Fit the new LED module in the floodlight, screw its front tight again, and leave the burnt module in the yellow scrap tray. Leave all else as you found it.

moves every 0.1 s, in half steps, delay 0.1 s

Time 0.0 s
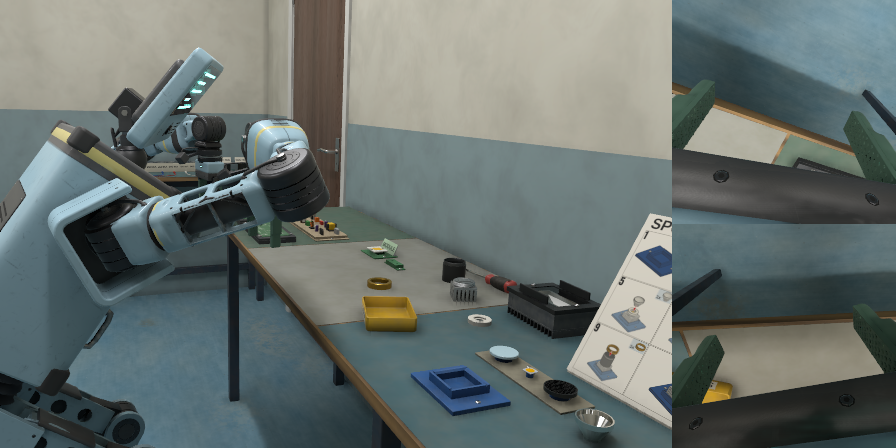C511 R463572562500600500449500586110e484531489 L413573654499600500449500586110e349535693

hold
R500496500e504506502 L500496500
R500486500e509516509 L500486500e508508503
R500474500e510514513 L500474500e514508504
R500464500e508506515 L500464500e514498504
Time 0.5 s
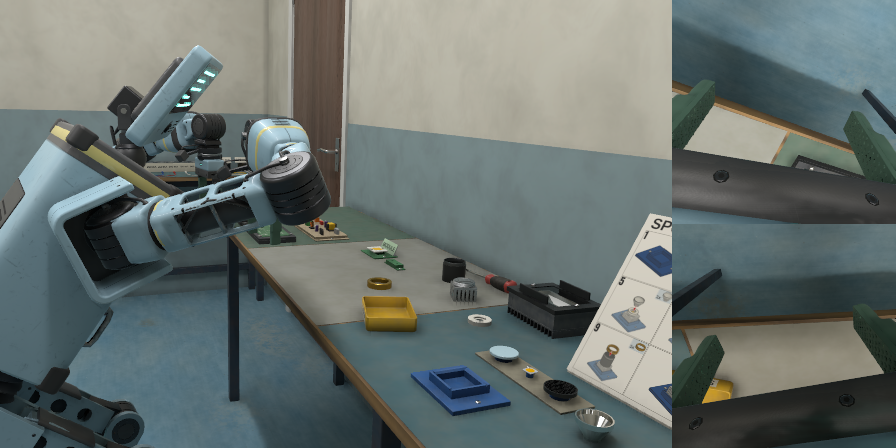C511 R463569562500600500449500586110e486533491 L413570654500600500449500586110e351536693

R500452500500500498500e506496515 L498452500e512482499
R500448500e504490515 L498448500e510478499
R500450500e501482512 L500450500e508474499
R500452500e499478510 L502452500e508474499
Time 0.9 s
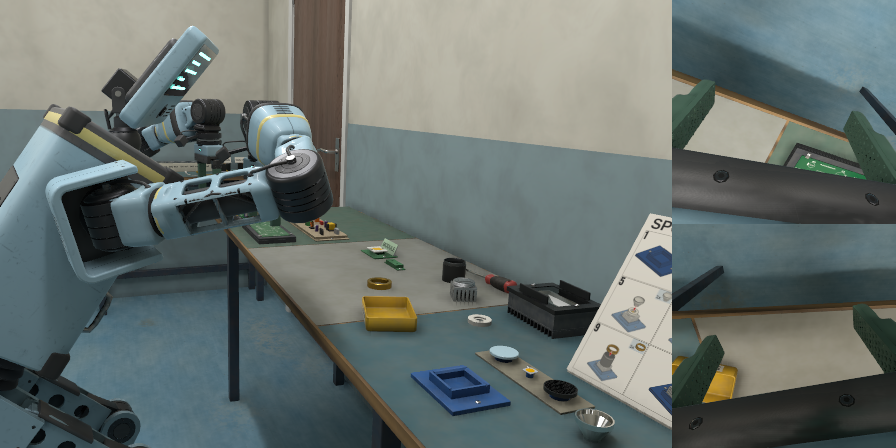C511 R463558562501600501449500586110e487530494 L413559654500600500449500586110e353531693

R500456500e499478508 L500456500e506472499
R500458500e499476508 L500458498500500498500e504470497
R500454502e497472508 L500454500e504468497
R500460500e497476506 L500460500e504470497
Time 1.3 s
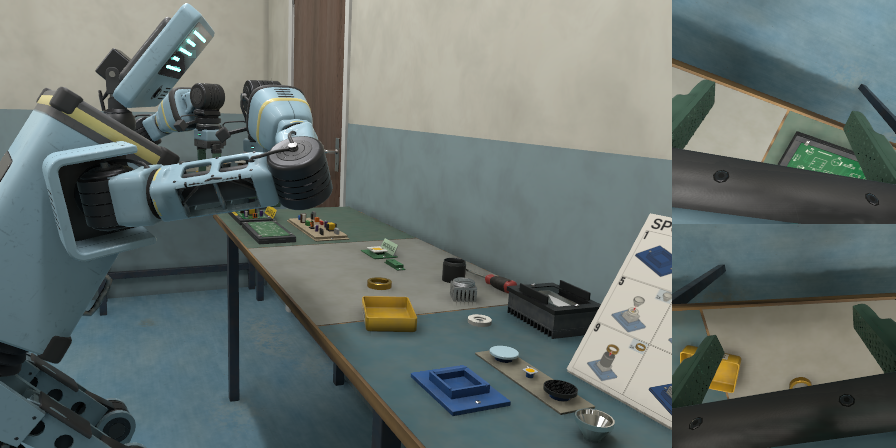C511 R463549562501600501449500586110e486525496 L413549653501600500449500586110e354525692

R500462500e498478504 L500462500e504470499
R500458500e497474506 L500458500e504468497
R500456500e495470505 L500456500e505466495
R500460500e496474503 L500460500e505470495
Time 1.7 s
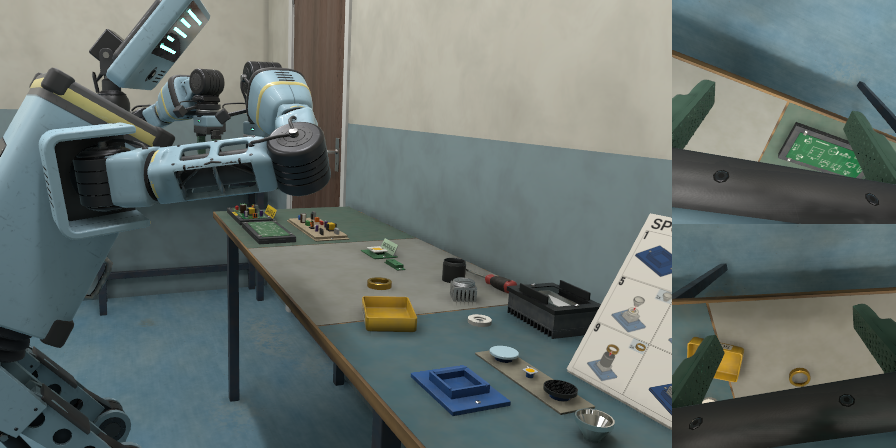C511 R463541562501600501449500586110e486521497 L413541653501600500449500586110e354520692

R500458500e496470503 L500460500e505470495
R500462500e494466499 L500462500e505472495
R500468500e493466495 L500468500e503472494
R500476500e491466491 L500476500500500502500e497468496
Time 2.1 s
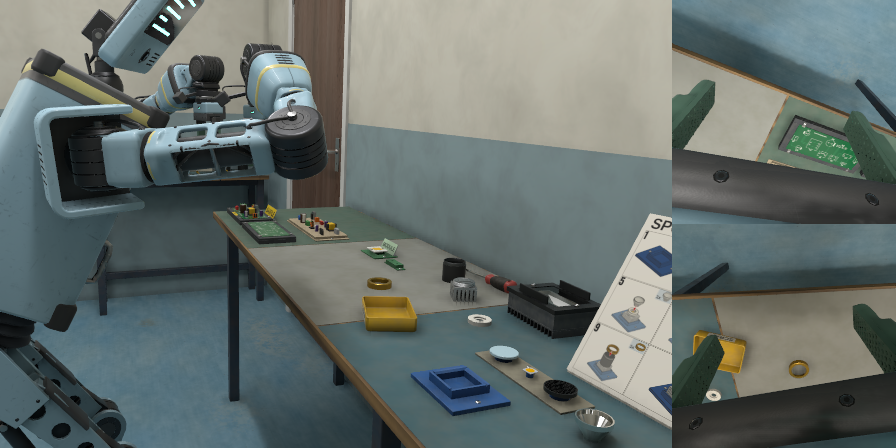C511 R463531562501600500449500586110e484512497 L413532653501600500449500586110e355512690

R500488500 L502488500
R502498500500500502500 L502500500
R502502500
hold
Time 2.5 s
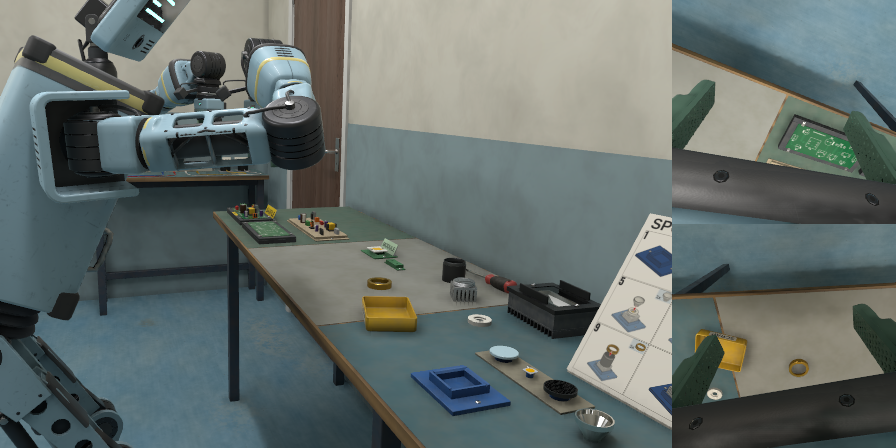C511 R463531562499600500449500586110e484510496 L413531654499600500449500586110e355510690

hold
hold
R504502500500512500500e497488492 L492510501e483494504
R508508503500526500495e496474481 L481526504e463490506
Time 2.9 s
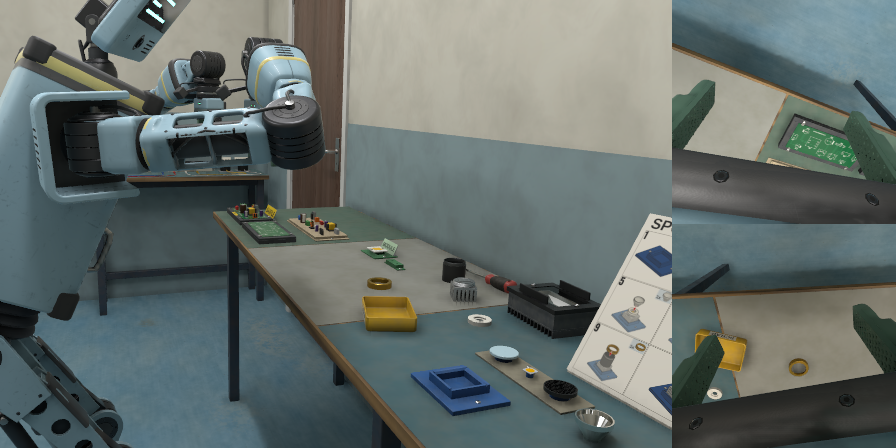C511 R463531562500600500452500588110e484509496 L413532654500600500449500586110e354509690

R514512502500544500500e493460473 L469542506e447494508
R518518502500558500492e490452469 L459556505e440506509
R522520503500570500500e488450470 L453566506e437522508
R526524503500576500496e490470481 L451572508e435532506
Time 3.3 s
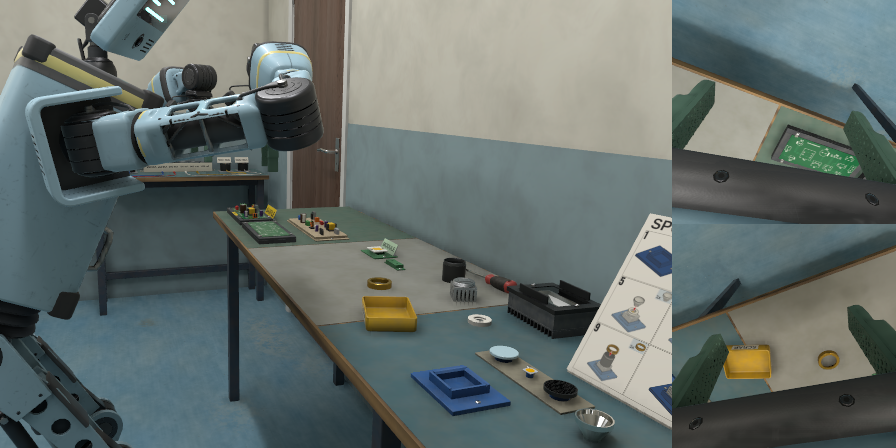C511 R467534563500600500491500600102e482500490 L405543655500600500449500586110e341511692

R526524503500580500500e497492490 L455566507e439524503
R526526503500580500496e501504494 L461558505e448520500
R526524503500578500500e500504496 L471542505
R528524503500580498496 L479528504
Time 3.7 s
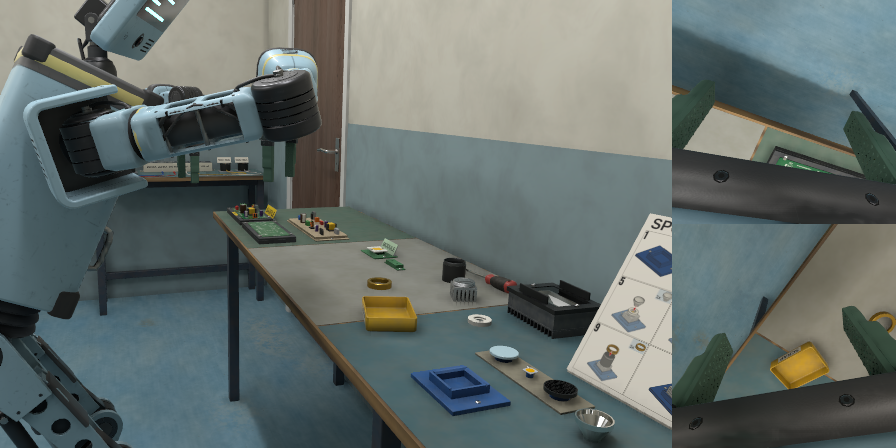C511 R473540564499600500547501588094e481499488 L396555656500600500449500586110e330515692

R526524503500580498500 L490512501
R526526503500580500496
R528526503500578500500
R526524503500578500496e500502496
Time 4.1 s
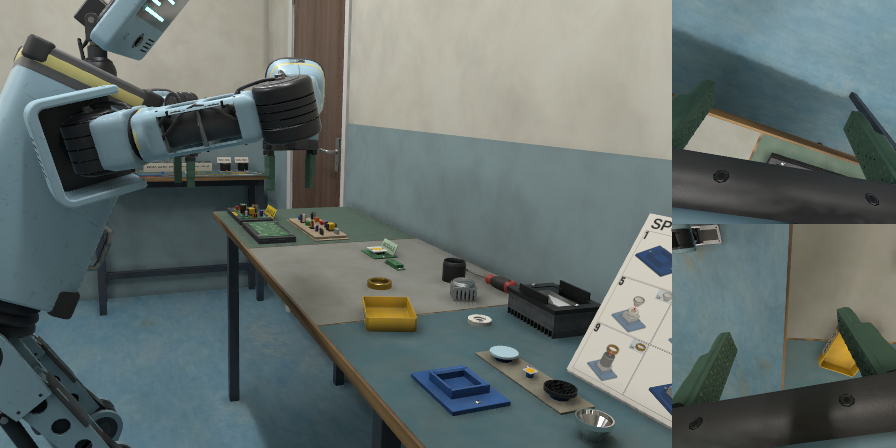C511 R479545564500600500588501547086e482501488 L395557656500600500449500586110e328516692

R526524503500580500500e500500500 L500500500
R526524503500580500497e500500500
R526524503500580500500
R526524503500578498496
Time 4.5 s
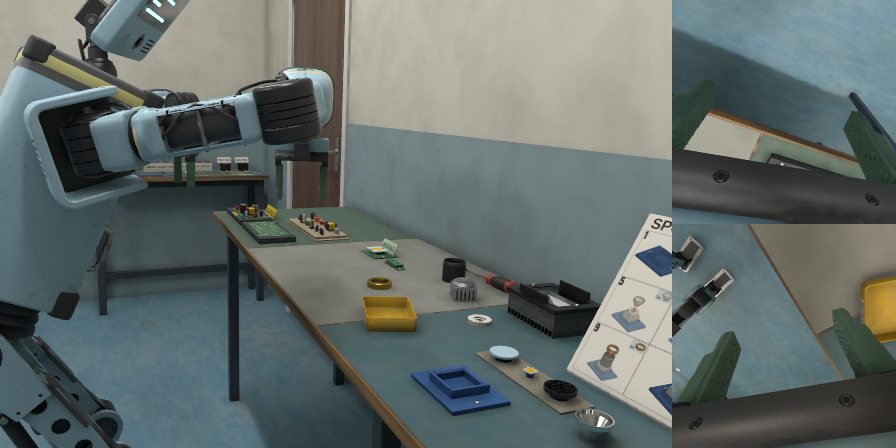C511 R484551565499600500599501489079e482501488 L395557656500600500449500586110e328516692

R526526503500578500500
R526524503500580500496
R526524505500580500500
R526526505498580500497
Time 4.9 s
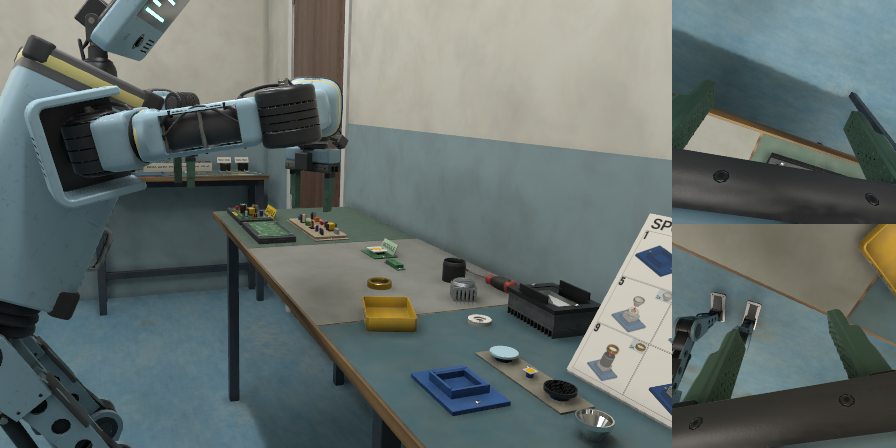C511 R490556566499600500577501436071e482504489 L395557656500600500449500586110e328516692

R528526503498580500500e501502506
R528526503500580500500e501502506
R526524503500580498500e501506504
R526524503500580498500e501506504
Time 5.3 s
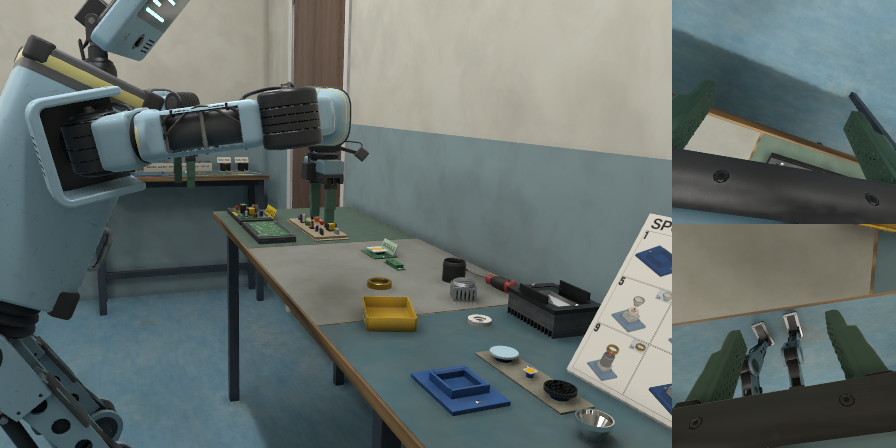C511 R496562566499600500528500404068e483505490 L395557656500600500449500586110e328516692

R526524503500578500500
R526526503500580500496
R526526503500580500500
R526524503500580500500
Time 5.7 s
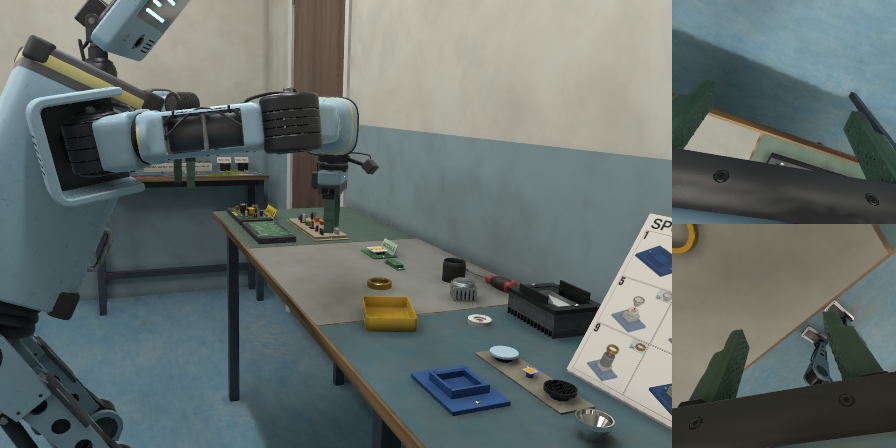C511 R501567567499600500470500405064e483507492 L395557656500600500449500586110e328516692

R528524503500580500500
R526526503500578500500
R524524503498570500500e501500512
R520520502498562500500
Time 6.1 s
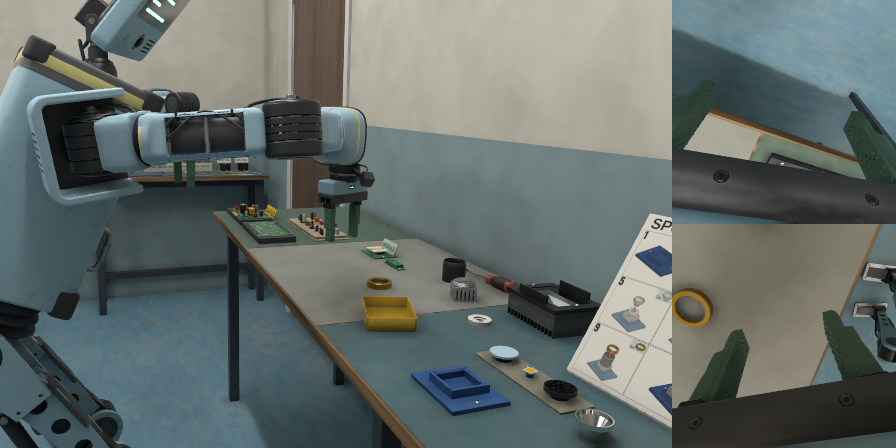C511 R507573567500600500423500436064e483509494 L395557656500600500449500586110e328516692

R516512504500546500500
R510510501500530500500
R504504500500514498500
hold
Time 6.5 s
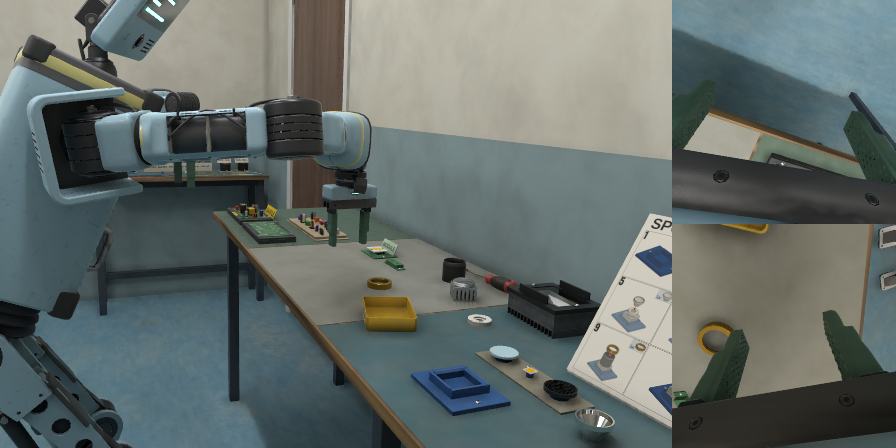C511 R509575568500600500410500457064e484509495 L395557656500600500449500586110e328516692

R500500500500500500500
R500498500
hold
B505499499
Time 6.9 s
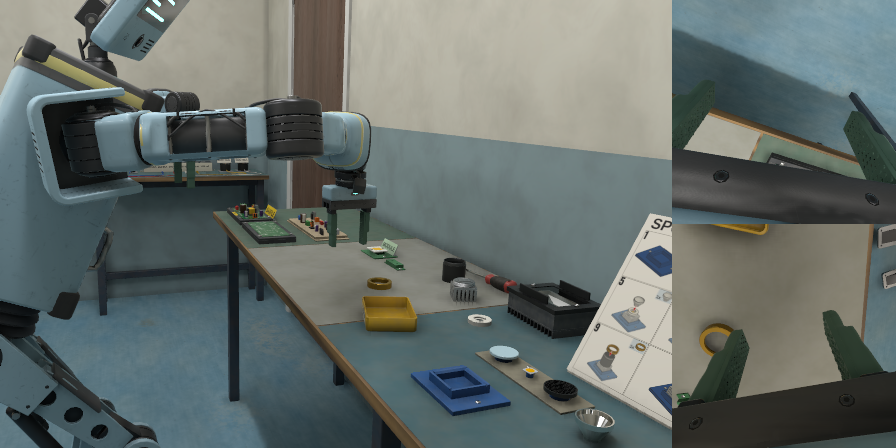C511 R509575568500600500410500457064e484509495 L395557656500600500449500586110e328516692

B515498499
B526496498
L508502503500500500500 B536494497
L506502503 B544493495
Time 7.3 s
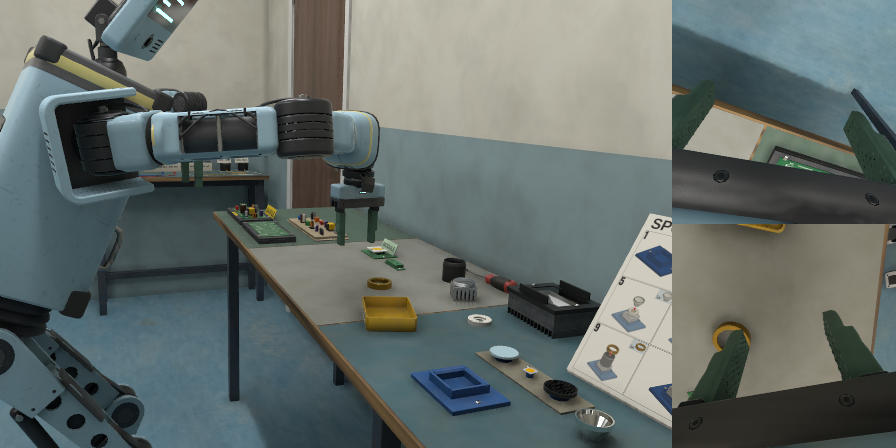C511 R518575571500600500410500457064e492509498 L404557659500600500449500586110e338516696

B552491495
B558490494
B563490494
B566490493
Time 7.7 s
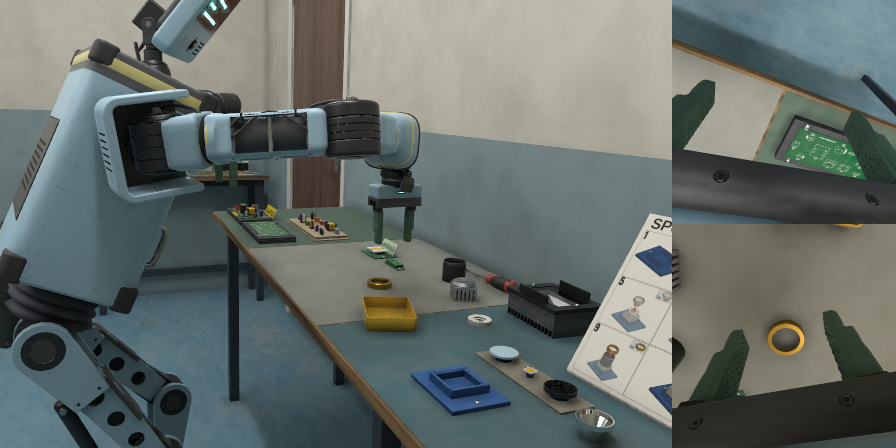C511 R538575576500600500409500459064e508509503 L426557666500600500451500587110e356516703

B568489494
B567489494
B564489494
B561490493
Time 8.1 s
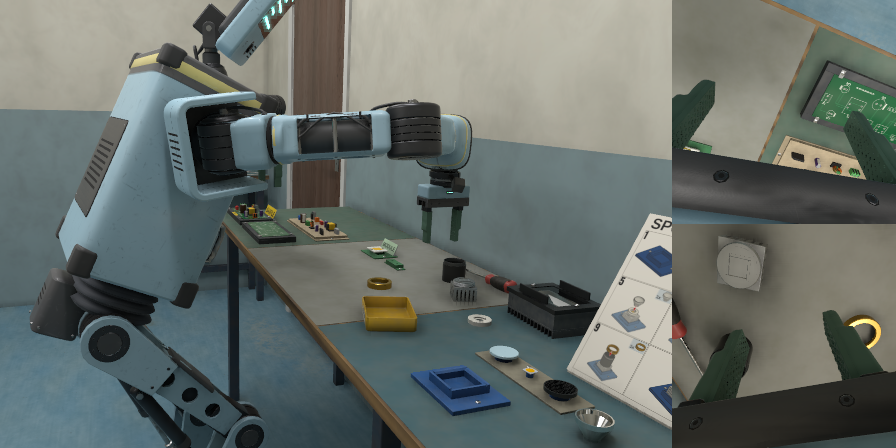C511 R569575584500600500408500461064e541509513 L459557677500600500453500588110e394516716

B556491494
B549492495
B540493496
B531495497
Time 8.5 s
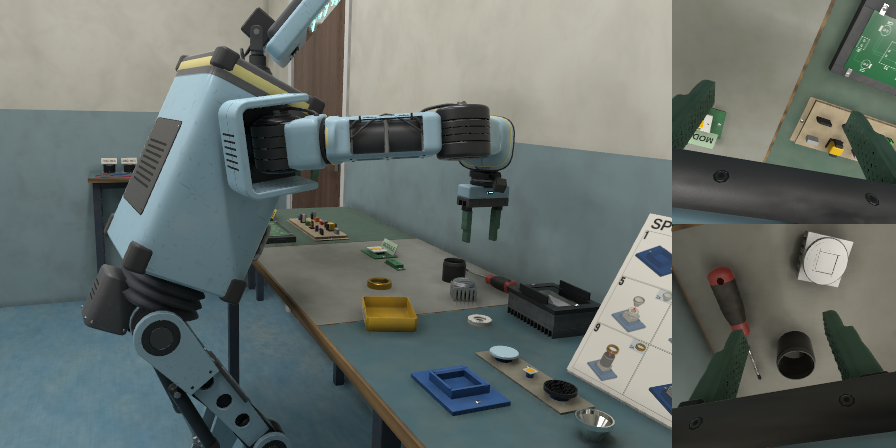C511 R590575589500600500407500462064e560509518 L482557684500600500454500589110e417516723

B522496498
B511498499
hold
hold
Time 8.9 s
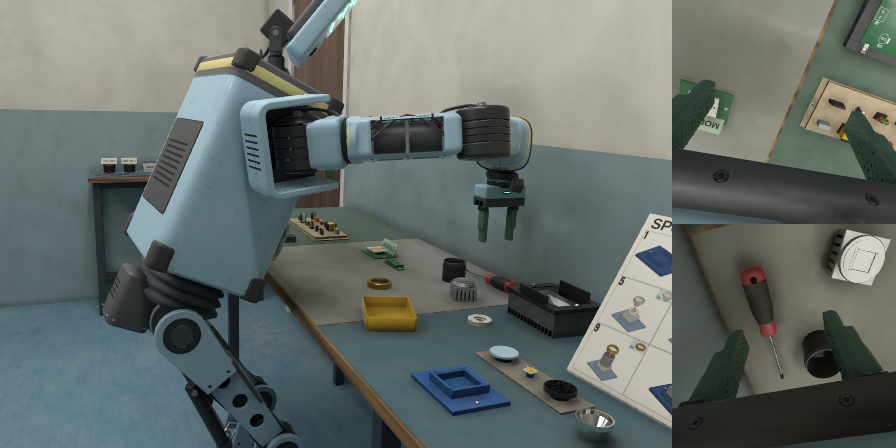C511 R596575590500600500407500462064e566509519 L488557685500600500454500589110e423516725

hold
hold
hold
hold
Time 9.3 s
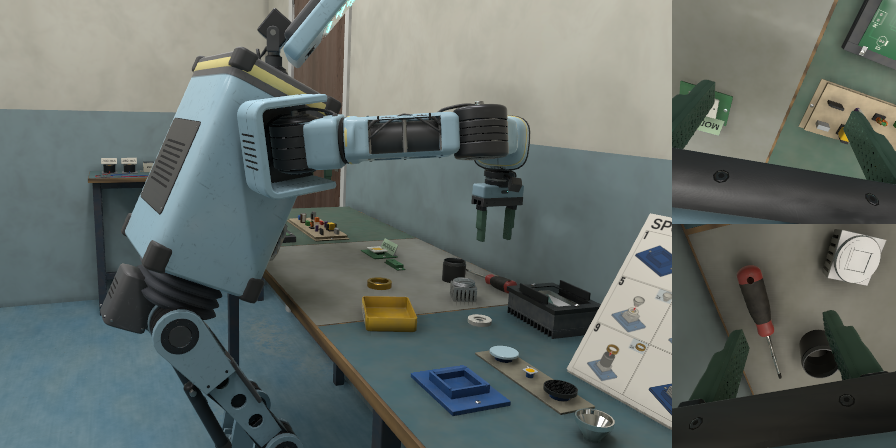C511 R595575590500600500407500462064e566509519 L487557685500600500454500589110e423516725

hold
hold
hold
R503516512502500496495
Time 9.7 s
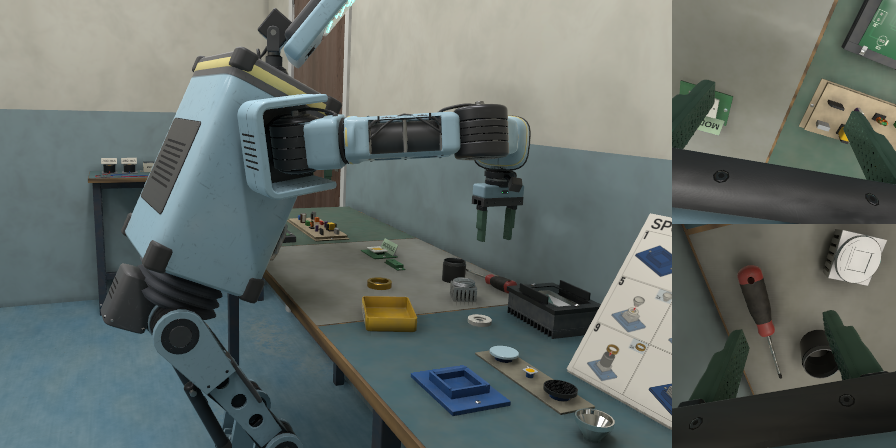C511 R595575590500600500407500462064e566509519 L487557685500600500454500589110e423516725

R506536526502502492488
R510558541503504488500
R513572551505504486484
R513576547507502486500
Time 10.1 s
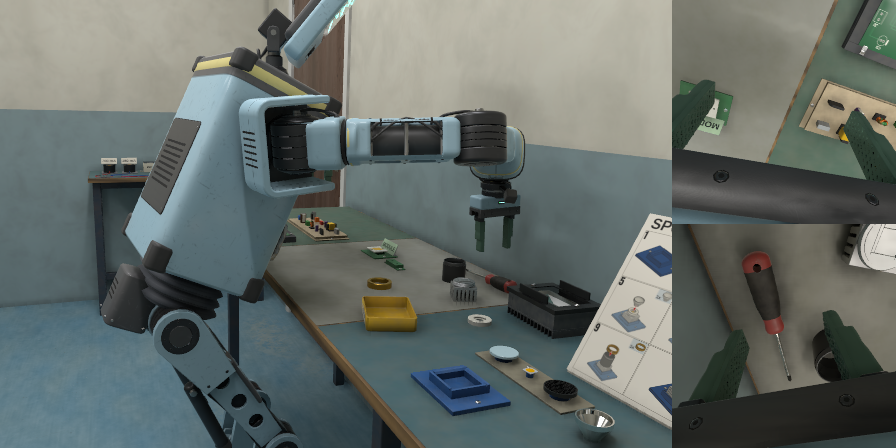C511 R597584596506600502407507464064e566512523 L487557685500600500454500589110e423516725

R512572537505502488500
R511562521
R508554508
R506546502
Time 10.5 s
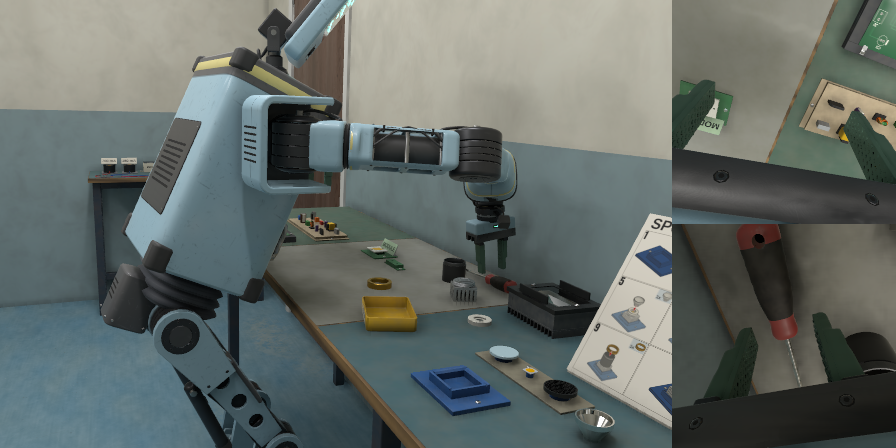C511 R600600603513599504407513465048e567522531 L487557685500600500454500589110e423516725

R506538500
R504520500
hold
hold
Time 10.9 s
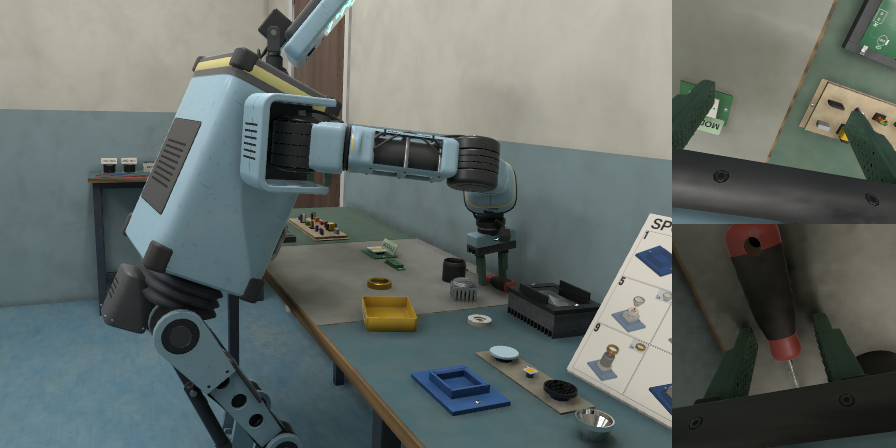C511 R600605603513599504407513465048e566525533 L487557685500600500454500589110e423516725

R500500500500500500460
R500500500500500500460
R500500500500500500460
R500500500500500500471
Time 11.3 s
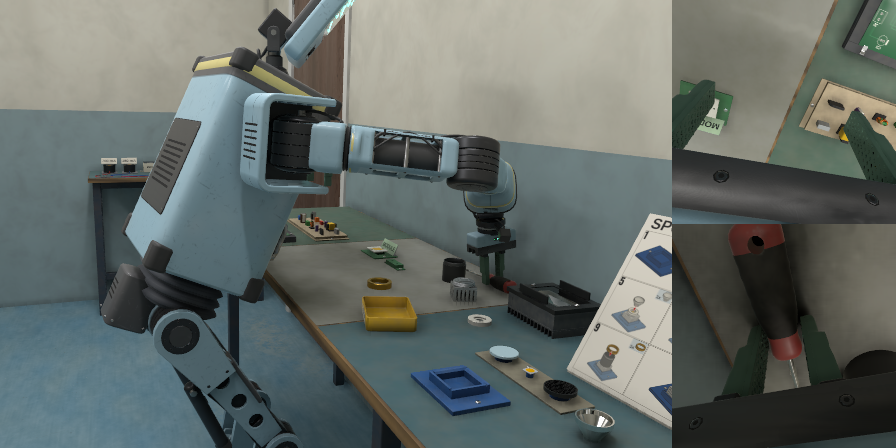C511 R600605603513599504407514465027e566525533 L487557685500600500454500589110e423516725

hold
hold
R496480500 L515492487494500498496
R494458498e503470490 L530482470488500493488
R492430498 L549472451481500489500
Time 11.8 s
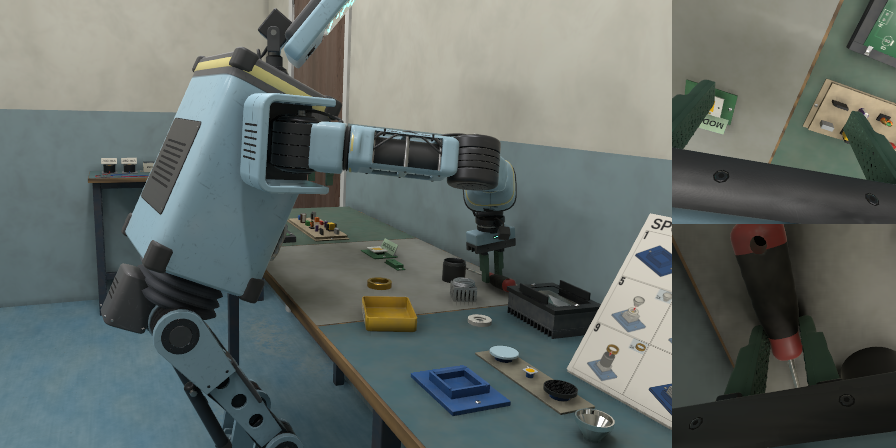C511 R600600603513599505407514465026e567522532 L490555682502600496454505589098e426516725

R486414495500498500500 L562464438475500486491
R480406499502486498500 L572458430471500484500
R472414504504468498500 L575456426469500484491
R463440514508448496500 L575456426467500484500e559496490
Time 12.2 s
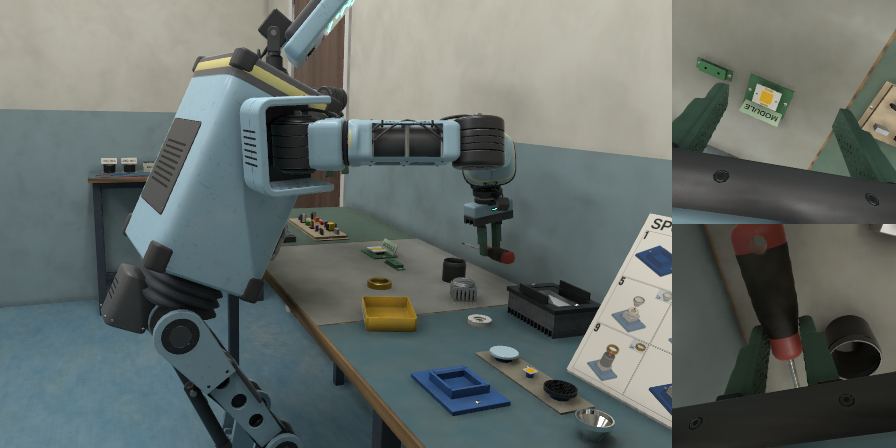C511 R595582603514599508412516455026e567512526 L505547668513596476456527585080e438516724

R459462520510432495500 L575454426469500484491e557498489
R455476521510426495500 L574454428469500482500e557498485
R455476523512426493500 L574454428469500482492
R453476523512426493500 L570456432471500484500
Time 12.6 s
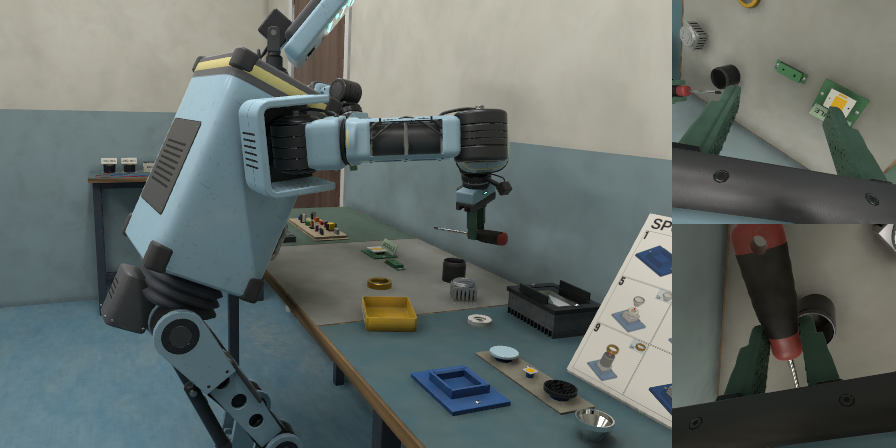C511 R586575608510597522447524419026e566511520 L521537652524586455461551576063e450515721

R453474521512424493500e497496482 L564460438473500486497
R451474521510424495500 L549468451479500489500
R453474521510424495500 L532478468487500491500
R451476519510424493500 L517490485492500496500
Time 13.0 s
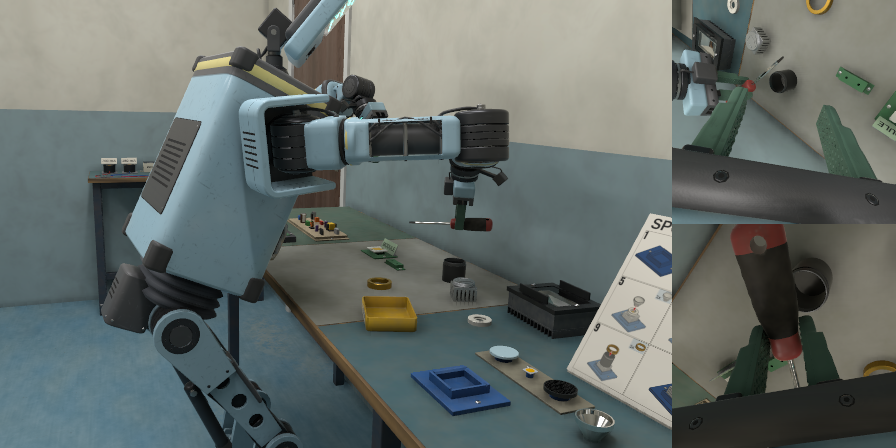C511 R576570612499595532499532405026e566511518 L532530641530576442465565567060e459517718

R451476519513424491500
R453474519517426485500
R453474519521430479500
R455474519526434475500e499504490
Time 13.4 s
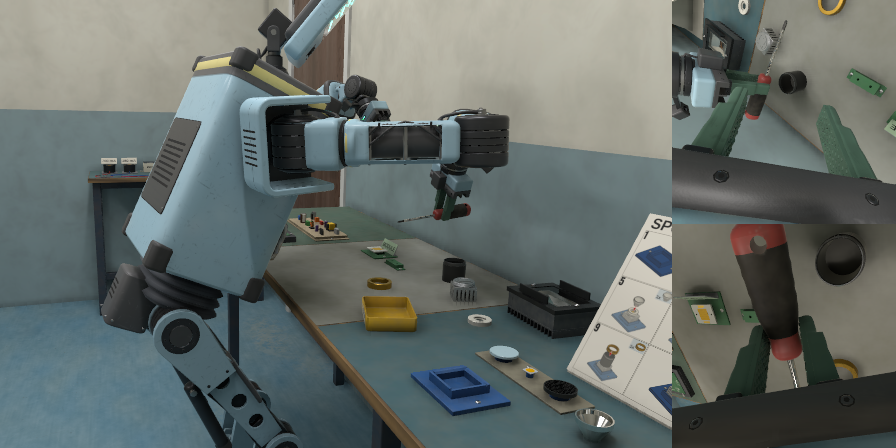C511 R565564616490591540551539424026e566513517 L532530641530575441466566566060e460517718

R455474521528434472500e499504490
R457474521530436470500e499508490
R455472521530436472500e499510490
R453472521530436472500e498512494
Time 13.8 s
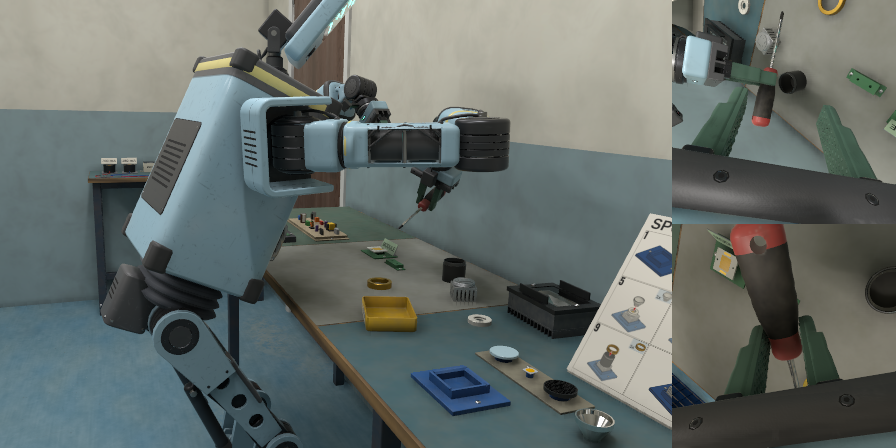C511 R557560620487585552584537460026e565514515 L532530641530575441466566566060e460518718

R453472521530434470500e500512498
R453476519530434470500e500514502
R453474519528436472500
R457474517526442475500
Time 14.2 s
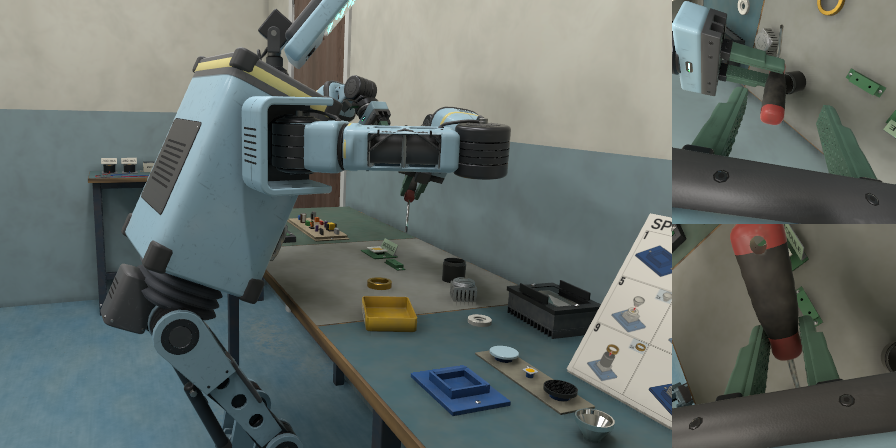C511 R547554625478576561597520511026e565516514 L532530641530575441466566566060e460518718

R463482514521452479500
R473484510517464483500
R482490505513476489500
R492496502506488496500
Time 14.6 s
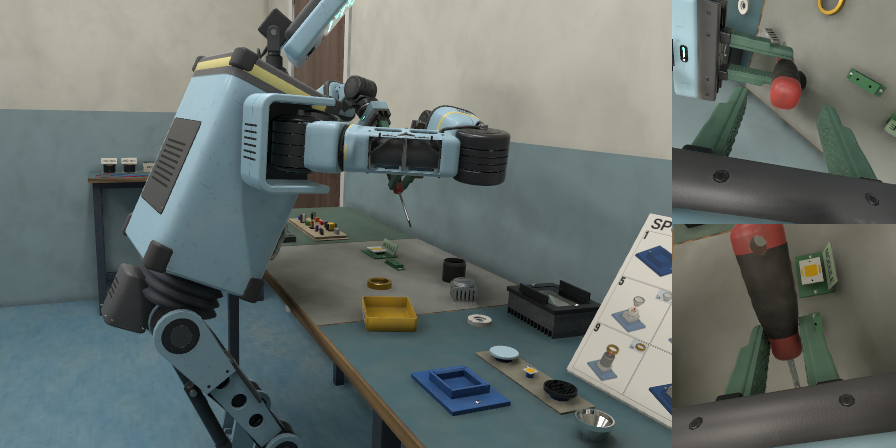C511 R539549628468571563589501545026e566520517 L532530641530575441466566566060e460517718

hold
hold
hold
L503512490
L507528480
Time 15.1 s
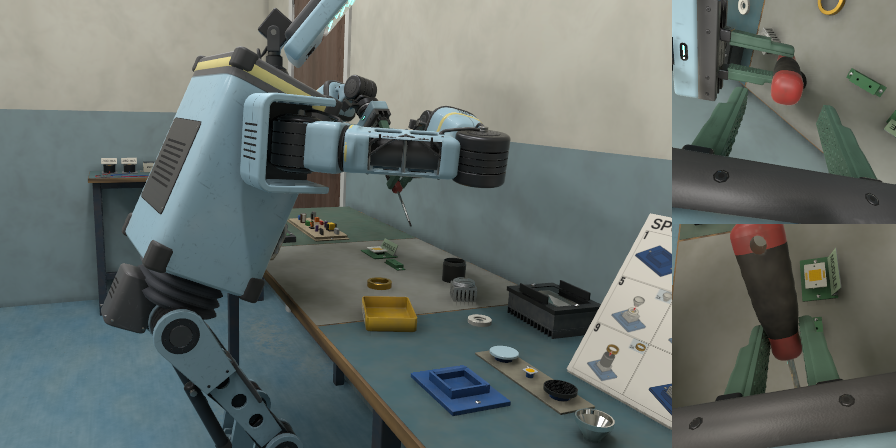C511 R539549628467571563589501546026e566520517 L532530641530575441466566566060e460517718

R500500500 L512542471
L516546465
L518548463
L518546465
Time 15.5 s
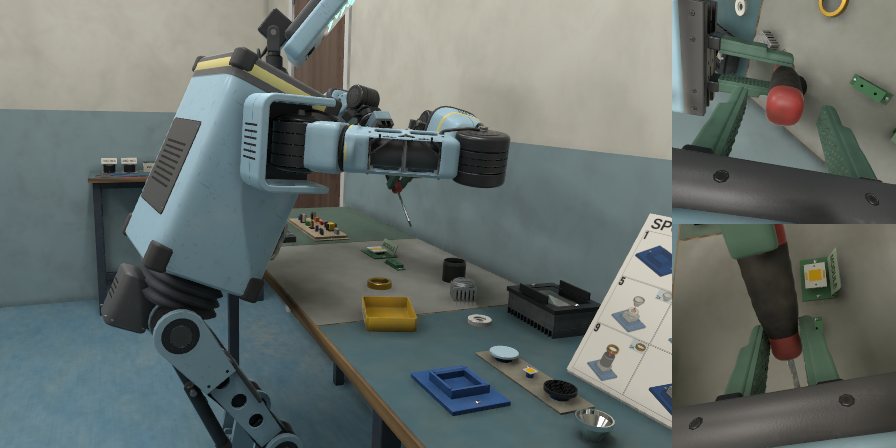C511 R539549628467571563589501546026e566520517 L535539634530575441466566566060e465522715

L516538471
L511526479
L507514490
hold
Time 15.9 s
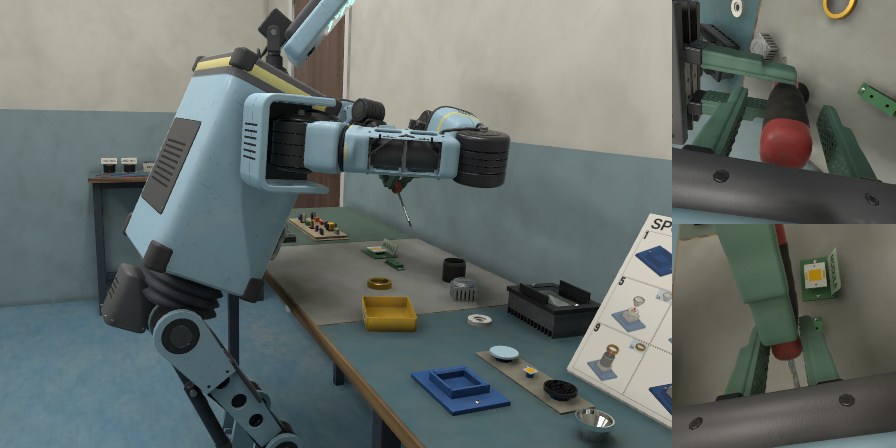C511 R539549628467571563589501546026e566520517 L538545629530575441466566566060e468525713

hold
L500500500500500500460
L500500500500500500460
L500500500500500500460
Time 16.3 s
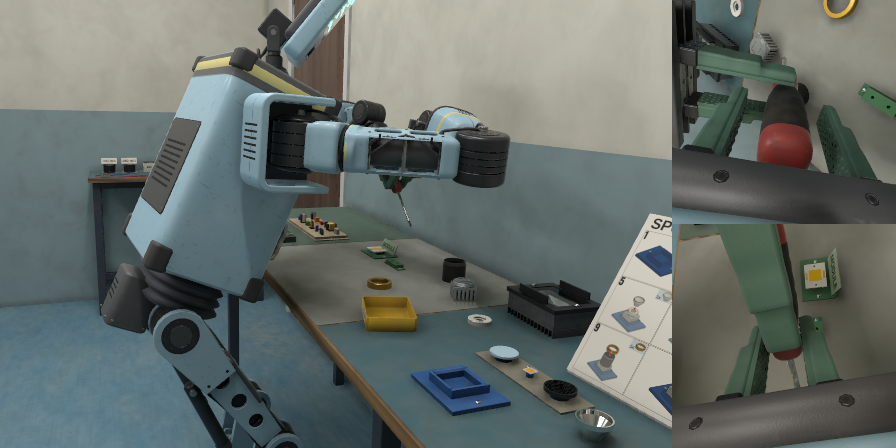C511 R539549628467571563589501546026e566520517 L538546628530575441466566566049e468525713

L498500500500500500460
R500500500500500498500 L498500500500500500470
Le498492502
hold
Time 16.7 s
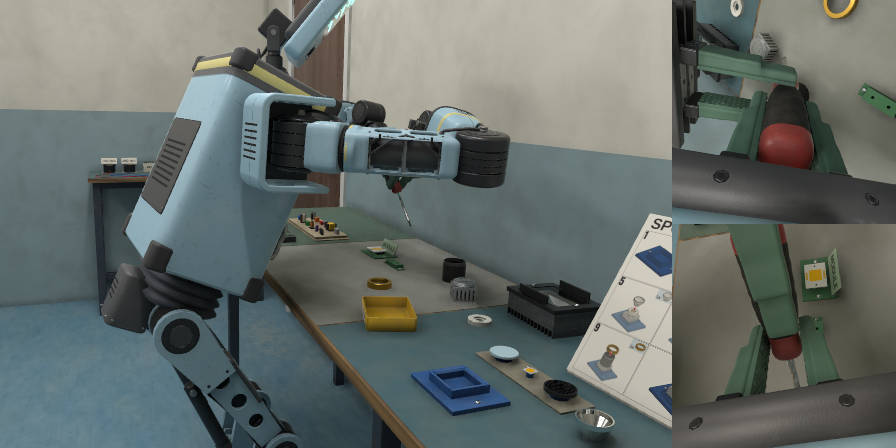C511 R539550628467571563589500546026e566520517 L538546628530575441466566566029e468525713

hold
L500500500
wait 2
R500500500500500500534
hold
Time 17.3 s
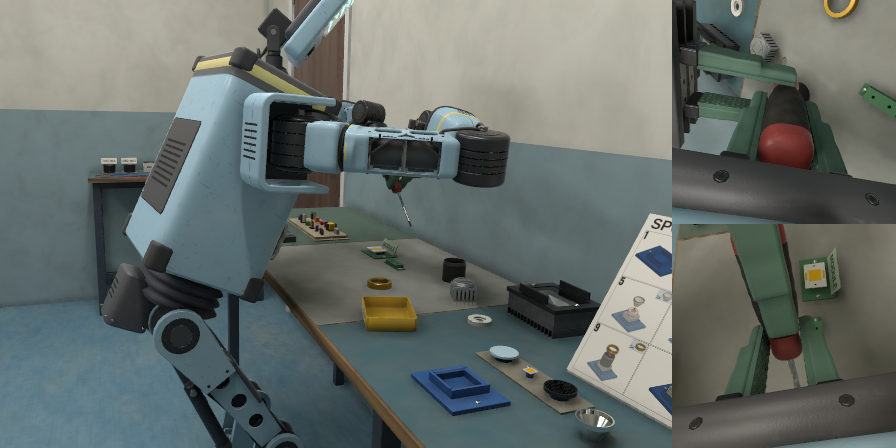C511 R539549628467571563589500546026e566520517 L538546628531575441466567566029e468524713

hold
hold
hold
hold
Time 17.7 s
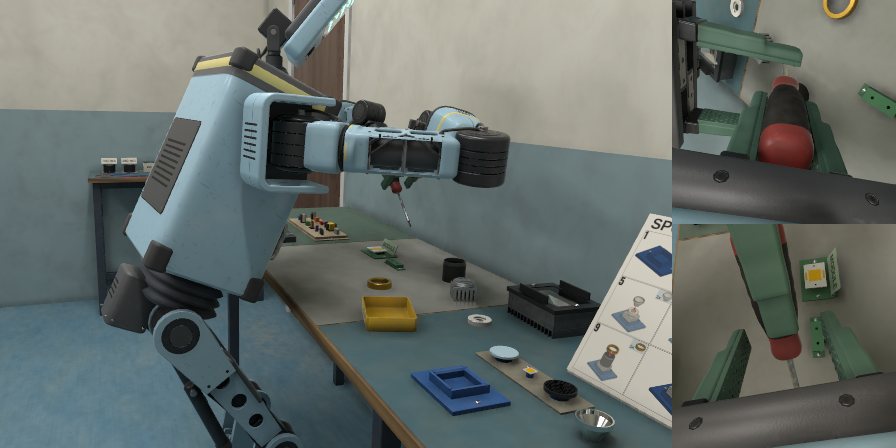C511 R539549628467571563589500546060e566520517 L538546628530575441466566566029e468524713

R502492494
R509480483
R518466463498500498500
R526458441494500498503
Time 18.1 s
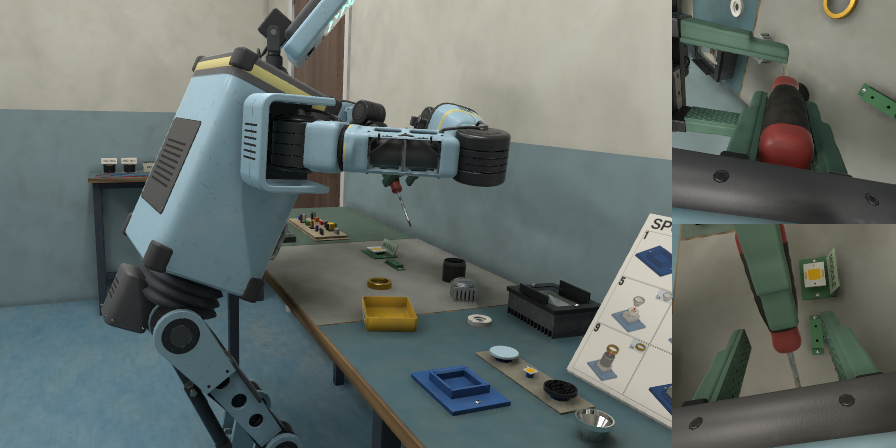C511 R541546624468571562589500546060e565518513 L538546628530575441466566566029e468524713

R525470421486500493510 L498500506502504496500
R522496405477500489500e482468437 L495498516506514492500
R520518397469500484510 L492498532513528489500
R518530393465500482500 L489496549519542481500
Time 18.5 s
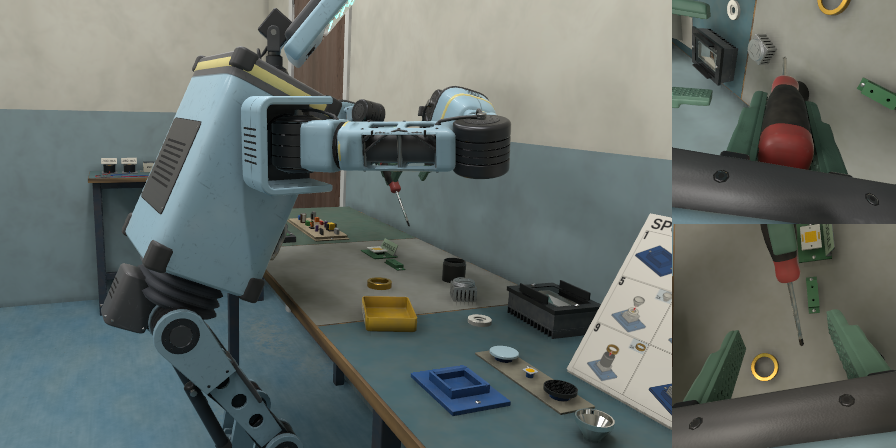C511 R546543605474582551589500546080e561512501 L537546632528576441476564573029e467524714

R516534393465498482509 L486496563526554475500
R516534393465500482500 L484498569530560474500
R516534393463500482509 L484496573530564472500
R518534393463500482500 L483496575530566472500
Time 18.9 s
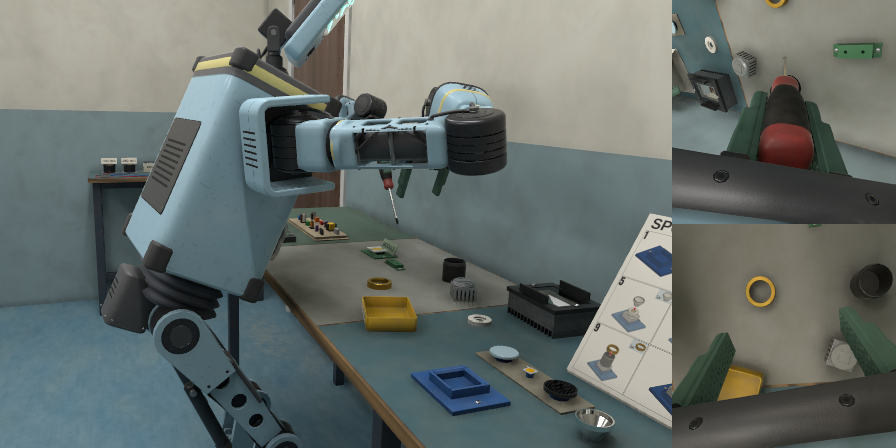C511 R550550582486595528589500546098e556511490 L534545646519583447522549585029e462523716

R518532395465500482508e474494458 L483496577532566472500e479484511
R516528401467500482500e474494460 L485496577532566470500e479482511
R513522417471500486504 L485496577532566470500
R510518440479500491500 L485496577532566472500
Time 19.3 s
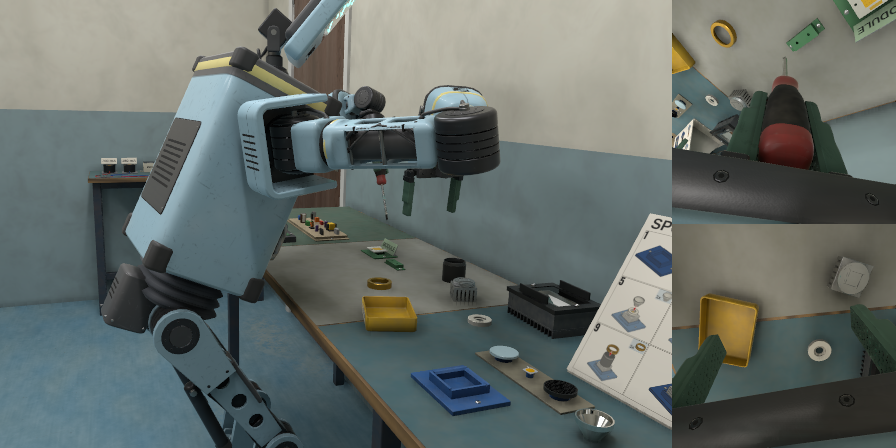C511 R553556561497600505589500546110e551511481 L531545663515590459569520570029e458521719

R506510466488500493500 L485494579530568474500
R503504486 L485494577525570477500
L483496577523574483500
L483496575521576489500e492488504
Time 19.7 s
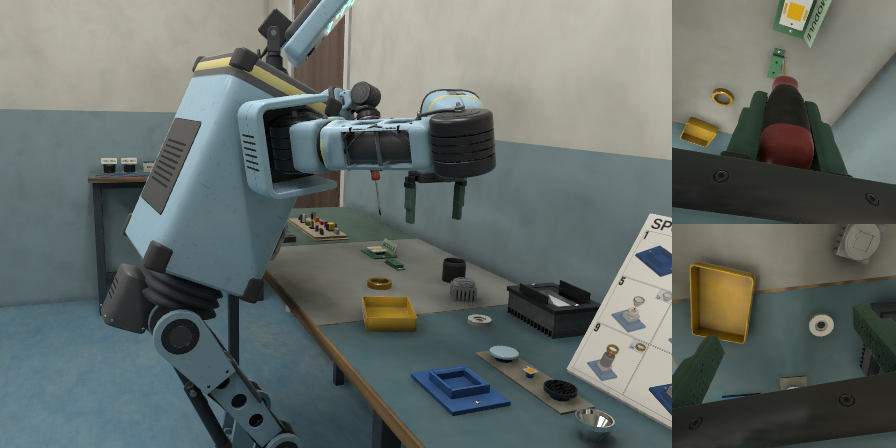C511 R554557556500600500589500546110e550511479 L528544678513594468594498534029e454520720

L483494575518576493500e496484502
R500500500 L483494577518576495500e494478502
L483496577520576493500e490468503
L483494577520576493500e482462505
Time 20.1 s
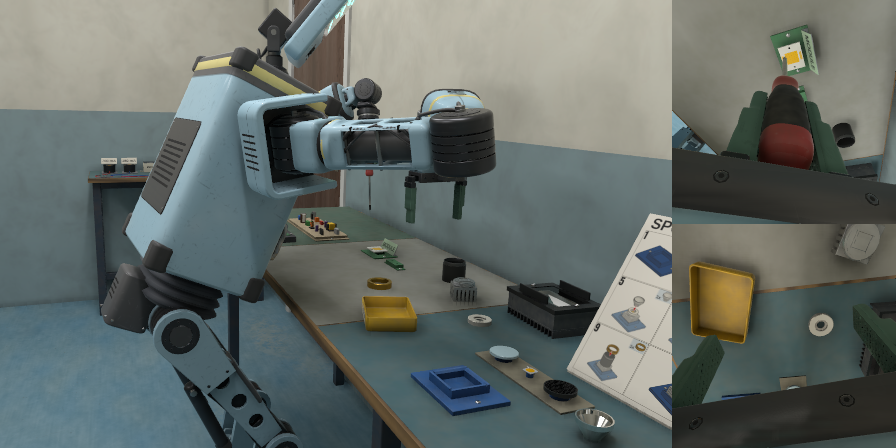C511 R554557556500600500589500546110e550511479 L524543696502598479595492471029e451515721

L483494577520576493500e480466505
L485492577518576493500e482468503
L486496573518572495500e482480503
L488494565516566495500e484490503
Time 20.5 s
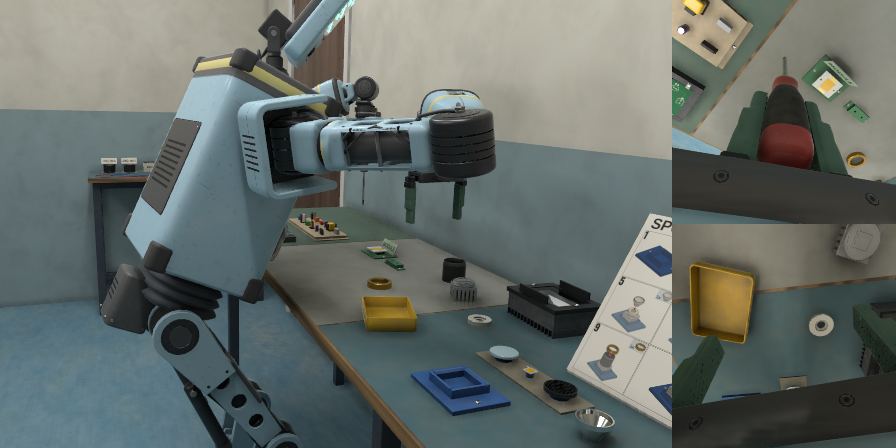C511 R554557556500600500589500546110e550511479 L521541711499600491570494429029e449510722

L491498552512552497500e486498503
L494496536508536496500
L497498520506520498500
hold
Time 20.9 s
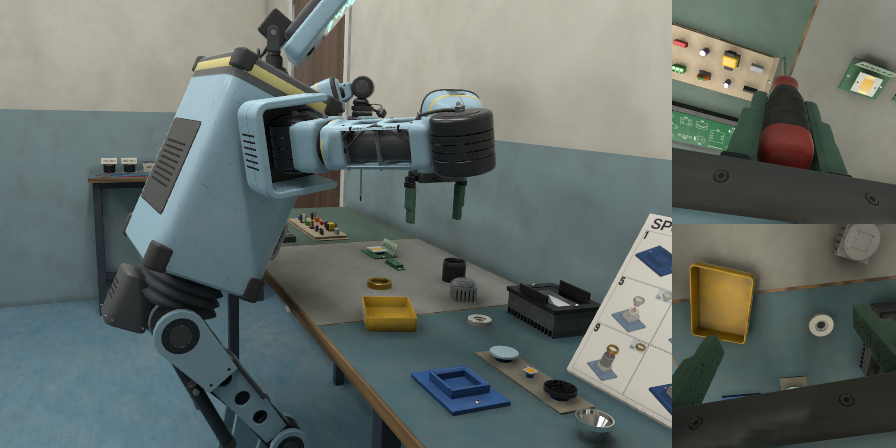C511 R554557556500600500589500546110e550511479 L519541721500600500542500409029e445508722

L500498502500502500500
hold
hold
B498498496
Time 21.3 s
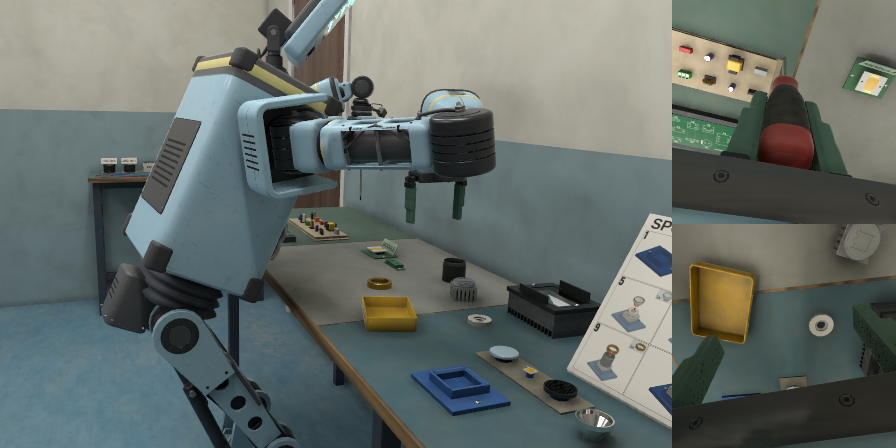C511 R554557556500600500589500546110e550511479 L519541721500600500541500409029e445508722

B491494485
B482487470
R496500494500500500500 B473480454
B466475442
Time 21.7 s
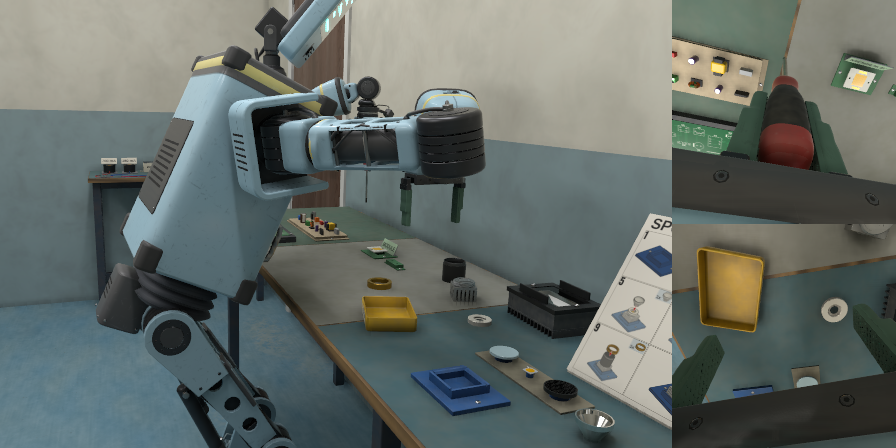C511 R548557541500600500592500539110e538511464 L527541708499600499533499406029e453508714

B461472433
B458471429
B458471429
B460472433
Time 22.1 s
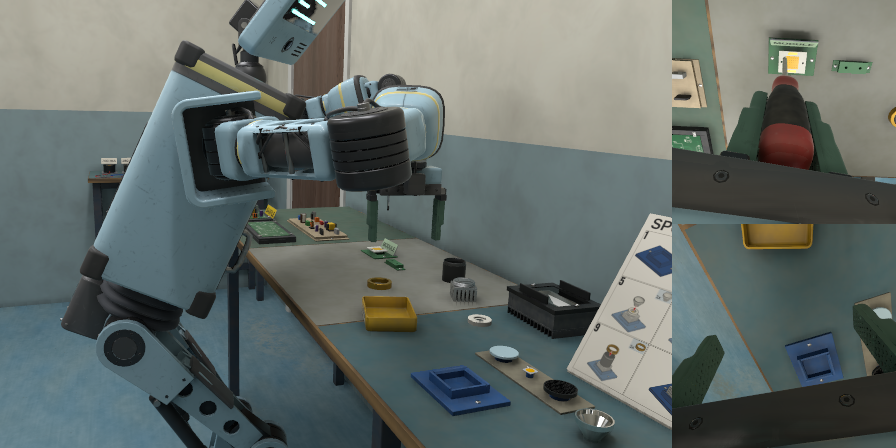C511 R530558505500600500598500522110e512511436 L539541673499600500516500401029e466508697

B465475441
B472480452
B481487467
R504500505 B491493483
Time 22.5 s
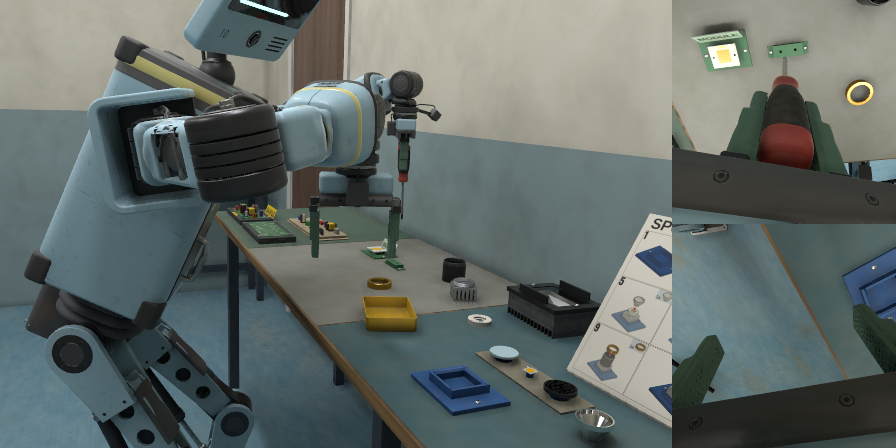C511 R508558476500600500600500505110e476511410 L544540640500600500499500400029e478508674

B500498491
B510499485
B518498469
B526495453
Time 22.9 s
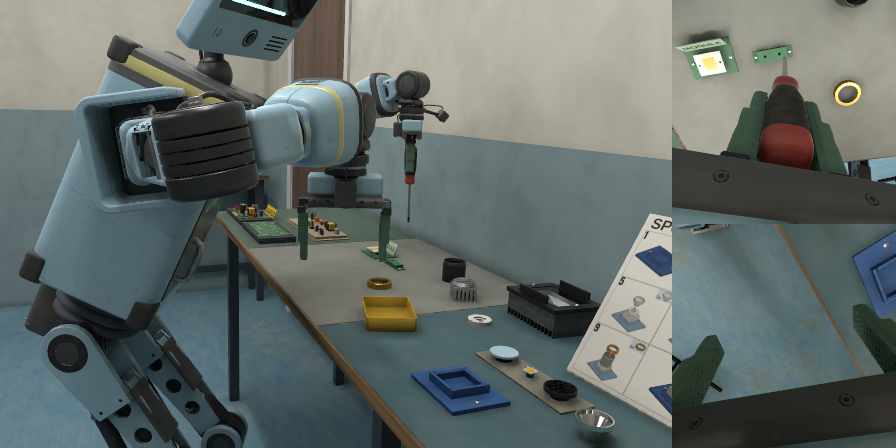C511 R506557470500600500600500499110e467511404 L553541632500600500493500400029e488508667

B532493441
B536492433
B538491429
B538491429
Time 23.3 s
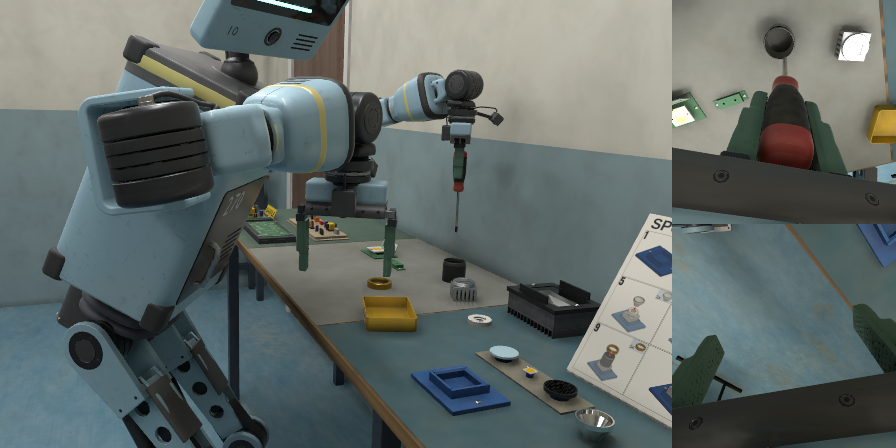C511 R506558450500600500598500480110e454511393 L582541600499600500474500403029e526508647

B536492433
B532494441
B525495453
B517497467
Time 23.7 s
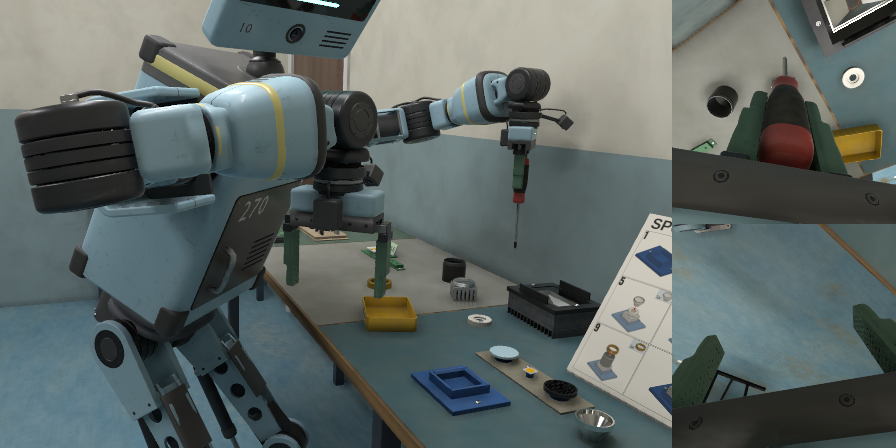C511 R502558433500600500593500464110e443511386 L603541569499600500459500409029e551508627

B509498483
hold
hold
hold
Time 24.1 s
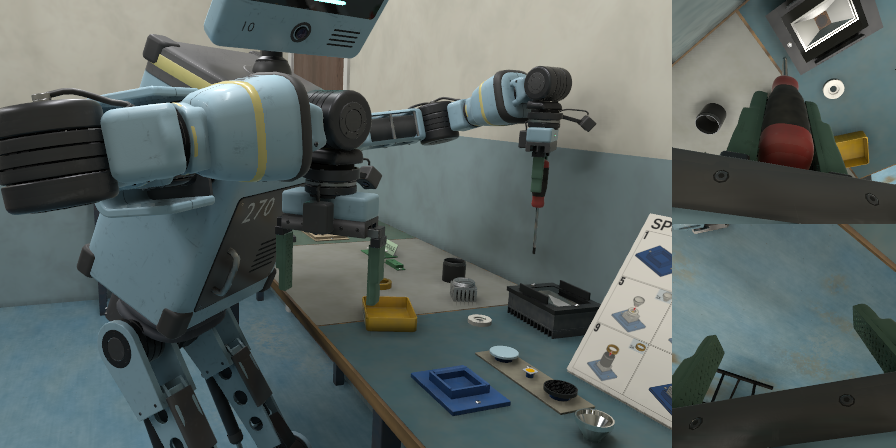C511 R501558429500600500592500460110e438511384 L607541560499600500455500411029e561508618

hold
hold
E503500
E520501
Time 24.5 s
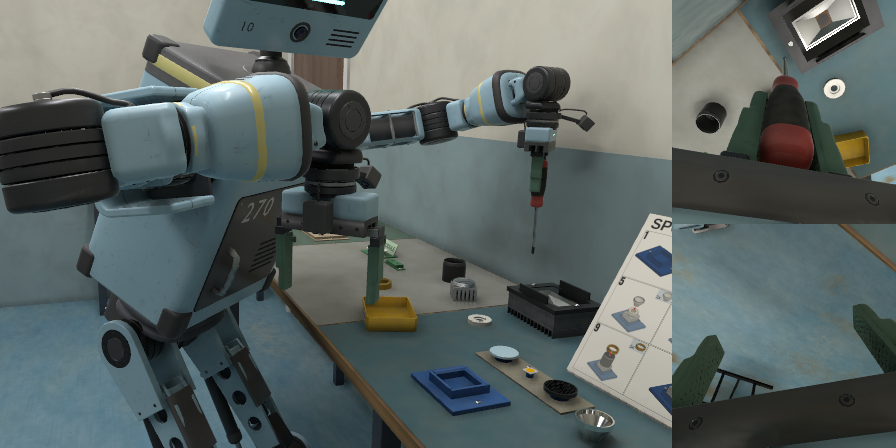C511 R501558429500600500592500460110e439511384 L607541560499600500455500411029e561508618

E549502
E584504
E612505
E628506
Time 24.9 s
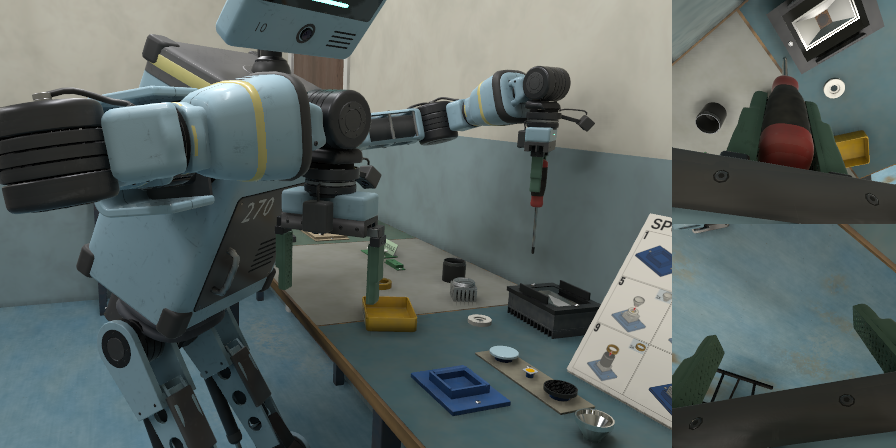C511 R501558429500600500592500460110e439511384 L607541560499600500455500411029e561508618

E627505
E610505
E579503
hold
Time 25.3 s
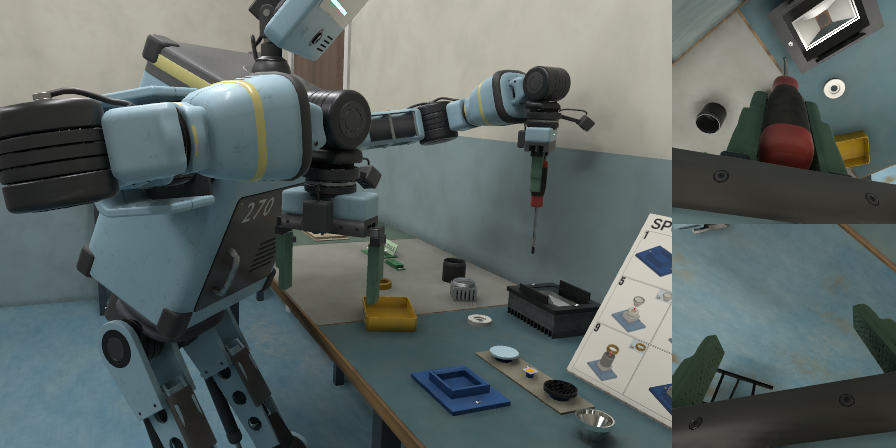C511 R501558429500600500592500460110e439511384 L607541560499600500455500411029e561508618

hold
hold
hold
hold
hold
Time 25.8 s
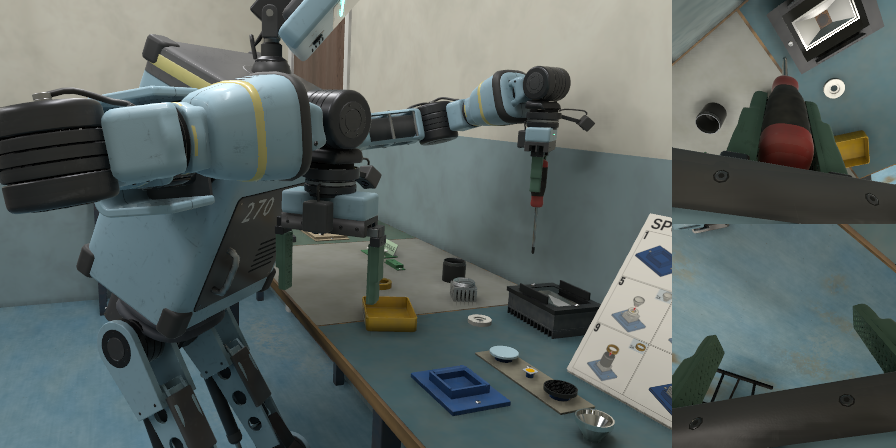C511 R501558429500600500592500460110e439511384 L607541560499600500455500411029e561508618

hold
L500504494502502494500
L500510490504504488500
L500526490504504488500
L500538494502504492500
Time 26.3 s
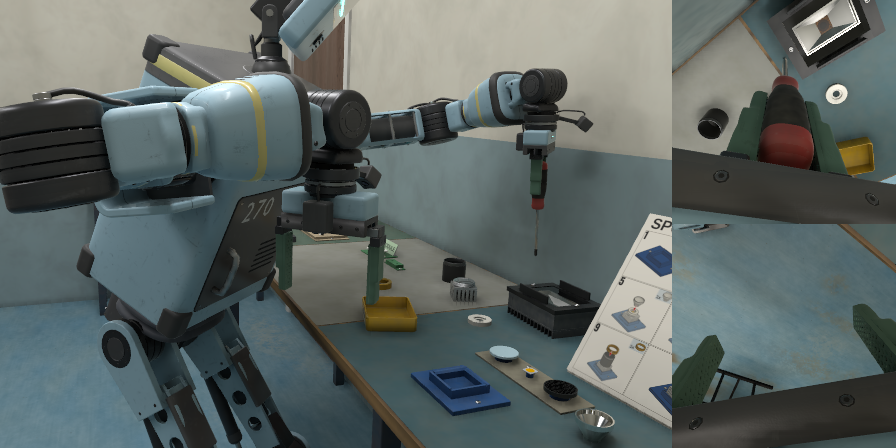C511 R501558429500600500592500460110e439511384 L607542559505600502453504412029e561509618

L500538498
L500528500
hold
hold
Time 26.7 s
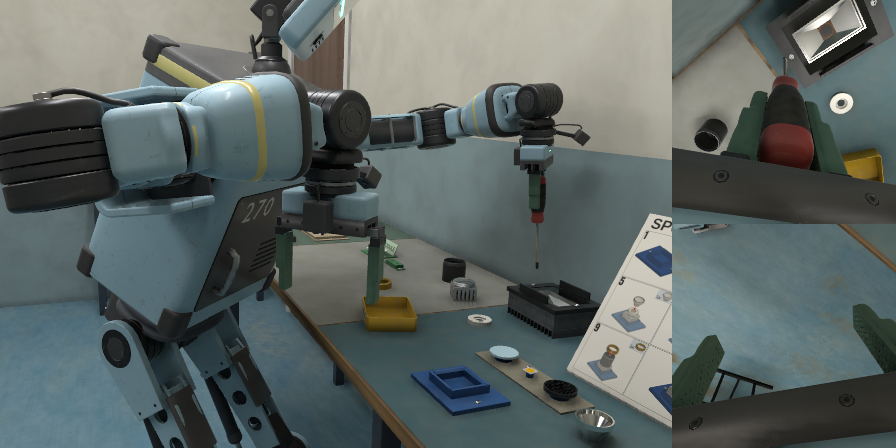C511 R501558429500600500592500460110e439511384 L607550558507600503452506412029e561512619

hold
L500500500
L500502498
L496508496
L494516492
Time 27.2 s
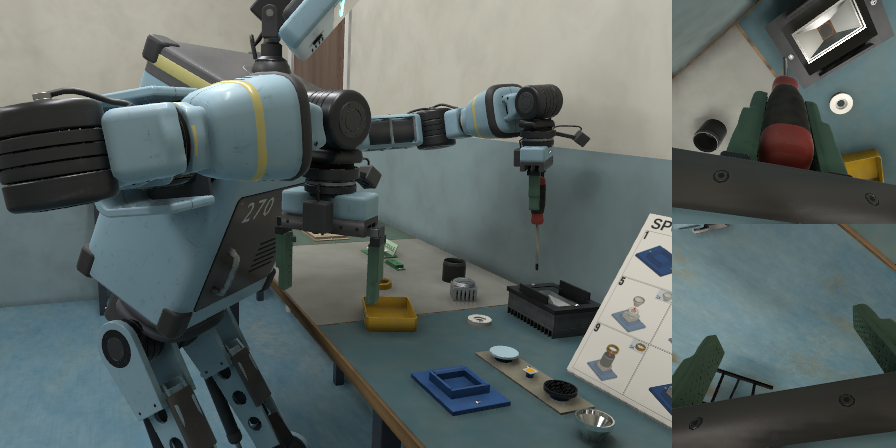C511 R501558429500600500592500460110e439511384 L606550558507600502452506412029e561512619

L492520492
L492520492
L494520494
L498520498500498500500
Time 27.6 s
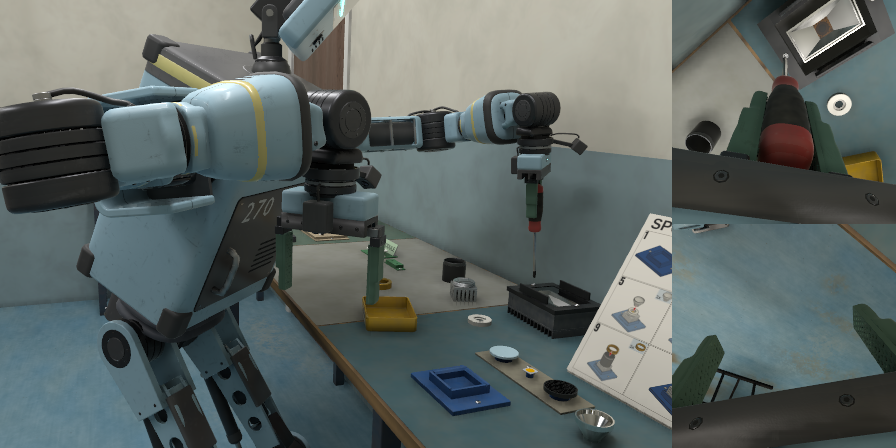C511 R501558429500600500592500460110e439511384 L605555556507600503452506412029e561514619

L500520500498488498500
L500518500498472498500
L500510496494436498500e500500500
L502506494492400498500e502498496
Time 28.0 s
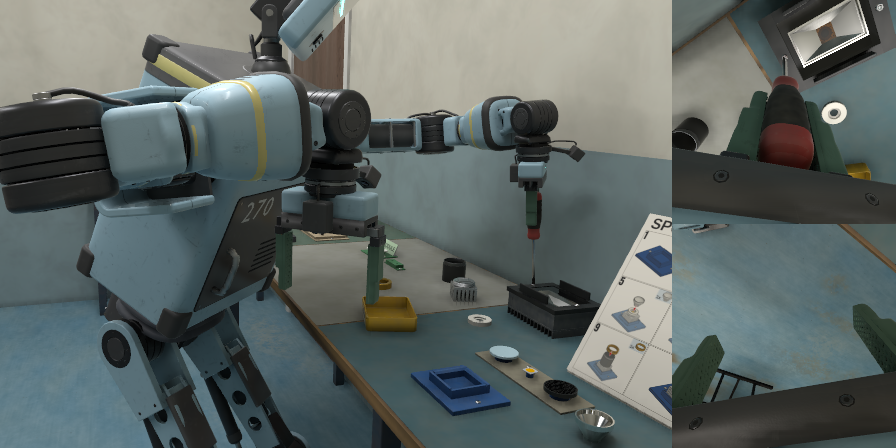C511 R500557429500600500592500460110e439511384 L604558556508600503475505403029e561515620

L502506494490382498500
L504506496490380498500
L504504496490380498500e500502498
L504504498490380498500
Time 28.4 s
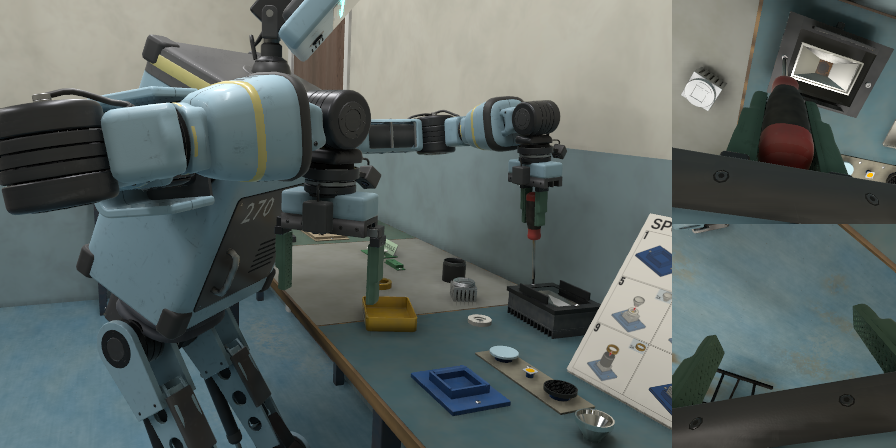C511 R500558429500600500592500460110e439511384 L605558555507600503548499412029e561516619

L504504498490380496500
L504504500490380498500
L506504500490380498500e500500500
L504504502490380498500
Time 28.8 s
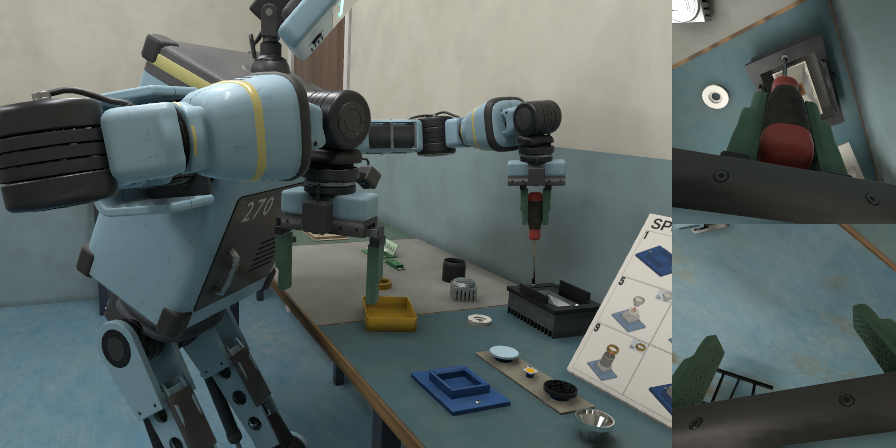C511 R500558429500600500592500460110e438511384 L606558555508600502598493482029e561516618

L504504502492380498500
L504504502492380498500
L502504504490380500500e500500500
L502504504490380498500
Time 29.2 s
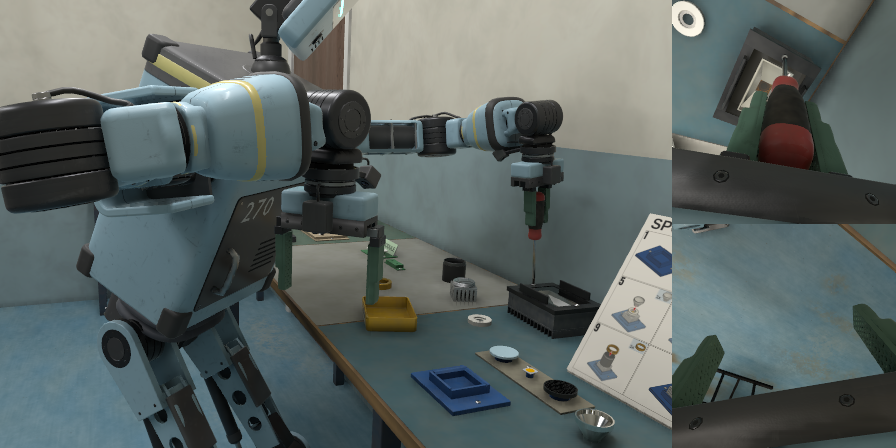C511 R500558429500600500592500460110e439511384 L607558555508600502568493573029e562517618

L500504504490380500500
L500504504490380500500e500502502
L498504504490380500500
L498504504490380500500
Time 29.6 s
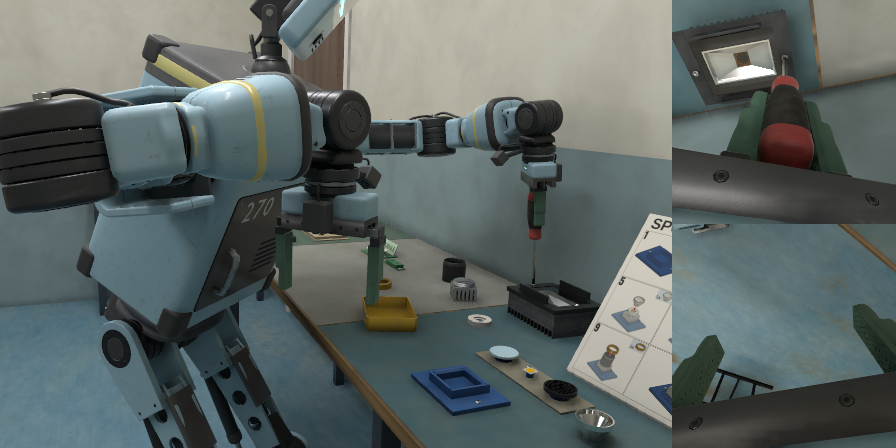C511 R500558429500600500592500460110e439511384 L607558556508600503498498600029e561517618

L496504502488380500500
L496504502488380498500e498502504
L496504500488382498500
L496504500488382500500
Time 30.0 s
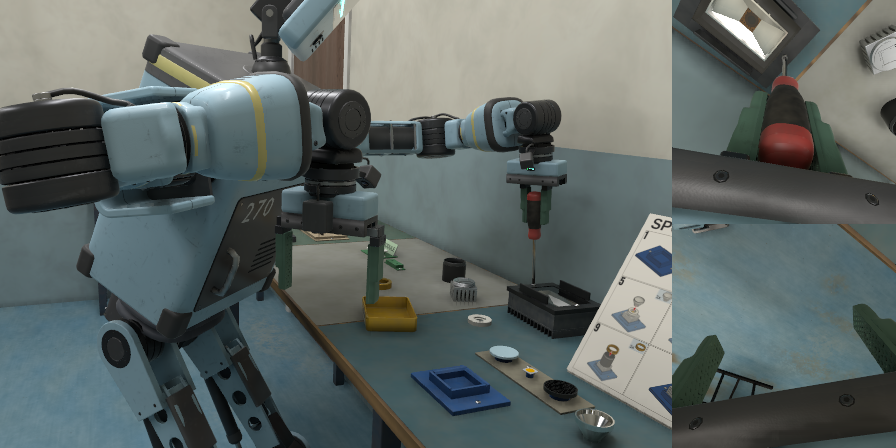C511 R500557429500600500592500460110e439511384 L606558557508600503415506553029e561518619

L498504498488382500500e500502500
L498502498490390498500
L498492498494438498500
L500480498498498500500
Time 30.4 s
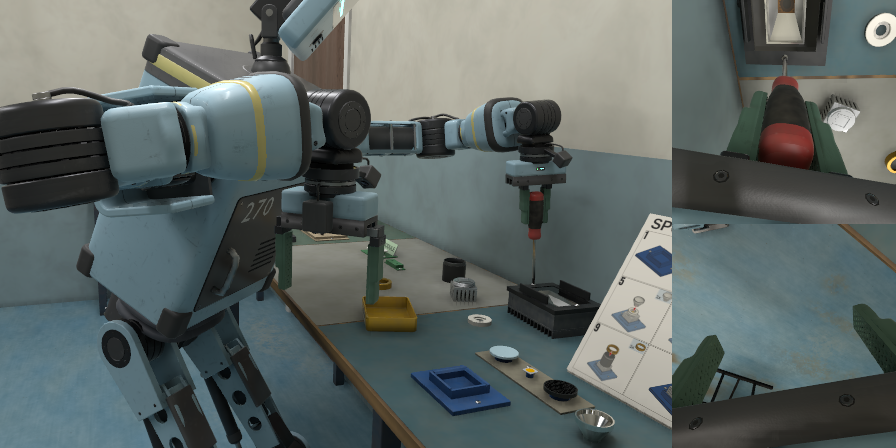C511 R500558429500600500592500460110e439511384 L606557557508600503402508484029e561518619

L502478498502554502500
L504490500506594502500
L504498498508612502500e500492500
L504500498510614502500
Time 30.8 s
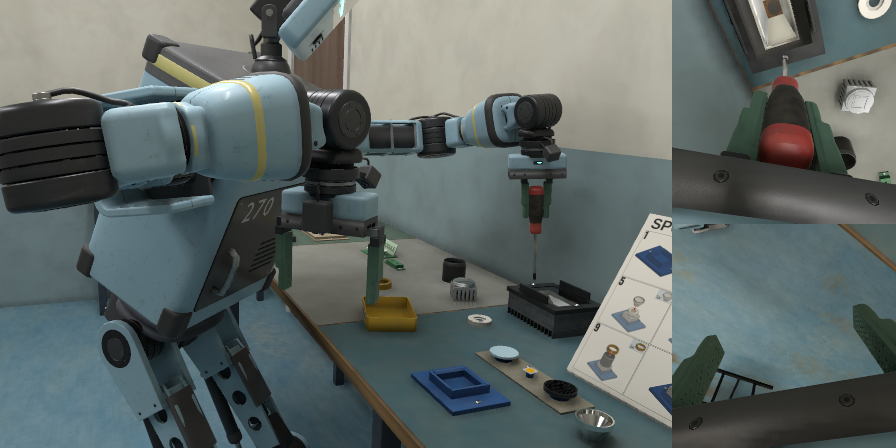C511 R501558429500600500592500460110e439511384 L606555556508600502409506542029e561517618

L504498498510614502500
L502500496510616502500
L502500496510614502500e502494496
L500500496510616502500
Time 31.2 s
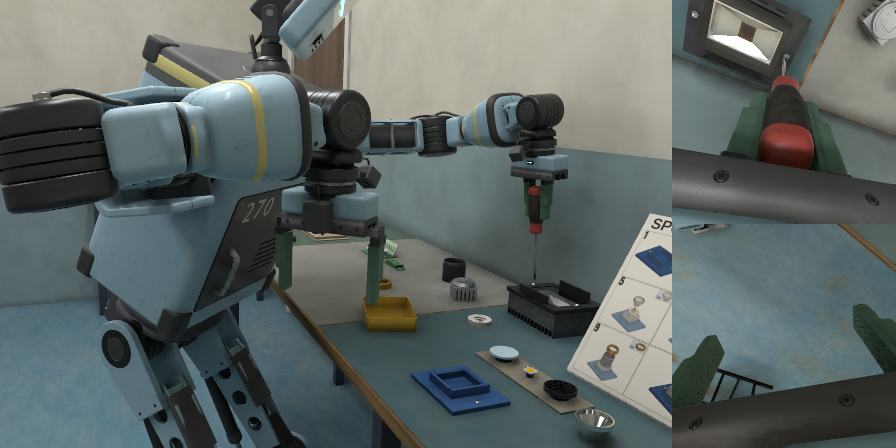C511 R501558429500600500592500460110e439511384 L607555556508600502461501592029e562516618

L500498496510618504500
L498498494510618504500
L498500494510620502500e500494498
L498500496510622502500
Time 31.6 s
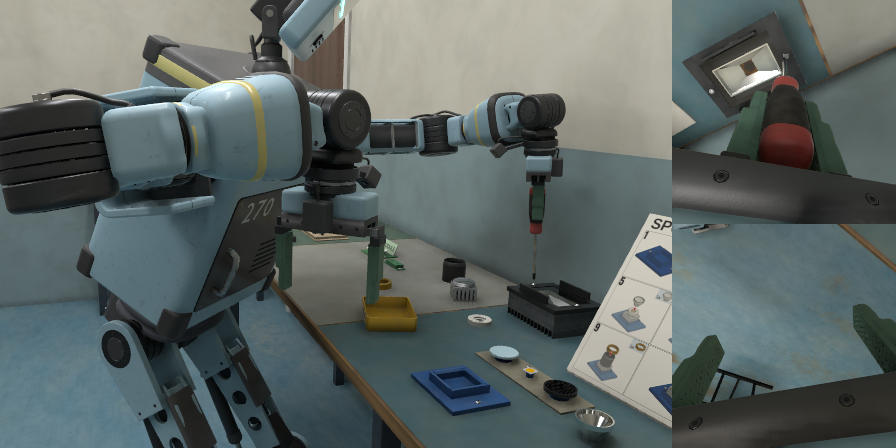C511 R501558429500600500592500460110e439511384 L607555555507600502554494584029e562516617

L496500498510622502500
L494502496510622504500
L494500498510622504500e498494504
L494500500510622502500
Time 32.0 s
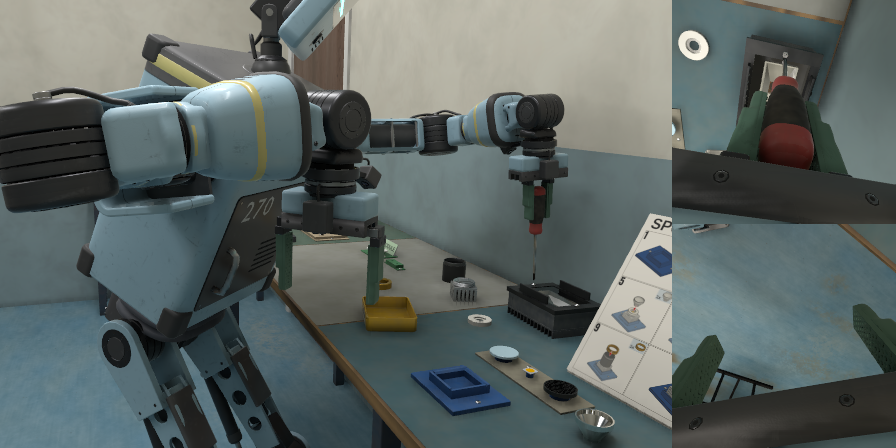C511 R501558429500600500592500460110e439511384 L606555554507600503599493509029e562515617

L494500502510622502500
L494500502510620502500
L496500502510620504500e498496504
L498498504510618504500
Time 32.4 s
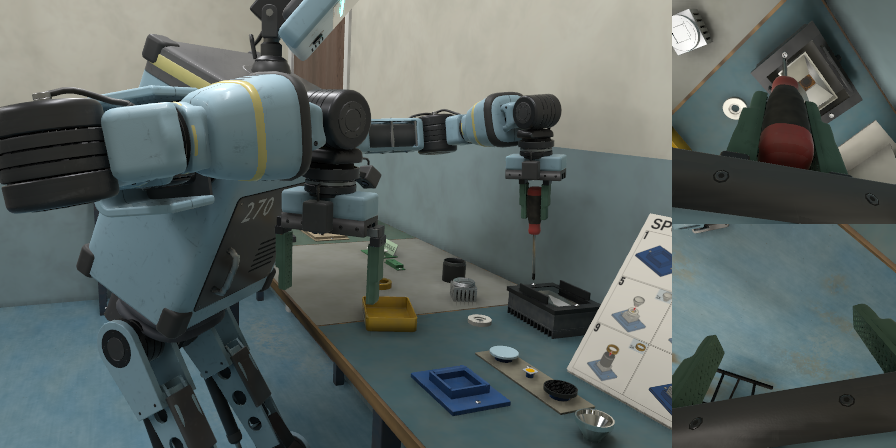C511 R501558429500600500592500460110e439511384 L605555554508600503577496436029e562515617

L498498504508616502500
L498500506508616502500e498498506
L498500504508598502500
L498500502504554502500
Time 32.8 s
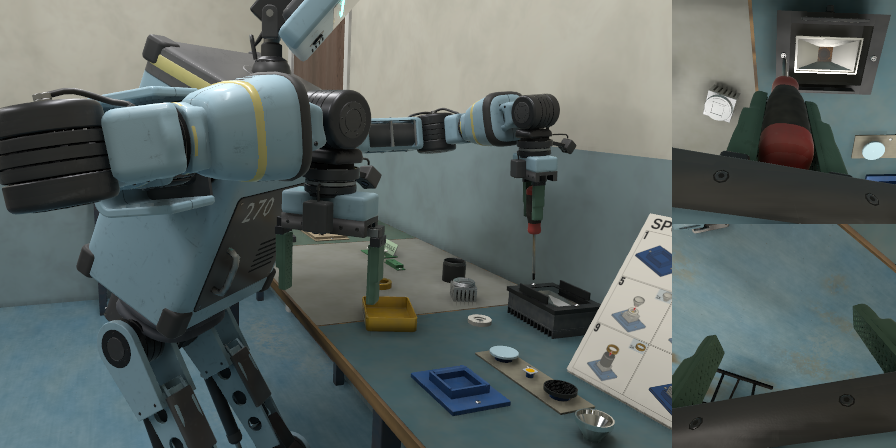C511 R501558429500600500592500460110e439511384 L604555555507600503503502400029e561514619

hold
hold
hold
L504506502500502500500
L504512504
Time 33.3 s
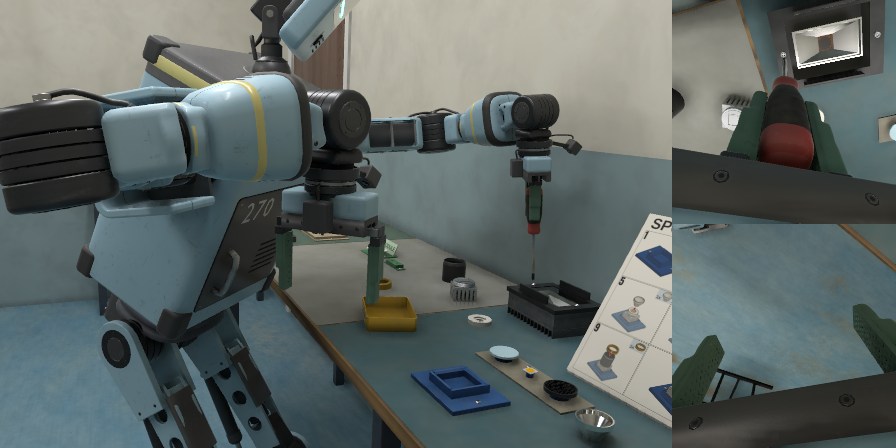C511 R501558429500600500592500460110e439511384 L604555555507600502488503401029e561515619

L502518504500492498500
L500516500498474498500
L500510498496436498500
L502506496492402498500e502498496
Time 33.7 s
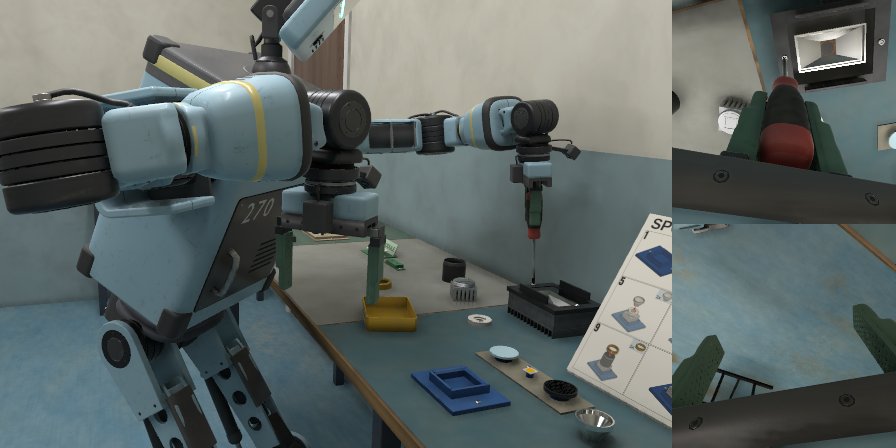C511 R500558429500600500592500460110e439511384 L605557556508600502496503400029e561516620

L504504496490386498500
L504504498490384498500
L504504498490382498500
L504504500490382498500e502500496
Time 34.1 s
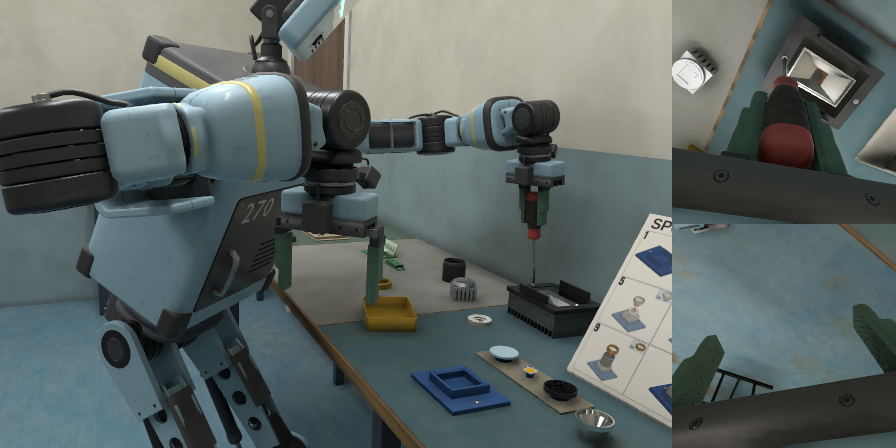C511 R500558429500600500592500460110e439511384 L605558555508600502574496433029e561516618

L504504500492382498500
L504504502492382498500
L504504502492382498500
L502504504490382498500e500500500
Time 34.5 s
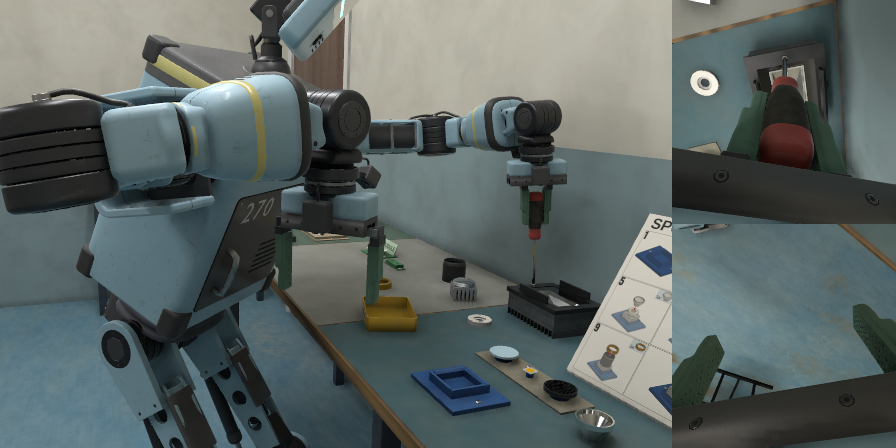C511 R500558429500600500592500460110e439511384 L606558555508600502599492513029e562517618

L502504504492382498500
L502504504490380500500
L502504504492382500500
L500504504492382500500e500500500
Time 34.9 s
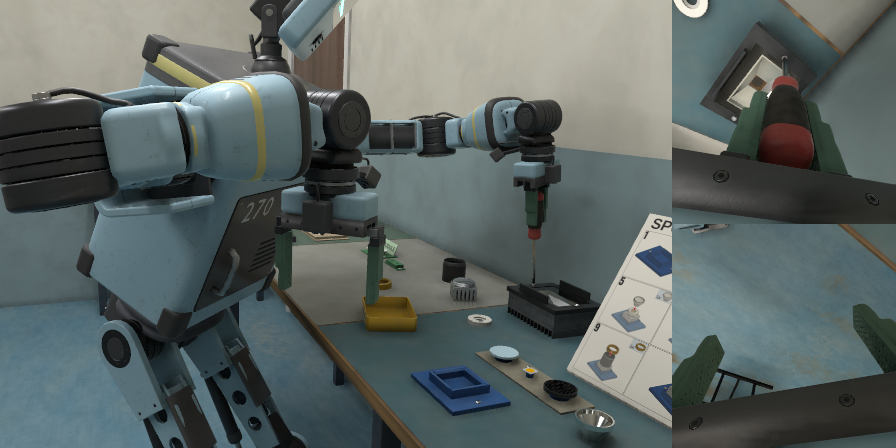C511 R500558429500600500592500460110e439511384 L607557555508600502553494584029e561518618

L498504504490382500500
L498504504490382500500
L498504502490384500500
L498504502490384500500e500500500
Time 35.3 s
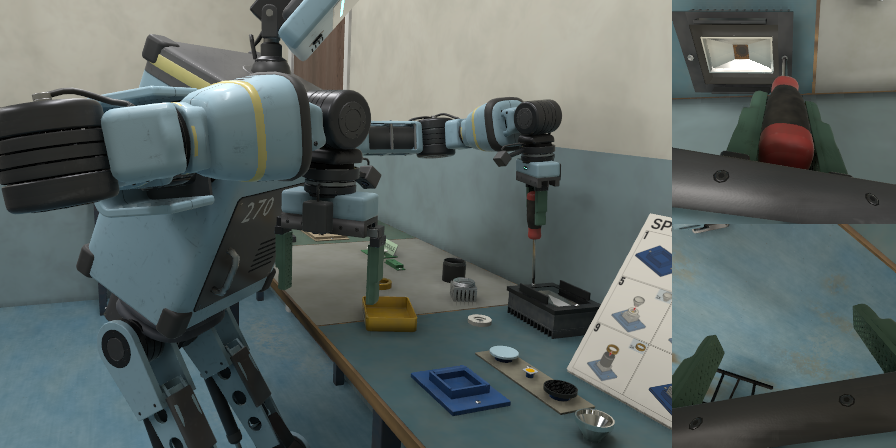C511 R500558429500600500592500460110e439511384 L607557556508600502471500596029e561518618

L496506500490382500500
L496502500490392500500
L498492500
L500480498498502502500
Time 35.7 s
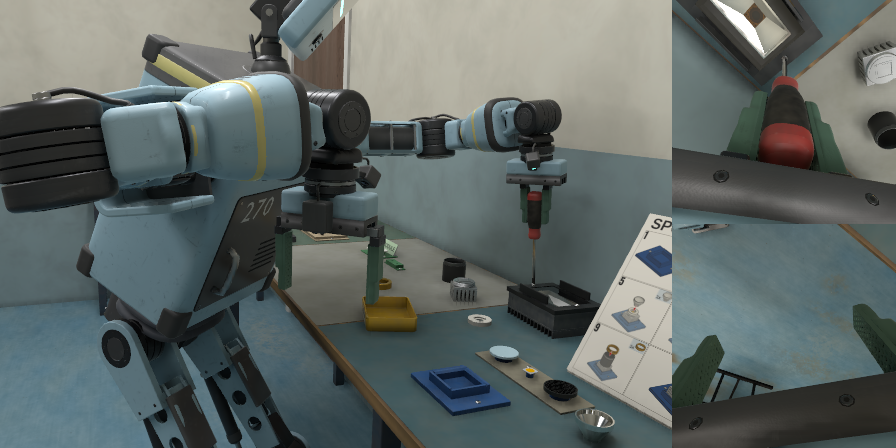C511 R500558429500600500592500460110e439511384 L606557557508600503414505552029e561518618

L500480496504558502500
L502490498508596502500e502488496
L502498498508612502500e500490500
L502498496508614502500
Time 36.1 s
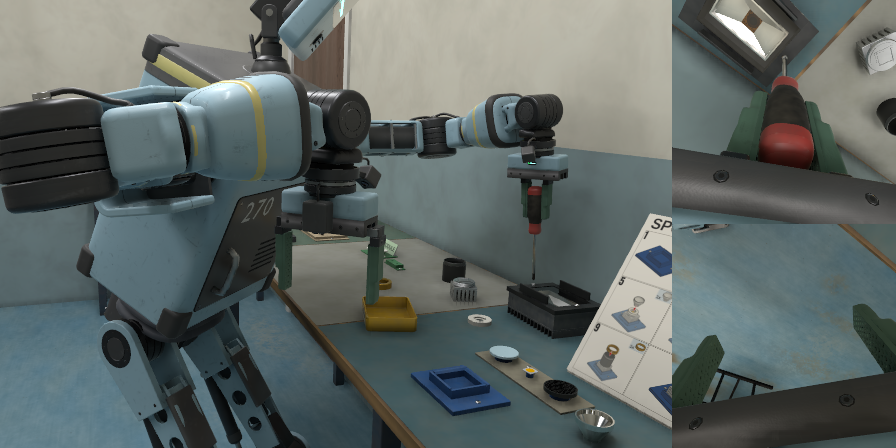C511 R500558429500600500592500460110e439511384 L606555556507600503435503576029e562517618

L500500496510618502500
L500502496510620502500
L498500496510620502500e500494500
L498500496510620504500
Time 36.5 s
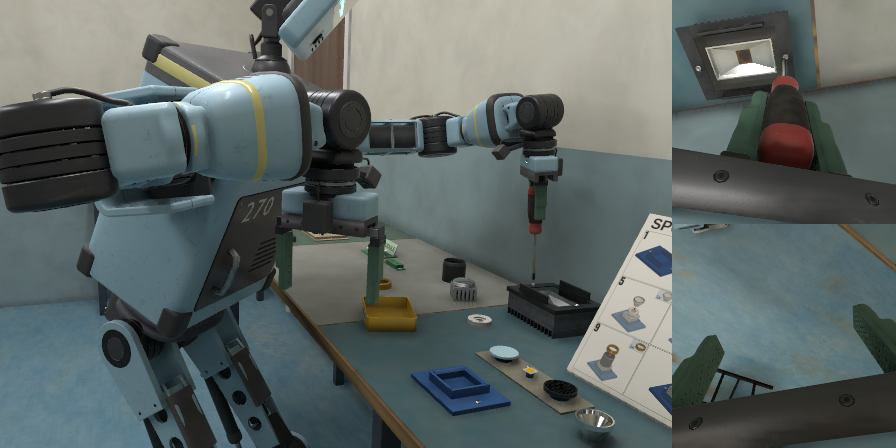C511 R501558429500600500592500460110e439511384 L607555555507600502526496596029e562516617

L496498498510620504500
L496500498510622502500
L496500498510622502500e498494504
L496500498510622502500
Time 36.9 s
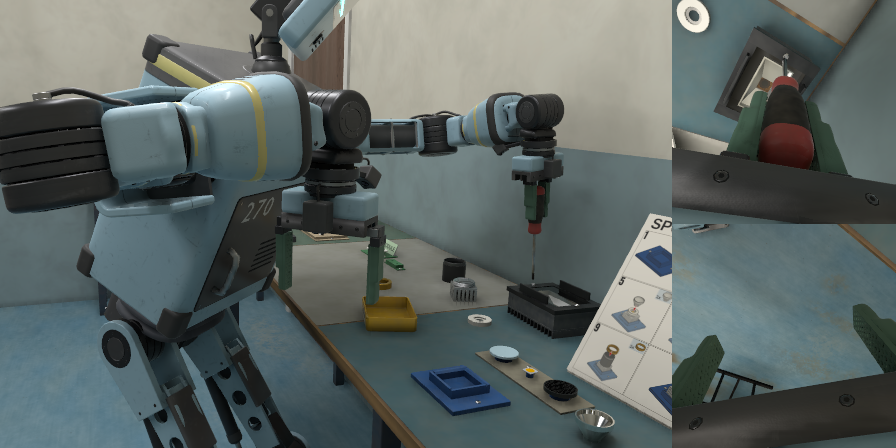C511 R501558429500600500592500460110e439511384 L606555555507600502586493550029e562516617

L496498500510620502500
L496500502510622502500
L496500504510622502500e496494508
L496500504510622502500
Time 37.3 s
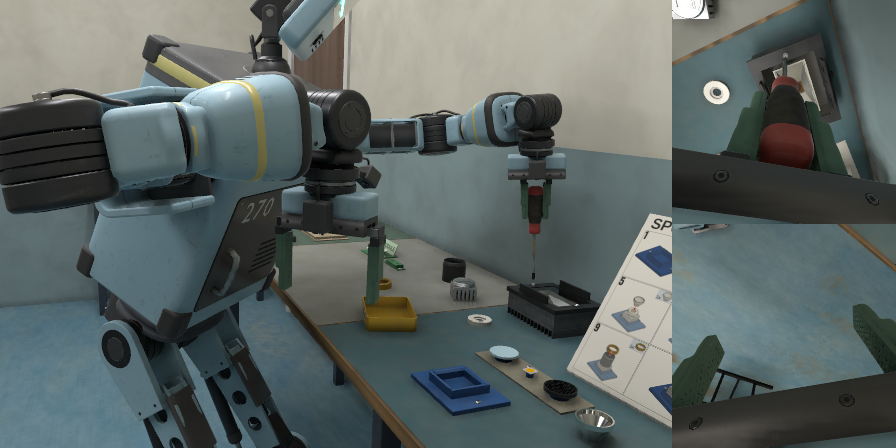C511 R501558429500600500592500460110e439511384 L605555555508600503588495452029e562515618

L496498504510618502500
L496502504510618504500
L500500504510616504500e498496504
L500500504510616502500
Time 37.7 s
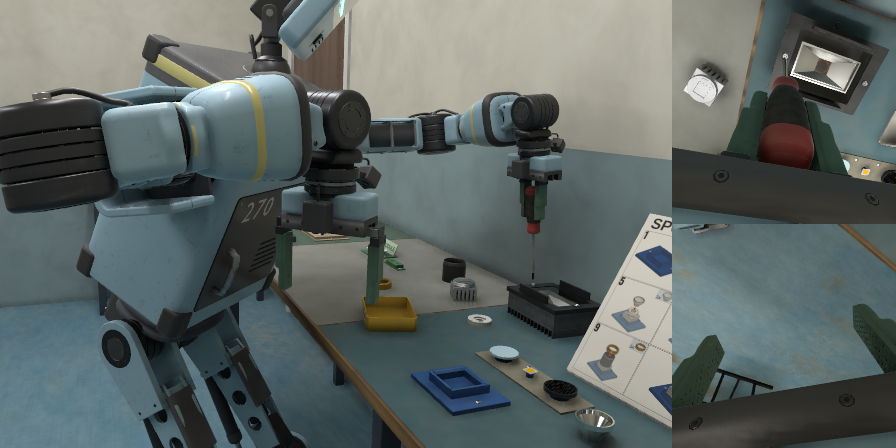C511 R501558429500600500592500460110e439511384 L604555556507600503519501402029e561515619

L500498504508614502500
L502500504508614502500
L502500502506590502500e498494504
L502500500504546502500
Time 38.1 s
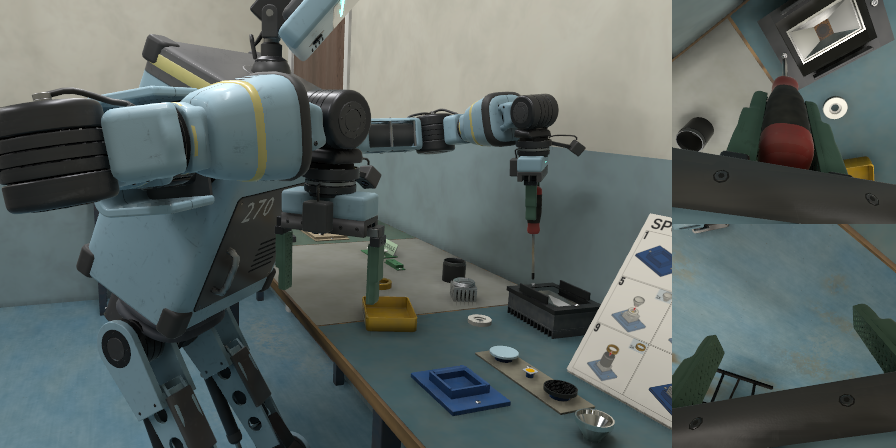C511 R500558429500600500592500460110e439511384 L604555556508600502448506415029e561515620

L500498500
hold
hold
hold
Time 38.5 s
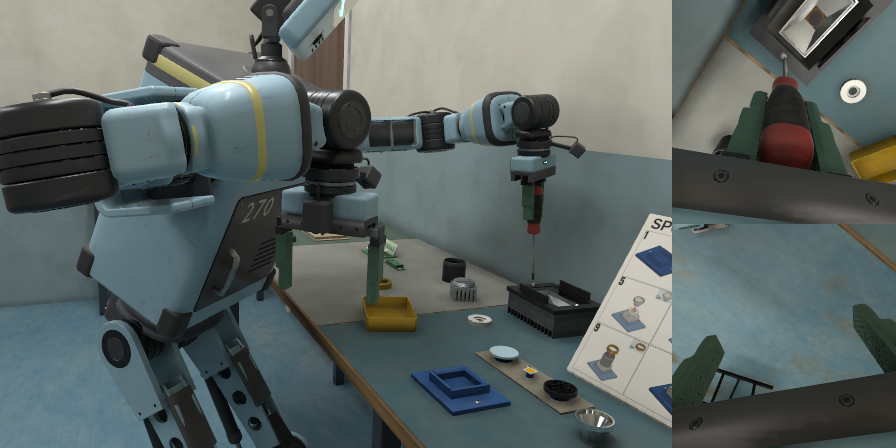C511 R501558429500600500592500460110e439511384 L605555556507600502432507427029e561514620

hold
L500500502
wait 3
L502504500500502500500
L502510502
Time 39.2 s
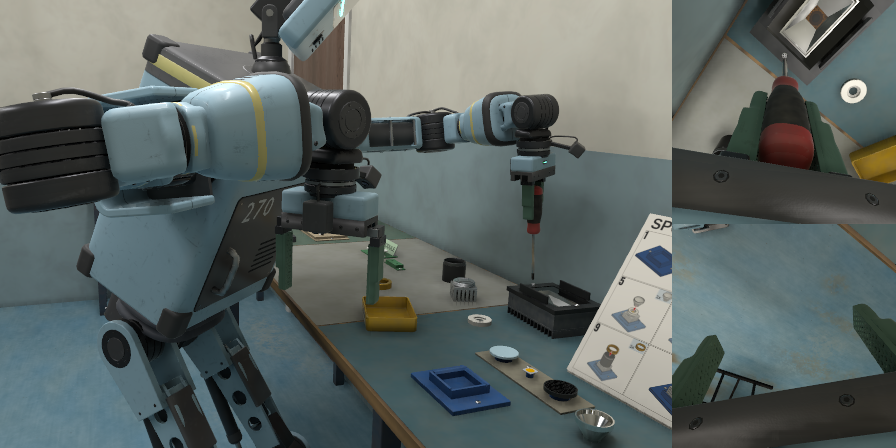C511 R501558429500600500592500460110e439511384 L605555557507600502432507427029e561514620

L502516502500492500500
L500516500498474498500
L500510498494438498500
L500506498492404498500
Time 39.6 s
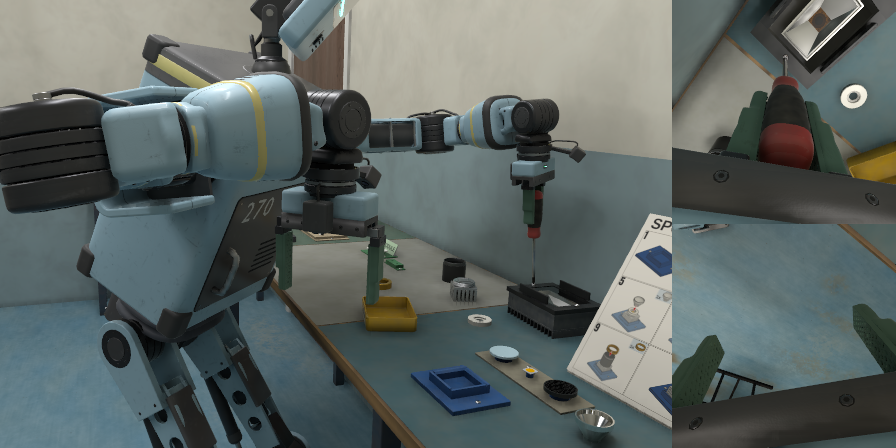C511 R500558429500600500592500460110e439511384 L605558557508600502443506418029e560516620

L500504496492388498500e502500496
L502504496492382498500
L502504498492382498500
L502504498492382498500
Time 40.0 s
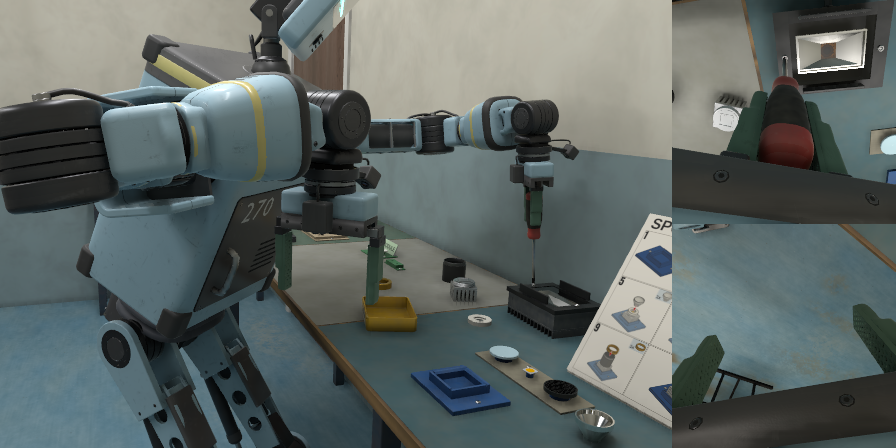C511 R500558429500600500592500460110e439511384 L605558556507600502520501402029e561516619

L502504500492384498500e502500496
L504504500492382498500
L504504502492382498500
L504504502494382498500
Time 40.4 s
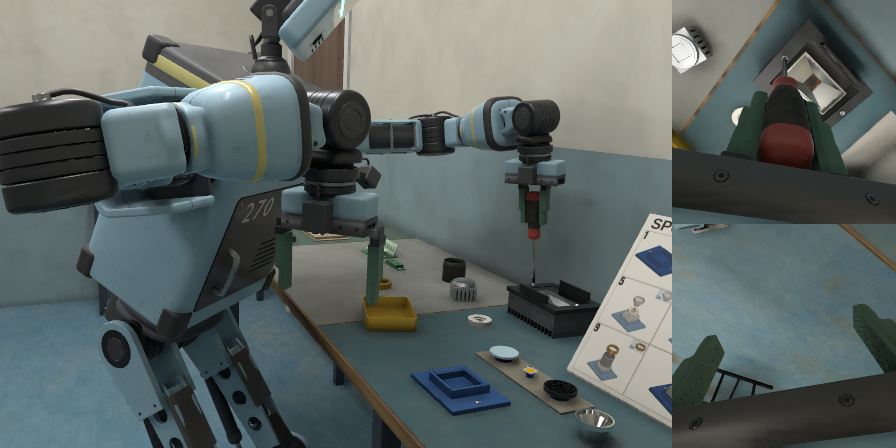C511 R500558429500600500592500460110e439511384 L605557555507600501581495442029e561516619

L502504502494384498500e502498496
L502504502494384498500
L502504504492384500500
L502504504492382500500
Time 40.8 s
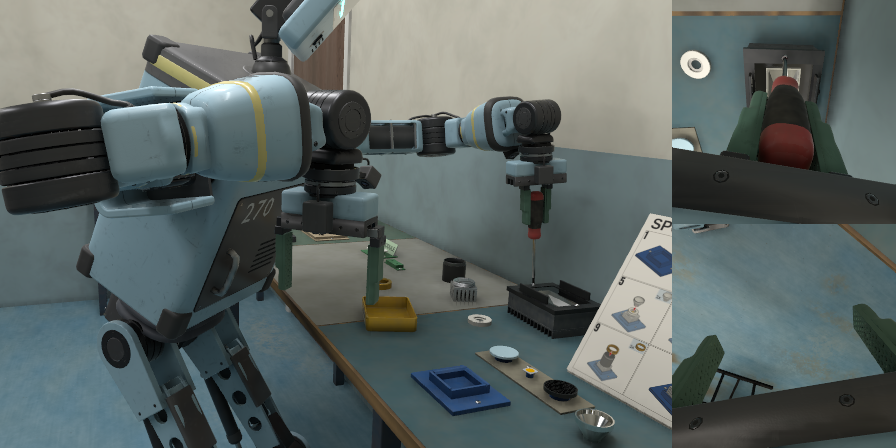C511 R500558429500600500592500460110e439511384 L606557555508600501594492534029e561517619

L500504504492382500500e502500496
L500504504492384500500
L498504504492384500500
L498504504492384500500
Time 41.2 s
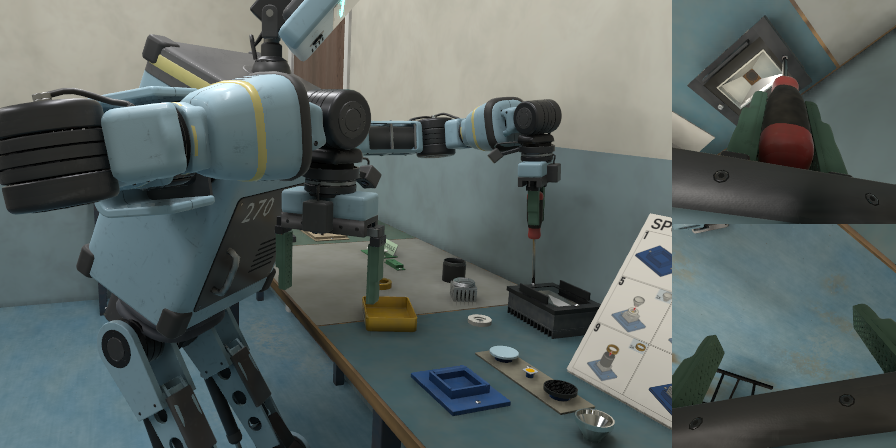C511 R500558429500600500592500460110e439511384 L607557556509600502535496594029e561518619

L498504504492384502500e502500496
L498504502490384502500
L496504502490384500500
L496504502490384500500e500502500
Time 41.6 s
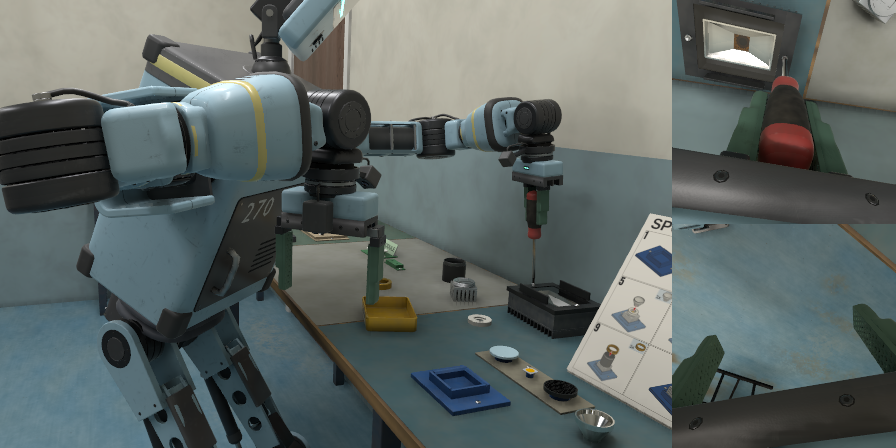C511 R501558429500600500592500460110e439511384 L607557556508600502462501592029e561518619

L496504502490384500500
L496504500490384500500
L496504500490384500500
L498502500490394500500e500500500
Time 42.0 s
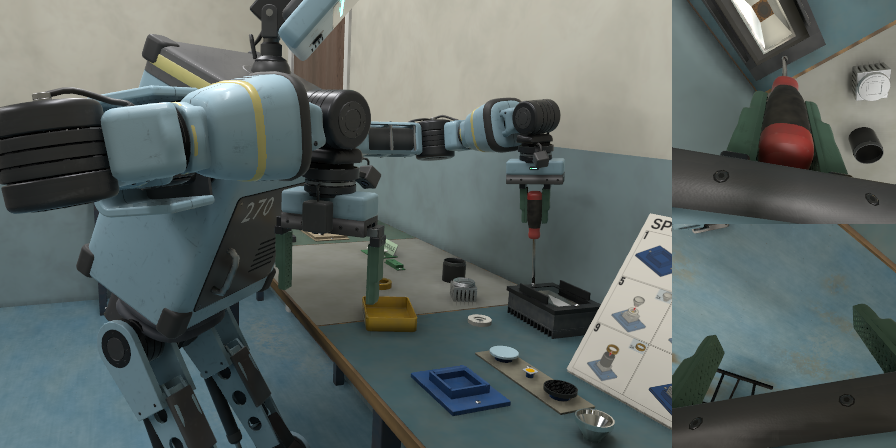C511 R500558429500600500592500460110e439511384 L606557557508600503402507521029e561520619

L498490498
L500480498500500500500
L502480498504558500500e500476500
L504490500508596502500e498476504
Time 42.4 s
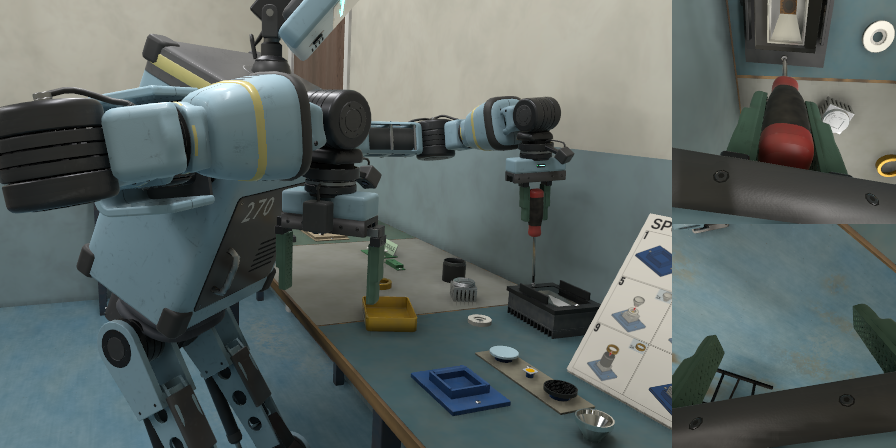C511 R501558429500600500592500460110e439511384 L606555557508600502400508494029e561517619

L504498500510612502500e500488500
L502502498510614502500
L502498496508616502500
L502498496510616504500e500496498
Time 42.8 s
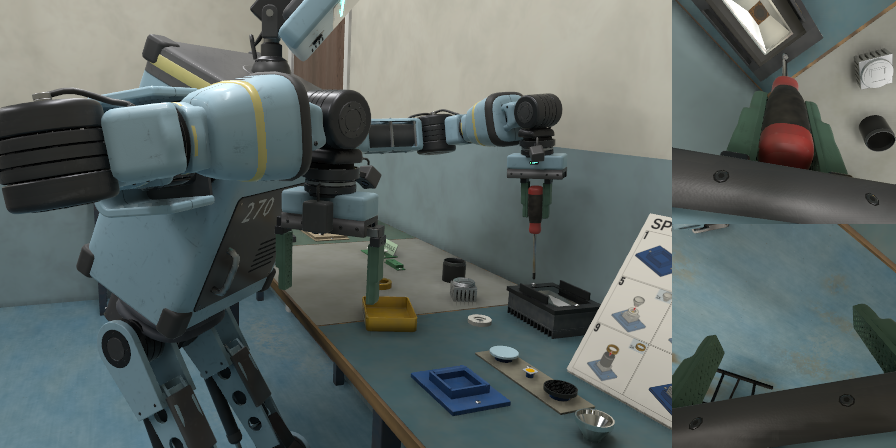C511 R501558429500600500592500460110e439511384 L606554556508600502428504569029e561516619

L502500496510614504500
L500500496510616502500
L498500496510618502500
L498498496510620502500e500494500
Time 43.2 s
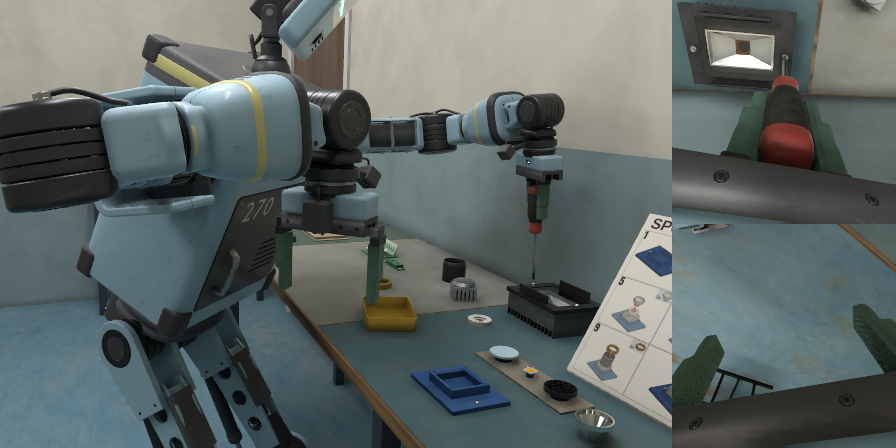C511 R501558429500600500592500460110e439511384 L607554556507600502505497600029e562515618

L498500496510620504500
L498500498510620504500
L496500498510622502500e500496500
L494500498510622502500
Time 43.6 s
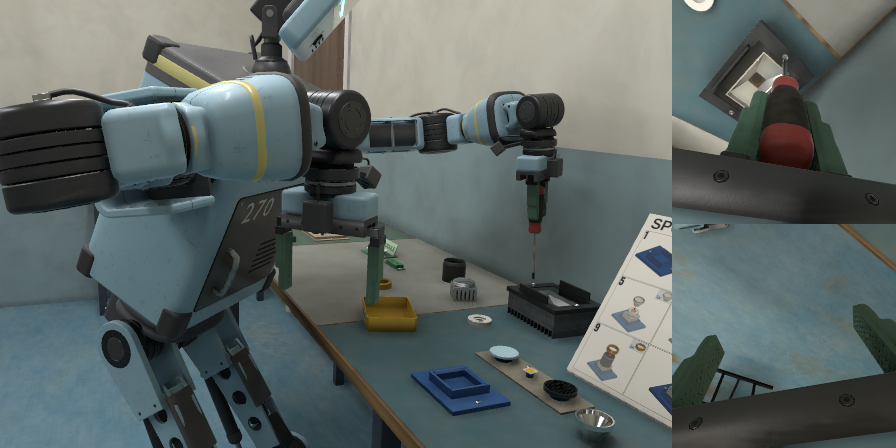C511 R501558429500600500592500460110e439511384 L606554555507600503573493568029e562515617

L494500500510622502500
L496500500510622504500e498496504
L496500502510622504500
L496498502510620502500
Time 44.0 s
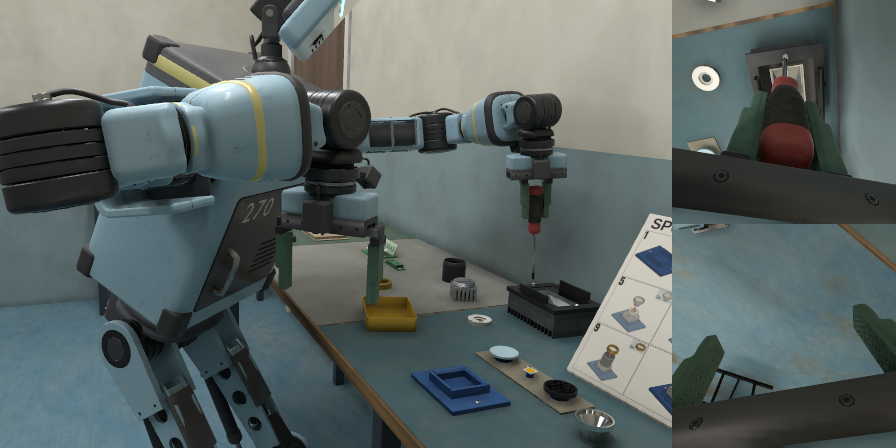C511 R501558429500600500592500460110e439511384 L605555555507600503598493484029e562514618

L496500504510620502500
L498500504510618504500e498496504
L498500504508616504500
L500498502508616502500
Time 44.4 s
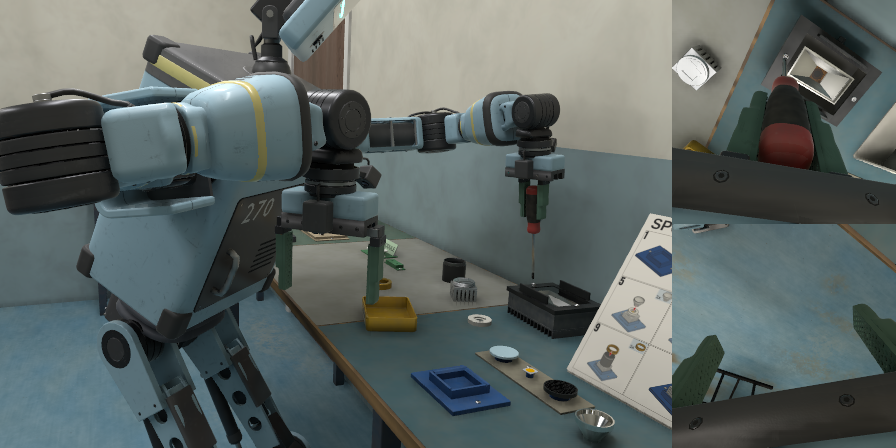C511 R501558429500600500592500460110e439511384 L605554555507600503541500409029e561514619

L498500502508594502500
L500500502504550500500
hold
hold
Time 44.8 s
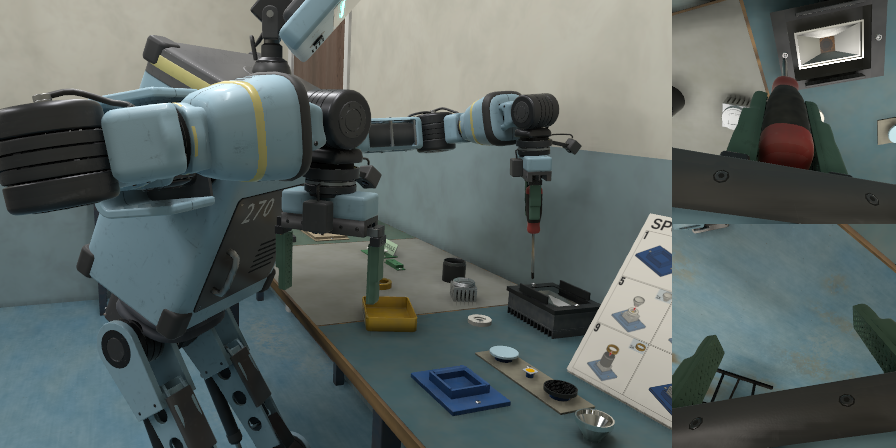C511 R501558429500600500592500460110e439511384 L604554556508600502488503401029e561514619

hold
L502506500500502500500
L502512500
L502516502500492500500e500498500
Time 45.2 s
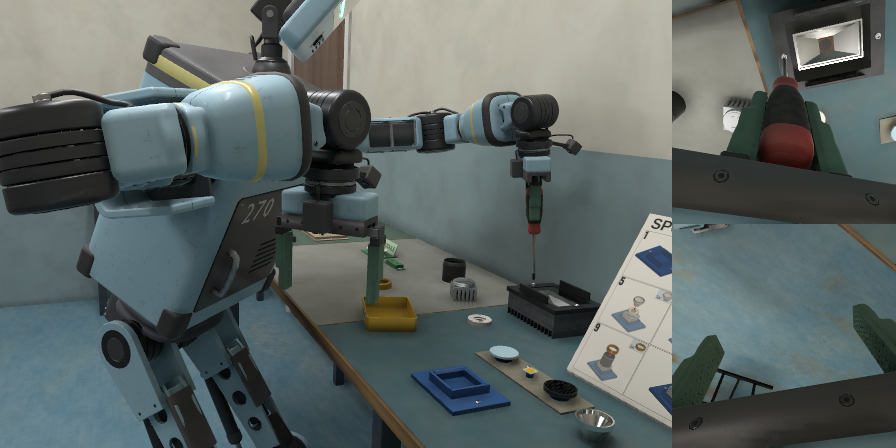C511 R501558429500600500592500460110e439511384 L605556556508600502487503401029e561515619

L502516500498474500500
L502510498494436500500
L500506498492402498500
L502504496492386498500
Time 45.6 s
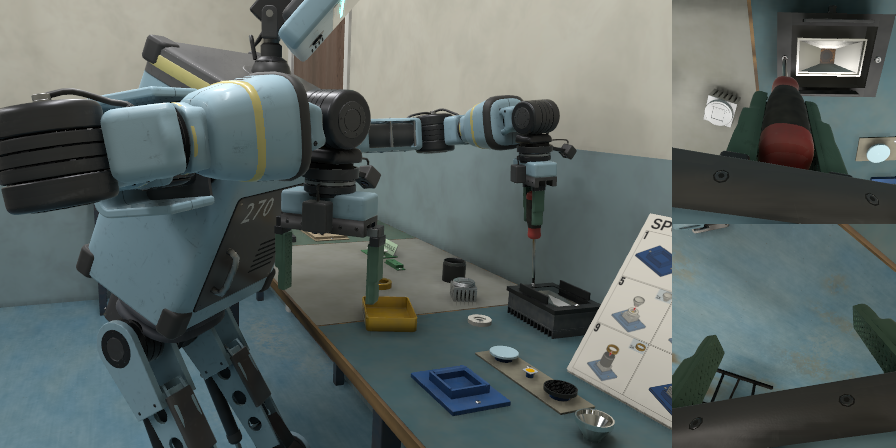C511 R500558429500600500592500460110e439511384 L605557556507600502520501402029e561515619

L502504498492384498500e502498496
L502504498492384498500
L502504500492382498500
L504504500492382498500
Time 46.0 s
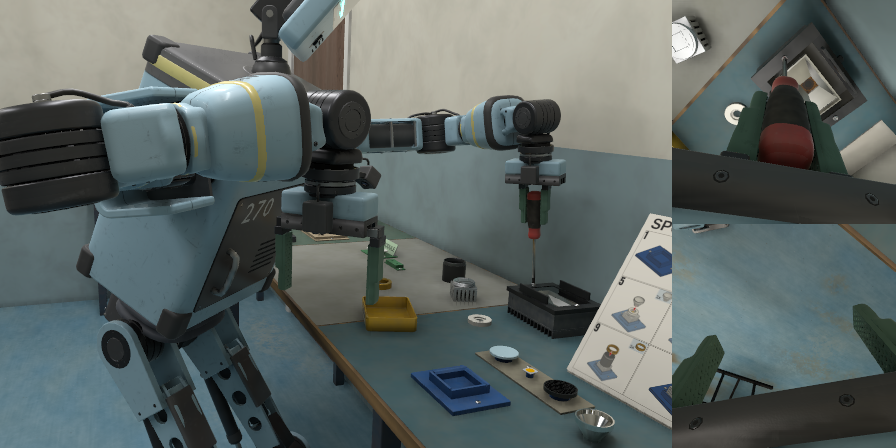C511 R500558429500600500592500460110e439511384 L605557555508600502592494460029e561515619

L502504502492382498500e502500496
L502504502492382498500
L502504504490382498500
L502504504492382500500e498502502
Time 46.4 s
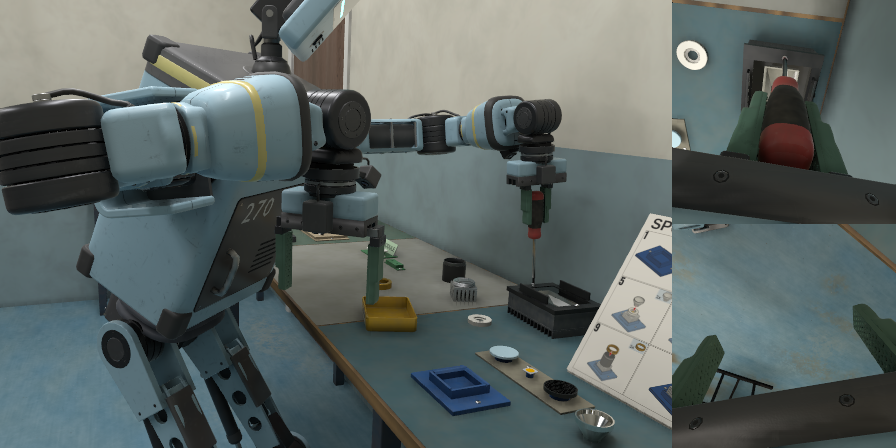C511 R500558429500600500592500460110e439511384 L606557555508600502589492544029e561516619

L502504502492382500500
L500504502492382500500
L500504502492382500500
L498504504490384500500e500500502
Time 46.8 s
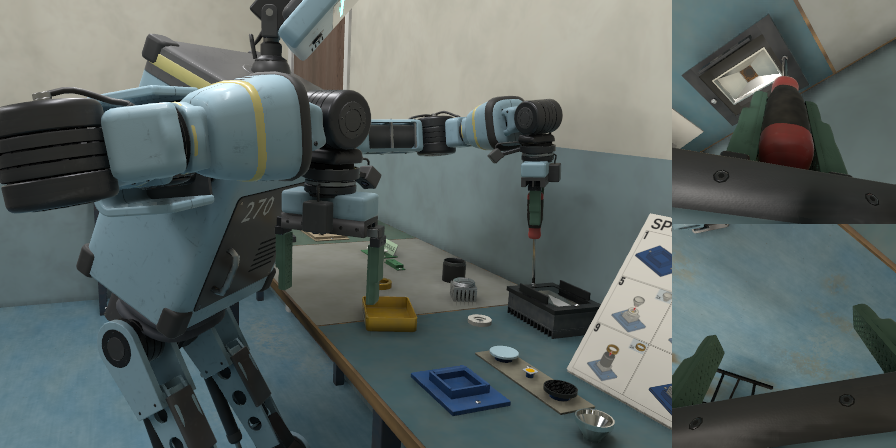C511 R500558429500600500592500460110e439511384 L607557556508600502524496597029e561517618

L498504504490384500500
L498504502490382500500
L498504502490384500500
L496504500490384500500e500500500
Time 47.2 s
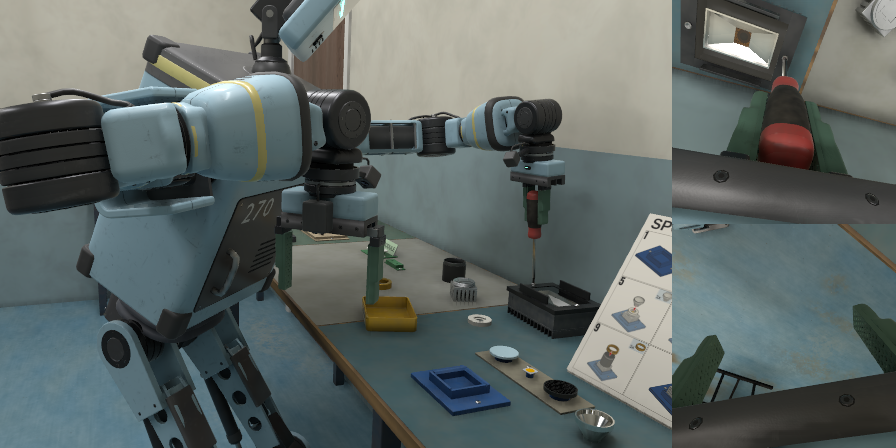C511 R500558429500600500592500460110e439511384 L607557556508600503442502581029e561517618

L496502500490392498500
L498490500494442500500
L500480498498502502500
L500480498504560502500
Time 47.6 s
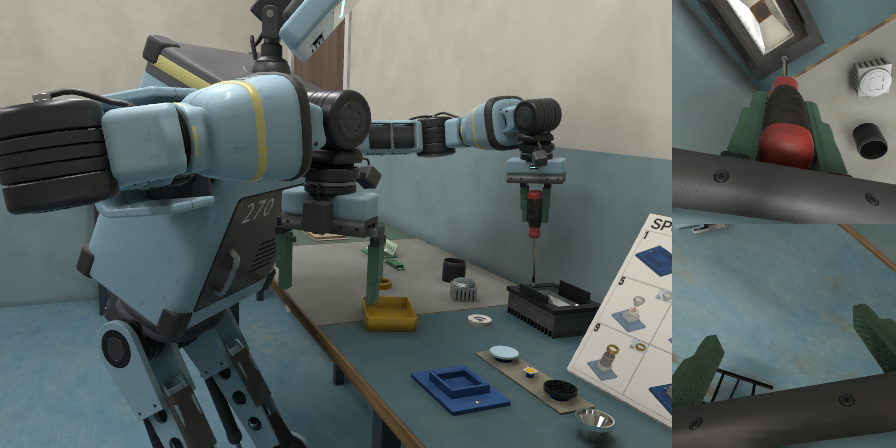C511 R501558429500600500592500460110e439511384 L606555556507600502413505550029e561516619

L500490498508596502500
L502498498510612502500e500492498
L502500496510616502500
L502498496508618502500
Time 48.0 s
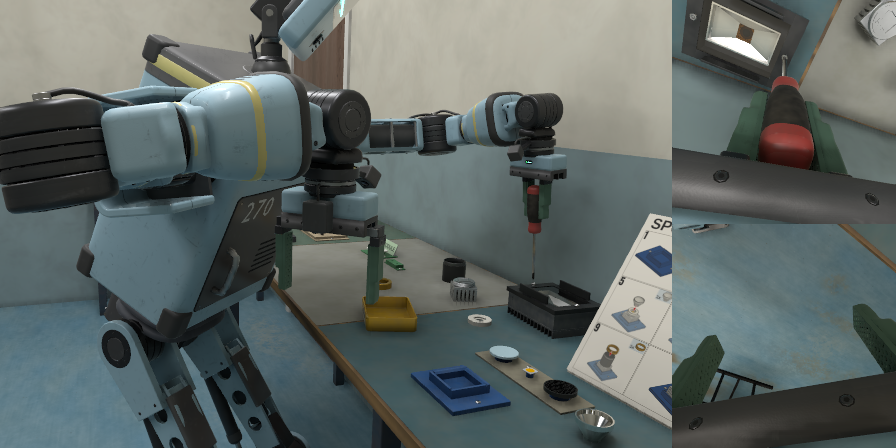C511 R501557429500600500592500460110e438511384 L607554556508600502472500596029e562515618

L500502496510620504500
L498500498510620502500e500494500
L498500496510620502500
L496498498510620502500
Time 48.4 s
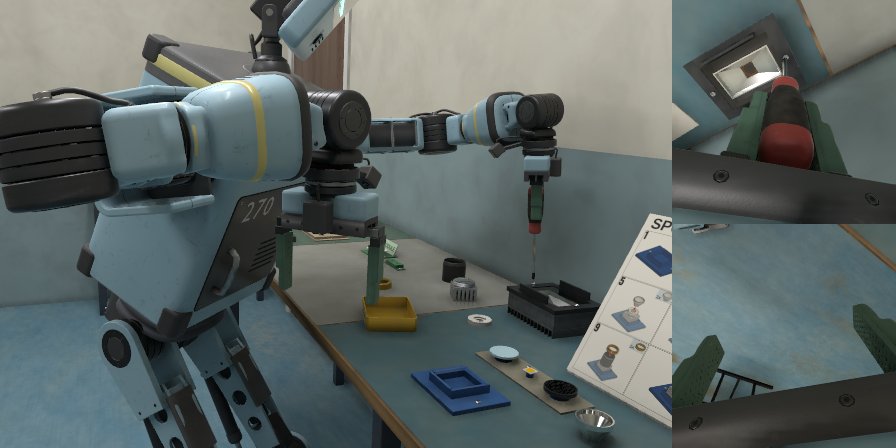C511 R501558429500600500592500460110e438511384 L606554555508600502547494588029e562515618

L496500498510622504500
L496500498510622502500e498494504
L496500500510622502500
L496498500510620502500
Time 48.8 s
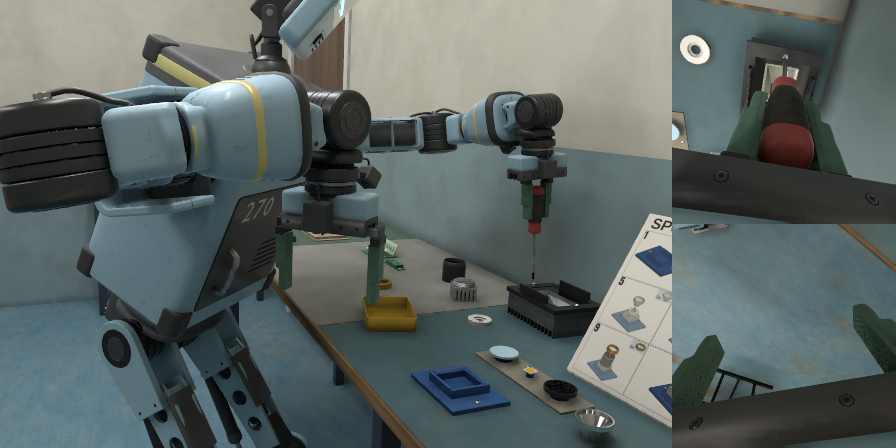C511 R501558429500600500592500460110e439511384 L606554555508600502599492507029e562514618

L496500502510622504500
L496500502510620504500e498496504
L496500504510616502500
L498500504508614502500
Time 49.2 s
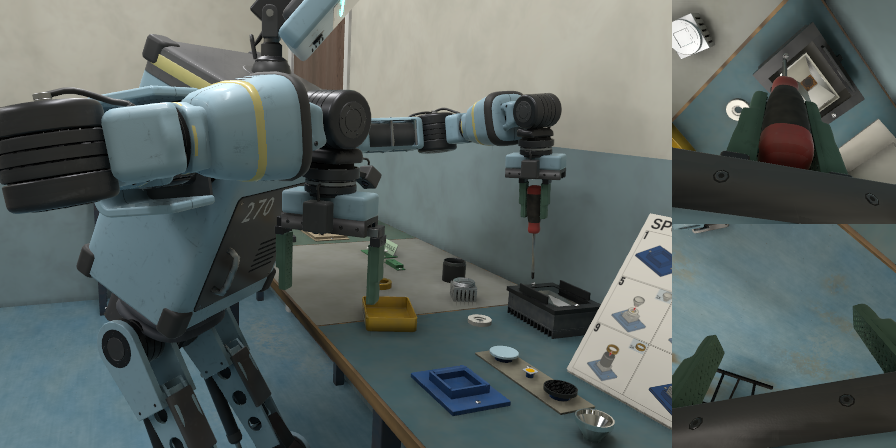C511 R501558429500600500592500460110e439511384 L605554555507600503576496435029e561514618

L498500504508616502500
L498500504510616502500e498494504
L500500502510616502500
L502498502510616502500
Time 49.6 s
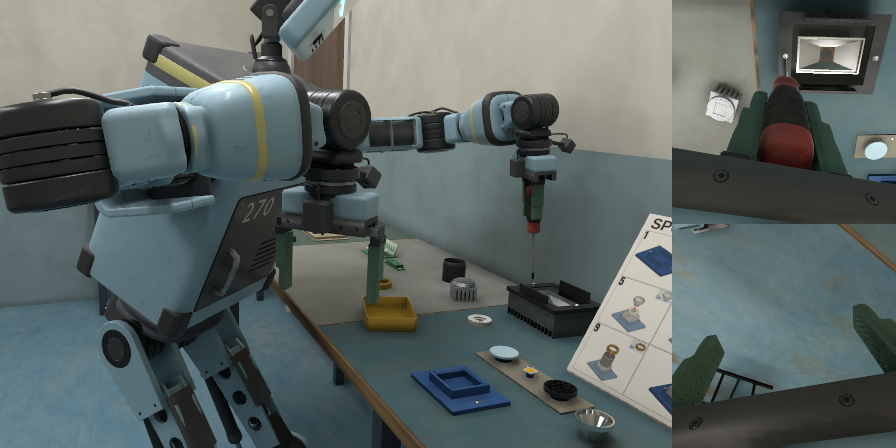C511 R501557429500600500592500460110e439511384 L604554556508600503490503401029e561514619

L502500504510616502500
L500498504508594502500e498496504
L500500502504548502500
L500498500500514500500
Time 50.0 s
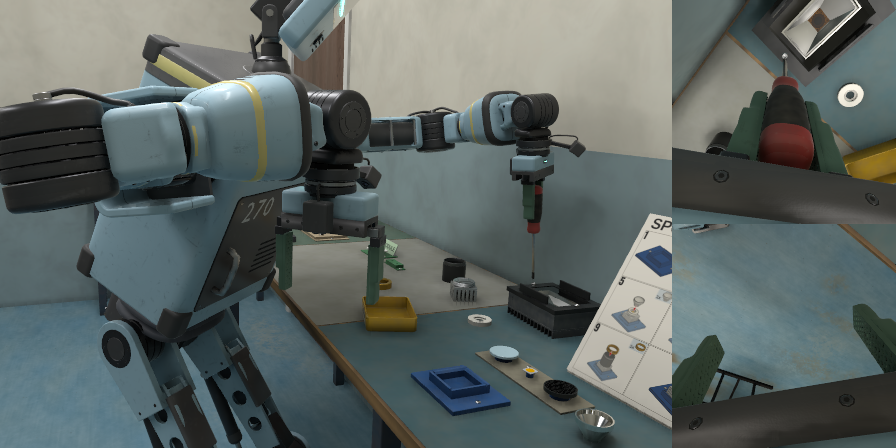C511 R501558429500600500592500460110e439511384 L605554557508600503433507426029e561514620

hold
L500500500500500500500
L502504500
L502508500500504502500
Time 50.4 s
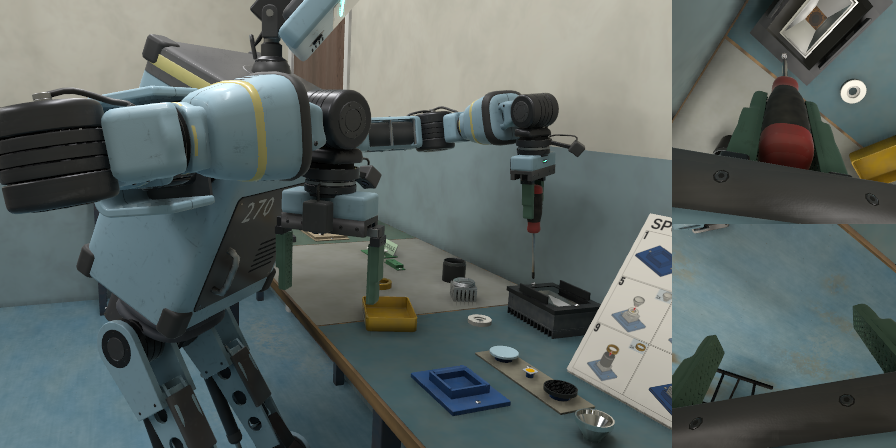C511 R501558429500600500592500460110e439511384 L605555556508600502432507427029e561514620

L502512500500500500500
L502516500500486500500
L500514498496458498500
L500508496494422498500
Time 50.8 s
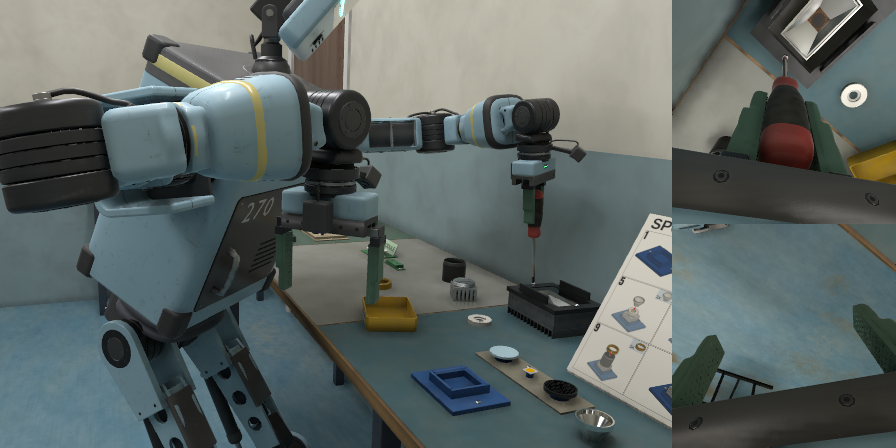C511 R501558429500600500592500460110e439511384 L605557556508600503442507419029e561515620

L500504496492396498500e502500496
L500504496490386498500
L500504496490384498500
L502504496490384498500e502502496
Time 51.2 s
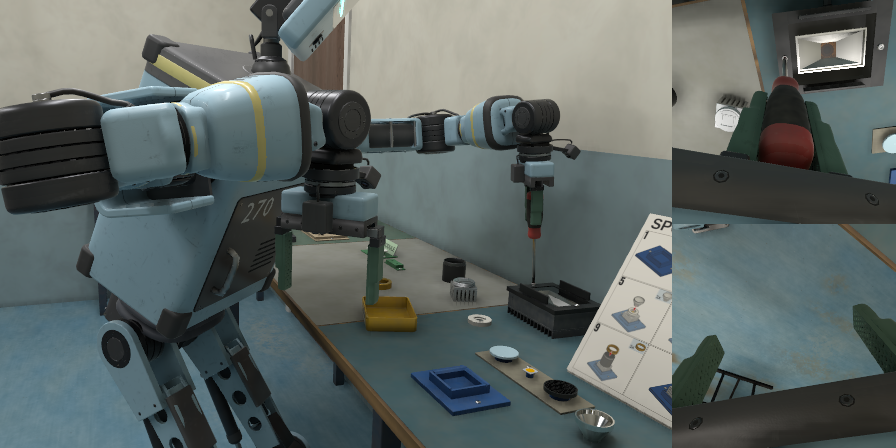C511 R500558429500600500592500460110e439511384 L605557556507600503518501402029e561516619

L502504498490382498500
L502504498490382496500
L502504498492384496500e502502496
L504504500492384498500
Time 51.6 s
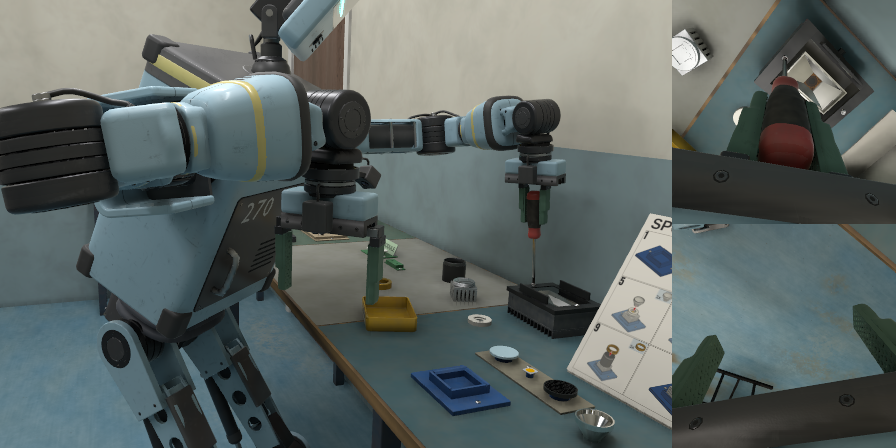C511 R500558429500600500592500460110e439511384 L605557555508600502586495449029e561516618

L504504502490382498500
L502504502490382498500e500500500
L502504502492382498500
L502504502492382500500
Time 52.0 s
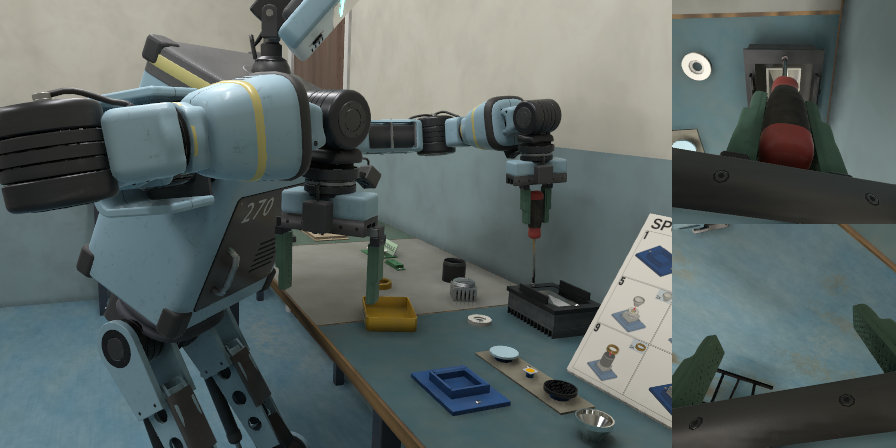C511 R500557429500600500592500460110e439511384 L606557555508600502594492532029e561516618

L502504502492382500500
L500504502490384500500e500500500
L500504504490384500500
L498504504490384500500
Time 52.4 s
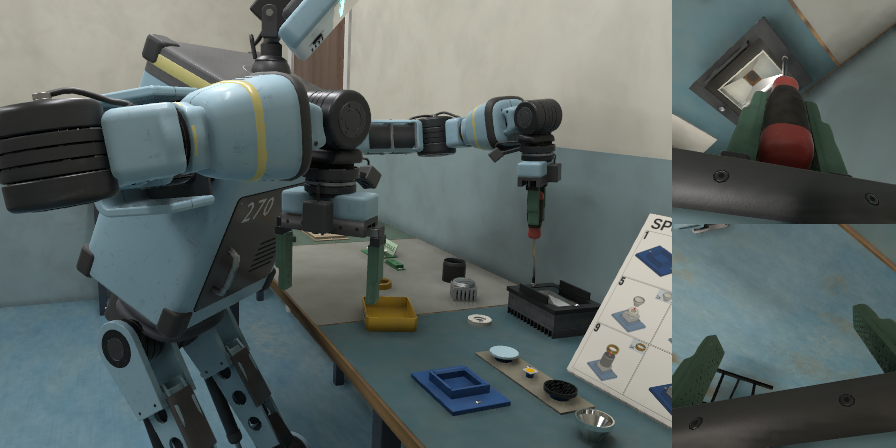C511 R500558429500600500592500460110e439511384 L607557556509600502537495593029e561516618

L498504502490384500500
L498504502490384500500e500500500
L498504502490382500500
L498504502488384500500
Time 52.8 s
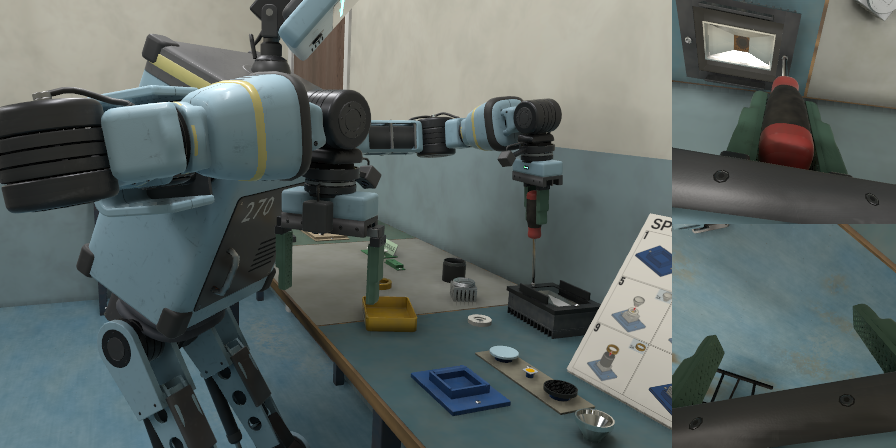C511 R500558429500600500592500460110e439511384 L607557556509600503454501589029e561517618

L498504500488384500500
L496504500488384500500e500502502
L496504498490384498500
L496504498488384498500
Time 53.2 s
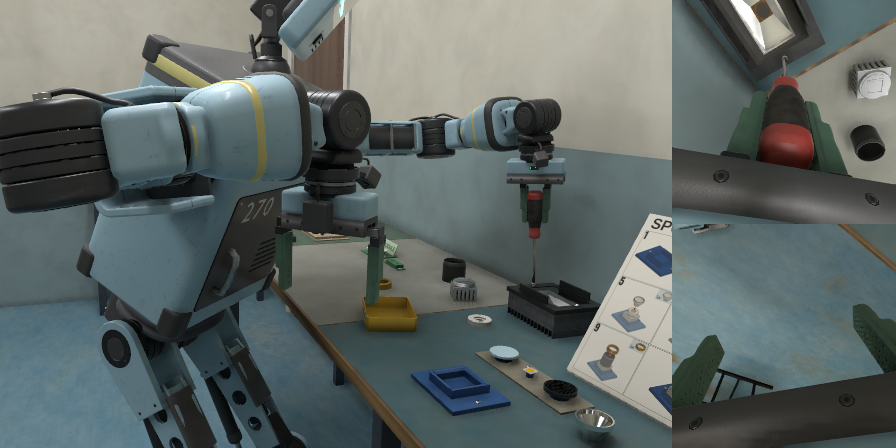C511 R500558429500600500592500460110e439511384 L606557557508600503403507523029e561518619

L498498498490410500500
L500486498494466500500
L500478498500526502500e502486496
L502482498506576502500e498484502
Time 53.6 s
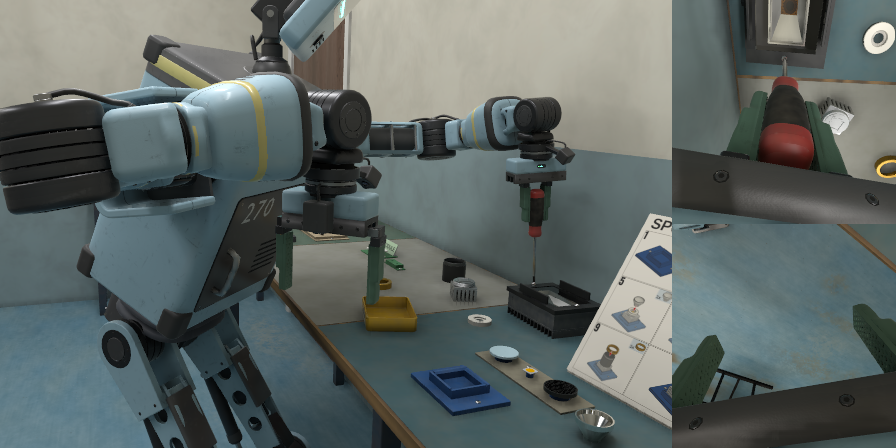C511 R501557429500600500592500460110e439511384 L606555556507600502400508494029e561517618

L502494500508606502500
L504500500508614502500
L504502498510614502500
L502500496510616502500e502494496
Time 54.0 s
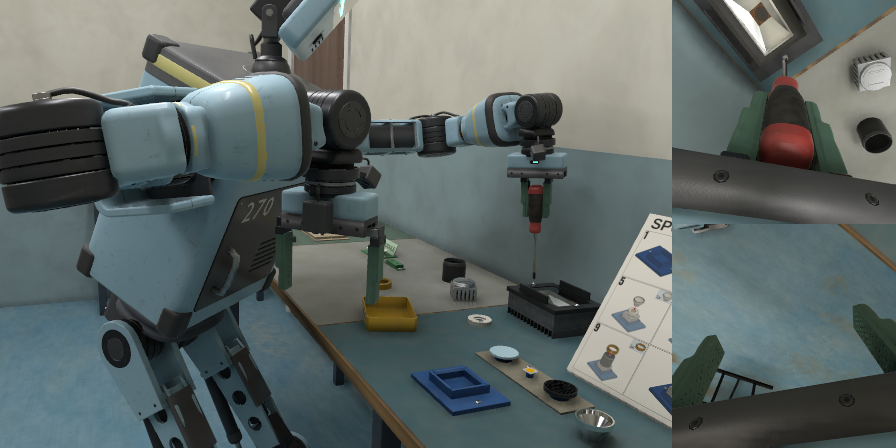C511 R501558429500600500592500460110e438511384 L606554556508600502420505559029e561517618

L500498496510616502500
L500498498510616502500
L500500496510616502500
L500500496510618504500e500494498
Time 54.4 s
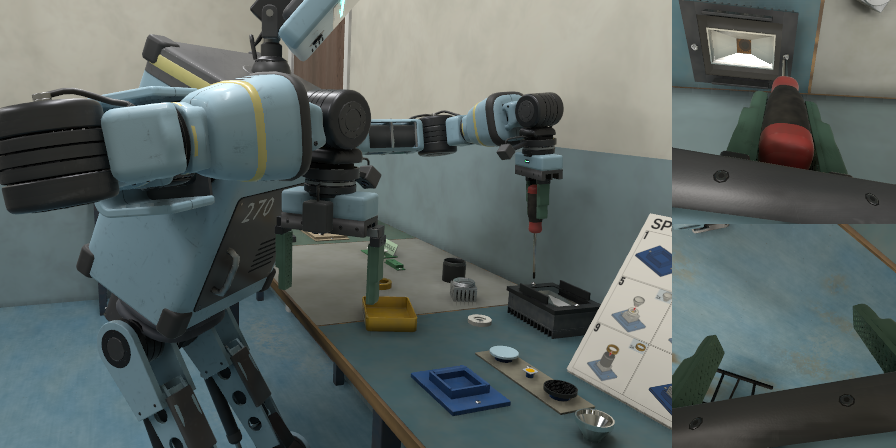C511 R501558429500600500592500460110e439511384 L607554555508600502503497600029e562516617

L498500496510620504500
L496498496510622502500
L496502498510620502500
L496500498510622502500e498494504
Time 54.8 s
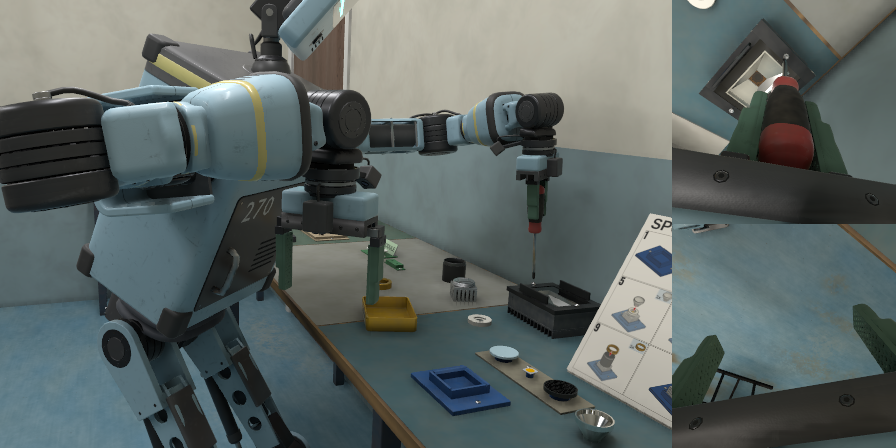C511 R501558429500600500592500460110e439511384 L606554555508600502579493561029e562516617

L496500498510622504500
L496498500510620502500
L496500500510622502500
L496500502510622502500e498496504
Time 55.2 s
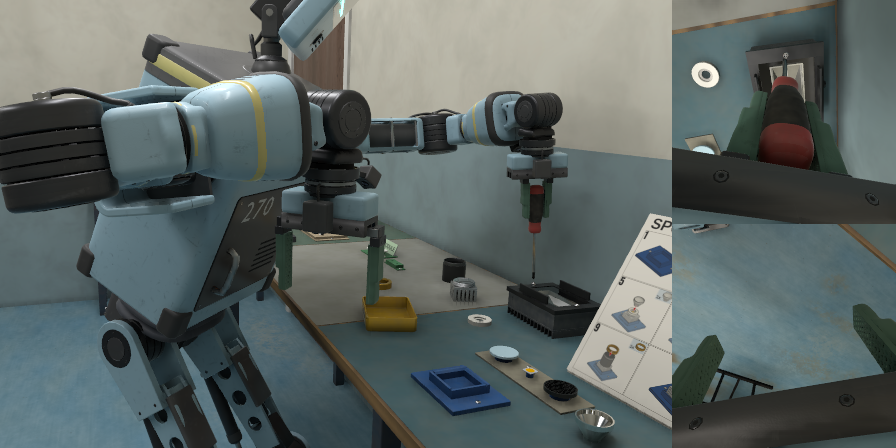C511 R501558429500600500592500460110e439511384 L605554554508600502597493475029e562515617

L496500504510620504500
L498498504510618502500
L498500504510616502500
L498500504510616502500e498492506
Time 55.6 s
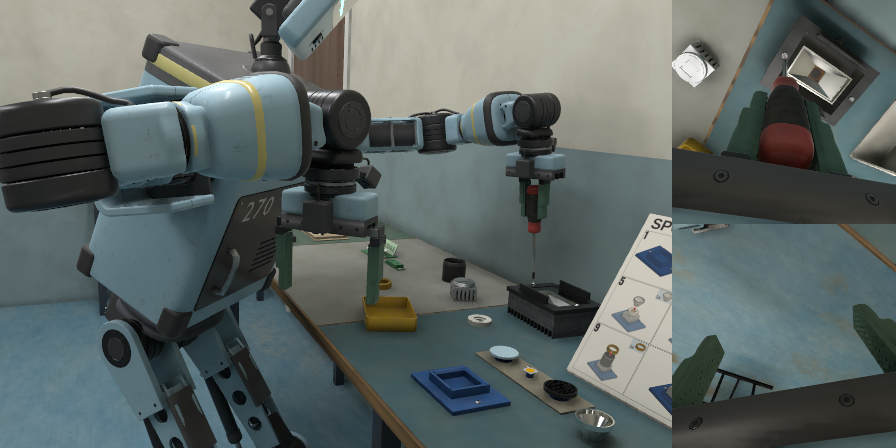C511 R501558429500600500592500460110e438511384 L605554555508600503543499410029e561515618

L498500504508614504500
L500498502506578502500
L500498500502532500500
hold
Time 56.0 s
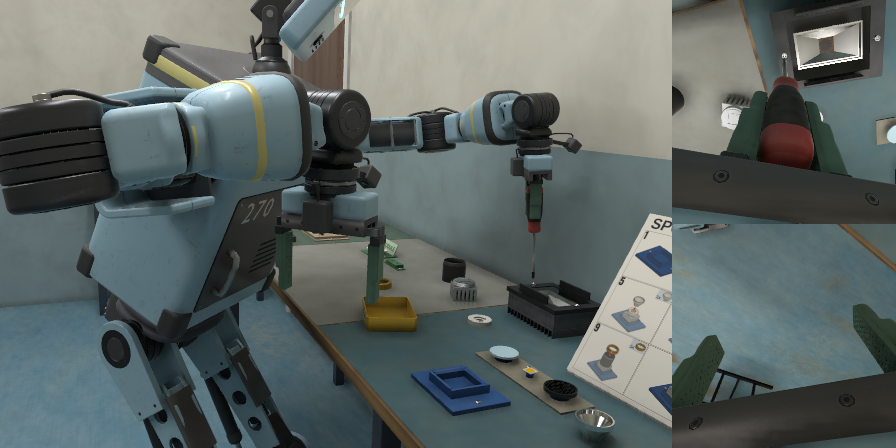C511 R501557429500600500592500460110e439511384 L604554556508600503489504401029e561514619

hold
L502506500500502500500
L504512502
L502518502500492500500
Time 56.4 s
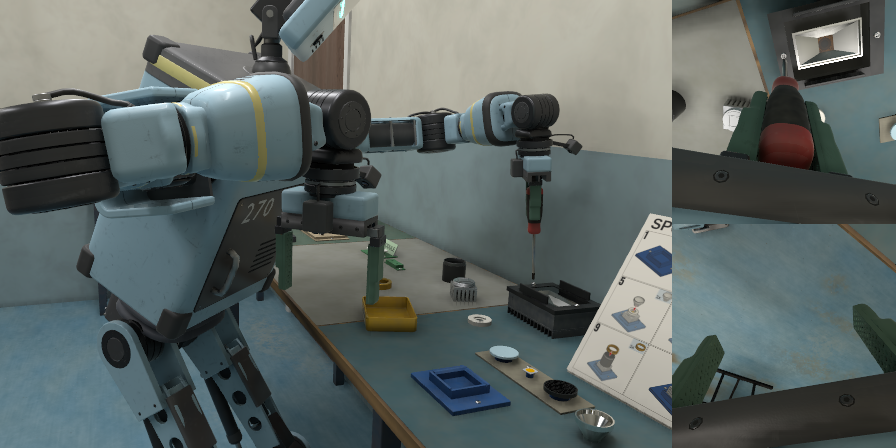C511 R500558429500600500592500460110e439511384 L605555556508600502487503401029e561514619

L500516500498474500500
L500510498494438498500
L500508496492406498500
L502506496492392498500e500500498
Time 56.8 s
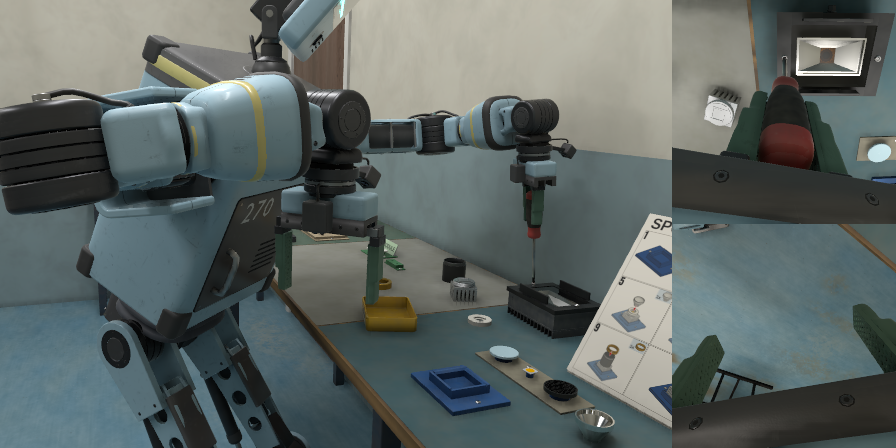C511 R500558429500600500592500460110e439511384 L605557556508600503528500404029e561516619

L502506498490390498500
L504506498490388498500
L504506498490388498500
L504506498490388498500e502500496
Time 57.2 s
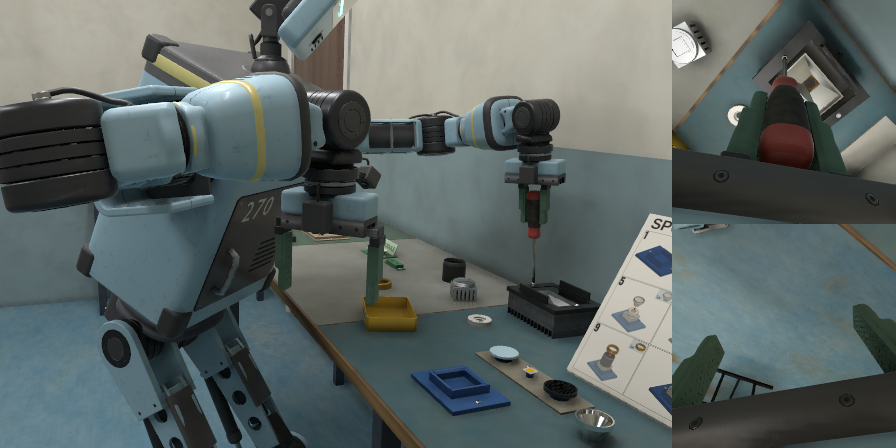C511 R500558429500600500592500460110e439511384 L605557555508600502589494455029e561517618

L504506500490388498500
L504506500490388500500
L502506500490388500500
L502506502490388498500e502502498
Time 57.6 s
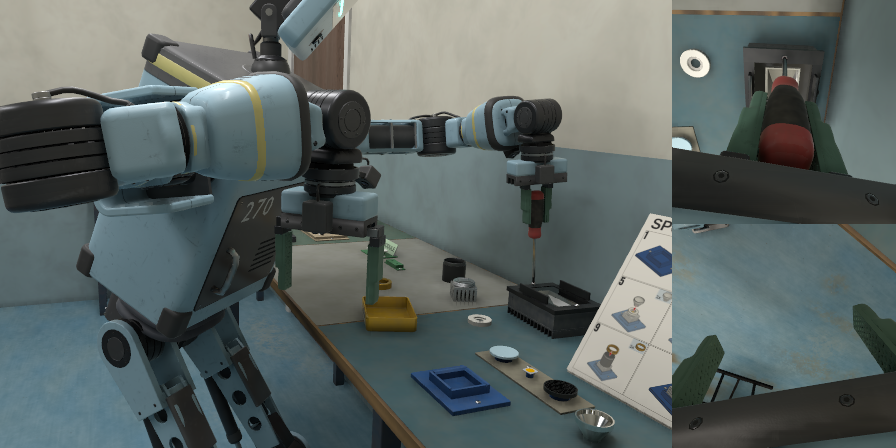C511 R500558429500600500592500460110e439511384 L606557555508600503593492535029e562517618

L502506502490388498500
L502506502490388500500
L502506502490388500500e500502500
L502506504490388500500
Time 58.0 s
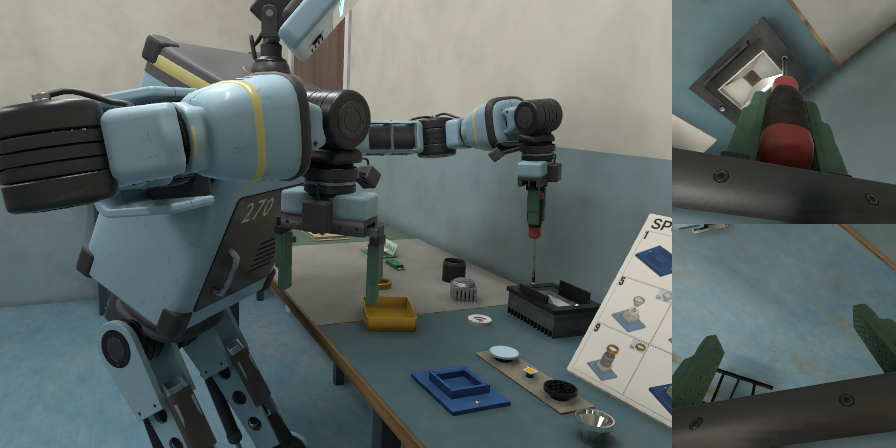C511 R500557429500600500592500460110e439511384 L607557555508600503538494592029e562517618

L500506504490388500500
L498506504490388498500
L498506502490394498500e496502508
L498504502492428500500
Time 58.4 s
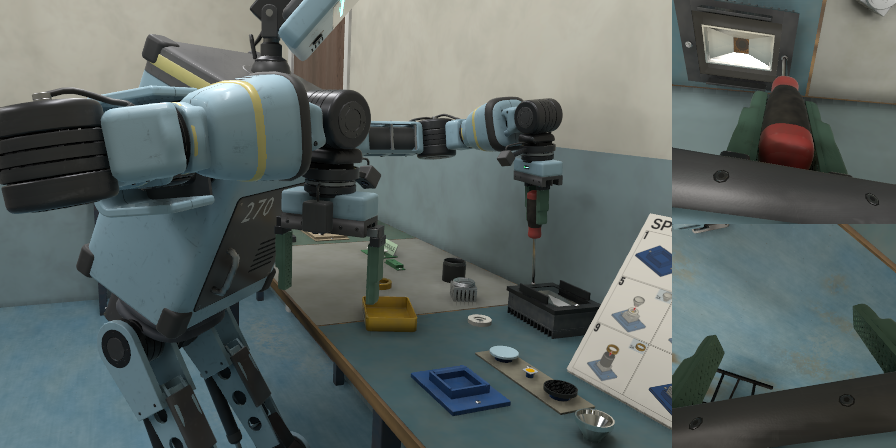C511 R500558429500600500592500460110e439511384 L607557556509600503460501592029e561518618

L500502500496464502500
L500500500498482502500
L498498500498486500500
L498498500498486500500
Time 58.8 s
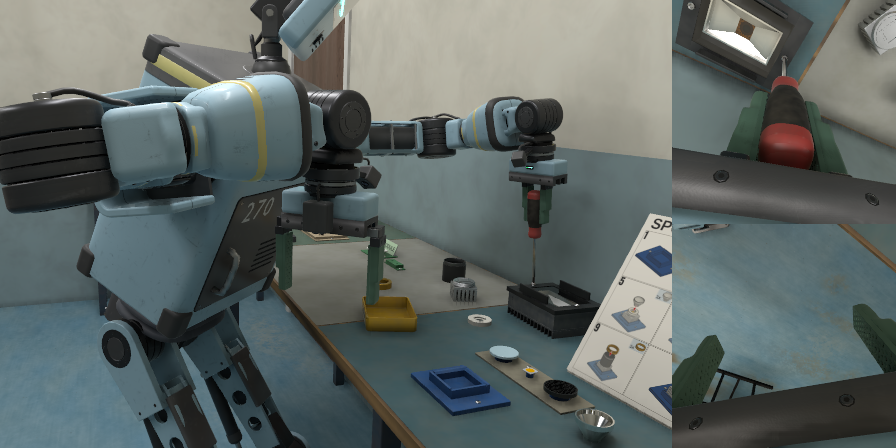C511 R501558429500600500592500460110e439511384 L607557556508600503442502582029e561518618

L500496500498486500500
L500496500498486502500
L498494500498486502500
L498490500498488500500
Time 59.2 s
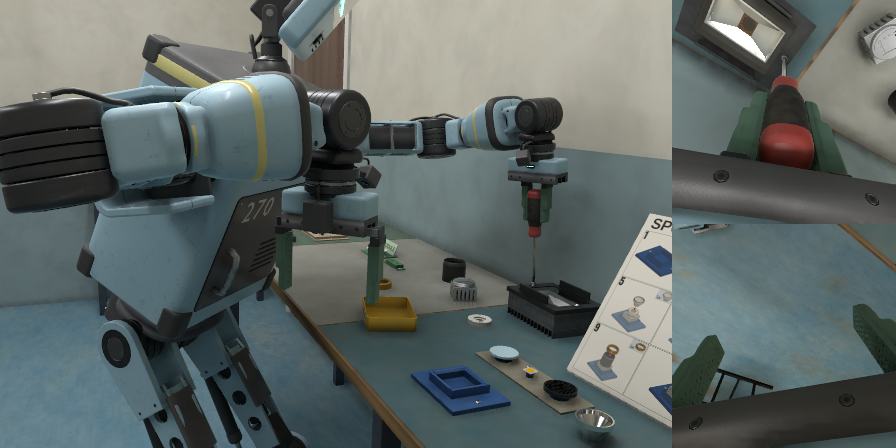C511 R501558429500600500592500460110e439511384 L606556556507600503434503575029e561518618

L500484500498492500500
L500482500
L500484498
L500490496502510500500
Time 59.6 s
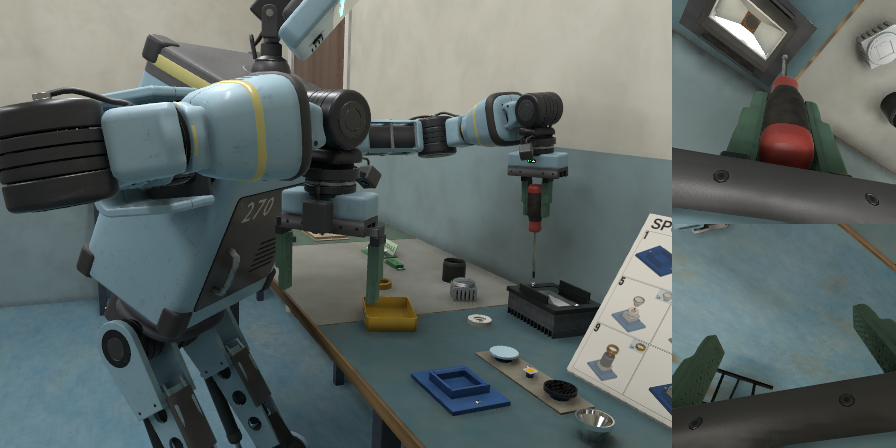C511 R501558429500600500592500460110e439511384 L606553556507600502431503573029e562517618

L502496494502524500500
L504498490502542502500
L506498486504560502500
L506498480506578502500e506490484
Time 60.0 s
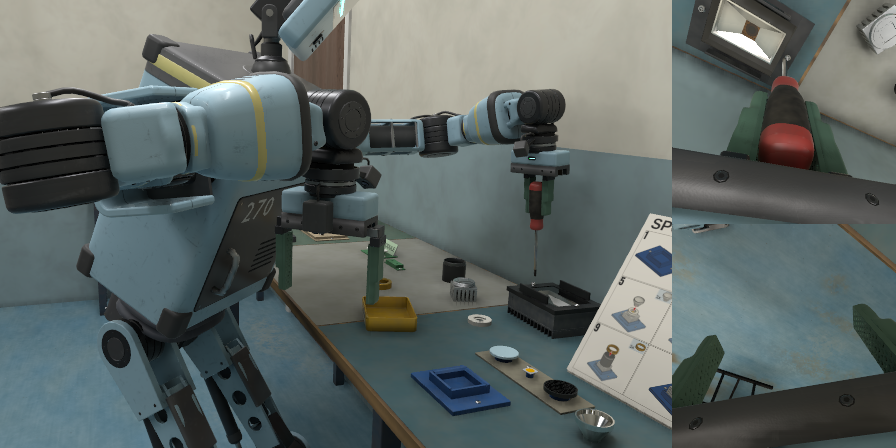C511 R501558429500600500592500460110e439511384 L607552555507600502450502586029e562516617

L508498476506594502500
L508496474506606504500
L511498472506612504500
L511500472506614502500e508494474
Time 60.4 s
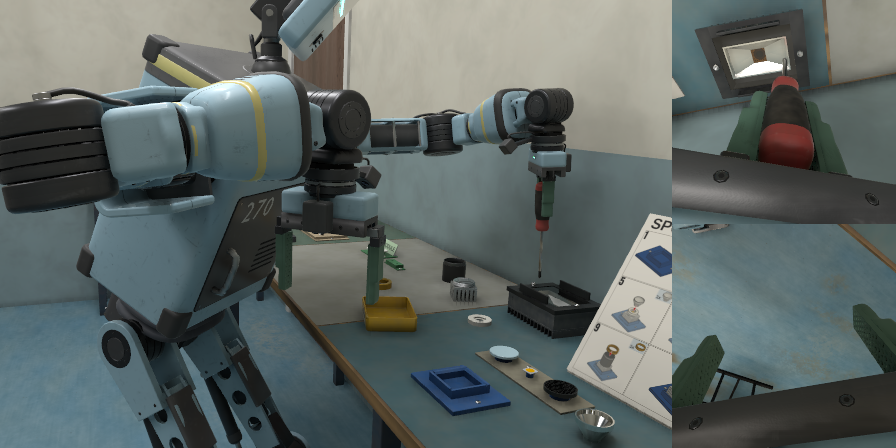C511 R501558429500600500592500460110e439511384 L609552549505600501529497596029e565515610

L511500470506616502500e509492472
L511498470506616502500e509492470
L511500470506616502500e511496466
L511500472506616502500e509496468
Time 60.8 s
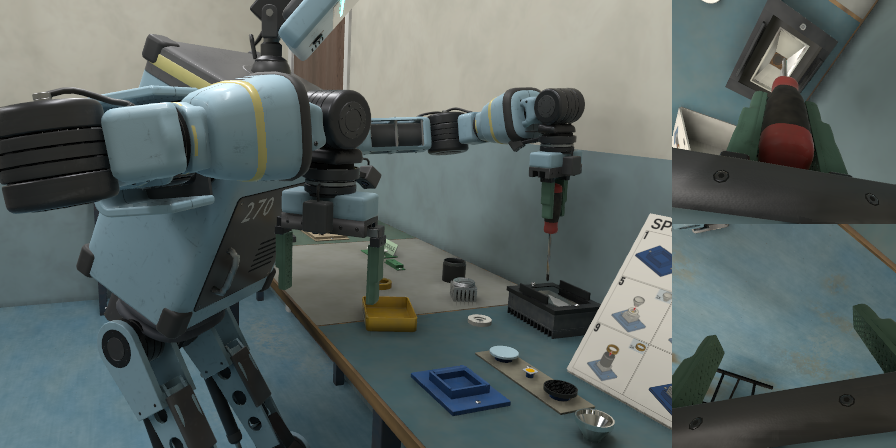C511 R501558429500600500592500460110e439511384 L611552542504600501591496541029e566514604

L511502472506616502500e507496470
L511498472504618502500e505494472
L511500470504618502500e505496470
L511500470502616502500e505496470
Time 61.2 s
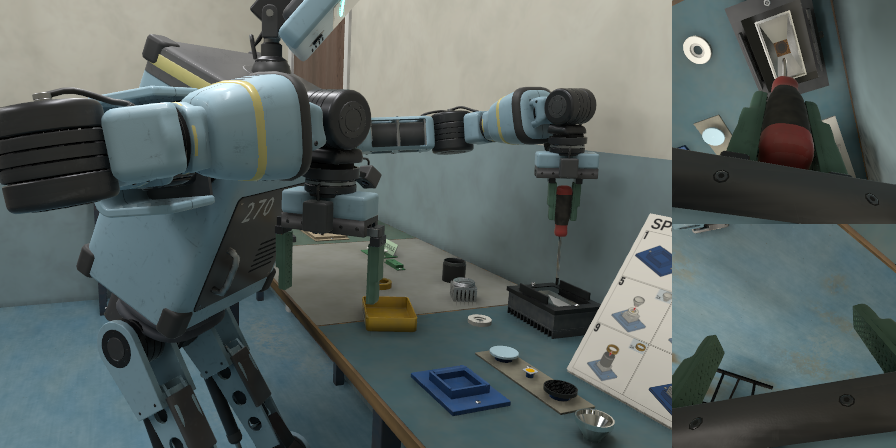C511 R501557429500600500592500460110e439511384 L614552536503600501590498458029e568513597

L511502472504614502500e505496468
L509500472504614502500e503496468
L508502474502612502500e503498470
L508504476500606502500e505498470
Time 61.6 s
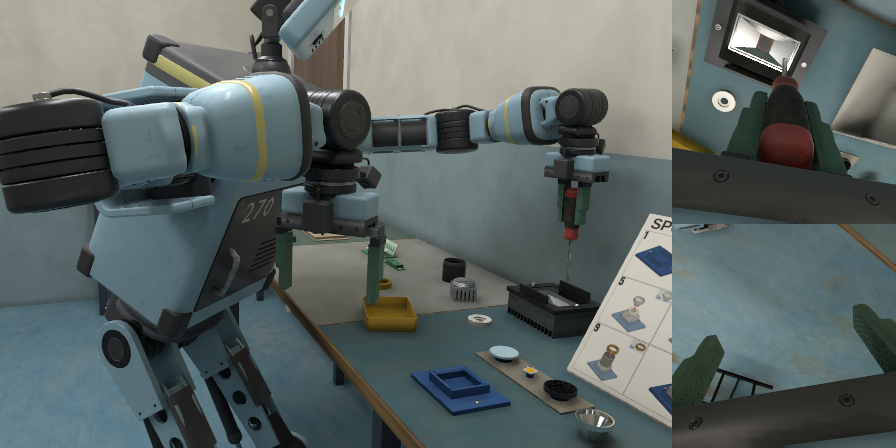C511 R501557429500600500592500460110e439511384 L616552530501600500529500404029e569512590

L508508478502598502500e500500474
L508504480500584500500e502498476
L506504484500568500500e500498482
L504504488500548500500
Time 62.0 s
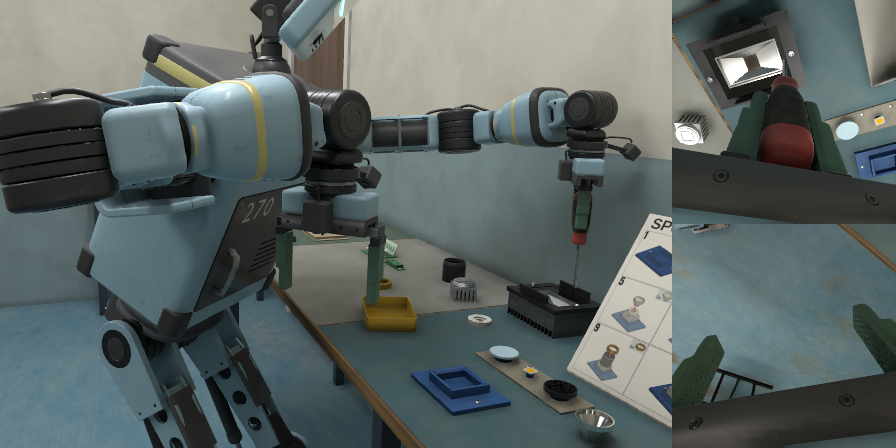C511 R501558429500600500592500460110e439511384 L617554526500600500468500405029e569512585

L502500492500530500500
L500502498500516500500
hold
hold
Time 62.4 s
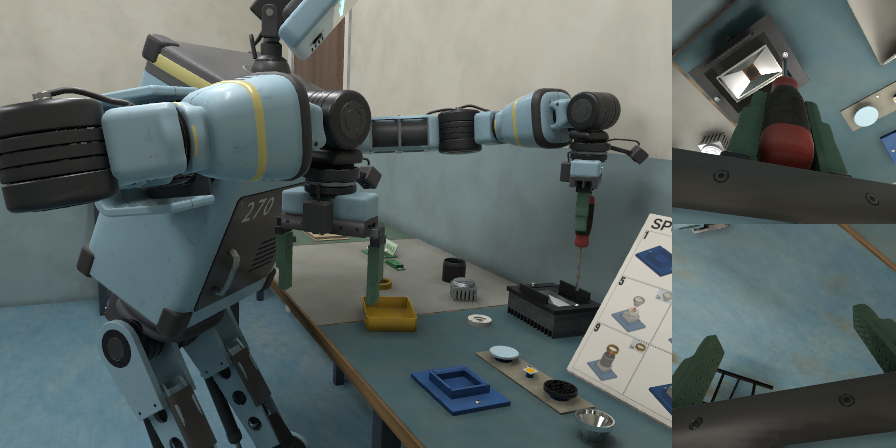C511 R501558429500600500592500460110e439511384 L618554525501600500454500411029e569512584

L498504496502500498500
L498510494502500496500
L498512496
L500512500500496498500
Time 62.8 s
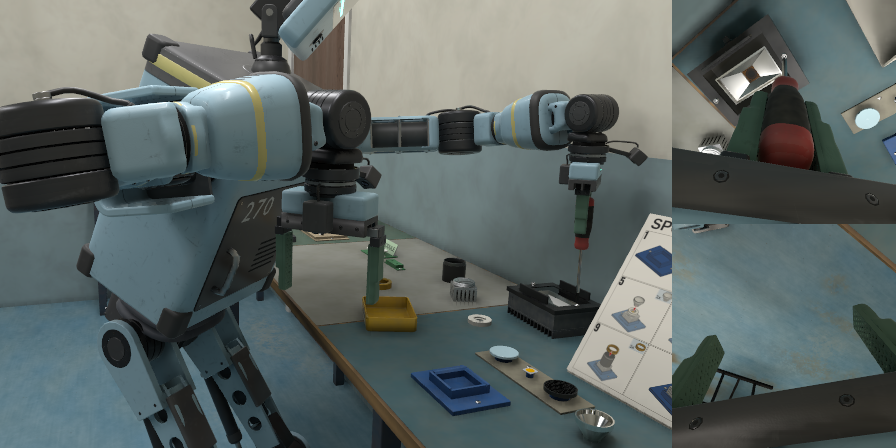C511 R501558429500600500592500460110e439511384 L617555524502600501454502411029e569512584

L500514500500488500500
L500514500500472500500
L500510498498438500500
L500506496496406500500
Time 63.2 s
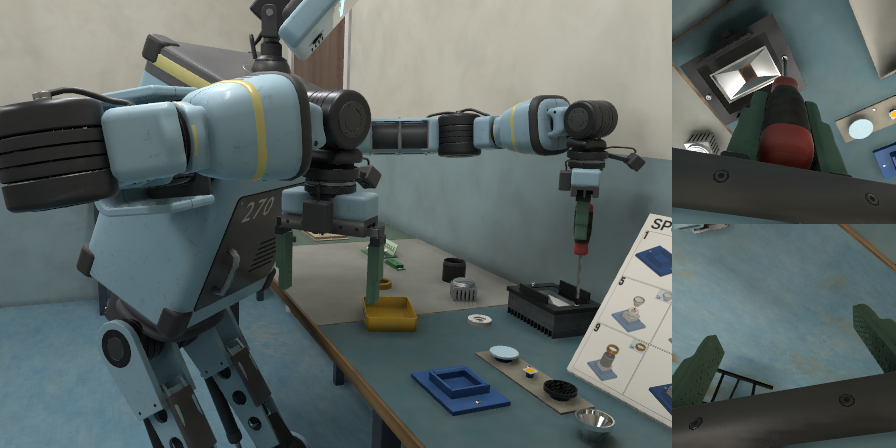C511 R500558429500600500592500460110e439511384 L617558524502600501468502405029e569514584

L502506496496390500500e500502498
L502506496496386500500
L502504498496386498500
L502504498498388498500
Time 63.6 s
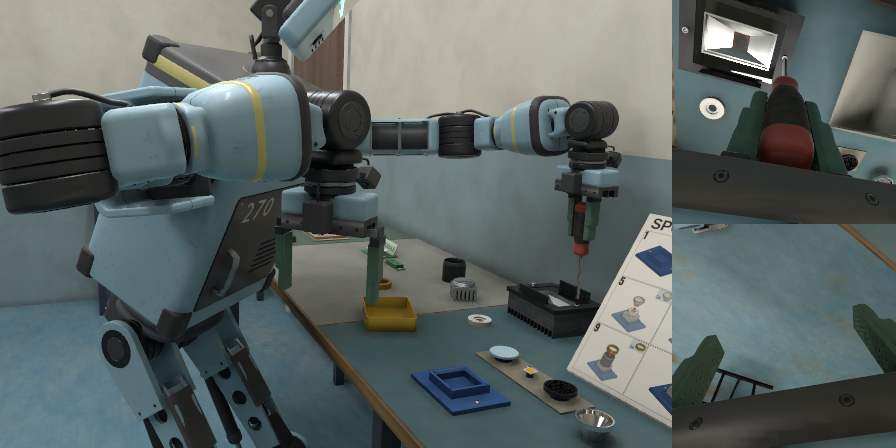C511 R500558429500600500592500460110e439511384 L617558524502600501554499416029e569515583

L504504500496386500500e500500498
L504504500496386500500
L504504502498386500500
L504504500498386500500
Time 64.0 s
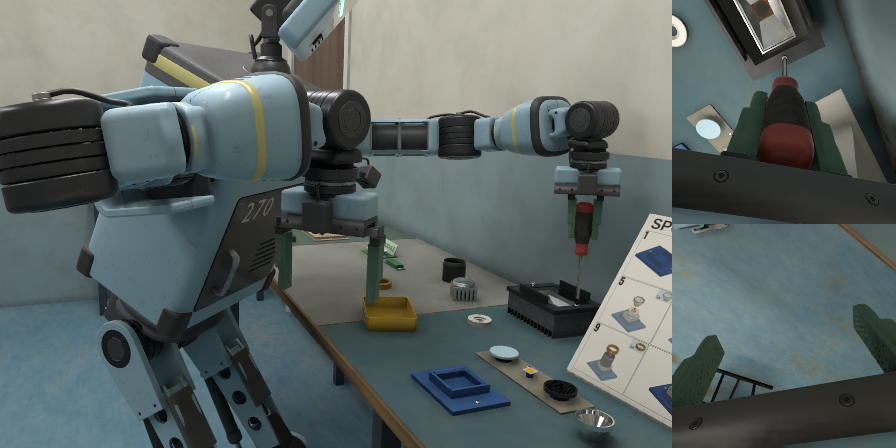C511 R500558429500600500592500460110e439511384 L618558523503600500599497484029e569515583

L502504502498386500500e500502498
L502504502498386500500
L502504504498388500500
L502504504496386500500
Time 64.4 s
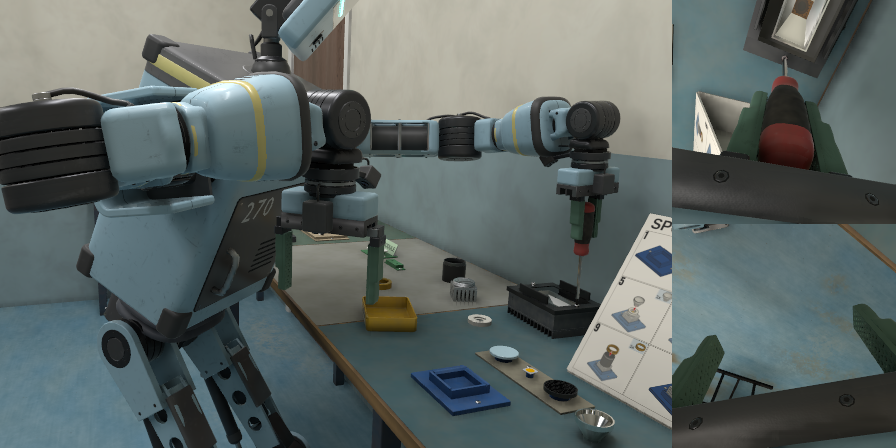C511 R500558429500600500592500460110e439511384 L619558523503600500578497562029e569516582

L500504504496386500500e500502504
L500504504496388502500
L500504502496386502500
L498504502496386502500
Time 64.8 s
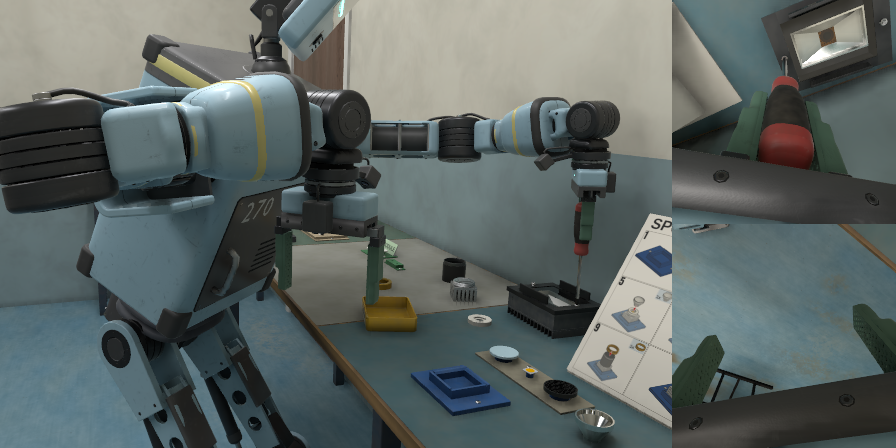C511 R500558429500600500592500460110e439511384 L619558524503600500516499599029e569516583

L496504502496388502500e500502502
L496504502496388502500
L498504500496388502500
L496504500496386502500
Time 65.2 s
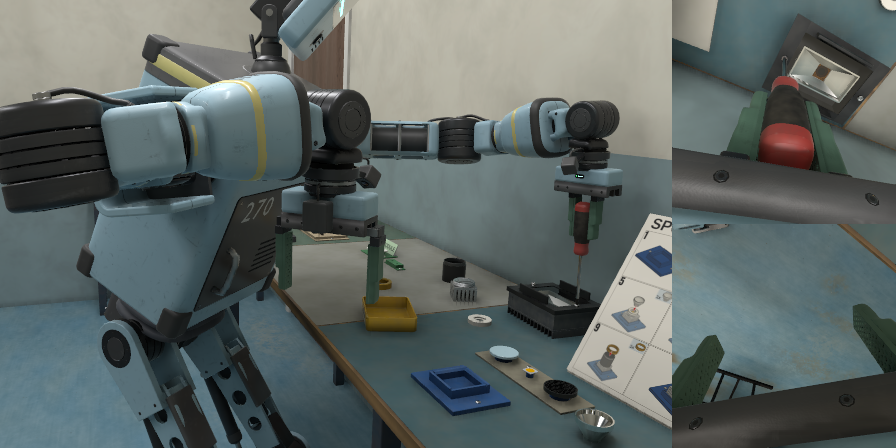C511 R500558429500600500592500460110e439511384 L619558525503600501430501572029e569517582

L496504500494386500500e500506506
L496504500494386500500
L498504498494388500500
L498502498496398500500
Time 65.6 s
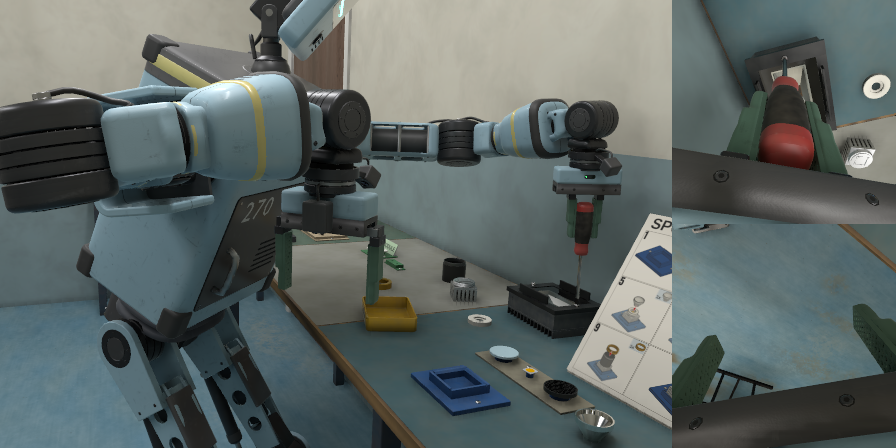C511 R500558429500600500592500460110e439511384 L618558525503600502400503496029e569519583

L498490498
L500478498498502500500e500482502
L502478498500558500500e500460506
L504490502502596502500e498460508
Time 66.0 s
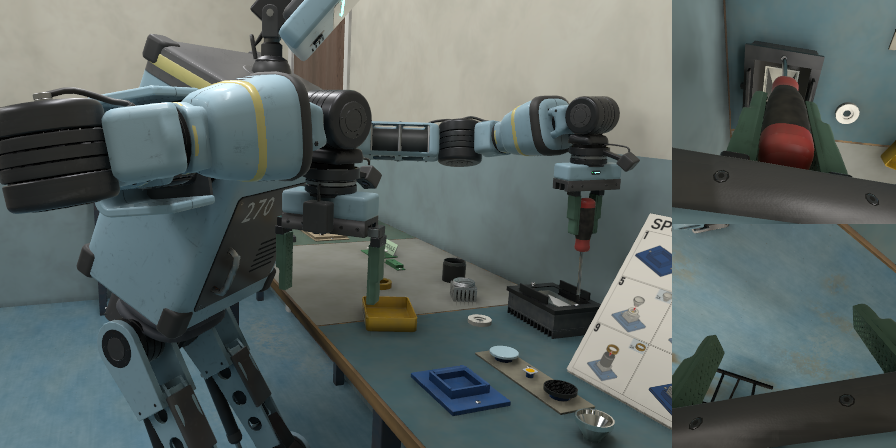C511 R501558429500600500592500460110e439511384 L618555524503600501400503490029e569515583

L504498502504612502500e498478504
L504500498504616500500
L502500496504616500500
L502500496504616502500
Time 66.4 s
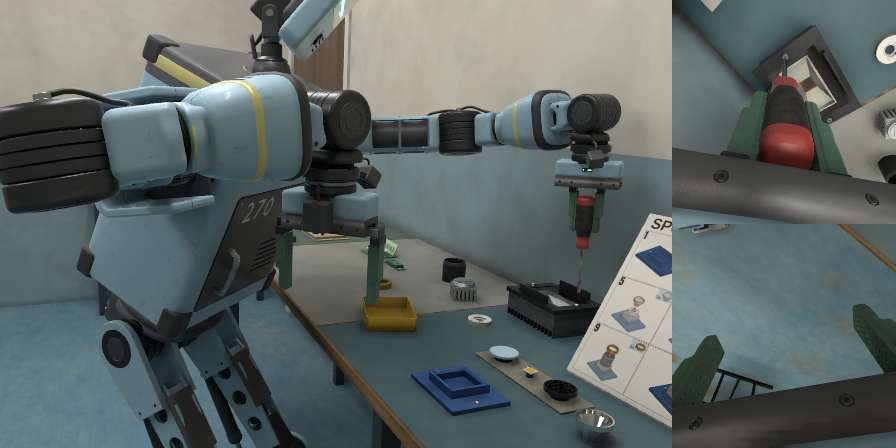C511 R501558429500600500592500460110e439511384 L619555524503600501420502560029e569512583

L502500498504616502500e500494494
L500500498504616502500
L500498498504614500500
L498500496504616500500
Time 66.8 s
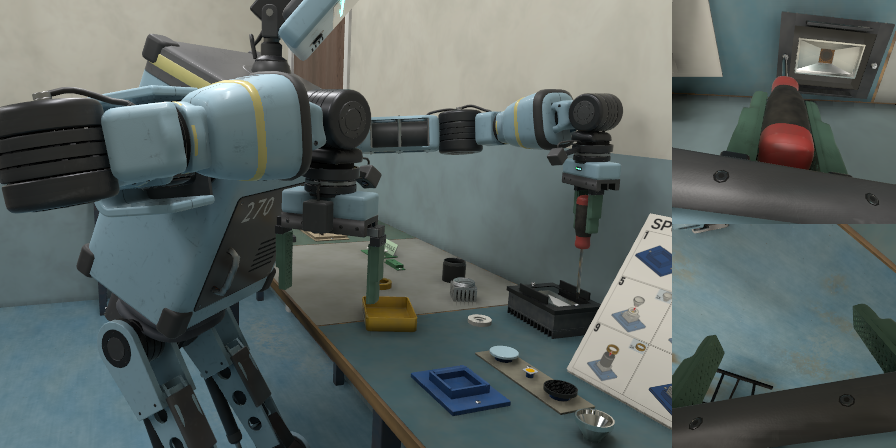C511 R501558429500600500592500460110e439511384 L619555524502600501492499600029e569512582

L498500496504618502500e498494500
L498500496504620502500
L498500498504620500500
L496500498504620500500
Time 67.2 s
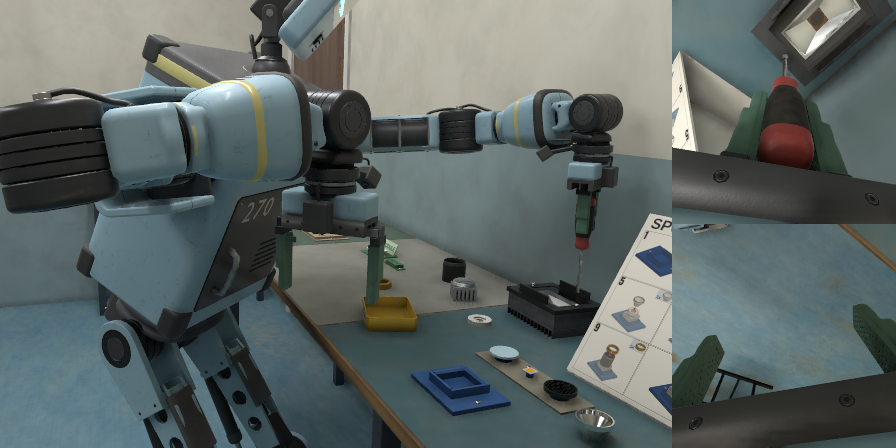C511 R501558429500600500592500460110e439511384 L619555523503600501579497562029e569512582

L496500498504622502500e500494500
L496500500504622502500
L496498500504622500500
L496498502504622500500
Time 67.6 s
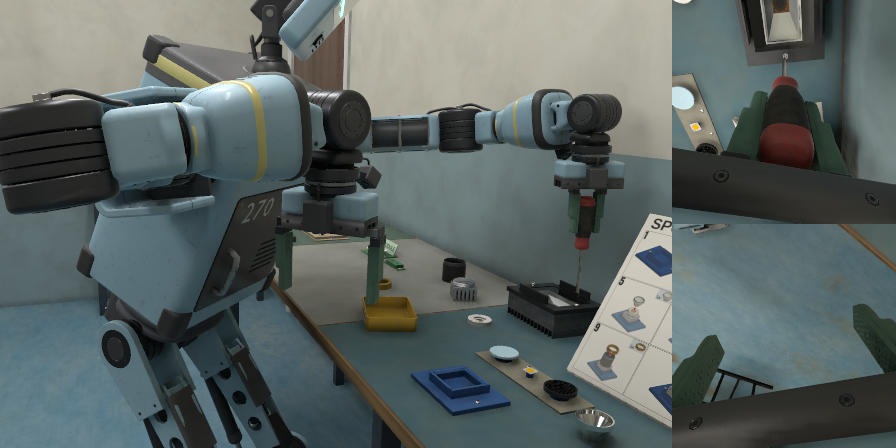C511 R501558429500600500592500460110e439511384 L618555523503600501597498477029e569511582

L496500502504622502500e500496502
L498500502504622502500
L498498502502620500500
L498500504504618500500e500498508
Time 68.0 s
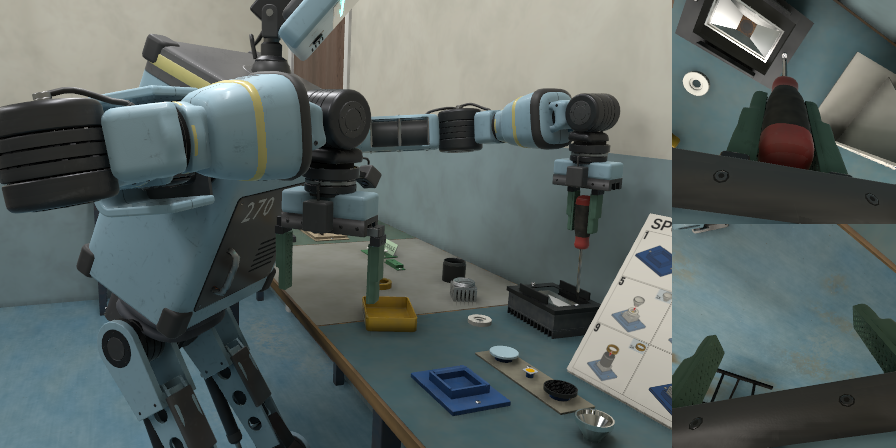C511 R501558429500600500592500460110e439511384 L617555523502600501543500410029e569511583

L498500504504594500500
L498500500502550500500
hold
L500500500
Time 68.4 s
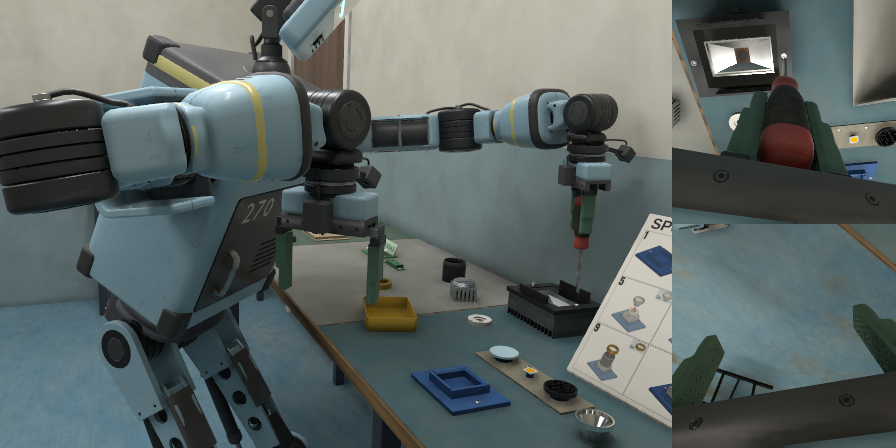C511 R501558429500600500592500460110e439511384 L617555524503600501500501400029e569511584

hold
L502502502500500500500
L502508502500502500500
L502514502500498500500
L500516502500486500500
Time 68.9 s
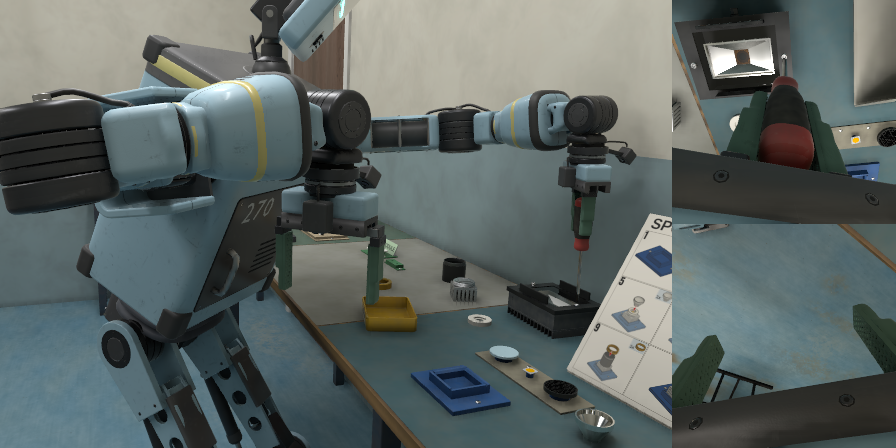C511 R501558429500600500592500460110e439511384 L617557524503600501501501400029e569512584

L500514500498460500500
L502508498496422500500
L502504496496394500500e500498494
L502504496496384500500
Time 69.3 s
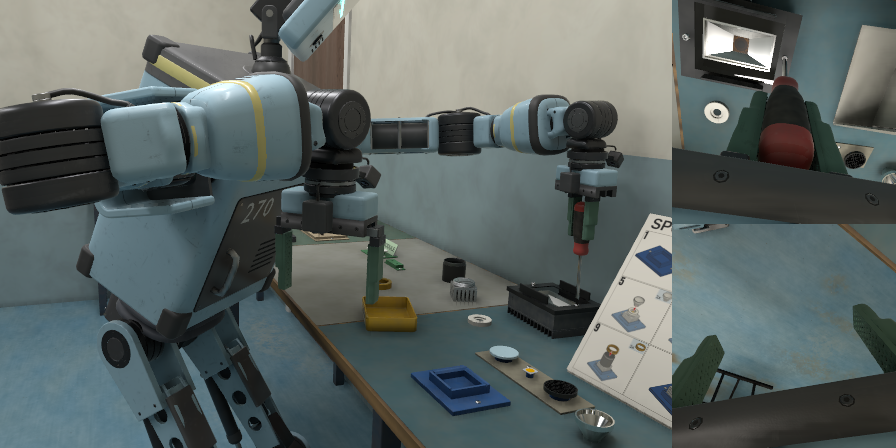C511 R500558429500600500592500460110e439511384 L617558524503600500549499413029e569513584

L504504498496382500500
L504504498496382500500
L504504500498382500500e498500498
L504504500498382500500
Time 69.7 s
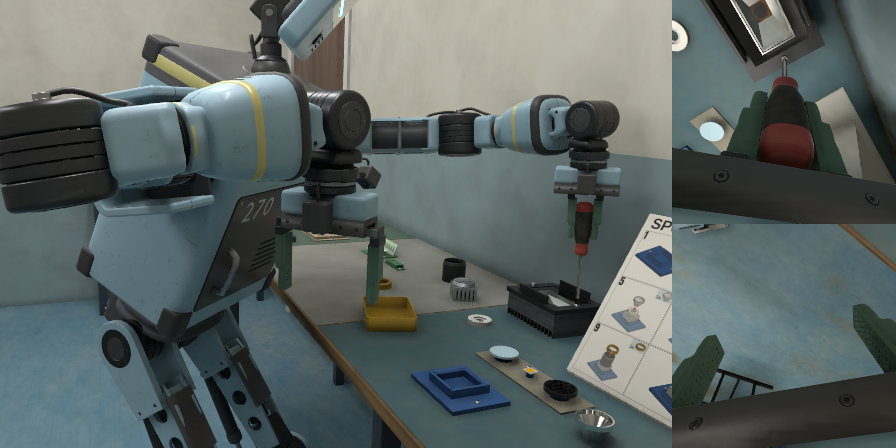C511 R500558429500600500592500460110e439511384 L618558523503600500598498481029e569513583

L502504502496382500500
L502504502496382500500e500502502
L502504504496384500500
L502504502498384500500
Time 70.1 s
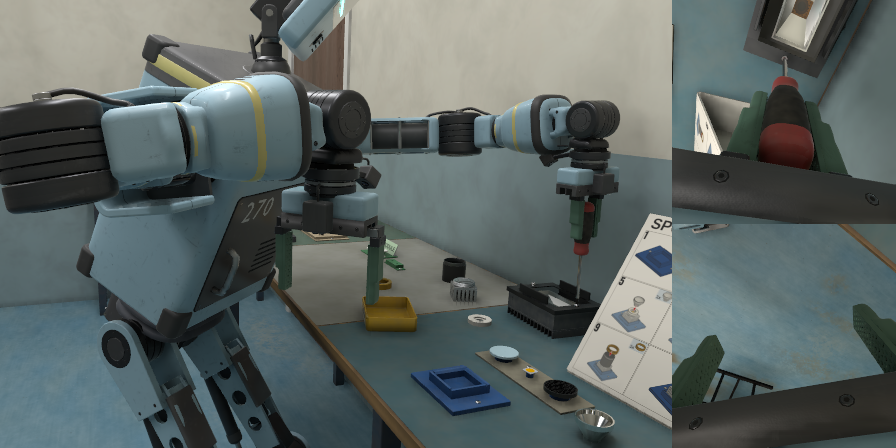C511 R500558429500600500592500460110e439511384 L619558523503600500584497554029e569513583

L500504502498382500500
L500504504496382502500e500498502
L500504504496382502500
L498504504496382502500
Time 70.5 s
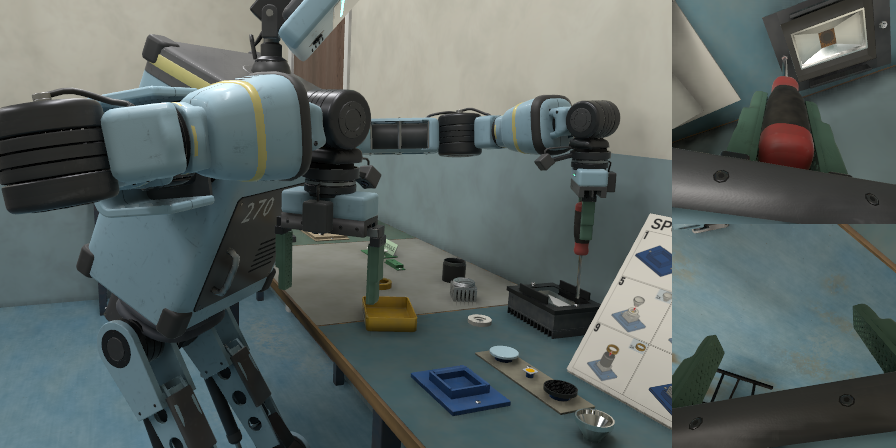C511 R500557429500600500592500460110e439511384 L619558524503600500503500600029e569513583

L498504502496382500500
L496504502496384500500e500506504
L498504502496384502500
L498504500496382502500e498504500
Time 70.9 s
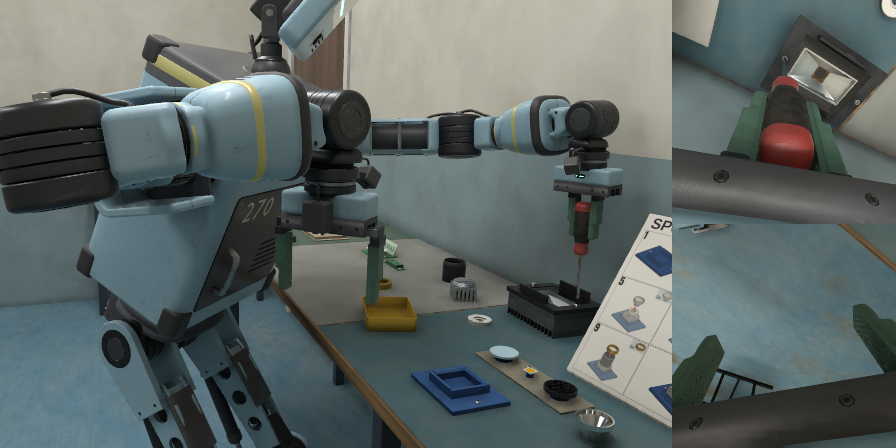C511 R500558429500600500592500460110e439511384 L619558525503600501426502567029e569515583

L498498500496408502500
L498486498498466500500
L498478498500526500500
L500482498502578500500
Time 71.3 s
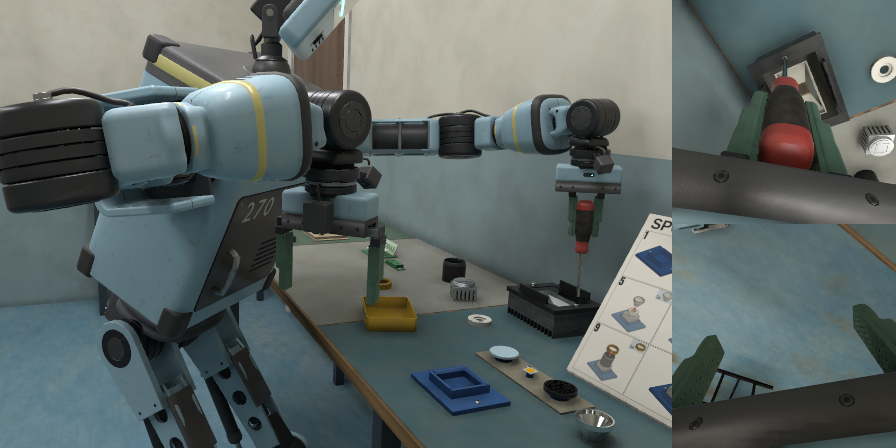C511 R501558429500600500592500460110e439511384 L618555525503600501409502542029e569514583

L502494498504606502500e500490494
L504500498504614502500
L502500496504616500500
L500498496504616500500e500494496
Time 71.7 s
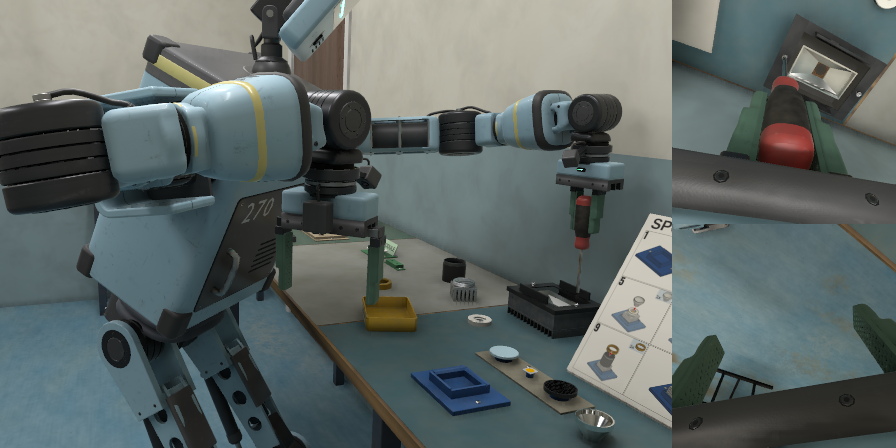C511 R501558429500600500592500460110e439511384 L619555524503600501468500595029e569513582

L500500496504616502500
L500498498504618502500
L498502498504620502500
L496500498504620500500e500494504
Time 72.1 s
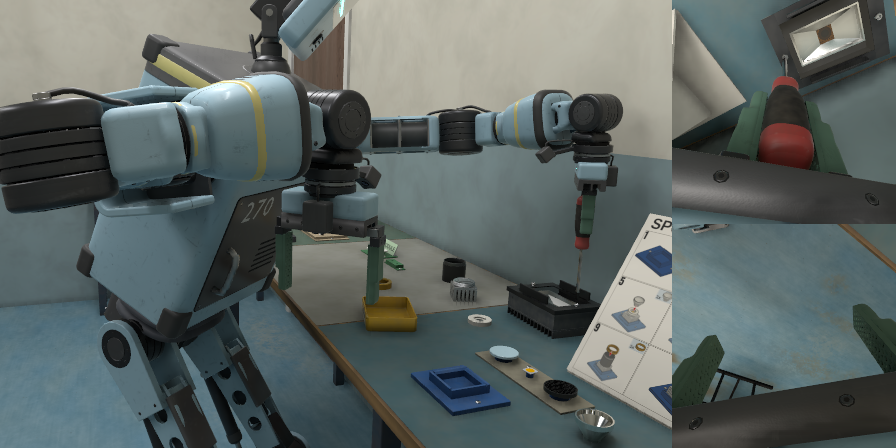C511 R501558429500600500592500460110e439511384 L619555523502600501542498591029e569512582

L496500498504622500500
L496498498504622500500
L496500498504622502500
L496500500504622502500e500496502
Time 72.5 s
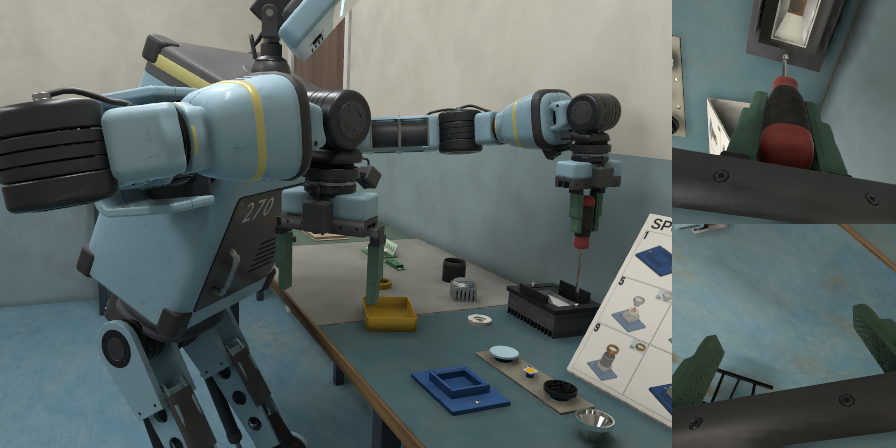C511 R500558429500600500592500460110e439511384 L618555523503600501597497524029e569512582

L496500502504622502500
L496498502504620500500
L496500502504622500500e500496506
L498500502504622500500
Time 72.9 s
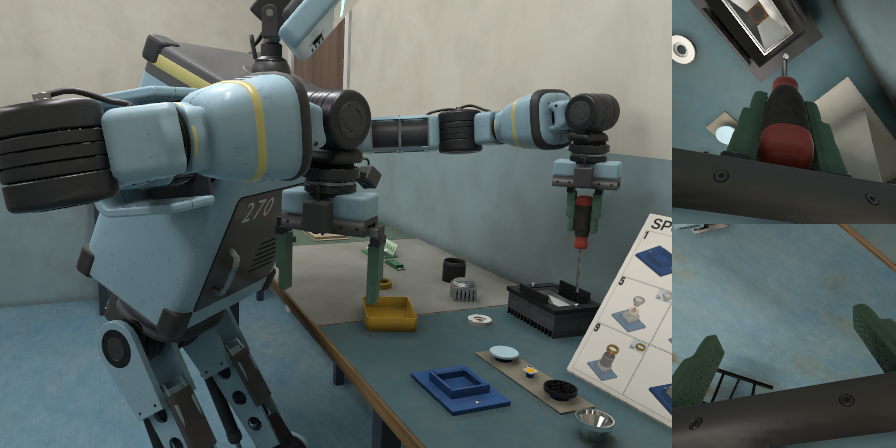C511 R501558429500600500592500460110e439511384 L617555523502600501579499439029e569512583

L498498504502620502500
L498500504504618502500
L500500504504618500500e500496504
L500500502504616500500
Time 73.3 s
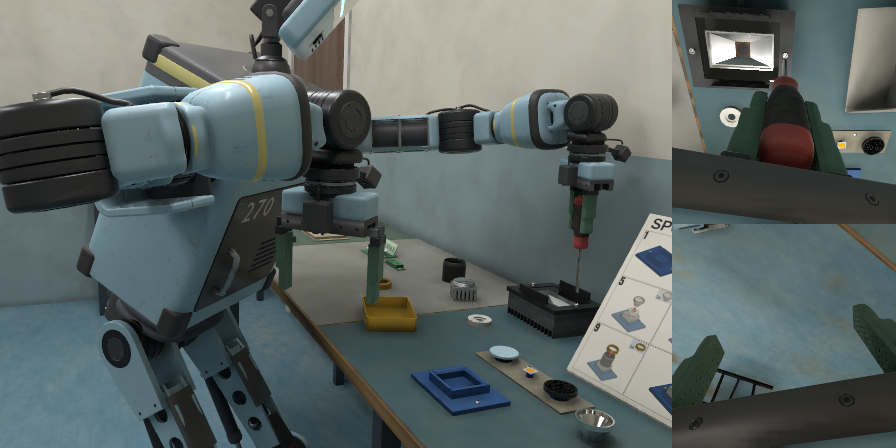C511 R501558429500600500592500460110e439511384 L617555524502600501503501400029e569512584

L500498504502612500500
L500500504502574502500
L502500502502530500500
hold
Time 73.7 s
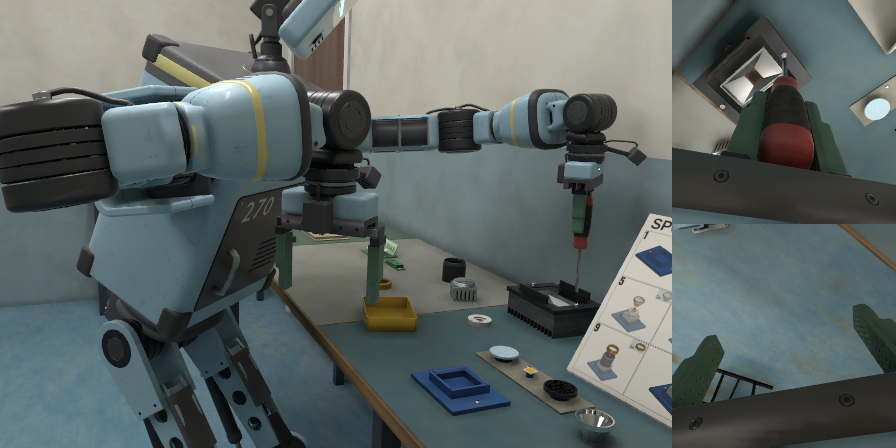C511 R501558429500600500592500460110e439511384 L617555525502600501442502419029e569512584

L500500498500500500500
hold
hold
L500504502500502500500
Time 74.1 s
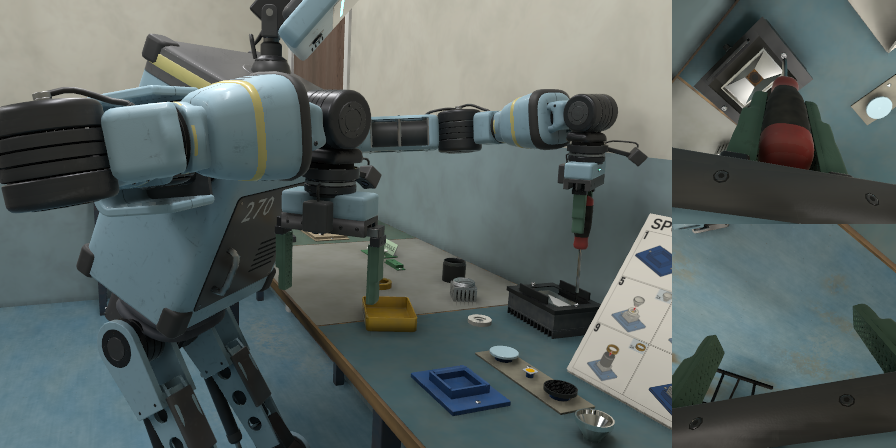C511 R501558429500600500592500460110e439511384 L617555524502600501442502419029e569512584

L502510502
L502516500500492500500
L502516498498476500500e500502502
L500512498498442500500e500500502
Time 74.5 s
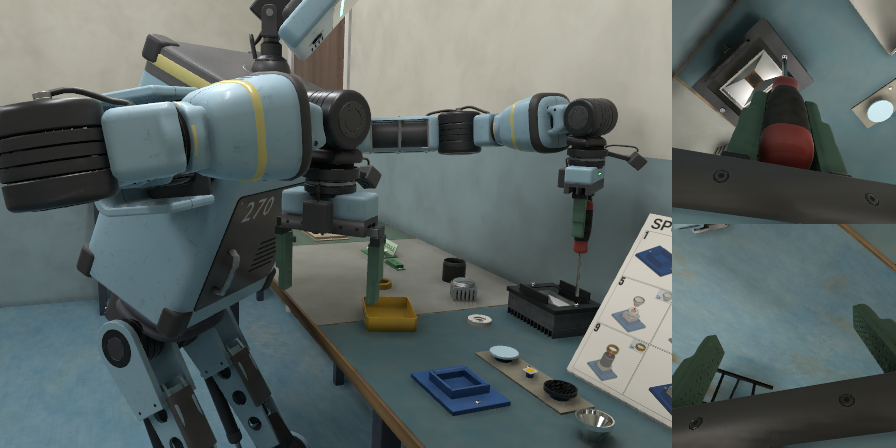C511 R501558429500600500592500460110e439511384 L617558525502600501448502415029e569512584

L500506498496406500500e500502500
L500504496496388500500
L502504496496382500500
L502504496496382500500e500502498
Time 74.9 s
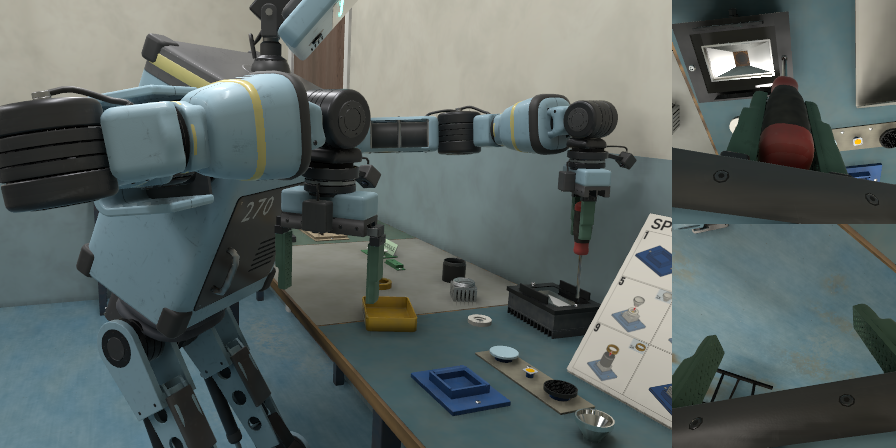C511 R500557429500600500592500460110e438511384 L617558524502600501510500401029e569513584

L502504498496384498500
L502504498496384498500
L504504500496384500500
L504504500496384500500e500498498
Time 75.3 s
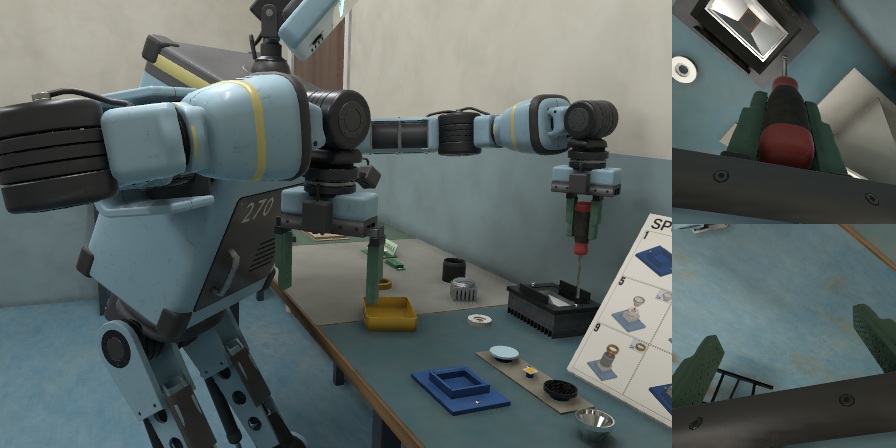C511 R500558429500600500592500460110e439511384 L618558523503600500588498452029e569514583

L504504500498384500500
L502504500498384500500
L502504502498382500500
L502504502496382500500e500502500
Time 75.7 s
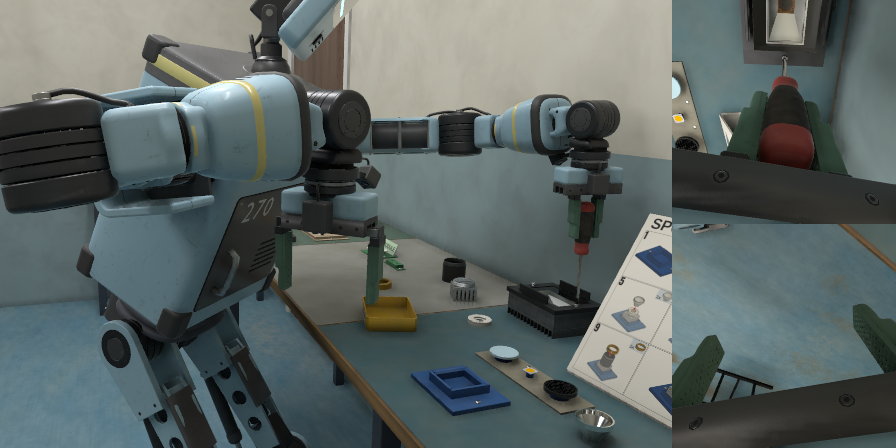C511 R500558429500600500592500460110e439511384 L618558523503600501594497535029e569514583

L502504504496384500500
L500504504496384500500
L500504502496384502500e500502500
L500504502496382502500
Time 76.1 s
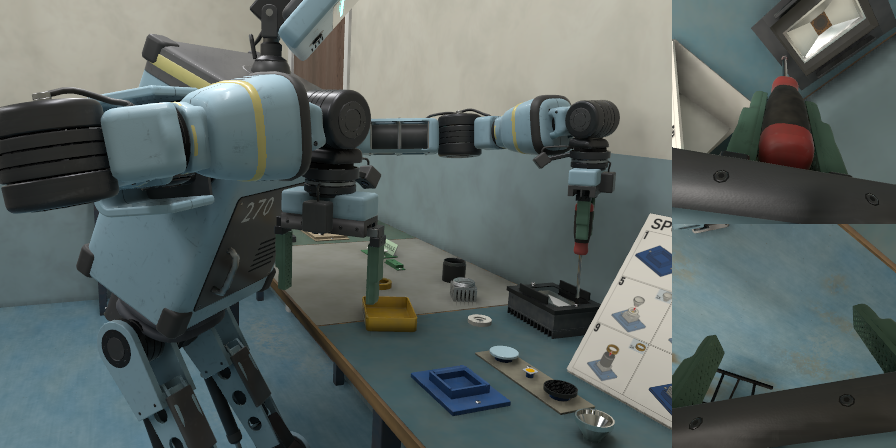C511 R500558429500600500592500460110e439511384 L619558524504600501545498589029e569514583

L498504502496384502500
L498504502496384502500
L498504502496384502500e498504502
L496504502496384500500
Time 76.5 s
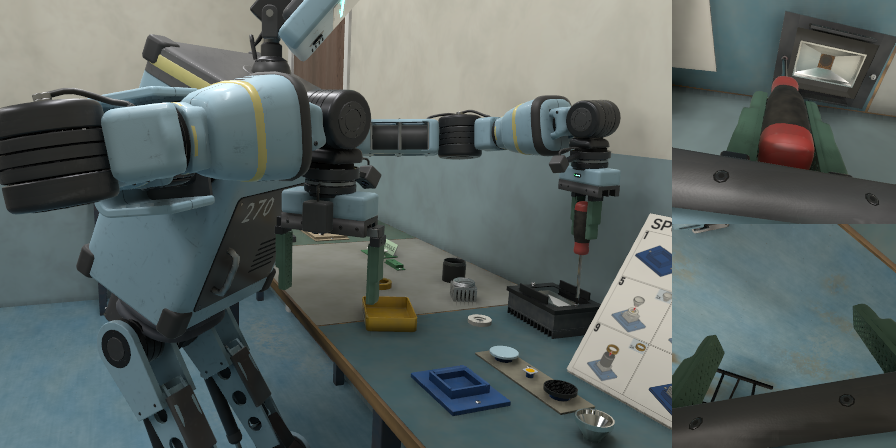C511 R500558429500600500592500460110e439511384 L619558524503600501461500592029e569515583

L496504500496384500500
L496504500494384500500e500502506
L498504500494382500500
L498504500494384500500
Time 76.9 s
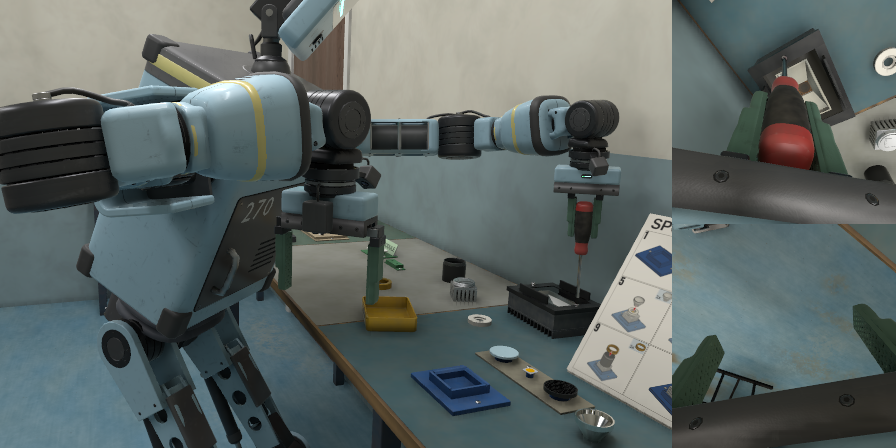C511 R500558429500600500592500460110e439511384 L618557525503600501402503521029e569515583

L498502498494390500500
L498492498496436500500
L500480498498496500500
L502478498500554500500e500482498
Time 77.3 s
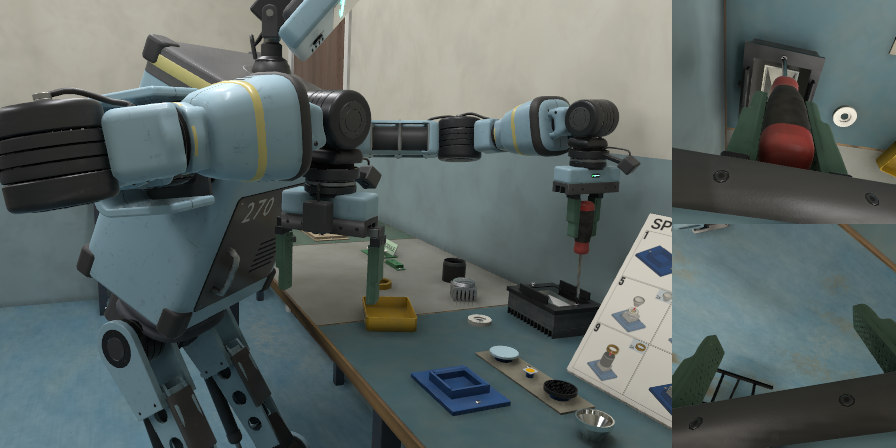C511 R501558429500600500592500460110e439511384 L618556525502600501403503475029e569515583

L502490500504594500500e500484498
L504498500504612500500e500490498
L504500498504616502500
L504498498504616502500
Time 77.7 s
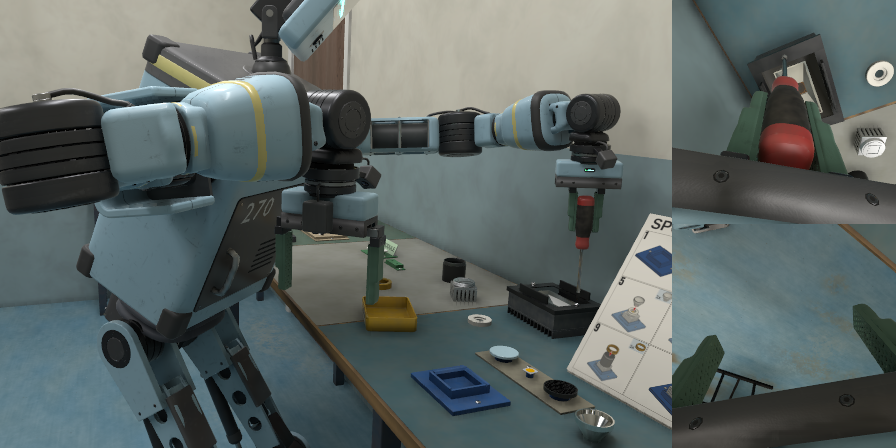C511 R501557429500600500592500460110e439511384 L619554524502600501413502549029e569513583

L502500498504616500500
L502500498504614500500
L500500498504614502500e500492496
L500500496504618502500
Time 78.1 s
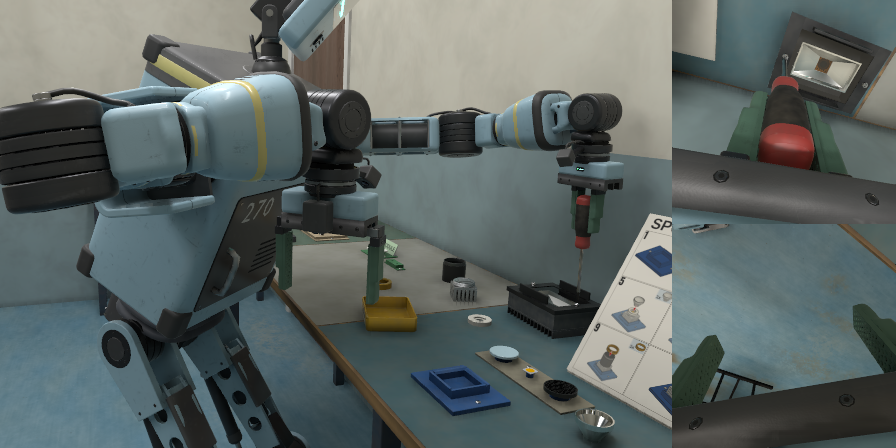C511 R501558429500600500592500460110e439511384 L619555524502600501479499598029e569513582

L500498496504620500500
L498500496504622500500
L498500496504622502500e498494500
L496500498504622502500
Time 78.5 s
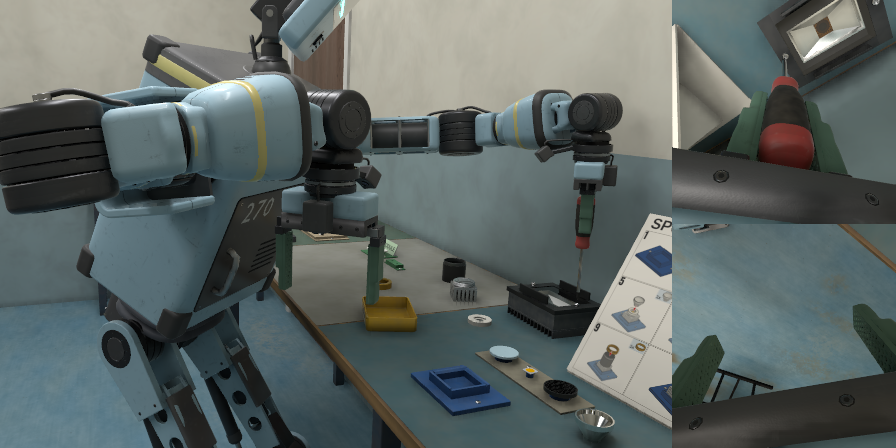C511 R501558429500600500592500460110e439511384 L619555523503600501554498584029e569513582

L496498498504622500500
L496500498504620500500
L496500500504620502500e500496500
L496500500504622502500
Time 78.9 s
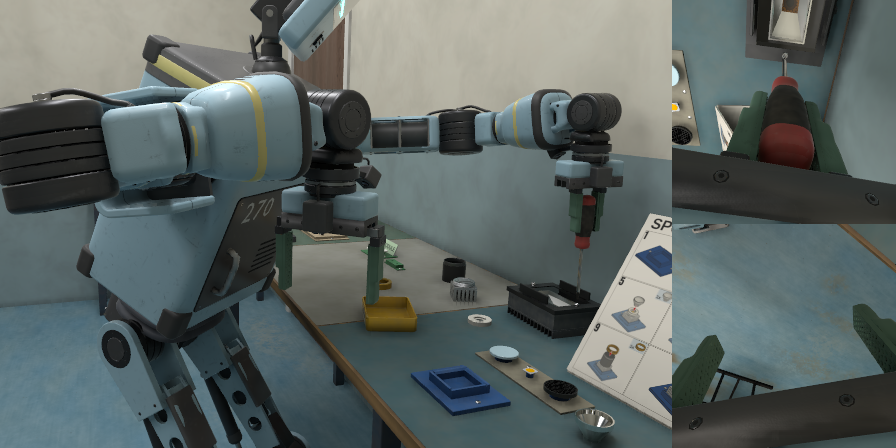C511 R501558429500600500592500460110e439511384 L618555523502600501600498500029e569512582

L496498502504622500500
L496502502504622500500e500498506
L496500502504622500500
L498498504504622500500
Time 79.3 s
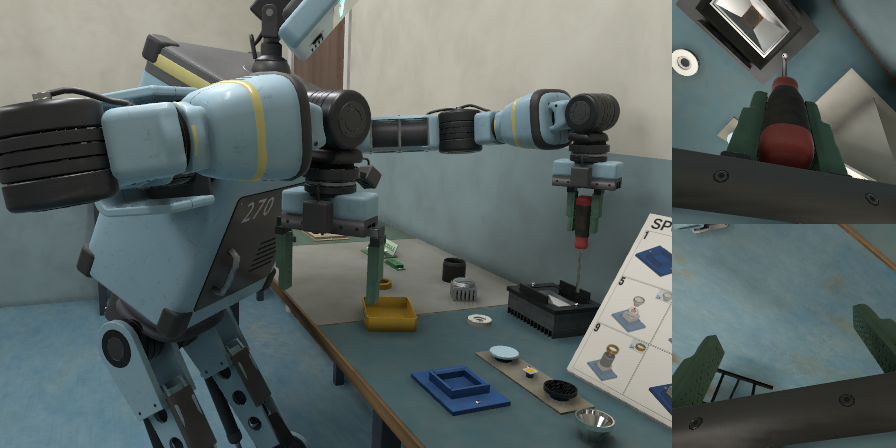C511 R501558429500600500592500460110e439511384 L617555523503600501571499429029e569512583

L498500504504620502500e498496508
L498500502502596502500
L500498500502550500500
hold
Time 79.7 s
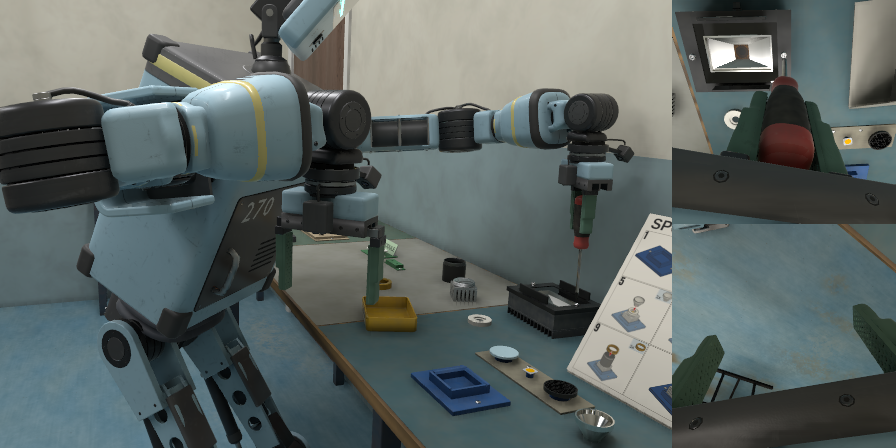C511 R501558429500600500592500460110e439511384 L617555524502600500503500400029e569511584

L500500500
hold
L500502500
L502508502500504500500
L502514504498500500500
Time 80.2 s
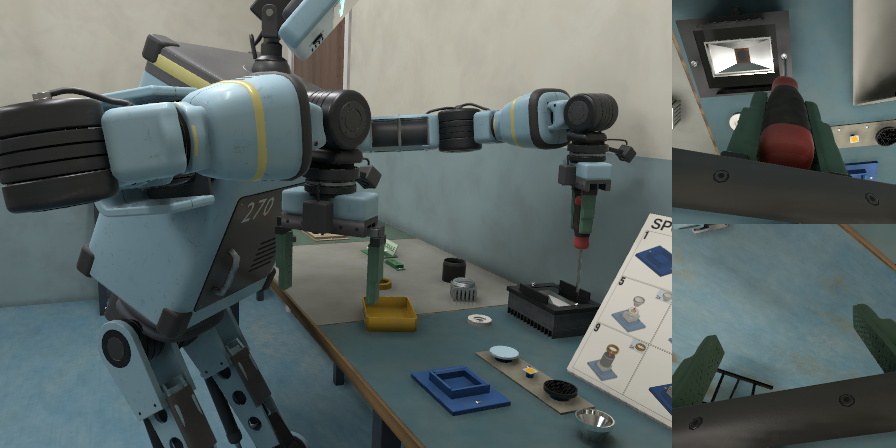C511 R501558429500600500592500460110e439511384 L617555524503600501501501400029e569511584

L502518502498486500500
L502514500498458500500
L502508498498420500500
L502504498498394500500e500500496
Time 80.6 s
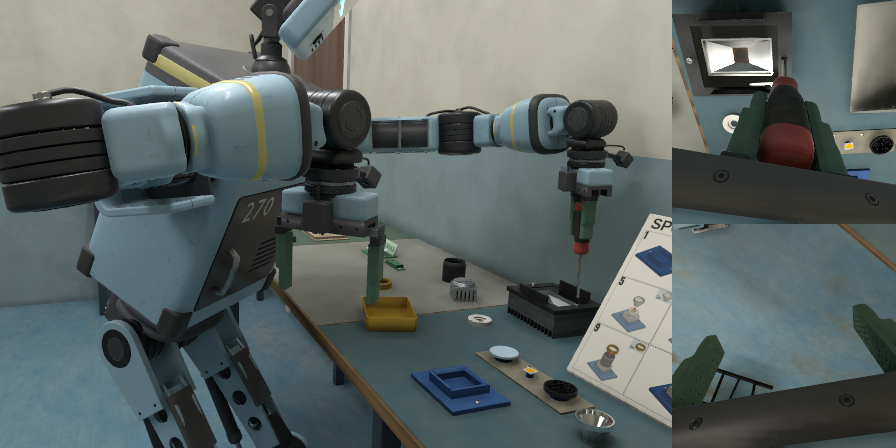C511 R500557429500600500592500460110e439511384 L617558524503600500521500402029e569513584

L502504498496384500500
L504504498496382500500
L504504500496382500500
L504504500498382500500e498500496
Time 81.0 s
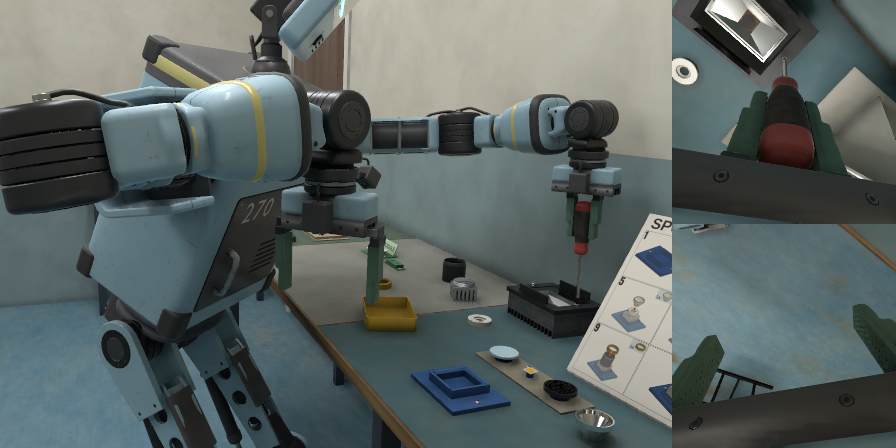C511 R500558429500600500592500460110e439511384 L618557523502600500587498451029e569514583

L504504502498382500500
L502504502498382500500
L502504504498382500500e500502500
L502504504498382500500
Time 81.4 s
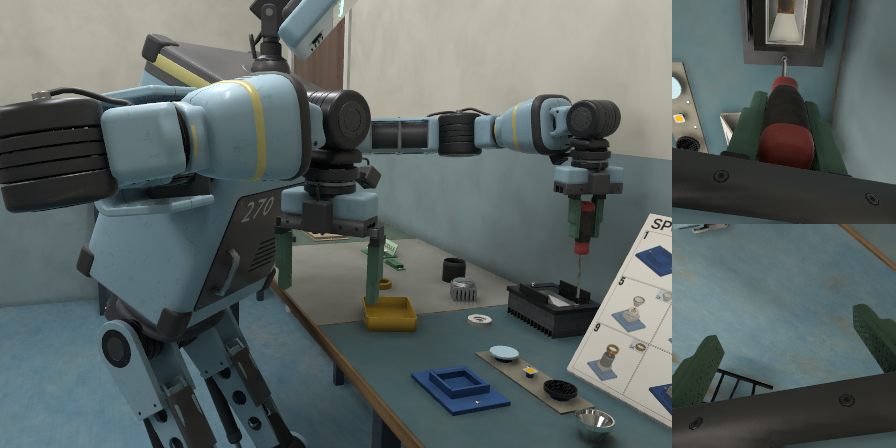C511 R500558429500600500592500460110e438511384 L618557523503600500597497524029e569514583

L502504504498382500500
L500504504498382500500e500502500
L500504504498382500500
L498504504496382500500
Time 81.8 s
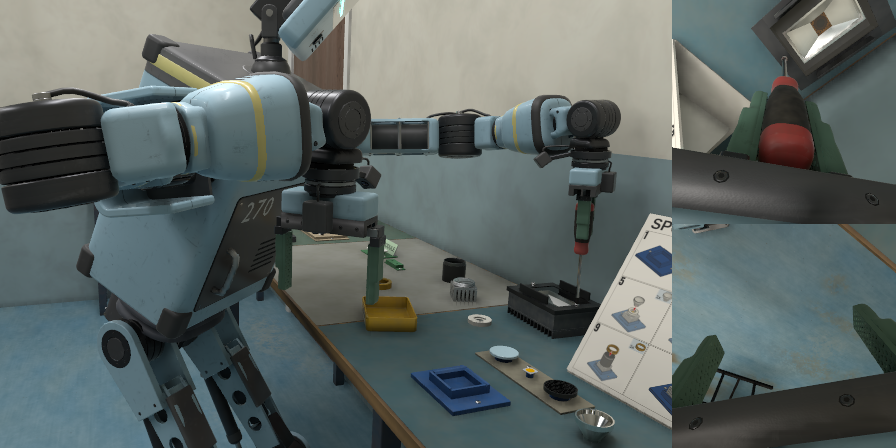C511 R500558429500600500592500460110e439511384 L619557524503600501534498594029e569514583

L498504504496382500500e500506504
L498504502496382502500
L498504502496382502500
L498504500496384502500e500502500
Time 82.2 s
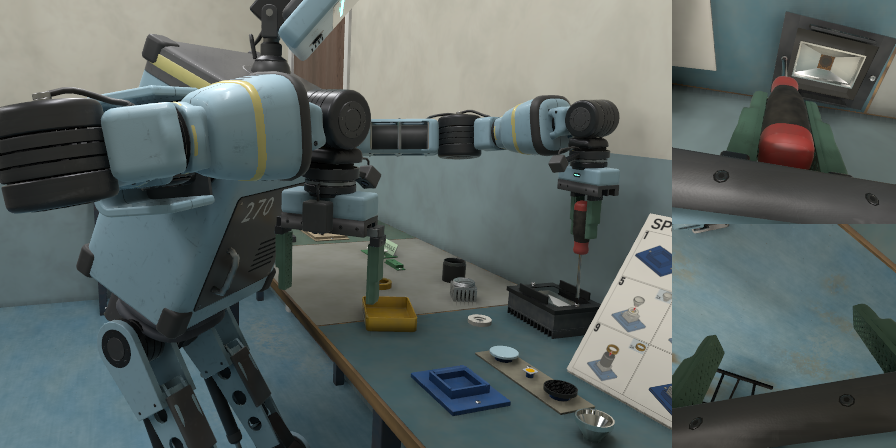C511 R500558429500600500592500460110e439511384 L619557525503600501450501587029e569515583

L496504500496384500500
L498498500496410500500
L498486500498466500500
L500478500500526502500
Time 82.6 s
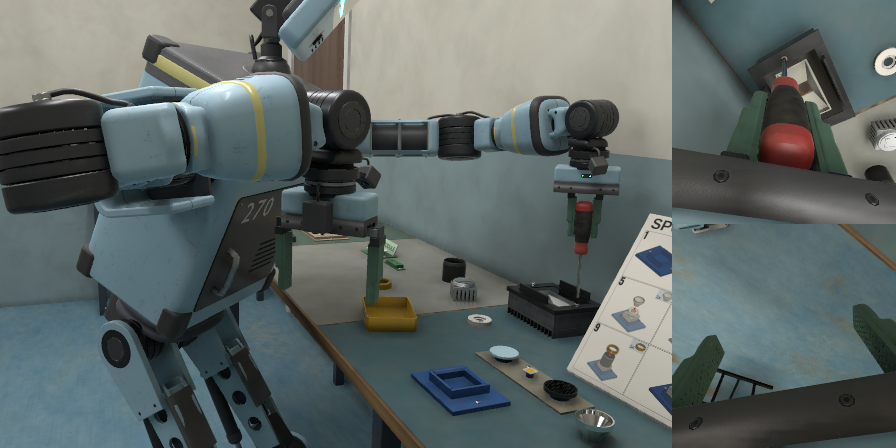C511 R501558429500600500592500460110e439511384 L618557525503600501406502534029e569515583

L502482498502576502500
L502494498504606500500e500488496
L502500498504614500500
L502500498504616500500
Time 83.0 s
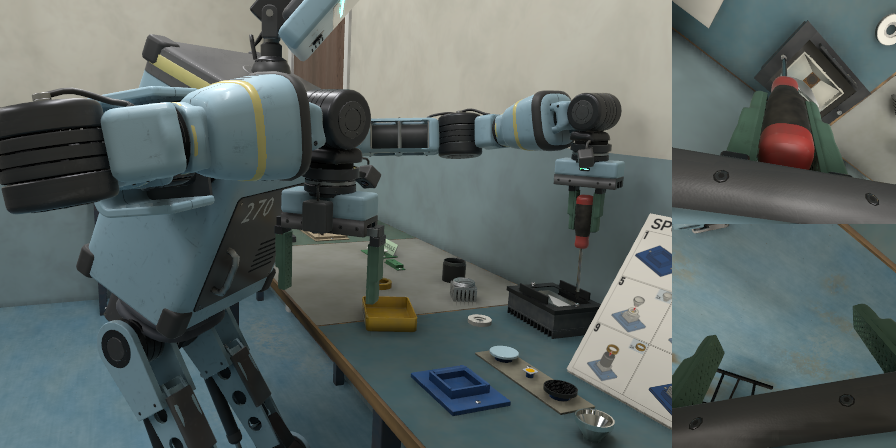C511 R501557429500600500592500460110e439511384 L619554524503600501440501580029e569513583

L502500496504616502500
L500498496504616502500e500492494
L498500496504618500500
L498500498504620500500
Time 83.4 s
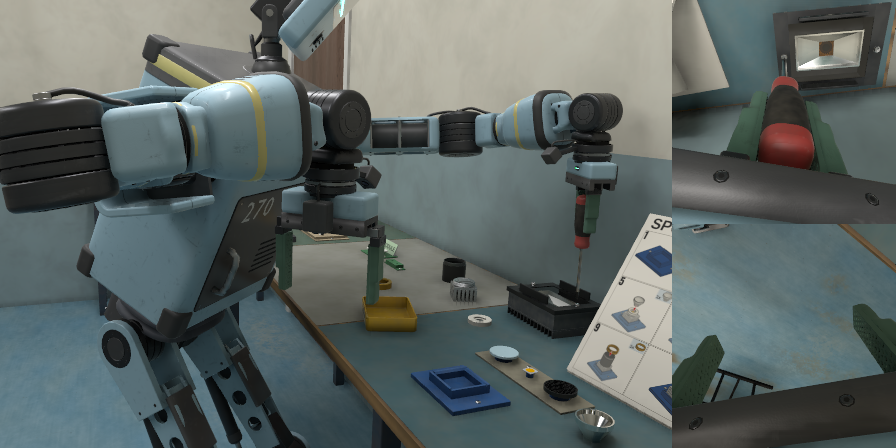C511 R501558429500600500592500460110e439511384 L619554524502600501510499599029e569513582

L498502498504620502500
L498500498504622502500e500494500
L498500498504622500500
L496498498504622500500
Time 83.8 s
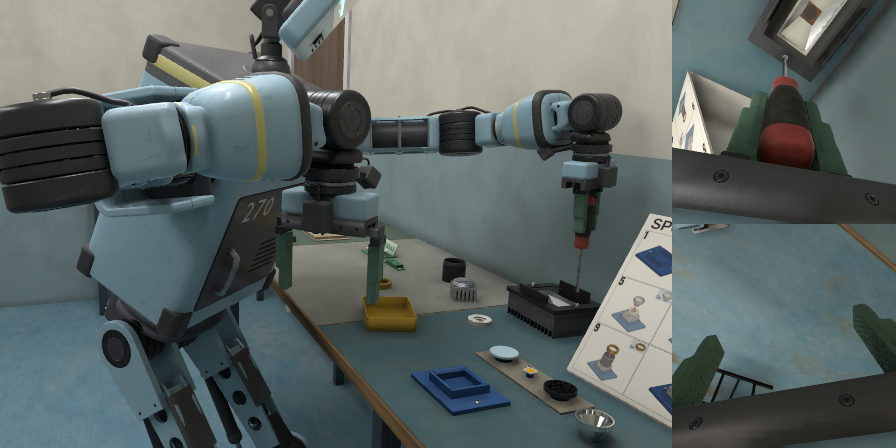C511 R501558429500600500592500460110e439511384 L618555523503600501589497545029e569512582

L496500500504622502500
L496500500504622502500e500494502
L496500502504622500500
L496498502504622500500
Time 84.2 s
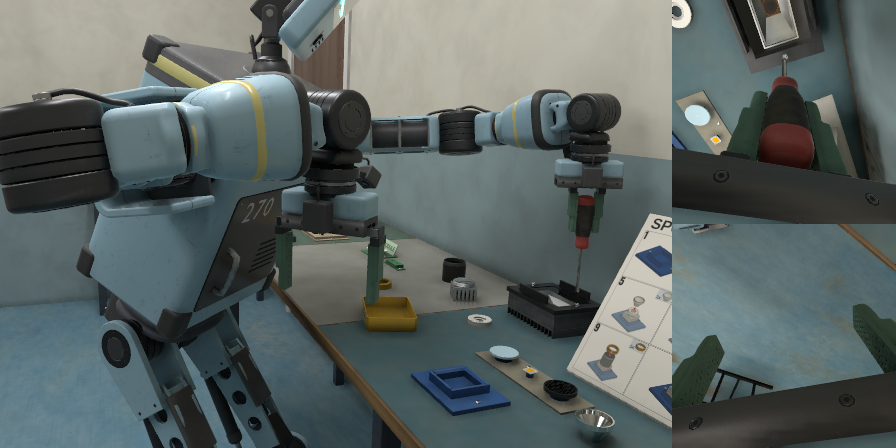C511 R501558429500600500592500460110e439511384 L618555523502600501591498458029e569512583

L496500502504620502500
L498500502504620502500e498494506
L498500504504618500500
L498498504502618500500
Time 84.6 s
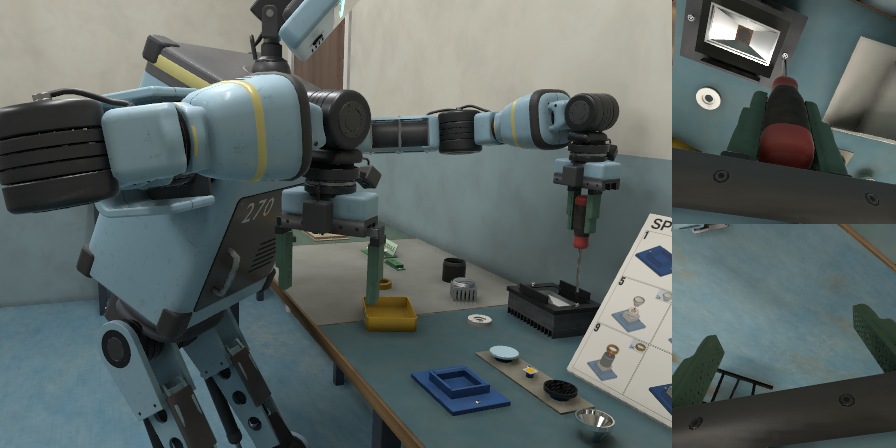C511 R501558429500600500592500460110e439511384 L617555524502600501524501403029e569511584

L500500504502616500500
L502500504504610502500e498496502
L500498502502572500500
L500498500500530500500
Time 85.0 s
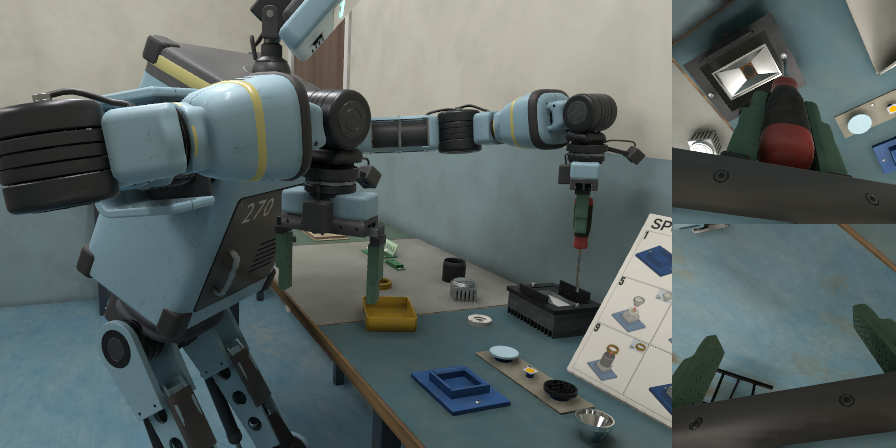C511 R501557429500600500592500460110e439511384 L617555525502600501453502412029e569511584

hold
hold
L502506500500502500500
L504512502
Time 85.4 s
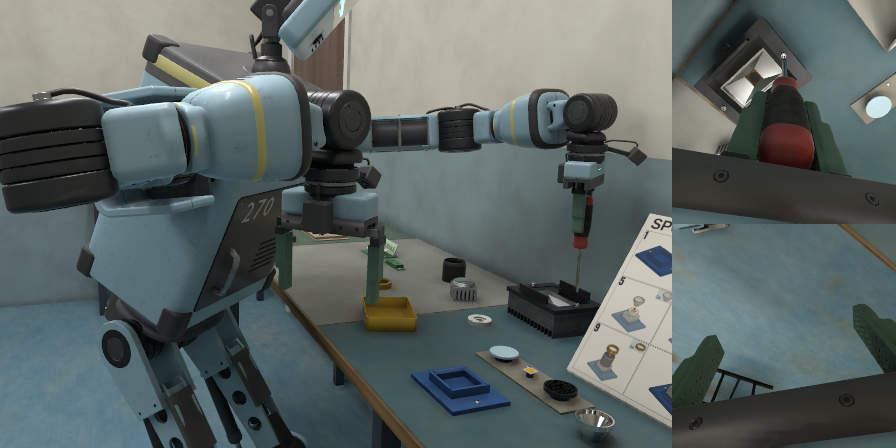C511 R501558429500600500592500460110e439511384 L617555525502600500442502419029e569511585

L502516502500490500500
L500516500500472500500
L500512498498436500500
L500506498498404500500
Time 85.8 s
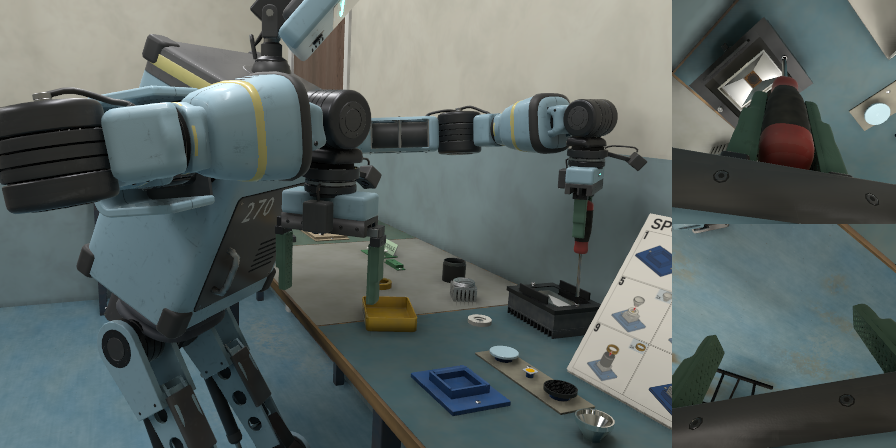C511 R501558429500600500592500460110e439511384 L617557525502600500448501414029e569513585

L500506496498388500500e500500494
L502506496498382500500
L502506498496382500500
L502506500496382500500e502502498
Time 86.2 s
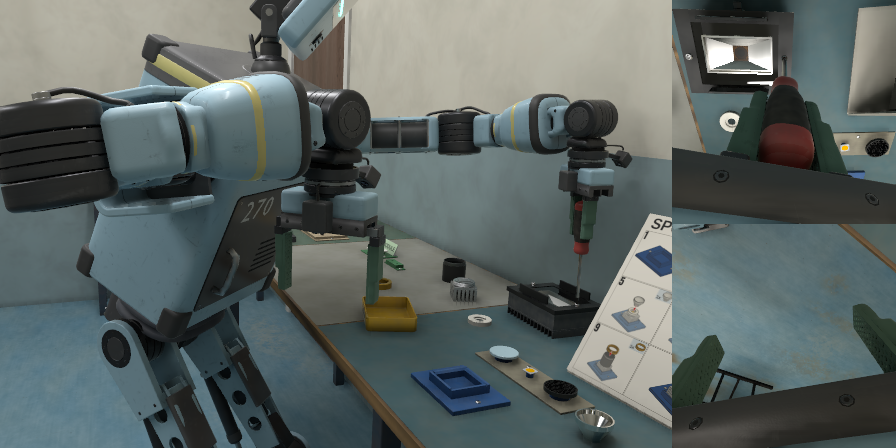C511 R500558429500600500592500460110e438511384 L617557524502600501522500403029e569513584

L504506500498382500500
L504506500498382500500
L504506500498382500500
L504506502498384500500e500500498
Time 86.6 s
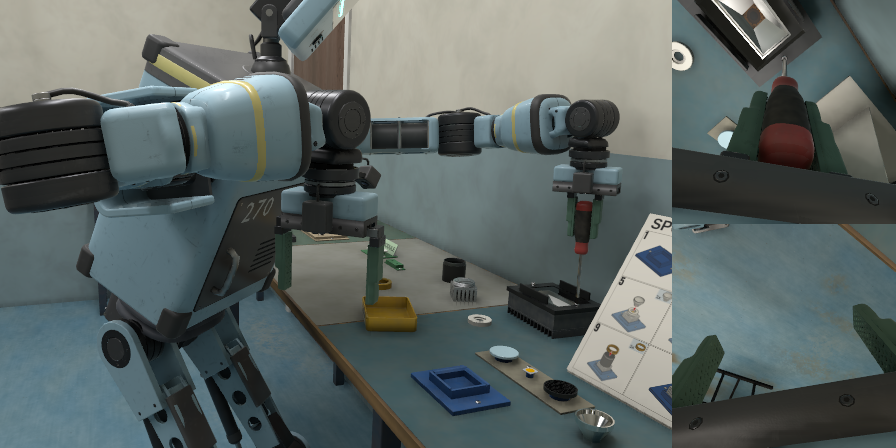C511 R500558429500600500592500460110e439511384 L618557523502600500593498463029e569514583

L504506502498384500500
L502506504498382500500
L502506504498382500500
L502506504498382500500e500502500
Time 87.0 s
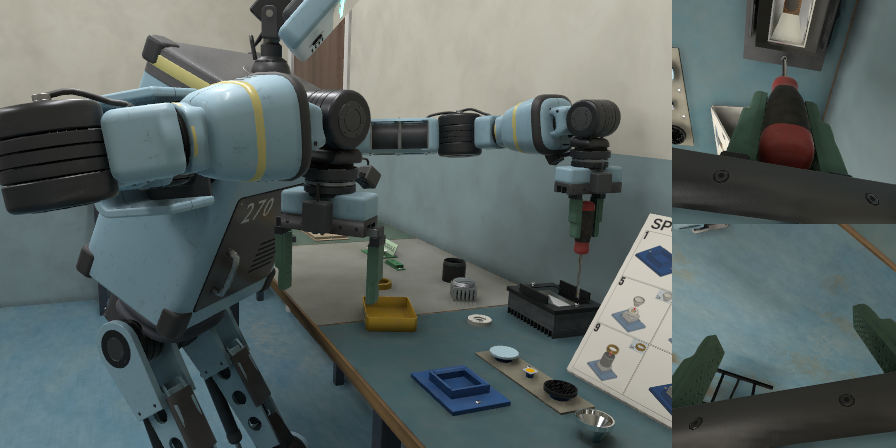C511 R500558429500600500592500460110e439511384 L619557524503600500593498536029e569514583

L500506504498382500500
L500506504498382500500
L500506504498382502500e500504496
L500506504498384502500
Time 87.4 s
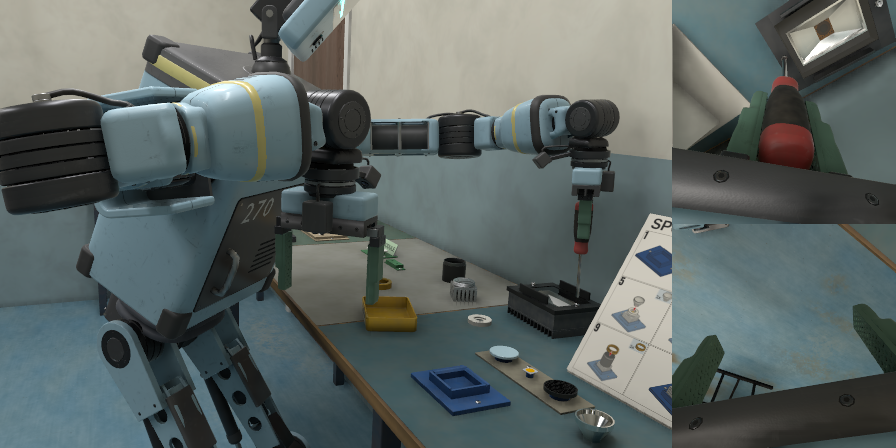C511 R500558429500600500592500460110e439511384 L619557524503600500522499597029e569515583

L498506504498384500500
L496506502498382500500e500504502
L498506502496382500500
L498506502496384502500
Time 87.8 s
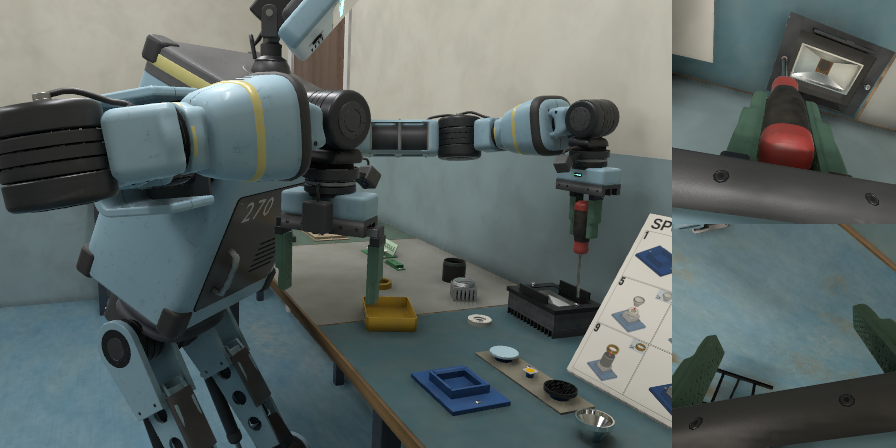C511 R500558429500600500592500460110e439511384 L619557525504600501441501581029e569515584

L498506502496382502500e500504500
L496506500496382500500
L496506500496382500500
L498504498496394500500
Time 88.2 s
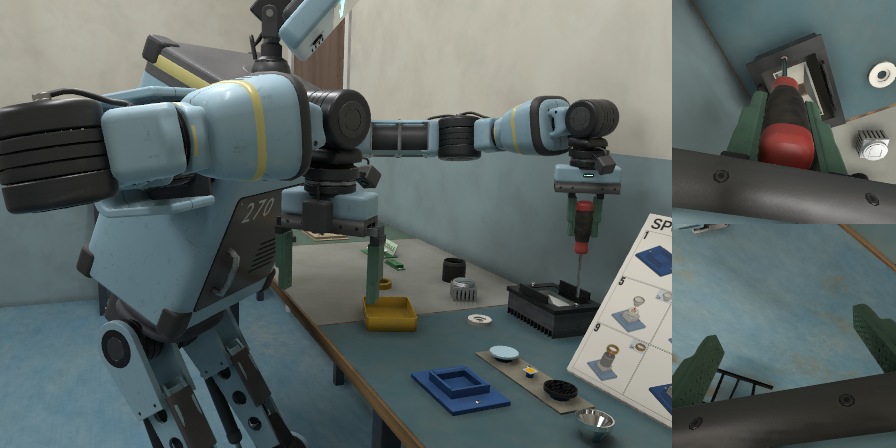C511 R500558429500600500592500460110e439511384 L618557525503600501400503508029e569516584

L500492498
L500482498500500500500e500480498
L502480500502558500500e498466502
L502490502504596500500e498476504
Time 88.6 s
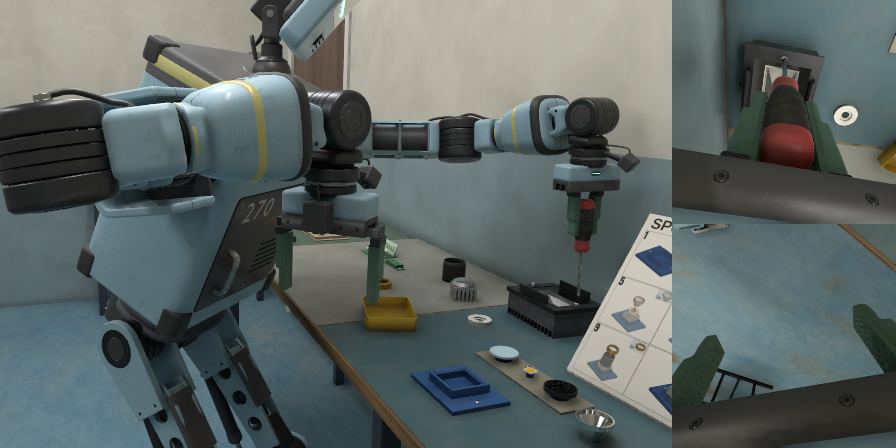C511 R501558429500600500592500460110e439511384 L618556525502600501403503476029e569515583

L502498500504612502500e498492500
L502502500504614502500
L504498498502616502500
L502500498504616502500e500496494
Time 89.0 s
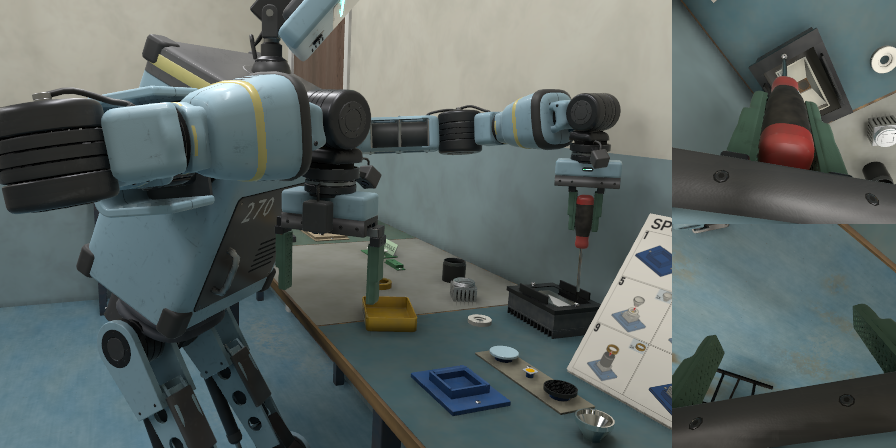C511 R501557429500600500592500460110e439511384 L619554525503600501414502551029e569512583

L502500496504616500500
L502500496504614500500
L500500496504616500500e500496498
L500500496504616502500
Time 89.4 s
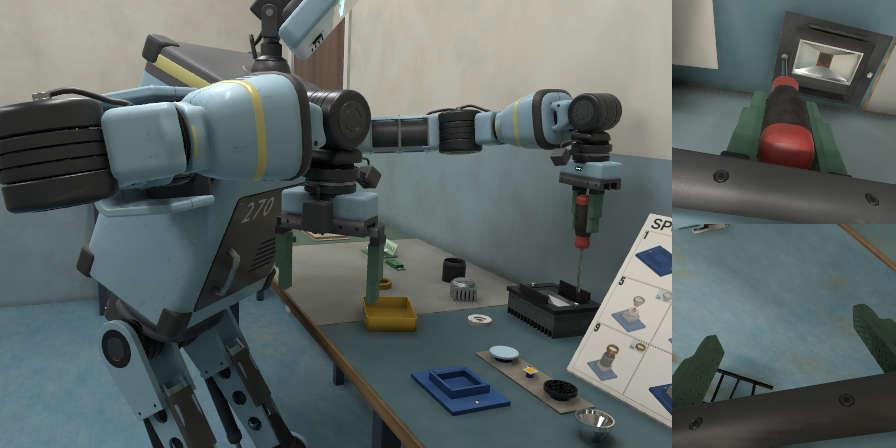C511 R501558429500600500592500460110e439511384 L619555524503600501492499600029e569512582

L500498498504618502500
L498498496504620500500
L496500496504622500500e500494502
L496502498504622502500
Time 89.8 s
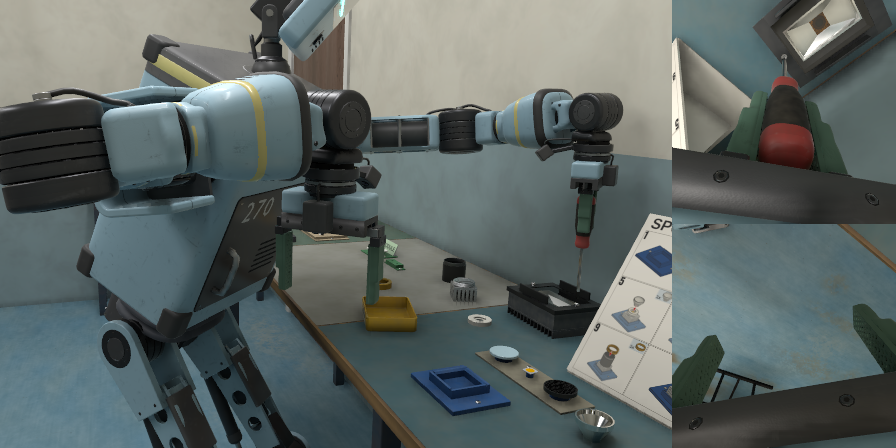C511 R501558429500600500592500460110e439511384 L619554523503600501563498578029e569512582

L498498500504620502500
L496500500504620500500
L496500498504622500500e498496506
L496500500504622502500
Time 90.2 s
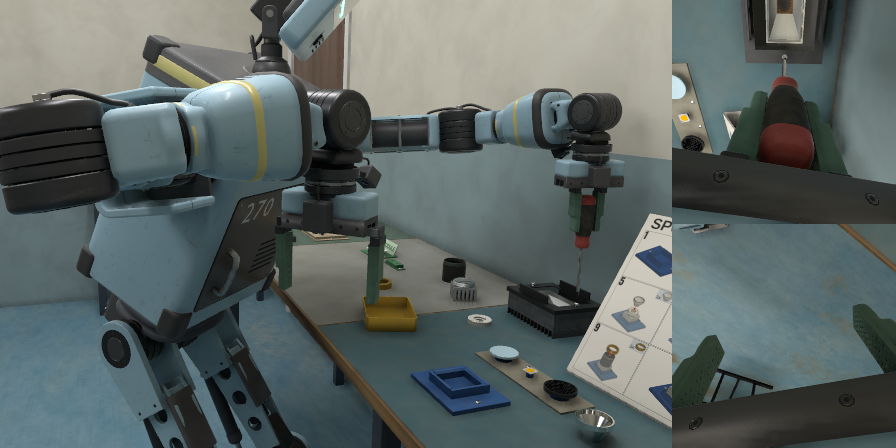C511 R501558429500600500592500460110e439511384 L618555523503600501599497489029e569511582

L496498502504622502500
L496502502504622500500e500496508
L498500502502620500500
L498498504504620502500
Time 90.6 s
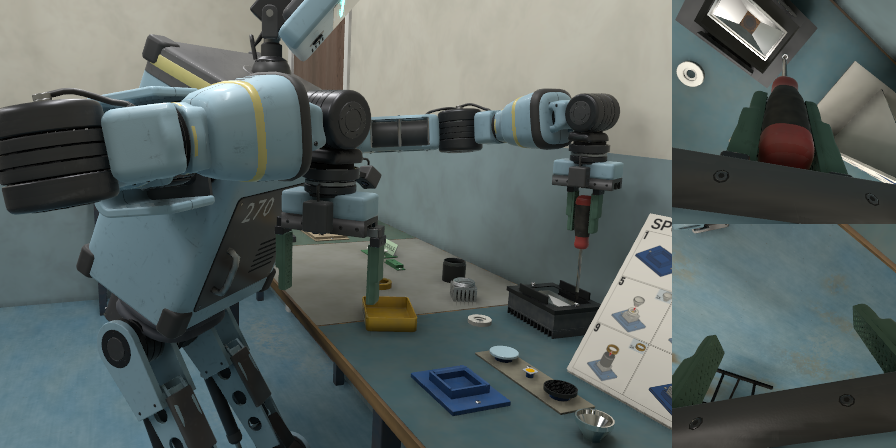C511 R501558429500600500592500460110e439511384 L617555523503600501562499422029e569511583

L498500504504596502500
L498500500502550500500
hold
hold
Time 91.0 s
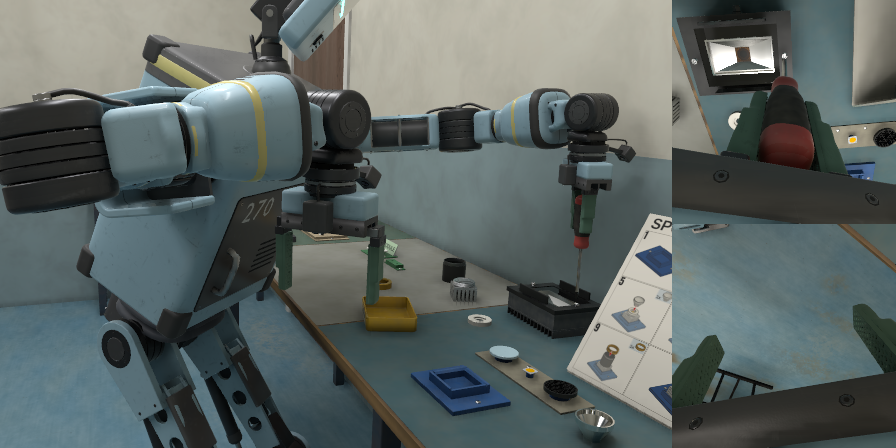C511 R501558429500600500592500460110e439511384 L617555524502600501501501400029e569511584

hold
L502504500500502500500
L504508502
L502514500500492500500
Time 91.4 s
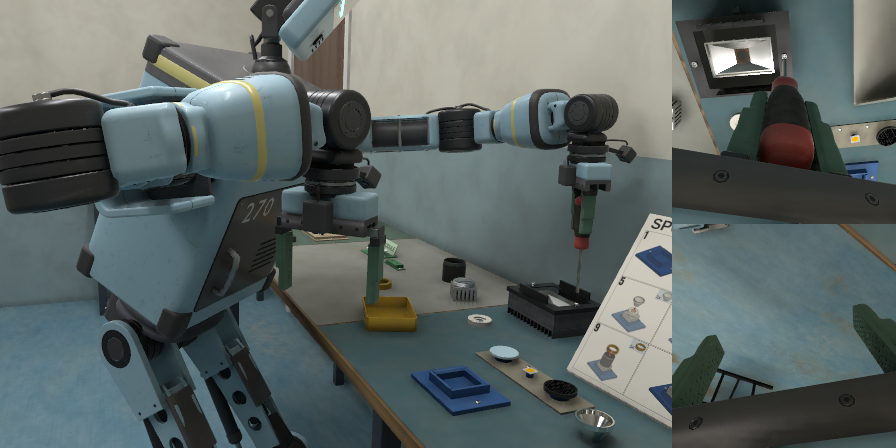C511 R501558429500600500592500460110e439511384 L617556524502600501500501400029e569511584

L500516500498474500500
L500510498498440500500e498502502
L500504498496410500500e500498500
L502504496496394500500
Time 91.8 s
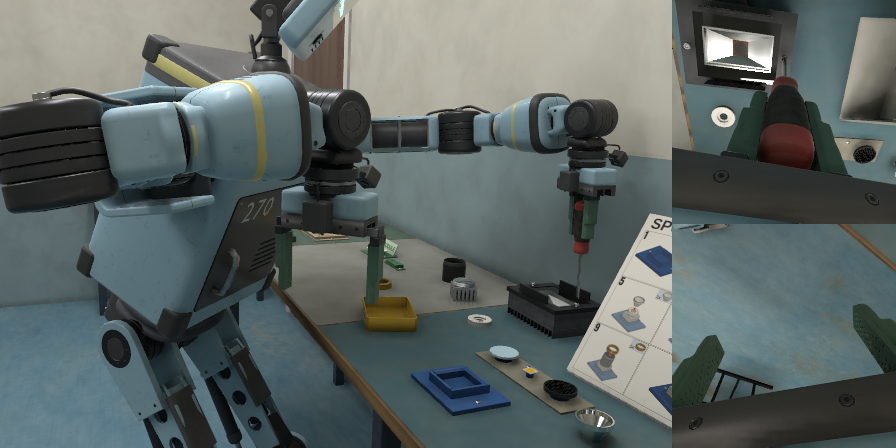C511 R500557429500600500592500460110e439511384 L617557524503600500539499408029e569512584

L502504496496392500500
L504504498496392500500
L504504498496392500500e500498496
L504504498496392500500
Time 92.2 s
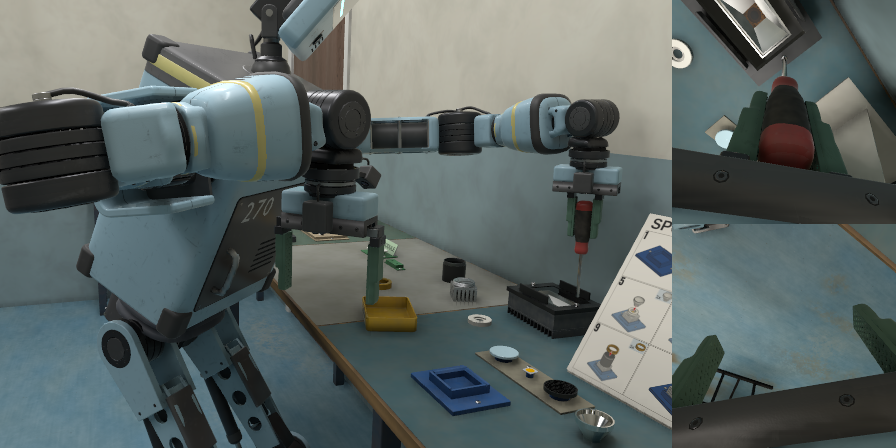C511 R500558429500600500592500460110e439511384 L618557523503600500593498464029e569512583

L502504500496392500500
L502504500496392500500
L504504500496392500500e500500498
L504504502496392500500
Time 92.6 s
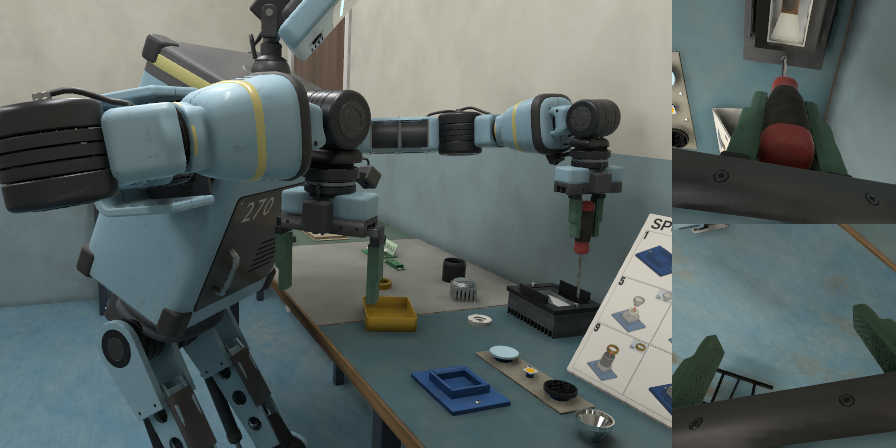C511 R500558429500600500592500460110e439511384 L619557523503600501591497542029e569513582

L502504502496392500500
L502504504496390500500
L502504504496392500500e500500504
L502504504496392500500
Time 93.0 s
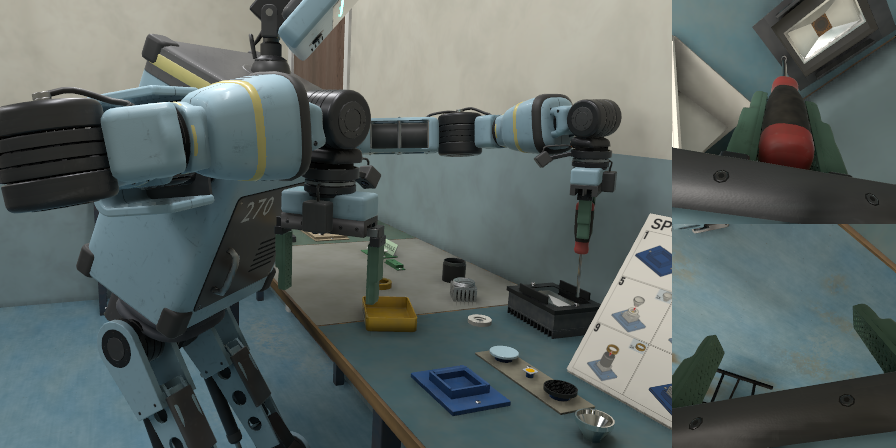C511 R500558429500600500592500460110e439511384 L619557524503600501534498594029e569513582

L500504504496390500500
L500504504496392500500
L500504504496398500500e500502504
L500502502498430500500
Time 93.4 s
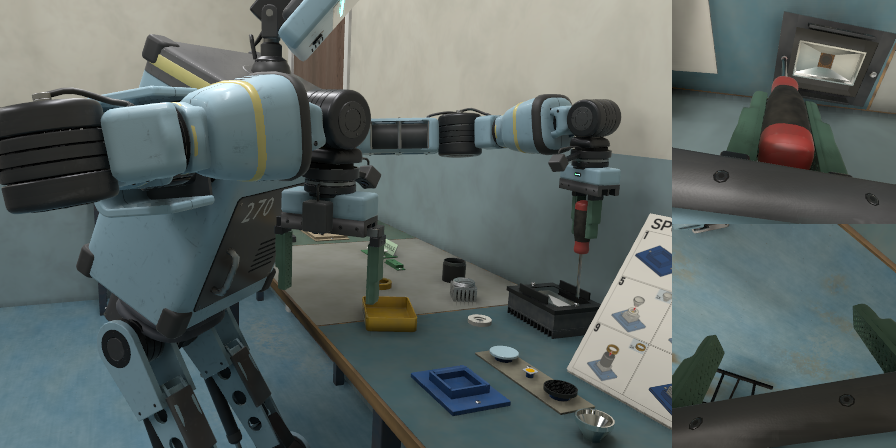C511 R500557429500600500592500460110e439511384 L619557525503600501457500590029e569514583

L500498500498464500500
L498498500500482500500
L498496500500486500500
L500494500500488500500
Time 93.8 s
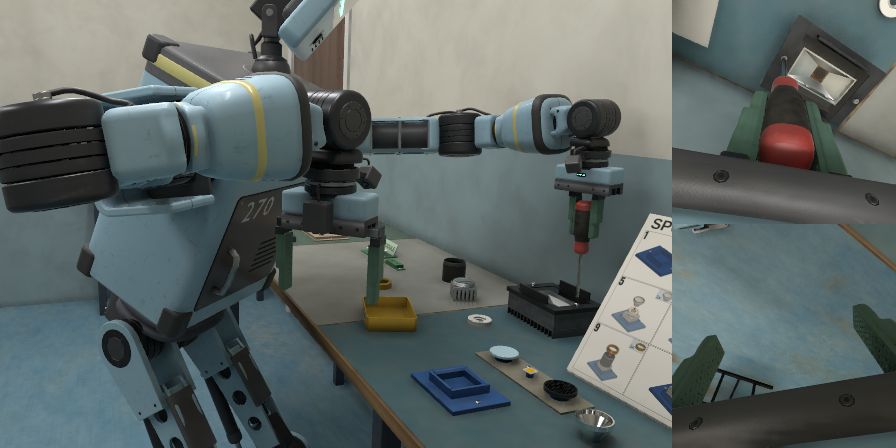C511 R501558429500600500592500460110e439511384 L619557525503600501440500580029e569513583

L500494500498488500500
L500496500498486500500
L500496500500486500500
L500490500500488500500
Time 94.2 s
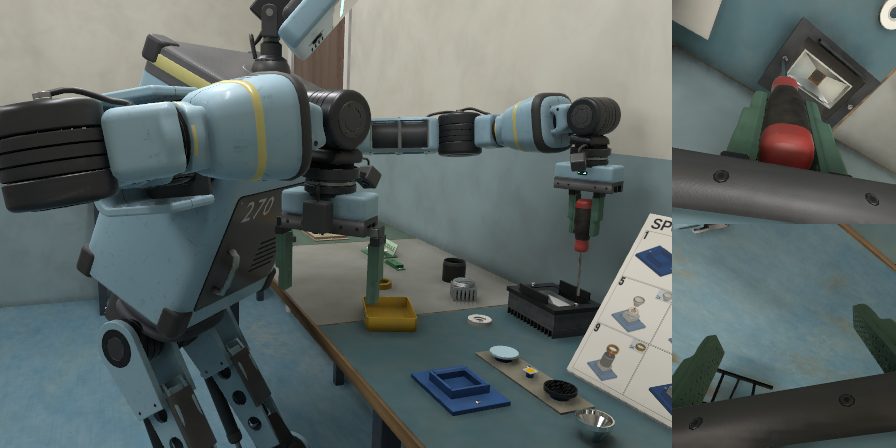C511 R501558429500600500592500460110e438511384 L619556525502600501432501574029e569513583

L498482500500490500500
L496470502
R502500500 L490462508
R516504494500502500500 L464464523
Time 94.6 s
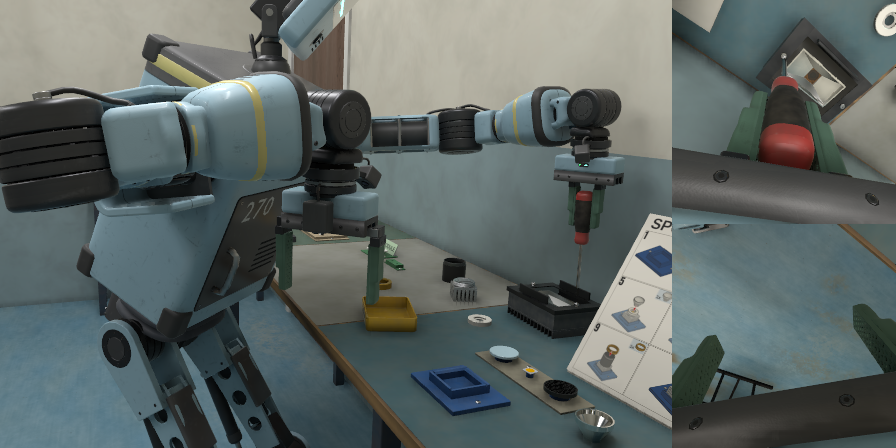C511 R501558429500600500592500460110e438511384 L618551525502600501429501570029e569512583

R536508487 L433470541e495490578
R560510479500504500500 L417476552500500502500
R579514471500506500500 L411482554e484492588
R591516466500506500500 L411484554e478484586
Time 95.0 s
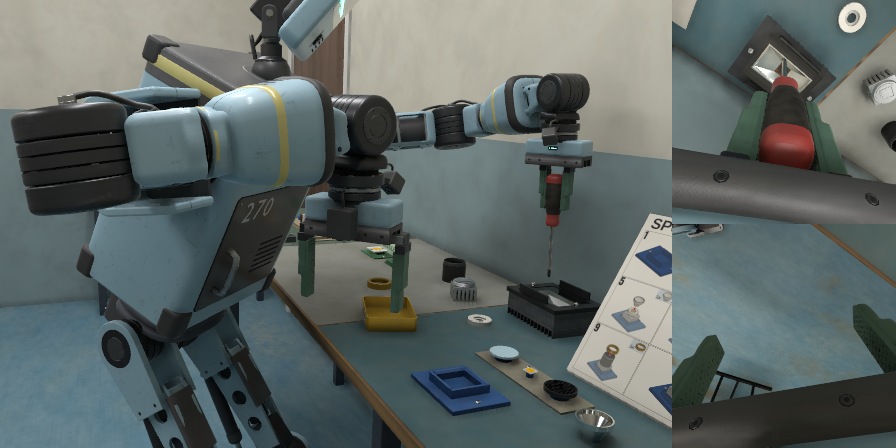C511 R513560425500600500590500457110e447512385 L602545535503600501429501571029e567509601

R593518464500506500500 L409486554500500504500e474486582
R595518464500508498500 L407486556e473494576
R597518464500508498500 L409484556e471500571
R597518464500506498500 L409484556498500502500e467498569
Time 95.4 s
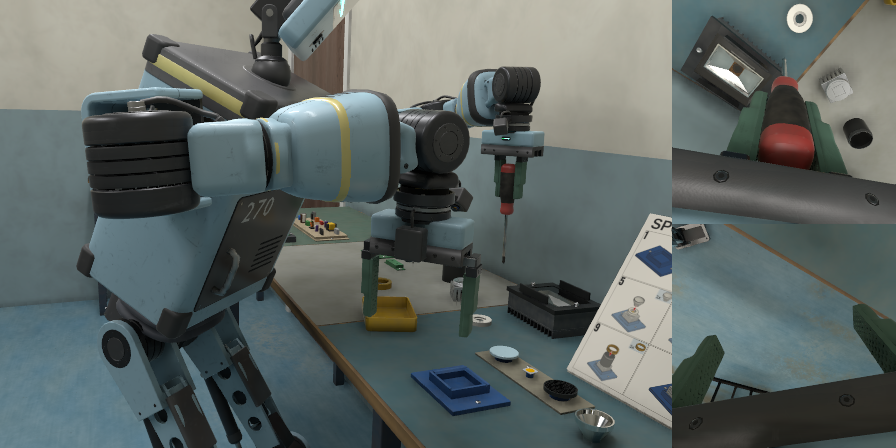C511 R530563418500600501588500453110e457512387 L585542545502600501429501571029e563508614

R597518464498506500500 L409486554
R597518464498508500500 L413486552500500504500
R597516464500508498500 L419486549
R591518466500506498500 L439490537
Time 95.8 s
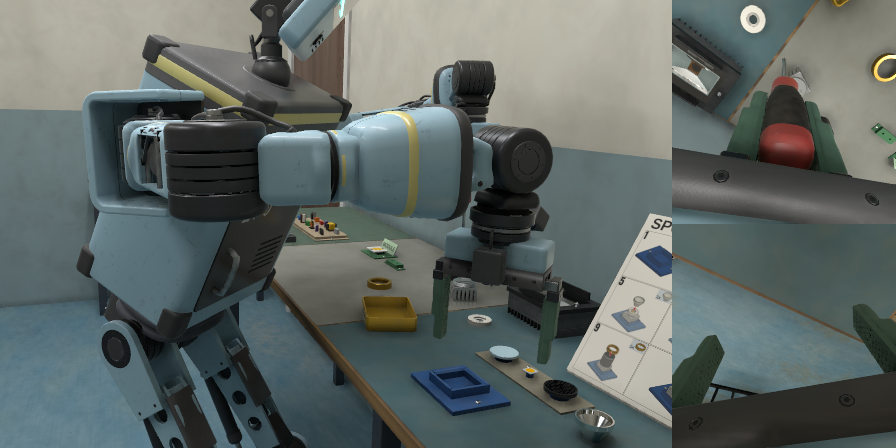C511 R550567410499600500586501448110e473514393 L566539557501600500429501571029e556507628

R583516470500506498500 L460494525
R564512477 L480496512
R542506485498504498500
R520504490
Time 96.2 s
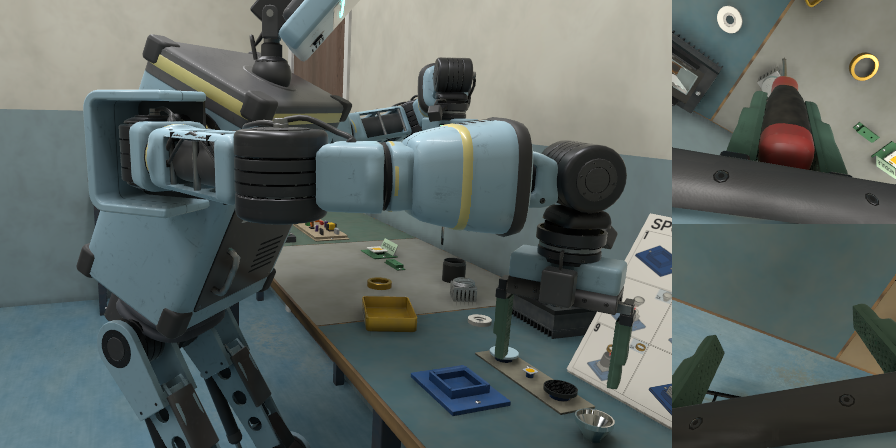C511 R566570405499600501584501446110e488516402 L559537561500600500429500571029e551507634

R506502496
hold
hold
B499500501
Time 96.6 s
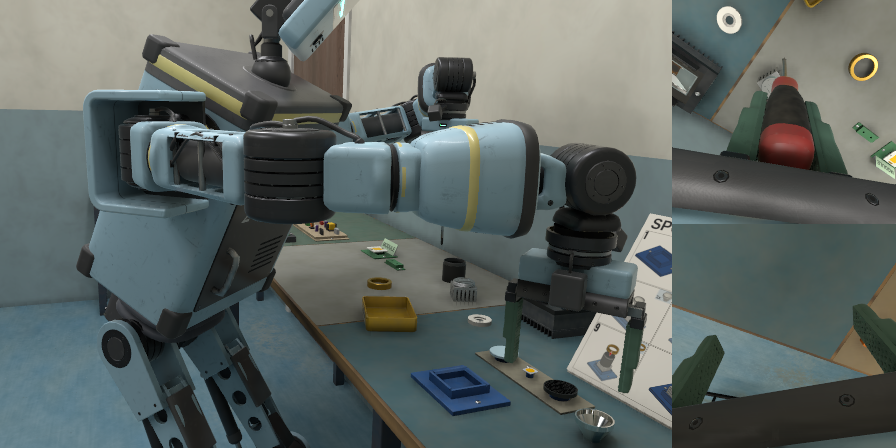C511 R567570404500600500583500445110e490516404 L559537561500600500429500571029e551507634

B494497509
B484491522
L494498502 B472483538
B462477552
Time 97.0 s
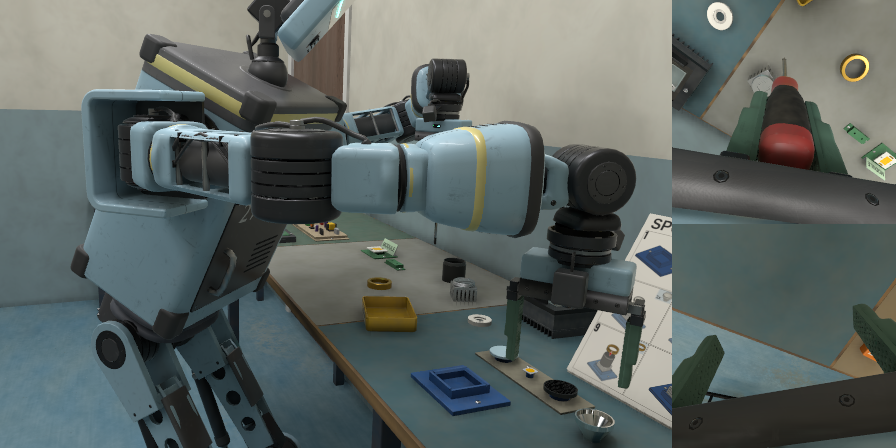C511 R569571409500600500586500448110e490516405 L554538565499600500426499567029e545507636

B455472563
B451469569
B449467572
B450468571
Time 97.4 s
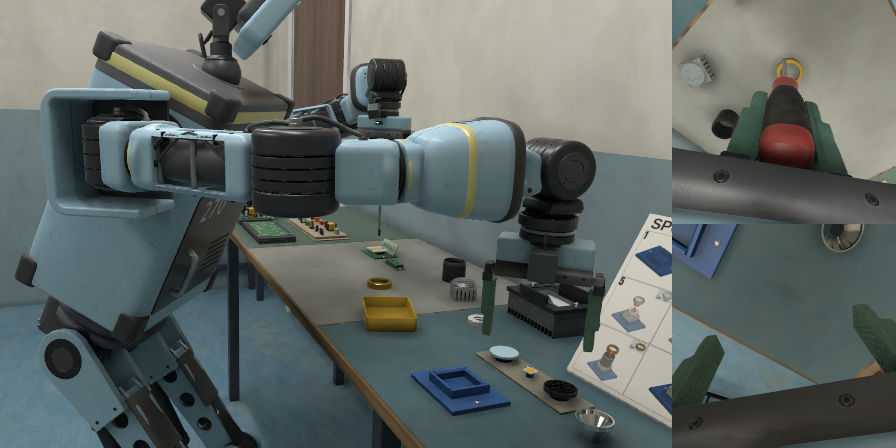C511 R566570433500600500595500468110e491516413 L517538583500600500413500550029e491507650

B454471565
B461475555
B470481543
B480488529
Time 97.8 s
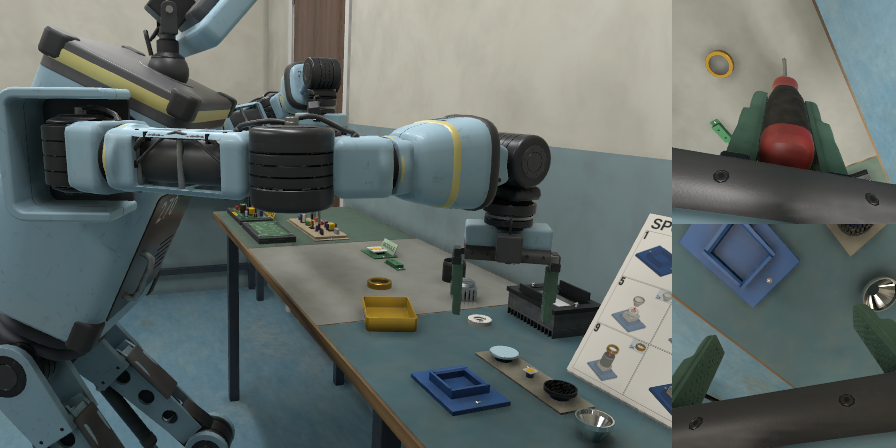C511 R560570449500600500599500483110e490516417 L489537589500600500407500536029e457507652

B492495513
B504501509
B515504519
B525507536
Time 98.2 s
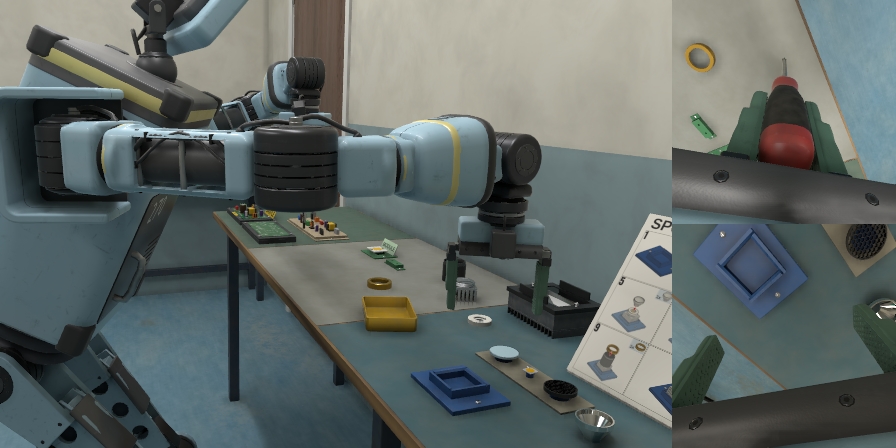C511 R561570455501600500599499488110e491516419 L483537592500600501405500531029e444507652

B534509551
B541511562
B546513569
B548514571
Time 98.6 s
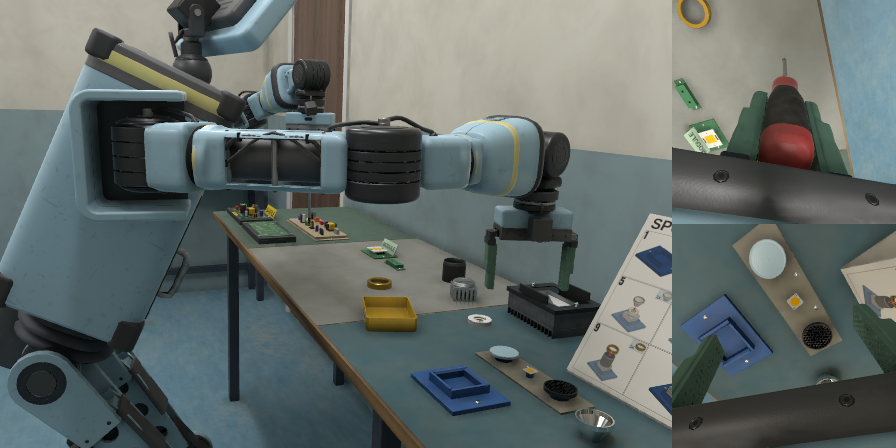C511 R587570493500600500600500507110e526516446 L485537613500600501401500513029e435507666

B547514571
R499498501 B543513566
B538511558
B530508546
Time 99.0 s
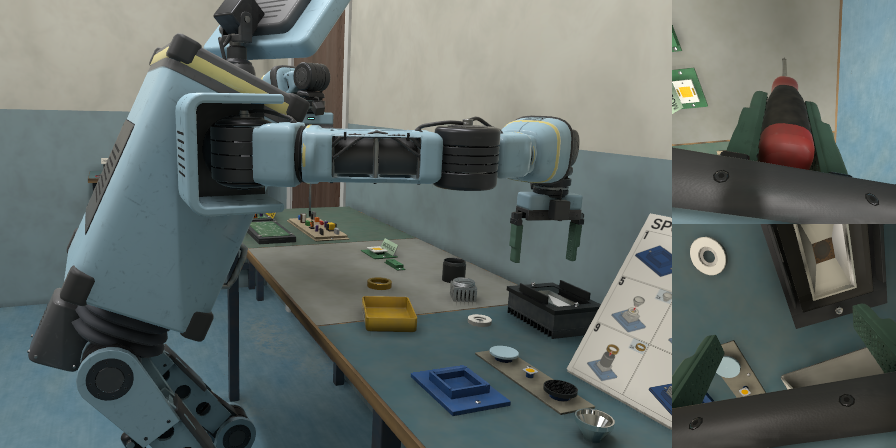C511 R606570538500600500597500526110e555516480 L482538636500600500400500493029e423507678

B521505532
B510503515
hold
hold
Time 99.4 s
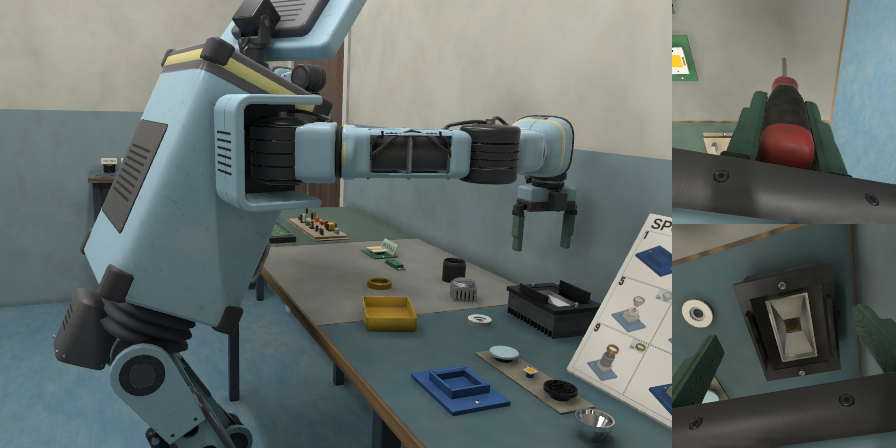C511 R610570553500600500595500532110e562516491 L481538643500600500401500487029e419507681

hold
hold
hold
hold
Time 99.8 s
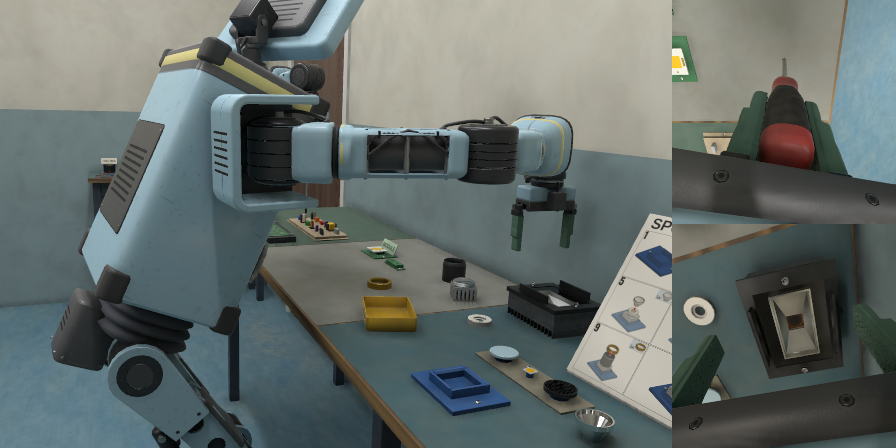C511 R610570552500600500595500532110e562516491 L481538642500600500401500488029e419507681

hold
hold
hold
E496500
E478500
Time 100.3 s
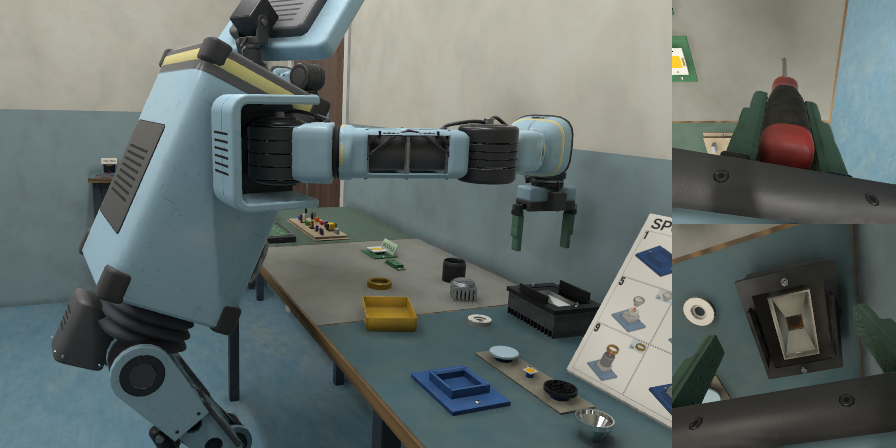C511 R610570552500600500595500532110e562516491 L480538642500600500401500488029e419507681

E447500
E413500
E385500
E372500
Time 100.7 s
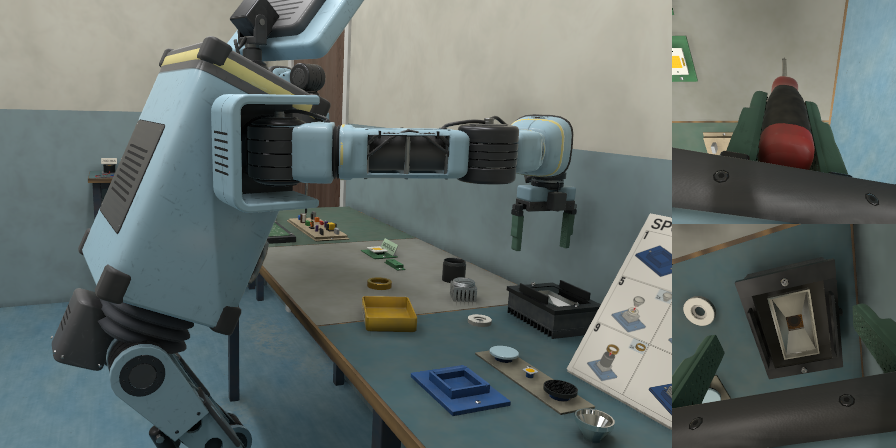C511 R610570552500600500595500532110e562516491 L480538642500600500401500488029e419507681

E375500
E395500
E428500
hold
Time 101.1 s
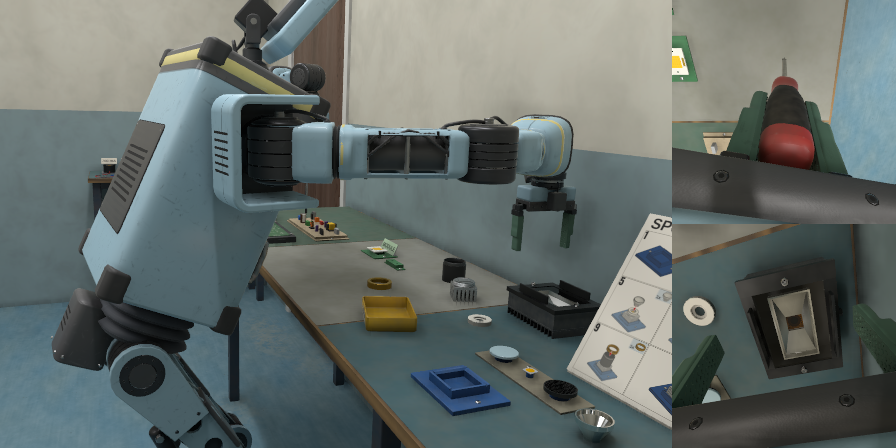C511 R610570552500600500595500532110e562516491 L480538642500600500401500488029e419507681

hold
hold
hold
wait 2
R500502498
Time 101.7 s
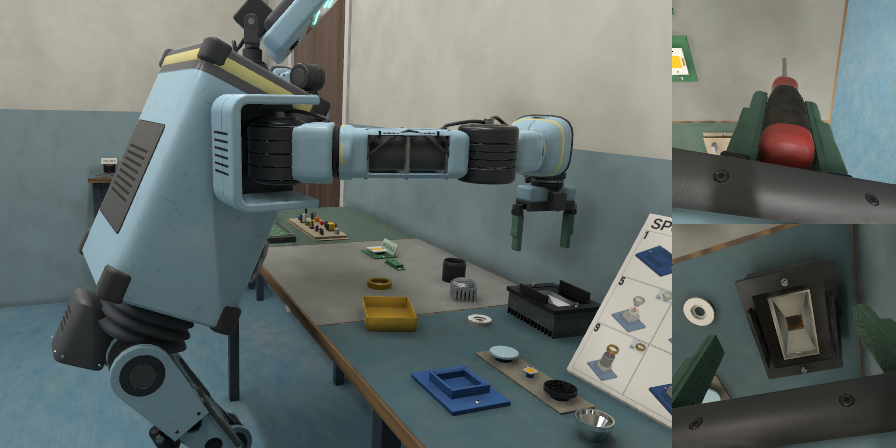C511 R610570552500600500595500532110e562516491 L480538642500600500401500488029e419507681

R505508488
R512518475
R520528458500502500500
R525538448
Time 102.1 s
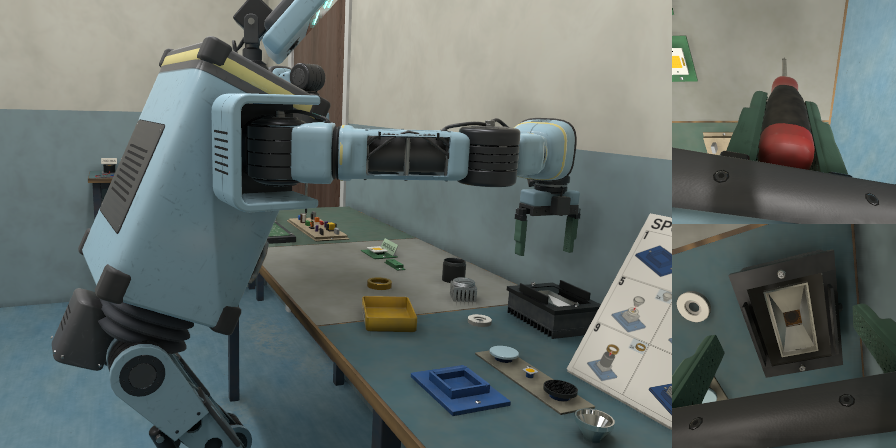C511 R612574547500600500595500531110e562518488 L480538642500600500401500488029e419507681

R520546458
R512550475
R505552488
R502550496
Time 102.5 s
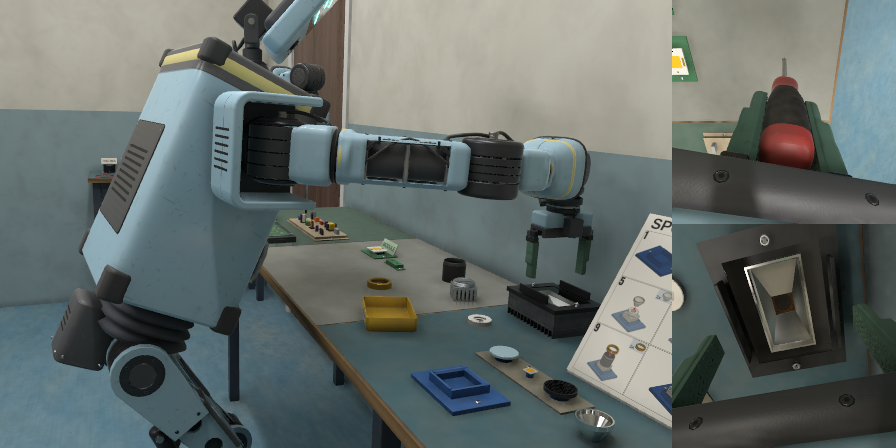C511 R615583541500600500595500531110e562521485 L480538642500600500401500487029e419507681

R500542500
R500530502
R500516502
hold
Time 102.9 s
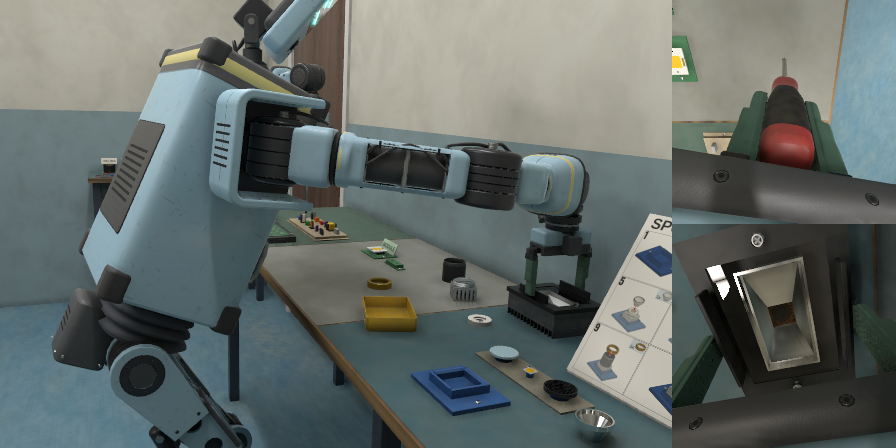C511 R615591541500600500595500531110e562526486 L480538642500600500401500487029e419507681

hold
R500500500500500500494
hold
R500500500500500500494
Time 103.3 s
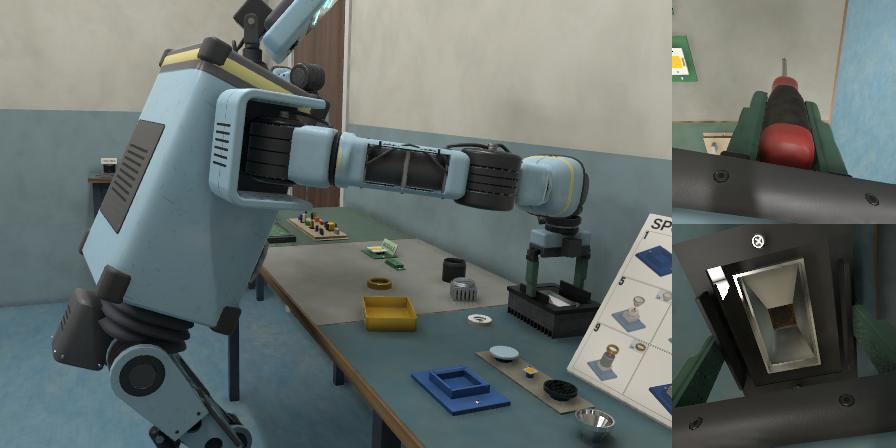C511 R615591541500600500595500531104e562526486 L480538642500600500401500488029e419507681

hold
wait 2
R500492500
R500484500
R500478500
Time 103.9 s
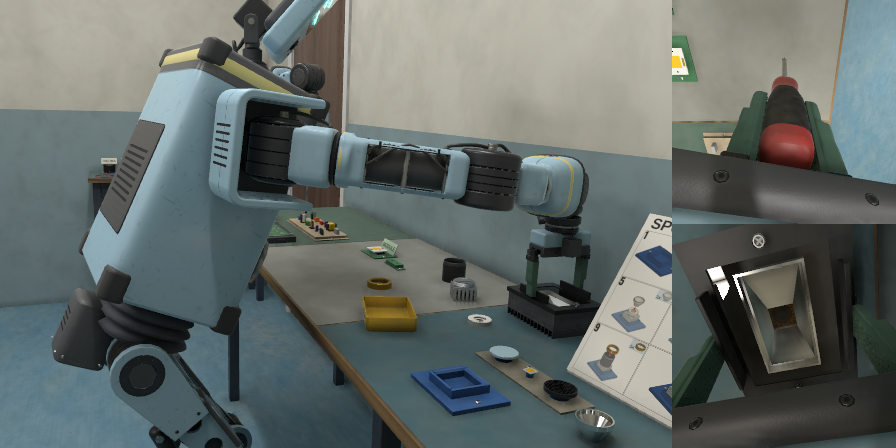C511 R615591541500600500595500531104e562526485 L480538642500600500401500488029e419507681

R500480500
R500486500
hold
hold
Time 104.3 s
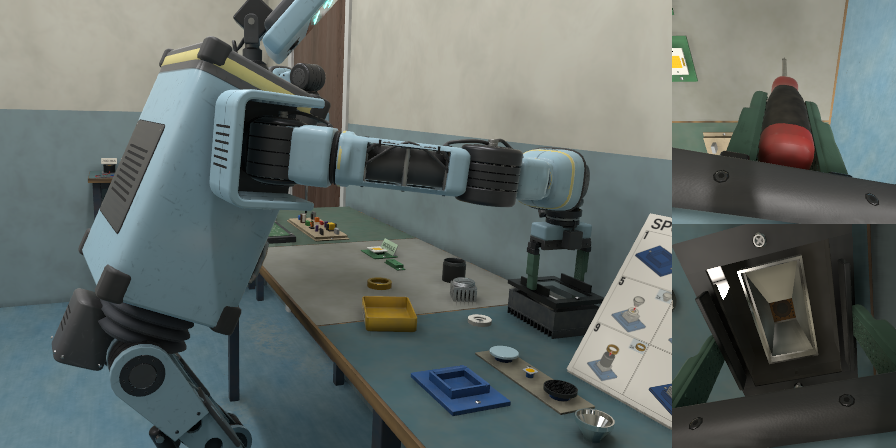C511 R615587541500600500595500531104e562524485 L480538642500600500401500488029e419507681

hold
R500480500
R492460501
R463458513
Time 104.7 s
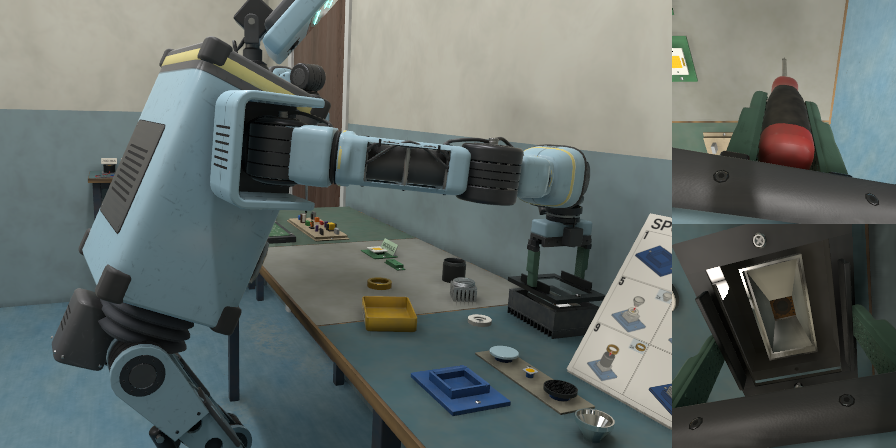C511 R615583541500600500595500531104e562522484 L481538642500600500401500488029e419507681

R430474524
R409486532
R401496533
R396500535
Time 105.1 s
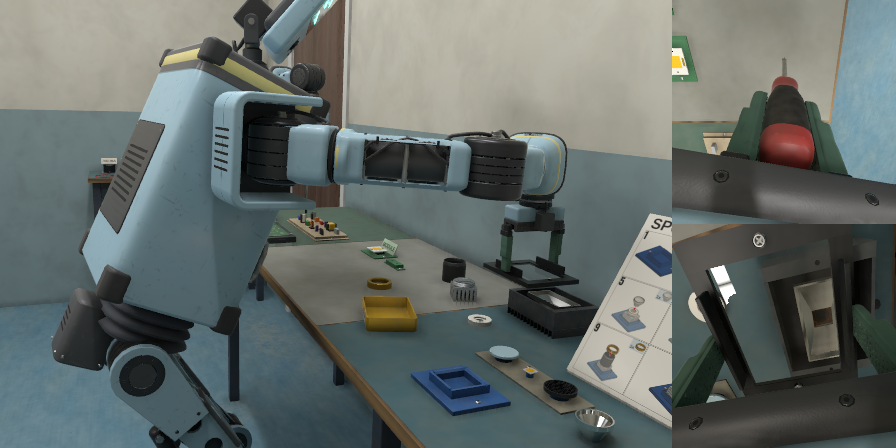C511 R600579546501600500595499531104e562521479 L480538642500600500401500488029e419507681

R396502535e500496496
R396502535
R396502537
R396500537500498502500
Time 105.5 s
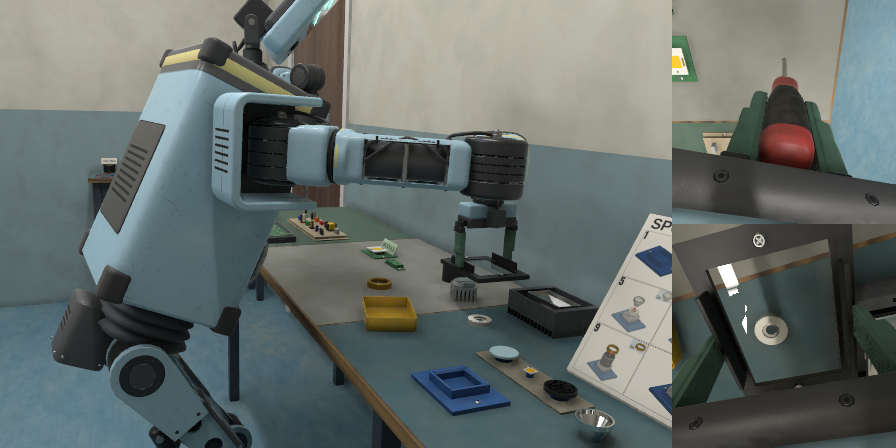C511 R575580554501600500595499531104e562521478 L480538642500600500401500487029e419508681

R396500537
R398500537
R398500537
R398500535
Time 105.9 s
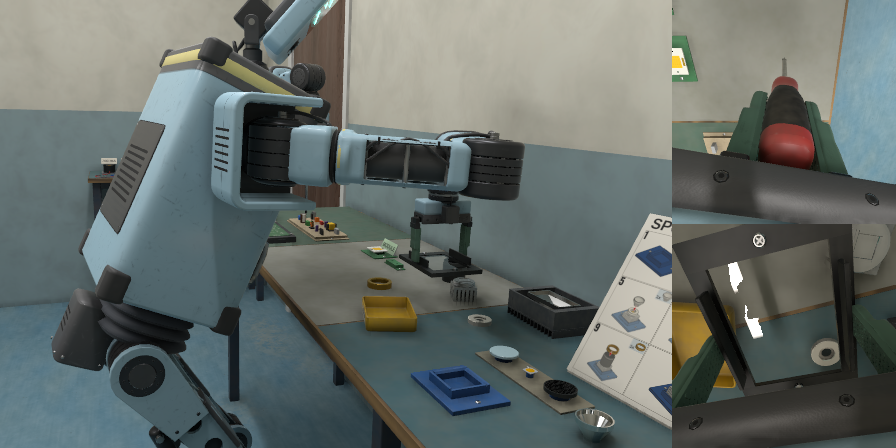C511 R553580562500600500595500532104e562522486 L480538642500600500401500487029e419508681

R398500535
R398502535e496498562
R398502535
R398500537500498500500
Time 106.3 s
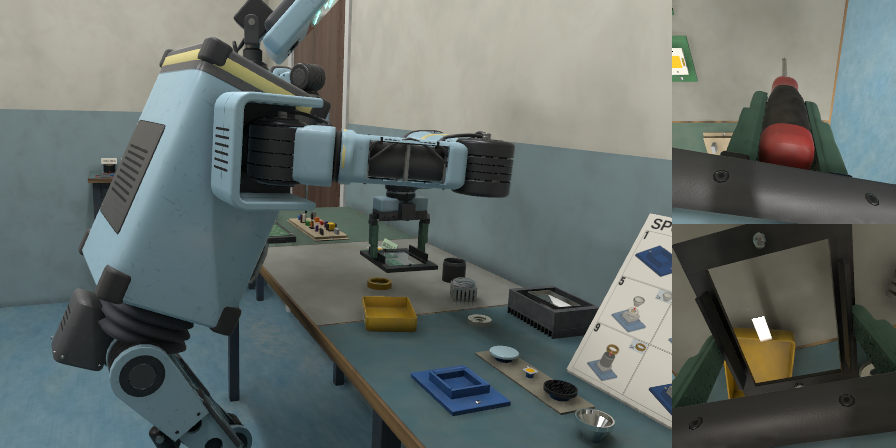C511 R531580570500600500595500532104e561522499 L480538642500600500401500488029e419508681

R398502535
R400508535
R409518532
R434542524
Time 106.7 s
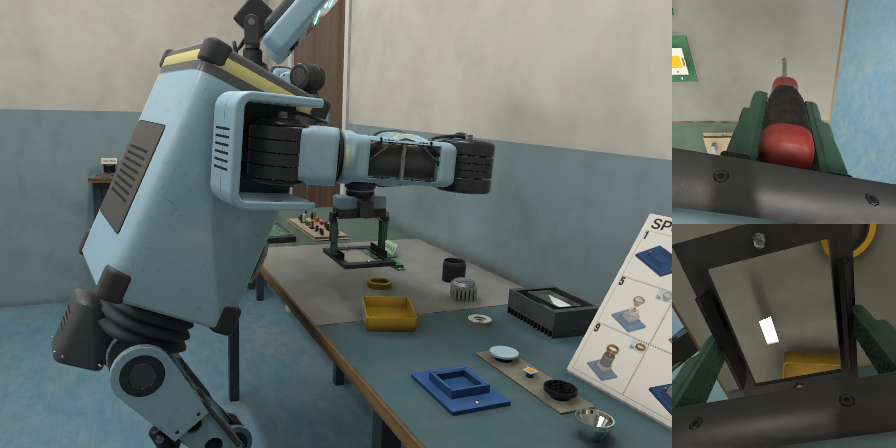C511 R512582577500600500595500532104e558524512 L480538642500600500401500488029e419508681

R460566514
R482572504
R494566501
R500552500
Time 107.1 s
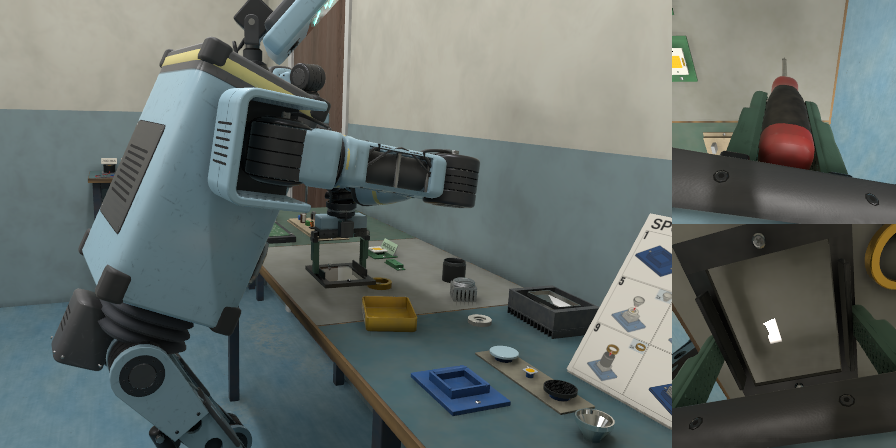C511 R504597579500600500595500532104e554533520 L481538642500600500401500488029e419508681

R502542500
R502528500
R500518500
R500508500
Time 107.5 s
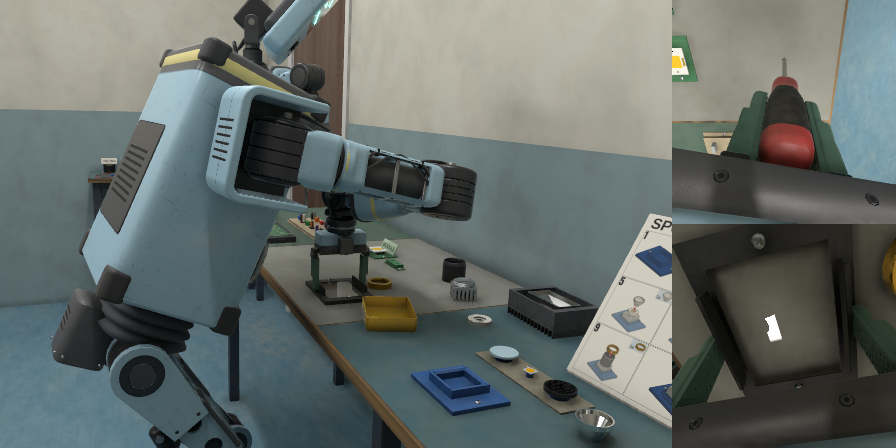C511 R504603579500600500595500532104e553537520 L480538642500600500401500488029e419508681

hold
hold
R500506500500500500510
hold
hold
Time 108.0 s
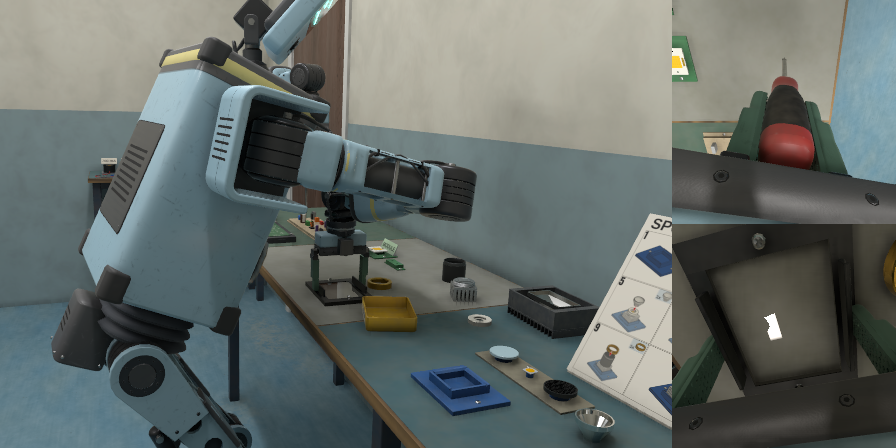C511 R504604579500600500595500532110e553537520 L480538642500600500401500488029e419508681

R500498500
R500494500
R500478500
R500458500
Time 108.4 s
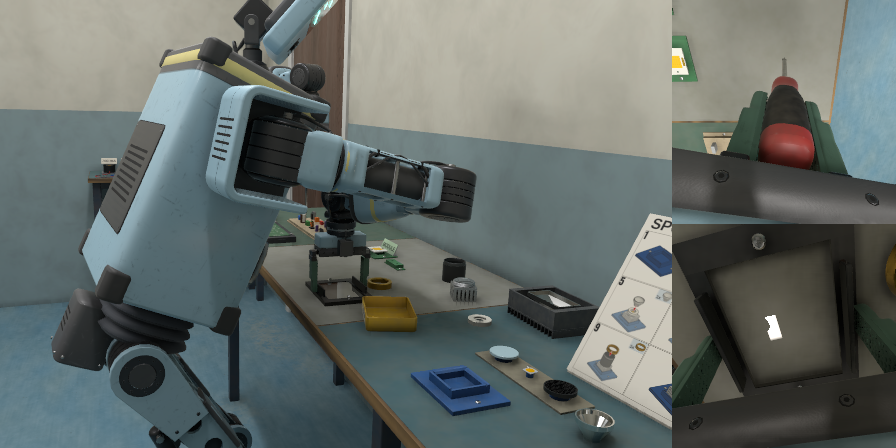C511 R504603579500600500595500532110e553537520 L480538642500600500401500487029e419508681

R500430498e508456503
R504412496e510444501
R525414492
R552430485498500500494
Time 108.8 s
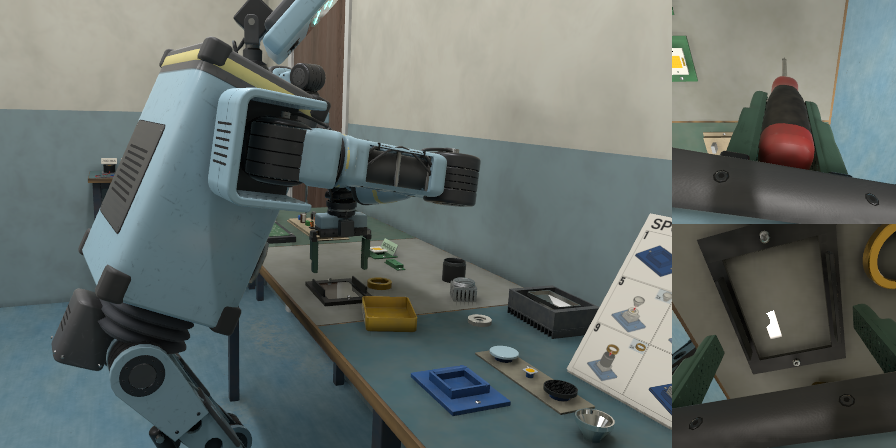C511 R505588579500600500595500533110e555527519 L480538642500600500401500488029e419508681

R579458475
R595484471
R601496467500500500495
R601498467
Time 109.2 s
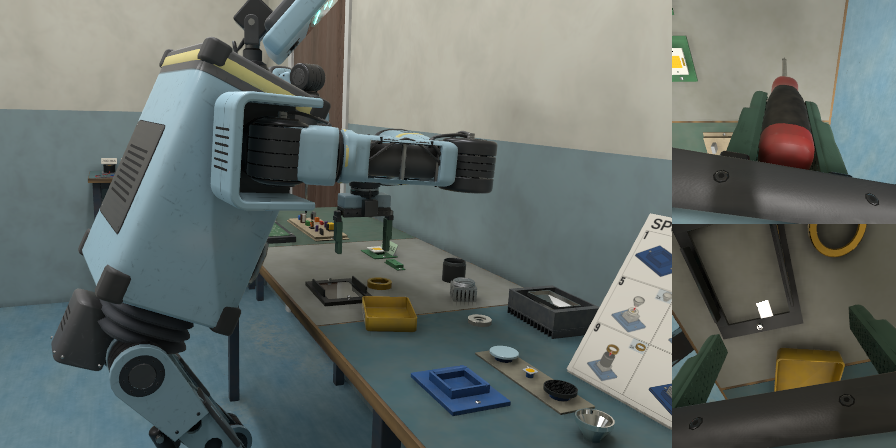C511 R520580575500600500595500532104e559523508 L480538642500600500401500488029e419508681

R603498467500500500496
R603498469
R603498469500500500496
R601498469
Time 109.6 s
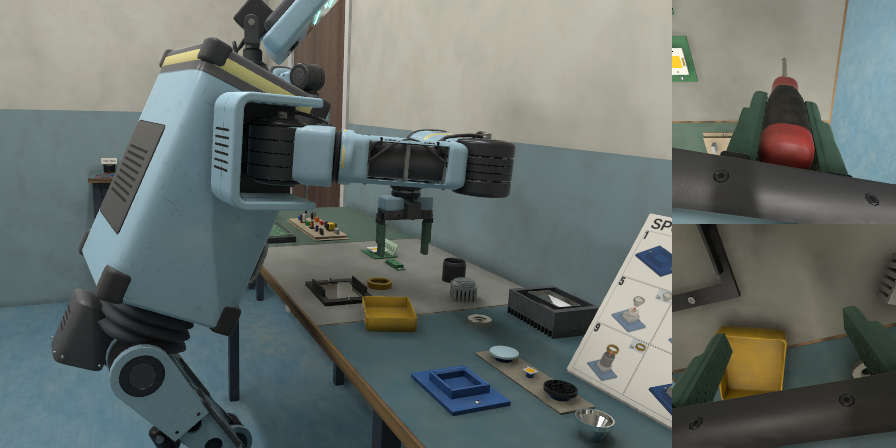C511 R545580567500600500595500533091e562522490 L480538642500600500401500488029e419508681

R601498467500500500496e500490456
R601498467e499490464
R603498469500502498495e499494472
R603500469e498498478
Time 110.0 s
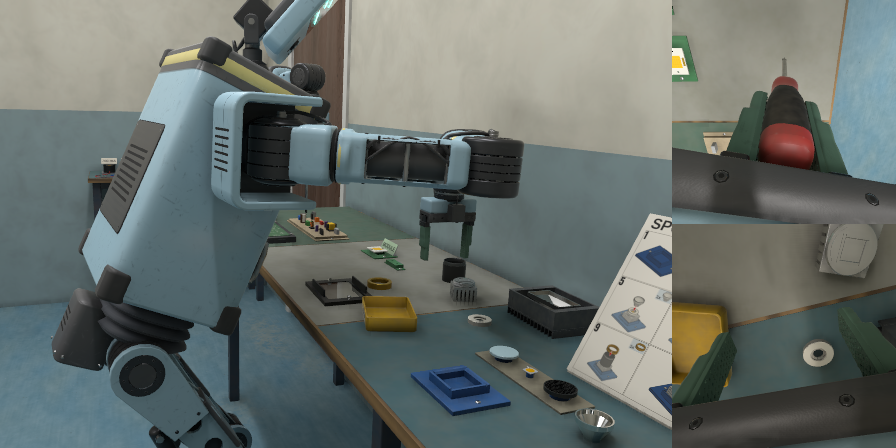C511 R567579560499600500595501533082e562521482 L480538642500600500401500488029e419507681

R603498469500500500496e499496488
R601498469
R601498469500500498496
R601496469500500498500
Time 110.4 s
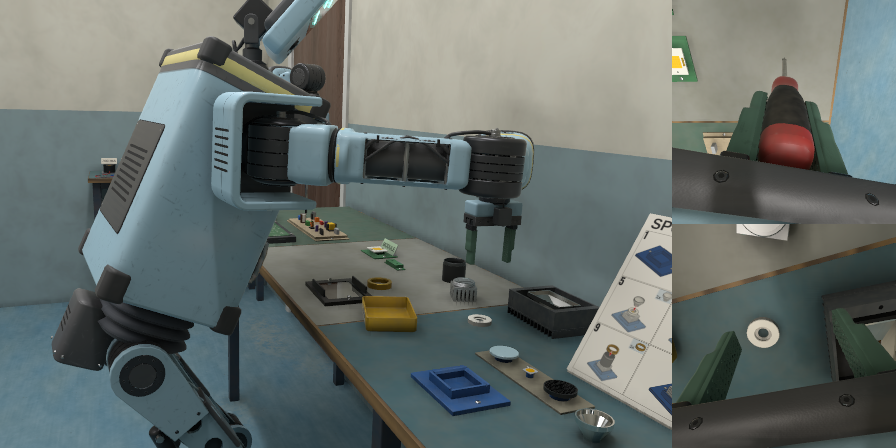C511 R589579553499600500595501532074e562520481 L480538642500600500401500488029e419507681

R599498469500500498496
R591498472500500498495
R568498480
R545498488
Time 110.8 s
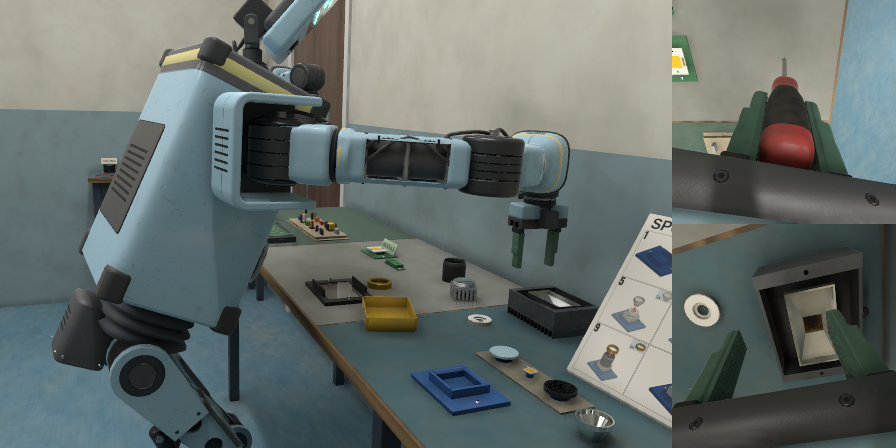C511 R609579546500600500595500532069e562520486 L480538642500600500401500487029e419507681

R523500494
R506500499500500500500
hold
R500500500
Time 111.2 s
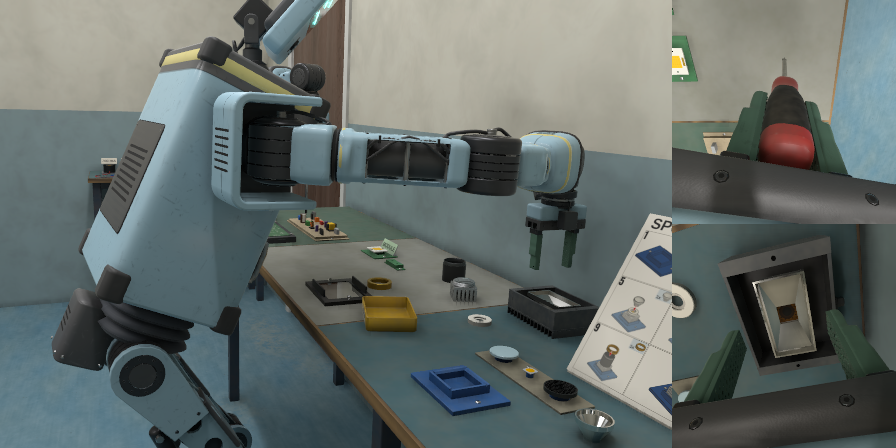C511 R613578545500600500595500532069e562520487 L480538642500600500401500488029e419507681

R502502498
R505512490
R506524480500502500500
R506538476
R506548480
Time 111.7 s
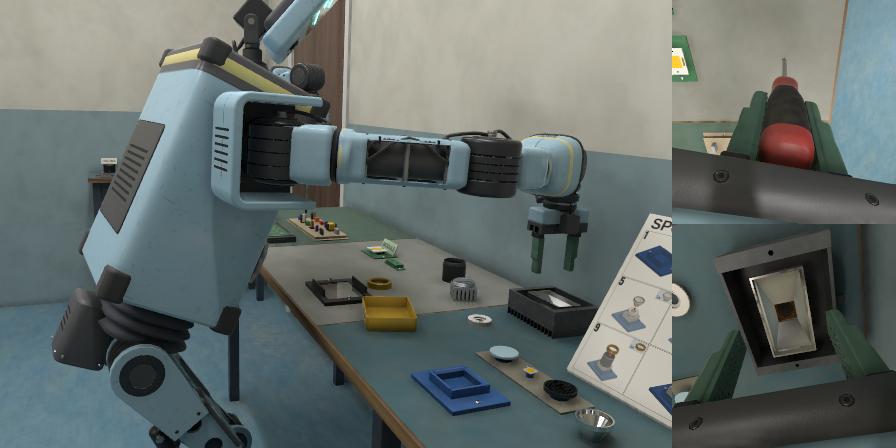C511 R614582542500600500595500531069e562522485 L480538642500600500401500488029e419507681

R503552490
R502552496
R500544500
R500534500
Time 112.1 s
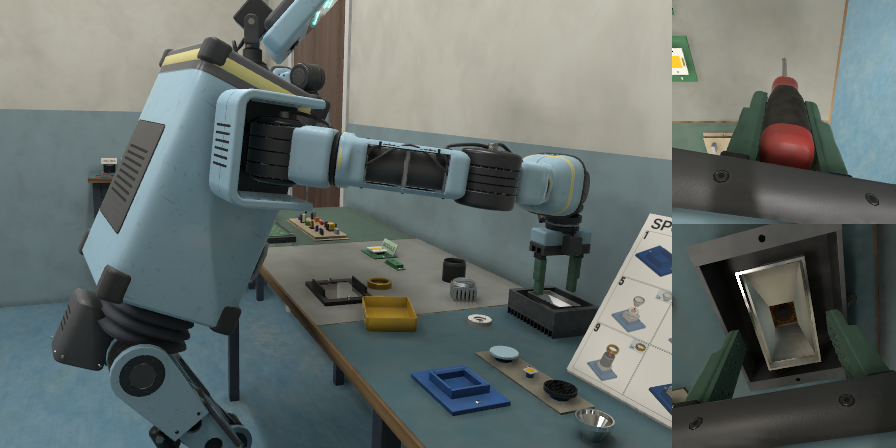C511 R615591540500600500595500531069e562526486 L480538642500600500401500487029e419507681

R500516502
R500506502
hold
R500500500500502500497
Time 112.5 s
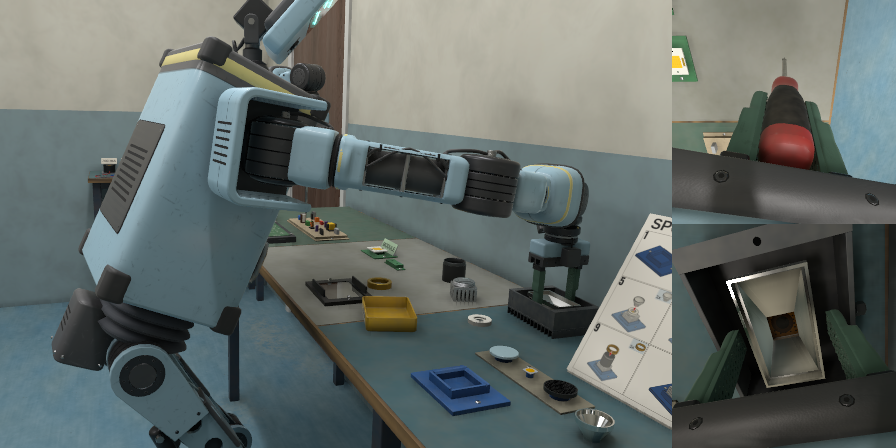C511 R615596540500600500595500531069e561528486 L480538642500600500401500487029e419507681

hold
R500500500500500500497
hold
R500500500500500500497
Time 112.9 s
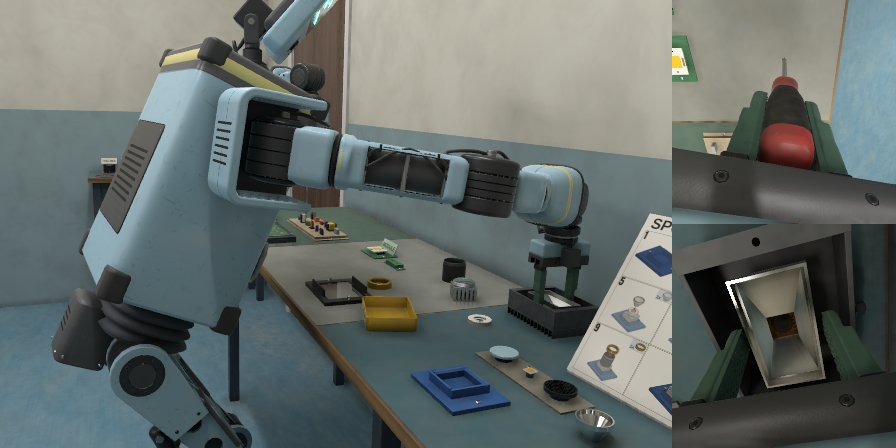C511 R615596540500600500595500531063e561528486 L480538642500600500401500488029e419507681

hold
R500500500500500500497
hold
R500500500500500500497
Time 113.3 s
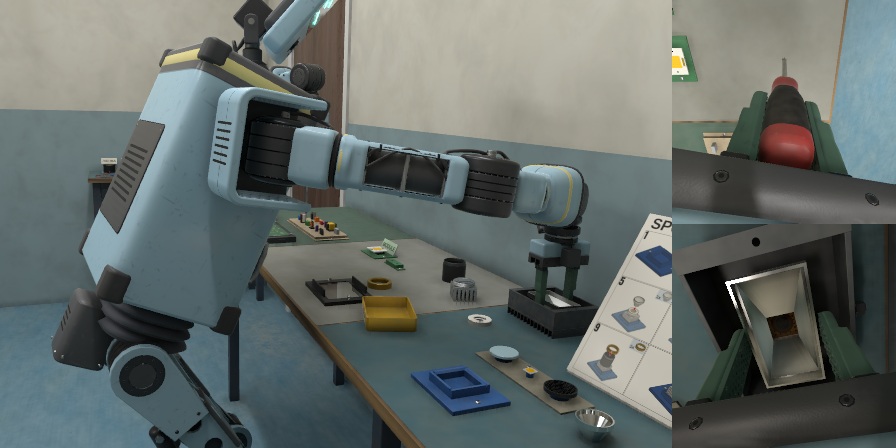C511 R615596540500600500595500531057e561528486 L480538642500600500401500488029e419507681

hold
R500500500500500500497
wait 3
R500480500
R498460498
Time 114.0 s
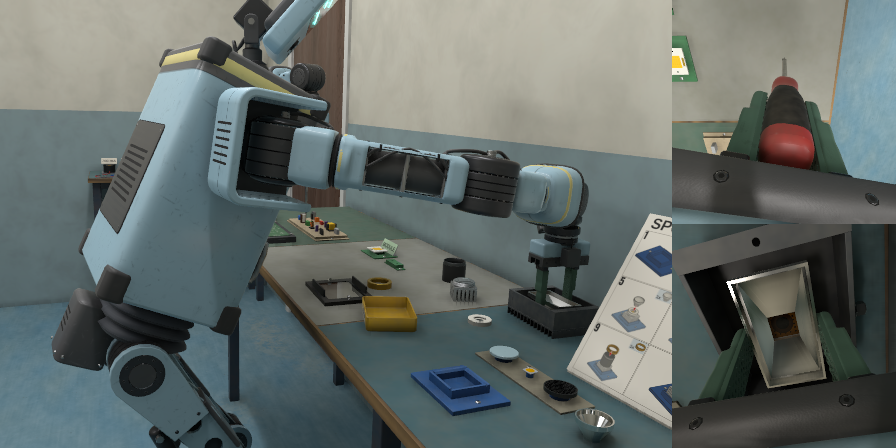C511 R615596540500600500595500531054e561528487 L480538642500600500401500488029e419507681

R495436493
R485426485
R463442462
R439474442500498500500
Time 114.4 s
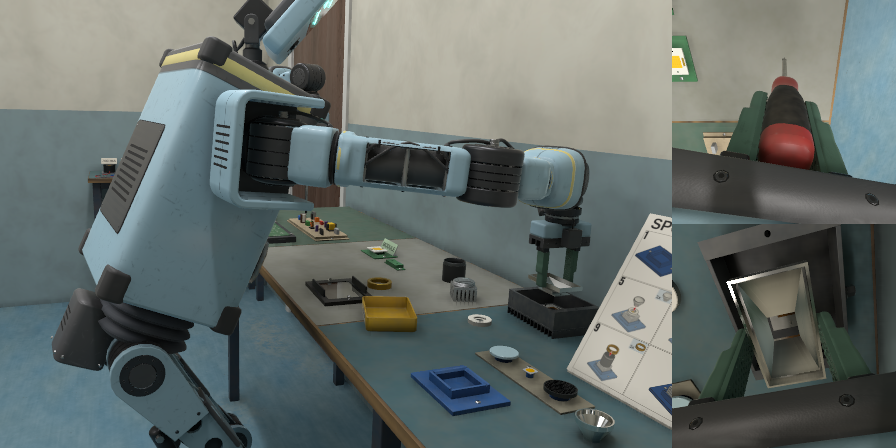C511 R613582538500600500595500531054e562522478 L480538642500600500401500488029e419507681

R428494429e478488390
R428500427500498500500
R430512431
R437528440
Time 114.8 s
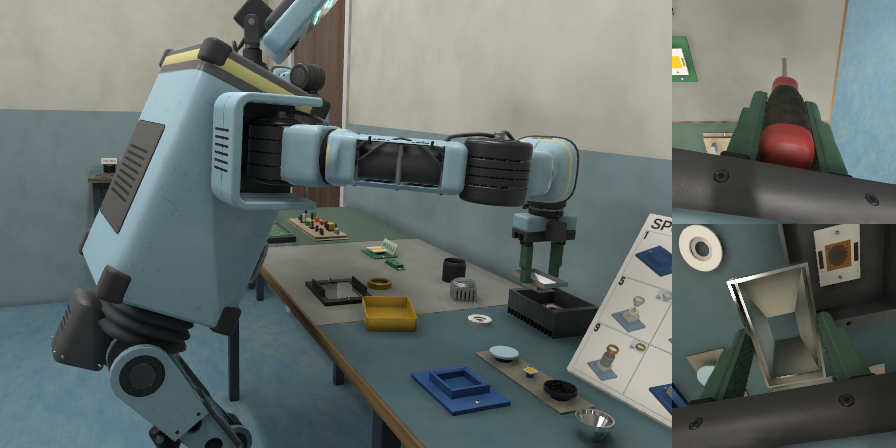C511 R598581524501600500595499532054e556520456 L480538642500600500401500488029e419508681

R456552458
R478568478
R491570493
R498558498
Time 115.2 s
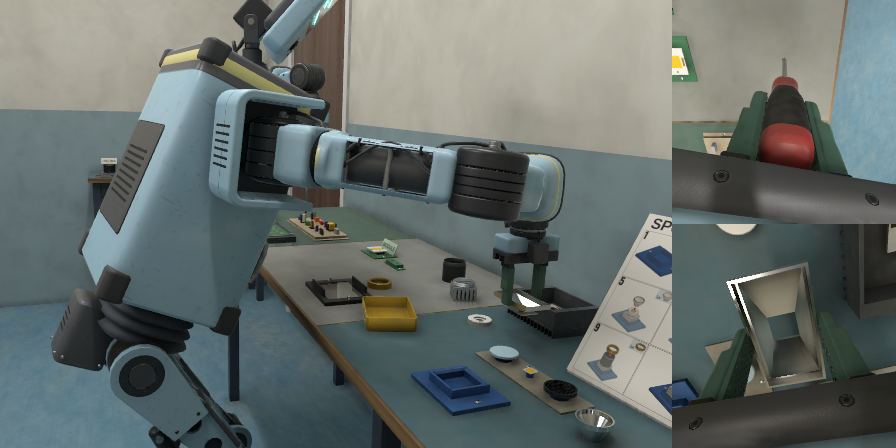C511 R590592516500600500595500532054e553525450 L480538642500600500401500487029e419508681

R500546500
R502538500
R500528500
R500518500
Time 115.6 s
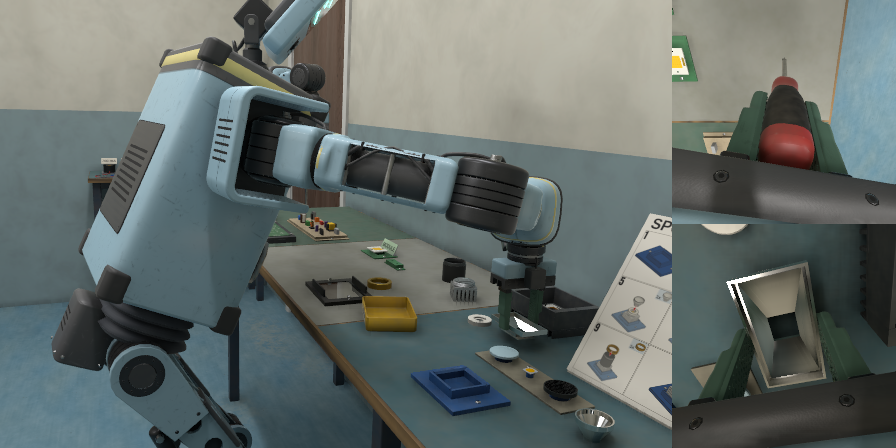C511 R590602516500600500595500532054e553528451 L480538642500600500401500487029e419508681

R500508500
hold
hold
R500500500500500500515
hold
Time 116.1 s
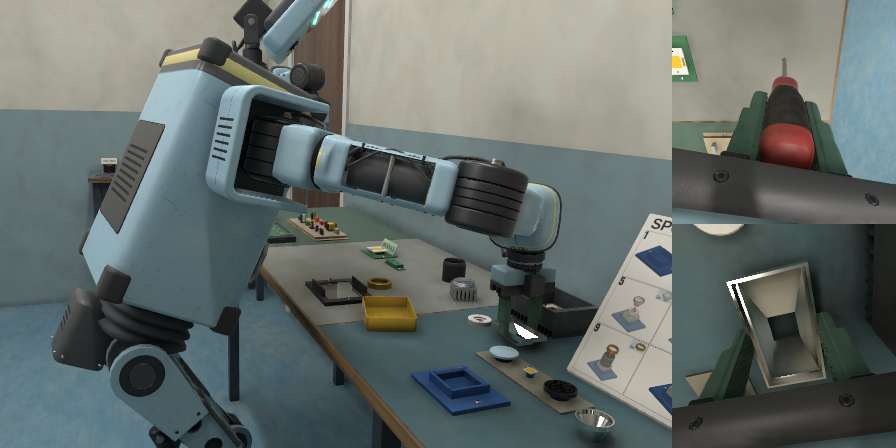C511 R590603516500600500595500532054e553529451 L480538642500600500401500488029e419508681

hold
hold
R500492500
R500474500
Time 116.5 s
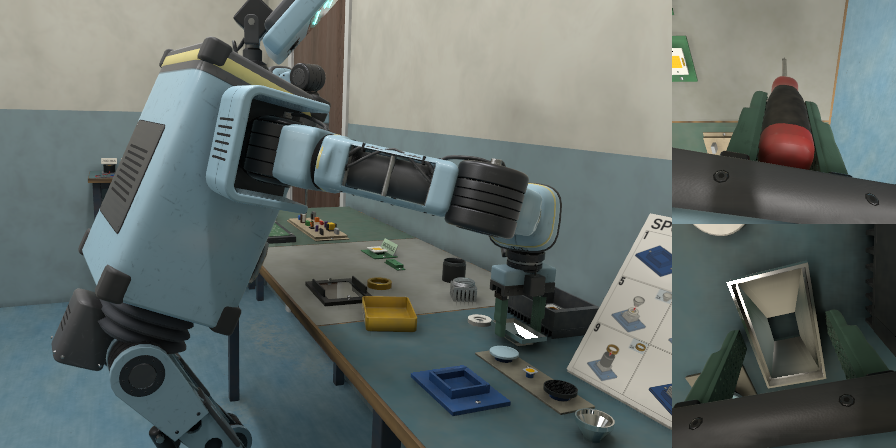C511 R590603516500600500595500532069e553528451 L480538642500600500401500488029e419508681

R500452500e499476492
R500430500e499468492
R505418507
R514418519
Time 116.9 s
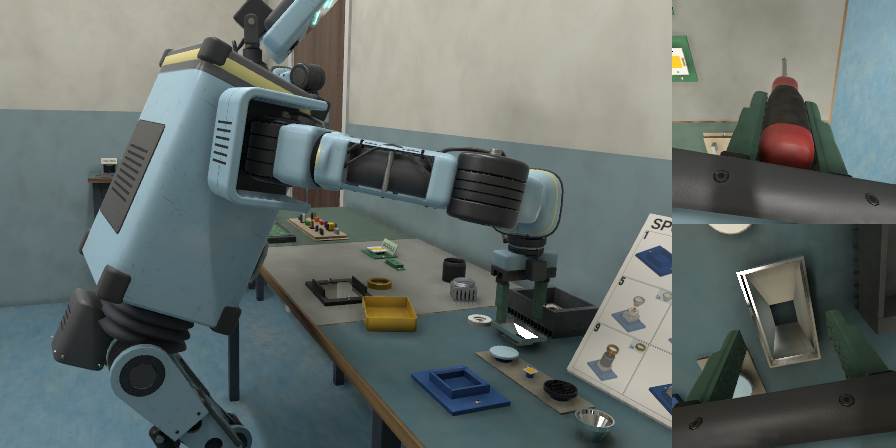C511 R590591516500600500595500532069e553523450 L480537642500600500401500488029e419507681

R531438539500500500497
R547468561
R558490572500500500497
R561498576
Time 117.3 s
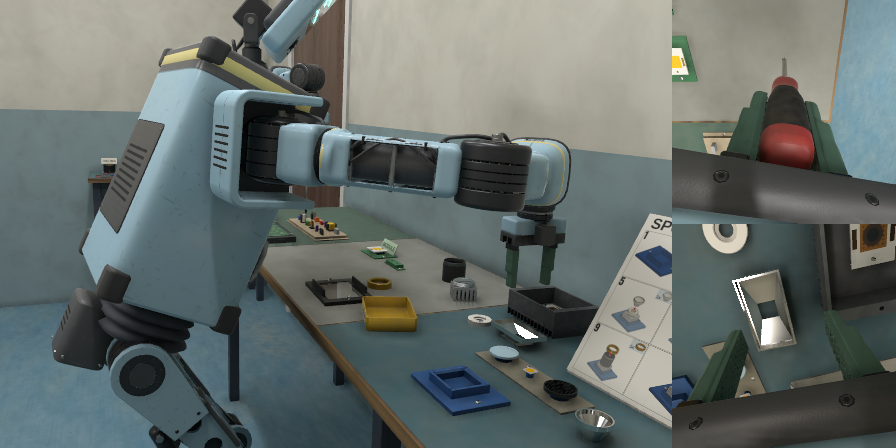C511 R598581526500600500595500532062e558521462 L480538642500600500401500487029e419507681

R559500574500500500497
R554500569
R545500556500500498497
R532500541
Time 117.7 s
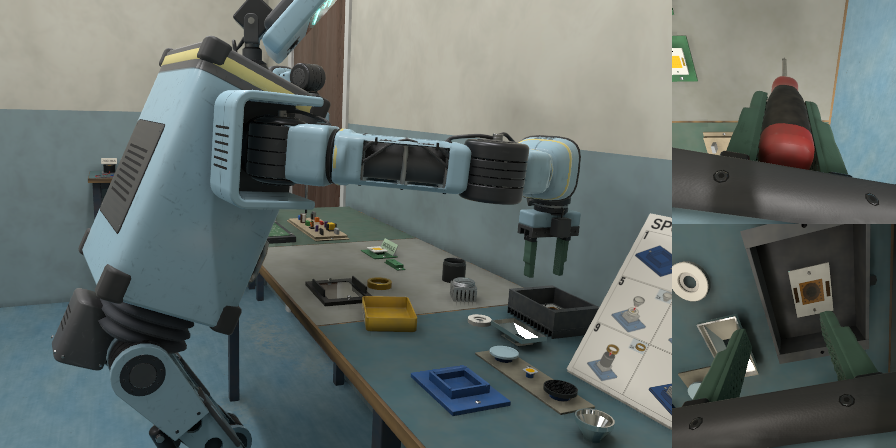C511 R610581541499600500595501532056e562522483 L480538642500600500401500487029e419507681

R520500522
R509500509
hold
R500500500500500500500
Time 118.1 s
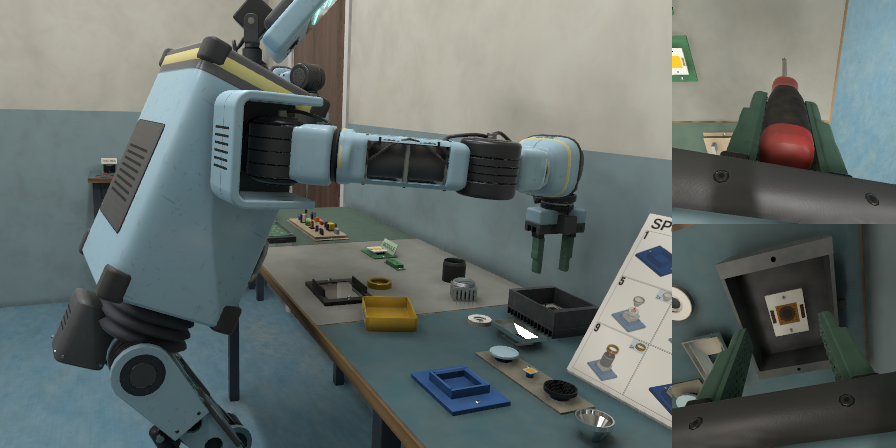C511 R613580545500600500595500532056e562522488 L480538642500600500401500488029e419507681

hold
hold
R503516488
R508532481
R508548477500502500500
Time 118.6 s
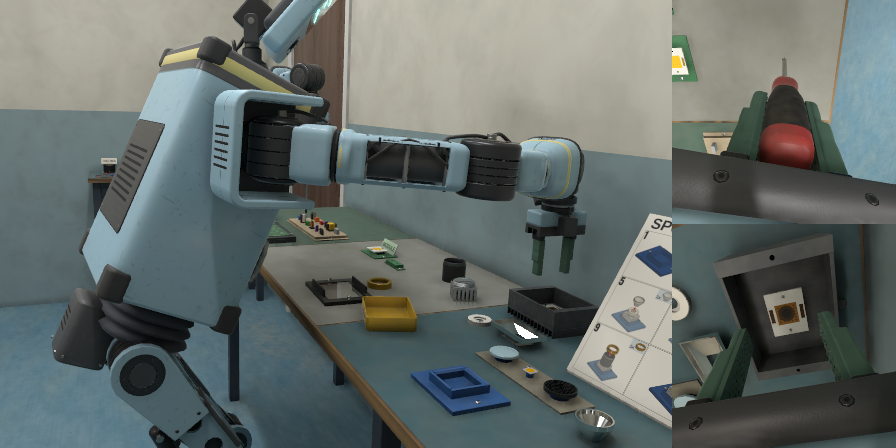C511 R614583544500600500595500532056e562522487 L480538642500600500401500487029e419507681

R508556481
R505560488
R500556496
R500546500
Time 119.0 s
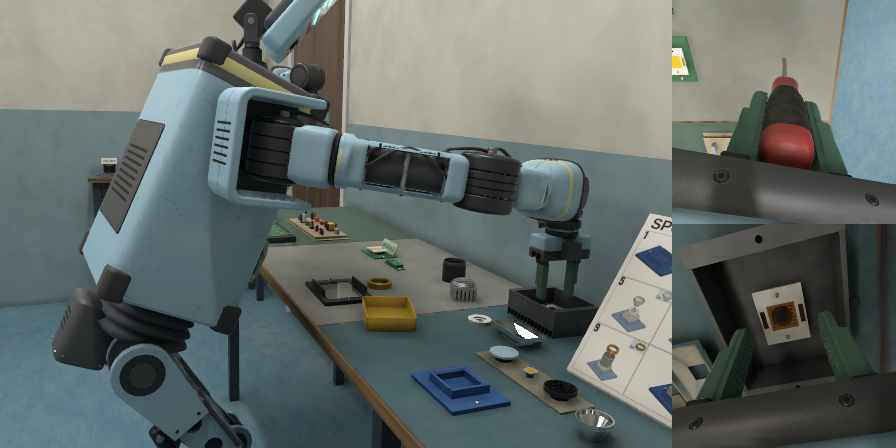C511 R615596540500600500595500531056e561529486 L480538642500600500401500487029e419507681

R500534502
R500520502
hold
hold
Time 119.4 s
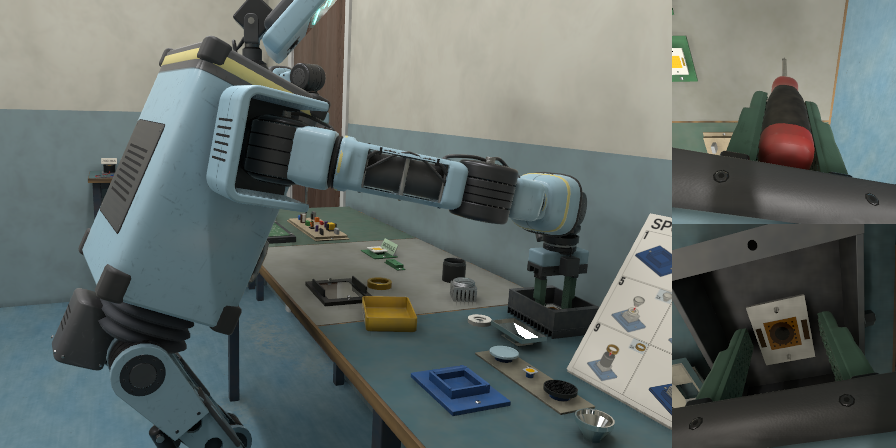C511 R615601541500600500595500531056e561531487 L480538642500600500401500488029e419507681

R500498500500500500497
hold
hold
R500500500500500500497
hold
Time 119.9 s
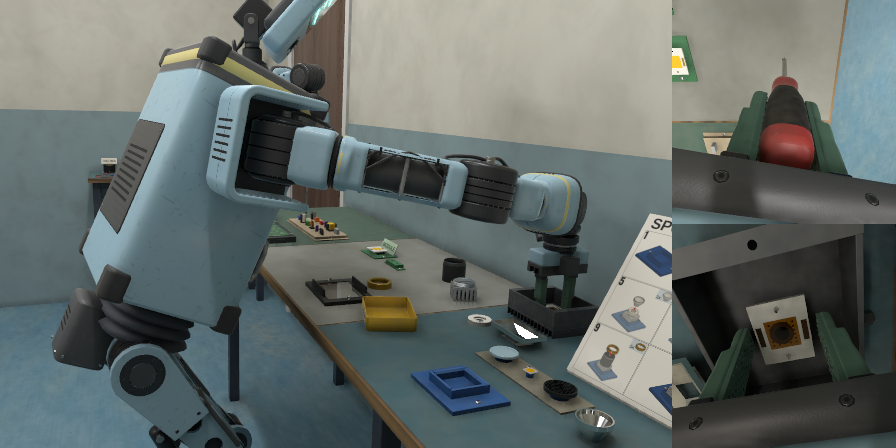C511 R615601541500600500595500531050e561531487 L480538642500600500401500488029e419507681

R500500500500500500497
hold
R500500500500500500497
hold
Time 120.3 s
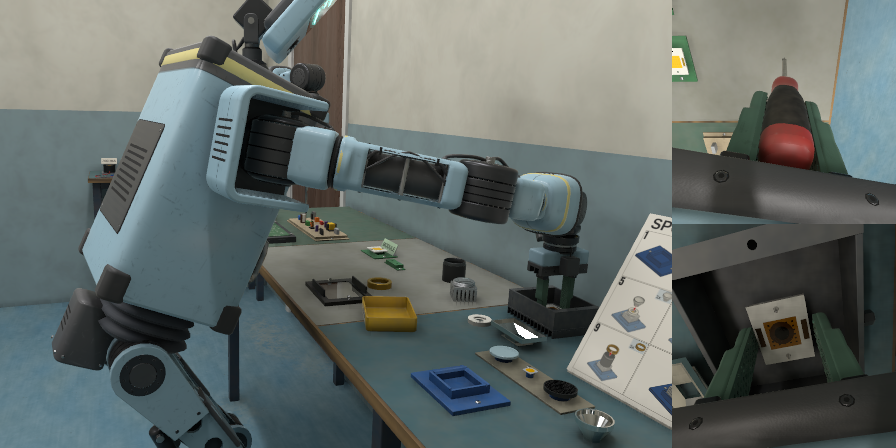C511 R615601541500600500595500531047e561531487 L480538642500600500401500488029e419507681

R500500500500500500497
hold
R500500500500500500497
R500500500500500500497
R500500500500500500497
hold
R500500500500500500497
hold
R500498500
R500482500
R500458500
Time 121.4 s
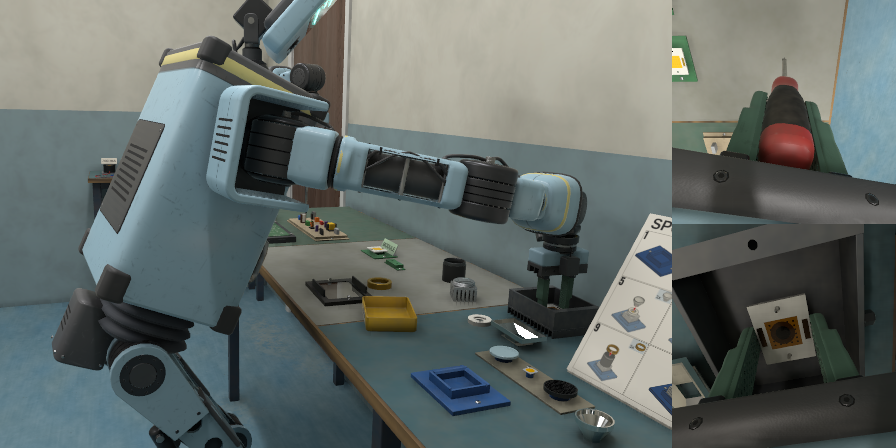C511 R615600541500600500595500531043e561531487 L480538642500600500401500488029e419507681

R500432498e505460486
R494418497500498500500
R466426499500486500500
R434446498500474500500
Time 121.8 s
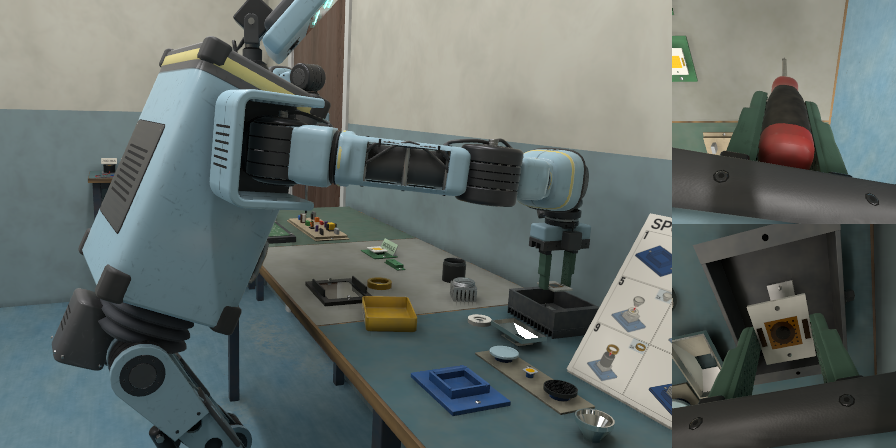C511 R614586540500600500594500533043e562524484 L480538642500600500401500487029e419507681

R410472496500464500500
R398490497500458502500
R394500496500456502500
R394500498500456502500
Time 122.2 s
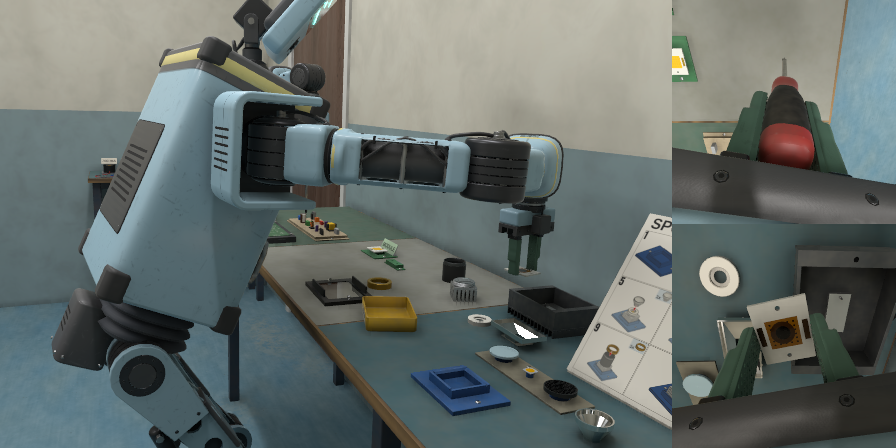C511 R592580540501600500580499560043e560520469 L480538642500600500401500487029e419507681

R394502498500456502500
R394502496500454502500
R394500496500454500500e494494477
R394500496500456500500
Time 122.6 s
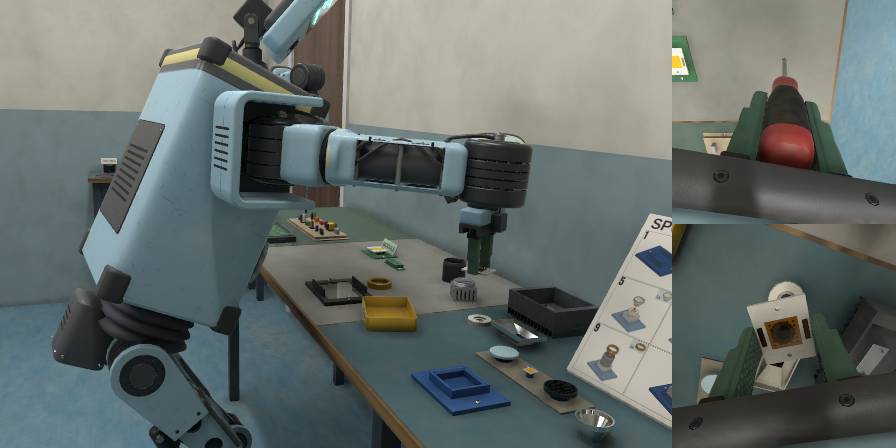C511 R569580539501600500556499583043e558520463 L480538642500600500401500487029e419507681

R394500498500456502500
R394500498500456502500
R394500498500456502500
R396500496498456502500
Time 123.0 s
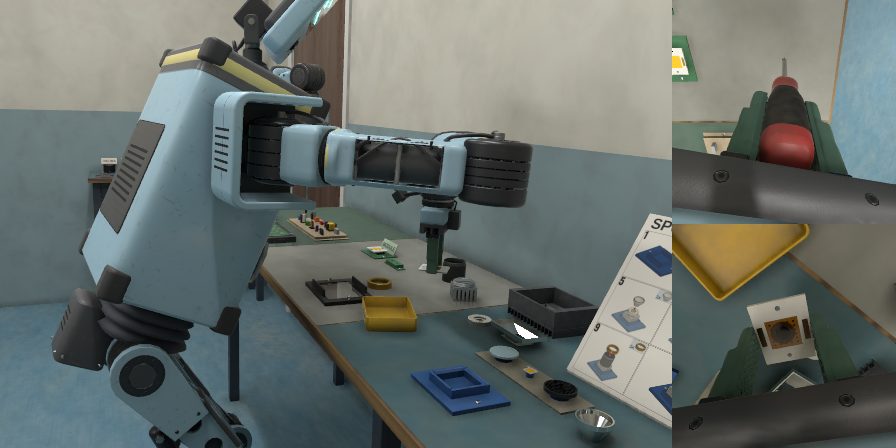C511 R547579539501600501526499596043e558521462 L480538642500600500401500487029e419507681

R402500497498458502500e508498525
R412500498500462500500e507496529
R432498500500472500500
R452500500500482502500
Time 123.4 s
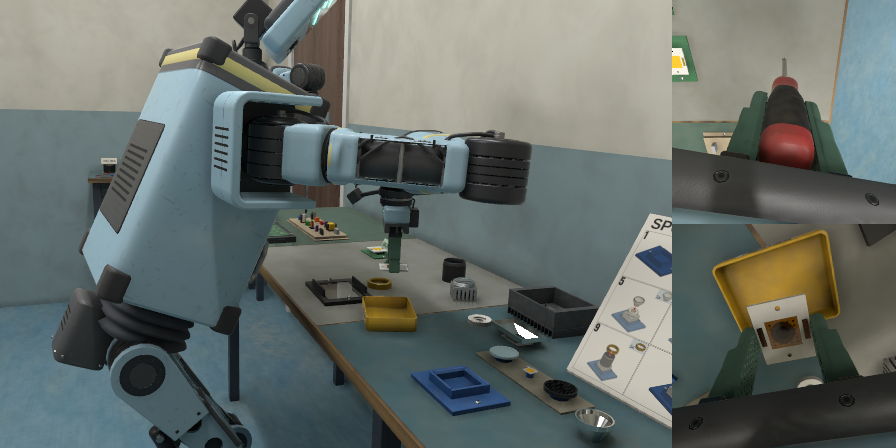C511 R528579538501600500499500600043e560520468 L480537642500600500401500488029e419507681

R478500500500490502500
R494500499
hold
hold
R504514500
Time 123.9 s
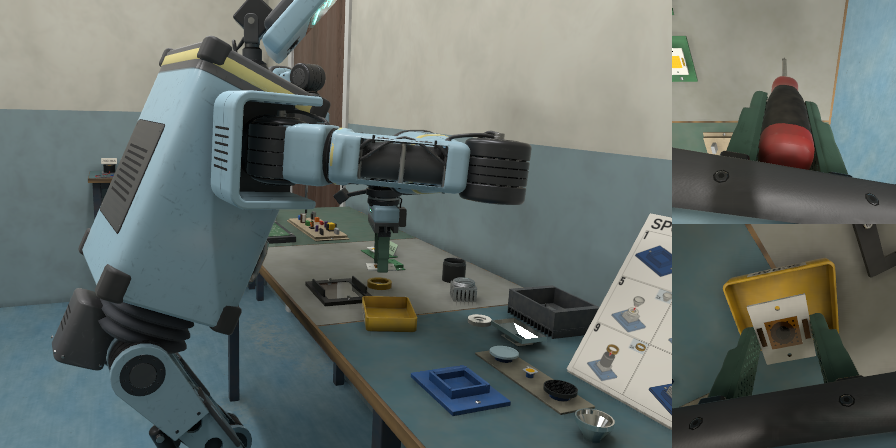C511 R525579538500600500495500600043e560521469 L480538642500600500401500488029e419507681

R510532499500502500500
R518550498500504500500
R520564496
R518566498
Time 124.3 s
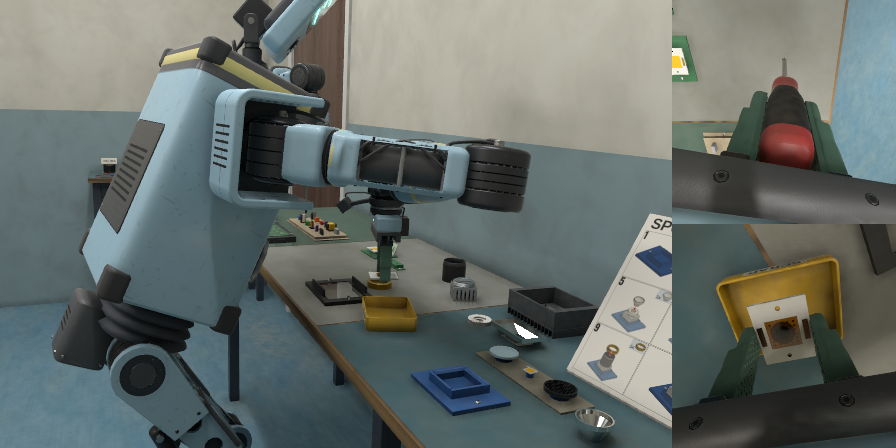C511 R528587538500600500496500600043e559526467 L480538642500600500401500488029e419507681

R512562499500502500500
R506554501e498522500
R500548500e500516502
R500540500
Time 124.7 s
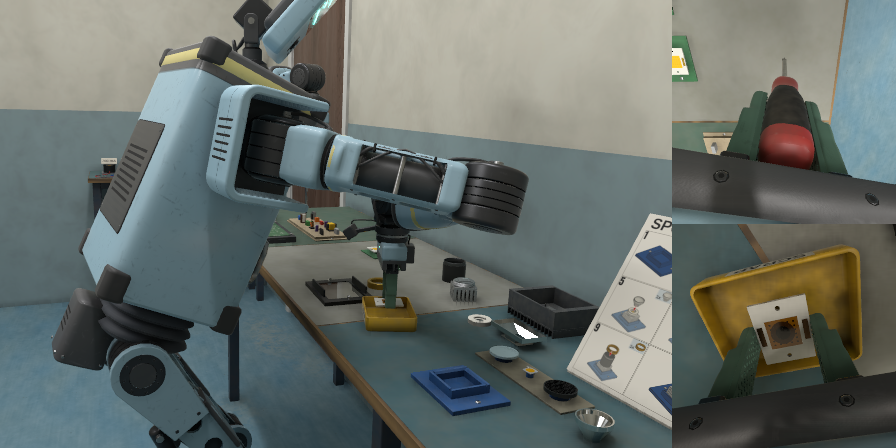C511 R530600538500600500497500600043e559532467 L480538642500600500401500487029e419508681

R500530500
R500516500
R500506500500500500510
hold
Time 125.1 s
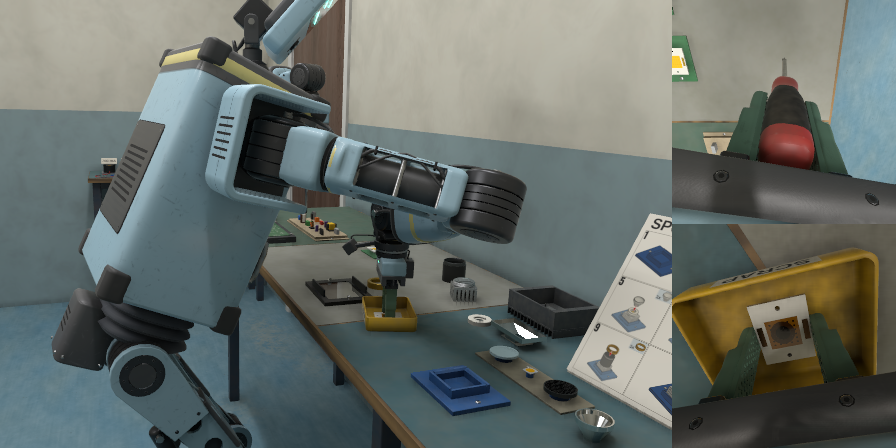C511 R530605538500600500497500600043e558534468 L480537642500600500401500487029e419507681

hold
hold
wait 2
R500480500
R500456500
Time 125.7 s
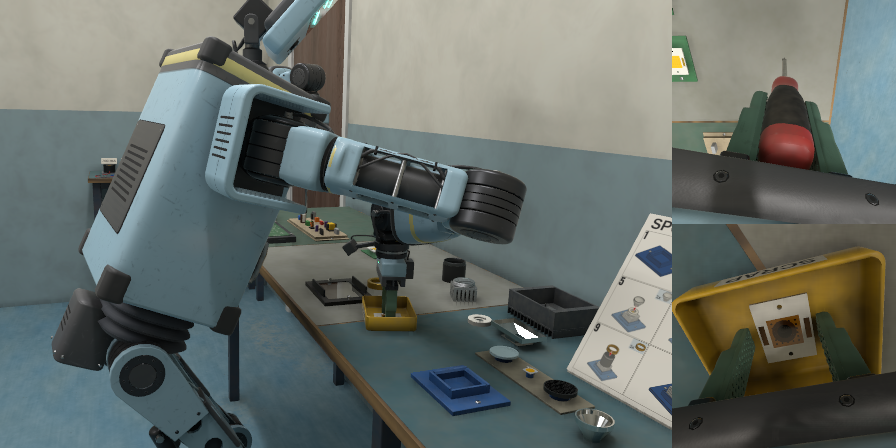C511 R530605538500600500497500600053e558533468 L480538642500600500401500488029e419507681

R500428500
R502410502
R508406517
R521420538500500500504
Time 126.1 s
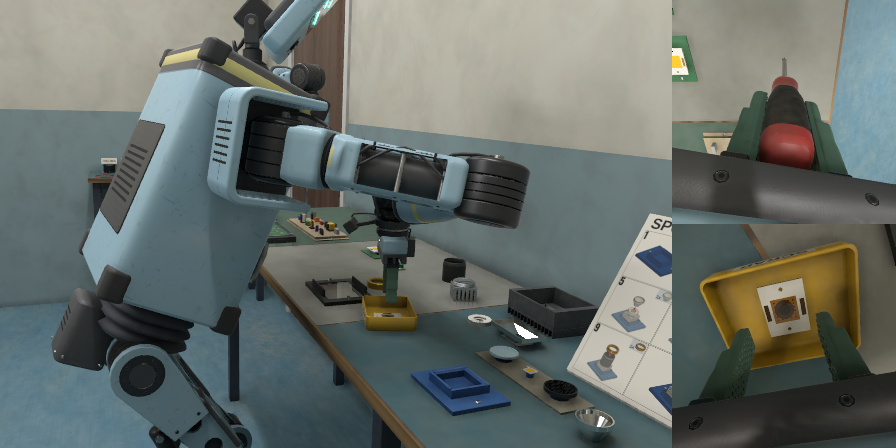C511 R530589538500600500498500600053e560525468 L480538642500600500401500488029e419507681

R536450566e513468555
R546478587e513482572
R551492595500502500500e509494581
R551496595500502500505e505498581
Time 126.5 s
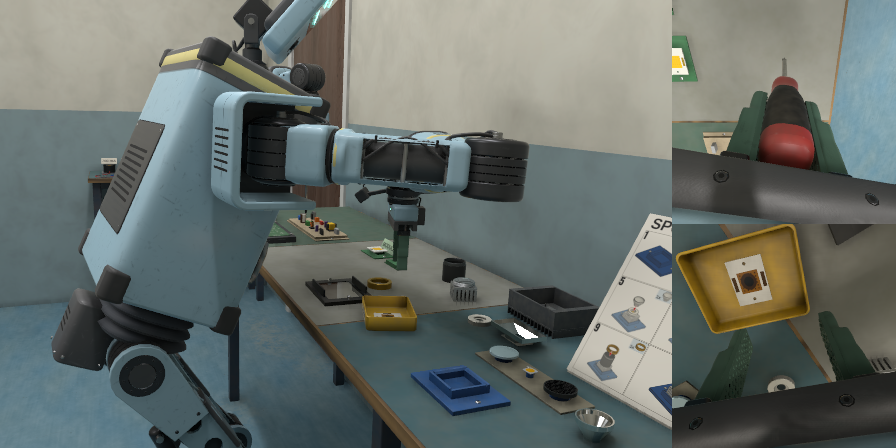C511 R538580553500600500498500600057e562521482 L480538642500600500401500488029e419508681

R551496595
R551496595500502500503
R553494597
R553496597502502498503
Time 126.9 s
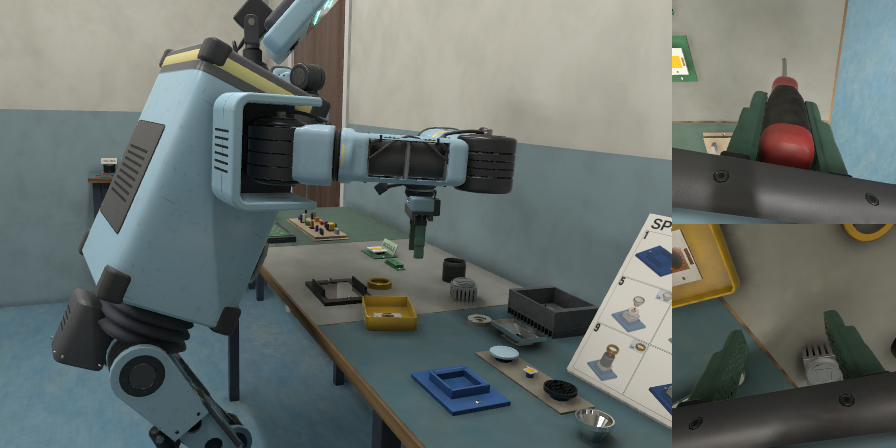C511 R548579571499600499499501600065e562520495 L480538642500600500401500488029e419508681

R552496591
R546496585
R536498566
R524498542
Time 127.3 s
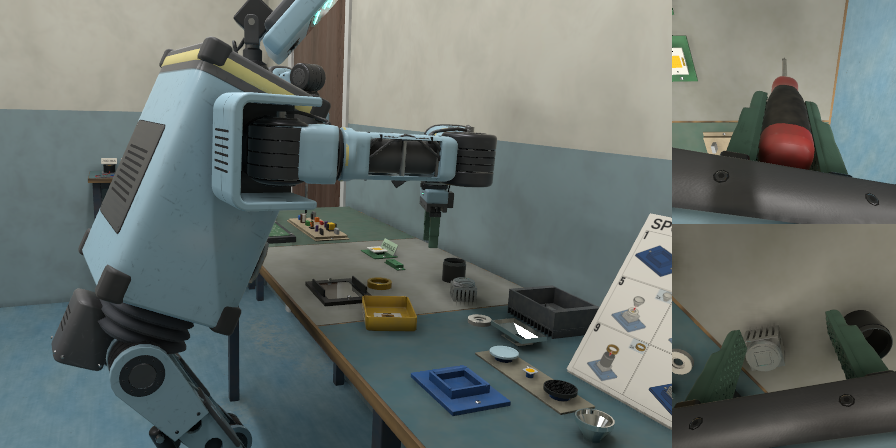C511 R559578592499600500500500600068e557520516 L480538642500600500401500488029e419508681

R514500521
hold
hold
hold
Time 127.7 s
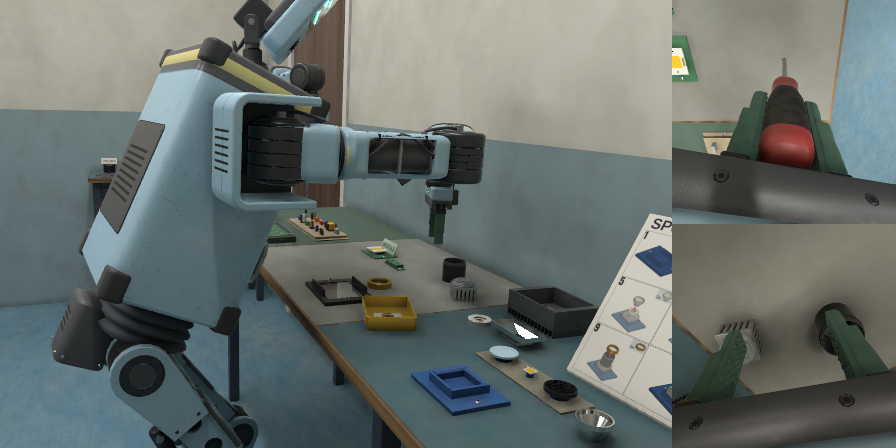C511 R562577596500600500500500600068e556520519 L480538642500600500401500488029e419508681

B500500501
B502504509
B507511523
B512519539
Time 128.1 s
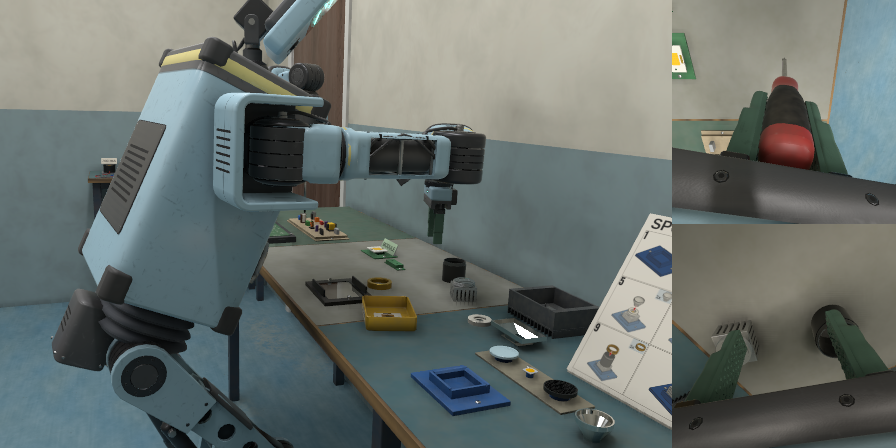C511 R560577601500600501497499600068e556520525 L477537645500600501401500485029e415508682

B515526553
B517531562
B518534567
B518534567
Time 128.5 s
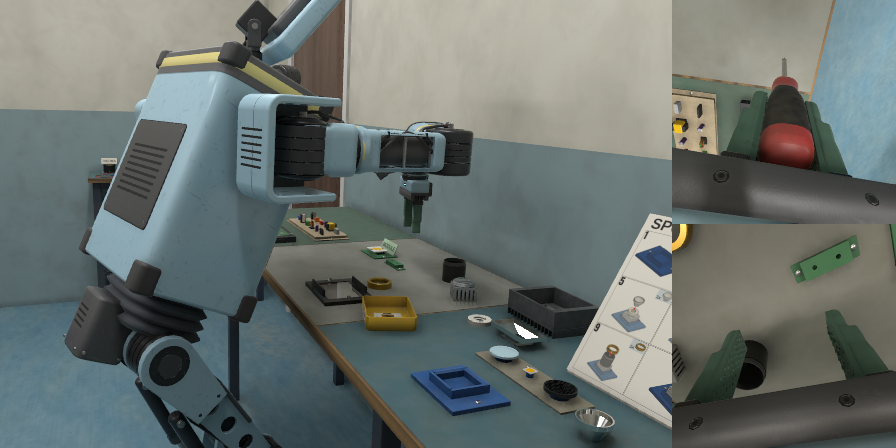C511 R549578632500600500482500598068e557520550 L460538663500600500405500470029e396508689

B517531563
B515526554
B512520542
B507512526
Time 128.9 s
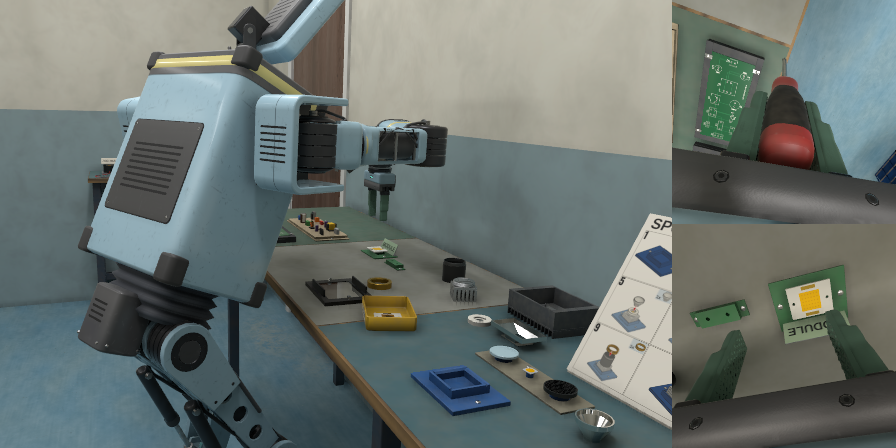C511 R527578668500600500464500593068e550520593 L435538681500600500412500452029e364508694

B503505510
hold
hold
hold
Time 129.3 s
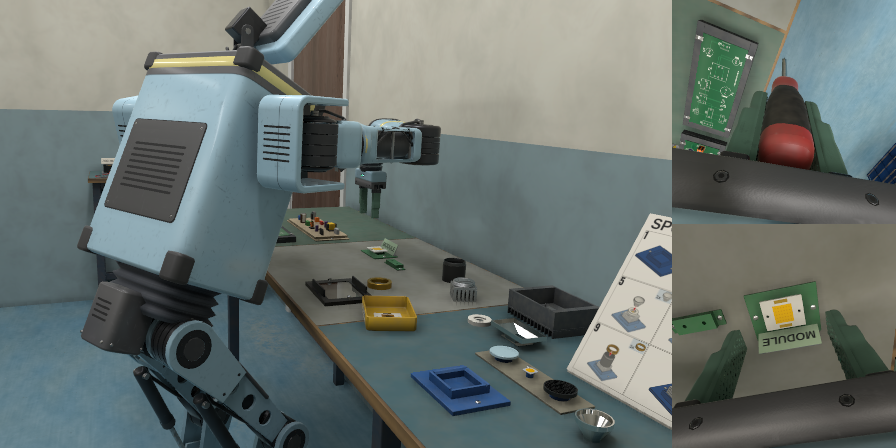C511 R526578670500600500462500593068e549520597 L433537682500600500413500451029e361508694

hold
hold
hold
R503502499
R508514502
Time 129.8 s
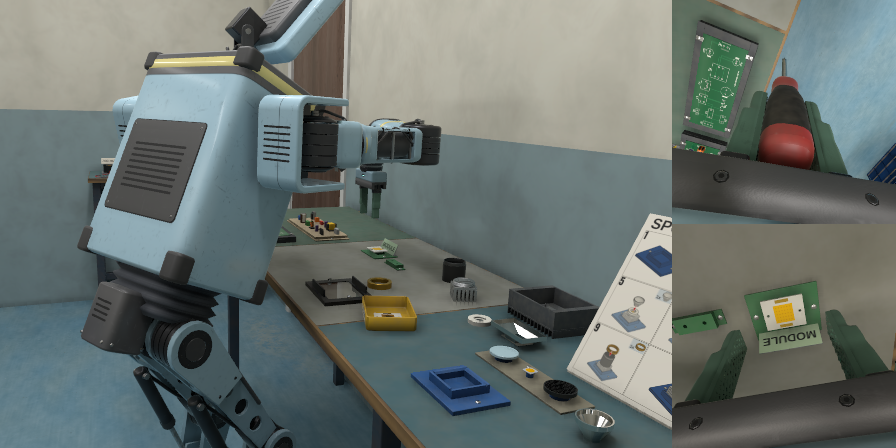C511 R525578670500600500462500592068e549520597 L433538682500600500413500451029e361508694

R514530503500502500500
R524550506500504500500
R530564507500504500500
R526566507500504500500
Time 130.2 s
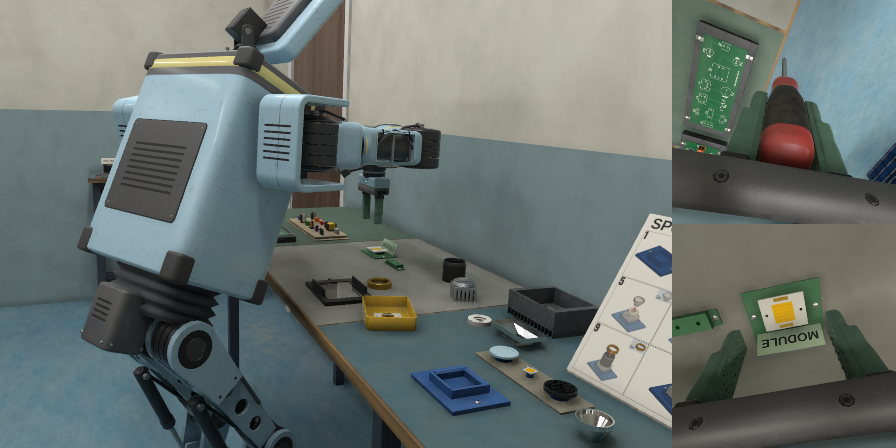C511 R529585671500600500464500593068e549525597 L433538682500600500413500451029e361508694

R514560503
R506554501
R502552501
R500542500
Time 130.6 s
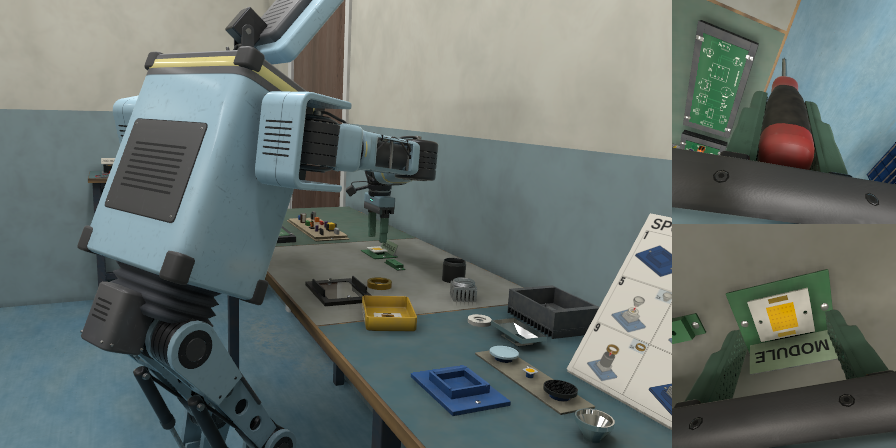C511 R532598672500600500465500594068e547532597 L433538682500600500413500451029e361508694

R500532500
R500518500
R500506500
hold
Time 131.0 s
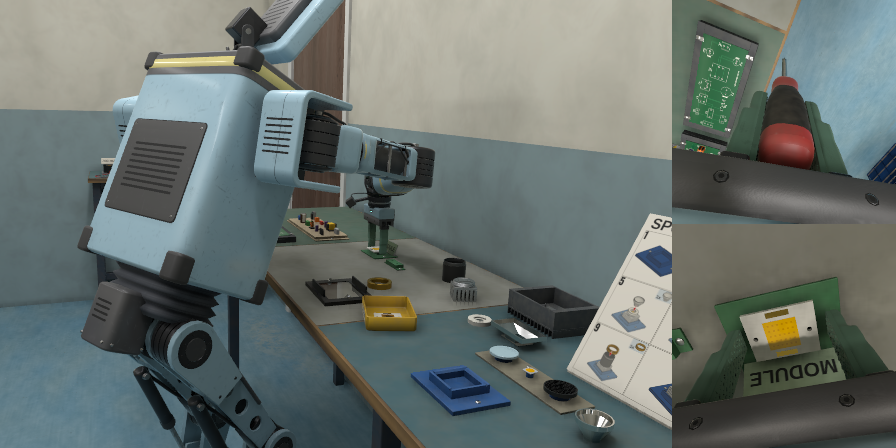C511 R532604672500600500465500594068e546534597 L433538682500600500413500451029e361508694

R500498500500500500497
hold
R500500500500500500497
hold
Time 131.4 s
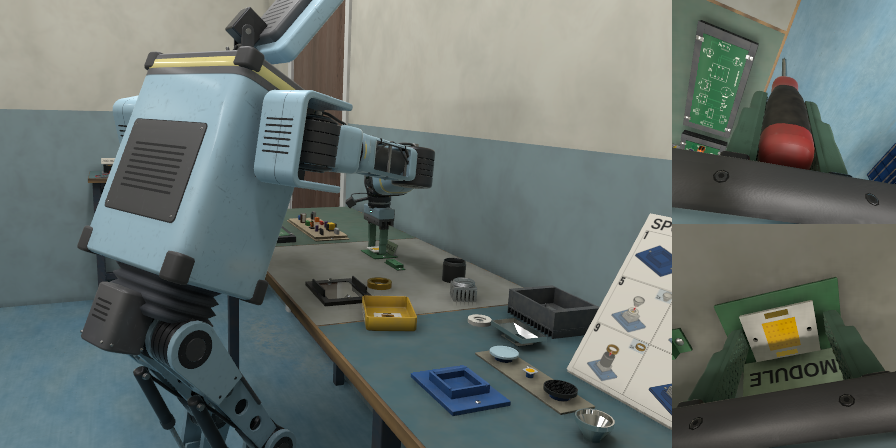C511 R532604672500600500465500594062e546534597 L433538682500600500413500451029e361508694

R500500500500500500497
hold
R500500500500500500497
hold
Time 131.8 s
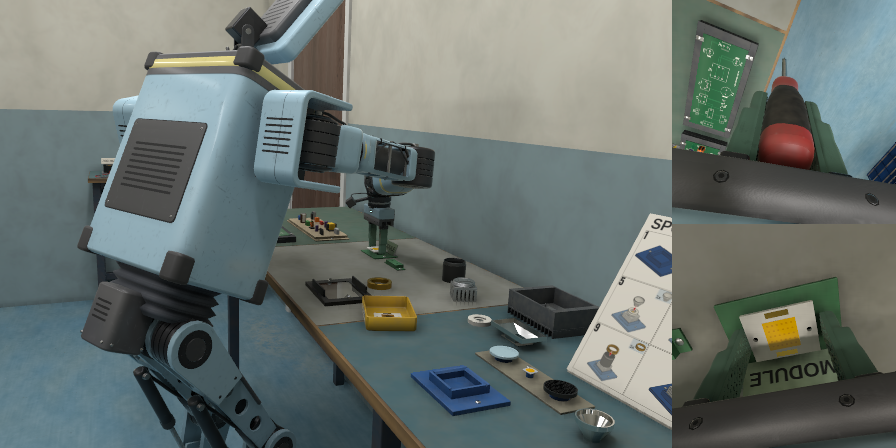C511 R532604672500600500465500594056e546534597 L433538682500600500413500451029e361508694

R500500500500500500497
hold
R500500500500500500497
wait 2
R500480500
R500458500
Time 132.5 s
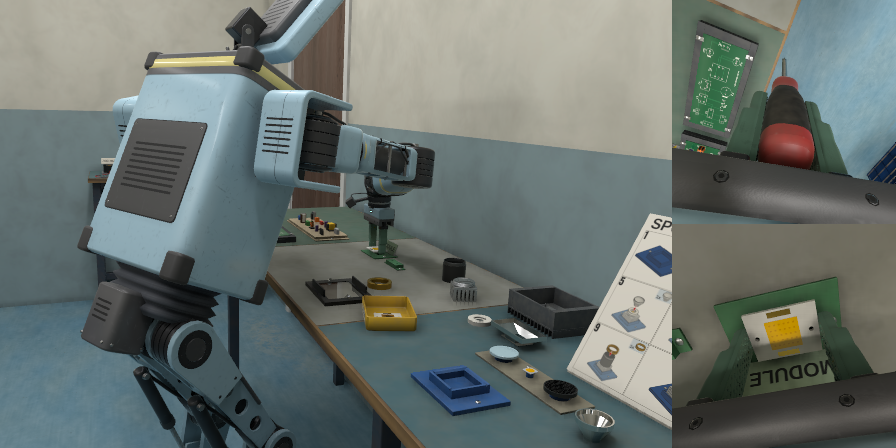C511 R532603672500600500465500594056e546533597 L433538682500600500413500451029e361508694

R500432500
R502416496
R518410487500496500500
R536422474500492500500
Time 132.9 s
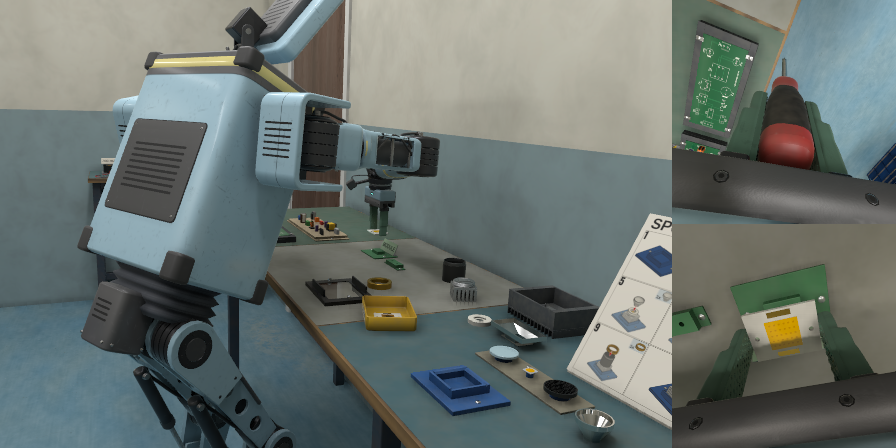C511 R533586671500600500464500593056e550525596 L433538682500600500413500451029e361508694

R559452456499488502500
R576478445499484502500
R584492438500482500500
R583492440500480500500
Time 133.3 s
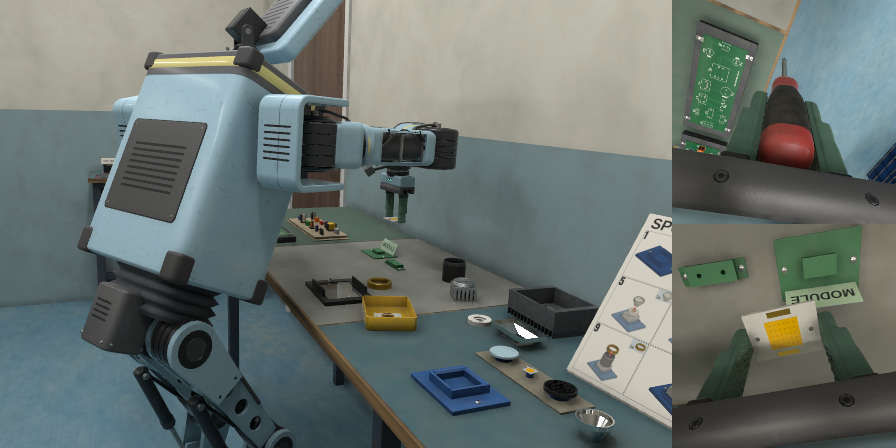C511 R548579660500600500454500589056e560521583 L433538682500600500413500451029e361508694

R580492442500482500500
R572494448498484499500
R555496459498488499500
R536496474500492500500
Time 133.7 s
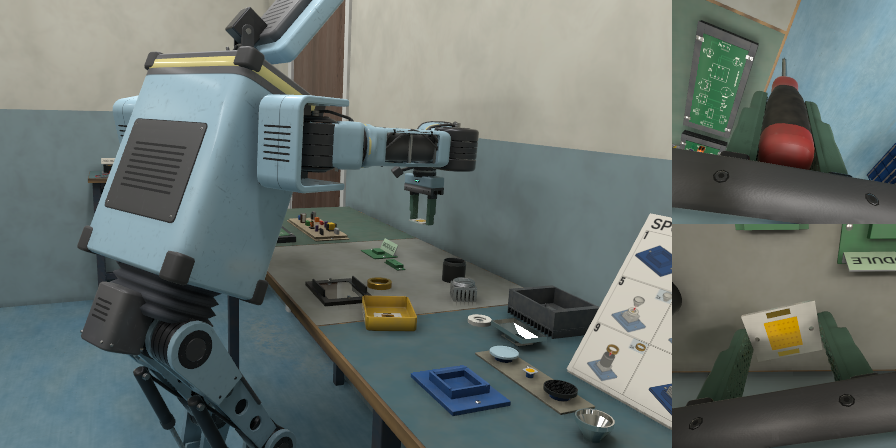C511 R564578649500600500444500583056e566520572 L433538682500600500413500451029e361508694

R518498487
hold
R500500500
hold
B500499499
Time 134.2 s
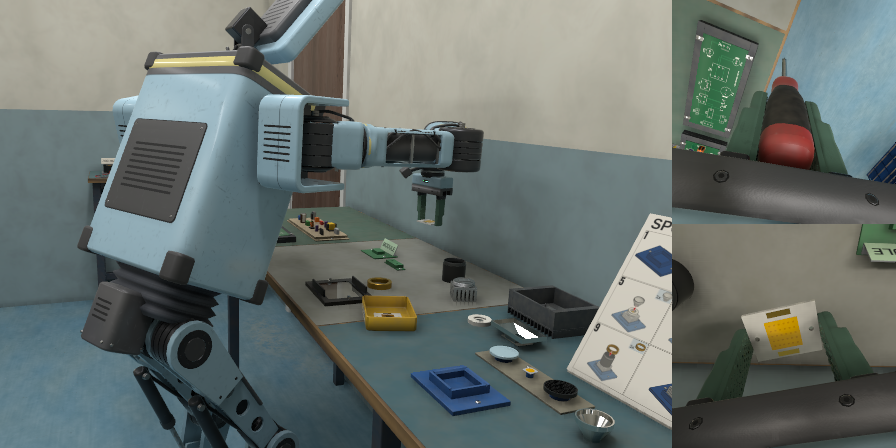C511 R566577647500600500442500582056e567520570 L433538682500600500413500451029e361508694

B497496493
B493489482
B488481469
B483475459
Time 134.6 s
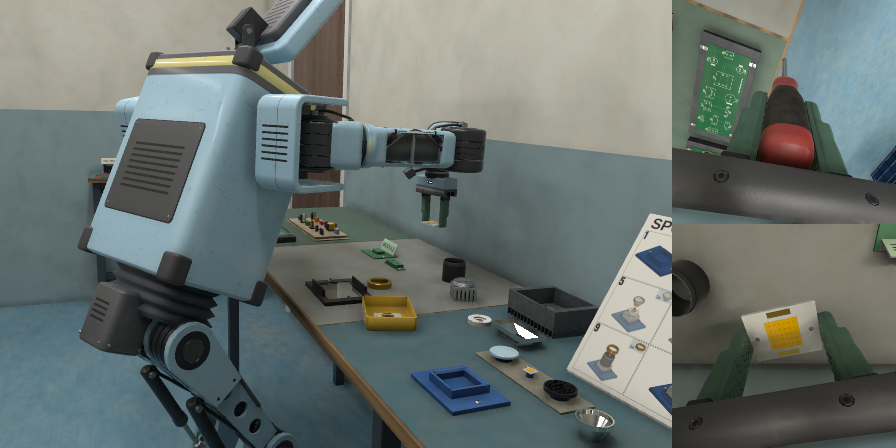C511 R569577640500600500445500584056e568520565 L437538680500600500411500454029e365508694

B480471451
B479469447
B479469448
B481471452
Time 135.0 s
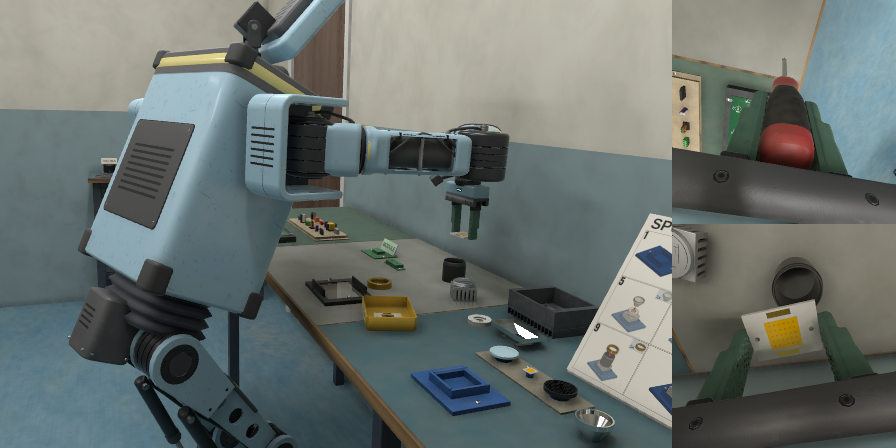C511 R584577599500600500460500592056e570520523 L461538660500600500405500469029e393508686

B484476460
B488482470
B493489482
hold
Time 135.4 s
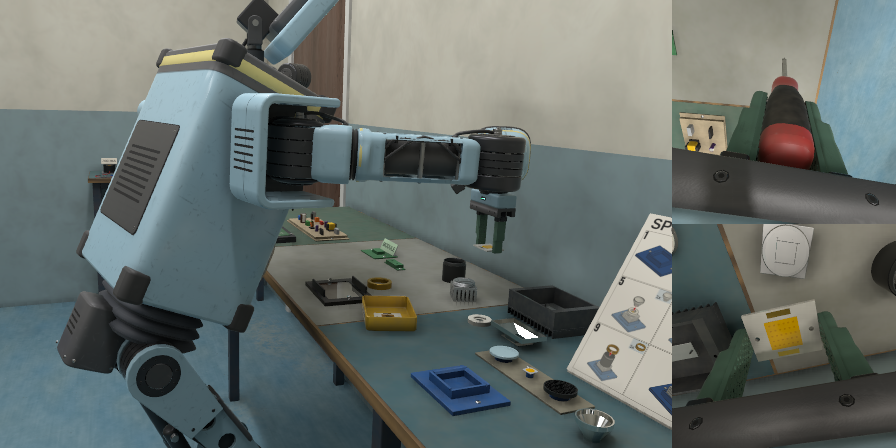C511 R589577575500600501468499595056e568520503 L472537647500600501402500478029e406508680

hold
hold
hold
hold
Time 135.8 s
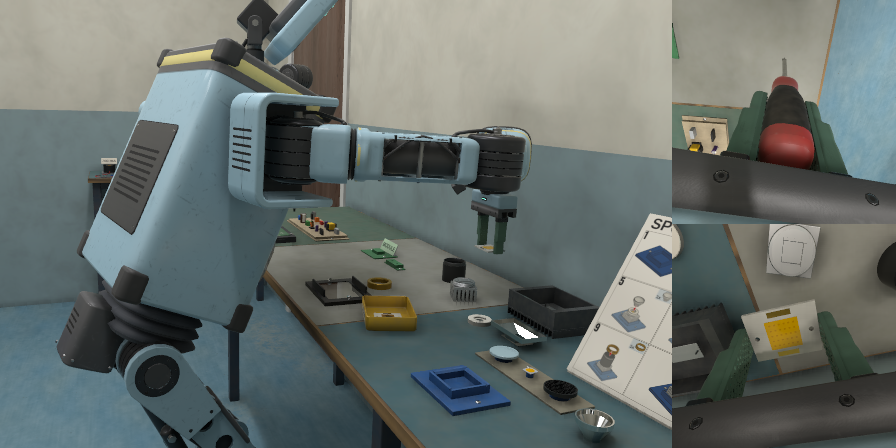C511 R589578575500600500469500595056e568520501 L472538647500600500402500478029e407508680

hold
hold
hold
R511500484
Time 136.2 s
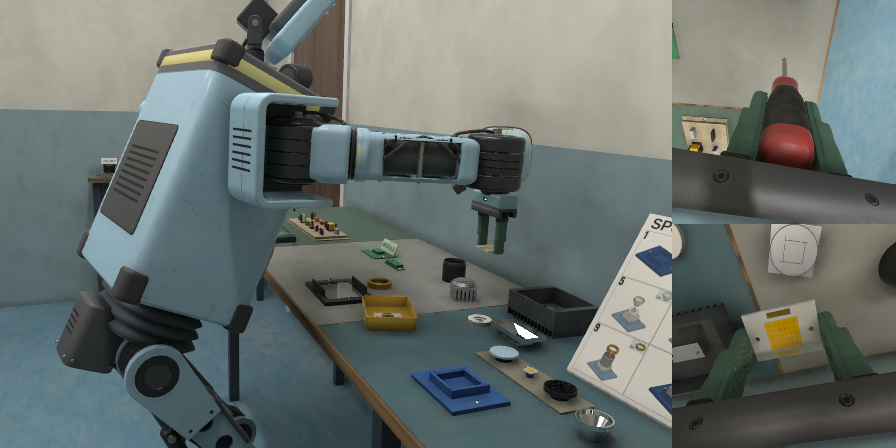C511 R589577575500600500469500595056e568520501 L472538647500600500402500478029e407508680

R527500464
R544500441
R555500425
R563500416
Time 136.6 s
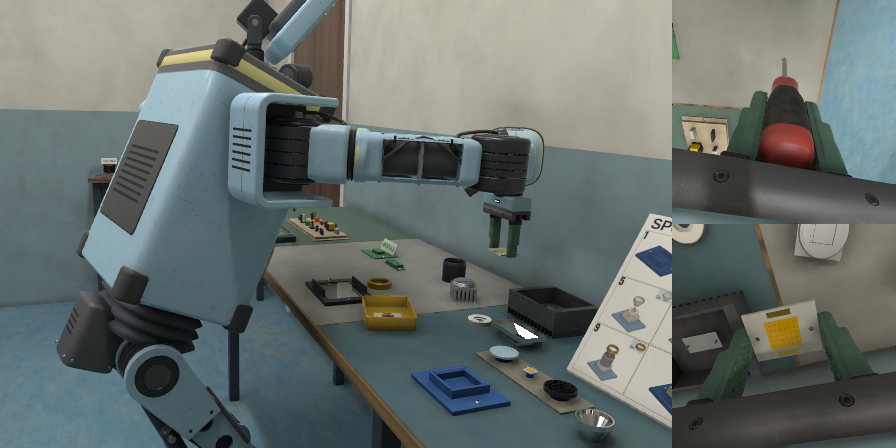C511 R596577566500600500469500595056e568520495 L472538647500600500402500478029e407508680

R565500414
R563500416
R557500423
R544500441500502500500
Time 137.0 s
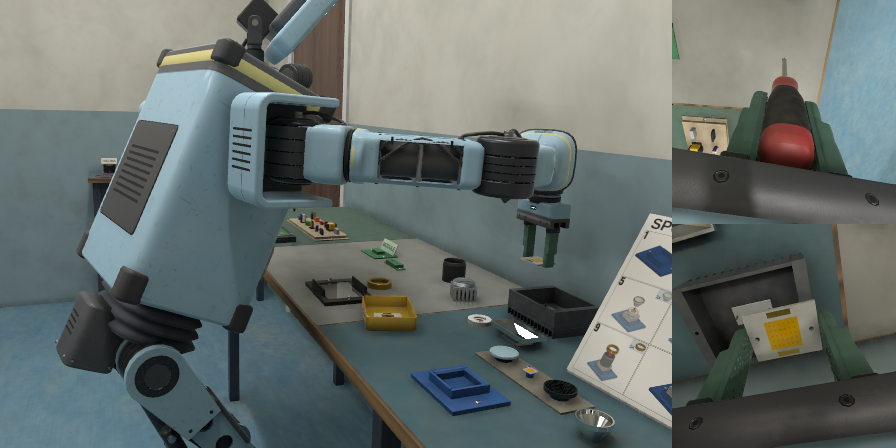C511 R611577546500600500469500595056e568520482 L472538647500600500402500478029e407508680

R530500461
R514500482
R505500495
hold
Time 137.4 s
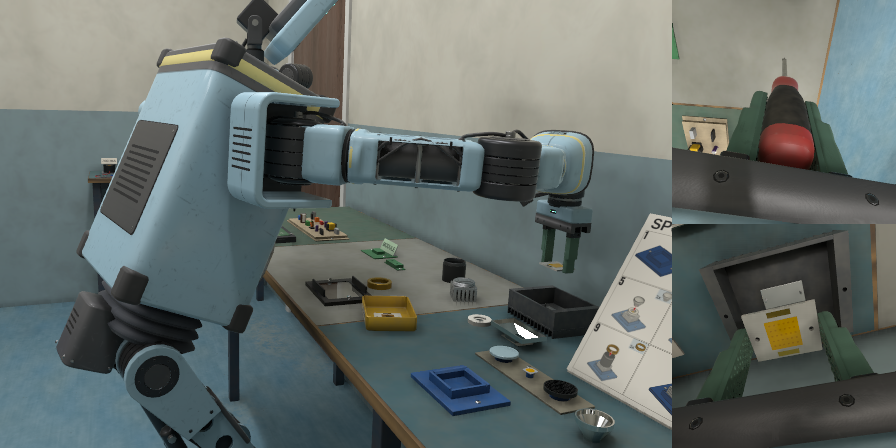C511 R615577541500600500469500595056e567521480 L472538647500600500402500478029e407508680

R500500500
R500502500
R500514500
R500530500
R500546500
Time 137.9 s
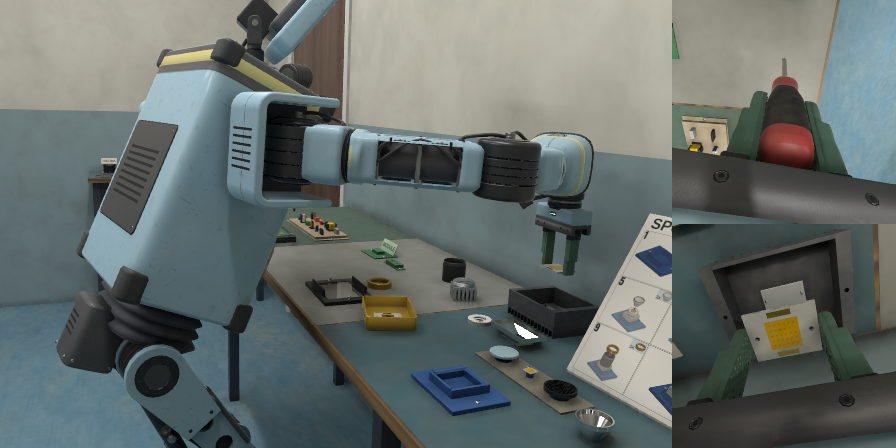C511 R615581541500600500469500595056e567522480 L472538647500600500402500478029e407508680

R500554500
R500548500
R500534500
R500516500
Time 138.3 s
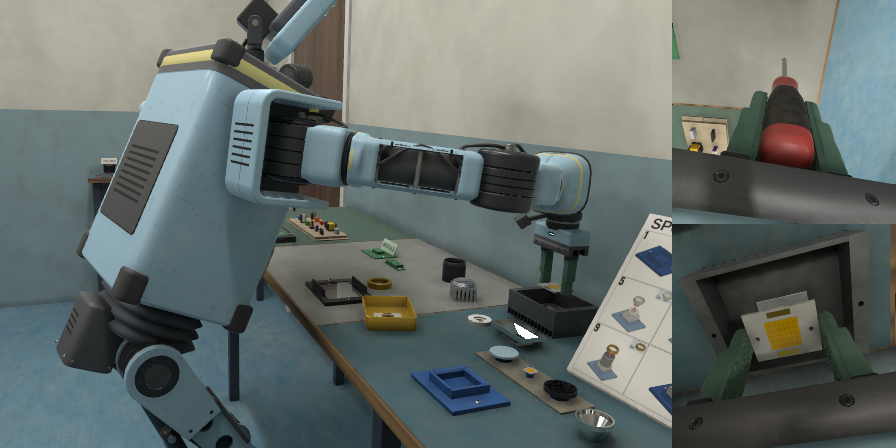C511 R615590541500600500469500595056e567526481 L472538647500600500402500478029e407508680

R500506500500498500500
hold
hold
R500514500
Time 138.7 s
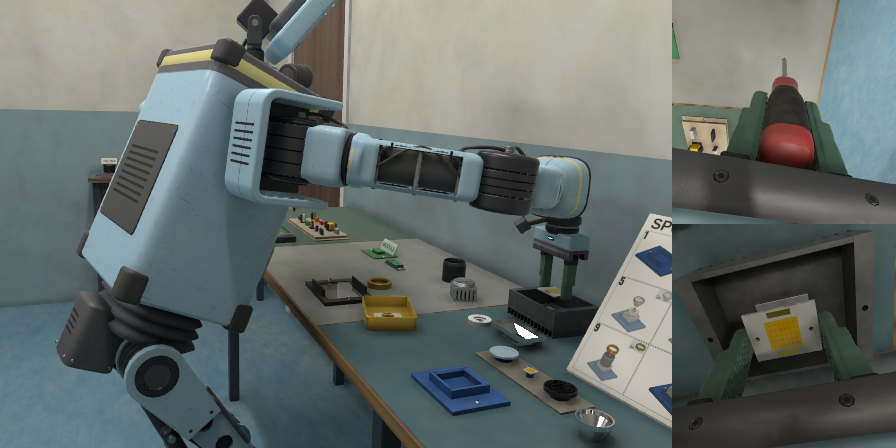C511 R615591541500600500469500595056e567526481 L472538647500600500402500478029e407508680

R498528502
R498536502
R500532500
R500526498e501504504
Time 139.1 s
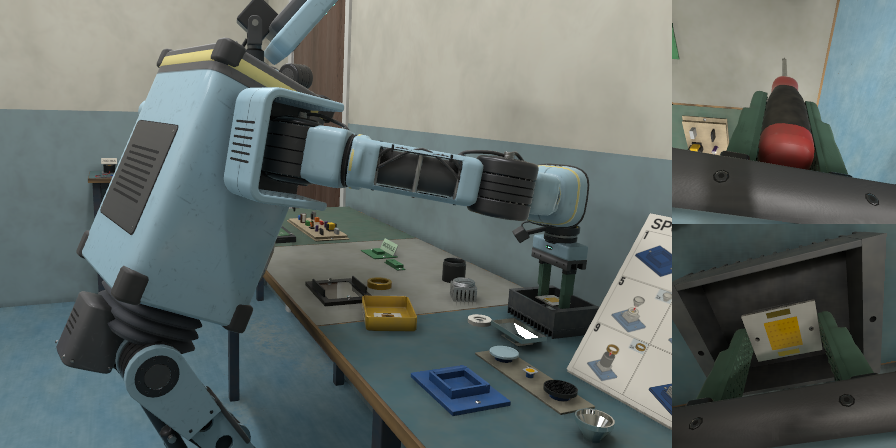C511 R615598541500600500468500595056e567529482 L472538647500600500402500478029e407508680

R500518498
R502512500
R500512500
hold
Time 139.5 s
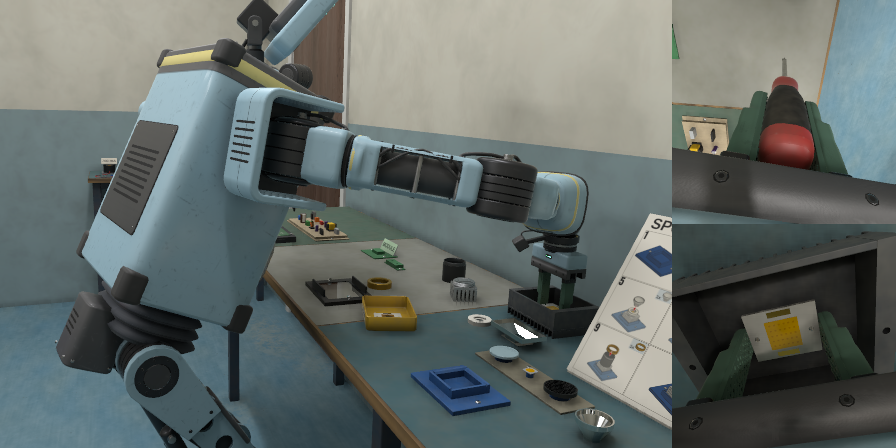C511 R615601541500600500469500595056e567530482 L472538647500600500402500478029e407508680

hold
R500504500500500500513
hold
hold
hold
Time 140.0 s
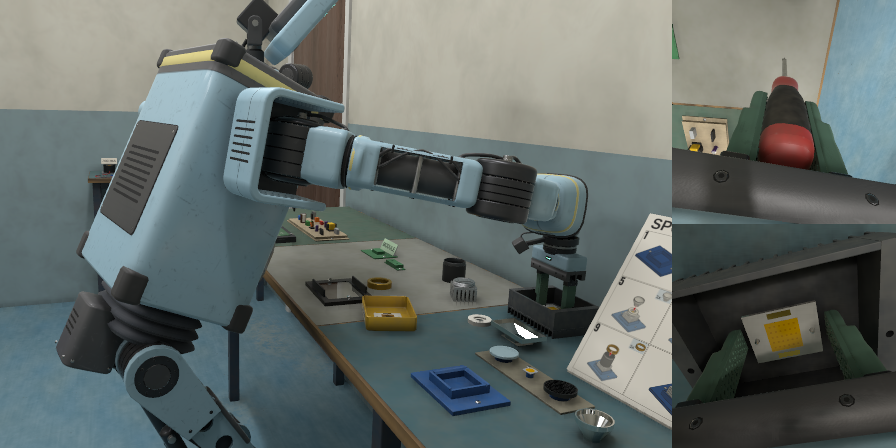C511 R615602540500600500468500595069e567530482 L472538647500600500402500478029e407508680

R500496502
R500480500
R500460500
R500434500
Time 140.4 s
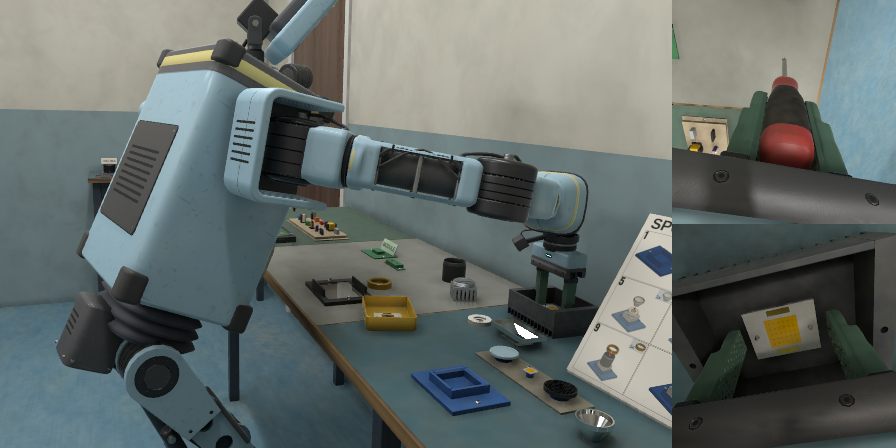C511 R615599541500600500468500595069e567529482 L472538647500600500402500478029e407508680

R496418497500502500500
R488422490500520500500
R475444481500540500500
R466470473500558502500
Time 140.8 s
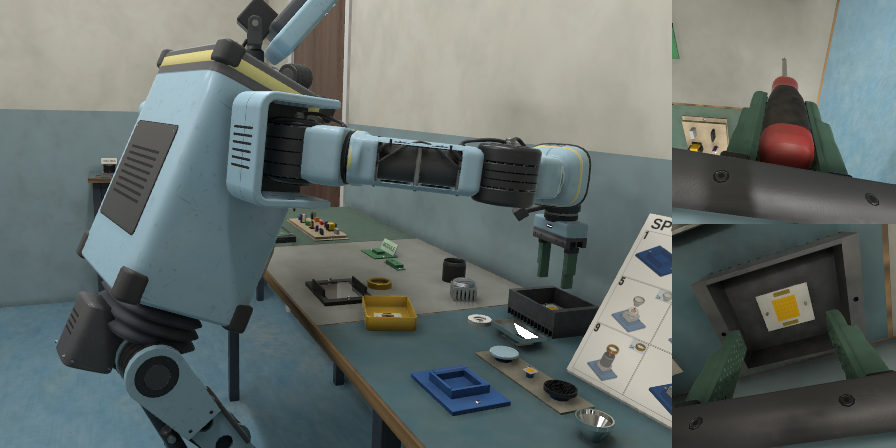C511 R613583539500600500478500598069e567523479 L472538647500600500402500478029e407508680

R459490468500570502500
R457500468500574502500
R455502467498574500500
R455500467498576500500e484494454
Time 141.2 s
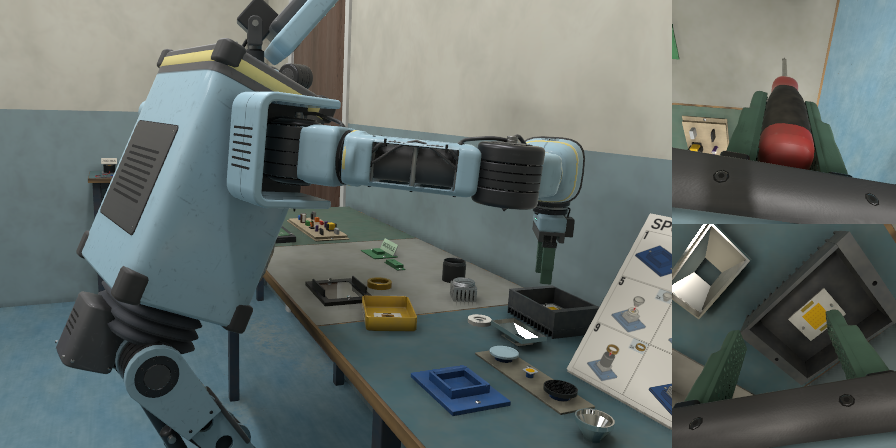C511 R605581533500600500528500596069e565522468 L472538647500600500402500478029e407508680

R457500468500576500500e484492456
R457500468502576502500
R457502468500574502500
R462500473500566500500
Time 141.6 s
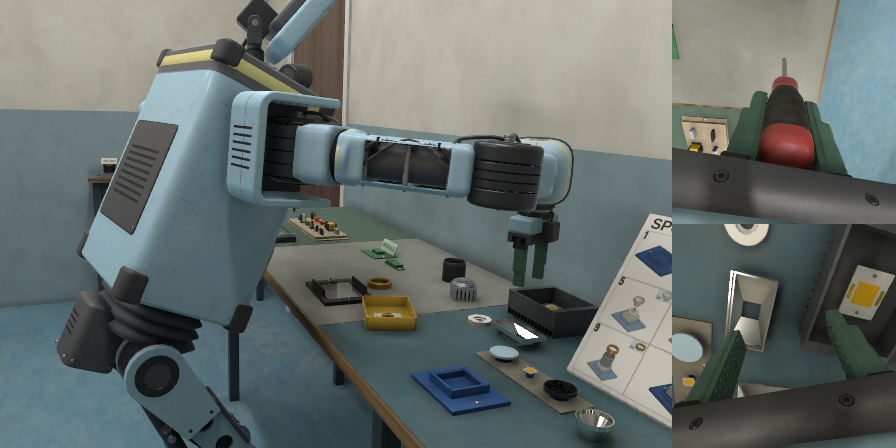C511 R594581525500600500579500561069e560521456 L472538647500600500402500478029e407508680

R468500476500556500500
R477500481500540500500
R484500489500526502500
R493500495500514502500
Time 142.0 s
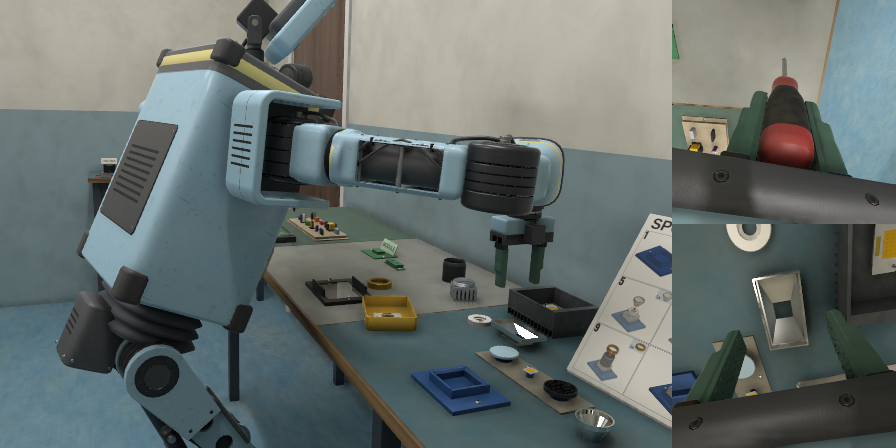C511 R589581521500600500594500534069e557521451 L472538647500600500402500478029e407508680

hold
R500500500
hold
R500504500
R503518493
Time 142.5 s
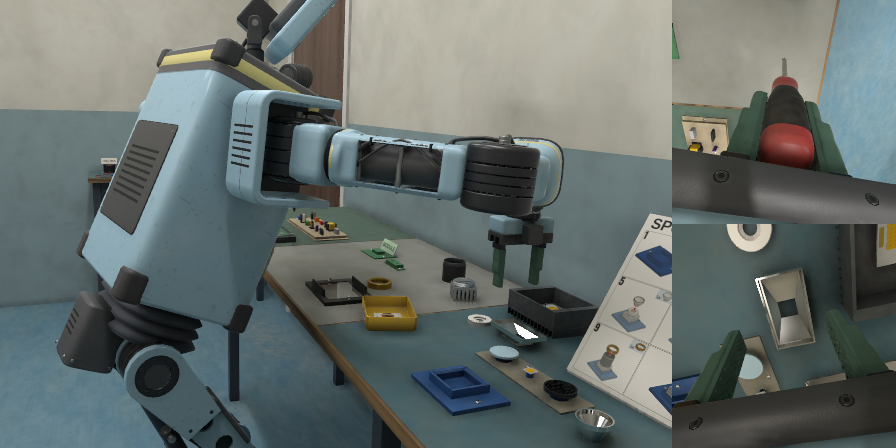C511 R589581521500600500595500532069e557521451 L472538647500600500402500478029e407508680

R505536483
R508554477
R508564477
R505566485
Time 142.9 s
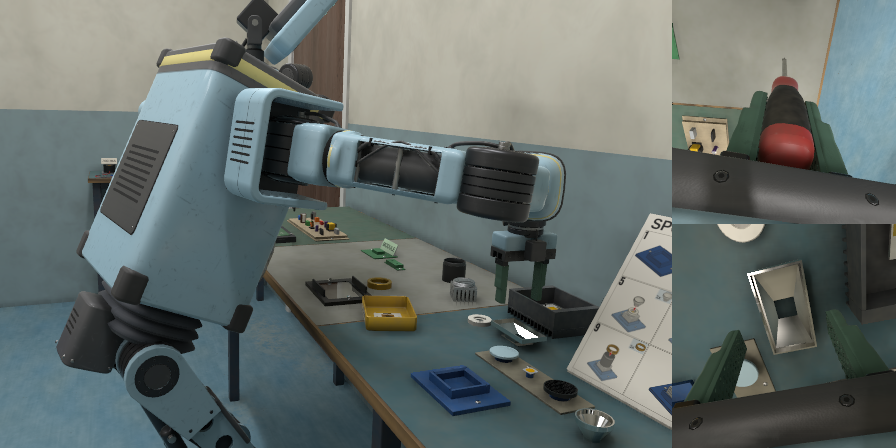C511 R590591517499600500595501532069e556524449 L472538647500600500402500478029e407508680

R501558494
R500550500e503508507
R500538502
R500520502
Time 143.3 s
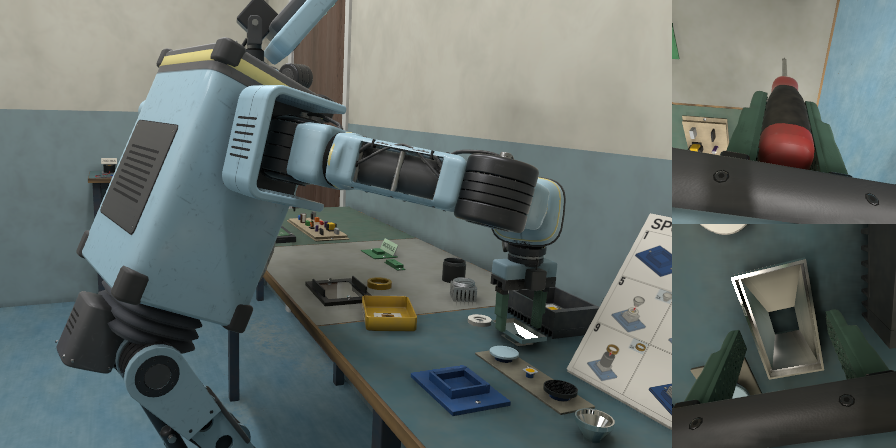C511 R590602516499600500595501532069e556526450 L472537647500600500402500478029e407507680

R500508500
hold
R500498500500500498497
hold
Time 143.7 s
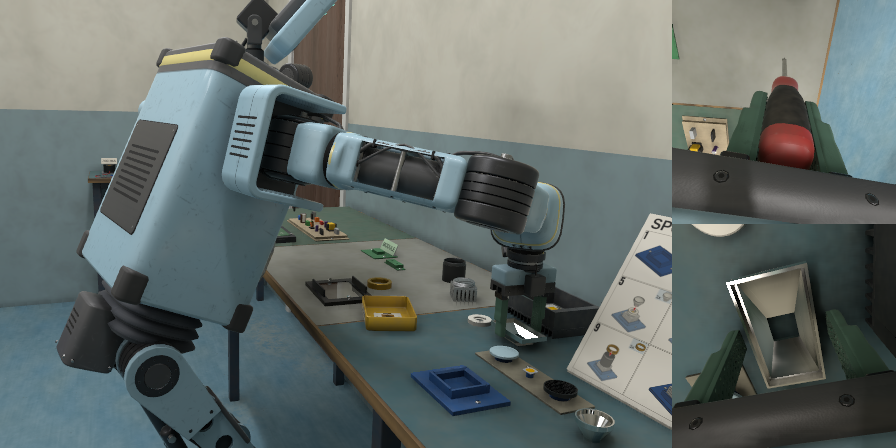C511 R590603516500600500595500532066e556527450 L472538647500600500402500478029e407507680

R500500500500500500497
hold
R500500500500500500497
hold
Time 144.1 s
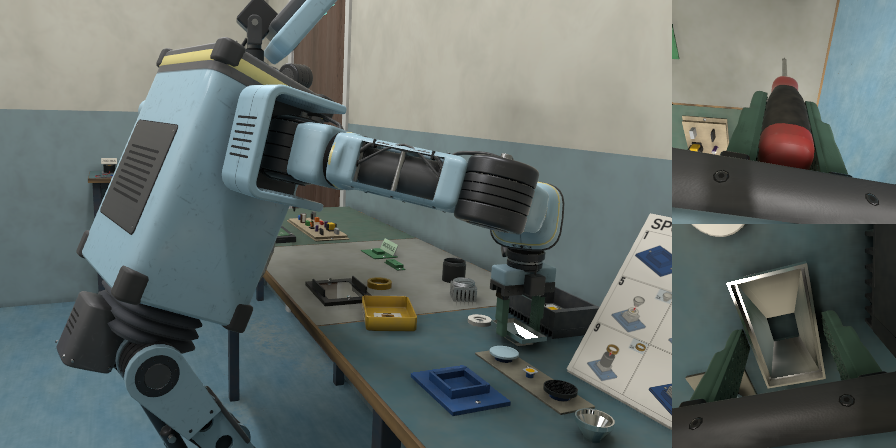C511 R590603516500600500595500532060e556527450 L472538647500600500402500478029e407507680

R500500500500500500497
hold
R500500500500500500497
hold
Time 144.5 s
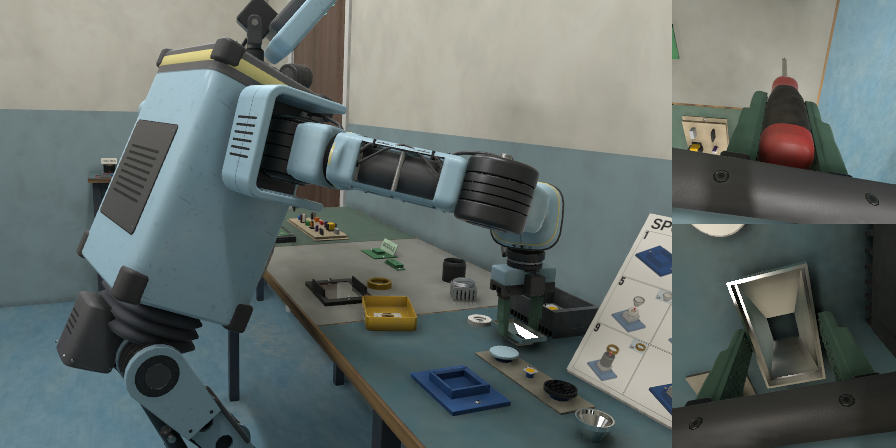C511 R590603516500600500595500532054e556527450 L472538647500600500402500478029e407507680

R500500500500500500497
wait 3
R500482500
R500460500
R500436498
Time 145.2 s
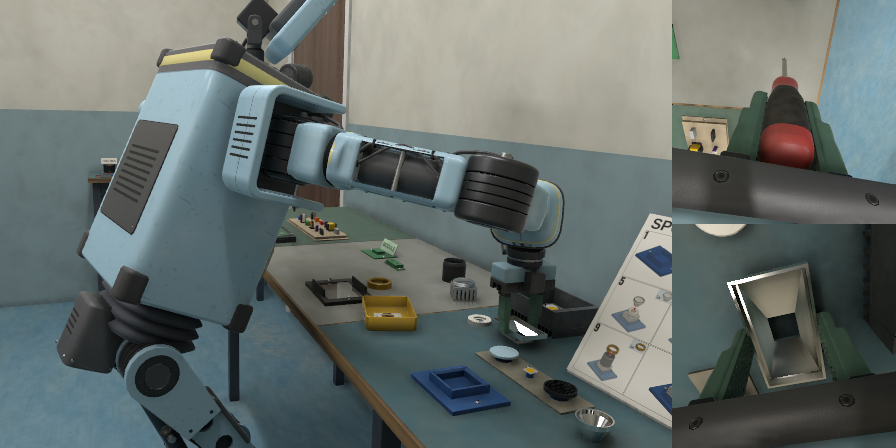C511 R590599516500600500595500532054e556526449 L472538647500600500402500478029e407507680

R502420500
R514416515
R529428530
R550458550
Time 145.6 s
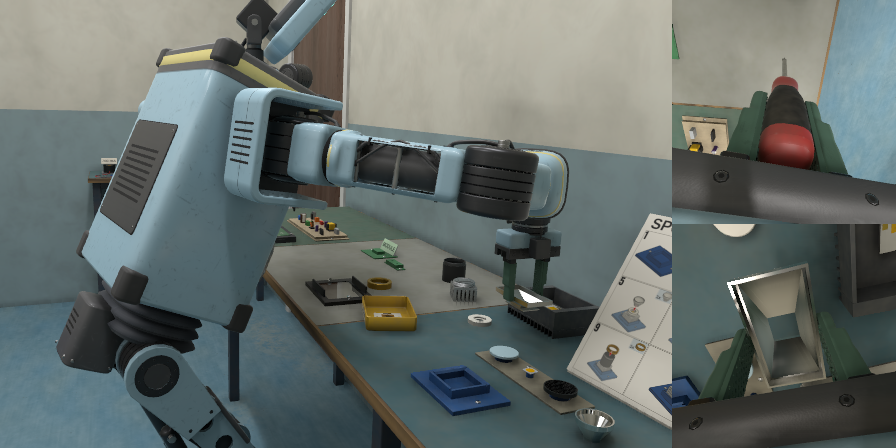C511 R593583519500600500595500532054e557522451 L472537647500600500402500478029e407507680

R565484563e537494574
R570500570
R570502570500500500500
R563512565
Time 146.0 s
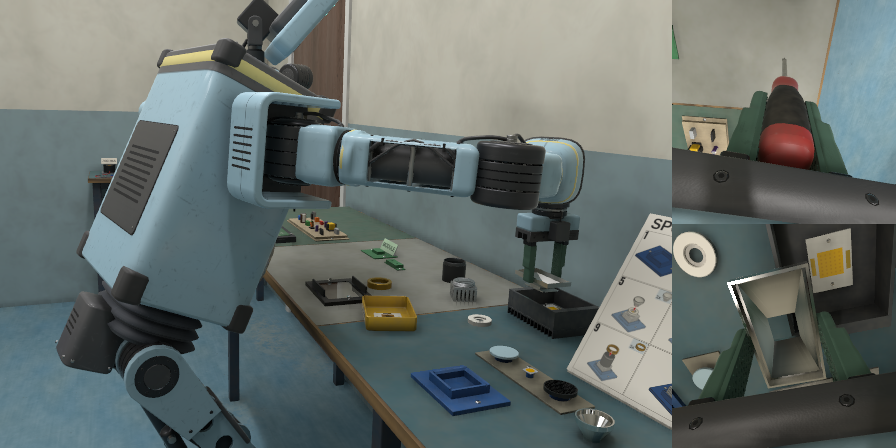C511 R608581533499600500595501532054e565522469 L472538647500600500402500478029e407508680

R553524553
R533534533
R512534510
R502522498
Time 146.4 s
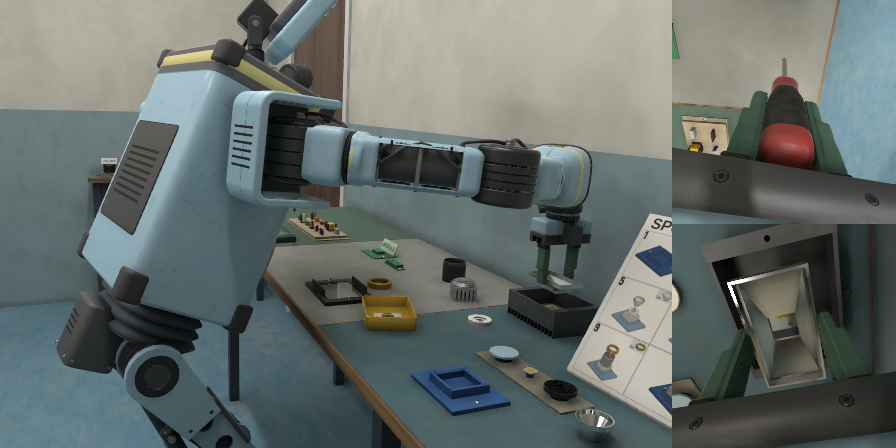C511 R615587541499600500595501532054e567524481 L472538647500600500402500478029e407508680

hold
hold
hold
R500516500
R500532500500502500500
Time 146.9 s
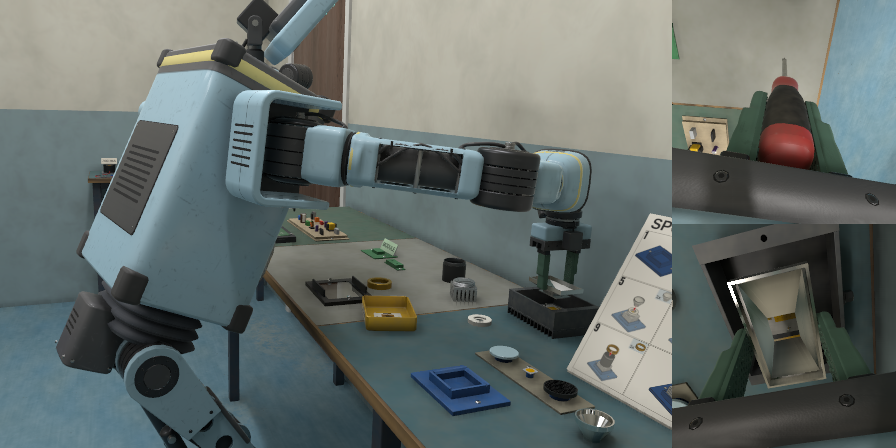C511 R615588541500600500595500532054e567525480 L472538647500600500402500478029e407508680

R500536500
R500530500
R500522500
R500516500
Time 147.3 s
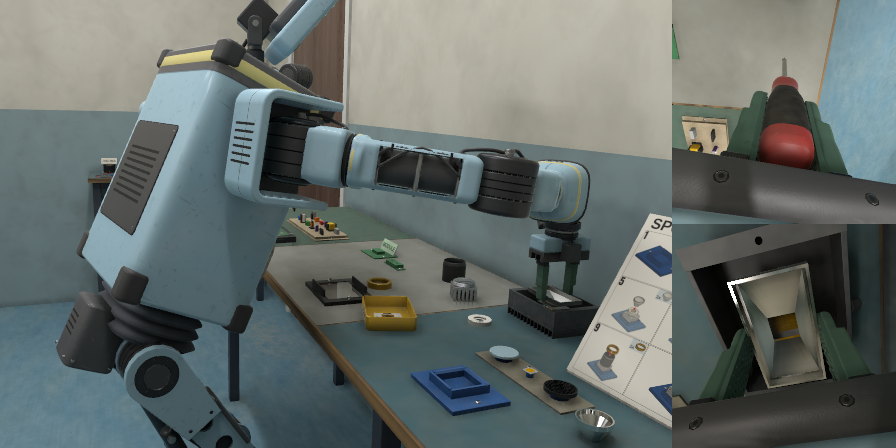C511 R615595541500600500595500531054e567528481 L472538647500600500402500478029e407508680

hold
hold
R500502500500500500515
hold
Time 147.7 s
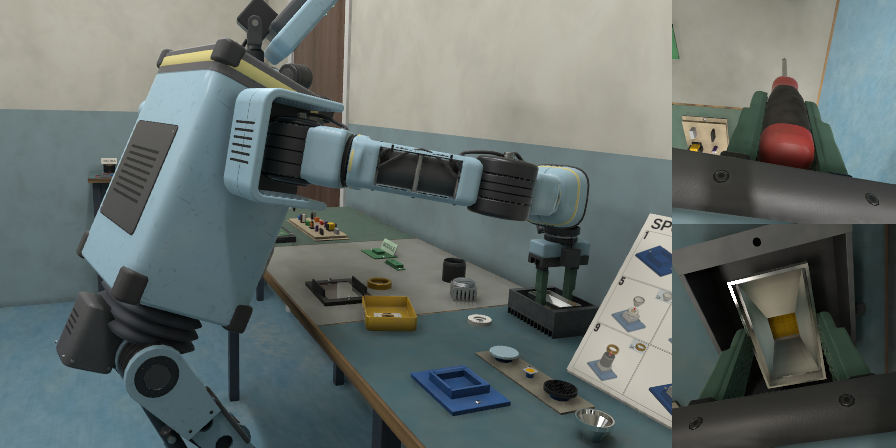C511 R615596541500600500595500531054e567529482 L472538647500600500402500478029e407508680

R500502500
hold
R500496500
R500480500
R498458502
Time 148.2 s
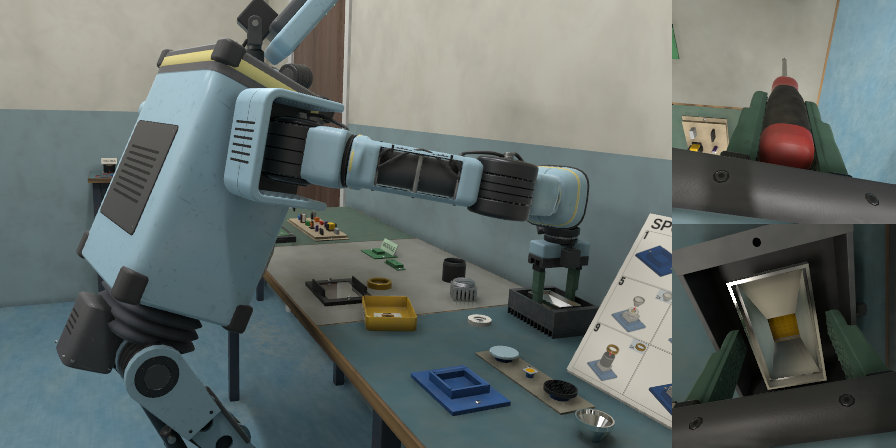C511 R615596541500600500595500531069e567528481 L472538647500600500402500478029e407508680

R487434506
R471422511500500500505
R441444523e499472484
R414476535500500500504e499484486
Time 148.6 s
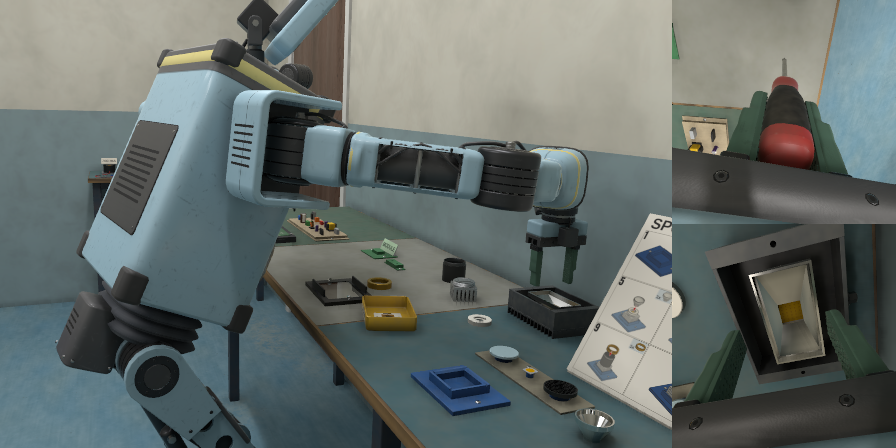C511 R612584542500600500595500531073e567524479 L472538647500600500402500478029e407508680

R400496542
R399502542500500502504
R400500542
R400500542500500500504
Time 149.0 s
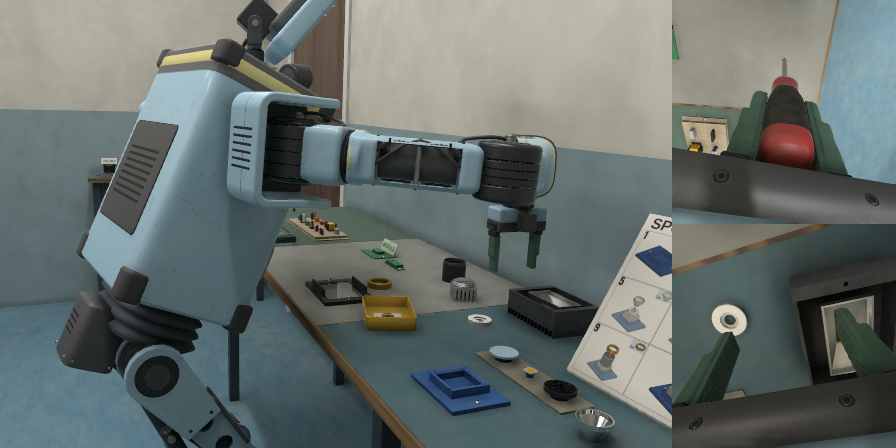C511 R590581551500600500595500531081e567522478 L472538647500600500402500478029e407508680

R400500542
R400502542500500502504
R400502542e504500542
R400500542500498500504
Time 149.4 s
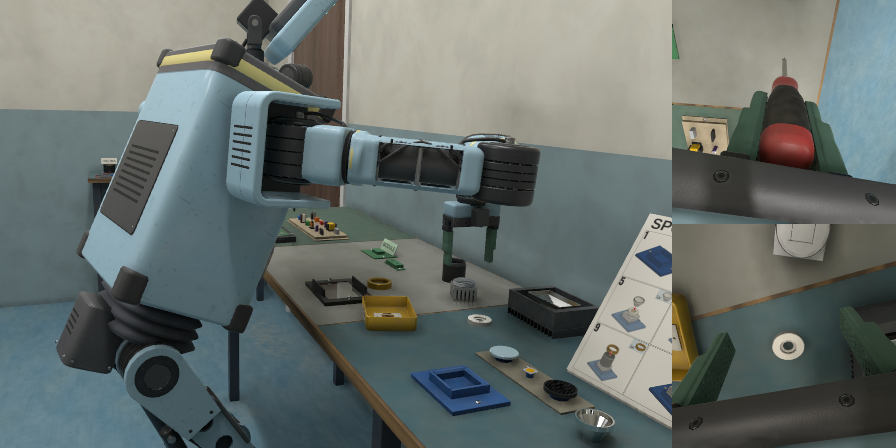C511 R571581559500600500595500531089e567523482 L472538647500600500402500478029e407508680

R400498544
R400502542500500500504
R400500542
R400500542500500502504
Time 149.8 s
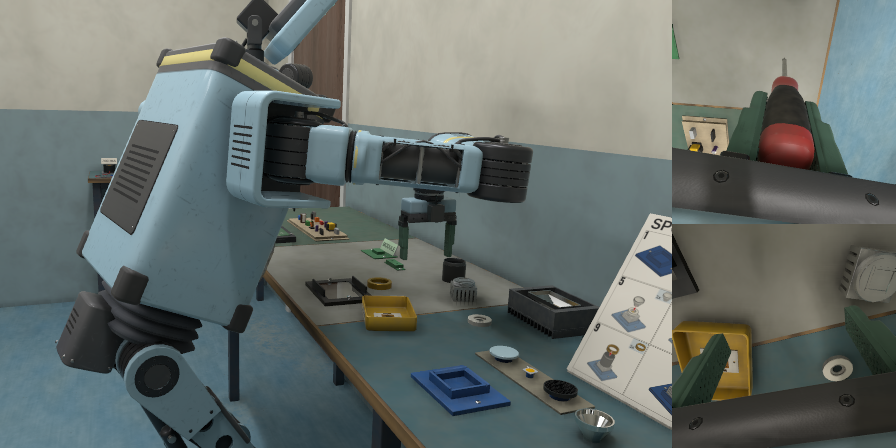C511 R547581570501600500595499532097e568524497 L472538647500600500402500478029e407508680

R400500542
R400500542500498500504e484502585
R400500544e479500588
R400500542500500500503e473502589
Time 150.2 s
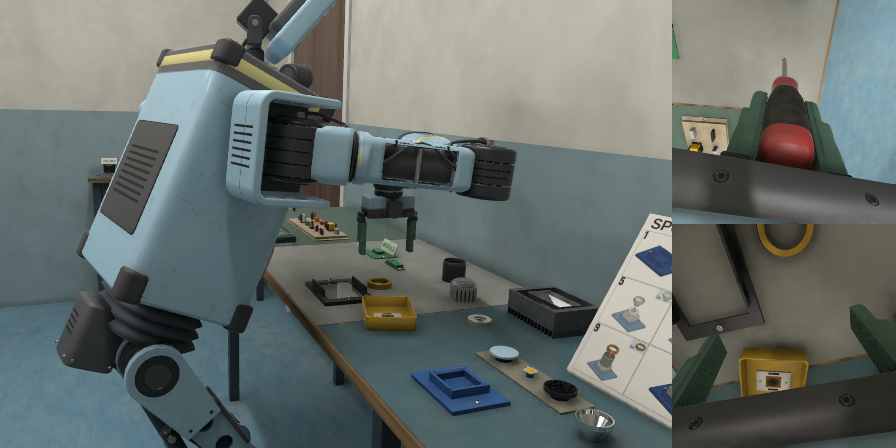C511 R525581579500600500595500532105e565525516 L472537647500600500402500478029e407507680

R405502541
R413500539
R434500528
R456500518
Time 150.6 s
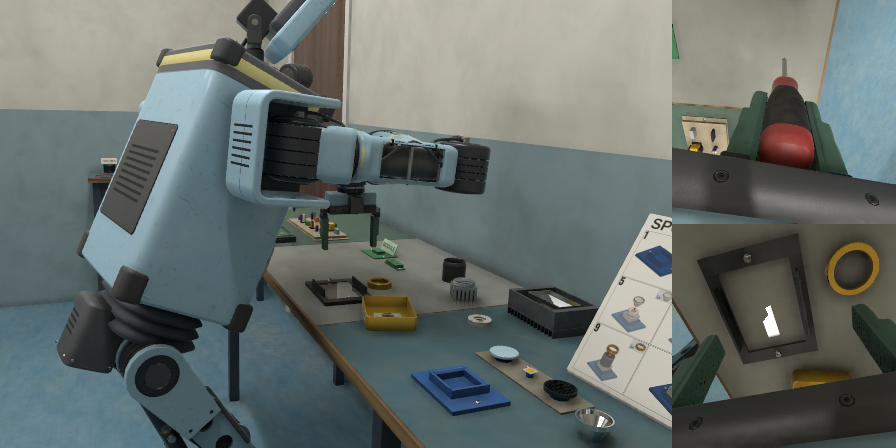C511 R507581587500600500595500532108e559526529 L472538647500600500402500478029e407507680

R478500508
R493500503
hold
hold
R505510487
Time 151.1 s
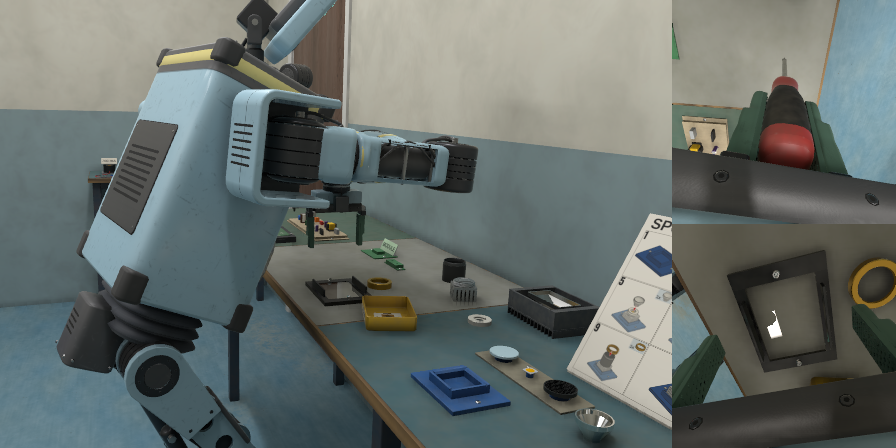C511 R501581589500600500595500532108e556526535 L472538647500600500402500478029e407507680

R509522471
R515536454
R516544446
R513550454
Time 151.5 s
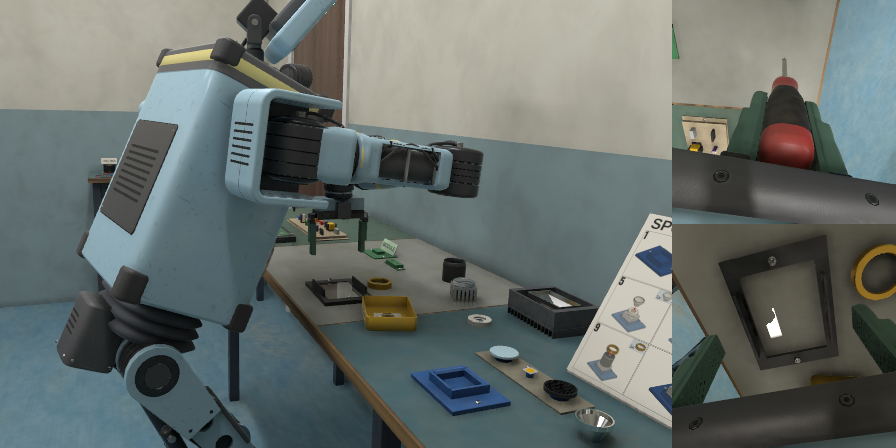C511 R503585584500600500595500532108e558529530 L472538647500600500402500478029e407507680

R510554469
R505554487
R501550496
R500542500
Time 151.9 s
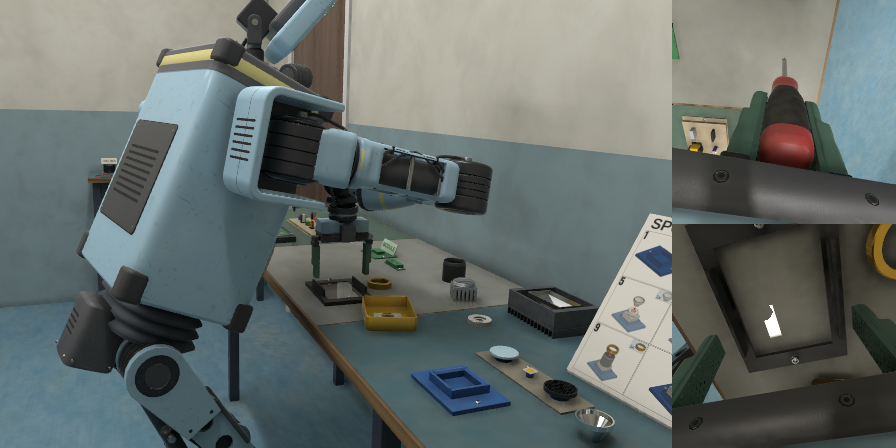C511 R505598577500600500595500532108e560537523 L472538647500600500402500478029e407507680

R500534500
R500520500
hold
hold
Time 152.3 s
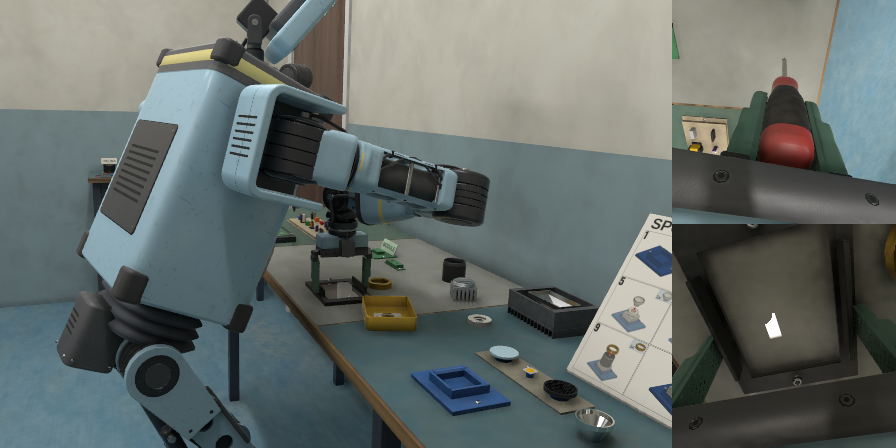C511 R505604577500600500595500532108e559540522 L472538647500600500402500478029e407507680

R500498500502500500494
hold
R500500500500500500494
R500500500500500500494
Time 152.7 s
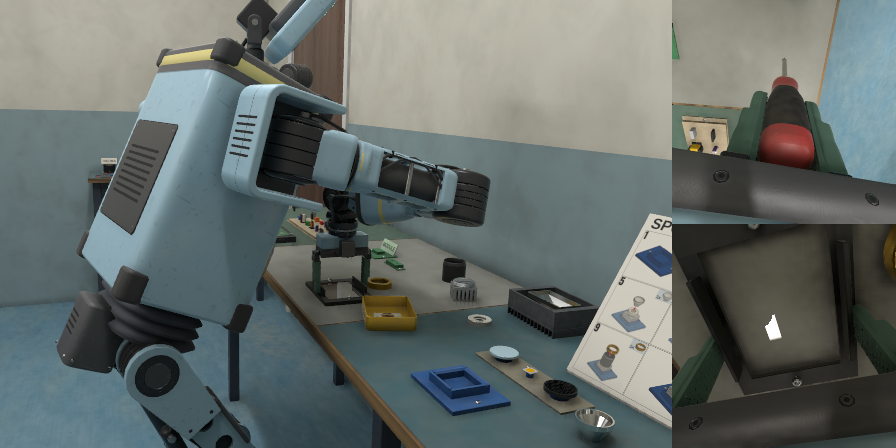C511 R505604577500600500595500532104e559540522 L472538647500600500402500478029e407507680

hold
hold
hold
hold
R500486500
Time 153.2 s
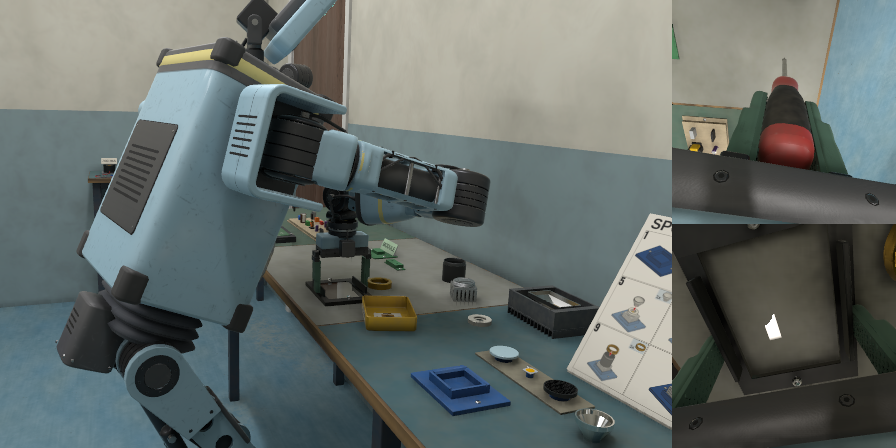C511 R505604577500600500595500532104e560540522 L472538647500600500402500478029e407507680

R500468500e505476505
R500444500
R500428500
R500424500
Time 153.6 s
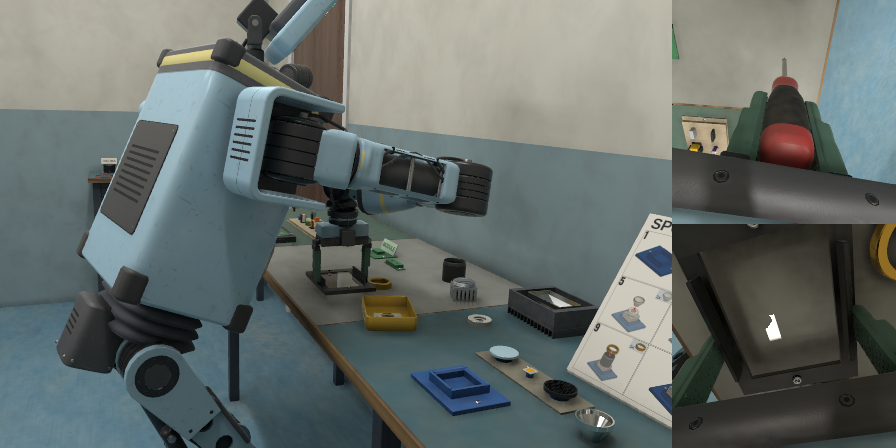C511 R505593577500600501595500532104e561533523 L472538647500600500402500478029e407508680

R500430500
R500446500
R500466500
R500484500
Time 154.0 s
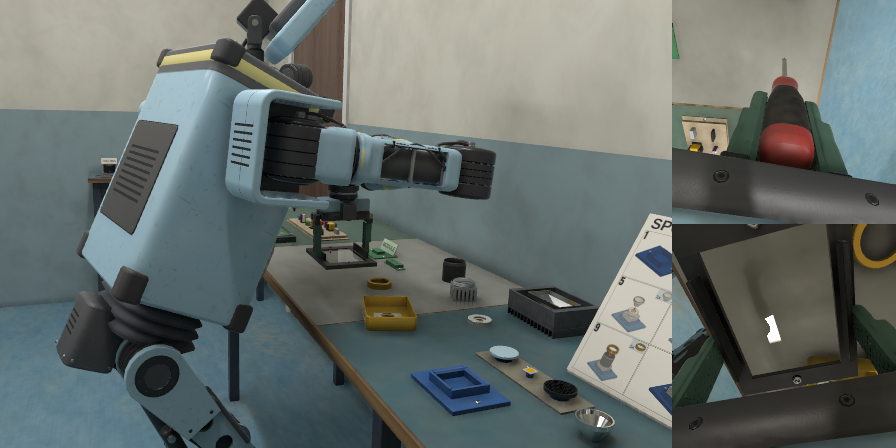C511 R505581577500600501595500532104e562527523 L472538647500600500402500478029e407508680

hold
R500498500
hold
R502498498
R518500493
R537500487
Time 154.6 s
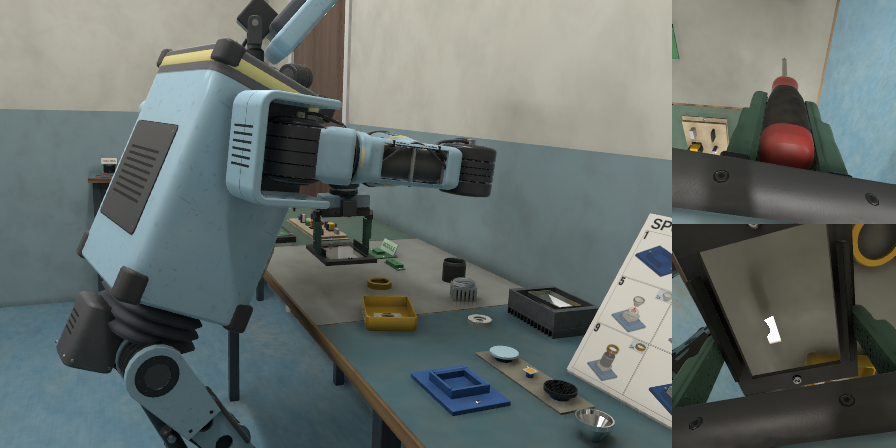C511 R506581576500600501595500532104e562526522 L472538647500600500402500478029e407508680

R561500479
R580498472
R591498468
R594498467e516486415
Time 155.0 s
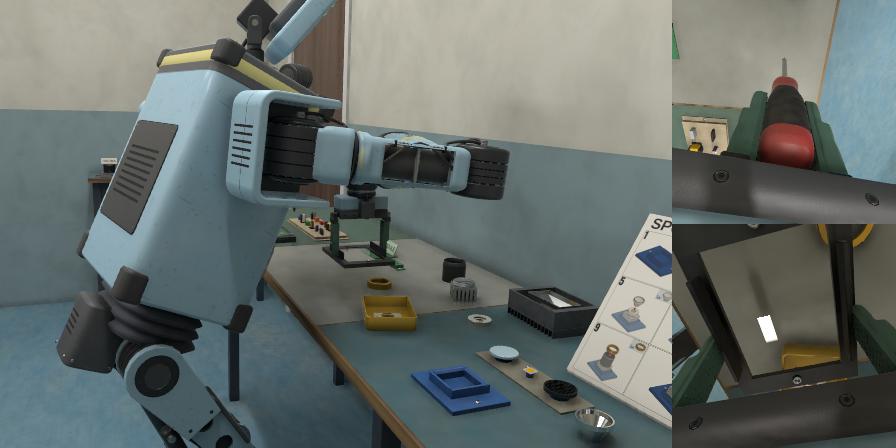C511 R520581572500600501595500532104e567525507 L472538647500600500402500478029e407508680

R596500465e509486418
R596498465e505490421
R598498465e501490429
R598500465
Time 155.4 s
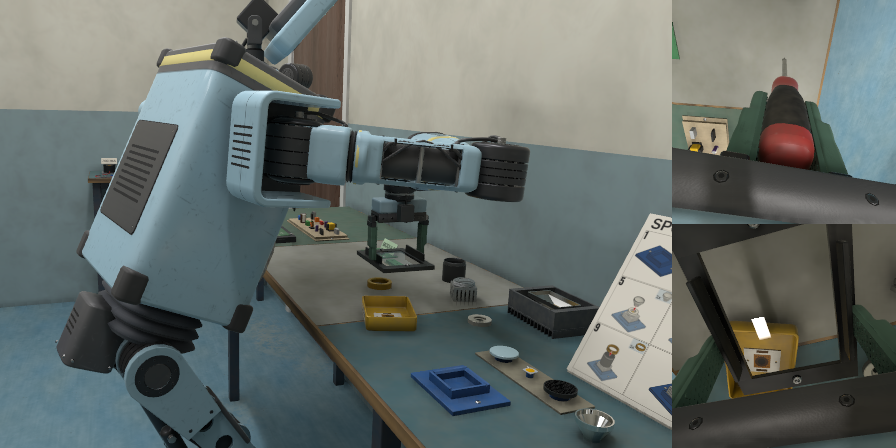C511 R538581565500600501595500532104e568524493 L472537647500600500402500478029e407507680

R596500467
R596498467
R598498467
R598498465500502500500
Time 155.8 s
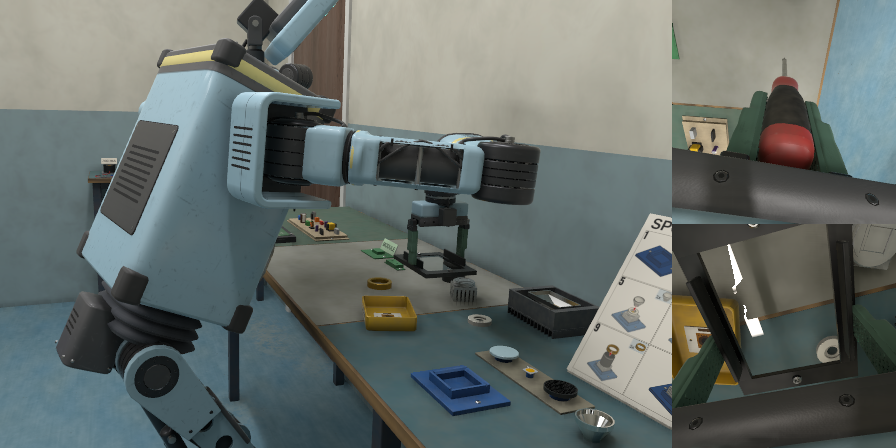C511 R559581558500600500595500532104e567523481 L472537647500600500402500478029e407508680

R596498467
R596500467
R596500467
R596500465e499492494
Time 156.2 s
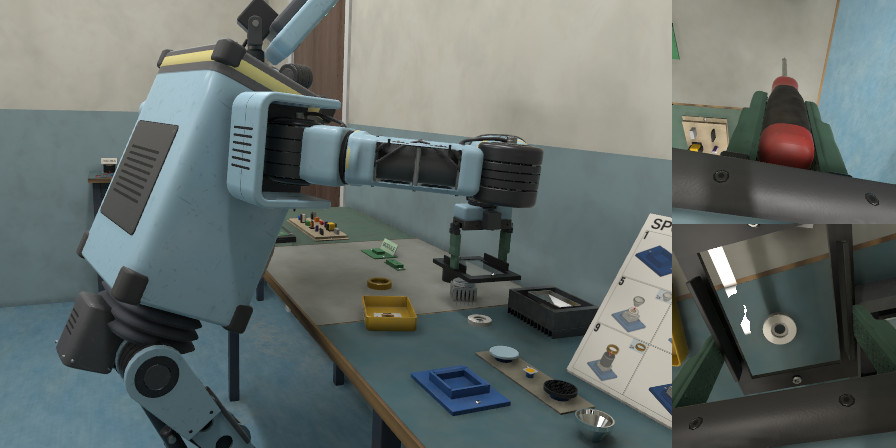C511 R580581550500600500595500531104e566522474 L472538647500600500402500478029e407508680

R596498467500500500500
R596496467
R591498470
R584498473
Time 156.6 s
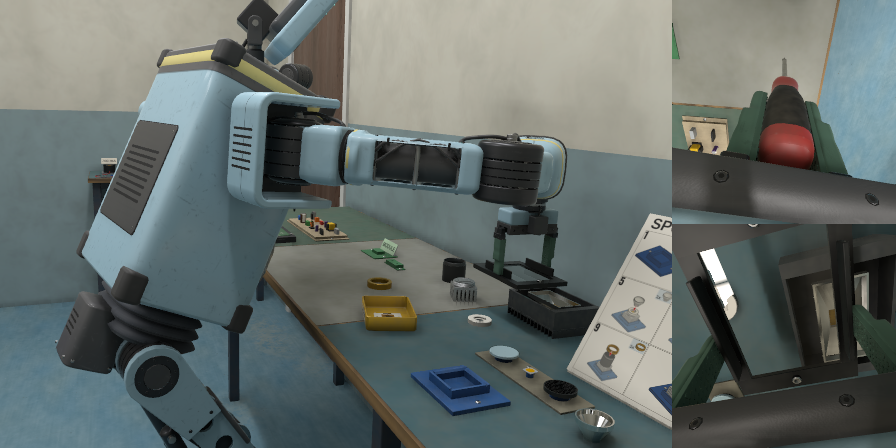C511 R603581542499600500595501531104e566522475 L472538647500600500402500478029e407508680

R563498479
R541498487
R520498493
hold
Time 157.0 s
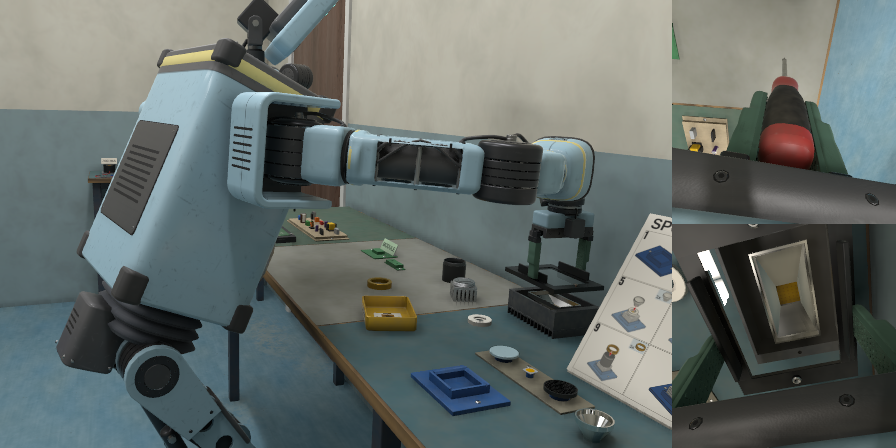C511 R615581538499600500595501531104e567522478 L472538647500600500402500478029e407508680

hold
hold
hold
R500510502500502500500
R502522502
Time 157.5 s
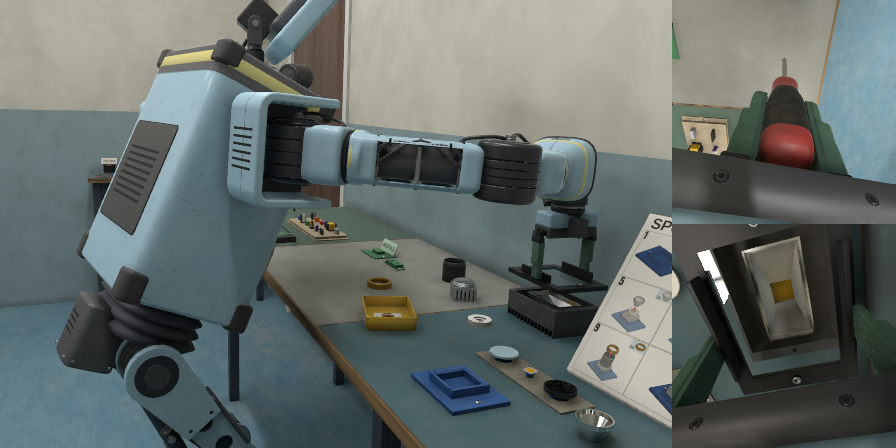C511 R616581538500600500595500531104e567522478 L472538647500600500402500478029e407508680

R502530500
R500530500
R498524500
R500516502
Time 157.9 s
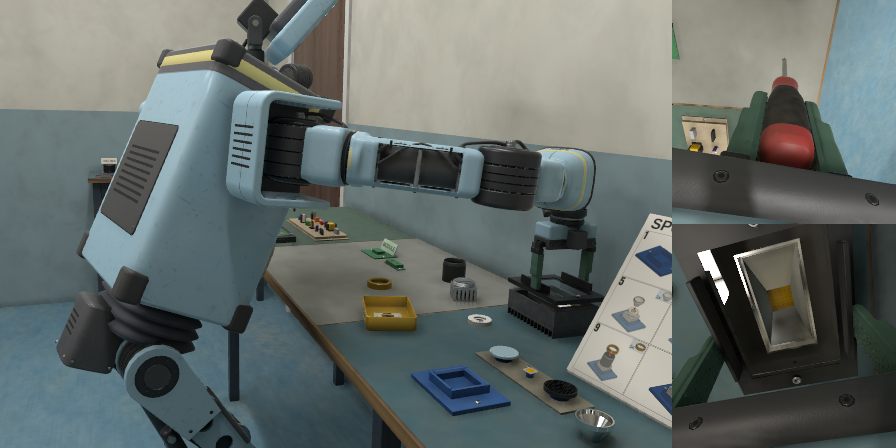C511 R616588538500600500595500531104e567525479 L472538647500600500402500478029e407508680

R500508500
hold
hold
hold
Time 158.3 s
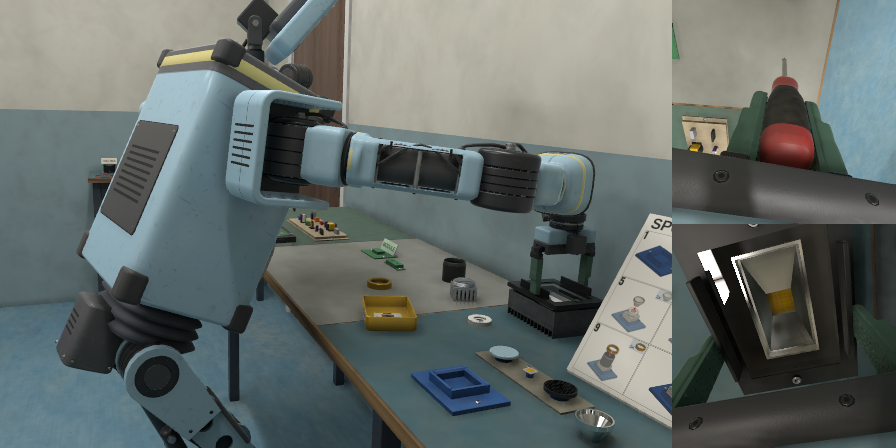C511 R616589538500600500595500531104e567525479 L472538647500600500402500478029e407508680

R500500500
R500502500
R500504500
R500504500
hold
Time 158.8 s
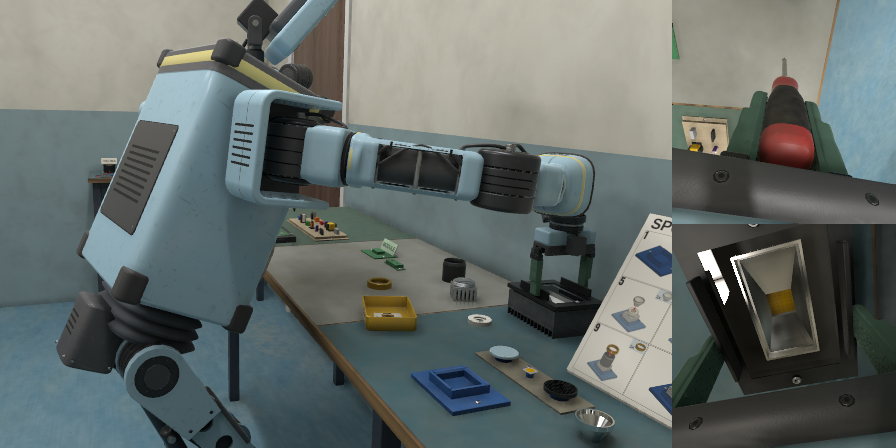C511 R616590538500600500595500531104e567525479 L472538647500600500402500478029e407508680

R500502500
hold
hold
hold
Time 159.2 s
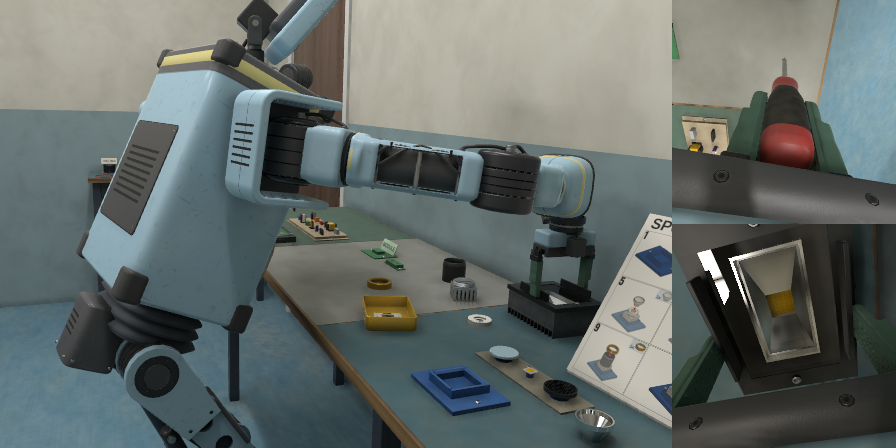C511 R616590538500600500595500531104e567526479 L472538647500600500402500478029e407508680

R500500500
hold
R500502500
R500502500
hold
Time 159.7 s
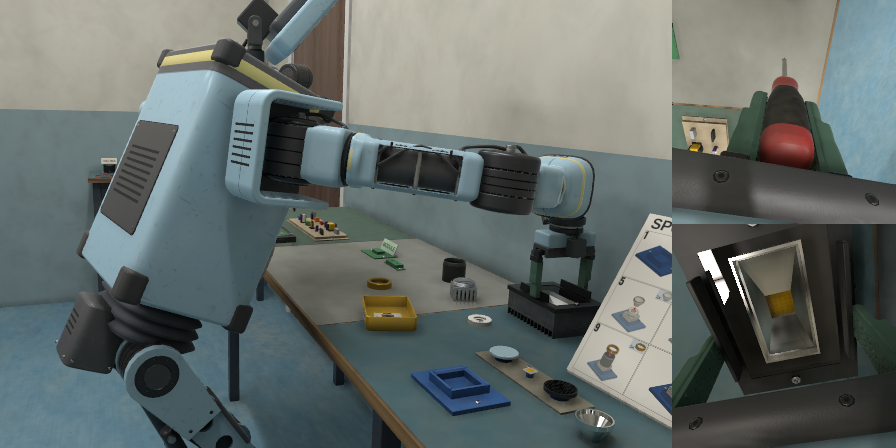C511 R616591538500600500595500531104e567526479 L472538647500600500402500478029e407508680

R498502500
R498502502
R498502500
R500502500
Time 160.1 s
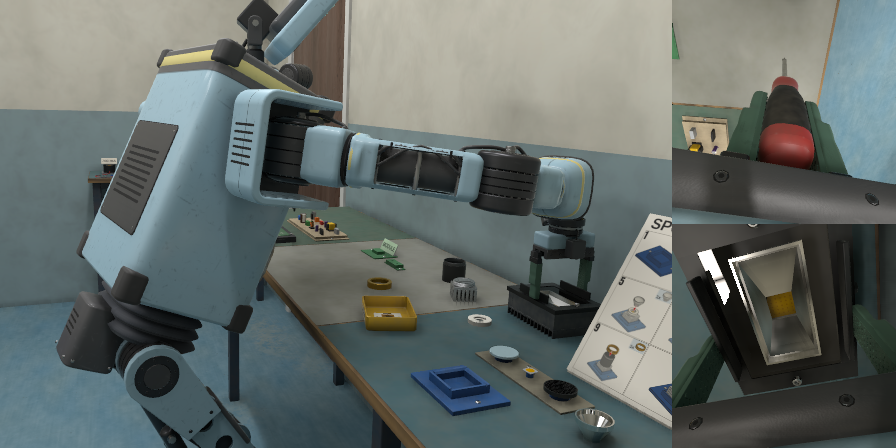C511 R616591538500600500595500531104e567526479 L472538647500600500402500478029e407508680

hold
hold
R500502500500500502510 L512500514500488500500
R500500500 L522502533500476500500
R500482500 L539504554500460500500
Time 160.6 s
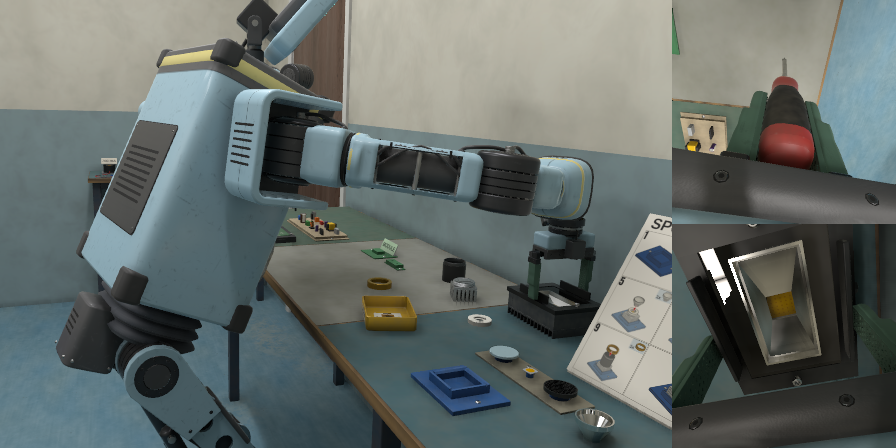C511 R616591538500600500595500531110e567526479 L474538650500600500405500470029e408508680

R496458499 L550506570500448500500
R476438496 L556506582500440498500
R450432493 L559508586500434498500
R425440486e488470443 L561508589502434498500e541494498
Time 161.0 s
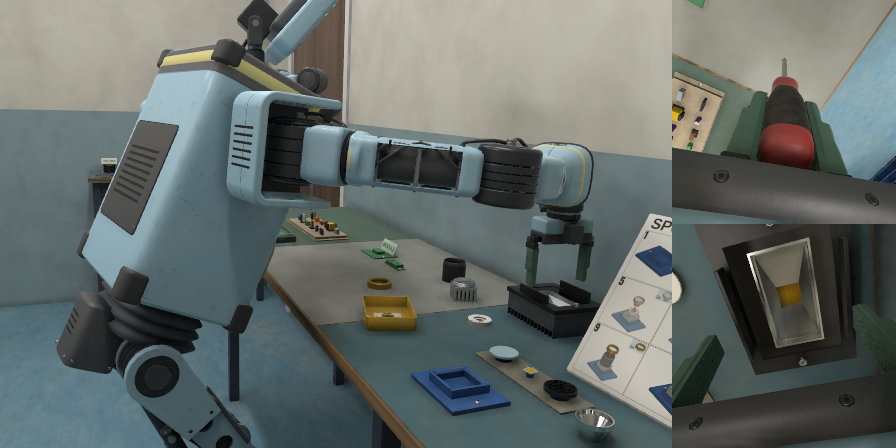C511 R611580537500600500595500531110e566522474 L486539667500600499426499433029e414509680

R408456483500500500500e483476438 L561506587502434500500e547492499
R398464481 L558504582502438498500e547496497
R397464483 L553506573502444498500e550494495
R397464483 L540504556502458498500
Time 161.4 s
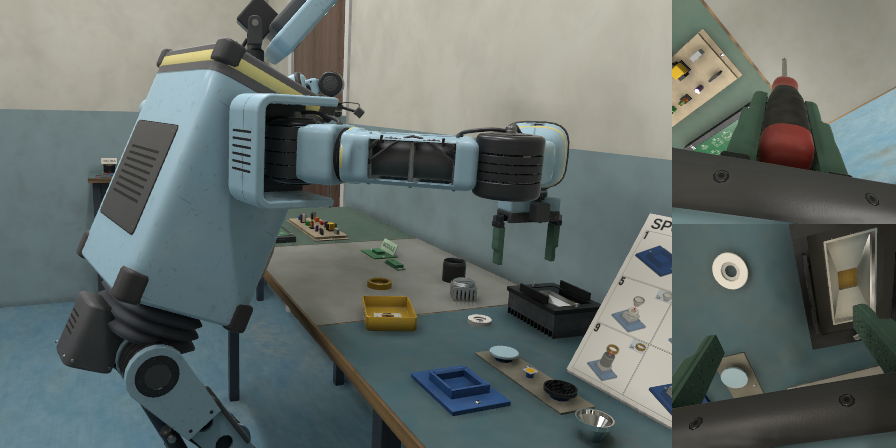C511 R593572534501600500595499531110e563518464 L497541682500600500458500409029e422508680

R397464483 L526500537500472498500
R395464482 L513500519500486498500
R395464482
R401466484
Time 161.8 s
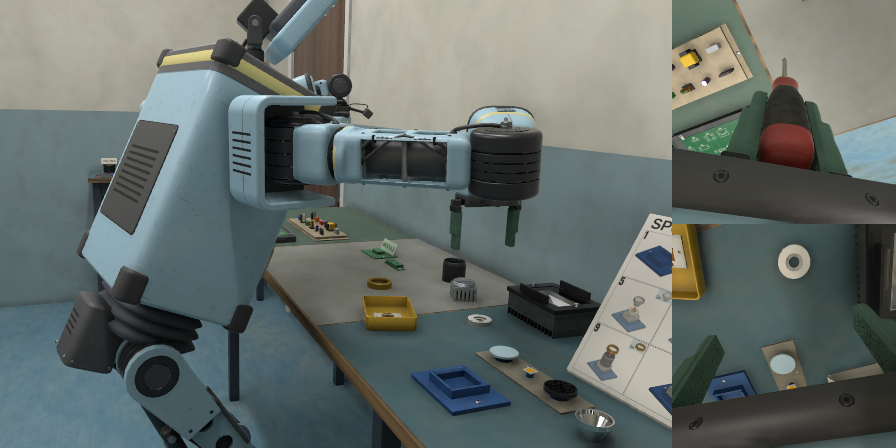C511 R569563530500600500595499531110e559516454 L502541689500600500475500403029e428507679

R409470485
R431476489e494484491
R455484492
R476492496
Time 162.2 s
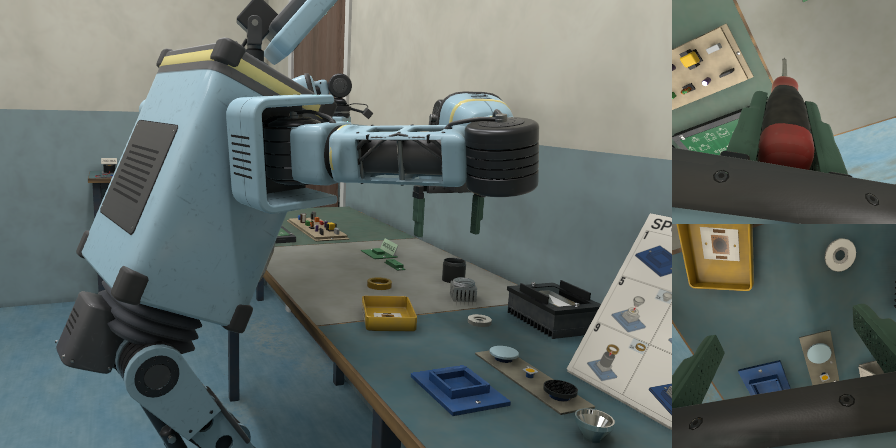C511 R554558528500600500595500530110e557513451 L502541689500600500475500403029e428507679

hold
hold
hold
hold
hold
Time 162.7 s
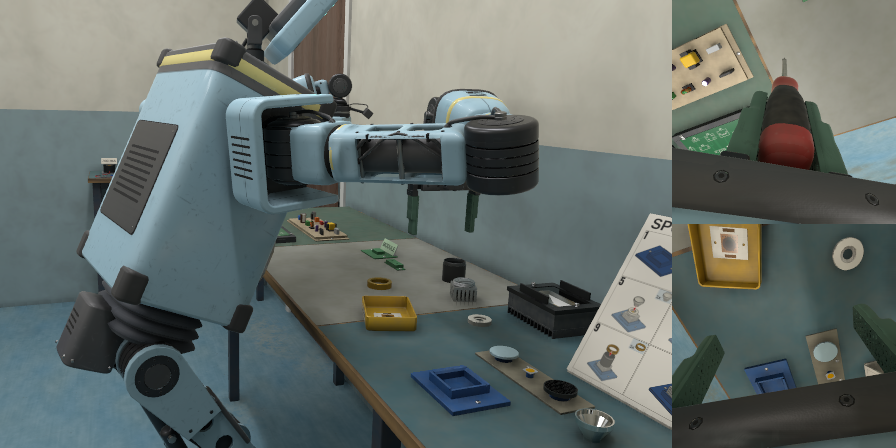C511 R553558527499600500595500530110e557513451 L502541689500600500475500403029e428507679

hold
L502500500
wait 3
B500500497
B499499486
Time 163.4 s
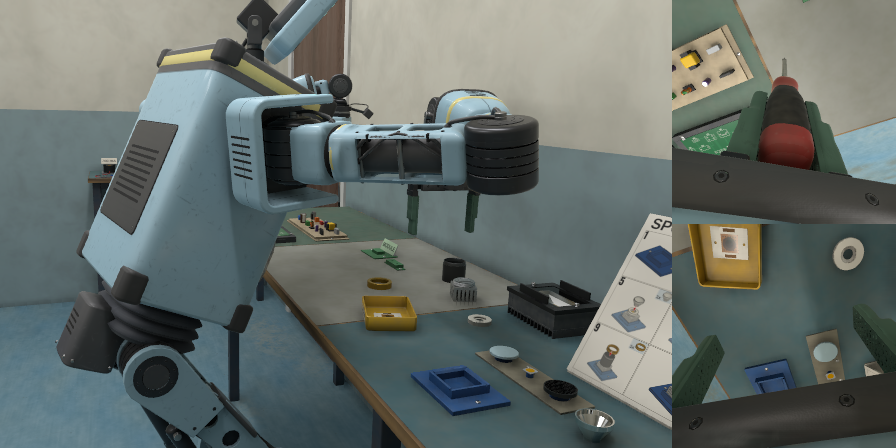C511 R553558527499600500595500530110e557513450 L502541689500600500474500403029e428507679

L500498500 B497498472
B495498457
B494497445
B494496435
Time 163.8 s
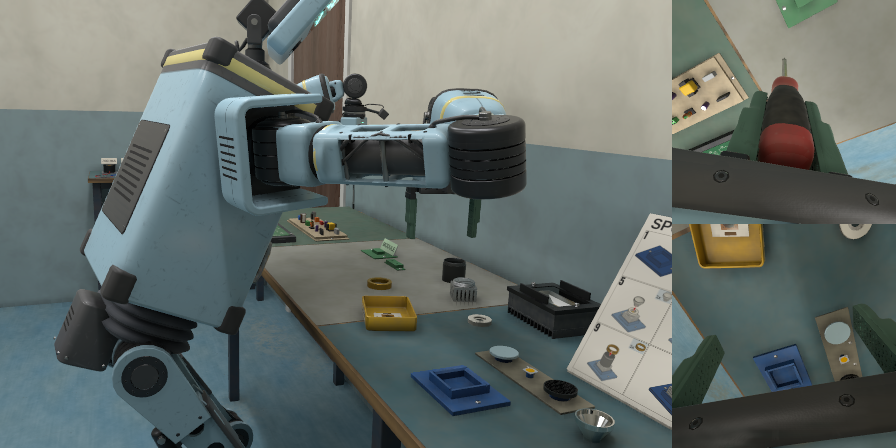C511 R551558515499600500598500521110e550513441 L516541681500600500465500406029e438507678

B493496430
B493496427
B493496428
B493497432
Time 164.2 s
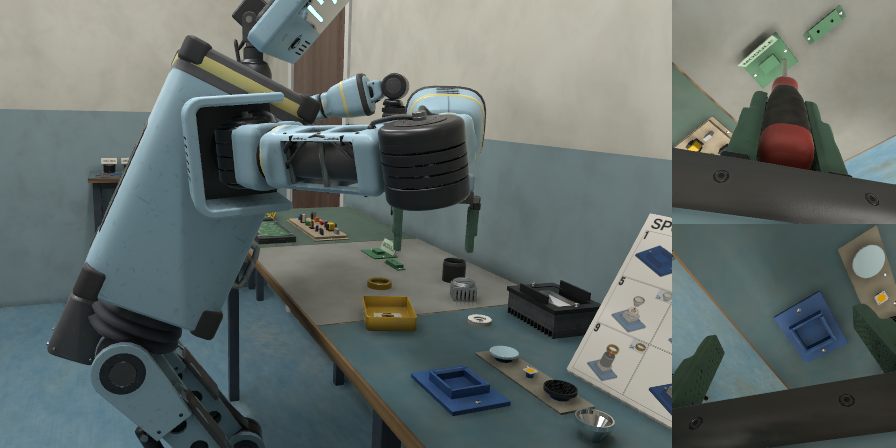C511 R540558486500600501600500498110e519513412 L545541655500600500444500417029e472507669

B493497439
B495497449
B496498461
B498499476
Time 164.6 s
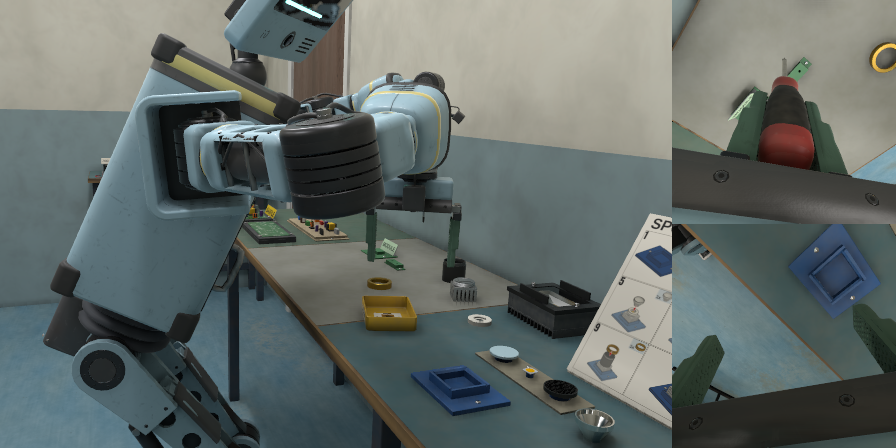C511 R531557469500600501599500483110e501513400 L560541636500600500433500426029e488507662

B499499490
B502500491
B504501479
B507502462
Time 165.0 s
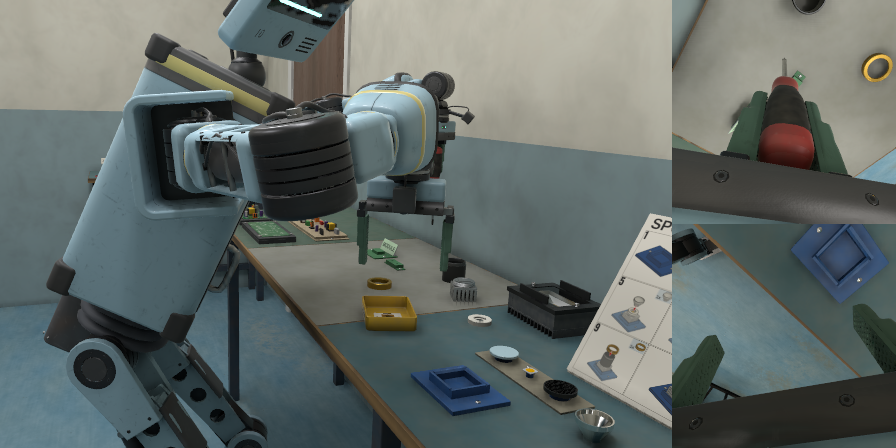C511 R527557464500600501597500478110e492513395 L566541629501600500429500430029e497507658

B510502448
B512502438
B513502431
B514502427
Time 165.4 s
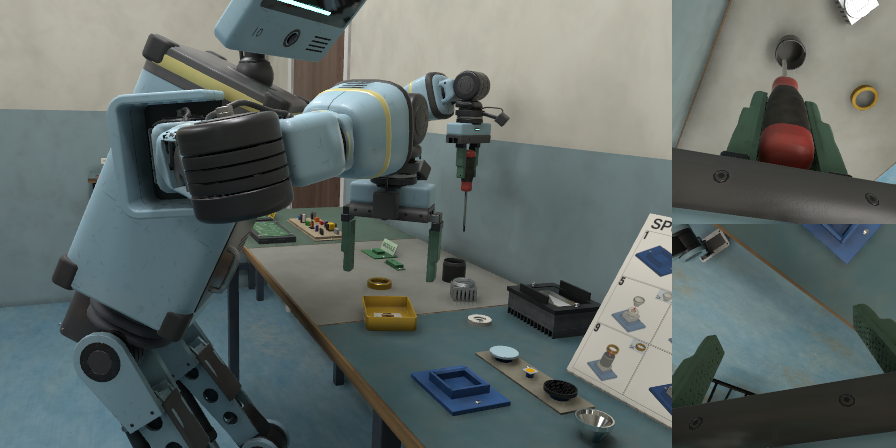C511 R519558449500600501592500461110e472513388 L586541605500600500418500443029e524507645

B514502427
B513502431
B511502437
B510502447
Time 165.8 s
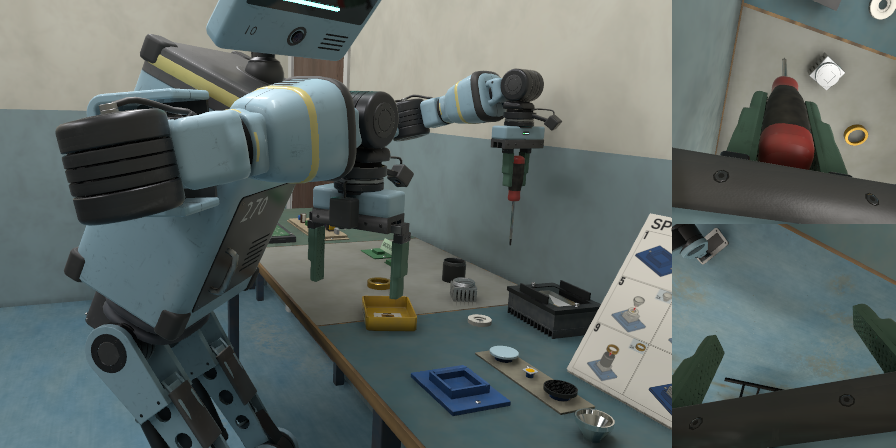C511 R506558434500600501582500443110e448513384 L604541572500600500408500461029e551507625

B508502460
B505501474
hold
hold
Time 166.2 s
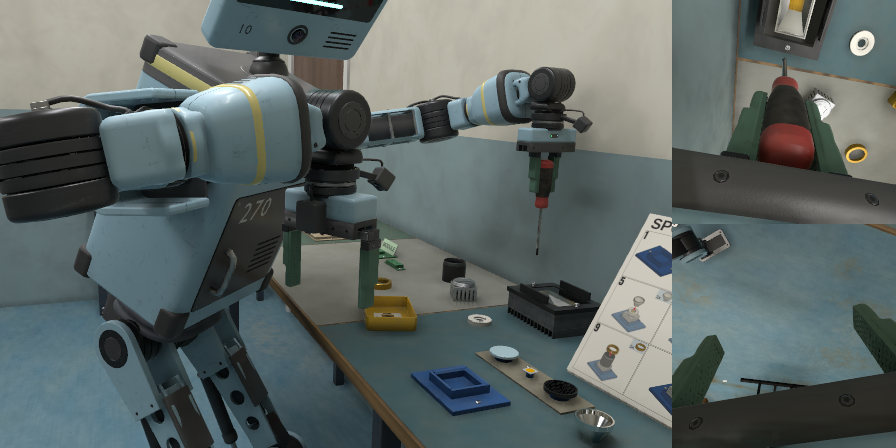C511 R500558429500600501577500436110e437513384 L609541558500600500405500470029e561507615

hold
hold
hold
hold
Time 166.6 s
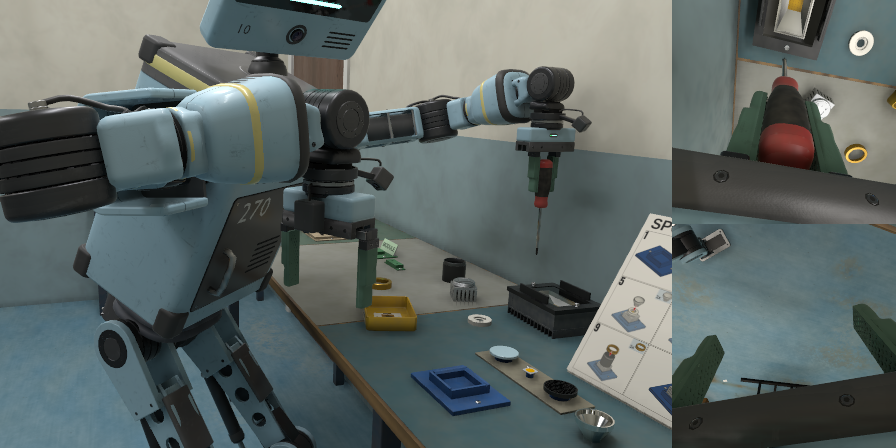C511 R500558429500600501577500436110e438513384 L609541559500600500405500469029e560507616

hold
hold
E508500
E530500
E563500
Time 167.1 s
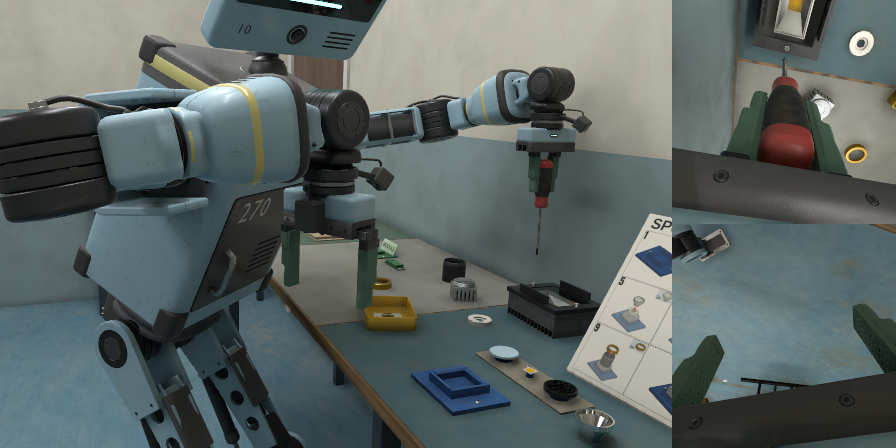C511 R500558429500600501577500436110e438513384 L609541559500600500405500469029e561507615

E597500
E620500
E628500
E619500
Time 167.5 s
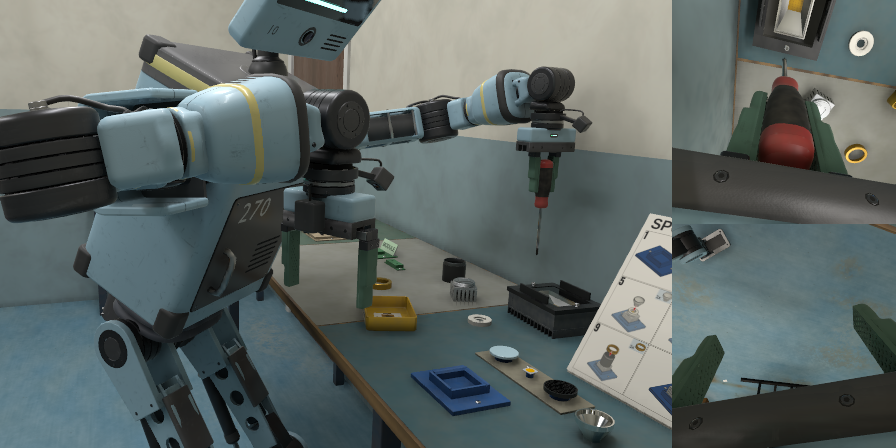C511 R500558429500600501577500436110e438513384 L609541559500600500405500469029e561507615

E593500
E558500
hold
hold
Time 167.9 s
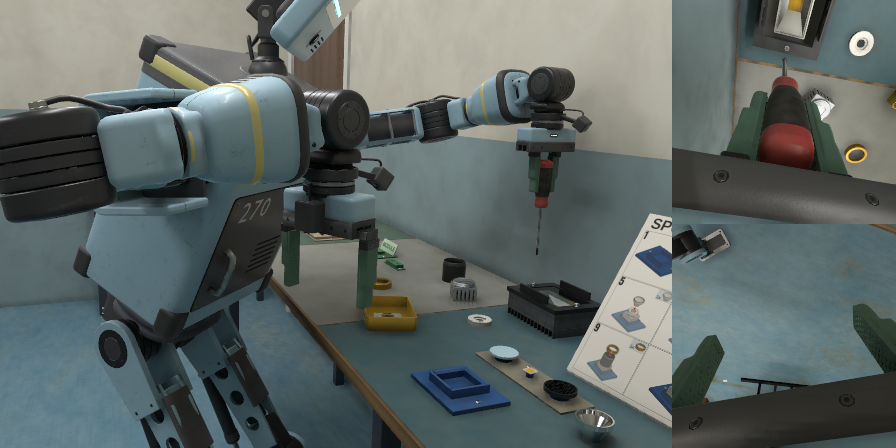C511 R500558429500600501577500436110e438513384 L609541559500600500405500469029e561507615

hold
hold
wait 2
L492508498500502498500
L486518494502504496500
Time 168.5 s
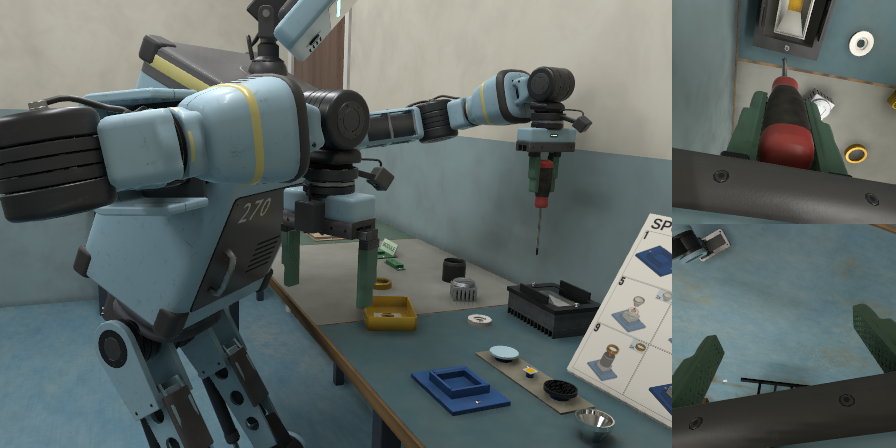C511 R500558429500600501577500436110e438513384 L609541559500600500405500469029e561507615

L488532494502504496500
L492542496
L496538500
L500526500
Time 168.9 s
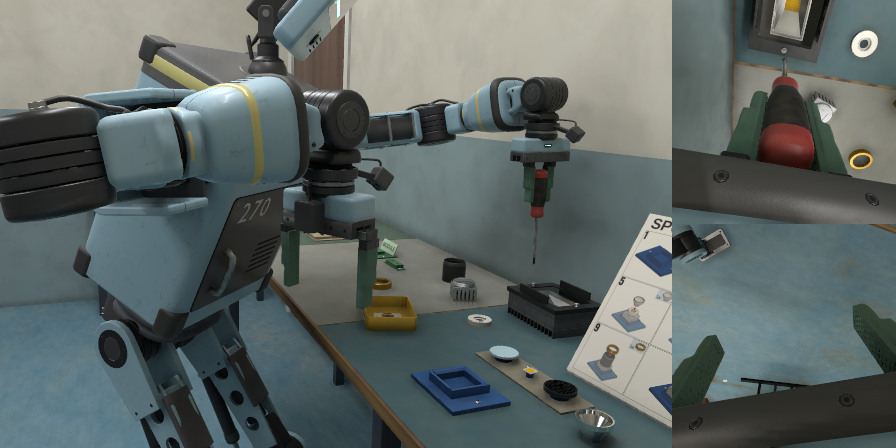C511 R500558429500600501577500436110e438513384 L606549558502600501404503472029e560511618

L500512500
hold
hold
L500508498502502496500
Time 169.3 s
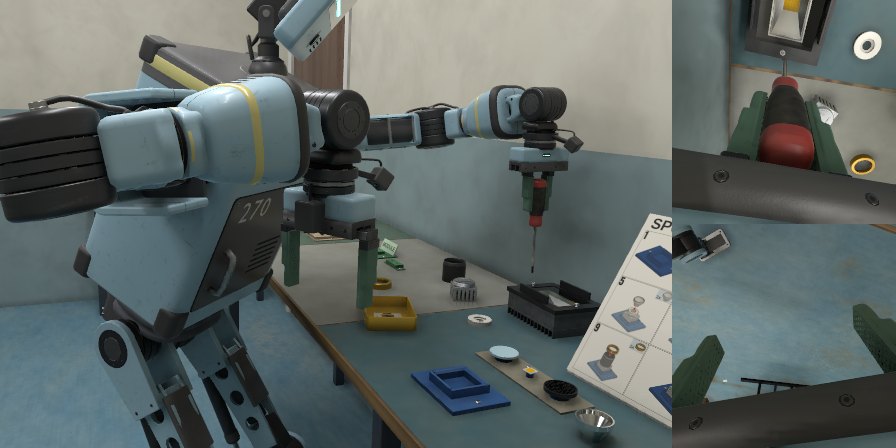C511 R500558429500600501577500436110e438513384 L606551558502600500404502471029e560512618

L500518496502502494500
L500522496
L502520500
L502518500502510500500
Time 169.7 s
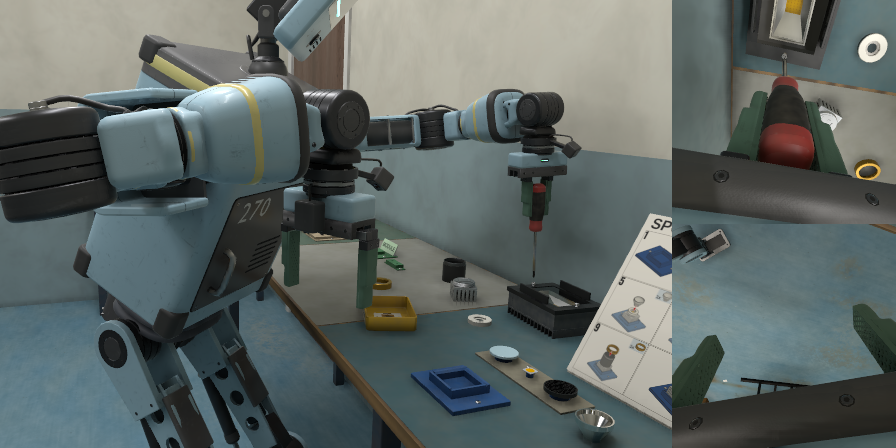C511 R500558429500600501577500436110e438513384 L606554557505600501404505472029e560513619

L500518500502528500500
L500512498504564502500e500500500
L504506500506596502500e498496502
L504506500506612502500
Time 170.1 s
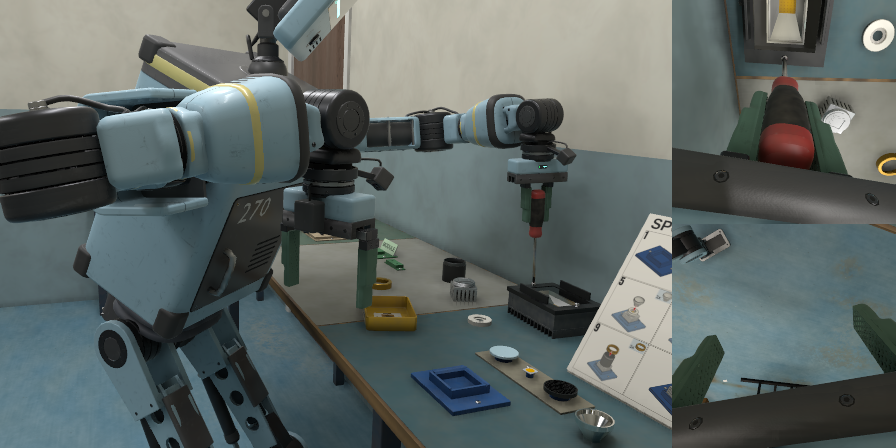C511 R500558429500600501577500436110e438513384 L607557557506600502400505505029e560513619

L504506498506616502500
L502506498506616502500
L502506496508616502500e502498496
L502504496506616502500
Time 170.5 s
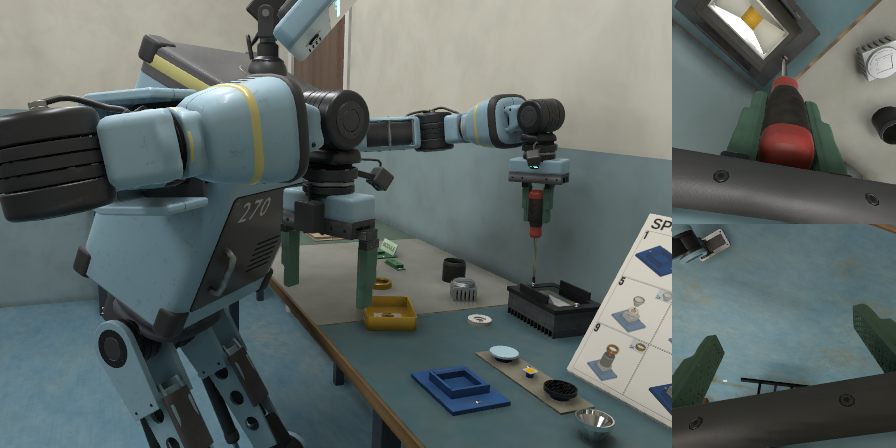C511 R500558429500600501577500436110e438513384 L607557557506600501437502578029e560514618

L500504498506616504500
L500504498506616504500e500498500
L498504498506616504500
L498504498508616504500
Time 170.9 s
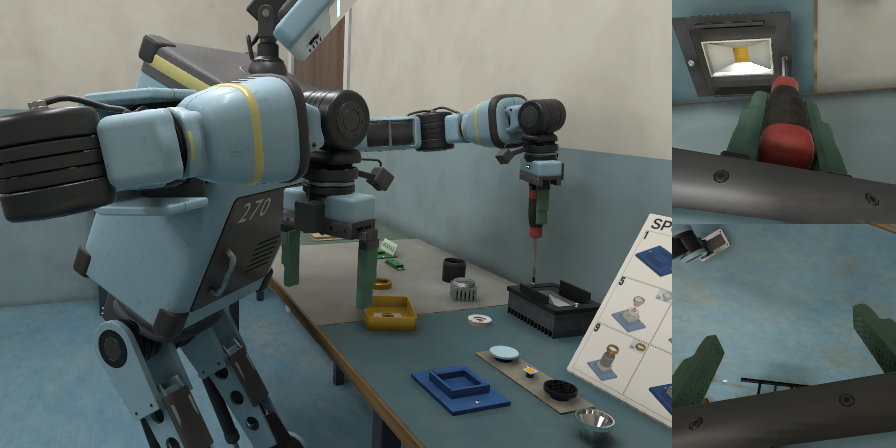C511 R500558429500600501577500436110e438513384 L608557556506600501517498598029e560513618

L498506498508616504500
L498506500508616504500e498498502
L496506500508616504500
L496506502508616502500
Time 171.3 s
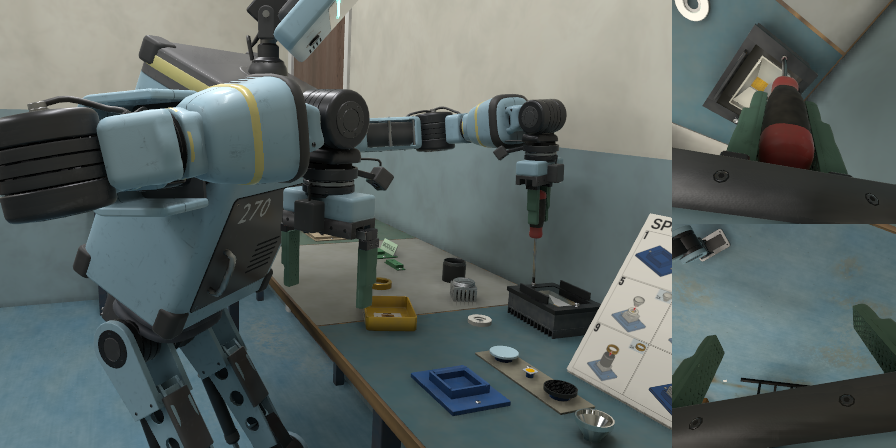C511 R500557429500600501577500436110e438513384 L607557555506600501580495560029e560513617

L498506502508616504500
L498506502508616504500e498496502
L498506502508616502500
L498506504508616502500
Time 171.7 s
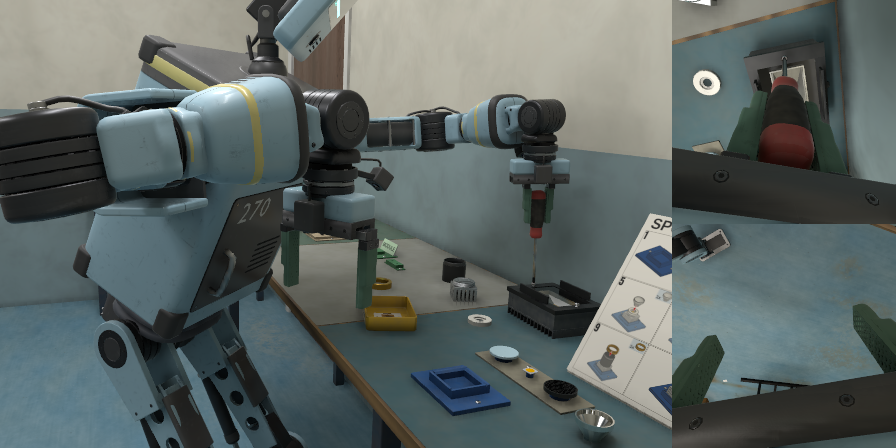C511 R500557429500600501577500436110e438513384 L606557555505600501595495470029e560513618

L498506504508616502500
L500506504508616502500e498498504
L500506504508616502500
L500506504506616502500
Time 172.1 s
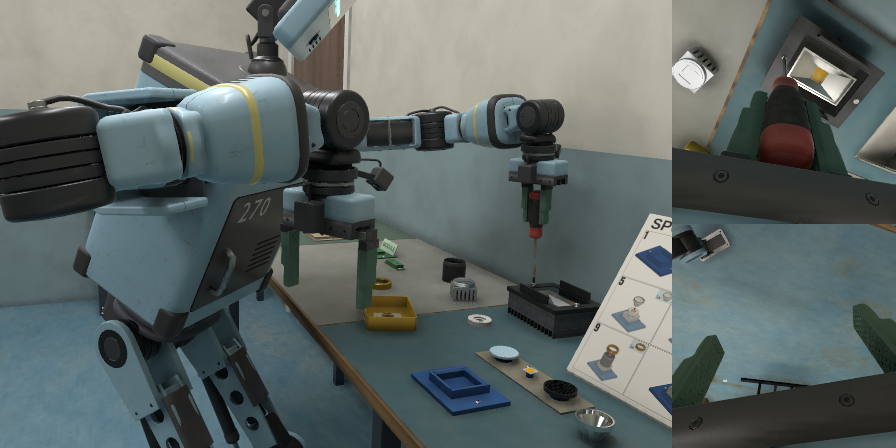C511 R500558429500600501577500436110e438513384 L606557556505600501549499413029e560513618

L500506504506616502500
L502506504506616502500e498498504
L502502504506606500500
L502492502
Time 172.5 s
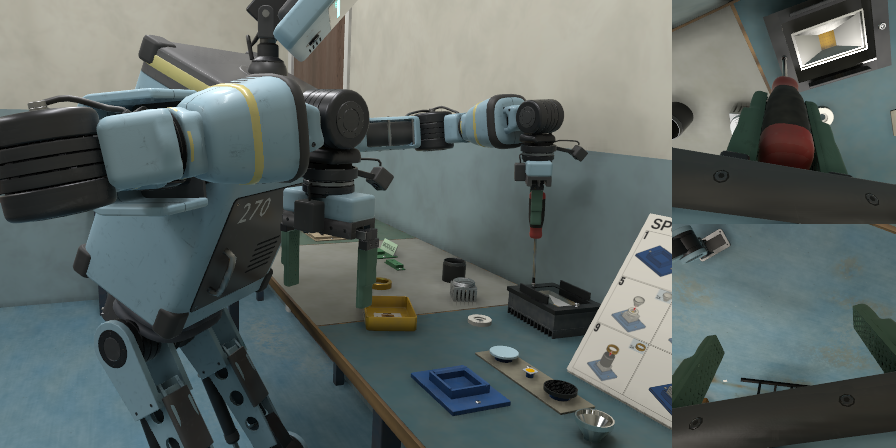C511 R500558429500600501577500436110e438513384 L606557556505600502467503406029e560513618

L500480500500500500500
L500480498496442498500
L498492496494404498500e502496496
L500498496494388498500e500494498
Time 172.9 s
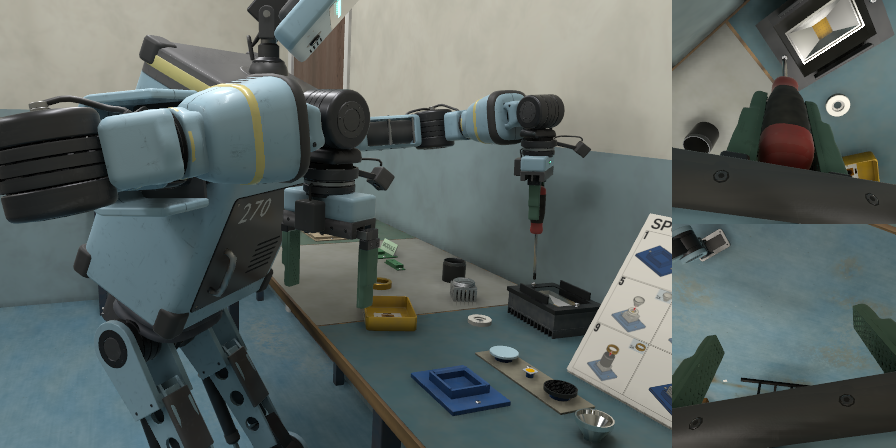C511 R500557429500600501577500436110e438513384 L606554556505600501470503405029e560512618

L502498496494384500500
L502500496494384500500
L502502498494384498500
L502500498494382498500e502496496
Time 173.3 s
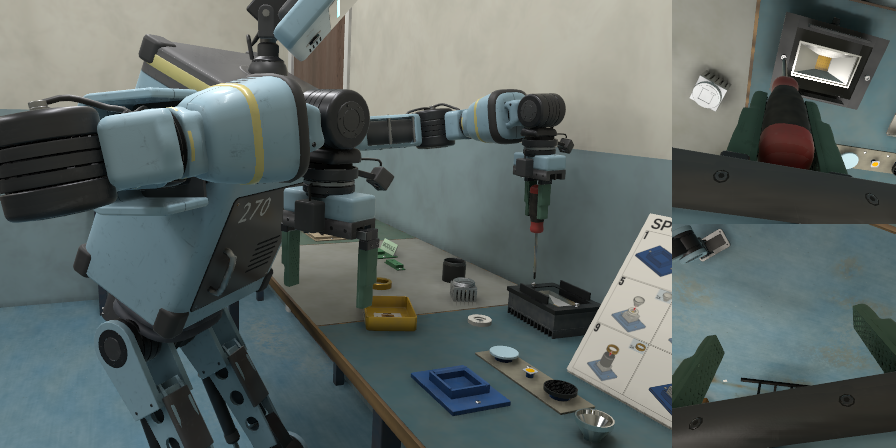C511 R500558429500600501577500436110e438513384 L606554555505600502551499414029e560512617

L502498498494380498500
L504498498494380498500
L504500500492380498500e500500500
L506500500492378498500
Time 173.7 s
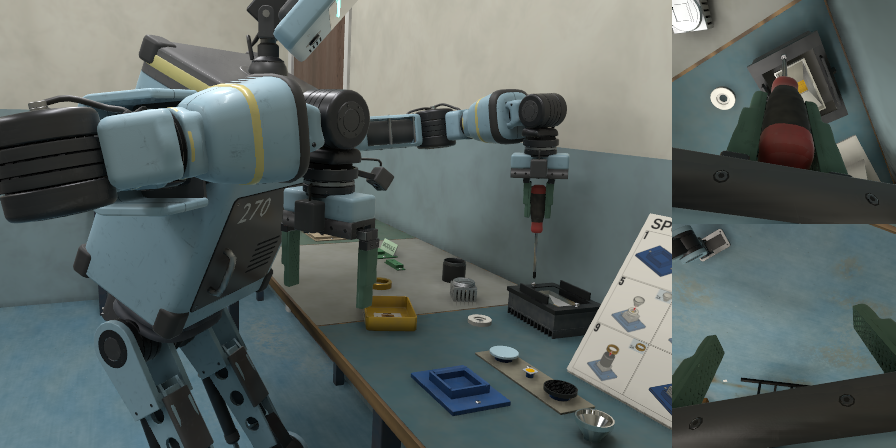C511 R500558429500600501577500436110e438513384 L607554555505600502596496474029e561512617

L504498502494378498500
L502500502494378498500e500498500
L504500502492378498500
L504500504492378498500
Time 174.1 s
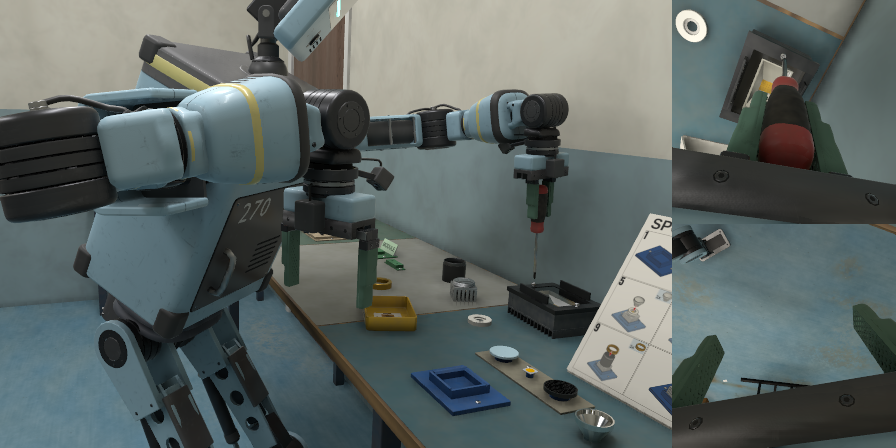C511 R500558429500600501577500436110e438513384 L608554555505600502573495568029e561512617

L502500506494380500500e500498500
L500500506494382498500
L500498504494382498500
L498500504492382498500e500498502
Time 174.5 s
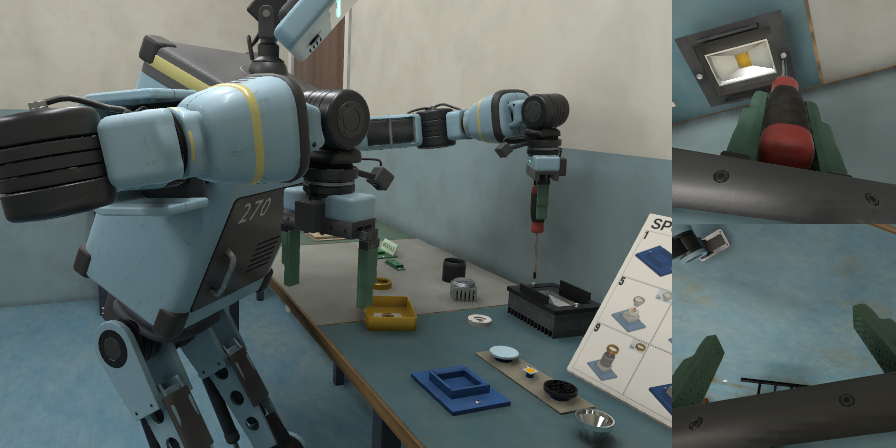C511 R500557429500600501577500436110e438513384 L608554557505600502494499600029e560512617

L498500504492384498500
L498500504494384498500
L496500504494384498500e498498504
L496500502494406498500
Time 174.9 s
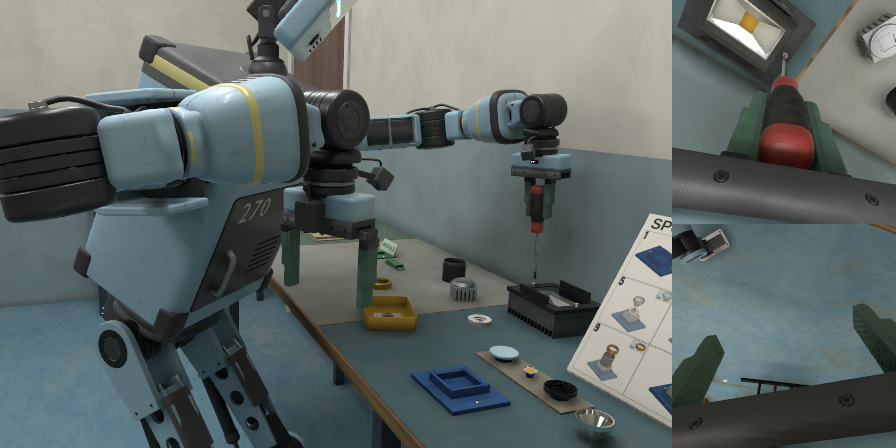C511 R500558429500600501577500436110e438513384 L608554557505600502420503560029e560512618

L498498500496450500500
hold
hold
hold
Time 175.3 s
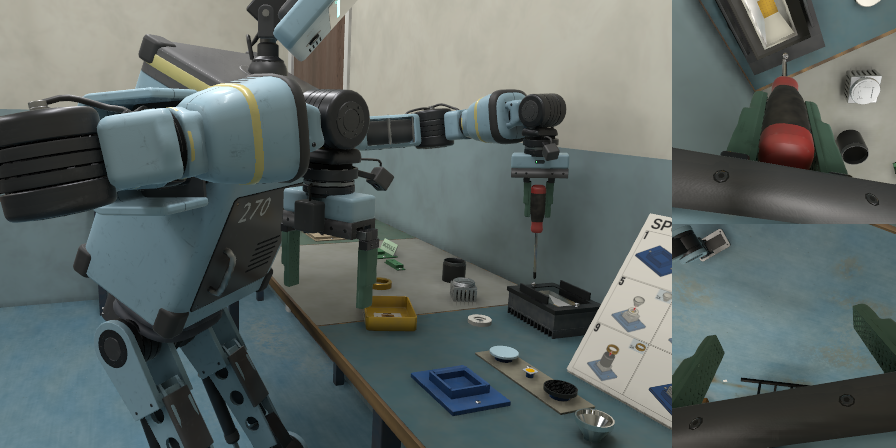C511 R500558429500600501577500436110e438513384 L607554557505600501405504531029e560512618

L498504500500498500500
L498510498
L498516500502508500500
L500516500502526500500
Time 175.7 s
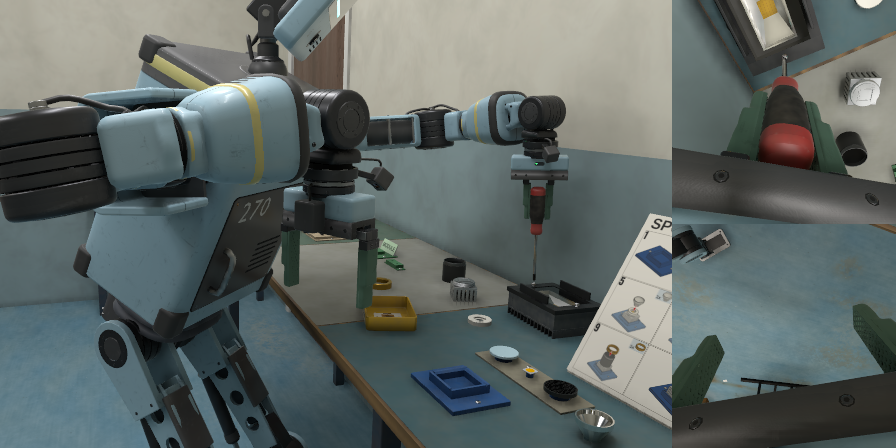C511 R500558429500600501577500436110e438513384 L607556557505600501405504531029e560512618

L502510498504562500500
L502504498506598502500
L502504496506614502500e502496496
L502504496506616502500
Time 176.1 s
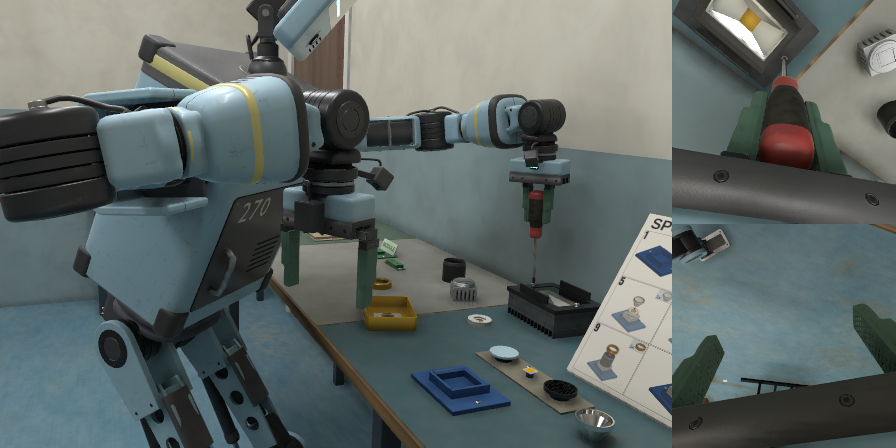C511 R500558429500600501577500436110e438513384 L608557557505600502442502582029e560513618

L500504496506618502500
L500504496506618502500
L500504498506618504500e502496496
L498504498506618504500
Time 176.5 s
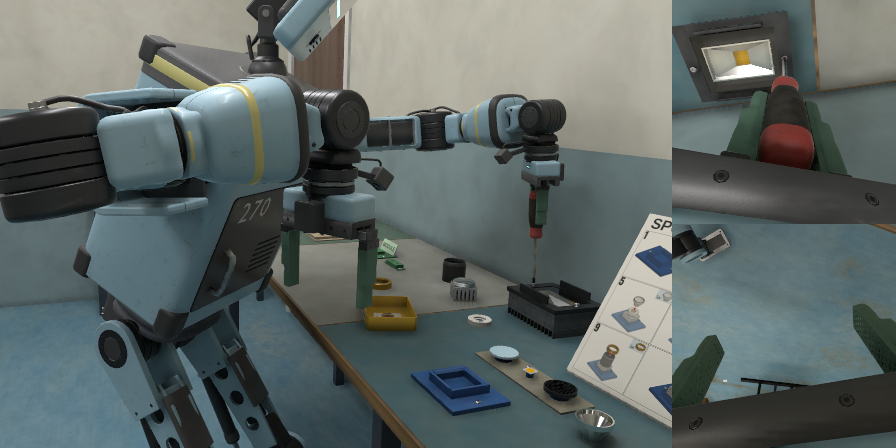C511 R500558429500600501577500436110e438513384 L608557556505600501524497597029e560513617

L498504498508618502500
L496504498508618502500
L498504500508616504500e498496502
L498504500508618504500
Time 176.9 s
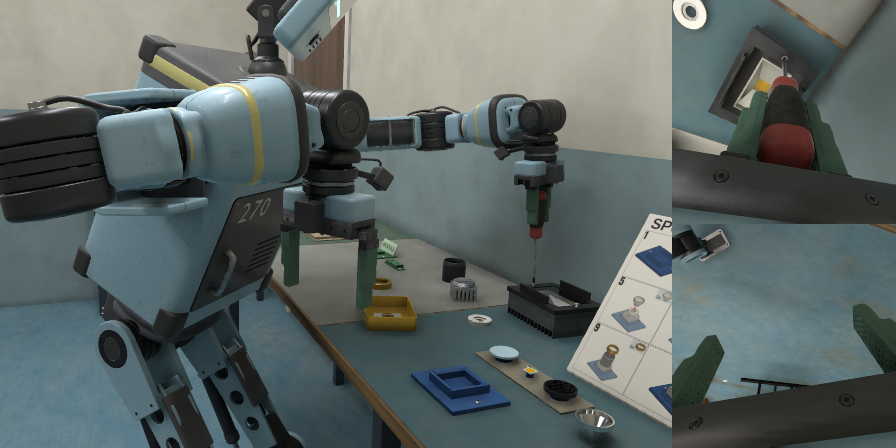C511 R500558429500600501577500436110e438513384 L607557555505600501590495544029e560513617

L498504502508616502500
L496504502508616502500
L498504502508618502500e500498500
L498504502508618502500
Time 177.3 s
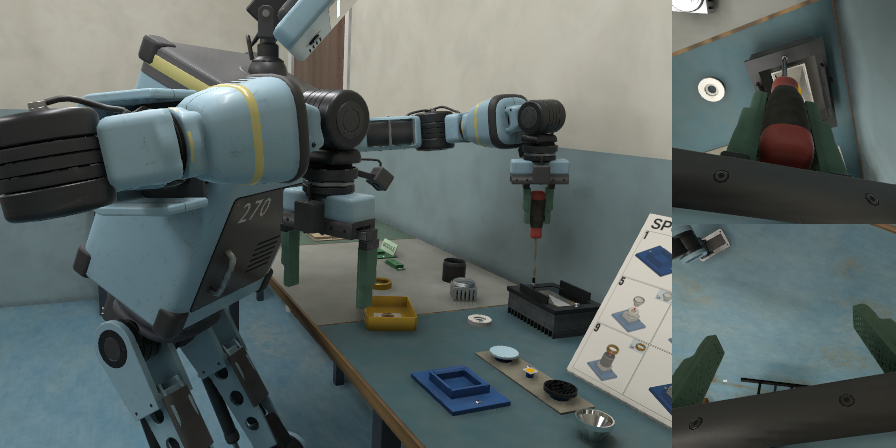C511 R500558429500600501577500436110e438513384 L607557555505600501595496470029e560513617

L498504504508616502500
L498504504508616502500e498500504
L500504504506618502500
L500502504506608502500
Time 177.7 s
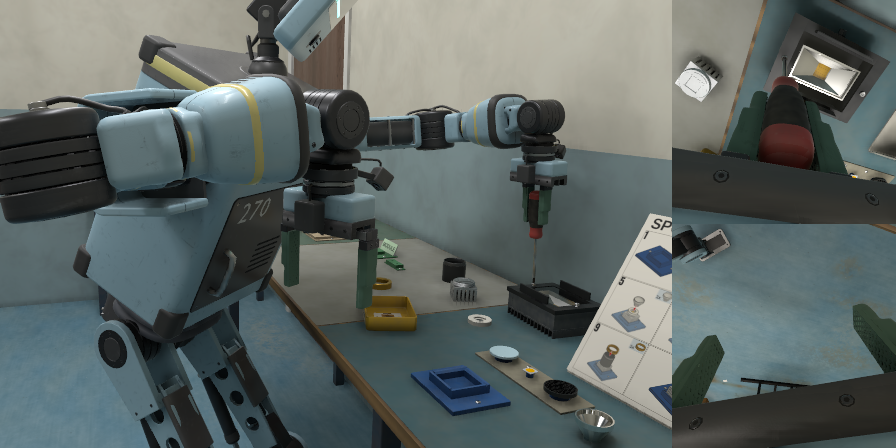C511 R500558429500600501577500436110e438513384 L606557556504600502529500404029e560513618

L500490502504558500500
L500478500500498498500e500484498
L502480498496440498500
L502492498494404498500
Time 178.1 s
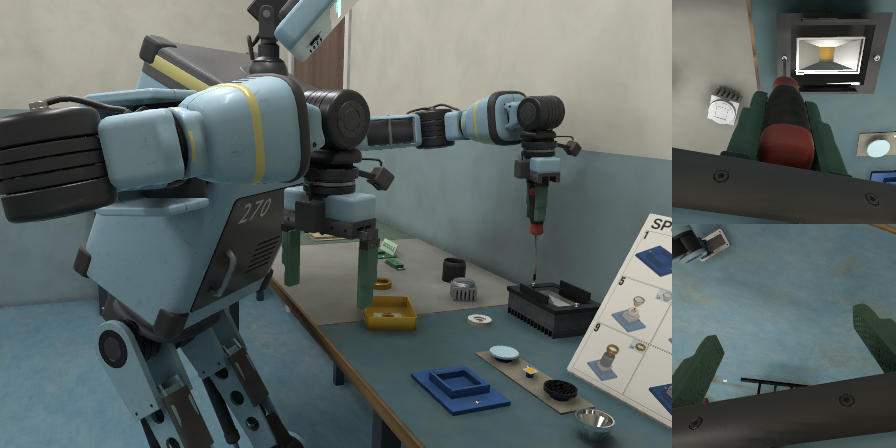C511 R500557429500600501577500436110e438513384 L606554556505600501522500403029e560511618

L502500498494388500500
L502498496494384500500e500496498
L504500496494382498500
L504498498494380498500
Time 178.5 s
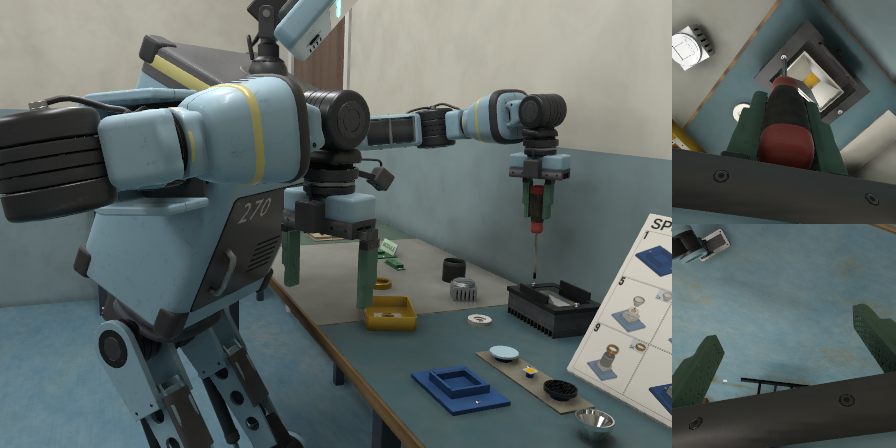C511 R500558429500600501577500436110e438513384 L607554555505600501582497443029e560511617

L504500500494380498500
L504500502494380498500e498496502
L504500502492380498500
L504498502492378498500
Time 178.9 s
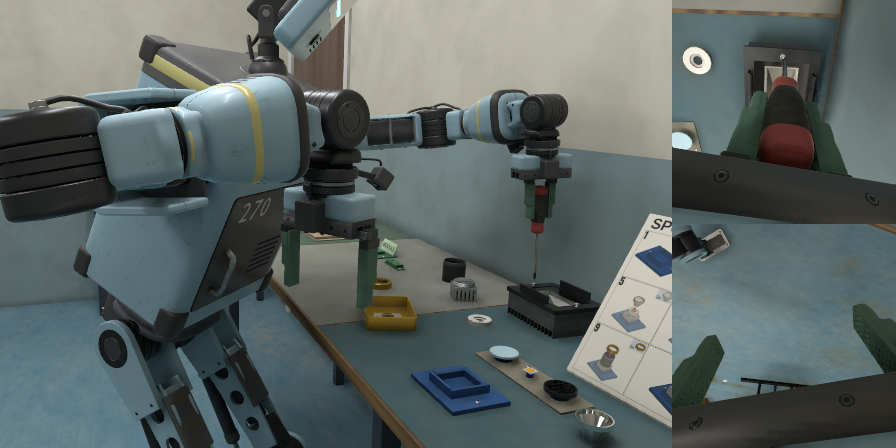C511 R500557429500600501577500436110e438513384 L608554555505600501592495538029e560511617

L502500502494378500500e498498502
L502500504494378498500
L502498504494378498500
L500500506492378498500
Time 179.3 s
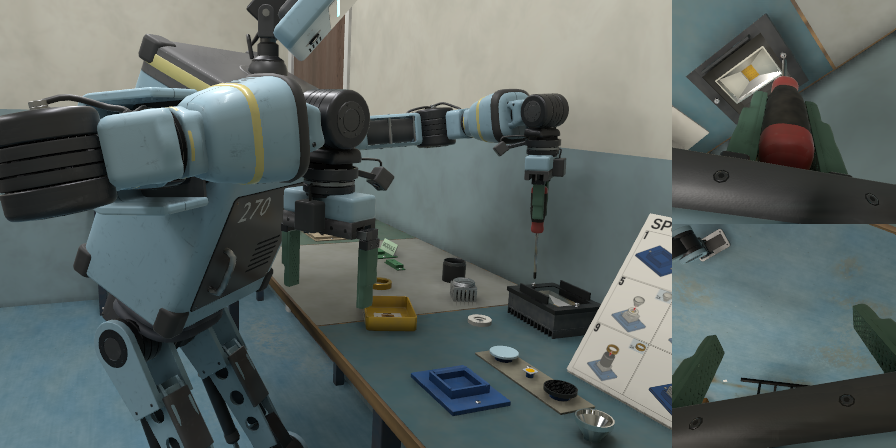C511 R500558429500600501577500436110e438513384 L608554556505600502528497596029e560511617

L500500506492380498500e500498502
L500500504494382498500
L498498504494384498500
L496500504494384498500e496498508
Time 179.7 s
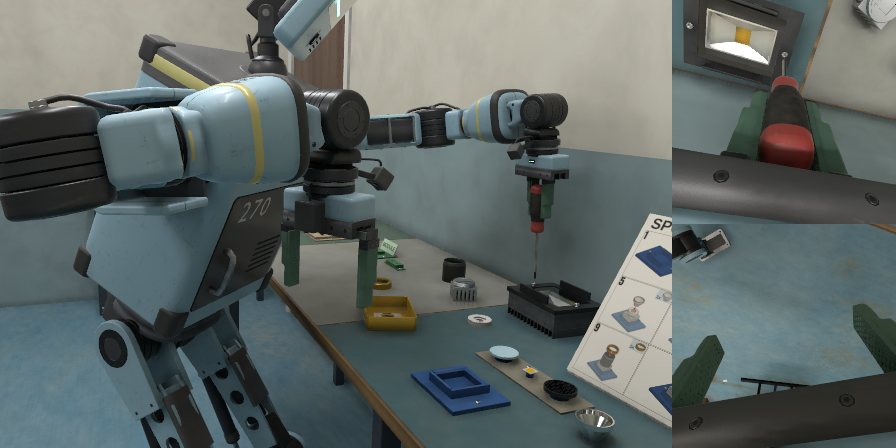C511 R500558429500600501577500436110e438513384 L608554557505600502454501589029e560511617

L496500504492384498500
L496500502492384498500
L496498500494384500500e498498502
L496500500494384500500
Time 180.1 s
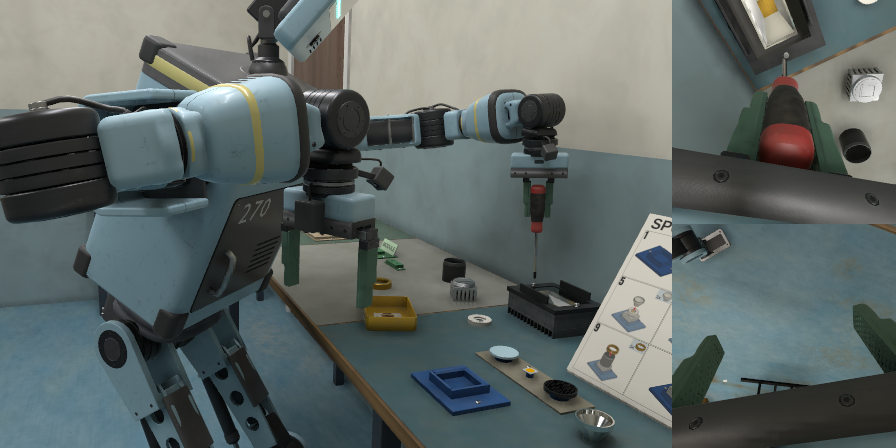C511 R500557429500600501577500436110e438513384 L607554558505600502401505513029e560512618

L496498500494406498500
L498502500498450498500
L500500500
L500500500500498500500
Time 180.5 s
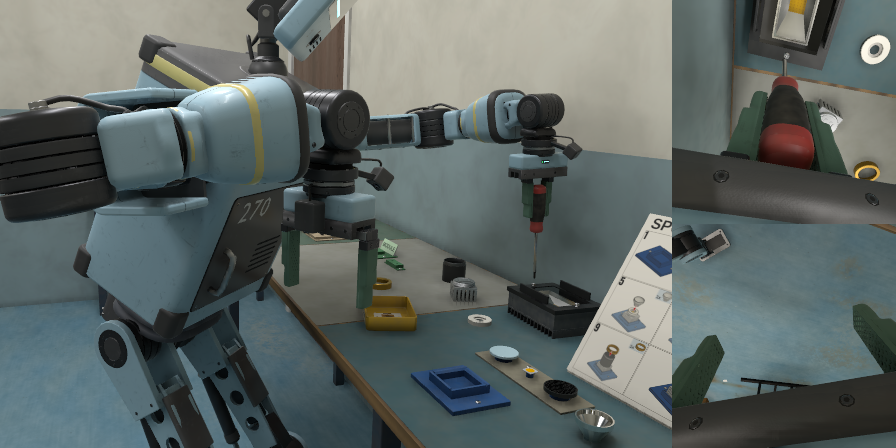C511 R500558429500600501577500436110e438513384 L607554558505600502405506470029e560512619

hold
L498502498
L498508496500498500500
L498514496500502500500
L500518498500514502500
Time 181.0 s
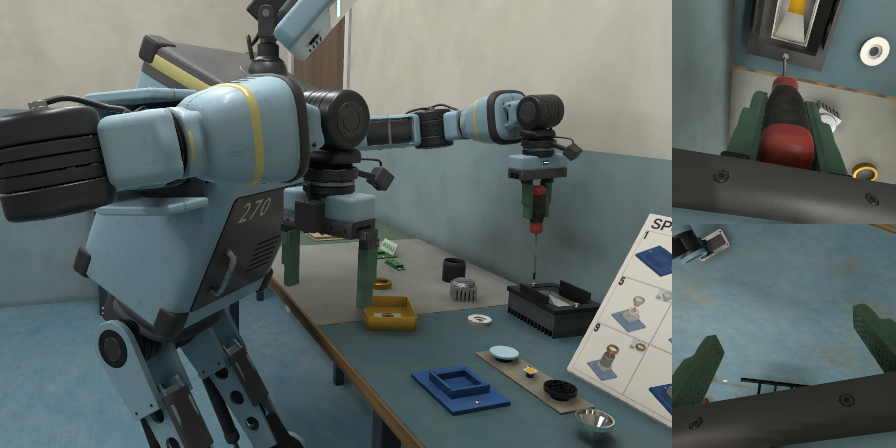C511 R500558429500600501577500436110e438513384 L607555557505600502405506469029e560512619

L502516500502540502500
L502508500504578500500e500496500
L504506500506604500500e500494500
L504506500506614502500
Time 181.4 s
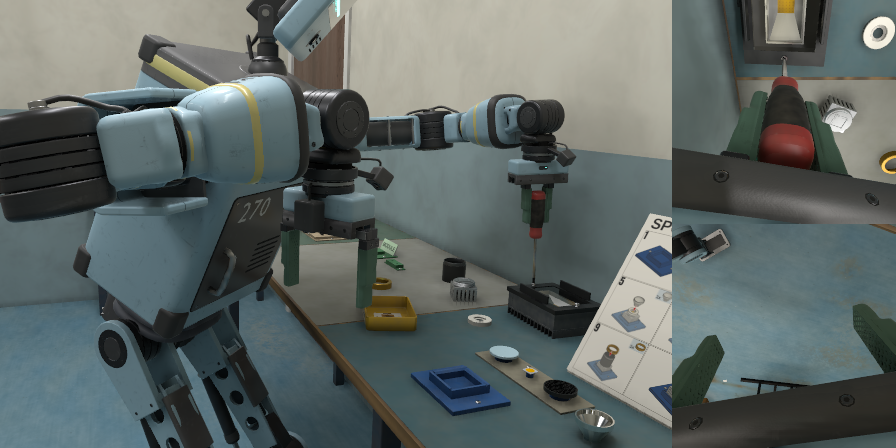C511 R500557429500600501577500436110e438513384 L607557557505600502401505509029e560512619

L504506498506616502500
L502506498506618502500
L502506496506618502500e502498496
L502506496508618502500
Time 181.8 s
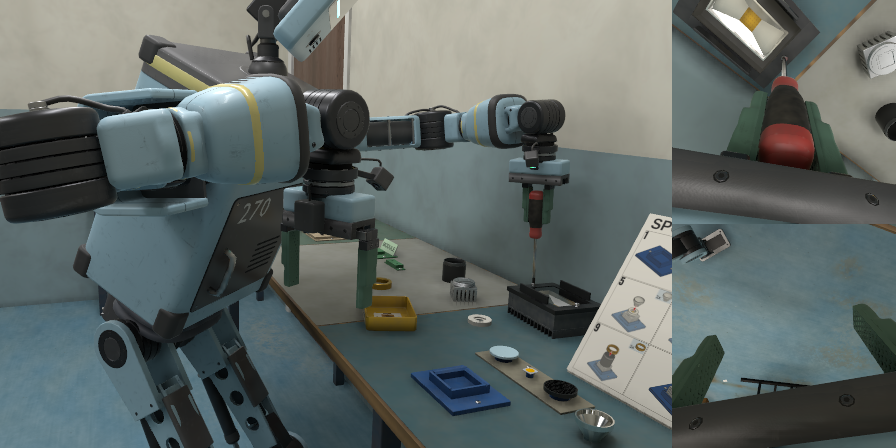C511 R500558429500600501577500436110e438513384 L607557557506600502441502581029e560513618

L500506496508618504500
L500506498506618504500
L498506498506616504500e500498500
L498506498506618504500
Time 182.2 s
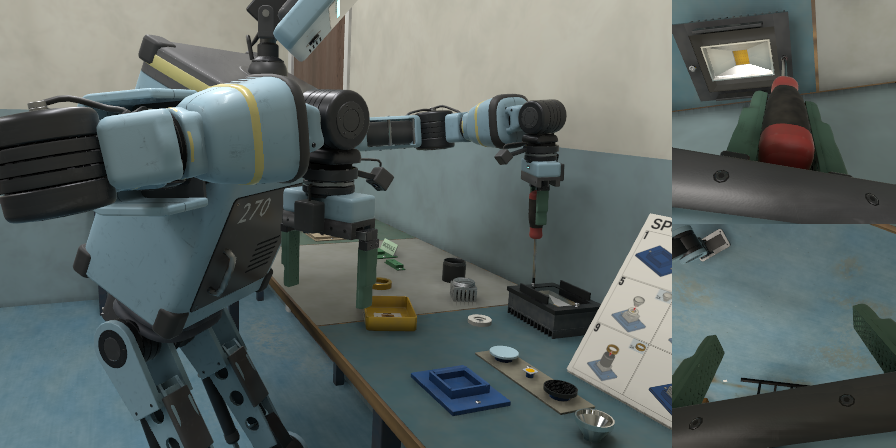C511 R500558429500600501577500436110e438513384 L608557556506600502512497599029e560513617

L498506500506618504500
L498506500508616504500e500500500
L496506500508616502500
L496506500508616502500
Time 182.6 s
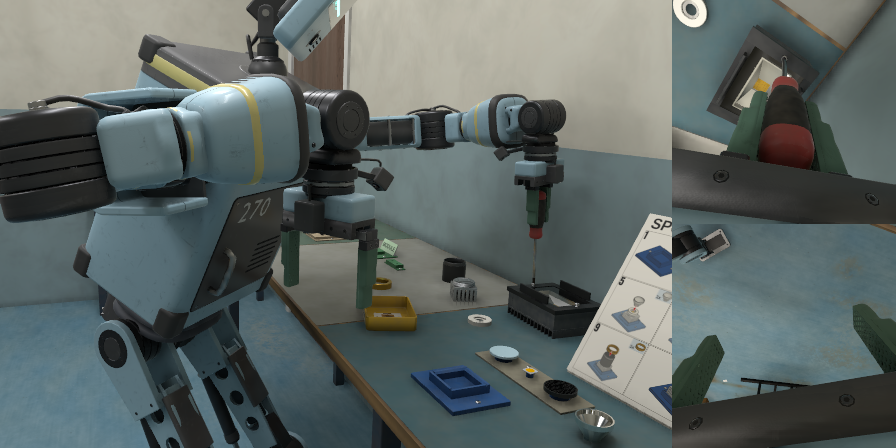C511 R500558429500600501577500436110e438513384 L607557555506600501588494546029e560512617

L498506502508618504500e500500500
L498506502508618504500
L498506504508616502500
L498506504508616502500e496500506
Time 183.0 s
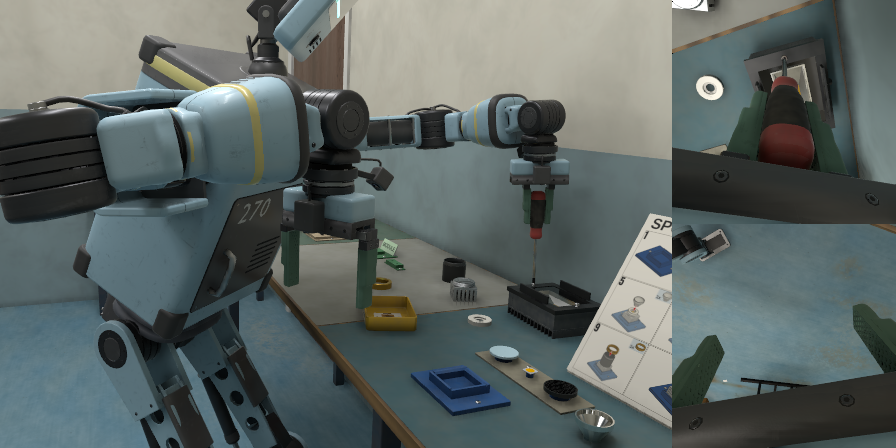C511 R500558429500600501577500436110e438513384 L607557555505600501596495473029e560512618

L500506504508618502500
L500506504508618502500
L500506504508618502500
L500506504506618500500e496498508
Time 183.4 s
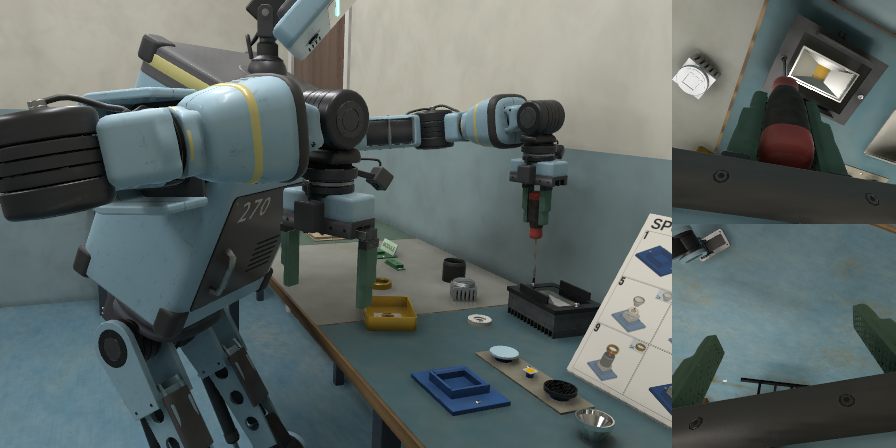C511 R500558429500600501577500436110e438513384 L606557556505600502533500405029e560513618

L502506504506616502500
L502506504506616502500
L502500502504590500500
L502486502502534500500
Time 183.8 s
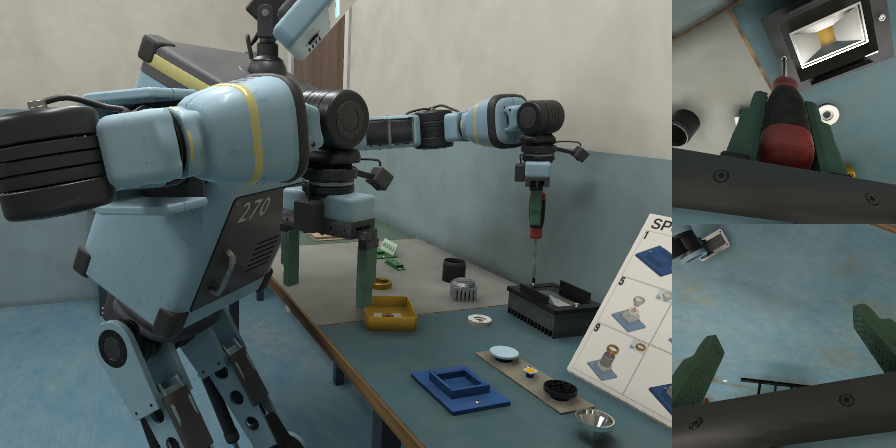C511 R500558429500600501577500436110e438513384 L606558556504600502459503409029e560512618

L500478500498474498500e502486496
L498484496496424498500e500488498
L498496496494396498500e502496496
L500500496494386498500
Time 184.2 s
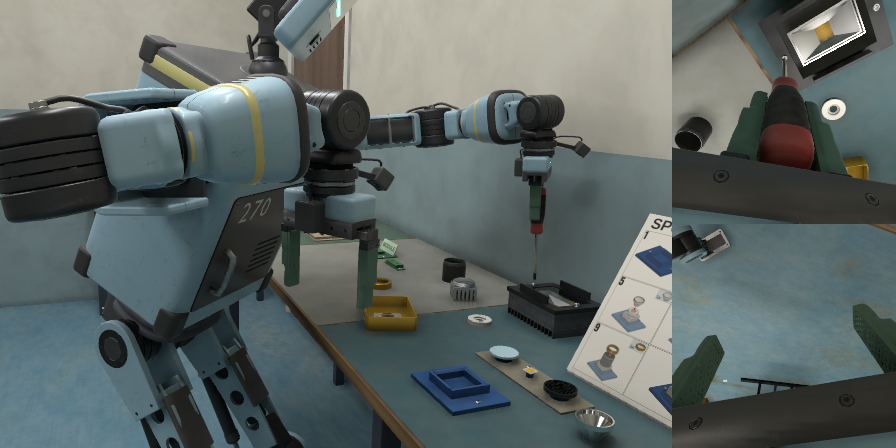C511 R500557429500600501577500436110e438513384 L606555556505600502478503403029e560511618

L502500498494384498500
L502498496494384498500e500496498
L502500496492384498500
L502500498492382498500
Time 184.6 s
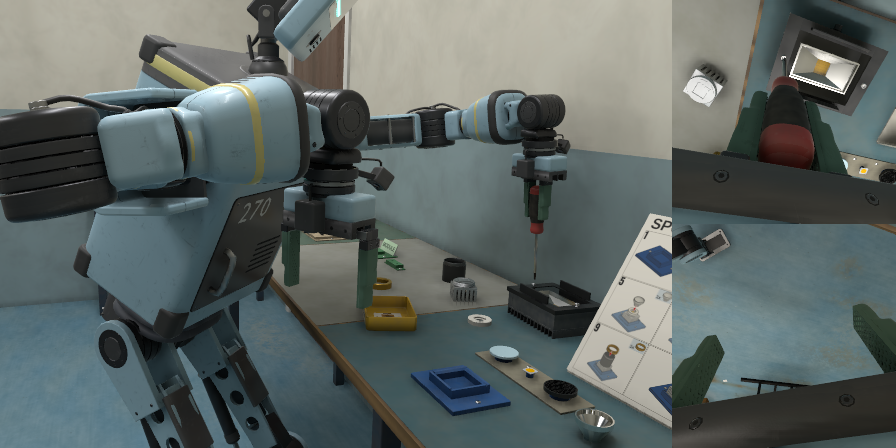C511 R500557429500600501577500436110e438513384 L606555556505600502550499413029e560511617

L504500500494380500500e500498498
L506498500494380500500
L504498498494378498500
L502502500494378498500e500500500
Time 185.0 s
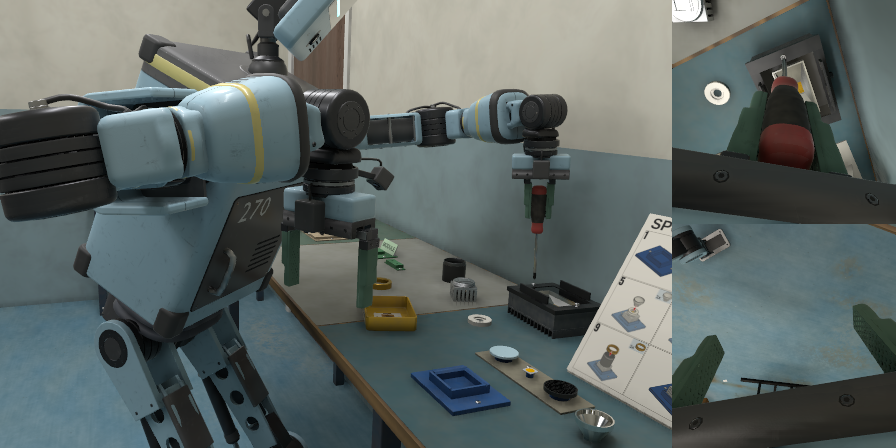C511 R500558429500600501577500436110e438513384 L607555555505600502600495494029e561511617

L504500502494378498500
L504498504492378498500
L502500502492380498500e498500504
L502500504494378498500
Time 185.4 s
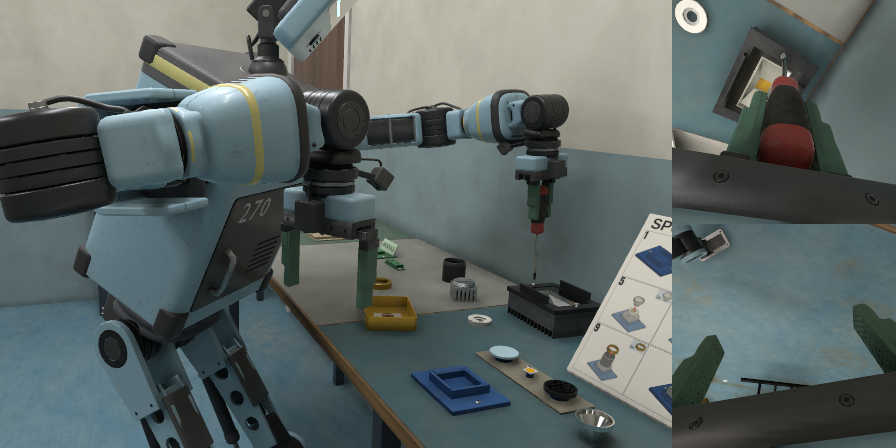C511 R500558429500600501577500436110e438513384 L608555556505600501567496575029e560511617

L502498504494378498500
L500500504494382498500e496496506
L500500506494384498500
L500498504492384498500
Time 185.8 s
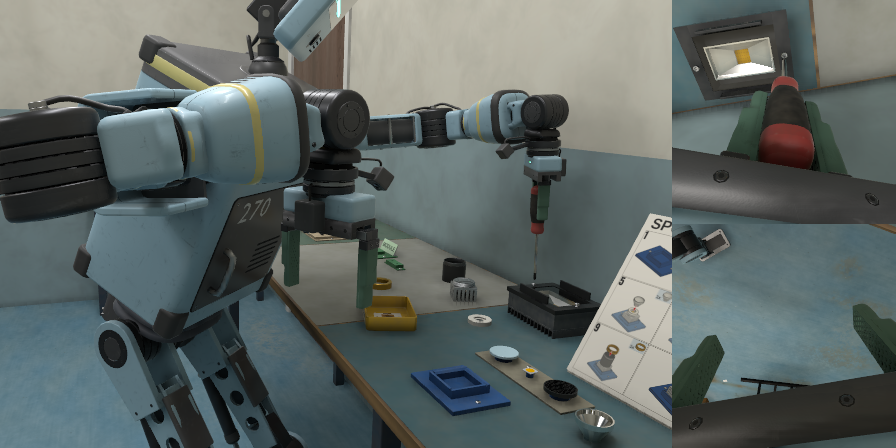C511 R500557429500600501577500436110e438513384 L608555556505600502495498600029e560511617

L498502504492384498500
L496500504494384498500e498496504
L496498504494386498500
L498498500496422500500
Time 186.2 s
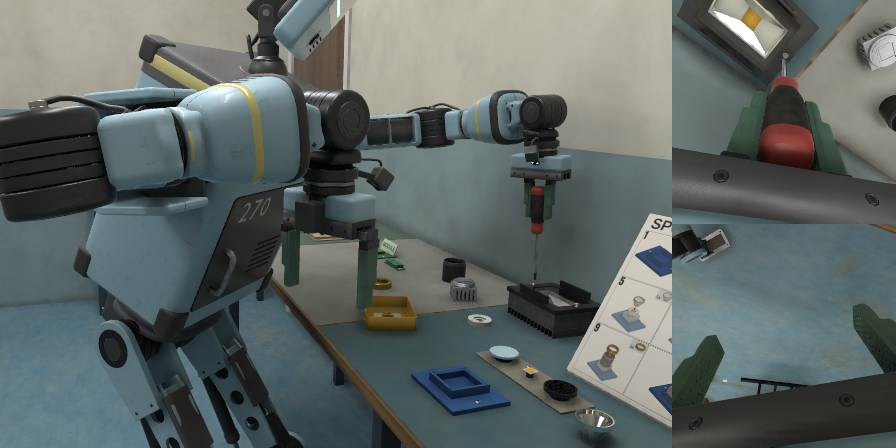C511 R500557429500600501577500436110e438513384 L608555557505600502416503553029e560511618

L498502500498468500500
hold
hold
L500504500500498500500
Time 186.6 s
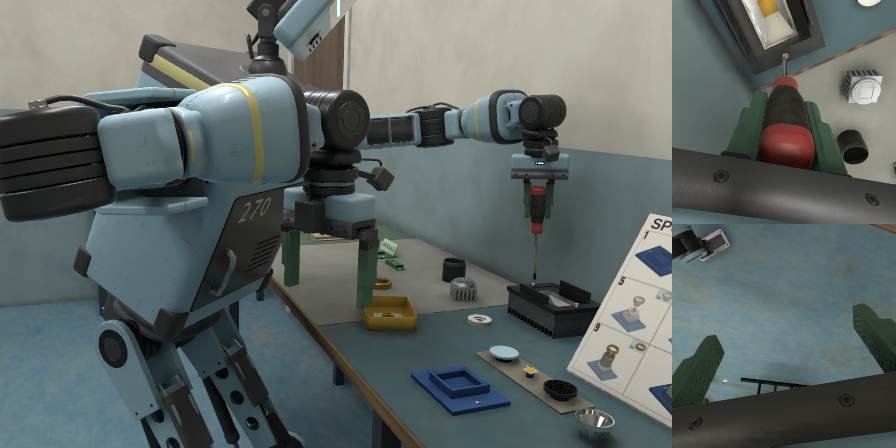C511 R500558429500600501577500436110e438513384 L607555557505600502405504531029e560511618

L498510498
L498516498500508500500
L500516500500526500500
L502510500504562502500
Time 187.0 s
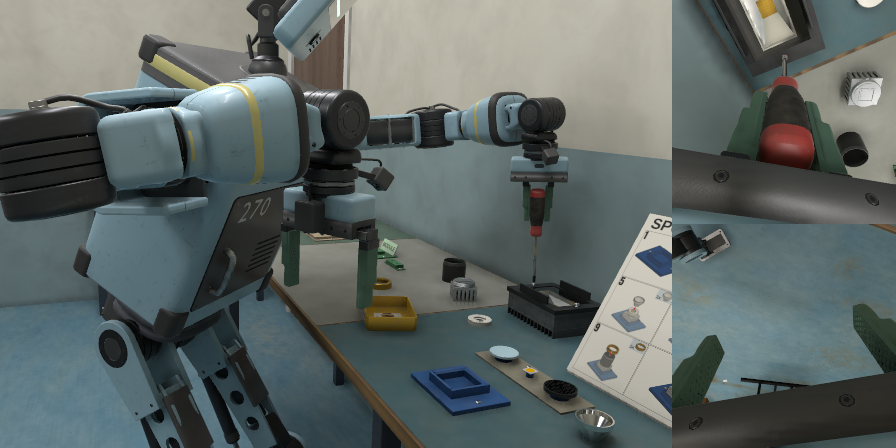C511 R500558429500600501577500436110e438513384 L607557557505600502406504535029e560512619

L504506498506598502500e502498496
L504504496508616502500
L502504496506618502500
L500506498506618502500e500498500
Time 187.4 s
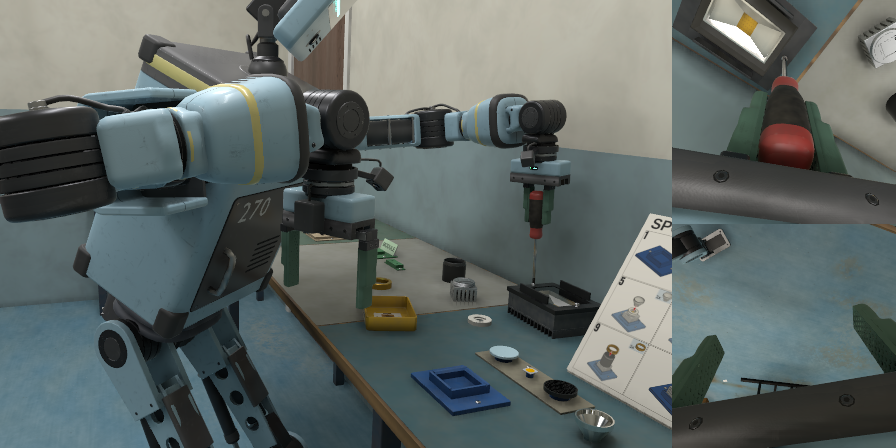C511 R500558429500600501577500436110e438513384 L608557557505600502451501587029e560512618

L500506498506618502500
L500506498506618502500
L500506498508618502500
L498506498508618502500e500500500
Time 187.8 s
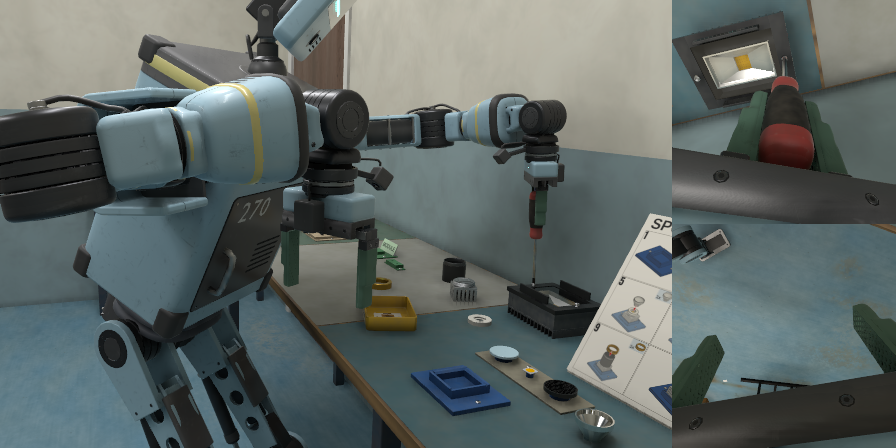C511 R500558429500600501577500436110e438513384 L608558556505600501535497594029e560512617

L498506500508618502500
L498506500508620502500
L498506500508618502500e500498500
L498506502508618502500
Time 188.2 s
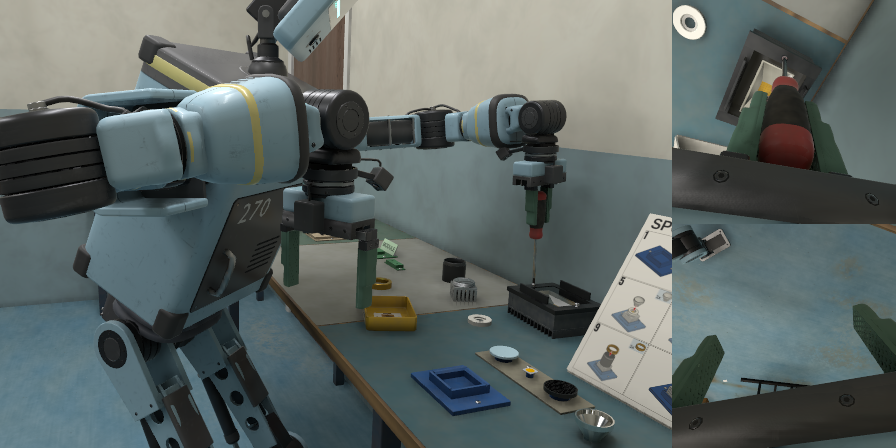C511 R500558429500600501577500436110e438513384 L607558555505600501590495544029e560512617

L498506502508618502500
L500506502508618502500
L500506502508618500500e500498500
L500506504508618500500
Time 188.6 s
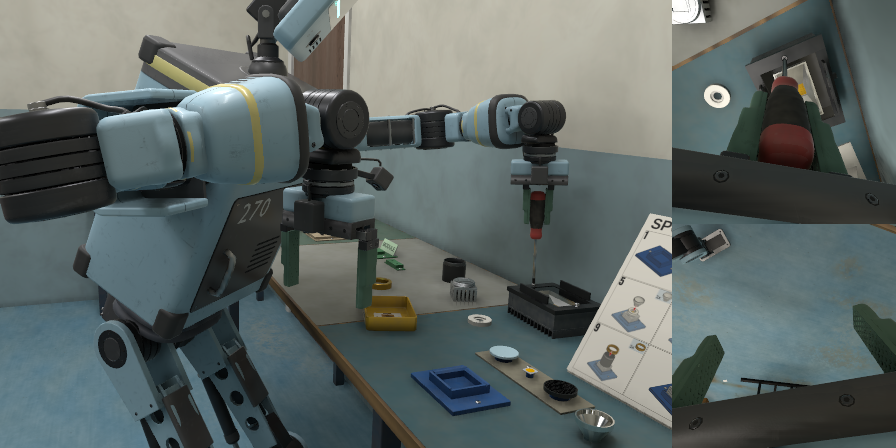C511 R500558429500600501577500436110e438513384 L607558555504600501587497451029e560512617

L500506504506618500500
L502506504506618500500e498498504
L502504504506608500500
L502492502
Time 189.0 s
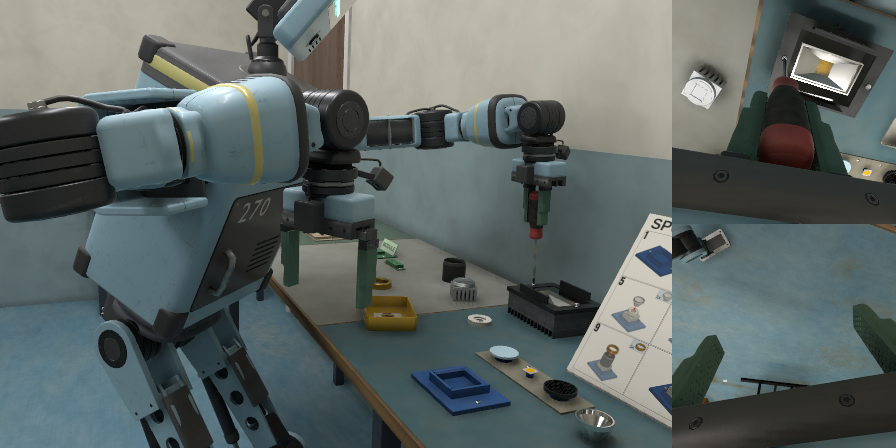C511 R500557429500600501577500436110e438513384 L606558556504600501520501402029e560512618

L502480500500500498500
L502480498496442496500
L500492496494404498500
L502498496494388500500e500496498
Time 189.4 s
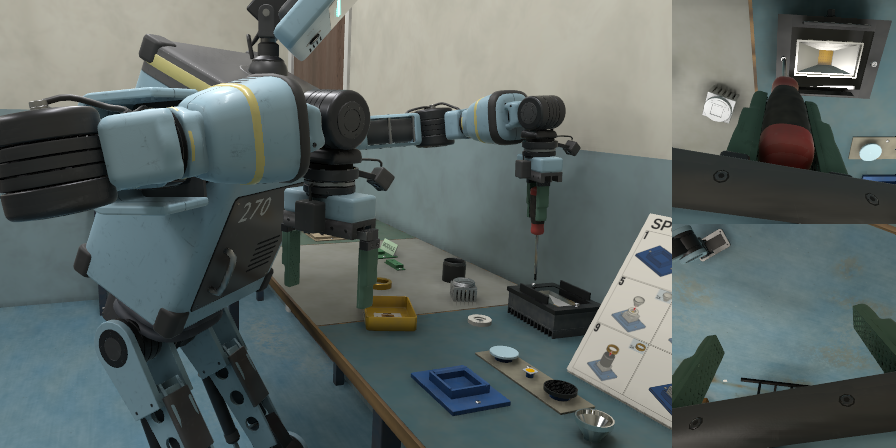C511 R500558429500600501577500436110e438513384 L606555556505600501532499405029e560511618

L504500498494384500500
L504498498494382498500
L502500498494382498500e502498496
L504500500494380498500
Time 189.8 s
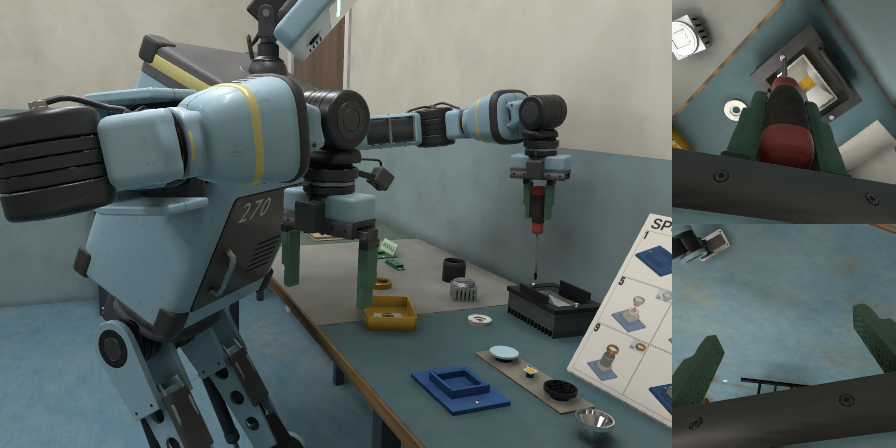C511 R500558429500600501577500436110e438513384 L607555555505600501592496462029e560511617

L504500500494378498500
L504500502492378498500e500496500
L502500502492378498500
L502498504492378498500
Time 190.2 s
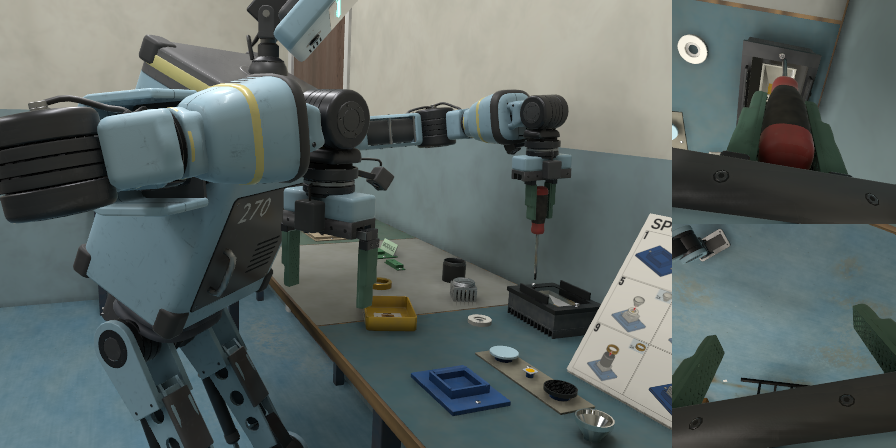C511 R500558429500600501577500436110e438513384 L608555556505600502587494548029e560510617

L502498504494378500500
L502500504494382500500e498496502
L500500504494384498500
L500498506494384498500
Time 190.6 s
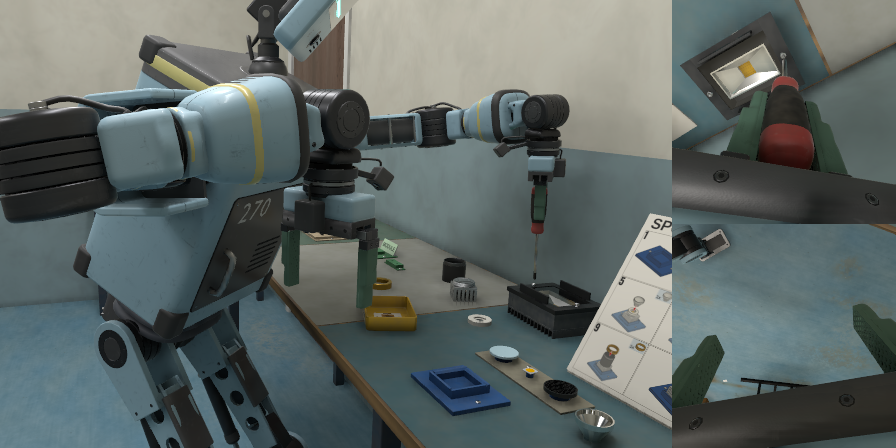C511 R500557429500600501577500436110e438513384 L608555556505600502518497598029e560510617

L498500504492384498500e496500508
L498500504492384498500
L498500504494384498500
L496500504494384498500e498496504
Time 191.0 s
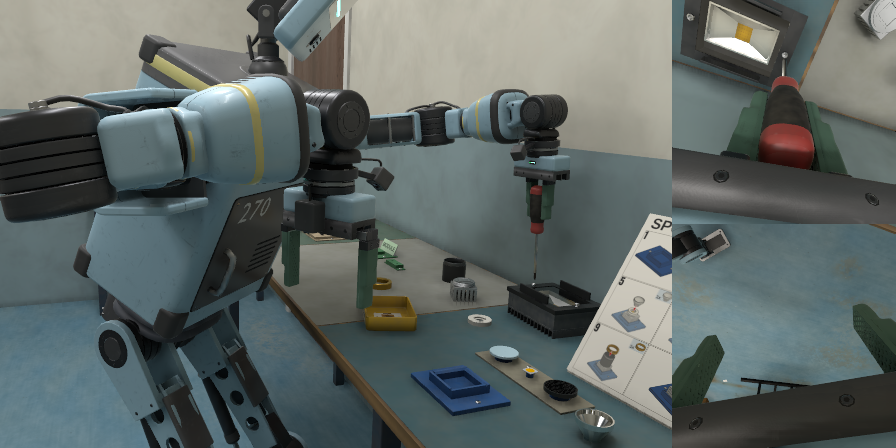C511 R500558429500600501577500436110e438513384 L608555557505600501446502584029e560510618

L496500502494384498500
L496500500494384498500
L496500500494384498500
L496500500494402498500e498500504
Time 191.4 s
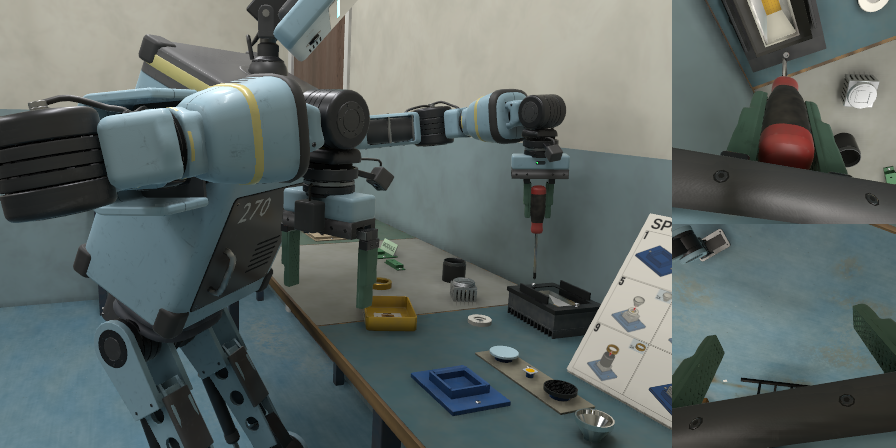C511 R500558429500600501577500436110e438513384 L607555558505600502400505504029e560511618

L498500500496446500500
L498500500498484500500
L500498498500498500500
hold
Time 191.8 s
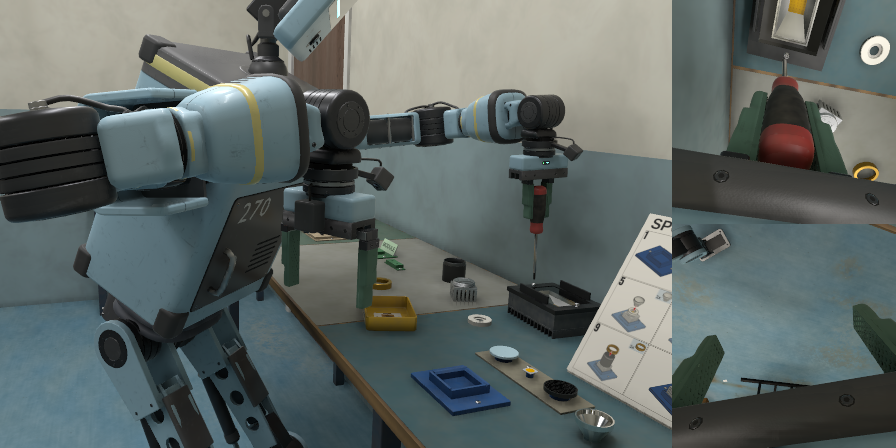C511 R500558429500600501577500436110e438513384 L607555558505600502405505469029e559511619

hold
L498504498500498500500
L498510498
L498516498500508500500
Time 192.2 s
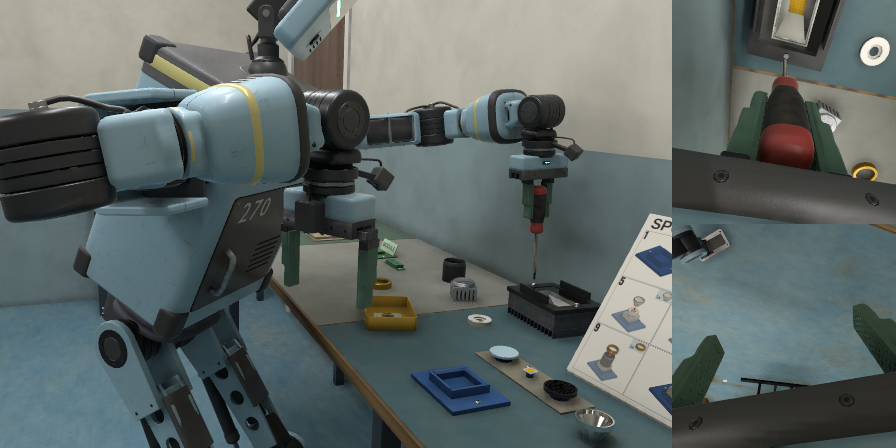C511 R500558429500600501577500436110e438513384 L607555557505600502405505468029e560511619

L500516500502526500500
L502510500504564500500
L504504500506598502500e502498496
L504504498506612502500
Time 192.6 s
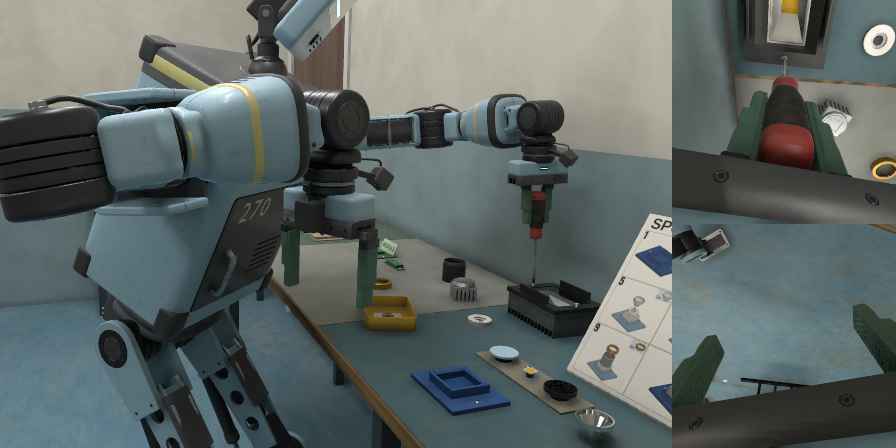C511 R500558429500600501577500436110e438513384 L607558557505600502400505501029e560512618

L502504498506614502500
L502504498506616502500e500500500
L502504498506616504500
L500504498506616504500
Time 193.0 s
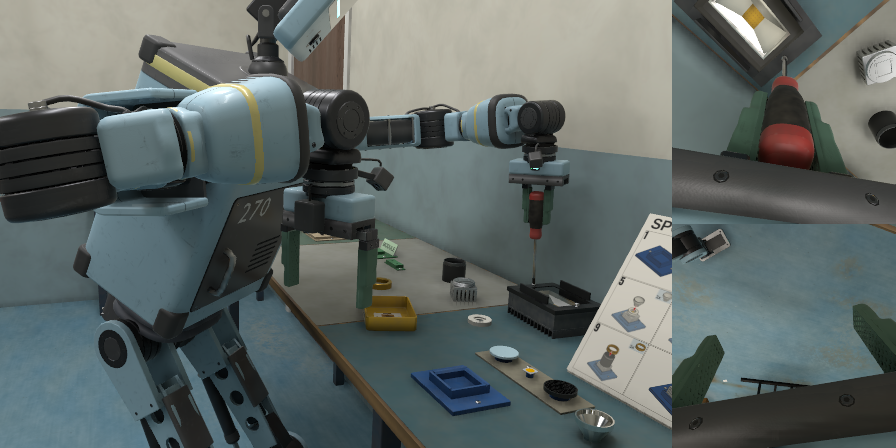C511 R500558429500600501577500436110e438513384 L607558557506600502435502576029e560512618

L500504498506616502500e500500500
L498504498506616504500
L498504498508618504500
L498504498508618504500e500496498
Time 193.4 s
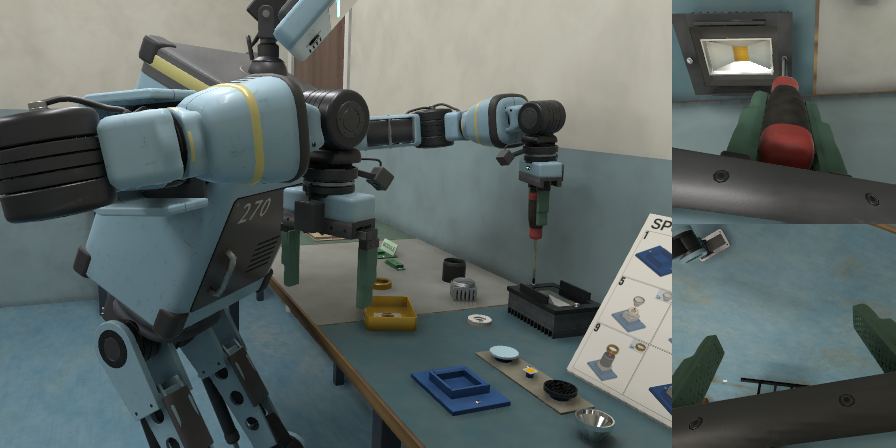C511 R500557429500600501577500436110e438513384 L608558556506600501514498599029e560512618

L498504500508616504500
L498504500508616504500
L498504502508616502500
L498504502508616502500e500498500
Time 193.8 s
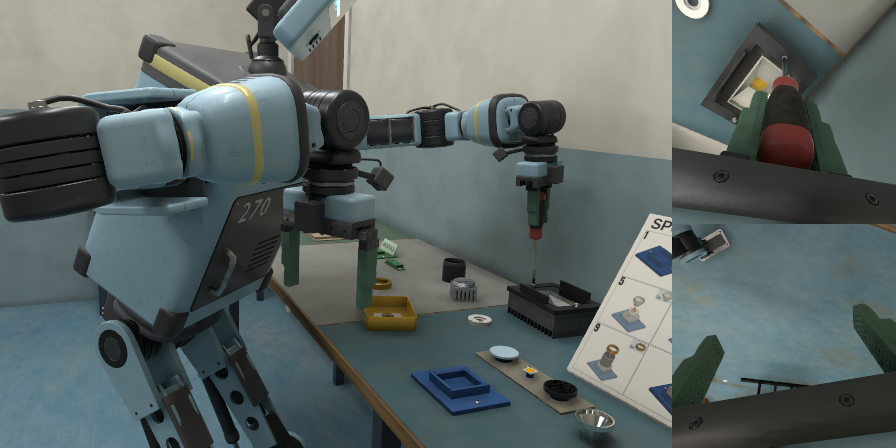C511 R500558429500600501577500436110e438513384 L607558555506600501584495553029e560512618

L498504502508616502500
L498504502508616502500
L498504502508616502500
L500504504508616502500e500498500
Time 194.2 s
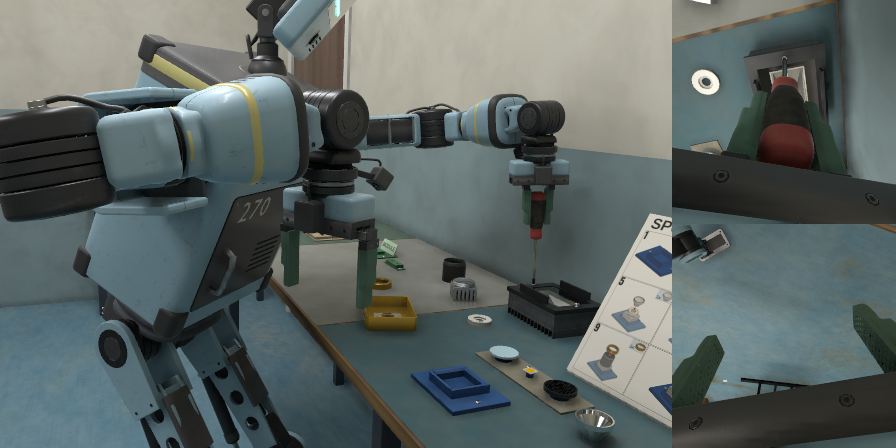C511 R500558429500600501577500436110e438513384 L607558555505600501598495481029e560512618

L500504504508616500500
L500504504508616500500
L500504504508616500500e498498504
L502504504508616500500
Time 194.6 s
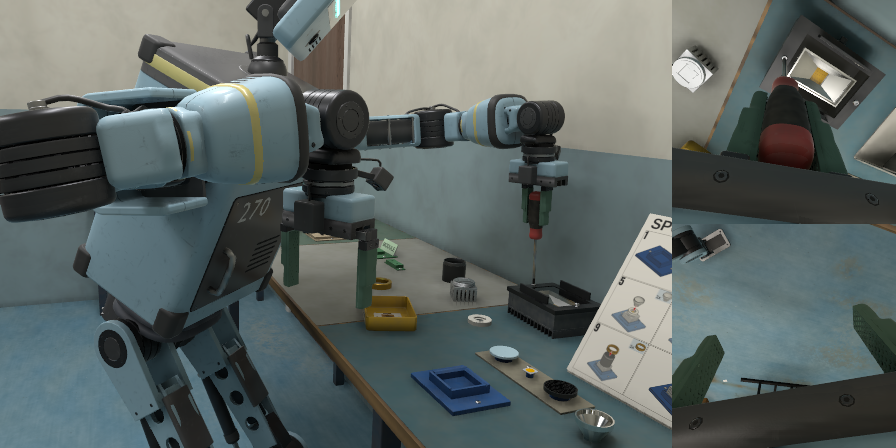C511 R500558429500600501577500436110e438513384 L606558556504600501540499409029e560512618

L502504504506616500500
L502504502506616500500
L502500502506608500500e500496500
L502490500
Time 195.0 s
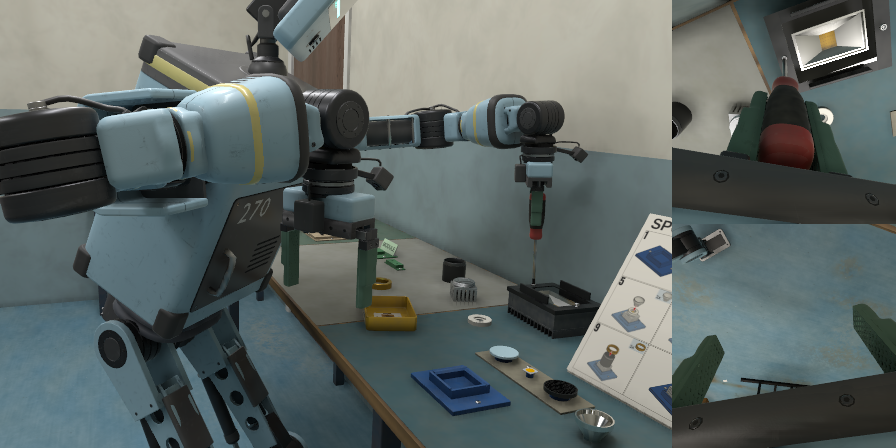C511 R500557429500600501577500436110e438513384 L606558557504600502458503409029e560512618

L502478500500498498500
L500480498496440498500
L498492496494404498500
L500500496494388498500e500494498
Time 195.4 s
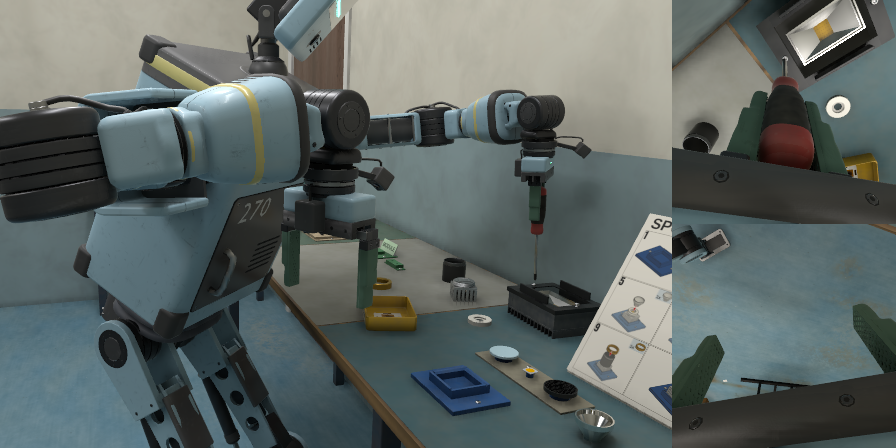C511 R500557429500600501577500436110e438513384 L606555556505600501470503405029e560511618

L500500498494384498500
L502498498494384498500
L502500498494384500500
L502500496492384498500e502494496
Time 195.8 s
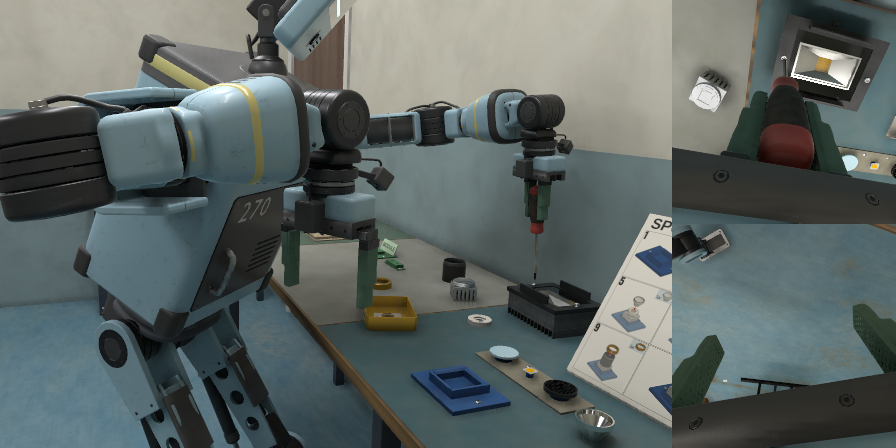C511 R500558429500600501577500436110e438513384 L606555556505600502543499410029e560510618

L502500498492380498500
L504498500494380498500
L504498502494378498500
L504500500494378498500e502498496
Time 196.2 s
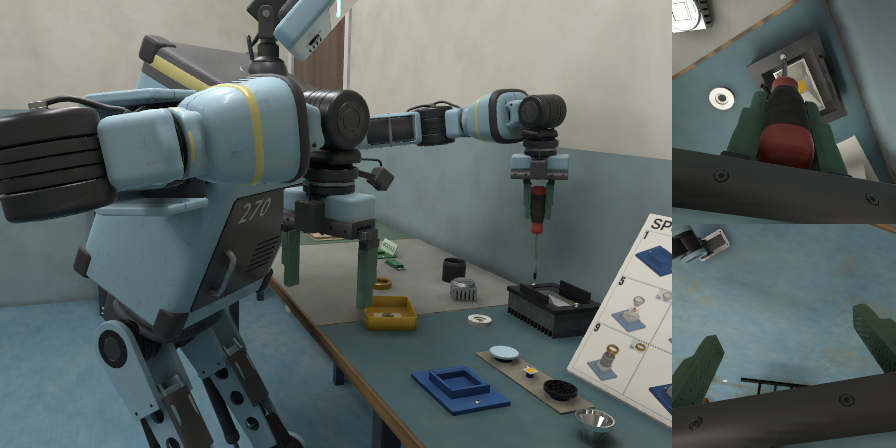C511 R500557429500600501577500436110e438513384 L607555555505600502599495485029e560510617

L502500500492378498500
L502498502492378498500
L502498504492378498500e500496500
L504500504494378498500
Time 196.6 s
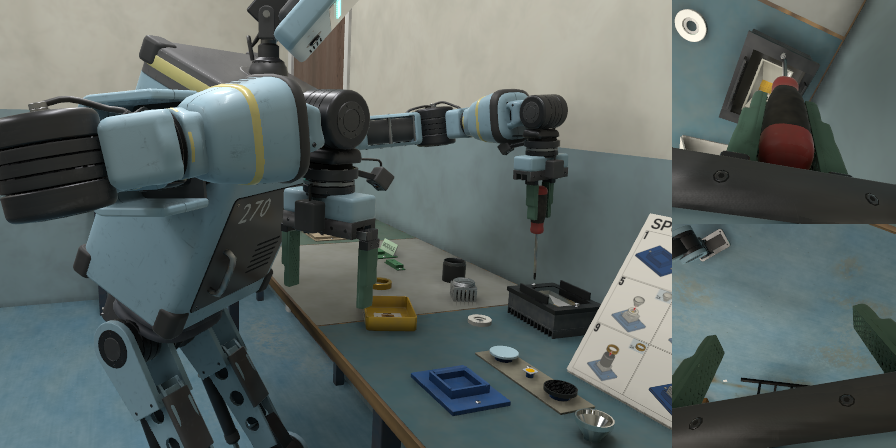C511 R500557429500600501577500436110e438513384 L608555556505600502573495569029e560510617

L502500502494380498500
L500502502492380500500e498498504
L500498504492382498500
L500498506494384498500
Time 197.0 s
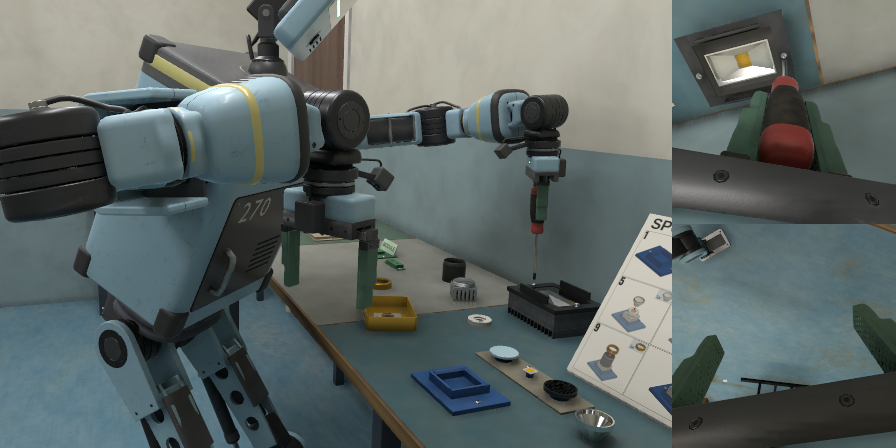C511 R500558429500600501577500436110e438513384 L608555556505600502504498600029e560510617

L498500504494384498500
L498502502494384498500e496498506
L498500502494384498500
L498498502494406498500
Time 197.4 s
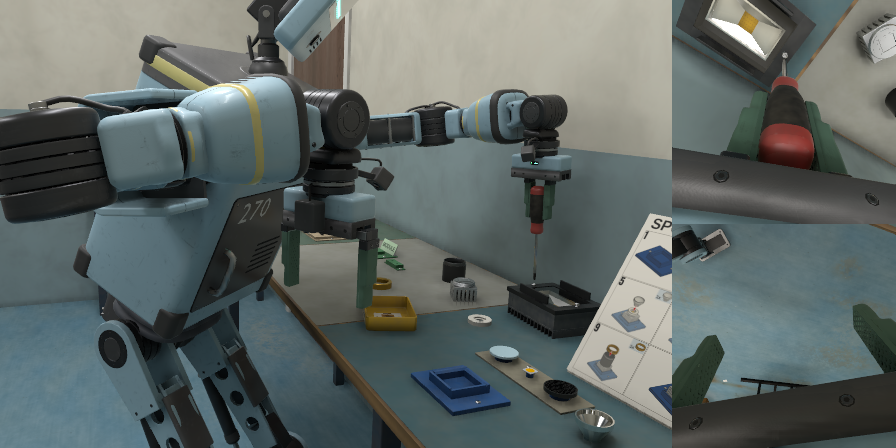C511 R500557429500600501577500436110e438513384 L608555557505600502420503560029e560510618

L498500502496450500500
L500498500498484500500
hold
hold
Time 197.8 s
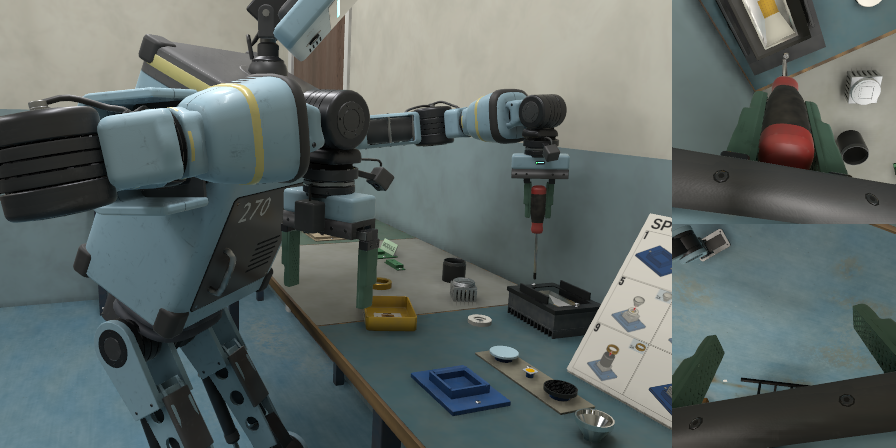C511 R500558429500600501577500436110e438513384 L608555557505600501405504531029e560510618

L498506500500498500500
L496512498
L498518500502510500500
L500518500502528500500
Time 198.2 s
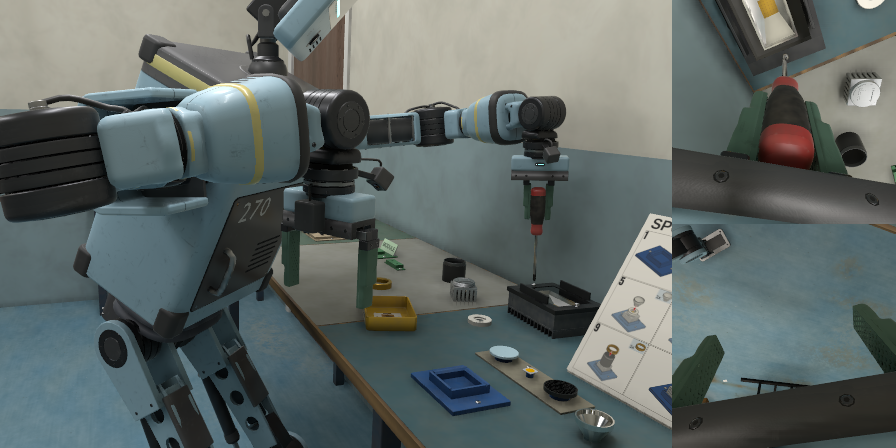C511 R500558429500600501577500436110e438513384 L607556557505600502405504530029e560511618

L502510498504564502500e498498502
L502504498506596502500e502498496
L502504498506614502500
L502504498506618502500e500500500
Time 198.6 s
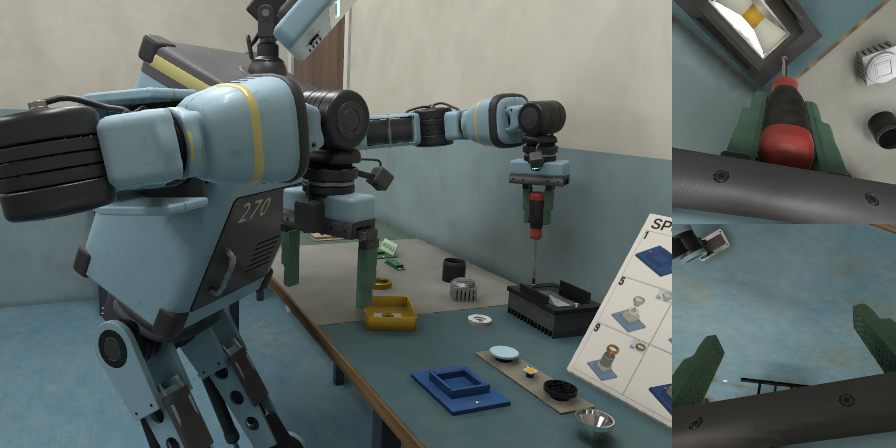C511 R500558429500600501577500436110e438513384 L608558557505600502434502575029e560511618

L502504496506616502500
L502504496508616502500
L500504496508618502500e502500496
L500504498506618502500
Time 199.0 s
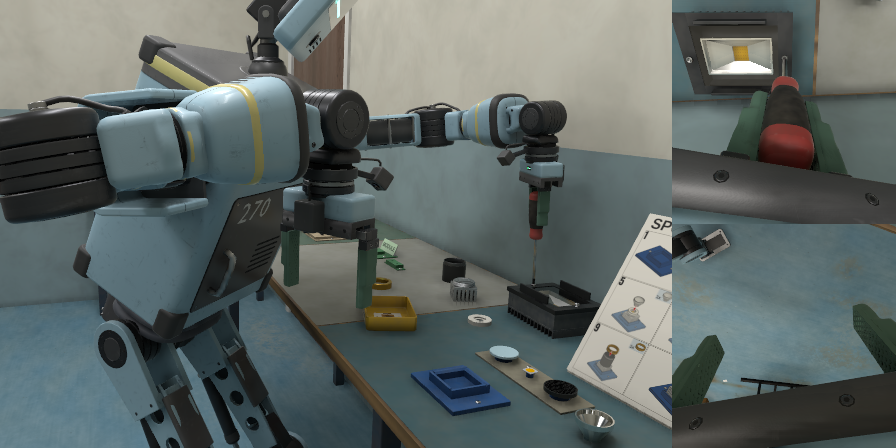C511 R500558429500600501577500436110e438513384 L608558556505600502514498599029e560511617

L498504498506616502500
L498504498508616502500e498500502
L496504498508618502500
L496504498508618502500
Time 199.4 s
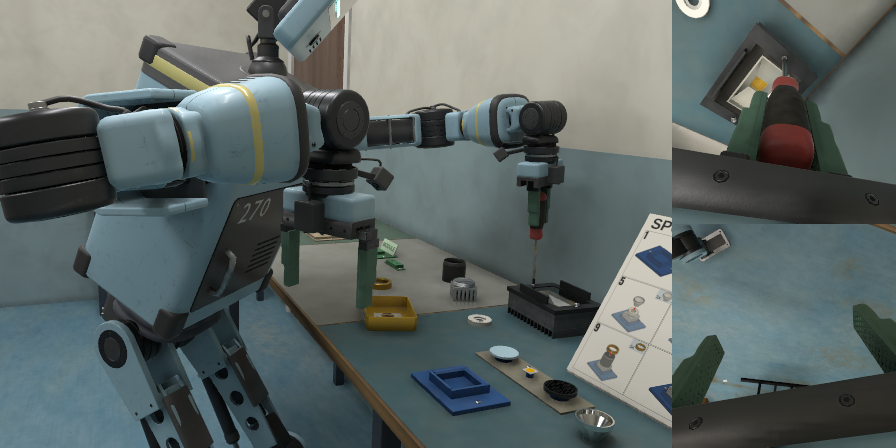C511 R500557429500600501577500436110e438513384 L607558555505600501578495563029e560511617

L496504500508618502500e500498500
L496504502506618502500
L496504502506620502500
L498504502508612502500
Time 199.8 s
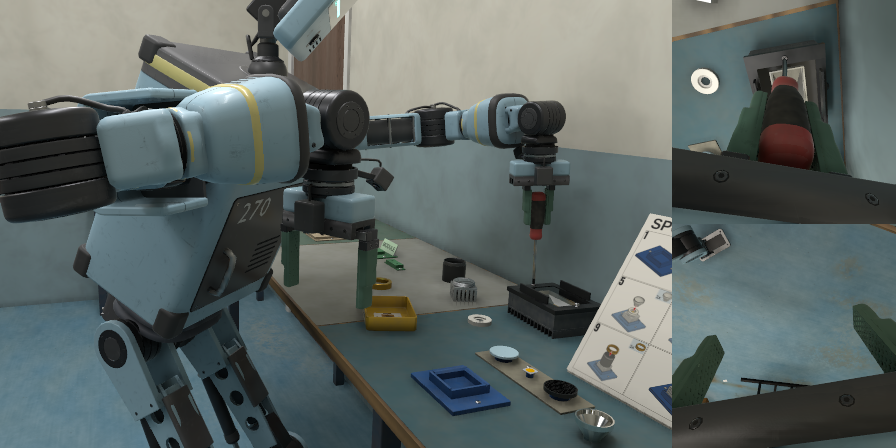C511 R500558429500600501577500436110e438513384 L607558555505600501598495483029e560511618

L498504502506574500500
L500504500502530500500
L500504500
hold
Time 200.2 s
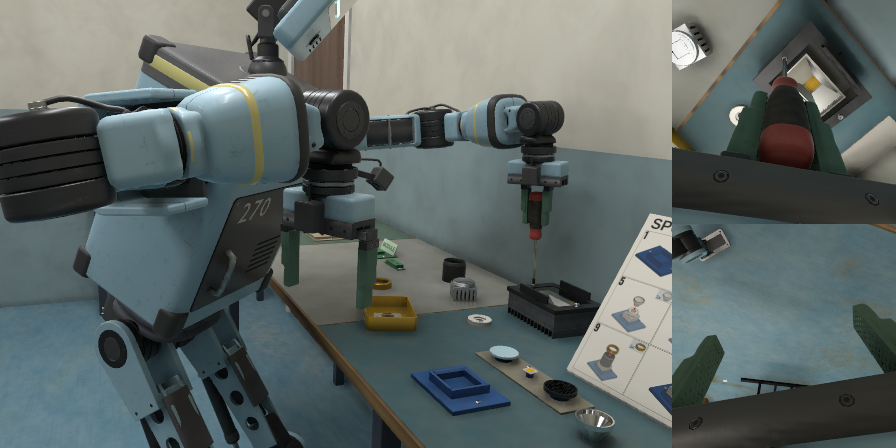C511 R500558429500600501577500436110e438513384 L606558556505600501577497436029e560512618

L500502500
L500490500500492500500e498490502
L500478500498482500500e500484498
L500472500
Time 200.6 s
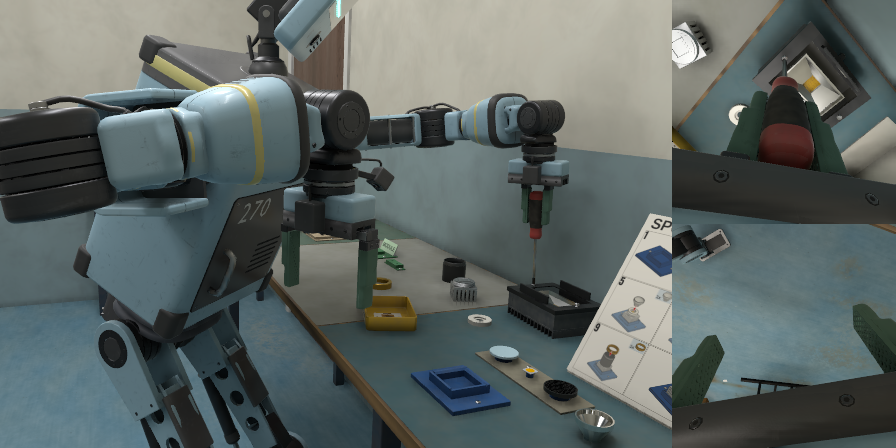C511 R500558429500600501577500436110e438513384 L606556555505600501580497441029e560510618

L500480498500492500500
L500490496500488500500
L502496494500476500500
L504496492498460500500
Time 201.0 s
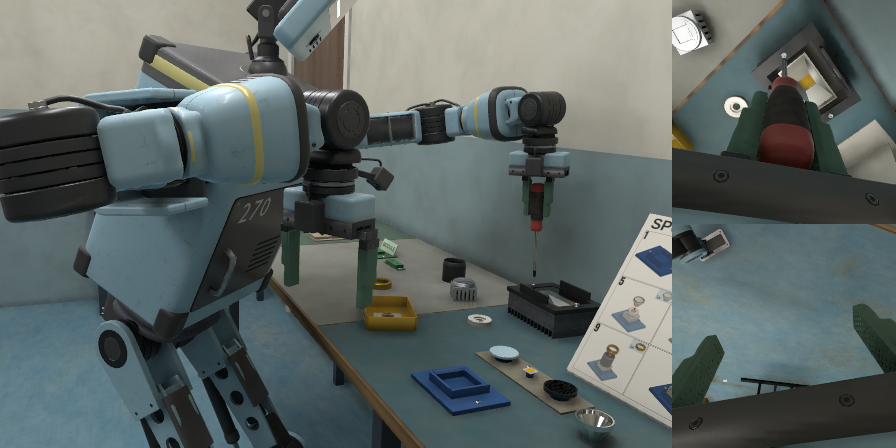C511 R500558429500600501577500436110e438513384 L606553555505600502586497450029e560509617

L506496488496446500500
L508496482496430500500
L510496478496416500500e510492474
L510496474496402500500e508488474
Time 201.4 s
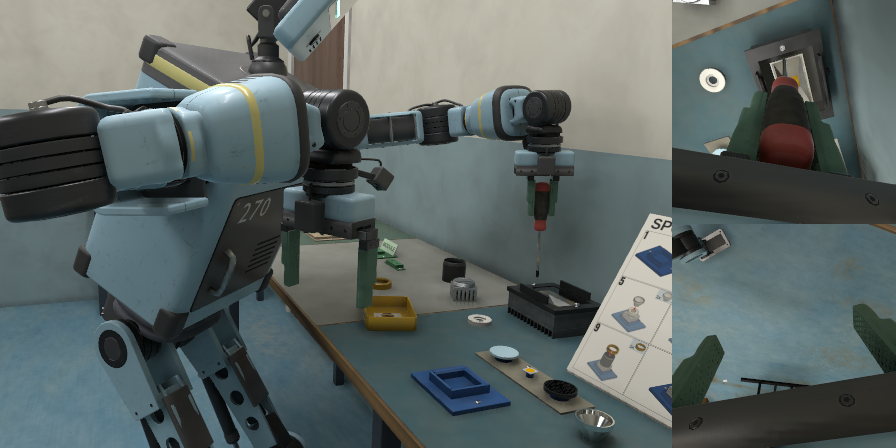C511 R500557429500600501577500436110e438513384 L608553551504600501600496497029e562509613

L510496474494394498500
L510500474494390500500
L512500474496390500500
L512498472496390500500e508494470
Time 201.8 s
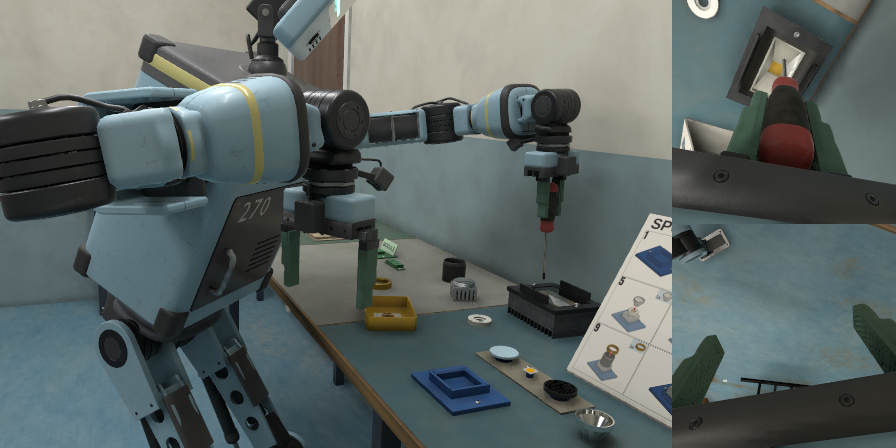C511 R500558429500600501577500436110e438513384 L610552546503600501572497569029e564508607

L512498472496390500500e508488468
L512498472494388500500
L512496472496388500500
L512498474496390500500
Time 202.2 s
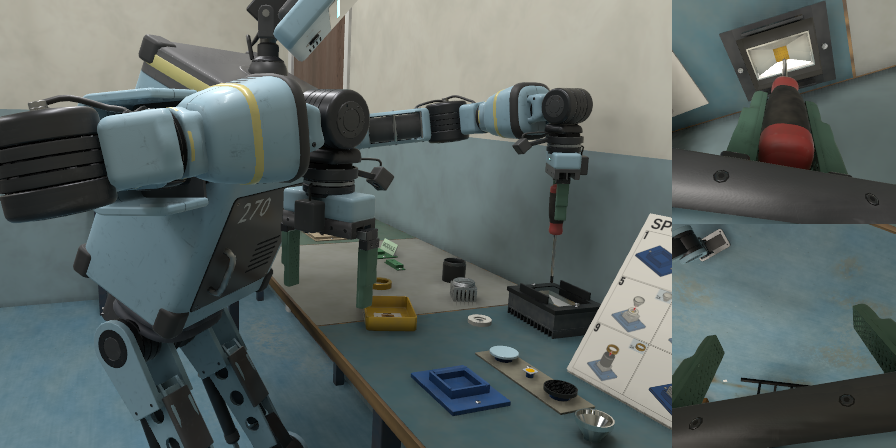C511 R500557429500600501577500436110e438513384 L613552540502600501498499600029e565507600

L512498472496390500500e506496468
L510500472496390500500e504492470
L510498474498390500500e504494468
L512500474498390500500e504498466
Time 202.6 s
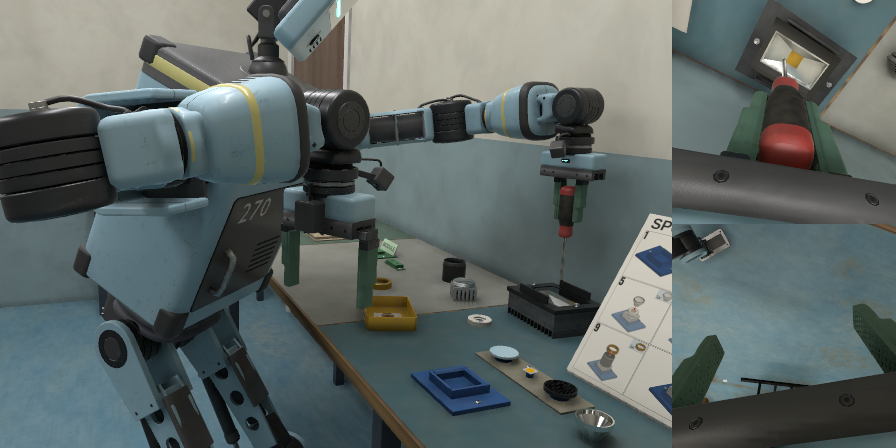C511 R500557429500600501577500436110e438513384 L615551534501600501426501568029e567506593

L510504474498392500500e504498466
L510502476498400500500e502498470
L508504478498410500500e502498472
L506506482498426500500
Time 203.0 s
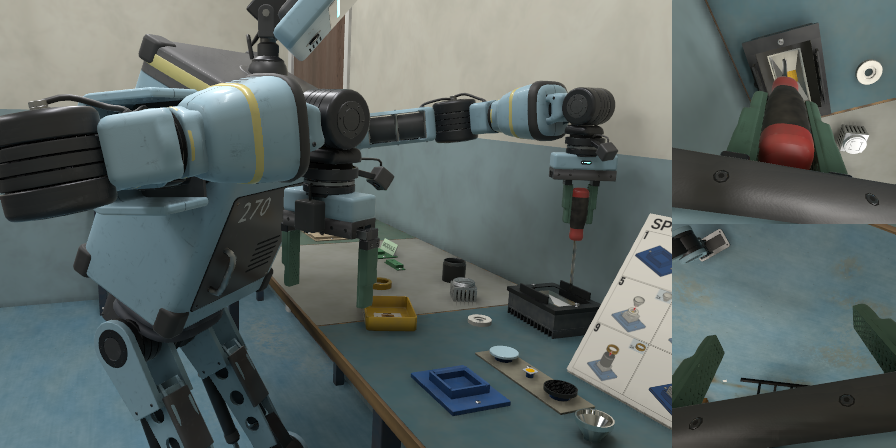C511 R500558429500600501577500436110e438513384 L617552529500600501400500508029e567506588

L506502486498440500500
L504502490498458500500
L502500494500474500500
L502500498500486500500
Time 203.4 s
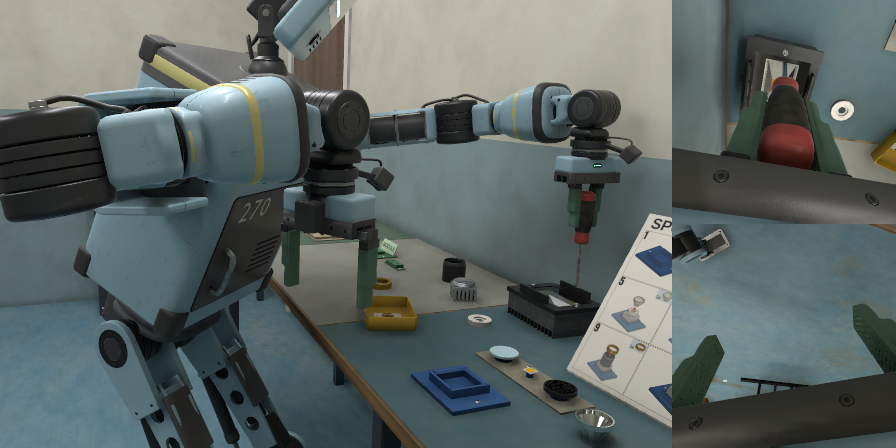C511 R500558429500600501577500436110e438513384 L618553526500600500405500467029e567506584

hold
hold
hold
L496506494502502498500
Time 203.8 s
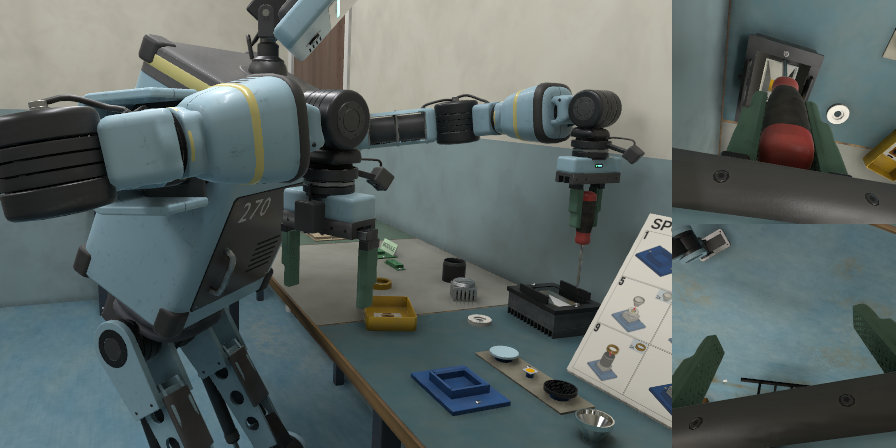C511 R500558429500600501577500436110e438513384 L619553526500600500406500465029e567506583

L494512490502500496500
L496514490
L500512496500502498500
L500514500500512500500
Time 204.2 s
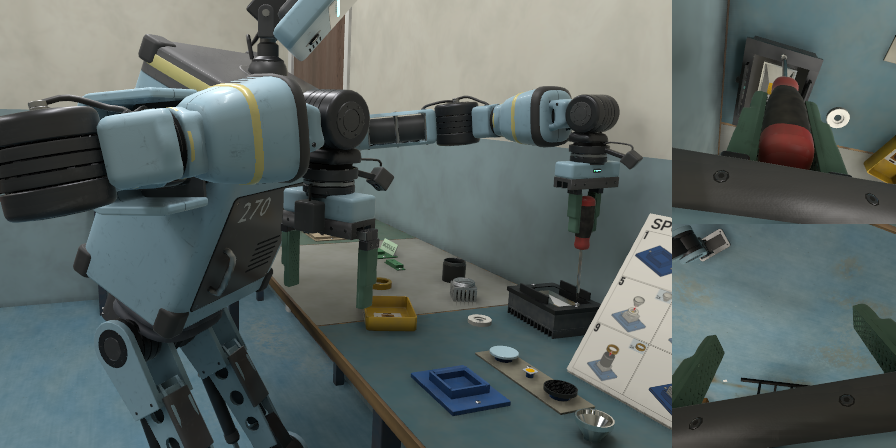C511 R500558429500600501577500436110e438513384 L618556525502600501406502466029e567508583

L500516502500528500500
L502510500502562500500
L502508500504596500500e502498496
L504508498504612502500
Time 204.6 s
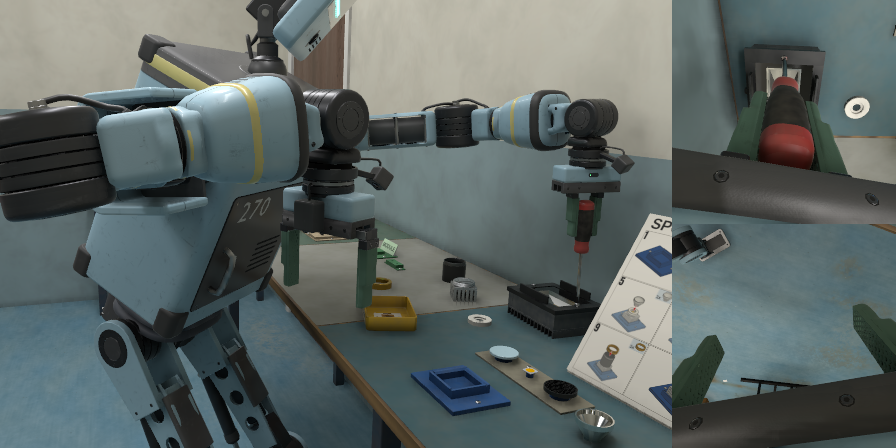C511 R500558429500600501577500436110e438513384 L618557525503600501400503508029e567508583

L504508498504614502500
L502508498504614502500
L502508498502616502500e500502500
L500508498504616502500
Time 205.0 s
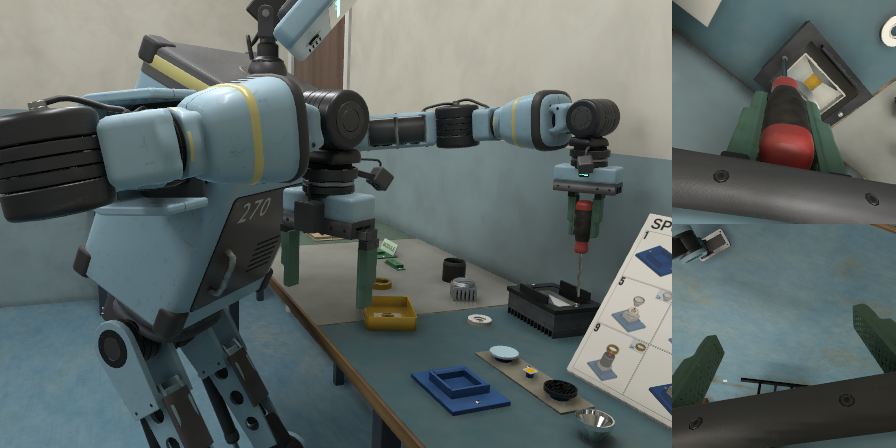C511 R500557429500600501577500436110e438513384 L619557525503600501439501579029e567508583

L500508498504616502500
L500508498504616502500
L500508498504614502500e500502500
L498506498504614502500e500498500
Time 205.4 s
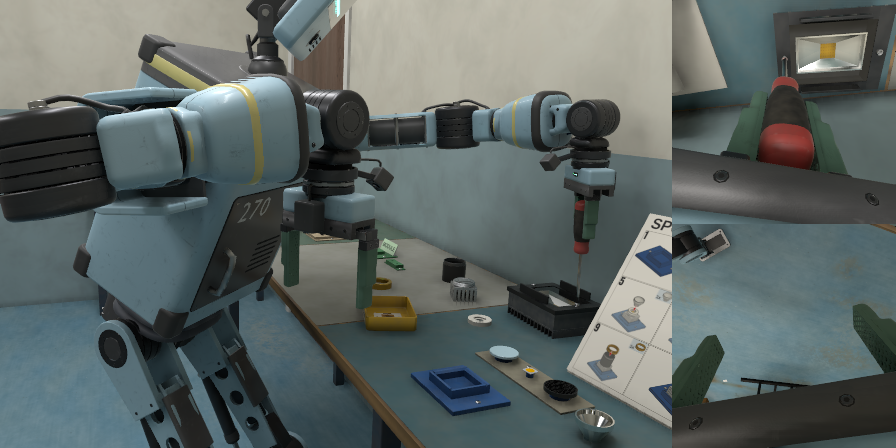C511 R500558429500600501577500436110e438513384 L619557524503600501519499598029e567509582

L498506498504614502500
L498506500504616502500
L498506500504616502500e502502498
L498506500504614502500
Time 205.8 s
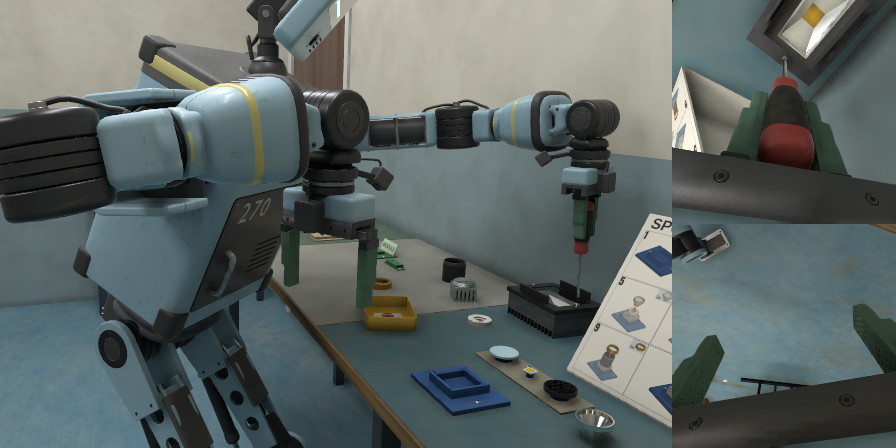C511 R500558429500600501577500436110e438513384 L618557524503600500580497560029e568509582

L498506500506614502500
L498506502506614502500e498500502
L498506502504614502500
L500506502504616502500
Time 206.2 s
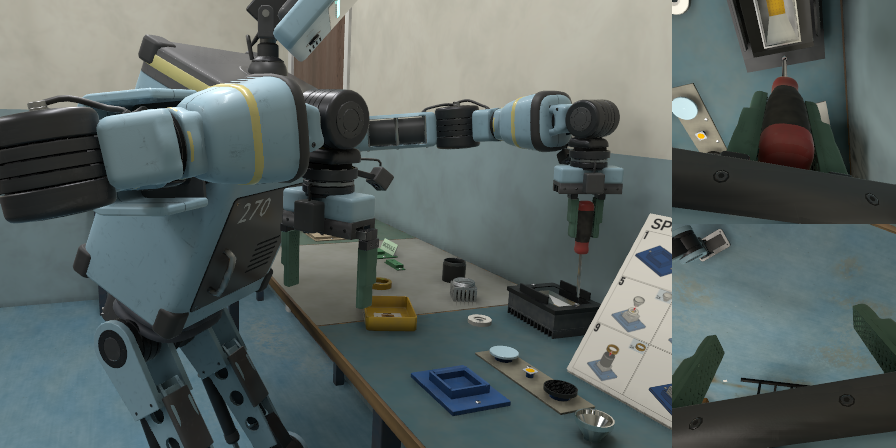C511 R500558429500600501577500436110e438513384 L618557523503600500595498470029e568509583

L500506502504616500500
L500506502504614500500e500500504
L500506502504614500500
L500506502504614500500
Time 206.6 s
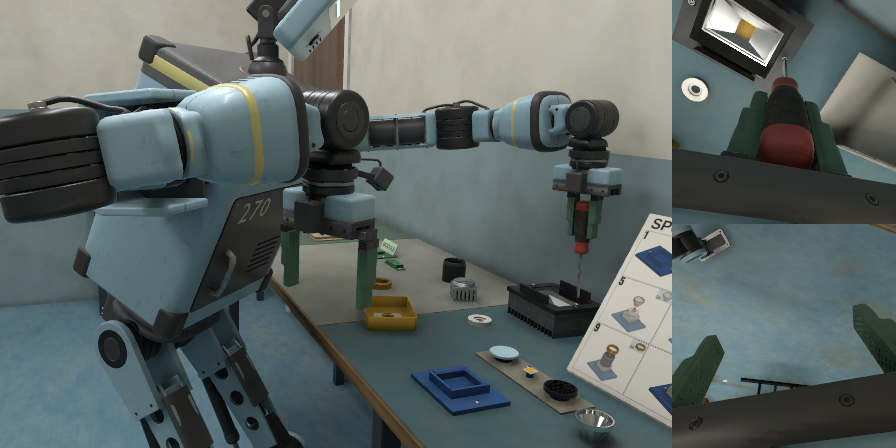C511 R500558429500600501577500436110e438513384 L618557524502600501542500409029e568509583

L502506502504616500500e500500502
L502506504504614500500
L502504502502604500500
L502492502
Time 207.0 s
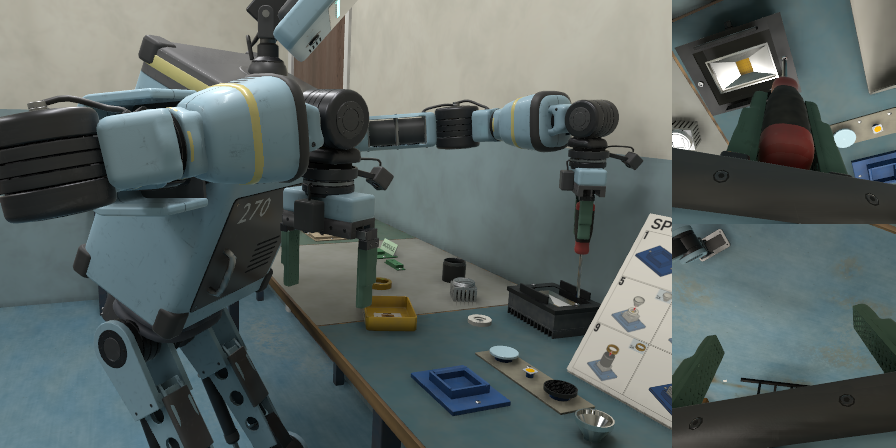C511 R500558429500600501577500436110e438513384 L618557524502600501462502407029e568510583

L502480500500498500500
L500480498498442498500e500486496
L498492496498404500500e496488498
L500500498496388500500
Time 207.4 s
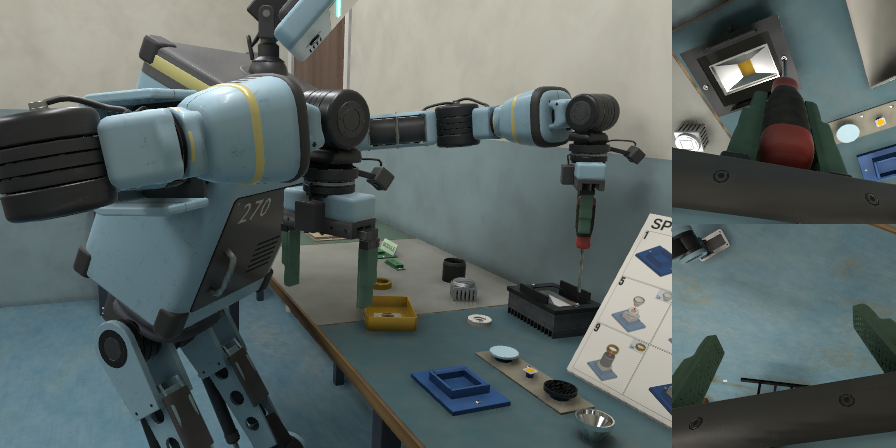C511 R500557429500600501577500436110e438513384 L618555524502600501494501400029e567508583

L502500498496386498500
L502500498496382498500
L502498498496380500500e498496498
L502500498496380500500
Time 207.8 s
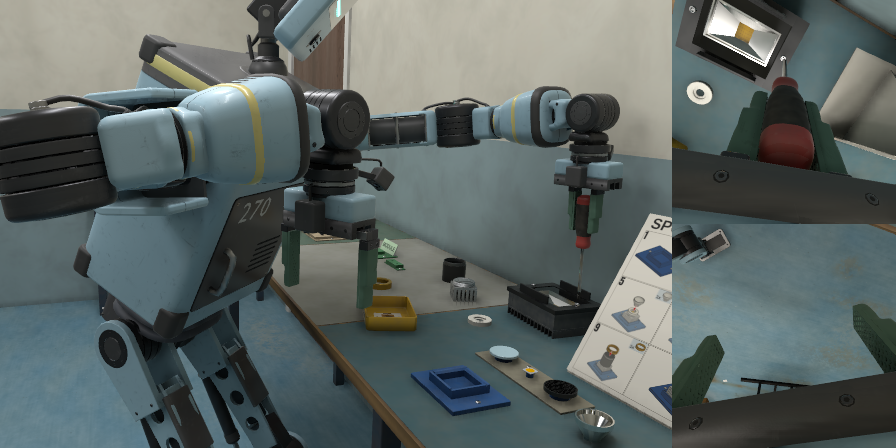C511 R500558429500600501577500436110e438513384 L618555524503600500564499423029e567508582

L502498498496378500500
L502500500496378500500e502498494
L504500500496378500500
L504500500496378498500
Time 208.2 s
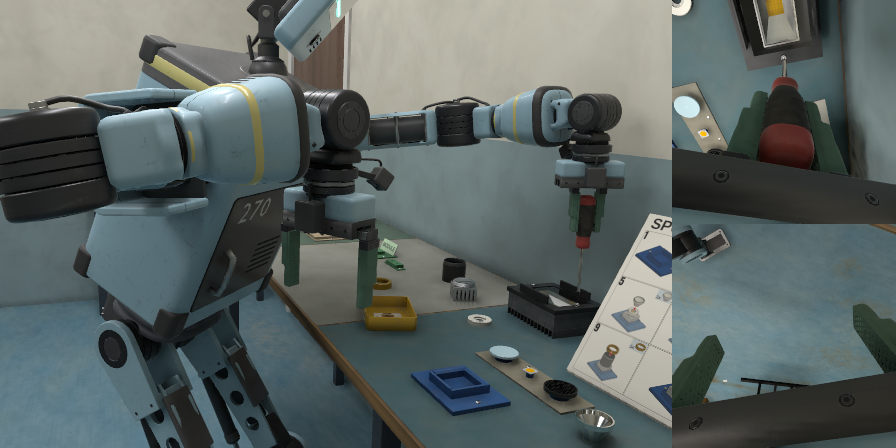C511 R500558429500600501577500436110e438513384 L619555523502600501600498501029e567508582

L502500502496378498500e502496498
L502500502496380500500
L502498504496378500500
L500500504496380500500e500498502
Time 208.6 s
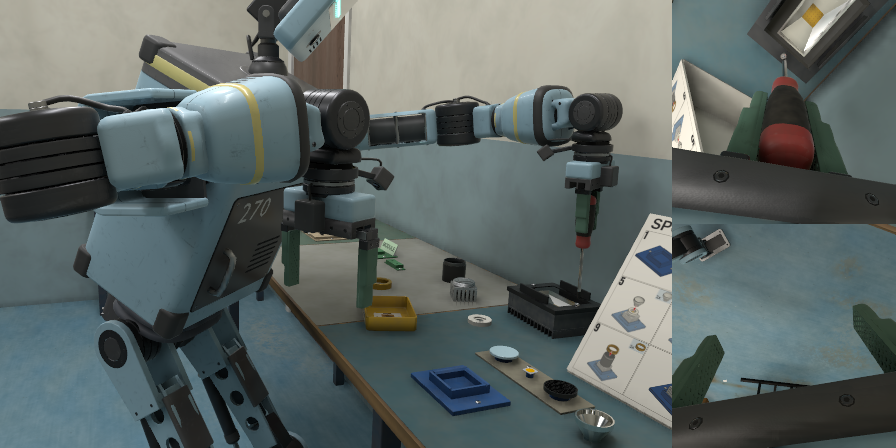C511 R500557429500600501577500436110e438513384 L619555524502600501552498585029e567508581

L500500504496382498500
L500498502496384498500
L500500502496384500500e500498500
L500500504496384500500
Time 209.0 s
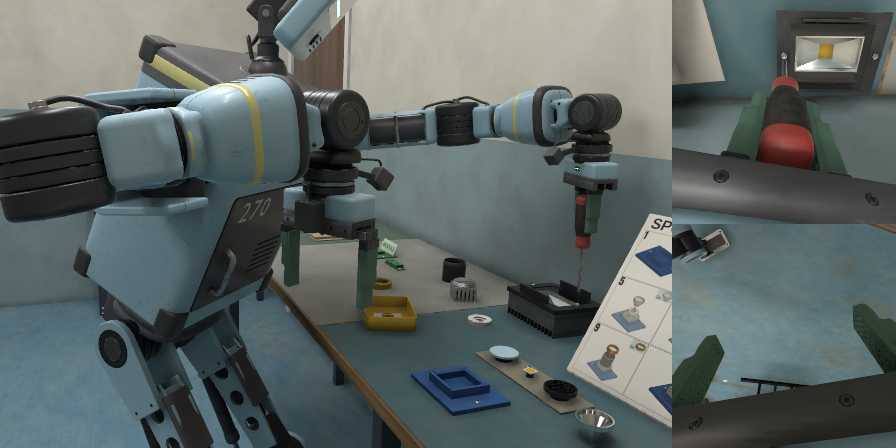C511 R500558429500600501577500436110e438513384 L619555524503600501469500595029e567507582

L498500504496384500500
L498500502496384500500e498498506
L498500502496384498500
L498498502498404498500
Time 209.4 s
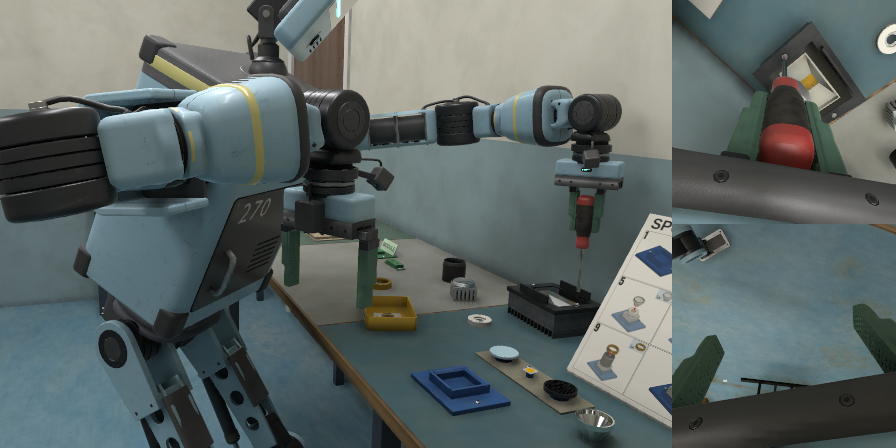C511 R500558429500600501577500436110e438513384 L619555525503600501408502539029e567507583

L498500502498450500500
hold
hold
L500498498500500500500
hold
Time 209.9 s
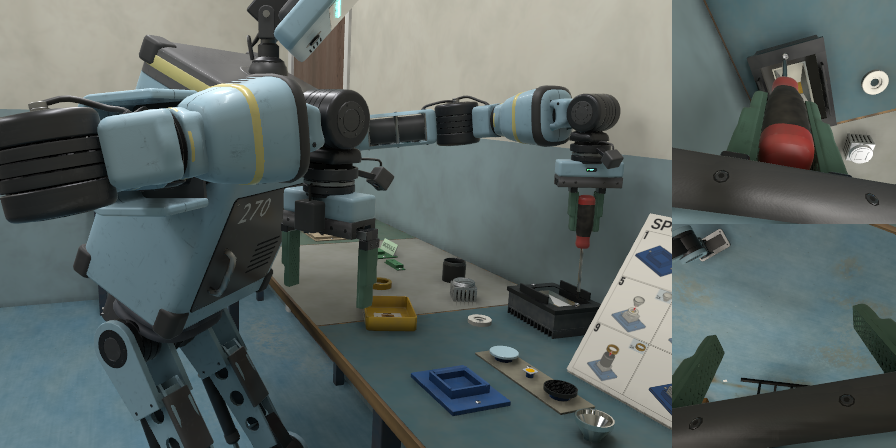C511 R500558429500600501577500436110e438513384 L619555525502600501402502518029e567507583

hold
L498506500500498500500
L498510498
L498514498500508500500
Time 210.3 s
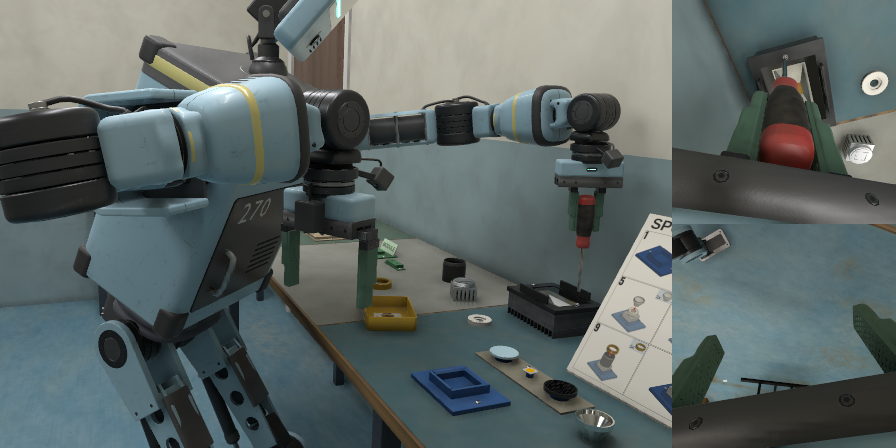C511 R500558429500600501577500436110e438513384 L618555525502600501401502517029e567508583

L500516498502526500500
L502510500502564500500e500500500
L502504498504598500500e500496496
L502504498504614500500
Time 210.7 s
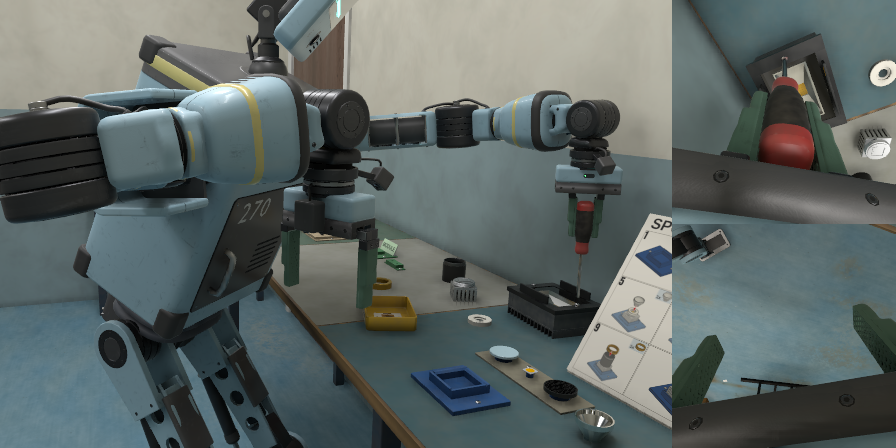C511 R500557429500600501577500436110e438513384 L619557525503600501412502548029e567508583

L502504498504616502500
L502504498504616502500e498502500
L500504498504618502500
L498504498504618502500
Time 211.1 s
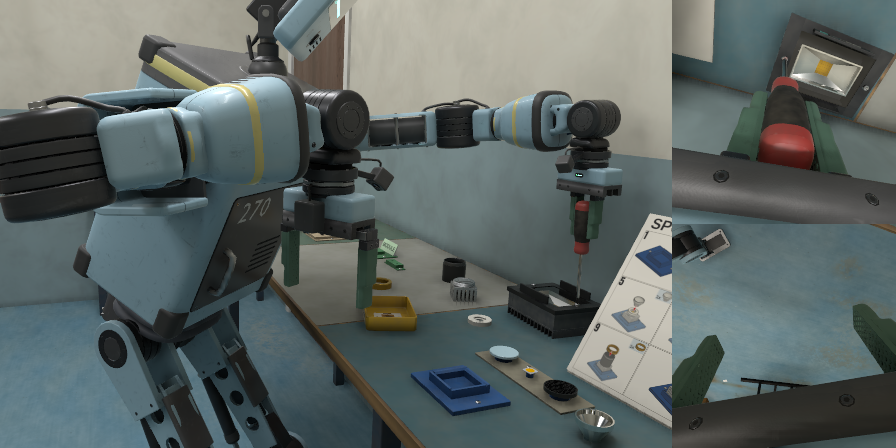C511 R500558429500600501577500436110e438513384 L619557524503600501479500598029e567508582

L498504498504616502500e500502500
L498504498504618502500
L498504500504618502500
L498504500504618502500e500500500
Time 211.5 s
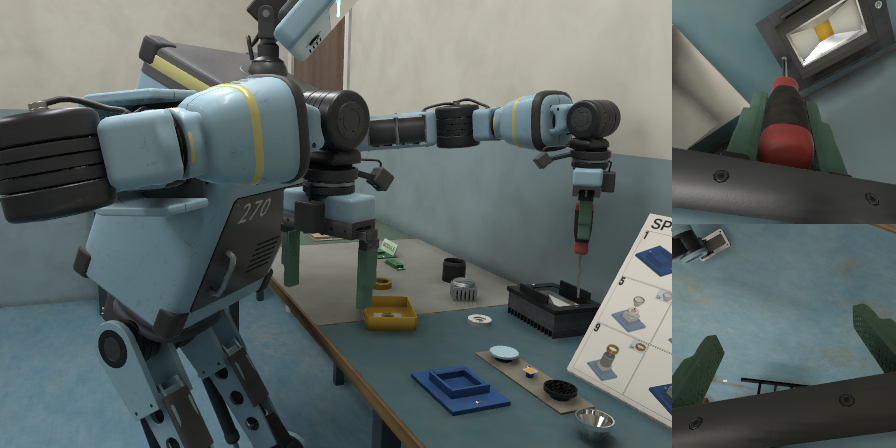C511 R500558429500600501577500436110e438513384 L619558524503600501552498585029e567509582

L498504500504616502500
L498504500504616502500
L498504502504618502500e500502502
L498504502504618500500
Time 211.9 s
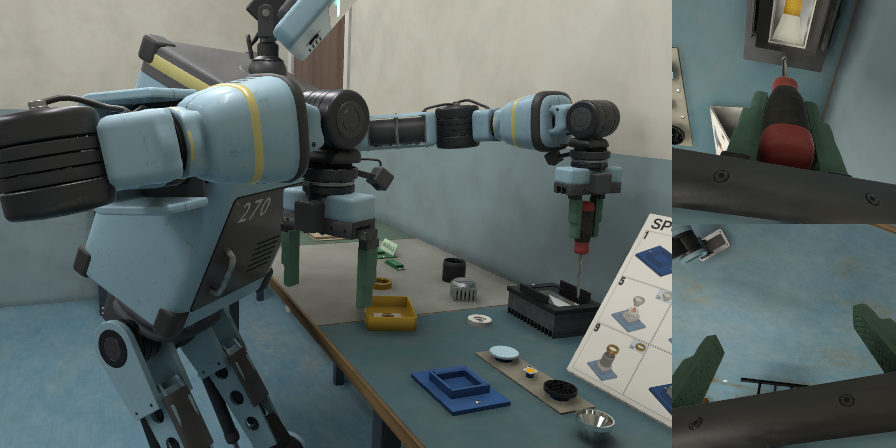C511 R500558429500600501577500436110e438513384 L618558523503600500600497505029e567509582

L498504502504618500500
L500504502506618500500e500500500
L500504502506616500500
L500504502504616500500
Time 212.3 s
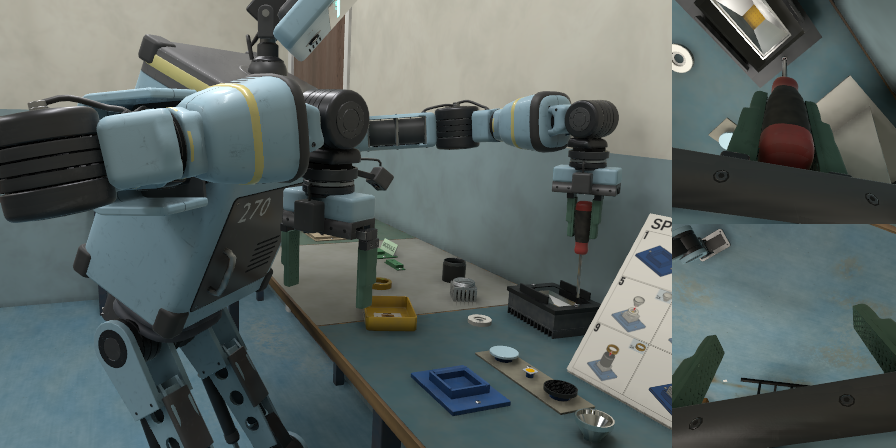C511 R500558429500600501577500436110e438513384 L618558524503600500576498434029e568509583

L502502502504608500500
L502490502502558500500e498490502
L502478500500498500500
L502478498498440498500
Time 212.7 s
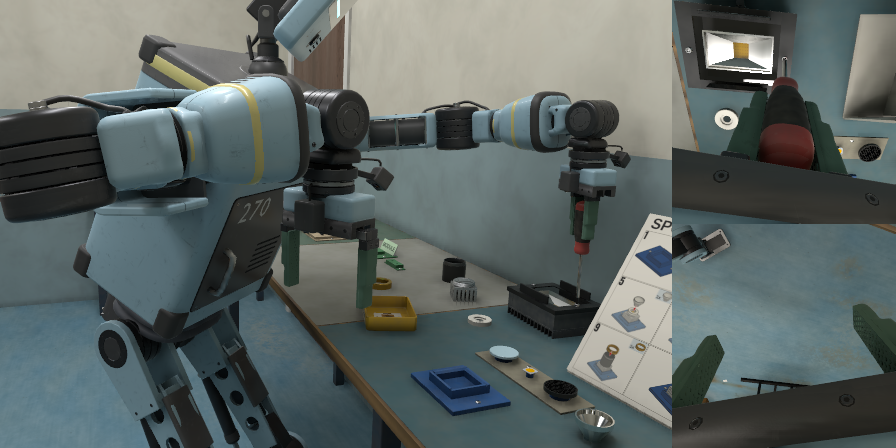C511 R500558429500600501577500436110e438513384 L618556524502600501518500402029e567508583

L500492498498404498500
L500498498496386500500e500498498
L502500498496380500500
L504498498496378500500
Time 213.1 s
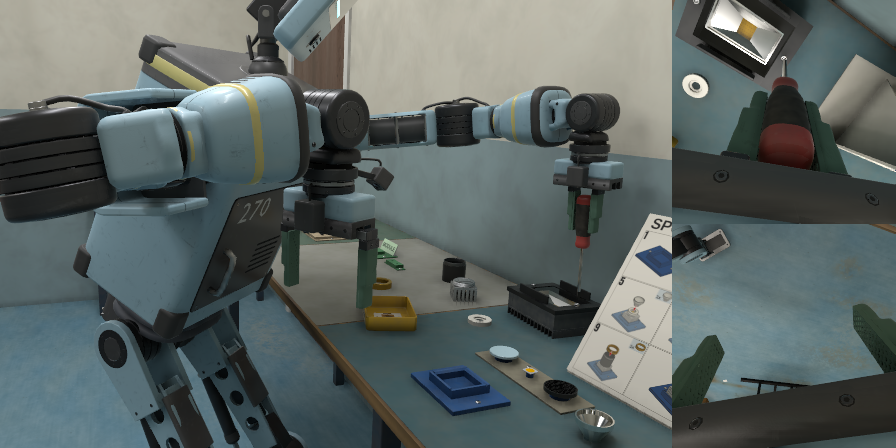C511 R500558429500600501577500436110e438513384 L618555524502600501578498437029e567508582

L502500500496378500500e498496500
L502500500496380498500
L502498502496378498500
L502500502496378500500e500498498
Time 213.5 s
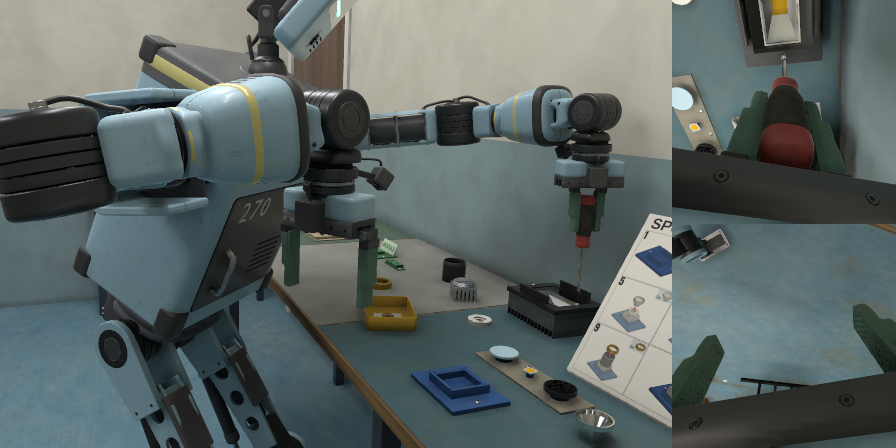C511 R500557429500600501577500436110e438513384 L619555523503600501598497521029e567507582

L504500502496378500500
L502500502496382500500
L500500502496384500500e500498502
L500498504496384498500
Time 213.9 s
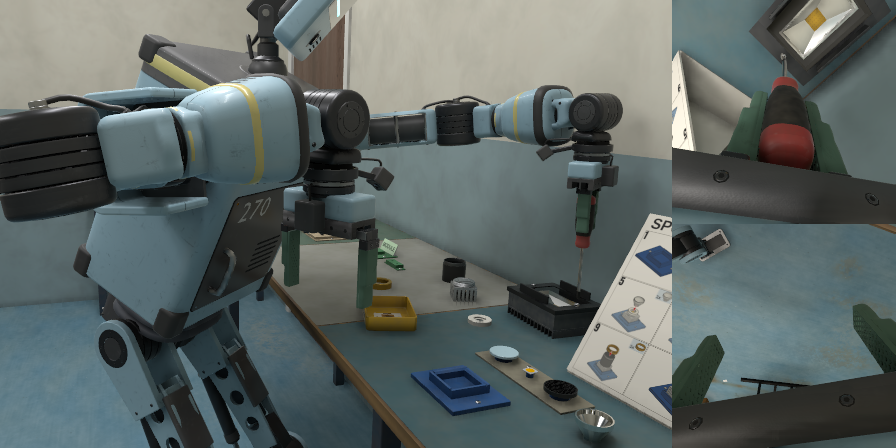C511 R500558429500600501577500436110e438513384 L619555524502600501545498589029e567507582

L500498504496384498500
L500500504496382500500e500496502
L500502504496384500500
L498500502496384500500
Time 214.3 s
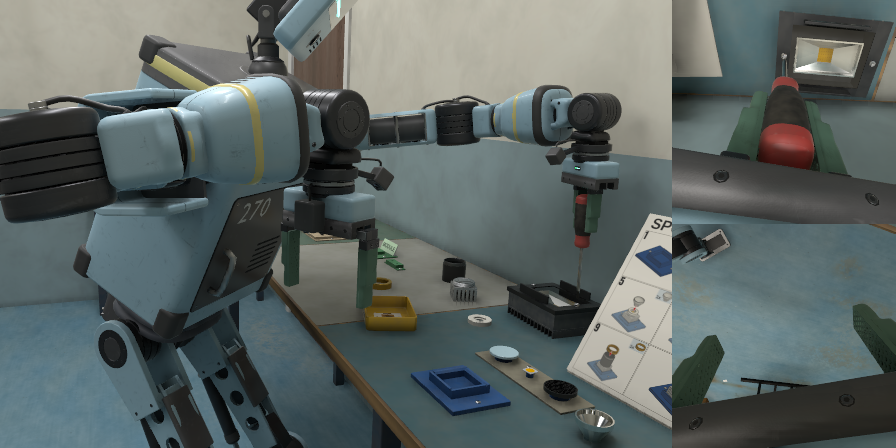C511 R500558429500600501577500436110e438513384 L619555525502600501462500593029e567507582

L496500502496384500500
L498500502496384500500e500494502
L498500502496384498500
L496498500496384498500
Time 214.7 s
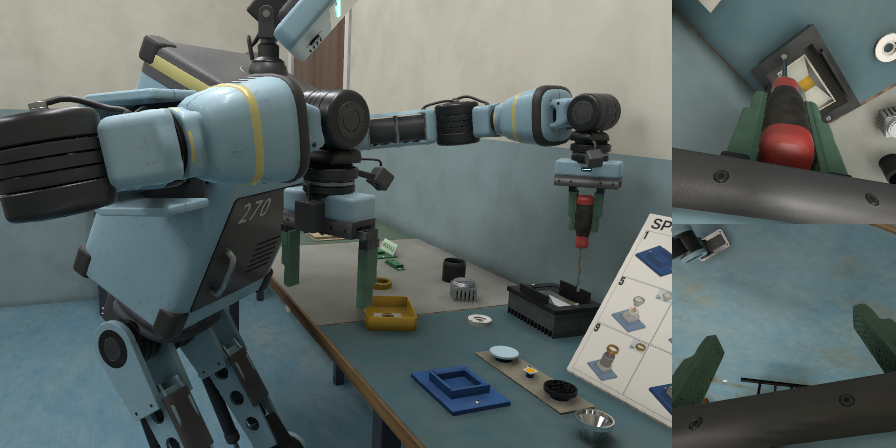C511 R500557429500600501577500436110e438513384 L619555525502600501405502532029e567506583

L496500500496384500500
L498500500498402500500e498494500
L500500500500446500500
L498498498500484500500
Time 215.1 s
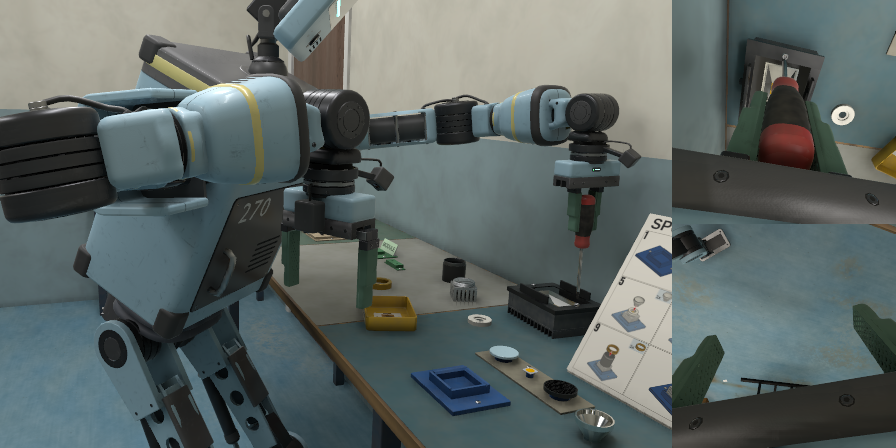C511 R500557429500600501577500436110e438513384 L618555525502600501409503459029e567506583

hold
hold
L500504498500498500500e496490502
L498512496e496482500
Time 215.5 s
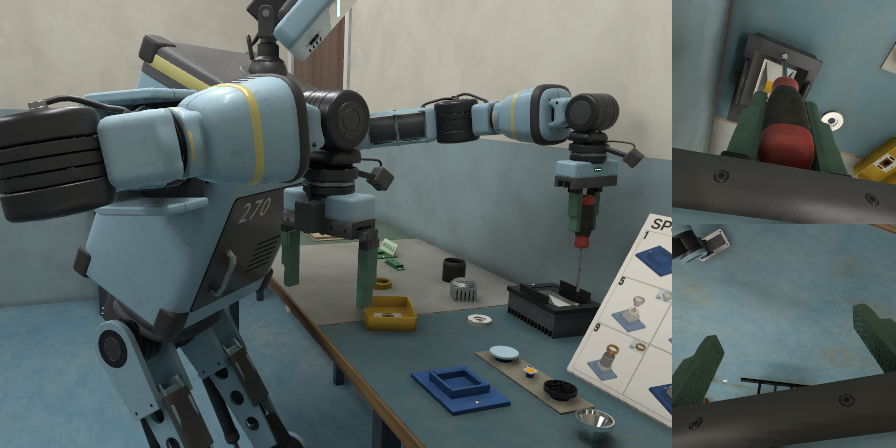C511 R500558429500600501577500436110e438513384 L618555525502600501410502457029e567505583

L498516496500508500500e498490500
L500516500500526500500e502502500
L502508502502562500500e500506504
L502506500502598502500e500504500
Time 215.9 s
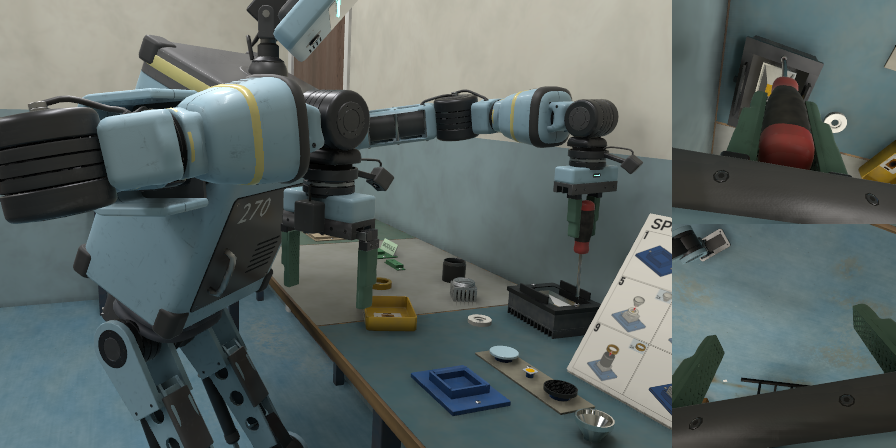C511 R500557429500600501577500436110e438513384 L618558525503600501405503469029e567504584

L502504498504614502500
L502504498504616502500
L502504498504616502500
L500504498502616502500e502502498
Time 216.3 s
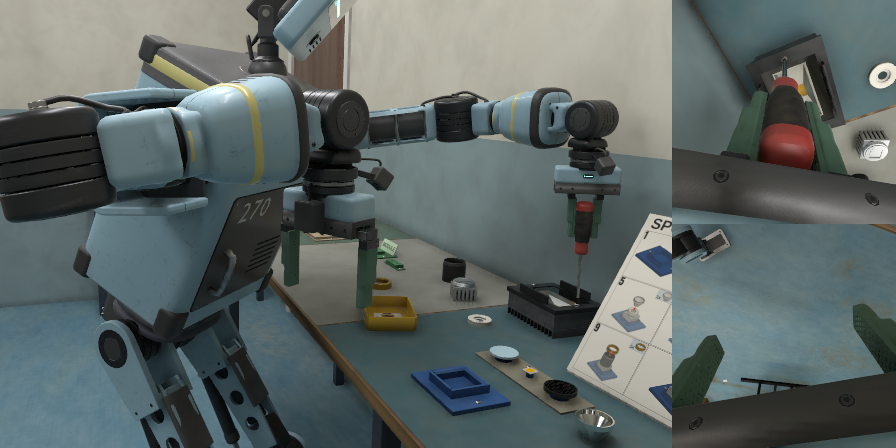C511 R500558429500600501577500436110e438513384 L618558525503600501408502539029e567505583

L500504498504616502500
L500504498504618502500
L500504498504618502500
L498504498504616504500e500504498
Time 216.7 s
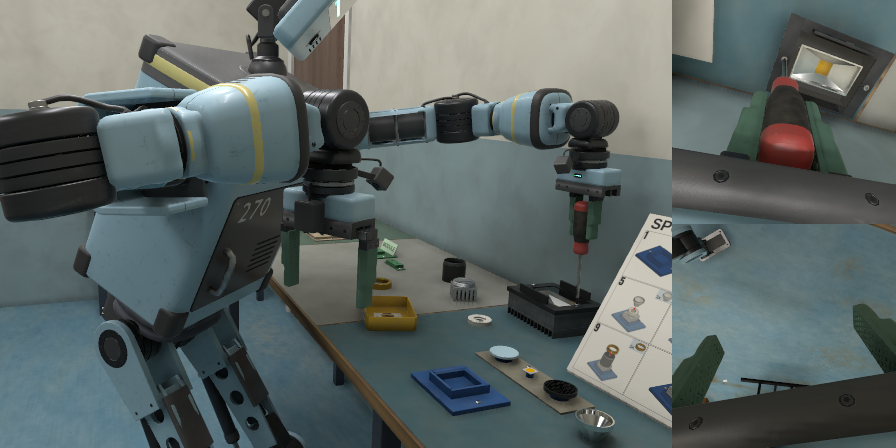C511 R500558429500600501577500436110e438513384 L619558524504600501480499598029e567506583

L498504498504616504500
L498504498504616504500
L498504500504616502500e502506500
L498504500504616502500
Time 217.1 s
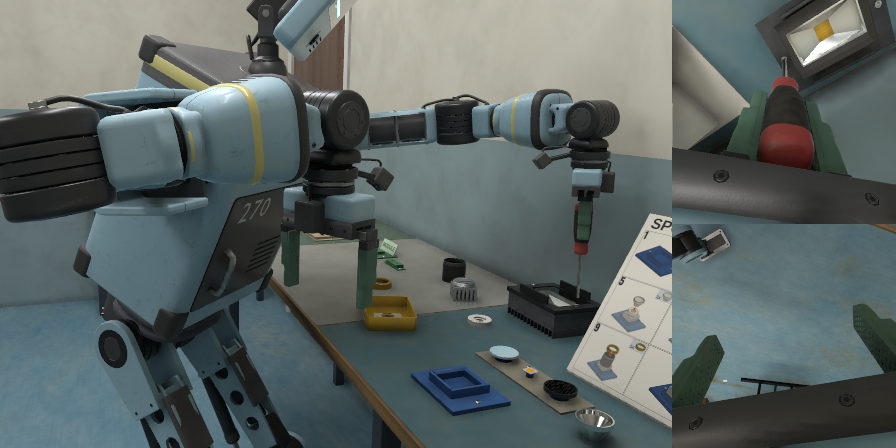C511 R500558429500600501577500436110e438513384 L618558524503600501561497579029e567507583

L498504500504616502500e500498500
L498504500504616502500
L498504500506616502500
L498504502506618502500
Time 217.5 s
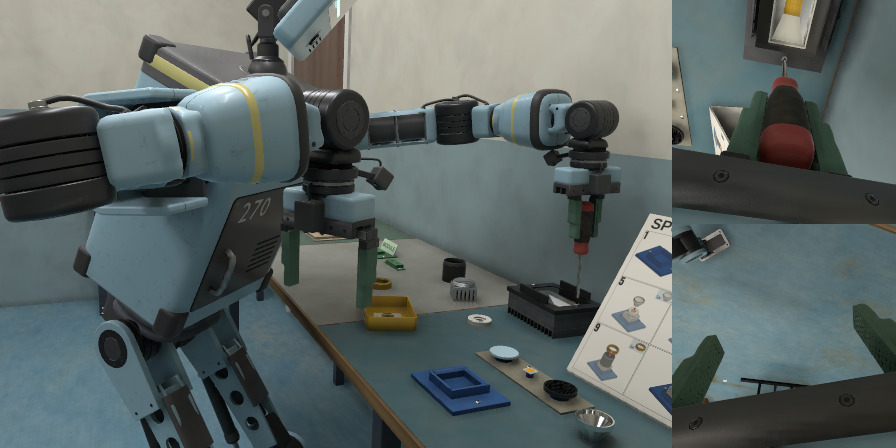C511 R500557429500600501577500436110e438513384 L618558523503600500600497505029e567507583

L498504502504616502500e500504504
L498504504504616502500
L498504502504616502500
L500504502504616502500e500500500
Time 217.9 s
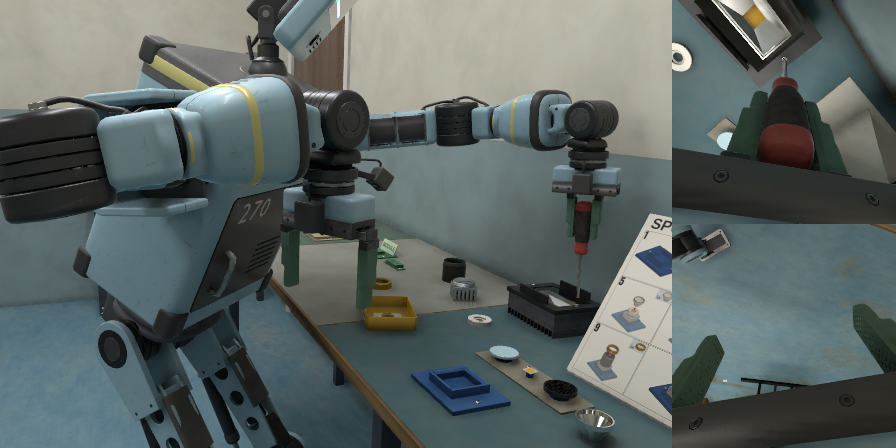C511 R500558429500600501577500436110e438513384 L618558524503600500569498428029e567508583

L500504502504618502500
L500504502504618500500
L500504502504616500500e502502500
L500502502504606500500
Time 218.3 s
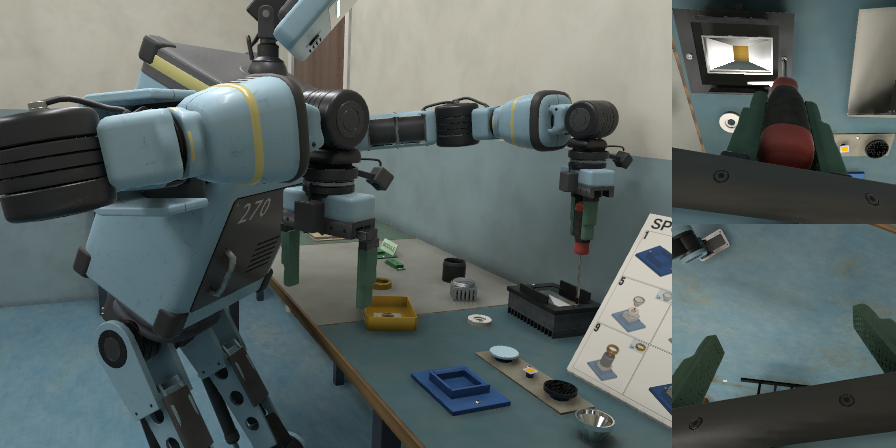C511 R500558429500600501577500436110e438513384 L617558524503600501490501400029e567508583

L500490500
L500480500500498500500
L500480498496440500500
L500492498496404500500e498492498
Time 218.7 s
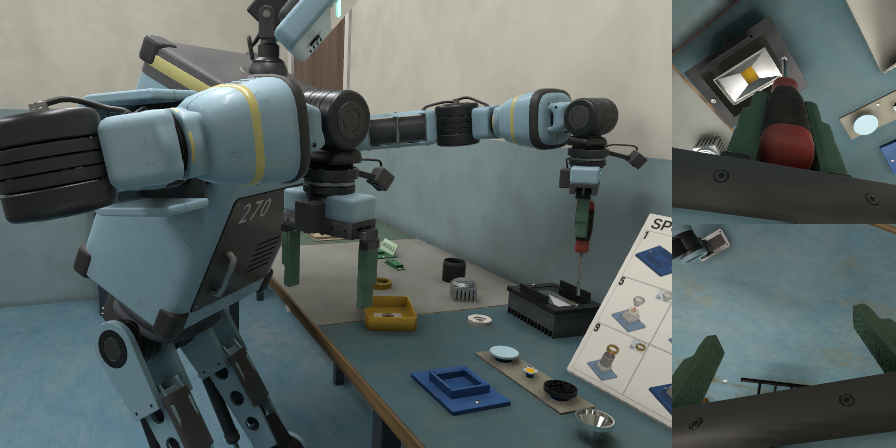C511 R500558429500600501577500436110e438513384 L618556524503600501460502408029e567507583

L500498498496388500500e500494496
L502498498496384500500
L502500498496382500500e500498496
L502500498496380500500
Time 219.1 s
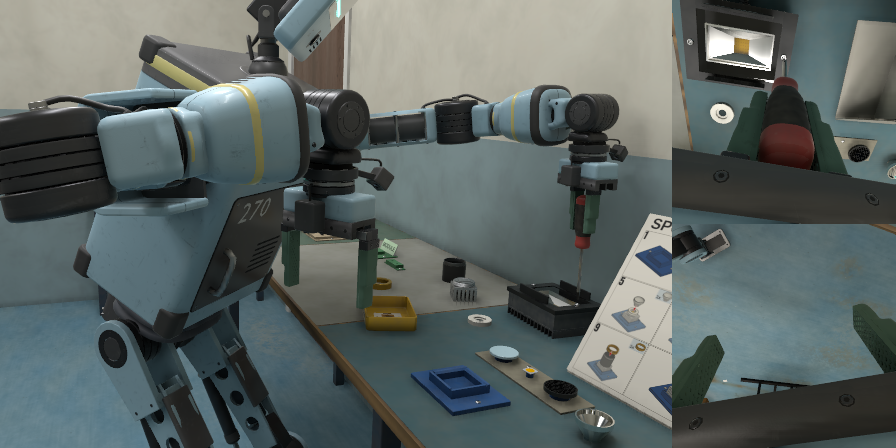C511 R500558429500600501577500436110e438513384 L618555524502600500545499411029e567506583

L502500498498378500500
L502500500498378500500e498494496
L502498500496378498500
L502498500496378498500
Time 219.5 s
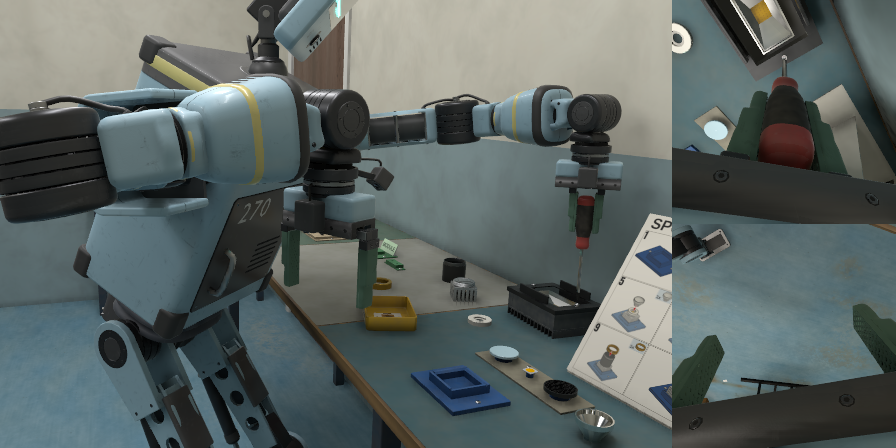C511 R500558429500600501577500436110e438513384 L618555523502600501598498479029e567505582

L502500500496380500500e498496498
L504500502496380500500
L504498502496378498500
L500502502496378500500e500496500
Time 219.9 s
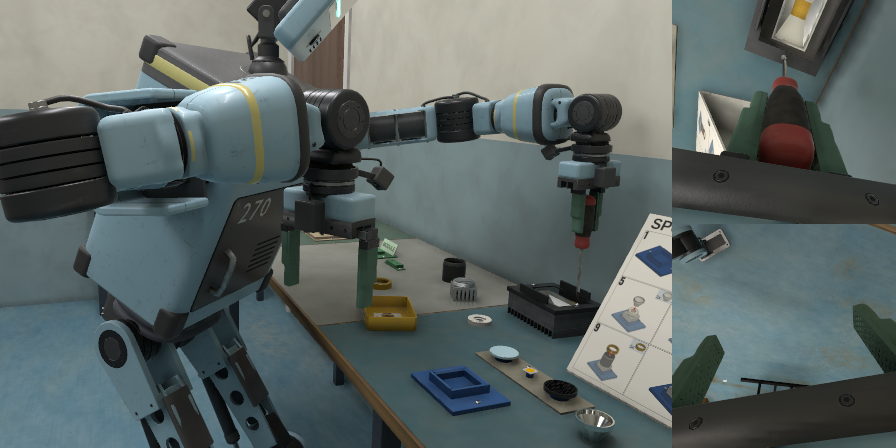C511 R500557429500600501577500436110e438513384 L619555524503600501578498563029e567505581

L500500502496380500500
L500498504496382498500
L500500504496384498500
L500500504496384500500e500496502
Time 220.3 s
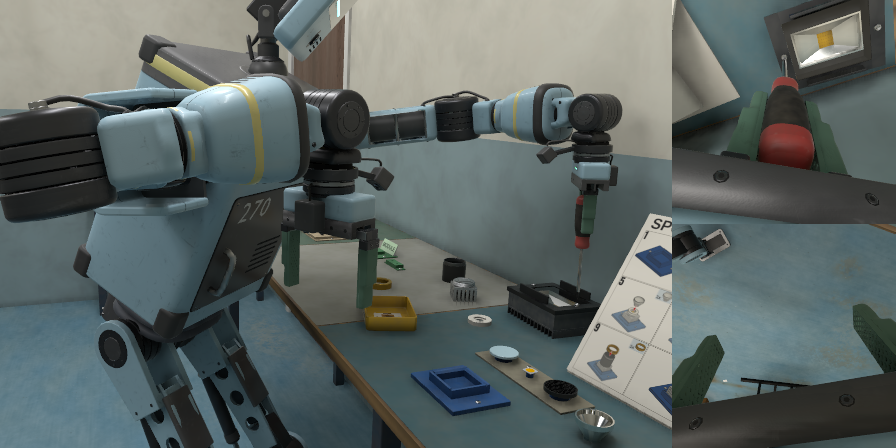C511 R500558429500600501577500436110e438513384 L619555524503600501501499600029e567505582

L500500504496384500500
L500498502496384500500e498490502
L498498502496384498500
L498498502496384498500
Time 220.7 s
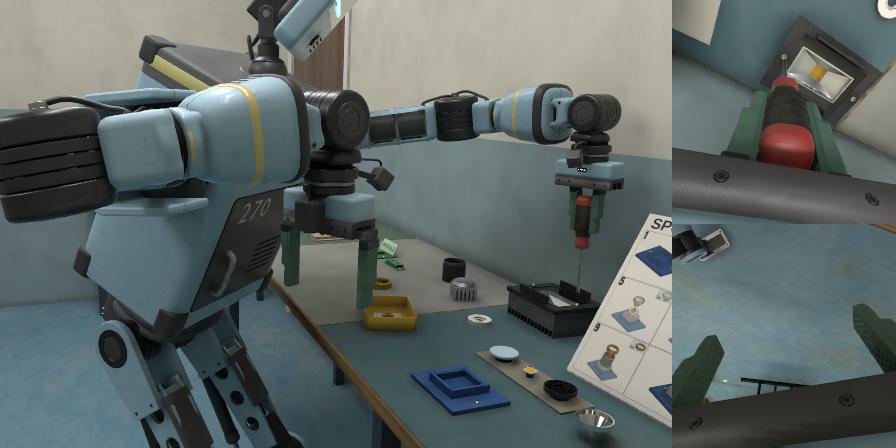C511 R500558429500600501577500436110e438513384 L619555525502600501425501566029e567503583

L498500502496406500500
L498500500498450500500
L498500500500484500500
L500500500
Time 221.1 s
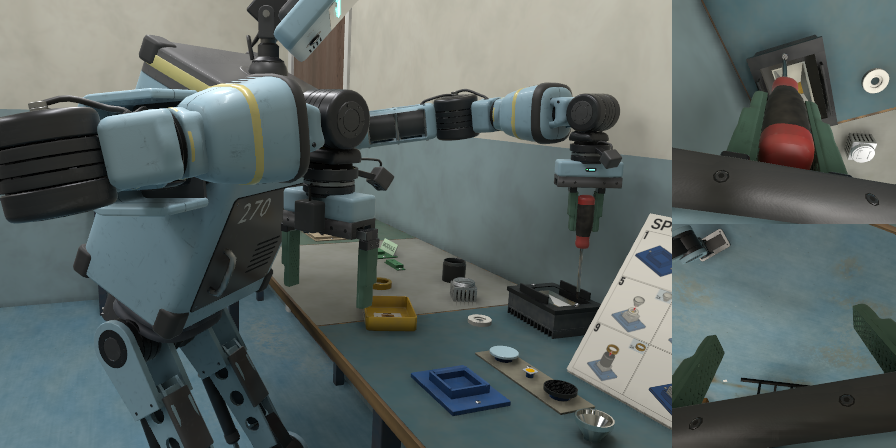C511 R500558429500600501577500436110e438513384 L618555525502600501402502519029e567504583

hold
hold
L500506498500498500500
L498512498
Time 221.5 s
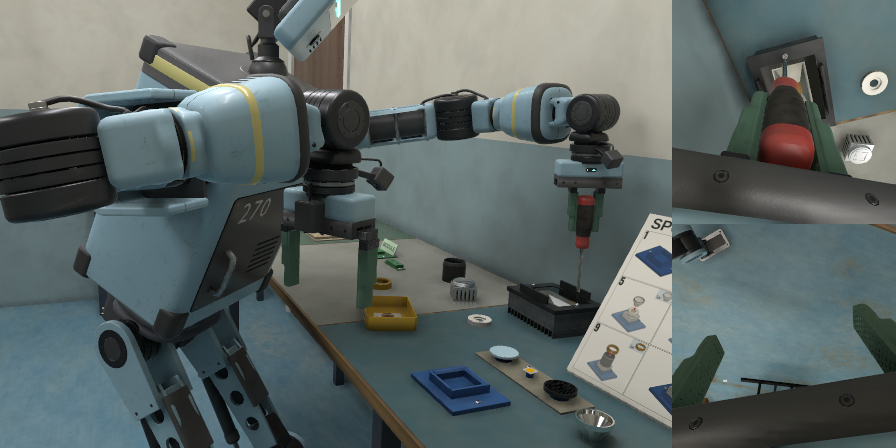C511 R500558429500600501577500436110e438513384 L618555525502600501402502517029e567504583

L500516498500510500500
L500514500500528500500
L502510500502562500500e500502500
L502506498504596500500e500500496
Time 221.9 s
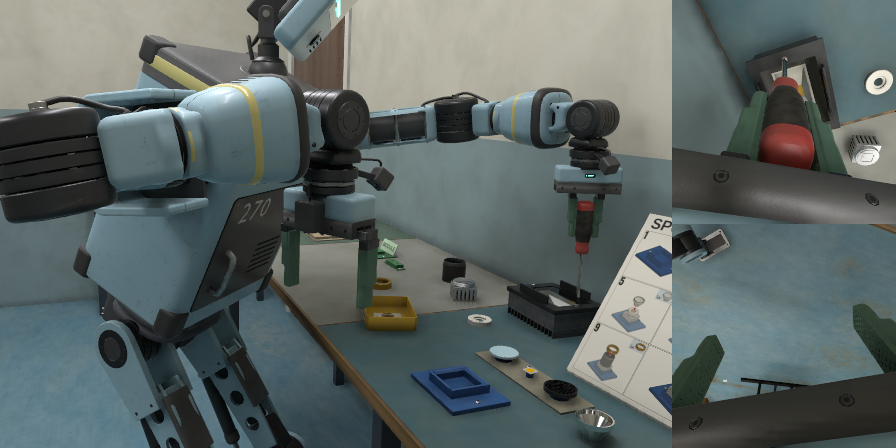C511 R500558429500600501577500436110e438513384 L618558525503600501405502531029e567505583

L502504498504614500500
L502504498504618500500
L502504498504618502500e500502496
L500504498504618502500
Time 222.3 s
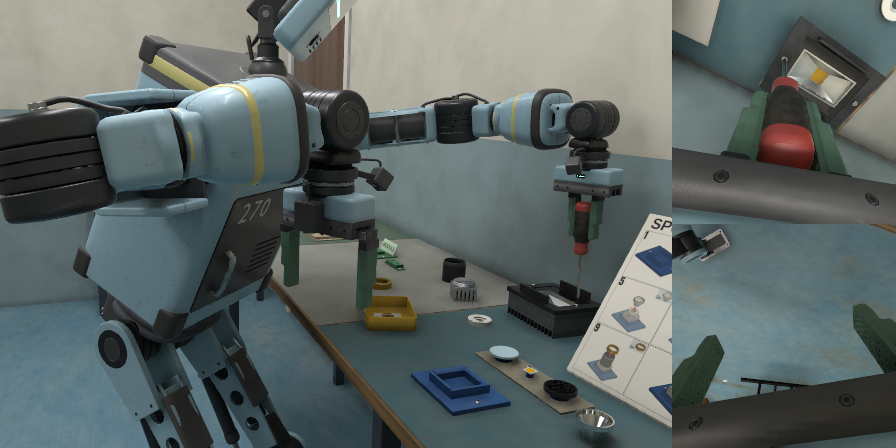C511 R500558429500600501577500436110e438513384 L619558524503600501459501591029e567506583

L500504498504618500500
L498504498504618502500e500506500
L498504500504616502500
L498504500504616502500e500500500
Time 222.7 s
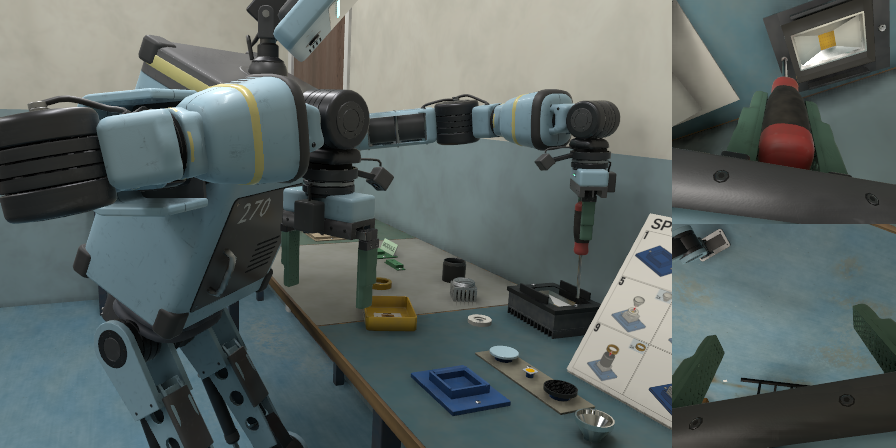C511 R500558429500600501577500436110e438513384 L619558524503600501543498590029e567506582

L498504500504618502500
L498504500506618502500
L498504500506618500500e500502500
L498504502504616500500
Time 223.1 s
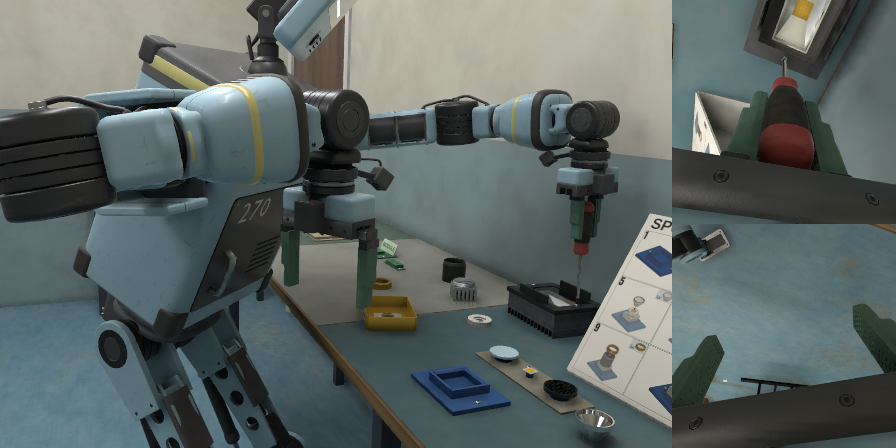C511 R500558429500600501577500436110e438513384 L618558523503600500596497526029e567507583

L500504502504618502500
L500504502506616502500e498502500
L500504502506616500500
L500504502504618500500
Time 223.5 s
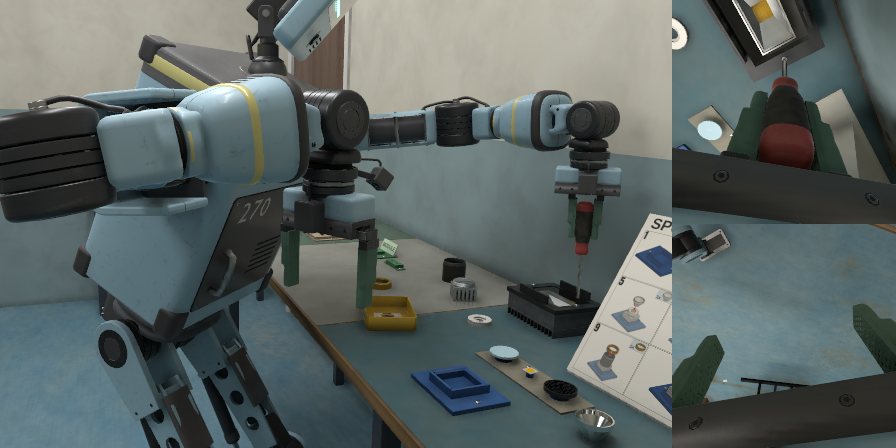C511 R500558429500600501577500436110e438513384 L618558524502600500583498444029e567507583

L500504504504618500500e500500504
L500502502504608500500
L500490502
L502480500500498500500
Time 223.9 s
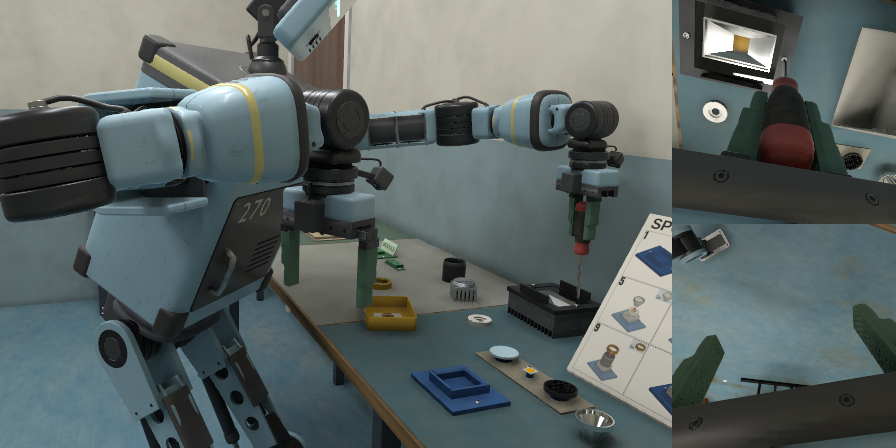C511 R500558429500600501577500436110e438513384 L618558524502600501518500402029e567507583

L502480500498442498500
L500490498498404498500
L500498498496384500500e500494496
L502500498496380500500
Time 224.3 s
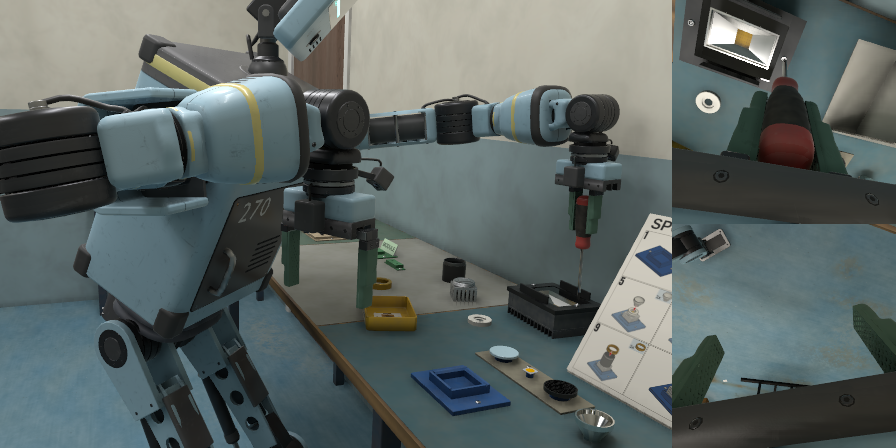C511 R500558429500600501577500436110e438513384 L618555524503600501553499415029e567507583

L502498498496378500500
L502500500496380498500e502496496
L502500500496380498500
L504498502496378500500
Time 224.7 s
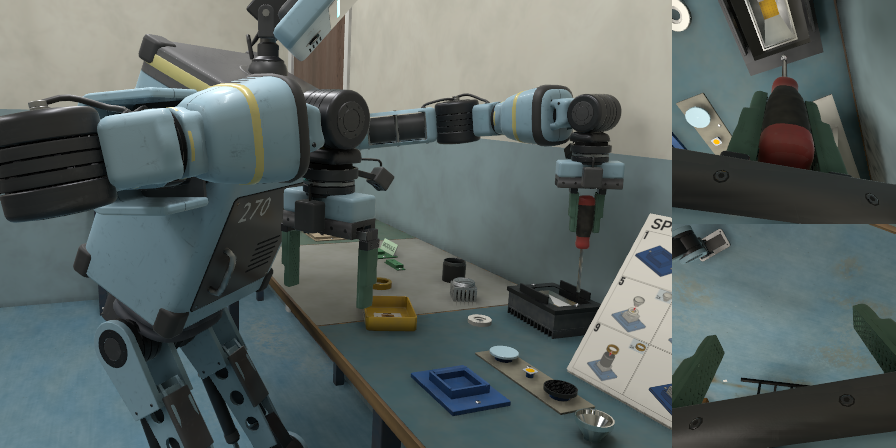C511 R500558429500600501577500436110e438513384 L618555524503600501600497499029e567506582

L502498502496378500500e500494496
L502500502496378500500
L502500500496382498500
L502502504496382500500e500494500
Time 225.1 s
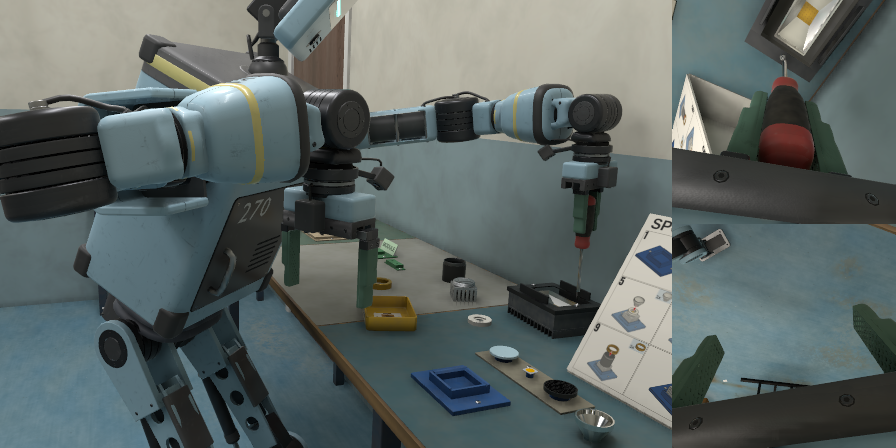C511 R500557429500600501577500436110e438513384 L619555524502600501563498577029e567505582

L500500504496384500500
L500498504496384498500
L498500502496384498500
L498498502496384500500e500492500
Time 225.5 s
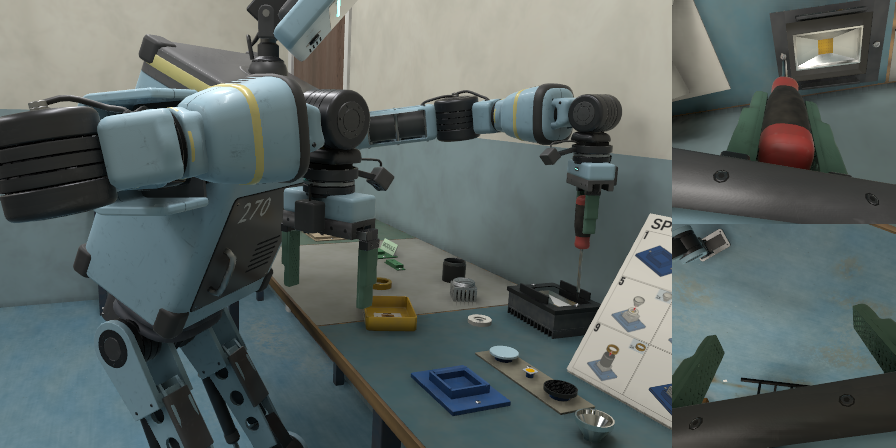C511 R500558429500600501577500436110e438513384 L619555525503600501483500599029e567504582

L498500502496384500500
L498498502496384498500
L498500502496384498500e500496504
L498500502496384500500
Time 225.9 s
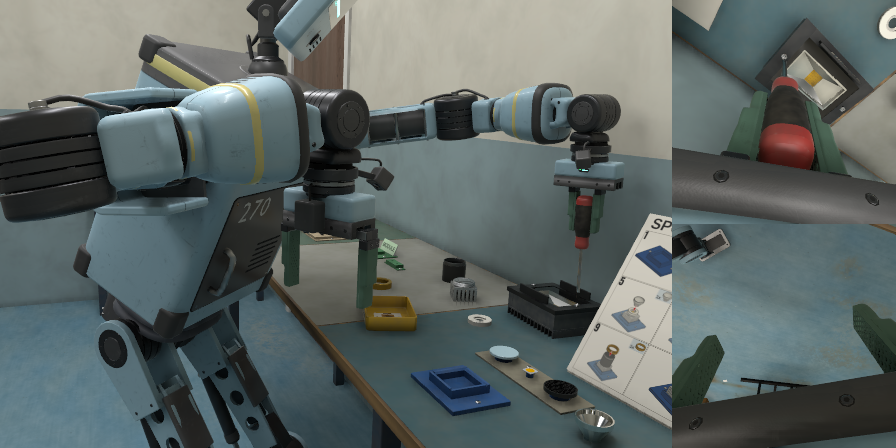C511 R500558429500600501577500436110e438513384 L619555525503600501415502552029e567503583

L498500500496384500500
L496500500496384500500e500496502
L498498500496402498500
L498498500498444500500
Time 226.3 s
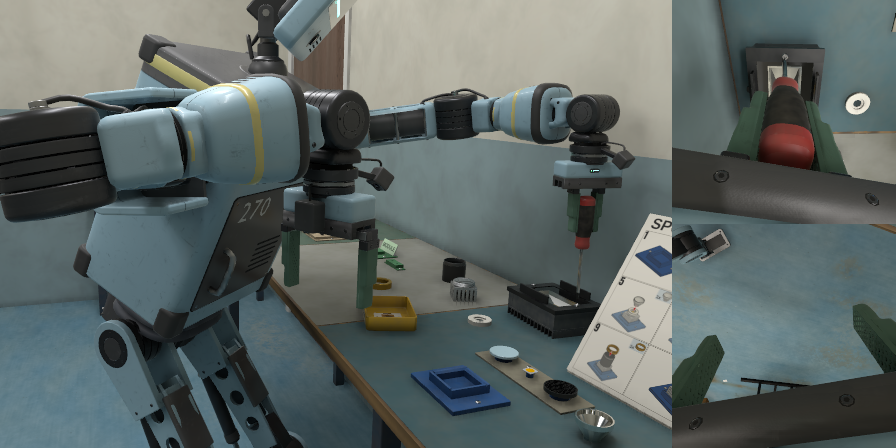C511 R500558429500600501577500436110e438513384 L618555525502600501402502480029e567503583

L500498500
hold
hold
L498506498500498500500
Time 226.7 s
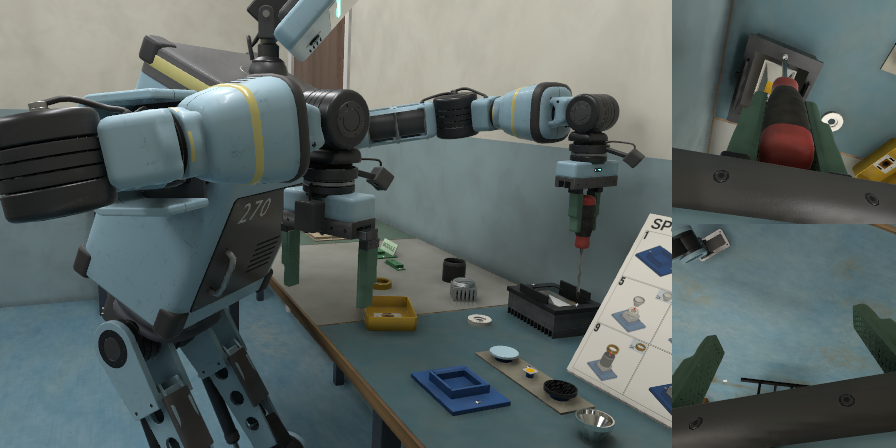C511 R500558429500600501577500436110e438513384 L618555525502600501410502456029e567503583

L498512496
L498516498502508500500
L500516500502528500500
L502512500502564500500e500502500
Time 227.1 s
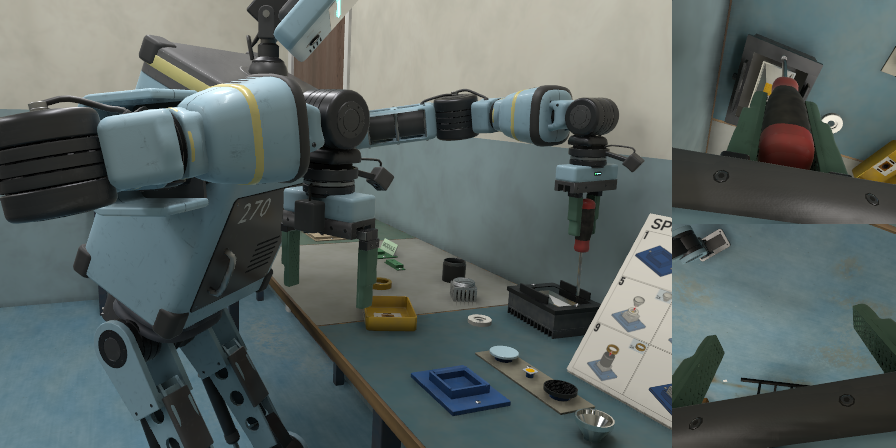C511 R500558429500600501577500436110e438513384 L618557525502600501408503460029e567504583

L502504500502596500500
L502504500504612500500
L502504498504618502500e500504498
L502504498504618502500
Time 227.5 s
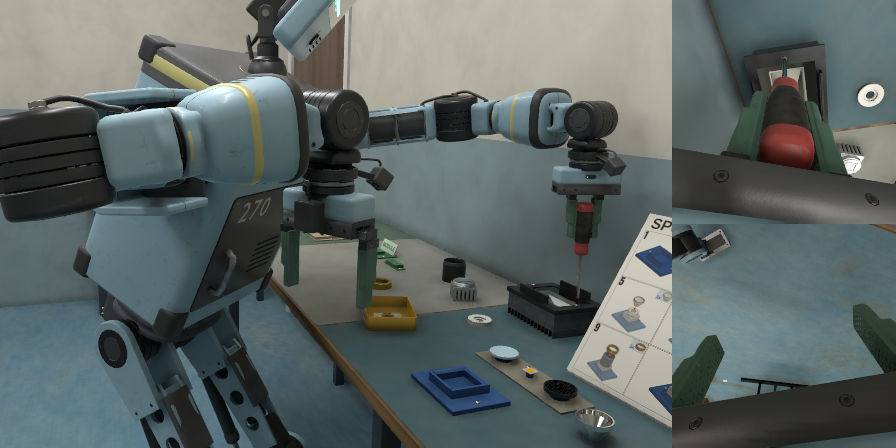C511 R500558429500600501577500436110e438513384 L618558525503600501404503529029e567504583

L500504498504618502500
L500504498504616502500e500502498
L500504498504616502500
L500504498504616504500
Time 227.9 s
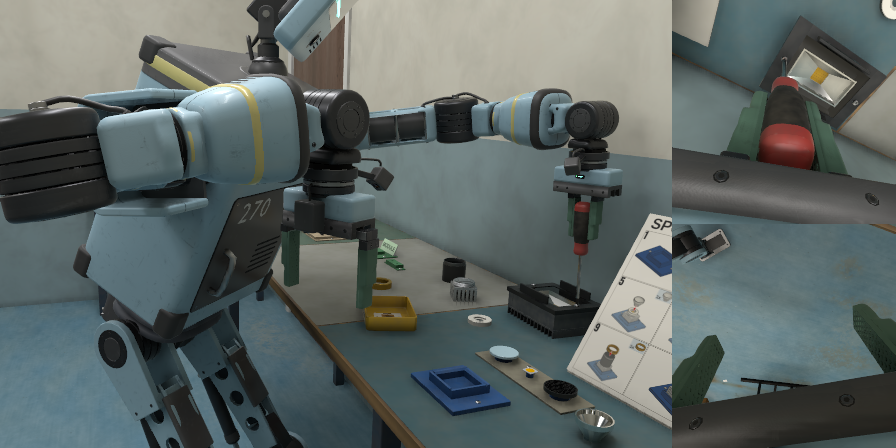C511 R500557429500600501577500436110e438513384 L618558524504600501459500591029e567505583

L498504498504616504500
L498504500504618502500e502504500
L498504500504616502500
L498504500504616504500
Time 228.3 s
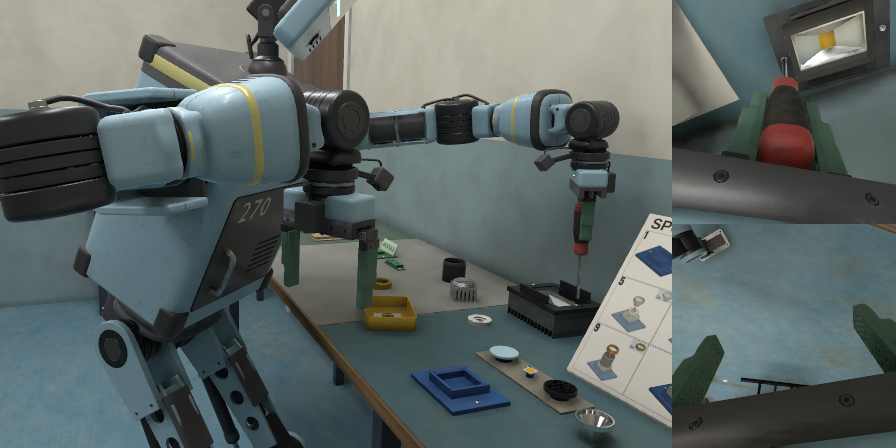C511 R500558429500600501577500436110e438513384 L618558524504600500543498590029e567506583

L498504500506616504500e498502498
L498504500506618502500
L496504502506616502500
L498504502506616502500e498502502
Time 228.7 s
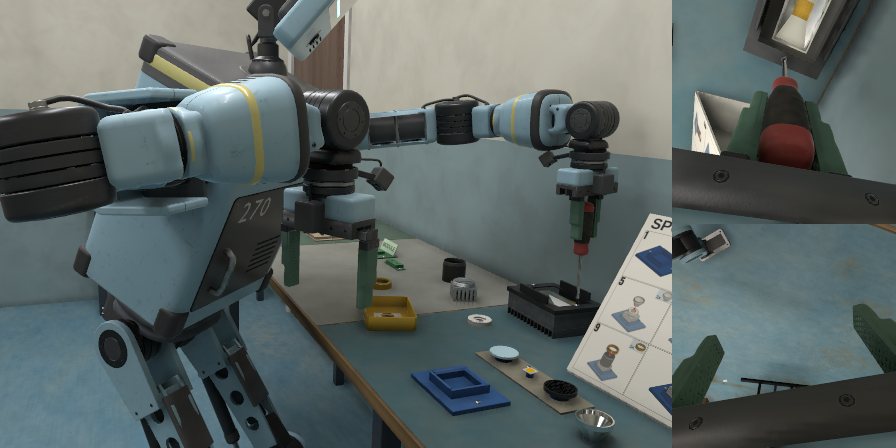C511 R500558429500600501577500436110e438513384 L618558523503600500596497526029e567507583

L498504502506616502500
L498504502506616502500
L498504504506616502500e500502500
L500504504504616502500
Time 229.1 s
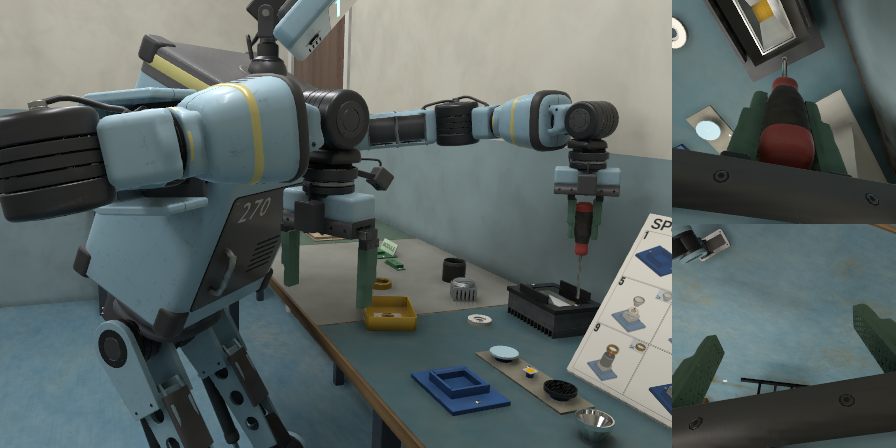C511 R500558429500600501577500436110e438513384 L618558524503600500583498444029e567507583

L500504504504616502500
L500504502506616500500e500502500
L500504502506616500500
L502504502504616500500
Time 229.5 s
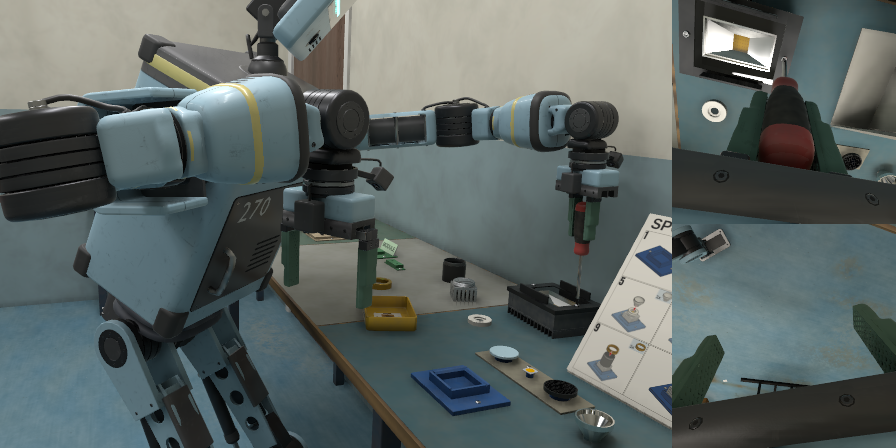C511 R500558429500600501577500436110e438513384 L618558524502600500523500403029e567508583

L502502502504608500500e500500502
L502490502502558500500
L500480500500498500500
L500480498498440498500
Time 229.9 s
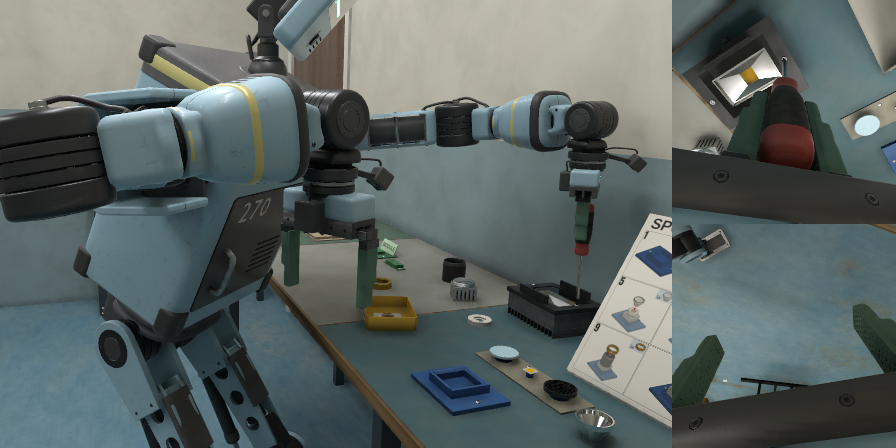C511 R500558429500600501577500436110e438513384 L618558524502600501456502410029e567508583

L498490498498404498500e500492496
L500498498496388500500e500494496
L502500498496384500500
L502498498496382500500
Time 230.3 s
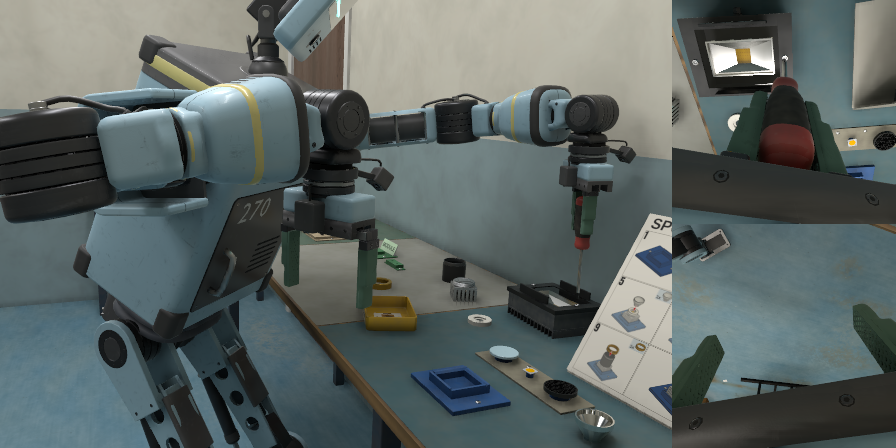C511 R500557429500600501577500436110e438513384 L618555524502600501525500403029e567506583

L500500498496380498500e500498500
L502500500496380498500
L502500500496380500500e498490498
L502500500496378500500
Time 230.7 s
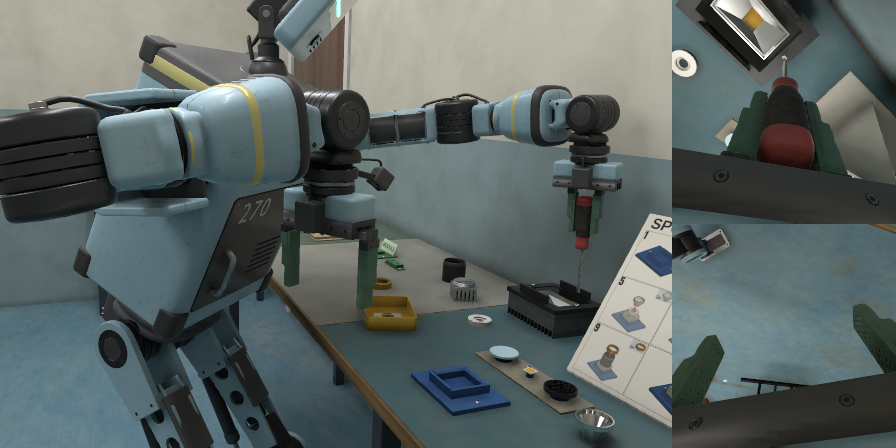C511 R500558429500600501577500436110e438513384 L618555524503600501591498458029e567505582

L502498500496378500500
L502500502496378500500
L502500502496378500500e500498500
L502500502496378500500
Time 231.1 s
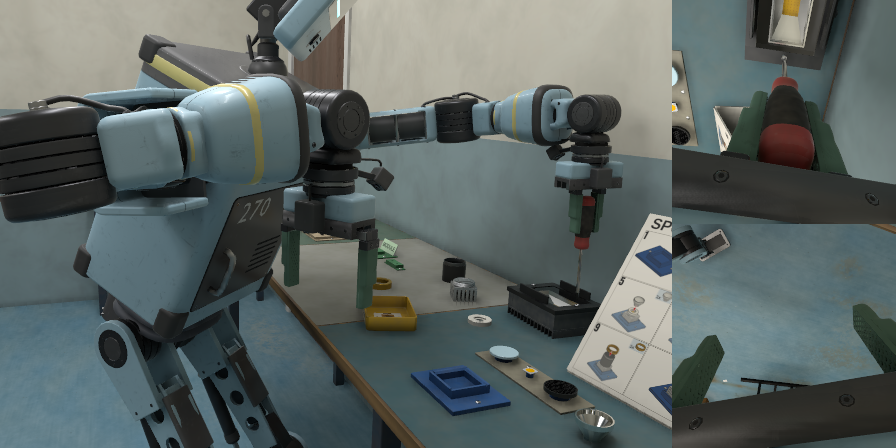C511 R500558429500600501577500436110e438513384 L618555524502600501590498544029e567505582

L502498502496378498500e500492500
L502498502496380498500
L500500502496382500500
L500502504496384500500e500498502
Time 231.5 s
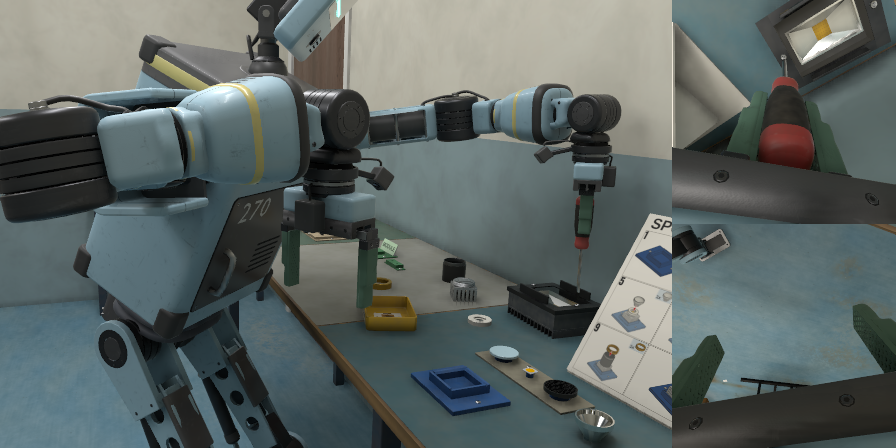C511 R500557429500600501577500436110e438513384 L619555524503600501522499598029e567505582

L500500504496384500500
L500498502496384500500e498492502
L498500502496384500500
L498498502496384498500
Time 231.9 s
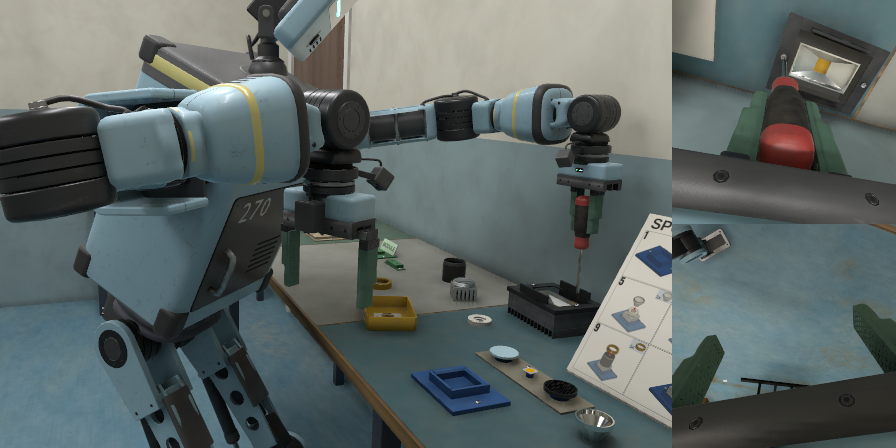C511 R500558429500600501577500436110e438513384 L619555525502600501441501580029e567503583

L498500502496384498500e500494504
L498500500498406500500
L498498500498450500500
L500500500500486500500
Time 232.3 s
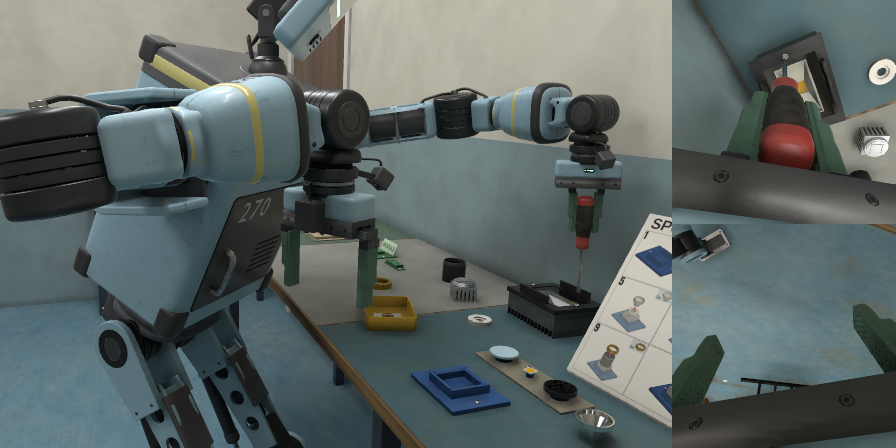C511 R500557429500600501577500436110e438513384 L619555525503600501403502524029e567503583

hold
hold
L498506500500498500500
L498512500
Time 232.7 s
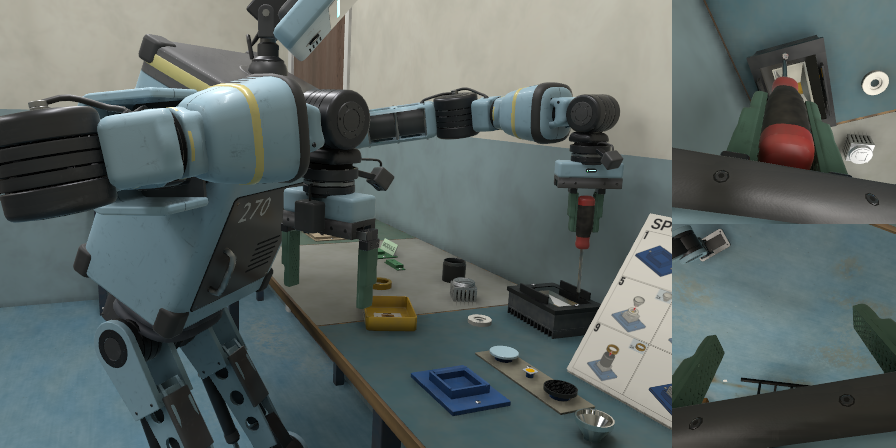C511 R500558429500600501577500436110e438513384 L619555525503600501402502518029e567503583

L500518500500508500500
L502516500500526500500
L502510498502560500500
L504506500504592500500e500504498
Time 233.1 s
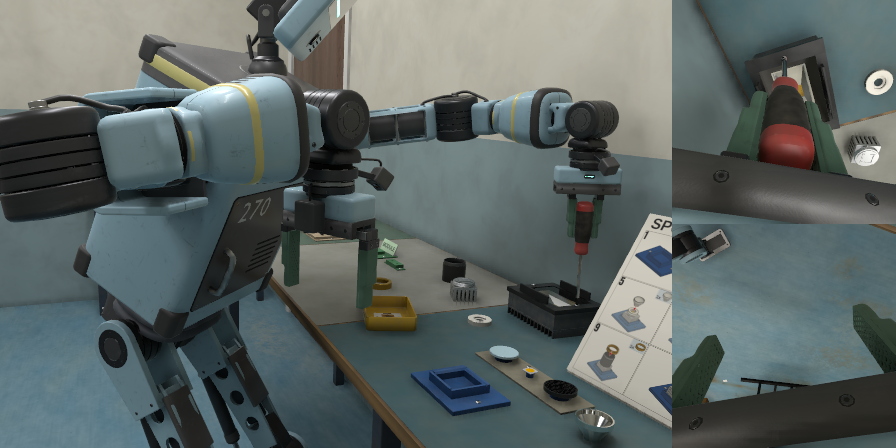C511 R500558429500600501577500436110e438513384 L618558525503600501405502530029e567505583

L504504498504606500500
L502504498504608502500
L502504498504610500500e500500498
L500504498504610500500
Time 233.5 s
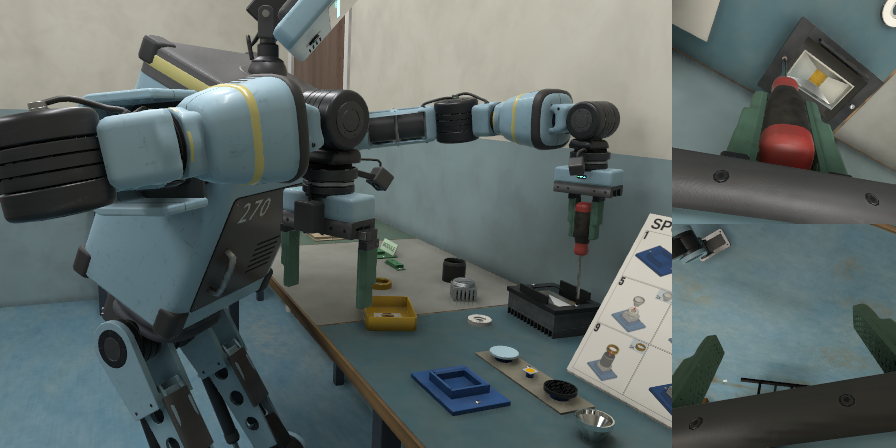C511 R500558429500600501577500436110e438513384 L619558525503600501452501588029e567505583

L500504498504610500500
L500504498504610502500
L500504498504610502500e500500496
L498504498504610502500
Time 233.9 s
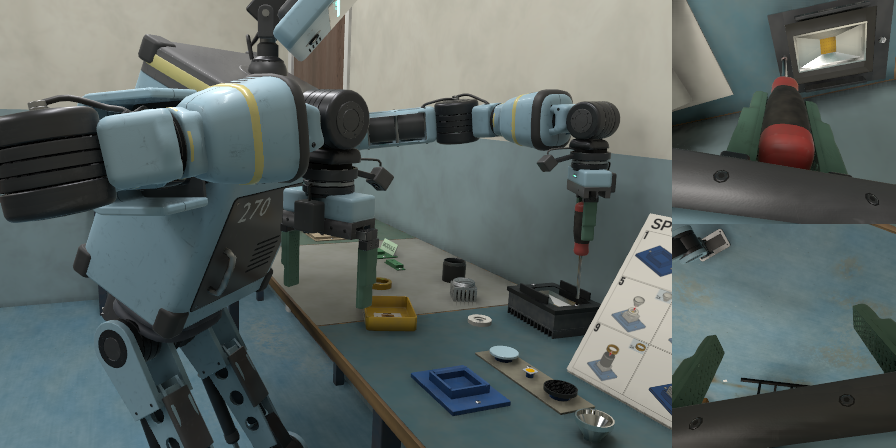C511 R500558429500600501577500436110e438513384 L619558524503600500531499595029e567506582

L498504500504608500500
L498504500504602500500
L500504500504564502500
L500504500502524500500
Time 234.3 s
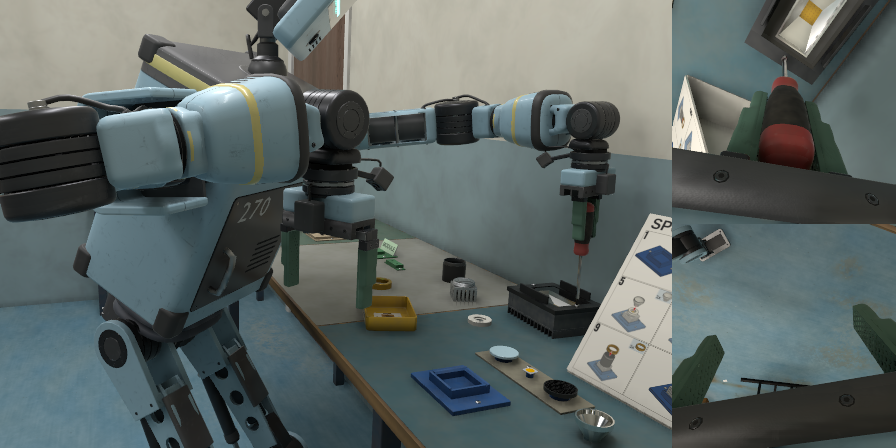C511 R500558429500600501577500436110e438513384 L619558524503600500587498549029e567507582

L500504502502504500500
hold
hold
L500504502502538500500e500498502
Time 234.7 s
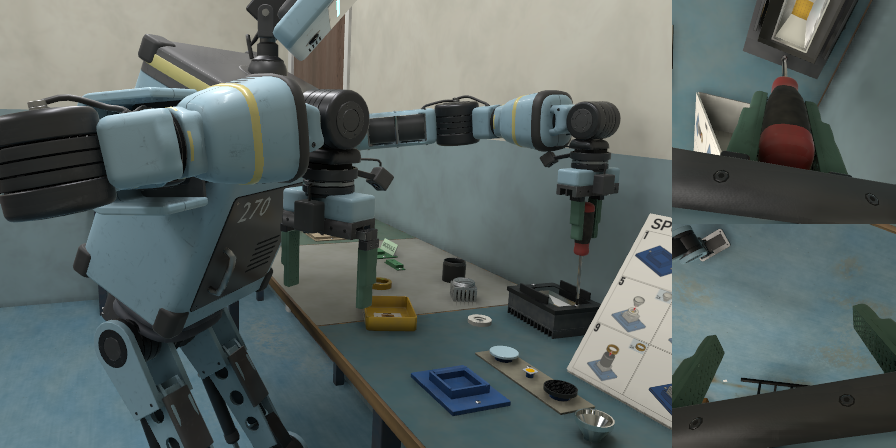C511 R500558429500600501577500436110e438513384 L619558524503600500589498545029e567507582

L498504502504576500500
L498504502506592500500
L498504502506588500500e500496498
L500504502504558500500
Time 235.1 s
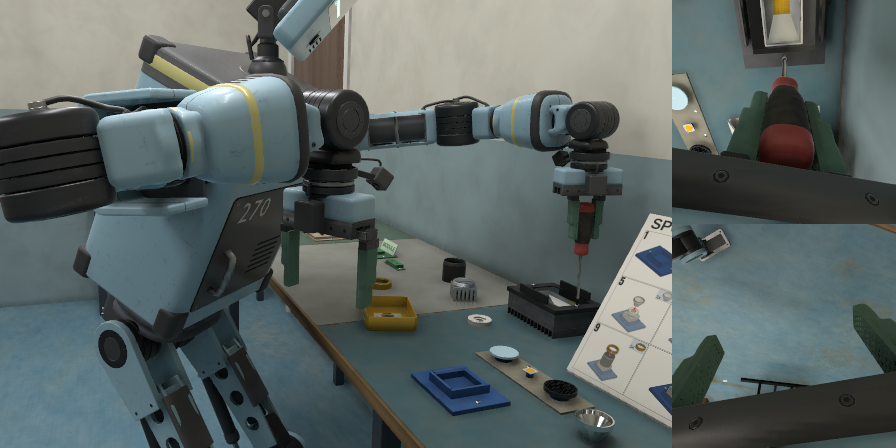C511 R500557429500600501577500436110e438513384 L618558523503600500599497487029e567507583

hold
hold
hold
L500504502504540500500
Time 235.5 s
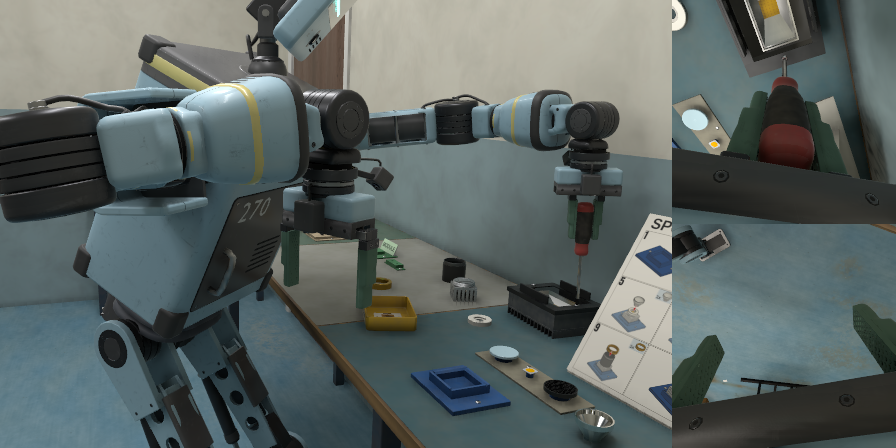C511 R500558429500600501577500436110e438513384 L618558523502600500597498478029e567506583

L498504502504578500500
L498504504504594500500
L500504504504590500500
L500504502504560500500
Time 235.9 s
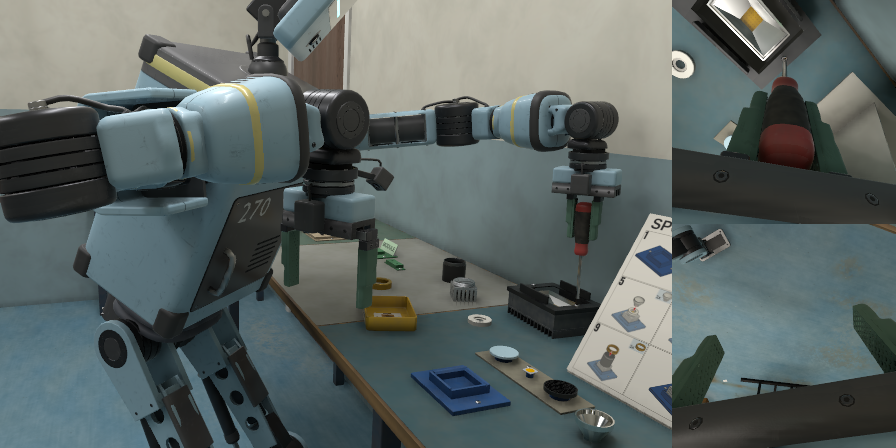C511 R500558429500600501577500436110e438513384 L618558524502600500574498432029e567507583

hold
L500504500502508500500
hold
hold
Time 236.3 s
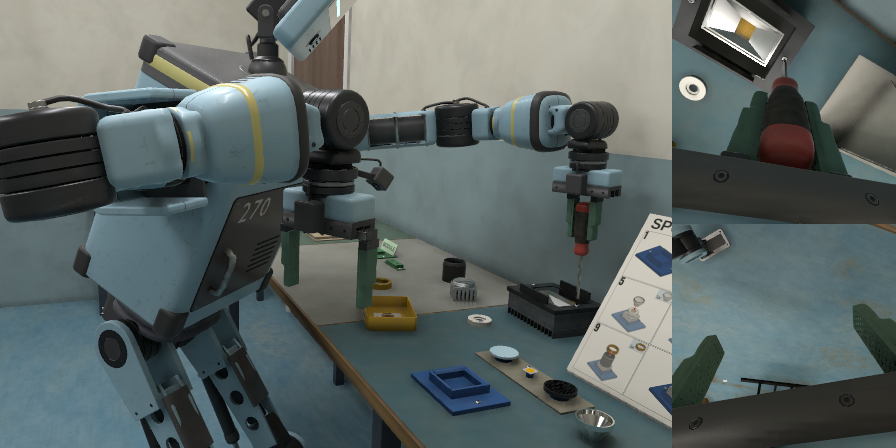C511 R500558429500600501577500436110e438513384 L618558524502600500561499421029e567508583

L500504502504552500500e498496502
L500504504504592500500
L500504502504572500500
L500504502502530500500
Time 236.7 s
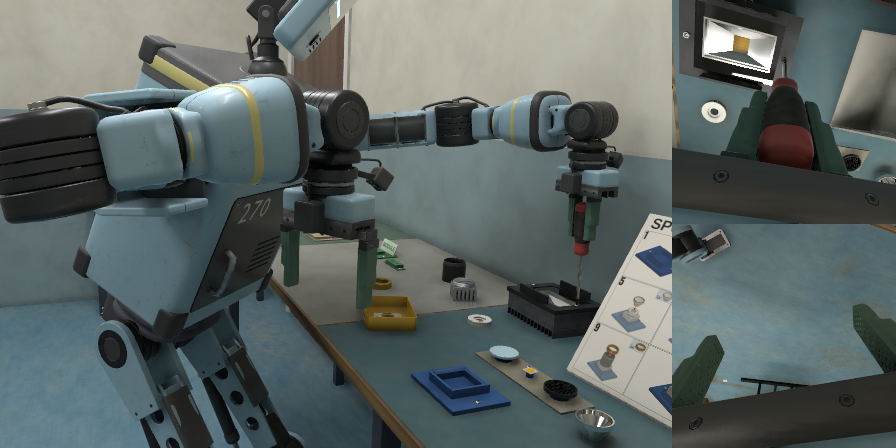C511 R500558429500600501577500436110e438513384 L618558524503600500525500403029e567508584

L498504500
hold
R502500502500500500496 L500502500
R512494514506498496500 L500490500500494500500
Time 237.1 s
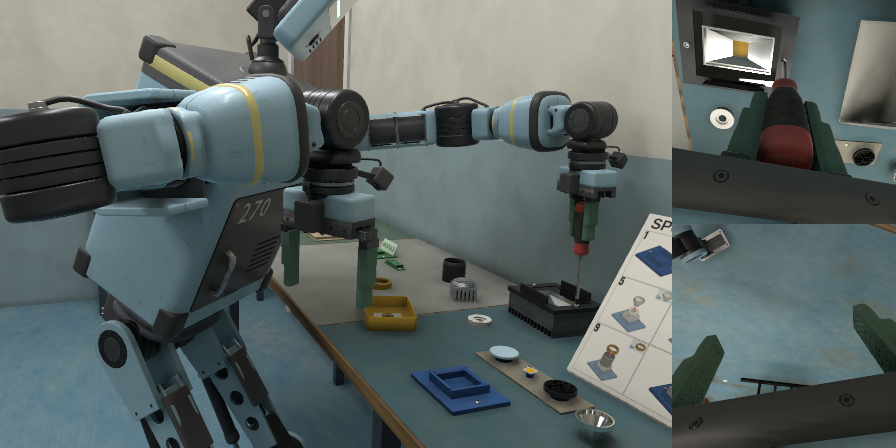C511 R500557429500600501577500436110e438513384 L618558524503600500523500403029e567508584

R528488528512496492494 L498476500500484500500
R544480546520492488494 L498460500500486500500
R556474560526490484500 L496456498500490502500e496476492
R566470570530488482494 L482458490496480506500e496474496
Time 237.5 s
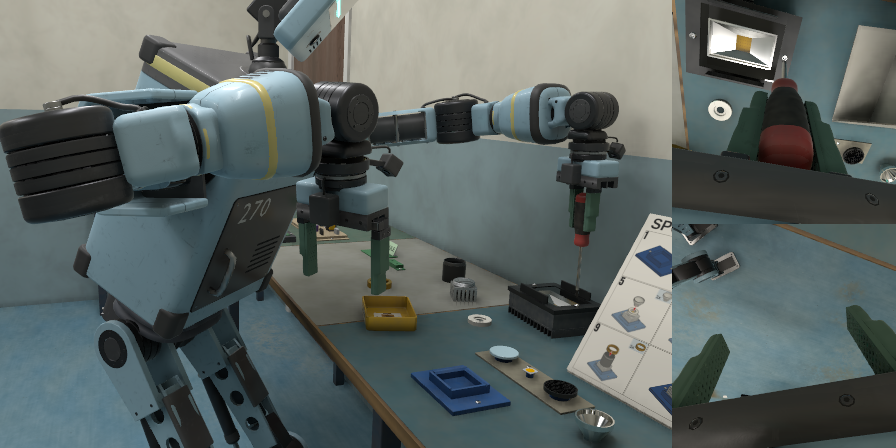C511 R509553438508599514580502440100e444513384 L617551524502600501531500405029e567504583

R568468572532486480500 L462464480494464510500
R568468574534486478494 L438478468488442516500
R568466574534488478500 L420492458484424522500e500504528
R568464574532488480494e548508510 L412500454484416524500e496498534
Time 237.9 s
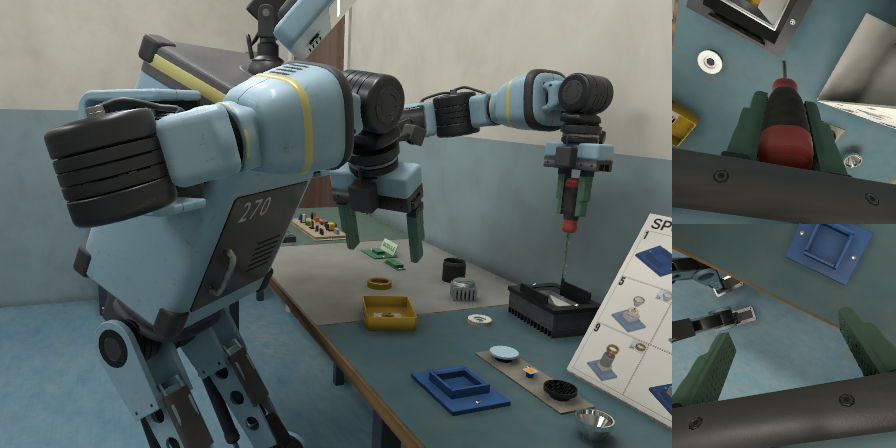C511 R523546454520590538586503449088e453514386 L605546518493599492566498425029e567503586

R566464572532488480500e548508514 L410500452484414526500e498498538
R562466566530488480494e544512514 L410498450482412526500e498504540
R556472560528490484500 L410500450482412528500e498506536
R544476546522492486494 L406498448486414534500e498506526
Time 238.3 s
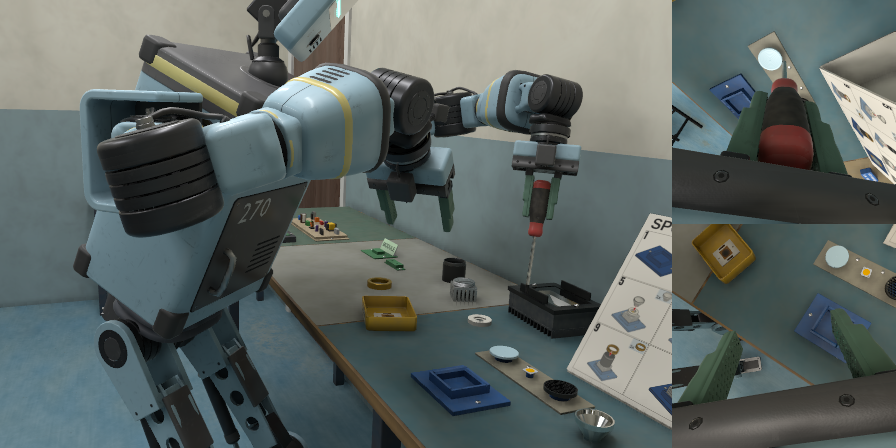C511 R537539468526576559590501457076e464516389 L586546507486595473597508479029e566503594

R530484532514494490500 L404498448492416544500e498504516
R516490516508498494494 L402496448494418552500e500504506
L404496448494418554500e500506506
R500500500502500500496 L408498452494422554500e500506506
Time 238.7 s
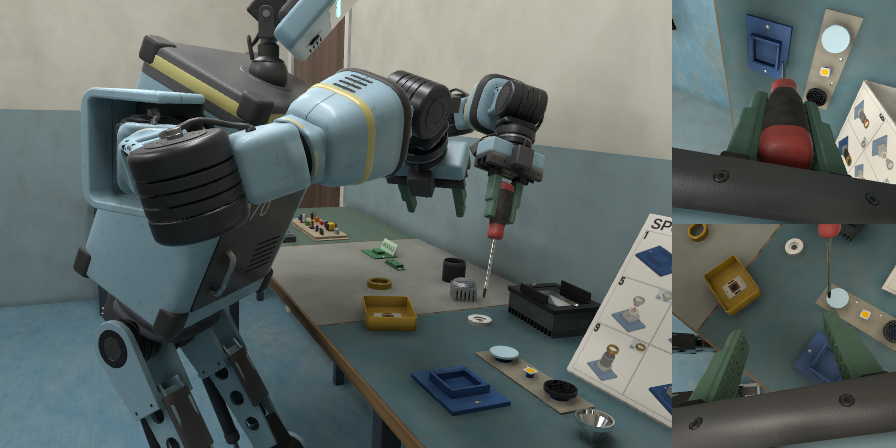C511 R541537473528571565592500460064e467518391 L566546496476587457584541536029e566504596

R500500500500500500500 L416496454494428552500e498496508
L430498460496438544500e498492506
L442494466496450534500
L458498476498464526500
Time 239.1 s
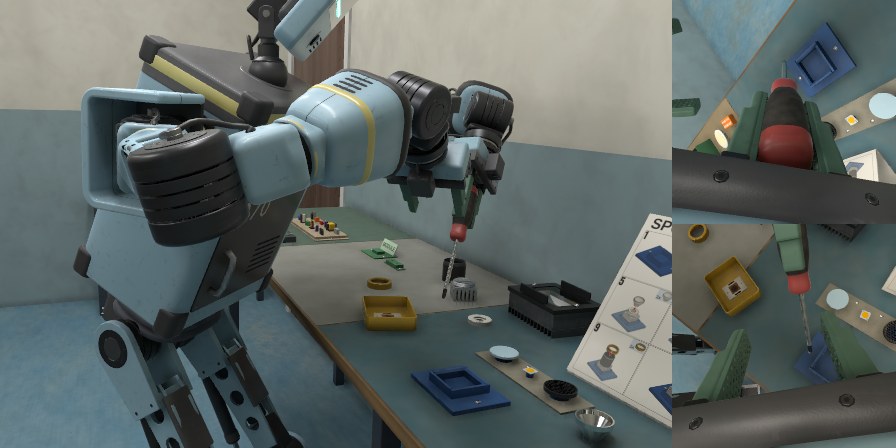C511 R541537473528571565592500460060e467518391 L552545489473578444547562563029e565503597

L474498484498476518500
L488500492498488510500
hold
hold
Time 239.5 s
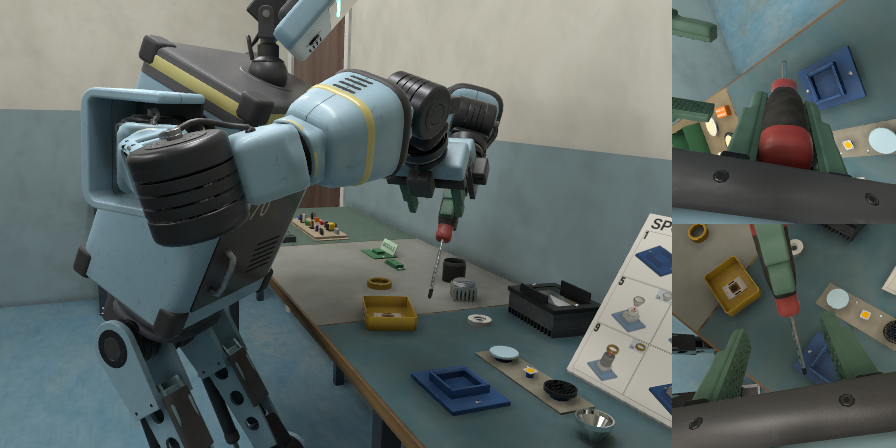C511 R541537473528571565592500460060e467518391 L546545486473574439530567568029e565502596

hold
R510508516
R520518532500500498500
R524532542 L500500502
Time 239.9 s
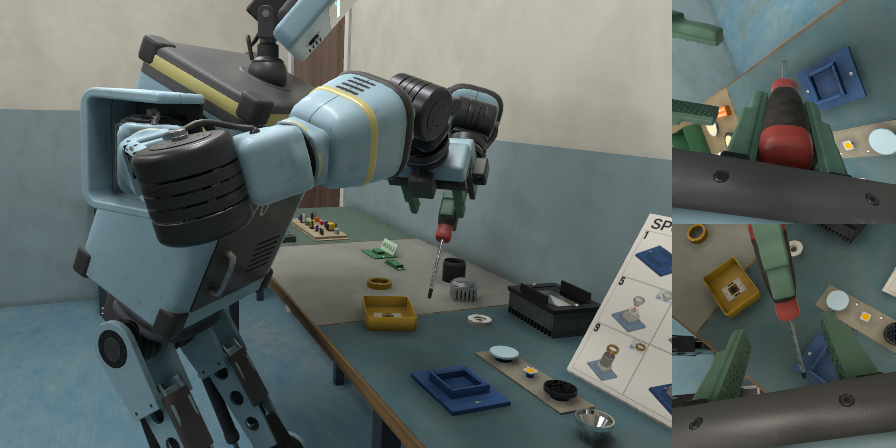C511 R543539476529571565592500460060e470519392 L546545486473575439530567568029e565502596

R522538542
R516538536
R512530526
R506516514500500500500
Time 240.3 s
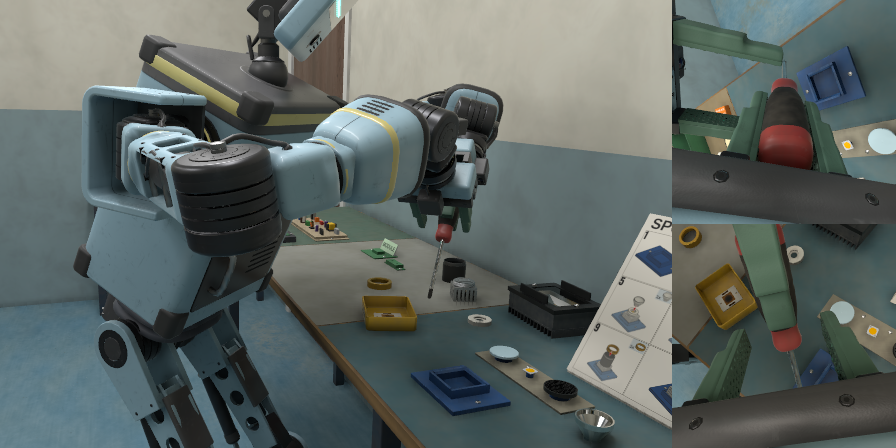C511 R546546483529571565592499460060e475521395 L547545486473574439530567568029e565502597

hold
hold
R500500500500500500460
R500500500500500500460
R500500500500500500460
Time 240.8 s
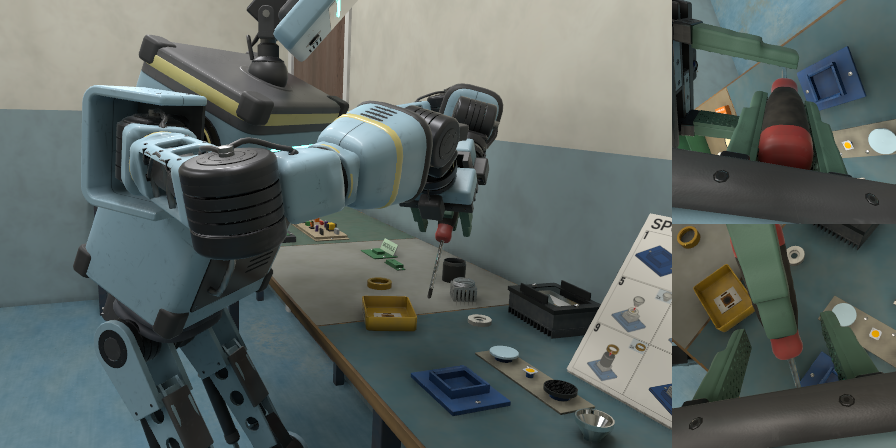C511 R547547484529571565592500460053e477522396 L546545486473574439530567568029e565502597

R500500500500500500460
R500500500500500500468
hold
hold
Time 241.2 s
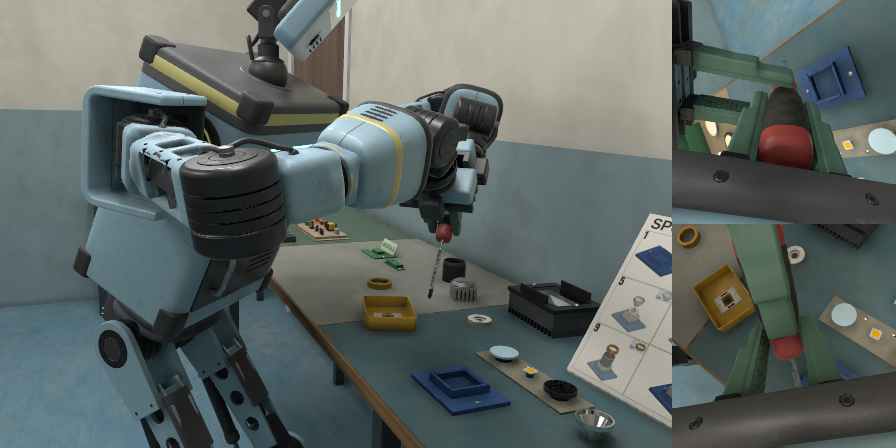C511 R547547485529571565592500460027e477522396 L547545486473574439530567568029e565502597

hold
L500500500500500500531
hold
hold
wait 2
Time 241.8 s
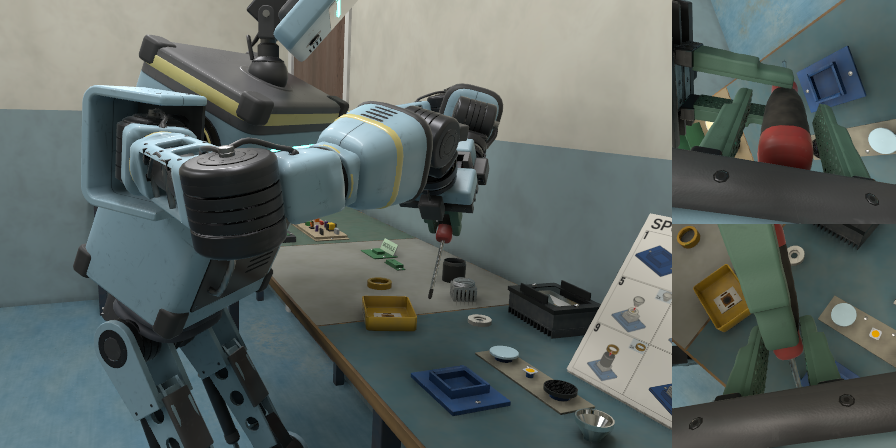C511 R547547484529571565592500460027e477522396 L547545486473574439530567568060e565502597

hold
L502492506
L506480516
L514462530
L520444546
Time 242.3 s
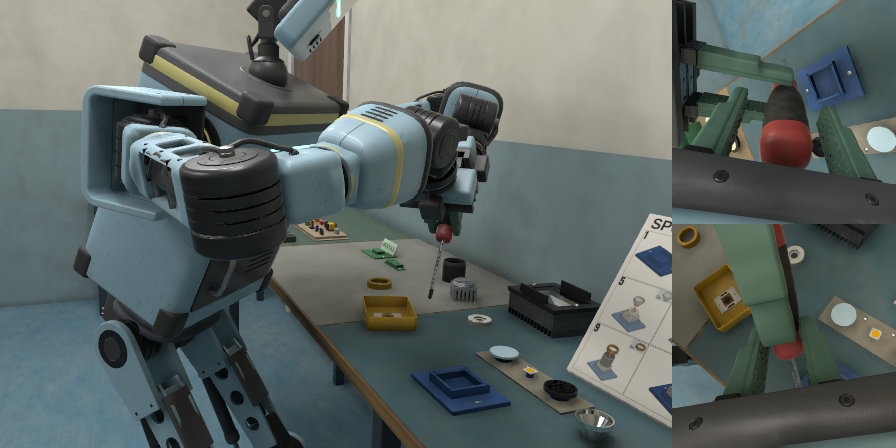C511 R547547484529571565592500460027e477522396 L547542488473575439530567568060e564501600

R502500498500504504500 L522450564506500498506
R504502496500514510500 L518476582514500494500e478480556
R506506494502528518500 L514506592522500490509e476482558
R508510492502540528500 L512528596528500488500e478492554
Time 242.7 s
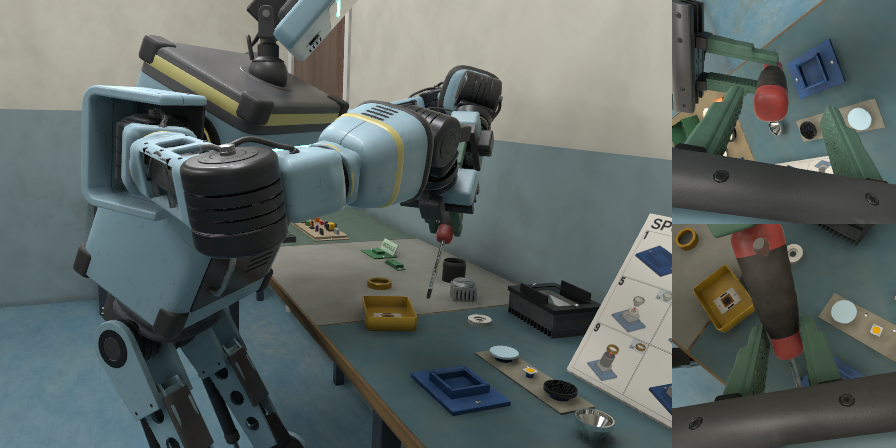C511 R548547484529572563588504454027e477521396 L552534503476579444532561573073e560497612

R508514488502550536500 L510542598530500488508e478498550
R512512486502560542500 L510544600530500486500
R510516486504564544500 L510544602532500486508
R510512486504564544500 L510542600532500488500
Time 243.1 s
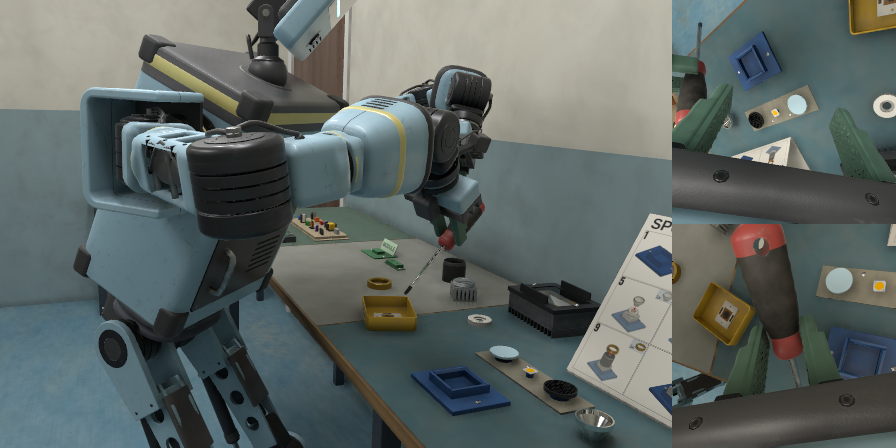C511 R549550482531578554565524428027e479517397 L554542521483590460536544582083e556498620

R508514484504564546500e520472514 L510544600532500488509
R508514486504564546500e522470518 L510542600530500486500e472508542
R508514486502564544500 L510538598530500488507e472506544
R508512486502564544500 L508536592528500488500
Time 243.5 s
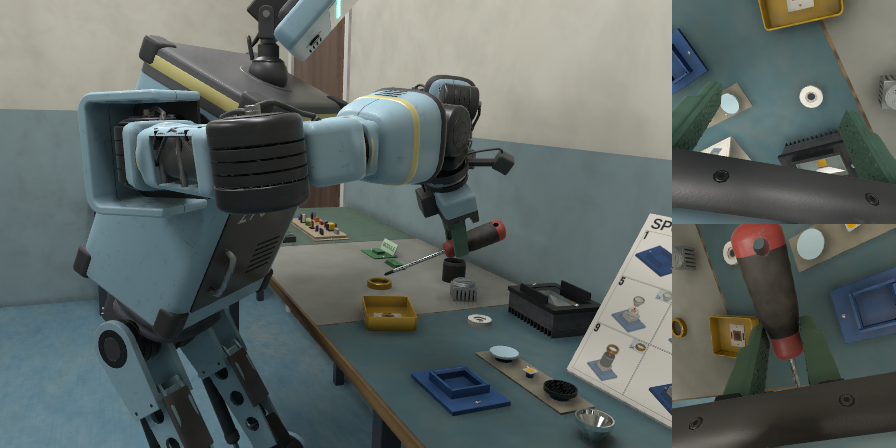C511 R551553478526587543515540410027e483512400 L556551543492598481539520590100e551500630

R508514486502566542500 L506532576524500490503
R508512486502568536500 L506522552518500492500
R508514486498570530500 L504512530510500496500
R510512484494574524500 L500504512
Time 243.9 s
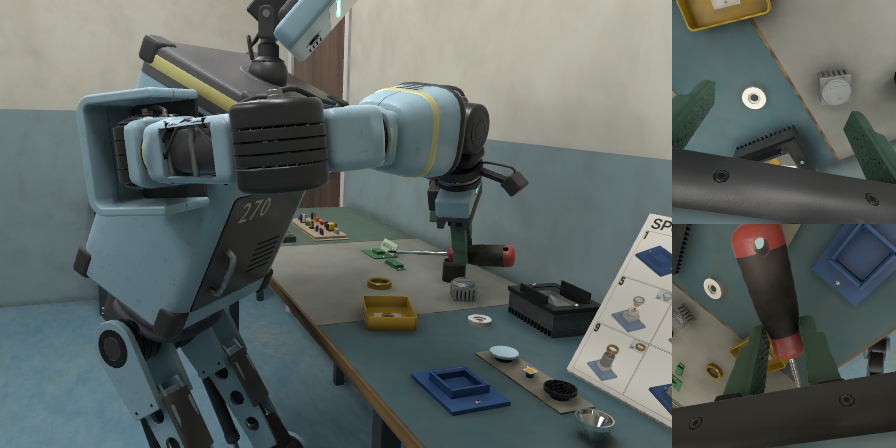C511 R553556475517593532453536420027e488508405 L557557560500600499540501592110e546503637

R512512484492576520500 L500500504502500500500
R512512484492576518500e516474520 L500500500
R510512486492574520500e518472524
R508512484492576520500
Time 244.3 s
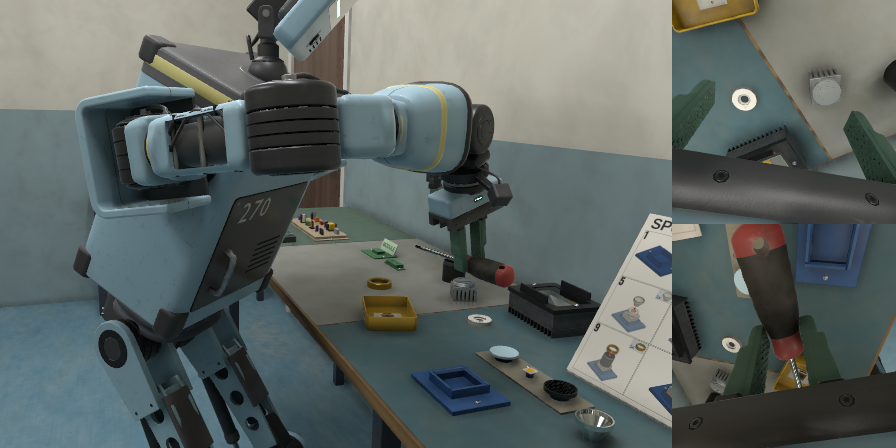C511 R555559472517597519416524451027e491504408 L557558561500600500540500592110e546503637

R508512486492576520500
R508514486492576520500
R508510488494570518500
R506510488494562516500
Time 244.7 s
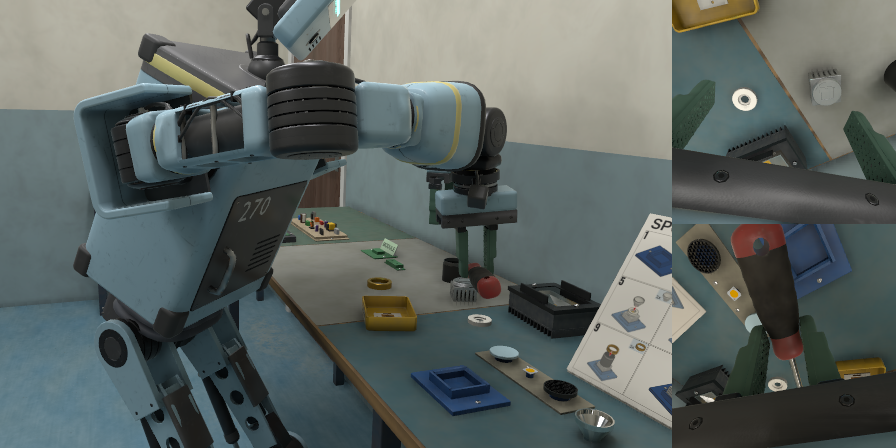C511 R557562469508600505401507509027e497500415 L557558561500600500540500592110e546503637

R504506492494550512500
R502504494496536508500
R500502496498520504500
R500502498500508502500
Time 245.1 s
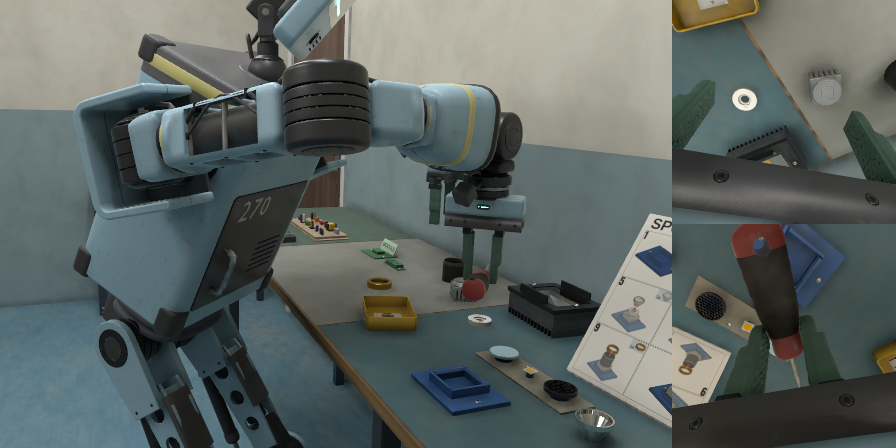C511 R558563467501600500409500541027e499500418 L557558561500600500540500592110e546503637

hold
hold
hold
B500501503
B500503510
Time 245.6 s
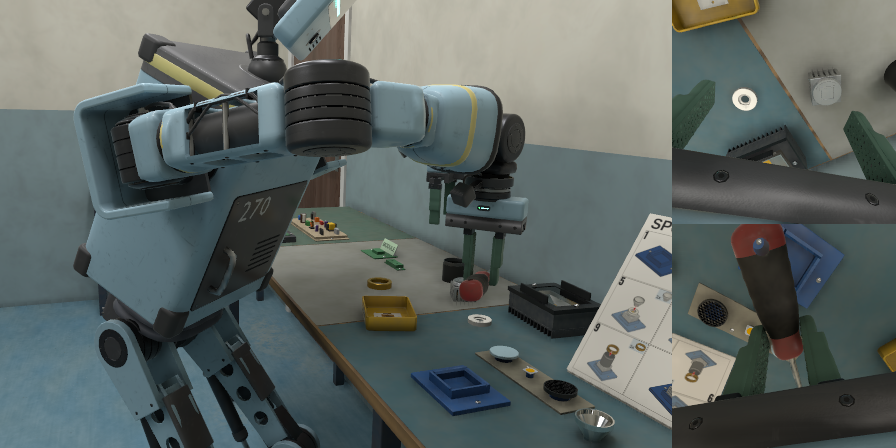C511 R558563467500600500410500543027e499500418 L557558561500600500540500592110e546503638

B501507522
B502511533
B502514544
B502517554
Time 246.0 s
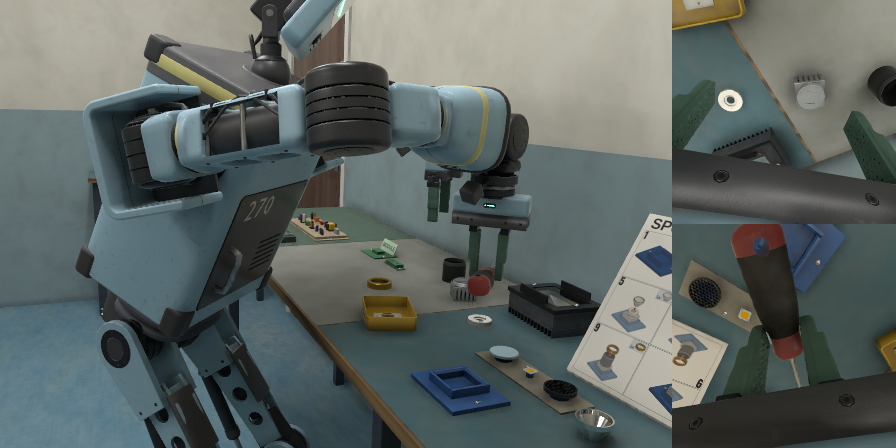C511 R564563478500600500407500536027e511500427 L557557572500600500533500594110e538503650

B502519562
B502521569
B502523574
B502525578
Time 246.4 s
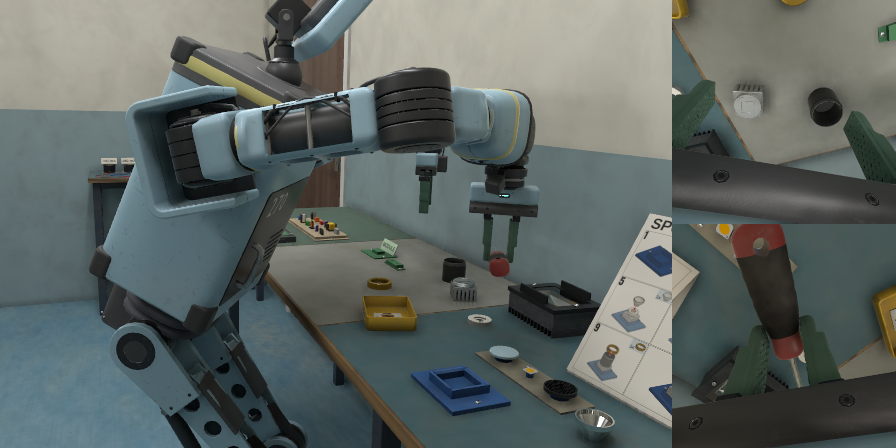C511 R576564509500600500402500517027e535500450 L551558600500600500515500599110e516503674

B502525579
B502525579
B502524578
B502523575
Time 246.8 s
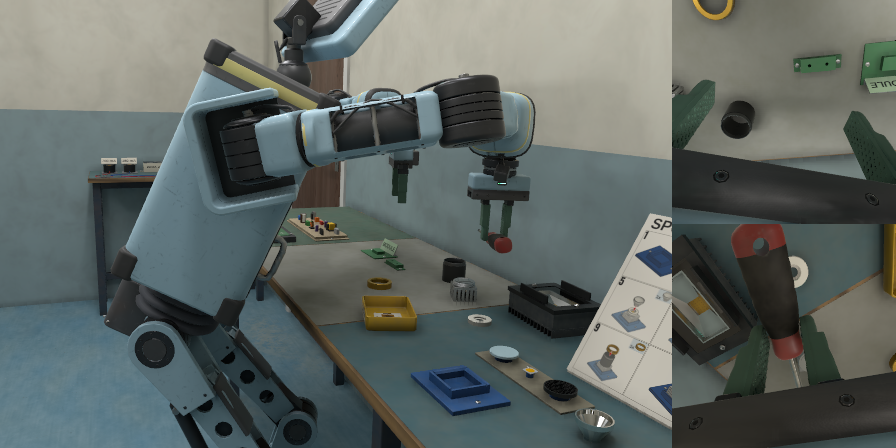C511 R582564551500600500400500494027e556500483 L536558633500600500491500600110e485503696

B502522569
B502520563
B502517555
B502514545
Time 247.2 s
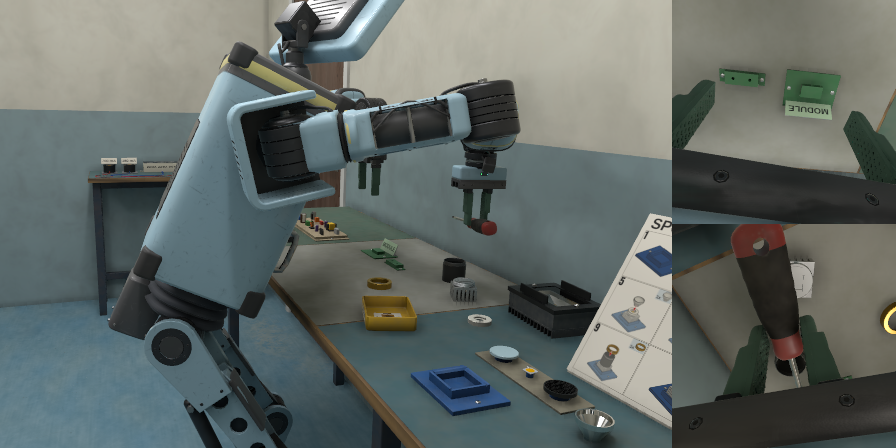C511 R580564586500600500403500474027e567500513 L518558657500600500471500596110e457503708

B501511535
B501507523
B501504512
hold
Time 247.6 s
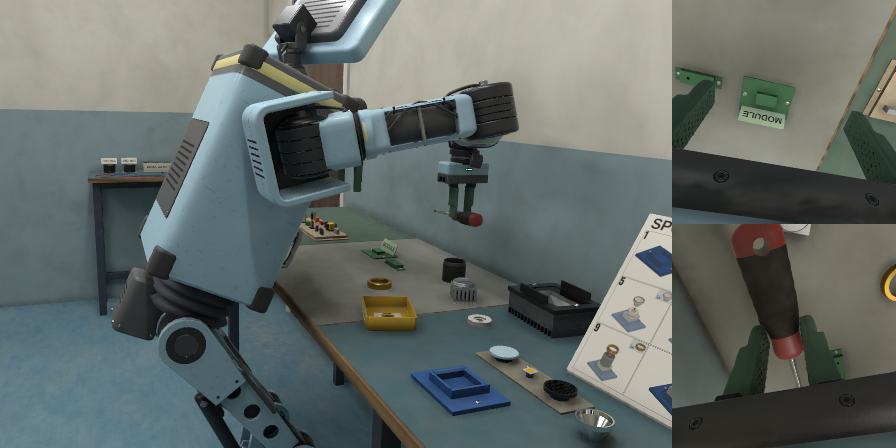C511 R576563602500600500406500465027e570500525 L508558667500600500463500593110e445503712

hold
hold
hold
hold
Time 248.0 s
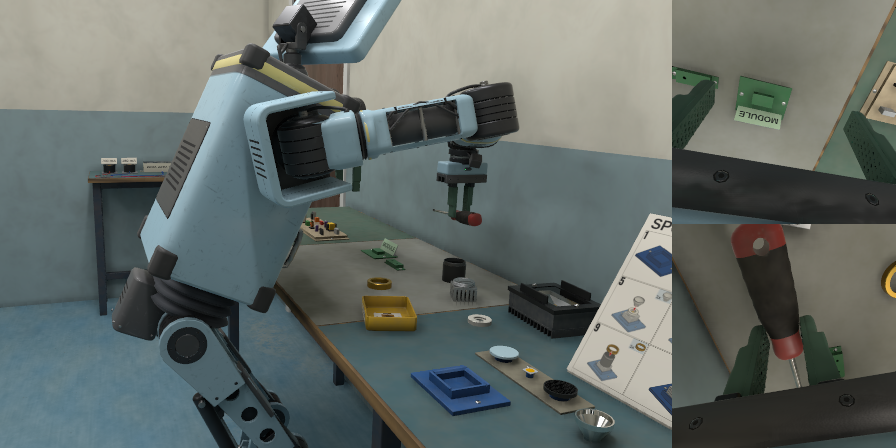C511 R576563602500600500406500465027e570500525 L508557667500600500462500593110e445503712

hold
hold
R513512499
R527528499
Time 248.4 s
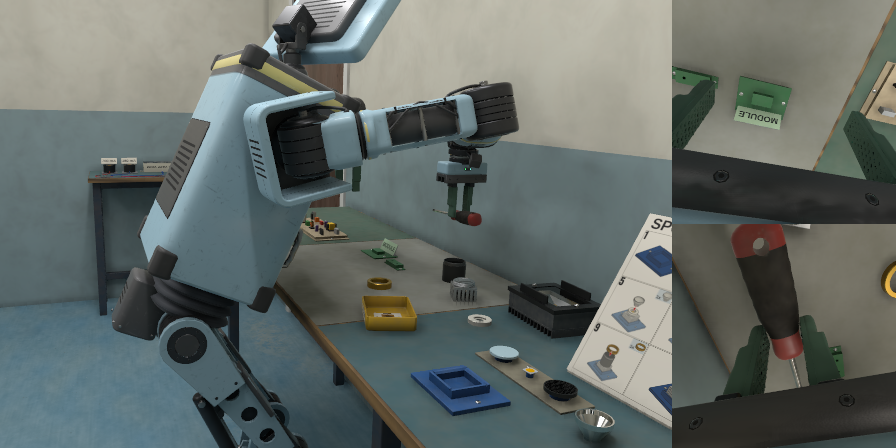C511 R577564602500600500406500465027e570500525 L508557667500600500462500593110e445503712

R545546498
R557558498
R557566498
R550570499
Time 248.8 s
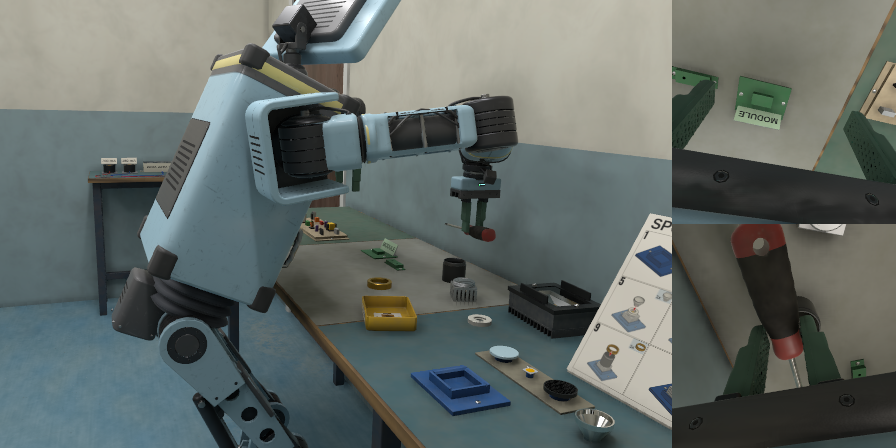C511 R588576601499600500406499465027e571508527 L508558667500600500462500593110e445503712

R538570499
R526568498
R513564499
R503560500
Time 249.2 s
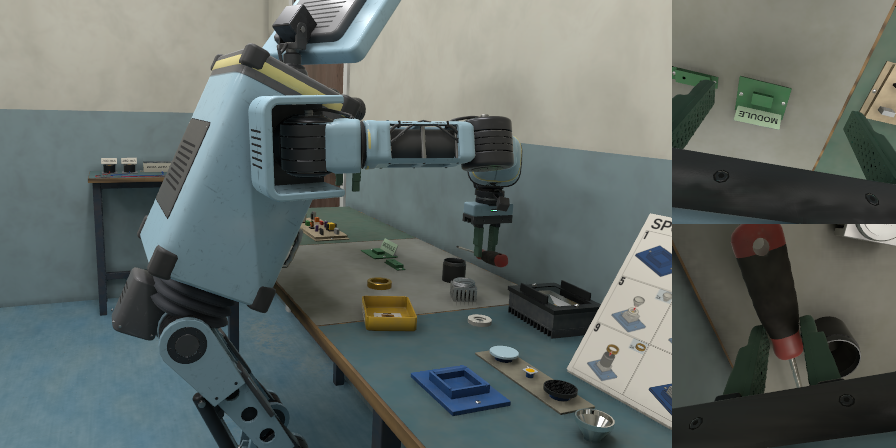C511 R594591601500600500406500465027e571517530 L508558667500600500462500593110e445503712

R501552501
R500546500
R500538500
R500530500
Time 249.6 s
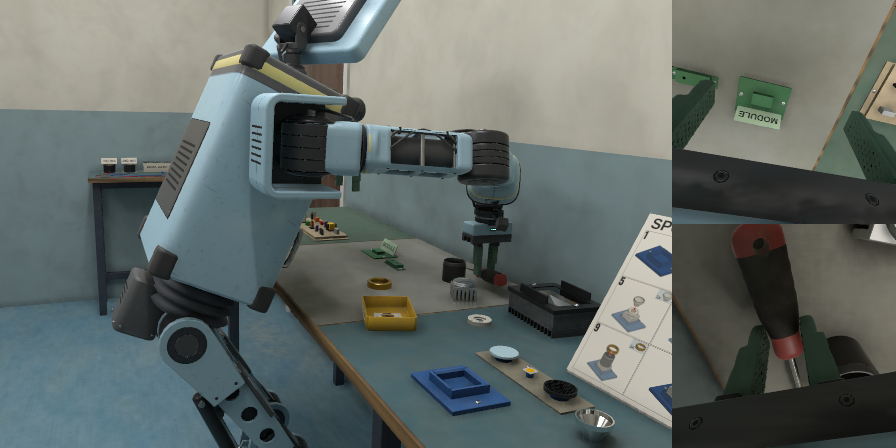C511 R594600601500600500406500465027e571522531 L508558667500600500462500593110e445503712

R500522500
R500518500
hold
R500508500
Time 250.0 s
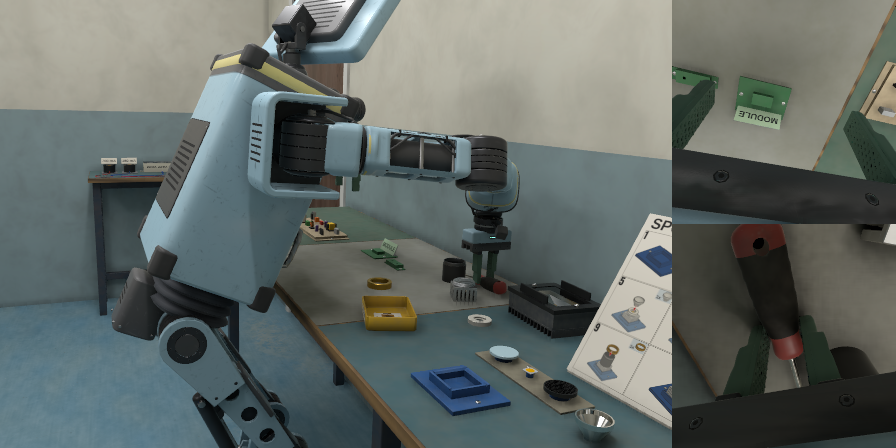C511 R594604601500600500406500465027e570524532 L508557667500600500462500593110e445503712

hold
hold
R500508500500500500521
hold
hold
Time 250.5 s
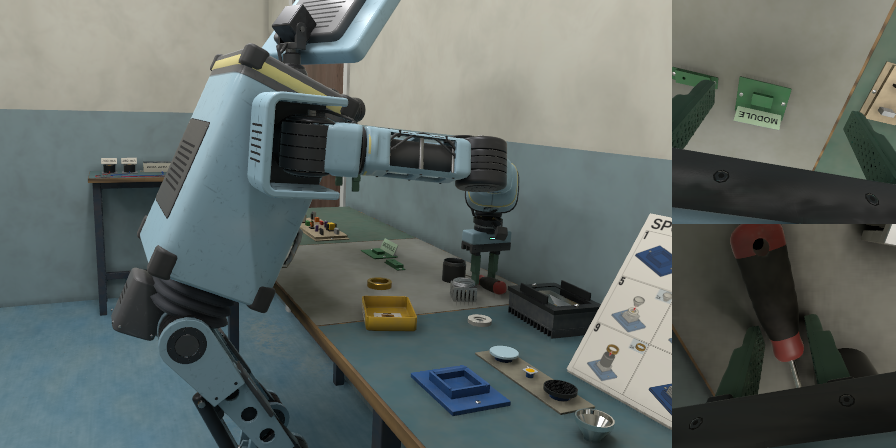C511 R594605601500600500406500465048e570525532 L508558667500600500462500593110e445503712

hold
R500496500
R500482500
R500462500
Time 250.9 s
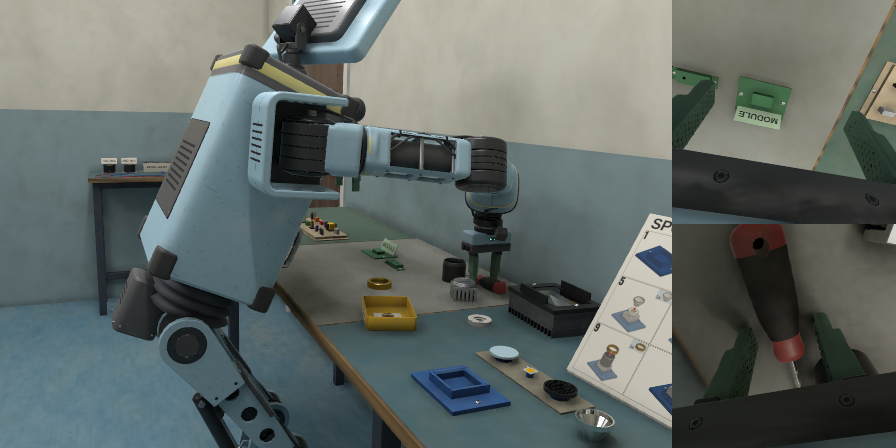C511 R594604601500600500406500465048e570524531 L508558667500600500462500593110e445503712

R500438500
R493422498500500500514
R478414491e505444476
R458418482500500500535e505442465
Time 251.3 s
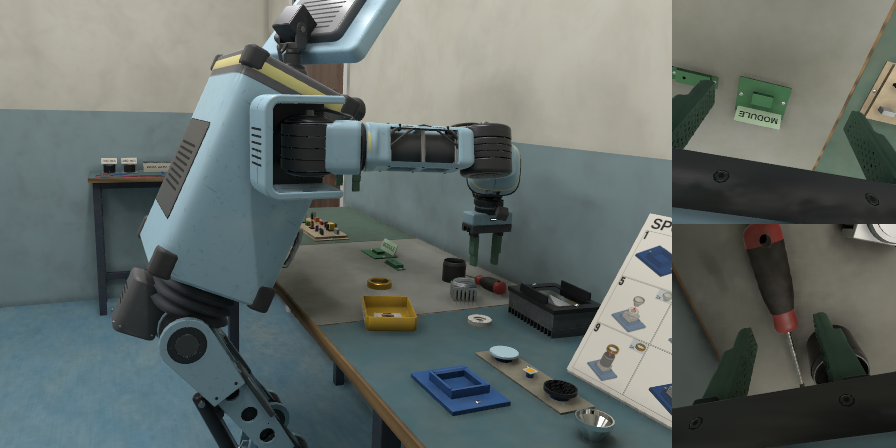C511 R593591601501600500406501465057e571518529 L508558667500600500462500593110e445503712

R442430475e504448458
R431440469499500501526
R430444470
R435452473499500501512
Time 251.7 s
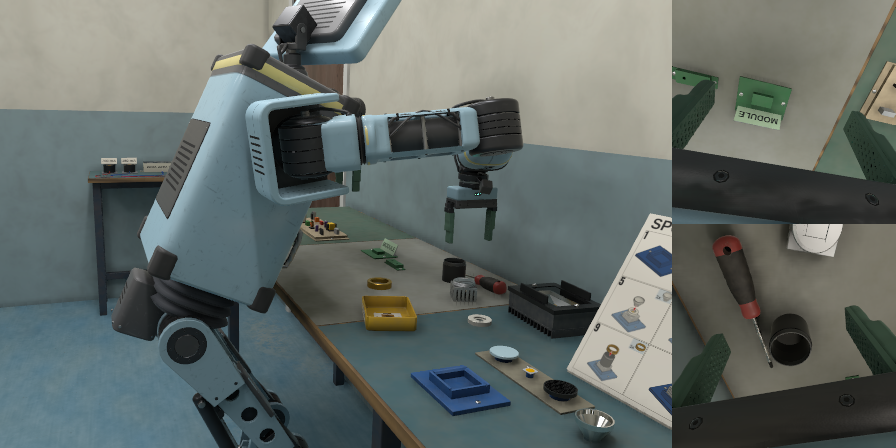C511 R578574595501600500406501465102e572505519 L508557667500600500462500593110e445503712

R452466479
R468478487
R483490494
R496496499
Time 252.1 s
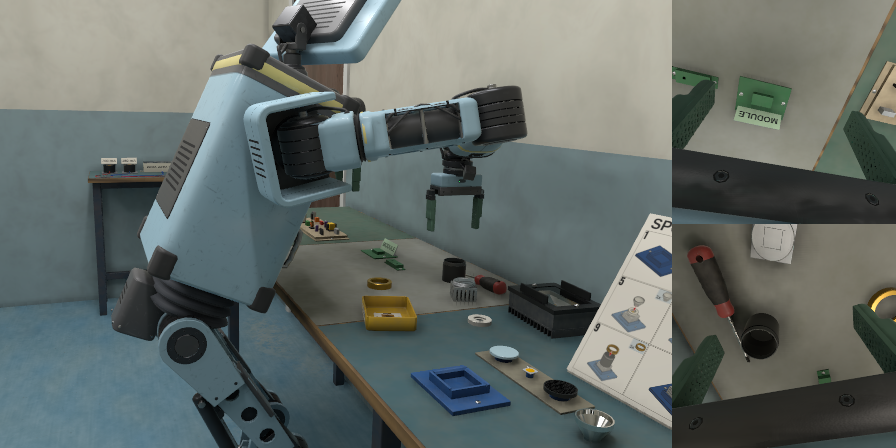C511 R571569592500600500406500465110e571501515 L508558667500600500462500593110e445503712

hold
hold
hold
hold
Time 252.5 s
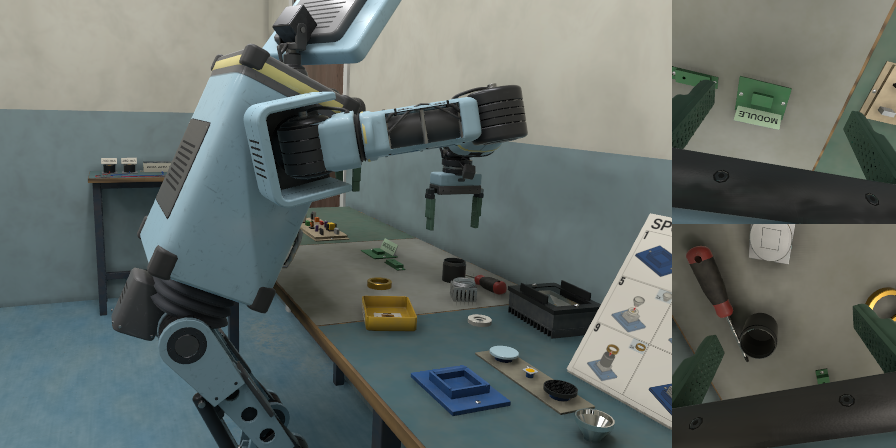C511 R571569591500600500406500465110e571501515 L508558667500600500462500593110e445503712

hold
hold
hold
hold
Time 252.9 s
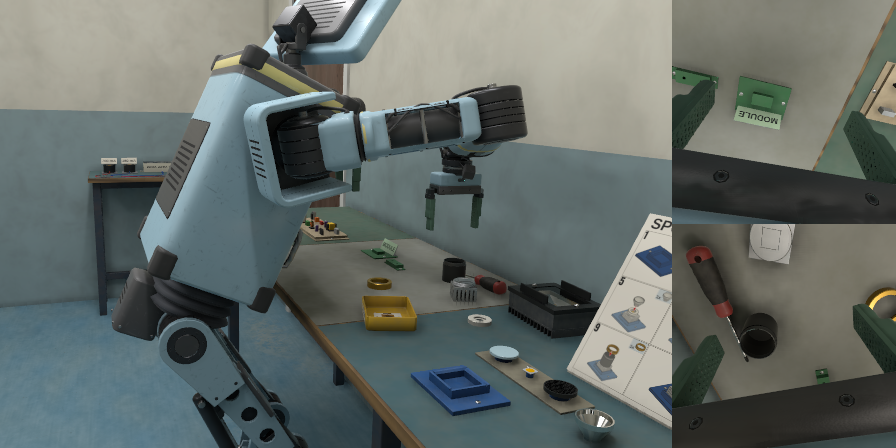C511 R571569592500600500406500465110e571501515 L508558667500600500462500593110e445503712

hold
hold
hold
hold
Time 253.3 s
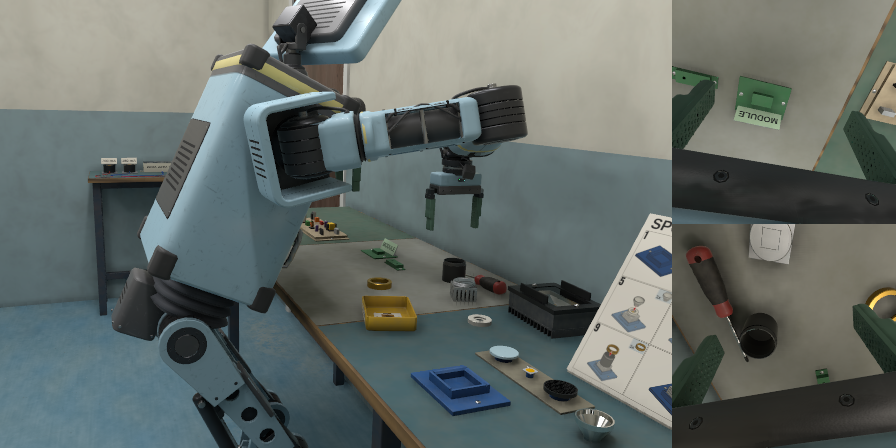C511 R571569592500600500406500465110e571501515 L508558667500600500462500593110e445503712

done
